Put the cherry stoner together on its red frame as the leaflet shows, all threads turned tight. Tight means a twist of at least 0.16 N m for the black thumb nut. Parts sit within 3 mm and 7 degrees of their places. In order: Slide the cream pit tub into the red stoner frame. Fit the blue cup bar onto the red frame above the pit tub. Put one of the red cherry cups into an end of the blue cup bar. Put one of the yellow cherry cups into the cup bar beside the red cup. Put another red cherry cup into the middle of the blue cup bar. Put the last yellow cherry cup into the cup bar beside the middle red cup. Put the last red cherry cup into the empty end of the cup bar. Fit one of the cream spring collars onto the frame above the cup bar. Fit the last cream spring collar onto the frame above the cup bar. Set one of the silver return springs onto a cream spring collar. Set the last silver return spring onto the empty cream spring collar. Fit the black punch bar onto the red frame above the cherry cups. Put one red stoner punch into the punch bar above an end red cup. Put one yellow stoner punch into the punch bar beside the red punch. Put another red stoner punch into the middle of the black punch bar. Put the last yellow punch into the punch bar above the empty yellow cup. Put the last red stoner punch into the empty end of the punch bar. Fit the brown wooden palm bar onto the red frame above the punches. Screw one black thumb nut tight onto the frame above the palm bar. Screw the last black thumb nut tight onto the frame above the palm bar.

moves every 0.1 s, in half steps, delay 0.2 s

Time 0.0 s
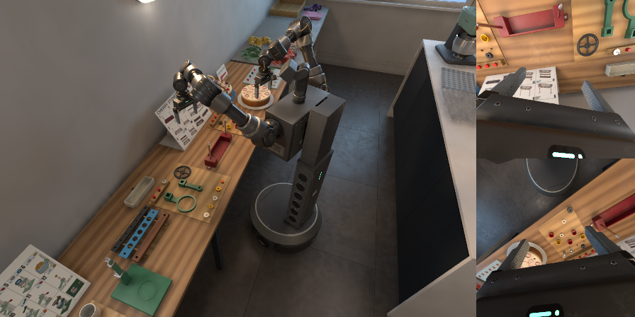C547 R532722595500600500432500427110e582644637 L425725541500600500432500427110e463652490

hold
R500496500 L500496500
R500488500e500490500 L500488500e500490500
R500478500e500478500 L500478500e500478500
R500466500e498464500 L502466500e498464499
R502458500e500456500 L502456500e500456500
R502446500e503450497 L500446500e502450501
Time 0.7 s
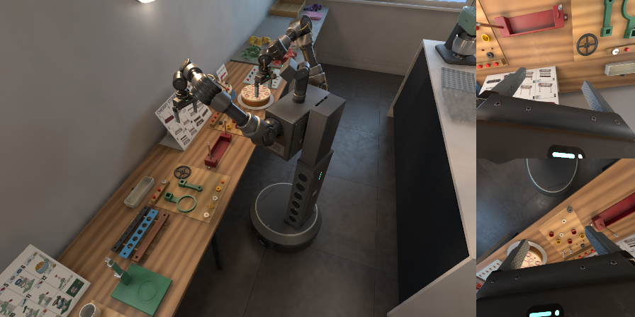C547 R532719595500600500432500427110e583640637 L425722541500600500432500427110e463648490

R502446500e503452497 L500446500e505450503
R500446500e503452497 L500448500e505452503
R500452500e501454498 L500450502e502454501
R500458500e500456500 L500458500e498458500
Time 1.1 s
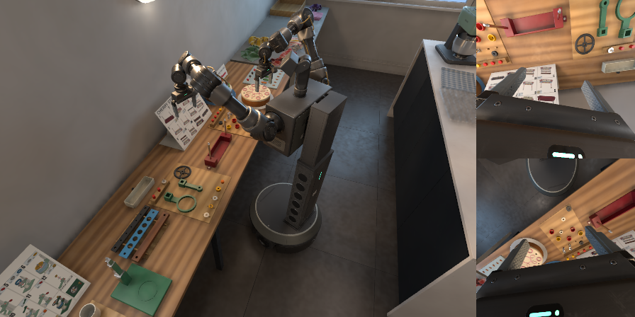C547 R532709595500600500432500427110e583630636 L425712541500600500432500427110e464638490

R500458500e498456500 L500458500e500456500
R500454500e500456500 L500456500e500454500
R500456500e500456500 L500454500e500456500
R502460500e499458502 L502458500e498458499
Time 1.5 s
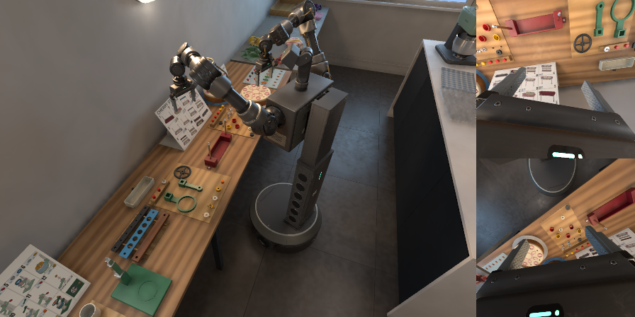C547 R532700595500600500432500427110e583621636 L425703541500600500432500427110e464629491

R500458500e499456502 L502458500e498456499
R500454500e500454500 L500456500e500454500
R500454500e500454500 L500454500e500454500
R500452500e502454500 L500450500e500452500
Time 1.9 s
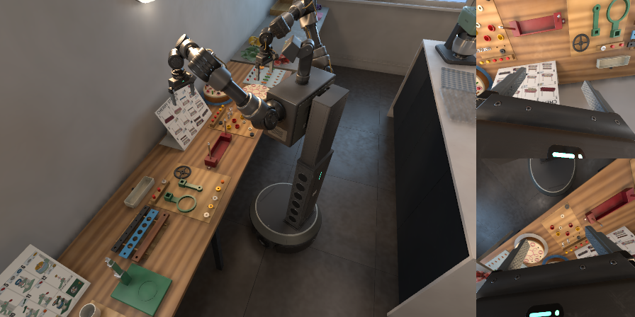C547 R532691595500600500432500427110e583612636 L425694541500600500432500427110e464620490

R502456500e500456500 L502454500e500454500
R500454500e500456500 L500456500e500456500
R500458500e500456500 L500458500e498458500
R500456500e500456500 L500456500e500456500
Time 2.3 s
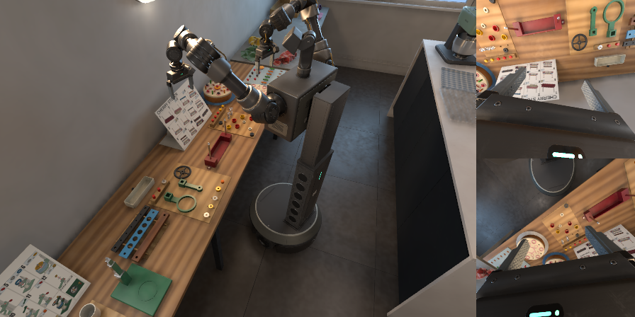C547 R532682594500600500432500427110e583603636 L425685541500600500432500427110e464611490

R500456500e500456500 L500456500e500456500
R502462500e497458503 L500462500e498458499
R502472501e493464506 L500470500e493464496
R500484502e495478505 L500484500e495478497
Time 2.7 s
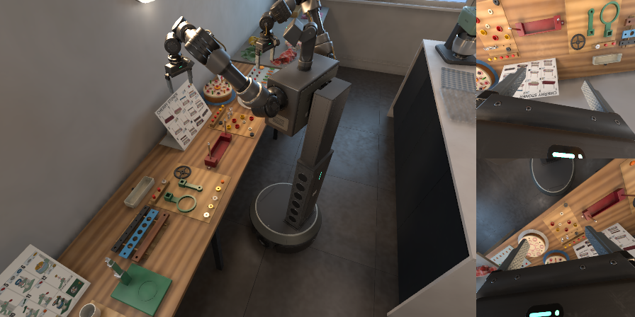C547 R532673594500600500432500427110e583594636 L425676541500600500432500427110e464602490

hold
L500500500
hold
hold
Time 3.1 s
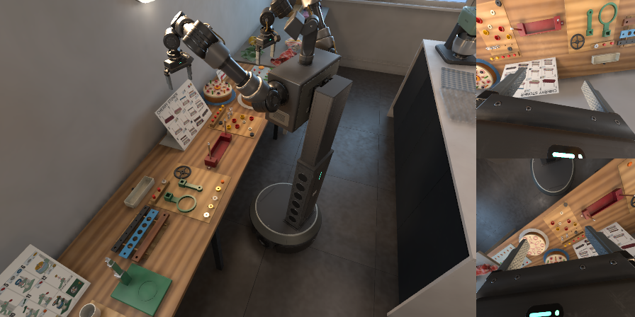C547 R532670595500600500432500427110e582592637 L425673541500600500432500427110e463599490

hold
hold
L499498496
L496496491502500501500
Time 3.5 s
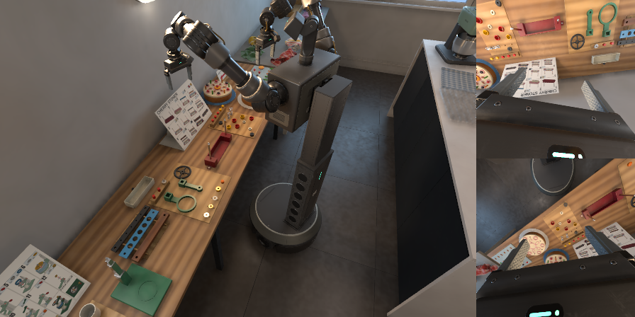C547 R532670595500600500432500427110e582592637 L425673541500600500432500427110e463599490

L494492483
L490488474503498503500
L488486466505498505500
L486486458507498504500
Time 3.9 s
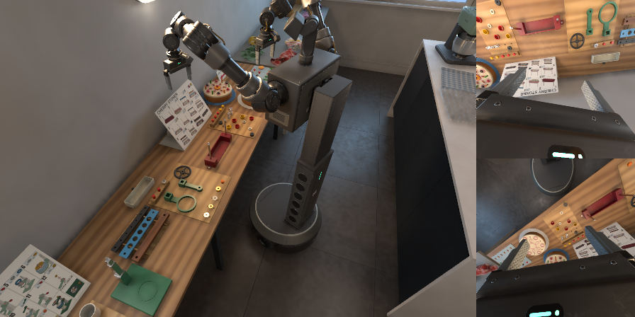C547 R532670595500600500432500427110e582592637 L424673540500600501432501427110e463599488

L486484450507500504500e516498447
L484484442508500506500e521498443
L485486438510500508500e523502435
L486490433512498507500e519512427
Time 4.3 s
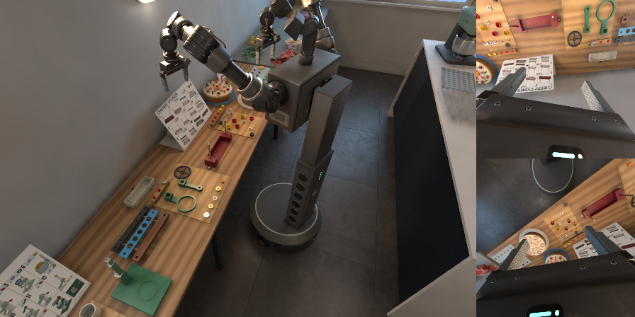C547 R532670595500600500432500427110e582592637 L421670532497600505433502426110e465600479

L487494429512500505500e520516423
L487498427514502505500e520524421
L489506429514502507500e521530417
L494512432516504506500e523538414
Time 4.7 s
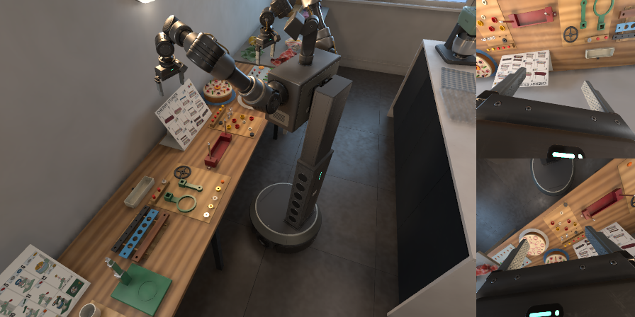C547 R532670595500600500432500427110e582592637 L418668517492599514433505426110e470603461

L497520435516506506500e521546415
R502500500 L500528440518508506500e517558418
L500536451519510504500e514566421
L503544462519514504500e509572428
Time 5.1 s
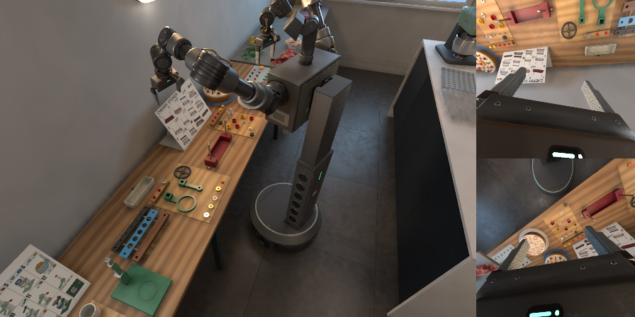C547 R532670595500600500432500427110e582592637 L416671503488596526430510429110e474612443

L505550476520516505500e504580433
L506554492520518507500e500586440
L508556508522522507500e494592450
L508556525520526507500e485592464
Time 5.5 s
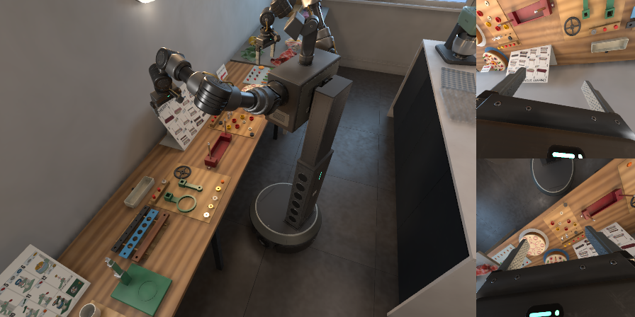C547 R532670594500600500432500427110e582592637 L417678497488591539424517437110e476624432

L510556541521530509500e476596477
L513556554519530510500e470592489
L516554564518528506500e463590501
L519556570515528503500e458582512
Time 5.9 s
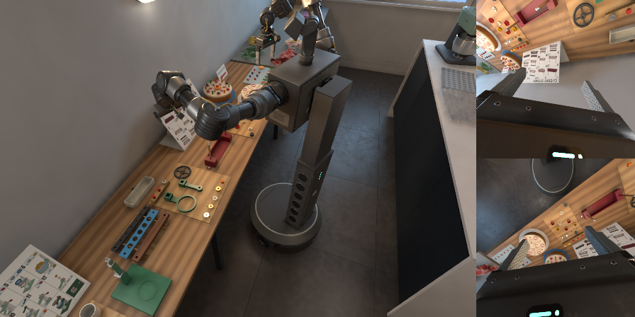C547 R532670594500600500432500427110e583592637 L419690501492584554413521455110e473642424

L519560571511526502500e454574523
L524566572505524497500e448568533
L527568570501522494500e446556542
L528568565496522491500
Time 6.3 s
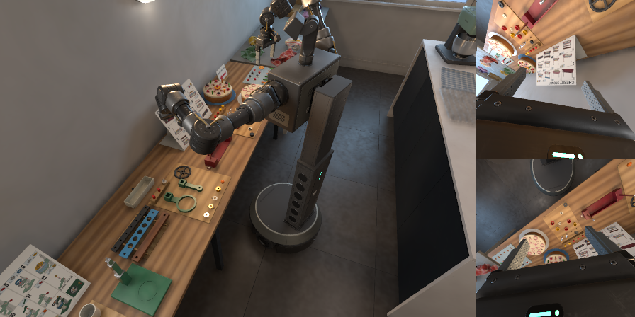C547 R532670594500600500432500427110e583592637 L422703516502577564405522477110e462663428

L529564561492520494500e451534551
L530558557488520495500e452528555
Re498500500 L531550550487522497500e454506556
L527542545484522500500e454494558
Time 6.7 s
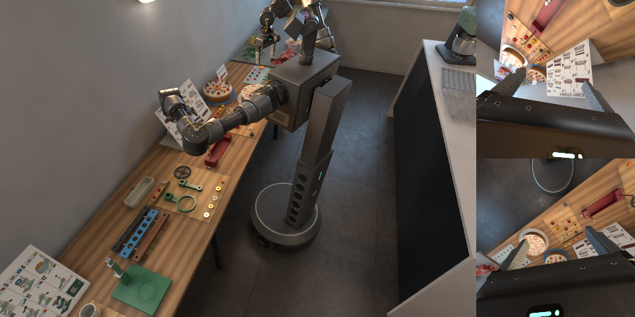C547 R532670595500600500432500427110e582592637 L427715528514578561404526489110e454669436

L524538539483522504500e461482559
L520534530479520507500e464480562
L513526520480518509500e470470553
L507522511478518510500e472464554
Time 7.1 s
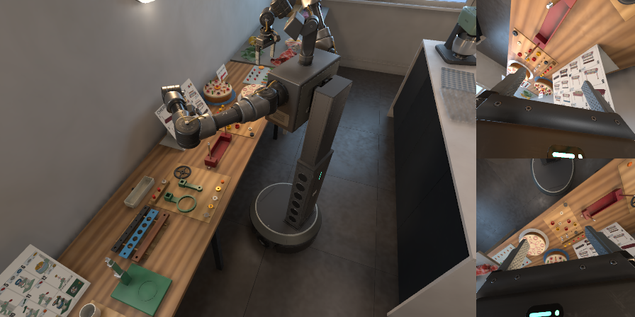C547 R532670594500600500432500427110e582592637 L433724537523584550403526501110e446669447

L501516504478516511500e478460553
L495510497479514513500e483458549
L490504492479512513500e488452542
L486502485479510513500e492450535
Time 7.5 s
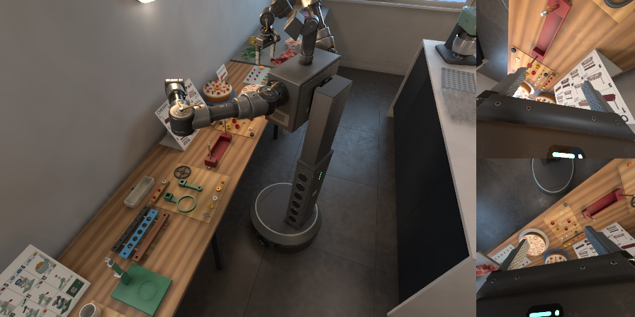C547 R532670595500600500432500427110e582592637 L434729540522592534402520509110e440663458

L483498481480508513500e496452534
L480494478481506515500e499454529
L478492478483506514500e501456522
L478490477484504512500e503460522
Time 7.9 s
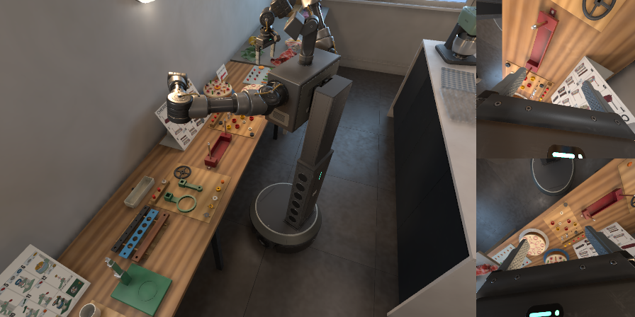C547 R532670595500600500432500427110e582592637 L431729537514597517402511515110e438651467

L480488476484502512500e504464517
L482488478486502512500e505466513
L485488481488502509500e505470511
L486490485491502506500e504476509
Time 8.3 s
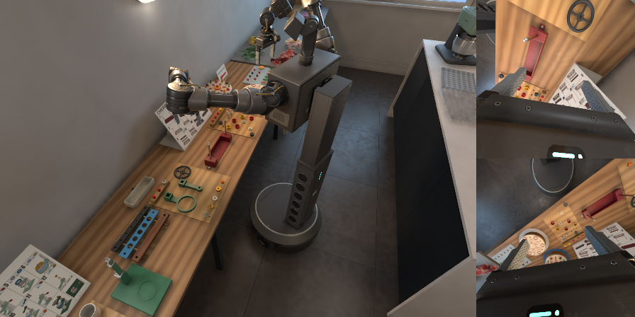C547 R532670595500600500432500427110e582592637 L427728532507599508401505516110e439645470

L488492486493500506500e504482507
L492494492495500505500
L497496495
hold
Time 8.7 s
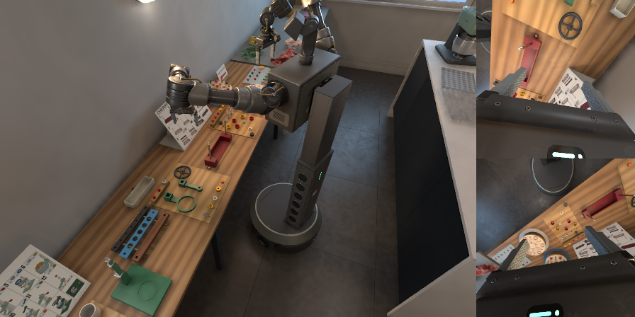C547 R532670595500600500432500427110e582592637 L424726529501600501401501517110e440640472

hold
hold
R515508519500508500500 L496484501500500500460
R530516540500518500500 L488474503500500500460
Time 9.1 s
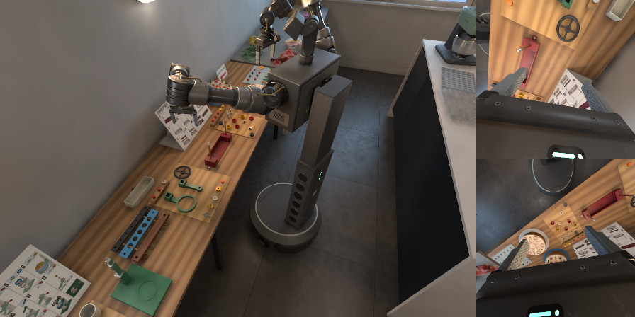C547 R532670595500600500432500427110e582592637 L424725528500600500401500517110e440639472

R549528568500530500500 L471508507500500500460
R562534586500536500500 L457556510500500500460
R569540599500542500500e578532576 L449586510498500499460
R570542602500544500500e588536573 L449588510500500500460
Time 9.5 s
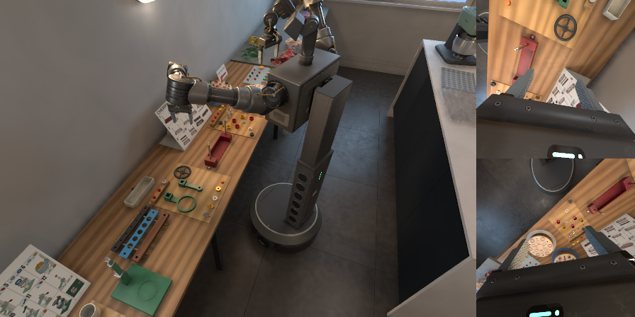C547 R541675606500600500420500440110e590596648 L419727529500600500401500517067e439641474

R572542602500546500500e591542569 L460570506500500500471e483544523
R576540601500546500500e593548562 L474548502
R578540602502546500500e596552555 L488524501500500502500
R578542602502544500500e600542538
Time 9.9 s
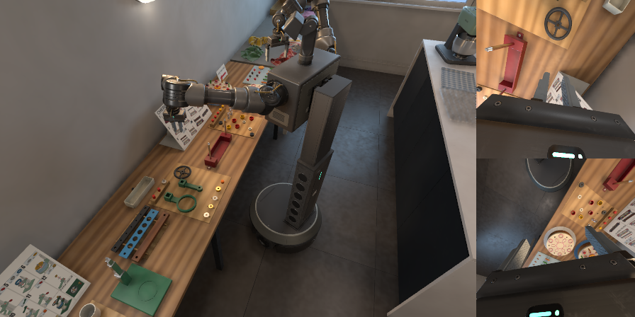C547 R555684626500600499405499468110e609604662 L410742531501600500401501517024e435649480

R576542603501544498500e599538526
R574540603500546500500e600538515
R572540604502546500500e595552518
R572540602502544500500e585562521
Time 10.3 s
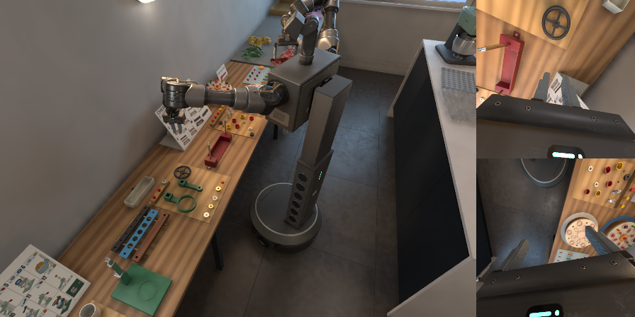C547 R568691644500600499400500494110e624611668 L410743531500600500401500517024e435649480

R569538597502542500500e573566519
R563534590502538500500e564558511
R549526568502530500500e546536501 L500500500
R535518549502522500500e532516494
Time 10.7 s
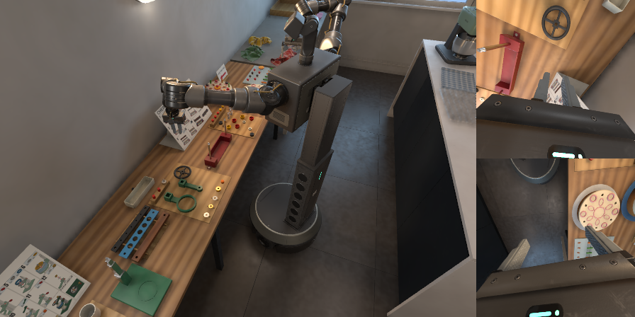C547 R582699664499600499403500525110e642623672 L410743531500600500401500517024e435649480

R516506525
hold
R498498500501500498500
hold
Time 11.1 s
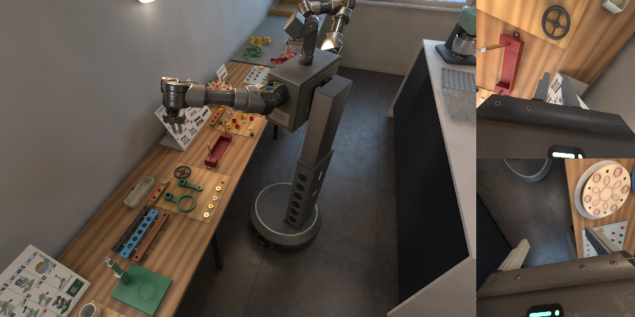C547 R589703672499600499407499537110e650629671 L410743531500600500401500517024e435649480

hold
B500500498
B500500492
B500500483
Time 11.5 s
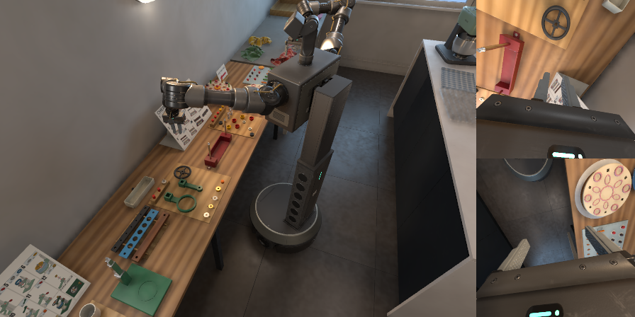C547 R588703672500600500407500537110e649628671 L410743531500600500401500517024e435649480

B500500473
R504500501 L501498504 B500500464
B500500455
B500500447
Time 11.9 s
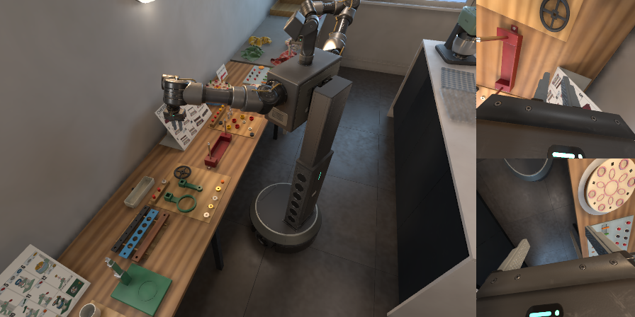C547 R596702672500600500409500542110e655628669 L410743540500600500403500522024e433649486

L502500501 B500500440
R502500500 B500500434
B500500428
B500500422
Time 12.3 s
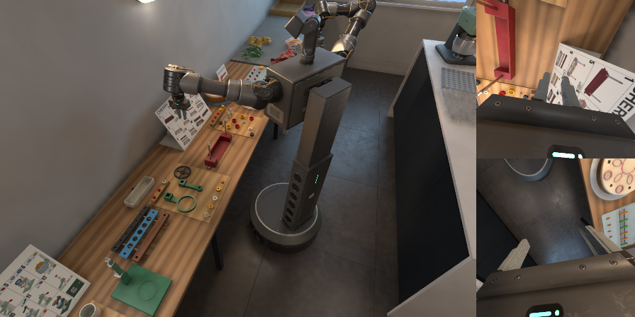C547 R617702668500600500416500555110e673628657 L413743567500600500407500537024e428649508

B500500419
B500500416
R502500500 L500500500 B500500413
B500500413
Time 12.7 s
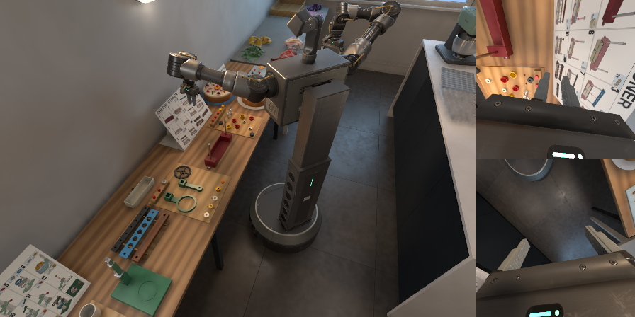C547 R650702655500600500433500574110e704629627 L427743608500600500419500559024e427649552

B500500413
B500500413
B500500415
B500500419
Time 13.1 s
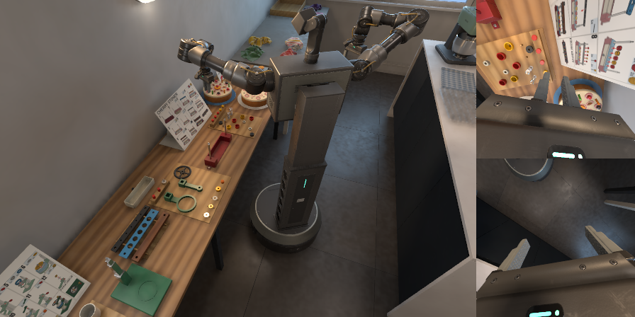C547 R675703638500600500451500587110e719629603 L447743641500600500434500575024e433649581

B500500421
B500500427
B500500433
B500500440
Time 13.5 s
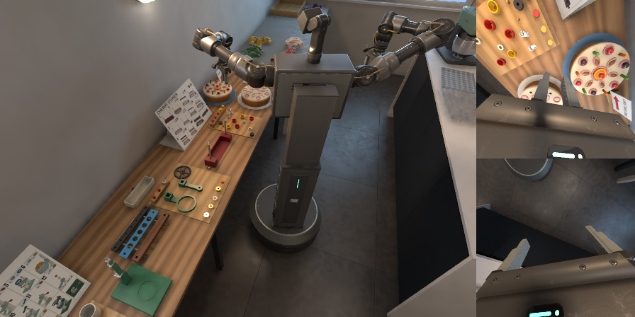C547 R696703614500600500472500596110e731629570 L475743669500600500453500588024e448649615

B500500447
R498500500 L498500499 B500500455
B500500463
L498500499 B500500472
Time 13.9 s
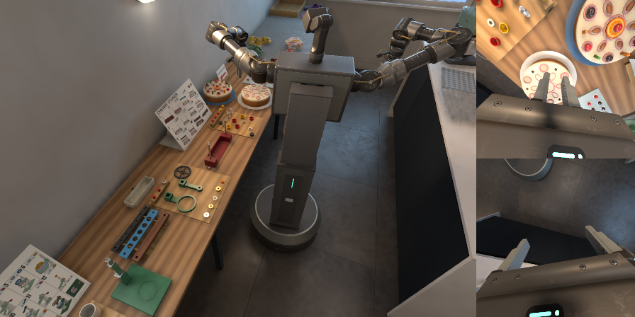C547 R708703595500600500488500599110e735629543 L498743685500600500468500595024e464649637

R498498500 B500500481
B500500490
R497500503 L496500499 B497500497
B488500500
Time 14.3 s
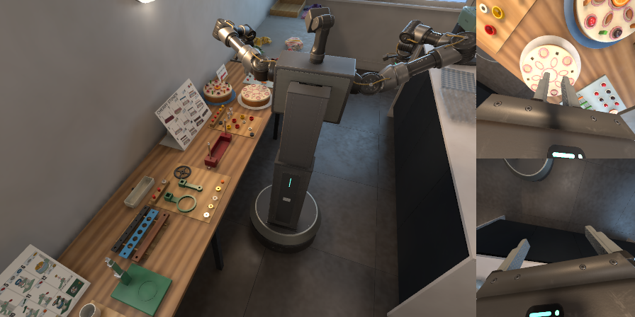C547 R712703585500600500495500600110e736629530 L510743691500600500475500597024e473649647

B477500501
R498496492 B466500500
B456500500
B446500499
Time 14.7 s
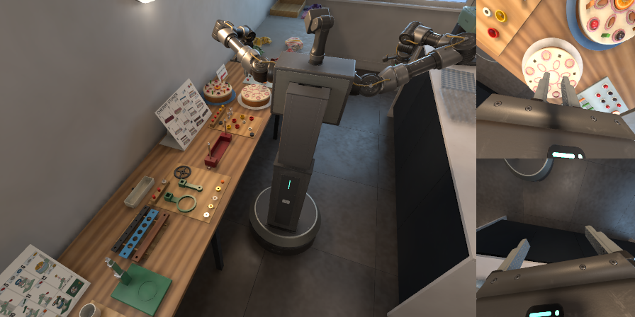C547 R710703581500600499495501600110e734628526 L508743686500600499475501597024e472649643

B439500499
B435500499
B431500499
B429500499
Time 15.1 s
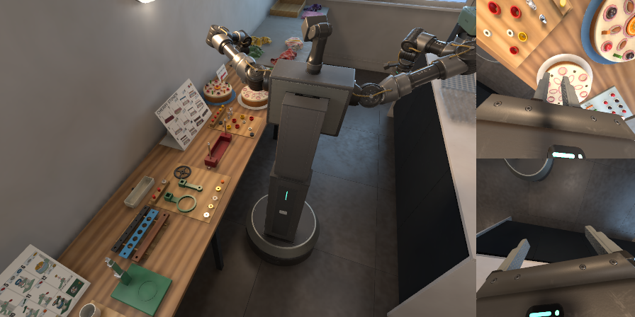C547 R701703555500600500496500600110e725628499 L500743661500600500476500597024e463649617

B428500498
B430500498
B434500499
B440500499
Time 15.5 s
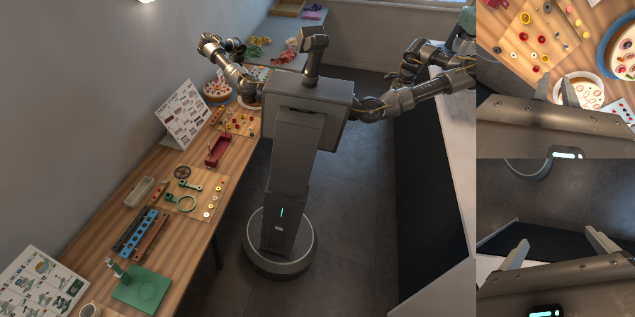C547 R693703530500600500496500600110e718628478 L492743637500600500476500597024e457649597

B447500499
B455500499
B465500499
B476500500
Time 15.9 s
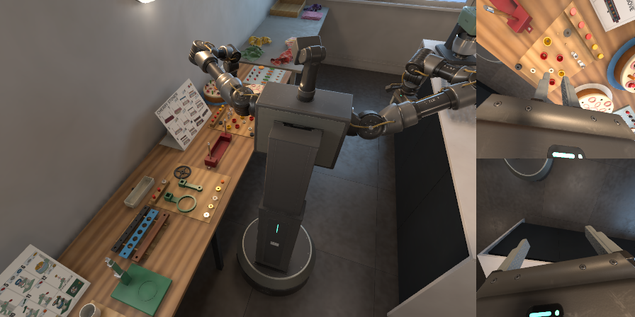C547 R685702507500600500496500600110e710628454 L484742614500600500476500597024e449649574

B487500500
B496500503
B501500510
B501500521
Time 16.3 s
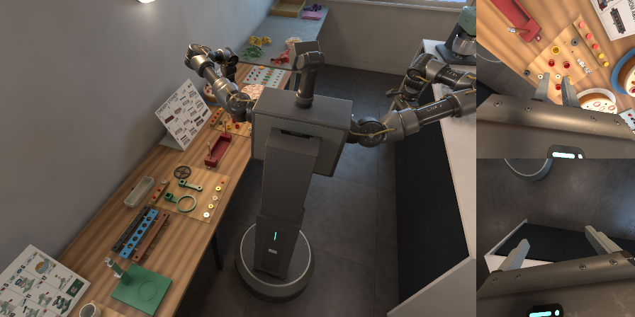C547 R682702498500600500496500600110e706628443 L481742606500600500476500597024e445649563

B500500532
R495498497 L495498495 B500500541
R495496497 B500500550
L496500499 B500500559
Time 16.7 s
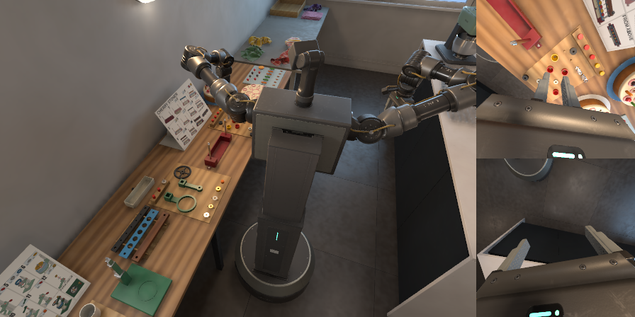C547 R680703508500600500490500600110e706628451 L472743602500600500470500595024e440649558

R499500504 B500500567
L498502500 B500500573
B500500577
R498498499 B500500581
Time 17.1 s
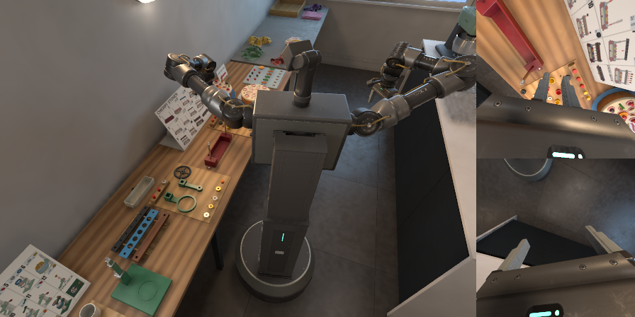C547 R665703532500600500471500596110e702628484 L443743582500600500452500588024e419649531

B500500584
L500498498500498500500 B500500586
B500500586
R500500500 B500500585
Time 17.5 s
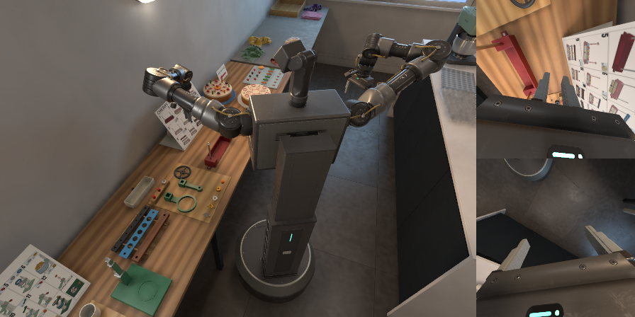C547 R642702556500600500449500586110e690628518 L415743552500600500432500574024e404650497

B500500583
B500500580
L500500500 B500500574
B500500568
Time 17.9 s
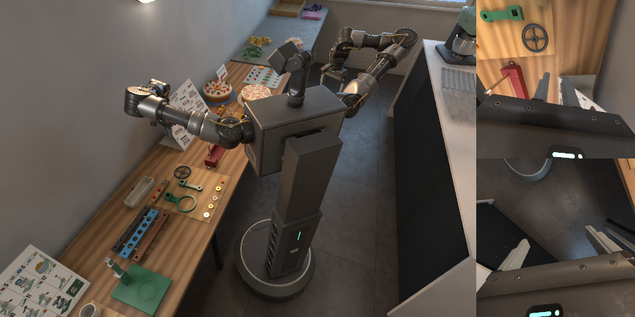C547 R615702573500600500430500572110e670628548 L394743517500600500417500555024e397650460

L502500501 B500500560
B500500552
R504500499 L502498501 B500500543
B500500533
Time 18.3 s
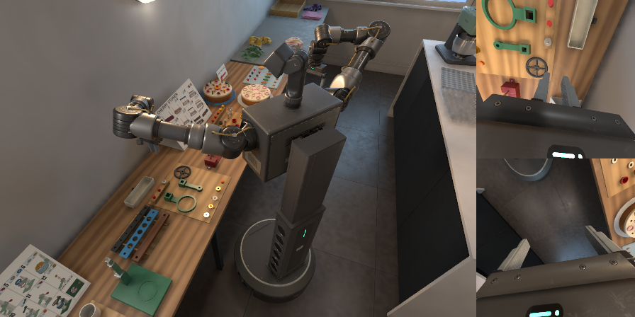C547 R594702582500600500420500560110e655628563 L386743491500600500409500541024e397650438

L500498502500502500500 B500500523
L501500504 B500500512
R504502501
L503500503
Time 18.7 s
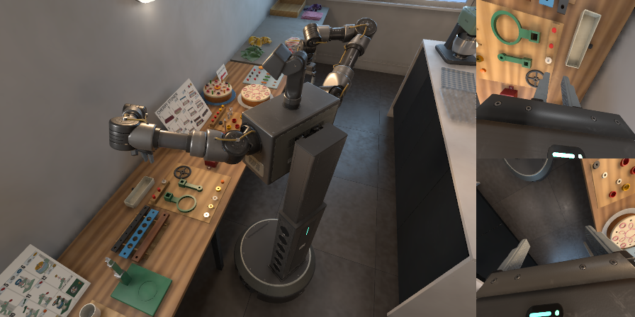C547 R583702584500600500415500552110e642628573 L383743475500600500406500534024e399650421

hold
hold
hold
hold
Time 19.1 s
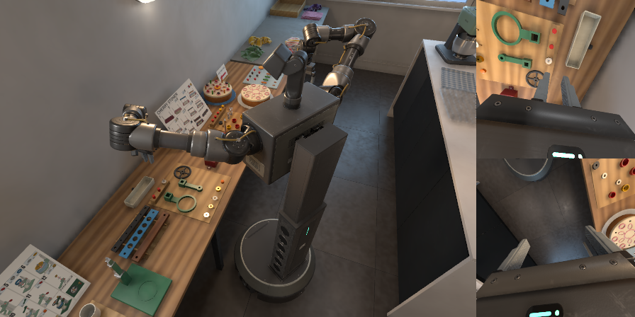C547 R583703585500600500415500552110e643628573 L383743476500600500406500534024e399650422

L492486500
L482480500
L460514504e496520515
L441566502500502500500e490554525
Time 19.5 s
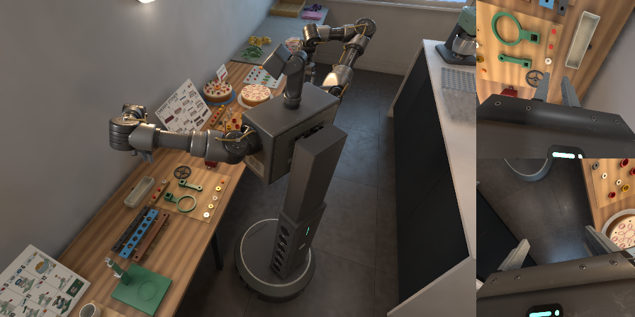C547 R583703585500600500415500552110e643628573 L382741476500600500406500534024e399649422

L426604501e487580540
L422612502500502502500e492582543
L424612502500502502500e496586552
L428610501
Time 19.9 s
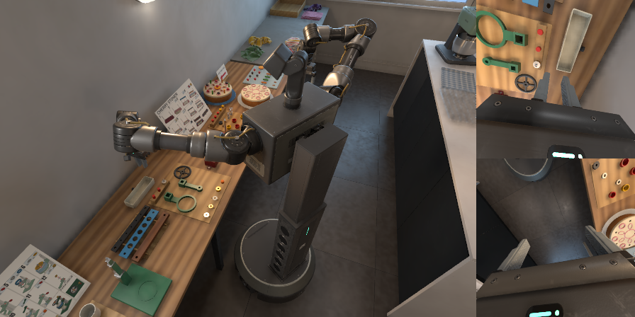C547 R583702585500600500415500552110e643628573 L370754477501600500406501535024e397657427

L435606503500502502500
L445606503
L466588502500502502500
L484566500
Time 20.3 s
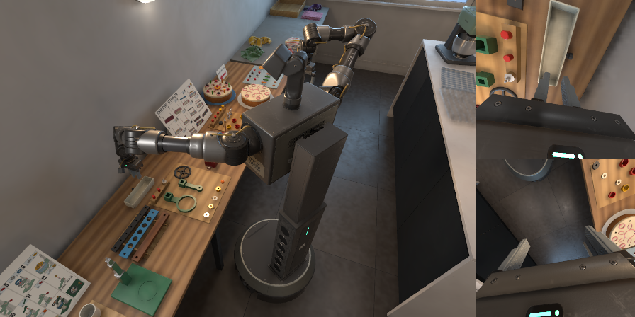C547 R583703585500600500415500552110e643629573 L357776477501600500407501536024e398675440

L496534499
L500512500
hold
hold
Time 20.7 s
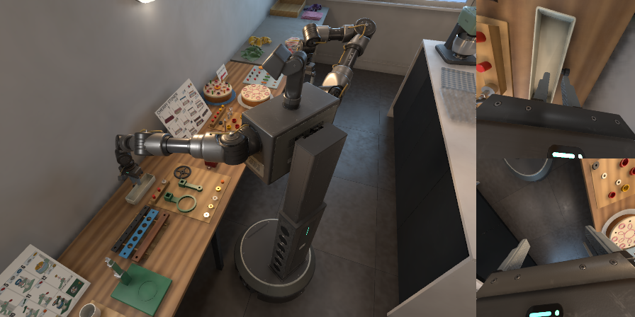C547 R583703585500600500415500552110e643629573 L354787477500600500407500537024e401687449

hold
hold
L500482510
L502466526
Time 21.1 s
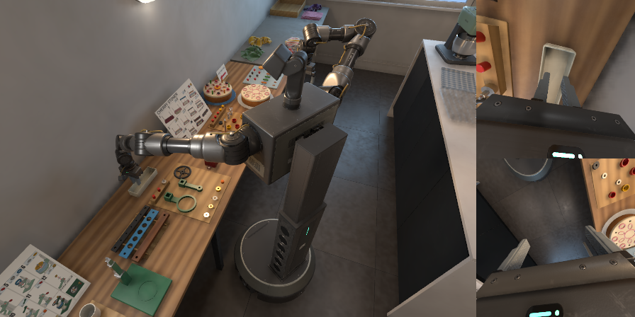C547 R583703585500600500415500552110e643629573 L354787477500600500407500537024e401687449

L502472559
L501498582
L501524574500500500500
L500536543
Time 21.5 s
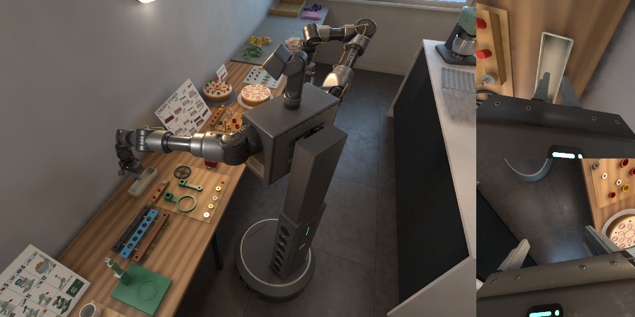C547 R583702584500600500415500552110e643629573 L354783485500600500407500537024e402685453

L499528513
hold
hold
hold
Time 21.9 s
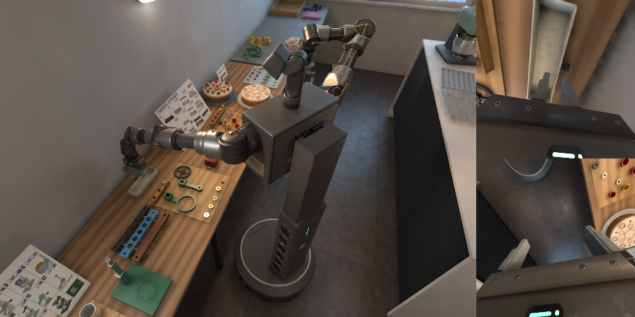C547 R583703585500600500415500552110e643629573 L354788493500600500407500537024e411696468

hold
L501516512
L503528520
L506528517
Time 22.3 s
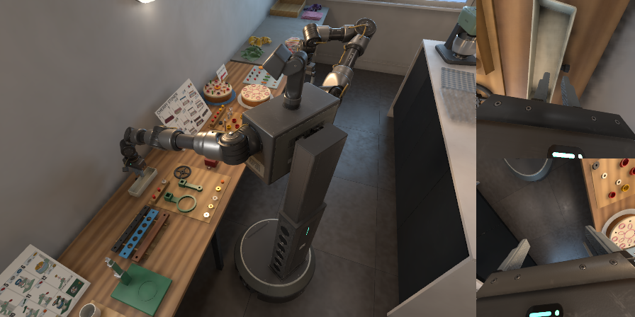C547 R583703585500600500415500552110e643629573 L354789493500600500407500536024e412698468

hold
hold
hold
L500484500
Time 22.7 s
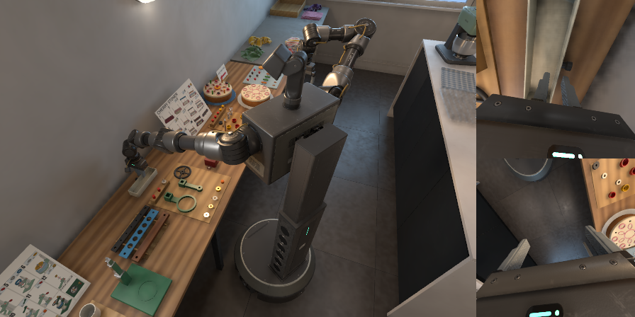C547 R583703585500600500415500552110e643629573 L355792495500600500407500536024e415702470

L500470500
L498472500
hold
hold
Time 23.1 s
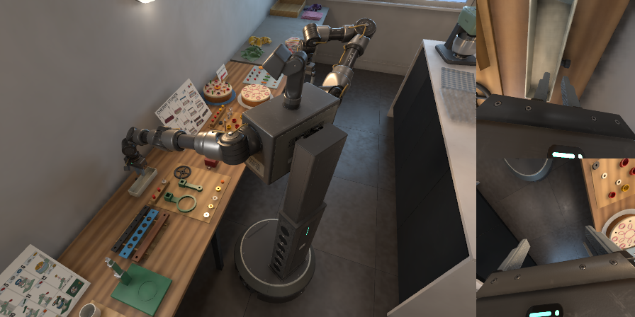C547 R583703585500600500415500552110e643629573 L354788496500600500407500536024e413698470

hold
L500518500
L501530498500502500500e502516491
L503530497e500512492
Le499504494
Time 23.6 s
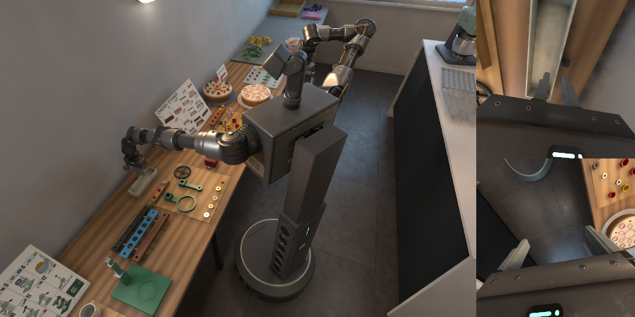C547 R583703585500600500415500552110e643629573 L354789496500600500407500536024e413699470

hold
hold
hold
L500488500
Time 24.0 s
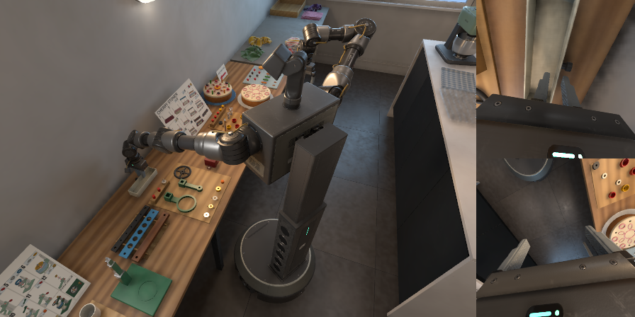C547 R583703585500600500415500552110e643629573 L355793495500600500407500537024e414701469

L500480498
L498474500
L500478500
hold
hold
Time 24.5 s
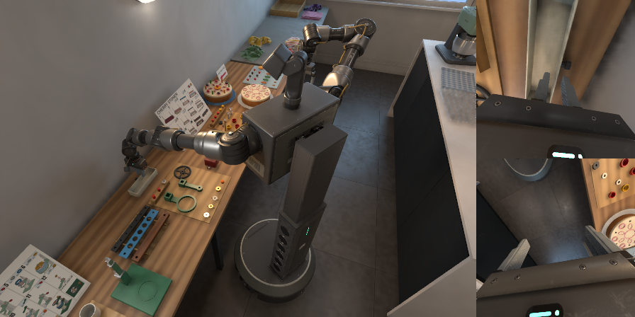C547 R583703585500600500415500552110e643629573 L354789495500600500407500537024e412696468

hold
hold
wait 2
L500516500500498500500
L498530499e523548509
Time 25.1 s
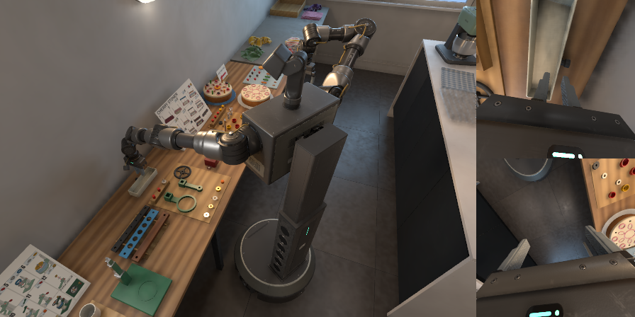C547 R583703585500600500415500552110e643629573 L354788495500600500407500537024e411695468

L500528498e520544507
hold
hold
hold
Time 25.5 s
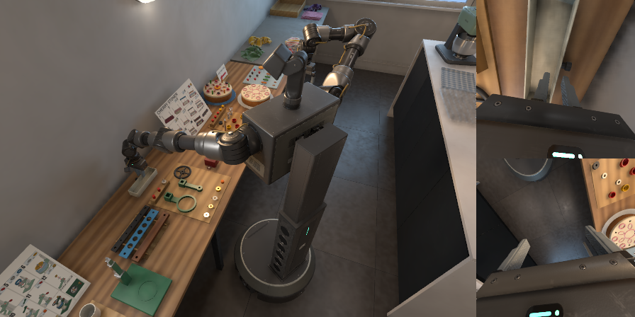C547 R583703585500600500415500552110e643629573 L354792495500600500407500536024e414702469

hold
hold
L500484500
L500470500
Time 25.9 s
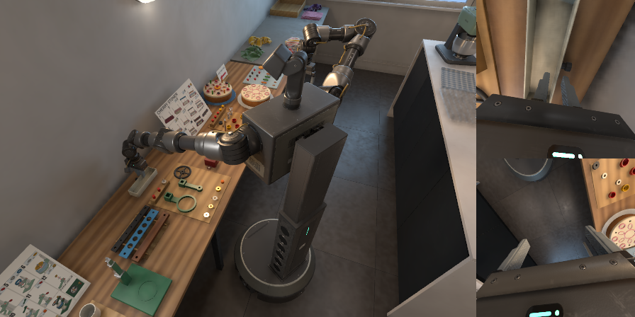C547 R583703585500600500415500552110e643629573 L354792495500600500407500536024e414702469

L500472500
hold
hold
hold
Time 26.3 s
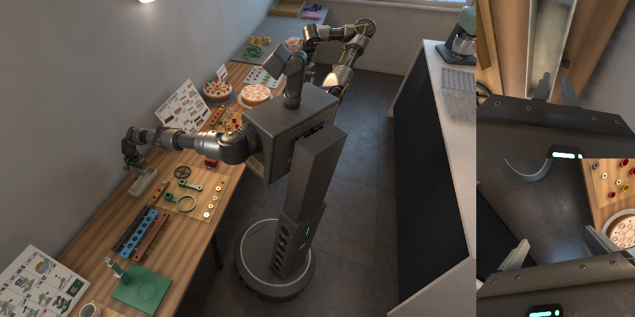C547 R583703585500600500415500552110e643629573 L354788495500600500407500536024e413698470

L499518502
L501530504e508522498
L504526501
L502510501
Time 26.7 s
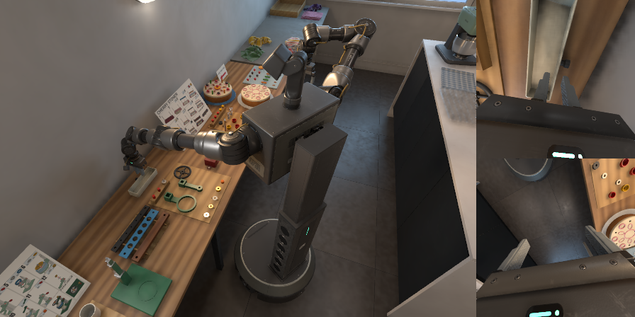C547 R583703585500600500415500552110e643629573 L354789495500600500407500536024e413699470

hold
hold
hold
L500482500
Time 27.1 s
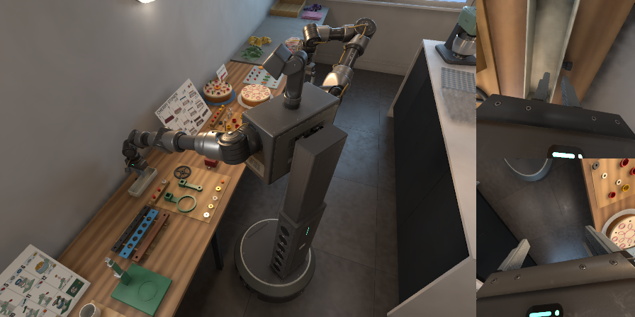C547 R583703585500600500415500552110e643628573 L355792496500600500407500536024e414701469

L500468500
L498472500
hold
hold
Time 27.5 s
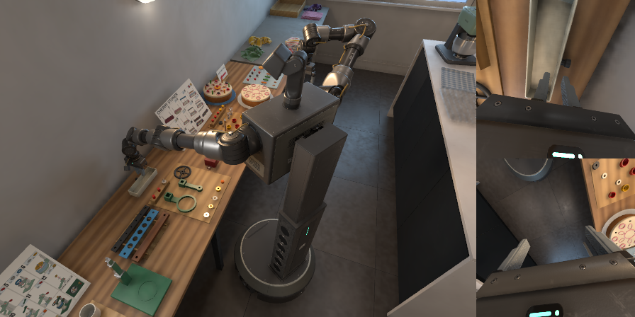C547 R583703585500600500415500552110e643628573 L354788496500600500407500536024e413698469

L500500500
hold
L501498496
R502500500 L500498492500498500500 B500500497
R508500498500502500500 L497500488 B500500493
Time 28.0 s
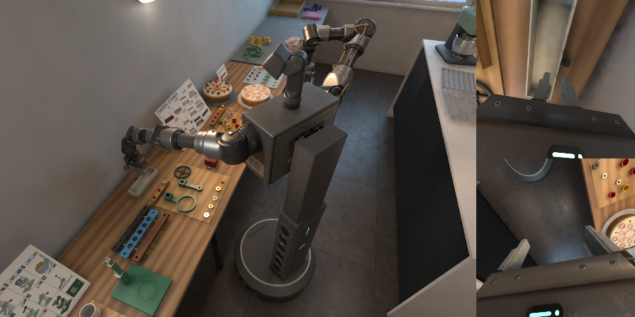C547 R583703585500600500415500552110e643628573 L354788496500600500407500536024e412697469

R514500497e512500491 L497500488500498500500 B500500489
R517500496500504500500e516498488 L498500484500498500500 B500500486
R517500496e514498488 L496498476500496500500 B500500483
R515500494500504500500e512500491 L492498467500496500500 B500500480
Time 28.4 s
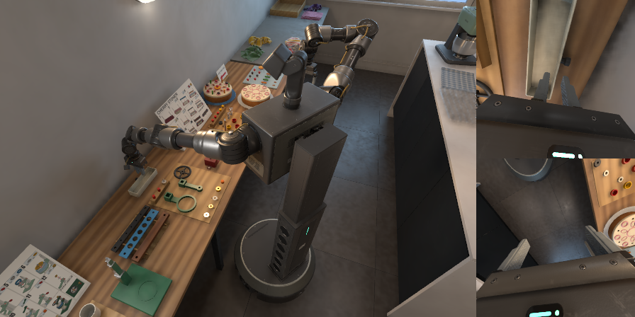C547 R586703584500600500416500554110e646629571 L355788497500600500407500537024e411696470

R513498495e512500491 L490498459500494500500 B500500478
R511498495500502500500e510500491 L489500453500494500500 B500500477
R508500498e507500494 L487500446500492500500 B500500477
L486500442500492500500 B500500477
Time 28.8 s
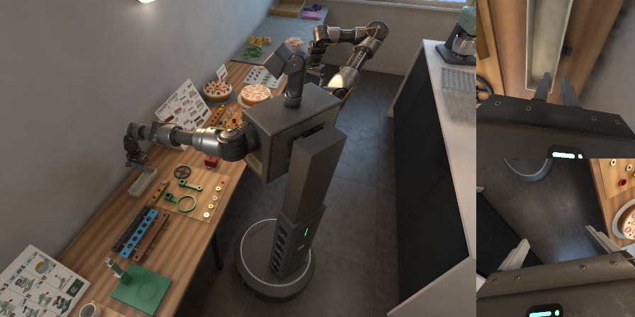C547 R598703580500600500421500561110e657629562 L356788502500600500408500539024e408692473

R502500500 L485498440500490500500 B500500477
L485500440500492500500 B500500478
R498500500 L486500442500492500500 B500500480
R494500501 L486500444500492500500 B500500483
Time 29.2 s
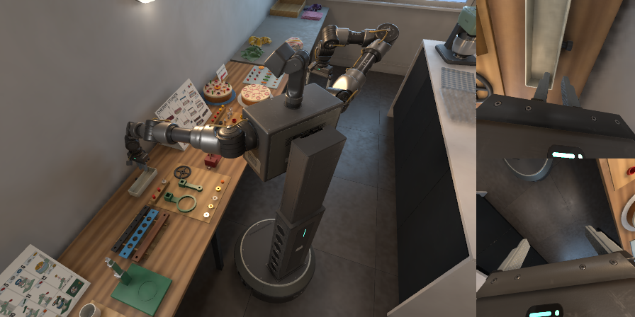C547 R607703577500600500425500566110e665629554 L357788504500600500408500540024e403689471

R491500504 L487500448500492500500 B500500485
R489500505500498500500e490500511 L488500451500492500500 B500500488
R487500505500496500500e491502513 L490500459500494500500 B500500492
R487500505500496500500e489502513 L492500465500496500500 B500500496
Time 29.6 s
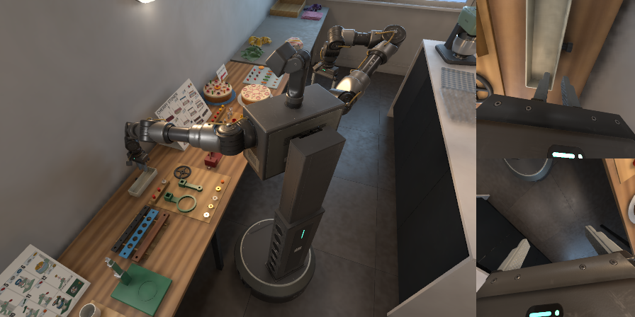C547 R612703575500600500428500570110e668628551 L356788502500600500408500539024e400687469

R485500508e486498512 L493500471500496500500
R485498508500498500500e488498511 L494500477
R489498505500498500500 L496500484500498498500
L498500492
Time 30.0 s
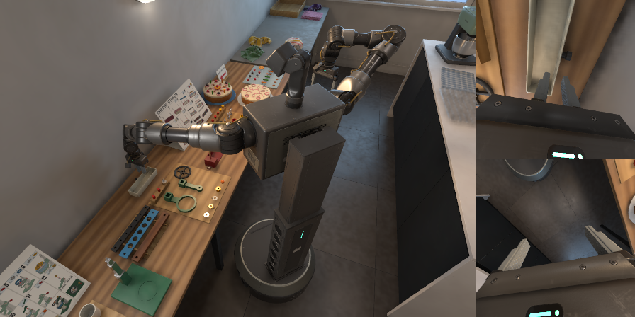C547 R611703576500600500428500569110e666628552 L355788498499600500407499537024e398686463

hold
R500502500 L501498498
hold
R500500500500498500500 L500500498
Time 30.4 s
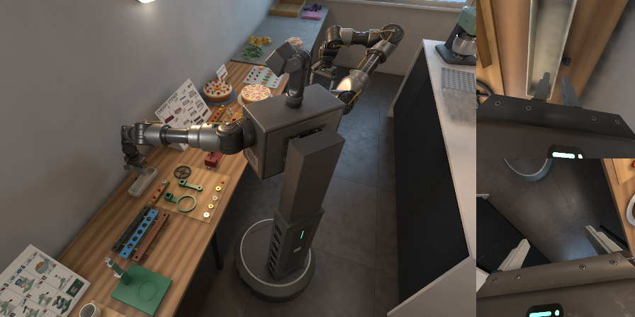C547 R610702576500600500427500569110e666628553 L355788496500600500407500537024e398686463

L499502502
R500500500500500500500
L500502498
L499516494
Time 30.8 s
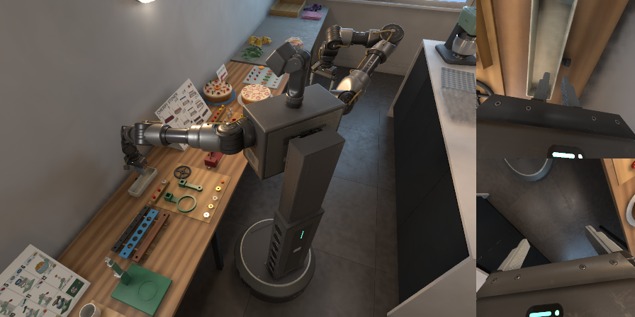C547 R610703576500600500427500568110e666628553 L355788496500600500407500537024e398686463

L496532493
L495540497
L498536500
L500522500
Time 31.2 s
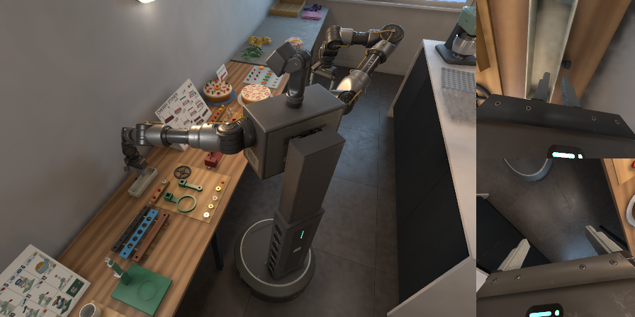C547 R610703576500600500427500568110e666628553 L354792495500600500407500537024e399691465

hold
hold
L500498500500500500494
hold
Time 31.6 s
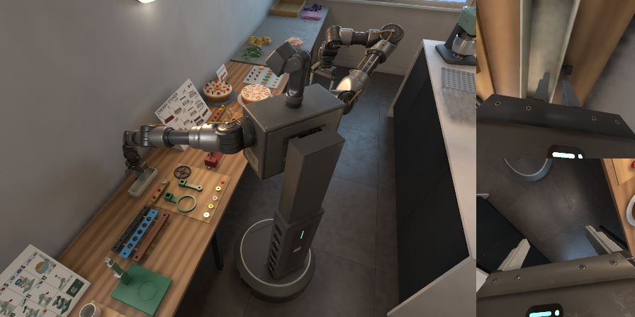C547 R610703576500600500427500568110e666628553 L354796495500600500407500537024e400693466

hold
hold
L500500500500500500494
hold
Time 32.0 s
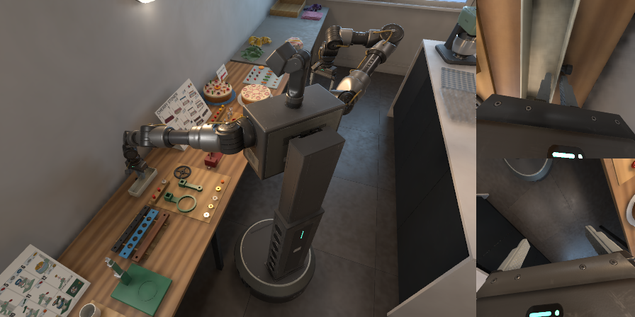C547 R610703576500600500427500568110e666628553 L354796495500600500407500537018e401693467

L500500500500500500496
hold
L500500500500500500497
hold
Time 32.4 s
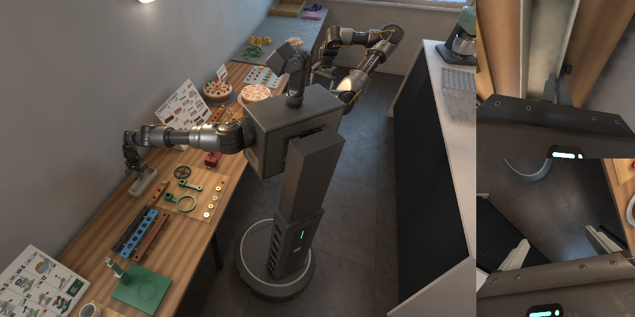C547 R610703576500600500427500568110e666628553 L354796495500600500407500537005e401693467

hold
hold
L500472500
L502440500500500500504
L508410506500510500500
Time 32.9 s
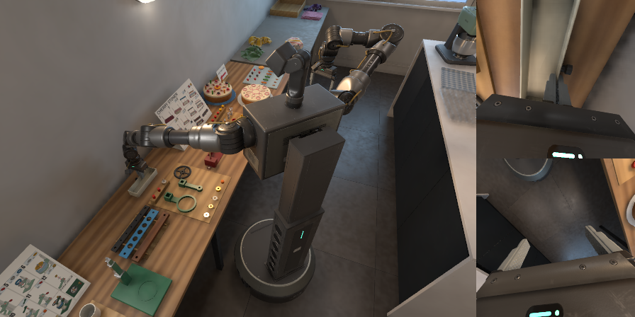C547 R610703576500600500427500568110e666628553 L354796495500600500407500537002e401693467

L517400512500524500500
L528406522500544500500
L536422528500560500500
L539432536498568500500
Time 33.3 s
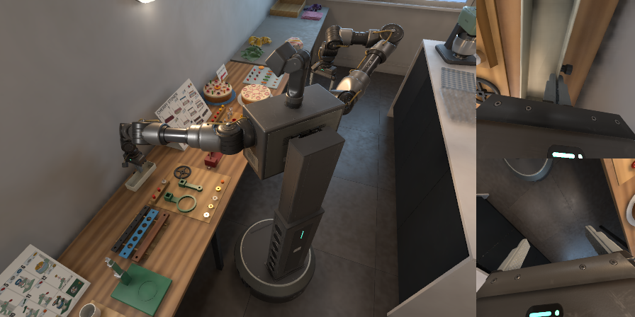C547 R610703576500600500427500568110e666628553 L355781497500600500410500543002e396681460

L540434540498570500500
L545440543500570500500
L550444546500570498500
L557448550500570498500
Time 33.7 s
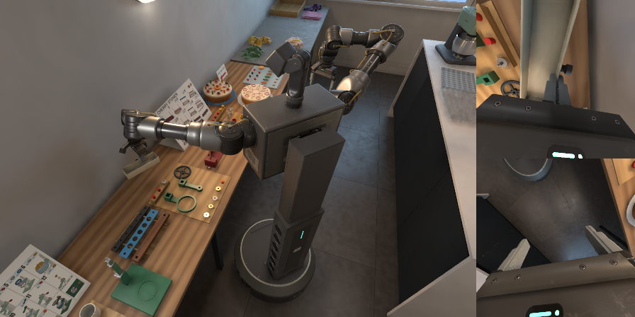C547 R610703576500600500427500568110e666628553 L363766503499600500437500578002e395669458

L560452553500570500500
L563456555500570500500
L563456557500570500500
L564456559500572500500
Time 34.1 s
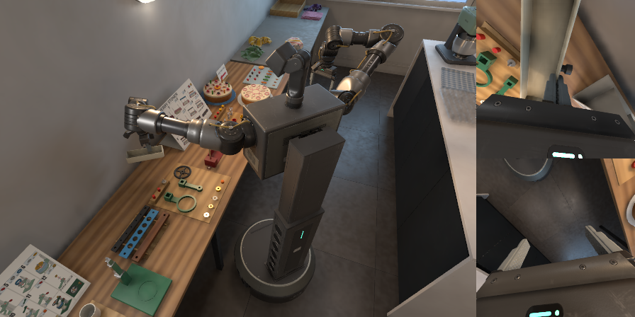C547 R610703576500600500427500568110e666628553 L375755514499600500487499599002e397659462

L563458555498570500500
L563458557498570500500
L563458555500570500500
L564462559500570498500e530462548
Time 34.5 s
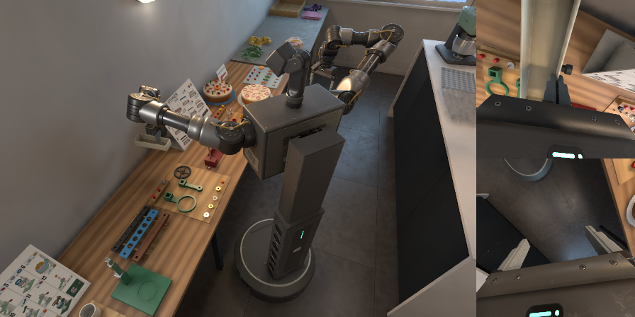C547 R610703576500600500427500568110e666628553 L386747524499600500531500595002e399654468

L563470557500570498500
L564484561500570500500e530490555
L566496560500570500500
L566512560500570500500
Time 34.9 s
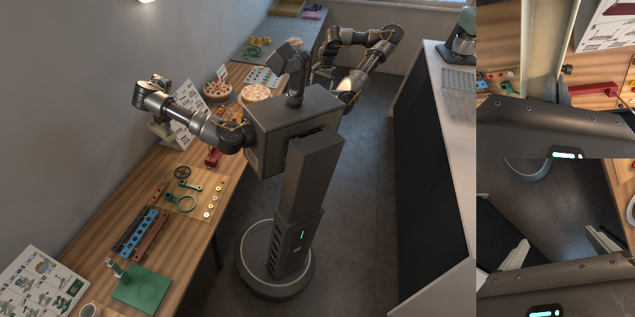C547 R610703576500600500427500568110e666628553 L399740535500600500572500570002e405647478

L566520562500570500500
L566524560500570500500
L568526560500570500500e541522560
L566524558502568500500
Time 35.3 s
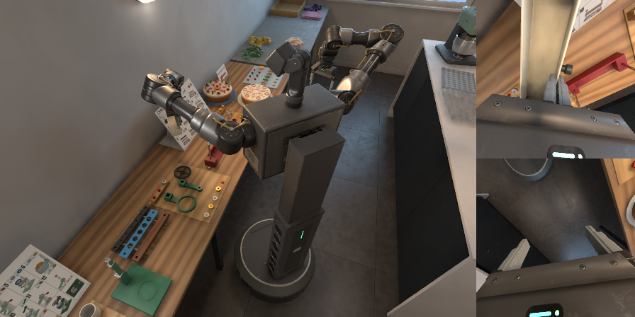C547 R610703576500600500427500568110e666628553 L412741547500600500596500528002e412648490

L560524553502562500500
L548518544500552500500
L534514529500536500500
L516506517502520500500
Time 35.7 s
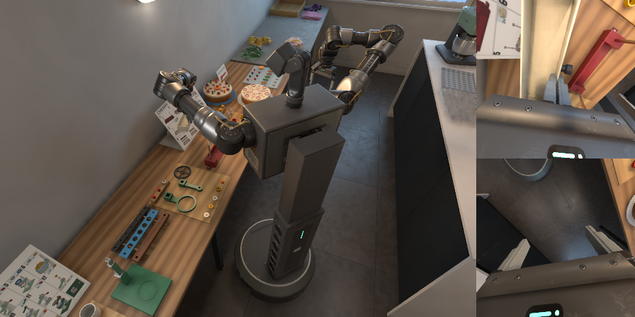C547 R610703576500600500427500568110e666628553 L425746559500600500598500481002e421651502

L505500505
hold
hold
hold
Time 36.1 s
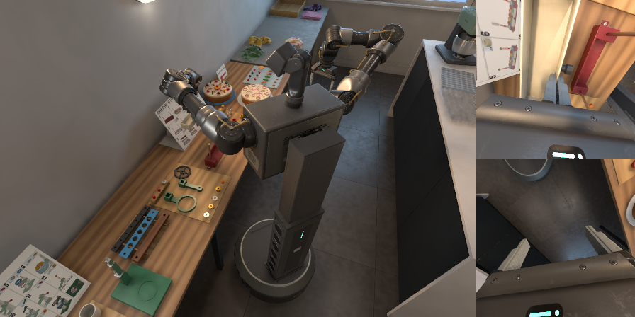C547 R610703576500600500427500568110e666628553 L430748563500600500593500464002e425652506

L508476498
L520456491
L557458472
L591482449
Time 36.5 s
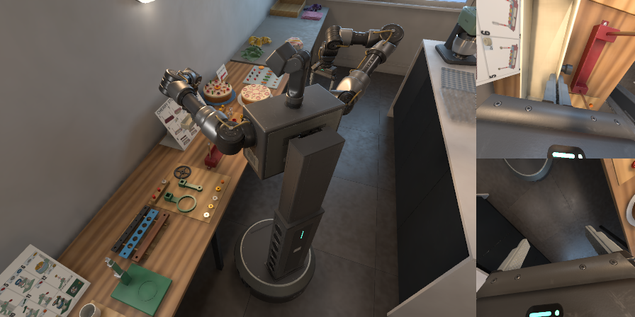C547 R610703576500600500427500568110e666628553 L430745563500600501593500464002e425649505

L614498437498500500500
L618504436
L621506438e518492514
L619508438
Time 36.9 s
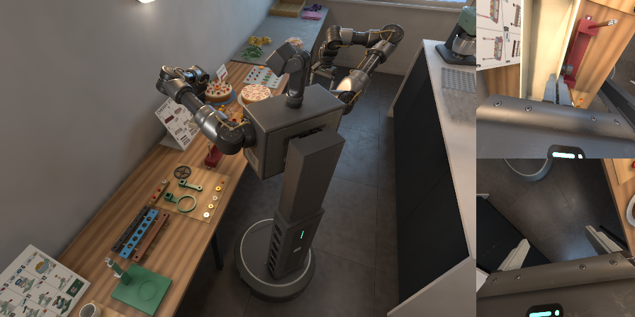C547 R610703576500600500427500568110e666628553 L445742555500600501593501464002e423647503

L619508438
L615518439
L591550451
L562590467
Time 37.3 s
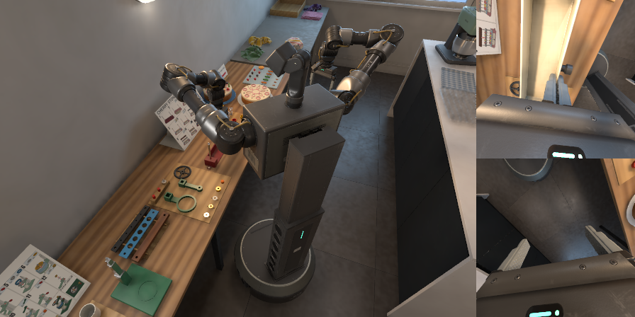C547 R610703576500600500427500568110e666628553 L472744541499600500593501464002e430647509

L535620481
L516628490500500500500e521598528
L507620494e517592519
L503606495e513582509
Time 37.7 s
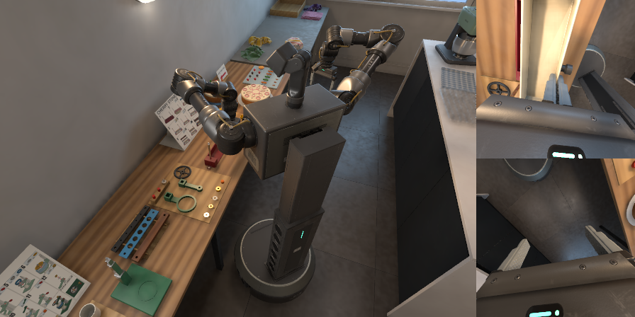C547 R610703576500600500427500568110e666628553 L483759535500600499593500464002e435659515

L503588497e509570504
L502572500
L500560500
L498550499
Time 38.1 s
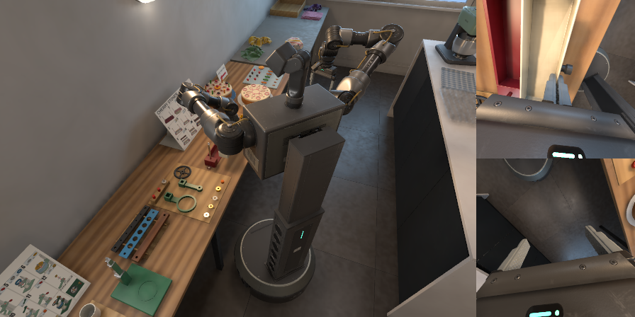C547 R610703576500600500427500568110e666628553 L485781534500600499593500464002e438676518

L500530500
L500512500
hold
hold
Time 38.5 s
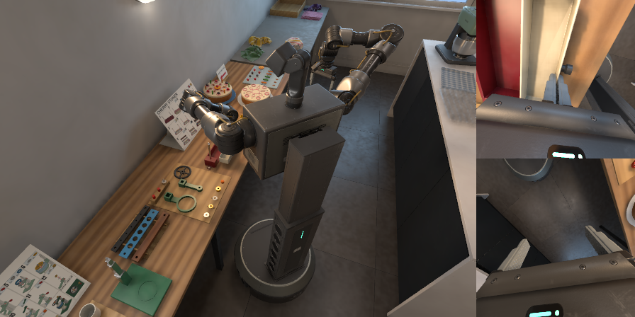C547 R610703576500600500427500568110e666628553 L485791534500600500593500464002e439684518

L492504502
L487508505
L483508506
L485502506
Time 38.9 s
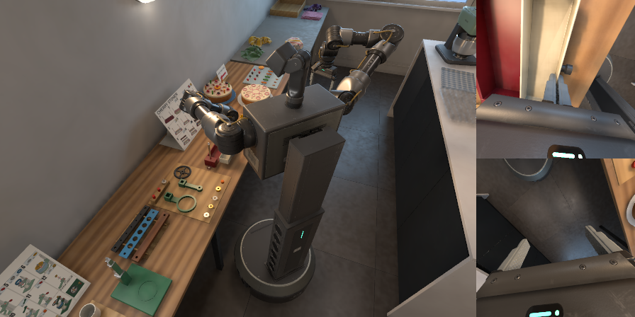C547 R610703576500600500427500568110e666628553 L484792534499600500593500464002e439685517

L489498505502500500500
hold
hold
hold
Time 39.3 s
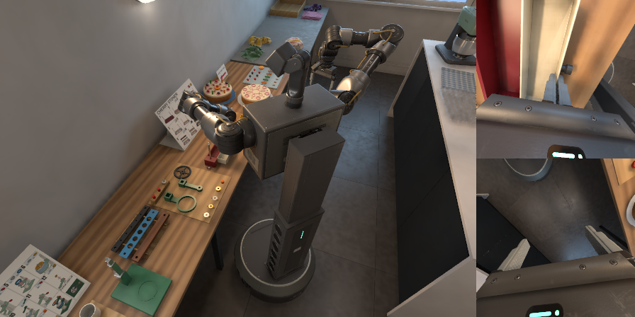C547 R610703576500600500427500568110e666628553 L481792535500600500593500464002e437684516

L481500507
L461500516
L446500521e468502477
L445500519e467508475
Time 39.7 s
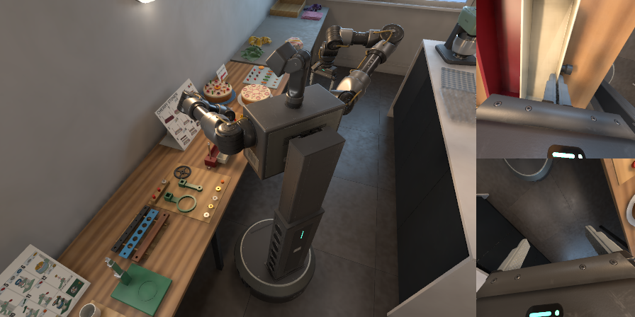C547 R610703576500600500427500568110e666628553 L479792536500600500593500464002e437684516

L456502515e474508479
L470504511
L481504507
L486506503
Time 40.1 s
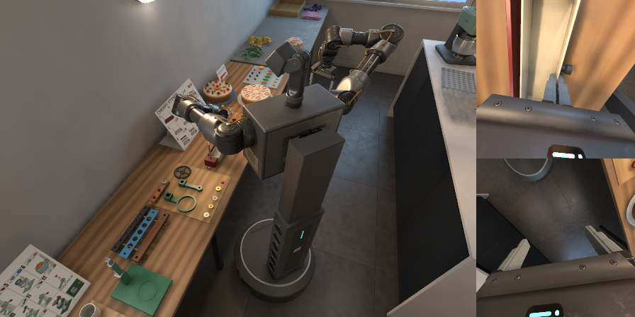C547 R610703576500600500427500568110e666628553 L469793540500600500593500464002e431685511

L492504502
hold
hold
L500500500
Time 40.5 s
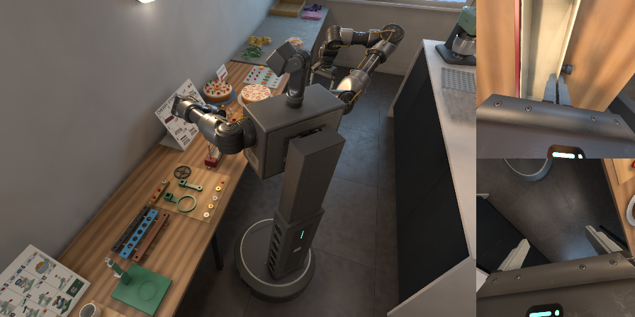C547 R610703576500600500427500568110e666628553 L467794541500600500593500464002e430686511

hold
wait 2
L500500500500500500514
hold
hold
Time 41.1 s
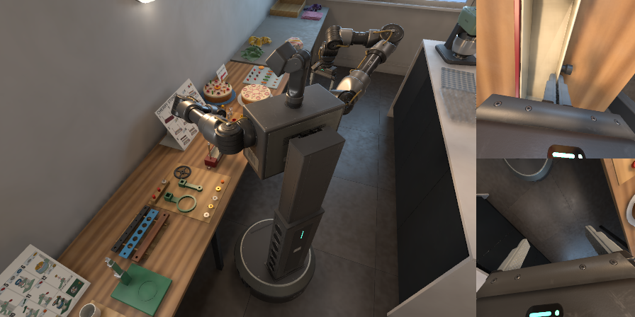C547 R610703576500600500427500568110e666628553 L467794541500600500593500464002e430686511

hold
L498488500
L498460500
L498426500
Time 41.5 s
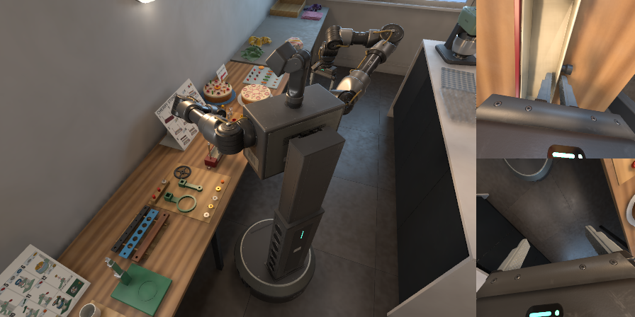C547 R610703576500600500427500568110e666628553 L467794541500600500593500464016e430686511

L500394498
L494374493500500500538
L483366481
L465372467e458398455
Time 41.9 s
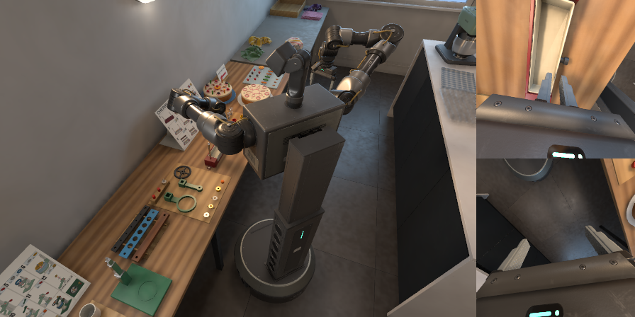C547 R610703576500600500427500568110e666628553 L467774541500600501593500464016e426672509

L447382451
L429406435
L414442418
L405476406
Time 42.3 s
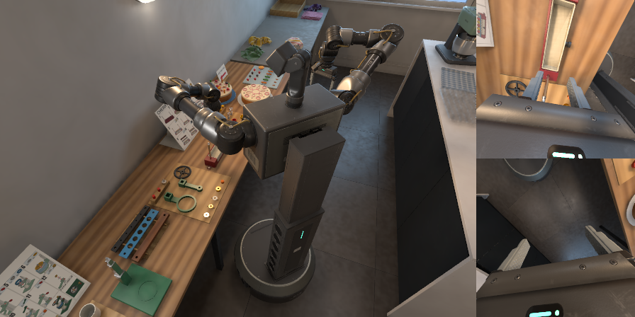C547 R610703576500600500427500568110e666628553 L457751532500600501593501464054e416654497

L401498398e429500375
L403510396e438510371
L406516393e444516361
L410518392e456524358
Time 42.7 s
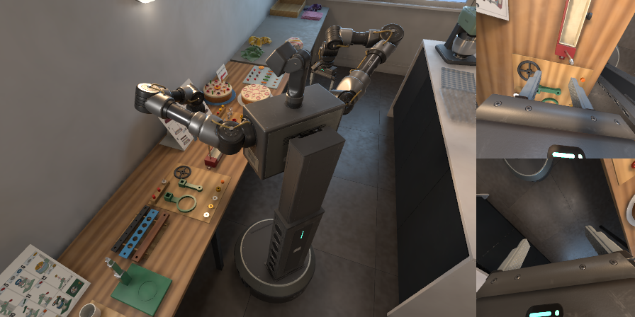C547 R610703576500600500427500568110e666628553 L438748513500600501593500464054e401653472

L412520390e466530352
L414520389e478534349
L417520388e490536346
L419520386
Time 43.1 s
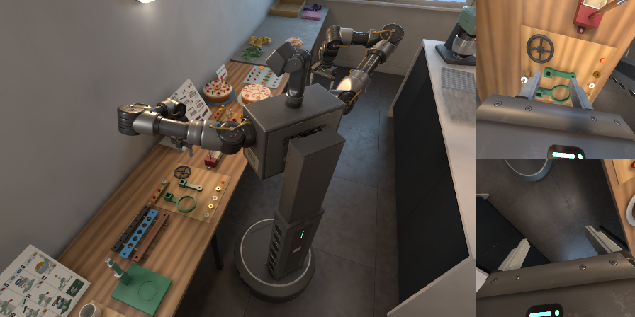C547 R610703576500600500427500568110e666628553 L422752494500600501593500464054e394656450

L420522383
L424520382
L428520382
L430520381
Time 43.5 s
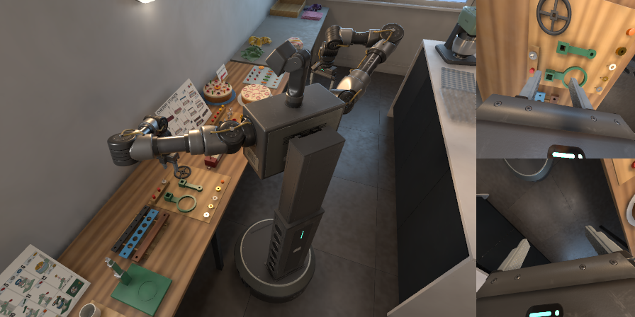C547 R610703576500600500427500568110e666628553 L404756468500600501593500464054e396668411

Re500500498 L432520379e550526391
L434520378e548500408
L434524372e545474421
L436534373e538472437
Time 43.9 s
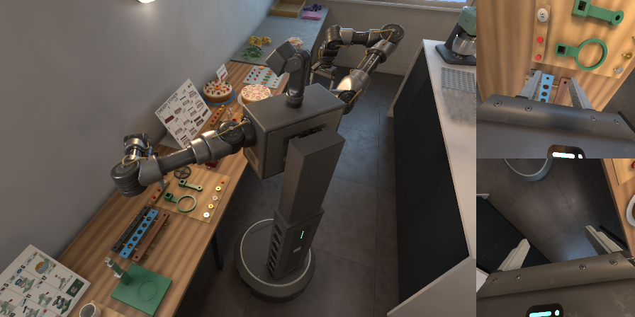C547 R610703576500600500427500568110e666628553 L391761444501600501593499464054e406674389

L449560393
L457586407
L465602422
L474600443
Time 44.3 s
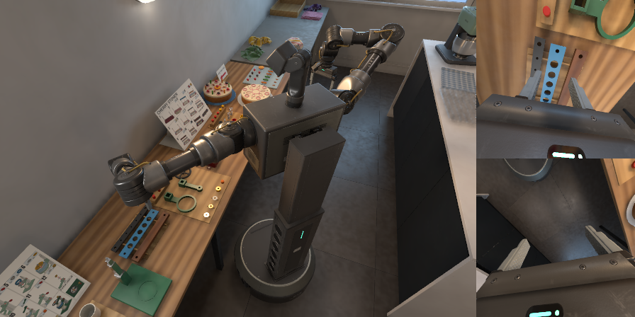C547 R610703576500600500427500568110e666627553 L381769424500600500593500464054e411670381

L487584470
L495560489
L500530500
hold
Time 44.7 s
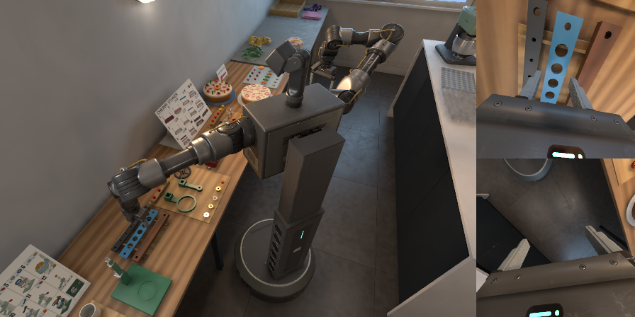C547 R610703576500600500427500568110e666627553 L376789413500600500593500464054e407672387

hold
hold
hold
hold
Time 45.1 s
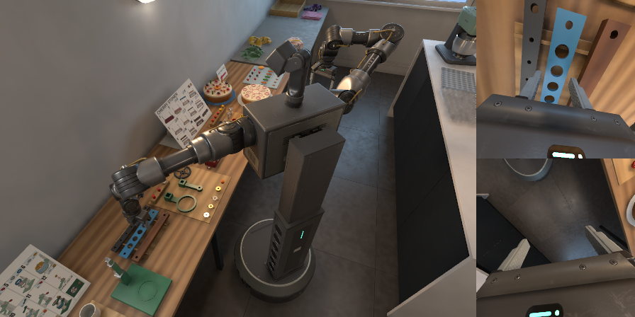C547 R610703576500600500427500568110e666627553 L377790413500600500593500464054e407672387

L500500502
L501500504
hold
hold
hold
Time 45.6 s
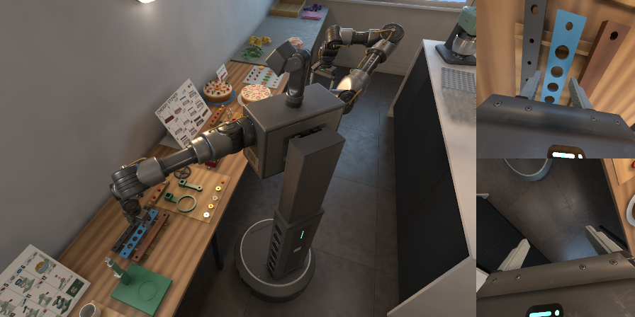C547 R610703576500600500427500568110e666627553 L377790414500600500593500464054e407672388

L494508483
Re500500498 L488514466498500500500e494496510
L487520462e489496515
L491522471e488498519
L494516485
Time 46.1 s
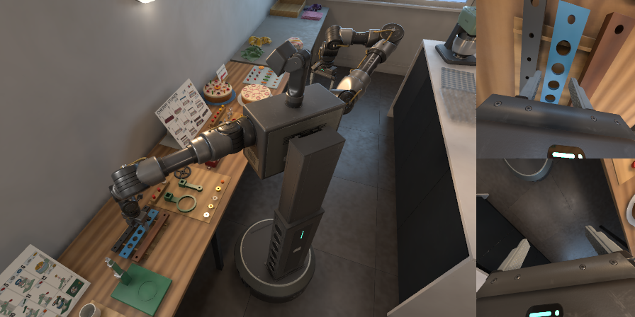C547 R610703576500600500427500568110e666627553 L375792410500600500593500464054e405672389

hold
hold
L502498500500500500480
hold
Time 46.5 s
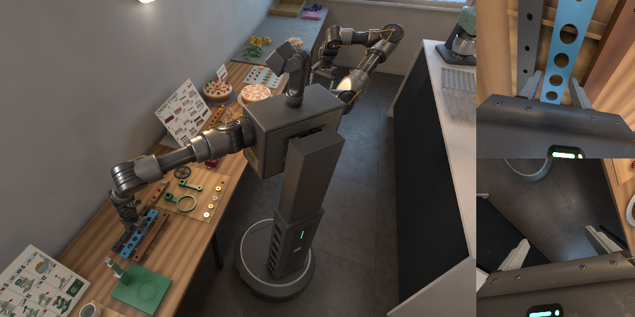C547 R610703576500600500427500568110e666627553 L374795407500600500593500464054e404672391

hold
hold
hold
hold
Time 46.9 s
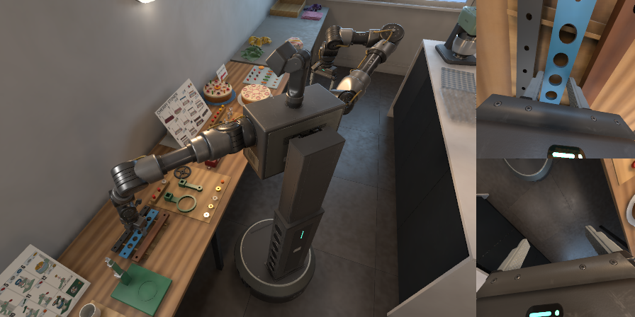C547 R610703576500600500427500568110e666627553 L374795407500600499593500464043e405672391

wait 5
L500500498
hold
hold
hold
L502472501
L503442505
L508408525
L517392545
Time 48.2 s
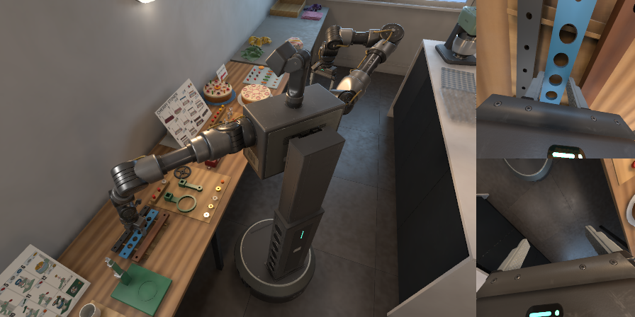C547 R610703576500600500427500568110e666627553 L374793407500600499593500464043e405671390

L525390570
L529402586
L534428607
L539452620
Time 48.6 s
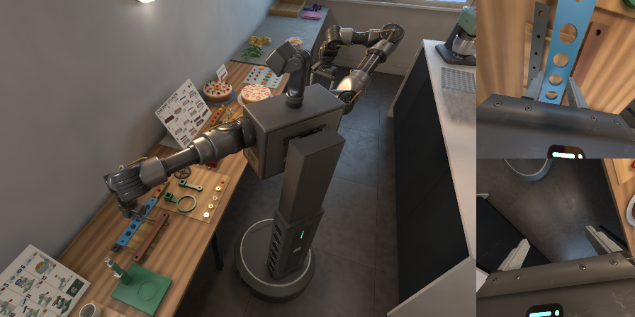C547 R610703576500600500427500568110e666627553 L377773414499600500593500464043e411665381

L544472631
L544480631
L545482633
L544482631502500500500
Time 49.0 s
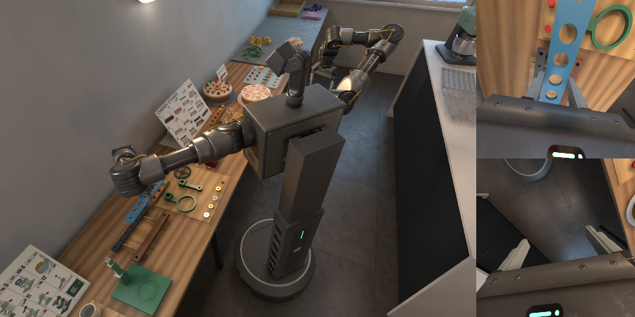C547 R610703576500600500427500568110e666627553 L386762440500600499593500464043e404667391

L544482631
L544482629
L544482629e467516625
L546482631e473492634
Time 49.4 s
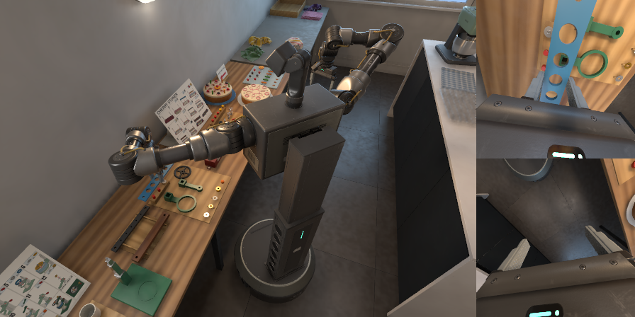C547 R610703576500600500427500568110e666627553 L394758463500600500593500464043e398672406

L544480631e482470638
L546480631e493456640
L546482629e505444641
L546482629e518436642
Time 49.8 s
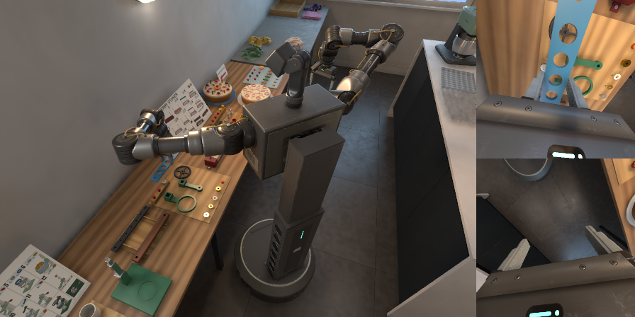C547 R610703576500600500427500568110e666628553 L402755489500600500593500464043e393672432

L543480627e531436638
L544480629e541454634
L543482627e546478623
L546484629e553488619
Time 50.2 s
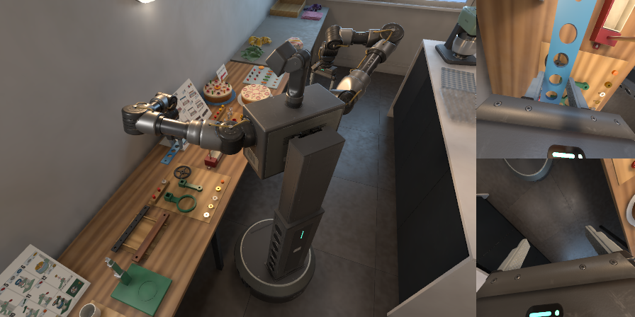C547 R610703576500600500427500568110e666627553 L412751518500600500593500464043e398658467

L543488625
L541488620
L533492595
L525492568
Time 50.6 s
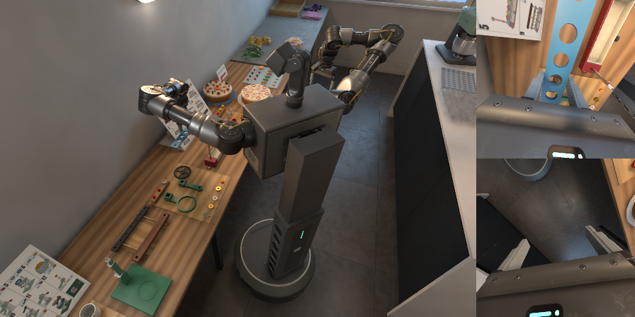C547 R610703576500600500427500568110e666627553 L420748541500600500593500464043e407657486

L510496533
L502498510
hold
hold
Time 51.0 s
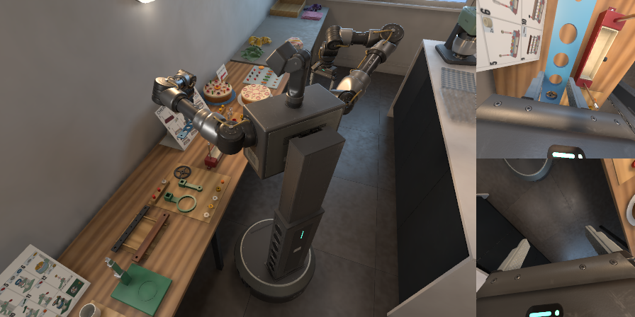C547 R610703576500600500427500568110e666627553 L426747556500600500593500464043e416657499

hold
L524500496
L550502492
L573504487e508496508
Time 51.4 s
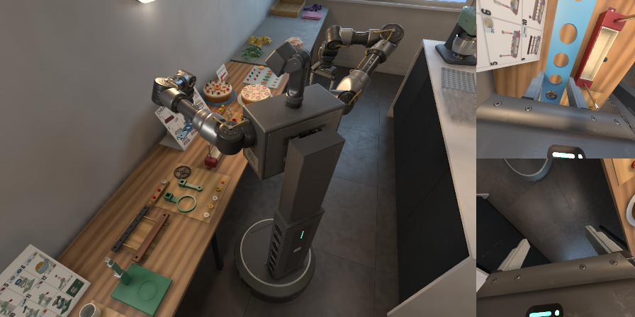C547 R610703576500600500427500568110e666627553 L425747555500600500593500464043e416657498

L583504486e519486518
L589504485e524486523
L591506484
L589506485
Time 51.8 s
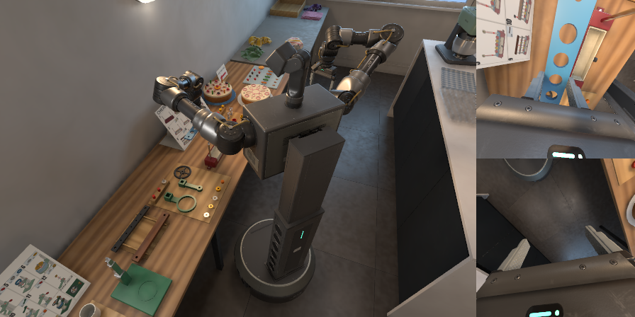C547 R610703576500600500427500568110e666628553 L438748553500600500593501464043e418656500

L583506484498500499500
L569506487
L553508489
L530510495
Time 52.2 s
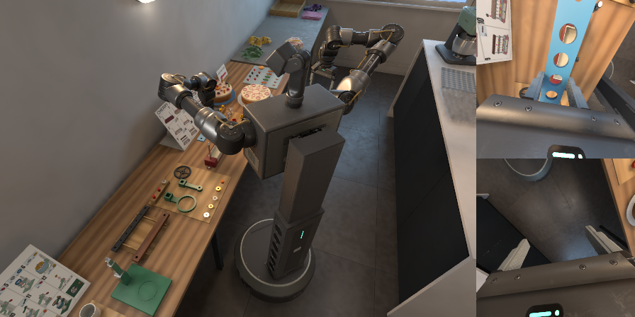C547 R610703576500600500427500568110e666628553 L455749550500600500593500464043e423656505

L512514497
L502516500
L500518500
L500518500
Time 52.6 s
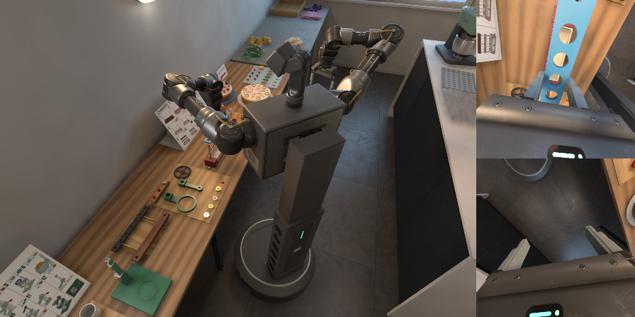C547 R610703576500600500427500568110e666628553 L463751549500600499593500464043e425658508

L500516500
hold
hold
hold
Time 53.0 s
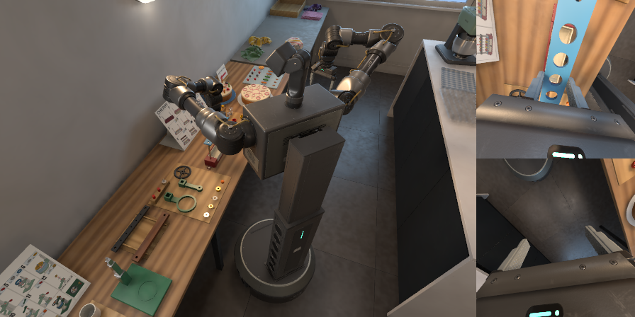C547 R610703576500600500427500568110e666628553 L463755549500600499593500464043e426661508

L500500498
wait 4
L500506498
L500510500
L500514500
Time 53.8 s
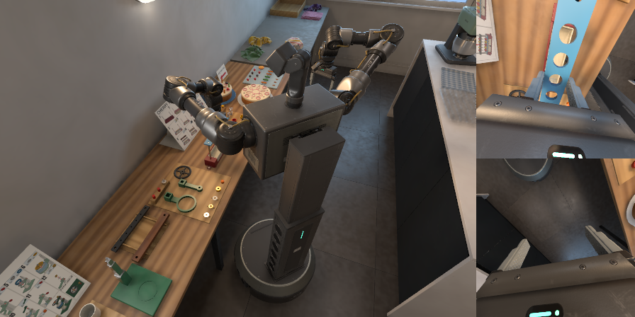C547 R610703576500600500427500568110e666628553 L463756549500600499593500464043e426661508

L500512500
L500508500
hold
hold
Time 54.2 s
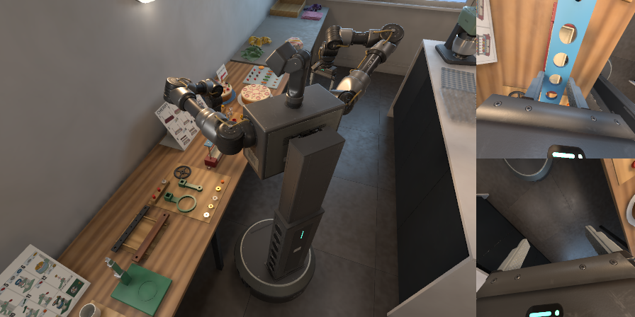C547 R610703576500600500427500568110e666628553 L463758549500600499593500464043e426662509

hold
L500512500
L500526500500500502500
L500550500
L500568500
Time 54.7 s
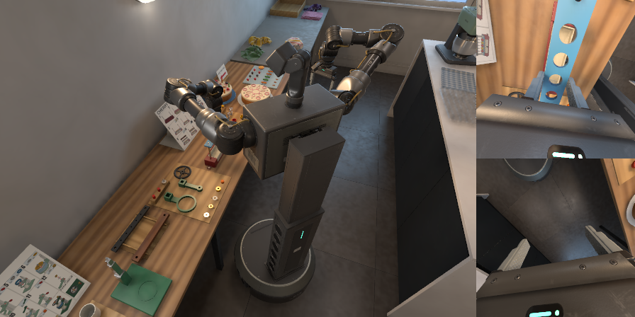C547 R610703576500600500427500568110e666628553 L463760549500600499593500464043e426663509

L500582500
L500586500
L500578500e514550507
L500566500e514542507
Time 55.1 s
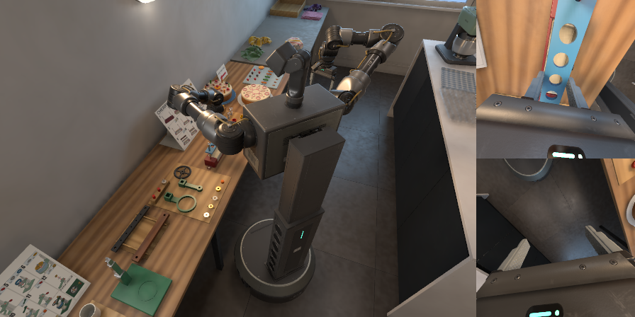C547 R610703576500600500427500568110e666628553 L463774549499600499593500464043e427672510

L500546500
L500530498
L500512500
hold
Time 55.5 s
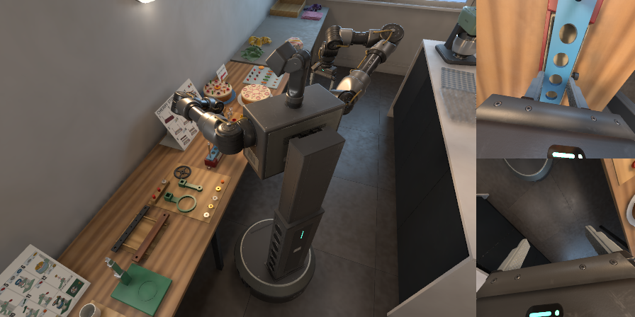C547 R610703576500600500427500568110e666628553 L463786549499600500593501464043e430681512

L500500500
hold
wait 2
L500500500500500500511
hold
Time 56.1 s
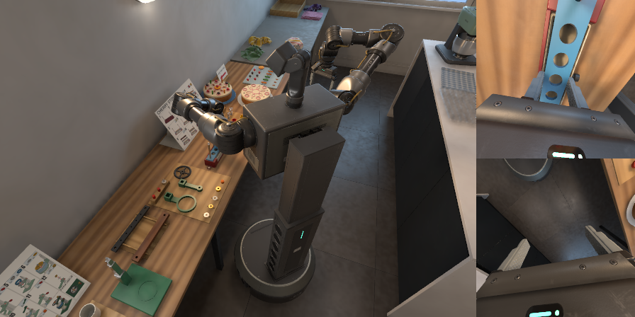C547 R610703576500600500427500568110e666627553 L463787549499600500593500464043e430683512

hold
hold
L500496498
L500472498
L498440499
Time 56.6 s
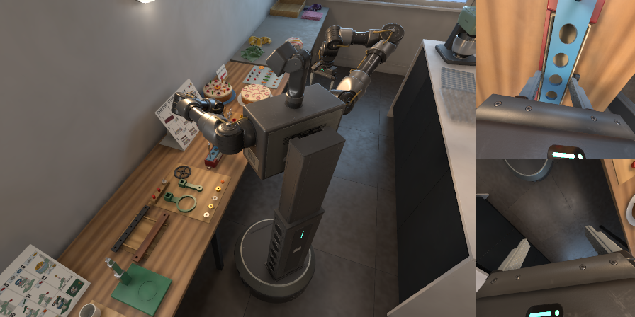C547 R610703576500600500427500568110e666627553 L463787549499600499593500464054e430683512

L494402493
L489382482
L473378457
L457390432e439416436
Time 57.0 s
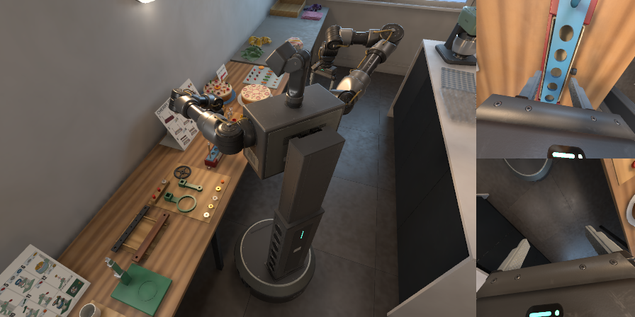C547 R610703576500600500427500568110e666627553 L462773548499600500593501464054e426671509

L444402413500500498500e430420414
L438410406e429432400
L437422400e432442391
L434426397e443432384
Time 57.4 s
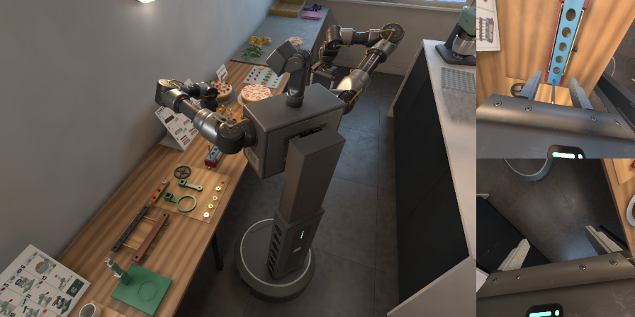C547 R610703576500600500427500568110e666628553 L453752535500600500593500464054e413656493

L433432395e452436378
L433432395
L433432393
L431434393e473468352
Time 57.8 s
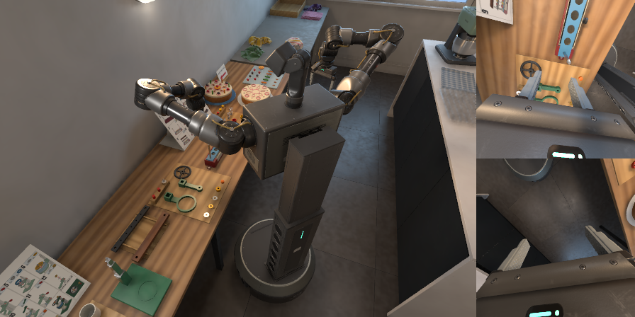C547 R610703576500600500427500568110e666627553 L442739518500600501593500464054e404646476

L434436397e483474354
L437438402e493482362
L452450421e498494389
L466464444e500502424
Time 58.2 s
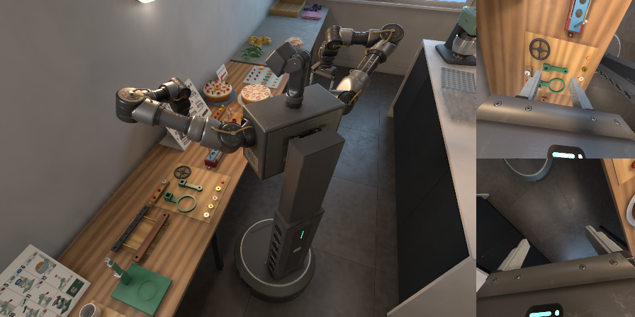C547 R610703576500600500427500568110e666628553 L428726497500600501593500464054e398640447

L480482470e500502459
hold
L498500500
hold
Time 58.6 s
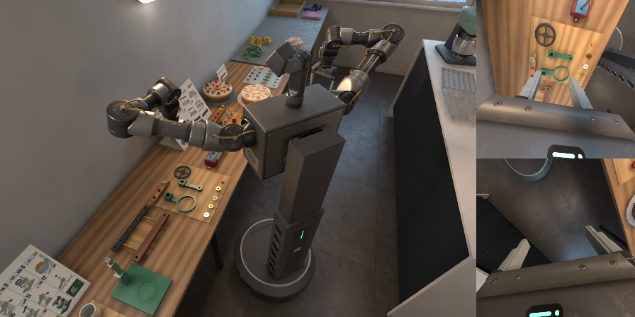C547 R610703576500600500427500568110e666628553 L421718484500600501593500464054e398640429

hold
hold
R505486503500504500460
R513484511500510500460
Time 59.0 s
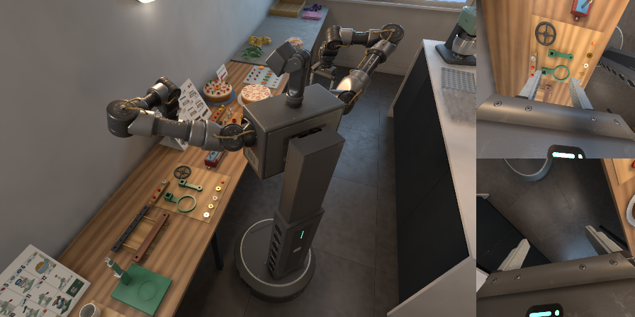C547 R610703576500600500427500568110e666627553 L421718485500600500593500464054e398640430

R527524520500522500460e517518496
R542580527500532500460e525552508
R553616532500538500460e530576513
R554622536500540500467e531578511
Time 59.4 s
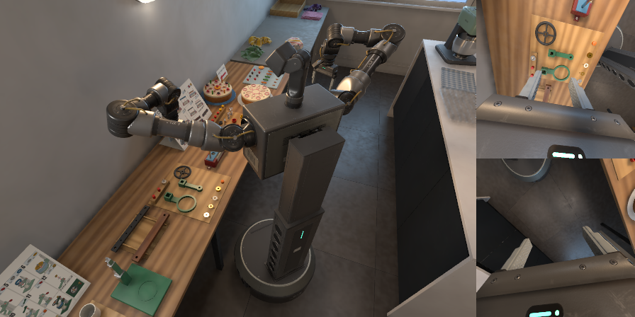C547 R613705579500600500434500575086e668632552 L420718484500600500593500464054e398640430

R552622535502540500500e527582510
R549622533502540500500e525588508
R549620531502540500500e524594505
R551620533502540500500e521592501
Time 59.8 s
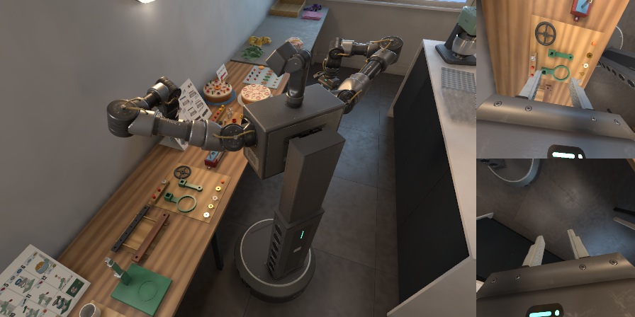C547 R622726585500600499454501589046e672643554 L421718485500600500593500464054e398640429

R553618532502540500500e513580501
R551612533502538500500e507564502
R539588526502530500500e501546504
R525562519502522500500e499532504
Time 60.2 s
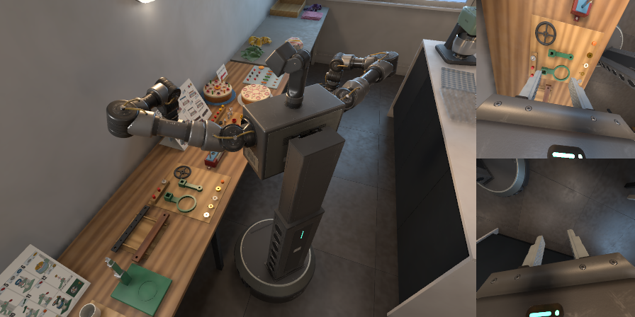C547 R632750591500600499480501598046e676661555 L421718485500600500593500464054e398640429

R511532510
hold
R500500500
hold
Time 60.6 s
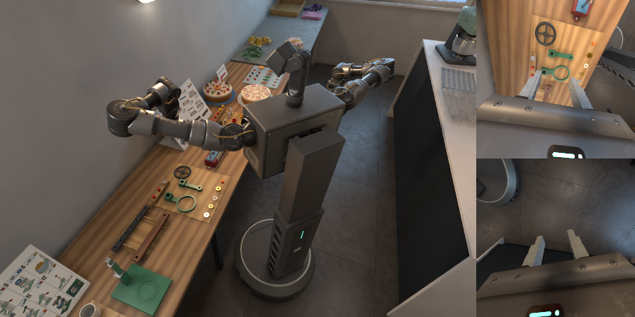C547 R638764595501600500496500600046e676668556 L421718485500600500593500464054e398639430

hold
B500500502
B500500509
B500500521
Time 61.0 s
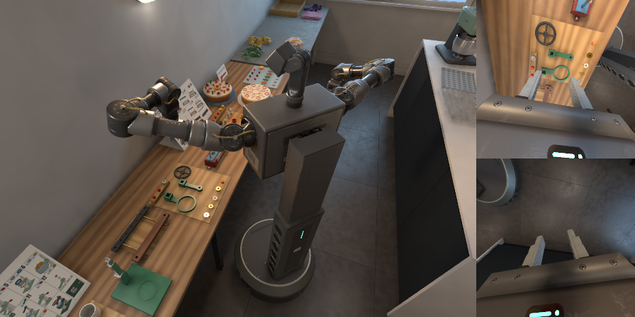C547 R639764595500600500496500600046e676668556 L421718485500600500593500464054e398639430

R498500500 L500500498502500500500 B500500533
R496498501 B500500543
L497500497 B500500552
B500500561
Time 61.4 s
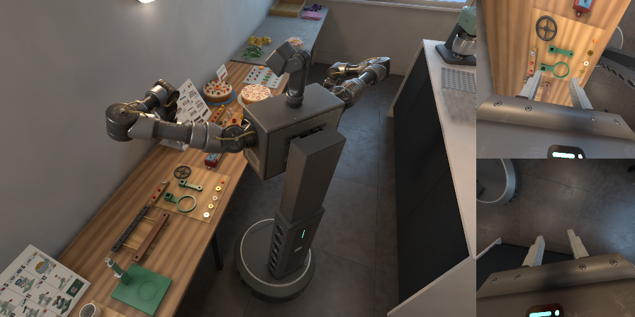C547 R631764599500600500491500600046e670668562 L419718478500600500595500469054e399640421

R498500500 L500500498 B500500569
B500500575
B500500580
B500500583
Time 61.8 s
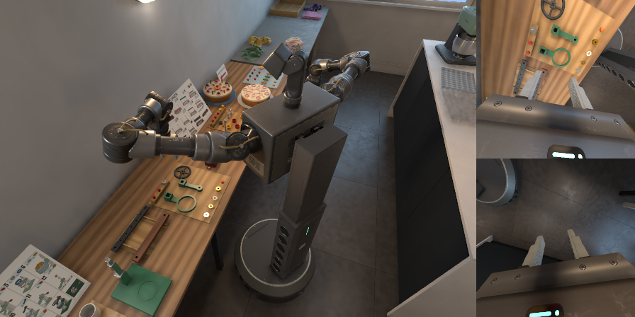C547 R605764610500600500474500597046e650668580 L416718455500600500599500485054e406640396

L500500498 B500500585
R500500498 L501500498 B500500585
B500500584
R500500500 B500500582
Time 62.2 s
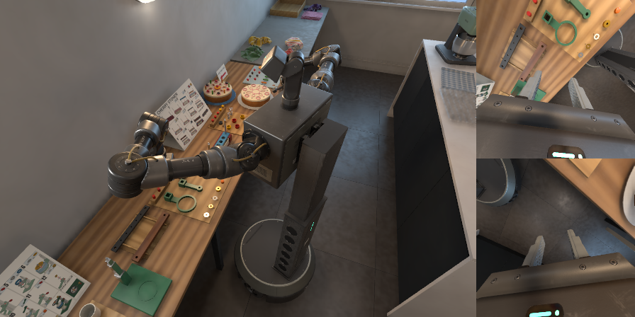C547 R561764618500600500450500587046e608668602 L419718419500600500599500511054e428640355

B500500577
B500500572
B500500564
B500500556
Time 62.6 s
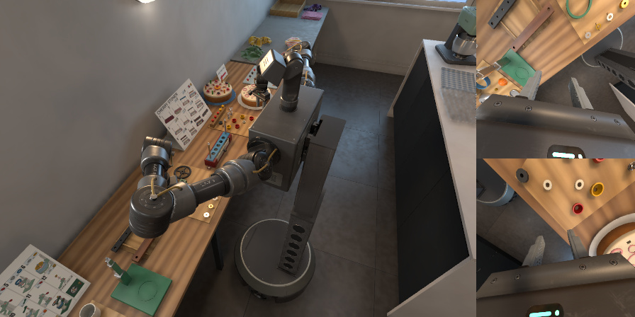C547 R523764615500600500432500573046e572668610 L430718389500600501594500533054e452640329

R502500501 L500498502 B500500547
B500500537
R502500501 L499500502 B500500526
R502500501 L499500502 B500500515
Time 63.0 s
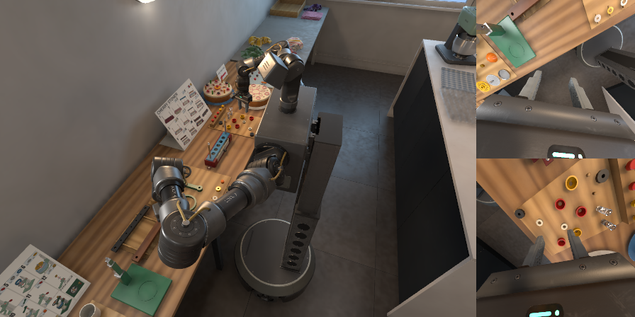C547 R500764609500600500422500563046e554668612 L440718372500600501589500546054e466640318

R504500501 L499500504
hold
hold
hold
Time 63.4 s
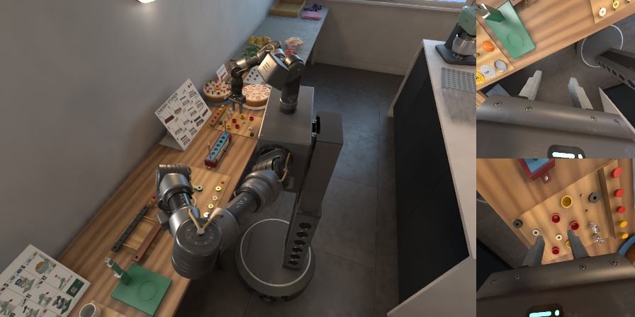C547 R492764606500600500419500559046e546668611 L443718367500600501586500551054e473640314

L500500498
hold
R500500500
hold
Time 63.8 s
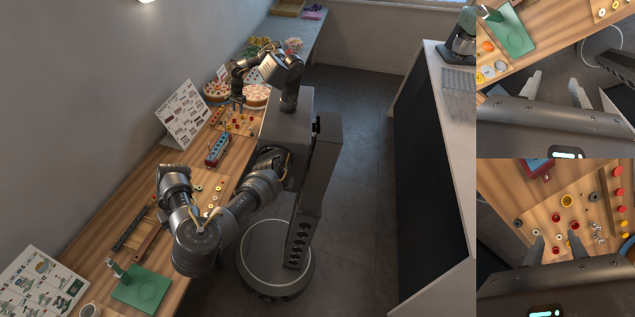C547 R492764606500600500419500559046e546668611 L443718367500600500586500550054e472640315

hold
hold
R500490500
R500488498
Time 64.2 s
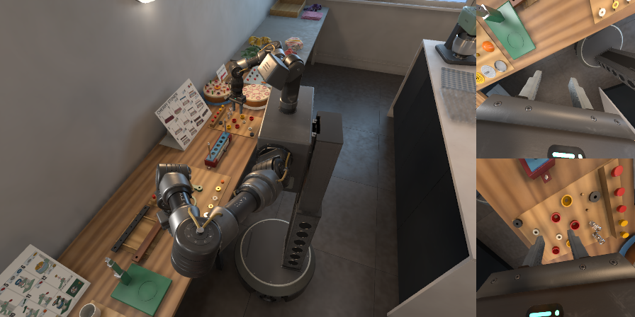C547 R493764606500600500419500559046e546668611 L443718367500600500586500550054e472640315

R497528497
R497584497
R498616499e460542495 Le500500500
R496612499e466554494
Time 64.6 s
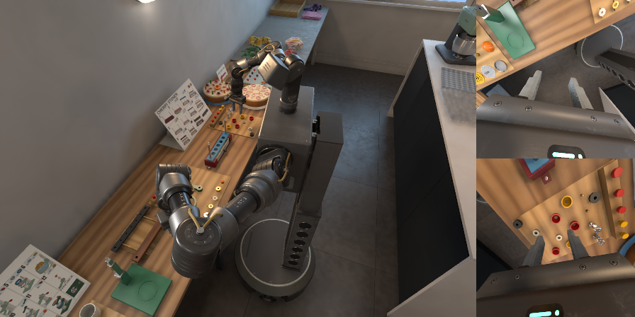C547 R492770606500600500419500559046e544669611 L443718367500600500586500550054e472640315

R498590499e474548494
R500564500e478532495
R500532500e487512497
hold
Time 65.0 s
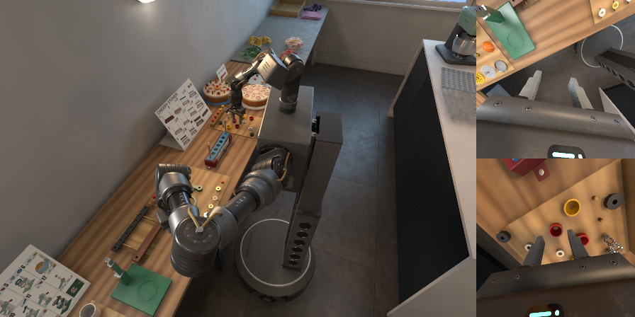C547 R492788606501600500419500559046e537678610 L443718367500600500586500550054e472640315

R500500498
hold
hold
R500512502498502500500
R500524502
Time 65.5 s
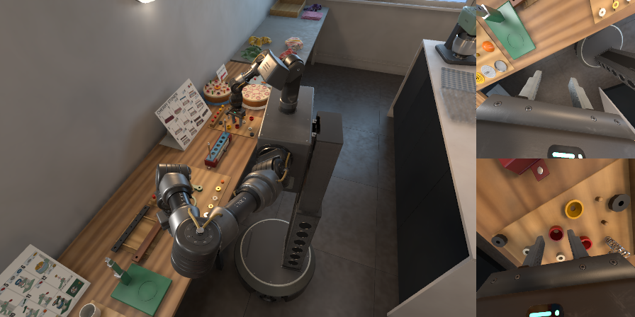C547 R492790606500600500419500559046e537679610 L443718367500600500586500550054e472640315

R500530502
R500526502
hold
hold
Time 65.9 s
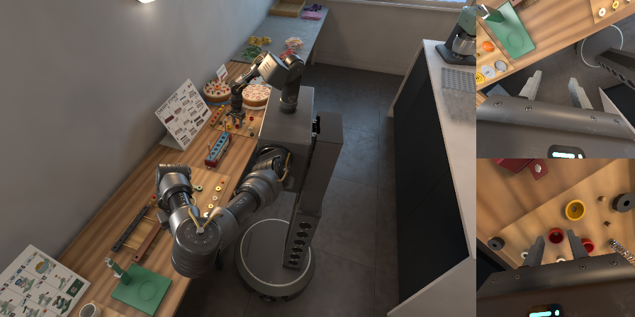C547 R492793606500600499420500560046e535680610 L443718367500600500586500550054e472640315

R500500500
R500500500500500502480
hold
R500500500500500500500
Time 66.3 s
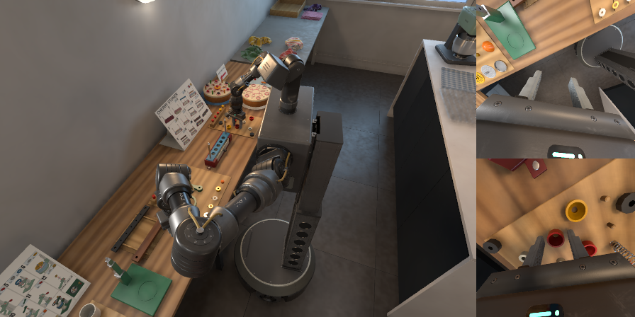C547 R492795606500600500420500560046e534681609 L443718367500600500586500550054e472640315

hold
hold
hold
R500500500500500500494
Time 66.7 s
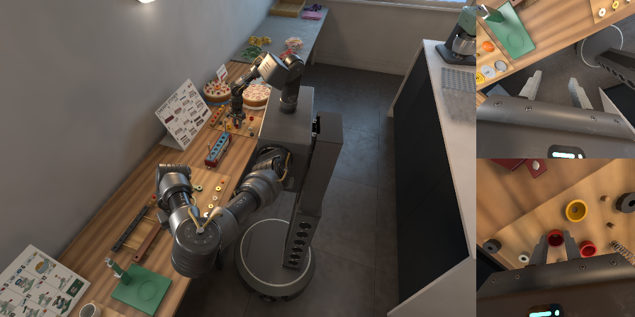C547 R492795606500600500420500560030e535681609 L443718367500600500586500550054e472640315

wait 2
R500472498
R500440492
R502404475500496500500
R506388455500490500500
R503380437500488500500
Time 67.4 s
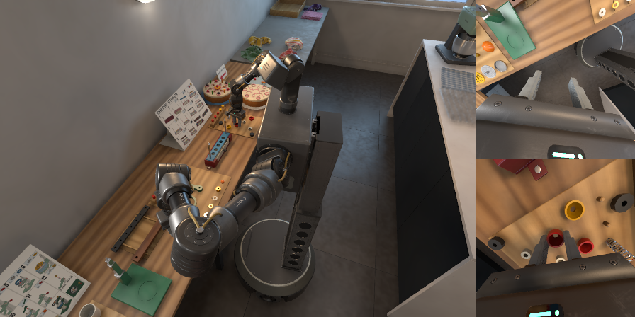C547 R491790606499600500420500560030e537679610 L443718367500600500586500550054e472640315

R500388424500488498500
R488420400500488498500e469472499
R475458380500486498500e426480491
R455484373500486498500e386486480 Le502496500
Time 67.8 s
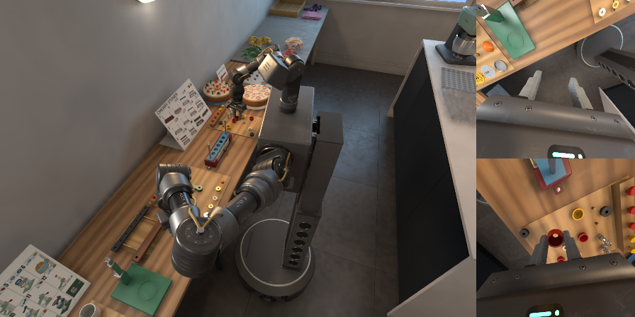C547 R492767594499600500416499554030e544672611 L443718367500600500586500551054e472640315

R437494377500488498500
R419496386500488498500
R409498395500488500500
R402498402498488500500
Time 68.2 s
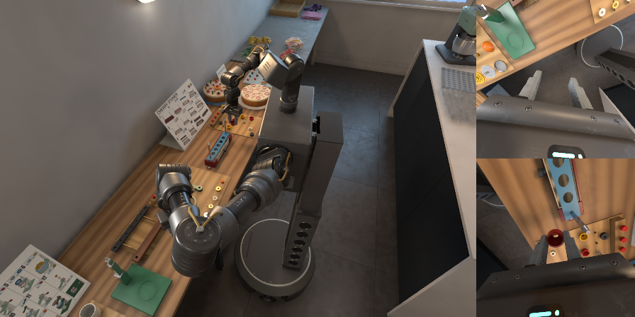C547 R484762571500600500411499546030e525668608 L443718367500600500586500550054e472639315

R409498411498490500500e387494431
R427496429500492500500
R449496449500492502500
R475498473
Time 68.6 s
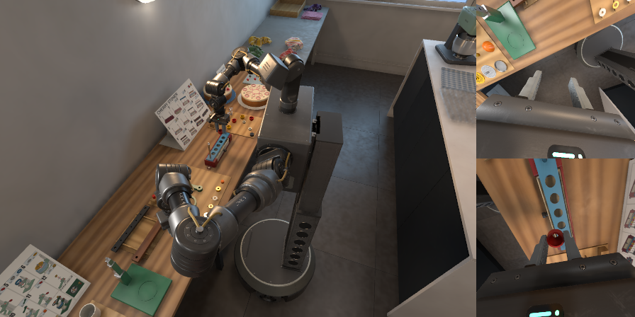C547 R463761549501600500408500538030e494667592 L443718367500600500586500550054e472639315

R492500492
hold
hold
hold
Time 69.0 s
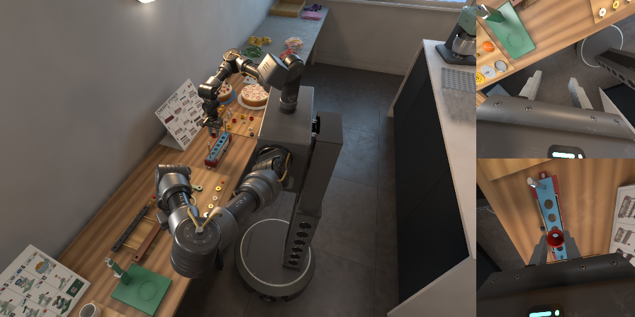C547 R458761544500600500407500536030e490668589 L443718367500600500586500550054e472639315

R499484494
R498476484e489474488
R494512468e471494472
R491562455e456538461
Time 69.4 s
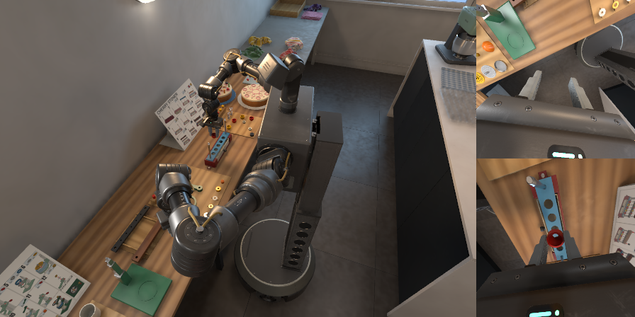C547 R458760544500600500407500536030e490667589 L443718367500600500586500550054e473639315

R490592449500500498500e454568454
R489592453e463566459
R492576469
R499554486
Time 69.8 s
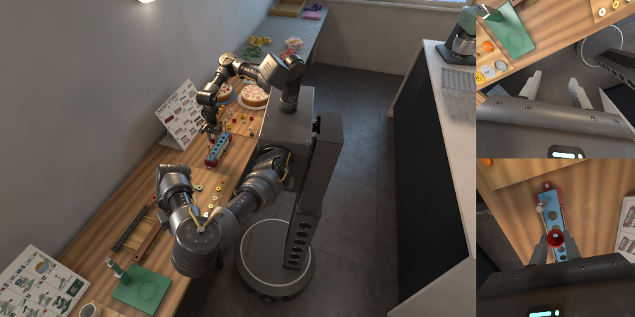C547 R456771534501600500407501536030e481675580 L443718367500600500586500551054e473639315

R501526498
R502510500
hold
hold
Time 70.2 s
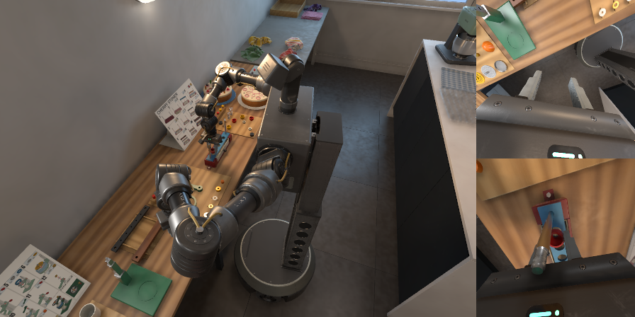C547 R456780532501600500407501536030e480680578 L443718367500600500586500550054e473639315

hold
R500500502
R500504502
R500510500
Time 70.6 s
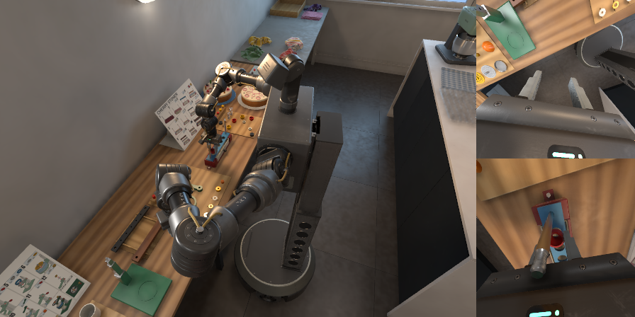C547 R456781532500600500407500536030e480680578 L443718367500600500586500550054e473639315

R500512500
R500510500500500502500
R498510500
R500510500
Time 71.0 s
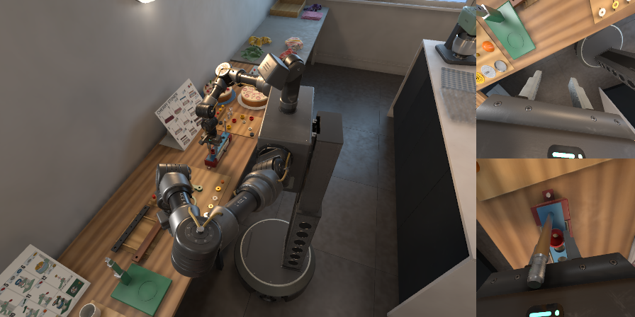C547 R456783532500600500407500536030e480682578 L443718367500600500586500550054e473639315

R500510500
R500508500
hold
hold
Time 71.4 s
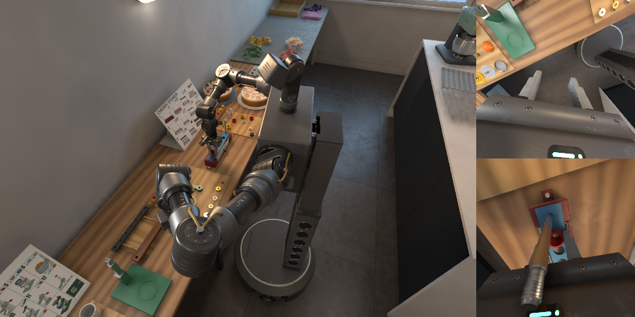C547 R456785532500600500407500536030e480683577 L443718367500600500586500550054e473639315

hold
R502500500500500500512
hold
R500500500
hold
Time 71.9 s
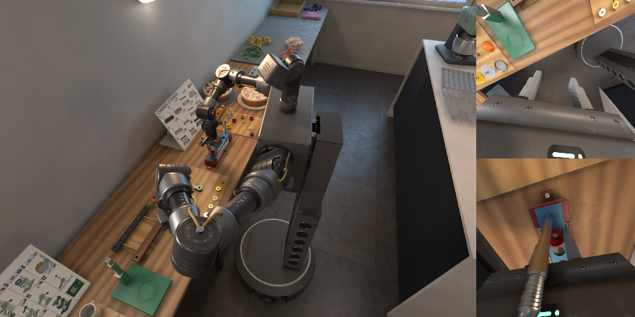C547 R456785532500600500407500536041e480683577 L443718367500600500586500550054e473639315

R500484500
R500458500
R500420500
R500390500
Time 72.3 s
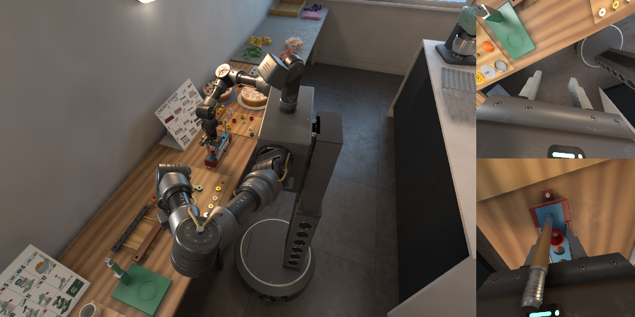C547 R456783532500600500407500536042e480683578 L443718367500600500586500550054e473639315

R501370504
R503366512e519392518
R512384540498504499504e540396529
R524428581496508499500e574432560
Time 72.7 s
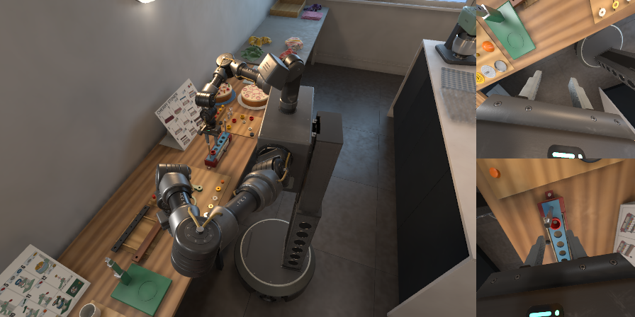C547 R456761532499600500407499536042e481670580 L443718367500600500586500551054e473639315

R534466617494512501500e607474587
R541492634494514501500e621504590
R541498636494514501500e622512578
R541500634496512501500e618514564
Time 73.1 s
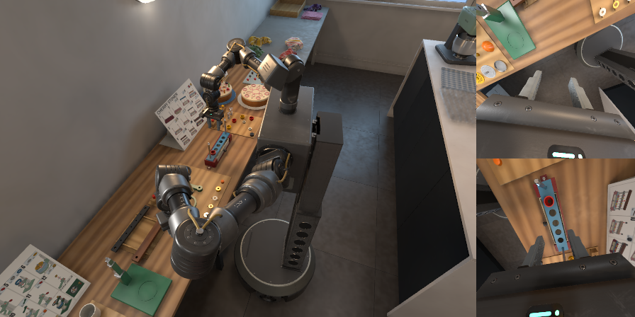C547 R461748549498600497409500541046e495655592 L443718367500600501586500551054e473639315

R540504630497512503500e618516554
R537510629497512503500e606520540
R536532623494514501500e585526529
R534562613494514501500
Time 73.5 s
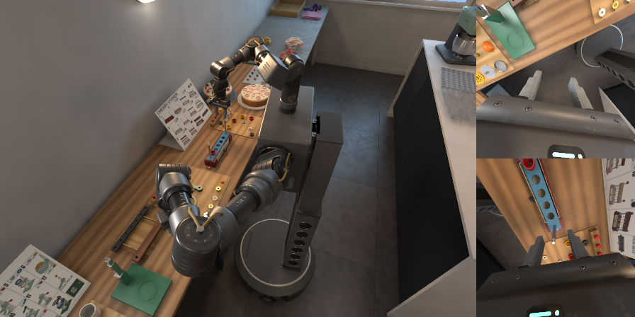C547 R469748575496600494413500549046e519658605 L443718367500600500586500550054e473639315

R527590596497512503500
R522610581499512502500
R514618558499508502500
R507624529
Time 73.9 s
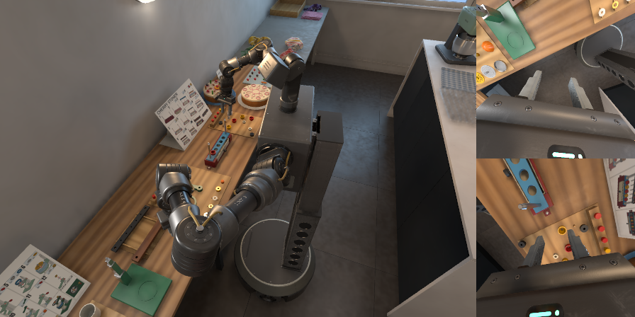C547 R475762597494599490418501557046e533665610 L443718367500600500586500551054e472639315

R502614508
R500590498
R499556496
R499526496
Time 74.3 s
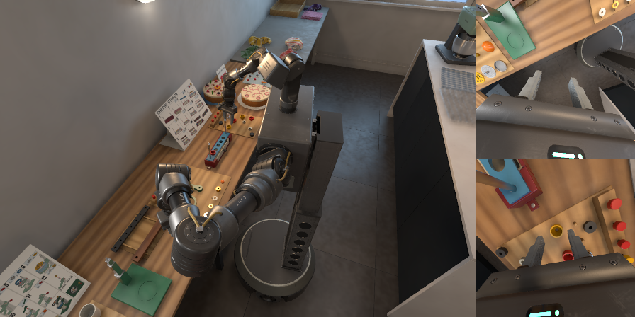C547 R477786603494599490419501559046e528677608 L443718367500600500586500551054e472639315

hold
hold
hold
R500512502500502502500
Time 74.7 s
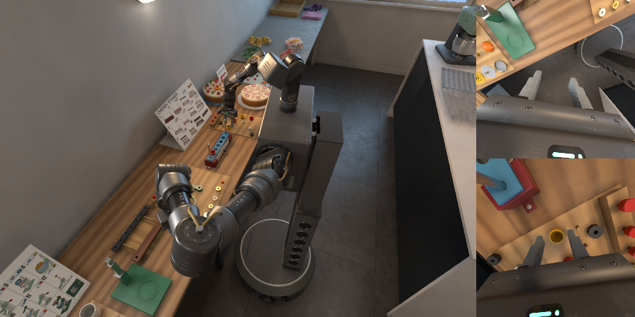C547 R477790603493599490419501559046e527679608 L443718367500600500586500550054e472639315

R501522504
R503528503
R500524502
R500514500
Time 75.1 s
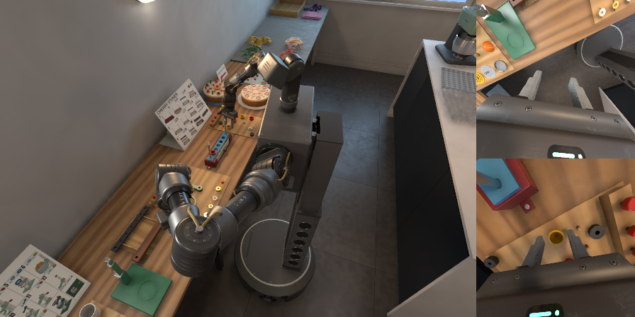C547 R477792603492599490420500560046e527680608 L443718367500600500586500550054e472639315

hold
hold
R500500500502500500480
R500500500
hold
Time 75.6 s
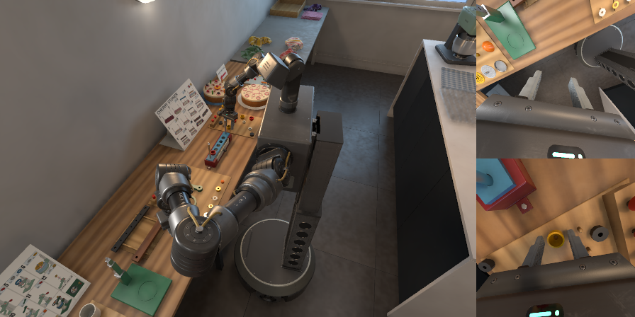C547 R477795604492599490420500560046e526682607 L443718367500600500586500550054e472639315

hold
hold
hold
hold
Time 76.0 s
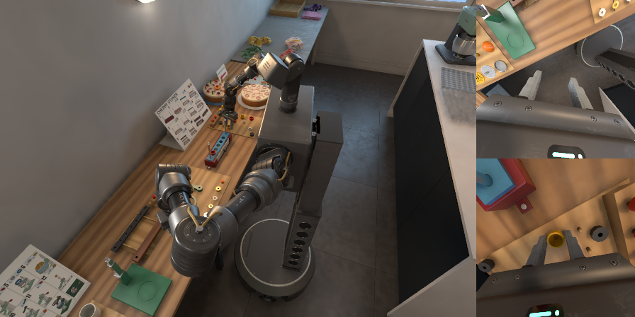C547 R477795603493599491420500560031e526682607 L443718367500600500586500550054e472639315

hold
R500500500500500500493
R500500500500500500504
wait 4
R500472500
R500440500
R500402500
R499382494
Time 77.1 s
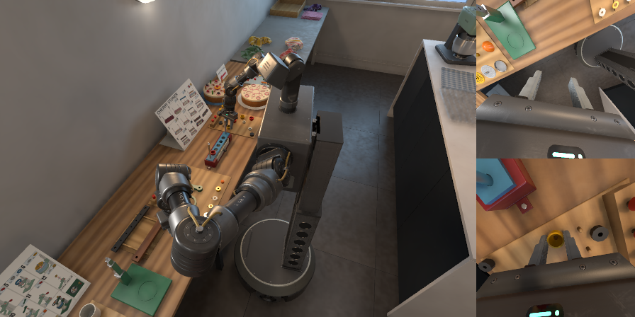C547 R477792604492599491420499560031e528679608 L443718367500600500586500551054e472639315

R479378474498496500500
R459390450498492499500
R438420422500488498500e445462486 Le502500500
R429450400500486498500e419470479 Le500508500
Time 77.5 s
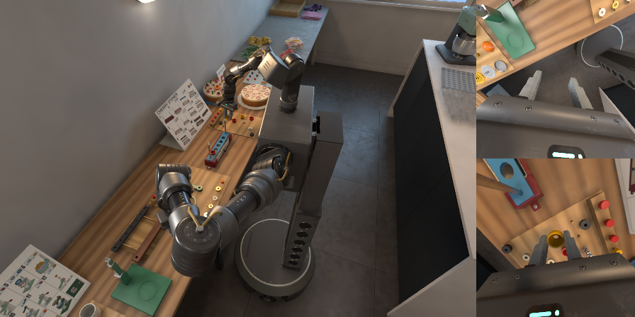C547 R476772602492599491419499559031e534672610 L443718367500600500586500550054e472639315

R433476383500484498500e409484471
R445490373500484498500e410492468
R462498367500484500500e415500465
R477504364498486500500e421502463
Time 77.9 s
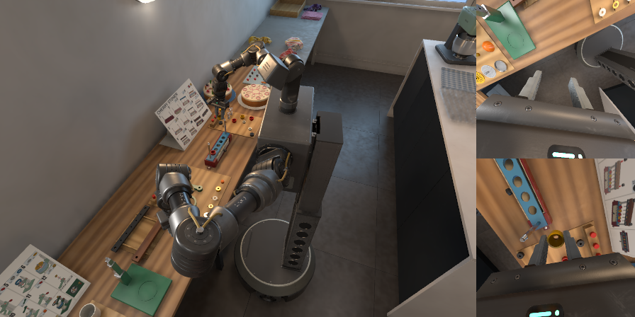C547 R463760584494599490414500551031e520666606 L443718367500600500586500551054e472640315

R494518364498486500500e425512461
R504532371498486500500e425518454
R511560390500486500500e434540456 Le498502500
R512582423500490500500e447558461
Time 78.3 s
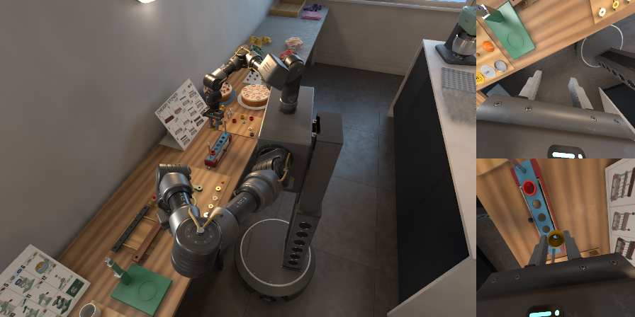C547 R457761557495599489409500543031e504666599 L443718367500600500586500551054e472640315

R509582459e472558476
R505566486e489544488
R502536500
R500514502
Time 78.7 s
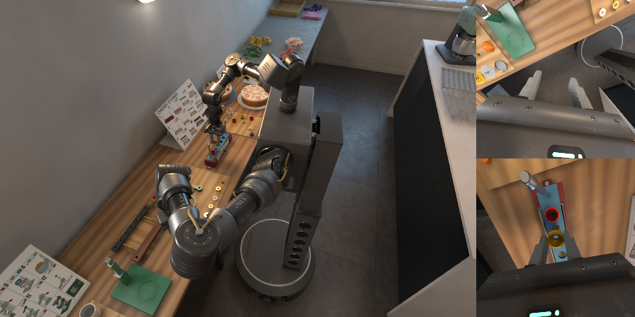C547 R459775540496599489407500536031e492676591 L443718367500600500586500551054e472640315

hold
hold
hold
R500502502
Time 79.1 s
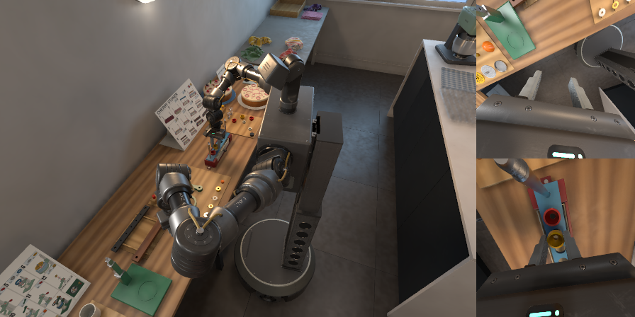C547 R459780540496599489407500536031e492679590 L443718367500600500586500550054e472640315

R498506500
R498510500
R498510499
R500510500
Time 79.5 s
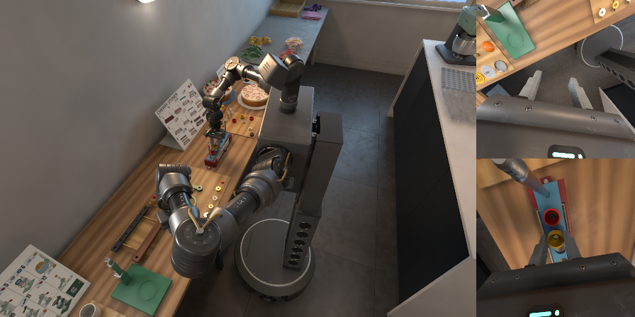C547 R459781540496599489407500536031e492679590 L443718367500600500586500550054e472640315

R500512500
R500512500
R500512500
R500508500
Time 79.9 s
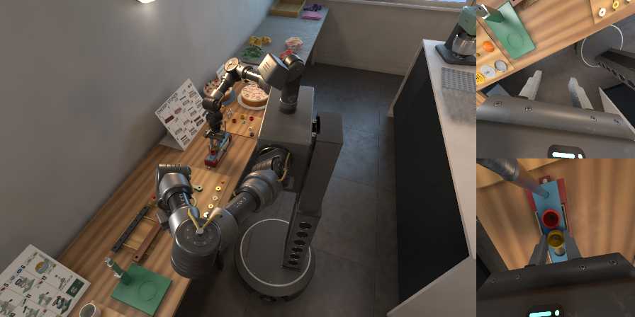C547 R459783540496599489407500536031e492681589 L443718367500600500586500550054e472640315

hold
hold
R500500500500500500511
hold
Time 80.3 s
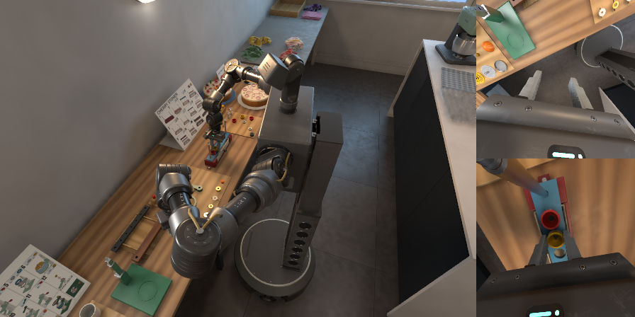C547 R459785540496599489407500536031e491682589 L443718367500600500586500550054e472640315

hold
hold
R500496500
R500470500
R501438504500500500504
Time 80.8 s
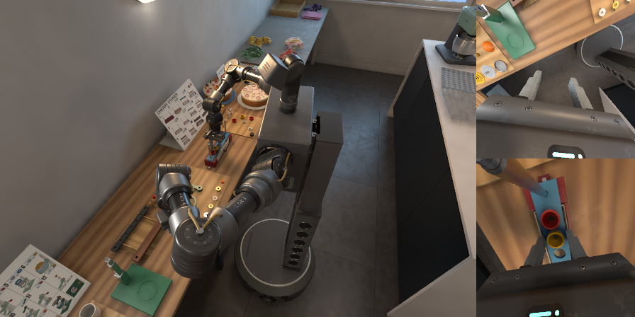C547 R459784540496599489407500536042e491682589 L443718367500600500586500550054e472640315

R506406517500502500500
R513388538502506500500
R523390571502512500500e567424546
R532406599503518497500e587434553
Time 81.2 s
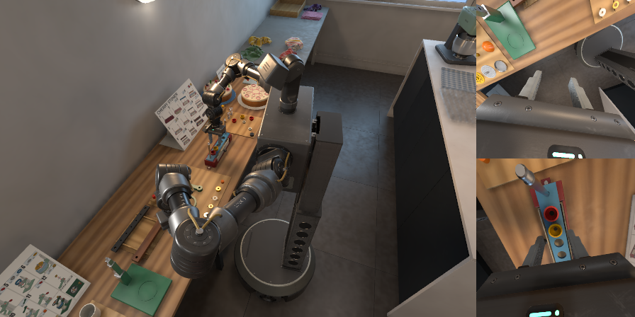C547 R459771542495599489407500537046e494675592 L443718367500600500586500550054e472640315

R538422616503522497500e599450550
R539432620505522497500
R543454627505520497500
R542480632503520495500
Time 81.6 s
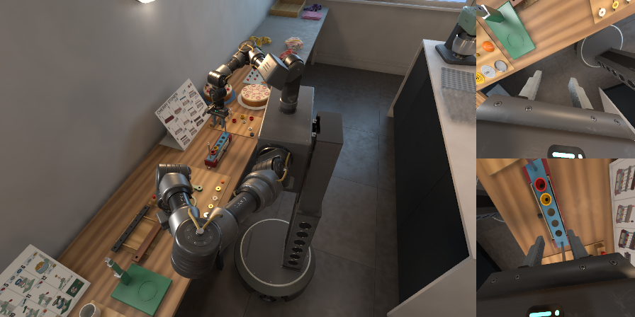C547 R467751564495600492413500550046e515660604 L443718367500600500586500550054e472640315

R542516630503522495500
R541546626505522497500
R538574616505522497500e544526512
R536590608505520497500e526530506
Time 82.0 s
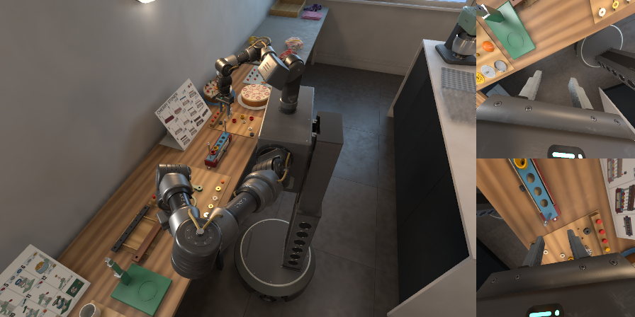C547 R475752590497600495421500562046e532663609 L443718367500600500586500551054e472640315

R533598603505520497500
R532600599505520497500
R531600593505520497500
R526602582503518497500
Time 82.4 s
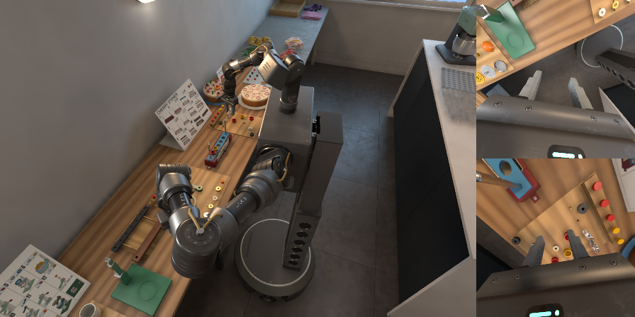C547 R482770610499600498431501572046e535670610 L443718367500600500586500550054e472640315

R517588552
R505570521502504501500
R500540502
R500514498
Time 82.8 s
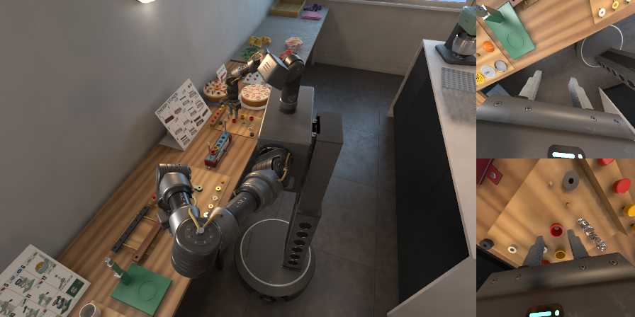C547 R486787622500600499437501578046e532676609 L443718367500600500586500550054e472640315

hold
R500500500
hold
R500508500
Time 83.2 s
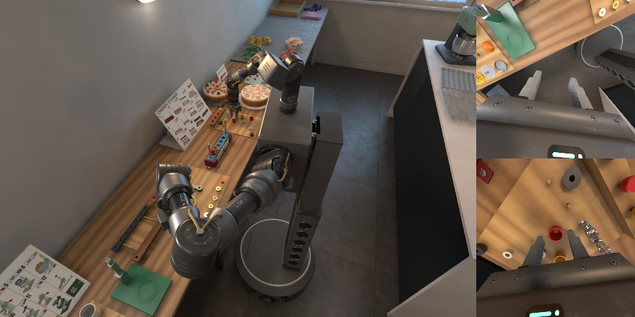C547 R486790622500600500437500578046e530679609 L443718367500600500586500550054e472640315

R502518501
R502526501
R502526501
R500520500
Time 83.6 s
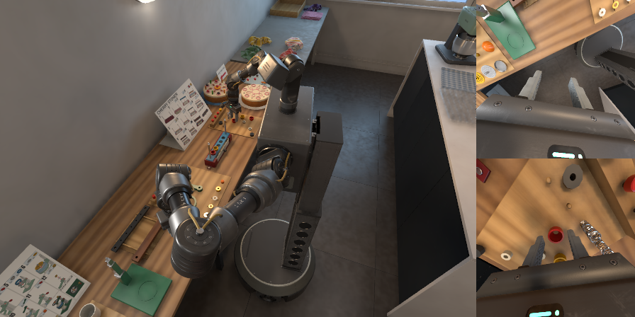C547 R486793622500600500437500578046e529681608 L443718367500600500586500550054e472640315

R500510500
hold
hold
R500500500502500500480
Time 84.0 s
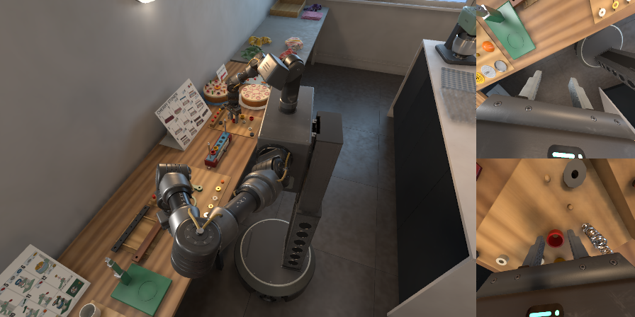C547 R486796622500600500437500578046e528682608 L443718367500600500586500550054e472640315

hold
R500500500
hold
hold
hold
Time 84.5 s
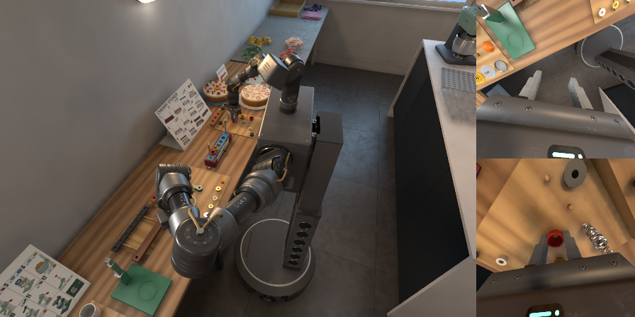C547 R486796622500600500437500578031e528682608 L443718367500600500586500550054e472640315

R500500500500500500494
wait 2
R497468497
R491436490
R474406467498492500500
R459396442498482499500
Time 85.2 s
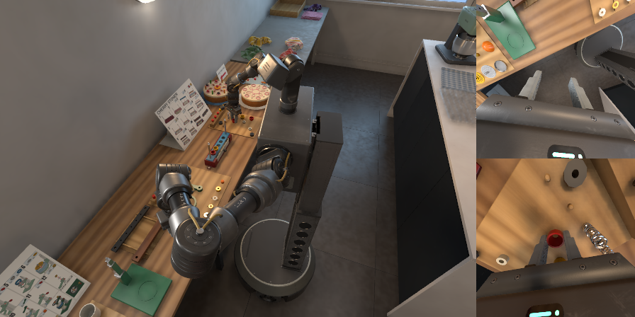C547 R486794622500600501437500578031e529681608 L443718367500600500586500551054e472640315

R445392427500478498500
R440394420500476498500
R436402413500476498500
R438414404498476499500
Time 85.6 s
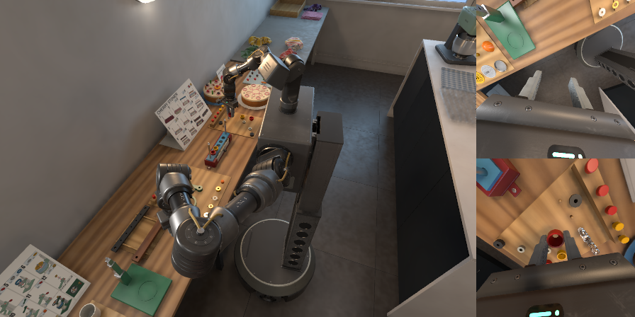C547 R479774613500600500430500572031e531672609 L443718367500600500586500551054e472640315

R448446385498476499500
R460480370500476500500
R468498358500476500500
R472504357498478500500
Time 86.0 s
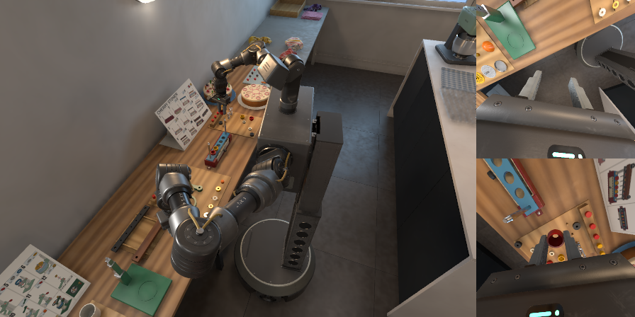C547 R467758594500600500419500559030e521665607 L443718367500600500586500550054e472640315

R483520360498478500500e415506457
R497546367498478500500
R504574396498482500500
R507596426498486500500
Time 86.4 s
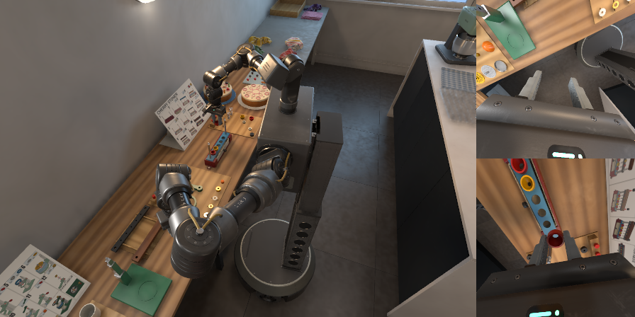C547 R462759565500600500411500545030e505666599 L443718367500600500586500550054e472640315

R506592466
R503572489
R500540502
hold
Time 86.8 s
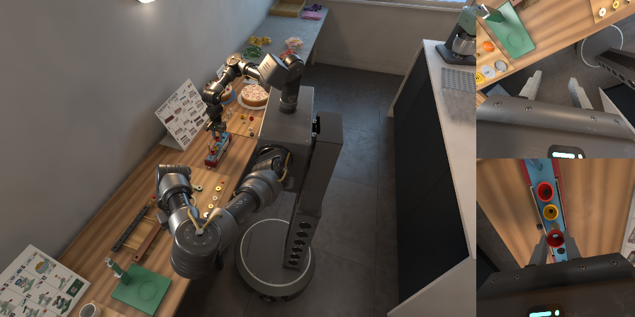C547 R462775549500600500407501536030e494676592 L443718367500600500586500550054e472640315

R500500500
hold
hold
hold
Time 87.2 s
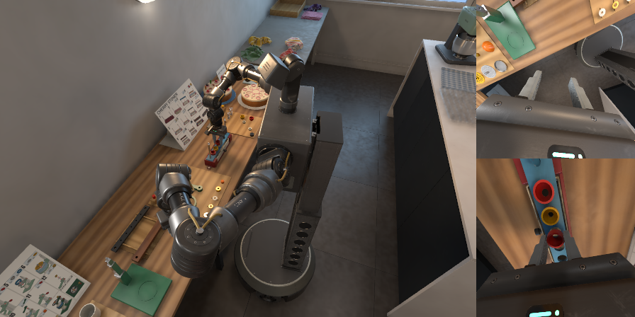C547 R462780549500600499407500536030e494680591 L443718367500600500586500550054e472640315

hold
R500504500
R500508500502500500500
R500510502
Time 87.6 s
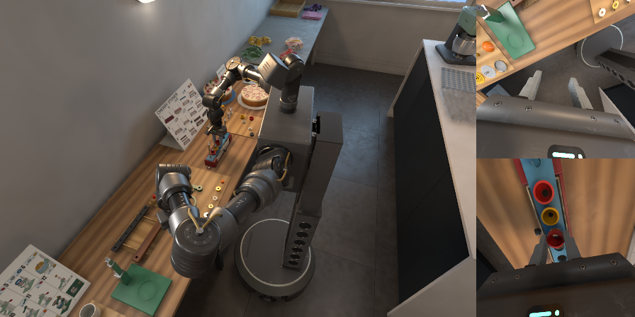C547 R462781549500600499407500536030e494680591 L443718367500600500586500550054e472640315

R500510502
R500510502
R502510500
R502510500
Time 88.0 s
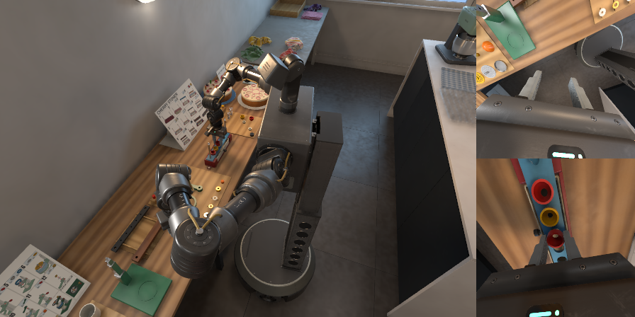C547 R462782549500600500407500536030e493681591 L443718367500600500586500550054e472640315

R500510500
R500510500
R500508500
hold
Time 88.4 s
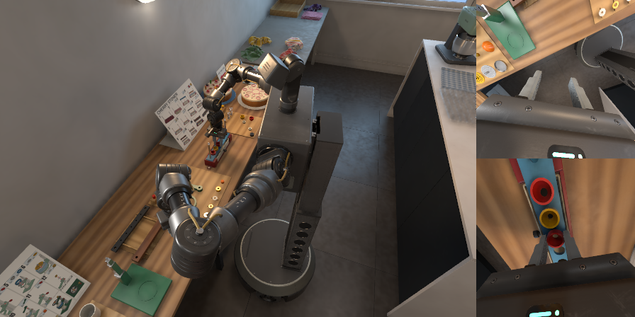C547 R462784549500600500407500536030e493682591 L443718367500600500586500550054e472640315

hold
R500502502500500498512
hold
hold
hold
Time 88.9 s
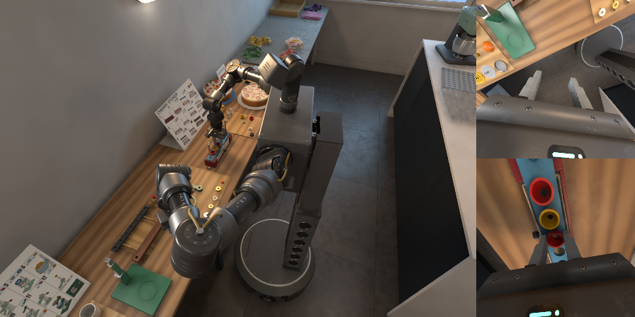C547 R462785549500600500407500536030e493683590 L443718367500600500586500550054e472640315

R498498500
R500474500
R500442500e499454506
R500406502e505432511
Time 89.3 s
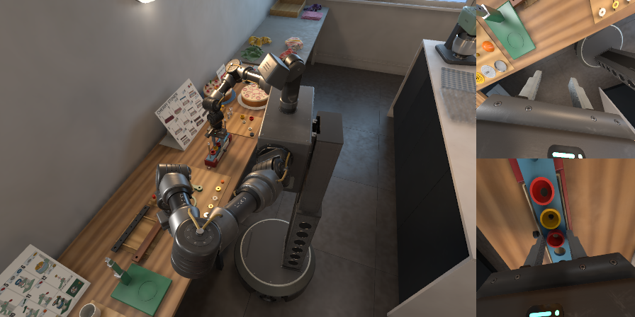C547 R462785549501600500407501536042e493682591 L443718367500600500586500550054e472640315

R507386504502502500504
R530396524500520500500
R557424550500540500500
R580458577500558500500
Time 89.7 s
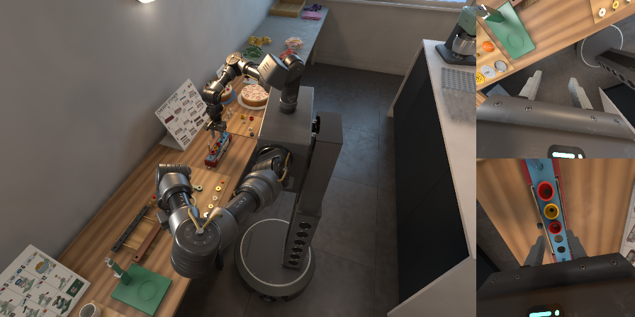C547 R463769550500600500407500537045e494671593 L443718367500600500586500550054e472640315

R590480591500566500500
R590496602500568500500
R583498605501568498500
R574500612501570498500
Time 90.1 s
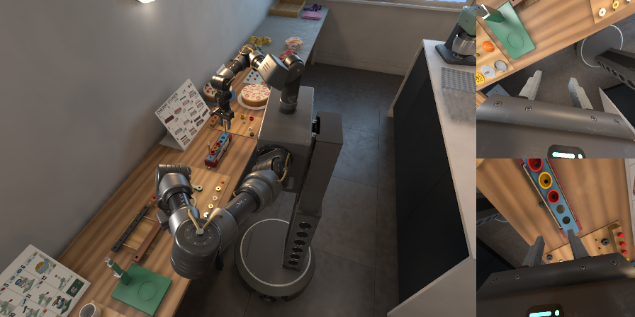C547 R477758563500600500425500566046e514666604 L443718367500600500586500550054e472641315

R565504614500570500500
R554520614500570500500
R547538616502570500500
R530554614502568500500e542512502
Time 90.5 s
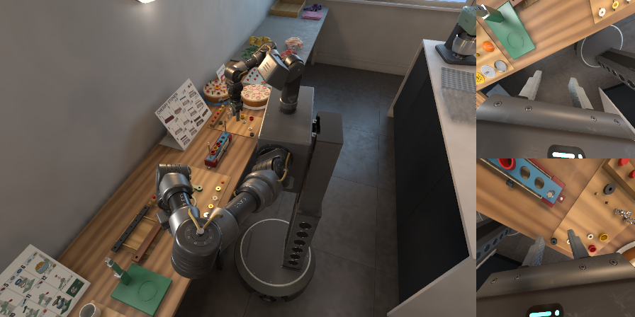C547 R492758585500600500464500593046e541669611 L443718367500600501586500551054e472641315

R518562617502570500500e518508500
R510566617502570500500
R509568615502568500500
R507572607502562501500
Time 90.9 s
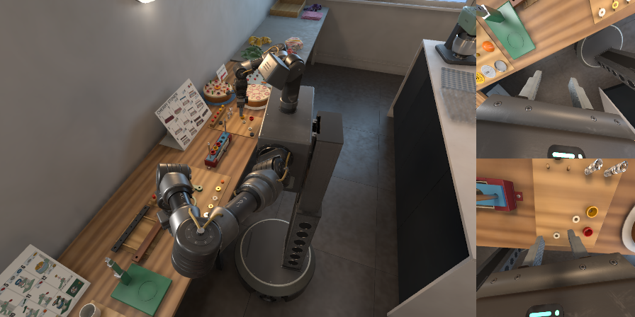C547 R499768608501600499513501599046e552671612 L443717367500600500586500551054e472640315

R506572591502554501500
R501568555502534501500
R497558521
R496538501
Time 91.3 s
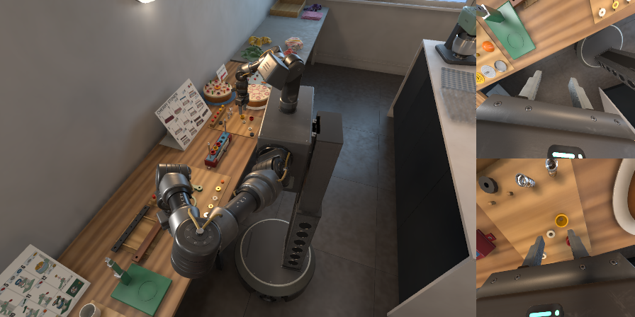C547 R502782629501600499554500584046e547676611 L443718367500600500586500550054e472640315

hold
hold
hold
hold
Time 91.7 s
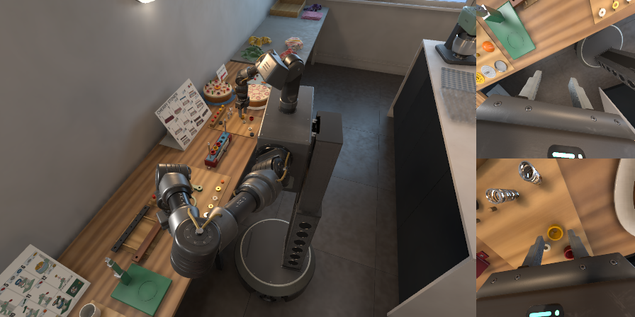C547 R501790632501600500559500581046e543679611 L443718367500600500586500550054e472640315

R498500500
R498502500
R498512500
R499522502
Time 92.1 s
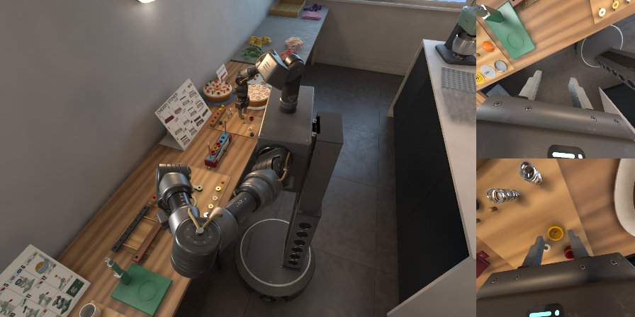C547 R501790632500600500559500581046e543679611 L443718367500600500586500550054e472640315

R499528502
R498526500
R500516500
hold
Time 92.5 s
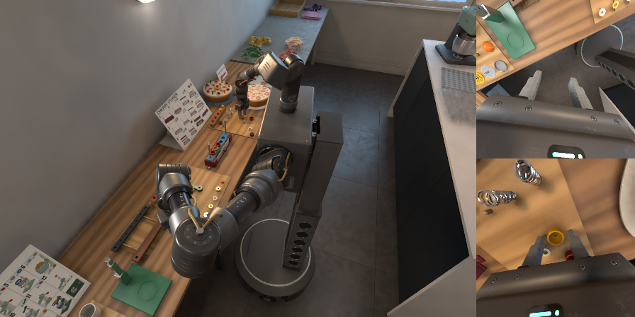C547 R501794632500600500558500581046e540681610 L443718367500600500586500550054e472640315

R500500500
R500500500500502500480
hold
R500500500500500500500
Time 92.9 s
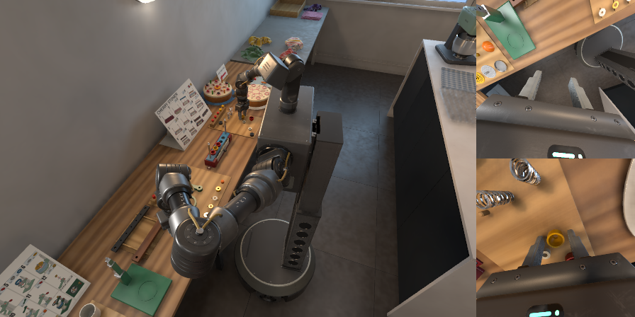C547 R501795632500600500559500581046e539682610 L443718367500600500586500550054e472640315

hold
hold
hold
R499470496500500500493
R495438487500496500504e525464508
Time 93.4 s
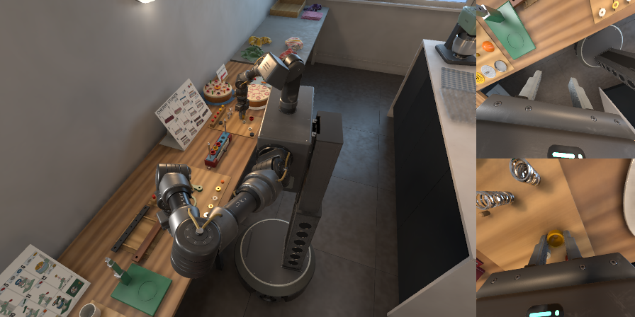C547 R501795632500600500559500581031e539682610 L443718367500600500586500550054e472640315

R479414458500474500500e531452507
R466408426500448500500
R456404404500434500500
R452406396498430499500
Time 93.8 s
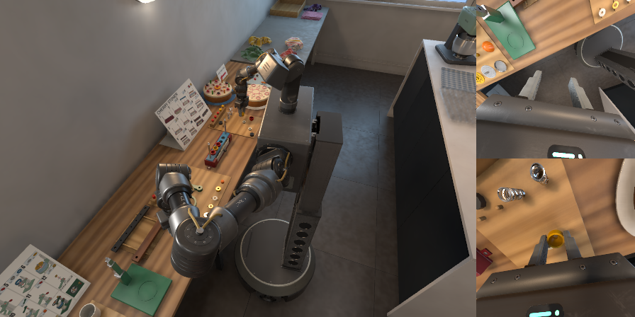C547 R499786629500600500554500584031e544677611 L443718367500600500586500550054e472641315

R450408395498428499500
R450408395498428499500
R452410394500430498500e449462492
R449410391500430498500e436454491
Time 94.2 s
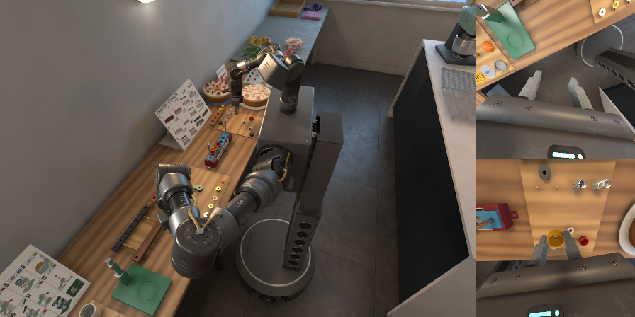C547 R490767609500600500510500600031e544670611 L443718367500600500586500551054e472640315

R448422387500428498500e420444482
R445442382498428499500e408446475
R444478380498426499500
R447516383498428499500
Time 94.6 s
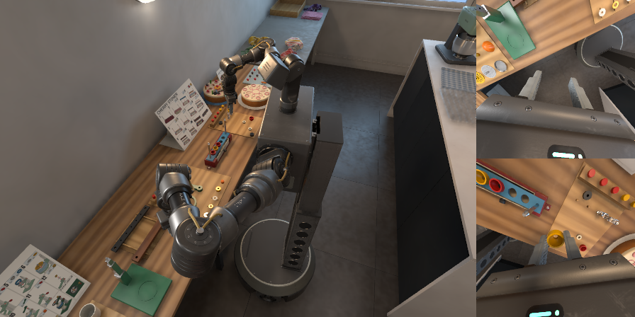C547 R480749588500600501462499593031e533662609 L443717367500600500586500550054e472640315

R455566400498428500500
R465604424498432500500
R477628448498444500500
R484630467499460502500
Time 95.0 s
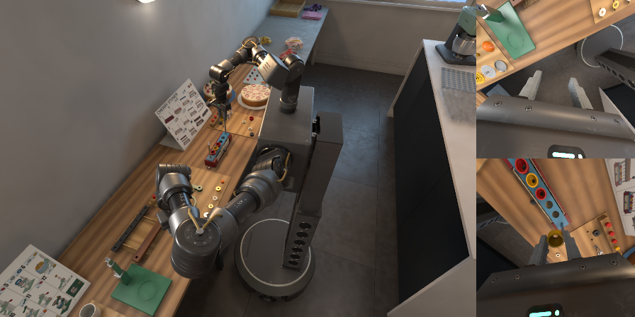C547 R470751566500600500422500563031e512659602 L443718367500600500586500550054e472640315

R492610483500478502500
R499578496500492502500
R500542500
hold
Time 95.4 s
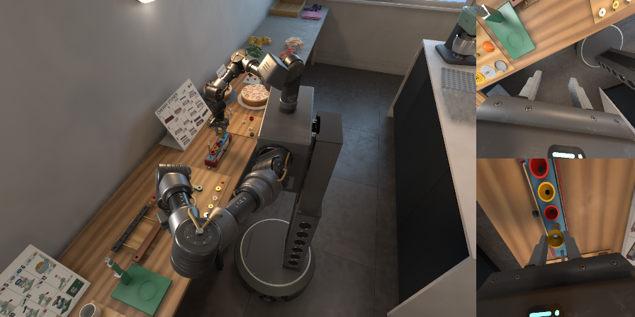C547 R466775558501600500407501536031e500673596 L443718367500600500586500550054e472640315

hold
hold
R500500502
R500504502
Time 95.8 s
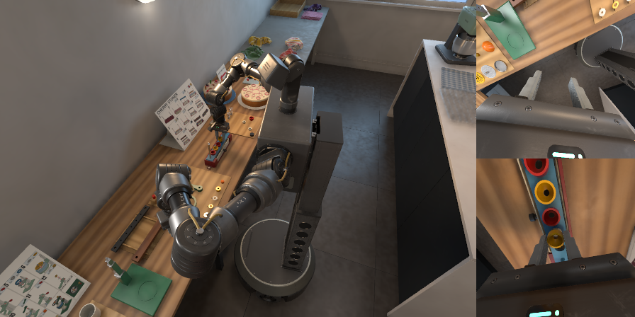C547 R466780558500600500407500536031e499677596 L443718367500600500586500550054e472640315

R500508502
R500512502
R499512502
R500512500
R500510500
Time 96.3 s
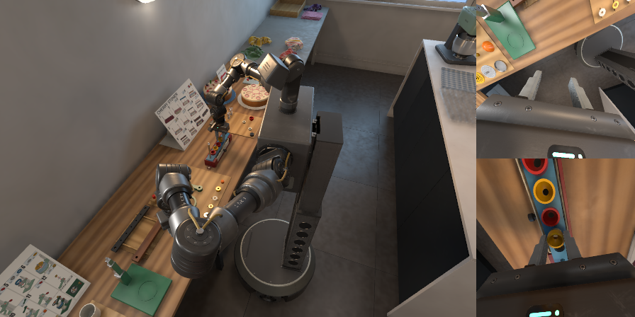C547 R466782558500600500407500536031e499678596 L443718367500600500586500551054e472640315

R500512500
R500512500
R500508500
hold
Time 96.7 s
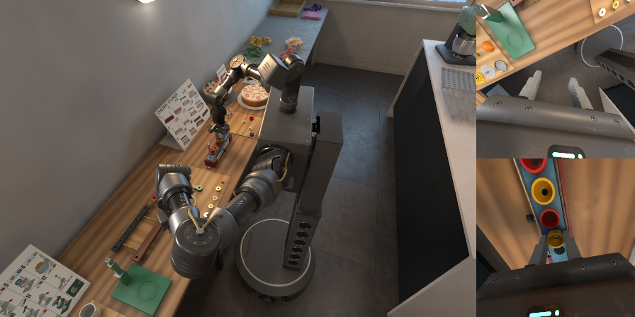C547 R466785558500600500407500536031e499680595 L443718367500600500586500550054e472640315

hold
R500502500500500500511
hold
hold
hold
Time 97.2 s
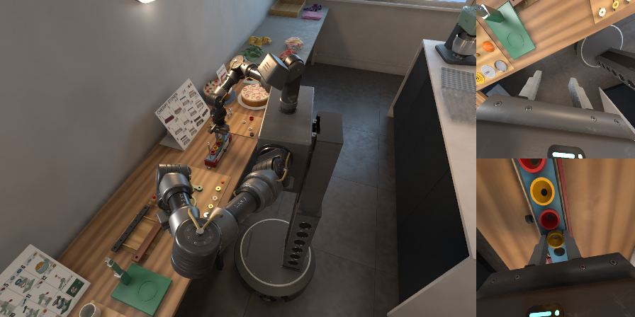C547 R466785558500600500407500536033e499680595 L443718367500600500586500550054e472640315

R500484500
R500454500
R512420507502502500504
R536398520503506497500
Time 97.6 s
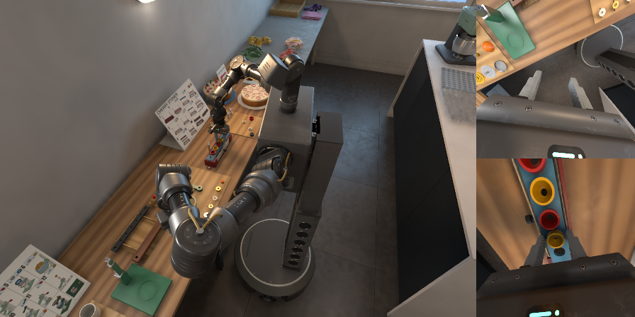C547 R466784558500600500407500536042e499679595 L443718367500600500586500550054e472640315

R567408539505512497500e562438536 Le500500500
R599438560509518494500
R618470580511522493500
R619490593511524493500
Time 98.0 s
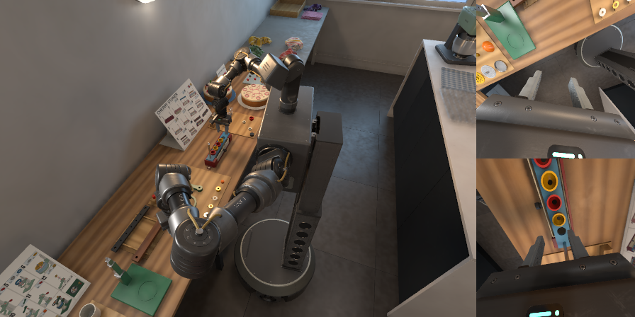C547 R472767562501600502408500540046e507669600 L443718367500600500586500550054e472640315

R612500605511524493500
R601506611512524491500
R590520618512524491500
R574538620510524491500
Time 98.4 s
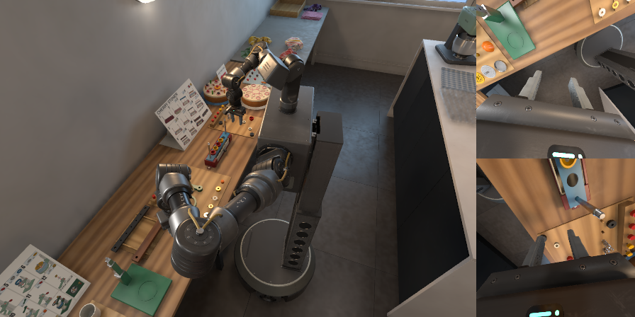C547 R495763579505599508416500554046e530667609 L443718367500600500586500550054e472640315

R561552625510524491500
R547558628510524491500
R539562626510522491500
R532566622510520491500
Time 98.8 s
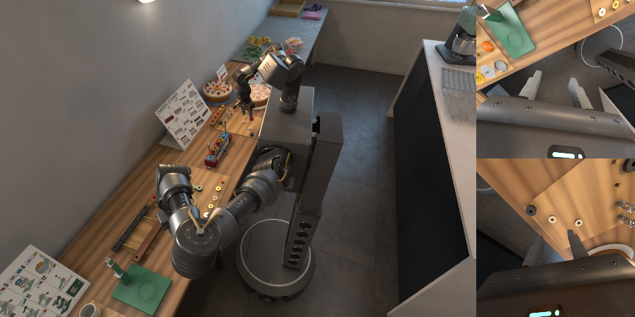C547 R510770603513598514426501567046e550671612 L443718367500600501586500551054e472640315

R523566593509516494500
R510564551
R502552516502502500500
R498528500
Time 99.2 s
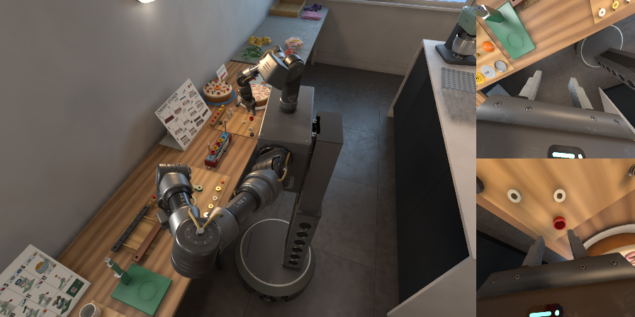C547 R518784628522596517437501578046e546676611 L443718367500600500586500551054e472640315

hold
hold
hold
R498500500
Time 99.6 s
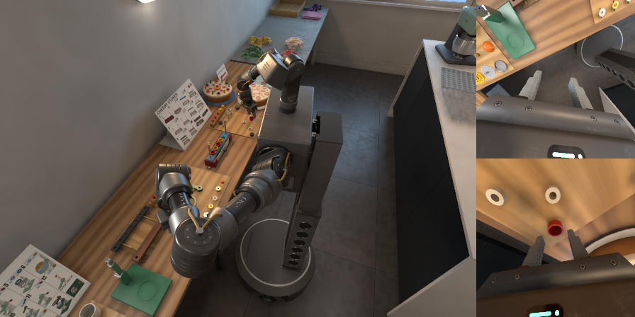C547 R518789628522596517437501578046e544678611 L443718367500600500586500550054e472640315

R498506500
R498518500
R499526502
R499528502
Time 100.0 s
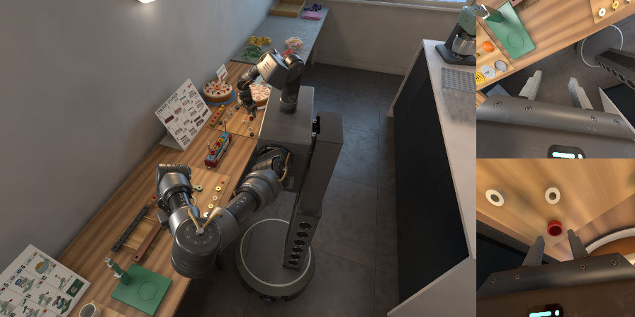C547 R518789628522596517437500578046e544678611 L443718367500600500586500550054e472640315

R500520500
hold
R500502498500500502500
hold
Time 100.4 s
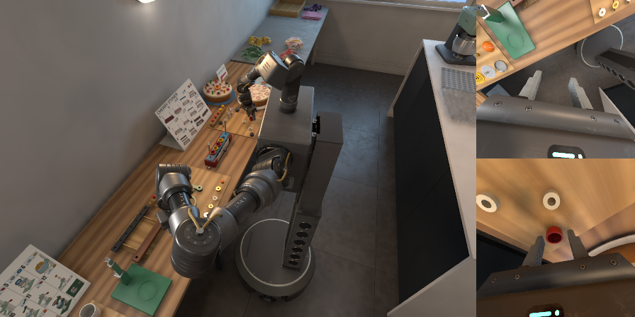C547 R518795629522596517437501578046e541680610 L443718367500600500586500550054e472640315

R500500500500500500480
hold
hold
hold
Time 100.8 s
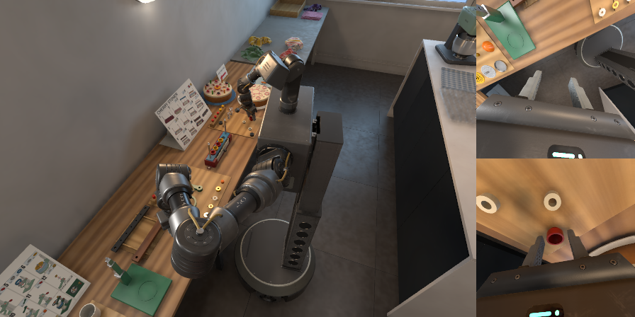C547 R518795629522596517437500578041e541681610 L443718367500600500586500550054e472640315

hold
hold
R500500500500500500493
R500500500500500500504
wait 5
R497472497
R491444490
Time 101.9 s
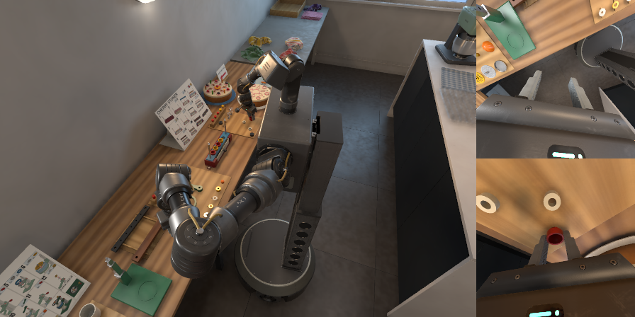C547 R518795629522596517437500578031e541681610 L443718367500600500586500550054e472640315

R473422465500492500500
R454414439500484500500
R438414420500478500500
R430418414500478500500
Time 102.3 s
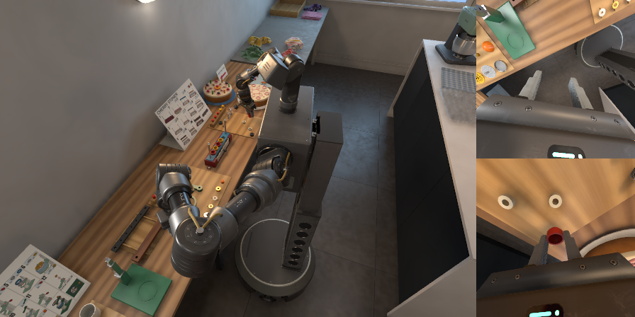C547 R514784624520596518434500575031e545677611 L443718367500600500586500550054e472640315

R427420411500478498500
R429420410500478498500e421454488 Le500502500
R431420412500478498500e409434481
R429418410502476500500e400420471
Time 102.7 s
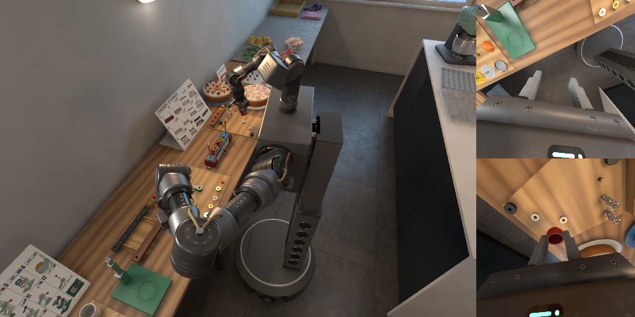C547 R501767608517596521424499565031e539672611 L443718367500600500586500551054e472640315

R429420410500478500500e402416462
R429424410500478498500e397410447
R426430407500478498500e397418439
R426450405500478498500e399432432
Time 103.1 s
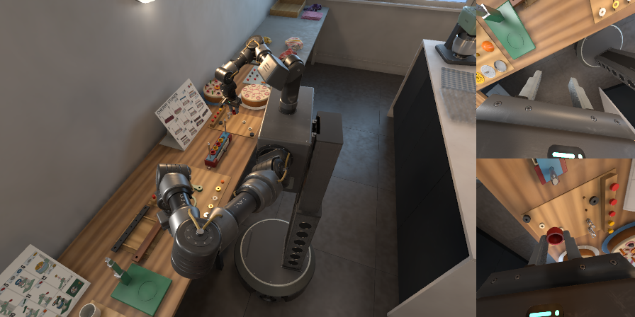C547 R487751590513596524414499552031e521658606 L443718367500600500586500551054e472641315

R429490410498480500500e404468433
R443536427500484500500
R467588457500490500500
R486618485
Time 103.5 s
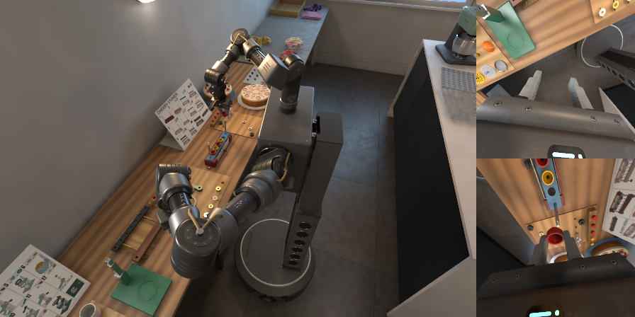C547 R471746570511596526407500538031e496646590 L443718367500600500586500550054e472641315

R499634502
R501628504499500502500e484602500
R503602503e495588503
R502570501
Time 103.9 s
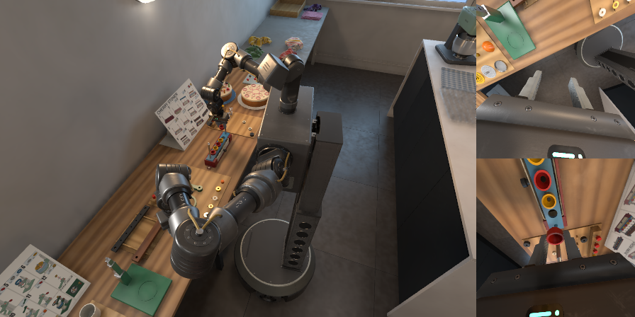C547 R469771568511596526407500536031e487664587 L443718367500600500586500550054e472640315

R502536501
R502514500
hold
hold
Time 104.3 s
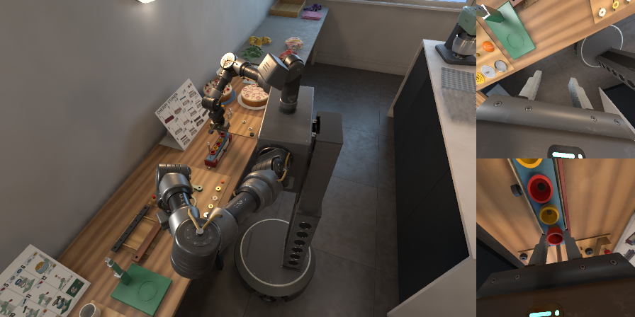C547 R469780568510596526407500536031e487672587 L443718367500600500586500550054e472641315

R500502502
R500506502
R502510501
R502510501e505512505
R500510502e508518506
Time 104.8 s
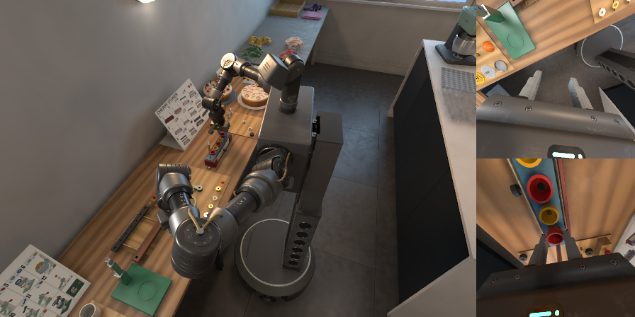C547 R470781568510596526407500536031e487673587 L443718367500600500586500551054e472641315

R500510502e507522504
R500512500e505518503
R500512500
hold
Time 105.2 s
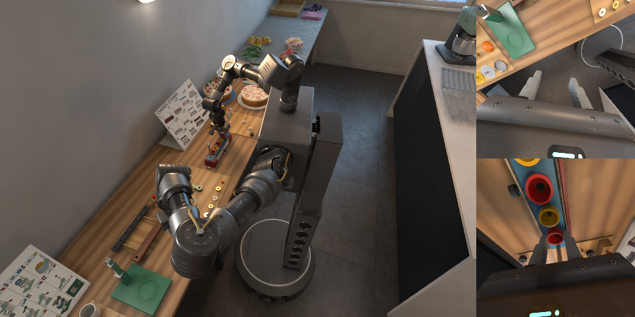C547 R470783569510596526407500536031e489676588 L443718367500600500586500550054e472641315

R500504500
hold
hold
R500500500500500500511
hold
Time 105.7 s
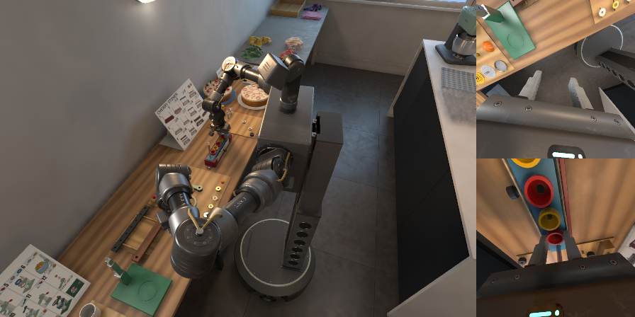C547 R470784569510596526407500536031e488677587 L443718367500600500586500550054e472640315

hold
hold
R500484500
R500456500
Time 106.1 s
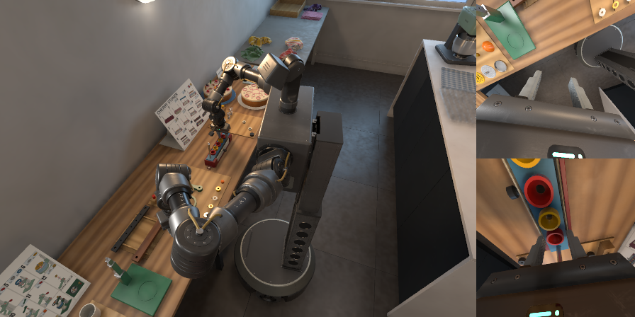C547 R470784569510596526407500536042e488677587 L443718367500600500586500550054e472640315

R500418500
R500386500
R505368505498500499495e527400516
R513362509e534378512
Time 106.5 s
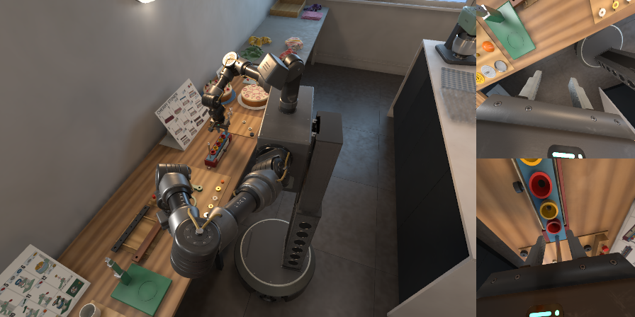C547 R470770569509596526407499536042e491668590 L443718367500600500586500550054e472640315

R538390528490508502500e577402539
R572442552478520510500e650462583
R597502571466530514500e705534607
R601548576462532520500e726582592
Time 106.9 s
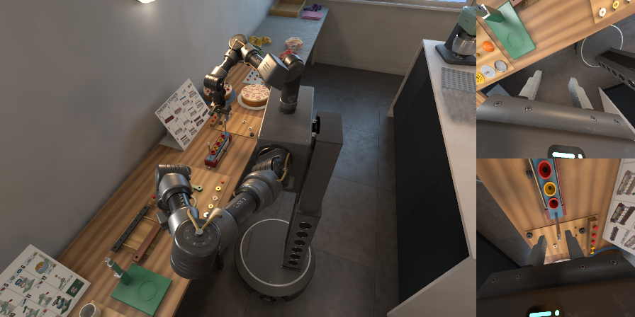C547 R474749572509597521408500539037e498651593 L443718367500600501586500551054e472640315

R594574572464530521500e720598560
R587584563466530523500e706594528
R580586557470530522500
R577590555473530523500
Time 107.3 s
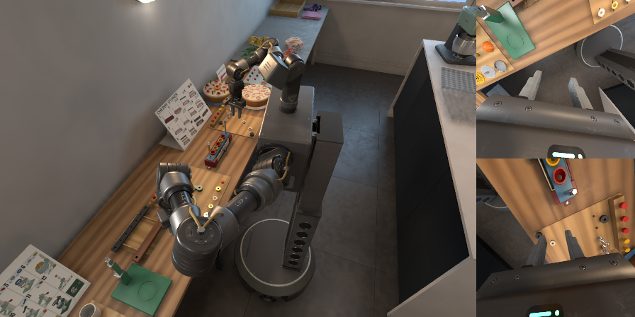C547 R493759586497600495418500557037e541663611 L444717368500600500586500550054e472641315

R571594557473530525500e615524482
R567600556476528526500e565502486 Le500496500
R552594545482522521500e516494498
R528582524
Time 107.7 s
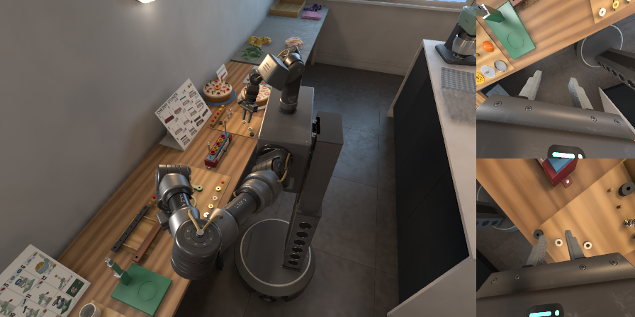C547 R508777597478595479432501573037e571675609 L443718367500600501586500551054e472641314

R510556508497504505500
R495524495
hold
hold
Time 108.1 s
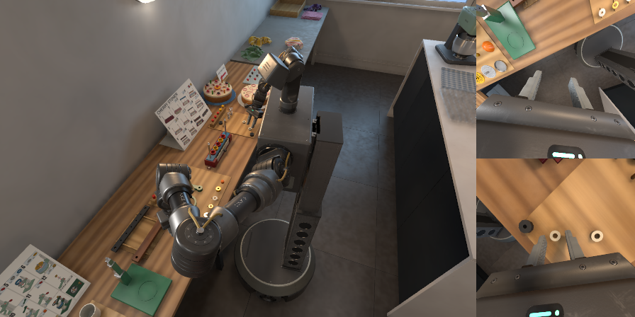C547 R513791602470592475437500577037e570675610 L443718367500600500586500551054e472640315

hold
R500510500
R501522498
R501526498
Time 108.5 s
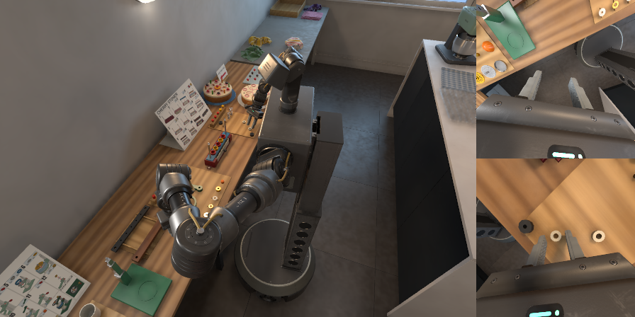C547 R513791602470592475437500578037e570675610 L443718367500600500586500550054e472640315

R501524498
R500516500
R500506500
hold
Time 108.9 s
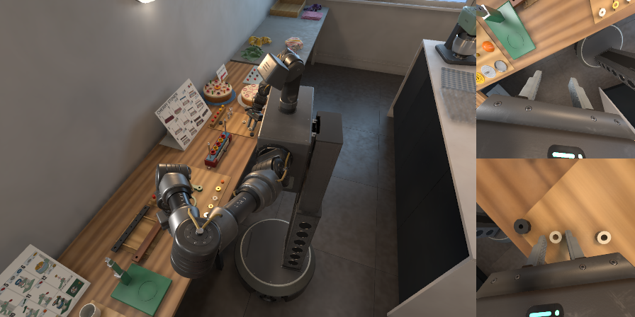C547 R514797601470592475437501577037e565677610 L443718367500600500586500550054e472640315

R500500500500500500480
hold
hold
hold
hold
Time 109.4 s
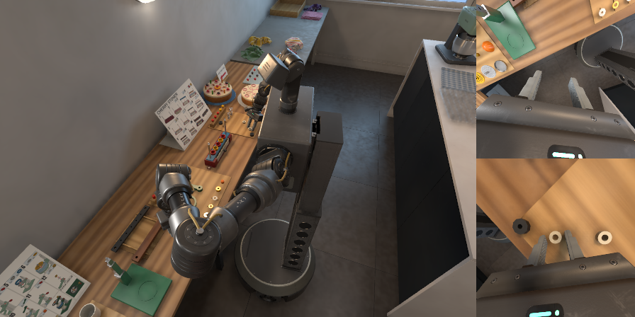C547 R514797601470592475437500577029e565677610 L443718367500600500586500550054e472640315

hold
R500500500500500500493
R500500500500500500504
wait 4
R499472496
R494438491
R479406474500494500500
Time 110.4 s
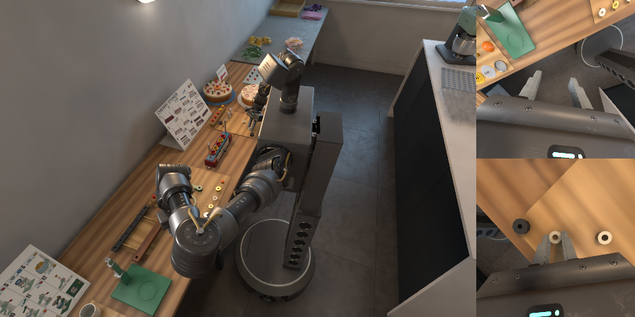C547 R514795601470592475437500577022e566677610 L443718367500600500586500551054e472640315

R466392455500486500500
R454384439500482500500
R446388431500480500500
R435410419500480500500
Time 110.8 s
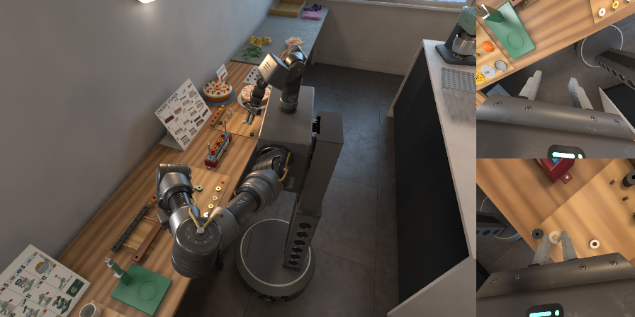C547 R509778595471592474433500574022e575673608 L443718367500600500586500551054e472640315

R426432405500480500500
R417452395500480500500
R414462391498482500500
R413466387498482499500
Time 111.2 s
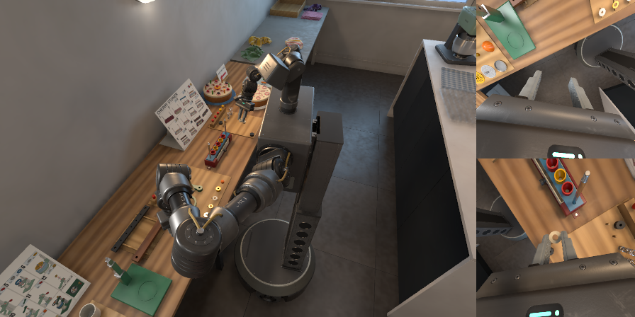C547 R494760576475592471422499563022e566672610 L443718367500600500586500550054e472640315

R416468389500482500500
R416468389500480500500
R414468391500482500500e350496477
R414466389498482500500e347486465
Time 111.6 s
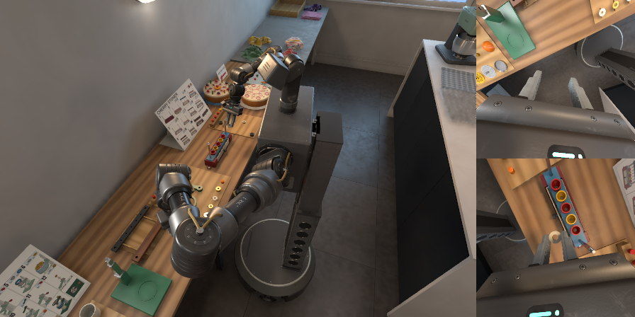C547 R479754557479592468416499554022e546674611 L443718367500600500586500550054e472640315

R416470391500482500500
R419474394500482500500
R423482401500484500500
R444506429499488502500
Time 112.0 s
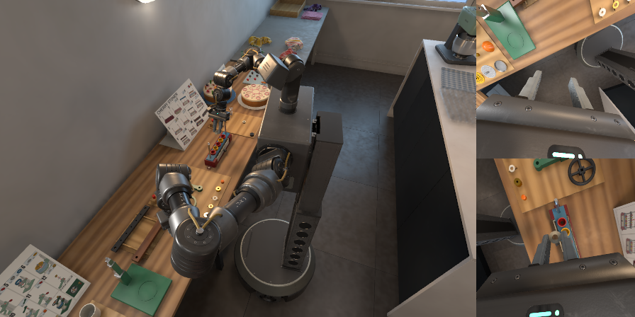C547 R462748535484592465410500543022e516672605 L443718367500600500586500550054e472640315

R473530463
R493530489
R500514500500500500500
hold
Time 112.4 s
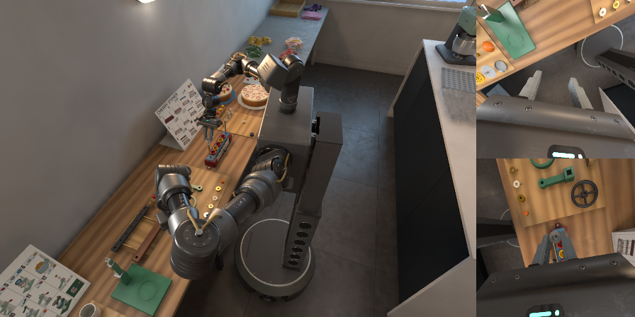C547 R452750522485592464407500536022e498674595 L443718367500600500586500550054e472640315

hold
hold
hold
R502508501
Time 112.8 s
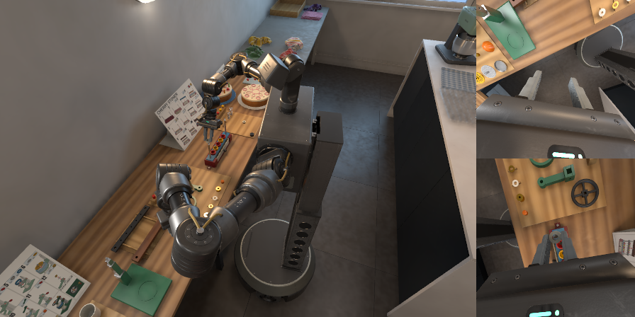C547 R452751522486592464407500536022e497674595 L443718367500600500586500550054e472640315

R504516501
R502522500
R500522500
R500526498
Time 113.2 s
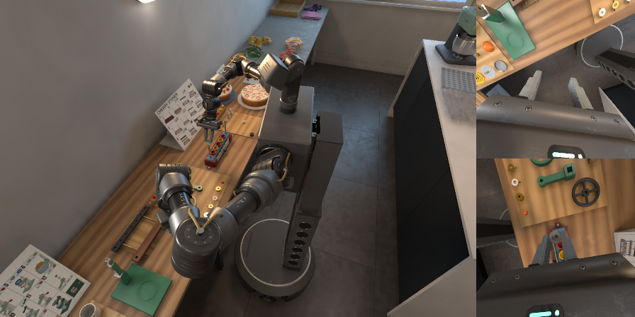C547 R452753522486592464407500536022e498675595 L443718367500600500586500550054e472640315

R500536500
R500554500
R500574500e499538494
R500584498
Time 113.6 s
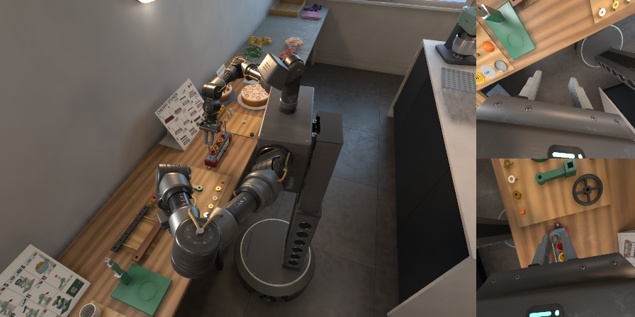C547 R452761522486592464407500536022e497681594 L443718367500600500586500550054e472640315

R500584500
R502578500
R500566500
R500546500
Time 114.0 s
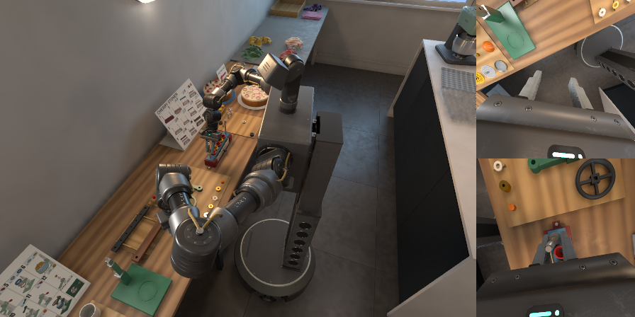C547 R452777522486592464407500536021e497690592 L443718367500600500586500550054e472640315

R500526500
R500512500
hold
hold
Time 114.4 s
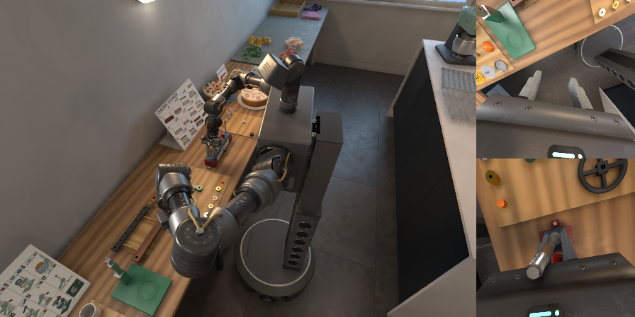C547 R452784522486592464407500536021e497694591 L443718367500600500586500550054e472640315

hold
R500498500500500500512
hold
hold
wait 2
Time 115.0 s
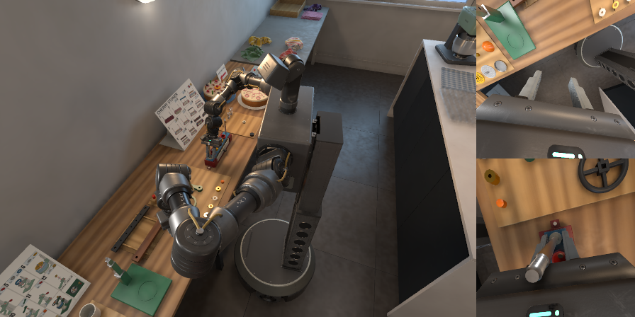C547 R452784522486592464407500536033e497694591 L443718367500600500586500550054e472640315

hold
R500484502
R500458502
R500420500
R500390498
R500368502e502418518
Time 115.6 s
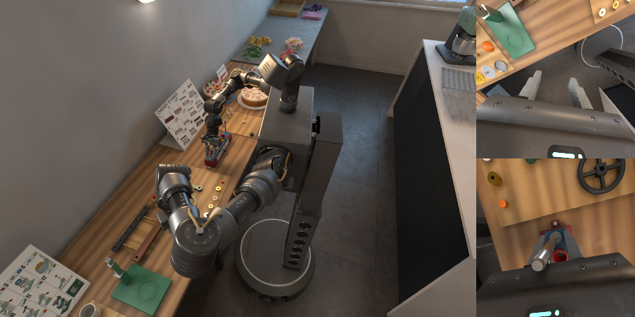C547 R452779522486592464407500536033e497690592 L443718367500600500586500550054e472640315

R503364512e509412519
R510388541500504498504e536426530
R518430584500510498500e573452546 Le500500500
R527470621498514499500e600474558
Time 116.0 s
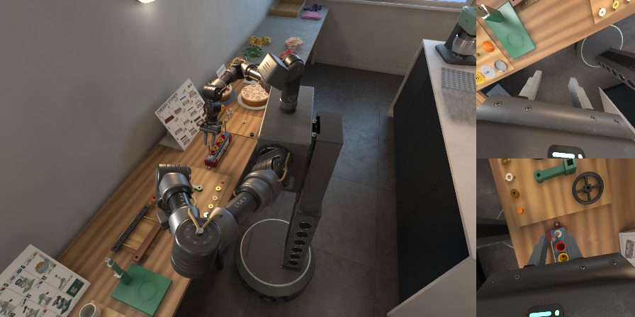C547 R452756523485592464407499536033e498678595 L443718367500600500586500550054e472640315

R534492640498516499500
R538496639500516500500
R545500635502516500500
R549500628500516500500
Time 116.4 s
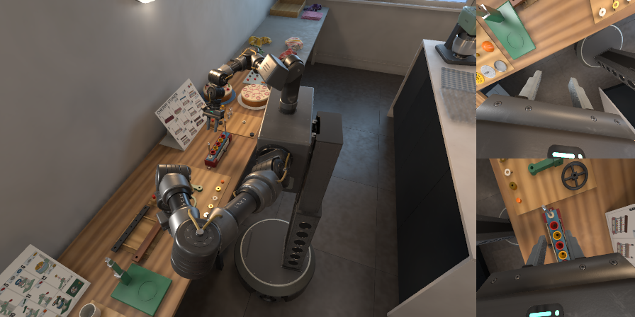C547 R457747543483592464410500544037e516671605 L443718367500600501586500550054e472641315

R554500629500518498500
R559508624500516500500
R562522619502516500500
R566546610502516500500
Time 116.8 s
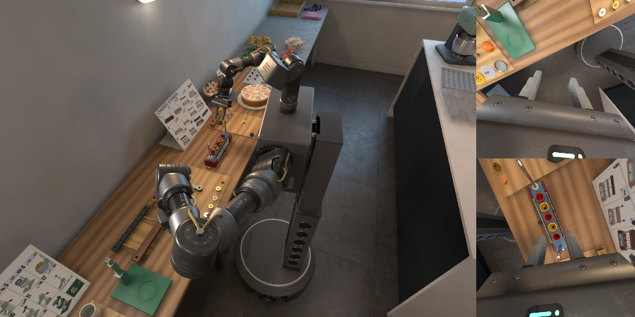C547 R468747573479592467417501555037e543671611 L443718367500600501586500551054e472640315

R562566596500516500500
R565580591500516500500
R565584589500518500500
R569586588502518500500
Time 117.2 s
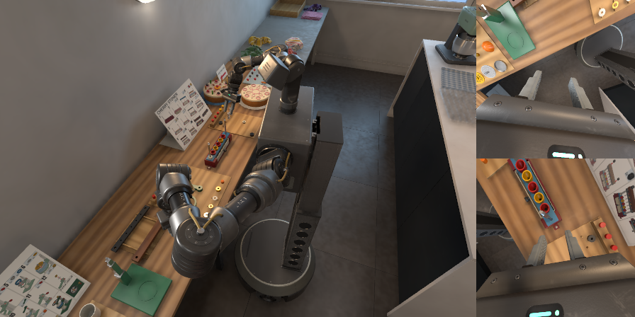C547 R479755592475592469422500563037e555672611 L443718367500600500586500550054e472640315

R572584585502516500500
R571584580502516500500
R569588572500516500500
R552584553500512500500
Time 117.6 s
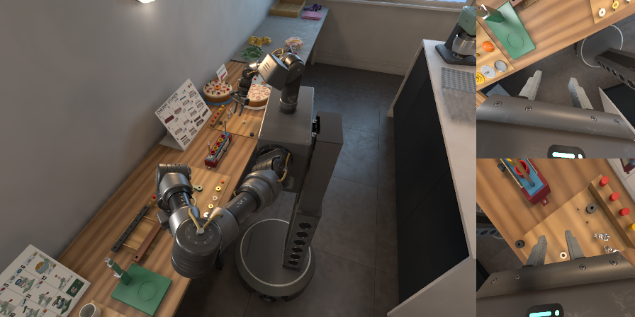C547 R495774612472592473431501572037e563675611 L443718367500600500586500551054e472640315

R527570528
R508550506e473512500
R500524498e484506500
Re492500502
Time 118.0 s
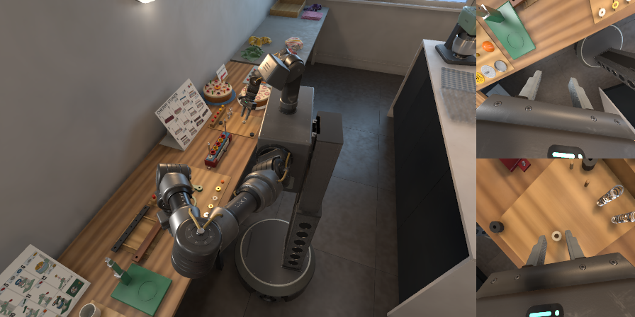C547 R504788621470592474436501577037e560679611 L443718367500600500586500550054e472640315

hold
hold
hold
R500512500
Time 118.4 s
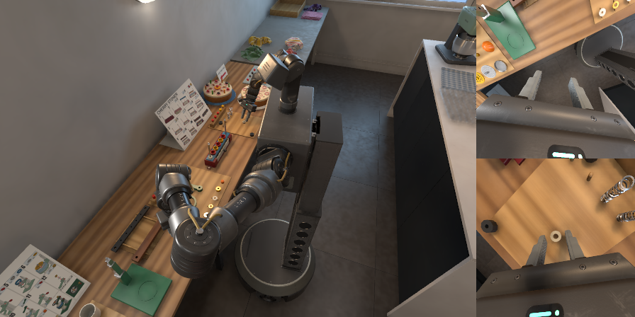C547 R503791621470592474436501577037e558679611 L443718367500600500586500550054e472640315

R501522498502500501500
R501528498
R500524498
R500514500
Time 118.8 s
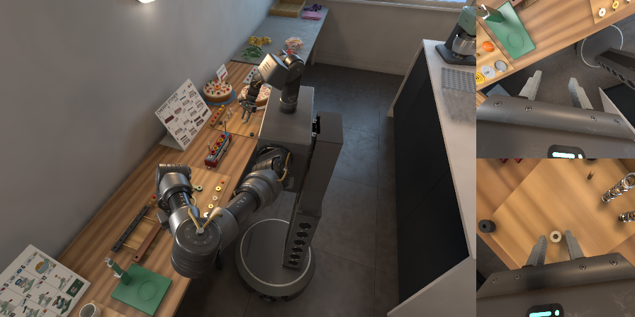C547 R504793620470592475436500577037e557680611 L443718367500600500586500550054e472640315

hold
hold
R500500500500500500480
hold
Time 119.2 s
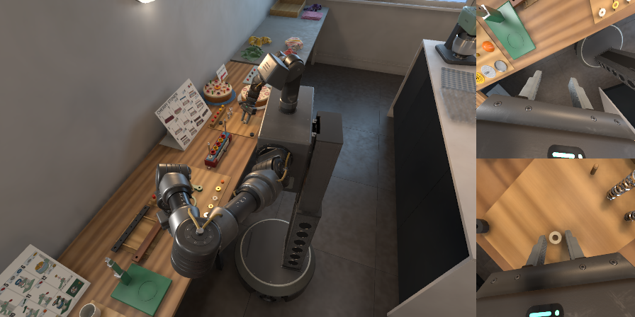C547 R504797620470592475436500577037e556682611 L443718367500600500586500550054e472640315

hold
hold
hold
hold
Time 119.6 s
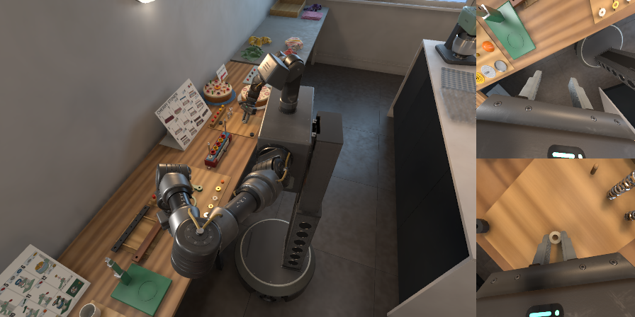C547 R504797620470592475436500577021e555682611 L443718367500600500586500550054e472640315

R497472497500500500495
R493442489
R477414466500494500500
R461406441500488500500
R447402424500486500500
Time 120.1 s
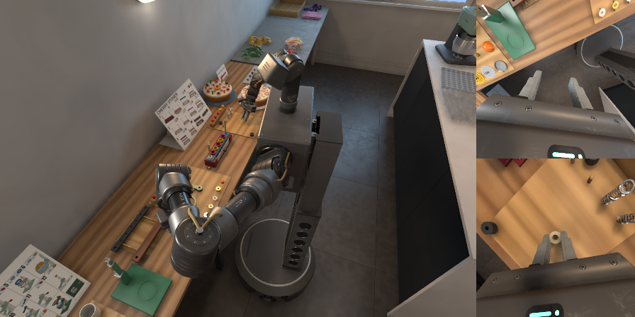C547 R502787618470592475435499576021e561677611 L443718367500600500586500550054e472640315

R443404417498486499500
R440404414498484499500
R440404414498484499500
R440404414498484499500
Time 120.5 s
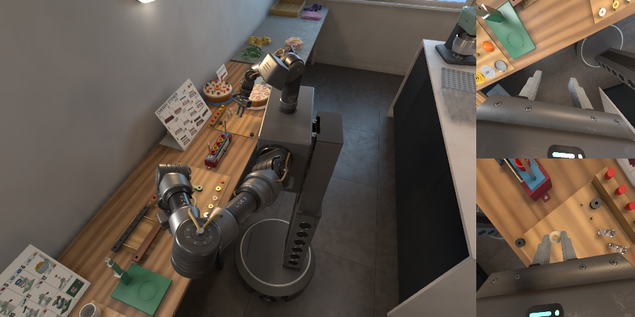C547 R492770604472592473429499571021e564674611 L443718367500600500586500551054e472640315

R440406412500484500500
R437422410500484500500
R440446412500486500500
R456488437498490499500
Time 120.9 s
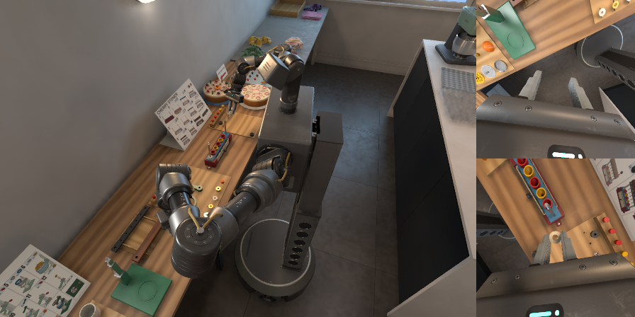C547 R479750585476592470421499561021e555671611 L443718367500600500586500550054e472640315

R475522465e463500499
R491530488
hold
hold
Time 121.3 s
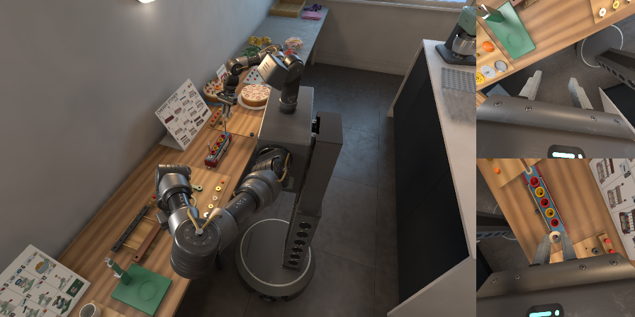C547 R473750576478592468418501558021e547671611 L443718367500600500586500550054e472640315

hold
hold
hold
R500508502
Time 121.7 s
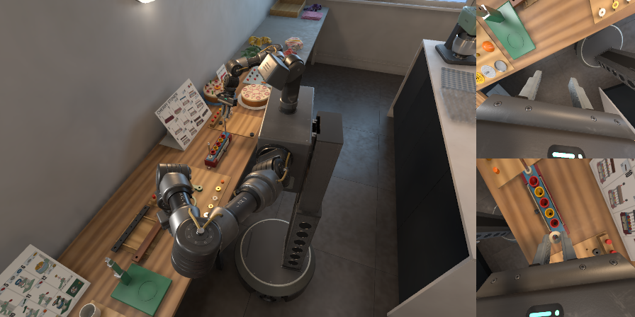C547 R473751576478592468418500558021e546671611 L443718367500600500586500550054e472640315

R502518501500500502500
R502522501
R500522502
R500528500
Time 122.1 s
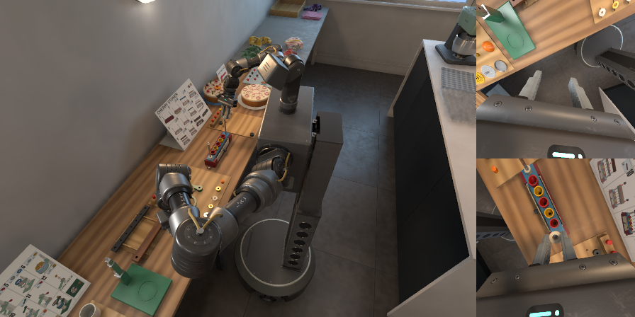C547 R473753576477592468418500558021e546672611 L443718367500600500586500550054e472640315

R500536500
R500554500
R500576500
R498584499
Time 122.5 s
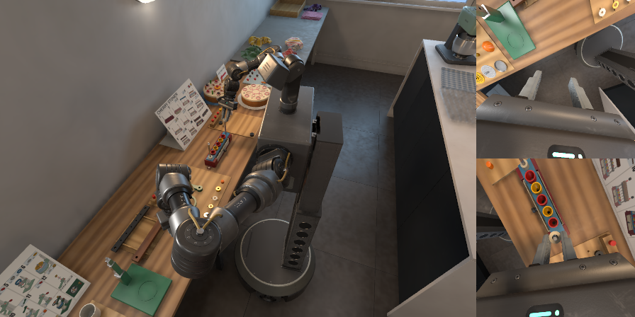C547 R473760576477592468418500558021e545674611 L443718367500600500586500550054e472640315

R500586498
R500576498
R500564500
R500546500
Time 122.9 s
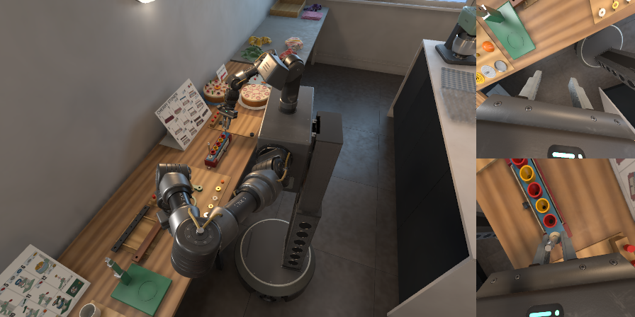C547 R473777576477592468418500558021e540681610 L443718367500600500586500550054e472640315

R500530500
R500514500
hold
hold
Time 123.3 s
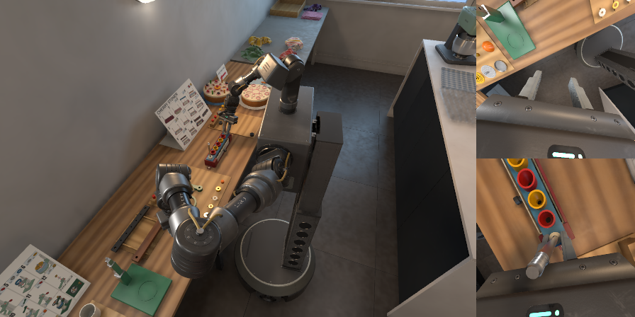C547 R473784576477592468418500558021e538683610 L443718367500600500586500551054e472640315

R500500500500500500512
hold
hold
hold
R500486500
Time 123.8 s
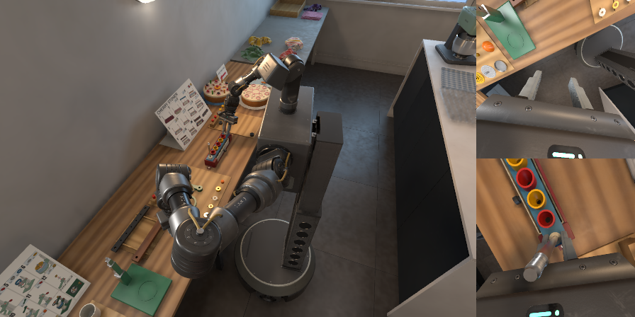C547 R473784576477592468418500558029e538684610 L443718367500600500586500551054e472640315

R500460500
R500426500
R500396500e525452508
R500376498e529450508
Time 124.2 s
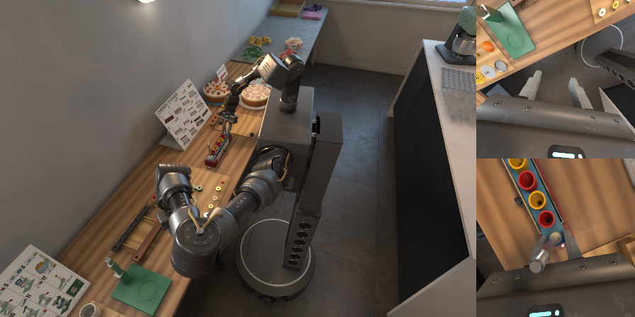C547 R472781576477592468418500558033e539682610 L443718367500600500586500550054e472640315

R500368498
R503394520503502495500
R502436559508508492500
R503486596513512487500
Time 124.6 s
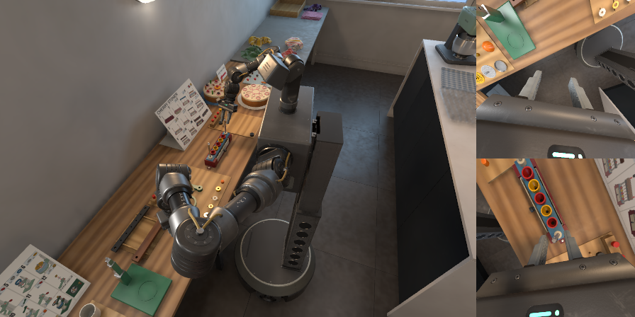C547 R473758576477592468419499558033e545673611 L443718367500600500586500550054e472640315

R504528618517516484500
R506554626518516481500
R508564626520518481500
R506564626520516481500
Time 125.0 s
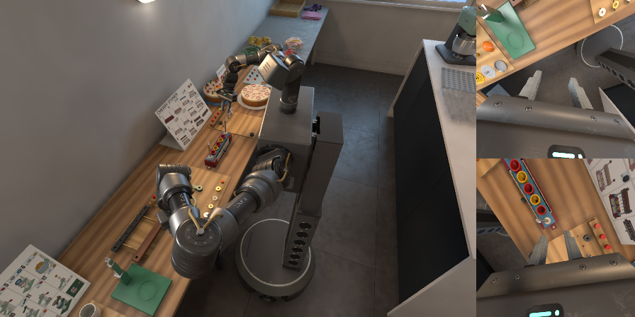C547 R473753595483596479424501565033e543672611 L443718367500600500586500550054e472640315

R508562626521516483500e440512492
R507564622521516483500e433516485
R506570610519516485500e428526482
R505572581514512488500
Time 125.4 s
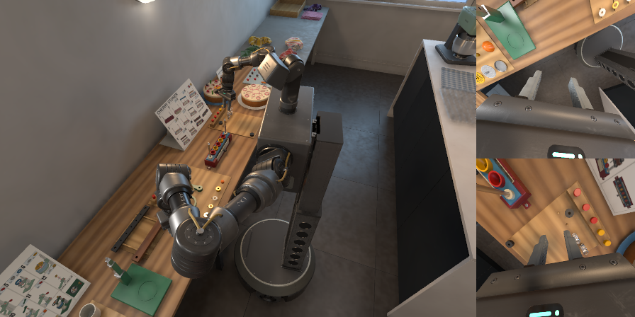C547 R475766620494599492432501573033e532674609 L443718367500600500586500550054e472640315

R502566543509506494500
R501548514
R500524502
hold
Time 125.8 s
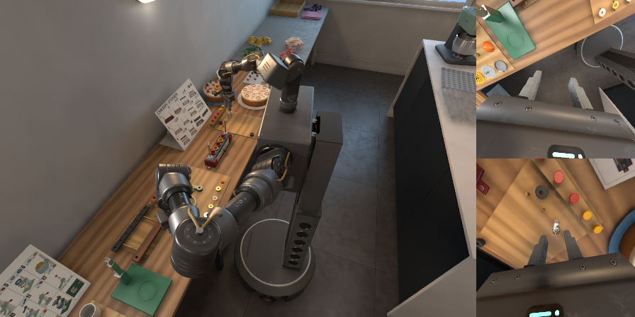C547 R476779633500600499437501578033e522681606 L443718367500600500586500550054e472640315

hold
hold
R500516500
R502530500
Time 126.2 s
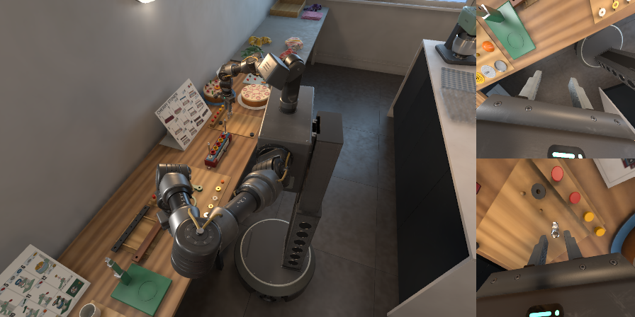C547 R476780633500600500437500578033e522681606 L443718367500600500586500550054e472640315

R502538500
R500534500
R500522500
hold
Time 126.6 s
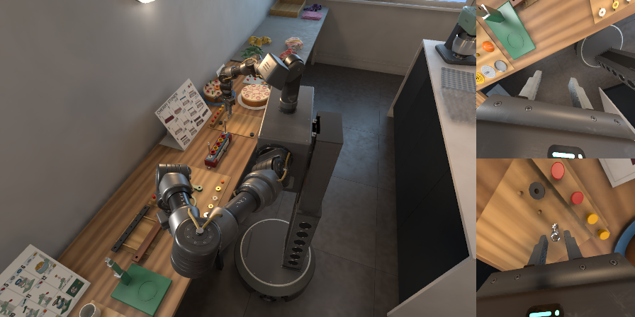C547 R476786633500600500437500578033e520685605 L443718367500600500586500550054e472640315

hold
R500498500500500500482
hold
hold
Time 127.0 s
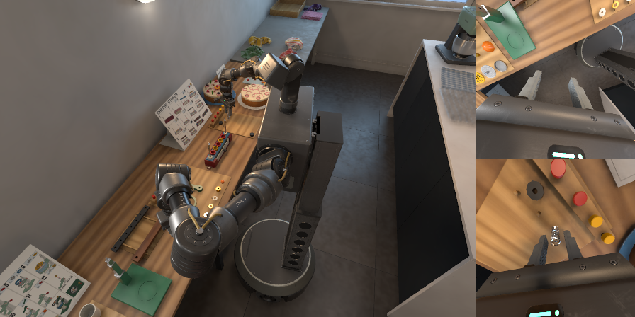C547 R476788633500600500437500578033e520686605 L443718367500600500586500550054e472640315

hold
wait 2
R502500500500500500496
hold
hold
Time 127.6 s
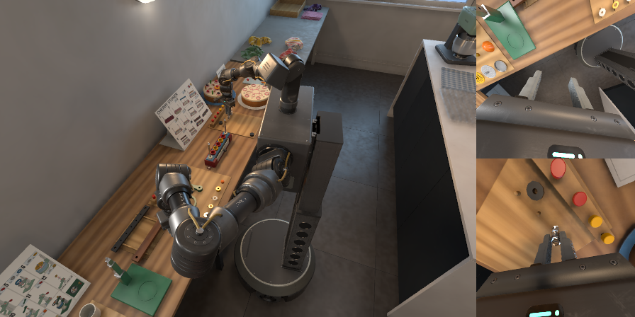C547 R476788633500600500437500578017e520686605 L443718367500600500586500550054e472640315

hold
R500470500
R499438496
R493408471500496500500
R488398441500490500500
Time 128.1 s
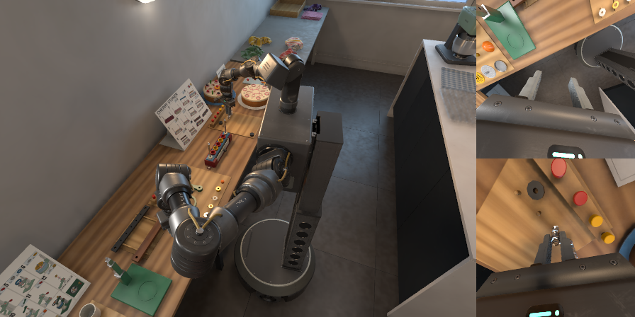C547 R476787633500600500437500578017e520685605 L443718367500600500586500551054e472640315

R483400412500486500500
R479410394498484500500
R476418382498482499500e498448500 Le500502500
R474422383498482499500e480432495
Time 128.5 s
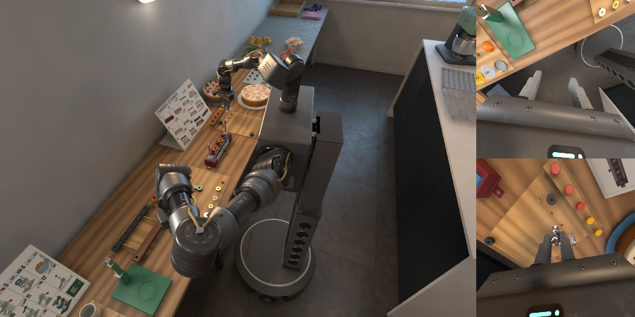C547 R474768624499600501433499574017e528674608 L443718367500600500586500550054e472640315

R475420380500482498500e466426488
R477420380500484498500e461430483
R477424378500484498500e453430476
R474432375498482499500e443434469
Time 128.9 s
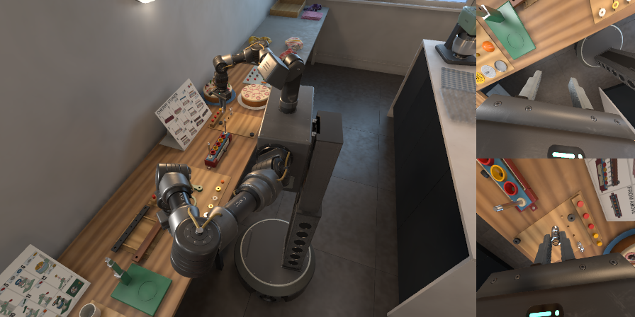C547 R469751601499600501424499566017e526663608 L443718367500600500586500551054e472640315

R472454369498482499500e431450463
R473476363498482499500e417468454
R472492359500482500500e407478446
R470498359500482500500e403484439
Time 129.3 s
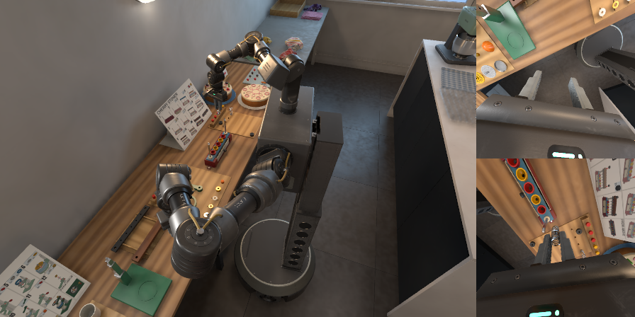C547 R464738576500600501417499556017e515650602 L443718367500600500586500550054e472640315

R470500357498482500500e400486427
R472500359498484499500e402488419
R472498361498484500500e406490410
R473502373498484500500e417496411
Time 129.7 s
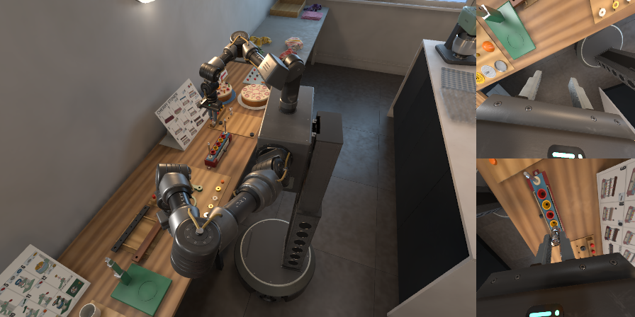C547 R457737545500600501410499544017e491646586 L443718367500600500586500550054e472640315

R482518410498488500500
R491534453
R499530486
hold
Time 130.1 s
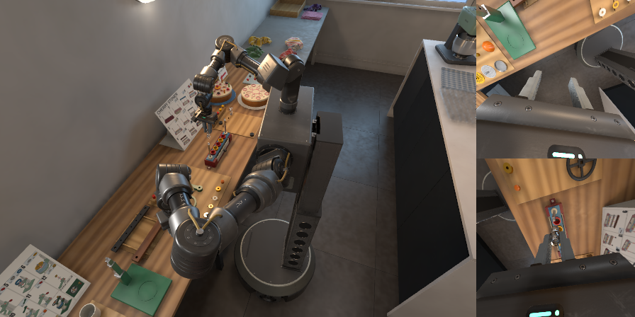C547 R453738524500600500407500536017e479646573 L443718367500600500586500550054e472640315

hold
hold
hold
hold
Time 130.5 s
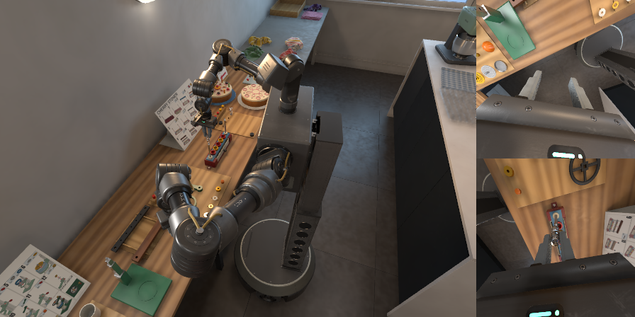C547 R453742522500600499407500536017e477648572 L443718368500600500586500550054e472640315

R498510500502500500500
R497520503
R499524502
R498524500
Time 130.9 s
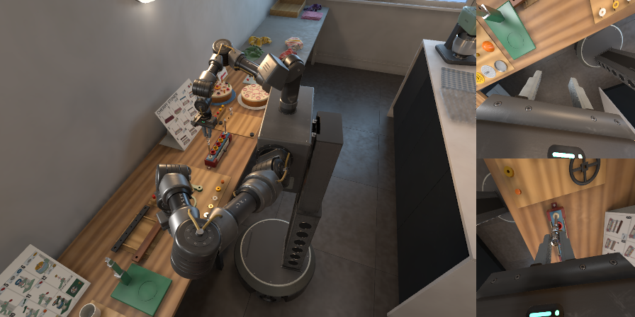C547 R452742522500600500407500536017e477649572 L443718367500600500586500550054e472640315

R500536500
R502552500
R500572502
R500586500
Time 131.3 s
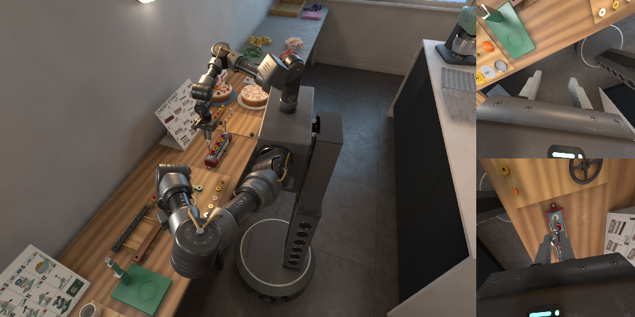C547 R452749522500600501407500536017e475655571 L443718367500600500586500550054e472640315

R500588502
R500580500500498500500e489552490
R500556500
R502536500
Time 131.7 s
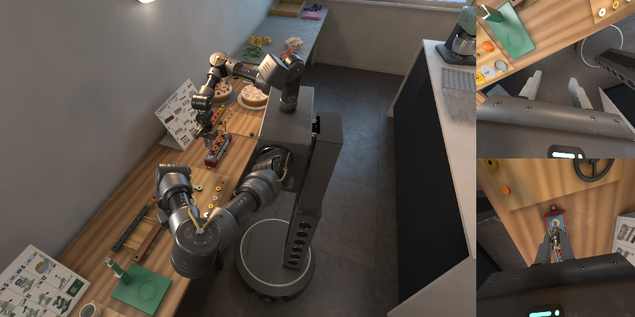C547 R452764522500600501407500536017e473665570 L443718367500600500586500550054e472640315

hold
R500504500
R500500500
hold
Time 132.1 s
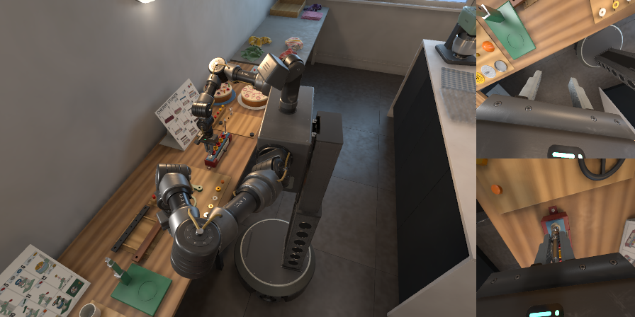C547 R452772522500600501406500535017e472670569 L443718367500600500586500550054e472640315

hold
R500500500500500500511
hold
hold
hold
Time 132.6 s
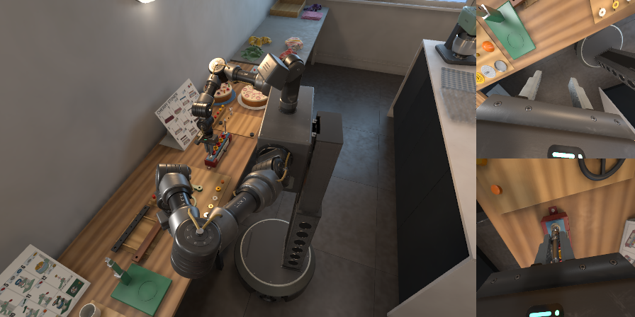C547 R452773522500600501406500535026e472671569 L443718367500600500586500550054e472640315

R500482500
R500454500
R501416504
R502386510
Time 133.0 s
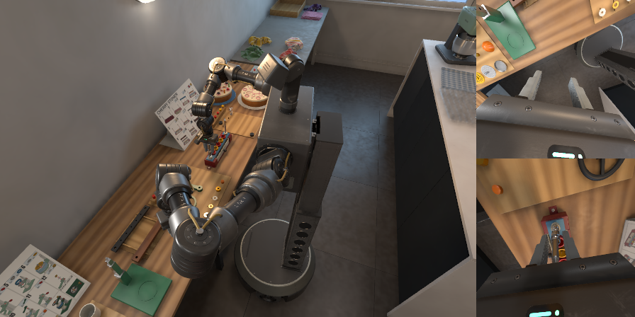C547 R452770522500600501406500535028e472670569 L443718367500600500586500550054e472640315

R509388537500506500506
R520422584500516500500
R530464624500524498500e588472592
R532490642500526498500
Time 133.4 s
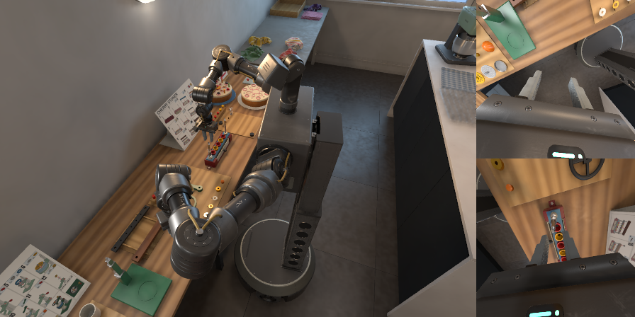C547 R454749529500600501408499539034e480654578 L443718367500600501586500550054e472640315

R533500646500526500500
R534502642500526500500
R534500640500526500500
R531500638502526500500e595508553
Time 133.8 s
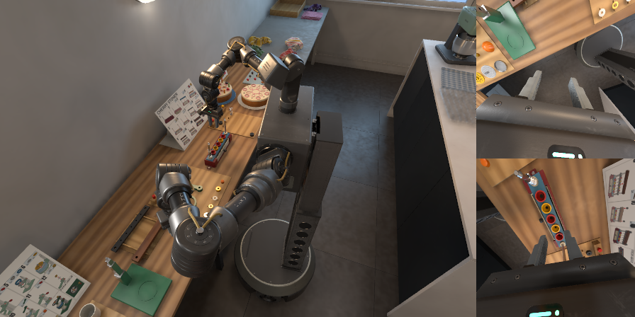C547 R460748558500600500417500555034e501654596 L443718368500600500586500550054e472640315

R532510640502526500500e586512543
R531524638502526500500e574518534
R533540638500526500500e566526527
R530548635500524500500
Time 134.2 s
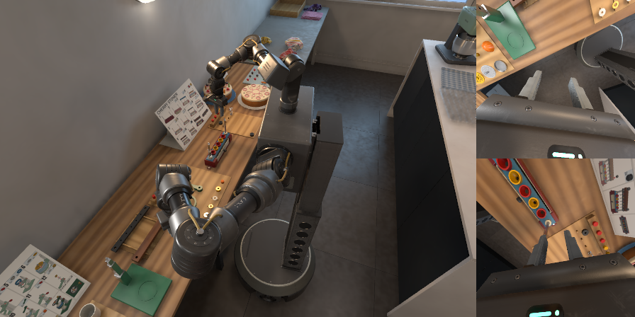C547 R466749583500600500426500568034e515656603 L443718367500600501586500551054e472640315

R530552633502524500500
R530550631502526501500
R530552633502526501500e514542505
R528552633502526501500
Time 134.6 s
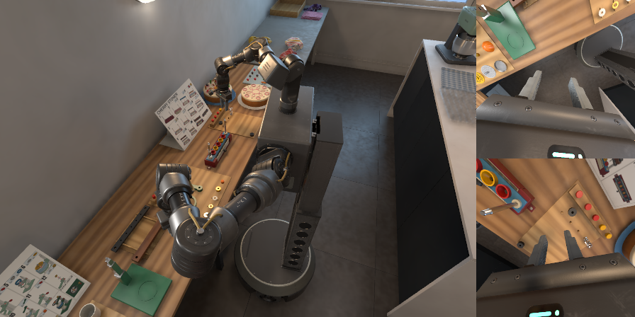C547 R473758609501600499439501579034e526662608 L443718367500600500586500550054e472640315

R527556629502524500500
R525562621500524500500
R518564590500518502500
R505564548502510501500
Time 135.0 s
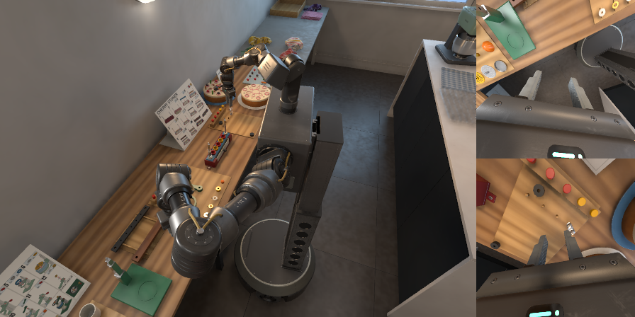C547 R480771639501600499456501590034e524672607 L443718367500600500586500550054e472640315

R497550513
R496528499
hold
hold
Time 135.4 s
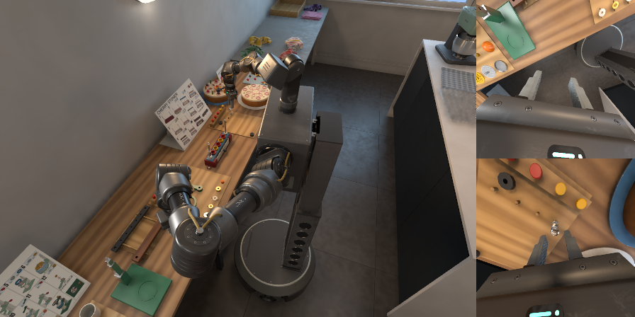C547 R481780645500600500460500592034e519679605 L443718367500600500586500550054e472640315

hold
R498514499500498500500
R496530499
R498538499
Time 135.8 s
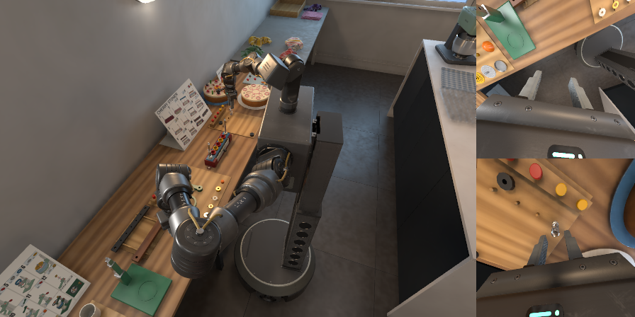C547 R481781645500600500460500592034e518680605 L443718367500600500586500550054e472640315

R498534499
R500520500
hold
hold
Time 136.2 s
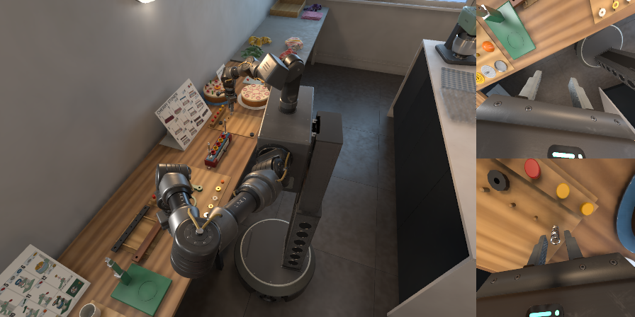C547 R480788645500600500460500591034e515686603 L443718367500600500586500550054e472640315

R500498498500500500481
hold
R500500500
hold
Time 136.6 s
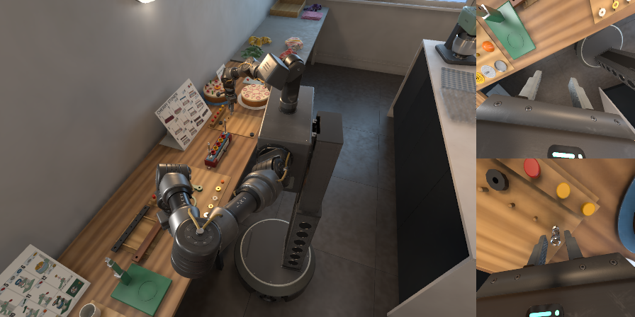C547 R480788645500600500460500591028e515686603 L443718367500600500586500550054e472640315

hold
hold
R500472500500500500495
R499442494500498500500
R497412472500490500500
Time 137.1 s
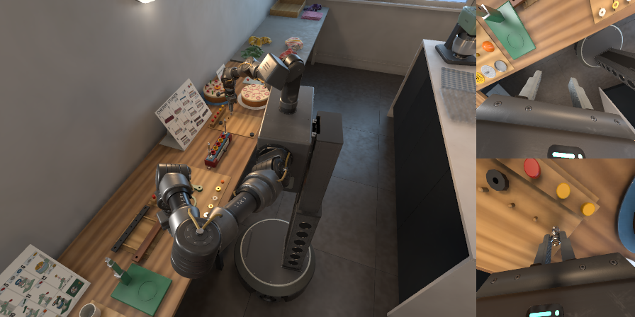C547 R480788645500600500460500591018e515686603 L443718367500600500586500550054e472640315

R496402441500480500500
R492404409500470500500
R490416389500464498500
R490426381498462499500
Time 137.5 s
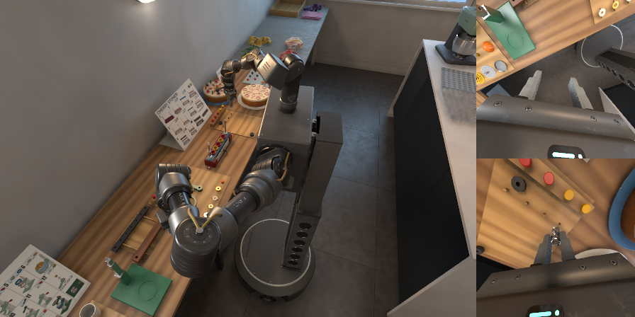C547 R479771638499600501452499587018e527670608 L443718367500600500586500550054e472640315

R488430382498460499500
R489430379498460499500
R489430379500460498500
R489430379500460498500e484460494
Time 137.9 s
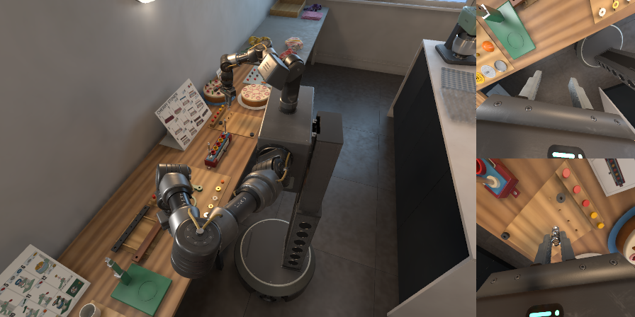C547 R477757617500600501433499574018e533665610 L443718367500600500586500551054e472640315

R487430378498460499500e470452489
R489440377498462499500e458440481
R491458385498464499500
R494494415500474498500
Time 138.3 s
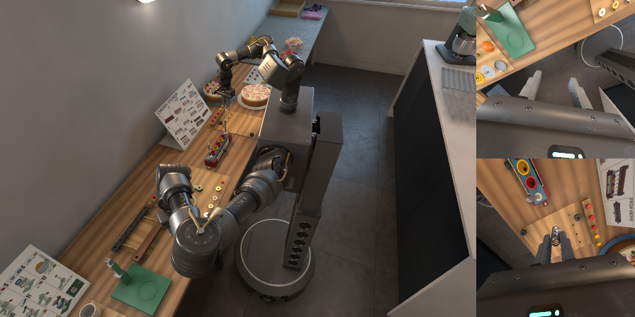C547 R475743594499600501415499553018e531658609 L443718367500600500586500551054e472641315

R497524451498486499500
R498530484
hold
R500502500
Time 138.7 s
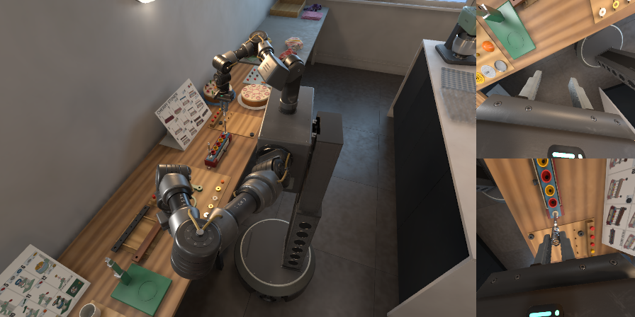C547 R473740576500600501407500536018e523652605 L443718367500600500586500550054e472640315

hold
hold
hold
R498510500
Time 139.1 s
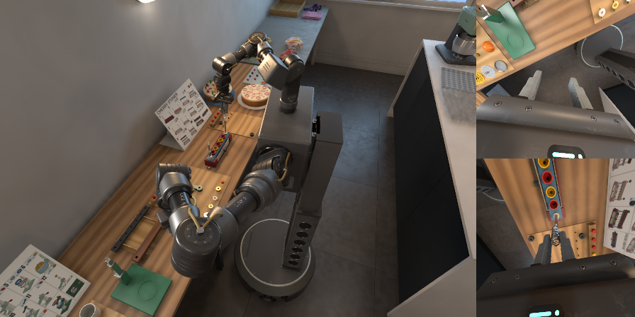C547 R473742576500600500407500536018e522653605 L443718367500600500586500550054e472640315

R497520503
R498524500
R498524500
R500534498
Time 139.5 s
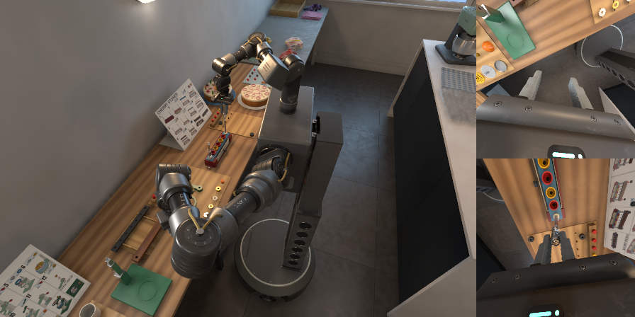C547 R473744576500600500407500536018e521654605 L443718367500600500586500550054e472641315

R500550500
R500572500
R500586502
R500588500
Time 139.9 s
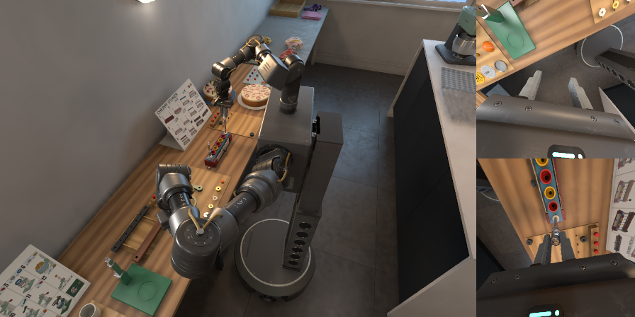C547 R473753576500600500407500536018e519659605 L443718367500600500586500550054e472640315

R500578500
R500556500
R502534500
R500514500
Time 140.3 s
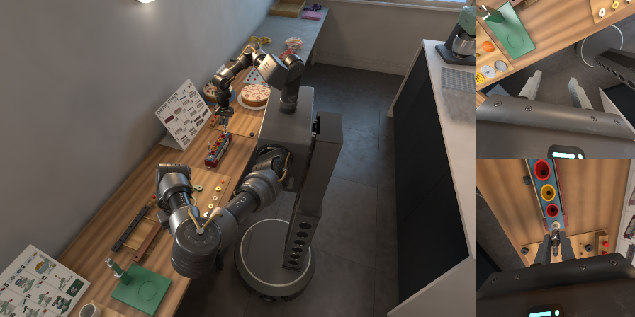C547 R473768576500600500407500536018e516666605 L443718367500600500586500550054e472641315

hold
hold
hold
R502500500502500500511
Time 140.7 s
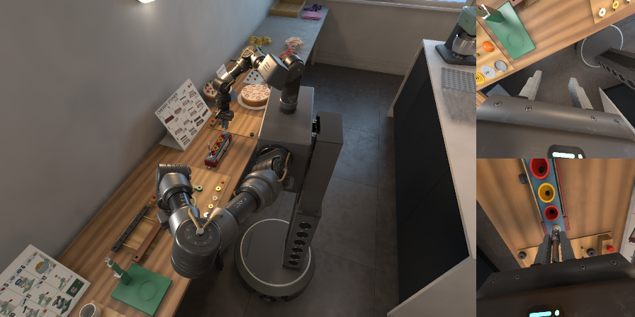C547 R473772576500600500407500536018e515669604 L443718367500600500586500551054e472641315

hold
R500500500500500500500
hold
R500484500
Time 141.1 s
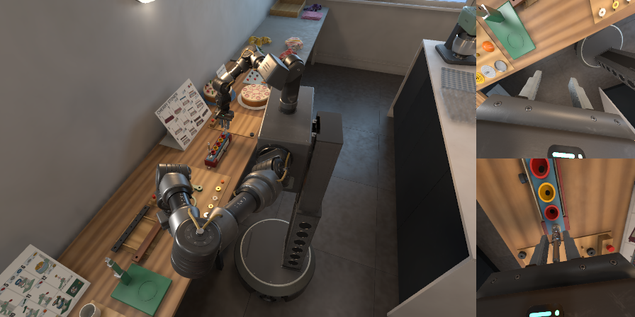C547 R473772576500600501407500536029e515669604 L443718367500600500586500550054e472641315

R500458500
R500424498
R500394498
R491392504500510500511
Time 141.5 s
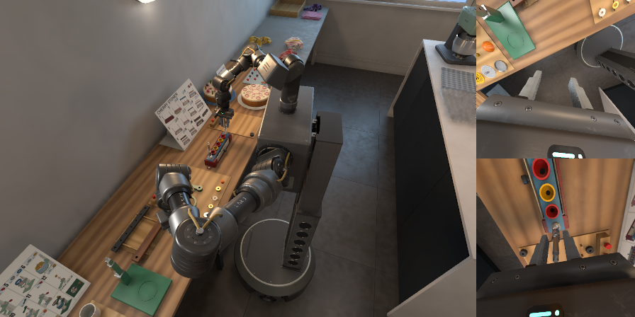C547 R473767576500600500407500536029e516667605 L443718367500600500586500550054e472640315

R473418515500530500500
R456458523500550498500
R443490528500562498500
R441514529502568500500
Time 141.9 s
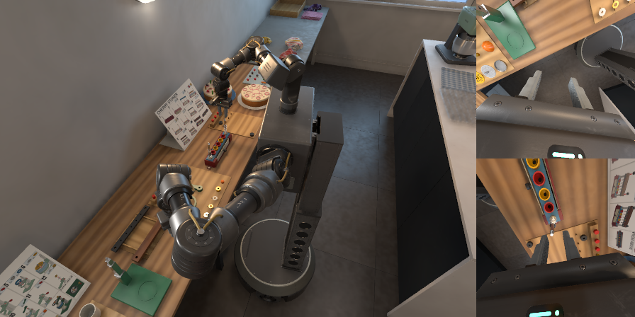C547 R470749577499600500412499548029e520659605 L444718367500600500586500550054e472640315

R443528528502570500500
R447536527500568502500
R449544527500568502500
R451546526500568502500
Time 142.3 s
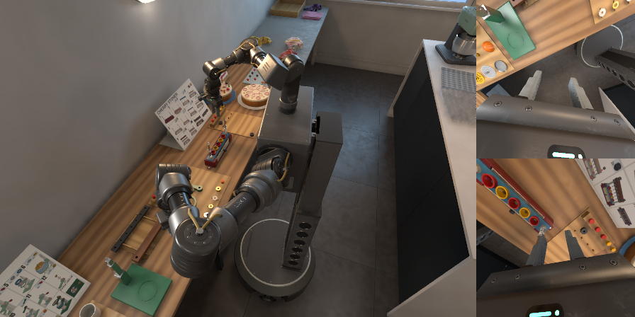C547 R457753584501600500448500585040e510661602 L443718367500600500586500550054e472640315

R450544524500566500500
R458538522502556500500
R467528516502542501500e472518484
R481516509500526502500e484504492
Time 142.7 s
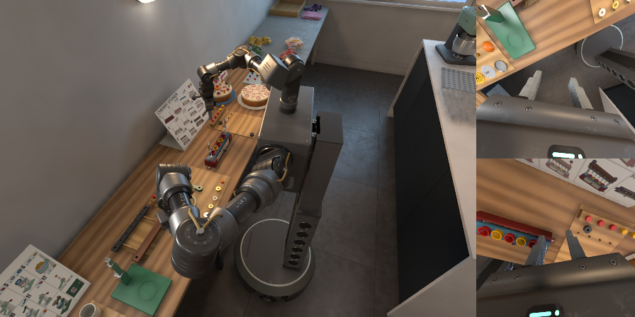C547 R447761589501600500490500600040e502667597 L443718367500600500586500550054e472640315

R493506504500512502500e493498498
Re498500500
hold
hold
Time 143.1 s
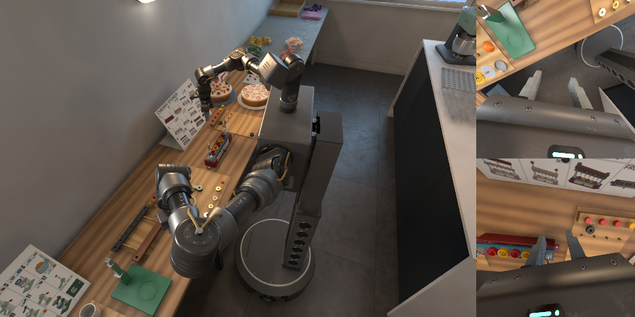C547 R445764590500600500503500600040e499668596 L443718367500600500586500551054e472640315

hold
B500500504
B500500512
B500500522
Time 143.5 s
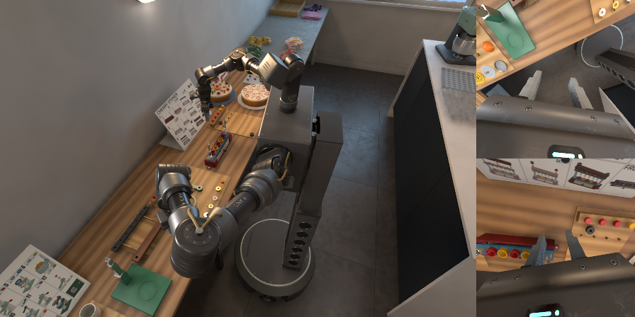C547 R445764590500600500502500600040e499668596 L443718367500600500586500551054e472640315

L501500498 B500500532
R499498496 B500500540
B500500548
L501500498 B500500556
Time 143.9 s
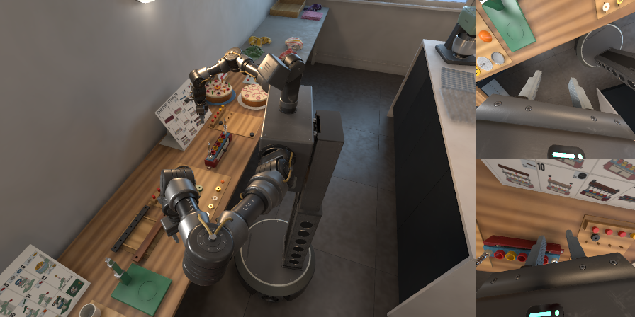C547 R436764583500600500495500600040e492668593 L449718360500600500583500556054e479640310

R498500499 B500500563
B500500569
L501500498 B500500574
B500500579
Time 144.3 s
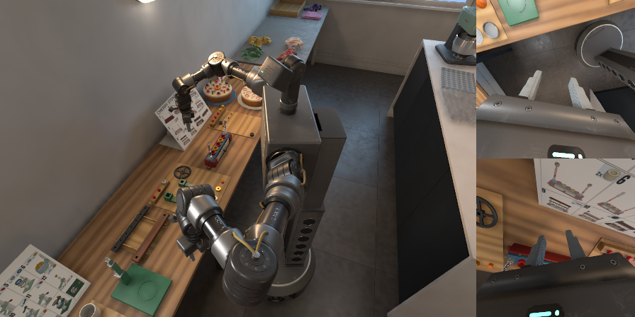C547 R412764558500600500477500597040e464668577 L468718342500600500571500571054e509640298

B500500584
B500500585
L502500500 B500500586
B500500587
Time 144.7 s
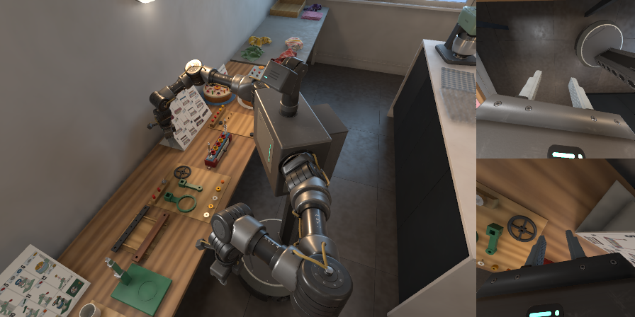C547 R393764527500600500458500591040e443668560 L491718327500600500555500583054e536640293

R500500500 B500500588
B500500587
B500500584
B500500581
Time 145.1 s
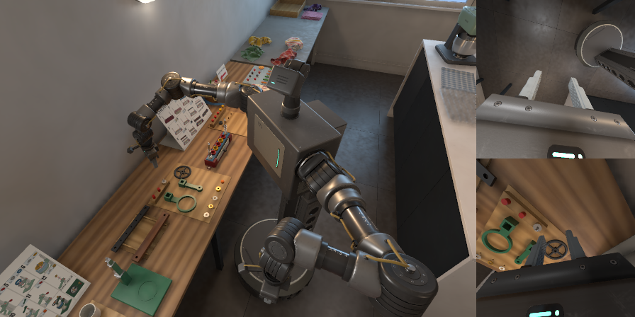C547 R379764485500600500437500577040e419668529 L523718315500600500533500594054e575640293

B500500578
B500500571
B500500566
R500500502 B500500559
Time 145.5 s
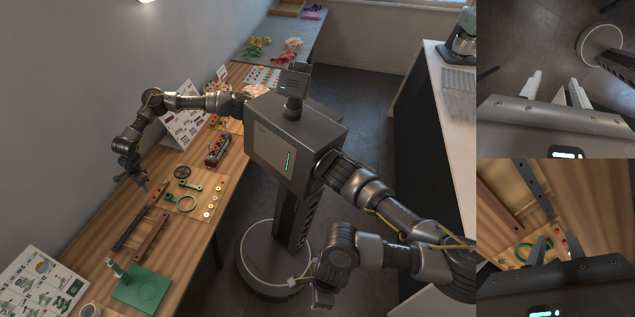C547 R376764445500600500421499561040e405668496 L555718311499600500511500599054e610640302

B500500552
B500500544
R499500502 L498500500 B500500536
R499500504 B500500527
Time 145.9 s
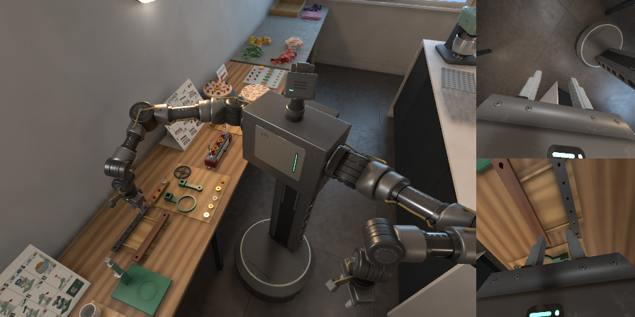C547 R379764416499600500412499547040e399668470 L577718313499600500494500600054e635640314

L496498501 B500500518
R499500504 L496498501 B500500508
hold
hold
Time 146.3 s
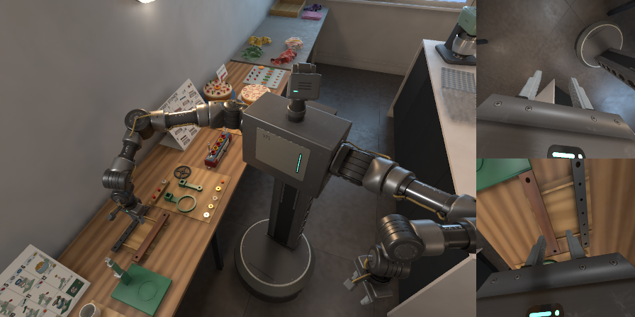C547 R382764404499600500409499541040e397668457 L586718315499600500487500599054e646640321

hold
hold
hold
R494482501
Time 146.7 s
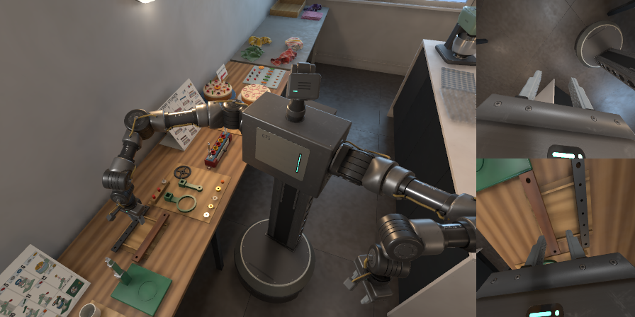C547 R382764404500600500409499541040e397668457 L586718316500600500487500599054e646640322

R484472502
R460500504500498500500
R438548507
R422582509500496500500
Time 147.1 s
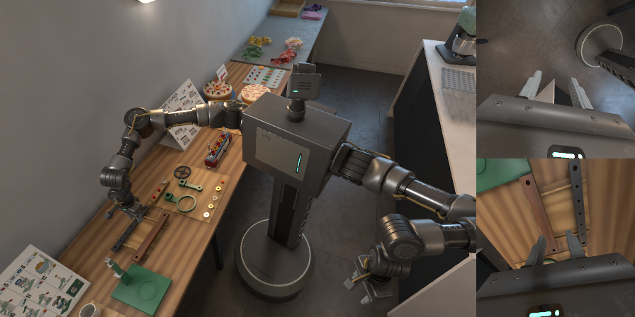C547 R378761405499600500409500541040e397667457 L586718316499600500487500599054e646640321

R419590507
R430592507500496500500
R446588505
R469572501
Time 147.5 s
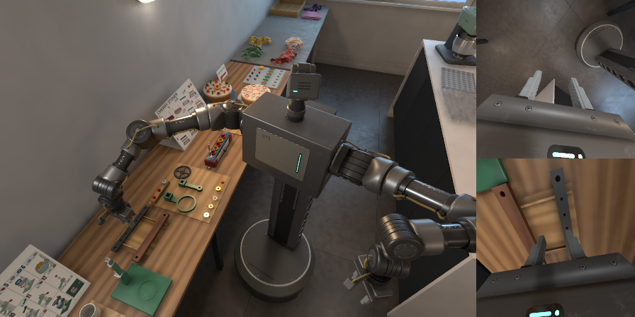C547 R363778406500600500408500539040e400679446 L586718315500600500487500599054e646640322

R488554501
R498530499
hold
hold
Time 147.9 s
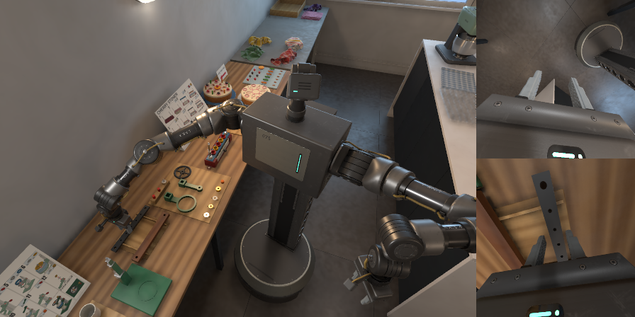C547 R359789407500600501408500538040e405690438 L586718315500600500487500599054e646640322

hold
hold
hold
R509510519
R514518534
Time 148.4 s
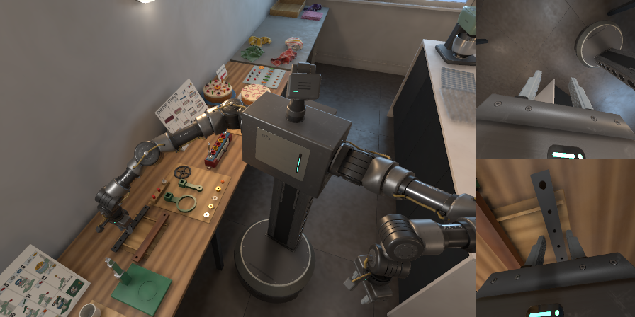C547 R359790406500600500408500538040e405690438 L586718315500600500487500599054e646640322

R516526539
R511526528
R506520517
hold
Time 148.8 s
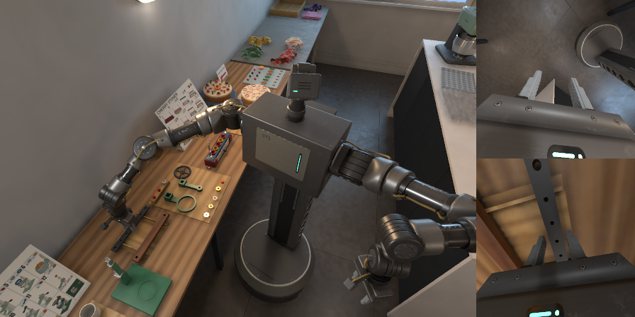C547 R362794413500600500408500538040e403691446 L586717316500600500487500599054e646640322

hold
R502498500498500500479
hold
hold
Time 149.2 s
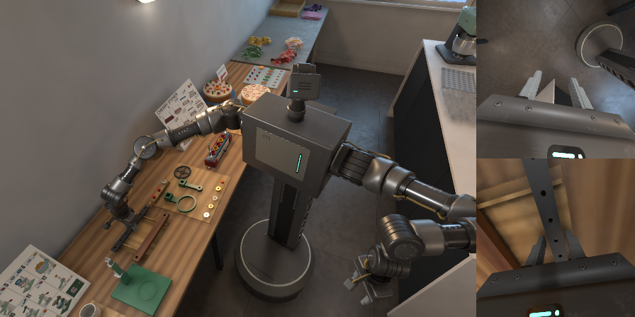C547 R362795413500600500408500538040e402691447 L586718315500600500487500599054e646640322

hold
R500500500
hold
hold
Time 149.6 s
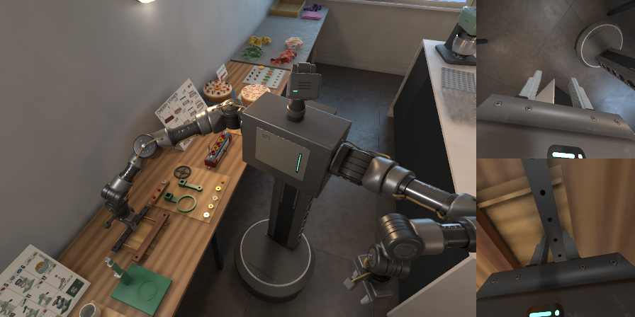C547 R362795413500600499408500538028e402691448 L586718315500600500487500599054e646640322

hold
R500472502
R507440502
R526404504500494500500
R552388512501488498500
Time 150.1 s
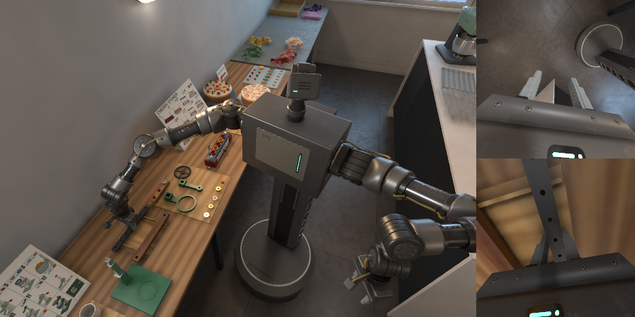C547 R362794413500600500408500538028e402690449 L586718315500600500487500599054e646640322

R576386517501482498500
R592396523501478498500e486426578
R609414525501478498500e493440572
R620432527501478498500
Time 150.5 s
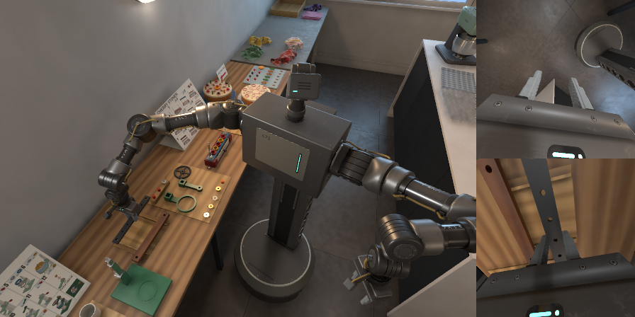C547 R371773415500600500405500532028e397674462 L586718315500600500487500599054e646640321

R628444529501478498500
R631450530500480498500
R631452530500480498500
R622454528501480498500e503462503
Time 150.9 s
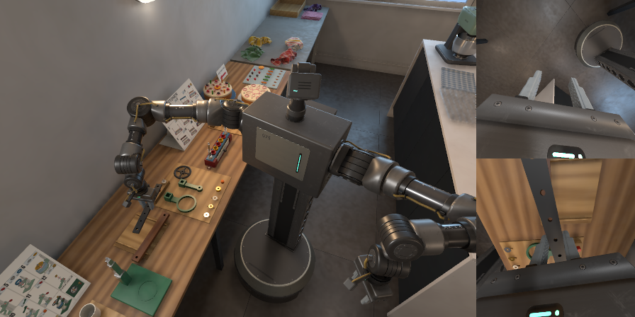C547 R394758420500600500401500517028e396665475 L586718315500600500487500599054e646640321

R598464522501484498500e503458489
R570474516501490498500
R539486509501494498500
R515496503
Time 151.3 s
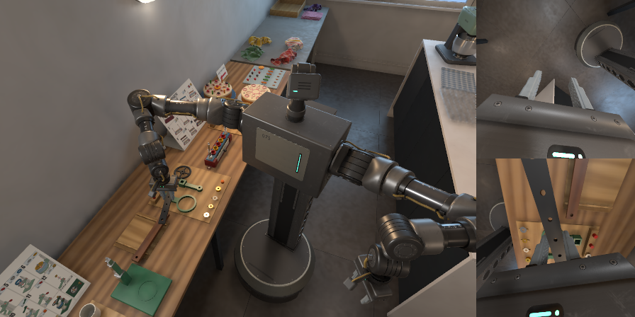C547 R417749426500600499400500504028e397659478 L586718316500600500487500599054e646640322

hold
hold
R500500500
hold
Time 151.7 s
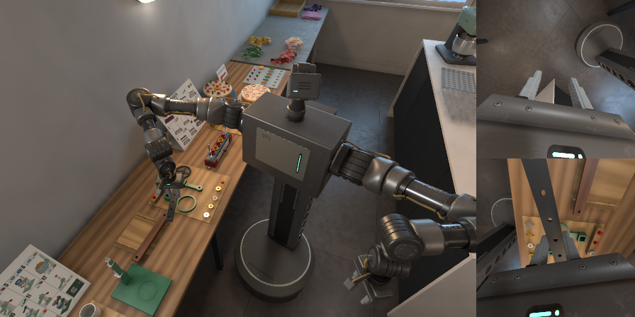C547 R422748427501600500400501501028e397657477 L586718316500600500487500599054e646640321

hold
R502500500
hold
hold
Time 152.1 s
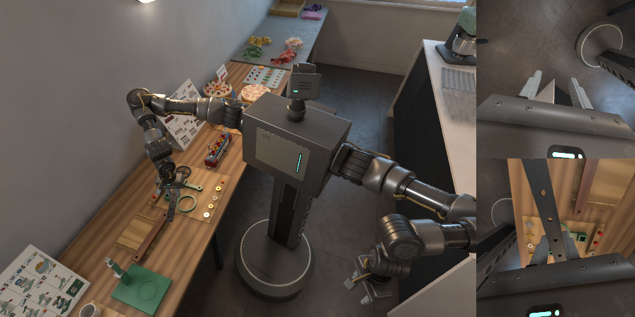C547 R422748426501600500400501501028e397657477 L586718315500600500487500599054e646640321

hold
B498500499
B490500495
B479500488
B467501481
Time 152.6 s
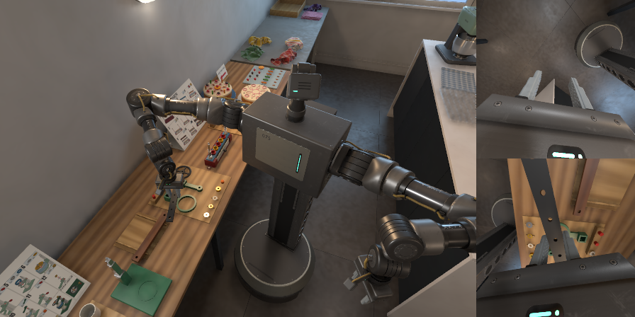C547 R422748426501600500400501501028e397657477 L586718315500600500487500599054e646640322

B458501475
B448501471
L501498504 B440502468
B435502463
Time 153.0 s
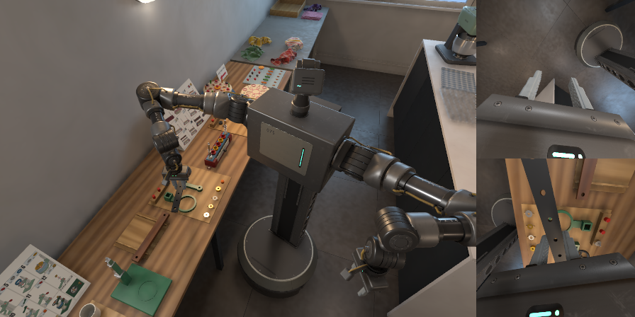C547 R428748442501600500400501506028e405657494 L586718323500600500492500600054e647640327

B431502461
R500498502 B428503461
B428503460
B431503461
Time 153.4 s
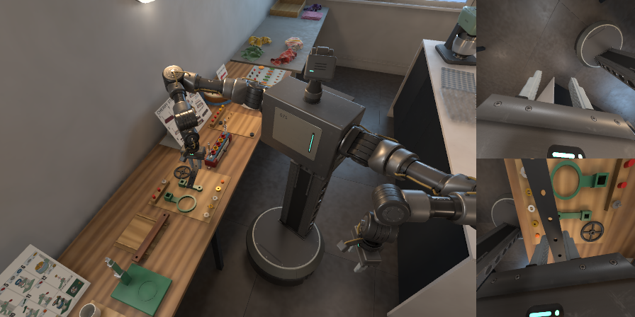C547 R444748475501600500401501516028e427657528 L590718341500600500502500600054e650640338

B434502465
B440502467
R499500494 B447502471
B456501475
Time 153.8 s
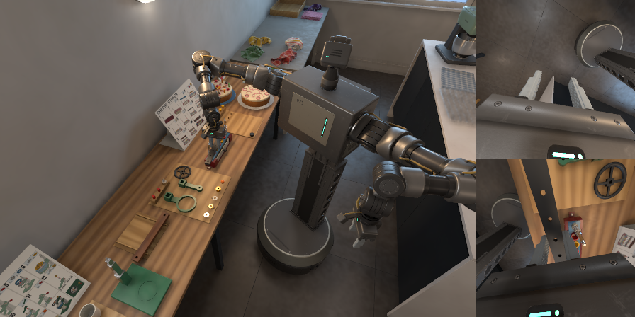C547 R466748510501600500404501527028e454657565 L596717360499600500513500599054e655640350

B466501483
R497502495 L499502496 B477500489
B489500493
L497502495
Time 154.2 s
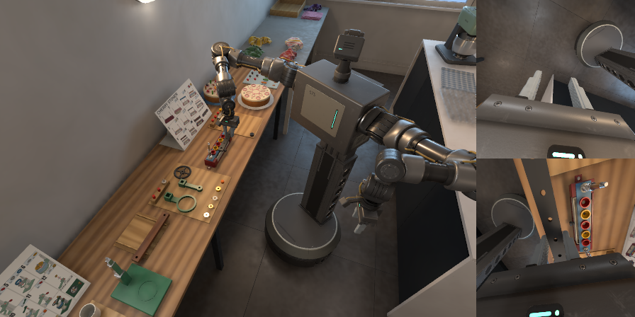C547 R483748531500600500406501534028e475657586 L601717372499600500520500598054e659640358

hold
R498500499
hold
hold
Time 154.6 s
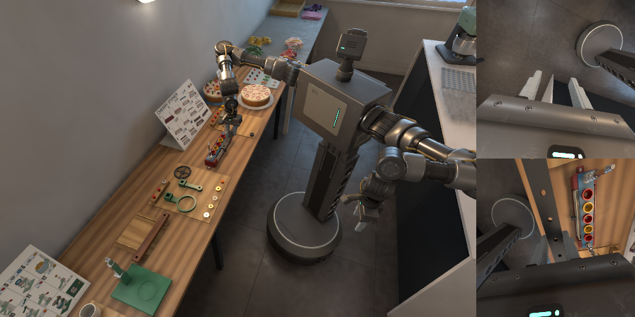C547 R485748533501600500406501535028e478657589 L602718373499600500521500598054e660640359

hold
hold
R498500499
hold
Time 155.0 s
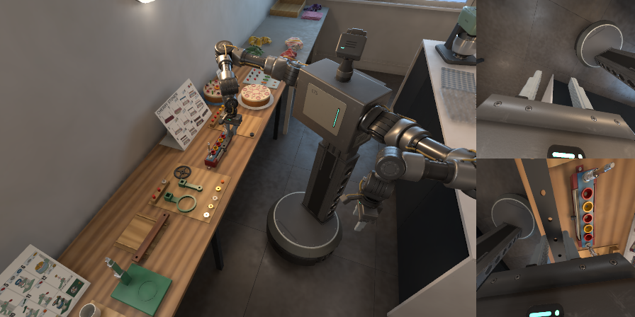C547 R485748533501600500406501535028e478657589 L602717374499600500522500598054e660640359

hold
R483500514
R461502528
R442506541
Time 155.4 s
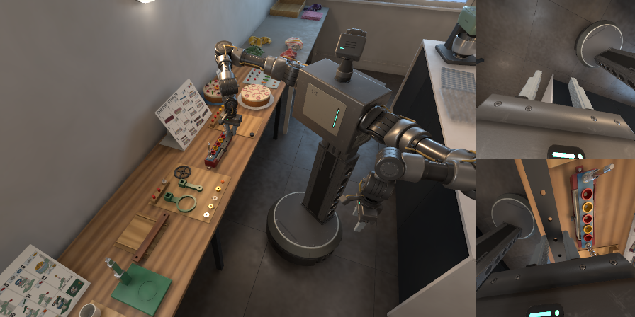C547 R485748533501600500406501535028e478657590 L602718374500600500522500598054e660640359

R431508547499502502500
R430508550
R432506549
R446506540
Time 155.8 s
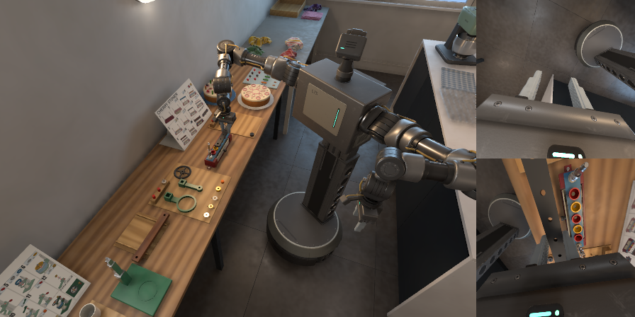C547 R475749540501600499406501535028e481659597 L602718373500600500522500598054e660640359

R461506526
R479510513
R491514504
R498516500
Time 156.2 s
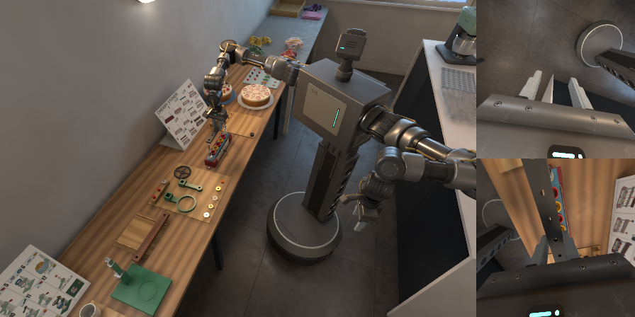C547 R464751548500600499407500536028e484661602 L602717374499600500522500598054e660640359

R500516500
R500516500e497498497
R500516500
R500510500
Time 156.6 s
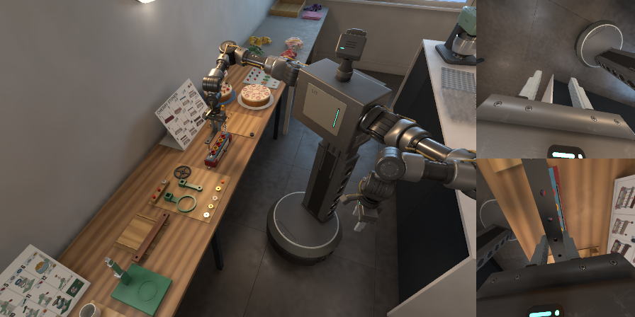C547 R462754549500600499407500536028e483663601 L602718374500600500522500598054e660640359

hold
hold
hold
hold
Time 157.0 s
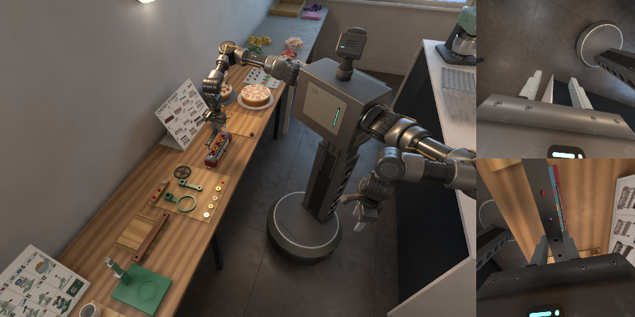C547 R462756549500600499407500536028e483663601 L602718374500600500522500598054e660640359

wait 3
R500504502e502512501 Le503508503
R500510502
R502514500
R500510498
hold
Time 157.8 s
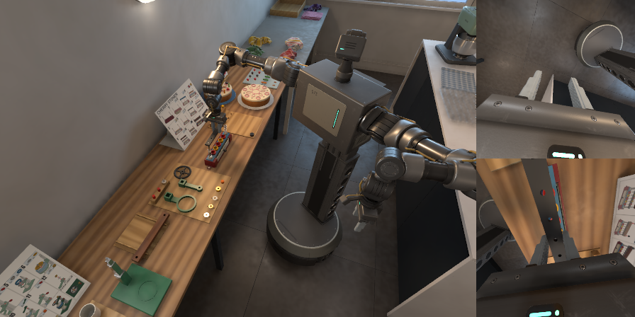C547 R462757549500600499407500536028e483665601 L602718374499600500522500598054e660641359

R500506498
hold
hold
hold
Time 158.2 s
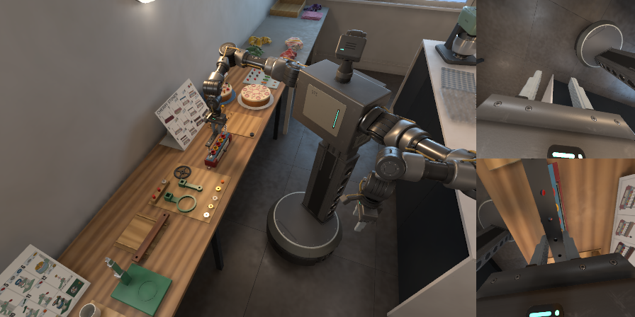C547 R462759549500600499407500536028e483665601 L602717374499600500522500598054e660641359

R500510500
R500520500
R500534502
R500540502
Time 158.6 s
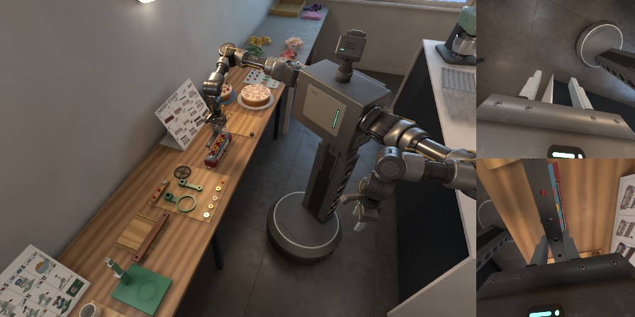C547 R463760549500600499407500536028e483665601 L602717374499600500522500598054e660641359

R500536500
R500524500
R500510500
hold
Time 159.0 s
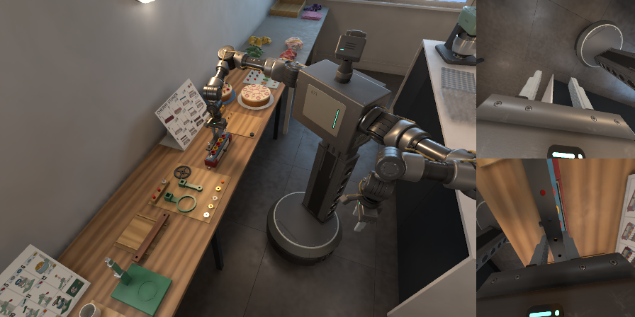C547 R462767549500600499407500536028e482668599 L602718374500600500522500598054e660641359

R500500500
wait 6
R500500500500500500510
hold
hold
hold
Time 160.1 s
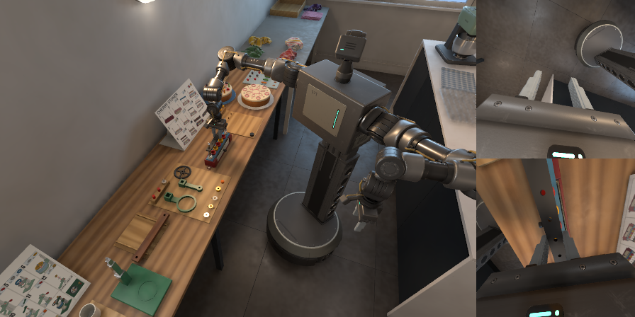C547 R462768549500600499407500536029e482669599 L602718374500600500522500598054e660641359

R500490502
R500464508
R495446530500500500494
R486454571
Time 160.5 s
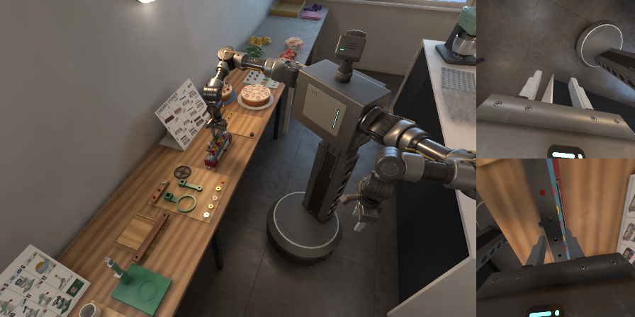C547 R462768549500600499407500536038e482669599 L602718374500600500522500598054e660641359

R479476610
R473496636502502500500
R472508640
R472518639
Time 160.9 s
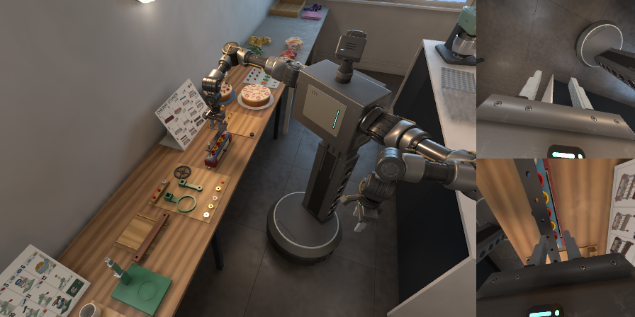C547 R460759561500600499407500536032e489667610 L602718373499600500522500598054e660641359

R473524634
R472534630
R474548623502500500500
R478570612
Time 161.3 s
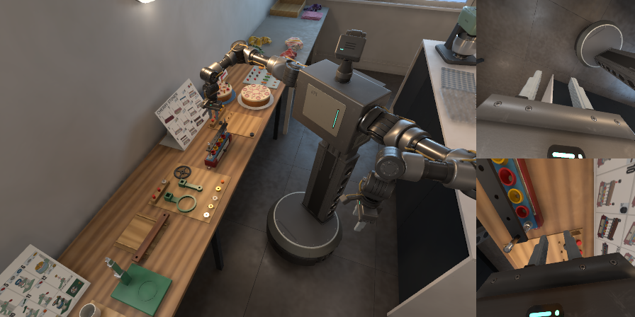C547 R455762589500600499407500536032e500671623 L602717374500600500522500598054e660641359

R482578587
R489574548
R494556516
R500530498
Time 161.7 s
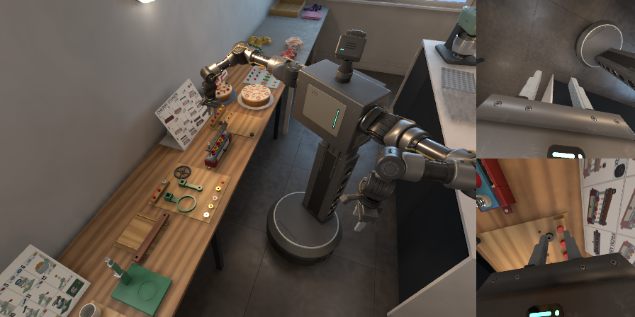C547 R450774612501600500407501536032e501674624 L602717374499600500522500598054e660641359

hold
hold
hold
hold
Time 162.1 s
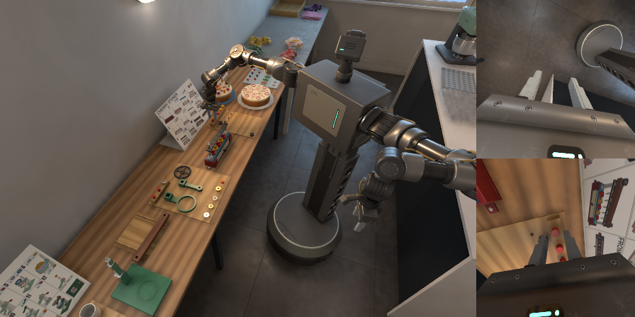C547 R450782614500600500407500536032e499675622 L602718373500600500522500598054e660641359

hold
hold
R498500499
hold
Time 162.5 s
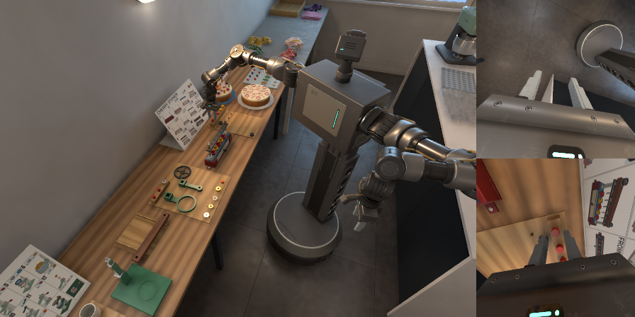C547 R450782614500600500407500536032e499675622 L602718374500600500522500598054e660641359

hold
hold
R500512500
R501522498500498500500
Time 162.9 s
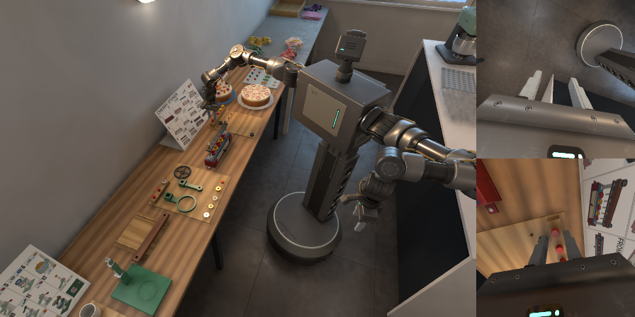C547 R449782613500600500407500536032e498675621 L602718374500600500522500598054e660641359

R501528498
R500524500
R500514502
R500504500
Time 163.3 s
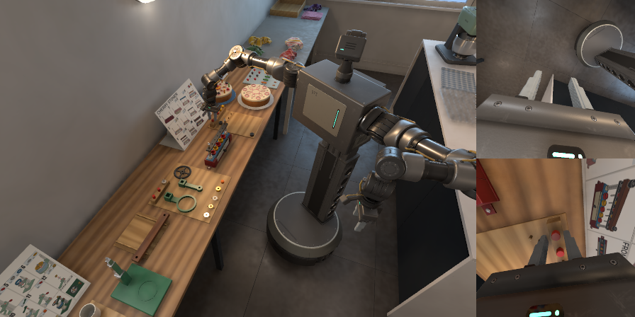C547 R449785613500600500407500536032e497676620 L602718374500600500522500598054e660641359

hold
R502500500500500500481
hold
R500500500
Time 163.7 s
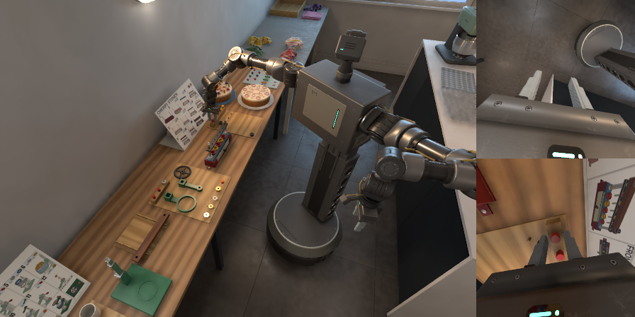C547 R450787613500600500407500536029e496677619 L602717374499600500522500598054e660641359

hold
hold
R500500500500500500494
hold
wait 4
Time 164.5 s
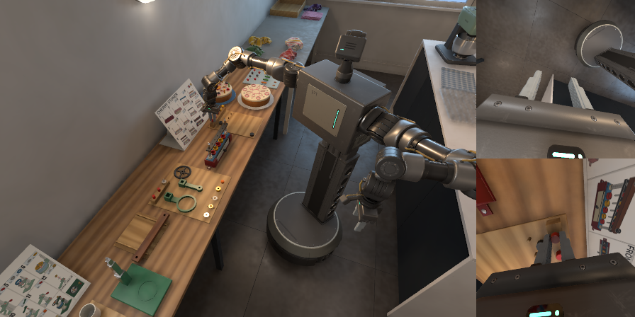C547 R449787613500600500407500536017e496677619 L602718374500600500522500598054e660641359

hold
R500470502
R500438498
R497402486
R492386469
R483384440500500500500
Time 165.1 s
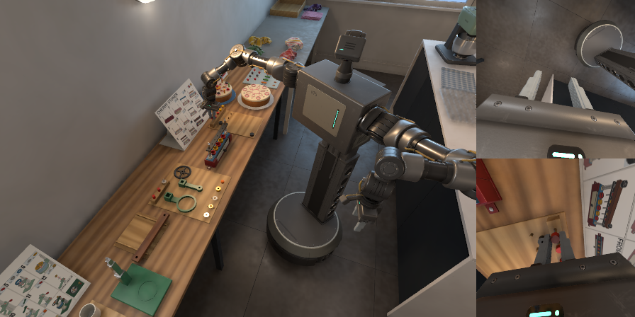C547 R449780613500600500407500536017e499675622 L602718374500600500522500598054e660641359

R475398413
R471424390
R476446374
R488468365500500500500
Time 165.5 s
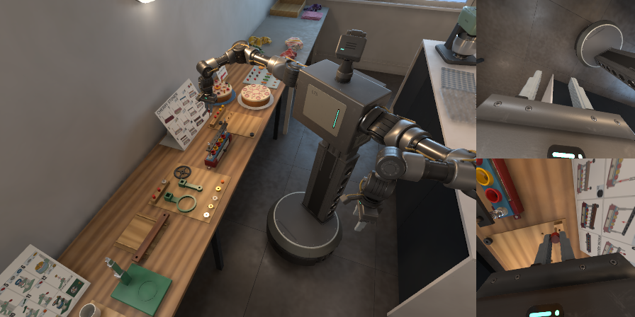C547 R445756597500600500407500536017e498670621 L602717374500600500522500598054e660641359

R499478360e452474436
R512482361e453462433
R519480364e454466427
R528480361e458470428
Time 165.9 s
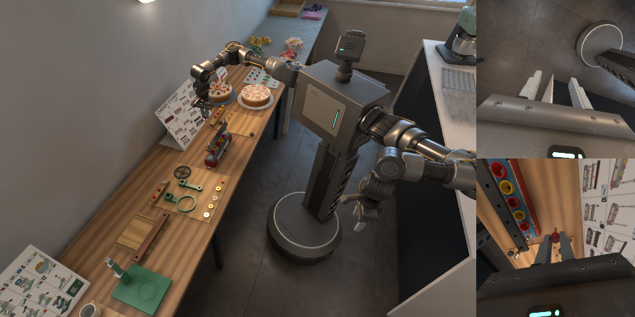C547 R444752573499600500407499536017e490667612 L602718374500600500522500598054e660641359

R533486364e461468423
R541488371e464472418
R546492384e470482425
R538514419e479500446
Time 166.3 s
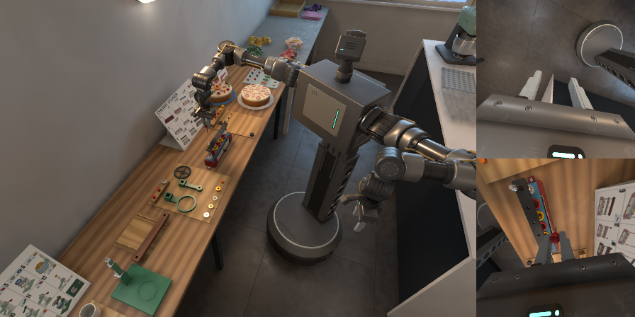C547 R450748543499600500407499536017e479659592 L602718374500600500522500598054e660641359

R523534457e487510464
R507528486e494510485
R500512500498502500500e500504500
Re500500502
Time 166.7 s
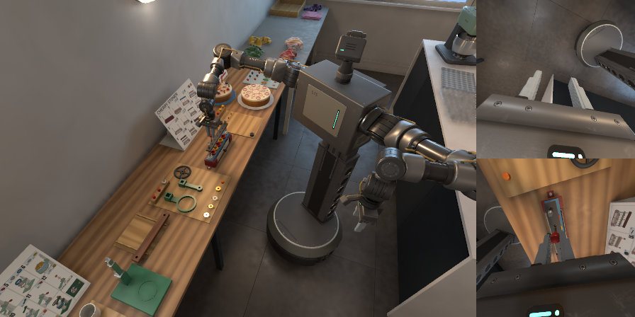C547 R456752531500600500407500536017e476659584 L602718373500600500522500598054e660641359

hold
hold
hold
R500502500
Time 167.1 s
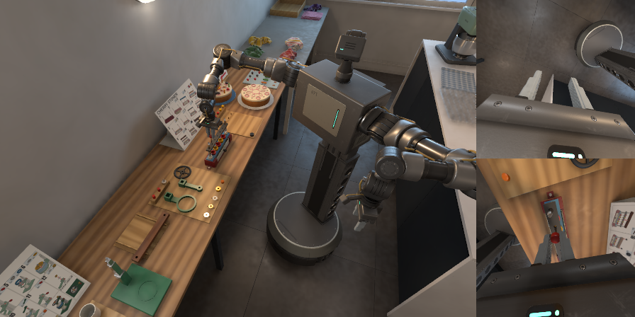C547 R456752532499600500407500536017e476659584 L602717374500600500522500598054e660641359

R500508500500498498500
R502512500
R502512500
R501510498
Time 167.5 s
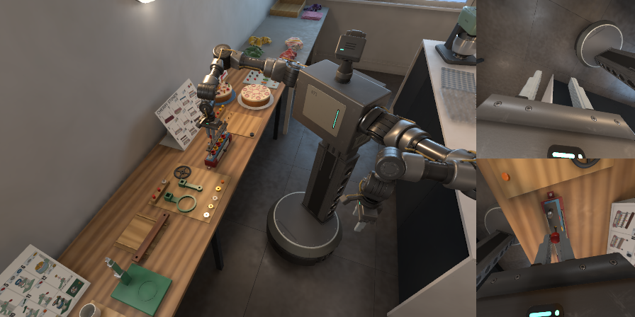C547 R456753532500600500407500536017e476660584 L602718374500600500522500598054e660641359

R500510498
R500512500
R500512500
R500512500
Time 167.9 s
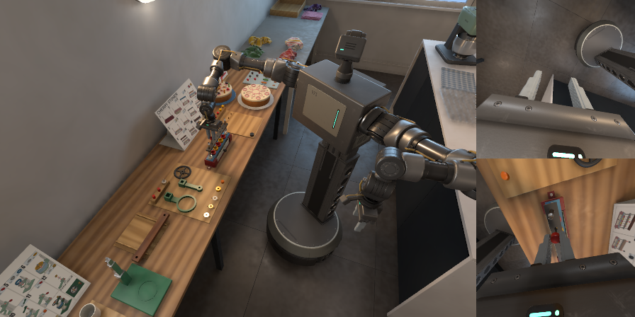C547 R456755531500600500407500536017e475661583 L602718373500600500522500598054e660641359

R500512500
R500512500
R500512500
R500510500
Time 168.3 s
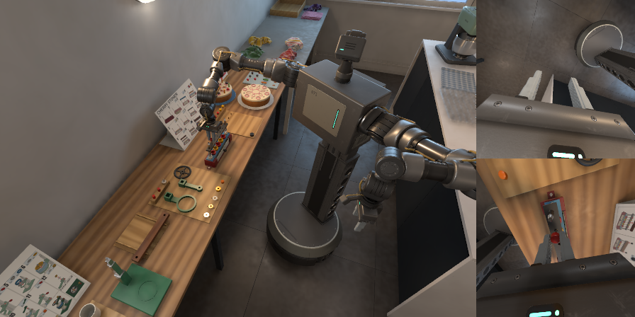C547 R456758531500600500407501536017e475662583 L602718374500600500522500598054e660641359

R500512500
R500512500
R500512500
R502510500
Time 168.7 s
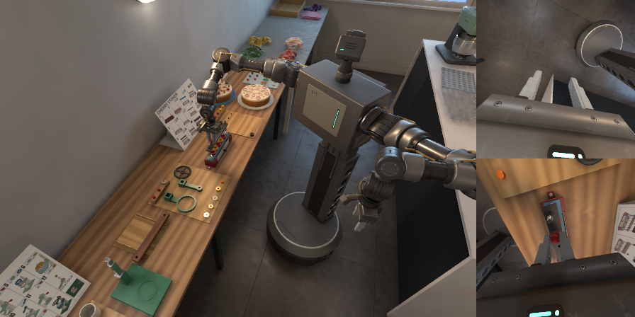C547 R456761531500600500407500536017e475664582 L602718374500600500522500598054e660641359

R502512500
R500512500
R500512500
R500512500
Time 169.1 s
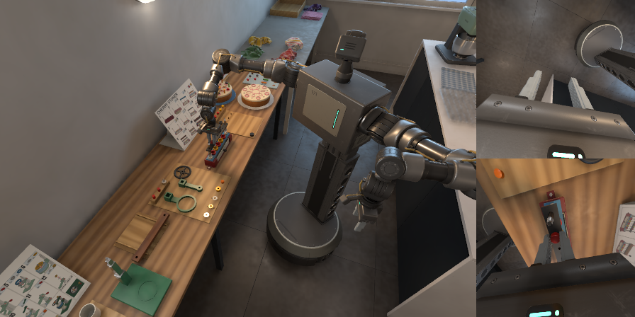C547 R456763531500600500407500536017e475665582 L602718374500600500522500598054e660641359

R500512500
R500508500
R500504500
hold
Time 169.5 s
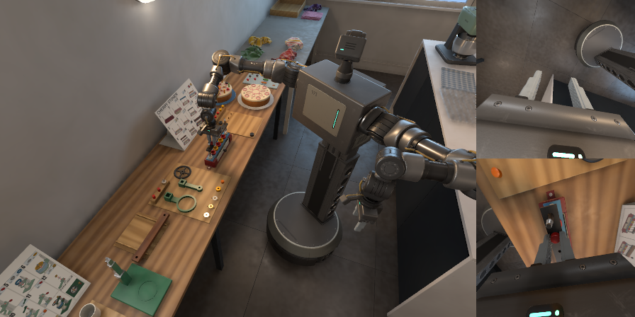C547 R456765531500600500407500536017e475666582 L602718374500600500522500598054e660641359

hold
R500500500501500498511
hold
R500502500500500500500
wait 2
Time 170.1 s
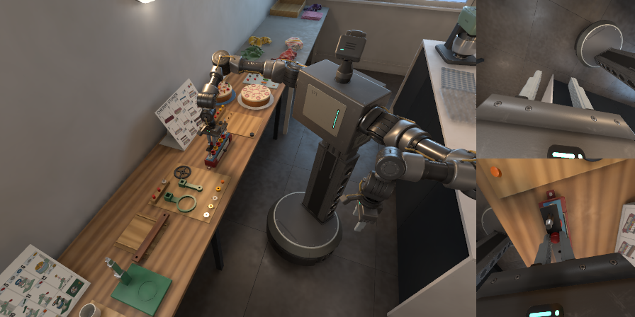C547 R456765531501600500407501536022e474666581 L602718374500600500522500598054e660641359

hold
R499486504
R500458510
R501448539500502500504
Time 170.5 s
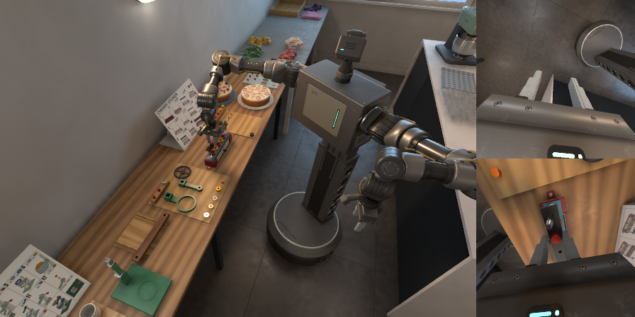C547 R456765531501600500407501536028e475666582 L602718374500600500522500598054e660641359

R504462583500506500500
R506488626500510500500
R506506643500510500500
R505514647500510500500
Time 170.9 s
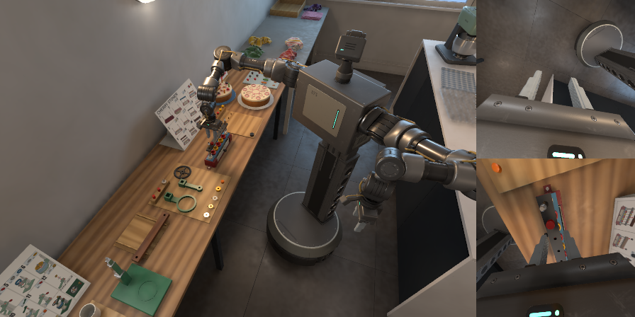C547 R456757539500600500407500537032e478663590 L602718373500600500522500598054e660641359

R506516645502508500500
R507514640502510500500
R507512640502510500500
R508514642500510500500
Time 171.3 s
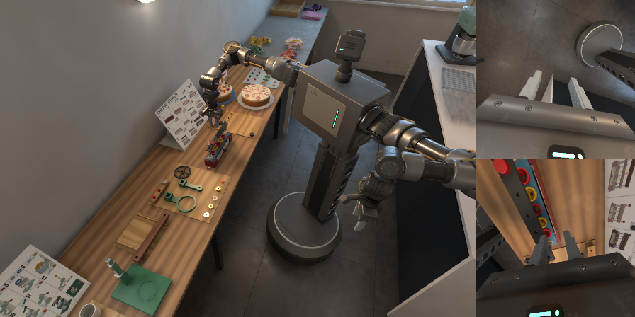C547 R458760571501600500410501544032e494668617 L602717374500600500522500598054e660641359

R506518643500510500500
R506522643502510500500
R505526641502508501500
R507530638502508501500
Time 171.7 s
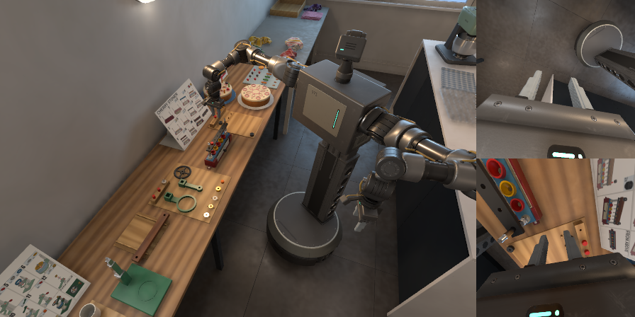C547 R459763600501600499414501550032e508673630 L602717374499600500522500598054e660641359

R507532638500510500500
R506538636502510500500
R504546627502510500500
R501552597502506501500
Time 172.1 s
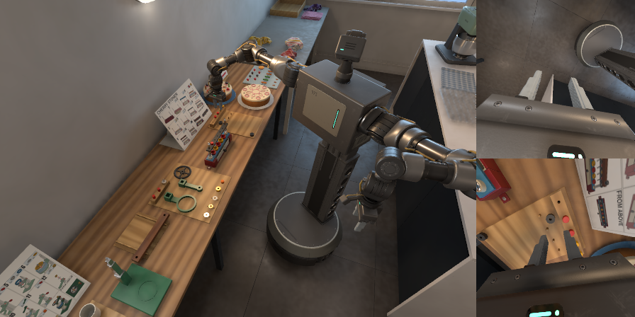C547 R460768624501600500416501555032e514675634 L602718373499600500522500598054e660641359

R498556552
R499546515500500502500
R500526500
hold
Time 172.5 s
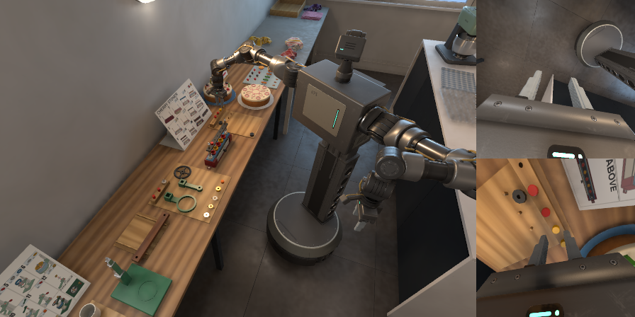C547 R461778644501600500419501559032e512675632 L602717374499600500522500598054e660641359

hold
hold
R500512498
R501524496
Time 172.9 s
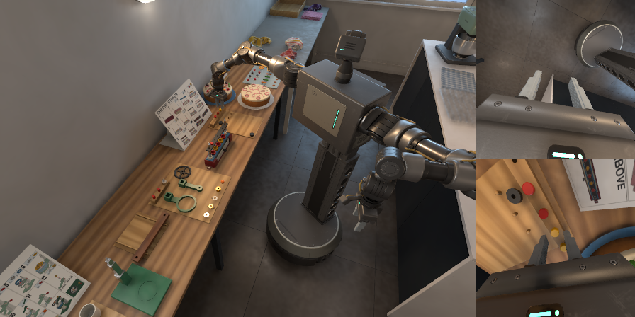C547 R461781644501600500419500559032e510675631 L602718374499600500522500598054e660641359

R501528496
R501524498
R500516500
hold
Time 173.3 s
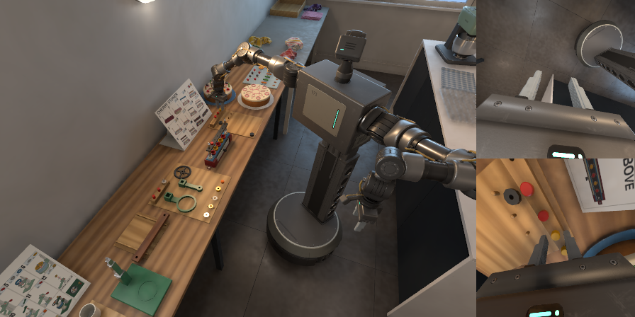C547 R461786644500600500419500559032e507676629 L602718374500600500522500598054e660641359

hold
R502500501500500500481
hold
hold
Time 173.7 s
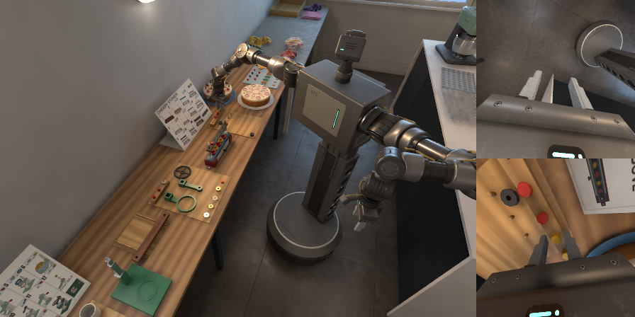C547 R461787644500600500419500559032e507676629 L602717374500600500522500598054e660641359

R500498500
hold
hold
R500500500500500502494
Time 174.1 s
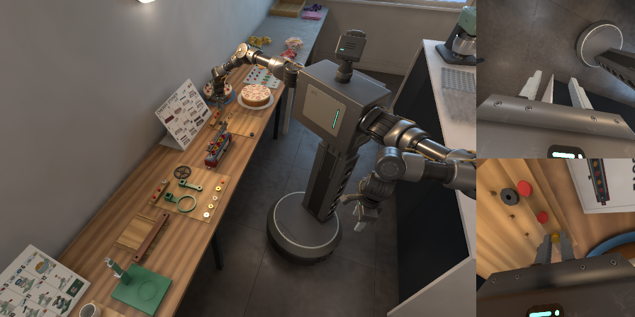C547 R461787644501600500419500559017e507676629 L602718374500600500522500598054e660641359

hold
hold
hold
R500472498
R497440497
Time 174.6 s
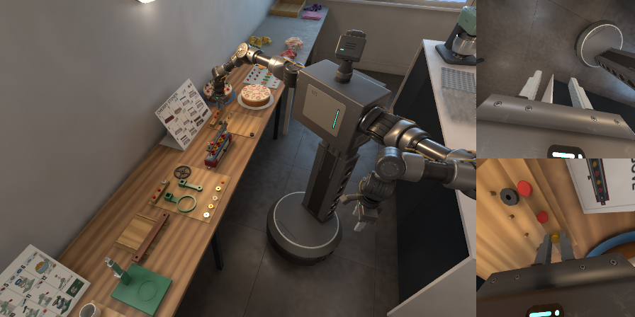C547 R461787644500600500419500559017e508676629 L602718374500600500522500598054e660641359

R493406487
R485390471
R466404436500496498500
R446428406500492498500
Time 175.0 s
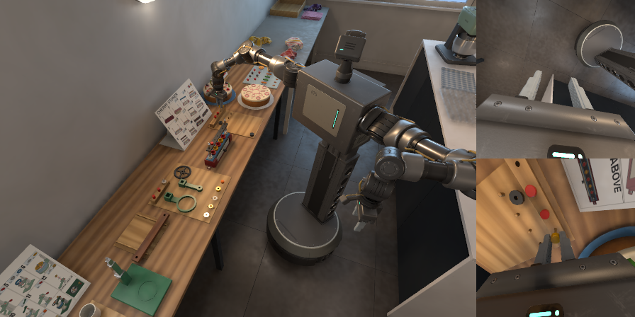C547 R460777643499600501419499559017e513675633 L602717374500600500522500598054e660641359

R433450385500490498500
R432456381500490498500
R442458378500490498500
R453456375500490500500
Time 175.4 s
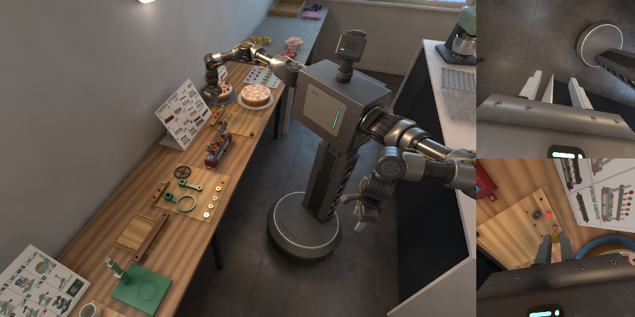C547 R451761627500600500417500555017e509673630 L602717374500600500522500598054e660641359

R473462371500490500500
R486470367500492500500e458482455
R500476364500492500500e460474452 Le498500500
R508478364498490500500e464464451
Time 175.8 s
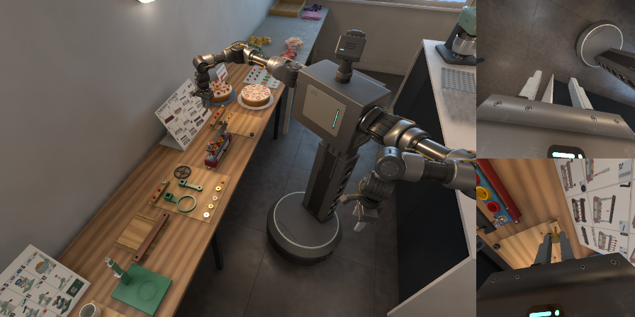C547 R442753602500600500413500550017e497670620 L602717374500600500522500598054e660641359

R525482366498490499500e466468455
R538484369498490499500e467468450
R549484369500492498500e467472448
R551486372500492500500e465478441
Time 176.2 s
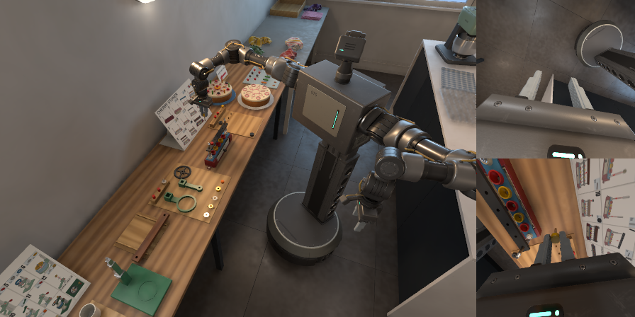C547 R443749575500600500410500544017e489664610 L602718374500600500522500598054e660641359

R557494379498492500500e469482440
R559504393498492499500e471484439
R541524432498494499500e480490453
R519538469
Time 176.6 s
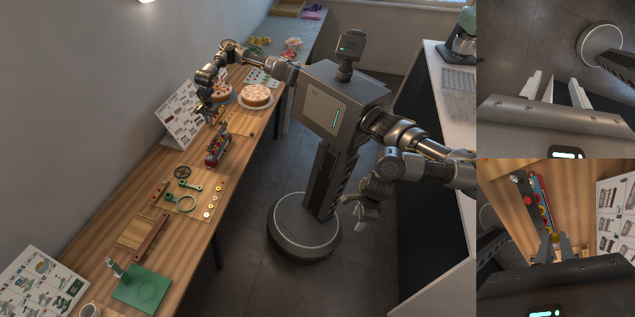C547 R455746547500600500407500538017e481659596 L602718373500600500522500598054e660641359

R505536497
hold
R499504502500500500500
R500500500
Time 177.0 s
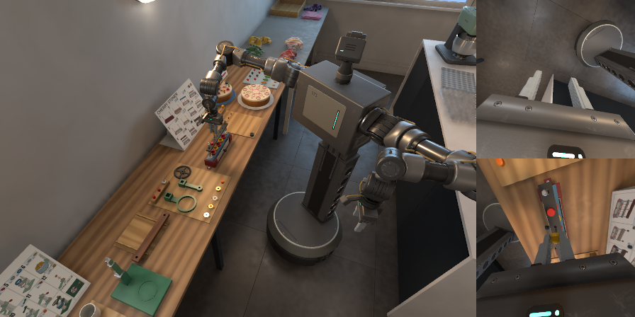C547 R459752540500600500407500536017e479659592 L602718373500600500522500598054e660641359

hold
hold
hold
R502504500
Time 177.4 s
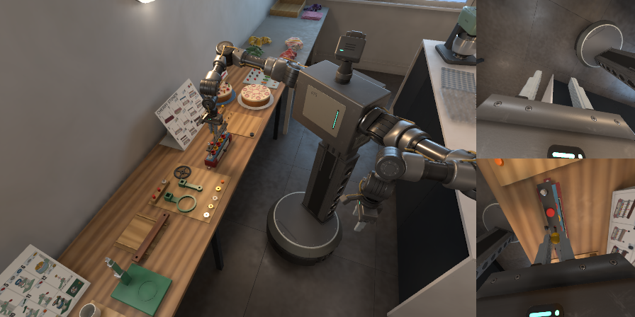C547 R459752540500600500407500536017e479659592 L602718373500600500522500598054e660641359

R502508500
R503512497
R501512498
R501510498
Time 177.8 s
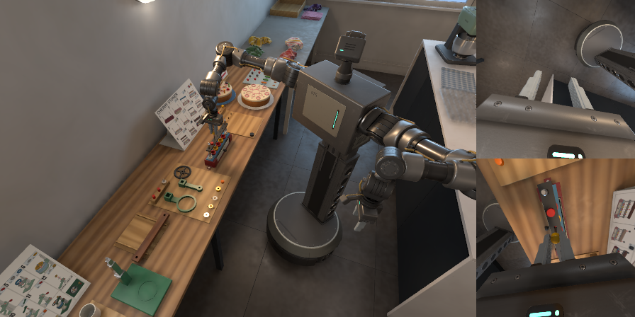C547 R459753540500600500407500536017e479660592 L602717374500600500522500598054e660641359

R500510500
R500512502
R500512502
R500512500
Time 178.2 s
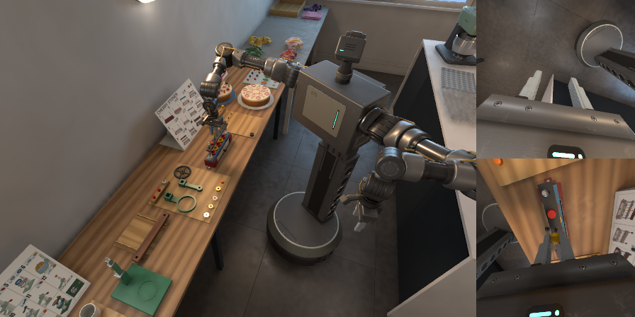C547 R459755540500600500407500536017e479661591 L602718374500600500522500598054e660641359

R500510498
R500512500
R500512500
R500512500
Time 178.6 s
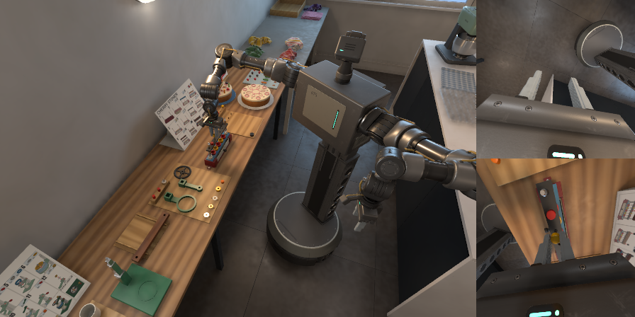C547 R459758540500600500407500536017e478662591 L602718374500600500522500598054e660641359

R500510500
R500510500
R500512500
R500512500
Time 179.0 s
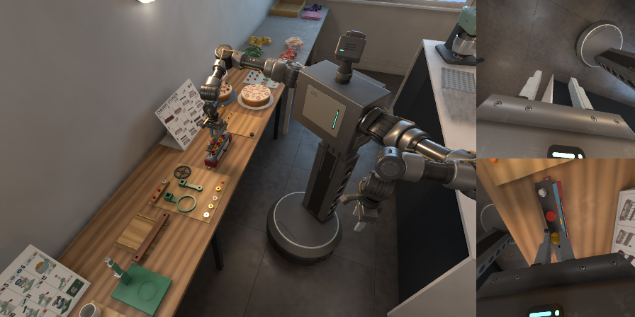C547 R459760540500600500407500536017e478663591 L602717374500600500522500598054e660641359

R500512500
R500510498
R500510498
R500512498
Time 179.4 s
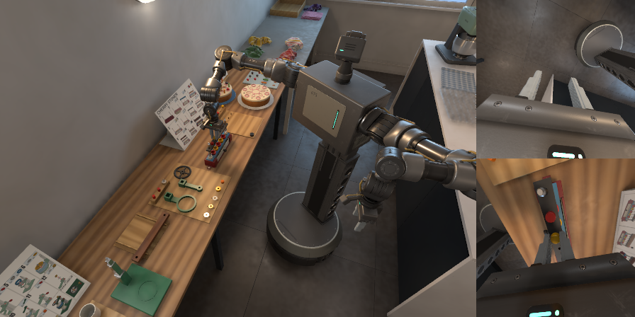C547 R459762540500600500407500536017e478664590 L602718374500600500522500598054e660641359

R500512498
hold
R500502498
hold
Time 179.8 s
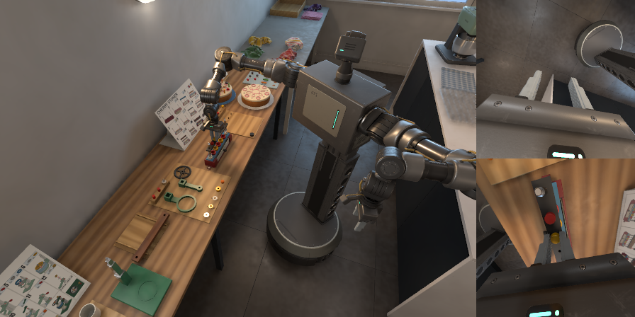C547 R459765540500600500407500536017e477666590 L602717374499600500522500598054e660641359

hold
R500500498498500500511
hold
hold
hold
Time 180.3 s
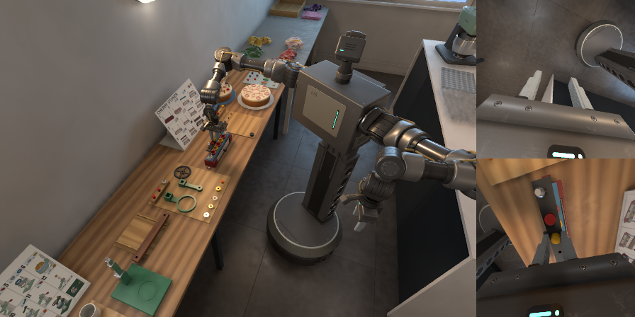C547 R459765540500600499407500536028e478666590 L602718374500600500522500598054e660641359

R501484504
R501456512
R498448542500500500504
R493466588e537488575
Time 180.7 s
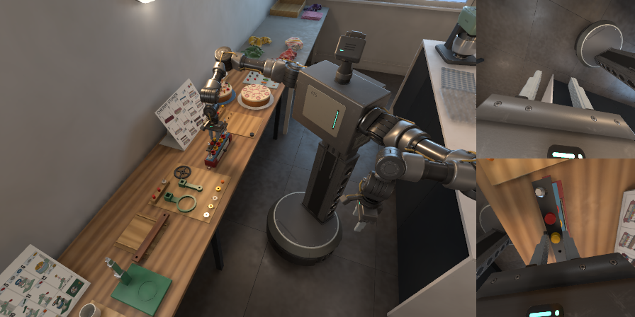C547 R459762541500600499407500536028e478664592 L602718373500600500522500598054e660641359

R490494628e552504596
R490512644
R491520648
R488516645
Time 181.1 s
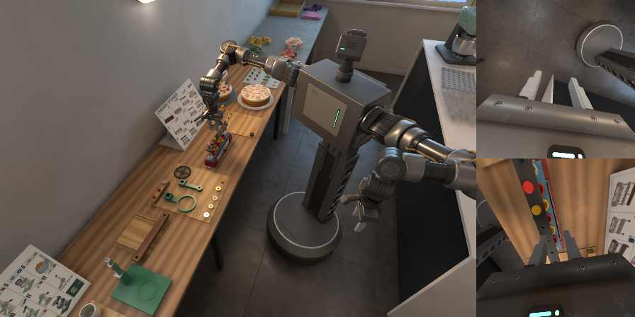C547 R458758558500600499407500536032e485663604 L602718373499600500522500598054e660640359

R487516643
R489516641
R489524643
R489536641
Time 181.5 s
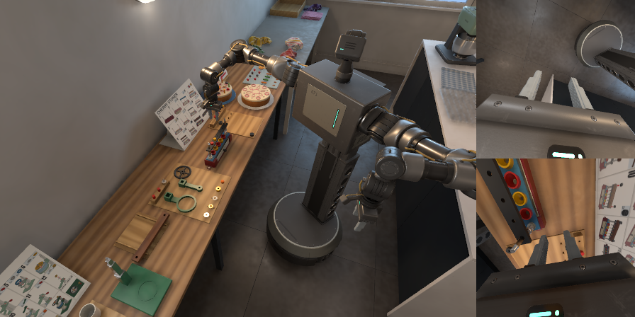C547 R455761587500600499407501536032e498669621 L602718374499600500522500598054e660641359

R488554630
R489570618
R492574586502498501500
R494570545
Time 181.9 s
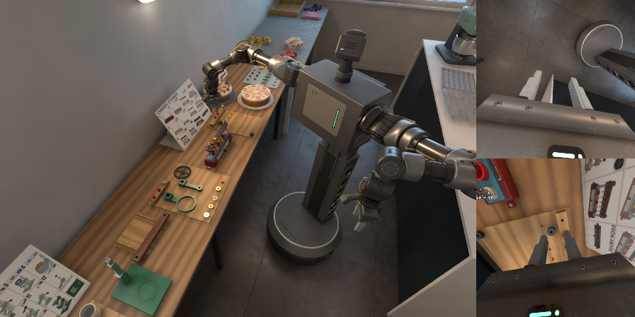C547 R454770615501600499407501536032e506673628 L602717374499600500522500598054e660641359

R497552513
R500526498
R500506498
hold
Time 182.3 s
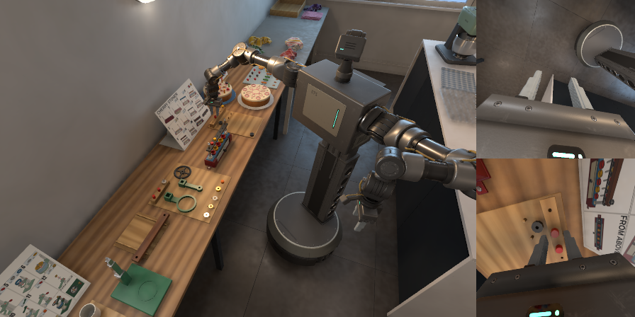C547 R453782624500600500406500535032e503675625 L602718374500600500522500598054e660641359

hold
R502510500
R502520501
R502524501
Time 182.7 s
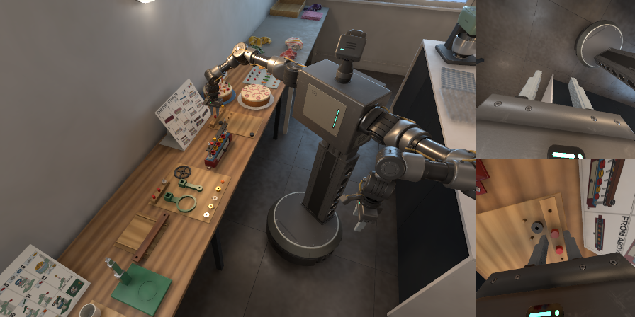C547 R453782623500600500407500535032e502675625 L602717374499600500522500598054e660641359

R500522500
hold
R502504500
hold
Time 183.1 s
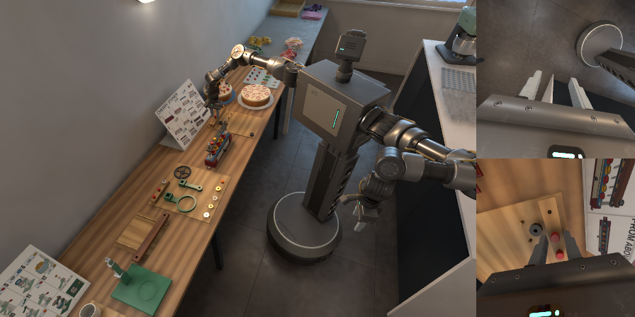C547 R453787624500600500406500535032e500676623 L602718374500600500522500598054e660641359

R500500500500500500481
hold
R500500500
hold
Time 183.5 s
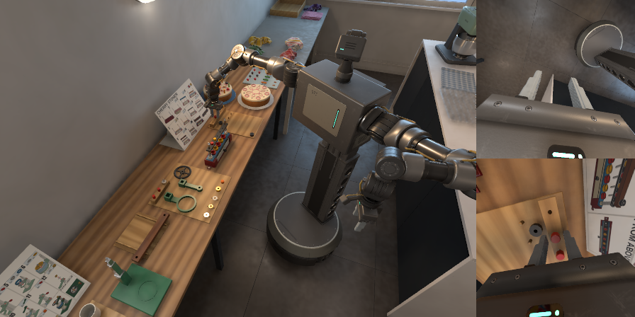C547 R453787624500600500407500535032e500676623 L602717374499600500522500598054e660641359

hold
hold
R500500500500500500494
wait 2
R500470500
R500436498
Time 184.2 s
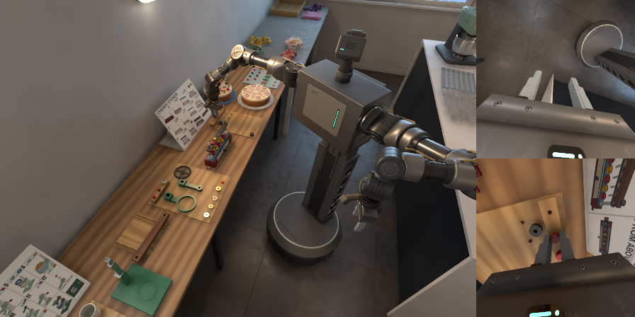C547 R453787624500600500407500535017e500676623 L602718374500600500522500598054e660641359

R493398489
R486380475
R466382446
R450400420
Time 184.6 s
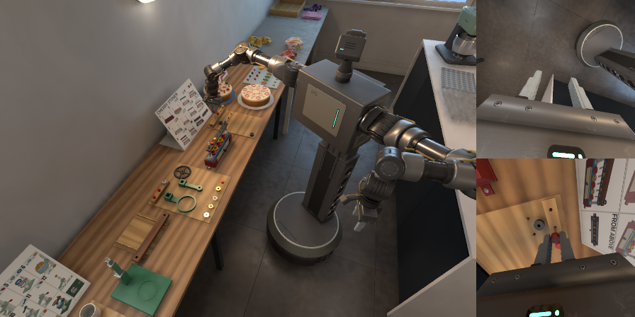C547 R452773622499600500407499536017e505674628 L602717374500600500522500598054e660641359

R443428392
R448450377
R467468364
R491476360500502500500
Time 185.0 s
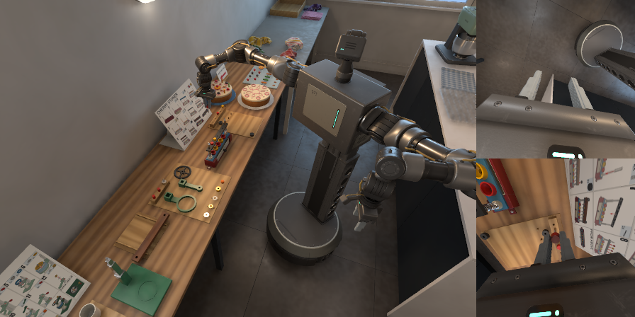C547 R443755606500600500407500535017e500670623 L602718374500600500522500598054e660641359

R520478359e467480457
R542476366e475474465
R557476371e477468464
R566478375e473474457
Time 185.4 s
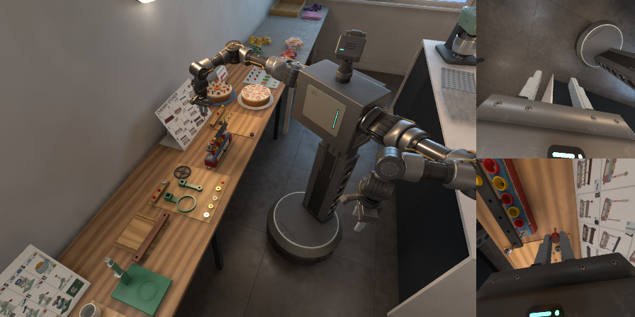C547 R442750578500600500407500536017e490666612 L602718374500600500522500598054e660641359

R579486386e476482461
R586500405e481478465
R563524444e487488472
R531542476
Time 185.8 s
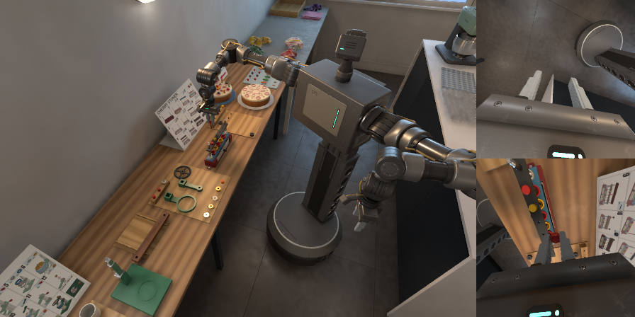C547 R456746554499600501407499536017e485661605 L602718373500600500522500598054e660640359

R509536496
hold
R499502502500500500500
hold
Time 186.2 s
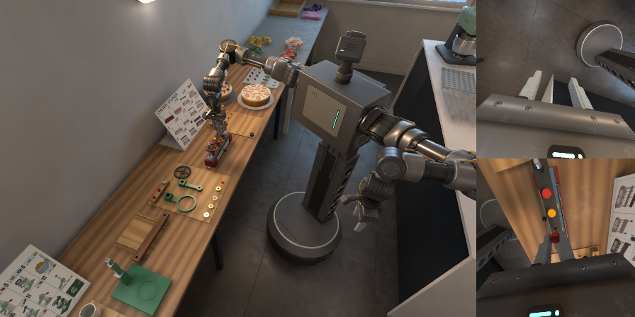C547 R462753549500600500407500536017e483661601 L602717374500600500522500598054e660641359

hold
hold
R500502500
R500506500
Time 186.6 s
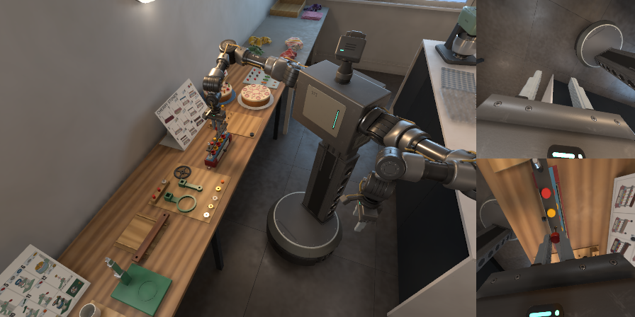C547 R462752549500600500407500536017e483661601 L602718373499600500522500598054e660641359

R502508500
R502510500500498502500
R502510500
R500512500
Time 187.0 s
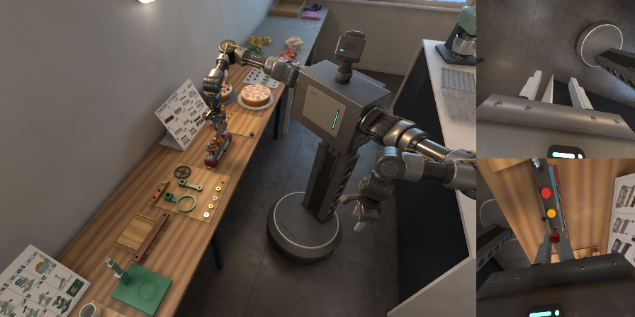C547 R463754549500600500407500536017e483661600 L602717374500600500522500598054e660641359

R500512502
R500500500
hold
R498500500
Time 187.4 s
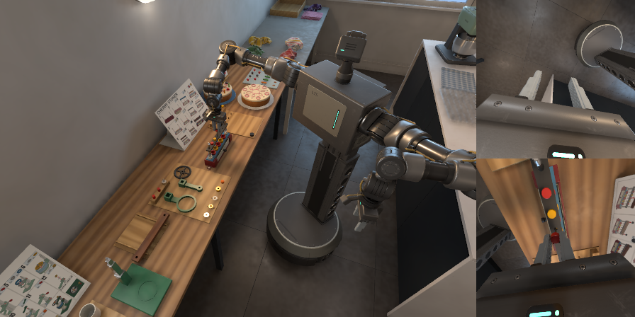C547 R463755549499600500406499535017e483662600 L602718373499600500522500598054e660641359

hold
hold
hold
R501502504
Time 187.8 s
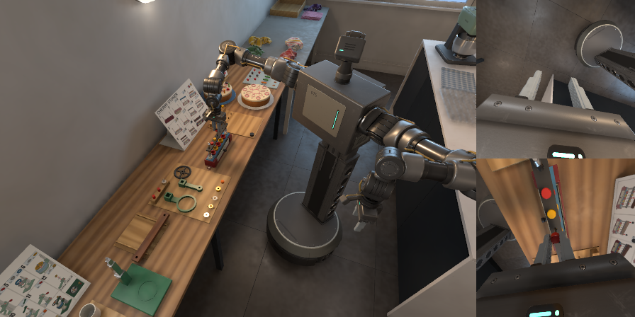C547 R463755549499600500407499535017e483662600 L602718374500600500522500598054e660641359

R501504506500502498500
R499504504
hold
R498498499
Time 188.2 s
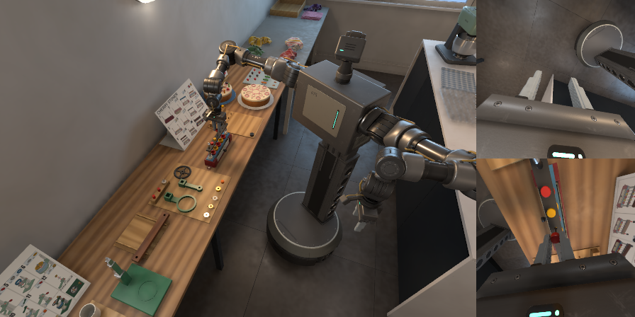C547 R463755549500600500407500536017e483662601 L602718373500600500522500598054e660641359

hold
R499500496
hold
R501500498
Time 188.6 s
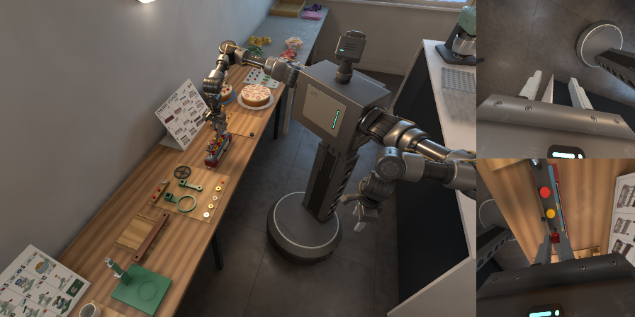C547 R462755549500600500407500536017e483662601 L602718373500600500522500598054e660641359

hold
R503500497
R504500499
R504500501
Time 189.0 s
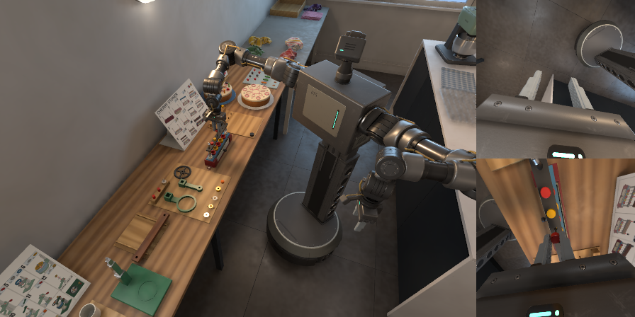C547 R463755549500600501407500536017e483662600 L602717374500600500522500598054e660641359

R501500504498500500500
hold
R499500504
R498500500
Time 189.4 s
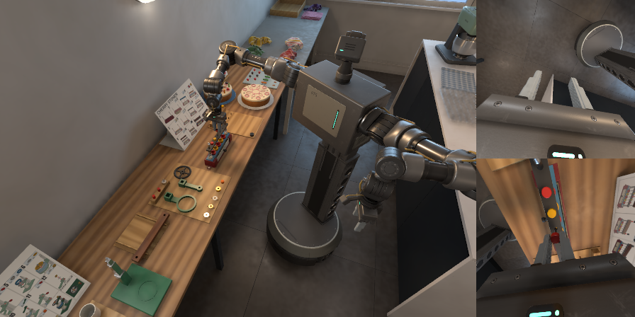C547 R463755549500600500407500536017e483662601 L602718373500600500522500598054e660641359

hold
R499500496
hold
hold
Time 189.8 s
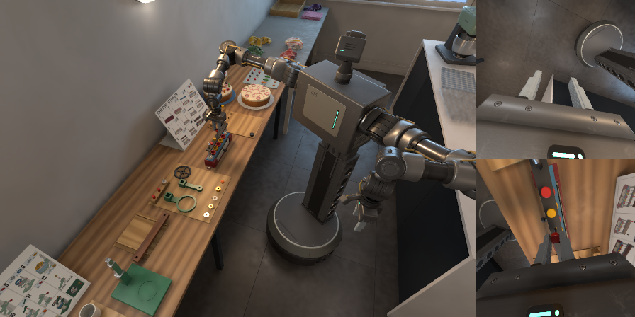C547 R463755549500600500407500536017e483662601 L602718374500600500522500598054e660641359

hold
R500502500
R500506500
R500510500
R500512500
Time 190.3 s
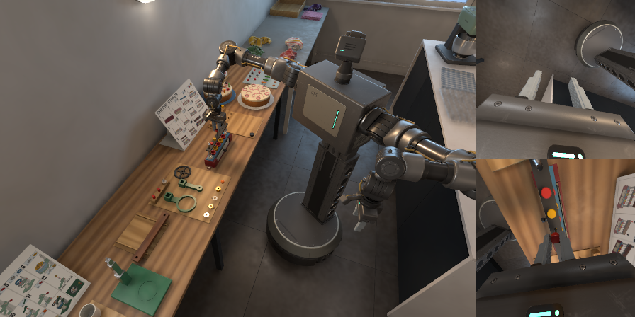C547 R463755549500600500407500536017e483662601 L602718374500600500522500598054e660641359

R500512500
R500512500
R500512500
R500512500
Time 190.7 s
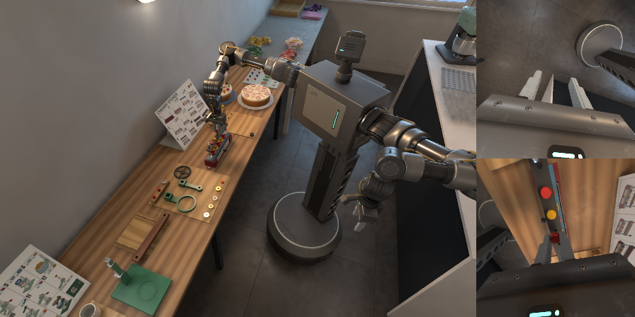C547 R463758549500600500407500536017e483664600 L602718374500600500522500598054e660641359

R500512500
R500512500
R500512500
R500512500
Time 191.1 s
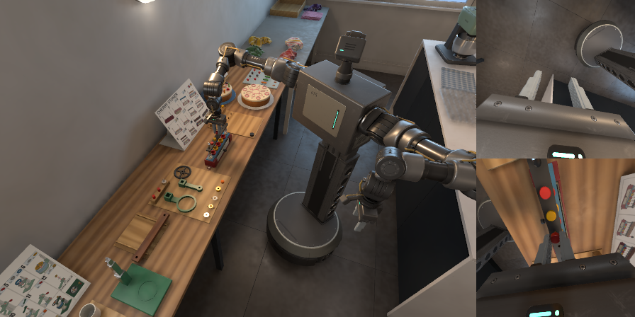C547 R463760549500600500407500536017e482665600 L602718374500600500522500598054e660641359

R500512500
R500512500
R500512500
R500512500
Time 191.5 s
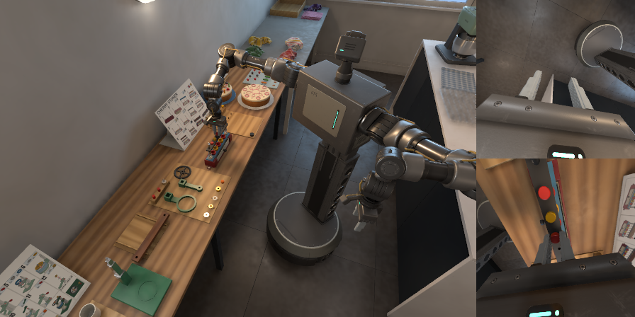C547 R463763549500600500407500536017e482666599 L602717374500600500522500598054e660641359

R500508500
R500504500500498500500
hold
hold
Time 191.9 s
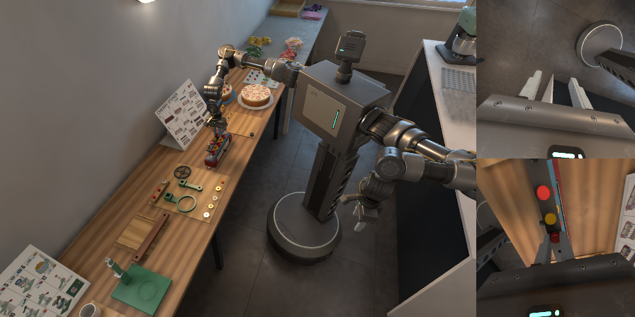C547 R463765549500600500407500536017e482666599 L602718374500600500522500598054e660641359

hold
R500500500500500500511
hold
hold
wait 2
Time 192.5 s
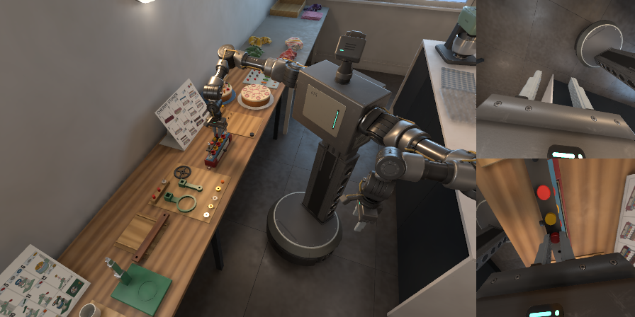C547 R463765549500600500407500535017e482666599 L602718374500600500522500598054e660641359

hold
R500484502
R499458504
R491448529500502500504
R479460573500506500500
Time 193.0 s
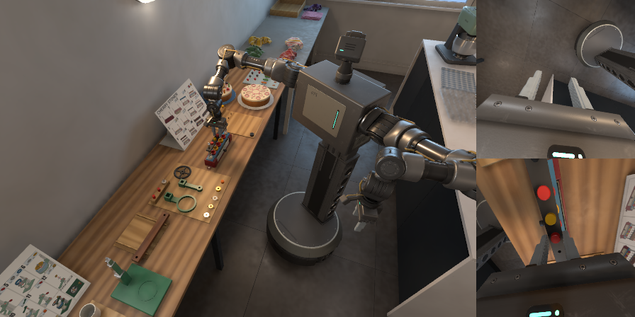C547 R463764549500600500406500535028e482666599 L602718374500600500522500598054e660641359

R471486612500510500500
R470506633500510500500
R474518638502510500500
R478520639502510500500
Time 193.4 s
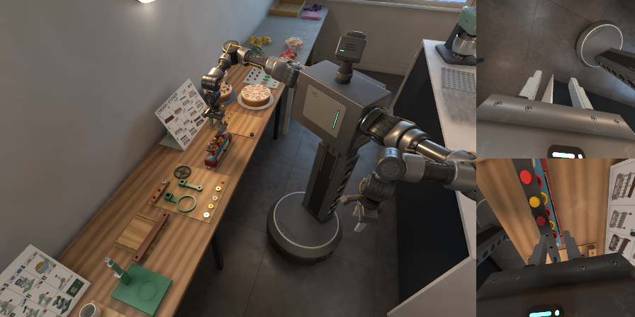C547 R458757565500600499408500540032e491667614 L602718373499600500522500598054e660641359

R485520635502510500500
R491520634500510502500
R498522636500510502500
R504524637500510500500
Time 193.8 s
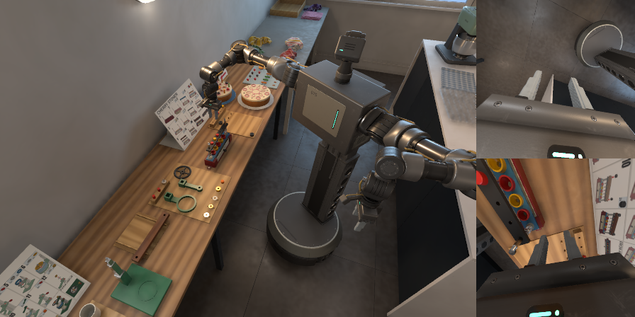C547 R455760589500600500411500545032e500670623 L602717374500600500522500598054e660641359

R513528637502510500500
R520528635502510501500
R526528632502510501500
R530528633502510500500
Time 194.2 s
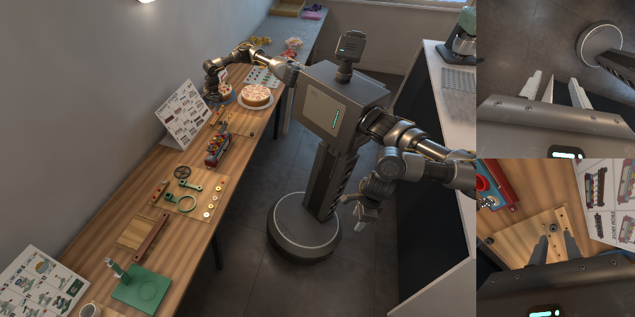C547 R455765616500600499414501551032e510674631 L602717374499600500522500598054e660641359

R531532628500508500500
R533540620500508502500
R525548588502508501500
R515552546
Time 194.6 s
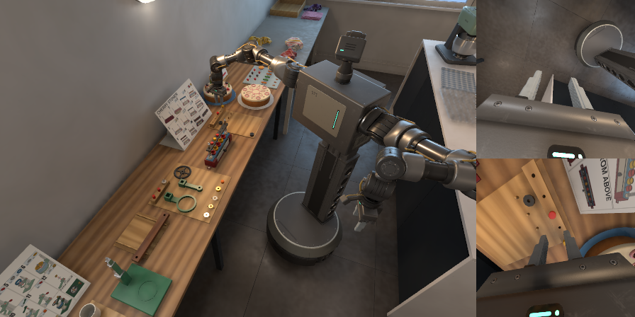C547 R461771643500600500418501557032e516676635 L602718374499600500522500598054e660641359

R503544512
hold
R500506498
hold
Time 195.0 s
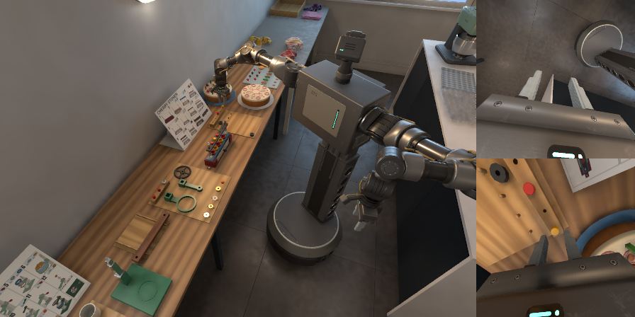C547 R465781655500600500420500559032e513677634 L602717374499600500522500598054e660641359

hold
R500512498498498500500
R501524496
R501528498
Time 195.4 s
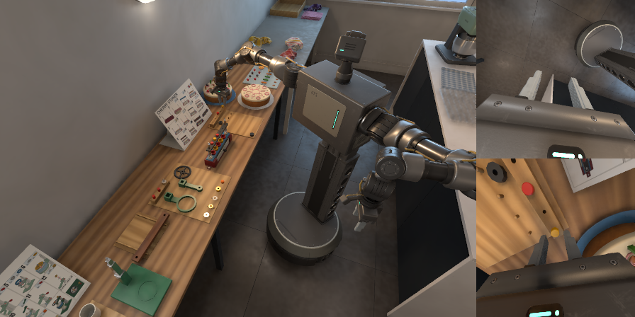C547 R465781655500600501420499560032e513677633 L602717374499600500522500598054e660641359

R501524498
R500516500
hold
hold
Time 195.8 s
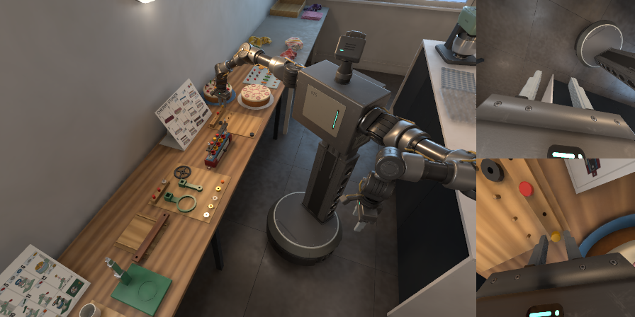C547 R465786654500600500419500559032e510677631 L602718374500600500522500598054e660641359

R500498500500500500481
hold
hold
hold
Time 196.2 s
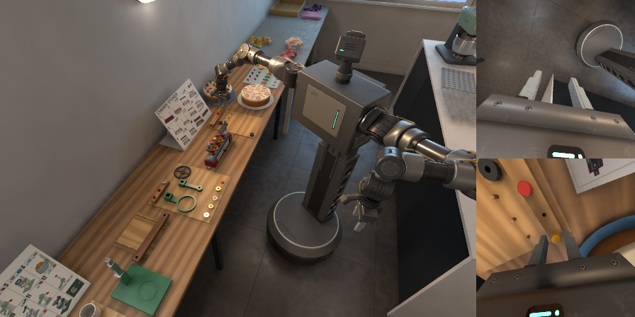C547 R465787654500600500419500559032e510677631 L602718374500600500522500598054e660641359

hold
R500500500500500500494
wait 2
R500496500 L500496500
R500482500e500482500 L500482500e500482500
R502464500e500464500 L500464500e500464500
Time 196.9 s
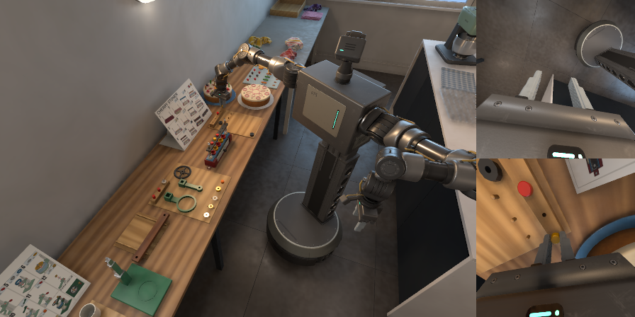C547 R465787654500600500419500559017e510677631 L602717374500600500522500598054e660641359

R500452500e498450499 L500452500e500452500
R502454500e498452499 L502456500e500454500
R502462500e498460499 L502464500e500462500
R500478500e498478499 L500480500
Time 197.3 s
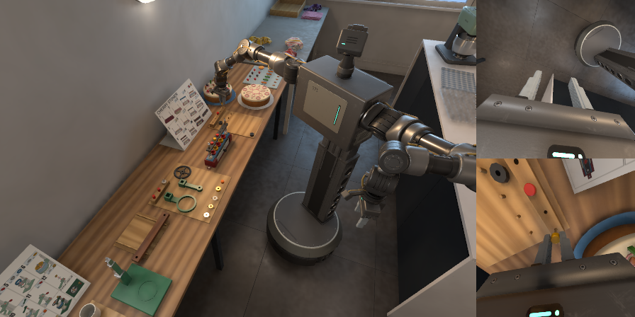C547 R465779654500600500419500559017e510669631 L602709374499600500522500598054e660633359

hold
hold
R500500500
hold
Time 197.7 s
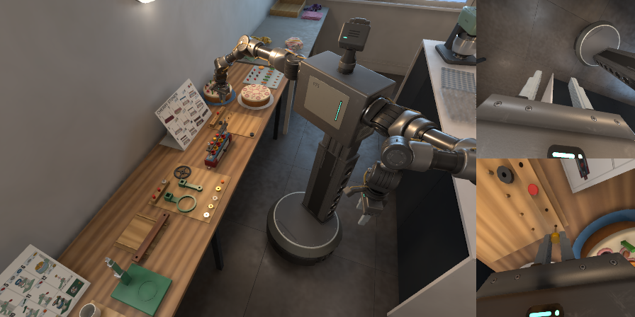C547 R465776654500600500419500559017e509666631 L602707374500600500522500598054e660630359

hold
R498472490
R494448477500498500500
R485440438500494500500
R476450399500492498500
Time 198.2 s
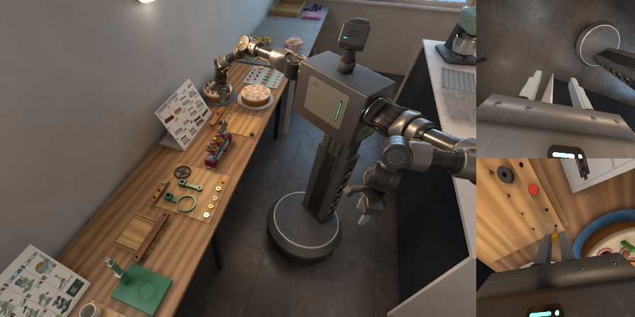C547 R465775654500600500419500559017e511666632 L602707374500600500522500598054e660630359

R467456370500490498500
R465460364500490498500
R471460363500488500500
R480458367500488500500
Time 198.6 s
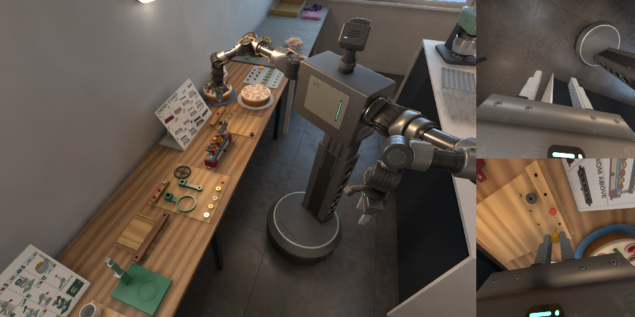C547 R461764637500600500416500555017e514664634 L602706374499600500522500598054e660630359

R492458364500490500500
R500462362498490499500
R510468362498490499500
R518472362500490498500
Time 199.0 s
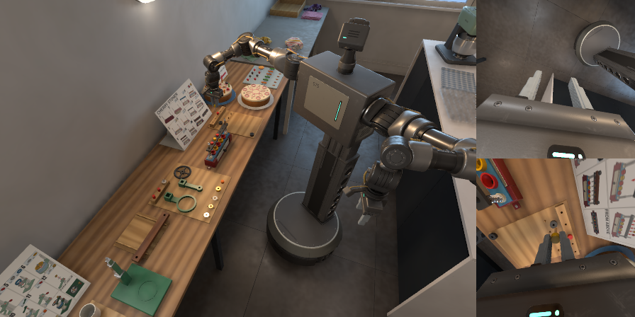C547 R456756609499600500412499548017e508663630 L602707374500600500522500598054e660630359

R529474363500490500500
R535474366500490500500e451486450
R538476369498490500500e444482439 Le500500500
R537486380500490498500
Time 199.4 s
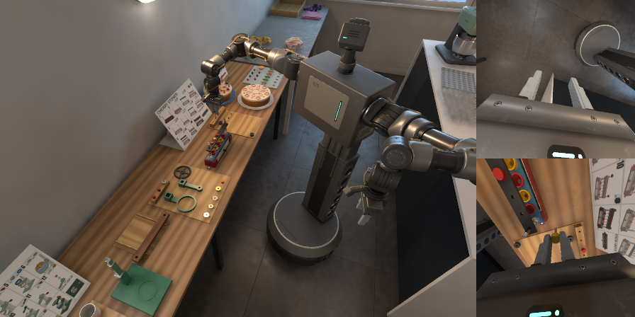C547 R460749578499600500409499541017e497660620 L602707373500600500522500598054e660630359

R525514418
R511538460
R502536493
R499518504498500500500
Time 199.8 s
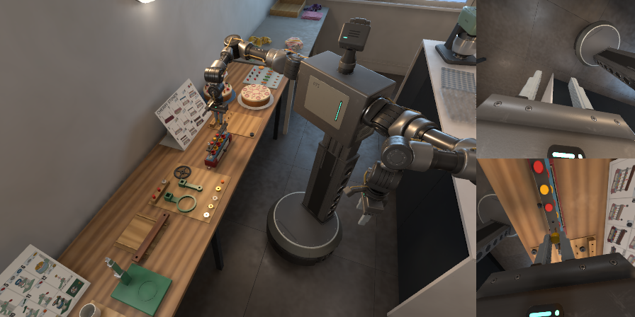C547 R466747559500600501407500536017e489659610 L602707373500600500522500598054e660630359

hold
hold
R501498498
hold
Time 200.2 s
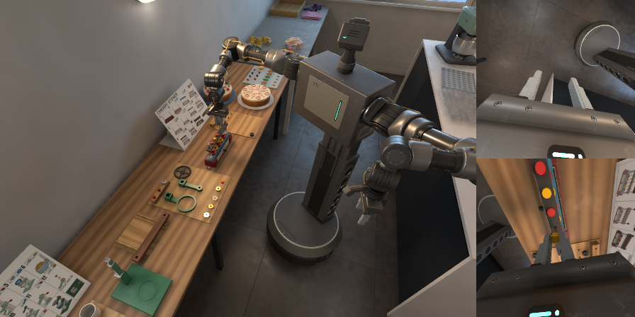C547 R466752558500600500407500536017e488660609 L602706374500600500522500598054e660630359

hold
R500500500
R500498500
R500498498
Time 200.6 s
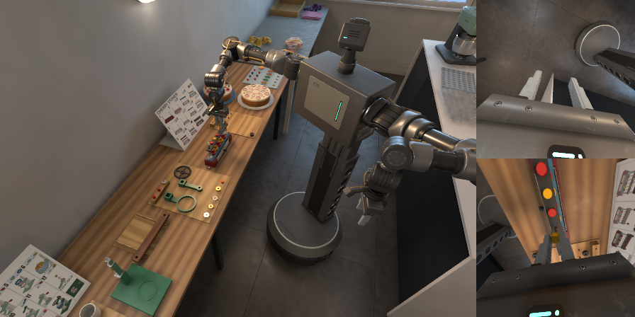C547 R466752558500600500407500536017e488660609 L602707373500600500522500598054e660630359

hold
hold
hold
R500502502
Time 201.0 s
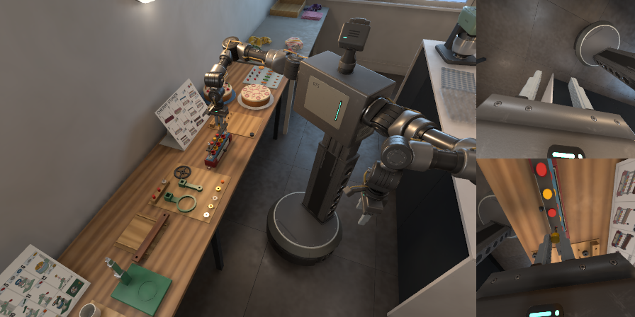C547 R466752557500600500407500536017e488660609 L602707374500600500522500598054e660630359

R501506504
R501510504
R501512504498500500500
R500512502
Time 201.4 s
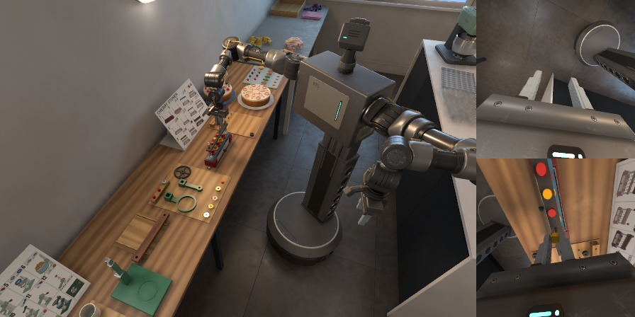C547 R466753558500600500407500536017e488660609 L602707374500600500522500598054e660630359

R500512502
R500512502
R500512500
R500510498
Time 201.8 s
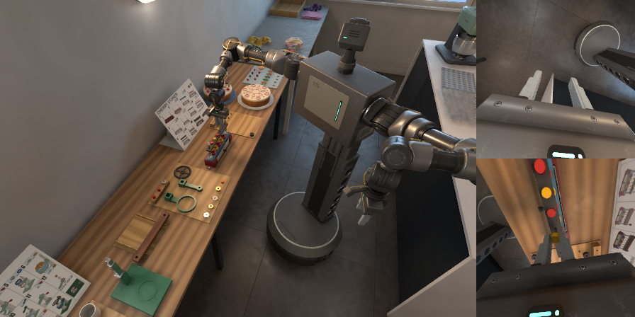C547 R466755558500600499407500536017e488661609 L602707374500600500522500598054e660630359

R500510500
R500512500
R500512500
R500512500
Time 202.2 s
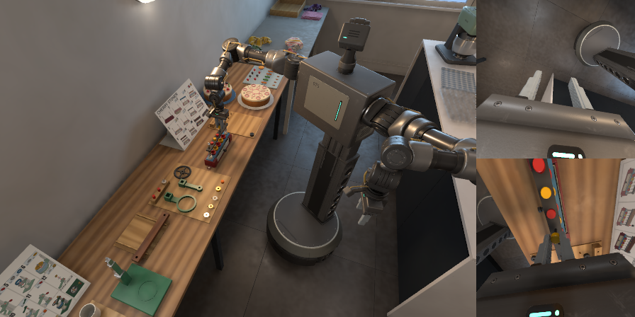C547 R466758558500600499407500536017e488662609 L602707373500600500522500598054e660630359

R502512500
R502512500
R500510500
R500510500
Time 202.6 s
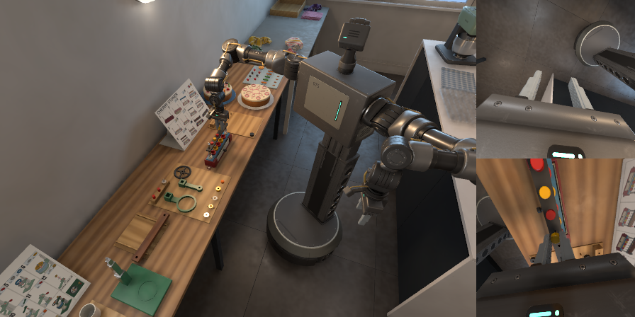C547 R466760558500600499407500536017e487663608 L602707374500600500522500598054e660630359

R500512500
R500512500
R500512500
R500512500
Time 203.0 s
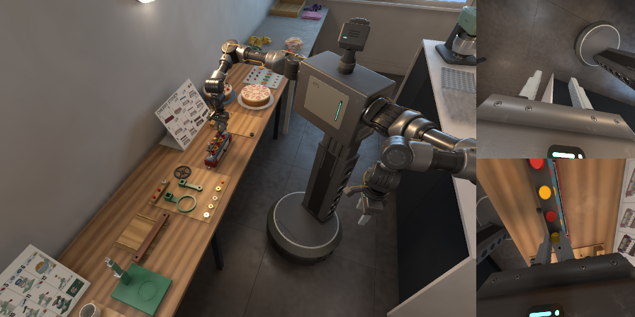C547 R466762558500600499407500536017e487664608 L602707374500600500522500598054e660630359

R500512500
R500508500
hold
hold
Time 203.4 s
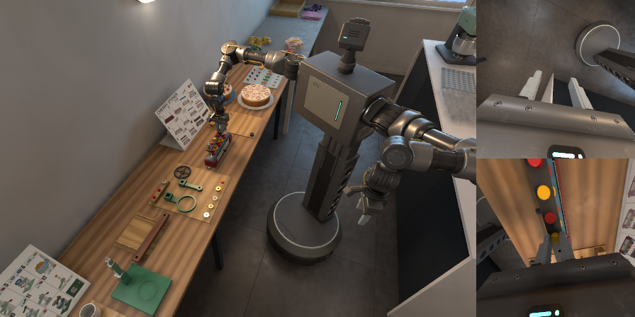C547 R466765558500600499407500536017e487665607 L602707374500600500522500598054e660630359

hold
hold
hold
R500500502
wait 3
R502500501500498500511
hold
hold
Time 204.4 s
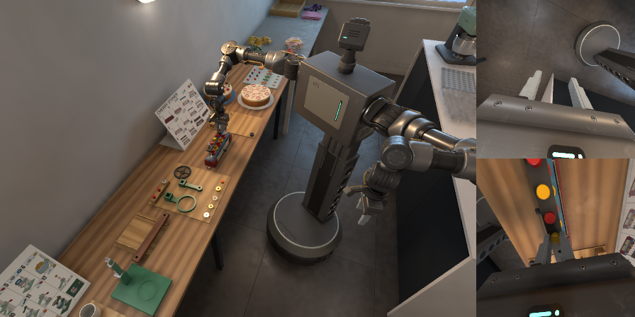C547 R466765558500600499407500536017e487665607 L602707374500600500522500598054e660630359

R500500500
hold
hold
R499484502
R499456506
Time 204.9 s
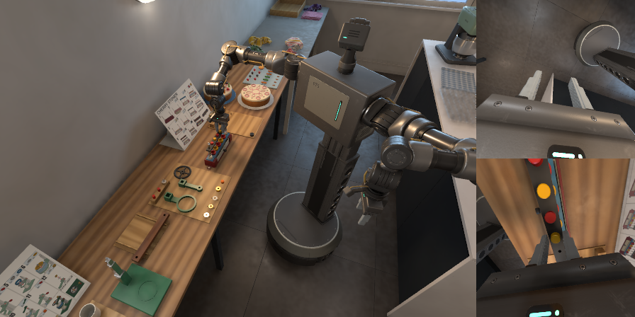C547 R466765558500600499407500536028e487665607 L602707374500600500522500598054e660630359

R497430530500502502504
R491416566
R488434602
R485468625
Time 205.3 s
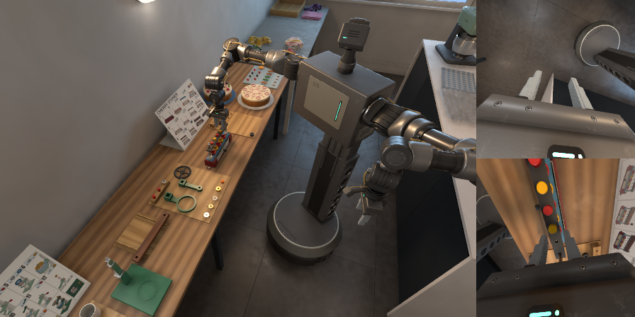C547 R466753564499600499407499536032e492661614 L602707373500600500522500598054e660630359

R483512636
R481542634
R482558630502500500500
R484562629
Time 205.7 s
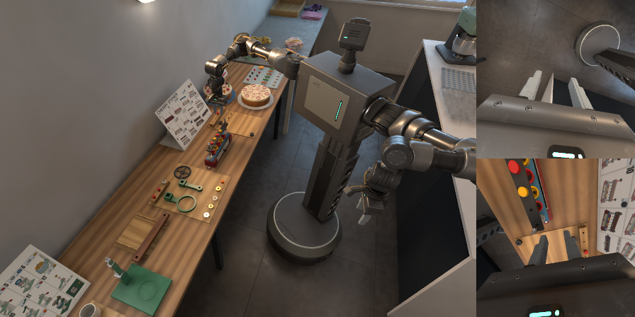C547 R462753590499600499407500536032e505662627 L602706374499600500522500598054e660630359

R484560629
R484560629
R483562626
R483568617502500500500
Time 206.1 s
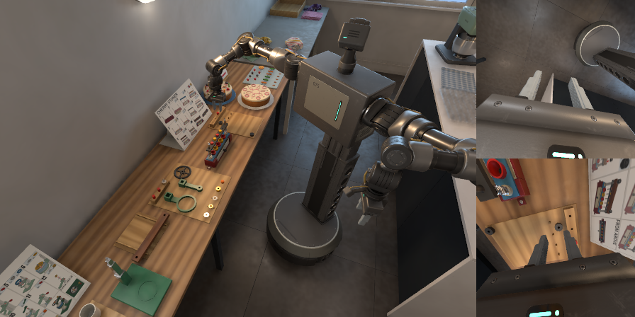C547 R459765616500600499407500536032e509663631 L602707374499600500522500598054e660630359

R486570588
R491568547
R497552513500498502500
R502526500
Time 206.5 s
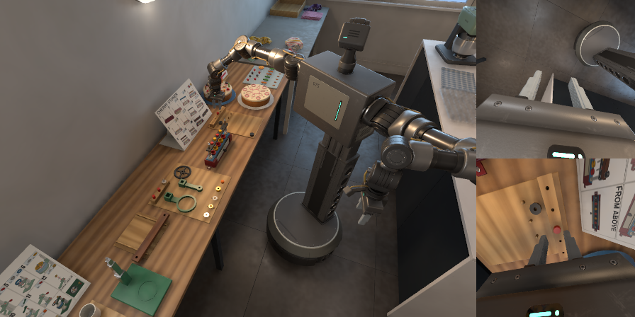C547 R457777634500600500407501536032e505666627 L602706374499600500522500598054e660630359

hold
hold
hold
hold
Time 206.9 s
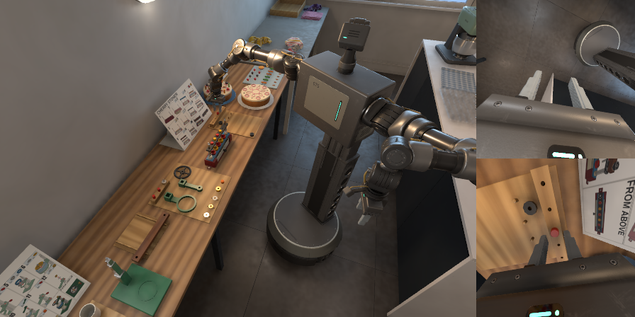C547 R457782634500600500407500535032e502669625 L602707374499600500522500598054e660630359

hold
R498500499
R498500499
hold
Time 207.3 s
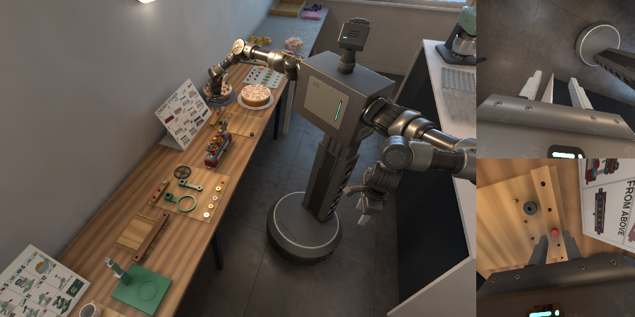C547 R457782634500600500407500536032e502669625 L602707374500600500522500598054e660630359

hold
R502512500500502500500
R503522497
R503528497
R502524500
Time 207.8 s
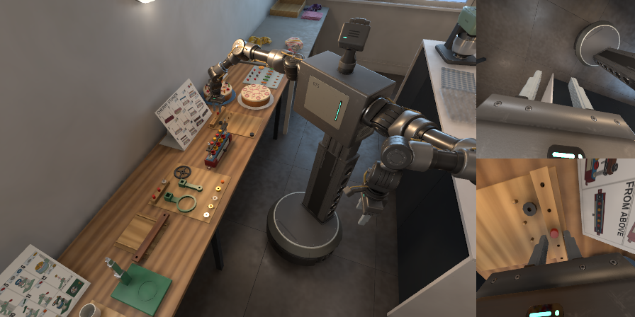C547 R457782634500600500407500536032e502669624 L602707374500600500522500598054e660630359

R500514502
R500506500
hold
R500500500500500498481
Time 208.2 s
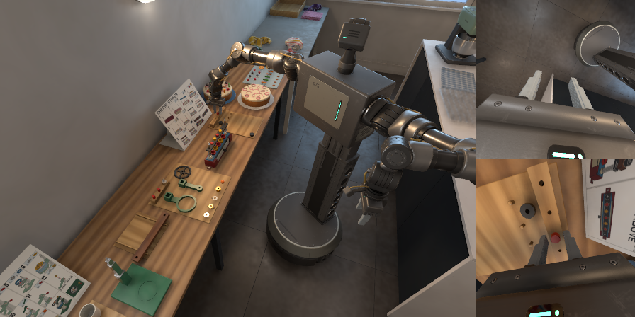C547 R457787634500600500407500536032e500671622 L602707374500600500522500598054e660630359

hold
hold
hold
hold
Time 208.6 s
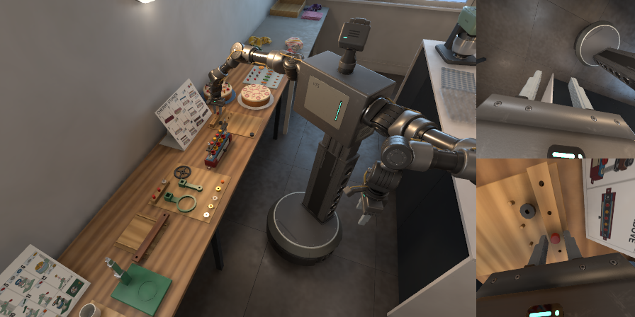C547 R457787634501600500407501536024e500672622 L602707374500600500522500598054e660630359

hold
R502498500500500502494
hold
R500500500500500500500
hold
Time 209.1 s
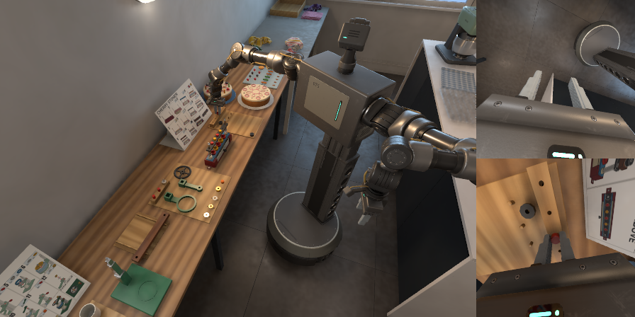C547 R457787634500600500407500536017e500671622 L602707374500600500522500598054e660630359

R500500500
hold
R500484500
R500458500
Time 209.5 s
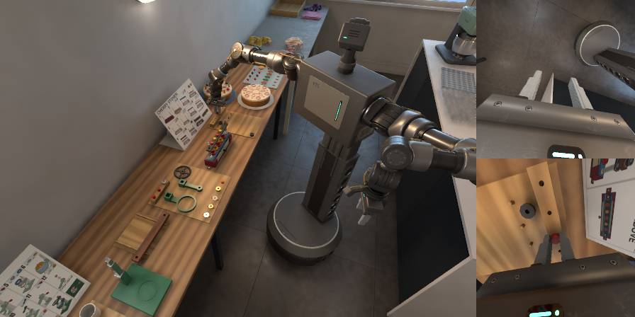C547 R457787634500600500407500536017e500672622 L602707374500600500522500598054e660630359

R500422498
R499390496
R488382474
R471400439
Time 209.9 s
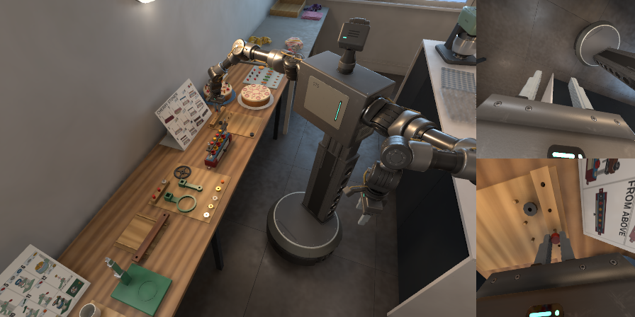C547 R457780634500600500407500536017e503668626 L602707374500600500522500598054e660630359

R453426406
R442448387
R448462377
R465468371
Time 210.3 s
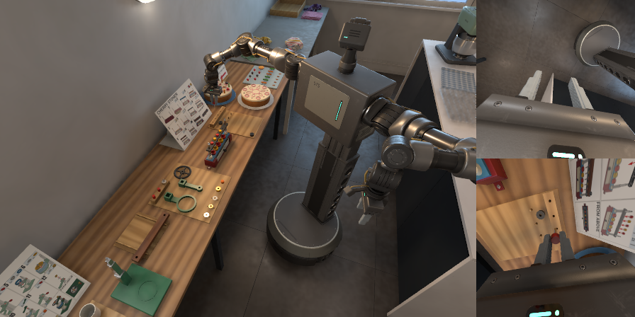C547 R451758621500600500407500536017e504663627 L602706374499600500522500598054e660630359

R502470374
R544472382
R574474389
R586474395
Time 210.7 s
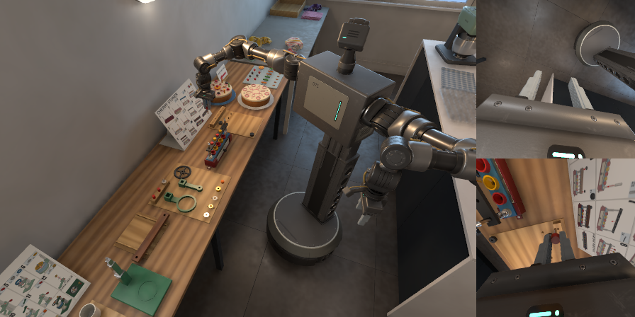C547 R446752596500600500407500536017e498662621 L601707373500600500522500598054e660630359

R588480396
R583488400e481494482 Le500502500
R566508422
R535530457
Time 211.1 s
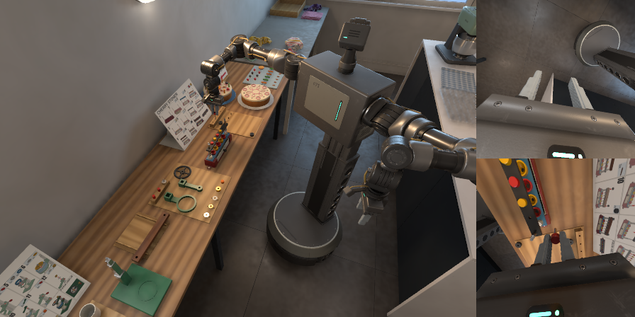C547 R461747577499600500407499536017e498662621 L602706374500600500522500598054e660630359

R515540486
R504526499
hold
hold
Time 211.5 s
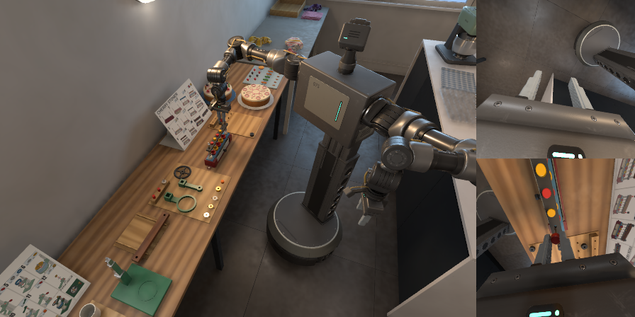C547 R469752567500600500407500536017e494663617 L602707373500600500522500598054e660630359

hold
hold
hold
hold
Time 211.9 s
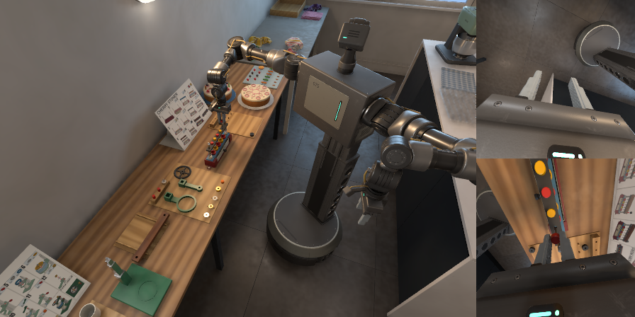C547 R469753567500600500407500536017e494663617 L602707374500600500522500598054e660630359

hold
hold
hold
R502500500
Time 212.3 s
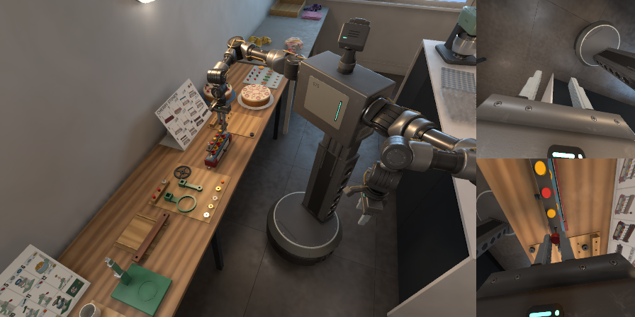C547 R469753567500600500407500536017e494663617 L602707374500600500522500598054e660630359

R502504500502500501500
R502508501
R500510502500500502500
R500512502
R500512502
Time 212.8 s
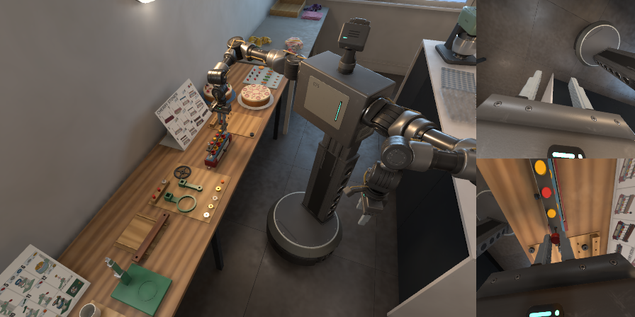C547 R470753567500600501407499536017e494663617 L602707374500600500522500598054e660630359

R500512500
R500510500
R500510500
R500512500
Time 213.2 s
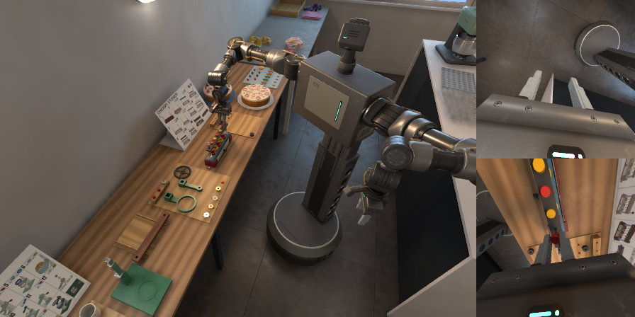C547 R470756567499600501407499536017e494664617 L602707374500600500522500598054e660630359

R500512500
R502512500
R500510500
R500510500
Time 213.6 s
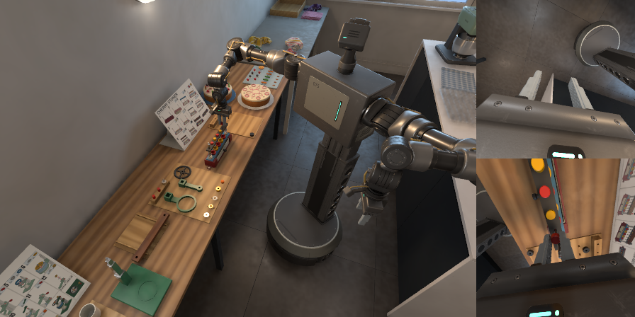C547 R470758567499600501407499536017e494665616 L602707374500600500522500598054e660630359

R500512500
R500512500
R500512500
R500510500
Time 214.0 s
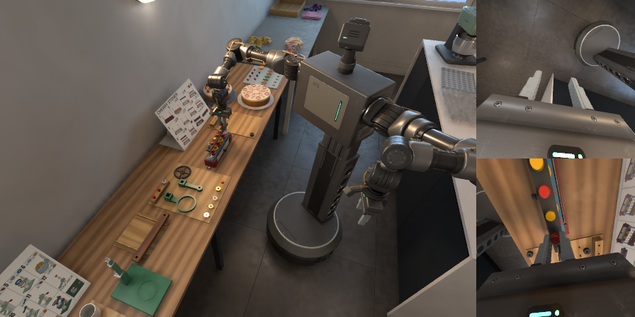C547 R470761567499600501407499536017e493665616 L602707374500600500522500598054e660630359

R500510500
R500510500
R500512500
R500512502
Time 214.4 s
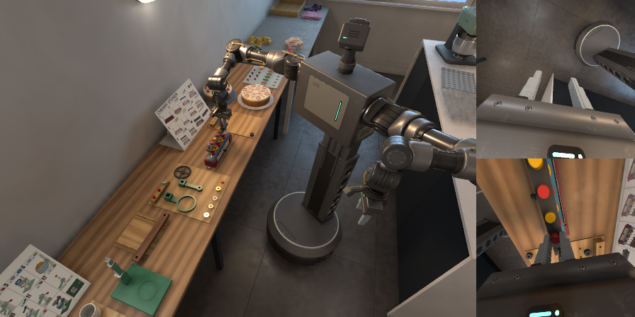C547 R470763567499600501407499536017e493666615 L602707374500600500522500598054e660630359

R500510502
R500506500
hold
R500500500
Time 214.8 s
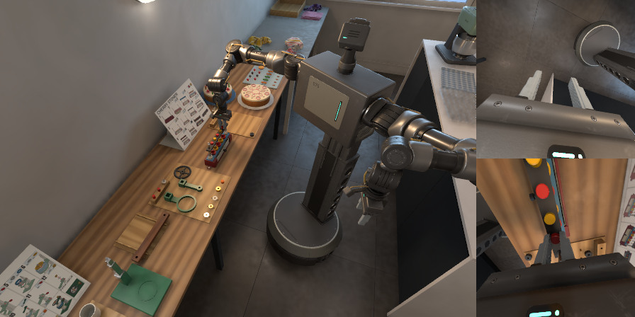C547 R470765567499600501407499536017e493667615 L602707374500600500522500598054e660630359

hold
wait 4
R500500500500500500511
hold
hold
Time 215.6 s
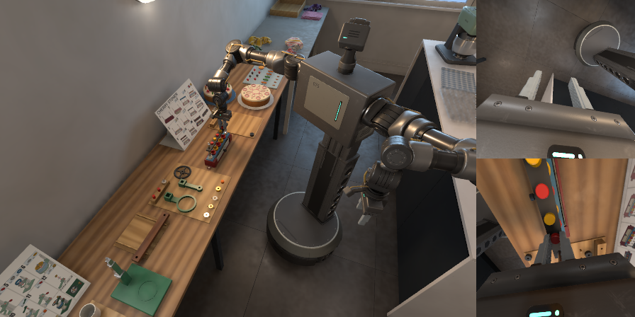C547 R470765567499600501407499536017e493667615 L602707374500600500522500598054e660630359

hold
R500496500
R502474500
R499446496500500500520
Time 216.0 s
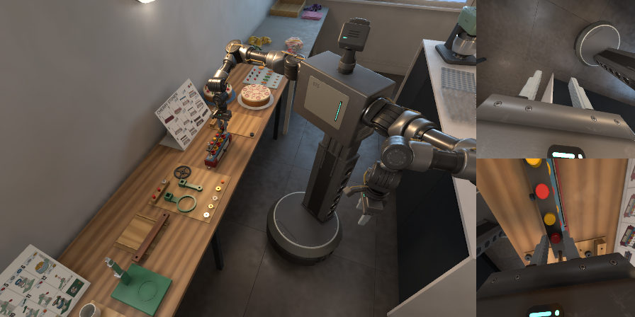C547 R470765567499600501407499536028e493667615 L602707374500600500522500598054e660630359

R489420482500502500500
R477412462502504500500
R454436429502508500500e452476439
R438474404500512500500e434468405 Le500500500
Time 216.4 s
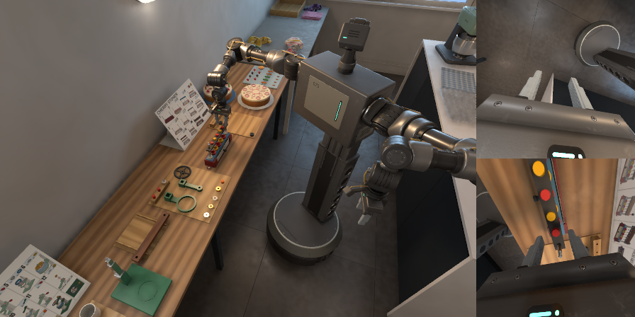C547 R468753565499600500407499537048e493664616 L602706374500600500522500598054e660630359

R426496388500514498500e429462384
R424500389500514500500e437468375
R426498388500514500500e447486373
R431502391500512500500
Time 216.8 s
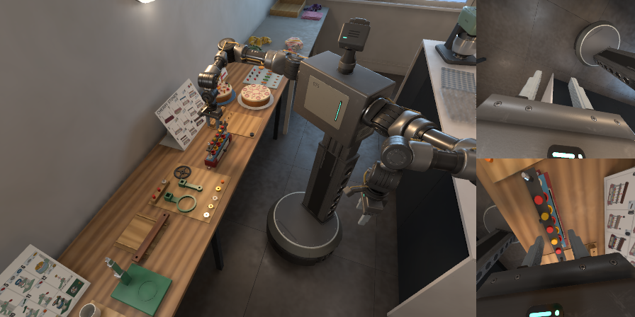C547 R456748546500600500411500545048e482658600 L602707374500600500522500598054e660630359

R433518395500512500500
R434538399499514502500
R439558408500514502500
R448570420500512500500
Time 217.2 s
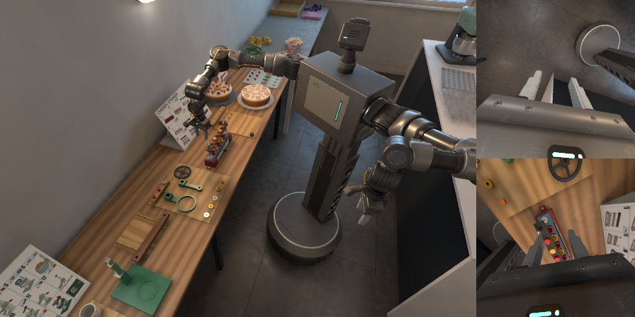C547 R442750525500600501415500552048e473657574 L602706374499600500522500598054e660630359

R461564440500508500500
R474546461499506502500
R485524481
hold
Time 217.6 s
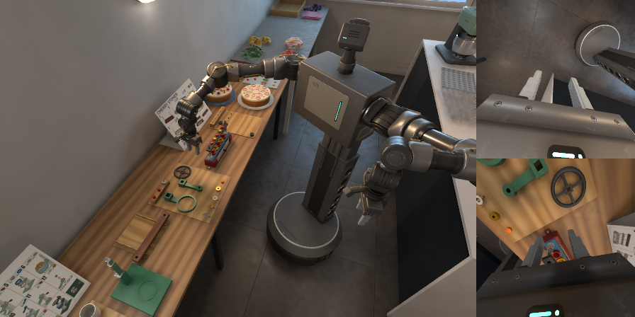C547 R432762510501600501419500559048e471666550 L602707373500600500522500598054e660630359

hold
hold
hold
B503500501
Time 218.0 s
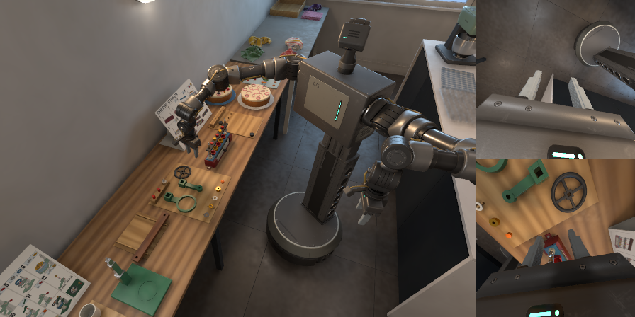C547 R431764508500600500420500560048e471669546 L602706374500600500522500598054e660630359

B510500505
B522500511
B534501518
B545501524
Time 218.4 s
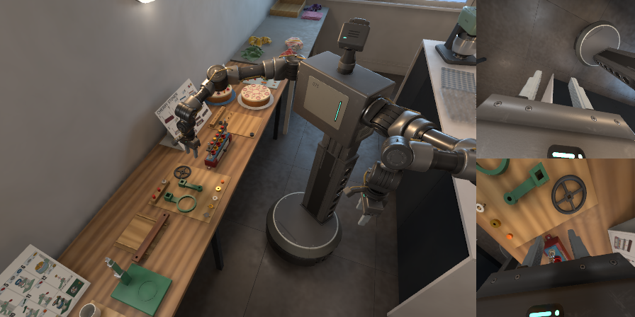C547 R429763506499600500419499559048e470669545 L601706373499600500521500598054e660630359

R496506491 L494504491 B555502528
B562502531
R499500496 B567502534
R500500498 B568502533
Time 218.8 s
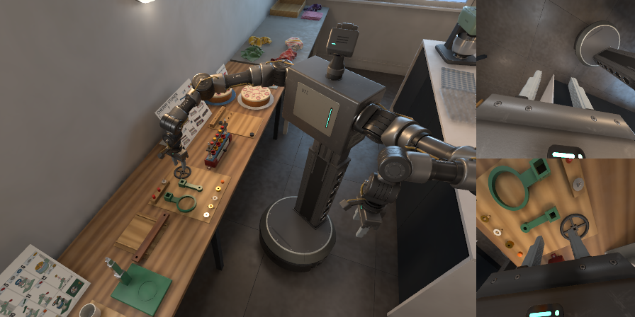C547 R412764477500600500415500552048e448669518 L594706358500600500513500599054e654630349

B569502534
B569502534
B564502532
B557502529
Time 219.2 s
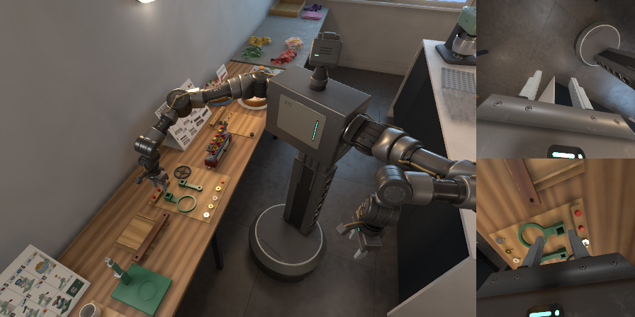C547 R393764440500600500410500544048e426669485 L586706339500600500503500600054e647630336

B551502525
B541501519
L503498505 B529501513
R499498506 L501498506 B517501508
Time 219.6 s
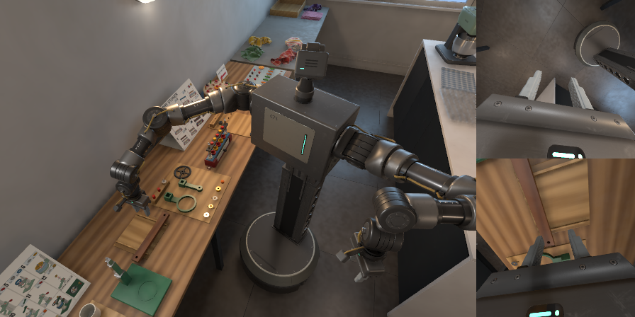C547 R383764413500600500407500537048e414669463 L582707326500600500496500600054e643630328

R502496508
hold
R503496505
hold
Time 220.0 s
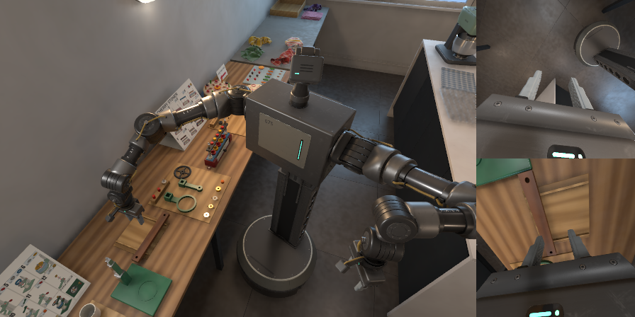C547 R380764405500600500407500536048e409669453 L581707322500600500494500600054e641630324

hold
hold
hold
hold
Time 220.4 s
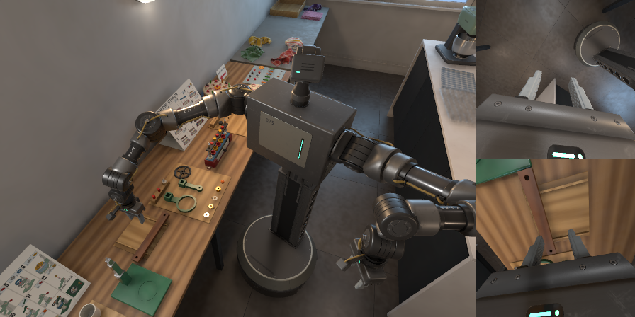C547 R380764406500600500407500536048e409669453 L581707322500600500494500600054e641630324

hold
hold
R504486491 B500500500
R507482480
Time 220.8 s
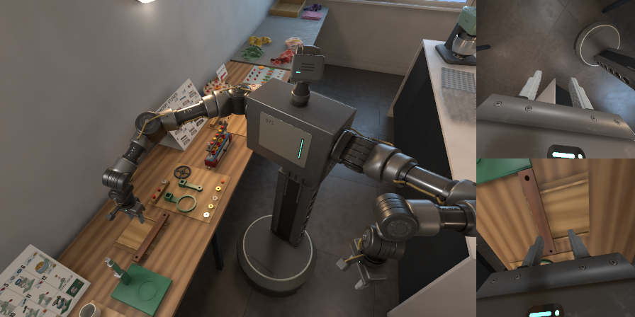C547 R380764406500600500407500536048e409669453 L581706322499600500494500600054e641630324

R517520461
R527572448
R531606441
R524608445
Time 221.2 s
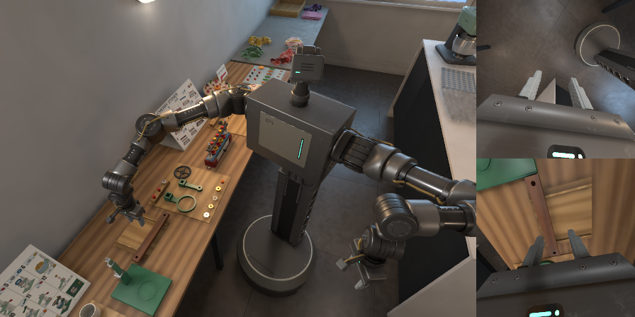C547 R383768399500600500407500536048e412672446 L581706322499600500494500600054e641630324

R514592466
R507568486
R500536500
hold
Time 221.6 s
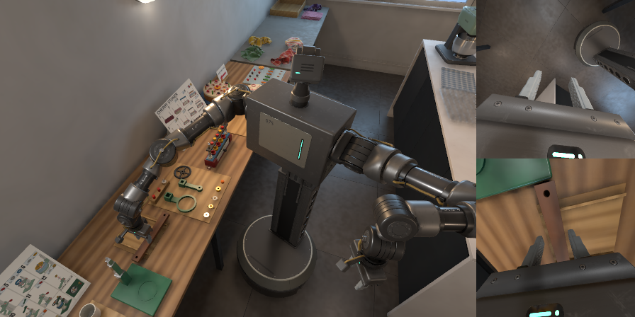C547 R386785391500600501407500536048e423685433 L581707322500600500494500600054e641630324

hold
hold
hold
R507512519500502498500
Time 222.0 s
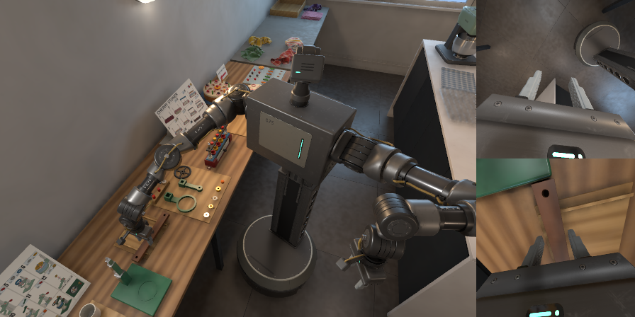C547 R386788392500600500407500535048e426689431 L581707322500600500494500600054e641630324

R513524536
R512532540
R509532529
R505522513
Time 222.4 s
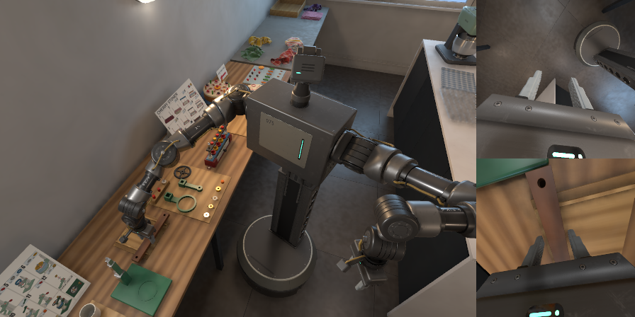C547 R388791396500600500407500536048e423689435 L581707322499600500494500600054e641630324

R503510503
hold
R500498500500500500479
hold
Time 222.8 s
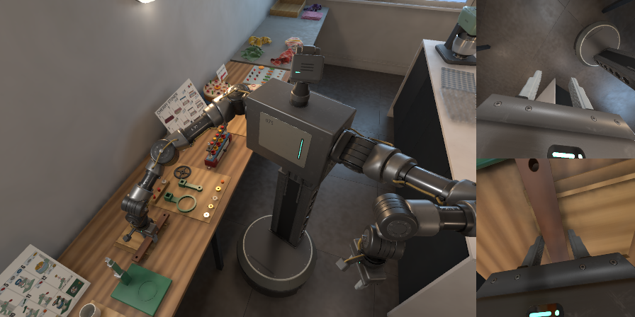C547 R389795398500600500407500536048e421691439 L581707322499600500494500600054e641630324

hold
hold
hold
hold
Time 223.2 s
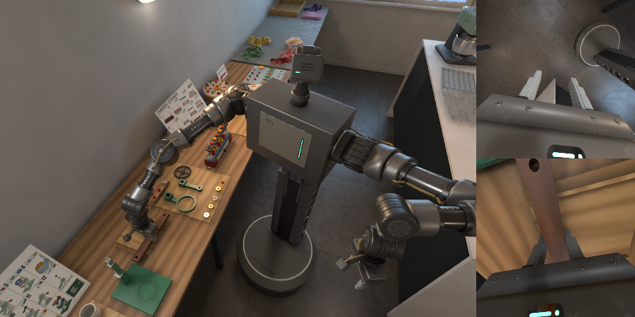C547 R389794398501600500407501536036e421691439 L581706322500600500494500600054e641630324

hold
hold
R502474501
R507444504500498500500
R526412512500488500500
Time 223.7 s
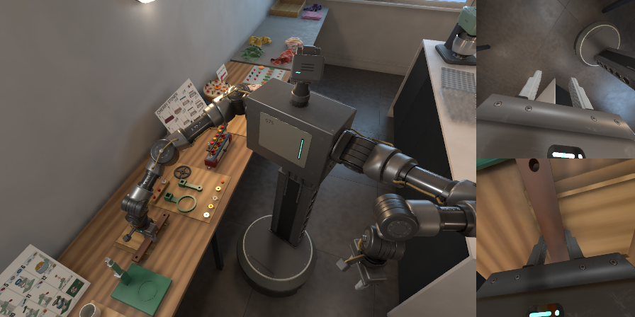C547 R389794398500600500407501536035e420690440 L581707322500600500494500600054e641630324

R549398523500478500500
R565390532500470500500
R575394539502466500500
R589410544502466500500
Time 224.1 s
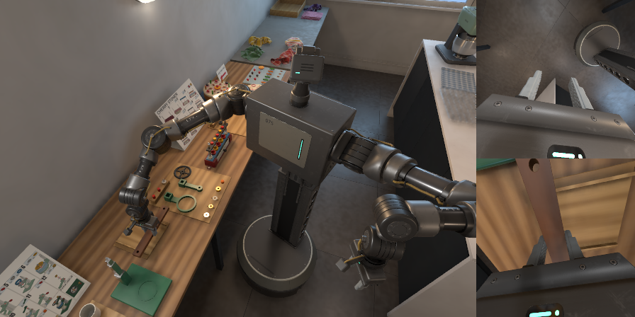C547 R395777401499600500404500527035e409675454 L581707322500600500494500600054e641630324

R600426548501466498500
R609440550501468498500e487458540
R612446553501468498500e493450522 Le500500500
R612452555501470498500e498450509 Le500500500
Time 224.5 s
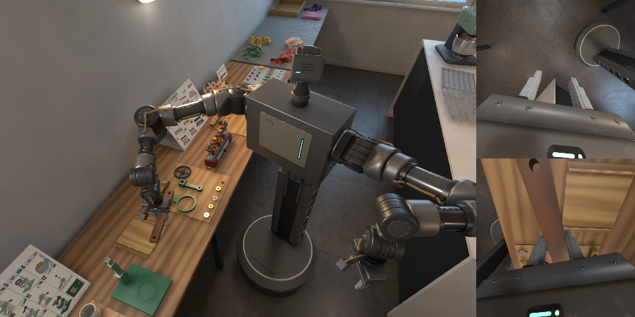C547 R413760410499600499400499504035e405665465 L581707322500600500494500600054e641630324

R605454551501470498500e503448495
R584464541502476500500e505460486
R560474529502482500500e503470487
R533486517
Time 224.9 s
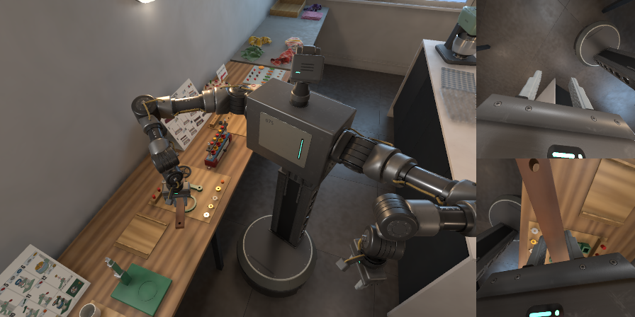C547 R432751419499600499401499486035e404658467 L581707322500600500494500600054e641630324

hold
hold
hold
hold
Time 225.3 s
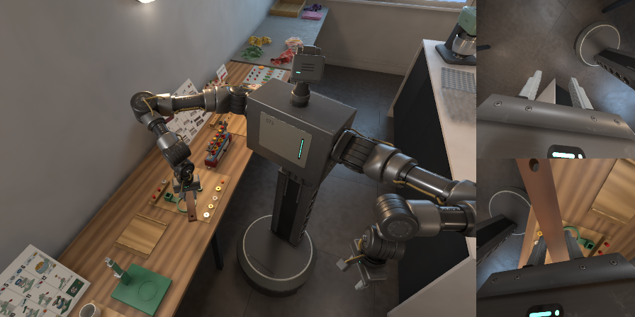C547 R440748423499600500402499478035e405654465 L581707322500600500494500600054e641630324

B498500497
B491500488
B481500474
R502498508 B470501459
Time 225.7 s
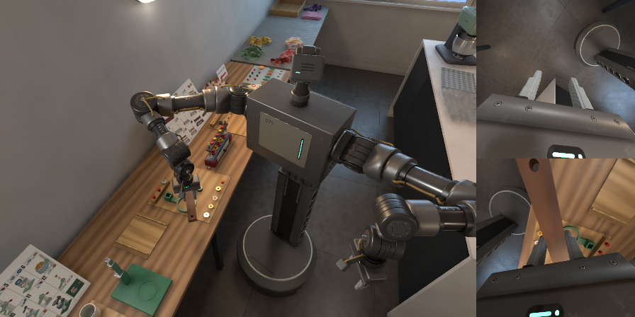C547 R440748423500600500402500478035e405654465 L581707322500600500495500600054e641630324

L500494510 B461502447
B454503437
R501498506 B448503430
L502500500 B445504425
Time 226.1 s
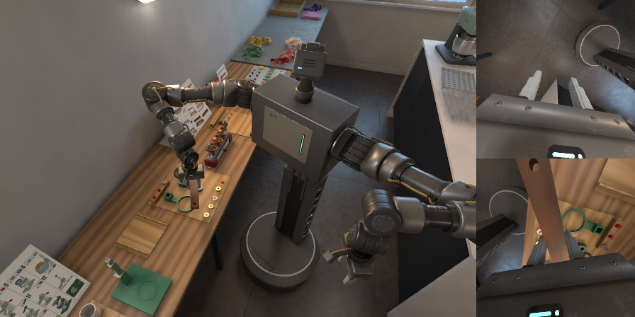C547 R444748443500600500401500489035e414654489 L573707328500600500505500600054e634630324

B442504421
B443504421
R502498501 L502500501 B445504425
B448504429
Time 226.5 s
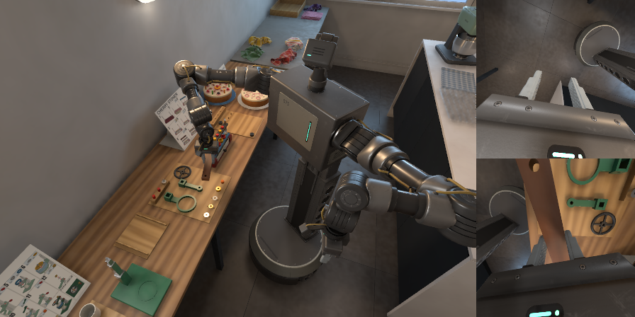C547 R462748489500600500401500513035e448654546 L560707346500600500529500596054e616630328

B455503438
B463502451
R498500492 B472501463
L498504492 B482501476
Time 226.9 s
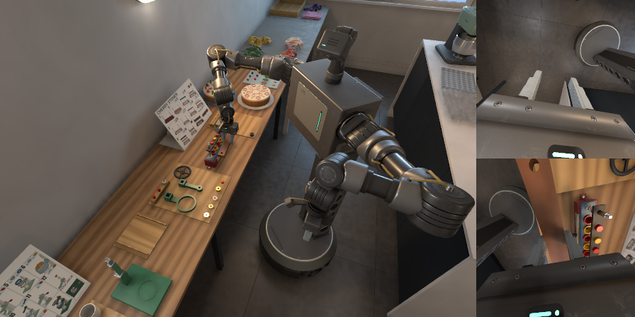C547 R483748519499600500405499530035e473654572 L554706361500600500545500589054e606630332

B492501488
R495500495 L499502496
hold
hold
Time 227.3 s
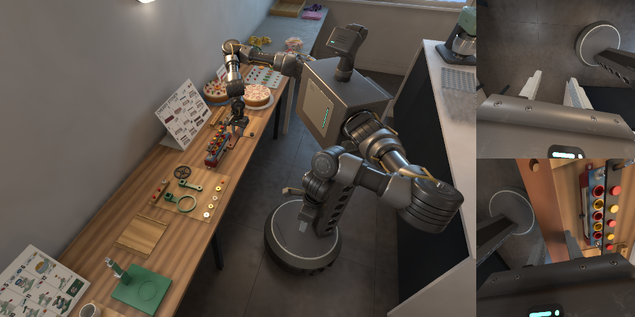C547 R493748530499600500407499537035e488654584 L553706367499600500552500586054e603630334

hold
hold
hold
hold
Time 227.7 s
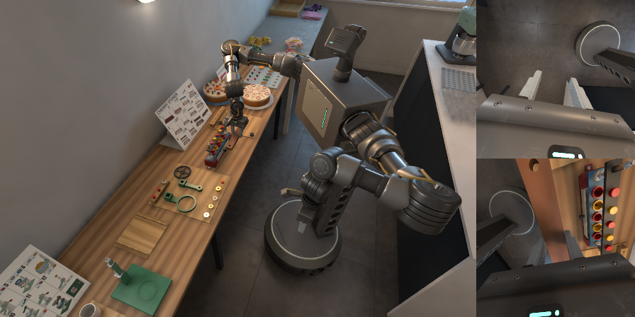C547 R493748529500600500407500537035e488654584 L552707366500600500552500585054e603630334

hold
R480500511 B500500500
R461502526
R440504541
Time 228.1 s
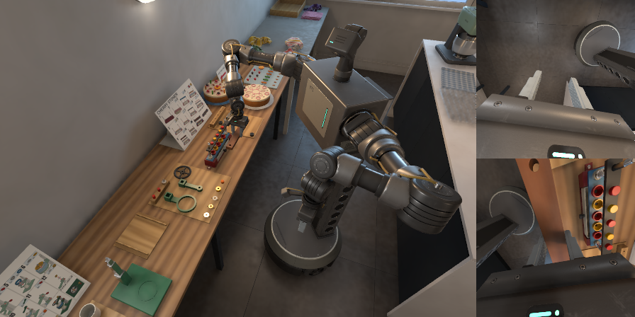C547 R493748529500600500407500537035e488654584 L552707367500600500552500585054e603630334

R431506547
R425506549500498500500
R425504547
R426504545
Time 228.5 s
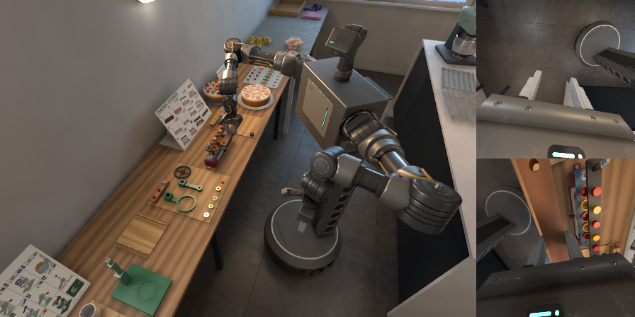C547 R481749537500600500407500537035e491655592 L552707367500600500552500585054e603630334

R430504542
R445506536502500500500
R461506526
R479510513
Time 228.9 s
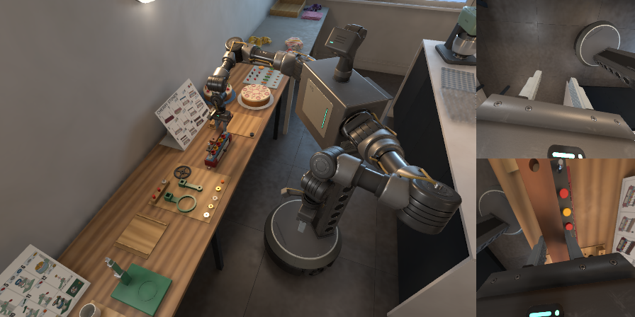C547 R468750545500600500407500536035e493655594 L552707367500600500552500585054e603630334

R491514506
R500516502
R502516500
R502516500
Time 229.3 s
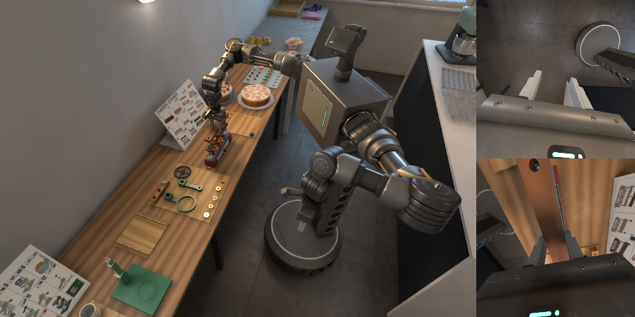C547 R462752549501600501407500536035e492656594 L552707367500600500552500585054e603630334

R500516500e497502495
R500518500
hold
hold
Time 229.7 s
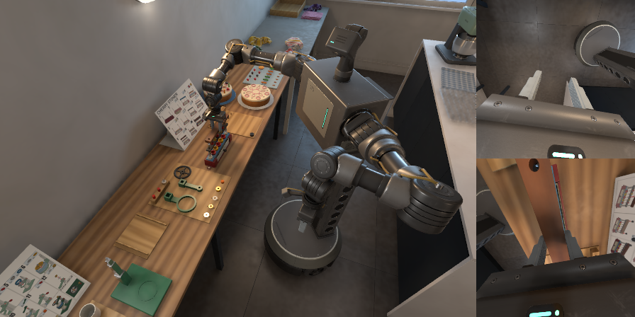C547 R462754549500600501407500536035e492657593 L553707366499600500552500585054e603630334

R501512504
R501508504
hold
R499508504500500500500
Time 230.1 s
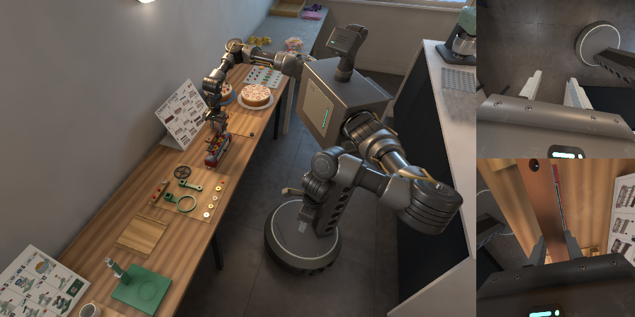C547 R462754549500600501407500536035e492657593 L552707367499600500552500585054e603631334

R497508503
R496508501
R498508499
R497508497498500500500
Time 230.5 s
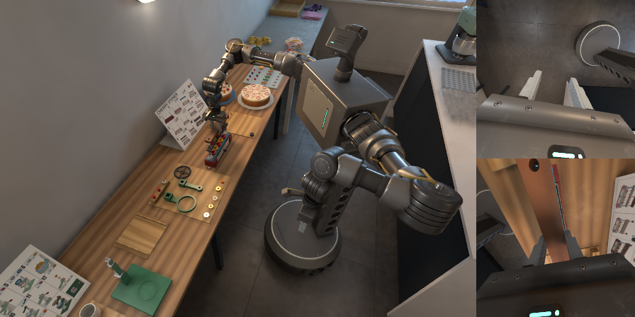C547 R462754549500600501407500536035e492657593 L552707366499600500552500585054e603630334

R499508496
R501508496
R503508497
R506508499
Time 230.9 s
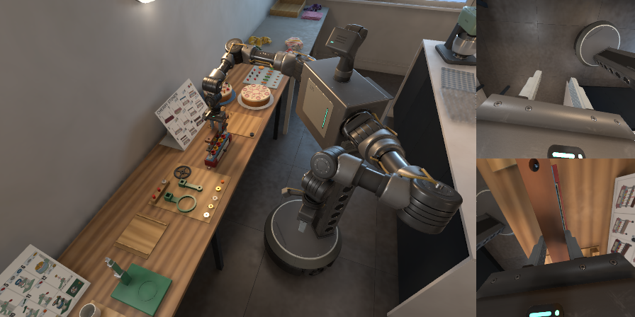C547 R462754549500600500407500536035e492657593 L552707367499600500552500585054e603630334

R507508502498500500500
R505508505
R503508505
R501508506
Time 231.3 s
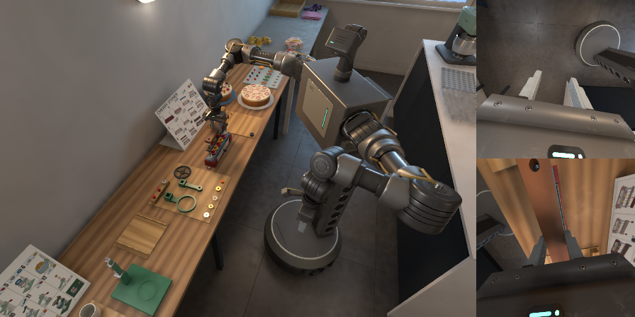C547 R462754549499600500407499536035e492657594 L552707366500600500552500585054e603630334

R501512504
R499516502
hold
hold
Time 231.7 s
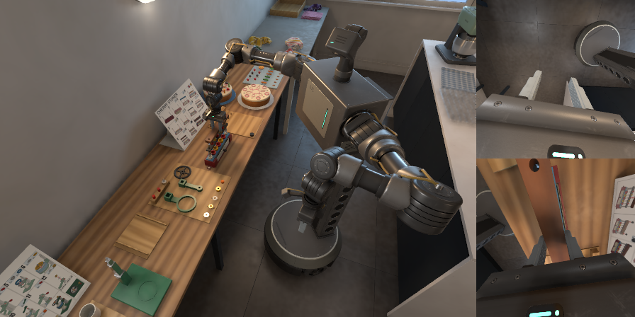C547 R462754549499600500407500536035e492657594 L552707366500600500552500585054e603630334

hold
R501514506
R502510508
R500510508
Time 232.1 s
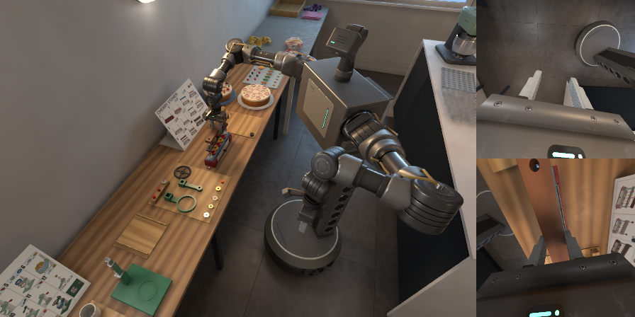C547 R462754549499600500407500536035e492657594 L552707366499600500552500585054e603630334

R496510509
R495510505
R494510501
R497510497500500500500
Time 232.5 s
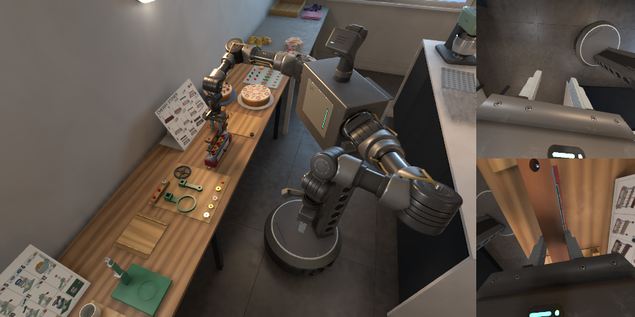C547 R462754549500600499407500536035e493657595 L552707366499600500552500585054e603631334

R499510494
R501510494
R505508495
R507508496
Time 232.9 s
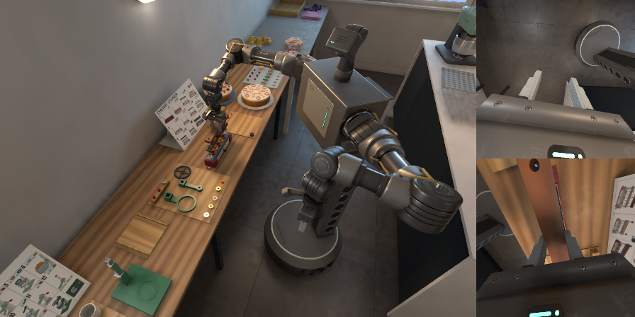C547 R462754549499600499407500536035e493657594 L552706367499600500552500585054e603630334

R508508500
R507508504
R506508507
R502508510
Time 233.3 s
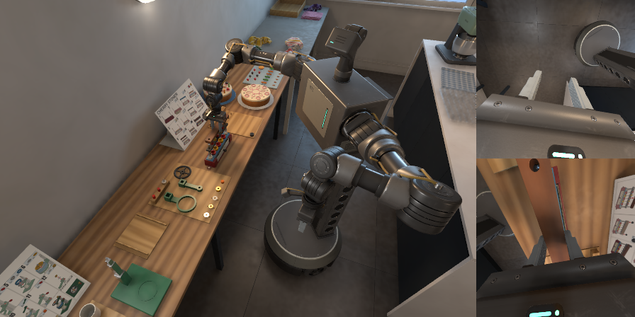C547 R463754548499600499407499536035e493657595 L552707366500600500552500585054e603630334

R500510508
R499512504
R498516500
hold
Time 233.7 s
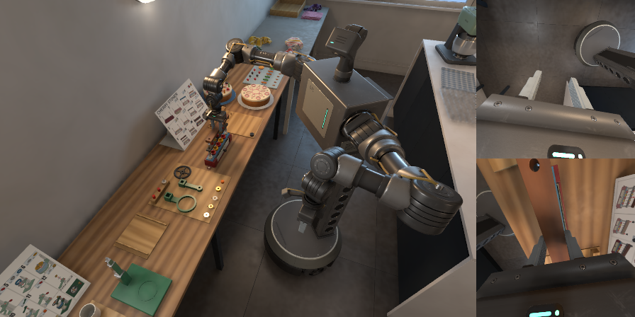C547 R463754549499600499407500536035e493657595 L552707366499600500552500585054e603630334

R498516500
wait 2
R499512504
R500510508
R498508509
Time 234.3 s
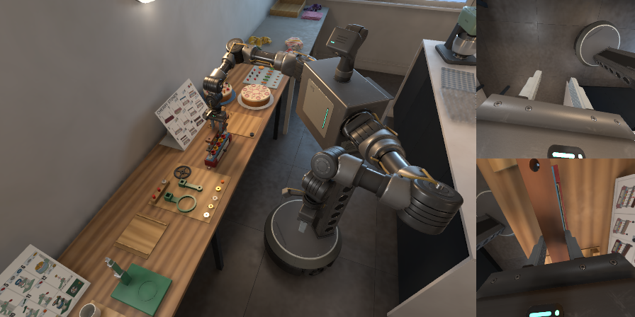C547 R463754549499600499407500536035e493657595 L552707366499600500552500585054e603631334

R494508508
R492508502
R493508498
R494508493
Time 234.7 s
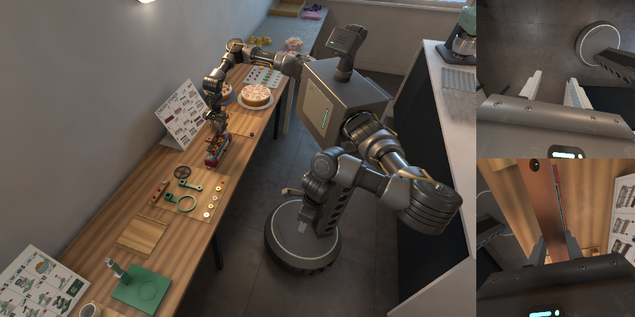C547 R462754550500600499407500536035e493657595 L552707366499600500552500585054e603631334

R496508491
R502508491
R507508494
R510508498
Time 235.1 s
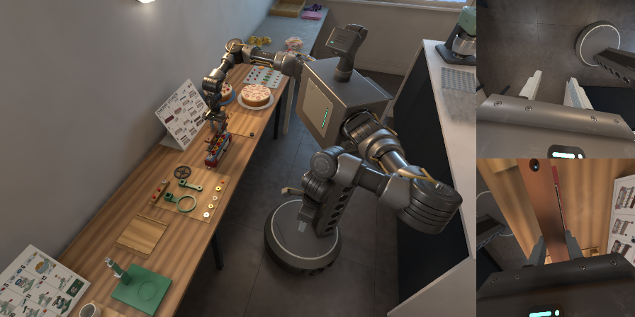C547 R462754549499600499407500536035e492657594 L552707367499600500552500585054e603630334

R511508502
R510508506
R506508509
R503508512
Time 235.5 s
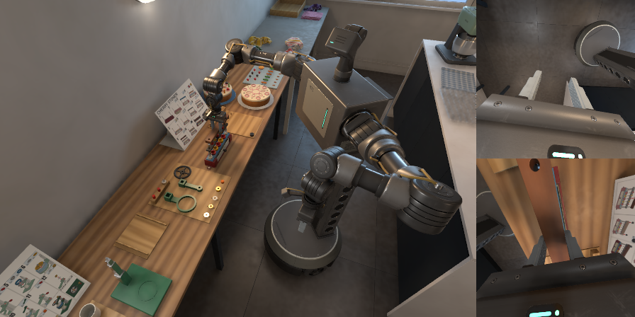C547 R463754548499600499407499536035e493657594 L552707366500600500552500585054e603630334

R498508511
R495512505
R496514499
R495516497
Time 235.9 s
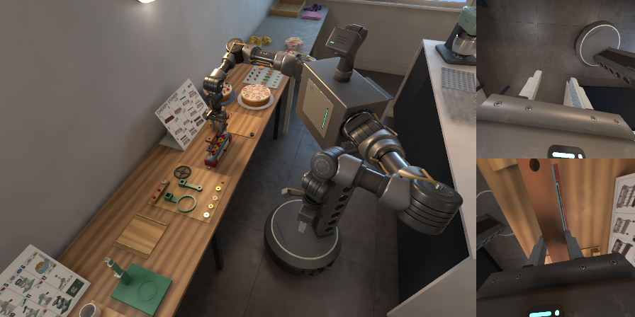C547 R463754550499600499407500536035e493657596 L552707366499600500552500585054e603630334

hold
hold
R498502499
R497492497
R492490485500500500500
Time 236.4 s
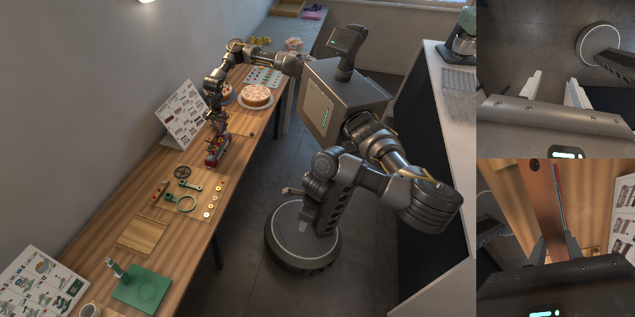C547 R463754550499600499407500536035e493657595 L553707367499600500552500585054e603630334

R492490477
R496496483
hold
R500500500
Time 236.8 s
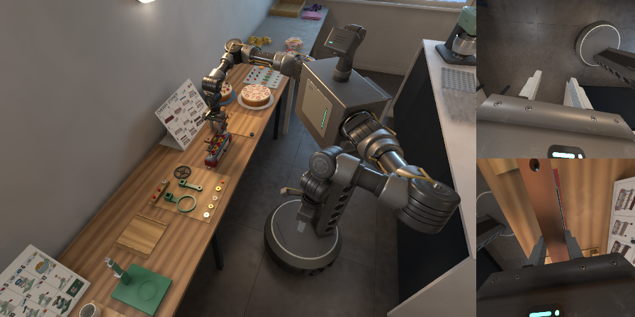C547 R461753546500600499407500536035e492657593 L552707367500600500552500585054e603630334

hold
hold
hold
hold
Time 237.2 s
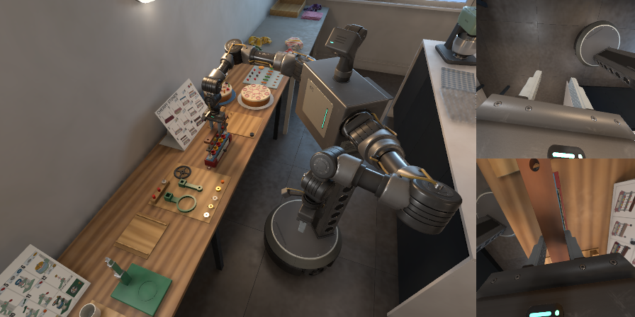C547 R461753546499600499407500536035e492657592 L552707367500600500552500585054e603630334

R502498500
hold
hold
hold
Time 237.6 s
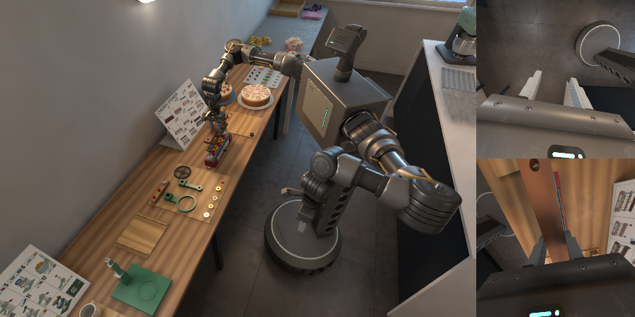C547 R462753546499600499407500536035e492657593 L552707366500600500552500585054e603630334

R500506500500498500500
R500510500
R500514500
R500514500
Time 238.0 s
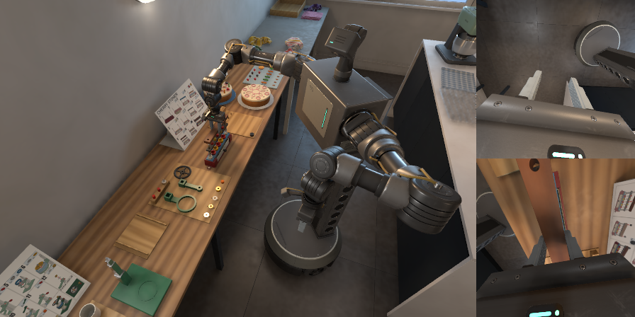C547 R461753546499600499407500535035e492657593 L552707367500600500552500585054e603630334

hold
hold
hold
R502504500
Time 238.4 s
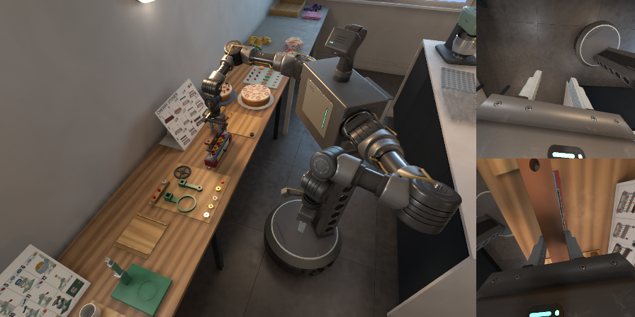C547 R461756546499600499406500535035e491659592 L552707367500600500552500585054e603630334

R500510500
R500514500
R500512500500502500500
R500508500
hold
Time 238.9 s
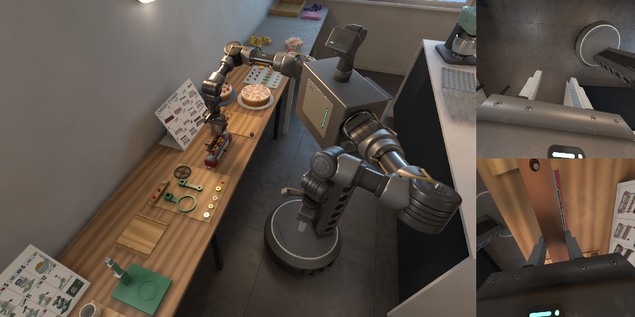C547 R461757546499600499406500535035e491660592 L552707367500600500552500585054e603630334

hold
hold
R502506501
R502514501500498502500
R500518502
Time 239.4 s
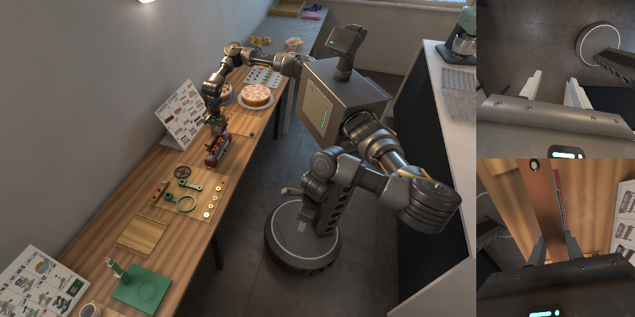C547 R461759546499600499407500536035e491660592 L552707367500600500552500585054e603630334

R500516500
hold
hold
hold
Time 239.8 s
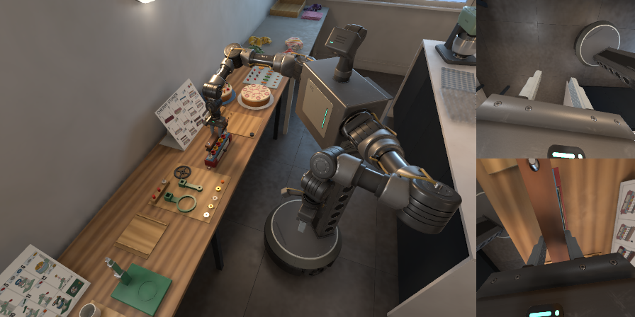C547 R462762546499600499406499535035e491662591 L552707367500600500552500585054e603630334

R500500500500500500511
hold
hold
hold
R500496500
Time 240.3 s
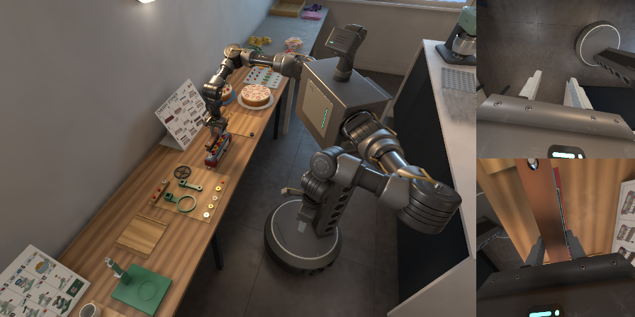C547 R461762546499600499406499535046e491662591 L552707367500600500552500585054e603630334

R502472501e501478506
R512448507500500500497e509462519
R542442529500496498500
R577454553500490498500
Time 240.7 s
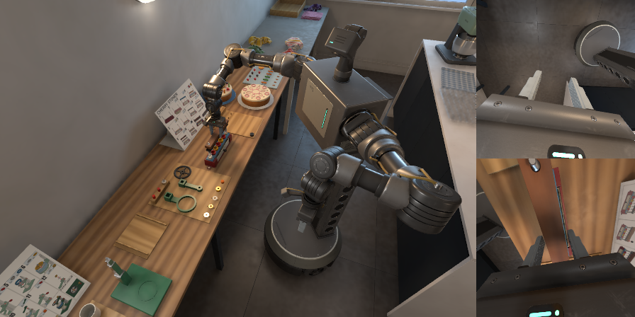C547 R462759547498600499406499535046e492659593 L552707367500600500552500585054e603630334

R600482573500486498500
R610504580500486498500
R610530580501486498500
R607544575501486498500e569524574
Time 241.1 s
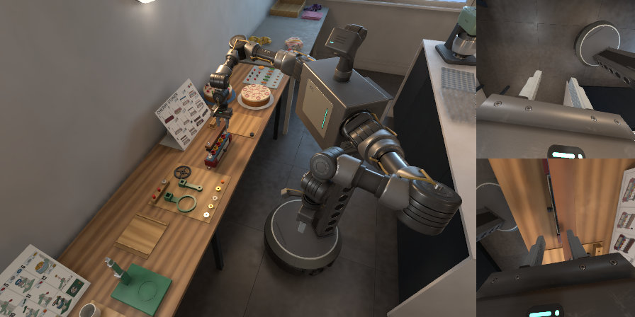C547 R474751555499600499405499530043e499656605 L552707366500600500552500585054e603630334

R601554570501486498500e570528567
R599562569500486498500e574532560
R592578564500486500500e573544554
R582592558500486500500e561546541
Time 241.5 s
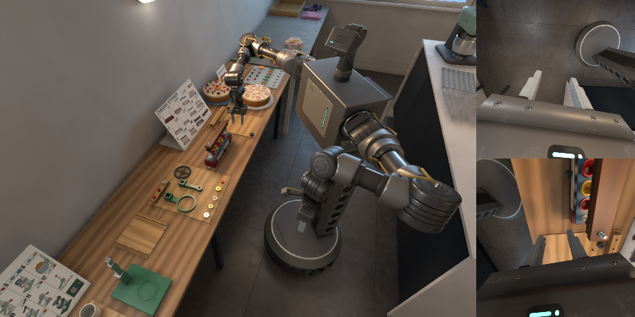C547 R496759570500600500402500520043e513660621 L552707367500600500552500585054e603630334

R568600550500486500500e543544525
R555602540500488500500e532548513
R532584523
R515564511
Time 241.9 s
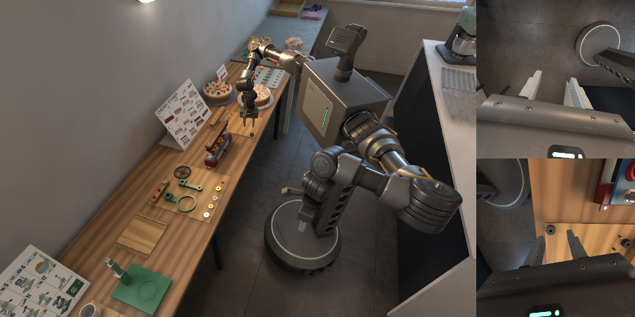C547 R512777582500600500401500511043e525669629 L552706367499600500552500585054e603630334

R500534502500500500500
R500514500
hold
hold
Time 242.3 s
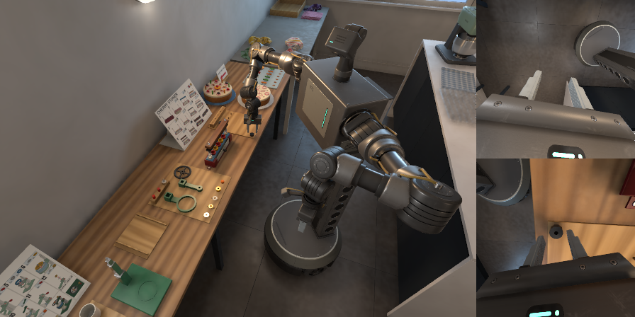C547 R517790585500600500400500508043e526676628 L552707367500600500552500585054e603630334

R499512496
R499524496
R499530496
R498526499499500502500
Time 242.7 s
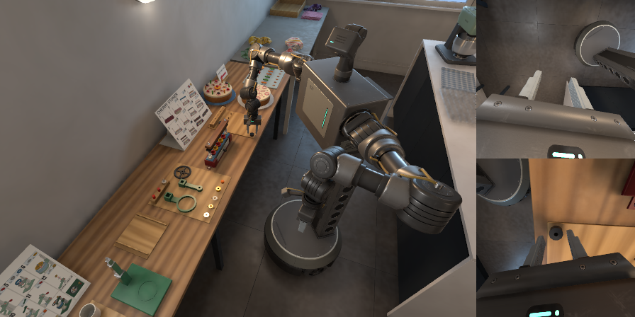C547 R517793585500600500400500508043e525677627 L552707367500600500552500585054e603630334

R500516500
hold
hold
R500500500500500500479
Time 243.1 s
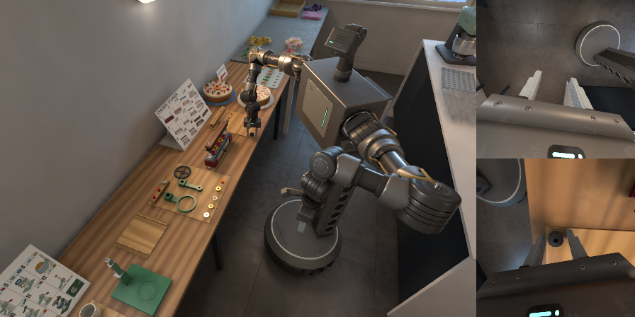C547 R516796585500600500400500508043e524679626 L552707367500600500552500585054e603630334

hold
hold
hold
hold
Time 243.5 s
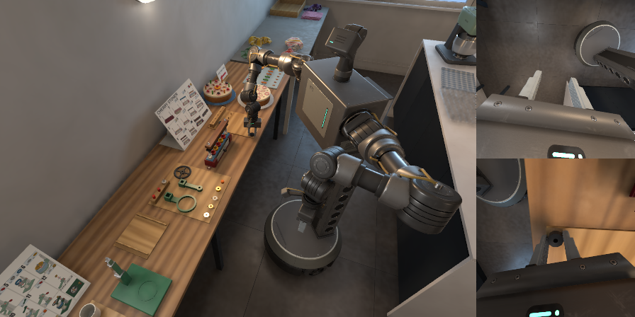C547 R516796585500600500400500508028e524679626 L552707367500600500552500585054e603630334

R500500500500500500492
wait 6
R497470497
R492436492500498500500
R476402479500488500500
R462386462501476498500
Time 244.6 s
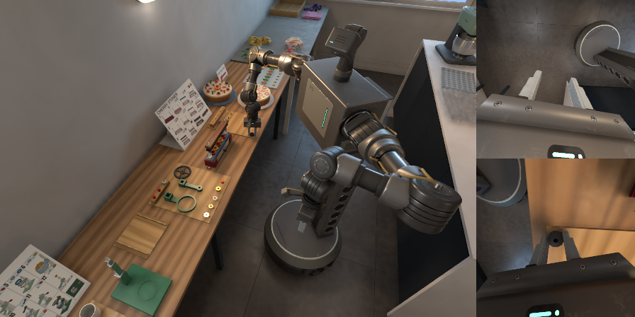C547 R516795585500600500400500508028e525679627 L552707367500600500552500585054e603630334

R446380447501468498500e461452483
R434388438502466500500
R420410425502466500500
R410432411502468500500
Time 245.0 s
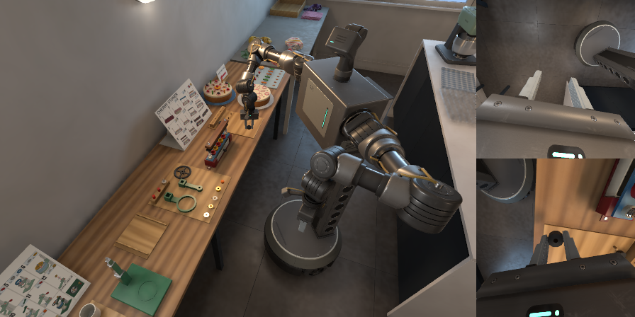C547 R509773578500600499400500494028e523670628 L552707367500600500552500585054e603630334

R400450403502468500500
R397458399500468500500
R397462399500470500500e420472398
R399462399500470500500e427470394
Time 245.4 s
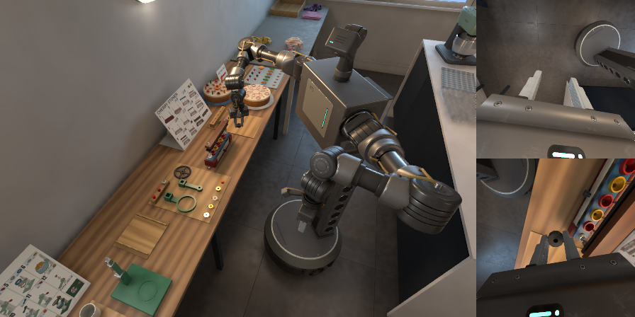C547 R492758562500600500404500472028e507664614 L552707367500600500552500585054e603630334

R397464399500468500500e435472386
R401470398500470500500e444464386
R397470399499470502500e452460380
R406478408499472502500e463470381
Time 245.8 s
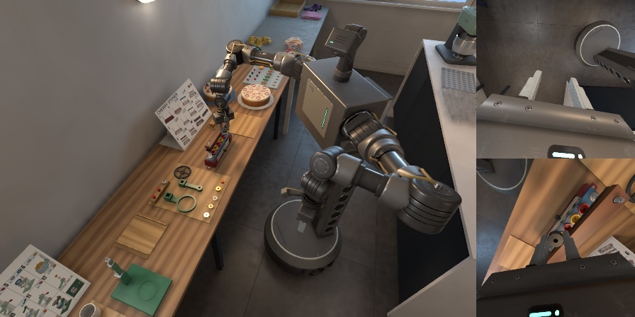C547 R469750539501600500414501449028e489657587 L552707367500600500552500585054e603630334

R433500434500480502500e476494409
R462524464500488502500e486514444
R487526491e495522481
Re499508496
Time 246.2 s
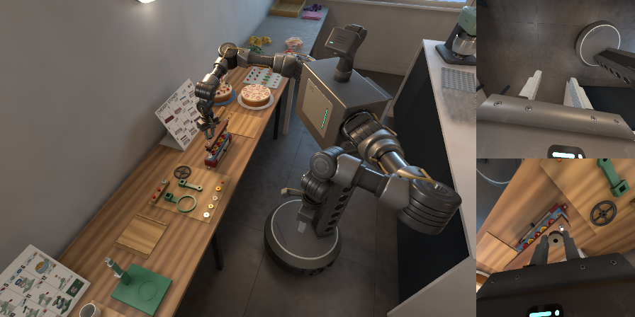C547 R454747523500600500423501437028e484653570 L552707366500600500552500585054e603631334

hold
hold
hold
R500500498
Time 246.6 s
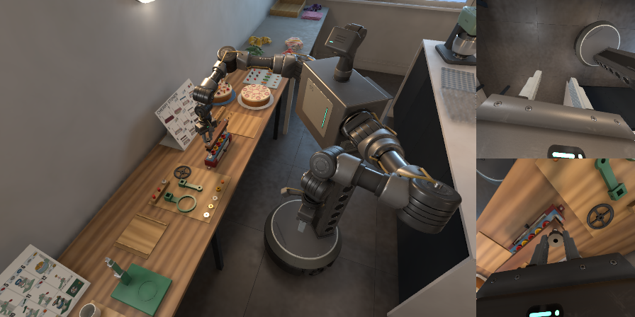C547 R452750522500600500424500435028e483655568 L552706367500600500552500585054e603630334

hold
R502504500500500498500
R504508501
R504510499
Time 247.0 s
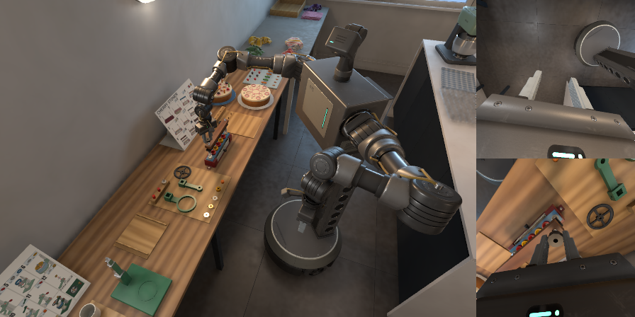C547 R452751522500600500424500435028e483655567 L552707366500600500552500585054e603630334

R501510498
R500510498
R500510500
R500512502
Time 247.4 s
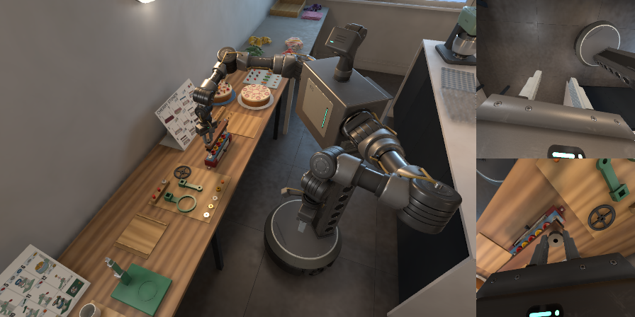C547 R452753522501600500424501435028e483657567 L552707367500600500552500585054e603630334

R498500500
R500500500
hold
hold
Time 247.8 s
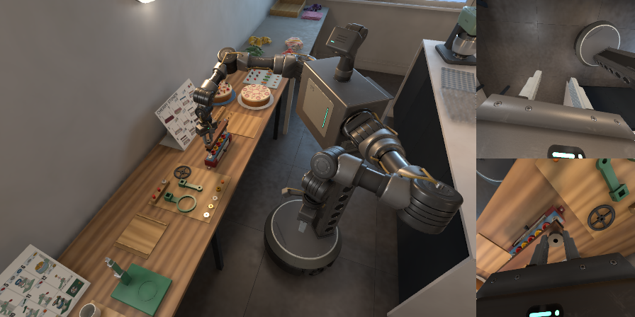C547 R452752522500600500424500435028e483657567 L552707367499600500552500585054e603630334

hold
hold
R500502502
R501502504
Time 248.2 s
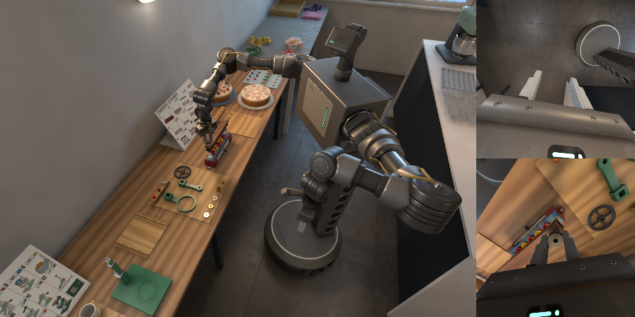C547 R452753522501600500424500435028e483657567 L552707367500600500552500585054e603630334

R501504506
R499504506
hold
R497504503500500500500
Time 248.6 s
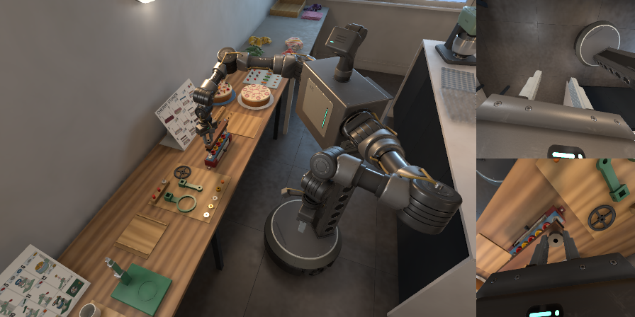C547 R452753522500600500424500435028e483657567 L552707366500600500552500585054e603630334

R498502499
hold
R501500496
hold
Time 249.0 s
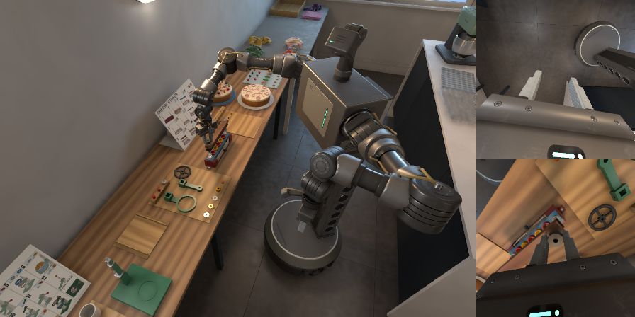C547 R452753522501600500424500435028e483657567 L552707367500600500552500585054e603630334

R503500497
hold
R504500499
R504500501
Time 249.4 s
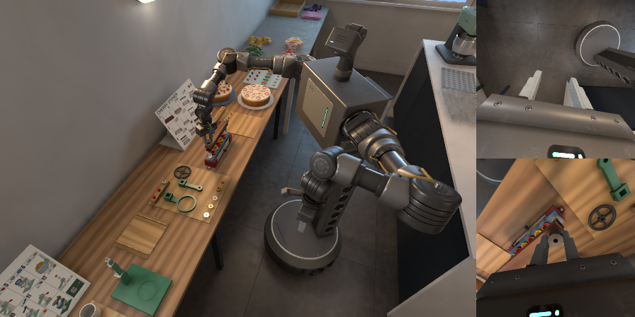C547 R452753522500600500424500435028e483657567 L552707367500600500552500585054e603630334

hold
R502498501
hold
hold
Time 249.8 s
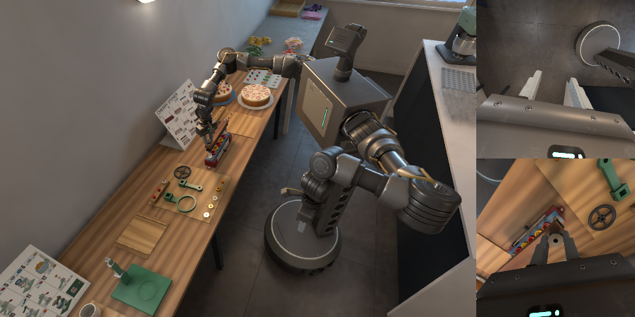C547 R452753522500600500424500435028e483657568 L552707367500600500552500585054e603630334

R500500500
hold
hold
hold
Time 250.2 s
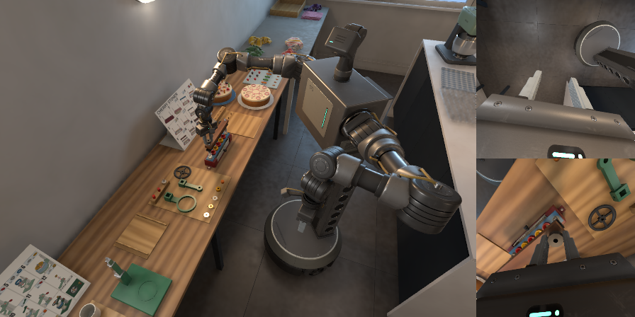C547 R452753522500600500424500435028e483657568 L552707367500600500552500585054e603630334

hold
R500504500
R500508500
R500512500
R500510500
R502506500
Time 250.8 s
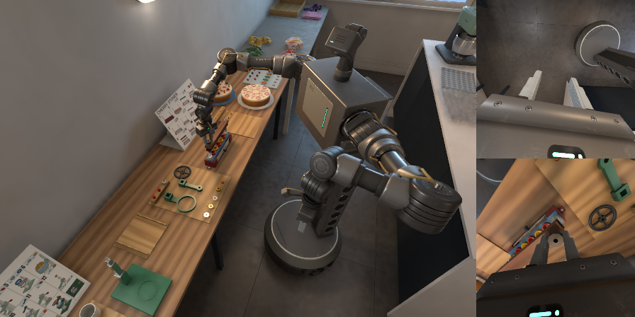C547 R452754522500600500424500435028e483658567 L552707367500600500552500585054e603630334

hold
R502506500500500500500
R500500500
hold
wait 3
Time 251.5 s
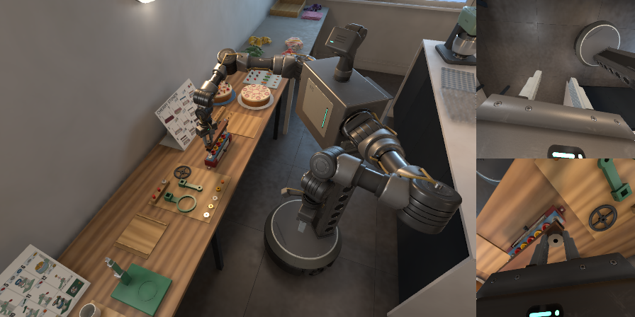C547 R452755522500600500424500435028e483658567 L552707367500600500552500585054e603630334

hold
R502500500500546500500
R502500500500592500500
R502500500500620500500
R502500500500620500500
R502500500500620500500e503506503
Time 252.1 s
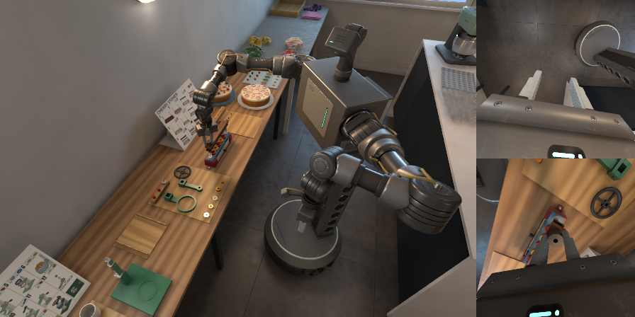C547 R452755522500600500402500479028e483661568 L552707367500600500552500585054e603630334

R502500500500620500500e502498501
R502500500500620500500e500492498
R502500500500620500500
R502500500500622500500e500502500
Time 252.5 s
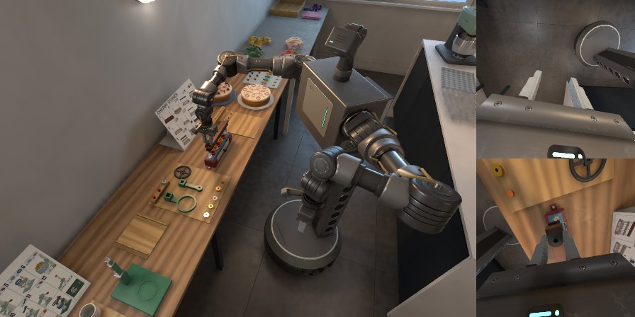C547 R452755522500600500418500558028e483662569 L552707367500600500552500585054e603630334

R502500500500620500500e500502500
R502500500500620498500e500494498
R502500500500620498500
R502500500500620500500e498498499
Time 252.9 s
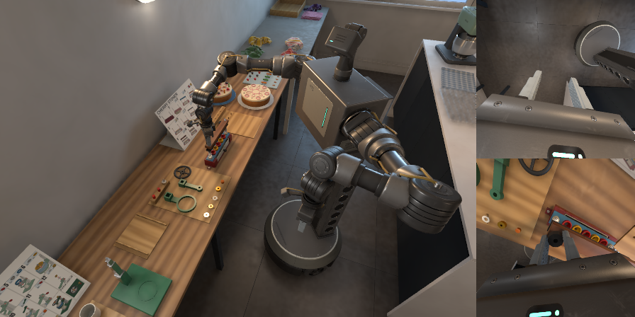C547 R452755522500600500488500599028e483662569 L552707367500600500552500585054e603630334

R502500500500620500500
R502500500500620500500e500496498
R502500500500622498500e498502499
R501500498500620498500e502498500
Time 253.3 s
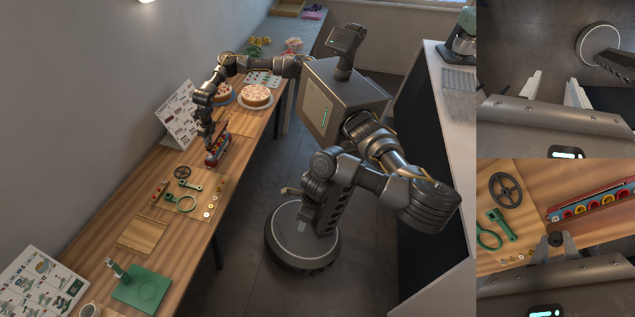C547 R452755522500600500557500582028e483662569 L552707367500600500552500585054e603630334

R501500498500622500500e502502501
R501502498500620500500e502504501
R501502498500620500500e500502498
R501502498500620500500e500502498
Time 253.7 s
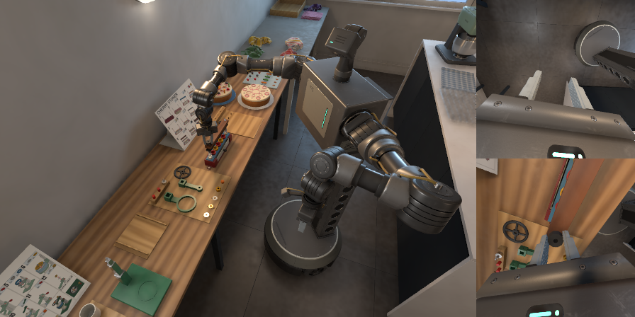C547 R452755522500600500599500514028e483662569 L552707367500600500552500585054e603631334

R501502498500620498500e500500498
R501502498498620500500
R501502498500620500500e502502501
R501502498500618498500e502502500
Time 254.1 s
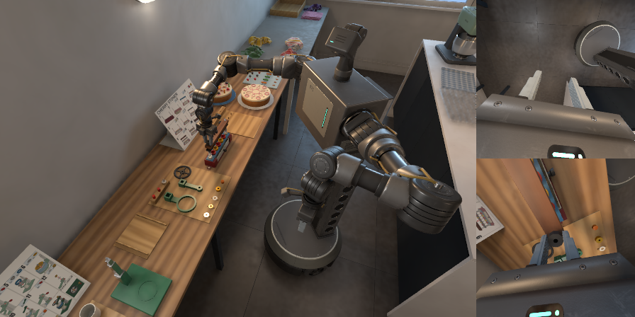C547 R452755522500600500570500429028e483663569 L552707367500600500552500585054e603630334

R501502498500612498500
R501502498498574500500
R501500498498532500500
hold
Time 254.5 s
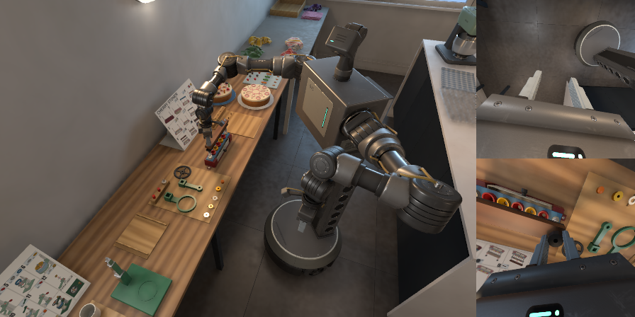C547 R452755522500600500510500401028e483663569 L552707367500600500552500585054e603630334

hold
R501500498500498498510
R501500498500498498509
hold
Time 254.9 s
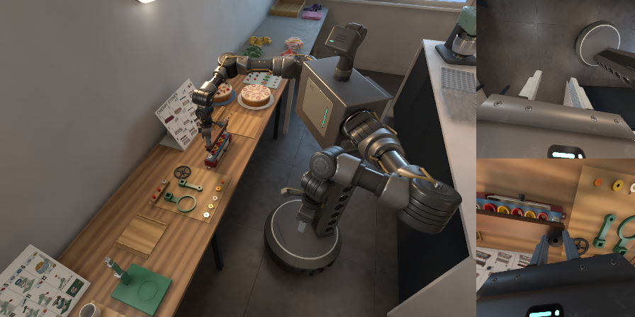C547 R452755522500600500503500400028e483664569 L552707367500600500552500585054e603630334

R500500500
R499500502498492500500
R499500502500454500500e499484496
R500500502500410500500
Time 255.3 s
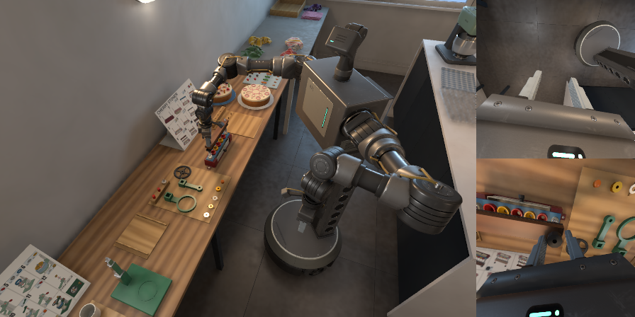C547 R452755522500600500504500400037e483664569 L552707366500600500552500585054e603630334

R502498500500384500500
R502500500500378500500
R500500500500380500500e496474491
R498500500500378500500
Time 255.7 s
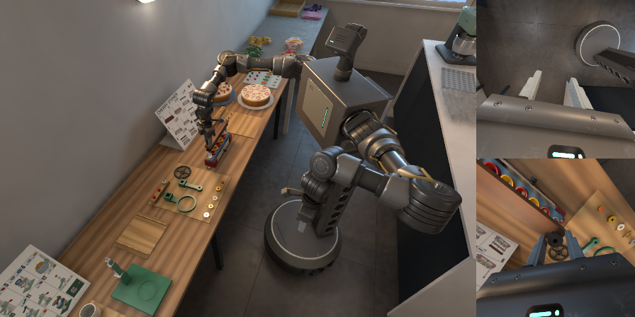C547 R452755522500600500560499420037e483661568 L552707367500600500552500585054e603630334

R500498500500380500500
R500500500500378500500
R500500500498378500500e500474490
R500500500498380500500
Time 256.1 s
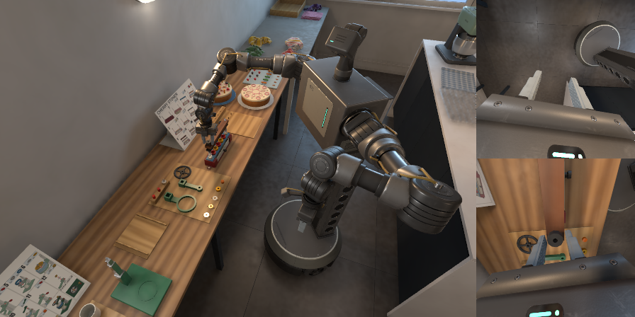C547 R452755522500600500600500492037e483657566 L552707367500600500552500585054e603630334

R502500500500380500500e500484492
R500500500500380500500e500494500
R500500502500378500500e500502500
R498498500498378500500e500500502
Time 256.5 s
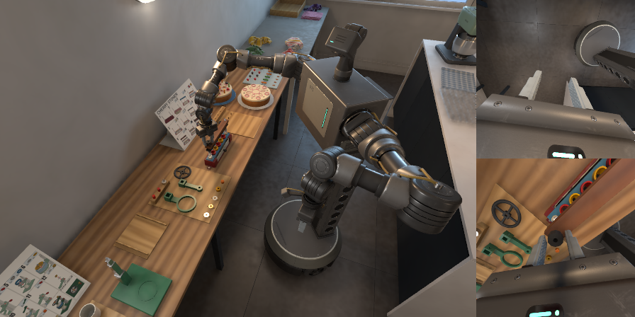C547 R452755522500600500573500568037e483652564 L552707367500600500552500585054e603630334

R500500502500378500500e500500500
R500500502500380500500e500498500
R500498500500378500500e500500498
R500500500498380500500e500502502
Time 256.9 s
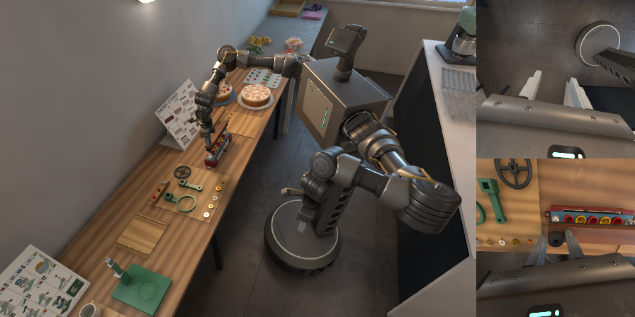C547 R452755522501600500498500600037e483652564 L552707367500600500552500585054e603631334

R500500498498378500500
R500500502500378500500e500498500
R502498500500378500500e500500500
R502500501500380500500e500506508
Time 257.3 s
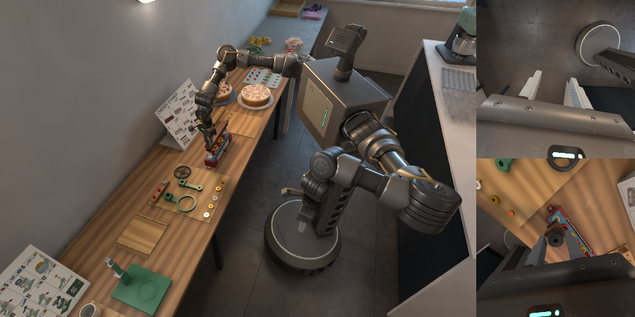C547 R452755522500600500424501565037e483652564 L552707367500600500552500585054e603630334

R500500500498378500500e500502502
R498500500498386500500e500500502
R500502500500426500500
R500498498500468500500
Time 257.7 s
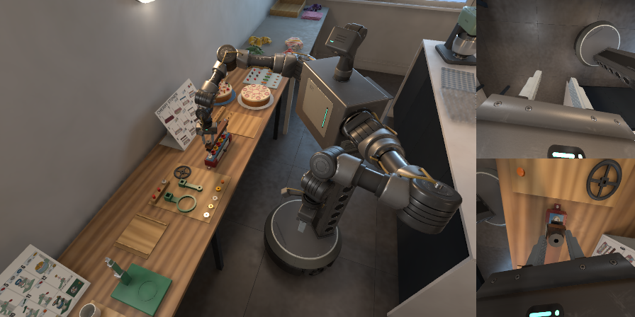C547 R452755522500600500402500479037e483652564 L552707367500600500552500585054e603630334

hold
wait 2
R500500502500502500485
hold
hold
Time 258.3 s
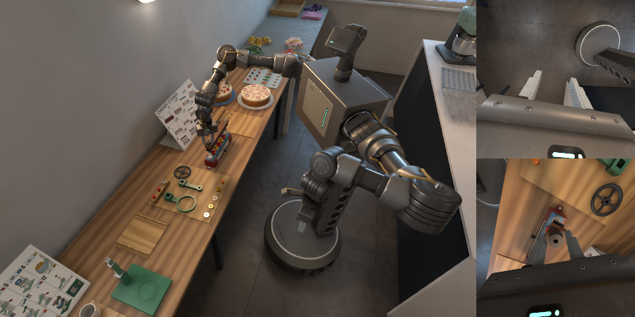C547 R452755522500600500406500465037e483652564 L552707367500600500552500585054e603630334

R502500500
hold
R502500500500500500492
R502500500500524500500
R502500500500568500500
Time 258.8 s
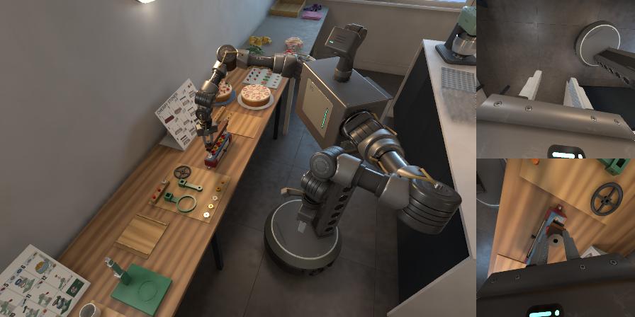C547 R452755522500600500406500466028e483652564 L552707367500600500552500585054e603630334

R502500500500606500500
R502500500500622500500
R502500500500624500500
R502500500500622500500
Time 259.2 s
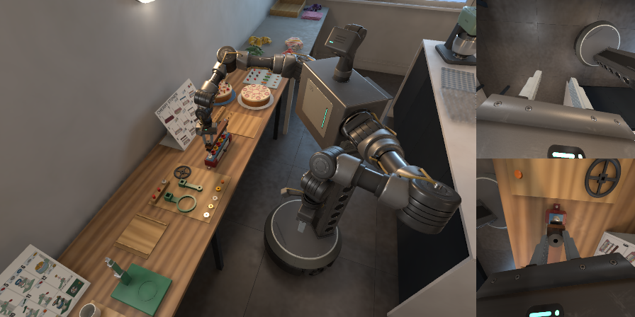C547 R452755522500600500401500515028e483654565 L552707367500600500552500585054e603630334

R502500500500622500500
R502500500500624500500
R502500500500624500500
R502500500500622500500e498510500
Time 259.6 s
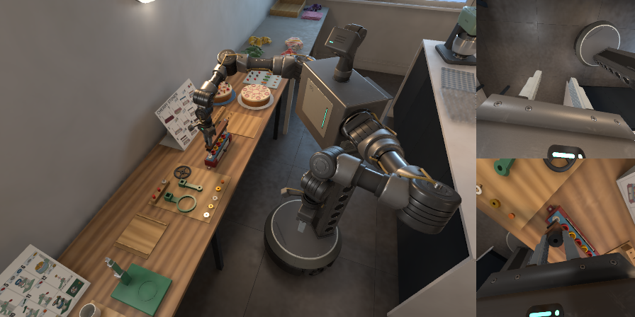C547 R452755522500600499444500583028e483660568 L552707367500600500552500585054e603630334

R502500500501624498500e499502494
R502500500501622498500e498492492
R502500500500624500500
R502500500500622500500e498498500
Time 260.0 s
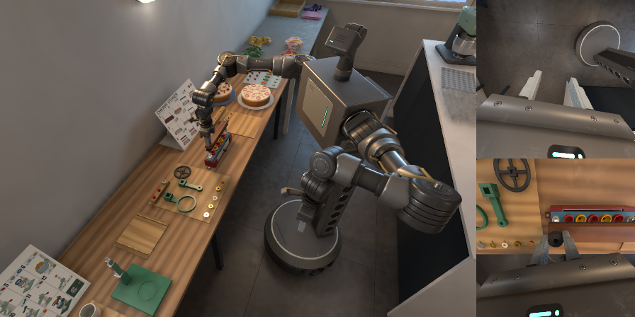C547 R452755522500600500525500597028e483662569 L552707367500600500552500585054e603630334

R502500500500622500500
R502500500500620500500e498500499
R502500500500624498500e500500500
R501500498500622498500e499496496
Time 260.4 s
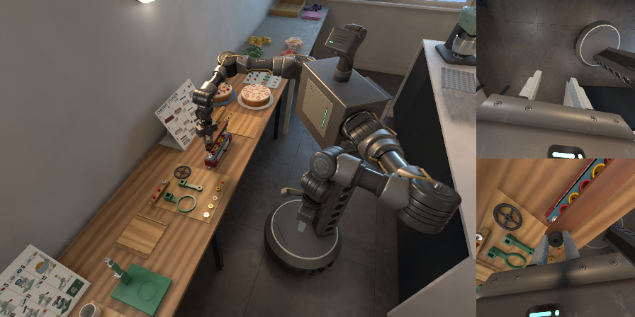C547 R452755522500600500593500537028e483663569 L552707367500600500552500585054e603630334

R501500498500622498500e497502497
R501500498500620498500e497500497
R501500498500622498500e497500497
R501500498500622498500
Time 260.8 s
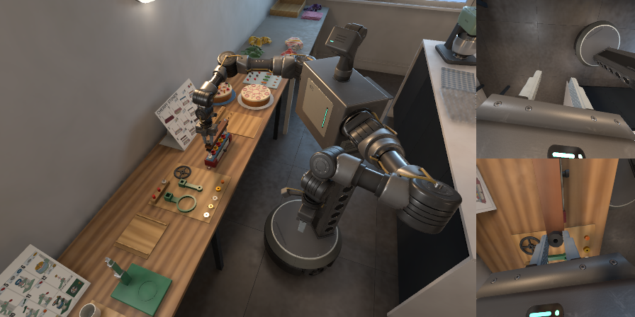C547 R452755522500600500594500465028e483662569 L552707367500600500552500585054e603630334

R501500498500622498500e500504500
R502500500500620500500
R502500500500596500500e500504502
R502500500500554498500
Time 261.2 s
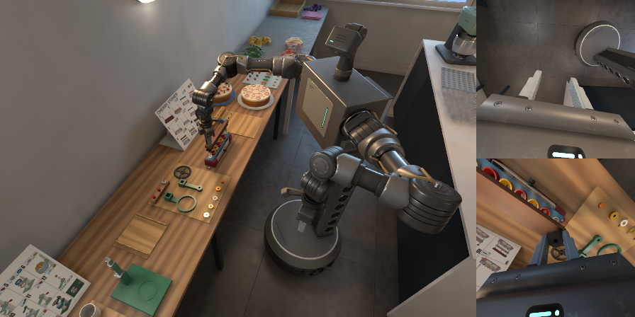C547 R452755522500600500527500404028e483663568 L552707367500600500552500585054e603630334

hold
hold
hold
R501500498500498500510
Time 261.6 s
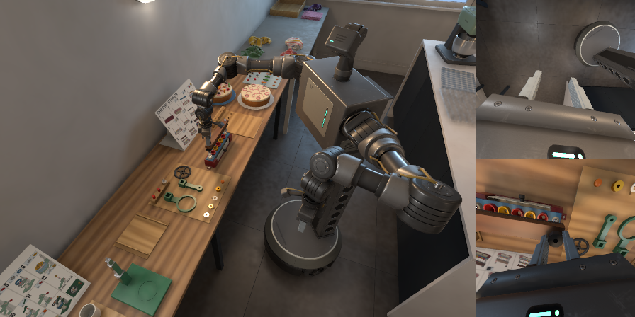C547 R452755522500600500503500400028e483663569 L552707367500600500552500585054e603630334

R501500498498498500509
hold
hold
R500500502500476500500
R499500502500432500500
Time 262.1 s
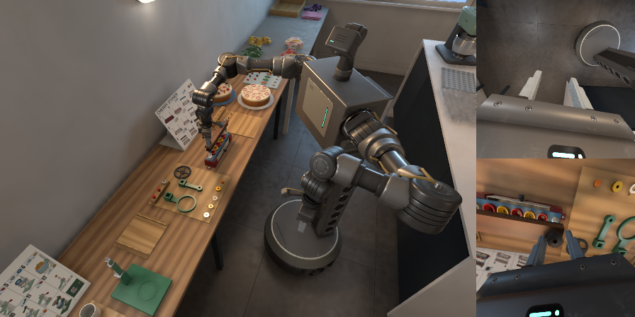C547 R452755522500600499504499400038e483664569 L552707367500600500552500585054e603630334

R498500500500394500500
R500500500500380500500e496476491
R500498500500378500500
R500498500500378500500
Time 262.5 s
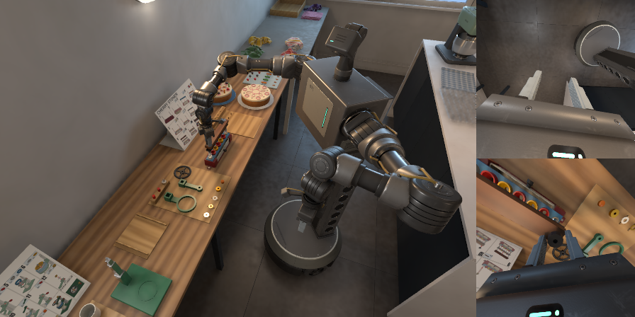C547 R452756522500600499551499414037e483662568 L552707367500600500552500585054e603630334

R500498500500380500500e498474490
R500500500500380502500
R500500502500378502500
R500500500500378500500e499472488
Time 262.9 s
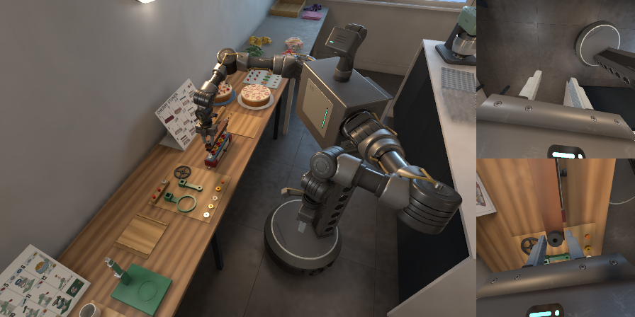C547 R452755522500600500600500491037e483656566 L552707367500600500552500585054e603630334

R500500500500380500500e500480490
R500500500500378500500e500488492
R502502501500378500500e500504502
R500498500500380500500e500504502
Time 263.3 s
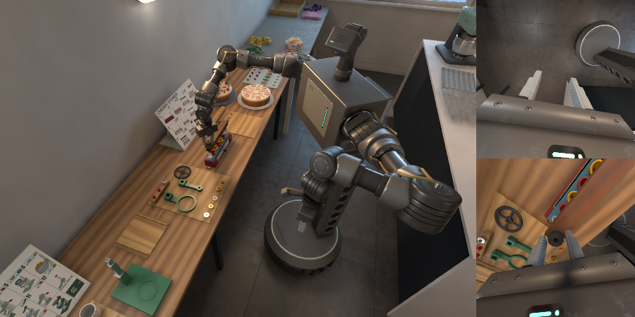C547 R452756522500600500580500560037e483652564 L552707367500600500552500585054e603630334

R500498500500380500500e499502506
R500500502500378500500
R500500500500378500500e500498498
R500502500500378500500e500506500
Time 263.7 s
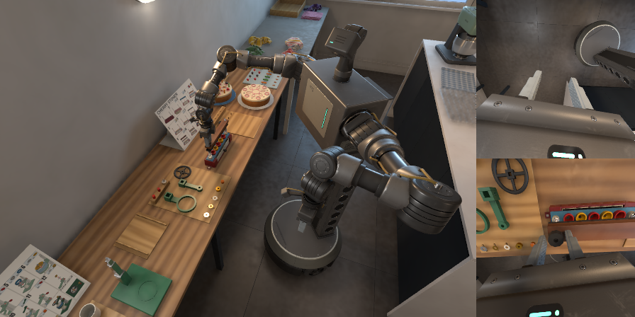C547 R452755522500600500509500600037e483653564 L552706367500600500552500585054e603630334

R500500500500378500500
R500500502500380500500e500500502
R500500500500380500500
R500498500498378500500e500504502
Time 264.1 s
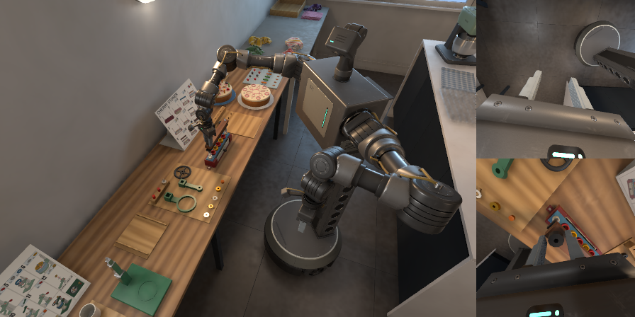C547 R452756522500600500425500566037e483652564 L552707367500600500552500585054e603630334

R500498500500378500500e500500502
R500500502500378500500e500502502
R500502500500402500500
R500496498500448500500
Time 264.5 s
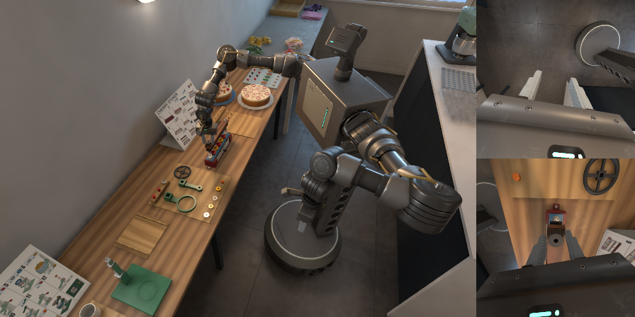C547 R452756522500600500400500498037e483652564 L552707367500600500552500585054e603630334

R502500500
hold
hold
hold
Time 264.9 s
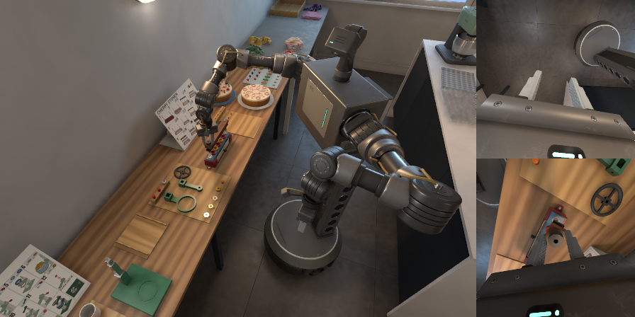C547 R452756522500600500406500465037e483651563 L552707366500600500552500585054e603631334

R500500500500500500485
hold
hold
hold
R500500502500508500500
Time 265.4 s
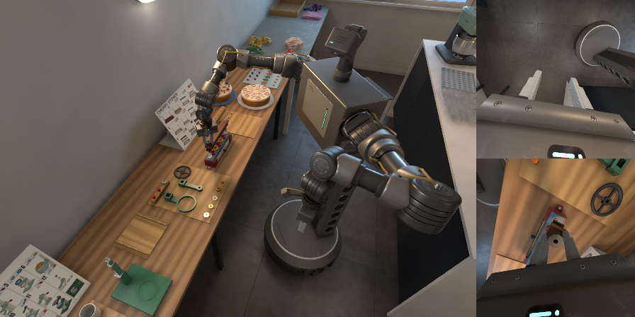C547 R452756522500600500406500465028e483651563 L552707367500600500552500585054e603631334

R500500502500546500492
R500500502500590500500
R500500502500616500500
R502500501500620500500
R502500501500622500500
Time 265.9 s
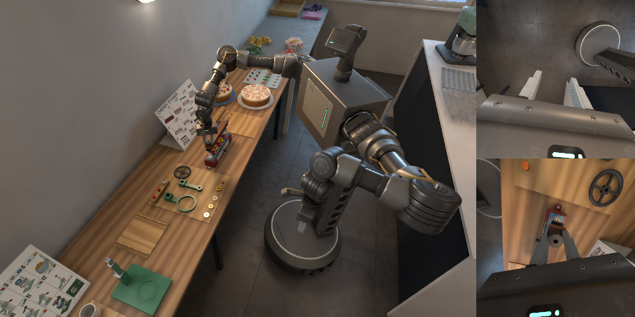C547 R452756522500600500400500505028e483655565 L552707366500600500552500585054e603631334

R502500500500622500500
R502500500500622500500
R502500500500622500500
R504500499500622500500
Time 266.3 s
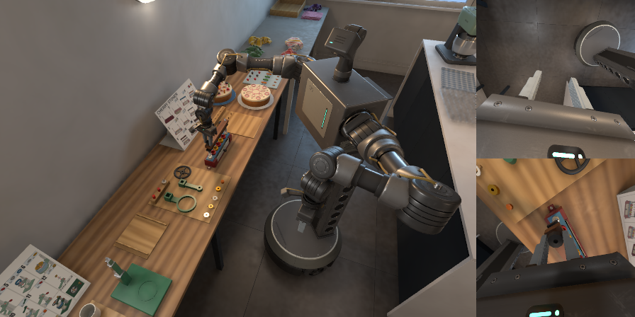C547 R452756522500600500436500577028e483660568 L552707367500600500552500585054e603631334

R504500499500620500500e500506502
R504500499500622500500
R504500499500620500500e500498500
R504500499500622500500e498500499
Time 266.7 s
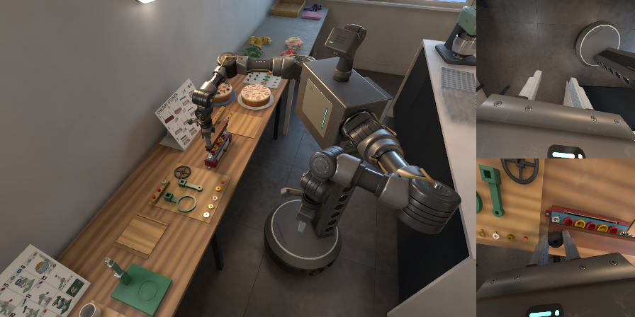C547 R452756522500600500515500599028e483663569 L552706367500600500552500585054e603630334

R504500499500622500500e497494497
R503500497500622500500e500500498
R503500497500622500500e502498500
R503500497500622500500e500500498
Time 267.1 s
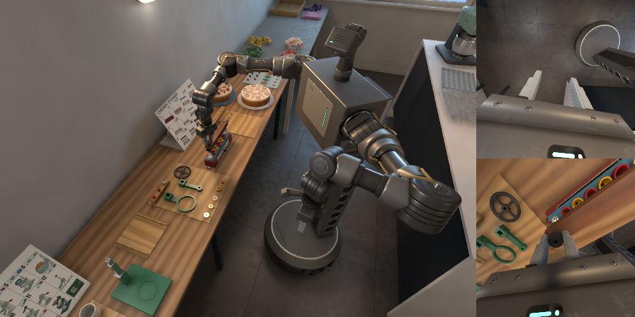C547 R452756522500600500577500564028e483663569 L552707367500600500552500585054e603630334

R501500498500622500500e502498500
R501500498500622500500e500500498
R501500498500620500500e500502498
R501500498500620500500e500502498
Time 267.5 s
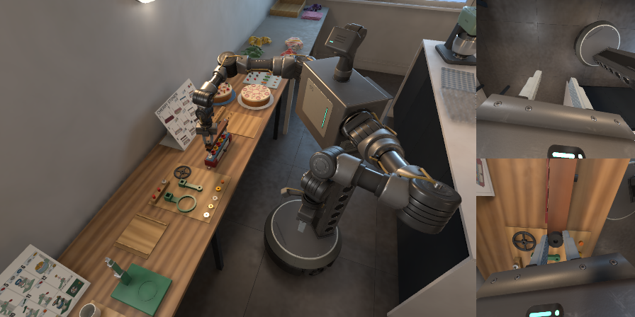C547 R452756522500600500597500474028e483663569 L552707367500600500552500585054e603631334

R501500498500622500500e500500498
R500500498500622500500e500500498
R500500498500614500500
R500500498500576500500
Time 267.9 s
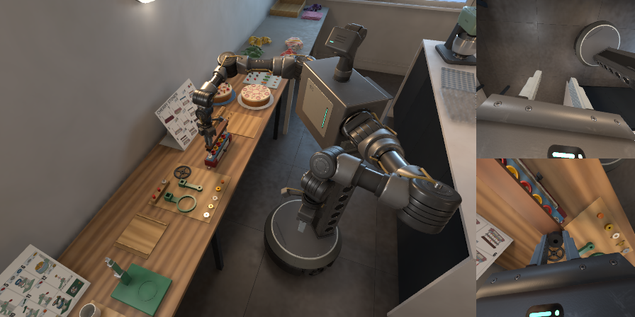C547 R452756522500600500555500417028e483663568 L552707367500600500552500585054e603630334

hold
hold
hold
R500500498500500500510
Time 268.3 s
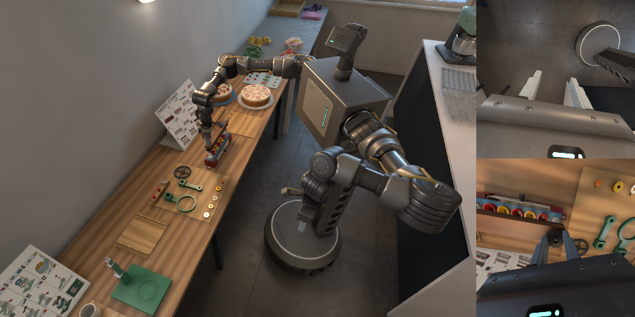C547 R452756522500600500504500400028e483664569 L552707367500600500552500585054e603630334

R500500498500500500509
hold
hold
R500500502500474500500e502488501
R500500502500430500500
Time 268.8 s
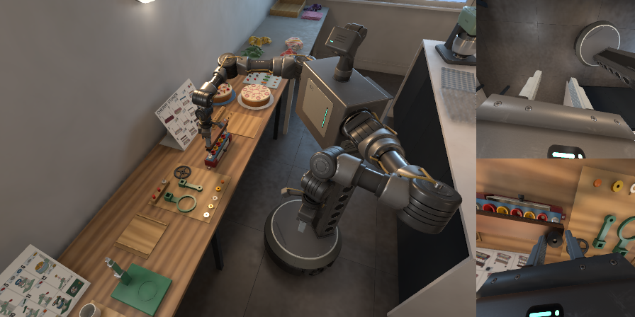C547 R452756522500600500504500400037e483664569 L552707367500600500552500585054e603630334

R500500502500394500500
R500500500500380500500e498474490
R500500500500380500500
R500498498500380500500
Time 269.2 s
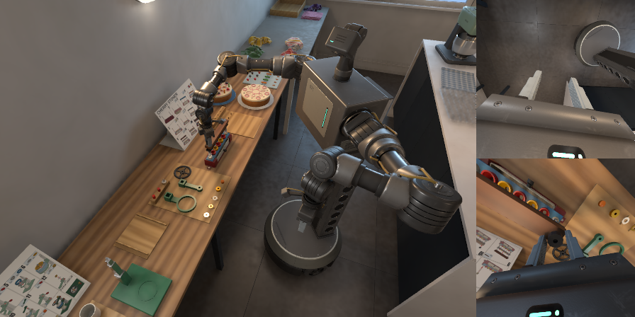C547 R452756522500600500560500420037e483660568 L552707367500600500552500585054e603630334

R502498500500378500500
R500498500500378500500e498472492
R500500502500380500500
R498498500500378500500
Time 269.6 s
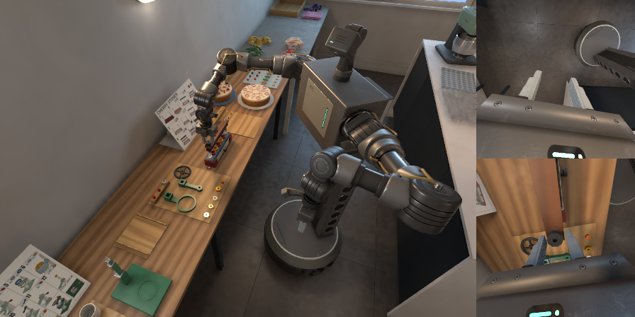C547 R452756522500600500598500481037e483657566 L552707366500600500552500585054e603630334

R500500500500378500500e500490498
R500498500500380500500
R500502502500380500500e500500500
R500500500500378500500e500502500
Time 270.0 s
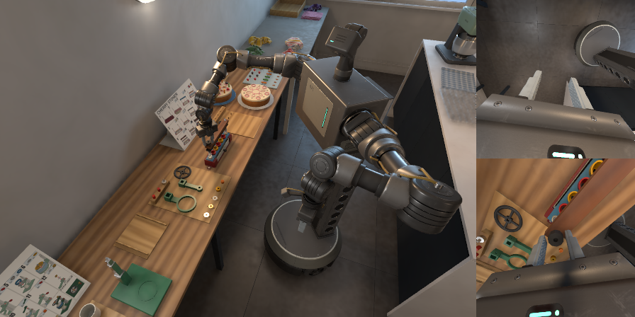C547 R452756522500600500573500568037e483653564 L552707366500600500552500585054e603630334

R500500500500378500500
R500498500500378500500e500496502
R500500500500378500500e500500500
R502500500500378500500e500506508
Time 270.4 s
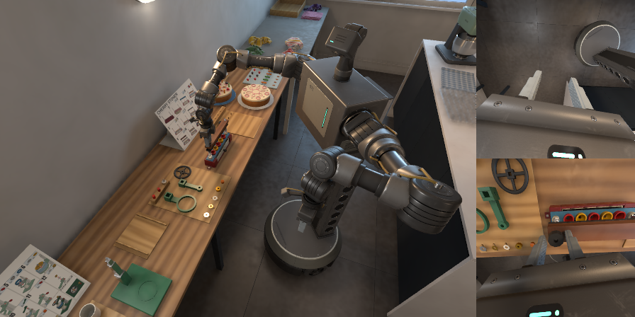C547 R452756522500600500509500600037e483652564 L552707367500600500552500585054e603630334

R500498500500380500500e500500502
R500500502500380500500e500498502
R500500502500380500500e500502502
R500498500500378500500
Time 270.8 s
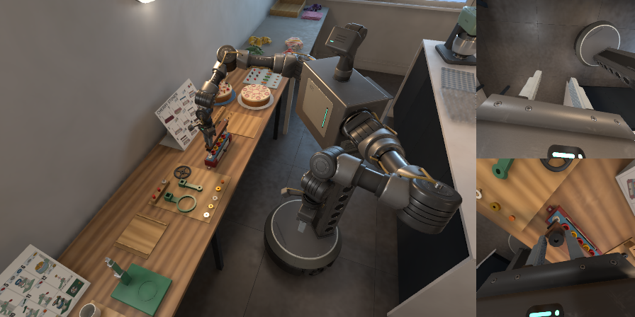C547 R452756522500600500425500566037e483653564 L552707367500600500552500585054e603631334

R500500500500380500500e500502500
R500500500500378500500
R500500500500404500500
R500500500500446500500
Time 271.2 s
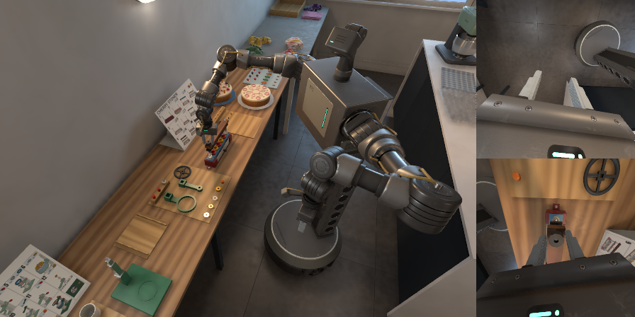C547 R452756522500600500400500499037e483652564 L552707367500600500552500585054e603630334

hold
hold
hold
R500500500500500500485
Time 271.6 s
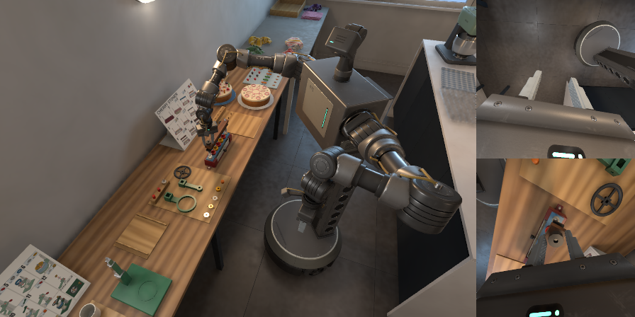C547 R452756522500600500406500465037e483651563 L552707367500600500552500585054e603630334

hold
hold
hold
hold
hold
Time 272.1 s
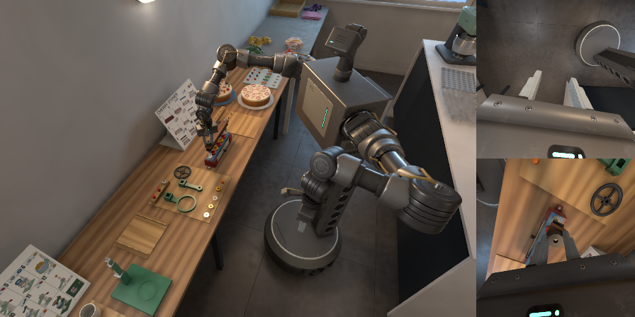C547 R452756522500600500406500465028e483651563 L552707367500600500552500585054e603630334

R500500500500526500492
R500500500500570500500
R502500500500606500500
R502500500500618500500
R502500500500622500500
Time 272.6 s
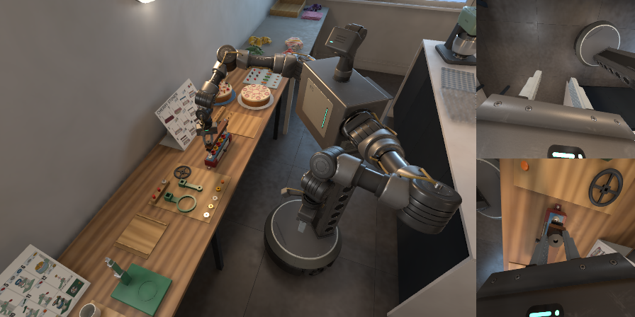C547 R452756522500600500400500504028e483653565 L552707367500600500552500585054e603630334

R502500500500622500500
R502500500498622500500
R502500500498622500500
R502500500500622500500
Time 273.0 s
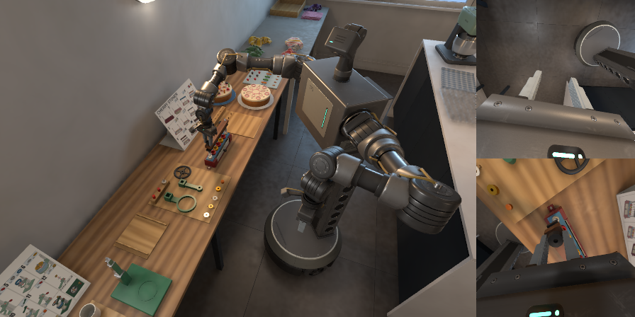C547 R452756522500600500429500570028e483658566 L552707367500600500552500585054e603630334

R502500500500620500500e501520504
R502500500500622500500e502504501
R504500499500622500500
R504500499500620500500e500500500
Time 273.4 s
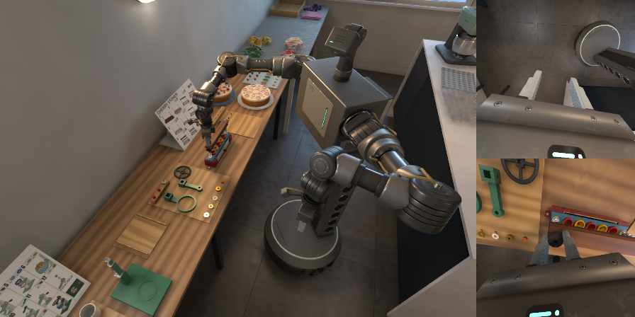C547 R452756522500600500505500600028e483662568 L552707367500600500552500585054e603630334

R504500499498620500500e499500502
R503500497498620500500e498494499
R501500498500622500500
R501500498500620500500e502500500
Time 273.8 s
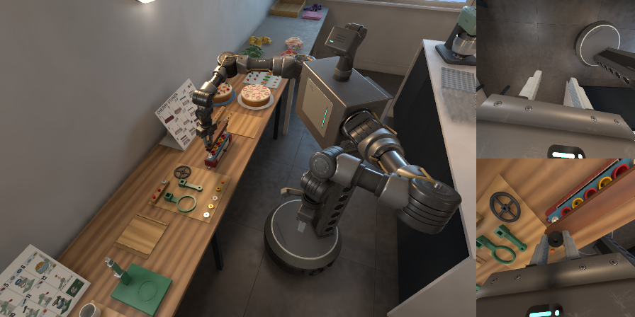C547 R452756522500600500577500563028e483663568 L552707367500600500552500585054e603630334

R501500498498622500500e498500500
R501500498498620500500e498498500
R501500498498622500500e501500504
R501500498498620500500e501502504
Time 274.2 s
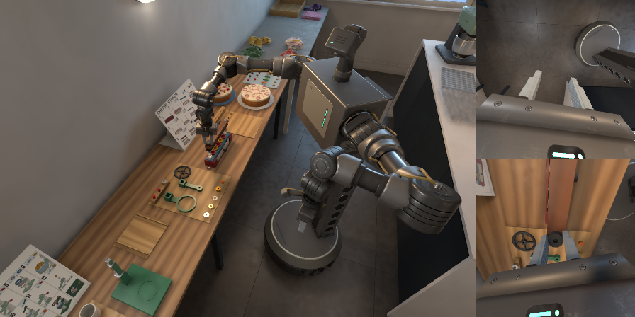C547 R452756522500600500599500485028e483663568 L552706367500600500552500585054e603631334

R501500498500622500500e500498498
R501500498500622500500
R500500498500620500500
R500500498500596500500
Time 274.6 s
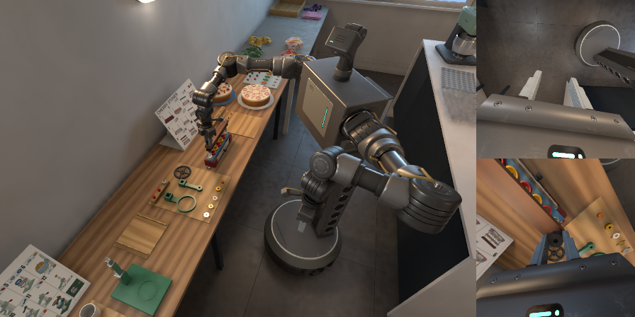C547 R452756522500600500546500411028e483663568 L552707367500600500552500585054e603630334

R500500498500552502500
hold
hold
hold
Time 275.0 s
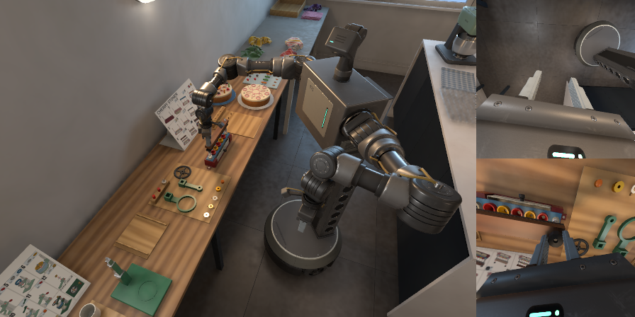C547 R452756522500600500504500400028e483666569 L552707367500600500552500585054e603630334

R500500500500500500510
R500500500500500500509
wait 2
R500500500500474500500
R500500500500430500500e499484496
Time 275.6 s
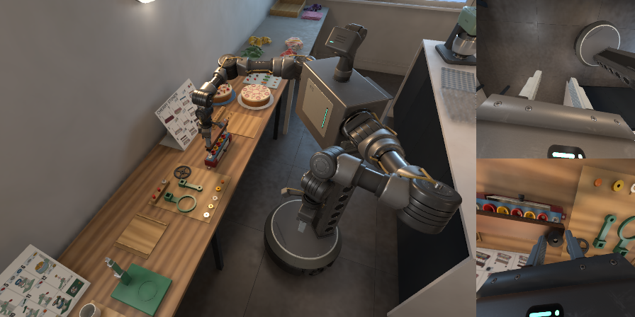C547 R452756522500600500503500400037e483666569 L552707367500600500552500585054e603630334

R500498500500394500500
R500498500500380500500
R502500500500378500500e498472492
R500500500500378500500
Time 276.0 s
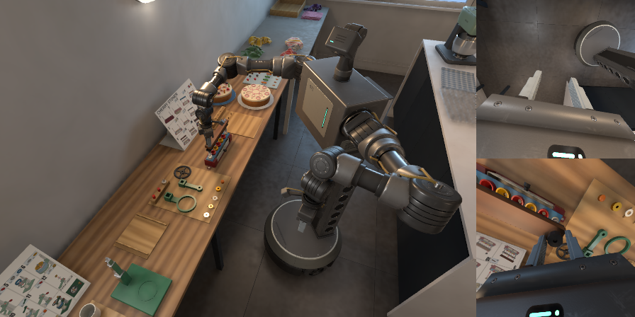C547 R452756522500600500542500409037e483663569 L552707367500600500552500585054e603630334

R500500502500378500500
R500500500500380500500
R500500502500380500500e499476488
R500498500500380500500
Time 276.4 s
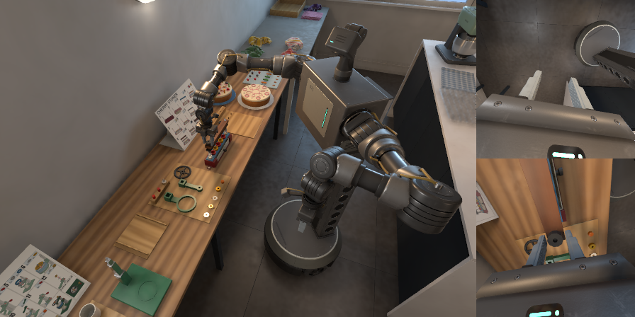C547 R452756522500600500596500471037e483659567 L552707367500600500552500585054e603630334

R502500500500380500500
R500500500500380500500
R500500500500380500500e500486492
R498498500500378500500e500498500
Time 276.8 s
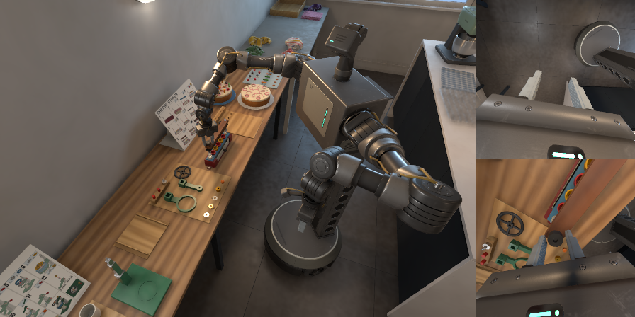C547 R453756522500600500580500560037e483653564 L552707367500600500552500585054e603630334

R500500502500378500500
R500498502500378500500e500502502
R500502502500378500500
R502500500498380500500e500502502
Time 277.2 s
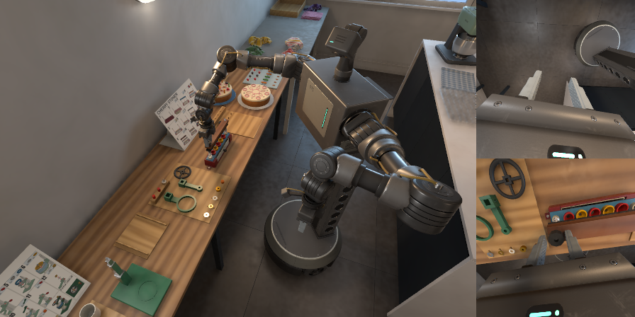C547 R452756522500600500508500600037e483652564 L552707367500600500552500585054e603630334

R500498498500378500500e500498500
R500500500500378500500e500502500
R500502500500378500500e500506500
R500498500500380500500
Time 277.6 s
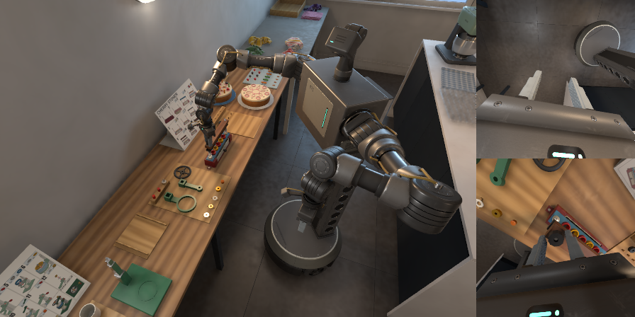C547 R452756522500600500440500580037e483652564 L552707367500600500552500585054e603630334

R500500500500380500500e500502500
R500498500500378500500
R500500502500404500500e500502502
R500498500500448500500
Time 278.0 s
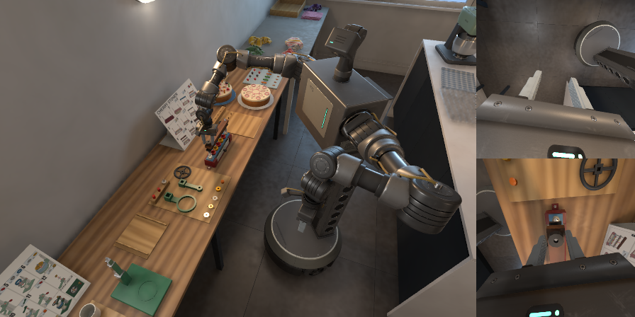C547 R452756522500600500400500498037e483652564 L552707367500600500552500585054e603631334

hold
hold
hold
R500500500500500500484
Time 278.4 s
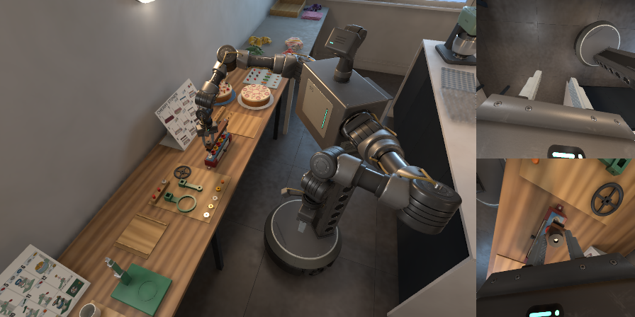C547 R452756522500600500406500465037e483652564 L552707367500600500552500585054e603631334

hold
hold
hold
R500500500500508500500
R500500500500544500500
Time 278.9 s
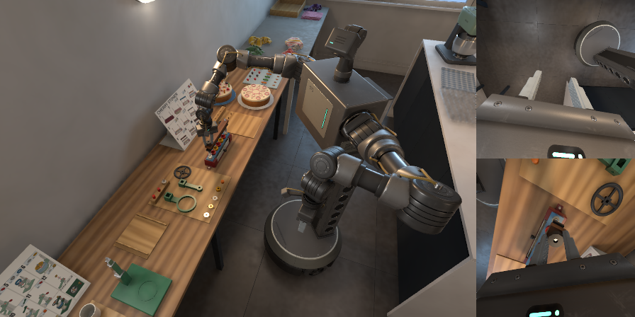C547 R452756522500600500406500465028e483652564 L552707367500600500552500585054e603631334

R502500500500582500500
R502500500500606500490
R502500500500610500500
R502500500500610500500
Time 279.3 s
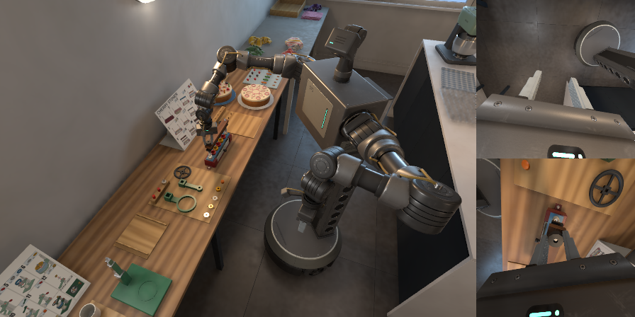C547 R452756522500600500400500492028e483654565 L552707367500600500552500585054e603631334

R502500500498612500500
R502500500500612500500
R502500500500612500500
R502500500500610500500
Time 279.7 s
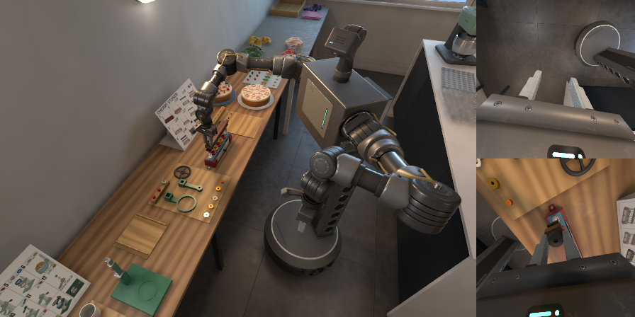C547 R452756522500600500423500564028e483659567 L552707367500600500552500585054e603631334

R502500500500610500500e500508502
R504500499500612500500e500500500
R504500499500612500500
R504500499500612500500e498500499
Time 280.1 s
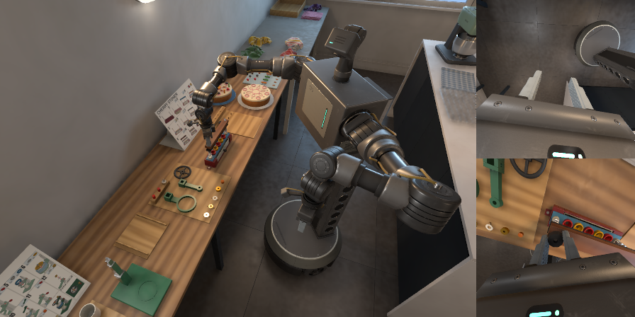C547 R452756522500600500498500600028e483662568 L552706367500600500552500585054e603630334

R504500499500612500500
R504500499500610500500e497492497
R503500497500610500500
R503500497500610500500e497498497
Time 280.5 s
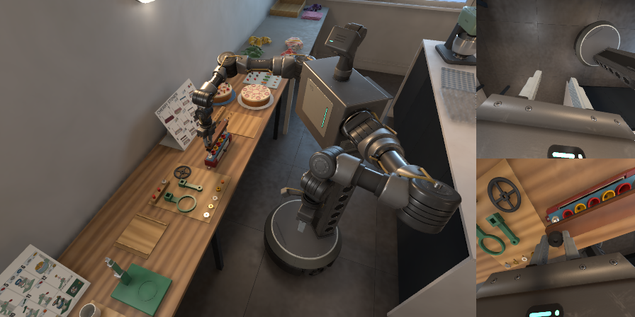C547 R452756522500600500569500573028e483663569 L552707367500600500552500585054e603630334

R501500498500610500500e500502498
R501500498500610500500e500502498
R501500498500612500500e500500498
R501500498500612500500
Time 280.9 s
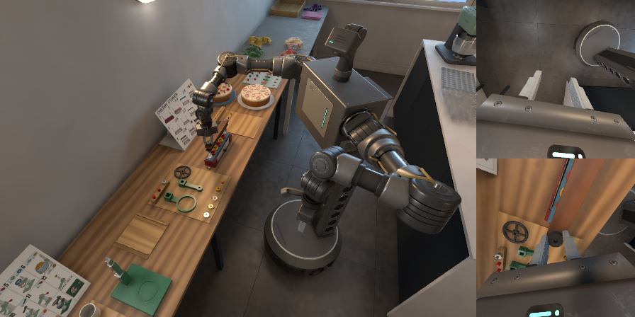C547 R452756522500600500599500515028e483663568 L552707367500600500552500585054e603630334

R501502498500608500500e500498498
R501500498500594500500
R501500498500576500500
R501500498500568500500e502498501
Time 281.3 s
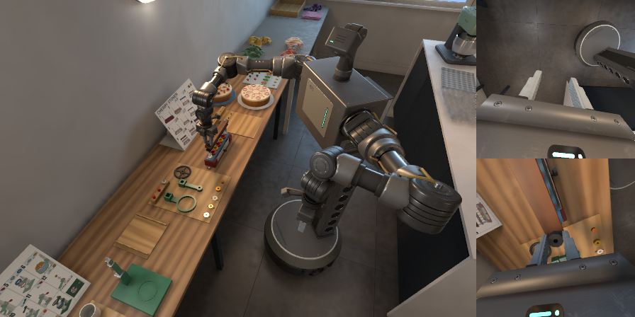C547 R452756522500600500576500435028e483663568 L552707367500600500552500585054e603630334

R500500498500562500500e499486494
R500500498500540500500
R501500498500518500500
R502500500
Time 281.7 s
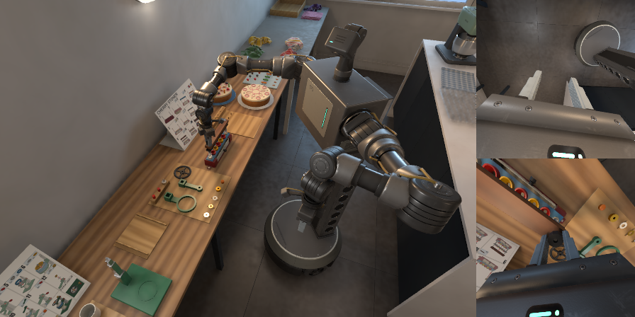C547 R452756522500600500541500409028e483662568 L552706367500600500552500585054e603630334

hold
hold
R502500500500518500500
R502500500500534500500
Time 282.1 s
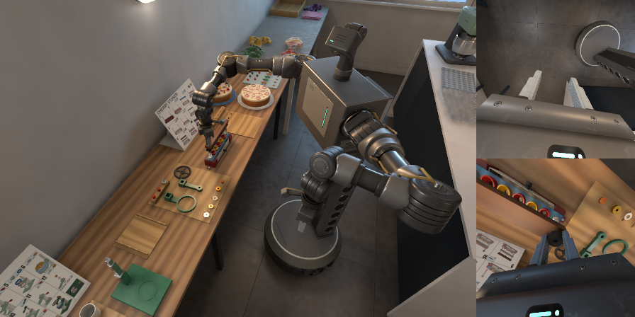C547 R452756522500600500537500407027e483662568 L552707367500600500552500585054e603630334

R502500500498530500500
hold
R502500500500504500500
hold
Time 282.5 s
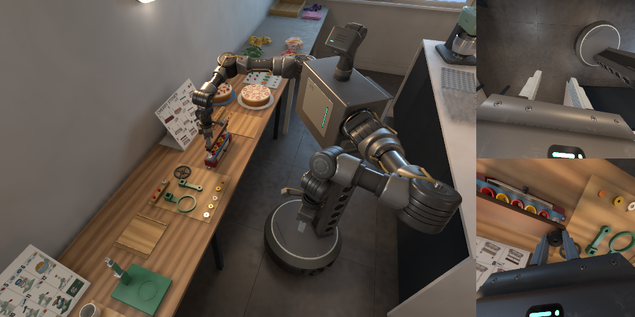C547 R452756522500600500523500403027e483663568 L552707367500600500552500585054e603630334

hold
R502500500500502500517
hold
hold
R500500500
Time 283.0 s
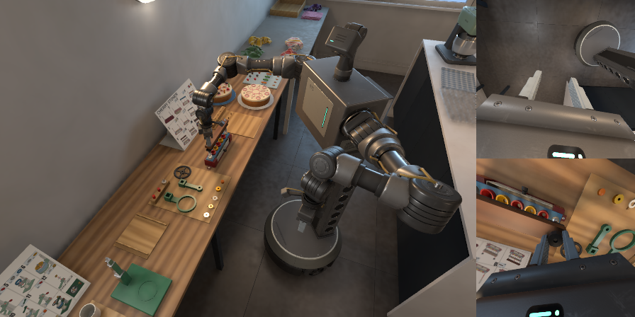C547 R452756522500600500522500402037e483663569 L552707367500600500552500585054e603630334

hold
hold
R501484504
R500456508e500458510
R500442527500486500500e506444523
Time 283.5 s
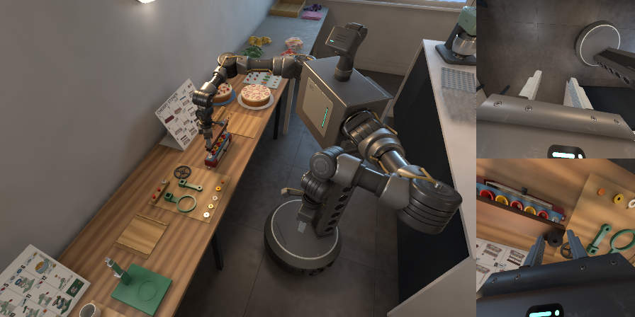C547 R452756522500600500521500402044e483663568 L552707367500600500552500585054e603630334

R506454558500460500500e514450548
R510480586500438498500e521470571
R511500604500428498500e528480580
R510510609500426500500
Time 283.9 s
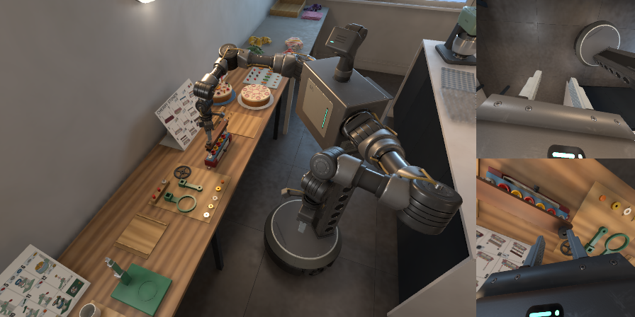C547 R453747532500600500543500410044e486654578 L552707366500600500552500585054e603630334

R511514613500424500500
R510512609500424500500
R512512608500424500500
R511512606500426500500
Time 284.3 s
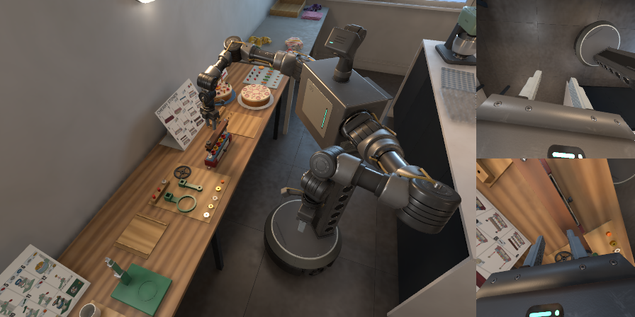C547 R455749554500600500582500443044e493652594 L552707367500600500552500585054e603631334

R512516608500426500500
R509524607500424500500e541516560
R511534604500424500500e540530556
R510540602500426500500e536530549
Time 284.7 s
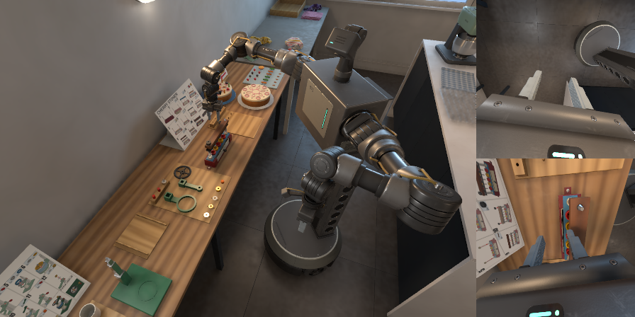C547 R458752573500600499599500485044e499652604 L552707367500600500552500585054e603631334

R510542602500424500500e535530541
R509546597500424502500e531528534
R510554592500424502500e523534527
R508562584500424502500e516536517
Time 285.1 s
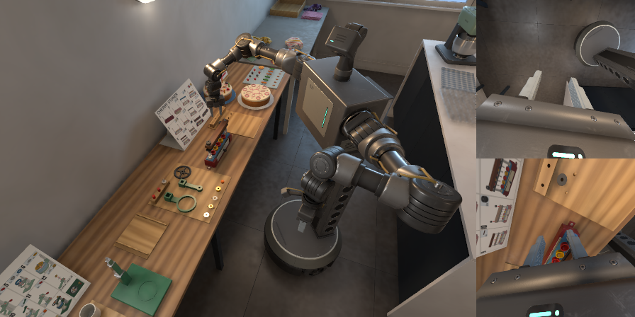C547 R460761596501600499591500542044e508660616 L552707367500600500552500585054e603630334

R508574576500426500500e505540503
R508582566500428500500e501548496
R506586558500432502500e493554489
R505584546500446502500e494560485
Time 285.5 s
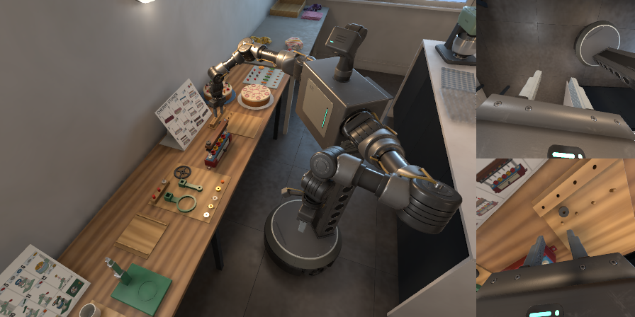C547 R461773610501600499564500577044e510665617 L552707367500600500552500585054e603630334

R502574524e491556480
R501552506
R500526500
hold
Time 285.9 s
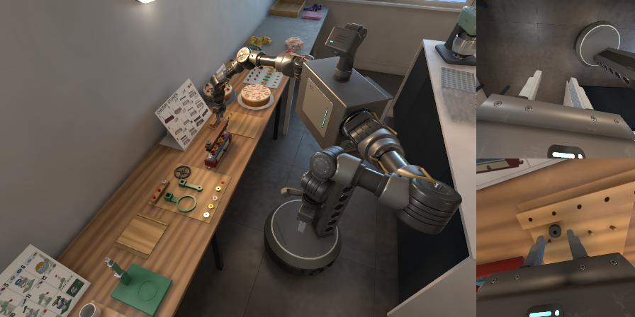C547 R462789618501600500538500593044e509676614 L552707367500600500552500585054e603630334

hold
hold
R501510498500498500500
R503522497502496500500
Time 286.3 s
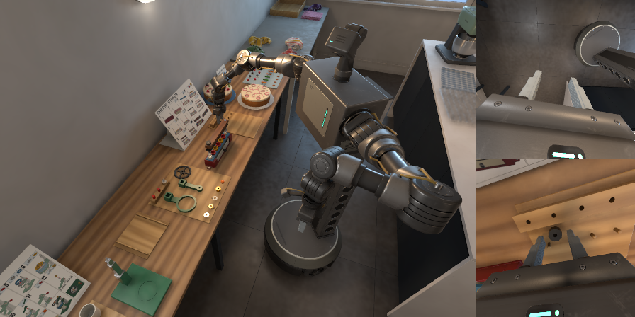C547 R462791618500600500538500592044e508679613 L552707367500600500552500585054e603630334

R503528497
R500524500
R500514498
hold
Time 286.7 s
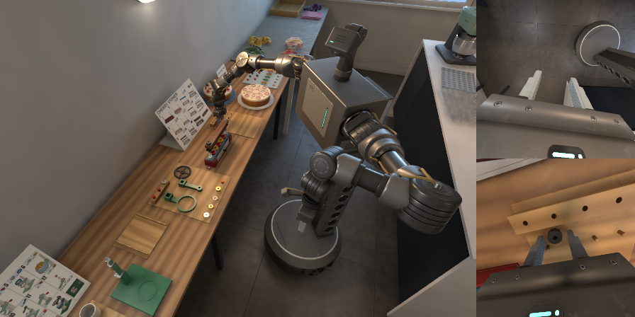C547 R463795617500600501537499593044e508681611 L552707367500600500552500585054e603630334

R500500500
R500500500500500500479
R500500500
hold
hold
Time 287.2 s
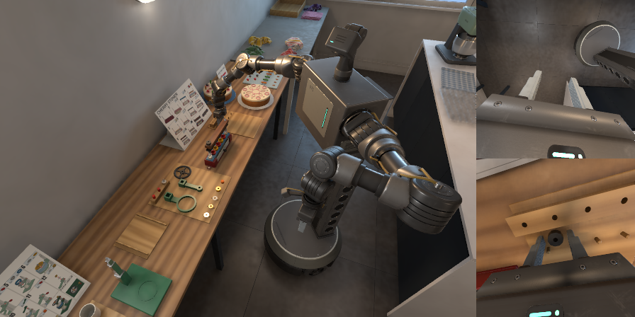C547 R463796617500600500537499593044e507683610 L552707367500600500552500585054e603630334

hold
hold
R500500500500500500493
R500500500500500500504
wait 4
R500470500
R500440500500498500500
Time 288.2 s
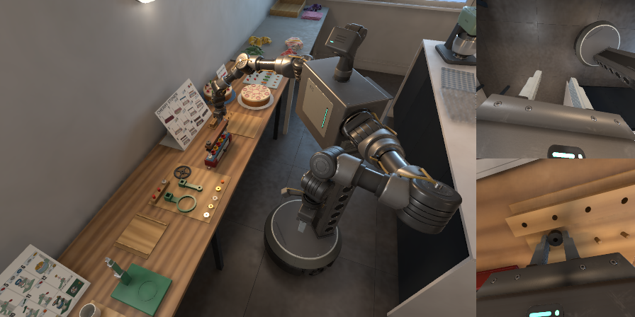C547 R463796617501600500536499593027e507683610 L552707367500600500552500585054e603630334

R502418493498488500500
R506416484498474500500
R508428475500454500500
R509446469500438500500
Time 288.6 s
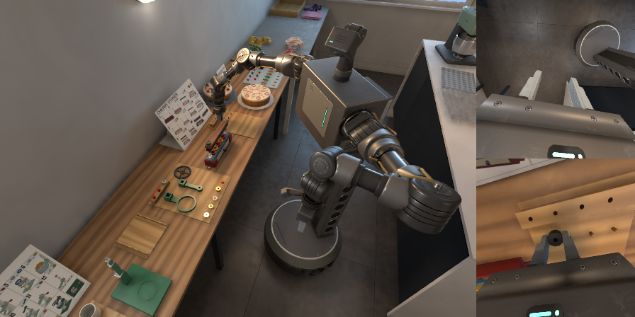C547 R463785616500600500532500595027e511673617 L552707367500600500552500585054e603630334

R508460465500430498500
R508462465500428498500
R510458463500430500500
R511456460498430500500
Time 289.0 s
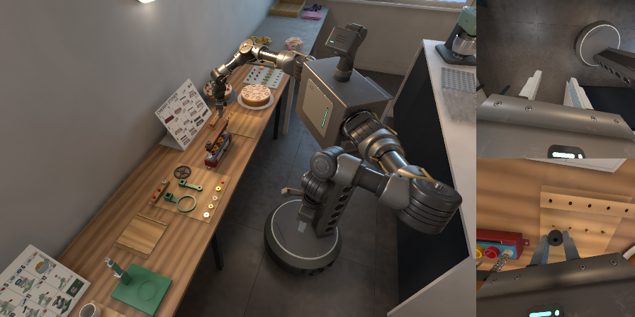C547 R464774610500600500490500599027e512666620 L552707367500600500552500585054e603630334

R513456460500430500500
R511454460500428500500
R511454458500428500500
R509456461500428498500
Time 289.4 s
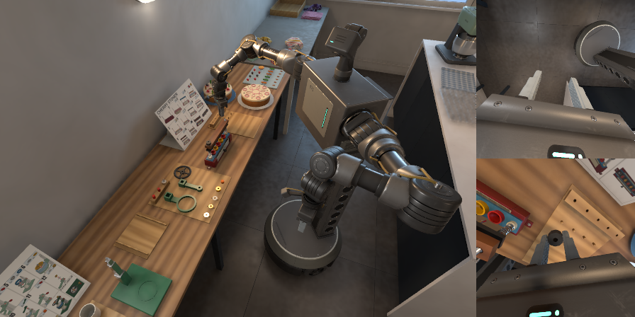C547 R467765602499600500444499583027e514660621 L552707367500600500552500585054e603630334

R511456460500430498500
R511456460500430500500
R512454458500430500500
R512454456500428500500
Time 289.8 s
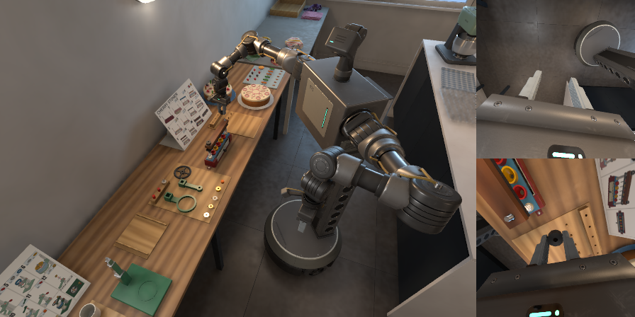C547 R469756594500600500411500546027e515656622 L552707367500600500552500585054e603630334

R513458452500428500500
R513466450500430500500
R514480447500432498500
R513494452500436498500
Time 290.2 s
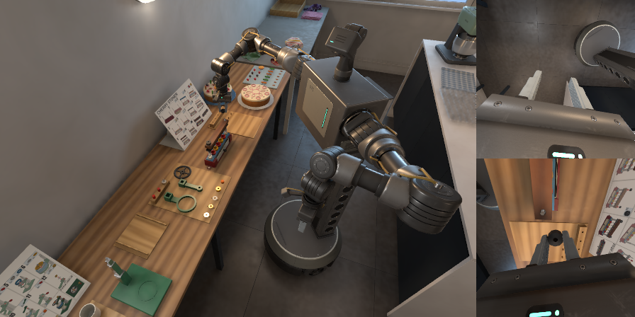C547 R471748585499600500400499498027e514652620 L552707367500600500552500585054e603630334

R510516467500456498500
R505530480500478500500
R502528493
hold
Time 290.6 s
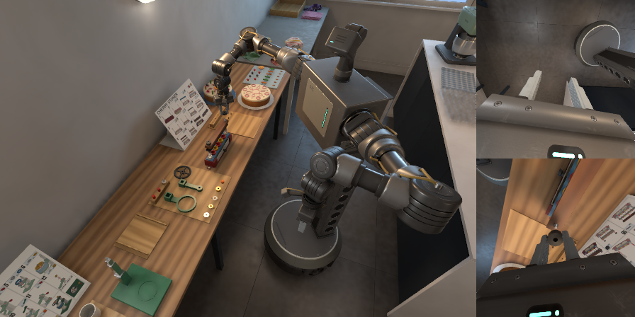C547 R473747577500600500407500463027e511652618 L552707366500600500552500585054e603630334

hold
R500498500
hold
hold
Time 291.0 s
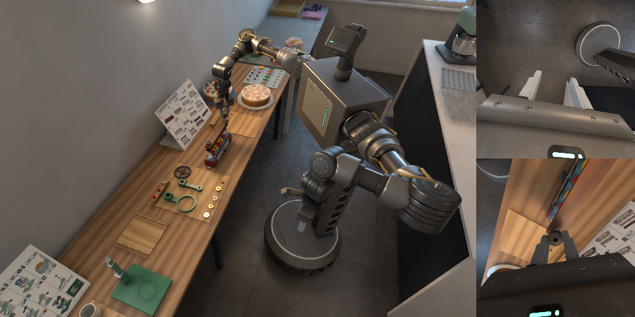C547 R473750577500600500408500461027e510653617 L552707367500600500552500585054e603630334

hold
R498504500
R498508500
R498510500502498500500
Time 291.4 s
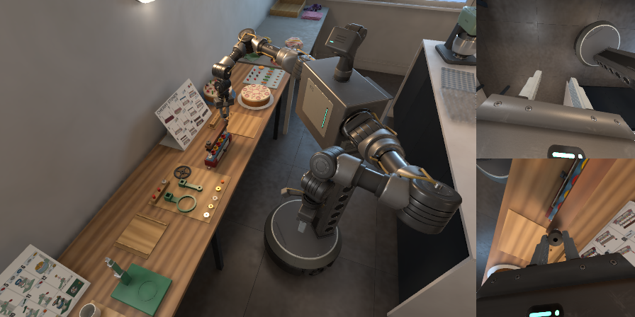C547 R473750576500600500408500461027e510653617 L552707367500600500552500585054e603630334

R498510500
R498510500
R500512500
R500512500
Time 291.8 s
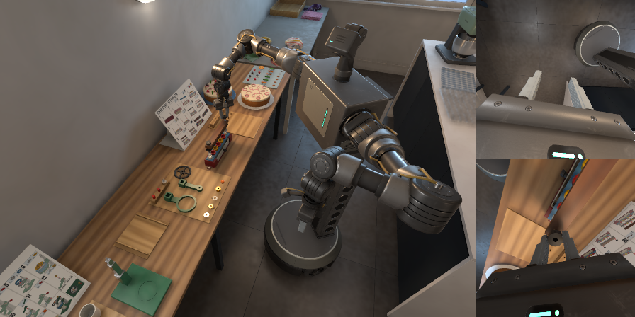C547 R473752576500600501408500460027e509654616 L552707367500600500552500585054e603630334

R500500500
hold
R500500500
hold
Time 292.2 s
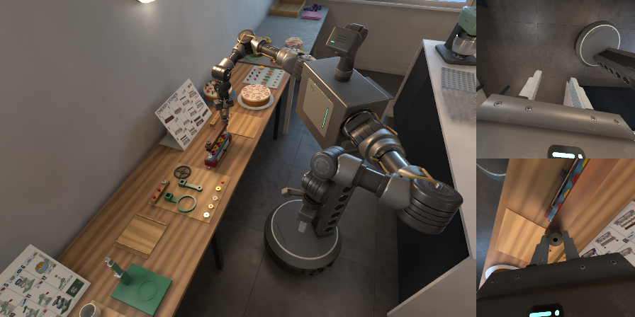C547 R473753576500600501408500460027e508654616 L552707367500600500552500585054e603630334

hold
hold
R502502501500502500500
R503502503
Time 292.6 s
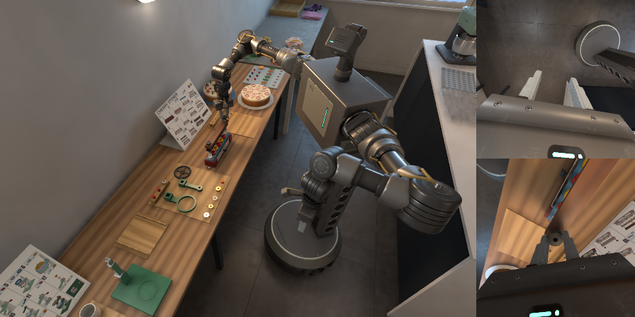C547 R473753576500600501408500460027e508654616 L552707367500600500552500585054e603630334

R501502504
R499502502
R498500500
R500500498
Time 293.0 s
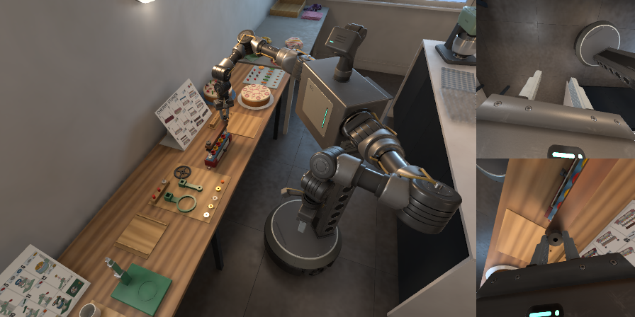C547 R473753577500600500408500461027e509654616 L552707367500600500552500585054e603630334

R499500496
R501500496
hold
R503500497
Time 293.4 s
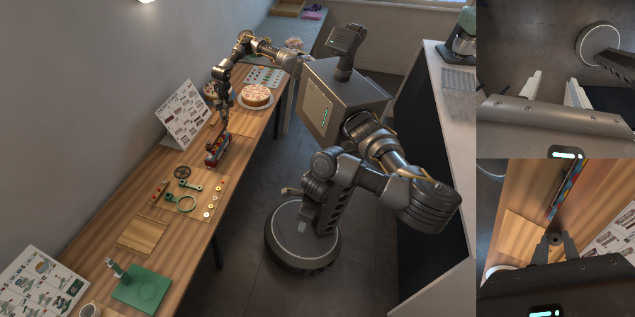C547 R473753577500600501408500461027e508654616 L552707367500600500552500585054e603630334

hold
R506500499
hold
R504498501
hold
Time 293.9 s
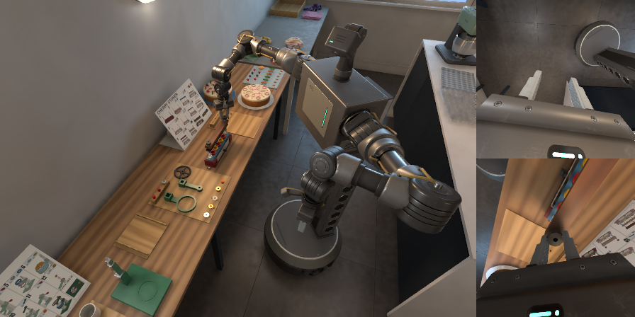C547 R473753577499600501408500461027e509654616 L552707367500600500552500585054e603630334

R503498503
R502500500
hold
R501500498
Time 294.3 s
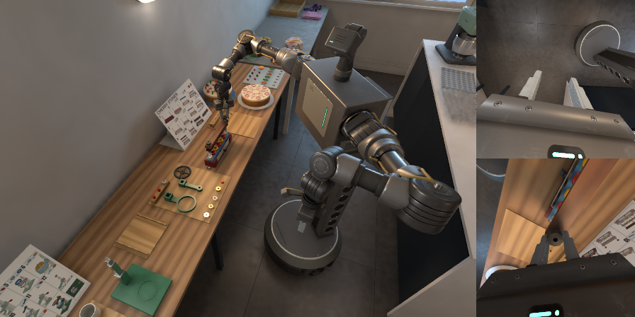C547 R473753577499600501408500461027e509654616 L552707367500600500552500585054e603630334

hold
hold
R500502500
R500506500
R500510500498500499500
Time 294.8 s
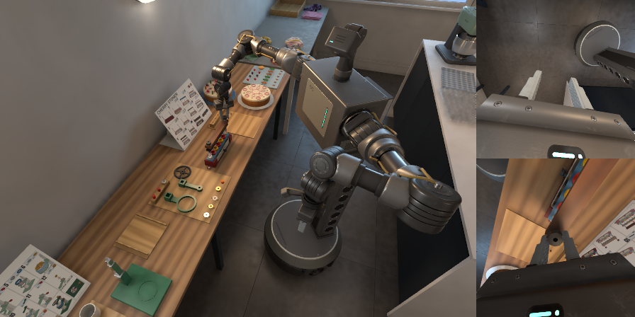C547 R473753577500600501408500461027e509654616 L552707367500600500552500585054e603630334

R500512500
R500510500
R500500500
hold
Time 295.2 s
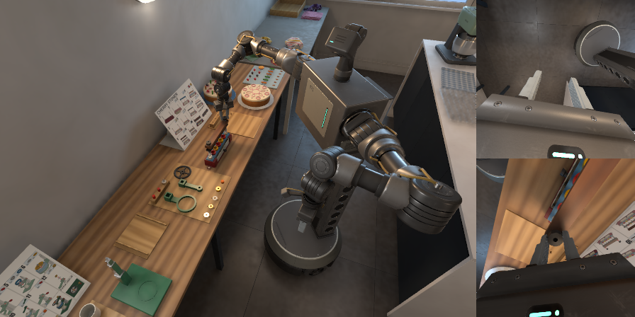C547 R473755577500600500408500461027e508655616 L552707367500600500552500585054e603630334

hold
hold
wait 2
R502500500500508500500
R502500500500546500500
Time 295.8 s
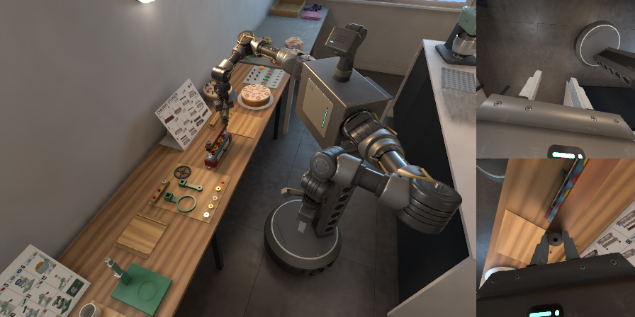C547 R473755577500600500408500461027e508655616 L552707367500600500552500585054e603630334

R501500498500588500500
R501500498500614500500
R500500498500618500500
R500500498500620500500e500504500 Le500500500
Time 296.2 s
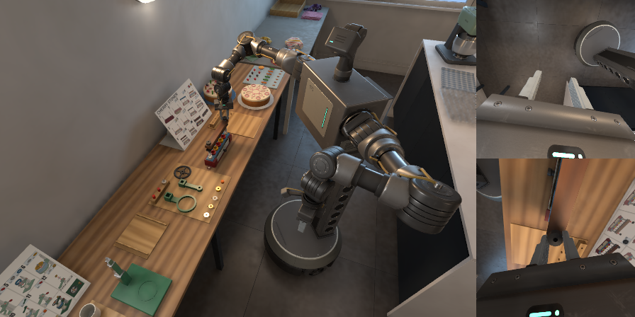C547 R473755577500600500400500499027e509656616 L552707367500600500552500585054e603630334

R500500498500618500500
R500500498500620500500
R498500500500620500500
R498500500500622500500
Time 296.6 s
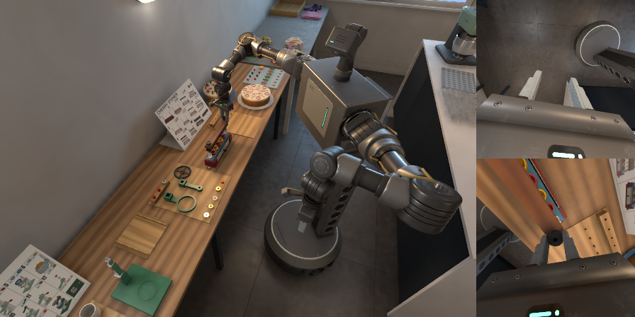C547 R473755577500600500439500579027e509658617 L552707367500600500552500585054e603630334

R498500500500620500500e498502499 Le500500500
R498500500500620500500
R496500501500620500500
R497500503500620498500
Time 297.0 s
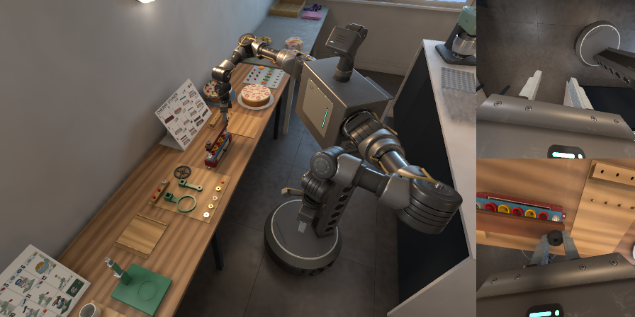C547 R473755576500600500507500600027e510660617 L552707367500600500552500585054e603630334

R497500503500620500500
R497500503502620500500e500504500
R499500502502620500500
R499500504502622500500
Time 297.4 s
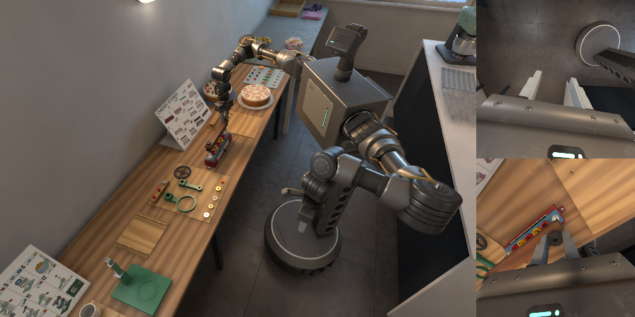C547 R473755576500600499584500554027e510661617 L552707366500600500552500585054e603630334

R499500504502620500500
R499500504502622500500e498502499
R501500504500620500500
R501500504500620500500
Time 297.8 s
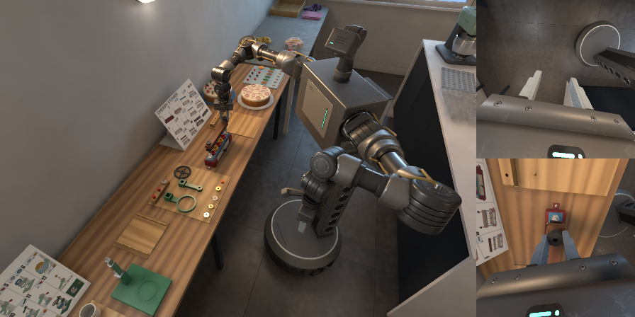C547 R473755576500600500599500485027e510663618 L552707366500600500552500585054e603631334

R501500504500620498500
R501500504500622498500e500504500
R503500503501622498500
R502500501500620498500
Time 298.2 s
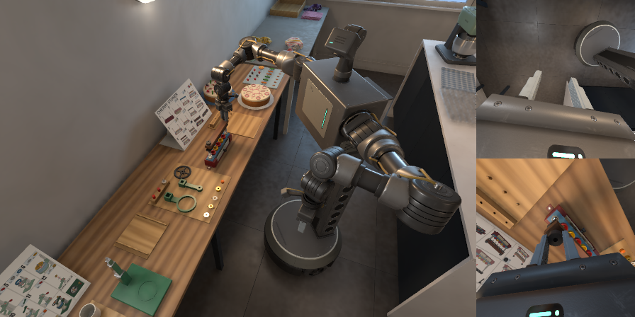C547 R473755576500600500546500411027e511664618 L552707366500600500552500585054e603630334

R502500501500612498500
R502500501500574500500
R502500501500532500500
hold
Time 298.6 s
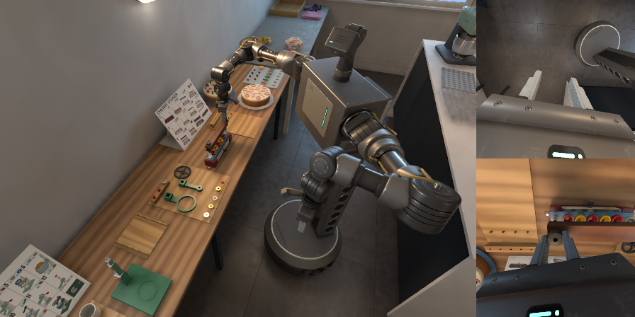C547 R473755576500600500480500402027e511665618 L552707367500600500552500585054e603630334

hold
R502500501500498498510
hold
hold
R502500500500500500500
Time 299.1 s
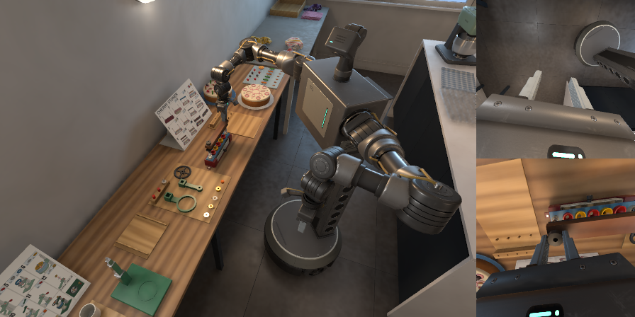C547 R473755576500600500474500404027e511665618 L552707367500600500552500585054e603630334

R500500498500492500500
R500500498500454500500e500492500
R500500500500410500500
R500500500500384500500
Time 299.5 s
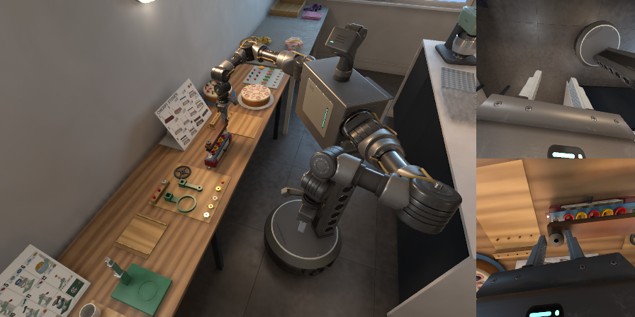C547 R473755577500600500476500403037e511665618 L552707367500600500552500585054e603630334

R500500500500380500500
R500500500500378500500e495490497
R500498500500378500500
R500498500500380500500
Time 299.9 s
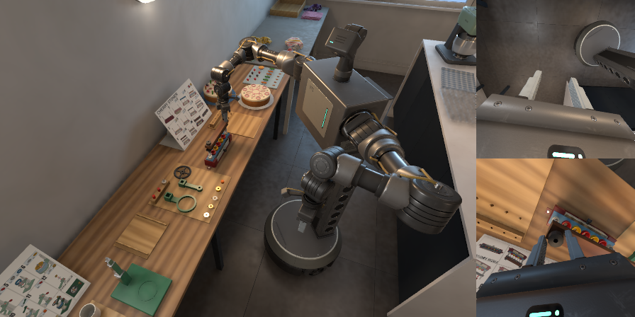C547 R473755576501600500543500410037e510664618 L552707367500600500552500585054e603630334

R500498500500380500500
R500500502500380500500e500488498
R500500502498378500500
R500500500498378500500
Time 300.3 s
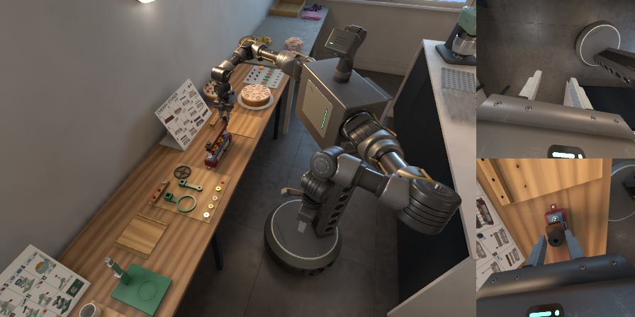C547 R473755576500600500598500482037e510662617 L552707366500600500552500585054e603631334

R502502500500378500500
R500500500500380500500
R500500500500378500500e495488497
R500500500500378500500
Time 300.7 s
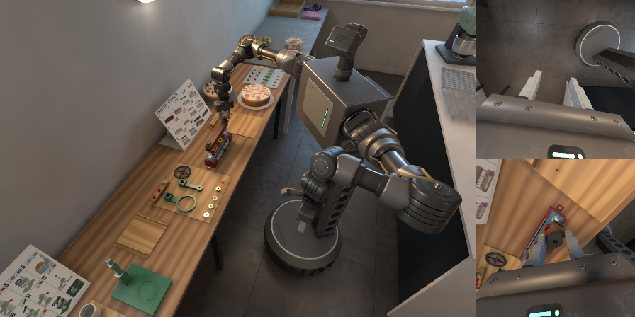C547 R473755576500600500585500553037e510661617 L552707367500600500552500585054e603630334

R500498498500380500500
R500500500500380500500
R500500500500378500500
R500500500500378500500
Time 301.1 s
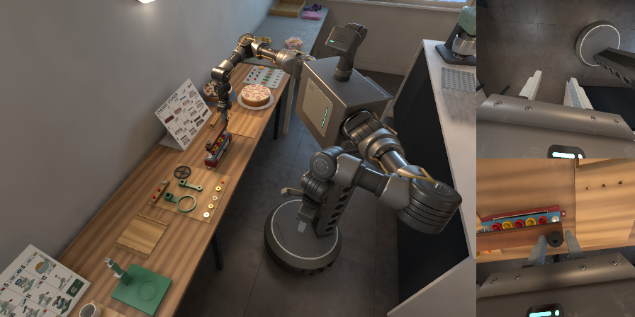C547 R473755576500600500518500598037e509660617 L552707367500600500552500585054e603630334

R500500500498378500500e500486498
R500500500498378499500
R500498500500378500500
R500498500500378500500
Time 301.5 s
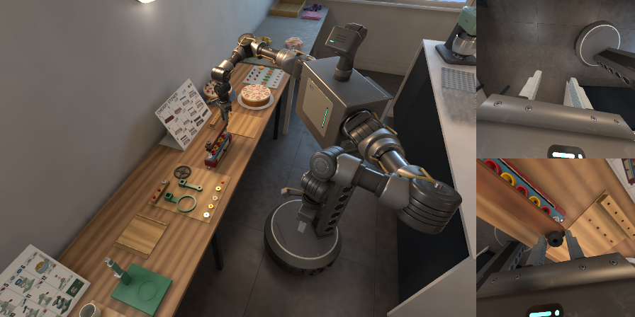C547 R473755577500600500431500572037e509657616 L552707367500600500552500585054e603630334

R500500500500388500500
R500500500500424500500
hold
hold
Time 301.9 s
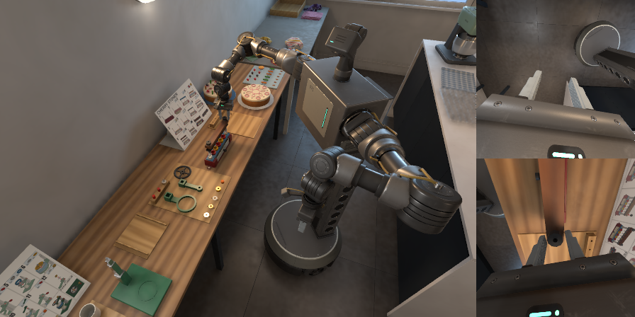C547 R473755576500600500400500501037e508657616 L552707367500600500552500585054e603630334

hold
R500500500500500500485
hold
hold
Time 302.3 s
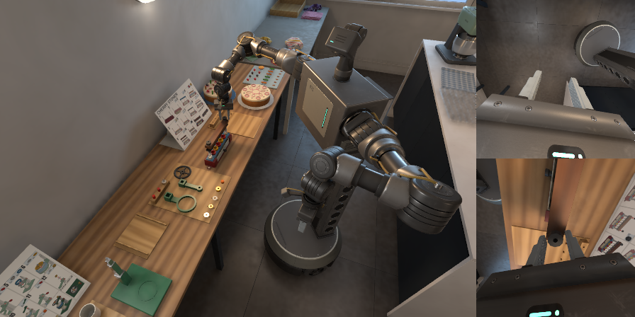C547 R473755576500600500400500495037e508657616 L552707367500600500552500585054e603630334

R500500500
R500500500500526500500
R500500500500570500493e500498500
R500500500500606500504
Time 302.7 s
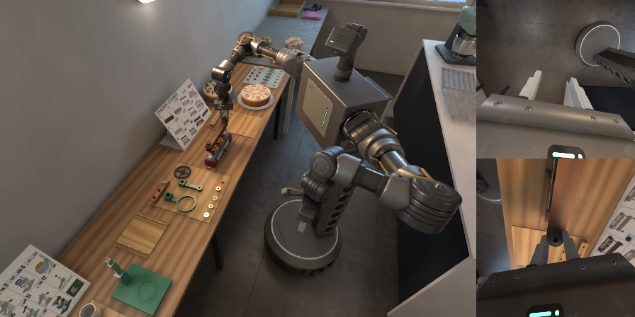C547 R473755576500600500400500496027e508657616 L552707367500600500552500585054e603630334

R500500500500620500500
R500500500500620500500
R500500500500622500500
R500500500500622500500e503504503
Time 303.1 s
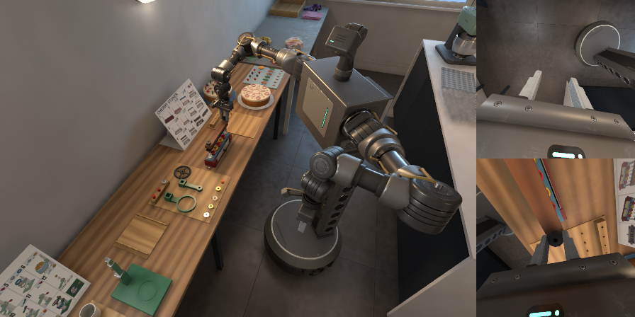C547 R473755576500600500428500569027e509658616 L552707367500600500552500585054e603630334

R500500500500622500500
R500500500502620500500
R500500500500622500500
R499500502500622500500
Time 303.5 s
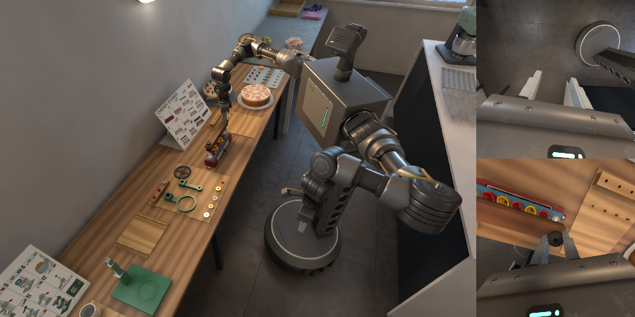C547 R473755576500600500492500600027e509659617 L552707367500600500552500585054e603630334

R500500502502622500500e500502500
R500500502502622500500
R500500502502622500500
R500500502502622500500
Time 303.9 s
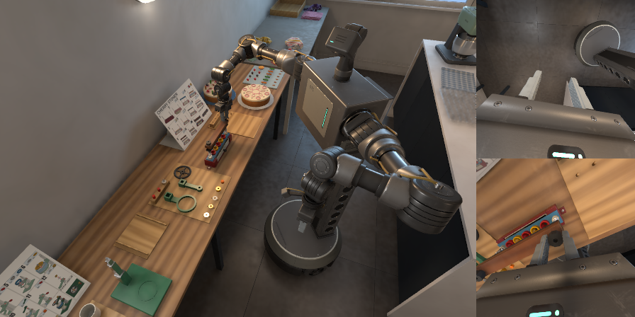C547 R473755576500600500569500572027e510661617 L552707366500600500552500585054e603630334

R500500502502622500500
R500500502502622500500e500502500
R500500502502622500500
R500500502502624500500
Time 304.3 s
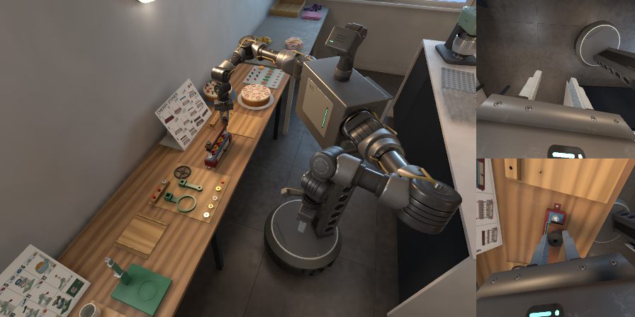C547 R473755576500600500600500497027e510663618 L552707367500600500552500585054e603630334

R500500502500622498500
R500500502500622500500e498502499
R500500502502622500500
R500500502500620498500
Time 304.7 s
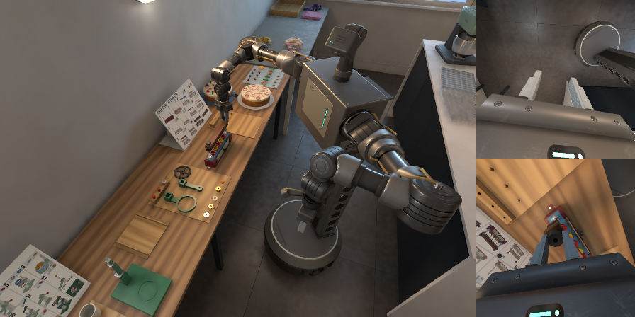C547 R473755576500600500556500417027e510664618 L552707367500600500552500585054e603630334

R500500502500622500500
R500500502500596500500
R500500502500554500500
hold
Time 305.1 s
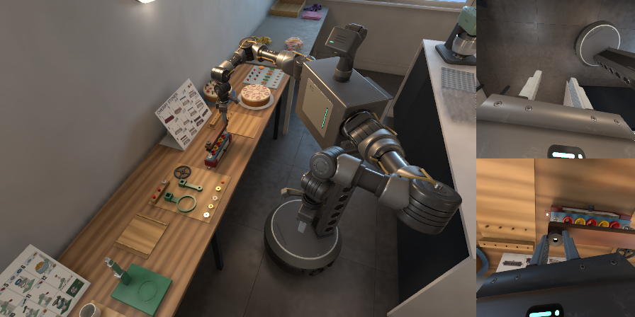C547 R473755576500600500481500402027e511665618 L552707366500600500552500585054e603630334

hold
hold
R500500502500498500510
hold
hold
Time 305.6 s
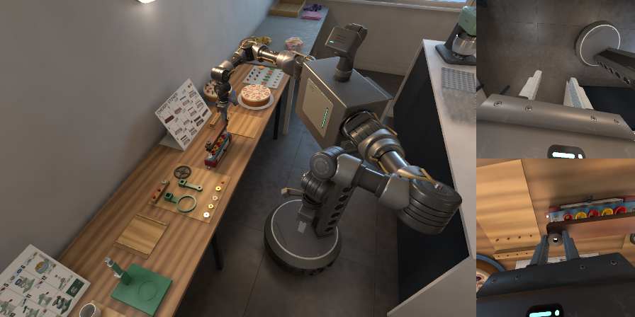C547 R473755576500600500473500404027e511665618 L552707366500600500552500585054e603630334

hold
R501500498502474500500
R501500498502430500500e492490494
R500500498500394500500
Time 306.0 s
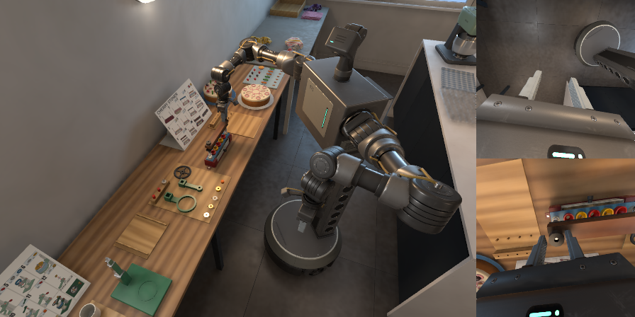C547 R473755577500600500475500403037e511665618 L552707367500600500552500585054e603630334

R500498500500382498500
R500500502500378498500
R500500500500378500500
R500500500498378500500e498490500
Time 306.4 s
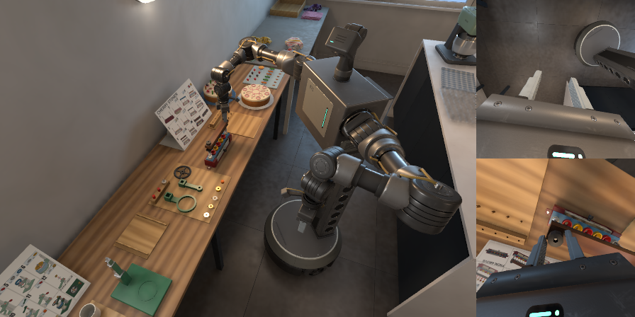C547 R473755576500600500534500406037e510664618 L552707366500600500552500585054e603630334

R500500500500378500500
R500498500500378500500
R500498500500378500500
R500500500500380498500
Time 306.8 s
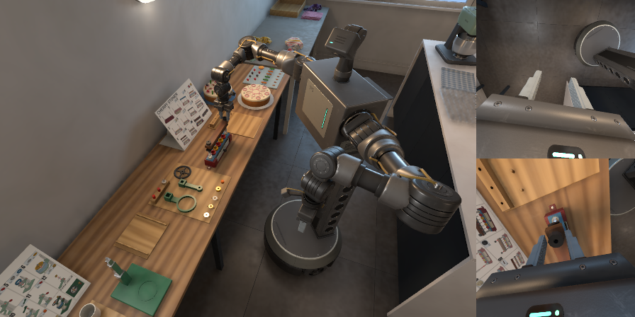C547 R473756577500600500593500462037e510663617 L552707367500600500552500585054e603631334

R500500500500378498500e495490495
R500500500498380500500
R500500500498380500500
R502502501500378500500
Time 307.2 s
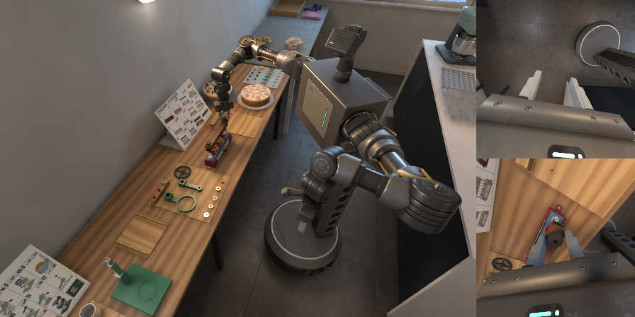C547 R473755577501600501590499544037e509662617 L552707367500600500552500585054e603631334

R500500500500378500500e495490497
R500500500500378500500
R500498498500378500500
R500500500500378500500
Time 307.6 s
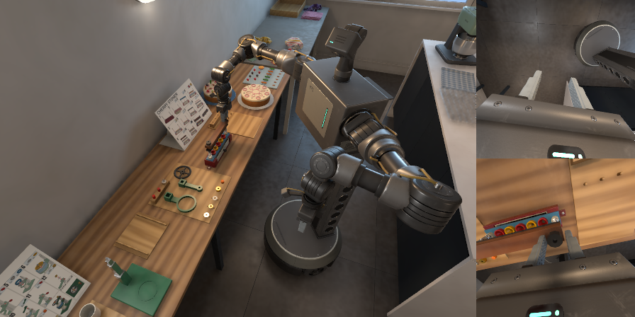C547 R473756577500600500518500598037e509660617 L552707367500600500552500585054e603630334

R500500500500380498500e495486497
R500500502500378498500
R500498500498378500500
R500500500498378500500
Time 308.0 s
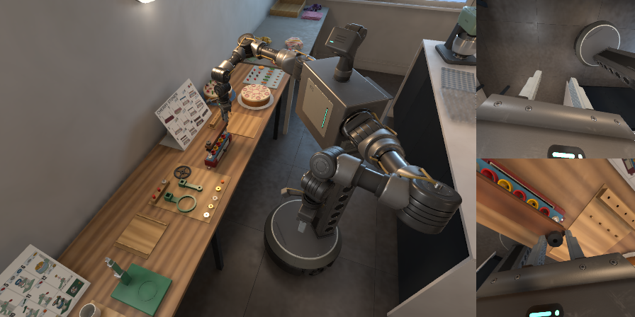C547 R473756577501600501447500585037e509659616 L552707367500600500552500585054e603630334

R500500500500378500500
R500500500500404500500
R500500500500448498500
hold
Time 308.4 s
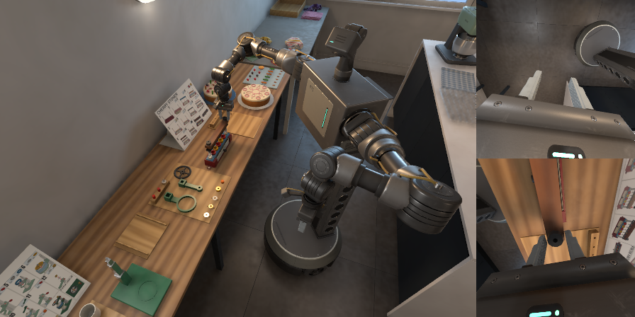C547 R473755577500600500400500508037e508657616 L552707367500600500552500585054e603630334

hold
hold
R502500500500502500485
hold
hold
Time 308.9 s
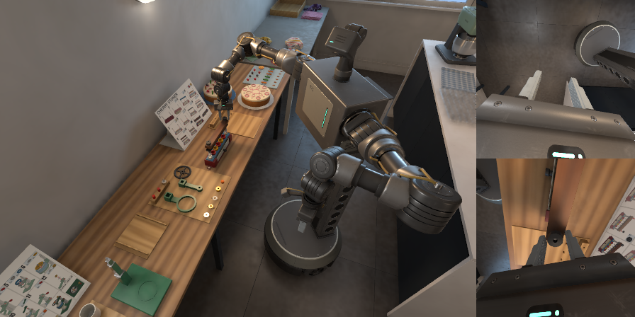C547 R473756577501600500400501495037e508657616 L552707367500600500552500585054e603630334

hold
hold
hold
R500500500500524500493e500496502
R500500500500568502504
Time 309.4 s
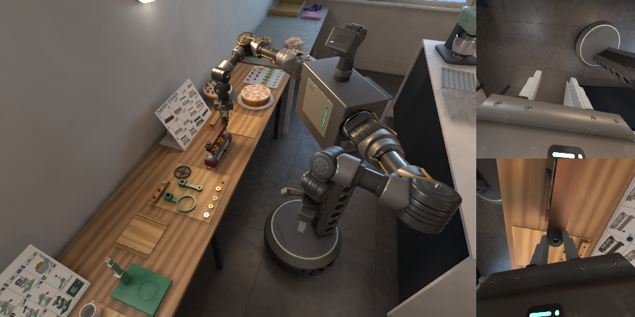C547 R473756576501600500400501495027e508657616 L552707367500600500552500585054e603630334

R500500500500606502500
R500500500500620500500
R500500500502622501500e500506500
R500500500502622501500
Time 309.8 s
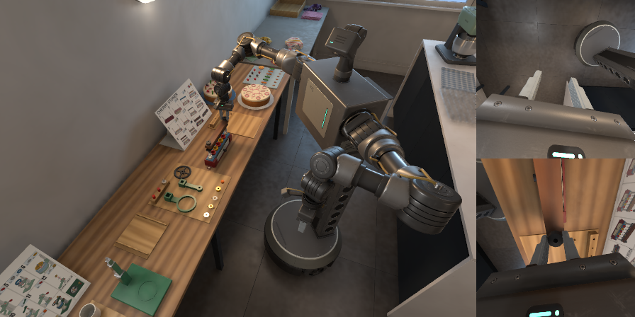C547 R473756576501600500410501544027e509658616 L552707367500600500552500585054e603630334

R500500500502622501500
R500500502502622501500e500502502
R500500502502620500500
R500500502502620500500
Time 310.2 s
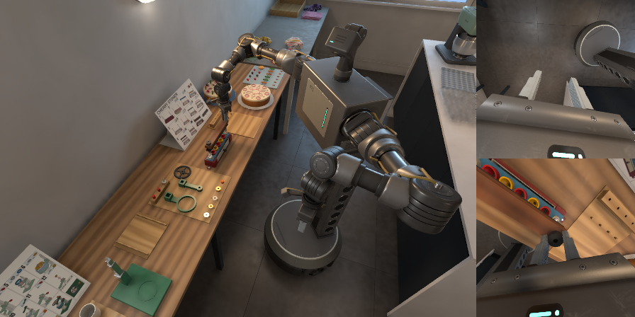C547 R473756576501600500463500593027e509659617 L552707367500600500552500585054e603630334

R500500502502620501500
R499500502502622500500
R499500502502622500500e498504499
R500500502502622500500
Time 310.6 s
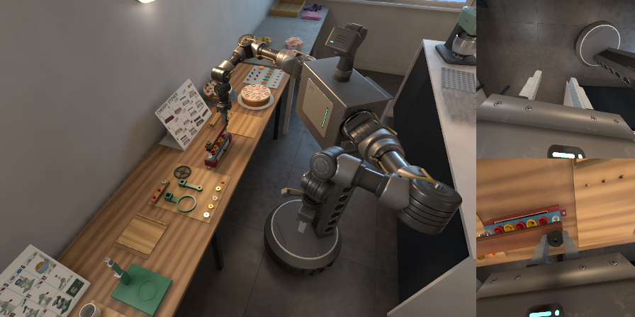C547 R473756576500600500543500590027e510661617 L552707366500600500552500585054e603630334

R500500502502620500500
R500500502502622500500
R500500502502622500500e498502499
R500500502502622500500
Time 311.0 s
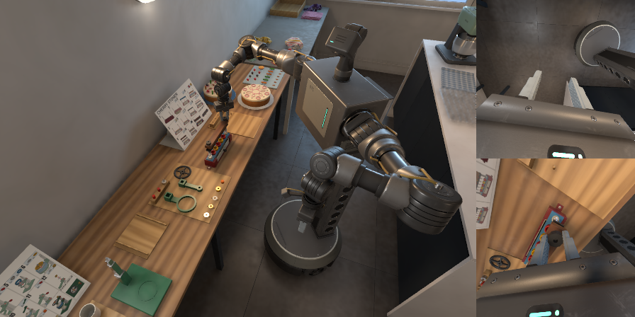C547 R473756576500600499596500528027e510662618 L552707366500600500552500585054e603630334

R500500502502622500500
R500500502502620500500
R500500502502622500500
R500500502502622500500e497504497
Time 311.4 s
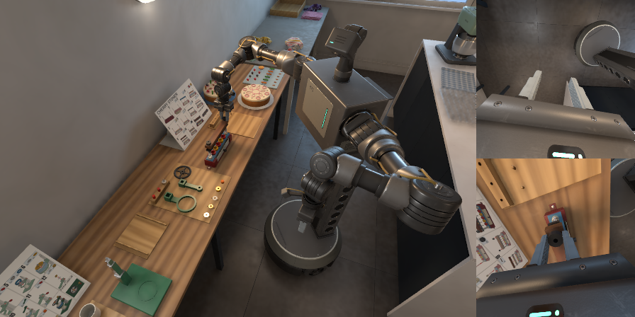C547 R473756576500600500585500447027e510663618 L552707366500600500552500585054e603630334

R500500502502622500500
R500500502500622500500
R500500502500596500500
R500500502500552500500
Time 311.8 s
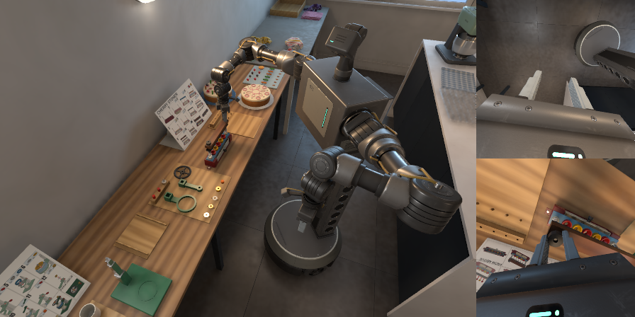C547 R473756576500600500507500400027e511665618 L552707366500600500552500585054e603630334

hold
hold
hold
R500500502500500500510
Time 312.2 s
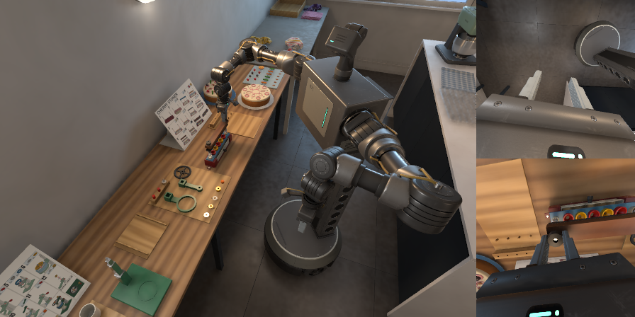C547 R473756576500600500474500404027e511666618 L552707366500600500552500585054e603630334

hold
hold
hold
hold
hold
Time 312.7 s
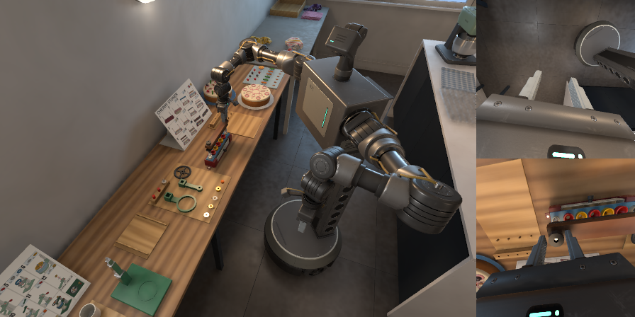C547 R473756577500600500473500404037e511666618 L552707367500600500552500585054e603630334

R501498498500474500500
R501498498501430498500e492490494
R500500500501394498500
R498500500500380500500
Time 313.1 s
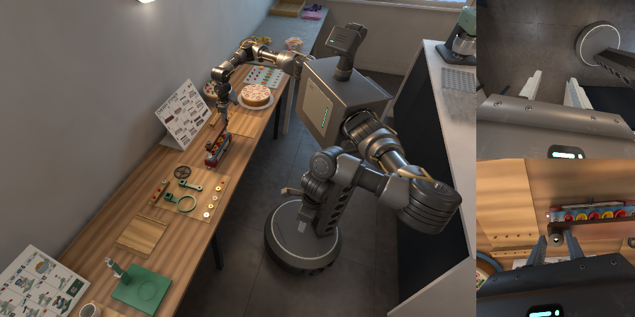C547 R473756577500600500484500401037e511666618 L552707367500600500552500585054e603630334

R500500500498378500500
R500498500498378500500e498490500
R500498500500378498500
R500500500500378500500
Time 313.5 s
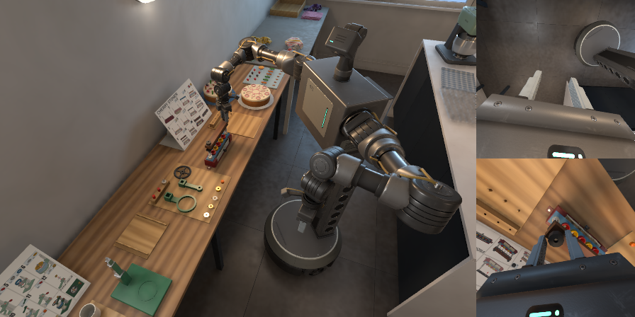C547 R473756576500600500561500421037e510664618 L552707367500600500552500585054e603630334

R500500500500378500500
R502500501500378500500e498490499
R500500500500380498500
R500500500500378498500
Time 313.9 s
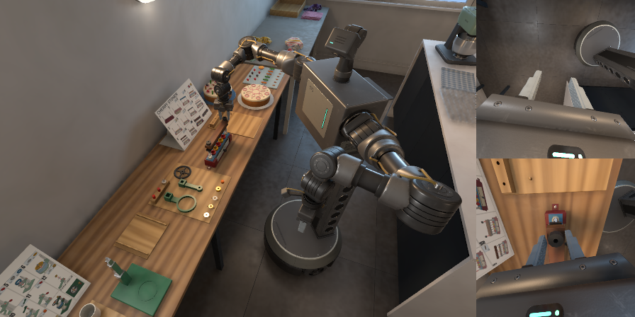C547 R473756576500600500600500492037e510663617 L552707366500600500552500585054e603631334

R500502500500378500500
R500498500498378500500
R500498500500380500500e498488499
R500498500500380500500
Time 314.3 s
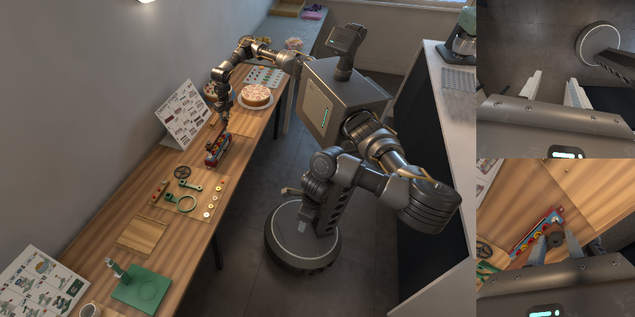C547 R473756576500600500572499569037e509661617 L552707367500600500552500585054e603630334

R500498500500378500500
R502500500500378498500
R500500500500380498500e496490499
R500500500500380498500
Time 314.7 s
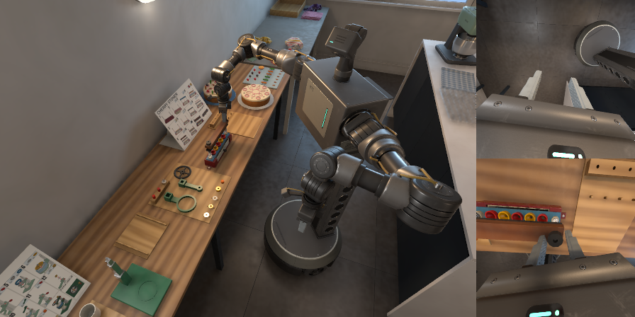C547 R473755577500600501496499600037e509660617 L552707367500600500552500585054e603630334

R500498500498378500500
R502500500498378500500
R500500502500378500500e497486497
R500500500500378498500
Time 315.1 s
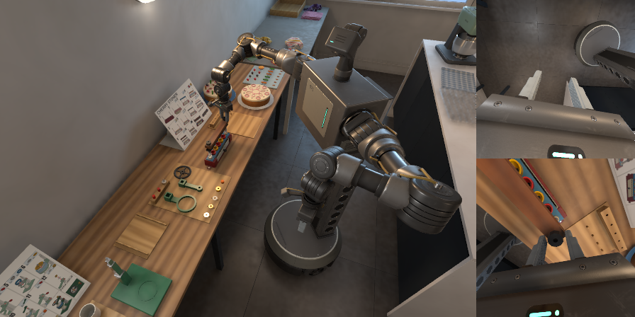C547 R473755576500600500418500557037e509658616 L552707367500600500552500585054e603630334

R498500500500404498500
R500500500500448500500
hold
hold
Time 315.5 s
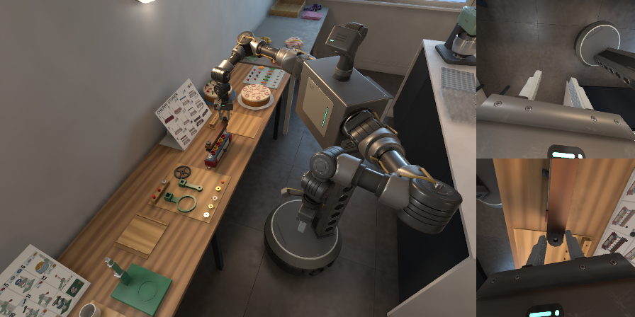C547 R473756577501600501400501497037e508656615 L552707367500600500552500585054e602630334

hold
hold
R500500500500500498485
hold
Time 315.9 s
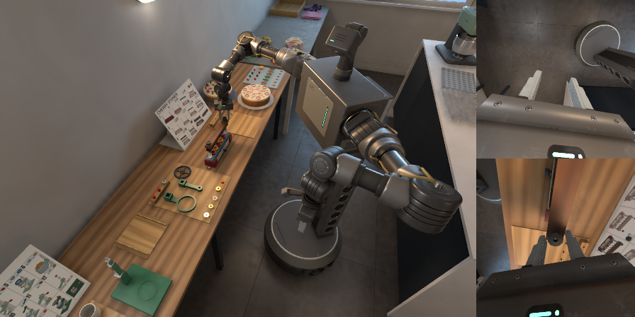C547 R473755577500600501400500495037e508656616 L552707367500600500552500585054e603630334

R500500500500500500500
hold
R500500500500508500500
R500500500500546500493
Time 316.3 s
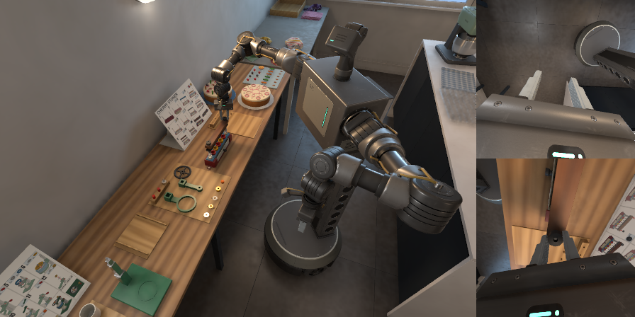C547 R473755576500600500400500495027e508656616 L552707367500600500552500585054e603630334

R500500500500590502504
R500500500500616502500
R500500500500622502500
R500500500502622501500e500504502
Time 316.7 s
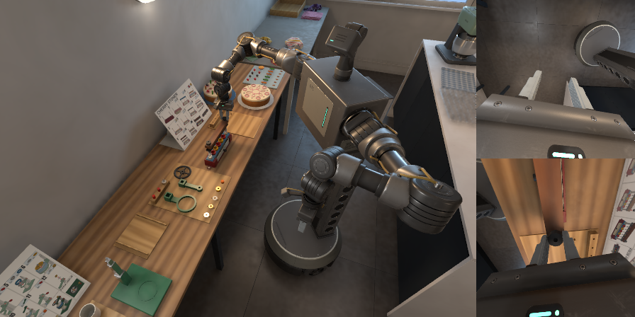C547 R473755576501600500410501544027e509658616 L552707367500600500552500585054e603630334

R500500500502622501500
R498500500502620501500
R498500500502622501500
R499502502502622501500e498504500
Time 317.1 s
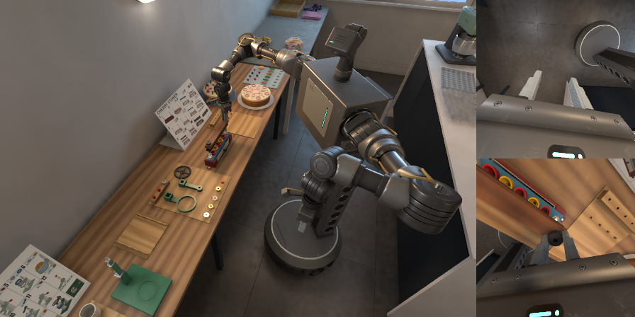C547 R473755576501600500472500596027e509659617 L552707367500600500552500585054e603630334

R499502502502622501500
R499502502502622501500
R499502502502622500500
R499502502502622500500e498504499
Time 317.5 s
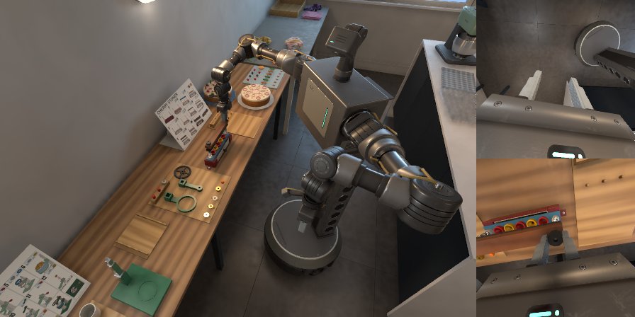C547 R473755576500600500544500590027e509660617 L552707366500600500552500585054e603630334

R499502502502622500500
R499502502502622500500
R500502502502622500500
R501502504502620500500
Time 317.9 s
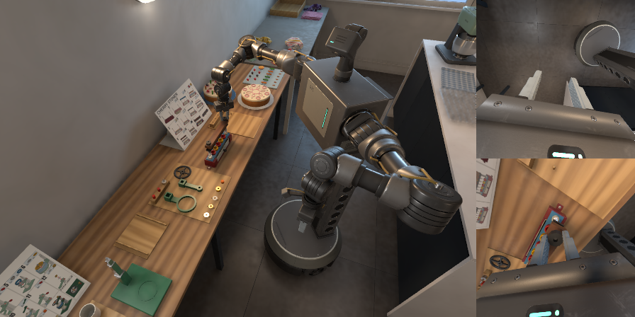C547 R473755576500600499599500517027e510662617 L552707366500600500552500585054e603630334

R501502504502620500500e498502499
R501502504502622500500
R500502502502622500500
R500502502501622498500
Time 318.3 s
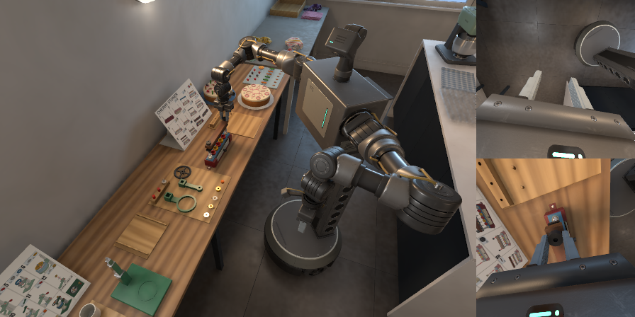C547 R473756576500600500585500447027e510663618 L552707366500600500552500585054e603630334

R500502502501620498500
R500502502502622500500e497502497
R502502501502614500500
R502502501502576500500
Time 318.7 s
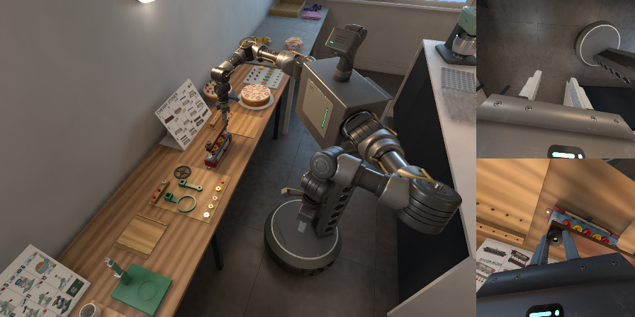C547 R473756576500600500508500400027e510665618 L552707367500600500552500585054e603630334

R502502501502532500500
hold
hold
R502502501500498500510
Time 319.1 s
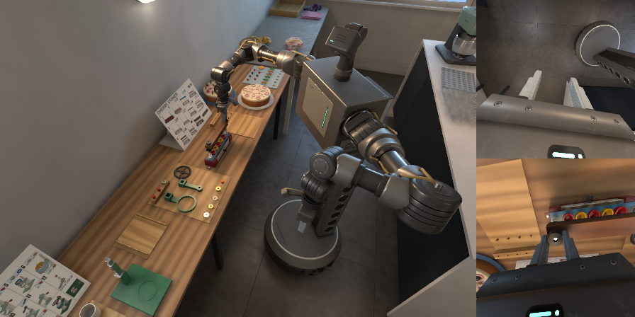C547 R473756576500600500473500404027e510665618 L552707367500600500552500585054e603630334

hold
hold
hold
hold
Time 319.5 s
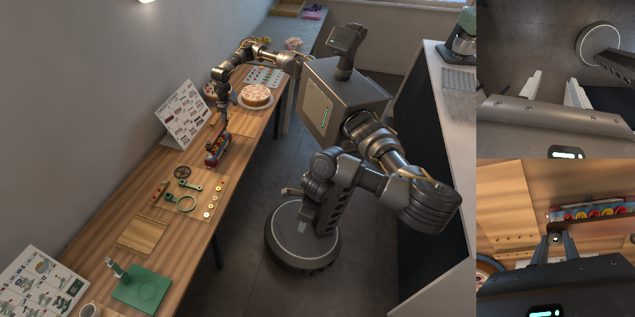C547 R473756576500600500473500404027e511665618 L552707366500600500552500585054e603630334

hold
R500498500500492500500
R500498498500452500500
R500498498500410500500
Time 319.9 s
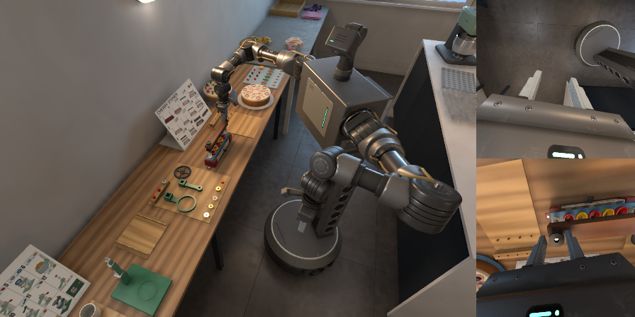C547 R473756577500600500474500403037e511665618 L552707367500600500552500585054e603630334

R500500500500384500500e495490497
R500500500500380500500
R500500500500378500500
R500500500500378500500
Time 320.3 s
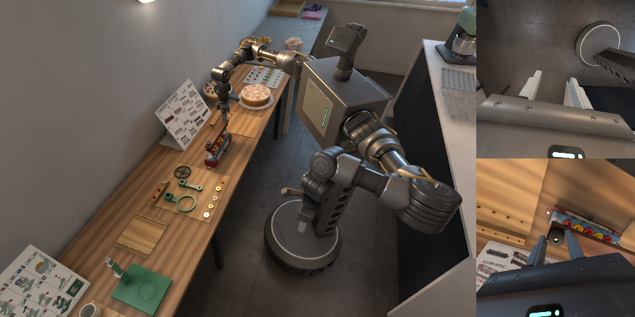C547 R473756577500600500533500406037e510664618 L552707367500600500552500585054e603630334

R500500500500378500500
R500500500500378500500e495490497
R500500500500378500500
R500500500500378500500
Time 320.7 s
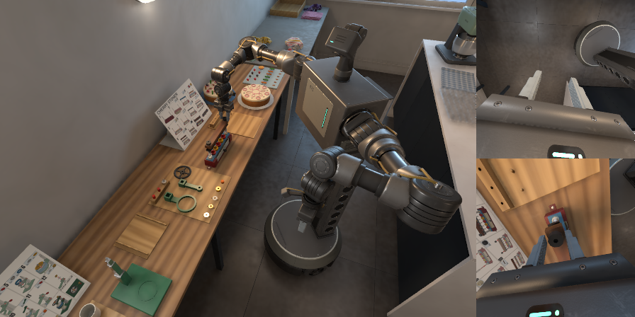C547 R473756576500600500593500462037e510664618 L552707367500600500552500585054e603630334

R500500500500378500500
R500500502500380500500
R500500502500378500500e498488499
R500500500500380498500
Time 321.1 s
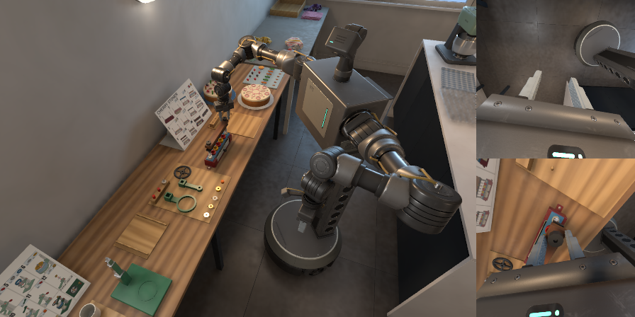C547 R473756576500600500590500544037e510662617 L552707367500600500552500585054e603630334

R500500498500378500500
R500500500500380500500
R500500500500380500500
R500500500500378500500e497488497
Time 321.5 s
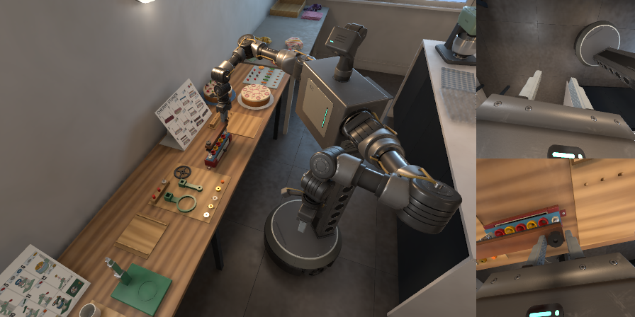C547 R473756576500600500518500598037e509660617 L552707367500600500552500585054e603630334

R500500500500378500500
R500500500500380500500
R502500500500378498500
R500500500500380498500
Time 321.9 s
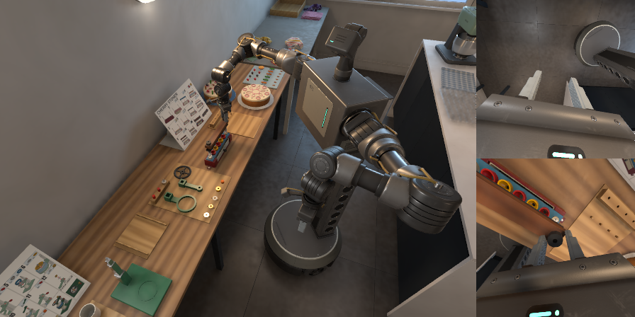C547 R473756577500600500447500585037e509659616 L552707367500600500552500585054e603630334

R500500500500380500500e497488497
R500500500500388500500
R500498500500424500500
R500498500500468500500
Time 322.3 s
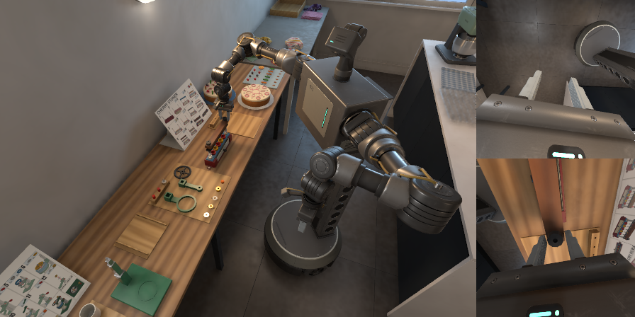C547 R473756577500600501400500509037e508657616 L552707367500600500552500585054e603630334

hold
hold
R500500500500502500484
hold
hold
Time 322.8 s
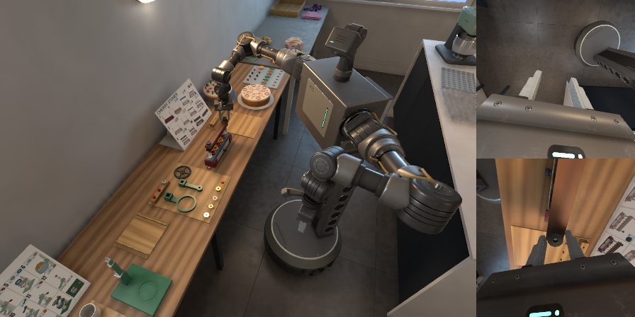C547 R473756577500600501400500495037e508657616 L552707367500600500552500585054e603630334

hold
R500500500500506500500
R500500500500542500500
R500500500500582500492
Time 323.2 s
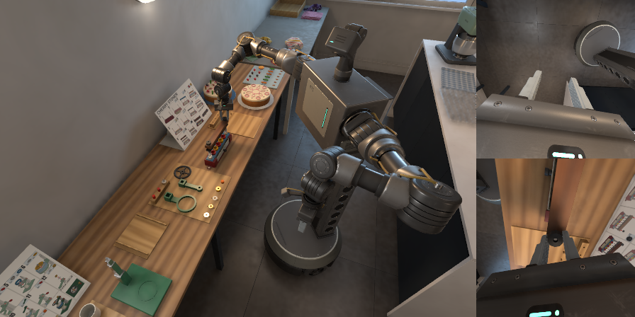C547 R473756577500600501400500495027e508657616 L552707367500600500552500585054e603630334

R500500500500608500500
R500500500500610500500e502506501
R500500500500612502500
R500500500500612502500
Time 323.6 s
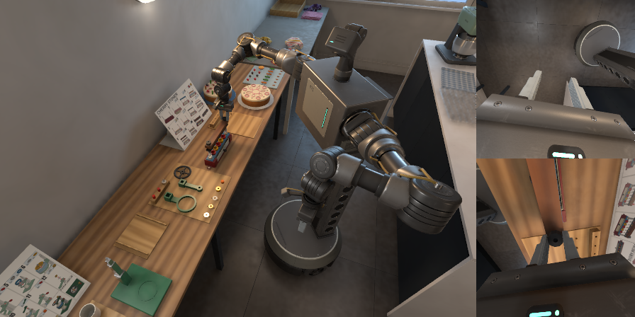C547 R473756576500600500413500549027e509658616 L552707367500600500552500585054e603630334

R498500500500612500500e500504502
R498500500500610502500
R498500500500610502500
R498500500500612502500
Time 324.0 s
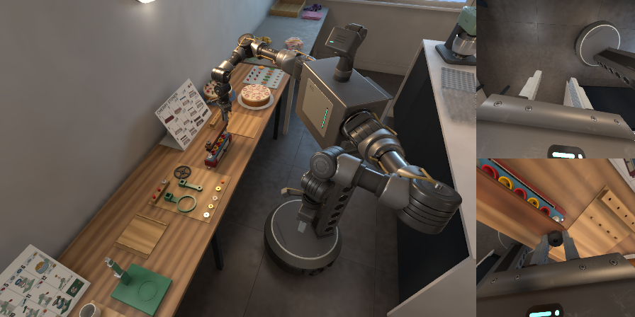C547 R473756576501600500462500593027e509659617 L552707367500600500552500585054e603630334

R499500502502614501500
R499500502502610501500e500502500
R499502502502610501500
R499502502502610500500
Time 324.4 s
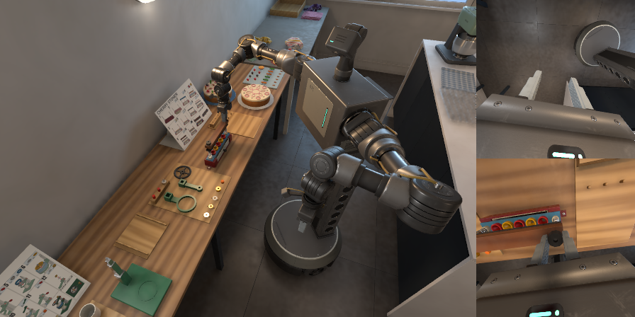C547 R473756576500600500546500589027e510661617 L552707367500600500552500585054e603630334

R499502502502612500500
R499502502502612500500e502502501
R499502502502612500500
R501502504502612500500
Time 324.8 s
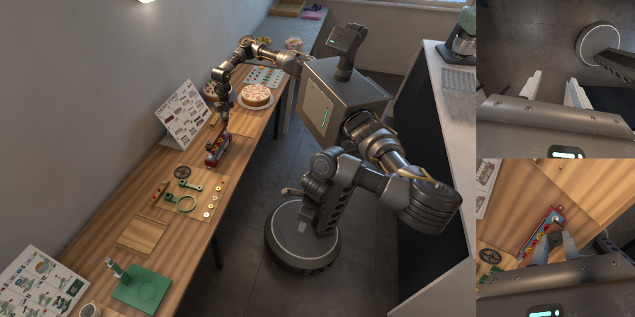C547 R473756576500600500595500532027e510662617 L552707366500600500552500585054e603630334

R501502504502610500500
R501502504502610500500
R501502504502612500500e500502500
R500502502502610500500
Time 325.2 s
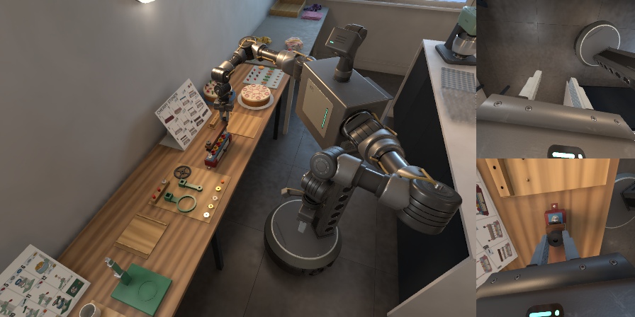C547 R473756576500600500594500466027e510664618 L552707366500600500552500585054e603630334

R500502502502594500500
R500502502500578500500
R500502502500568500500
R502500501502562500500
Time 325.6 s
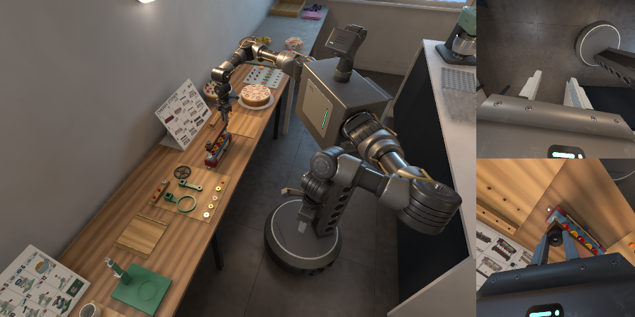C547 R473756576500600500542500409027e510665618 L552707367500600500552500585054e603631334

R502500501502542500500
hold
hold
hold
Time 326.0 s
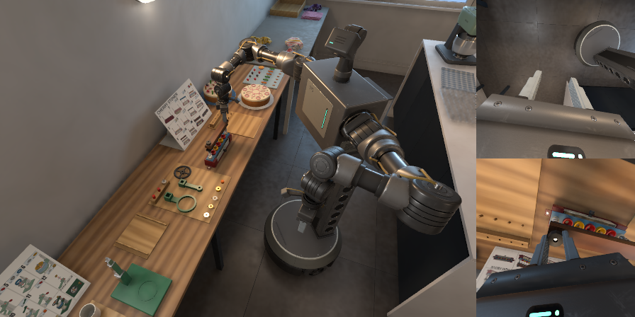C547 R473756576500600500510500401027e511665618 L552707367500600500552500585054e603631334

R502500501500502500517
hold
hold
hold
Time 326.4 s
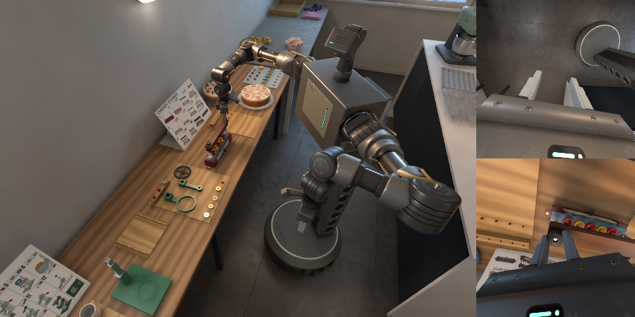C547 R473756576500600500509500400029e511665618 L552707366500600500552500585054e603631334

R500500500
hold
R500486498e498488499
R503460495e496468501
R511440485500488500516e498450500
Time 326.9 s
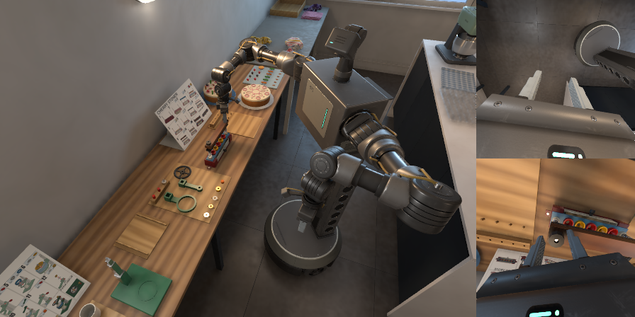C547 R473756577500600500508500400044e511666618 L552707367500600500552500585054e603631334

R526436473500466500500e497448497 Le500498500
R539444458500448498500e494448491
R549458447500436498500e488450484
R554464442500432498500e485456479
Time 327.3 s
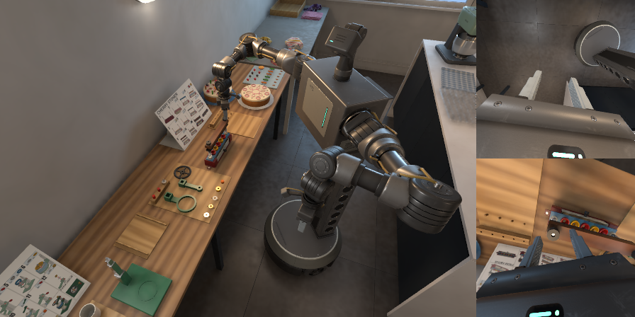C547 R475747574500600500517500402060e511657618 L552706367500600500552500585054e603630334

R554466442500430500500e482464476
R554468444501432498500
R552468444500434498500e475468465
R546474450500442498500e477462464
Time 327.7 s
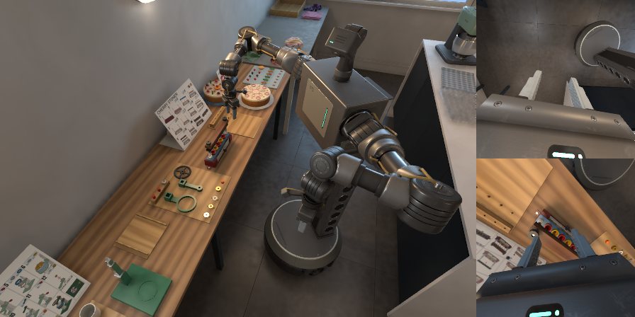C547 R485739563500600500559500419060e508649615 L552707367500600500552500585054e603630334

R536480461500456498500e483466471
R522488478500474498500
R510494489
R502498500500498500500
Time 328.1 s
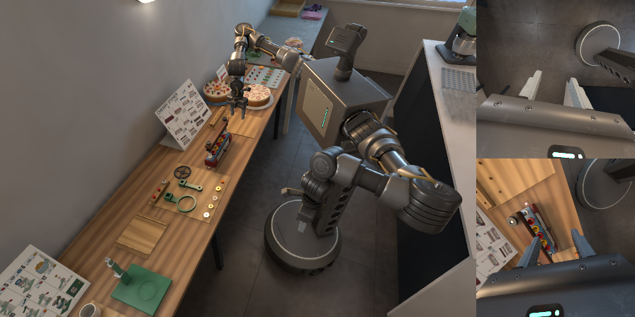C547 R495733552501600501587500451060e503641607 L552707366500600500552500585054e603630334

R500500502500500500500
hold
hold
hold
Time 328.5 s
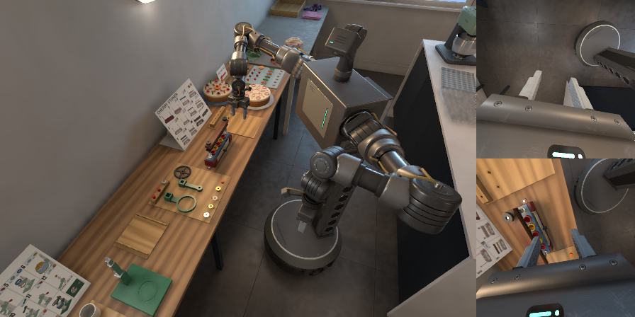C547 R496733552501600500588500453060e503641607 L552707367500600500552500585054e603630334

hold
hold
hold
hold
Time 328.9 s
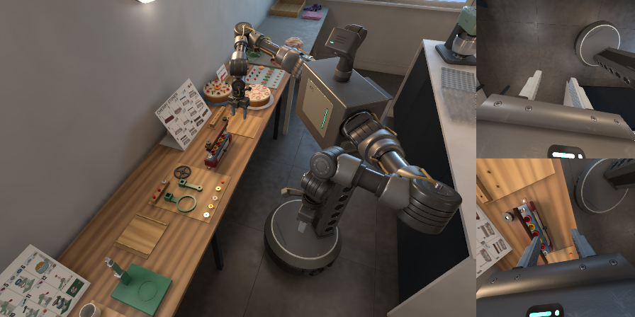C547 R496732552501600500588500453060e503641607 L552707366500600500552500585054e603630334

hold
hold
hold
hold
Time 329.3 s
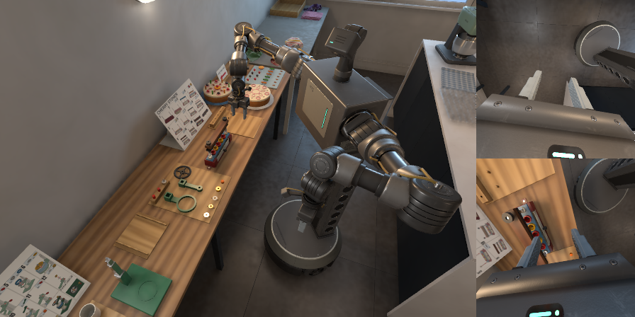C547 R496732552501600500588500453060e503641607 L552707367500600500552500585054e603630334

hold
hold
hold
hold
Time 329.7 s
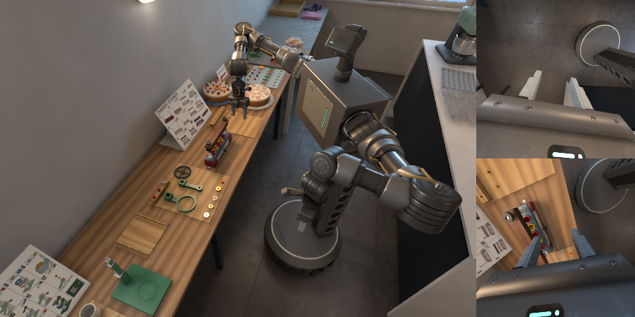C547 R496732552501600500588500453060e503641607 L552707367500600500552500585054e603630334

done
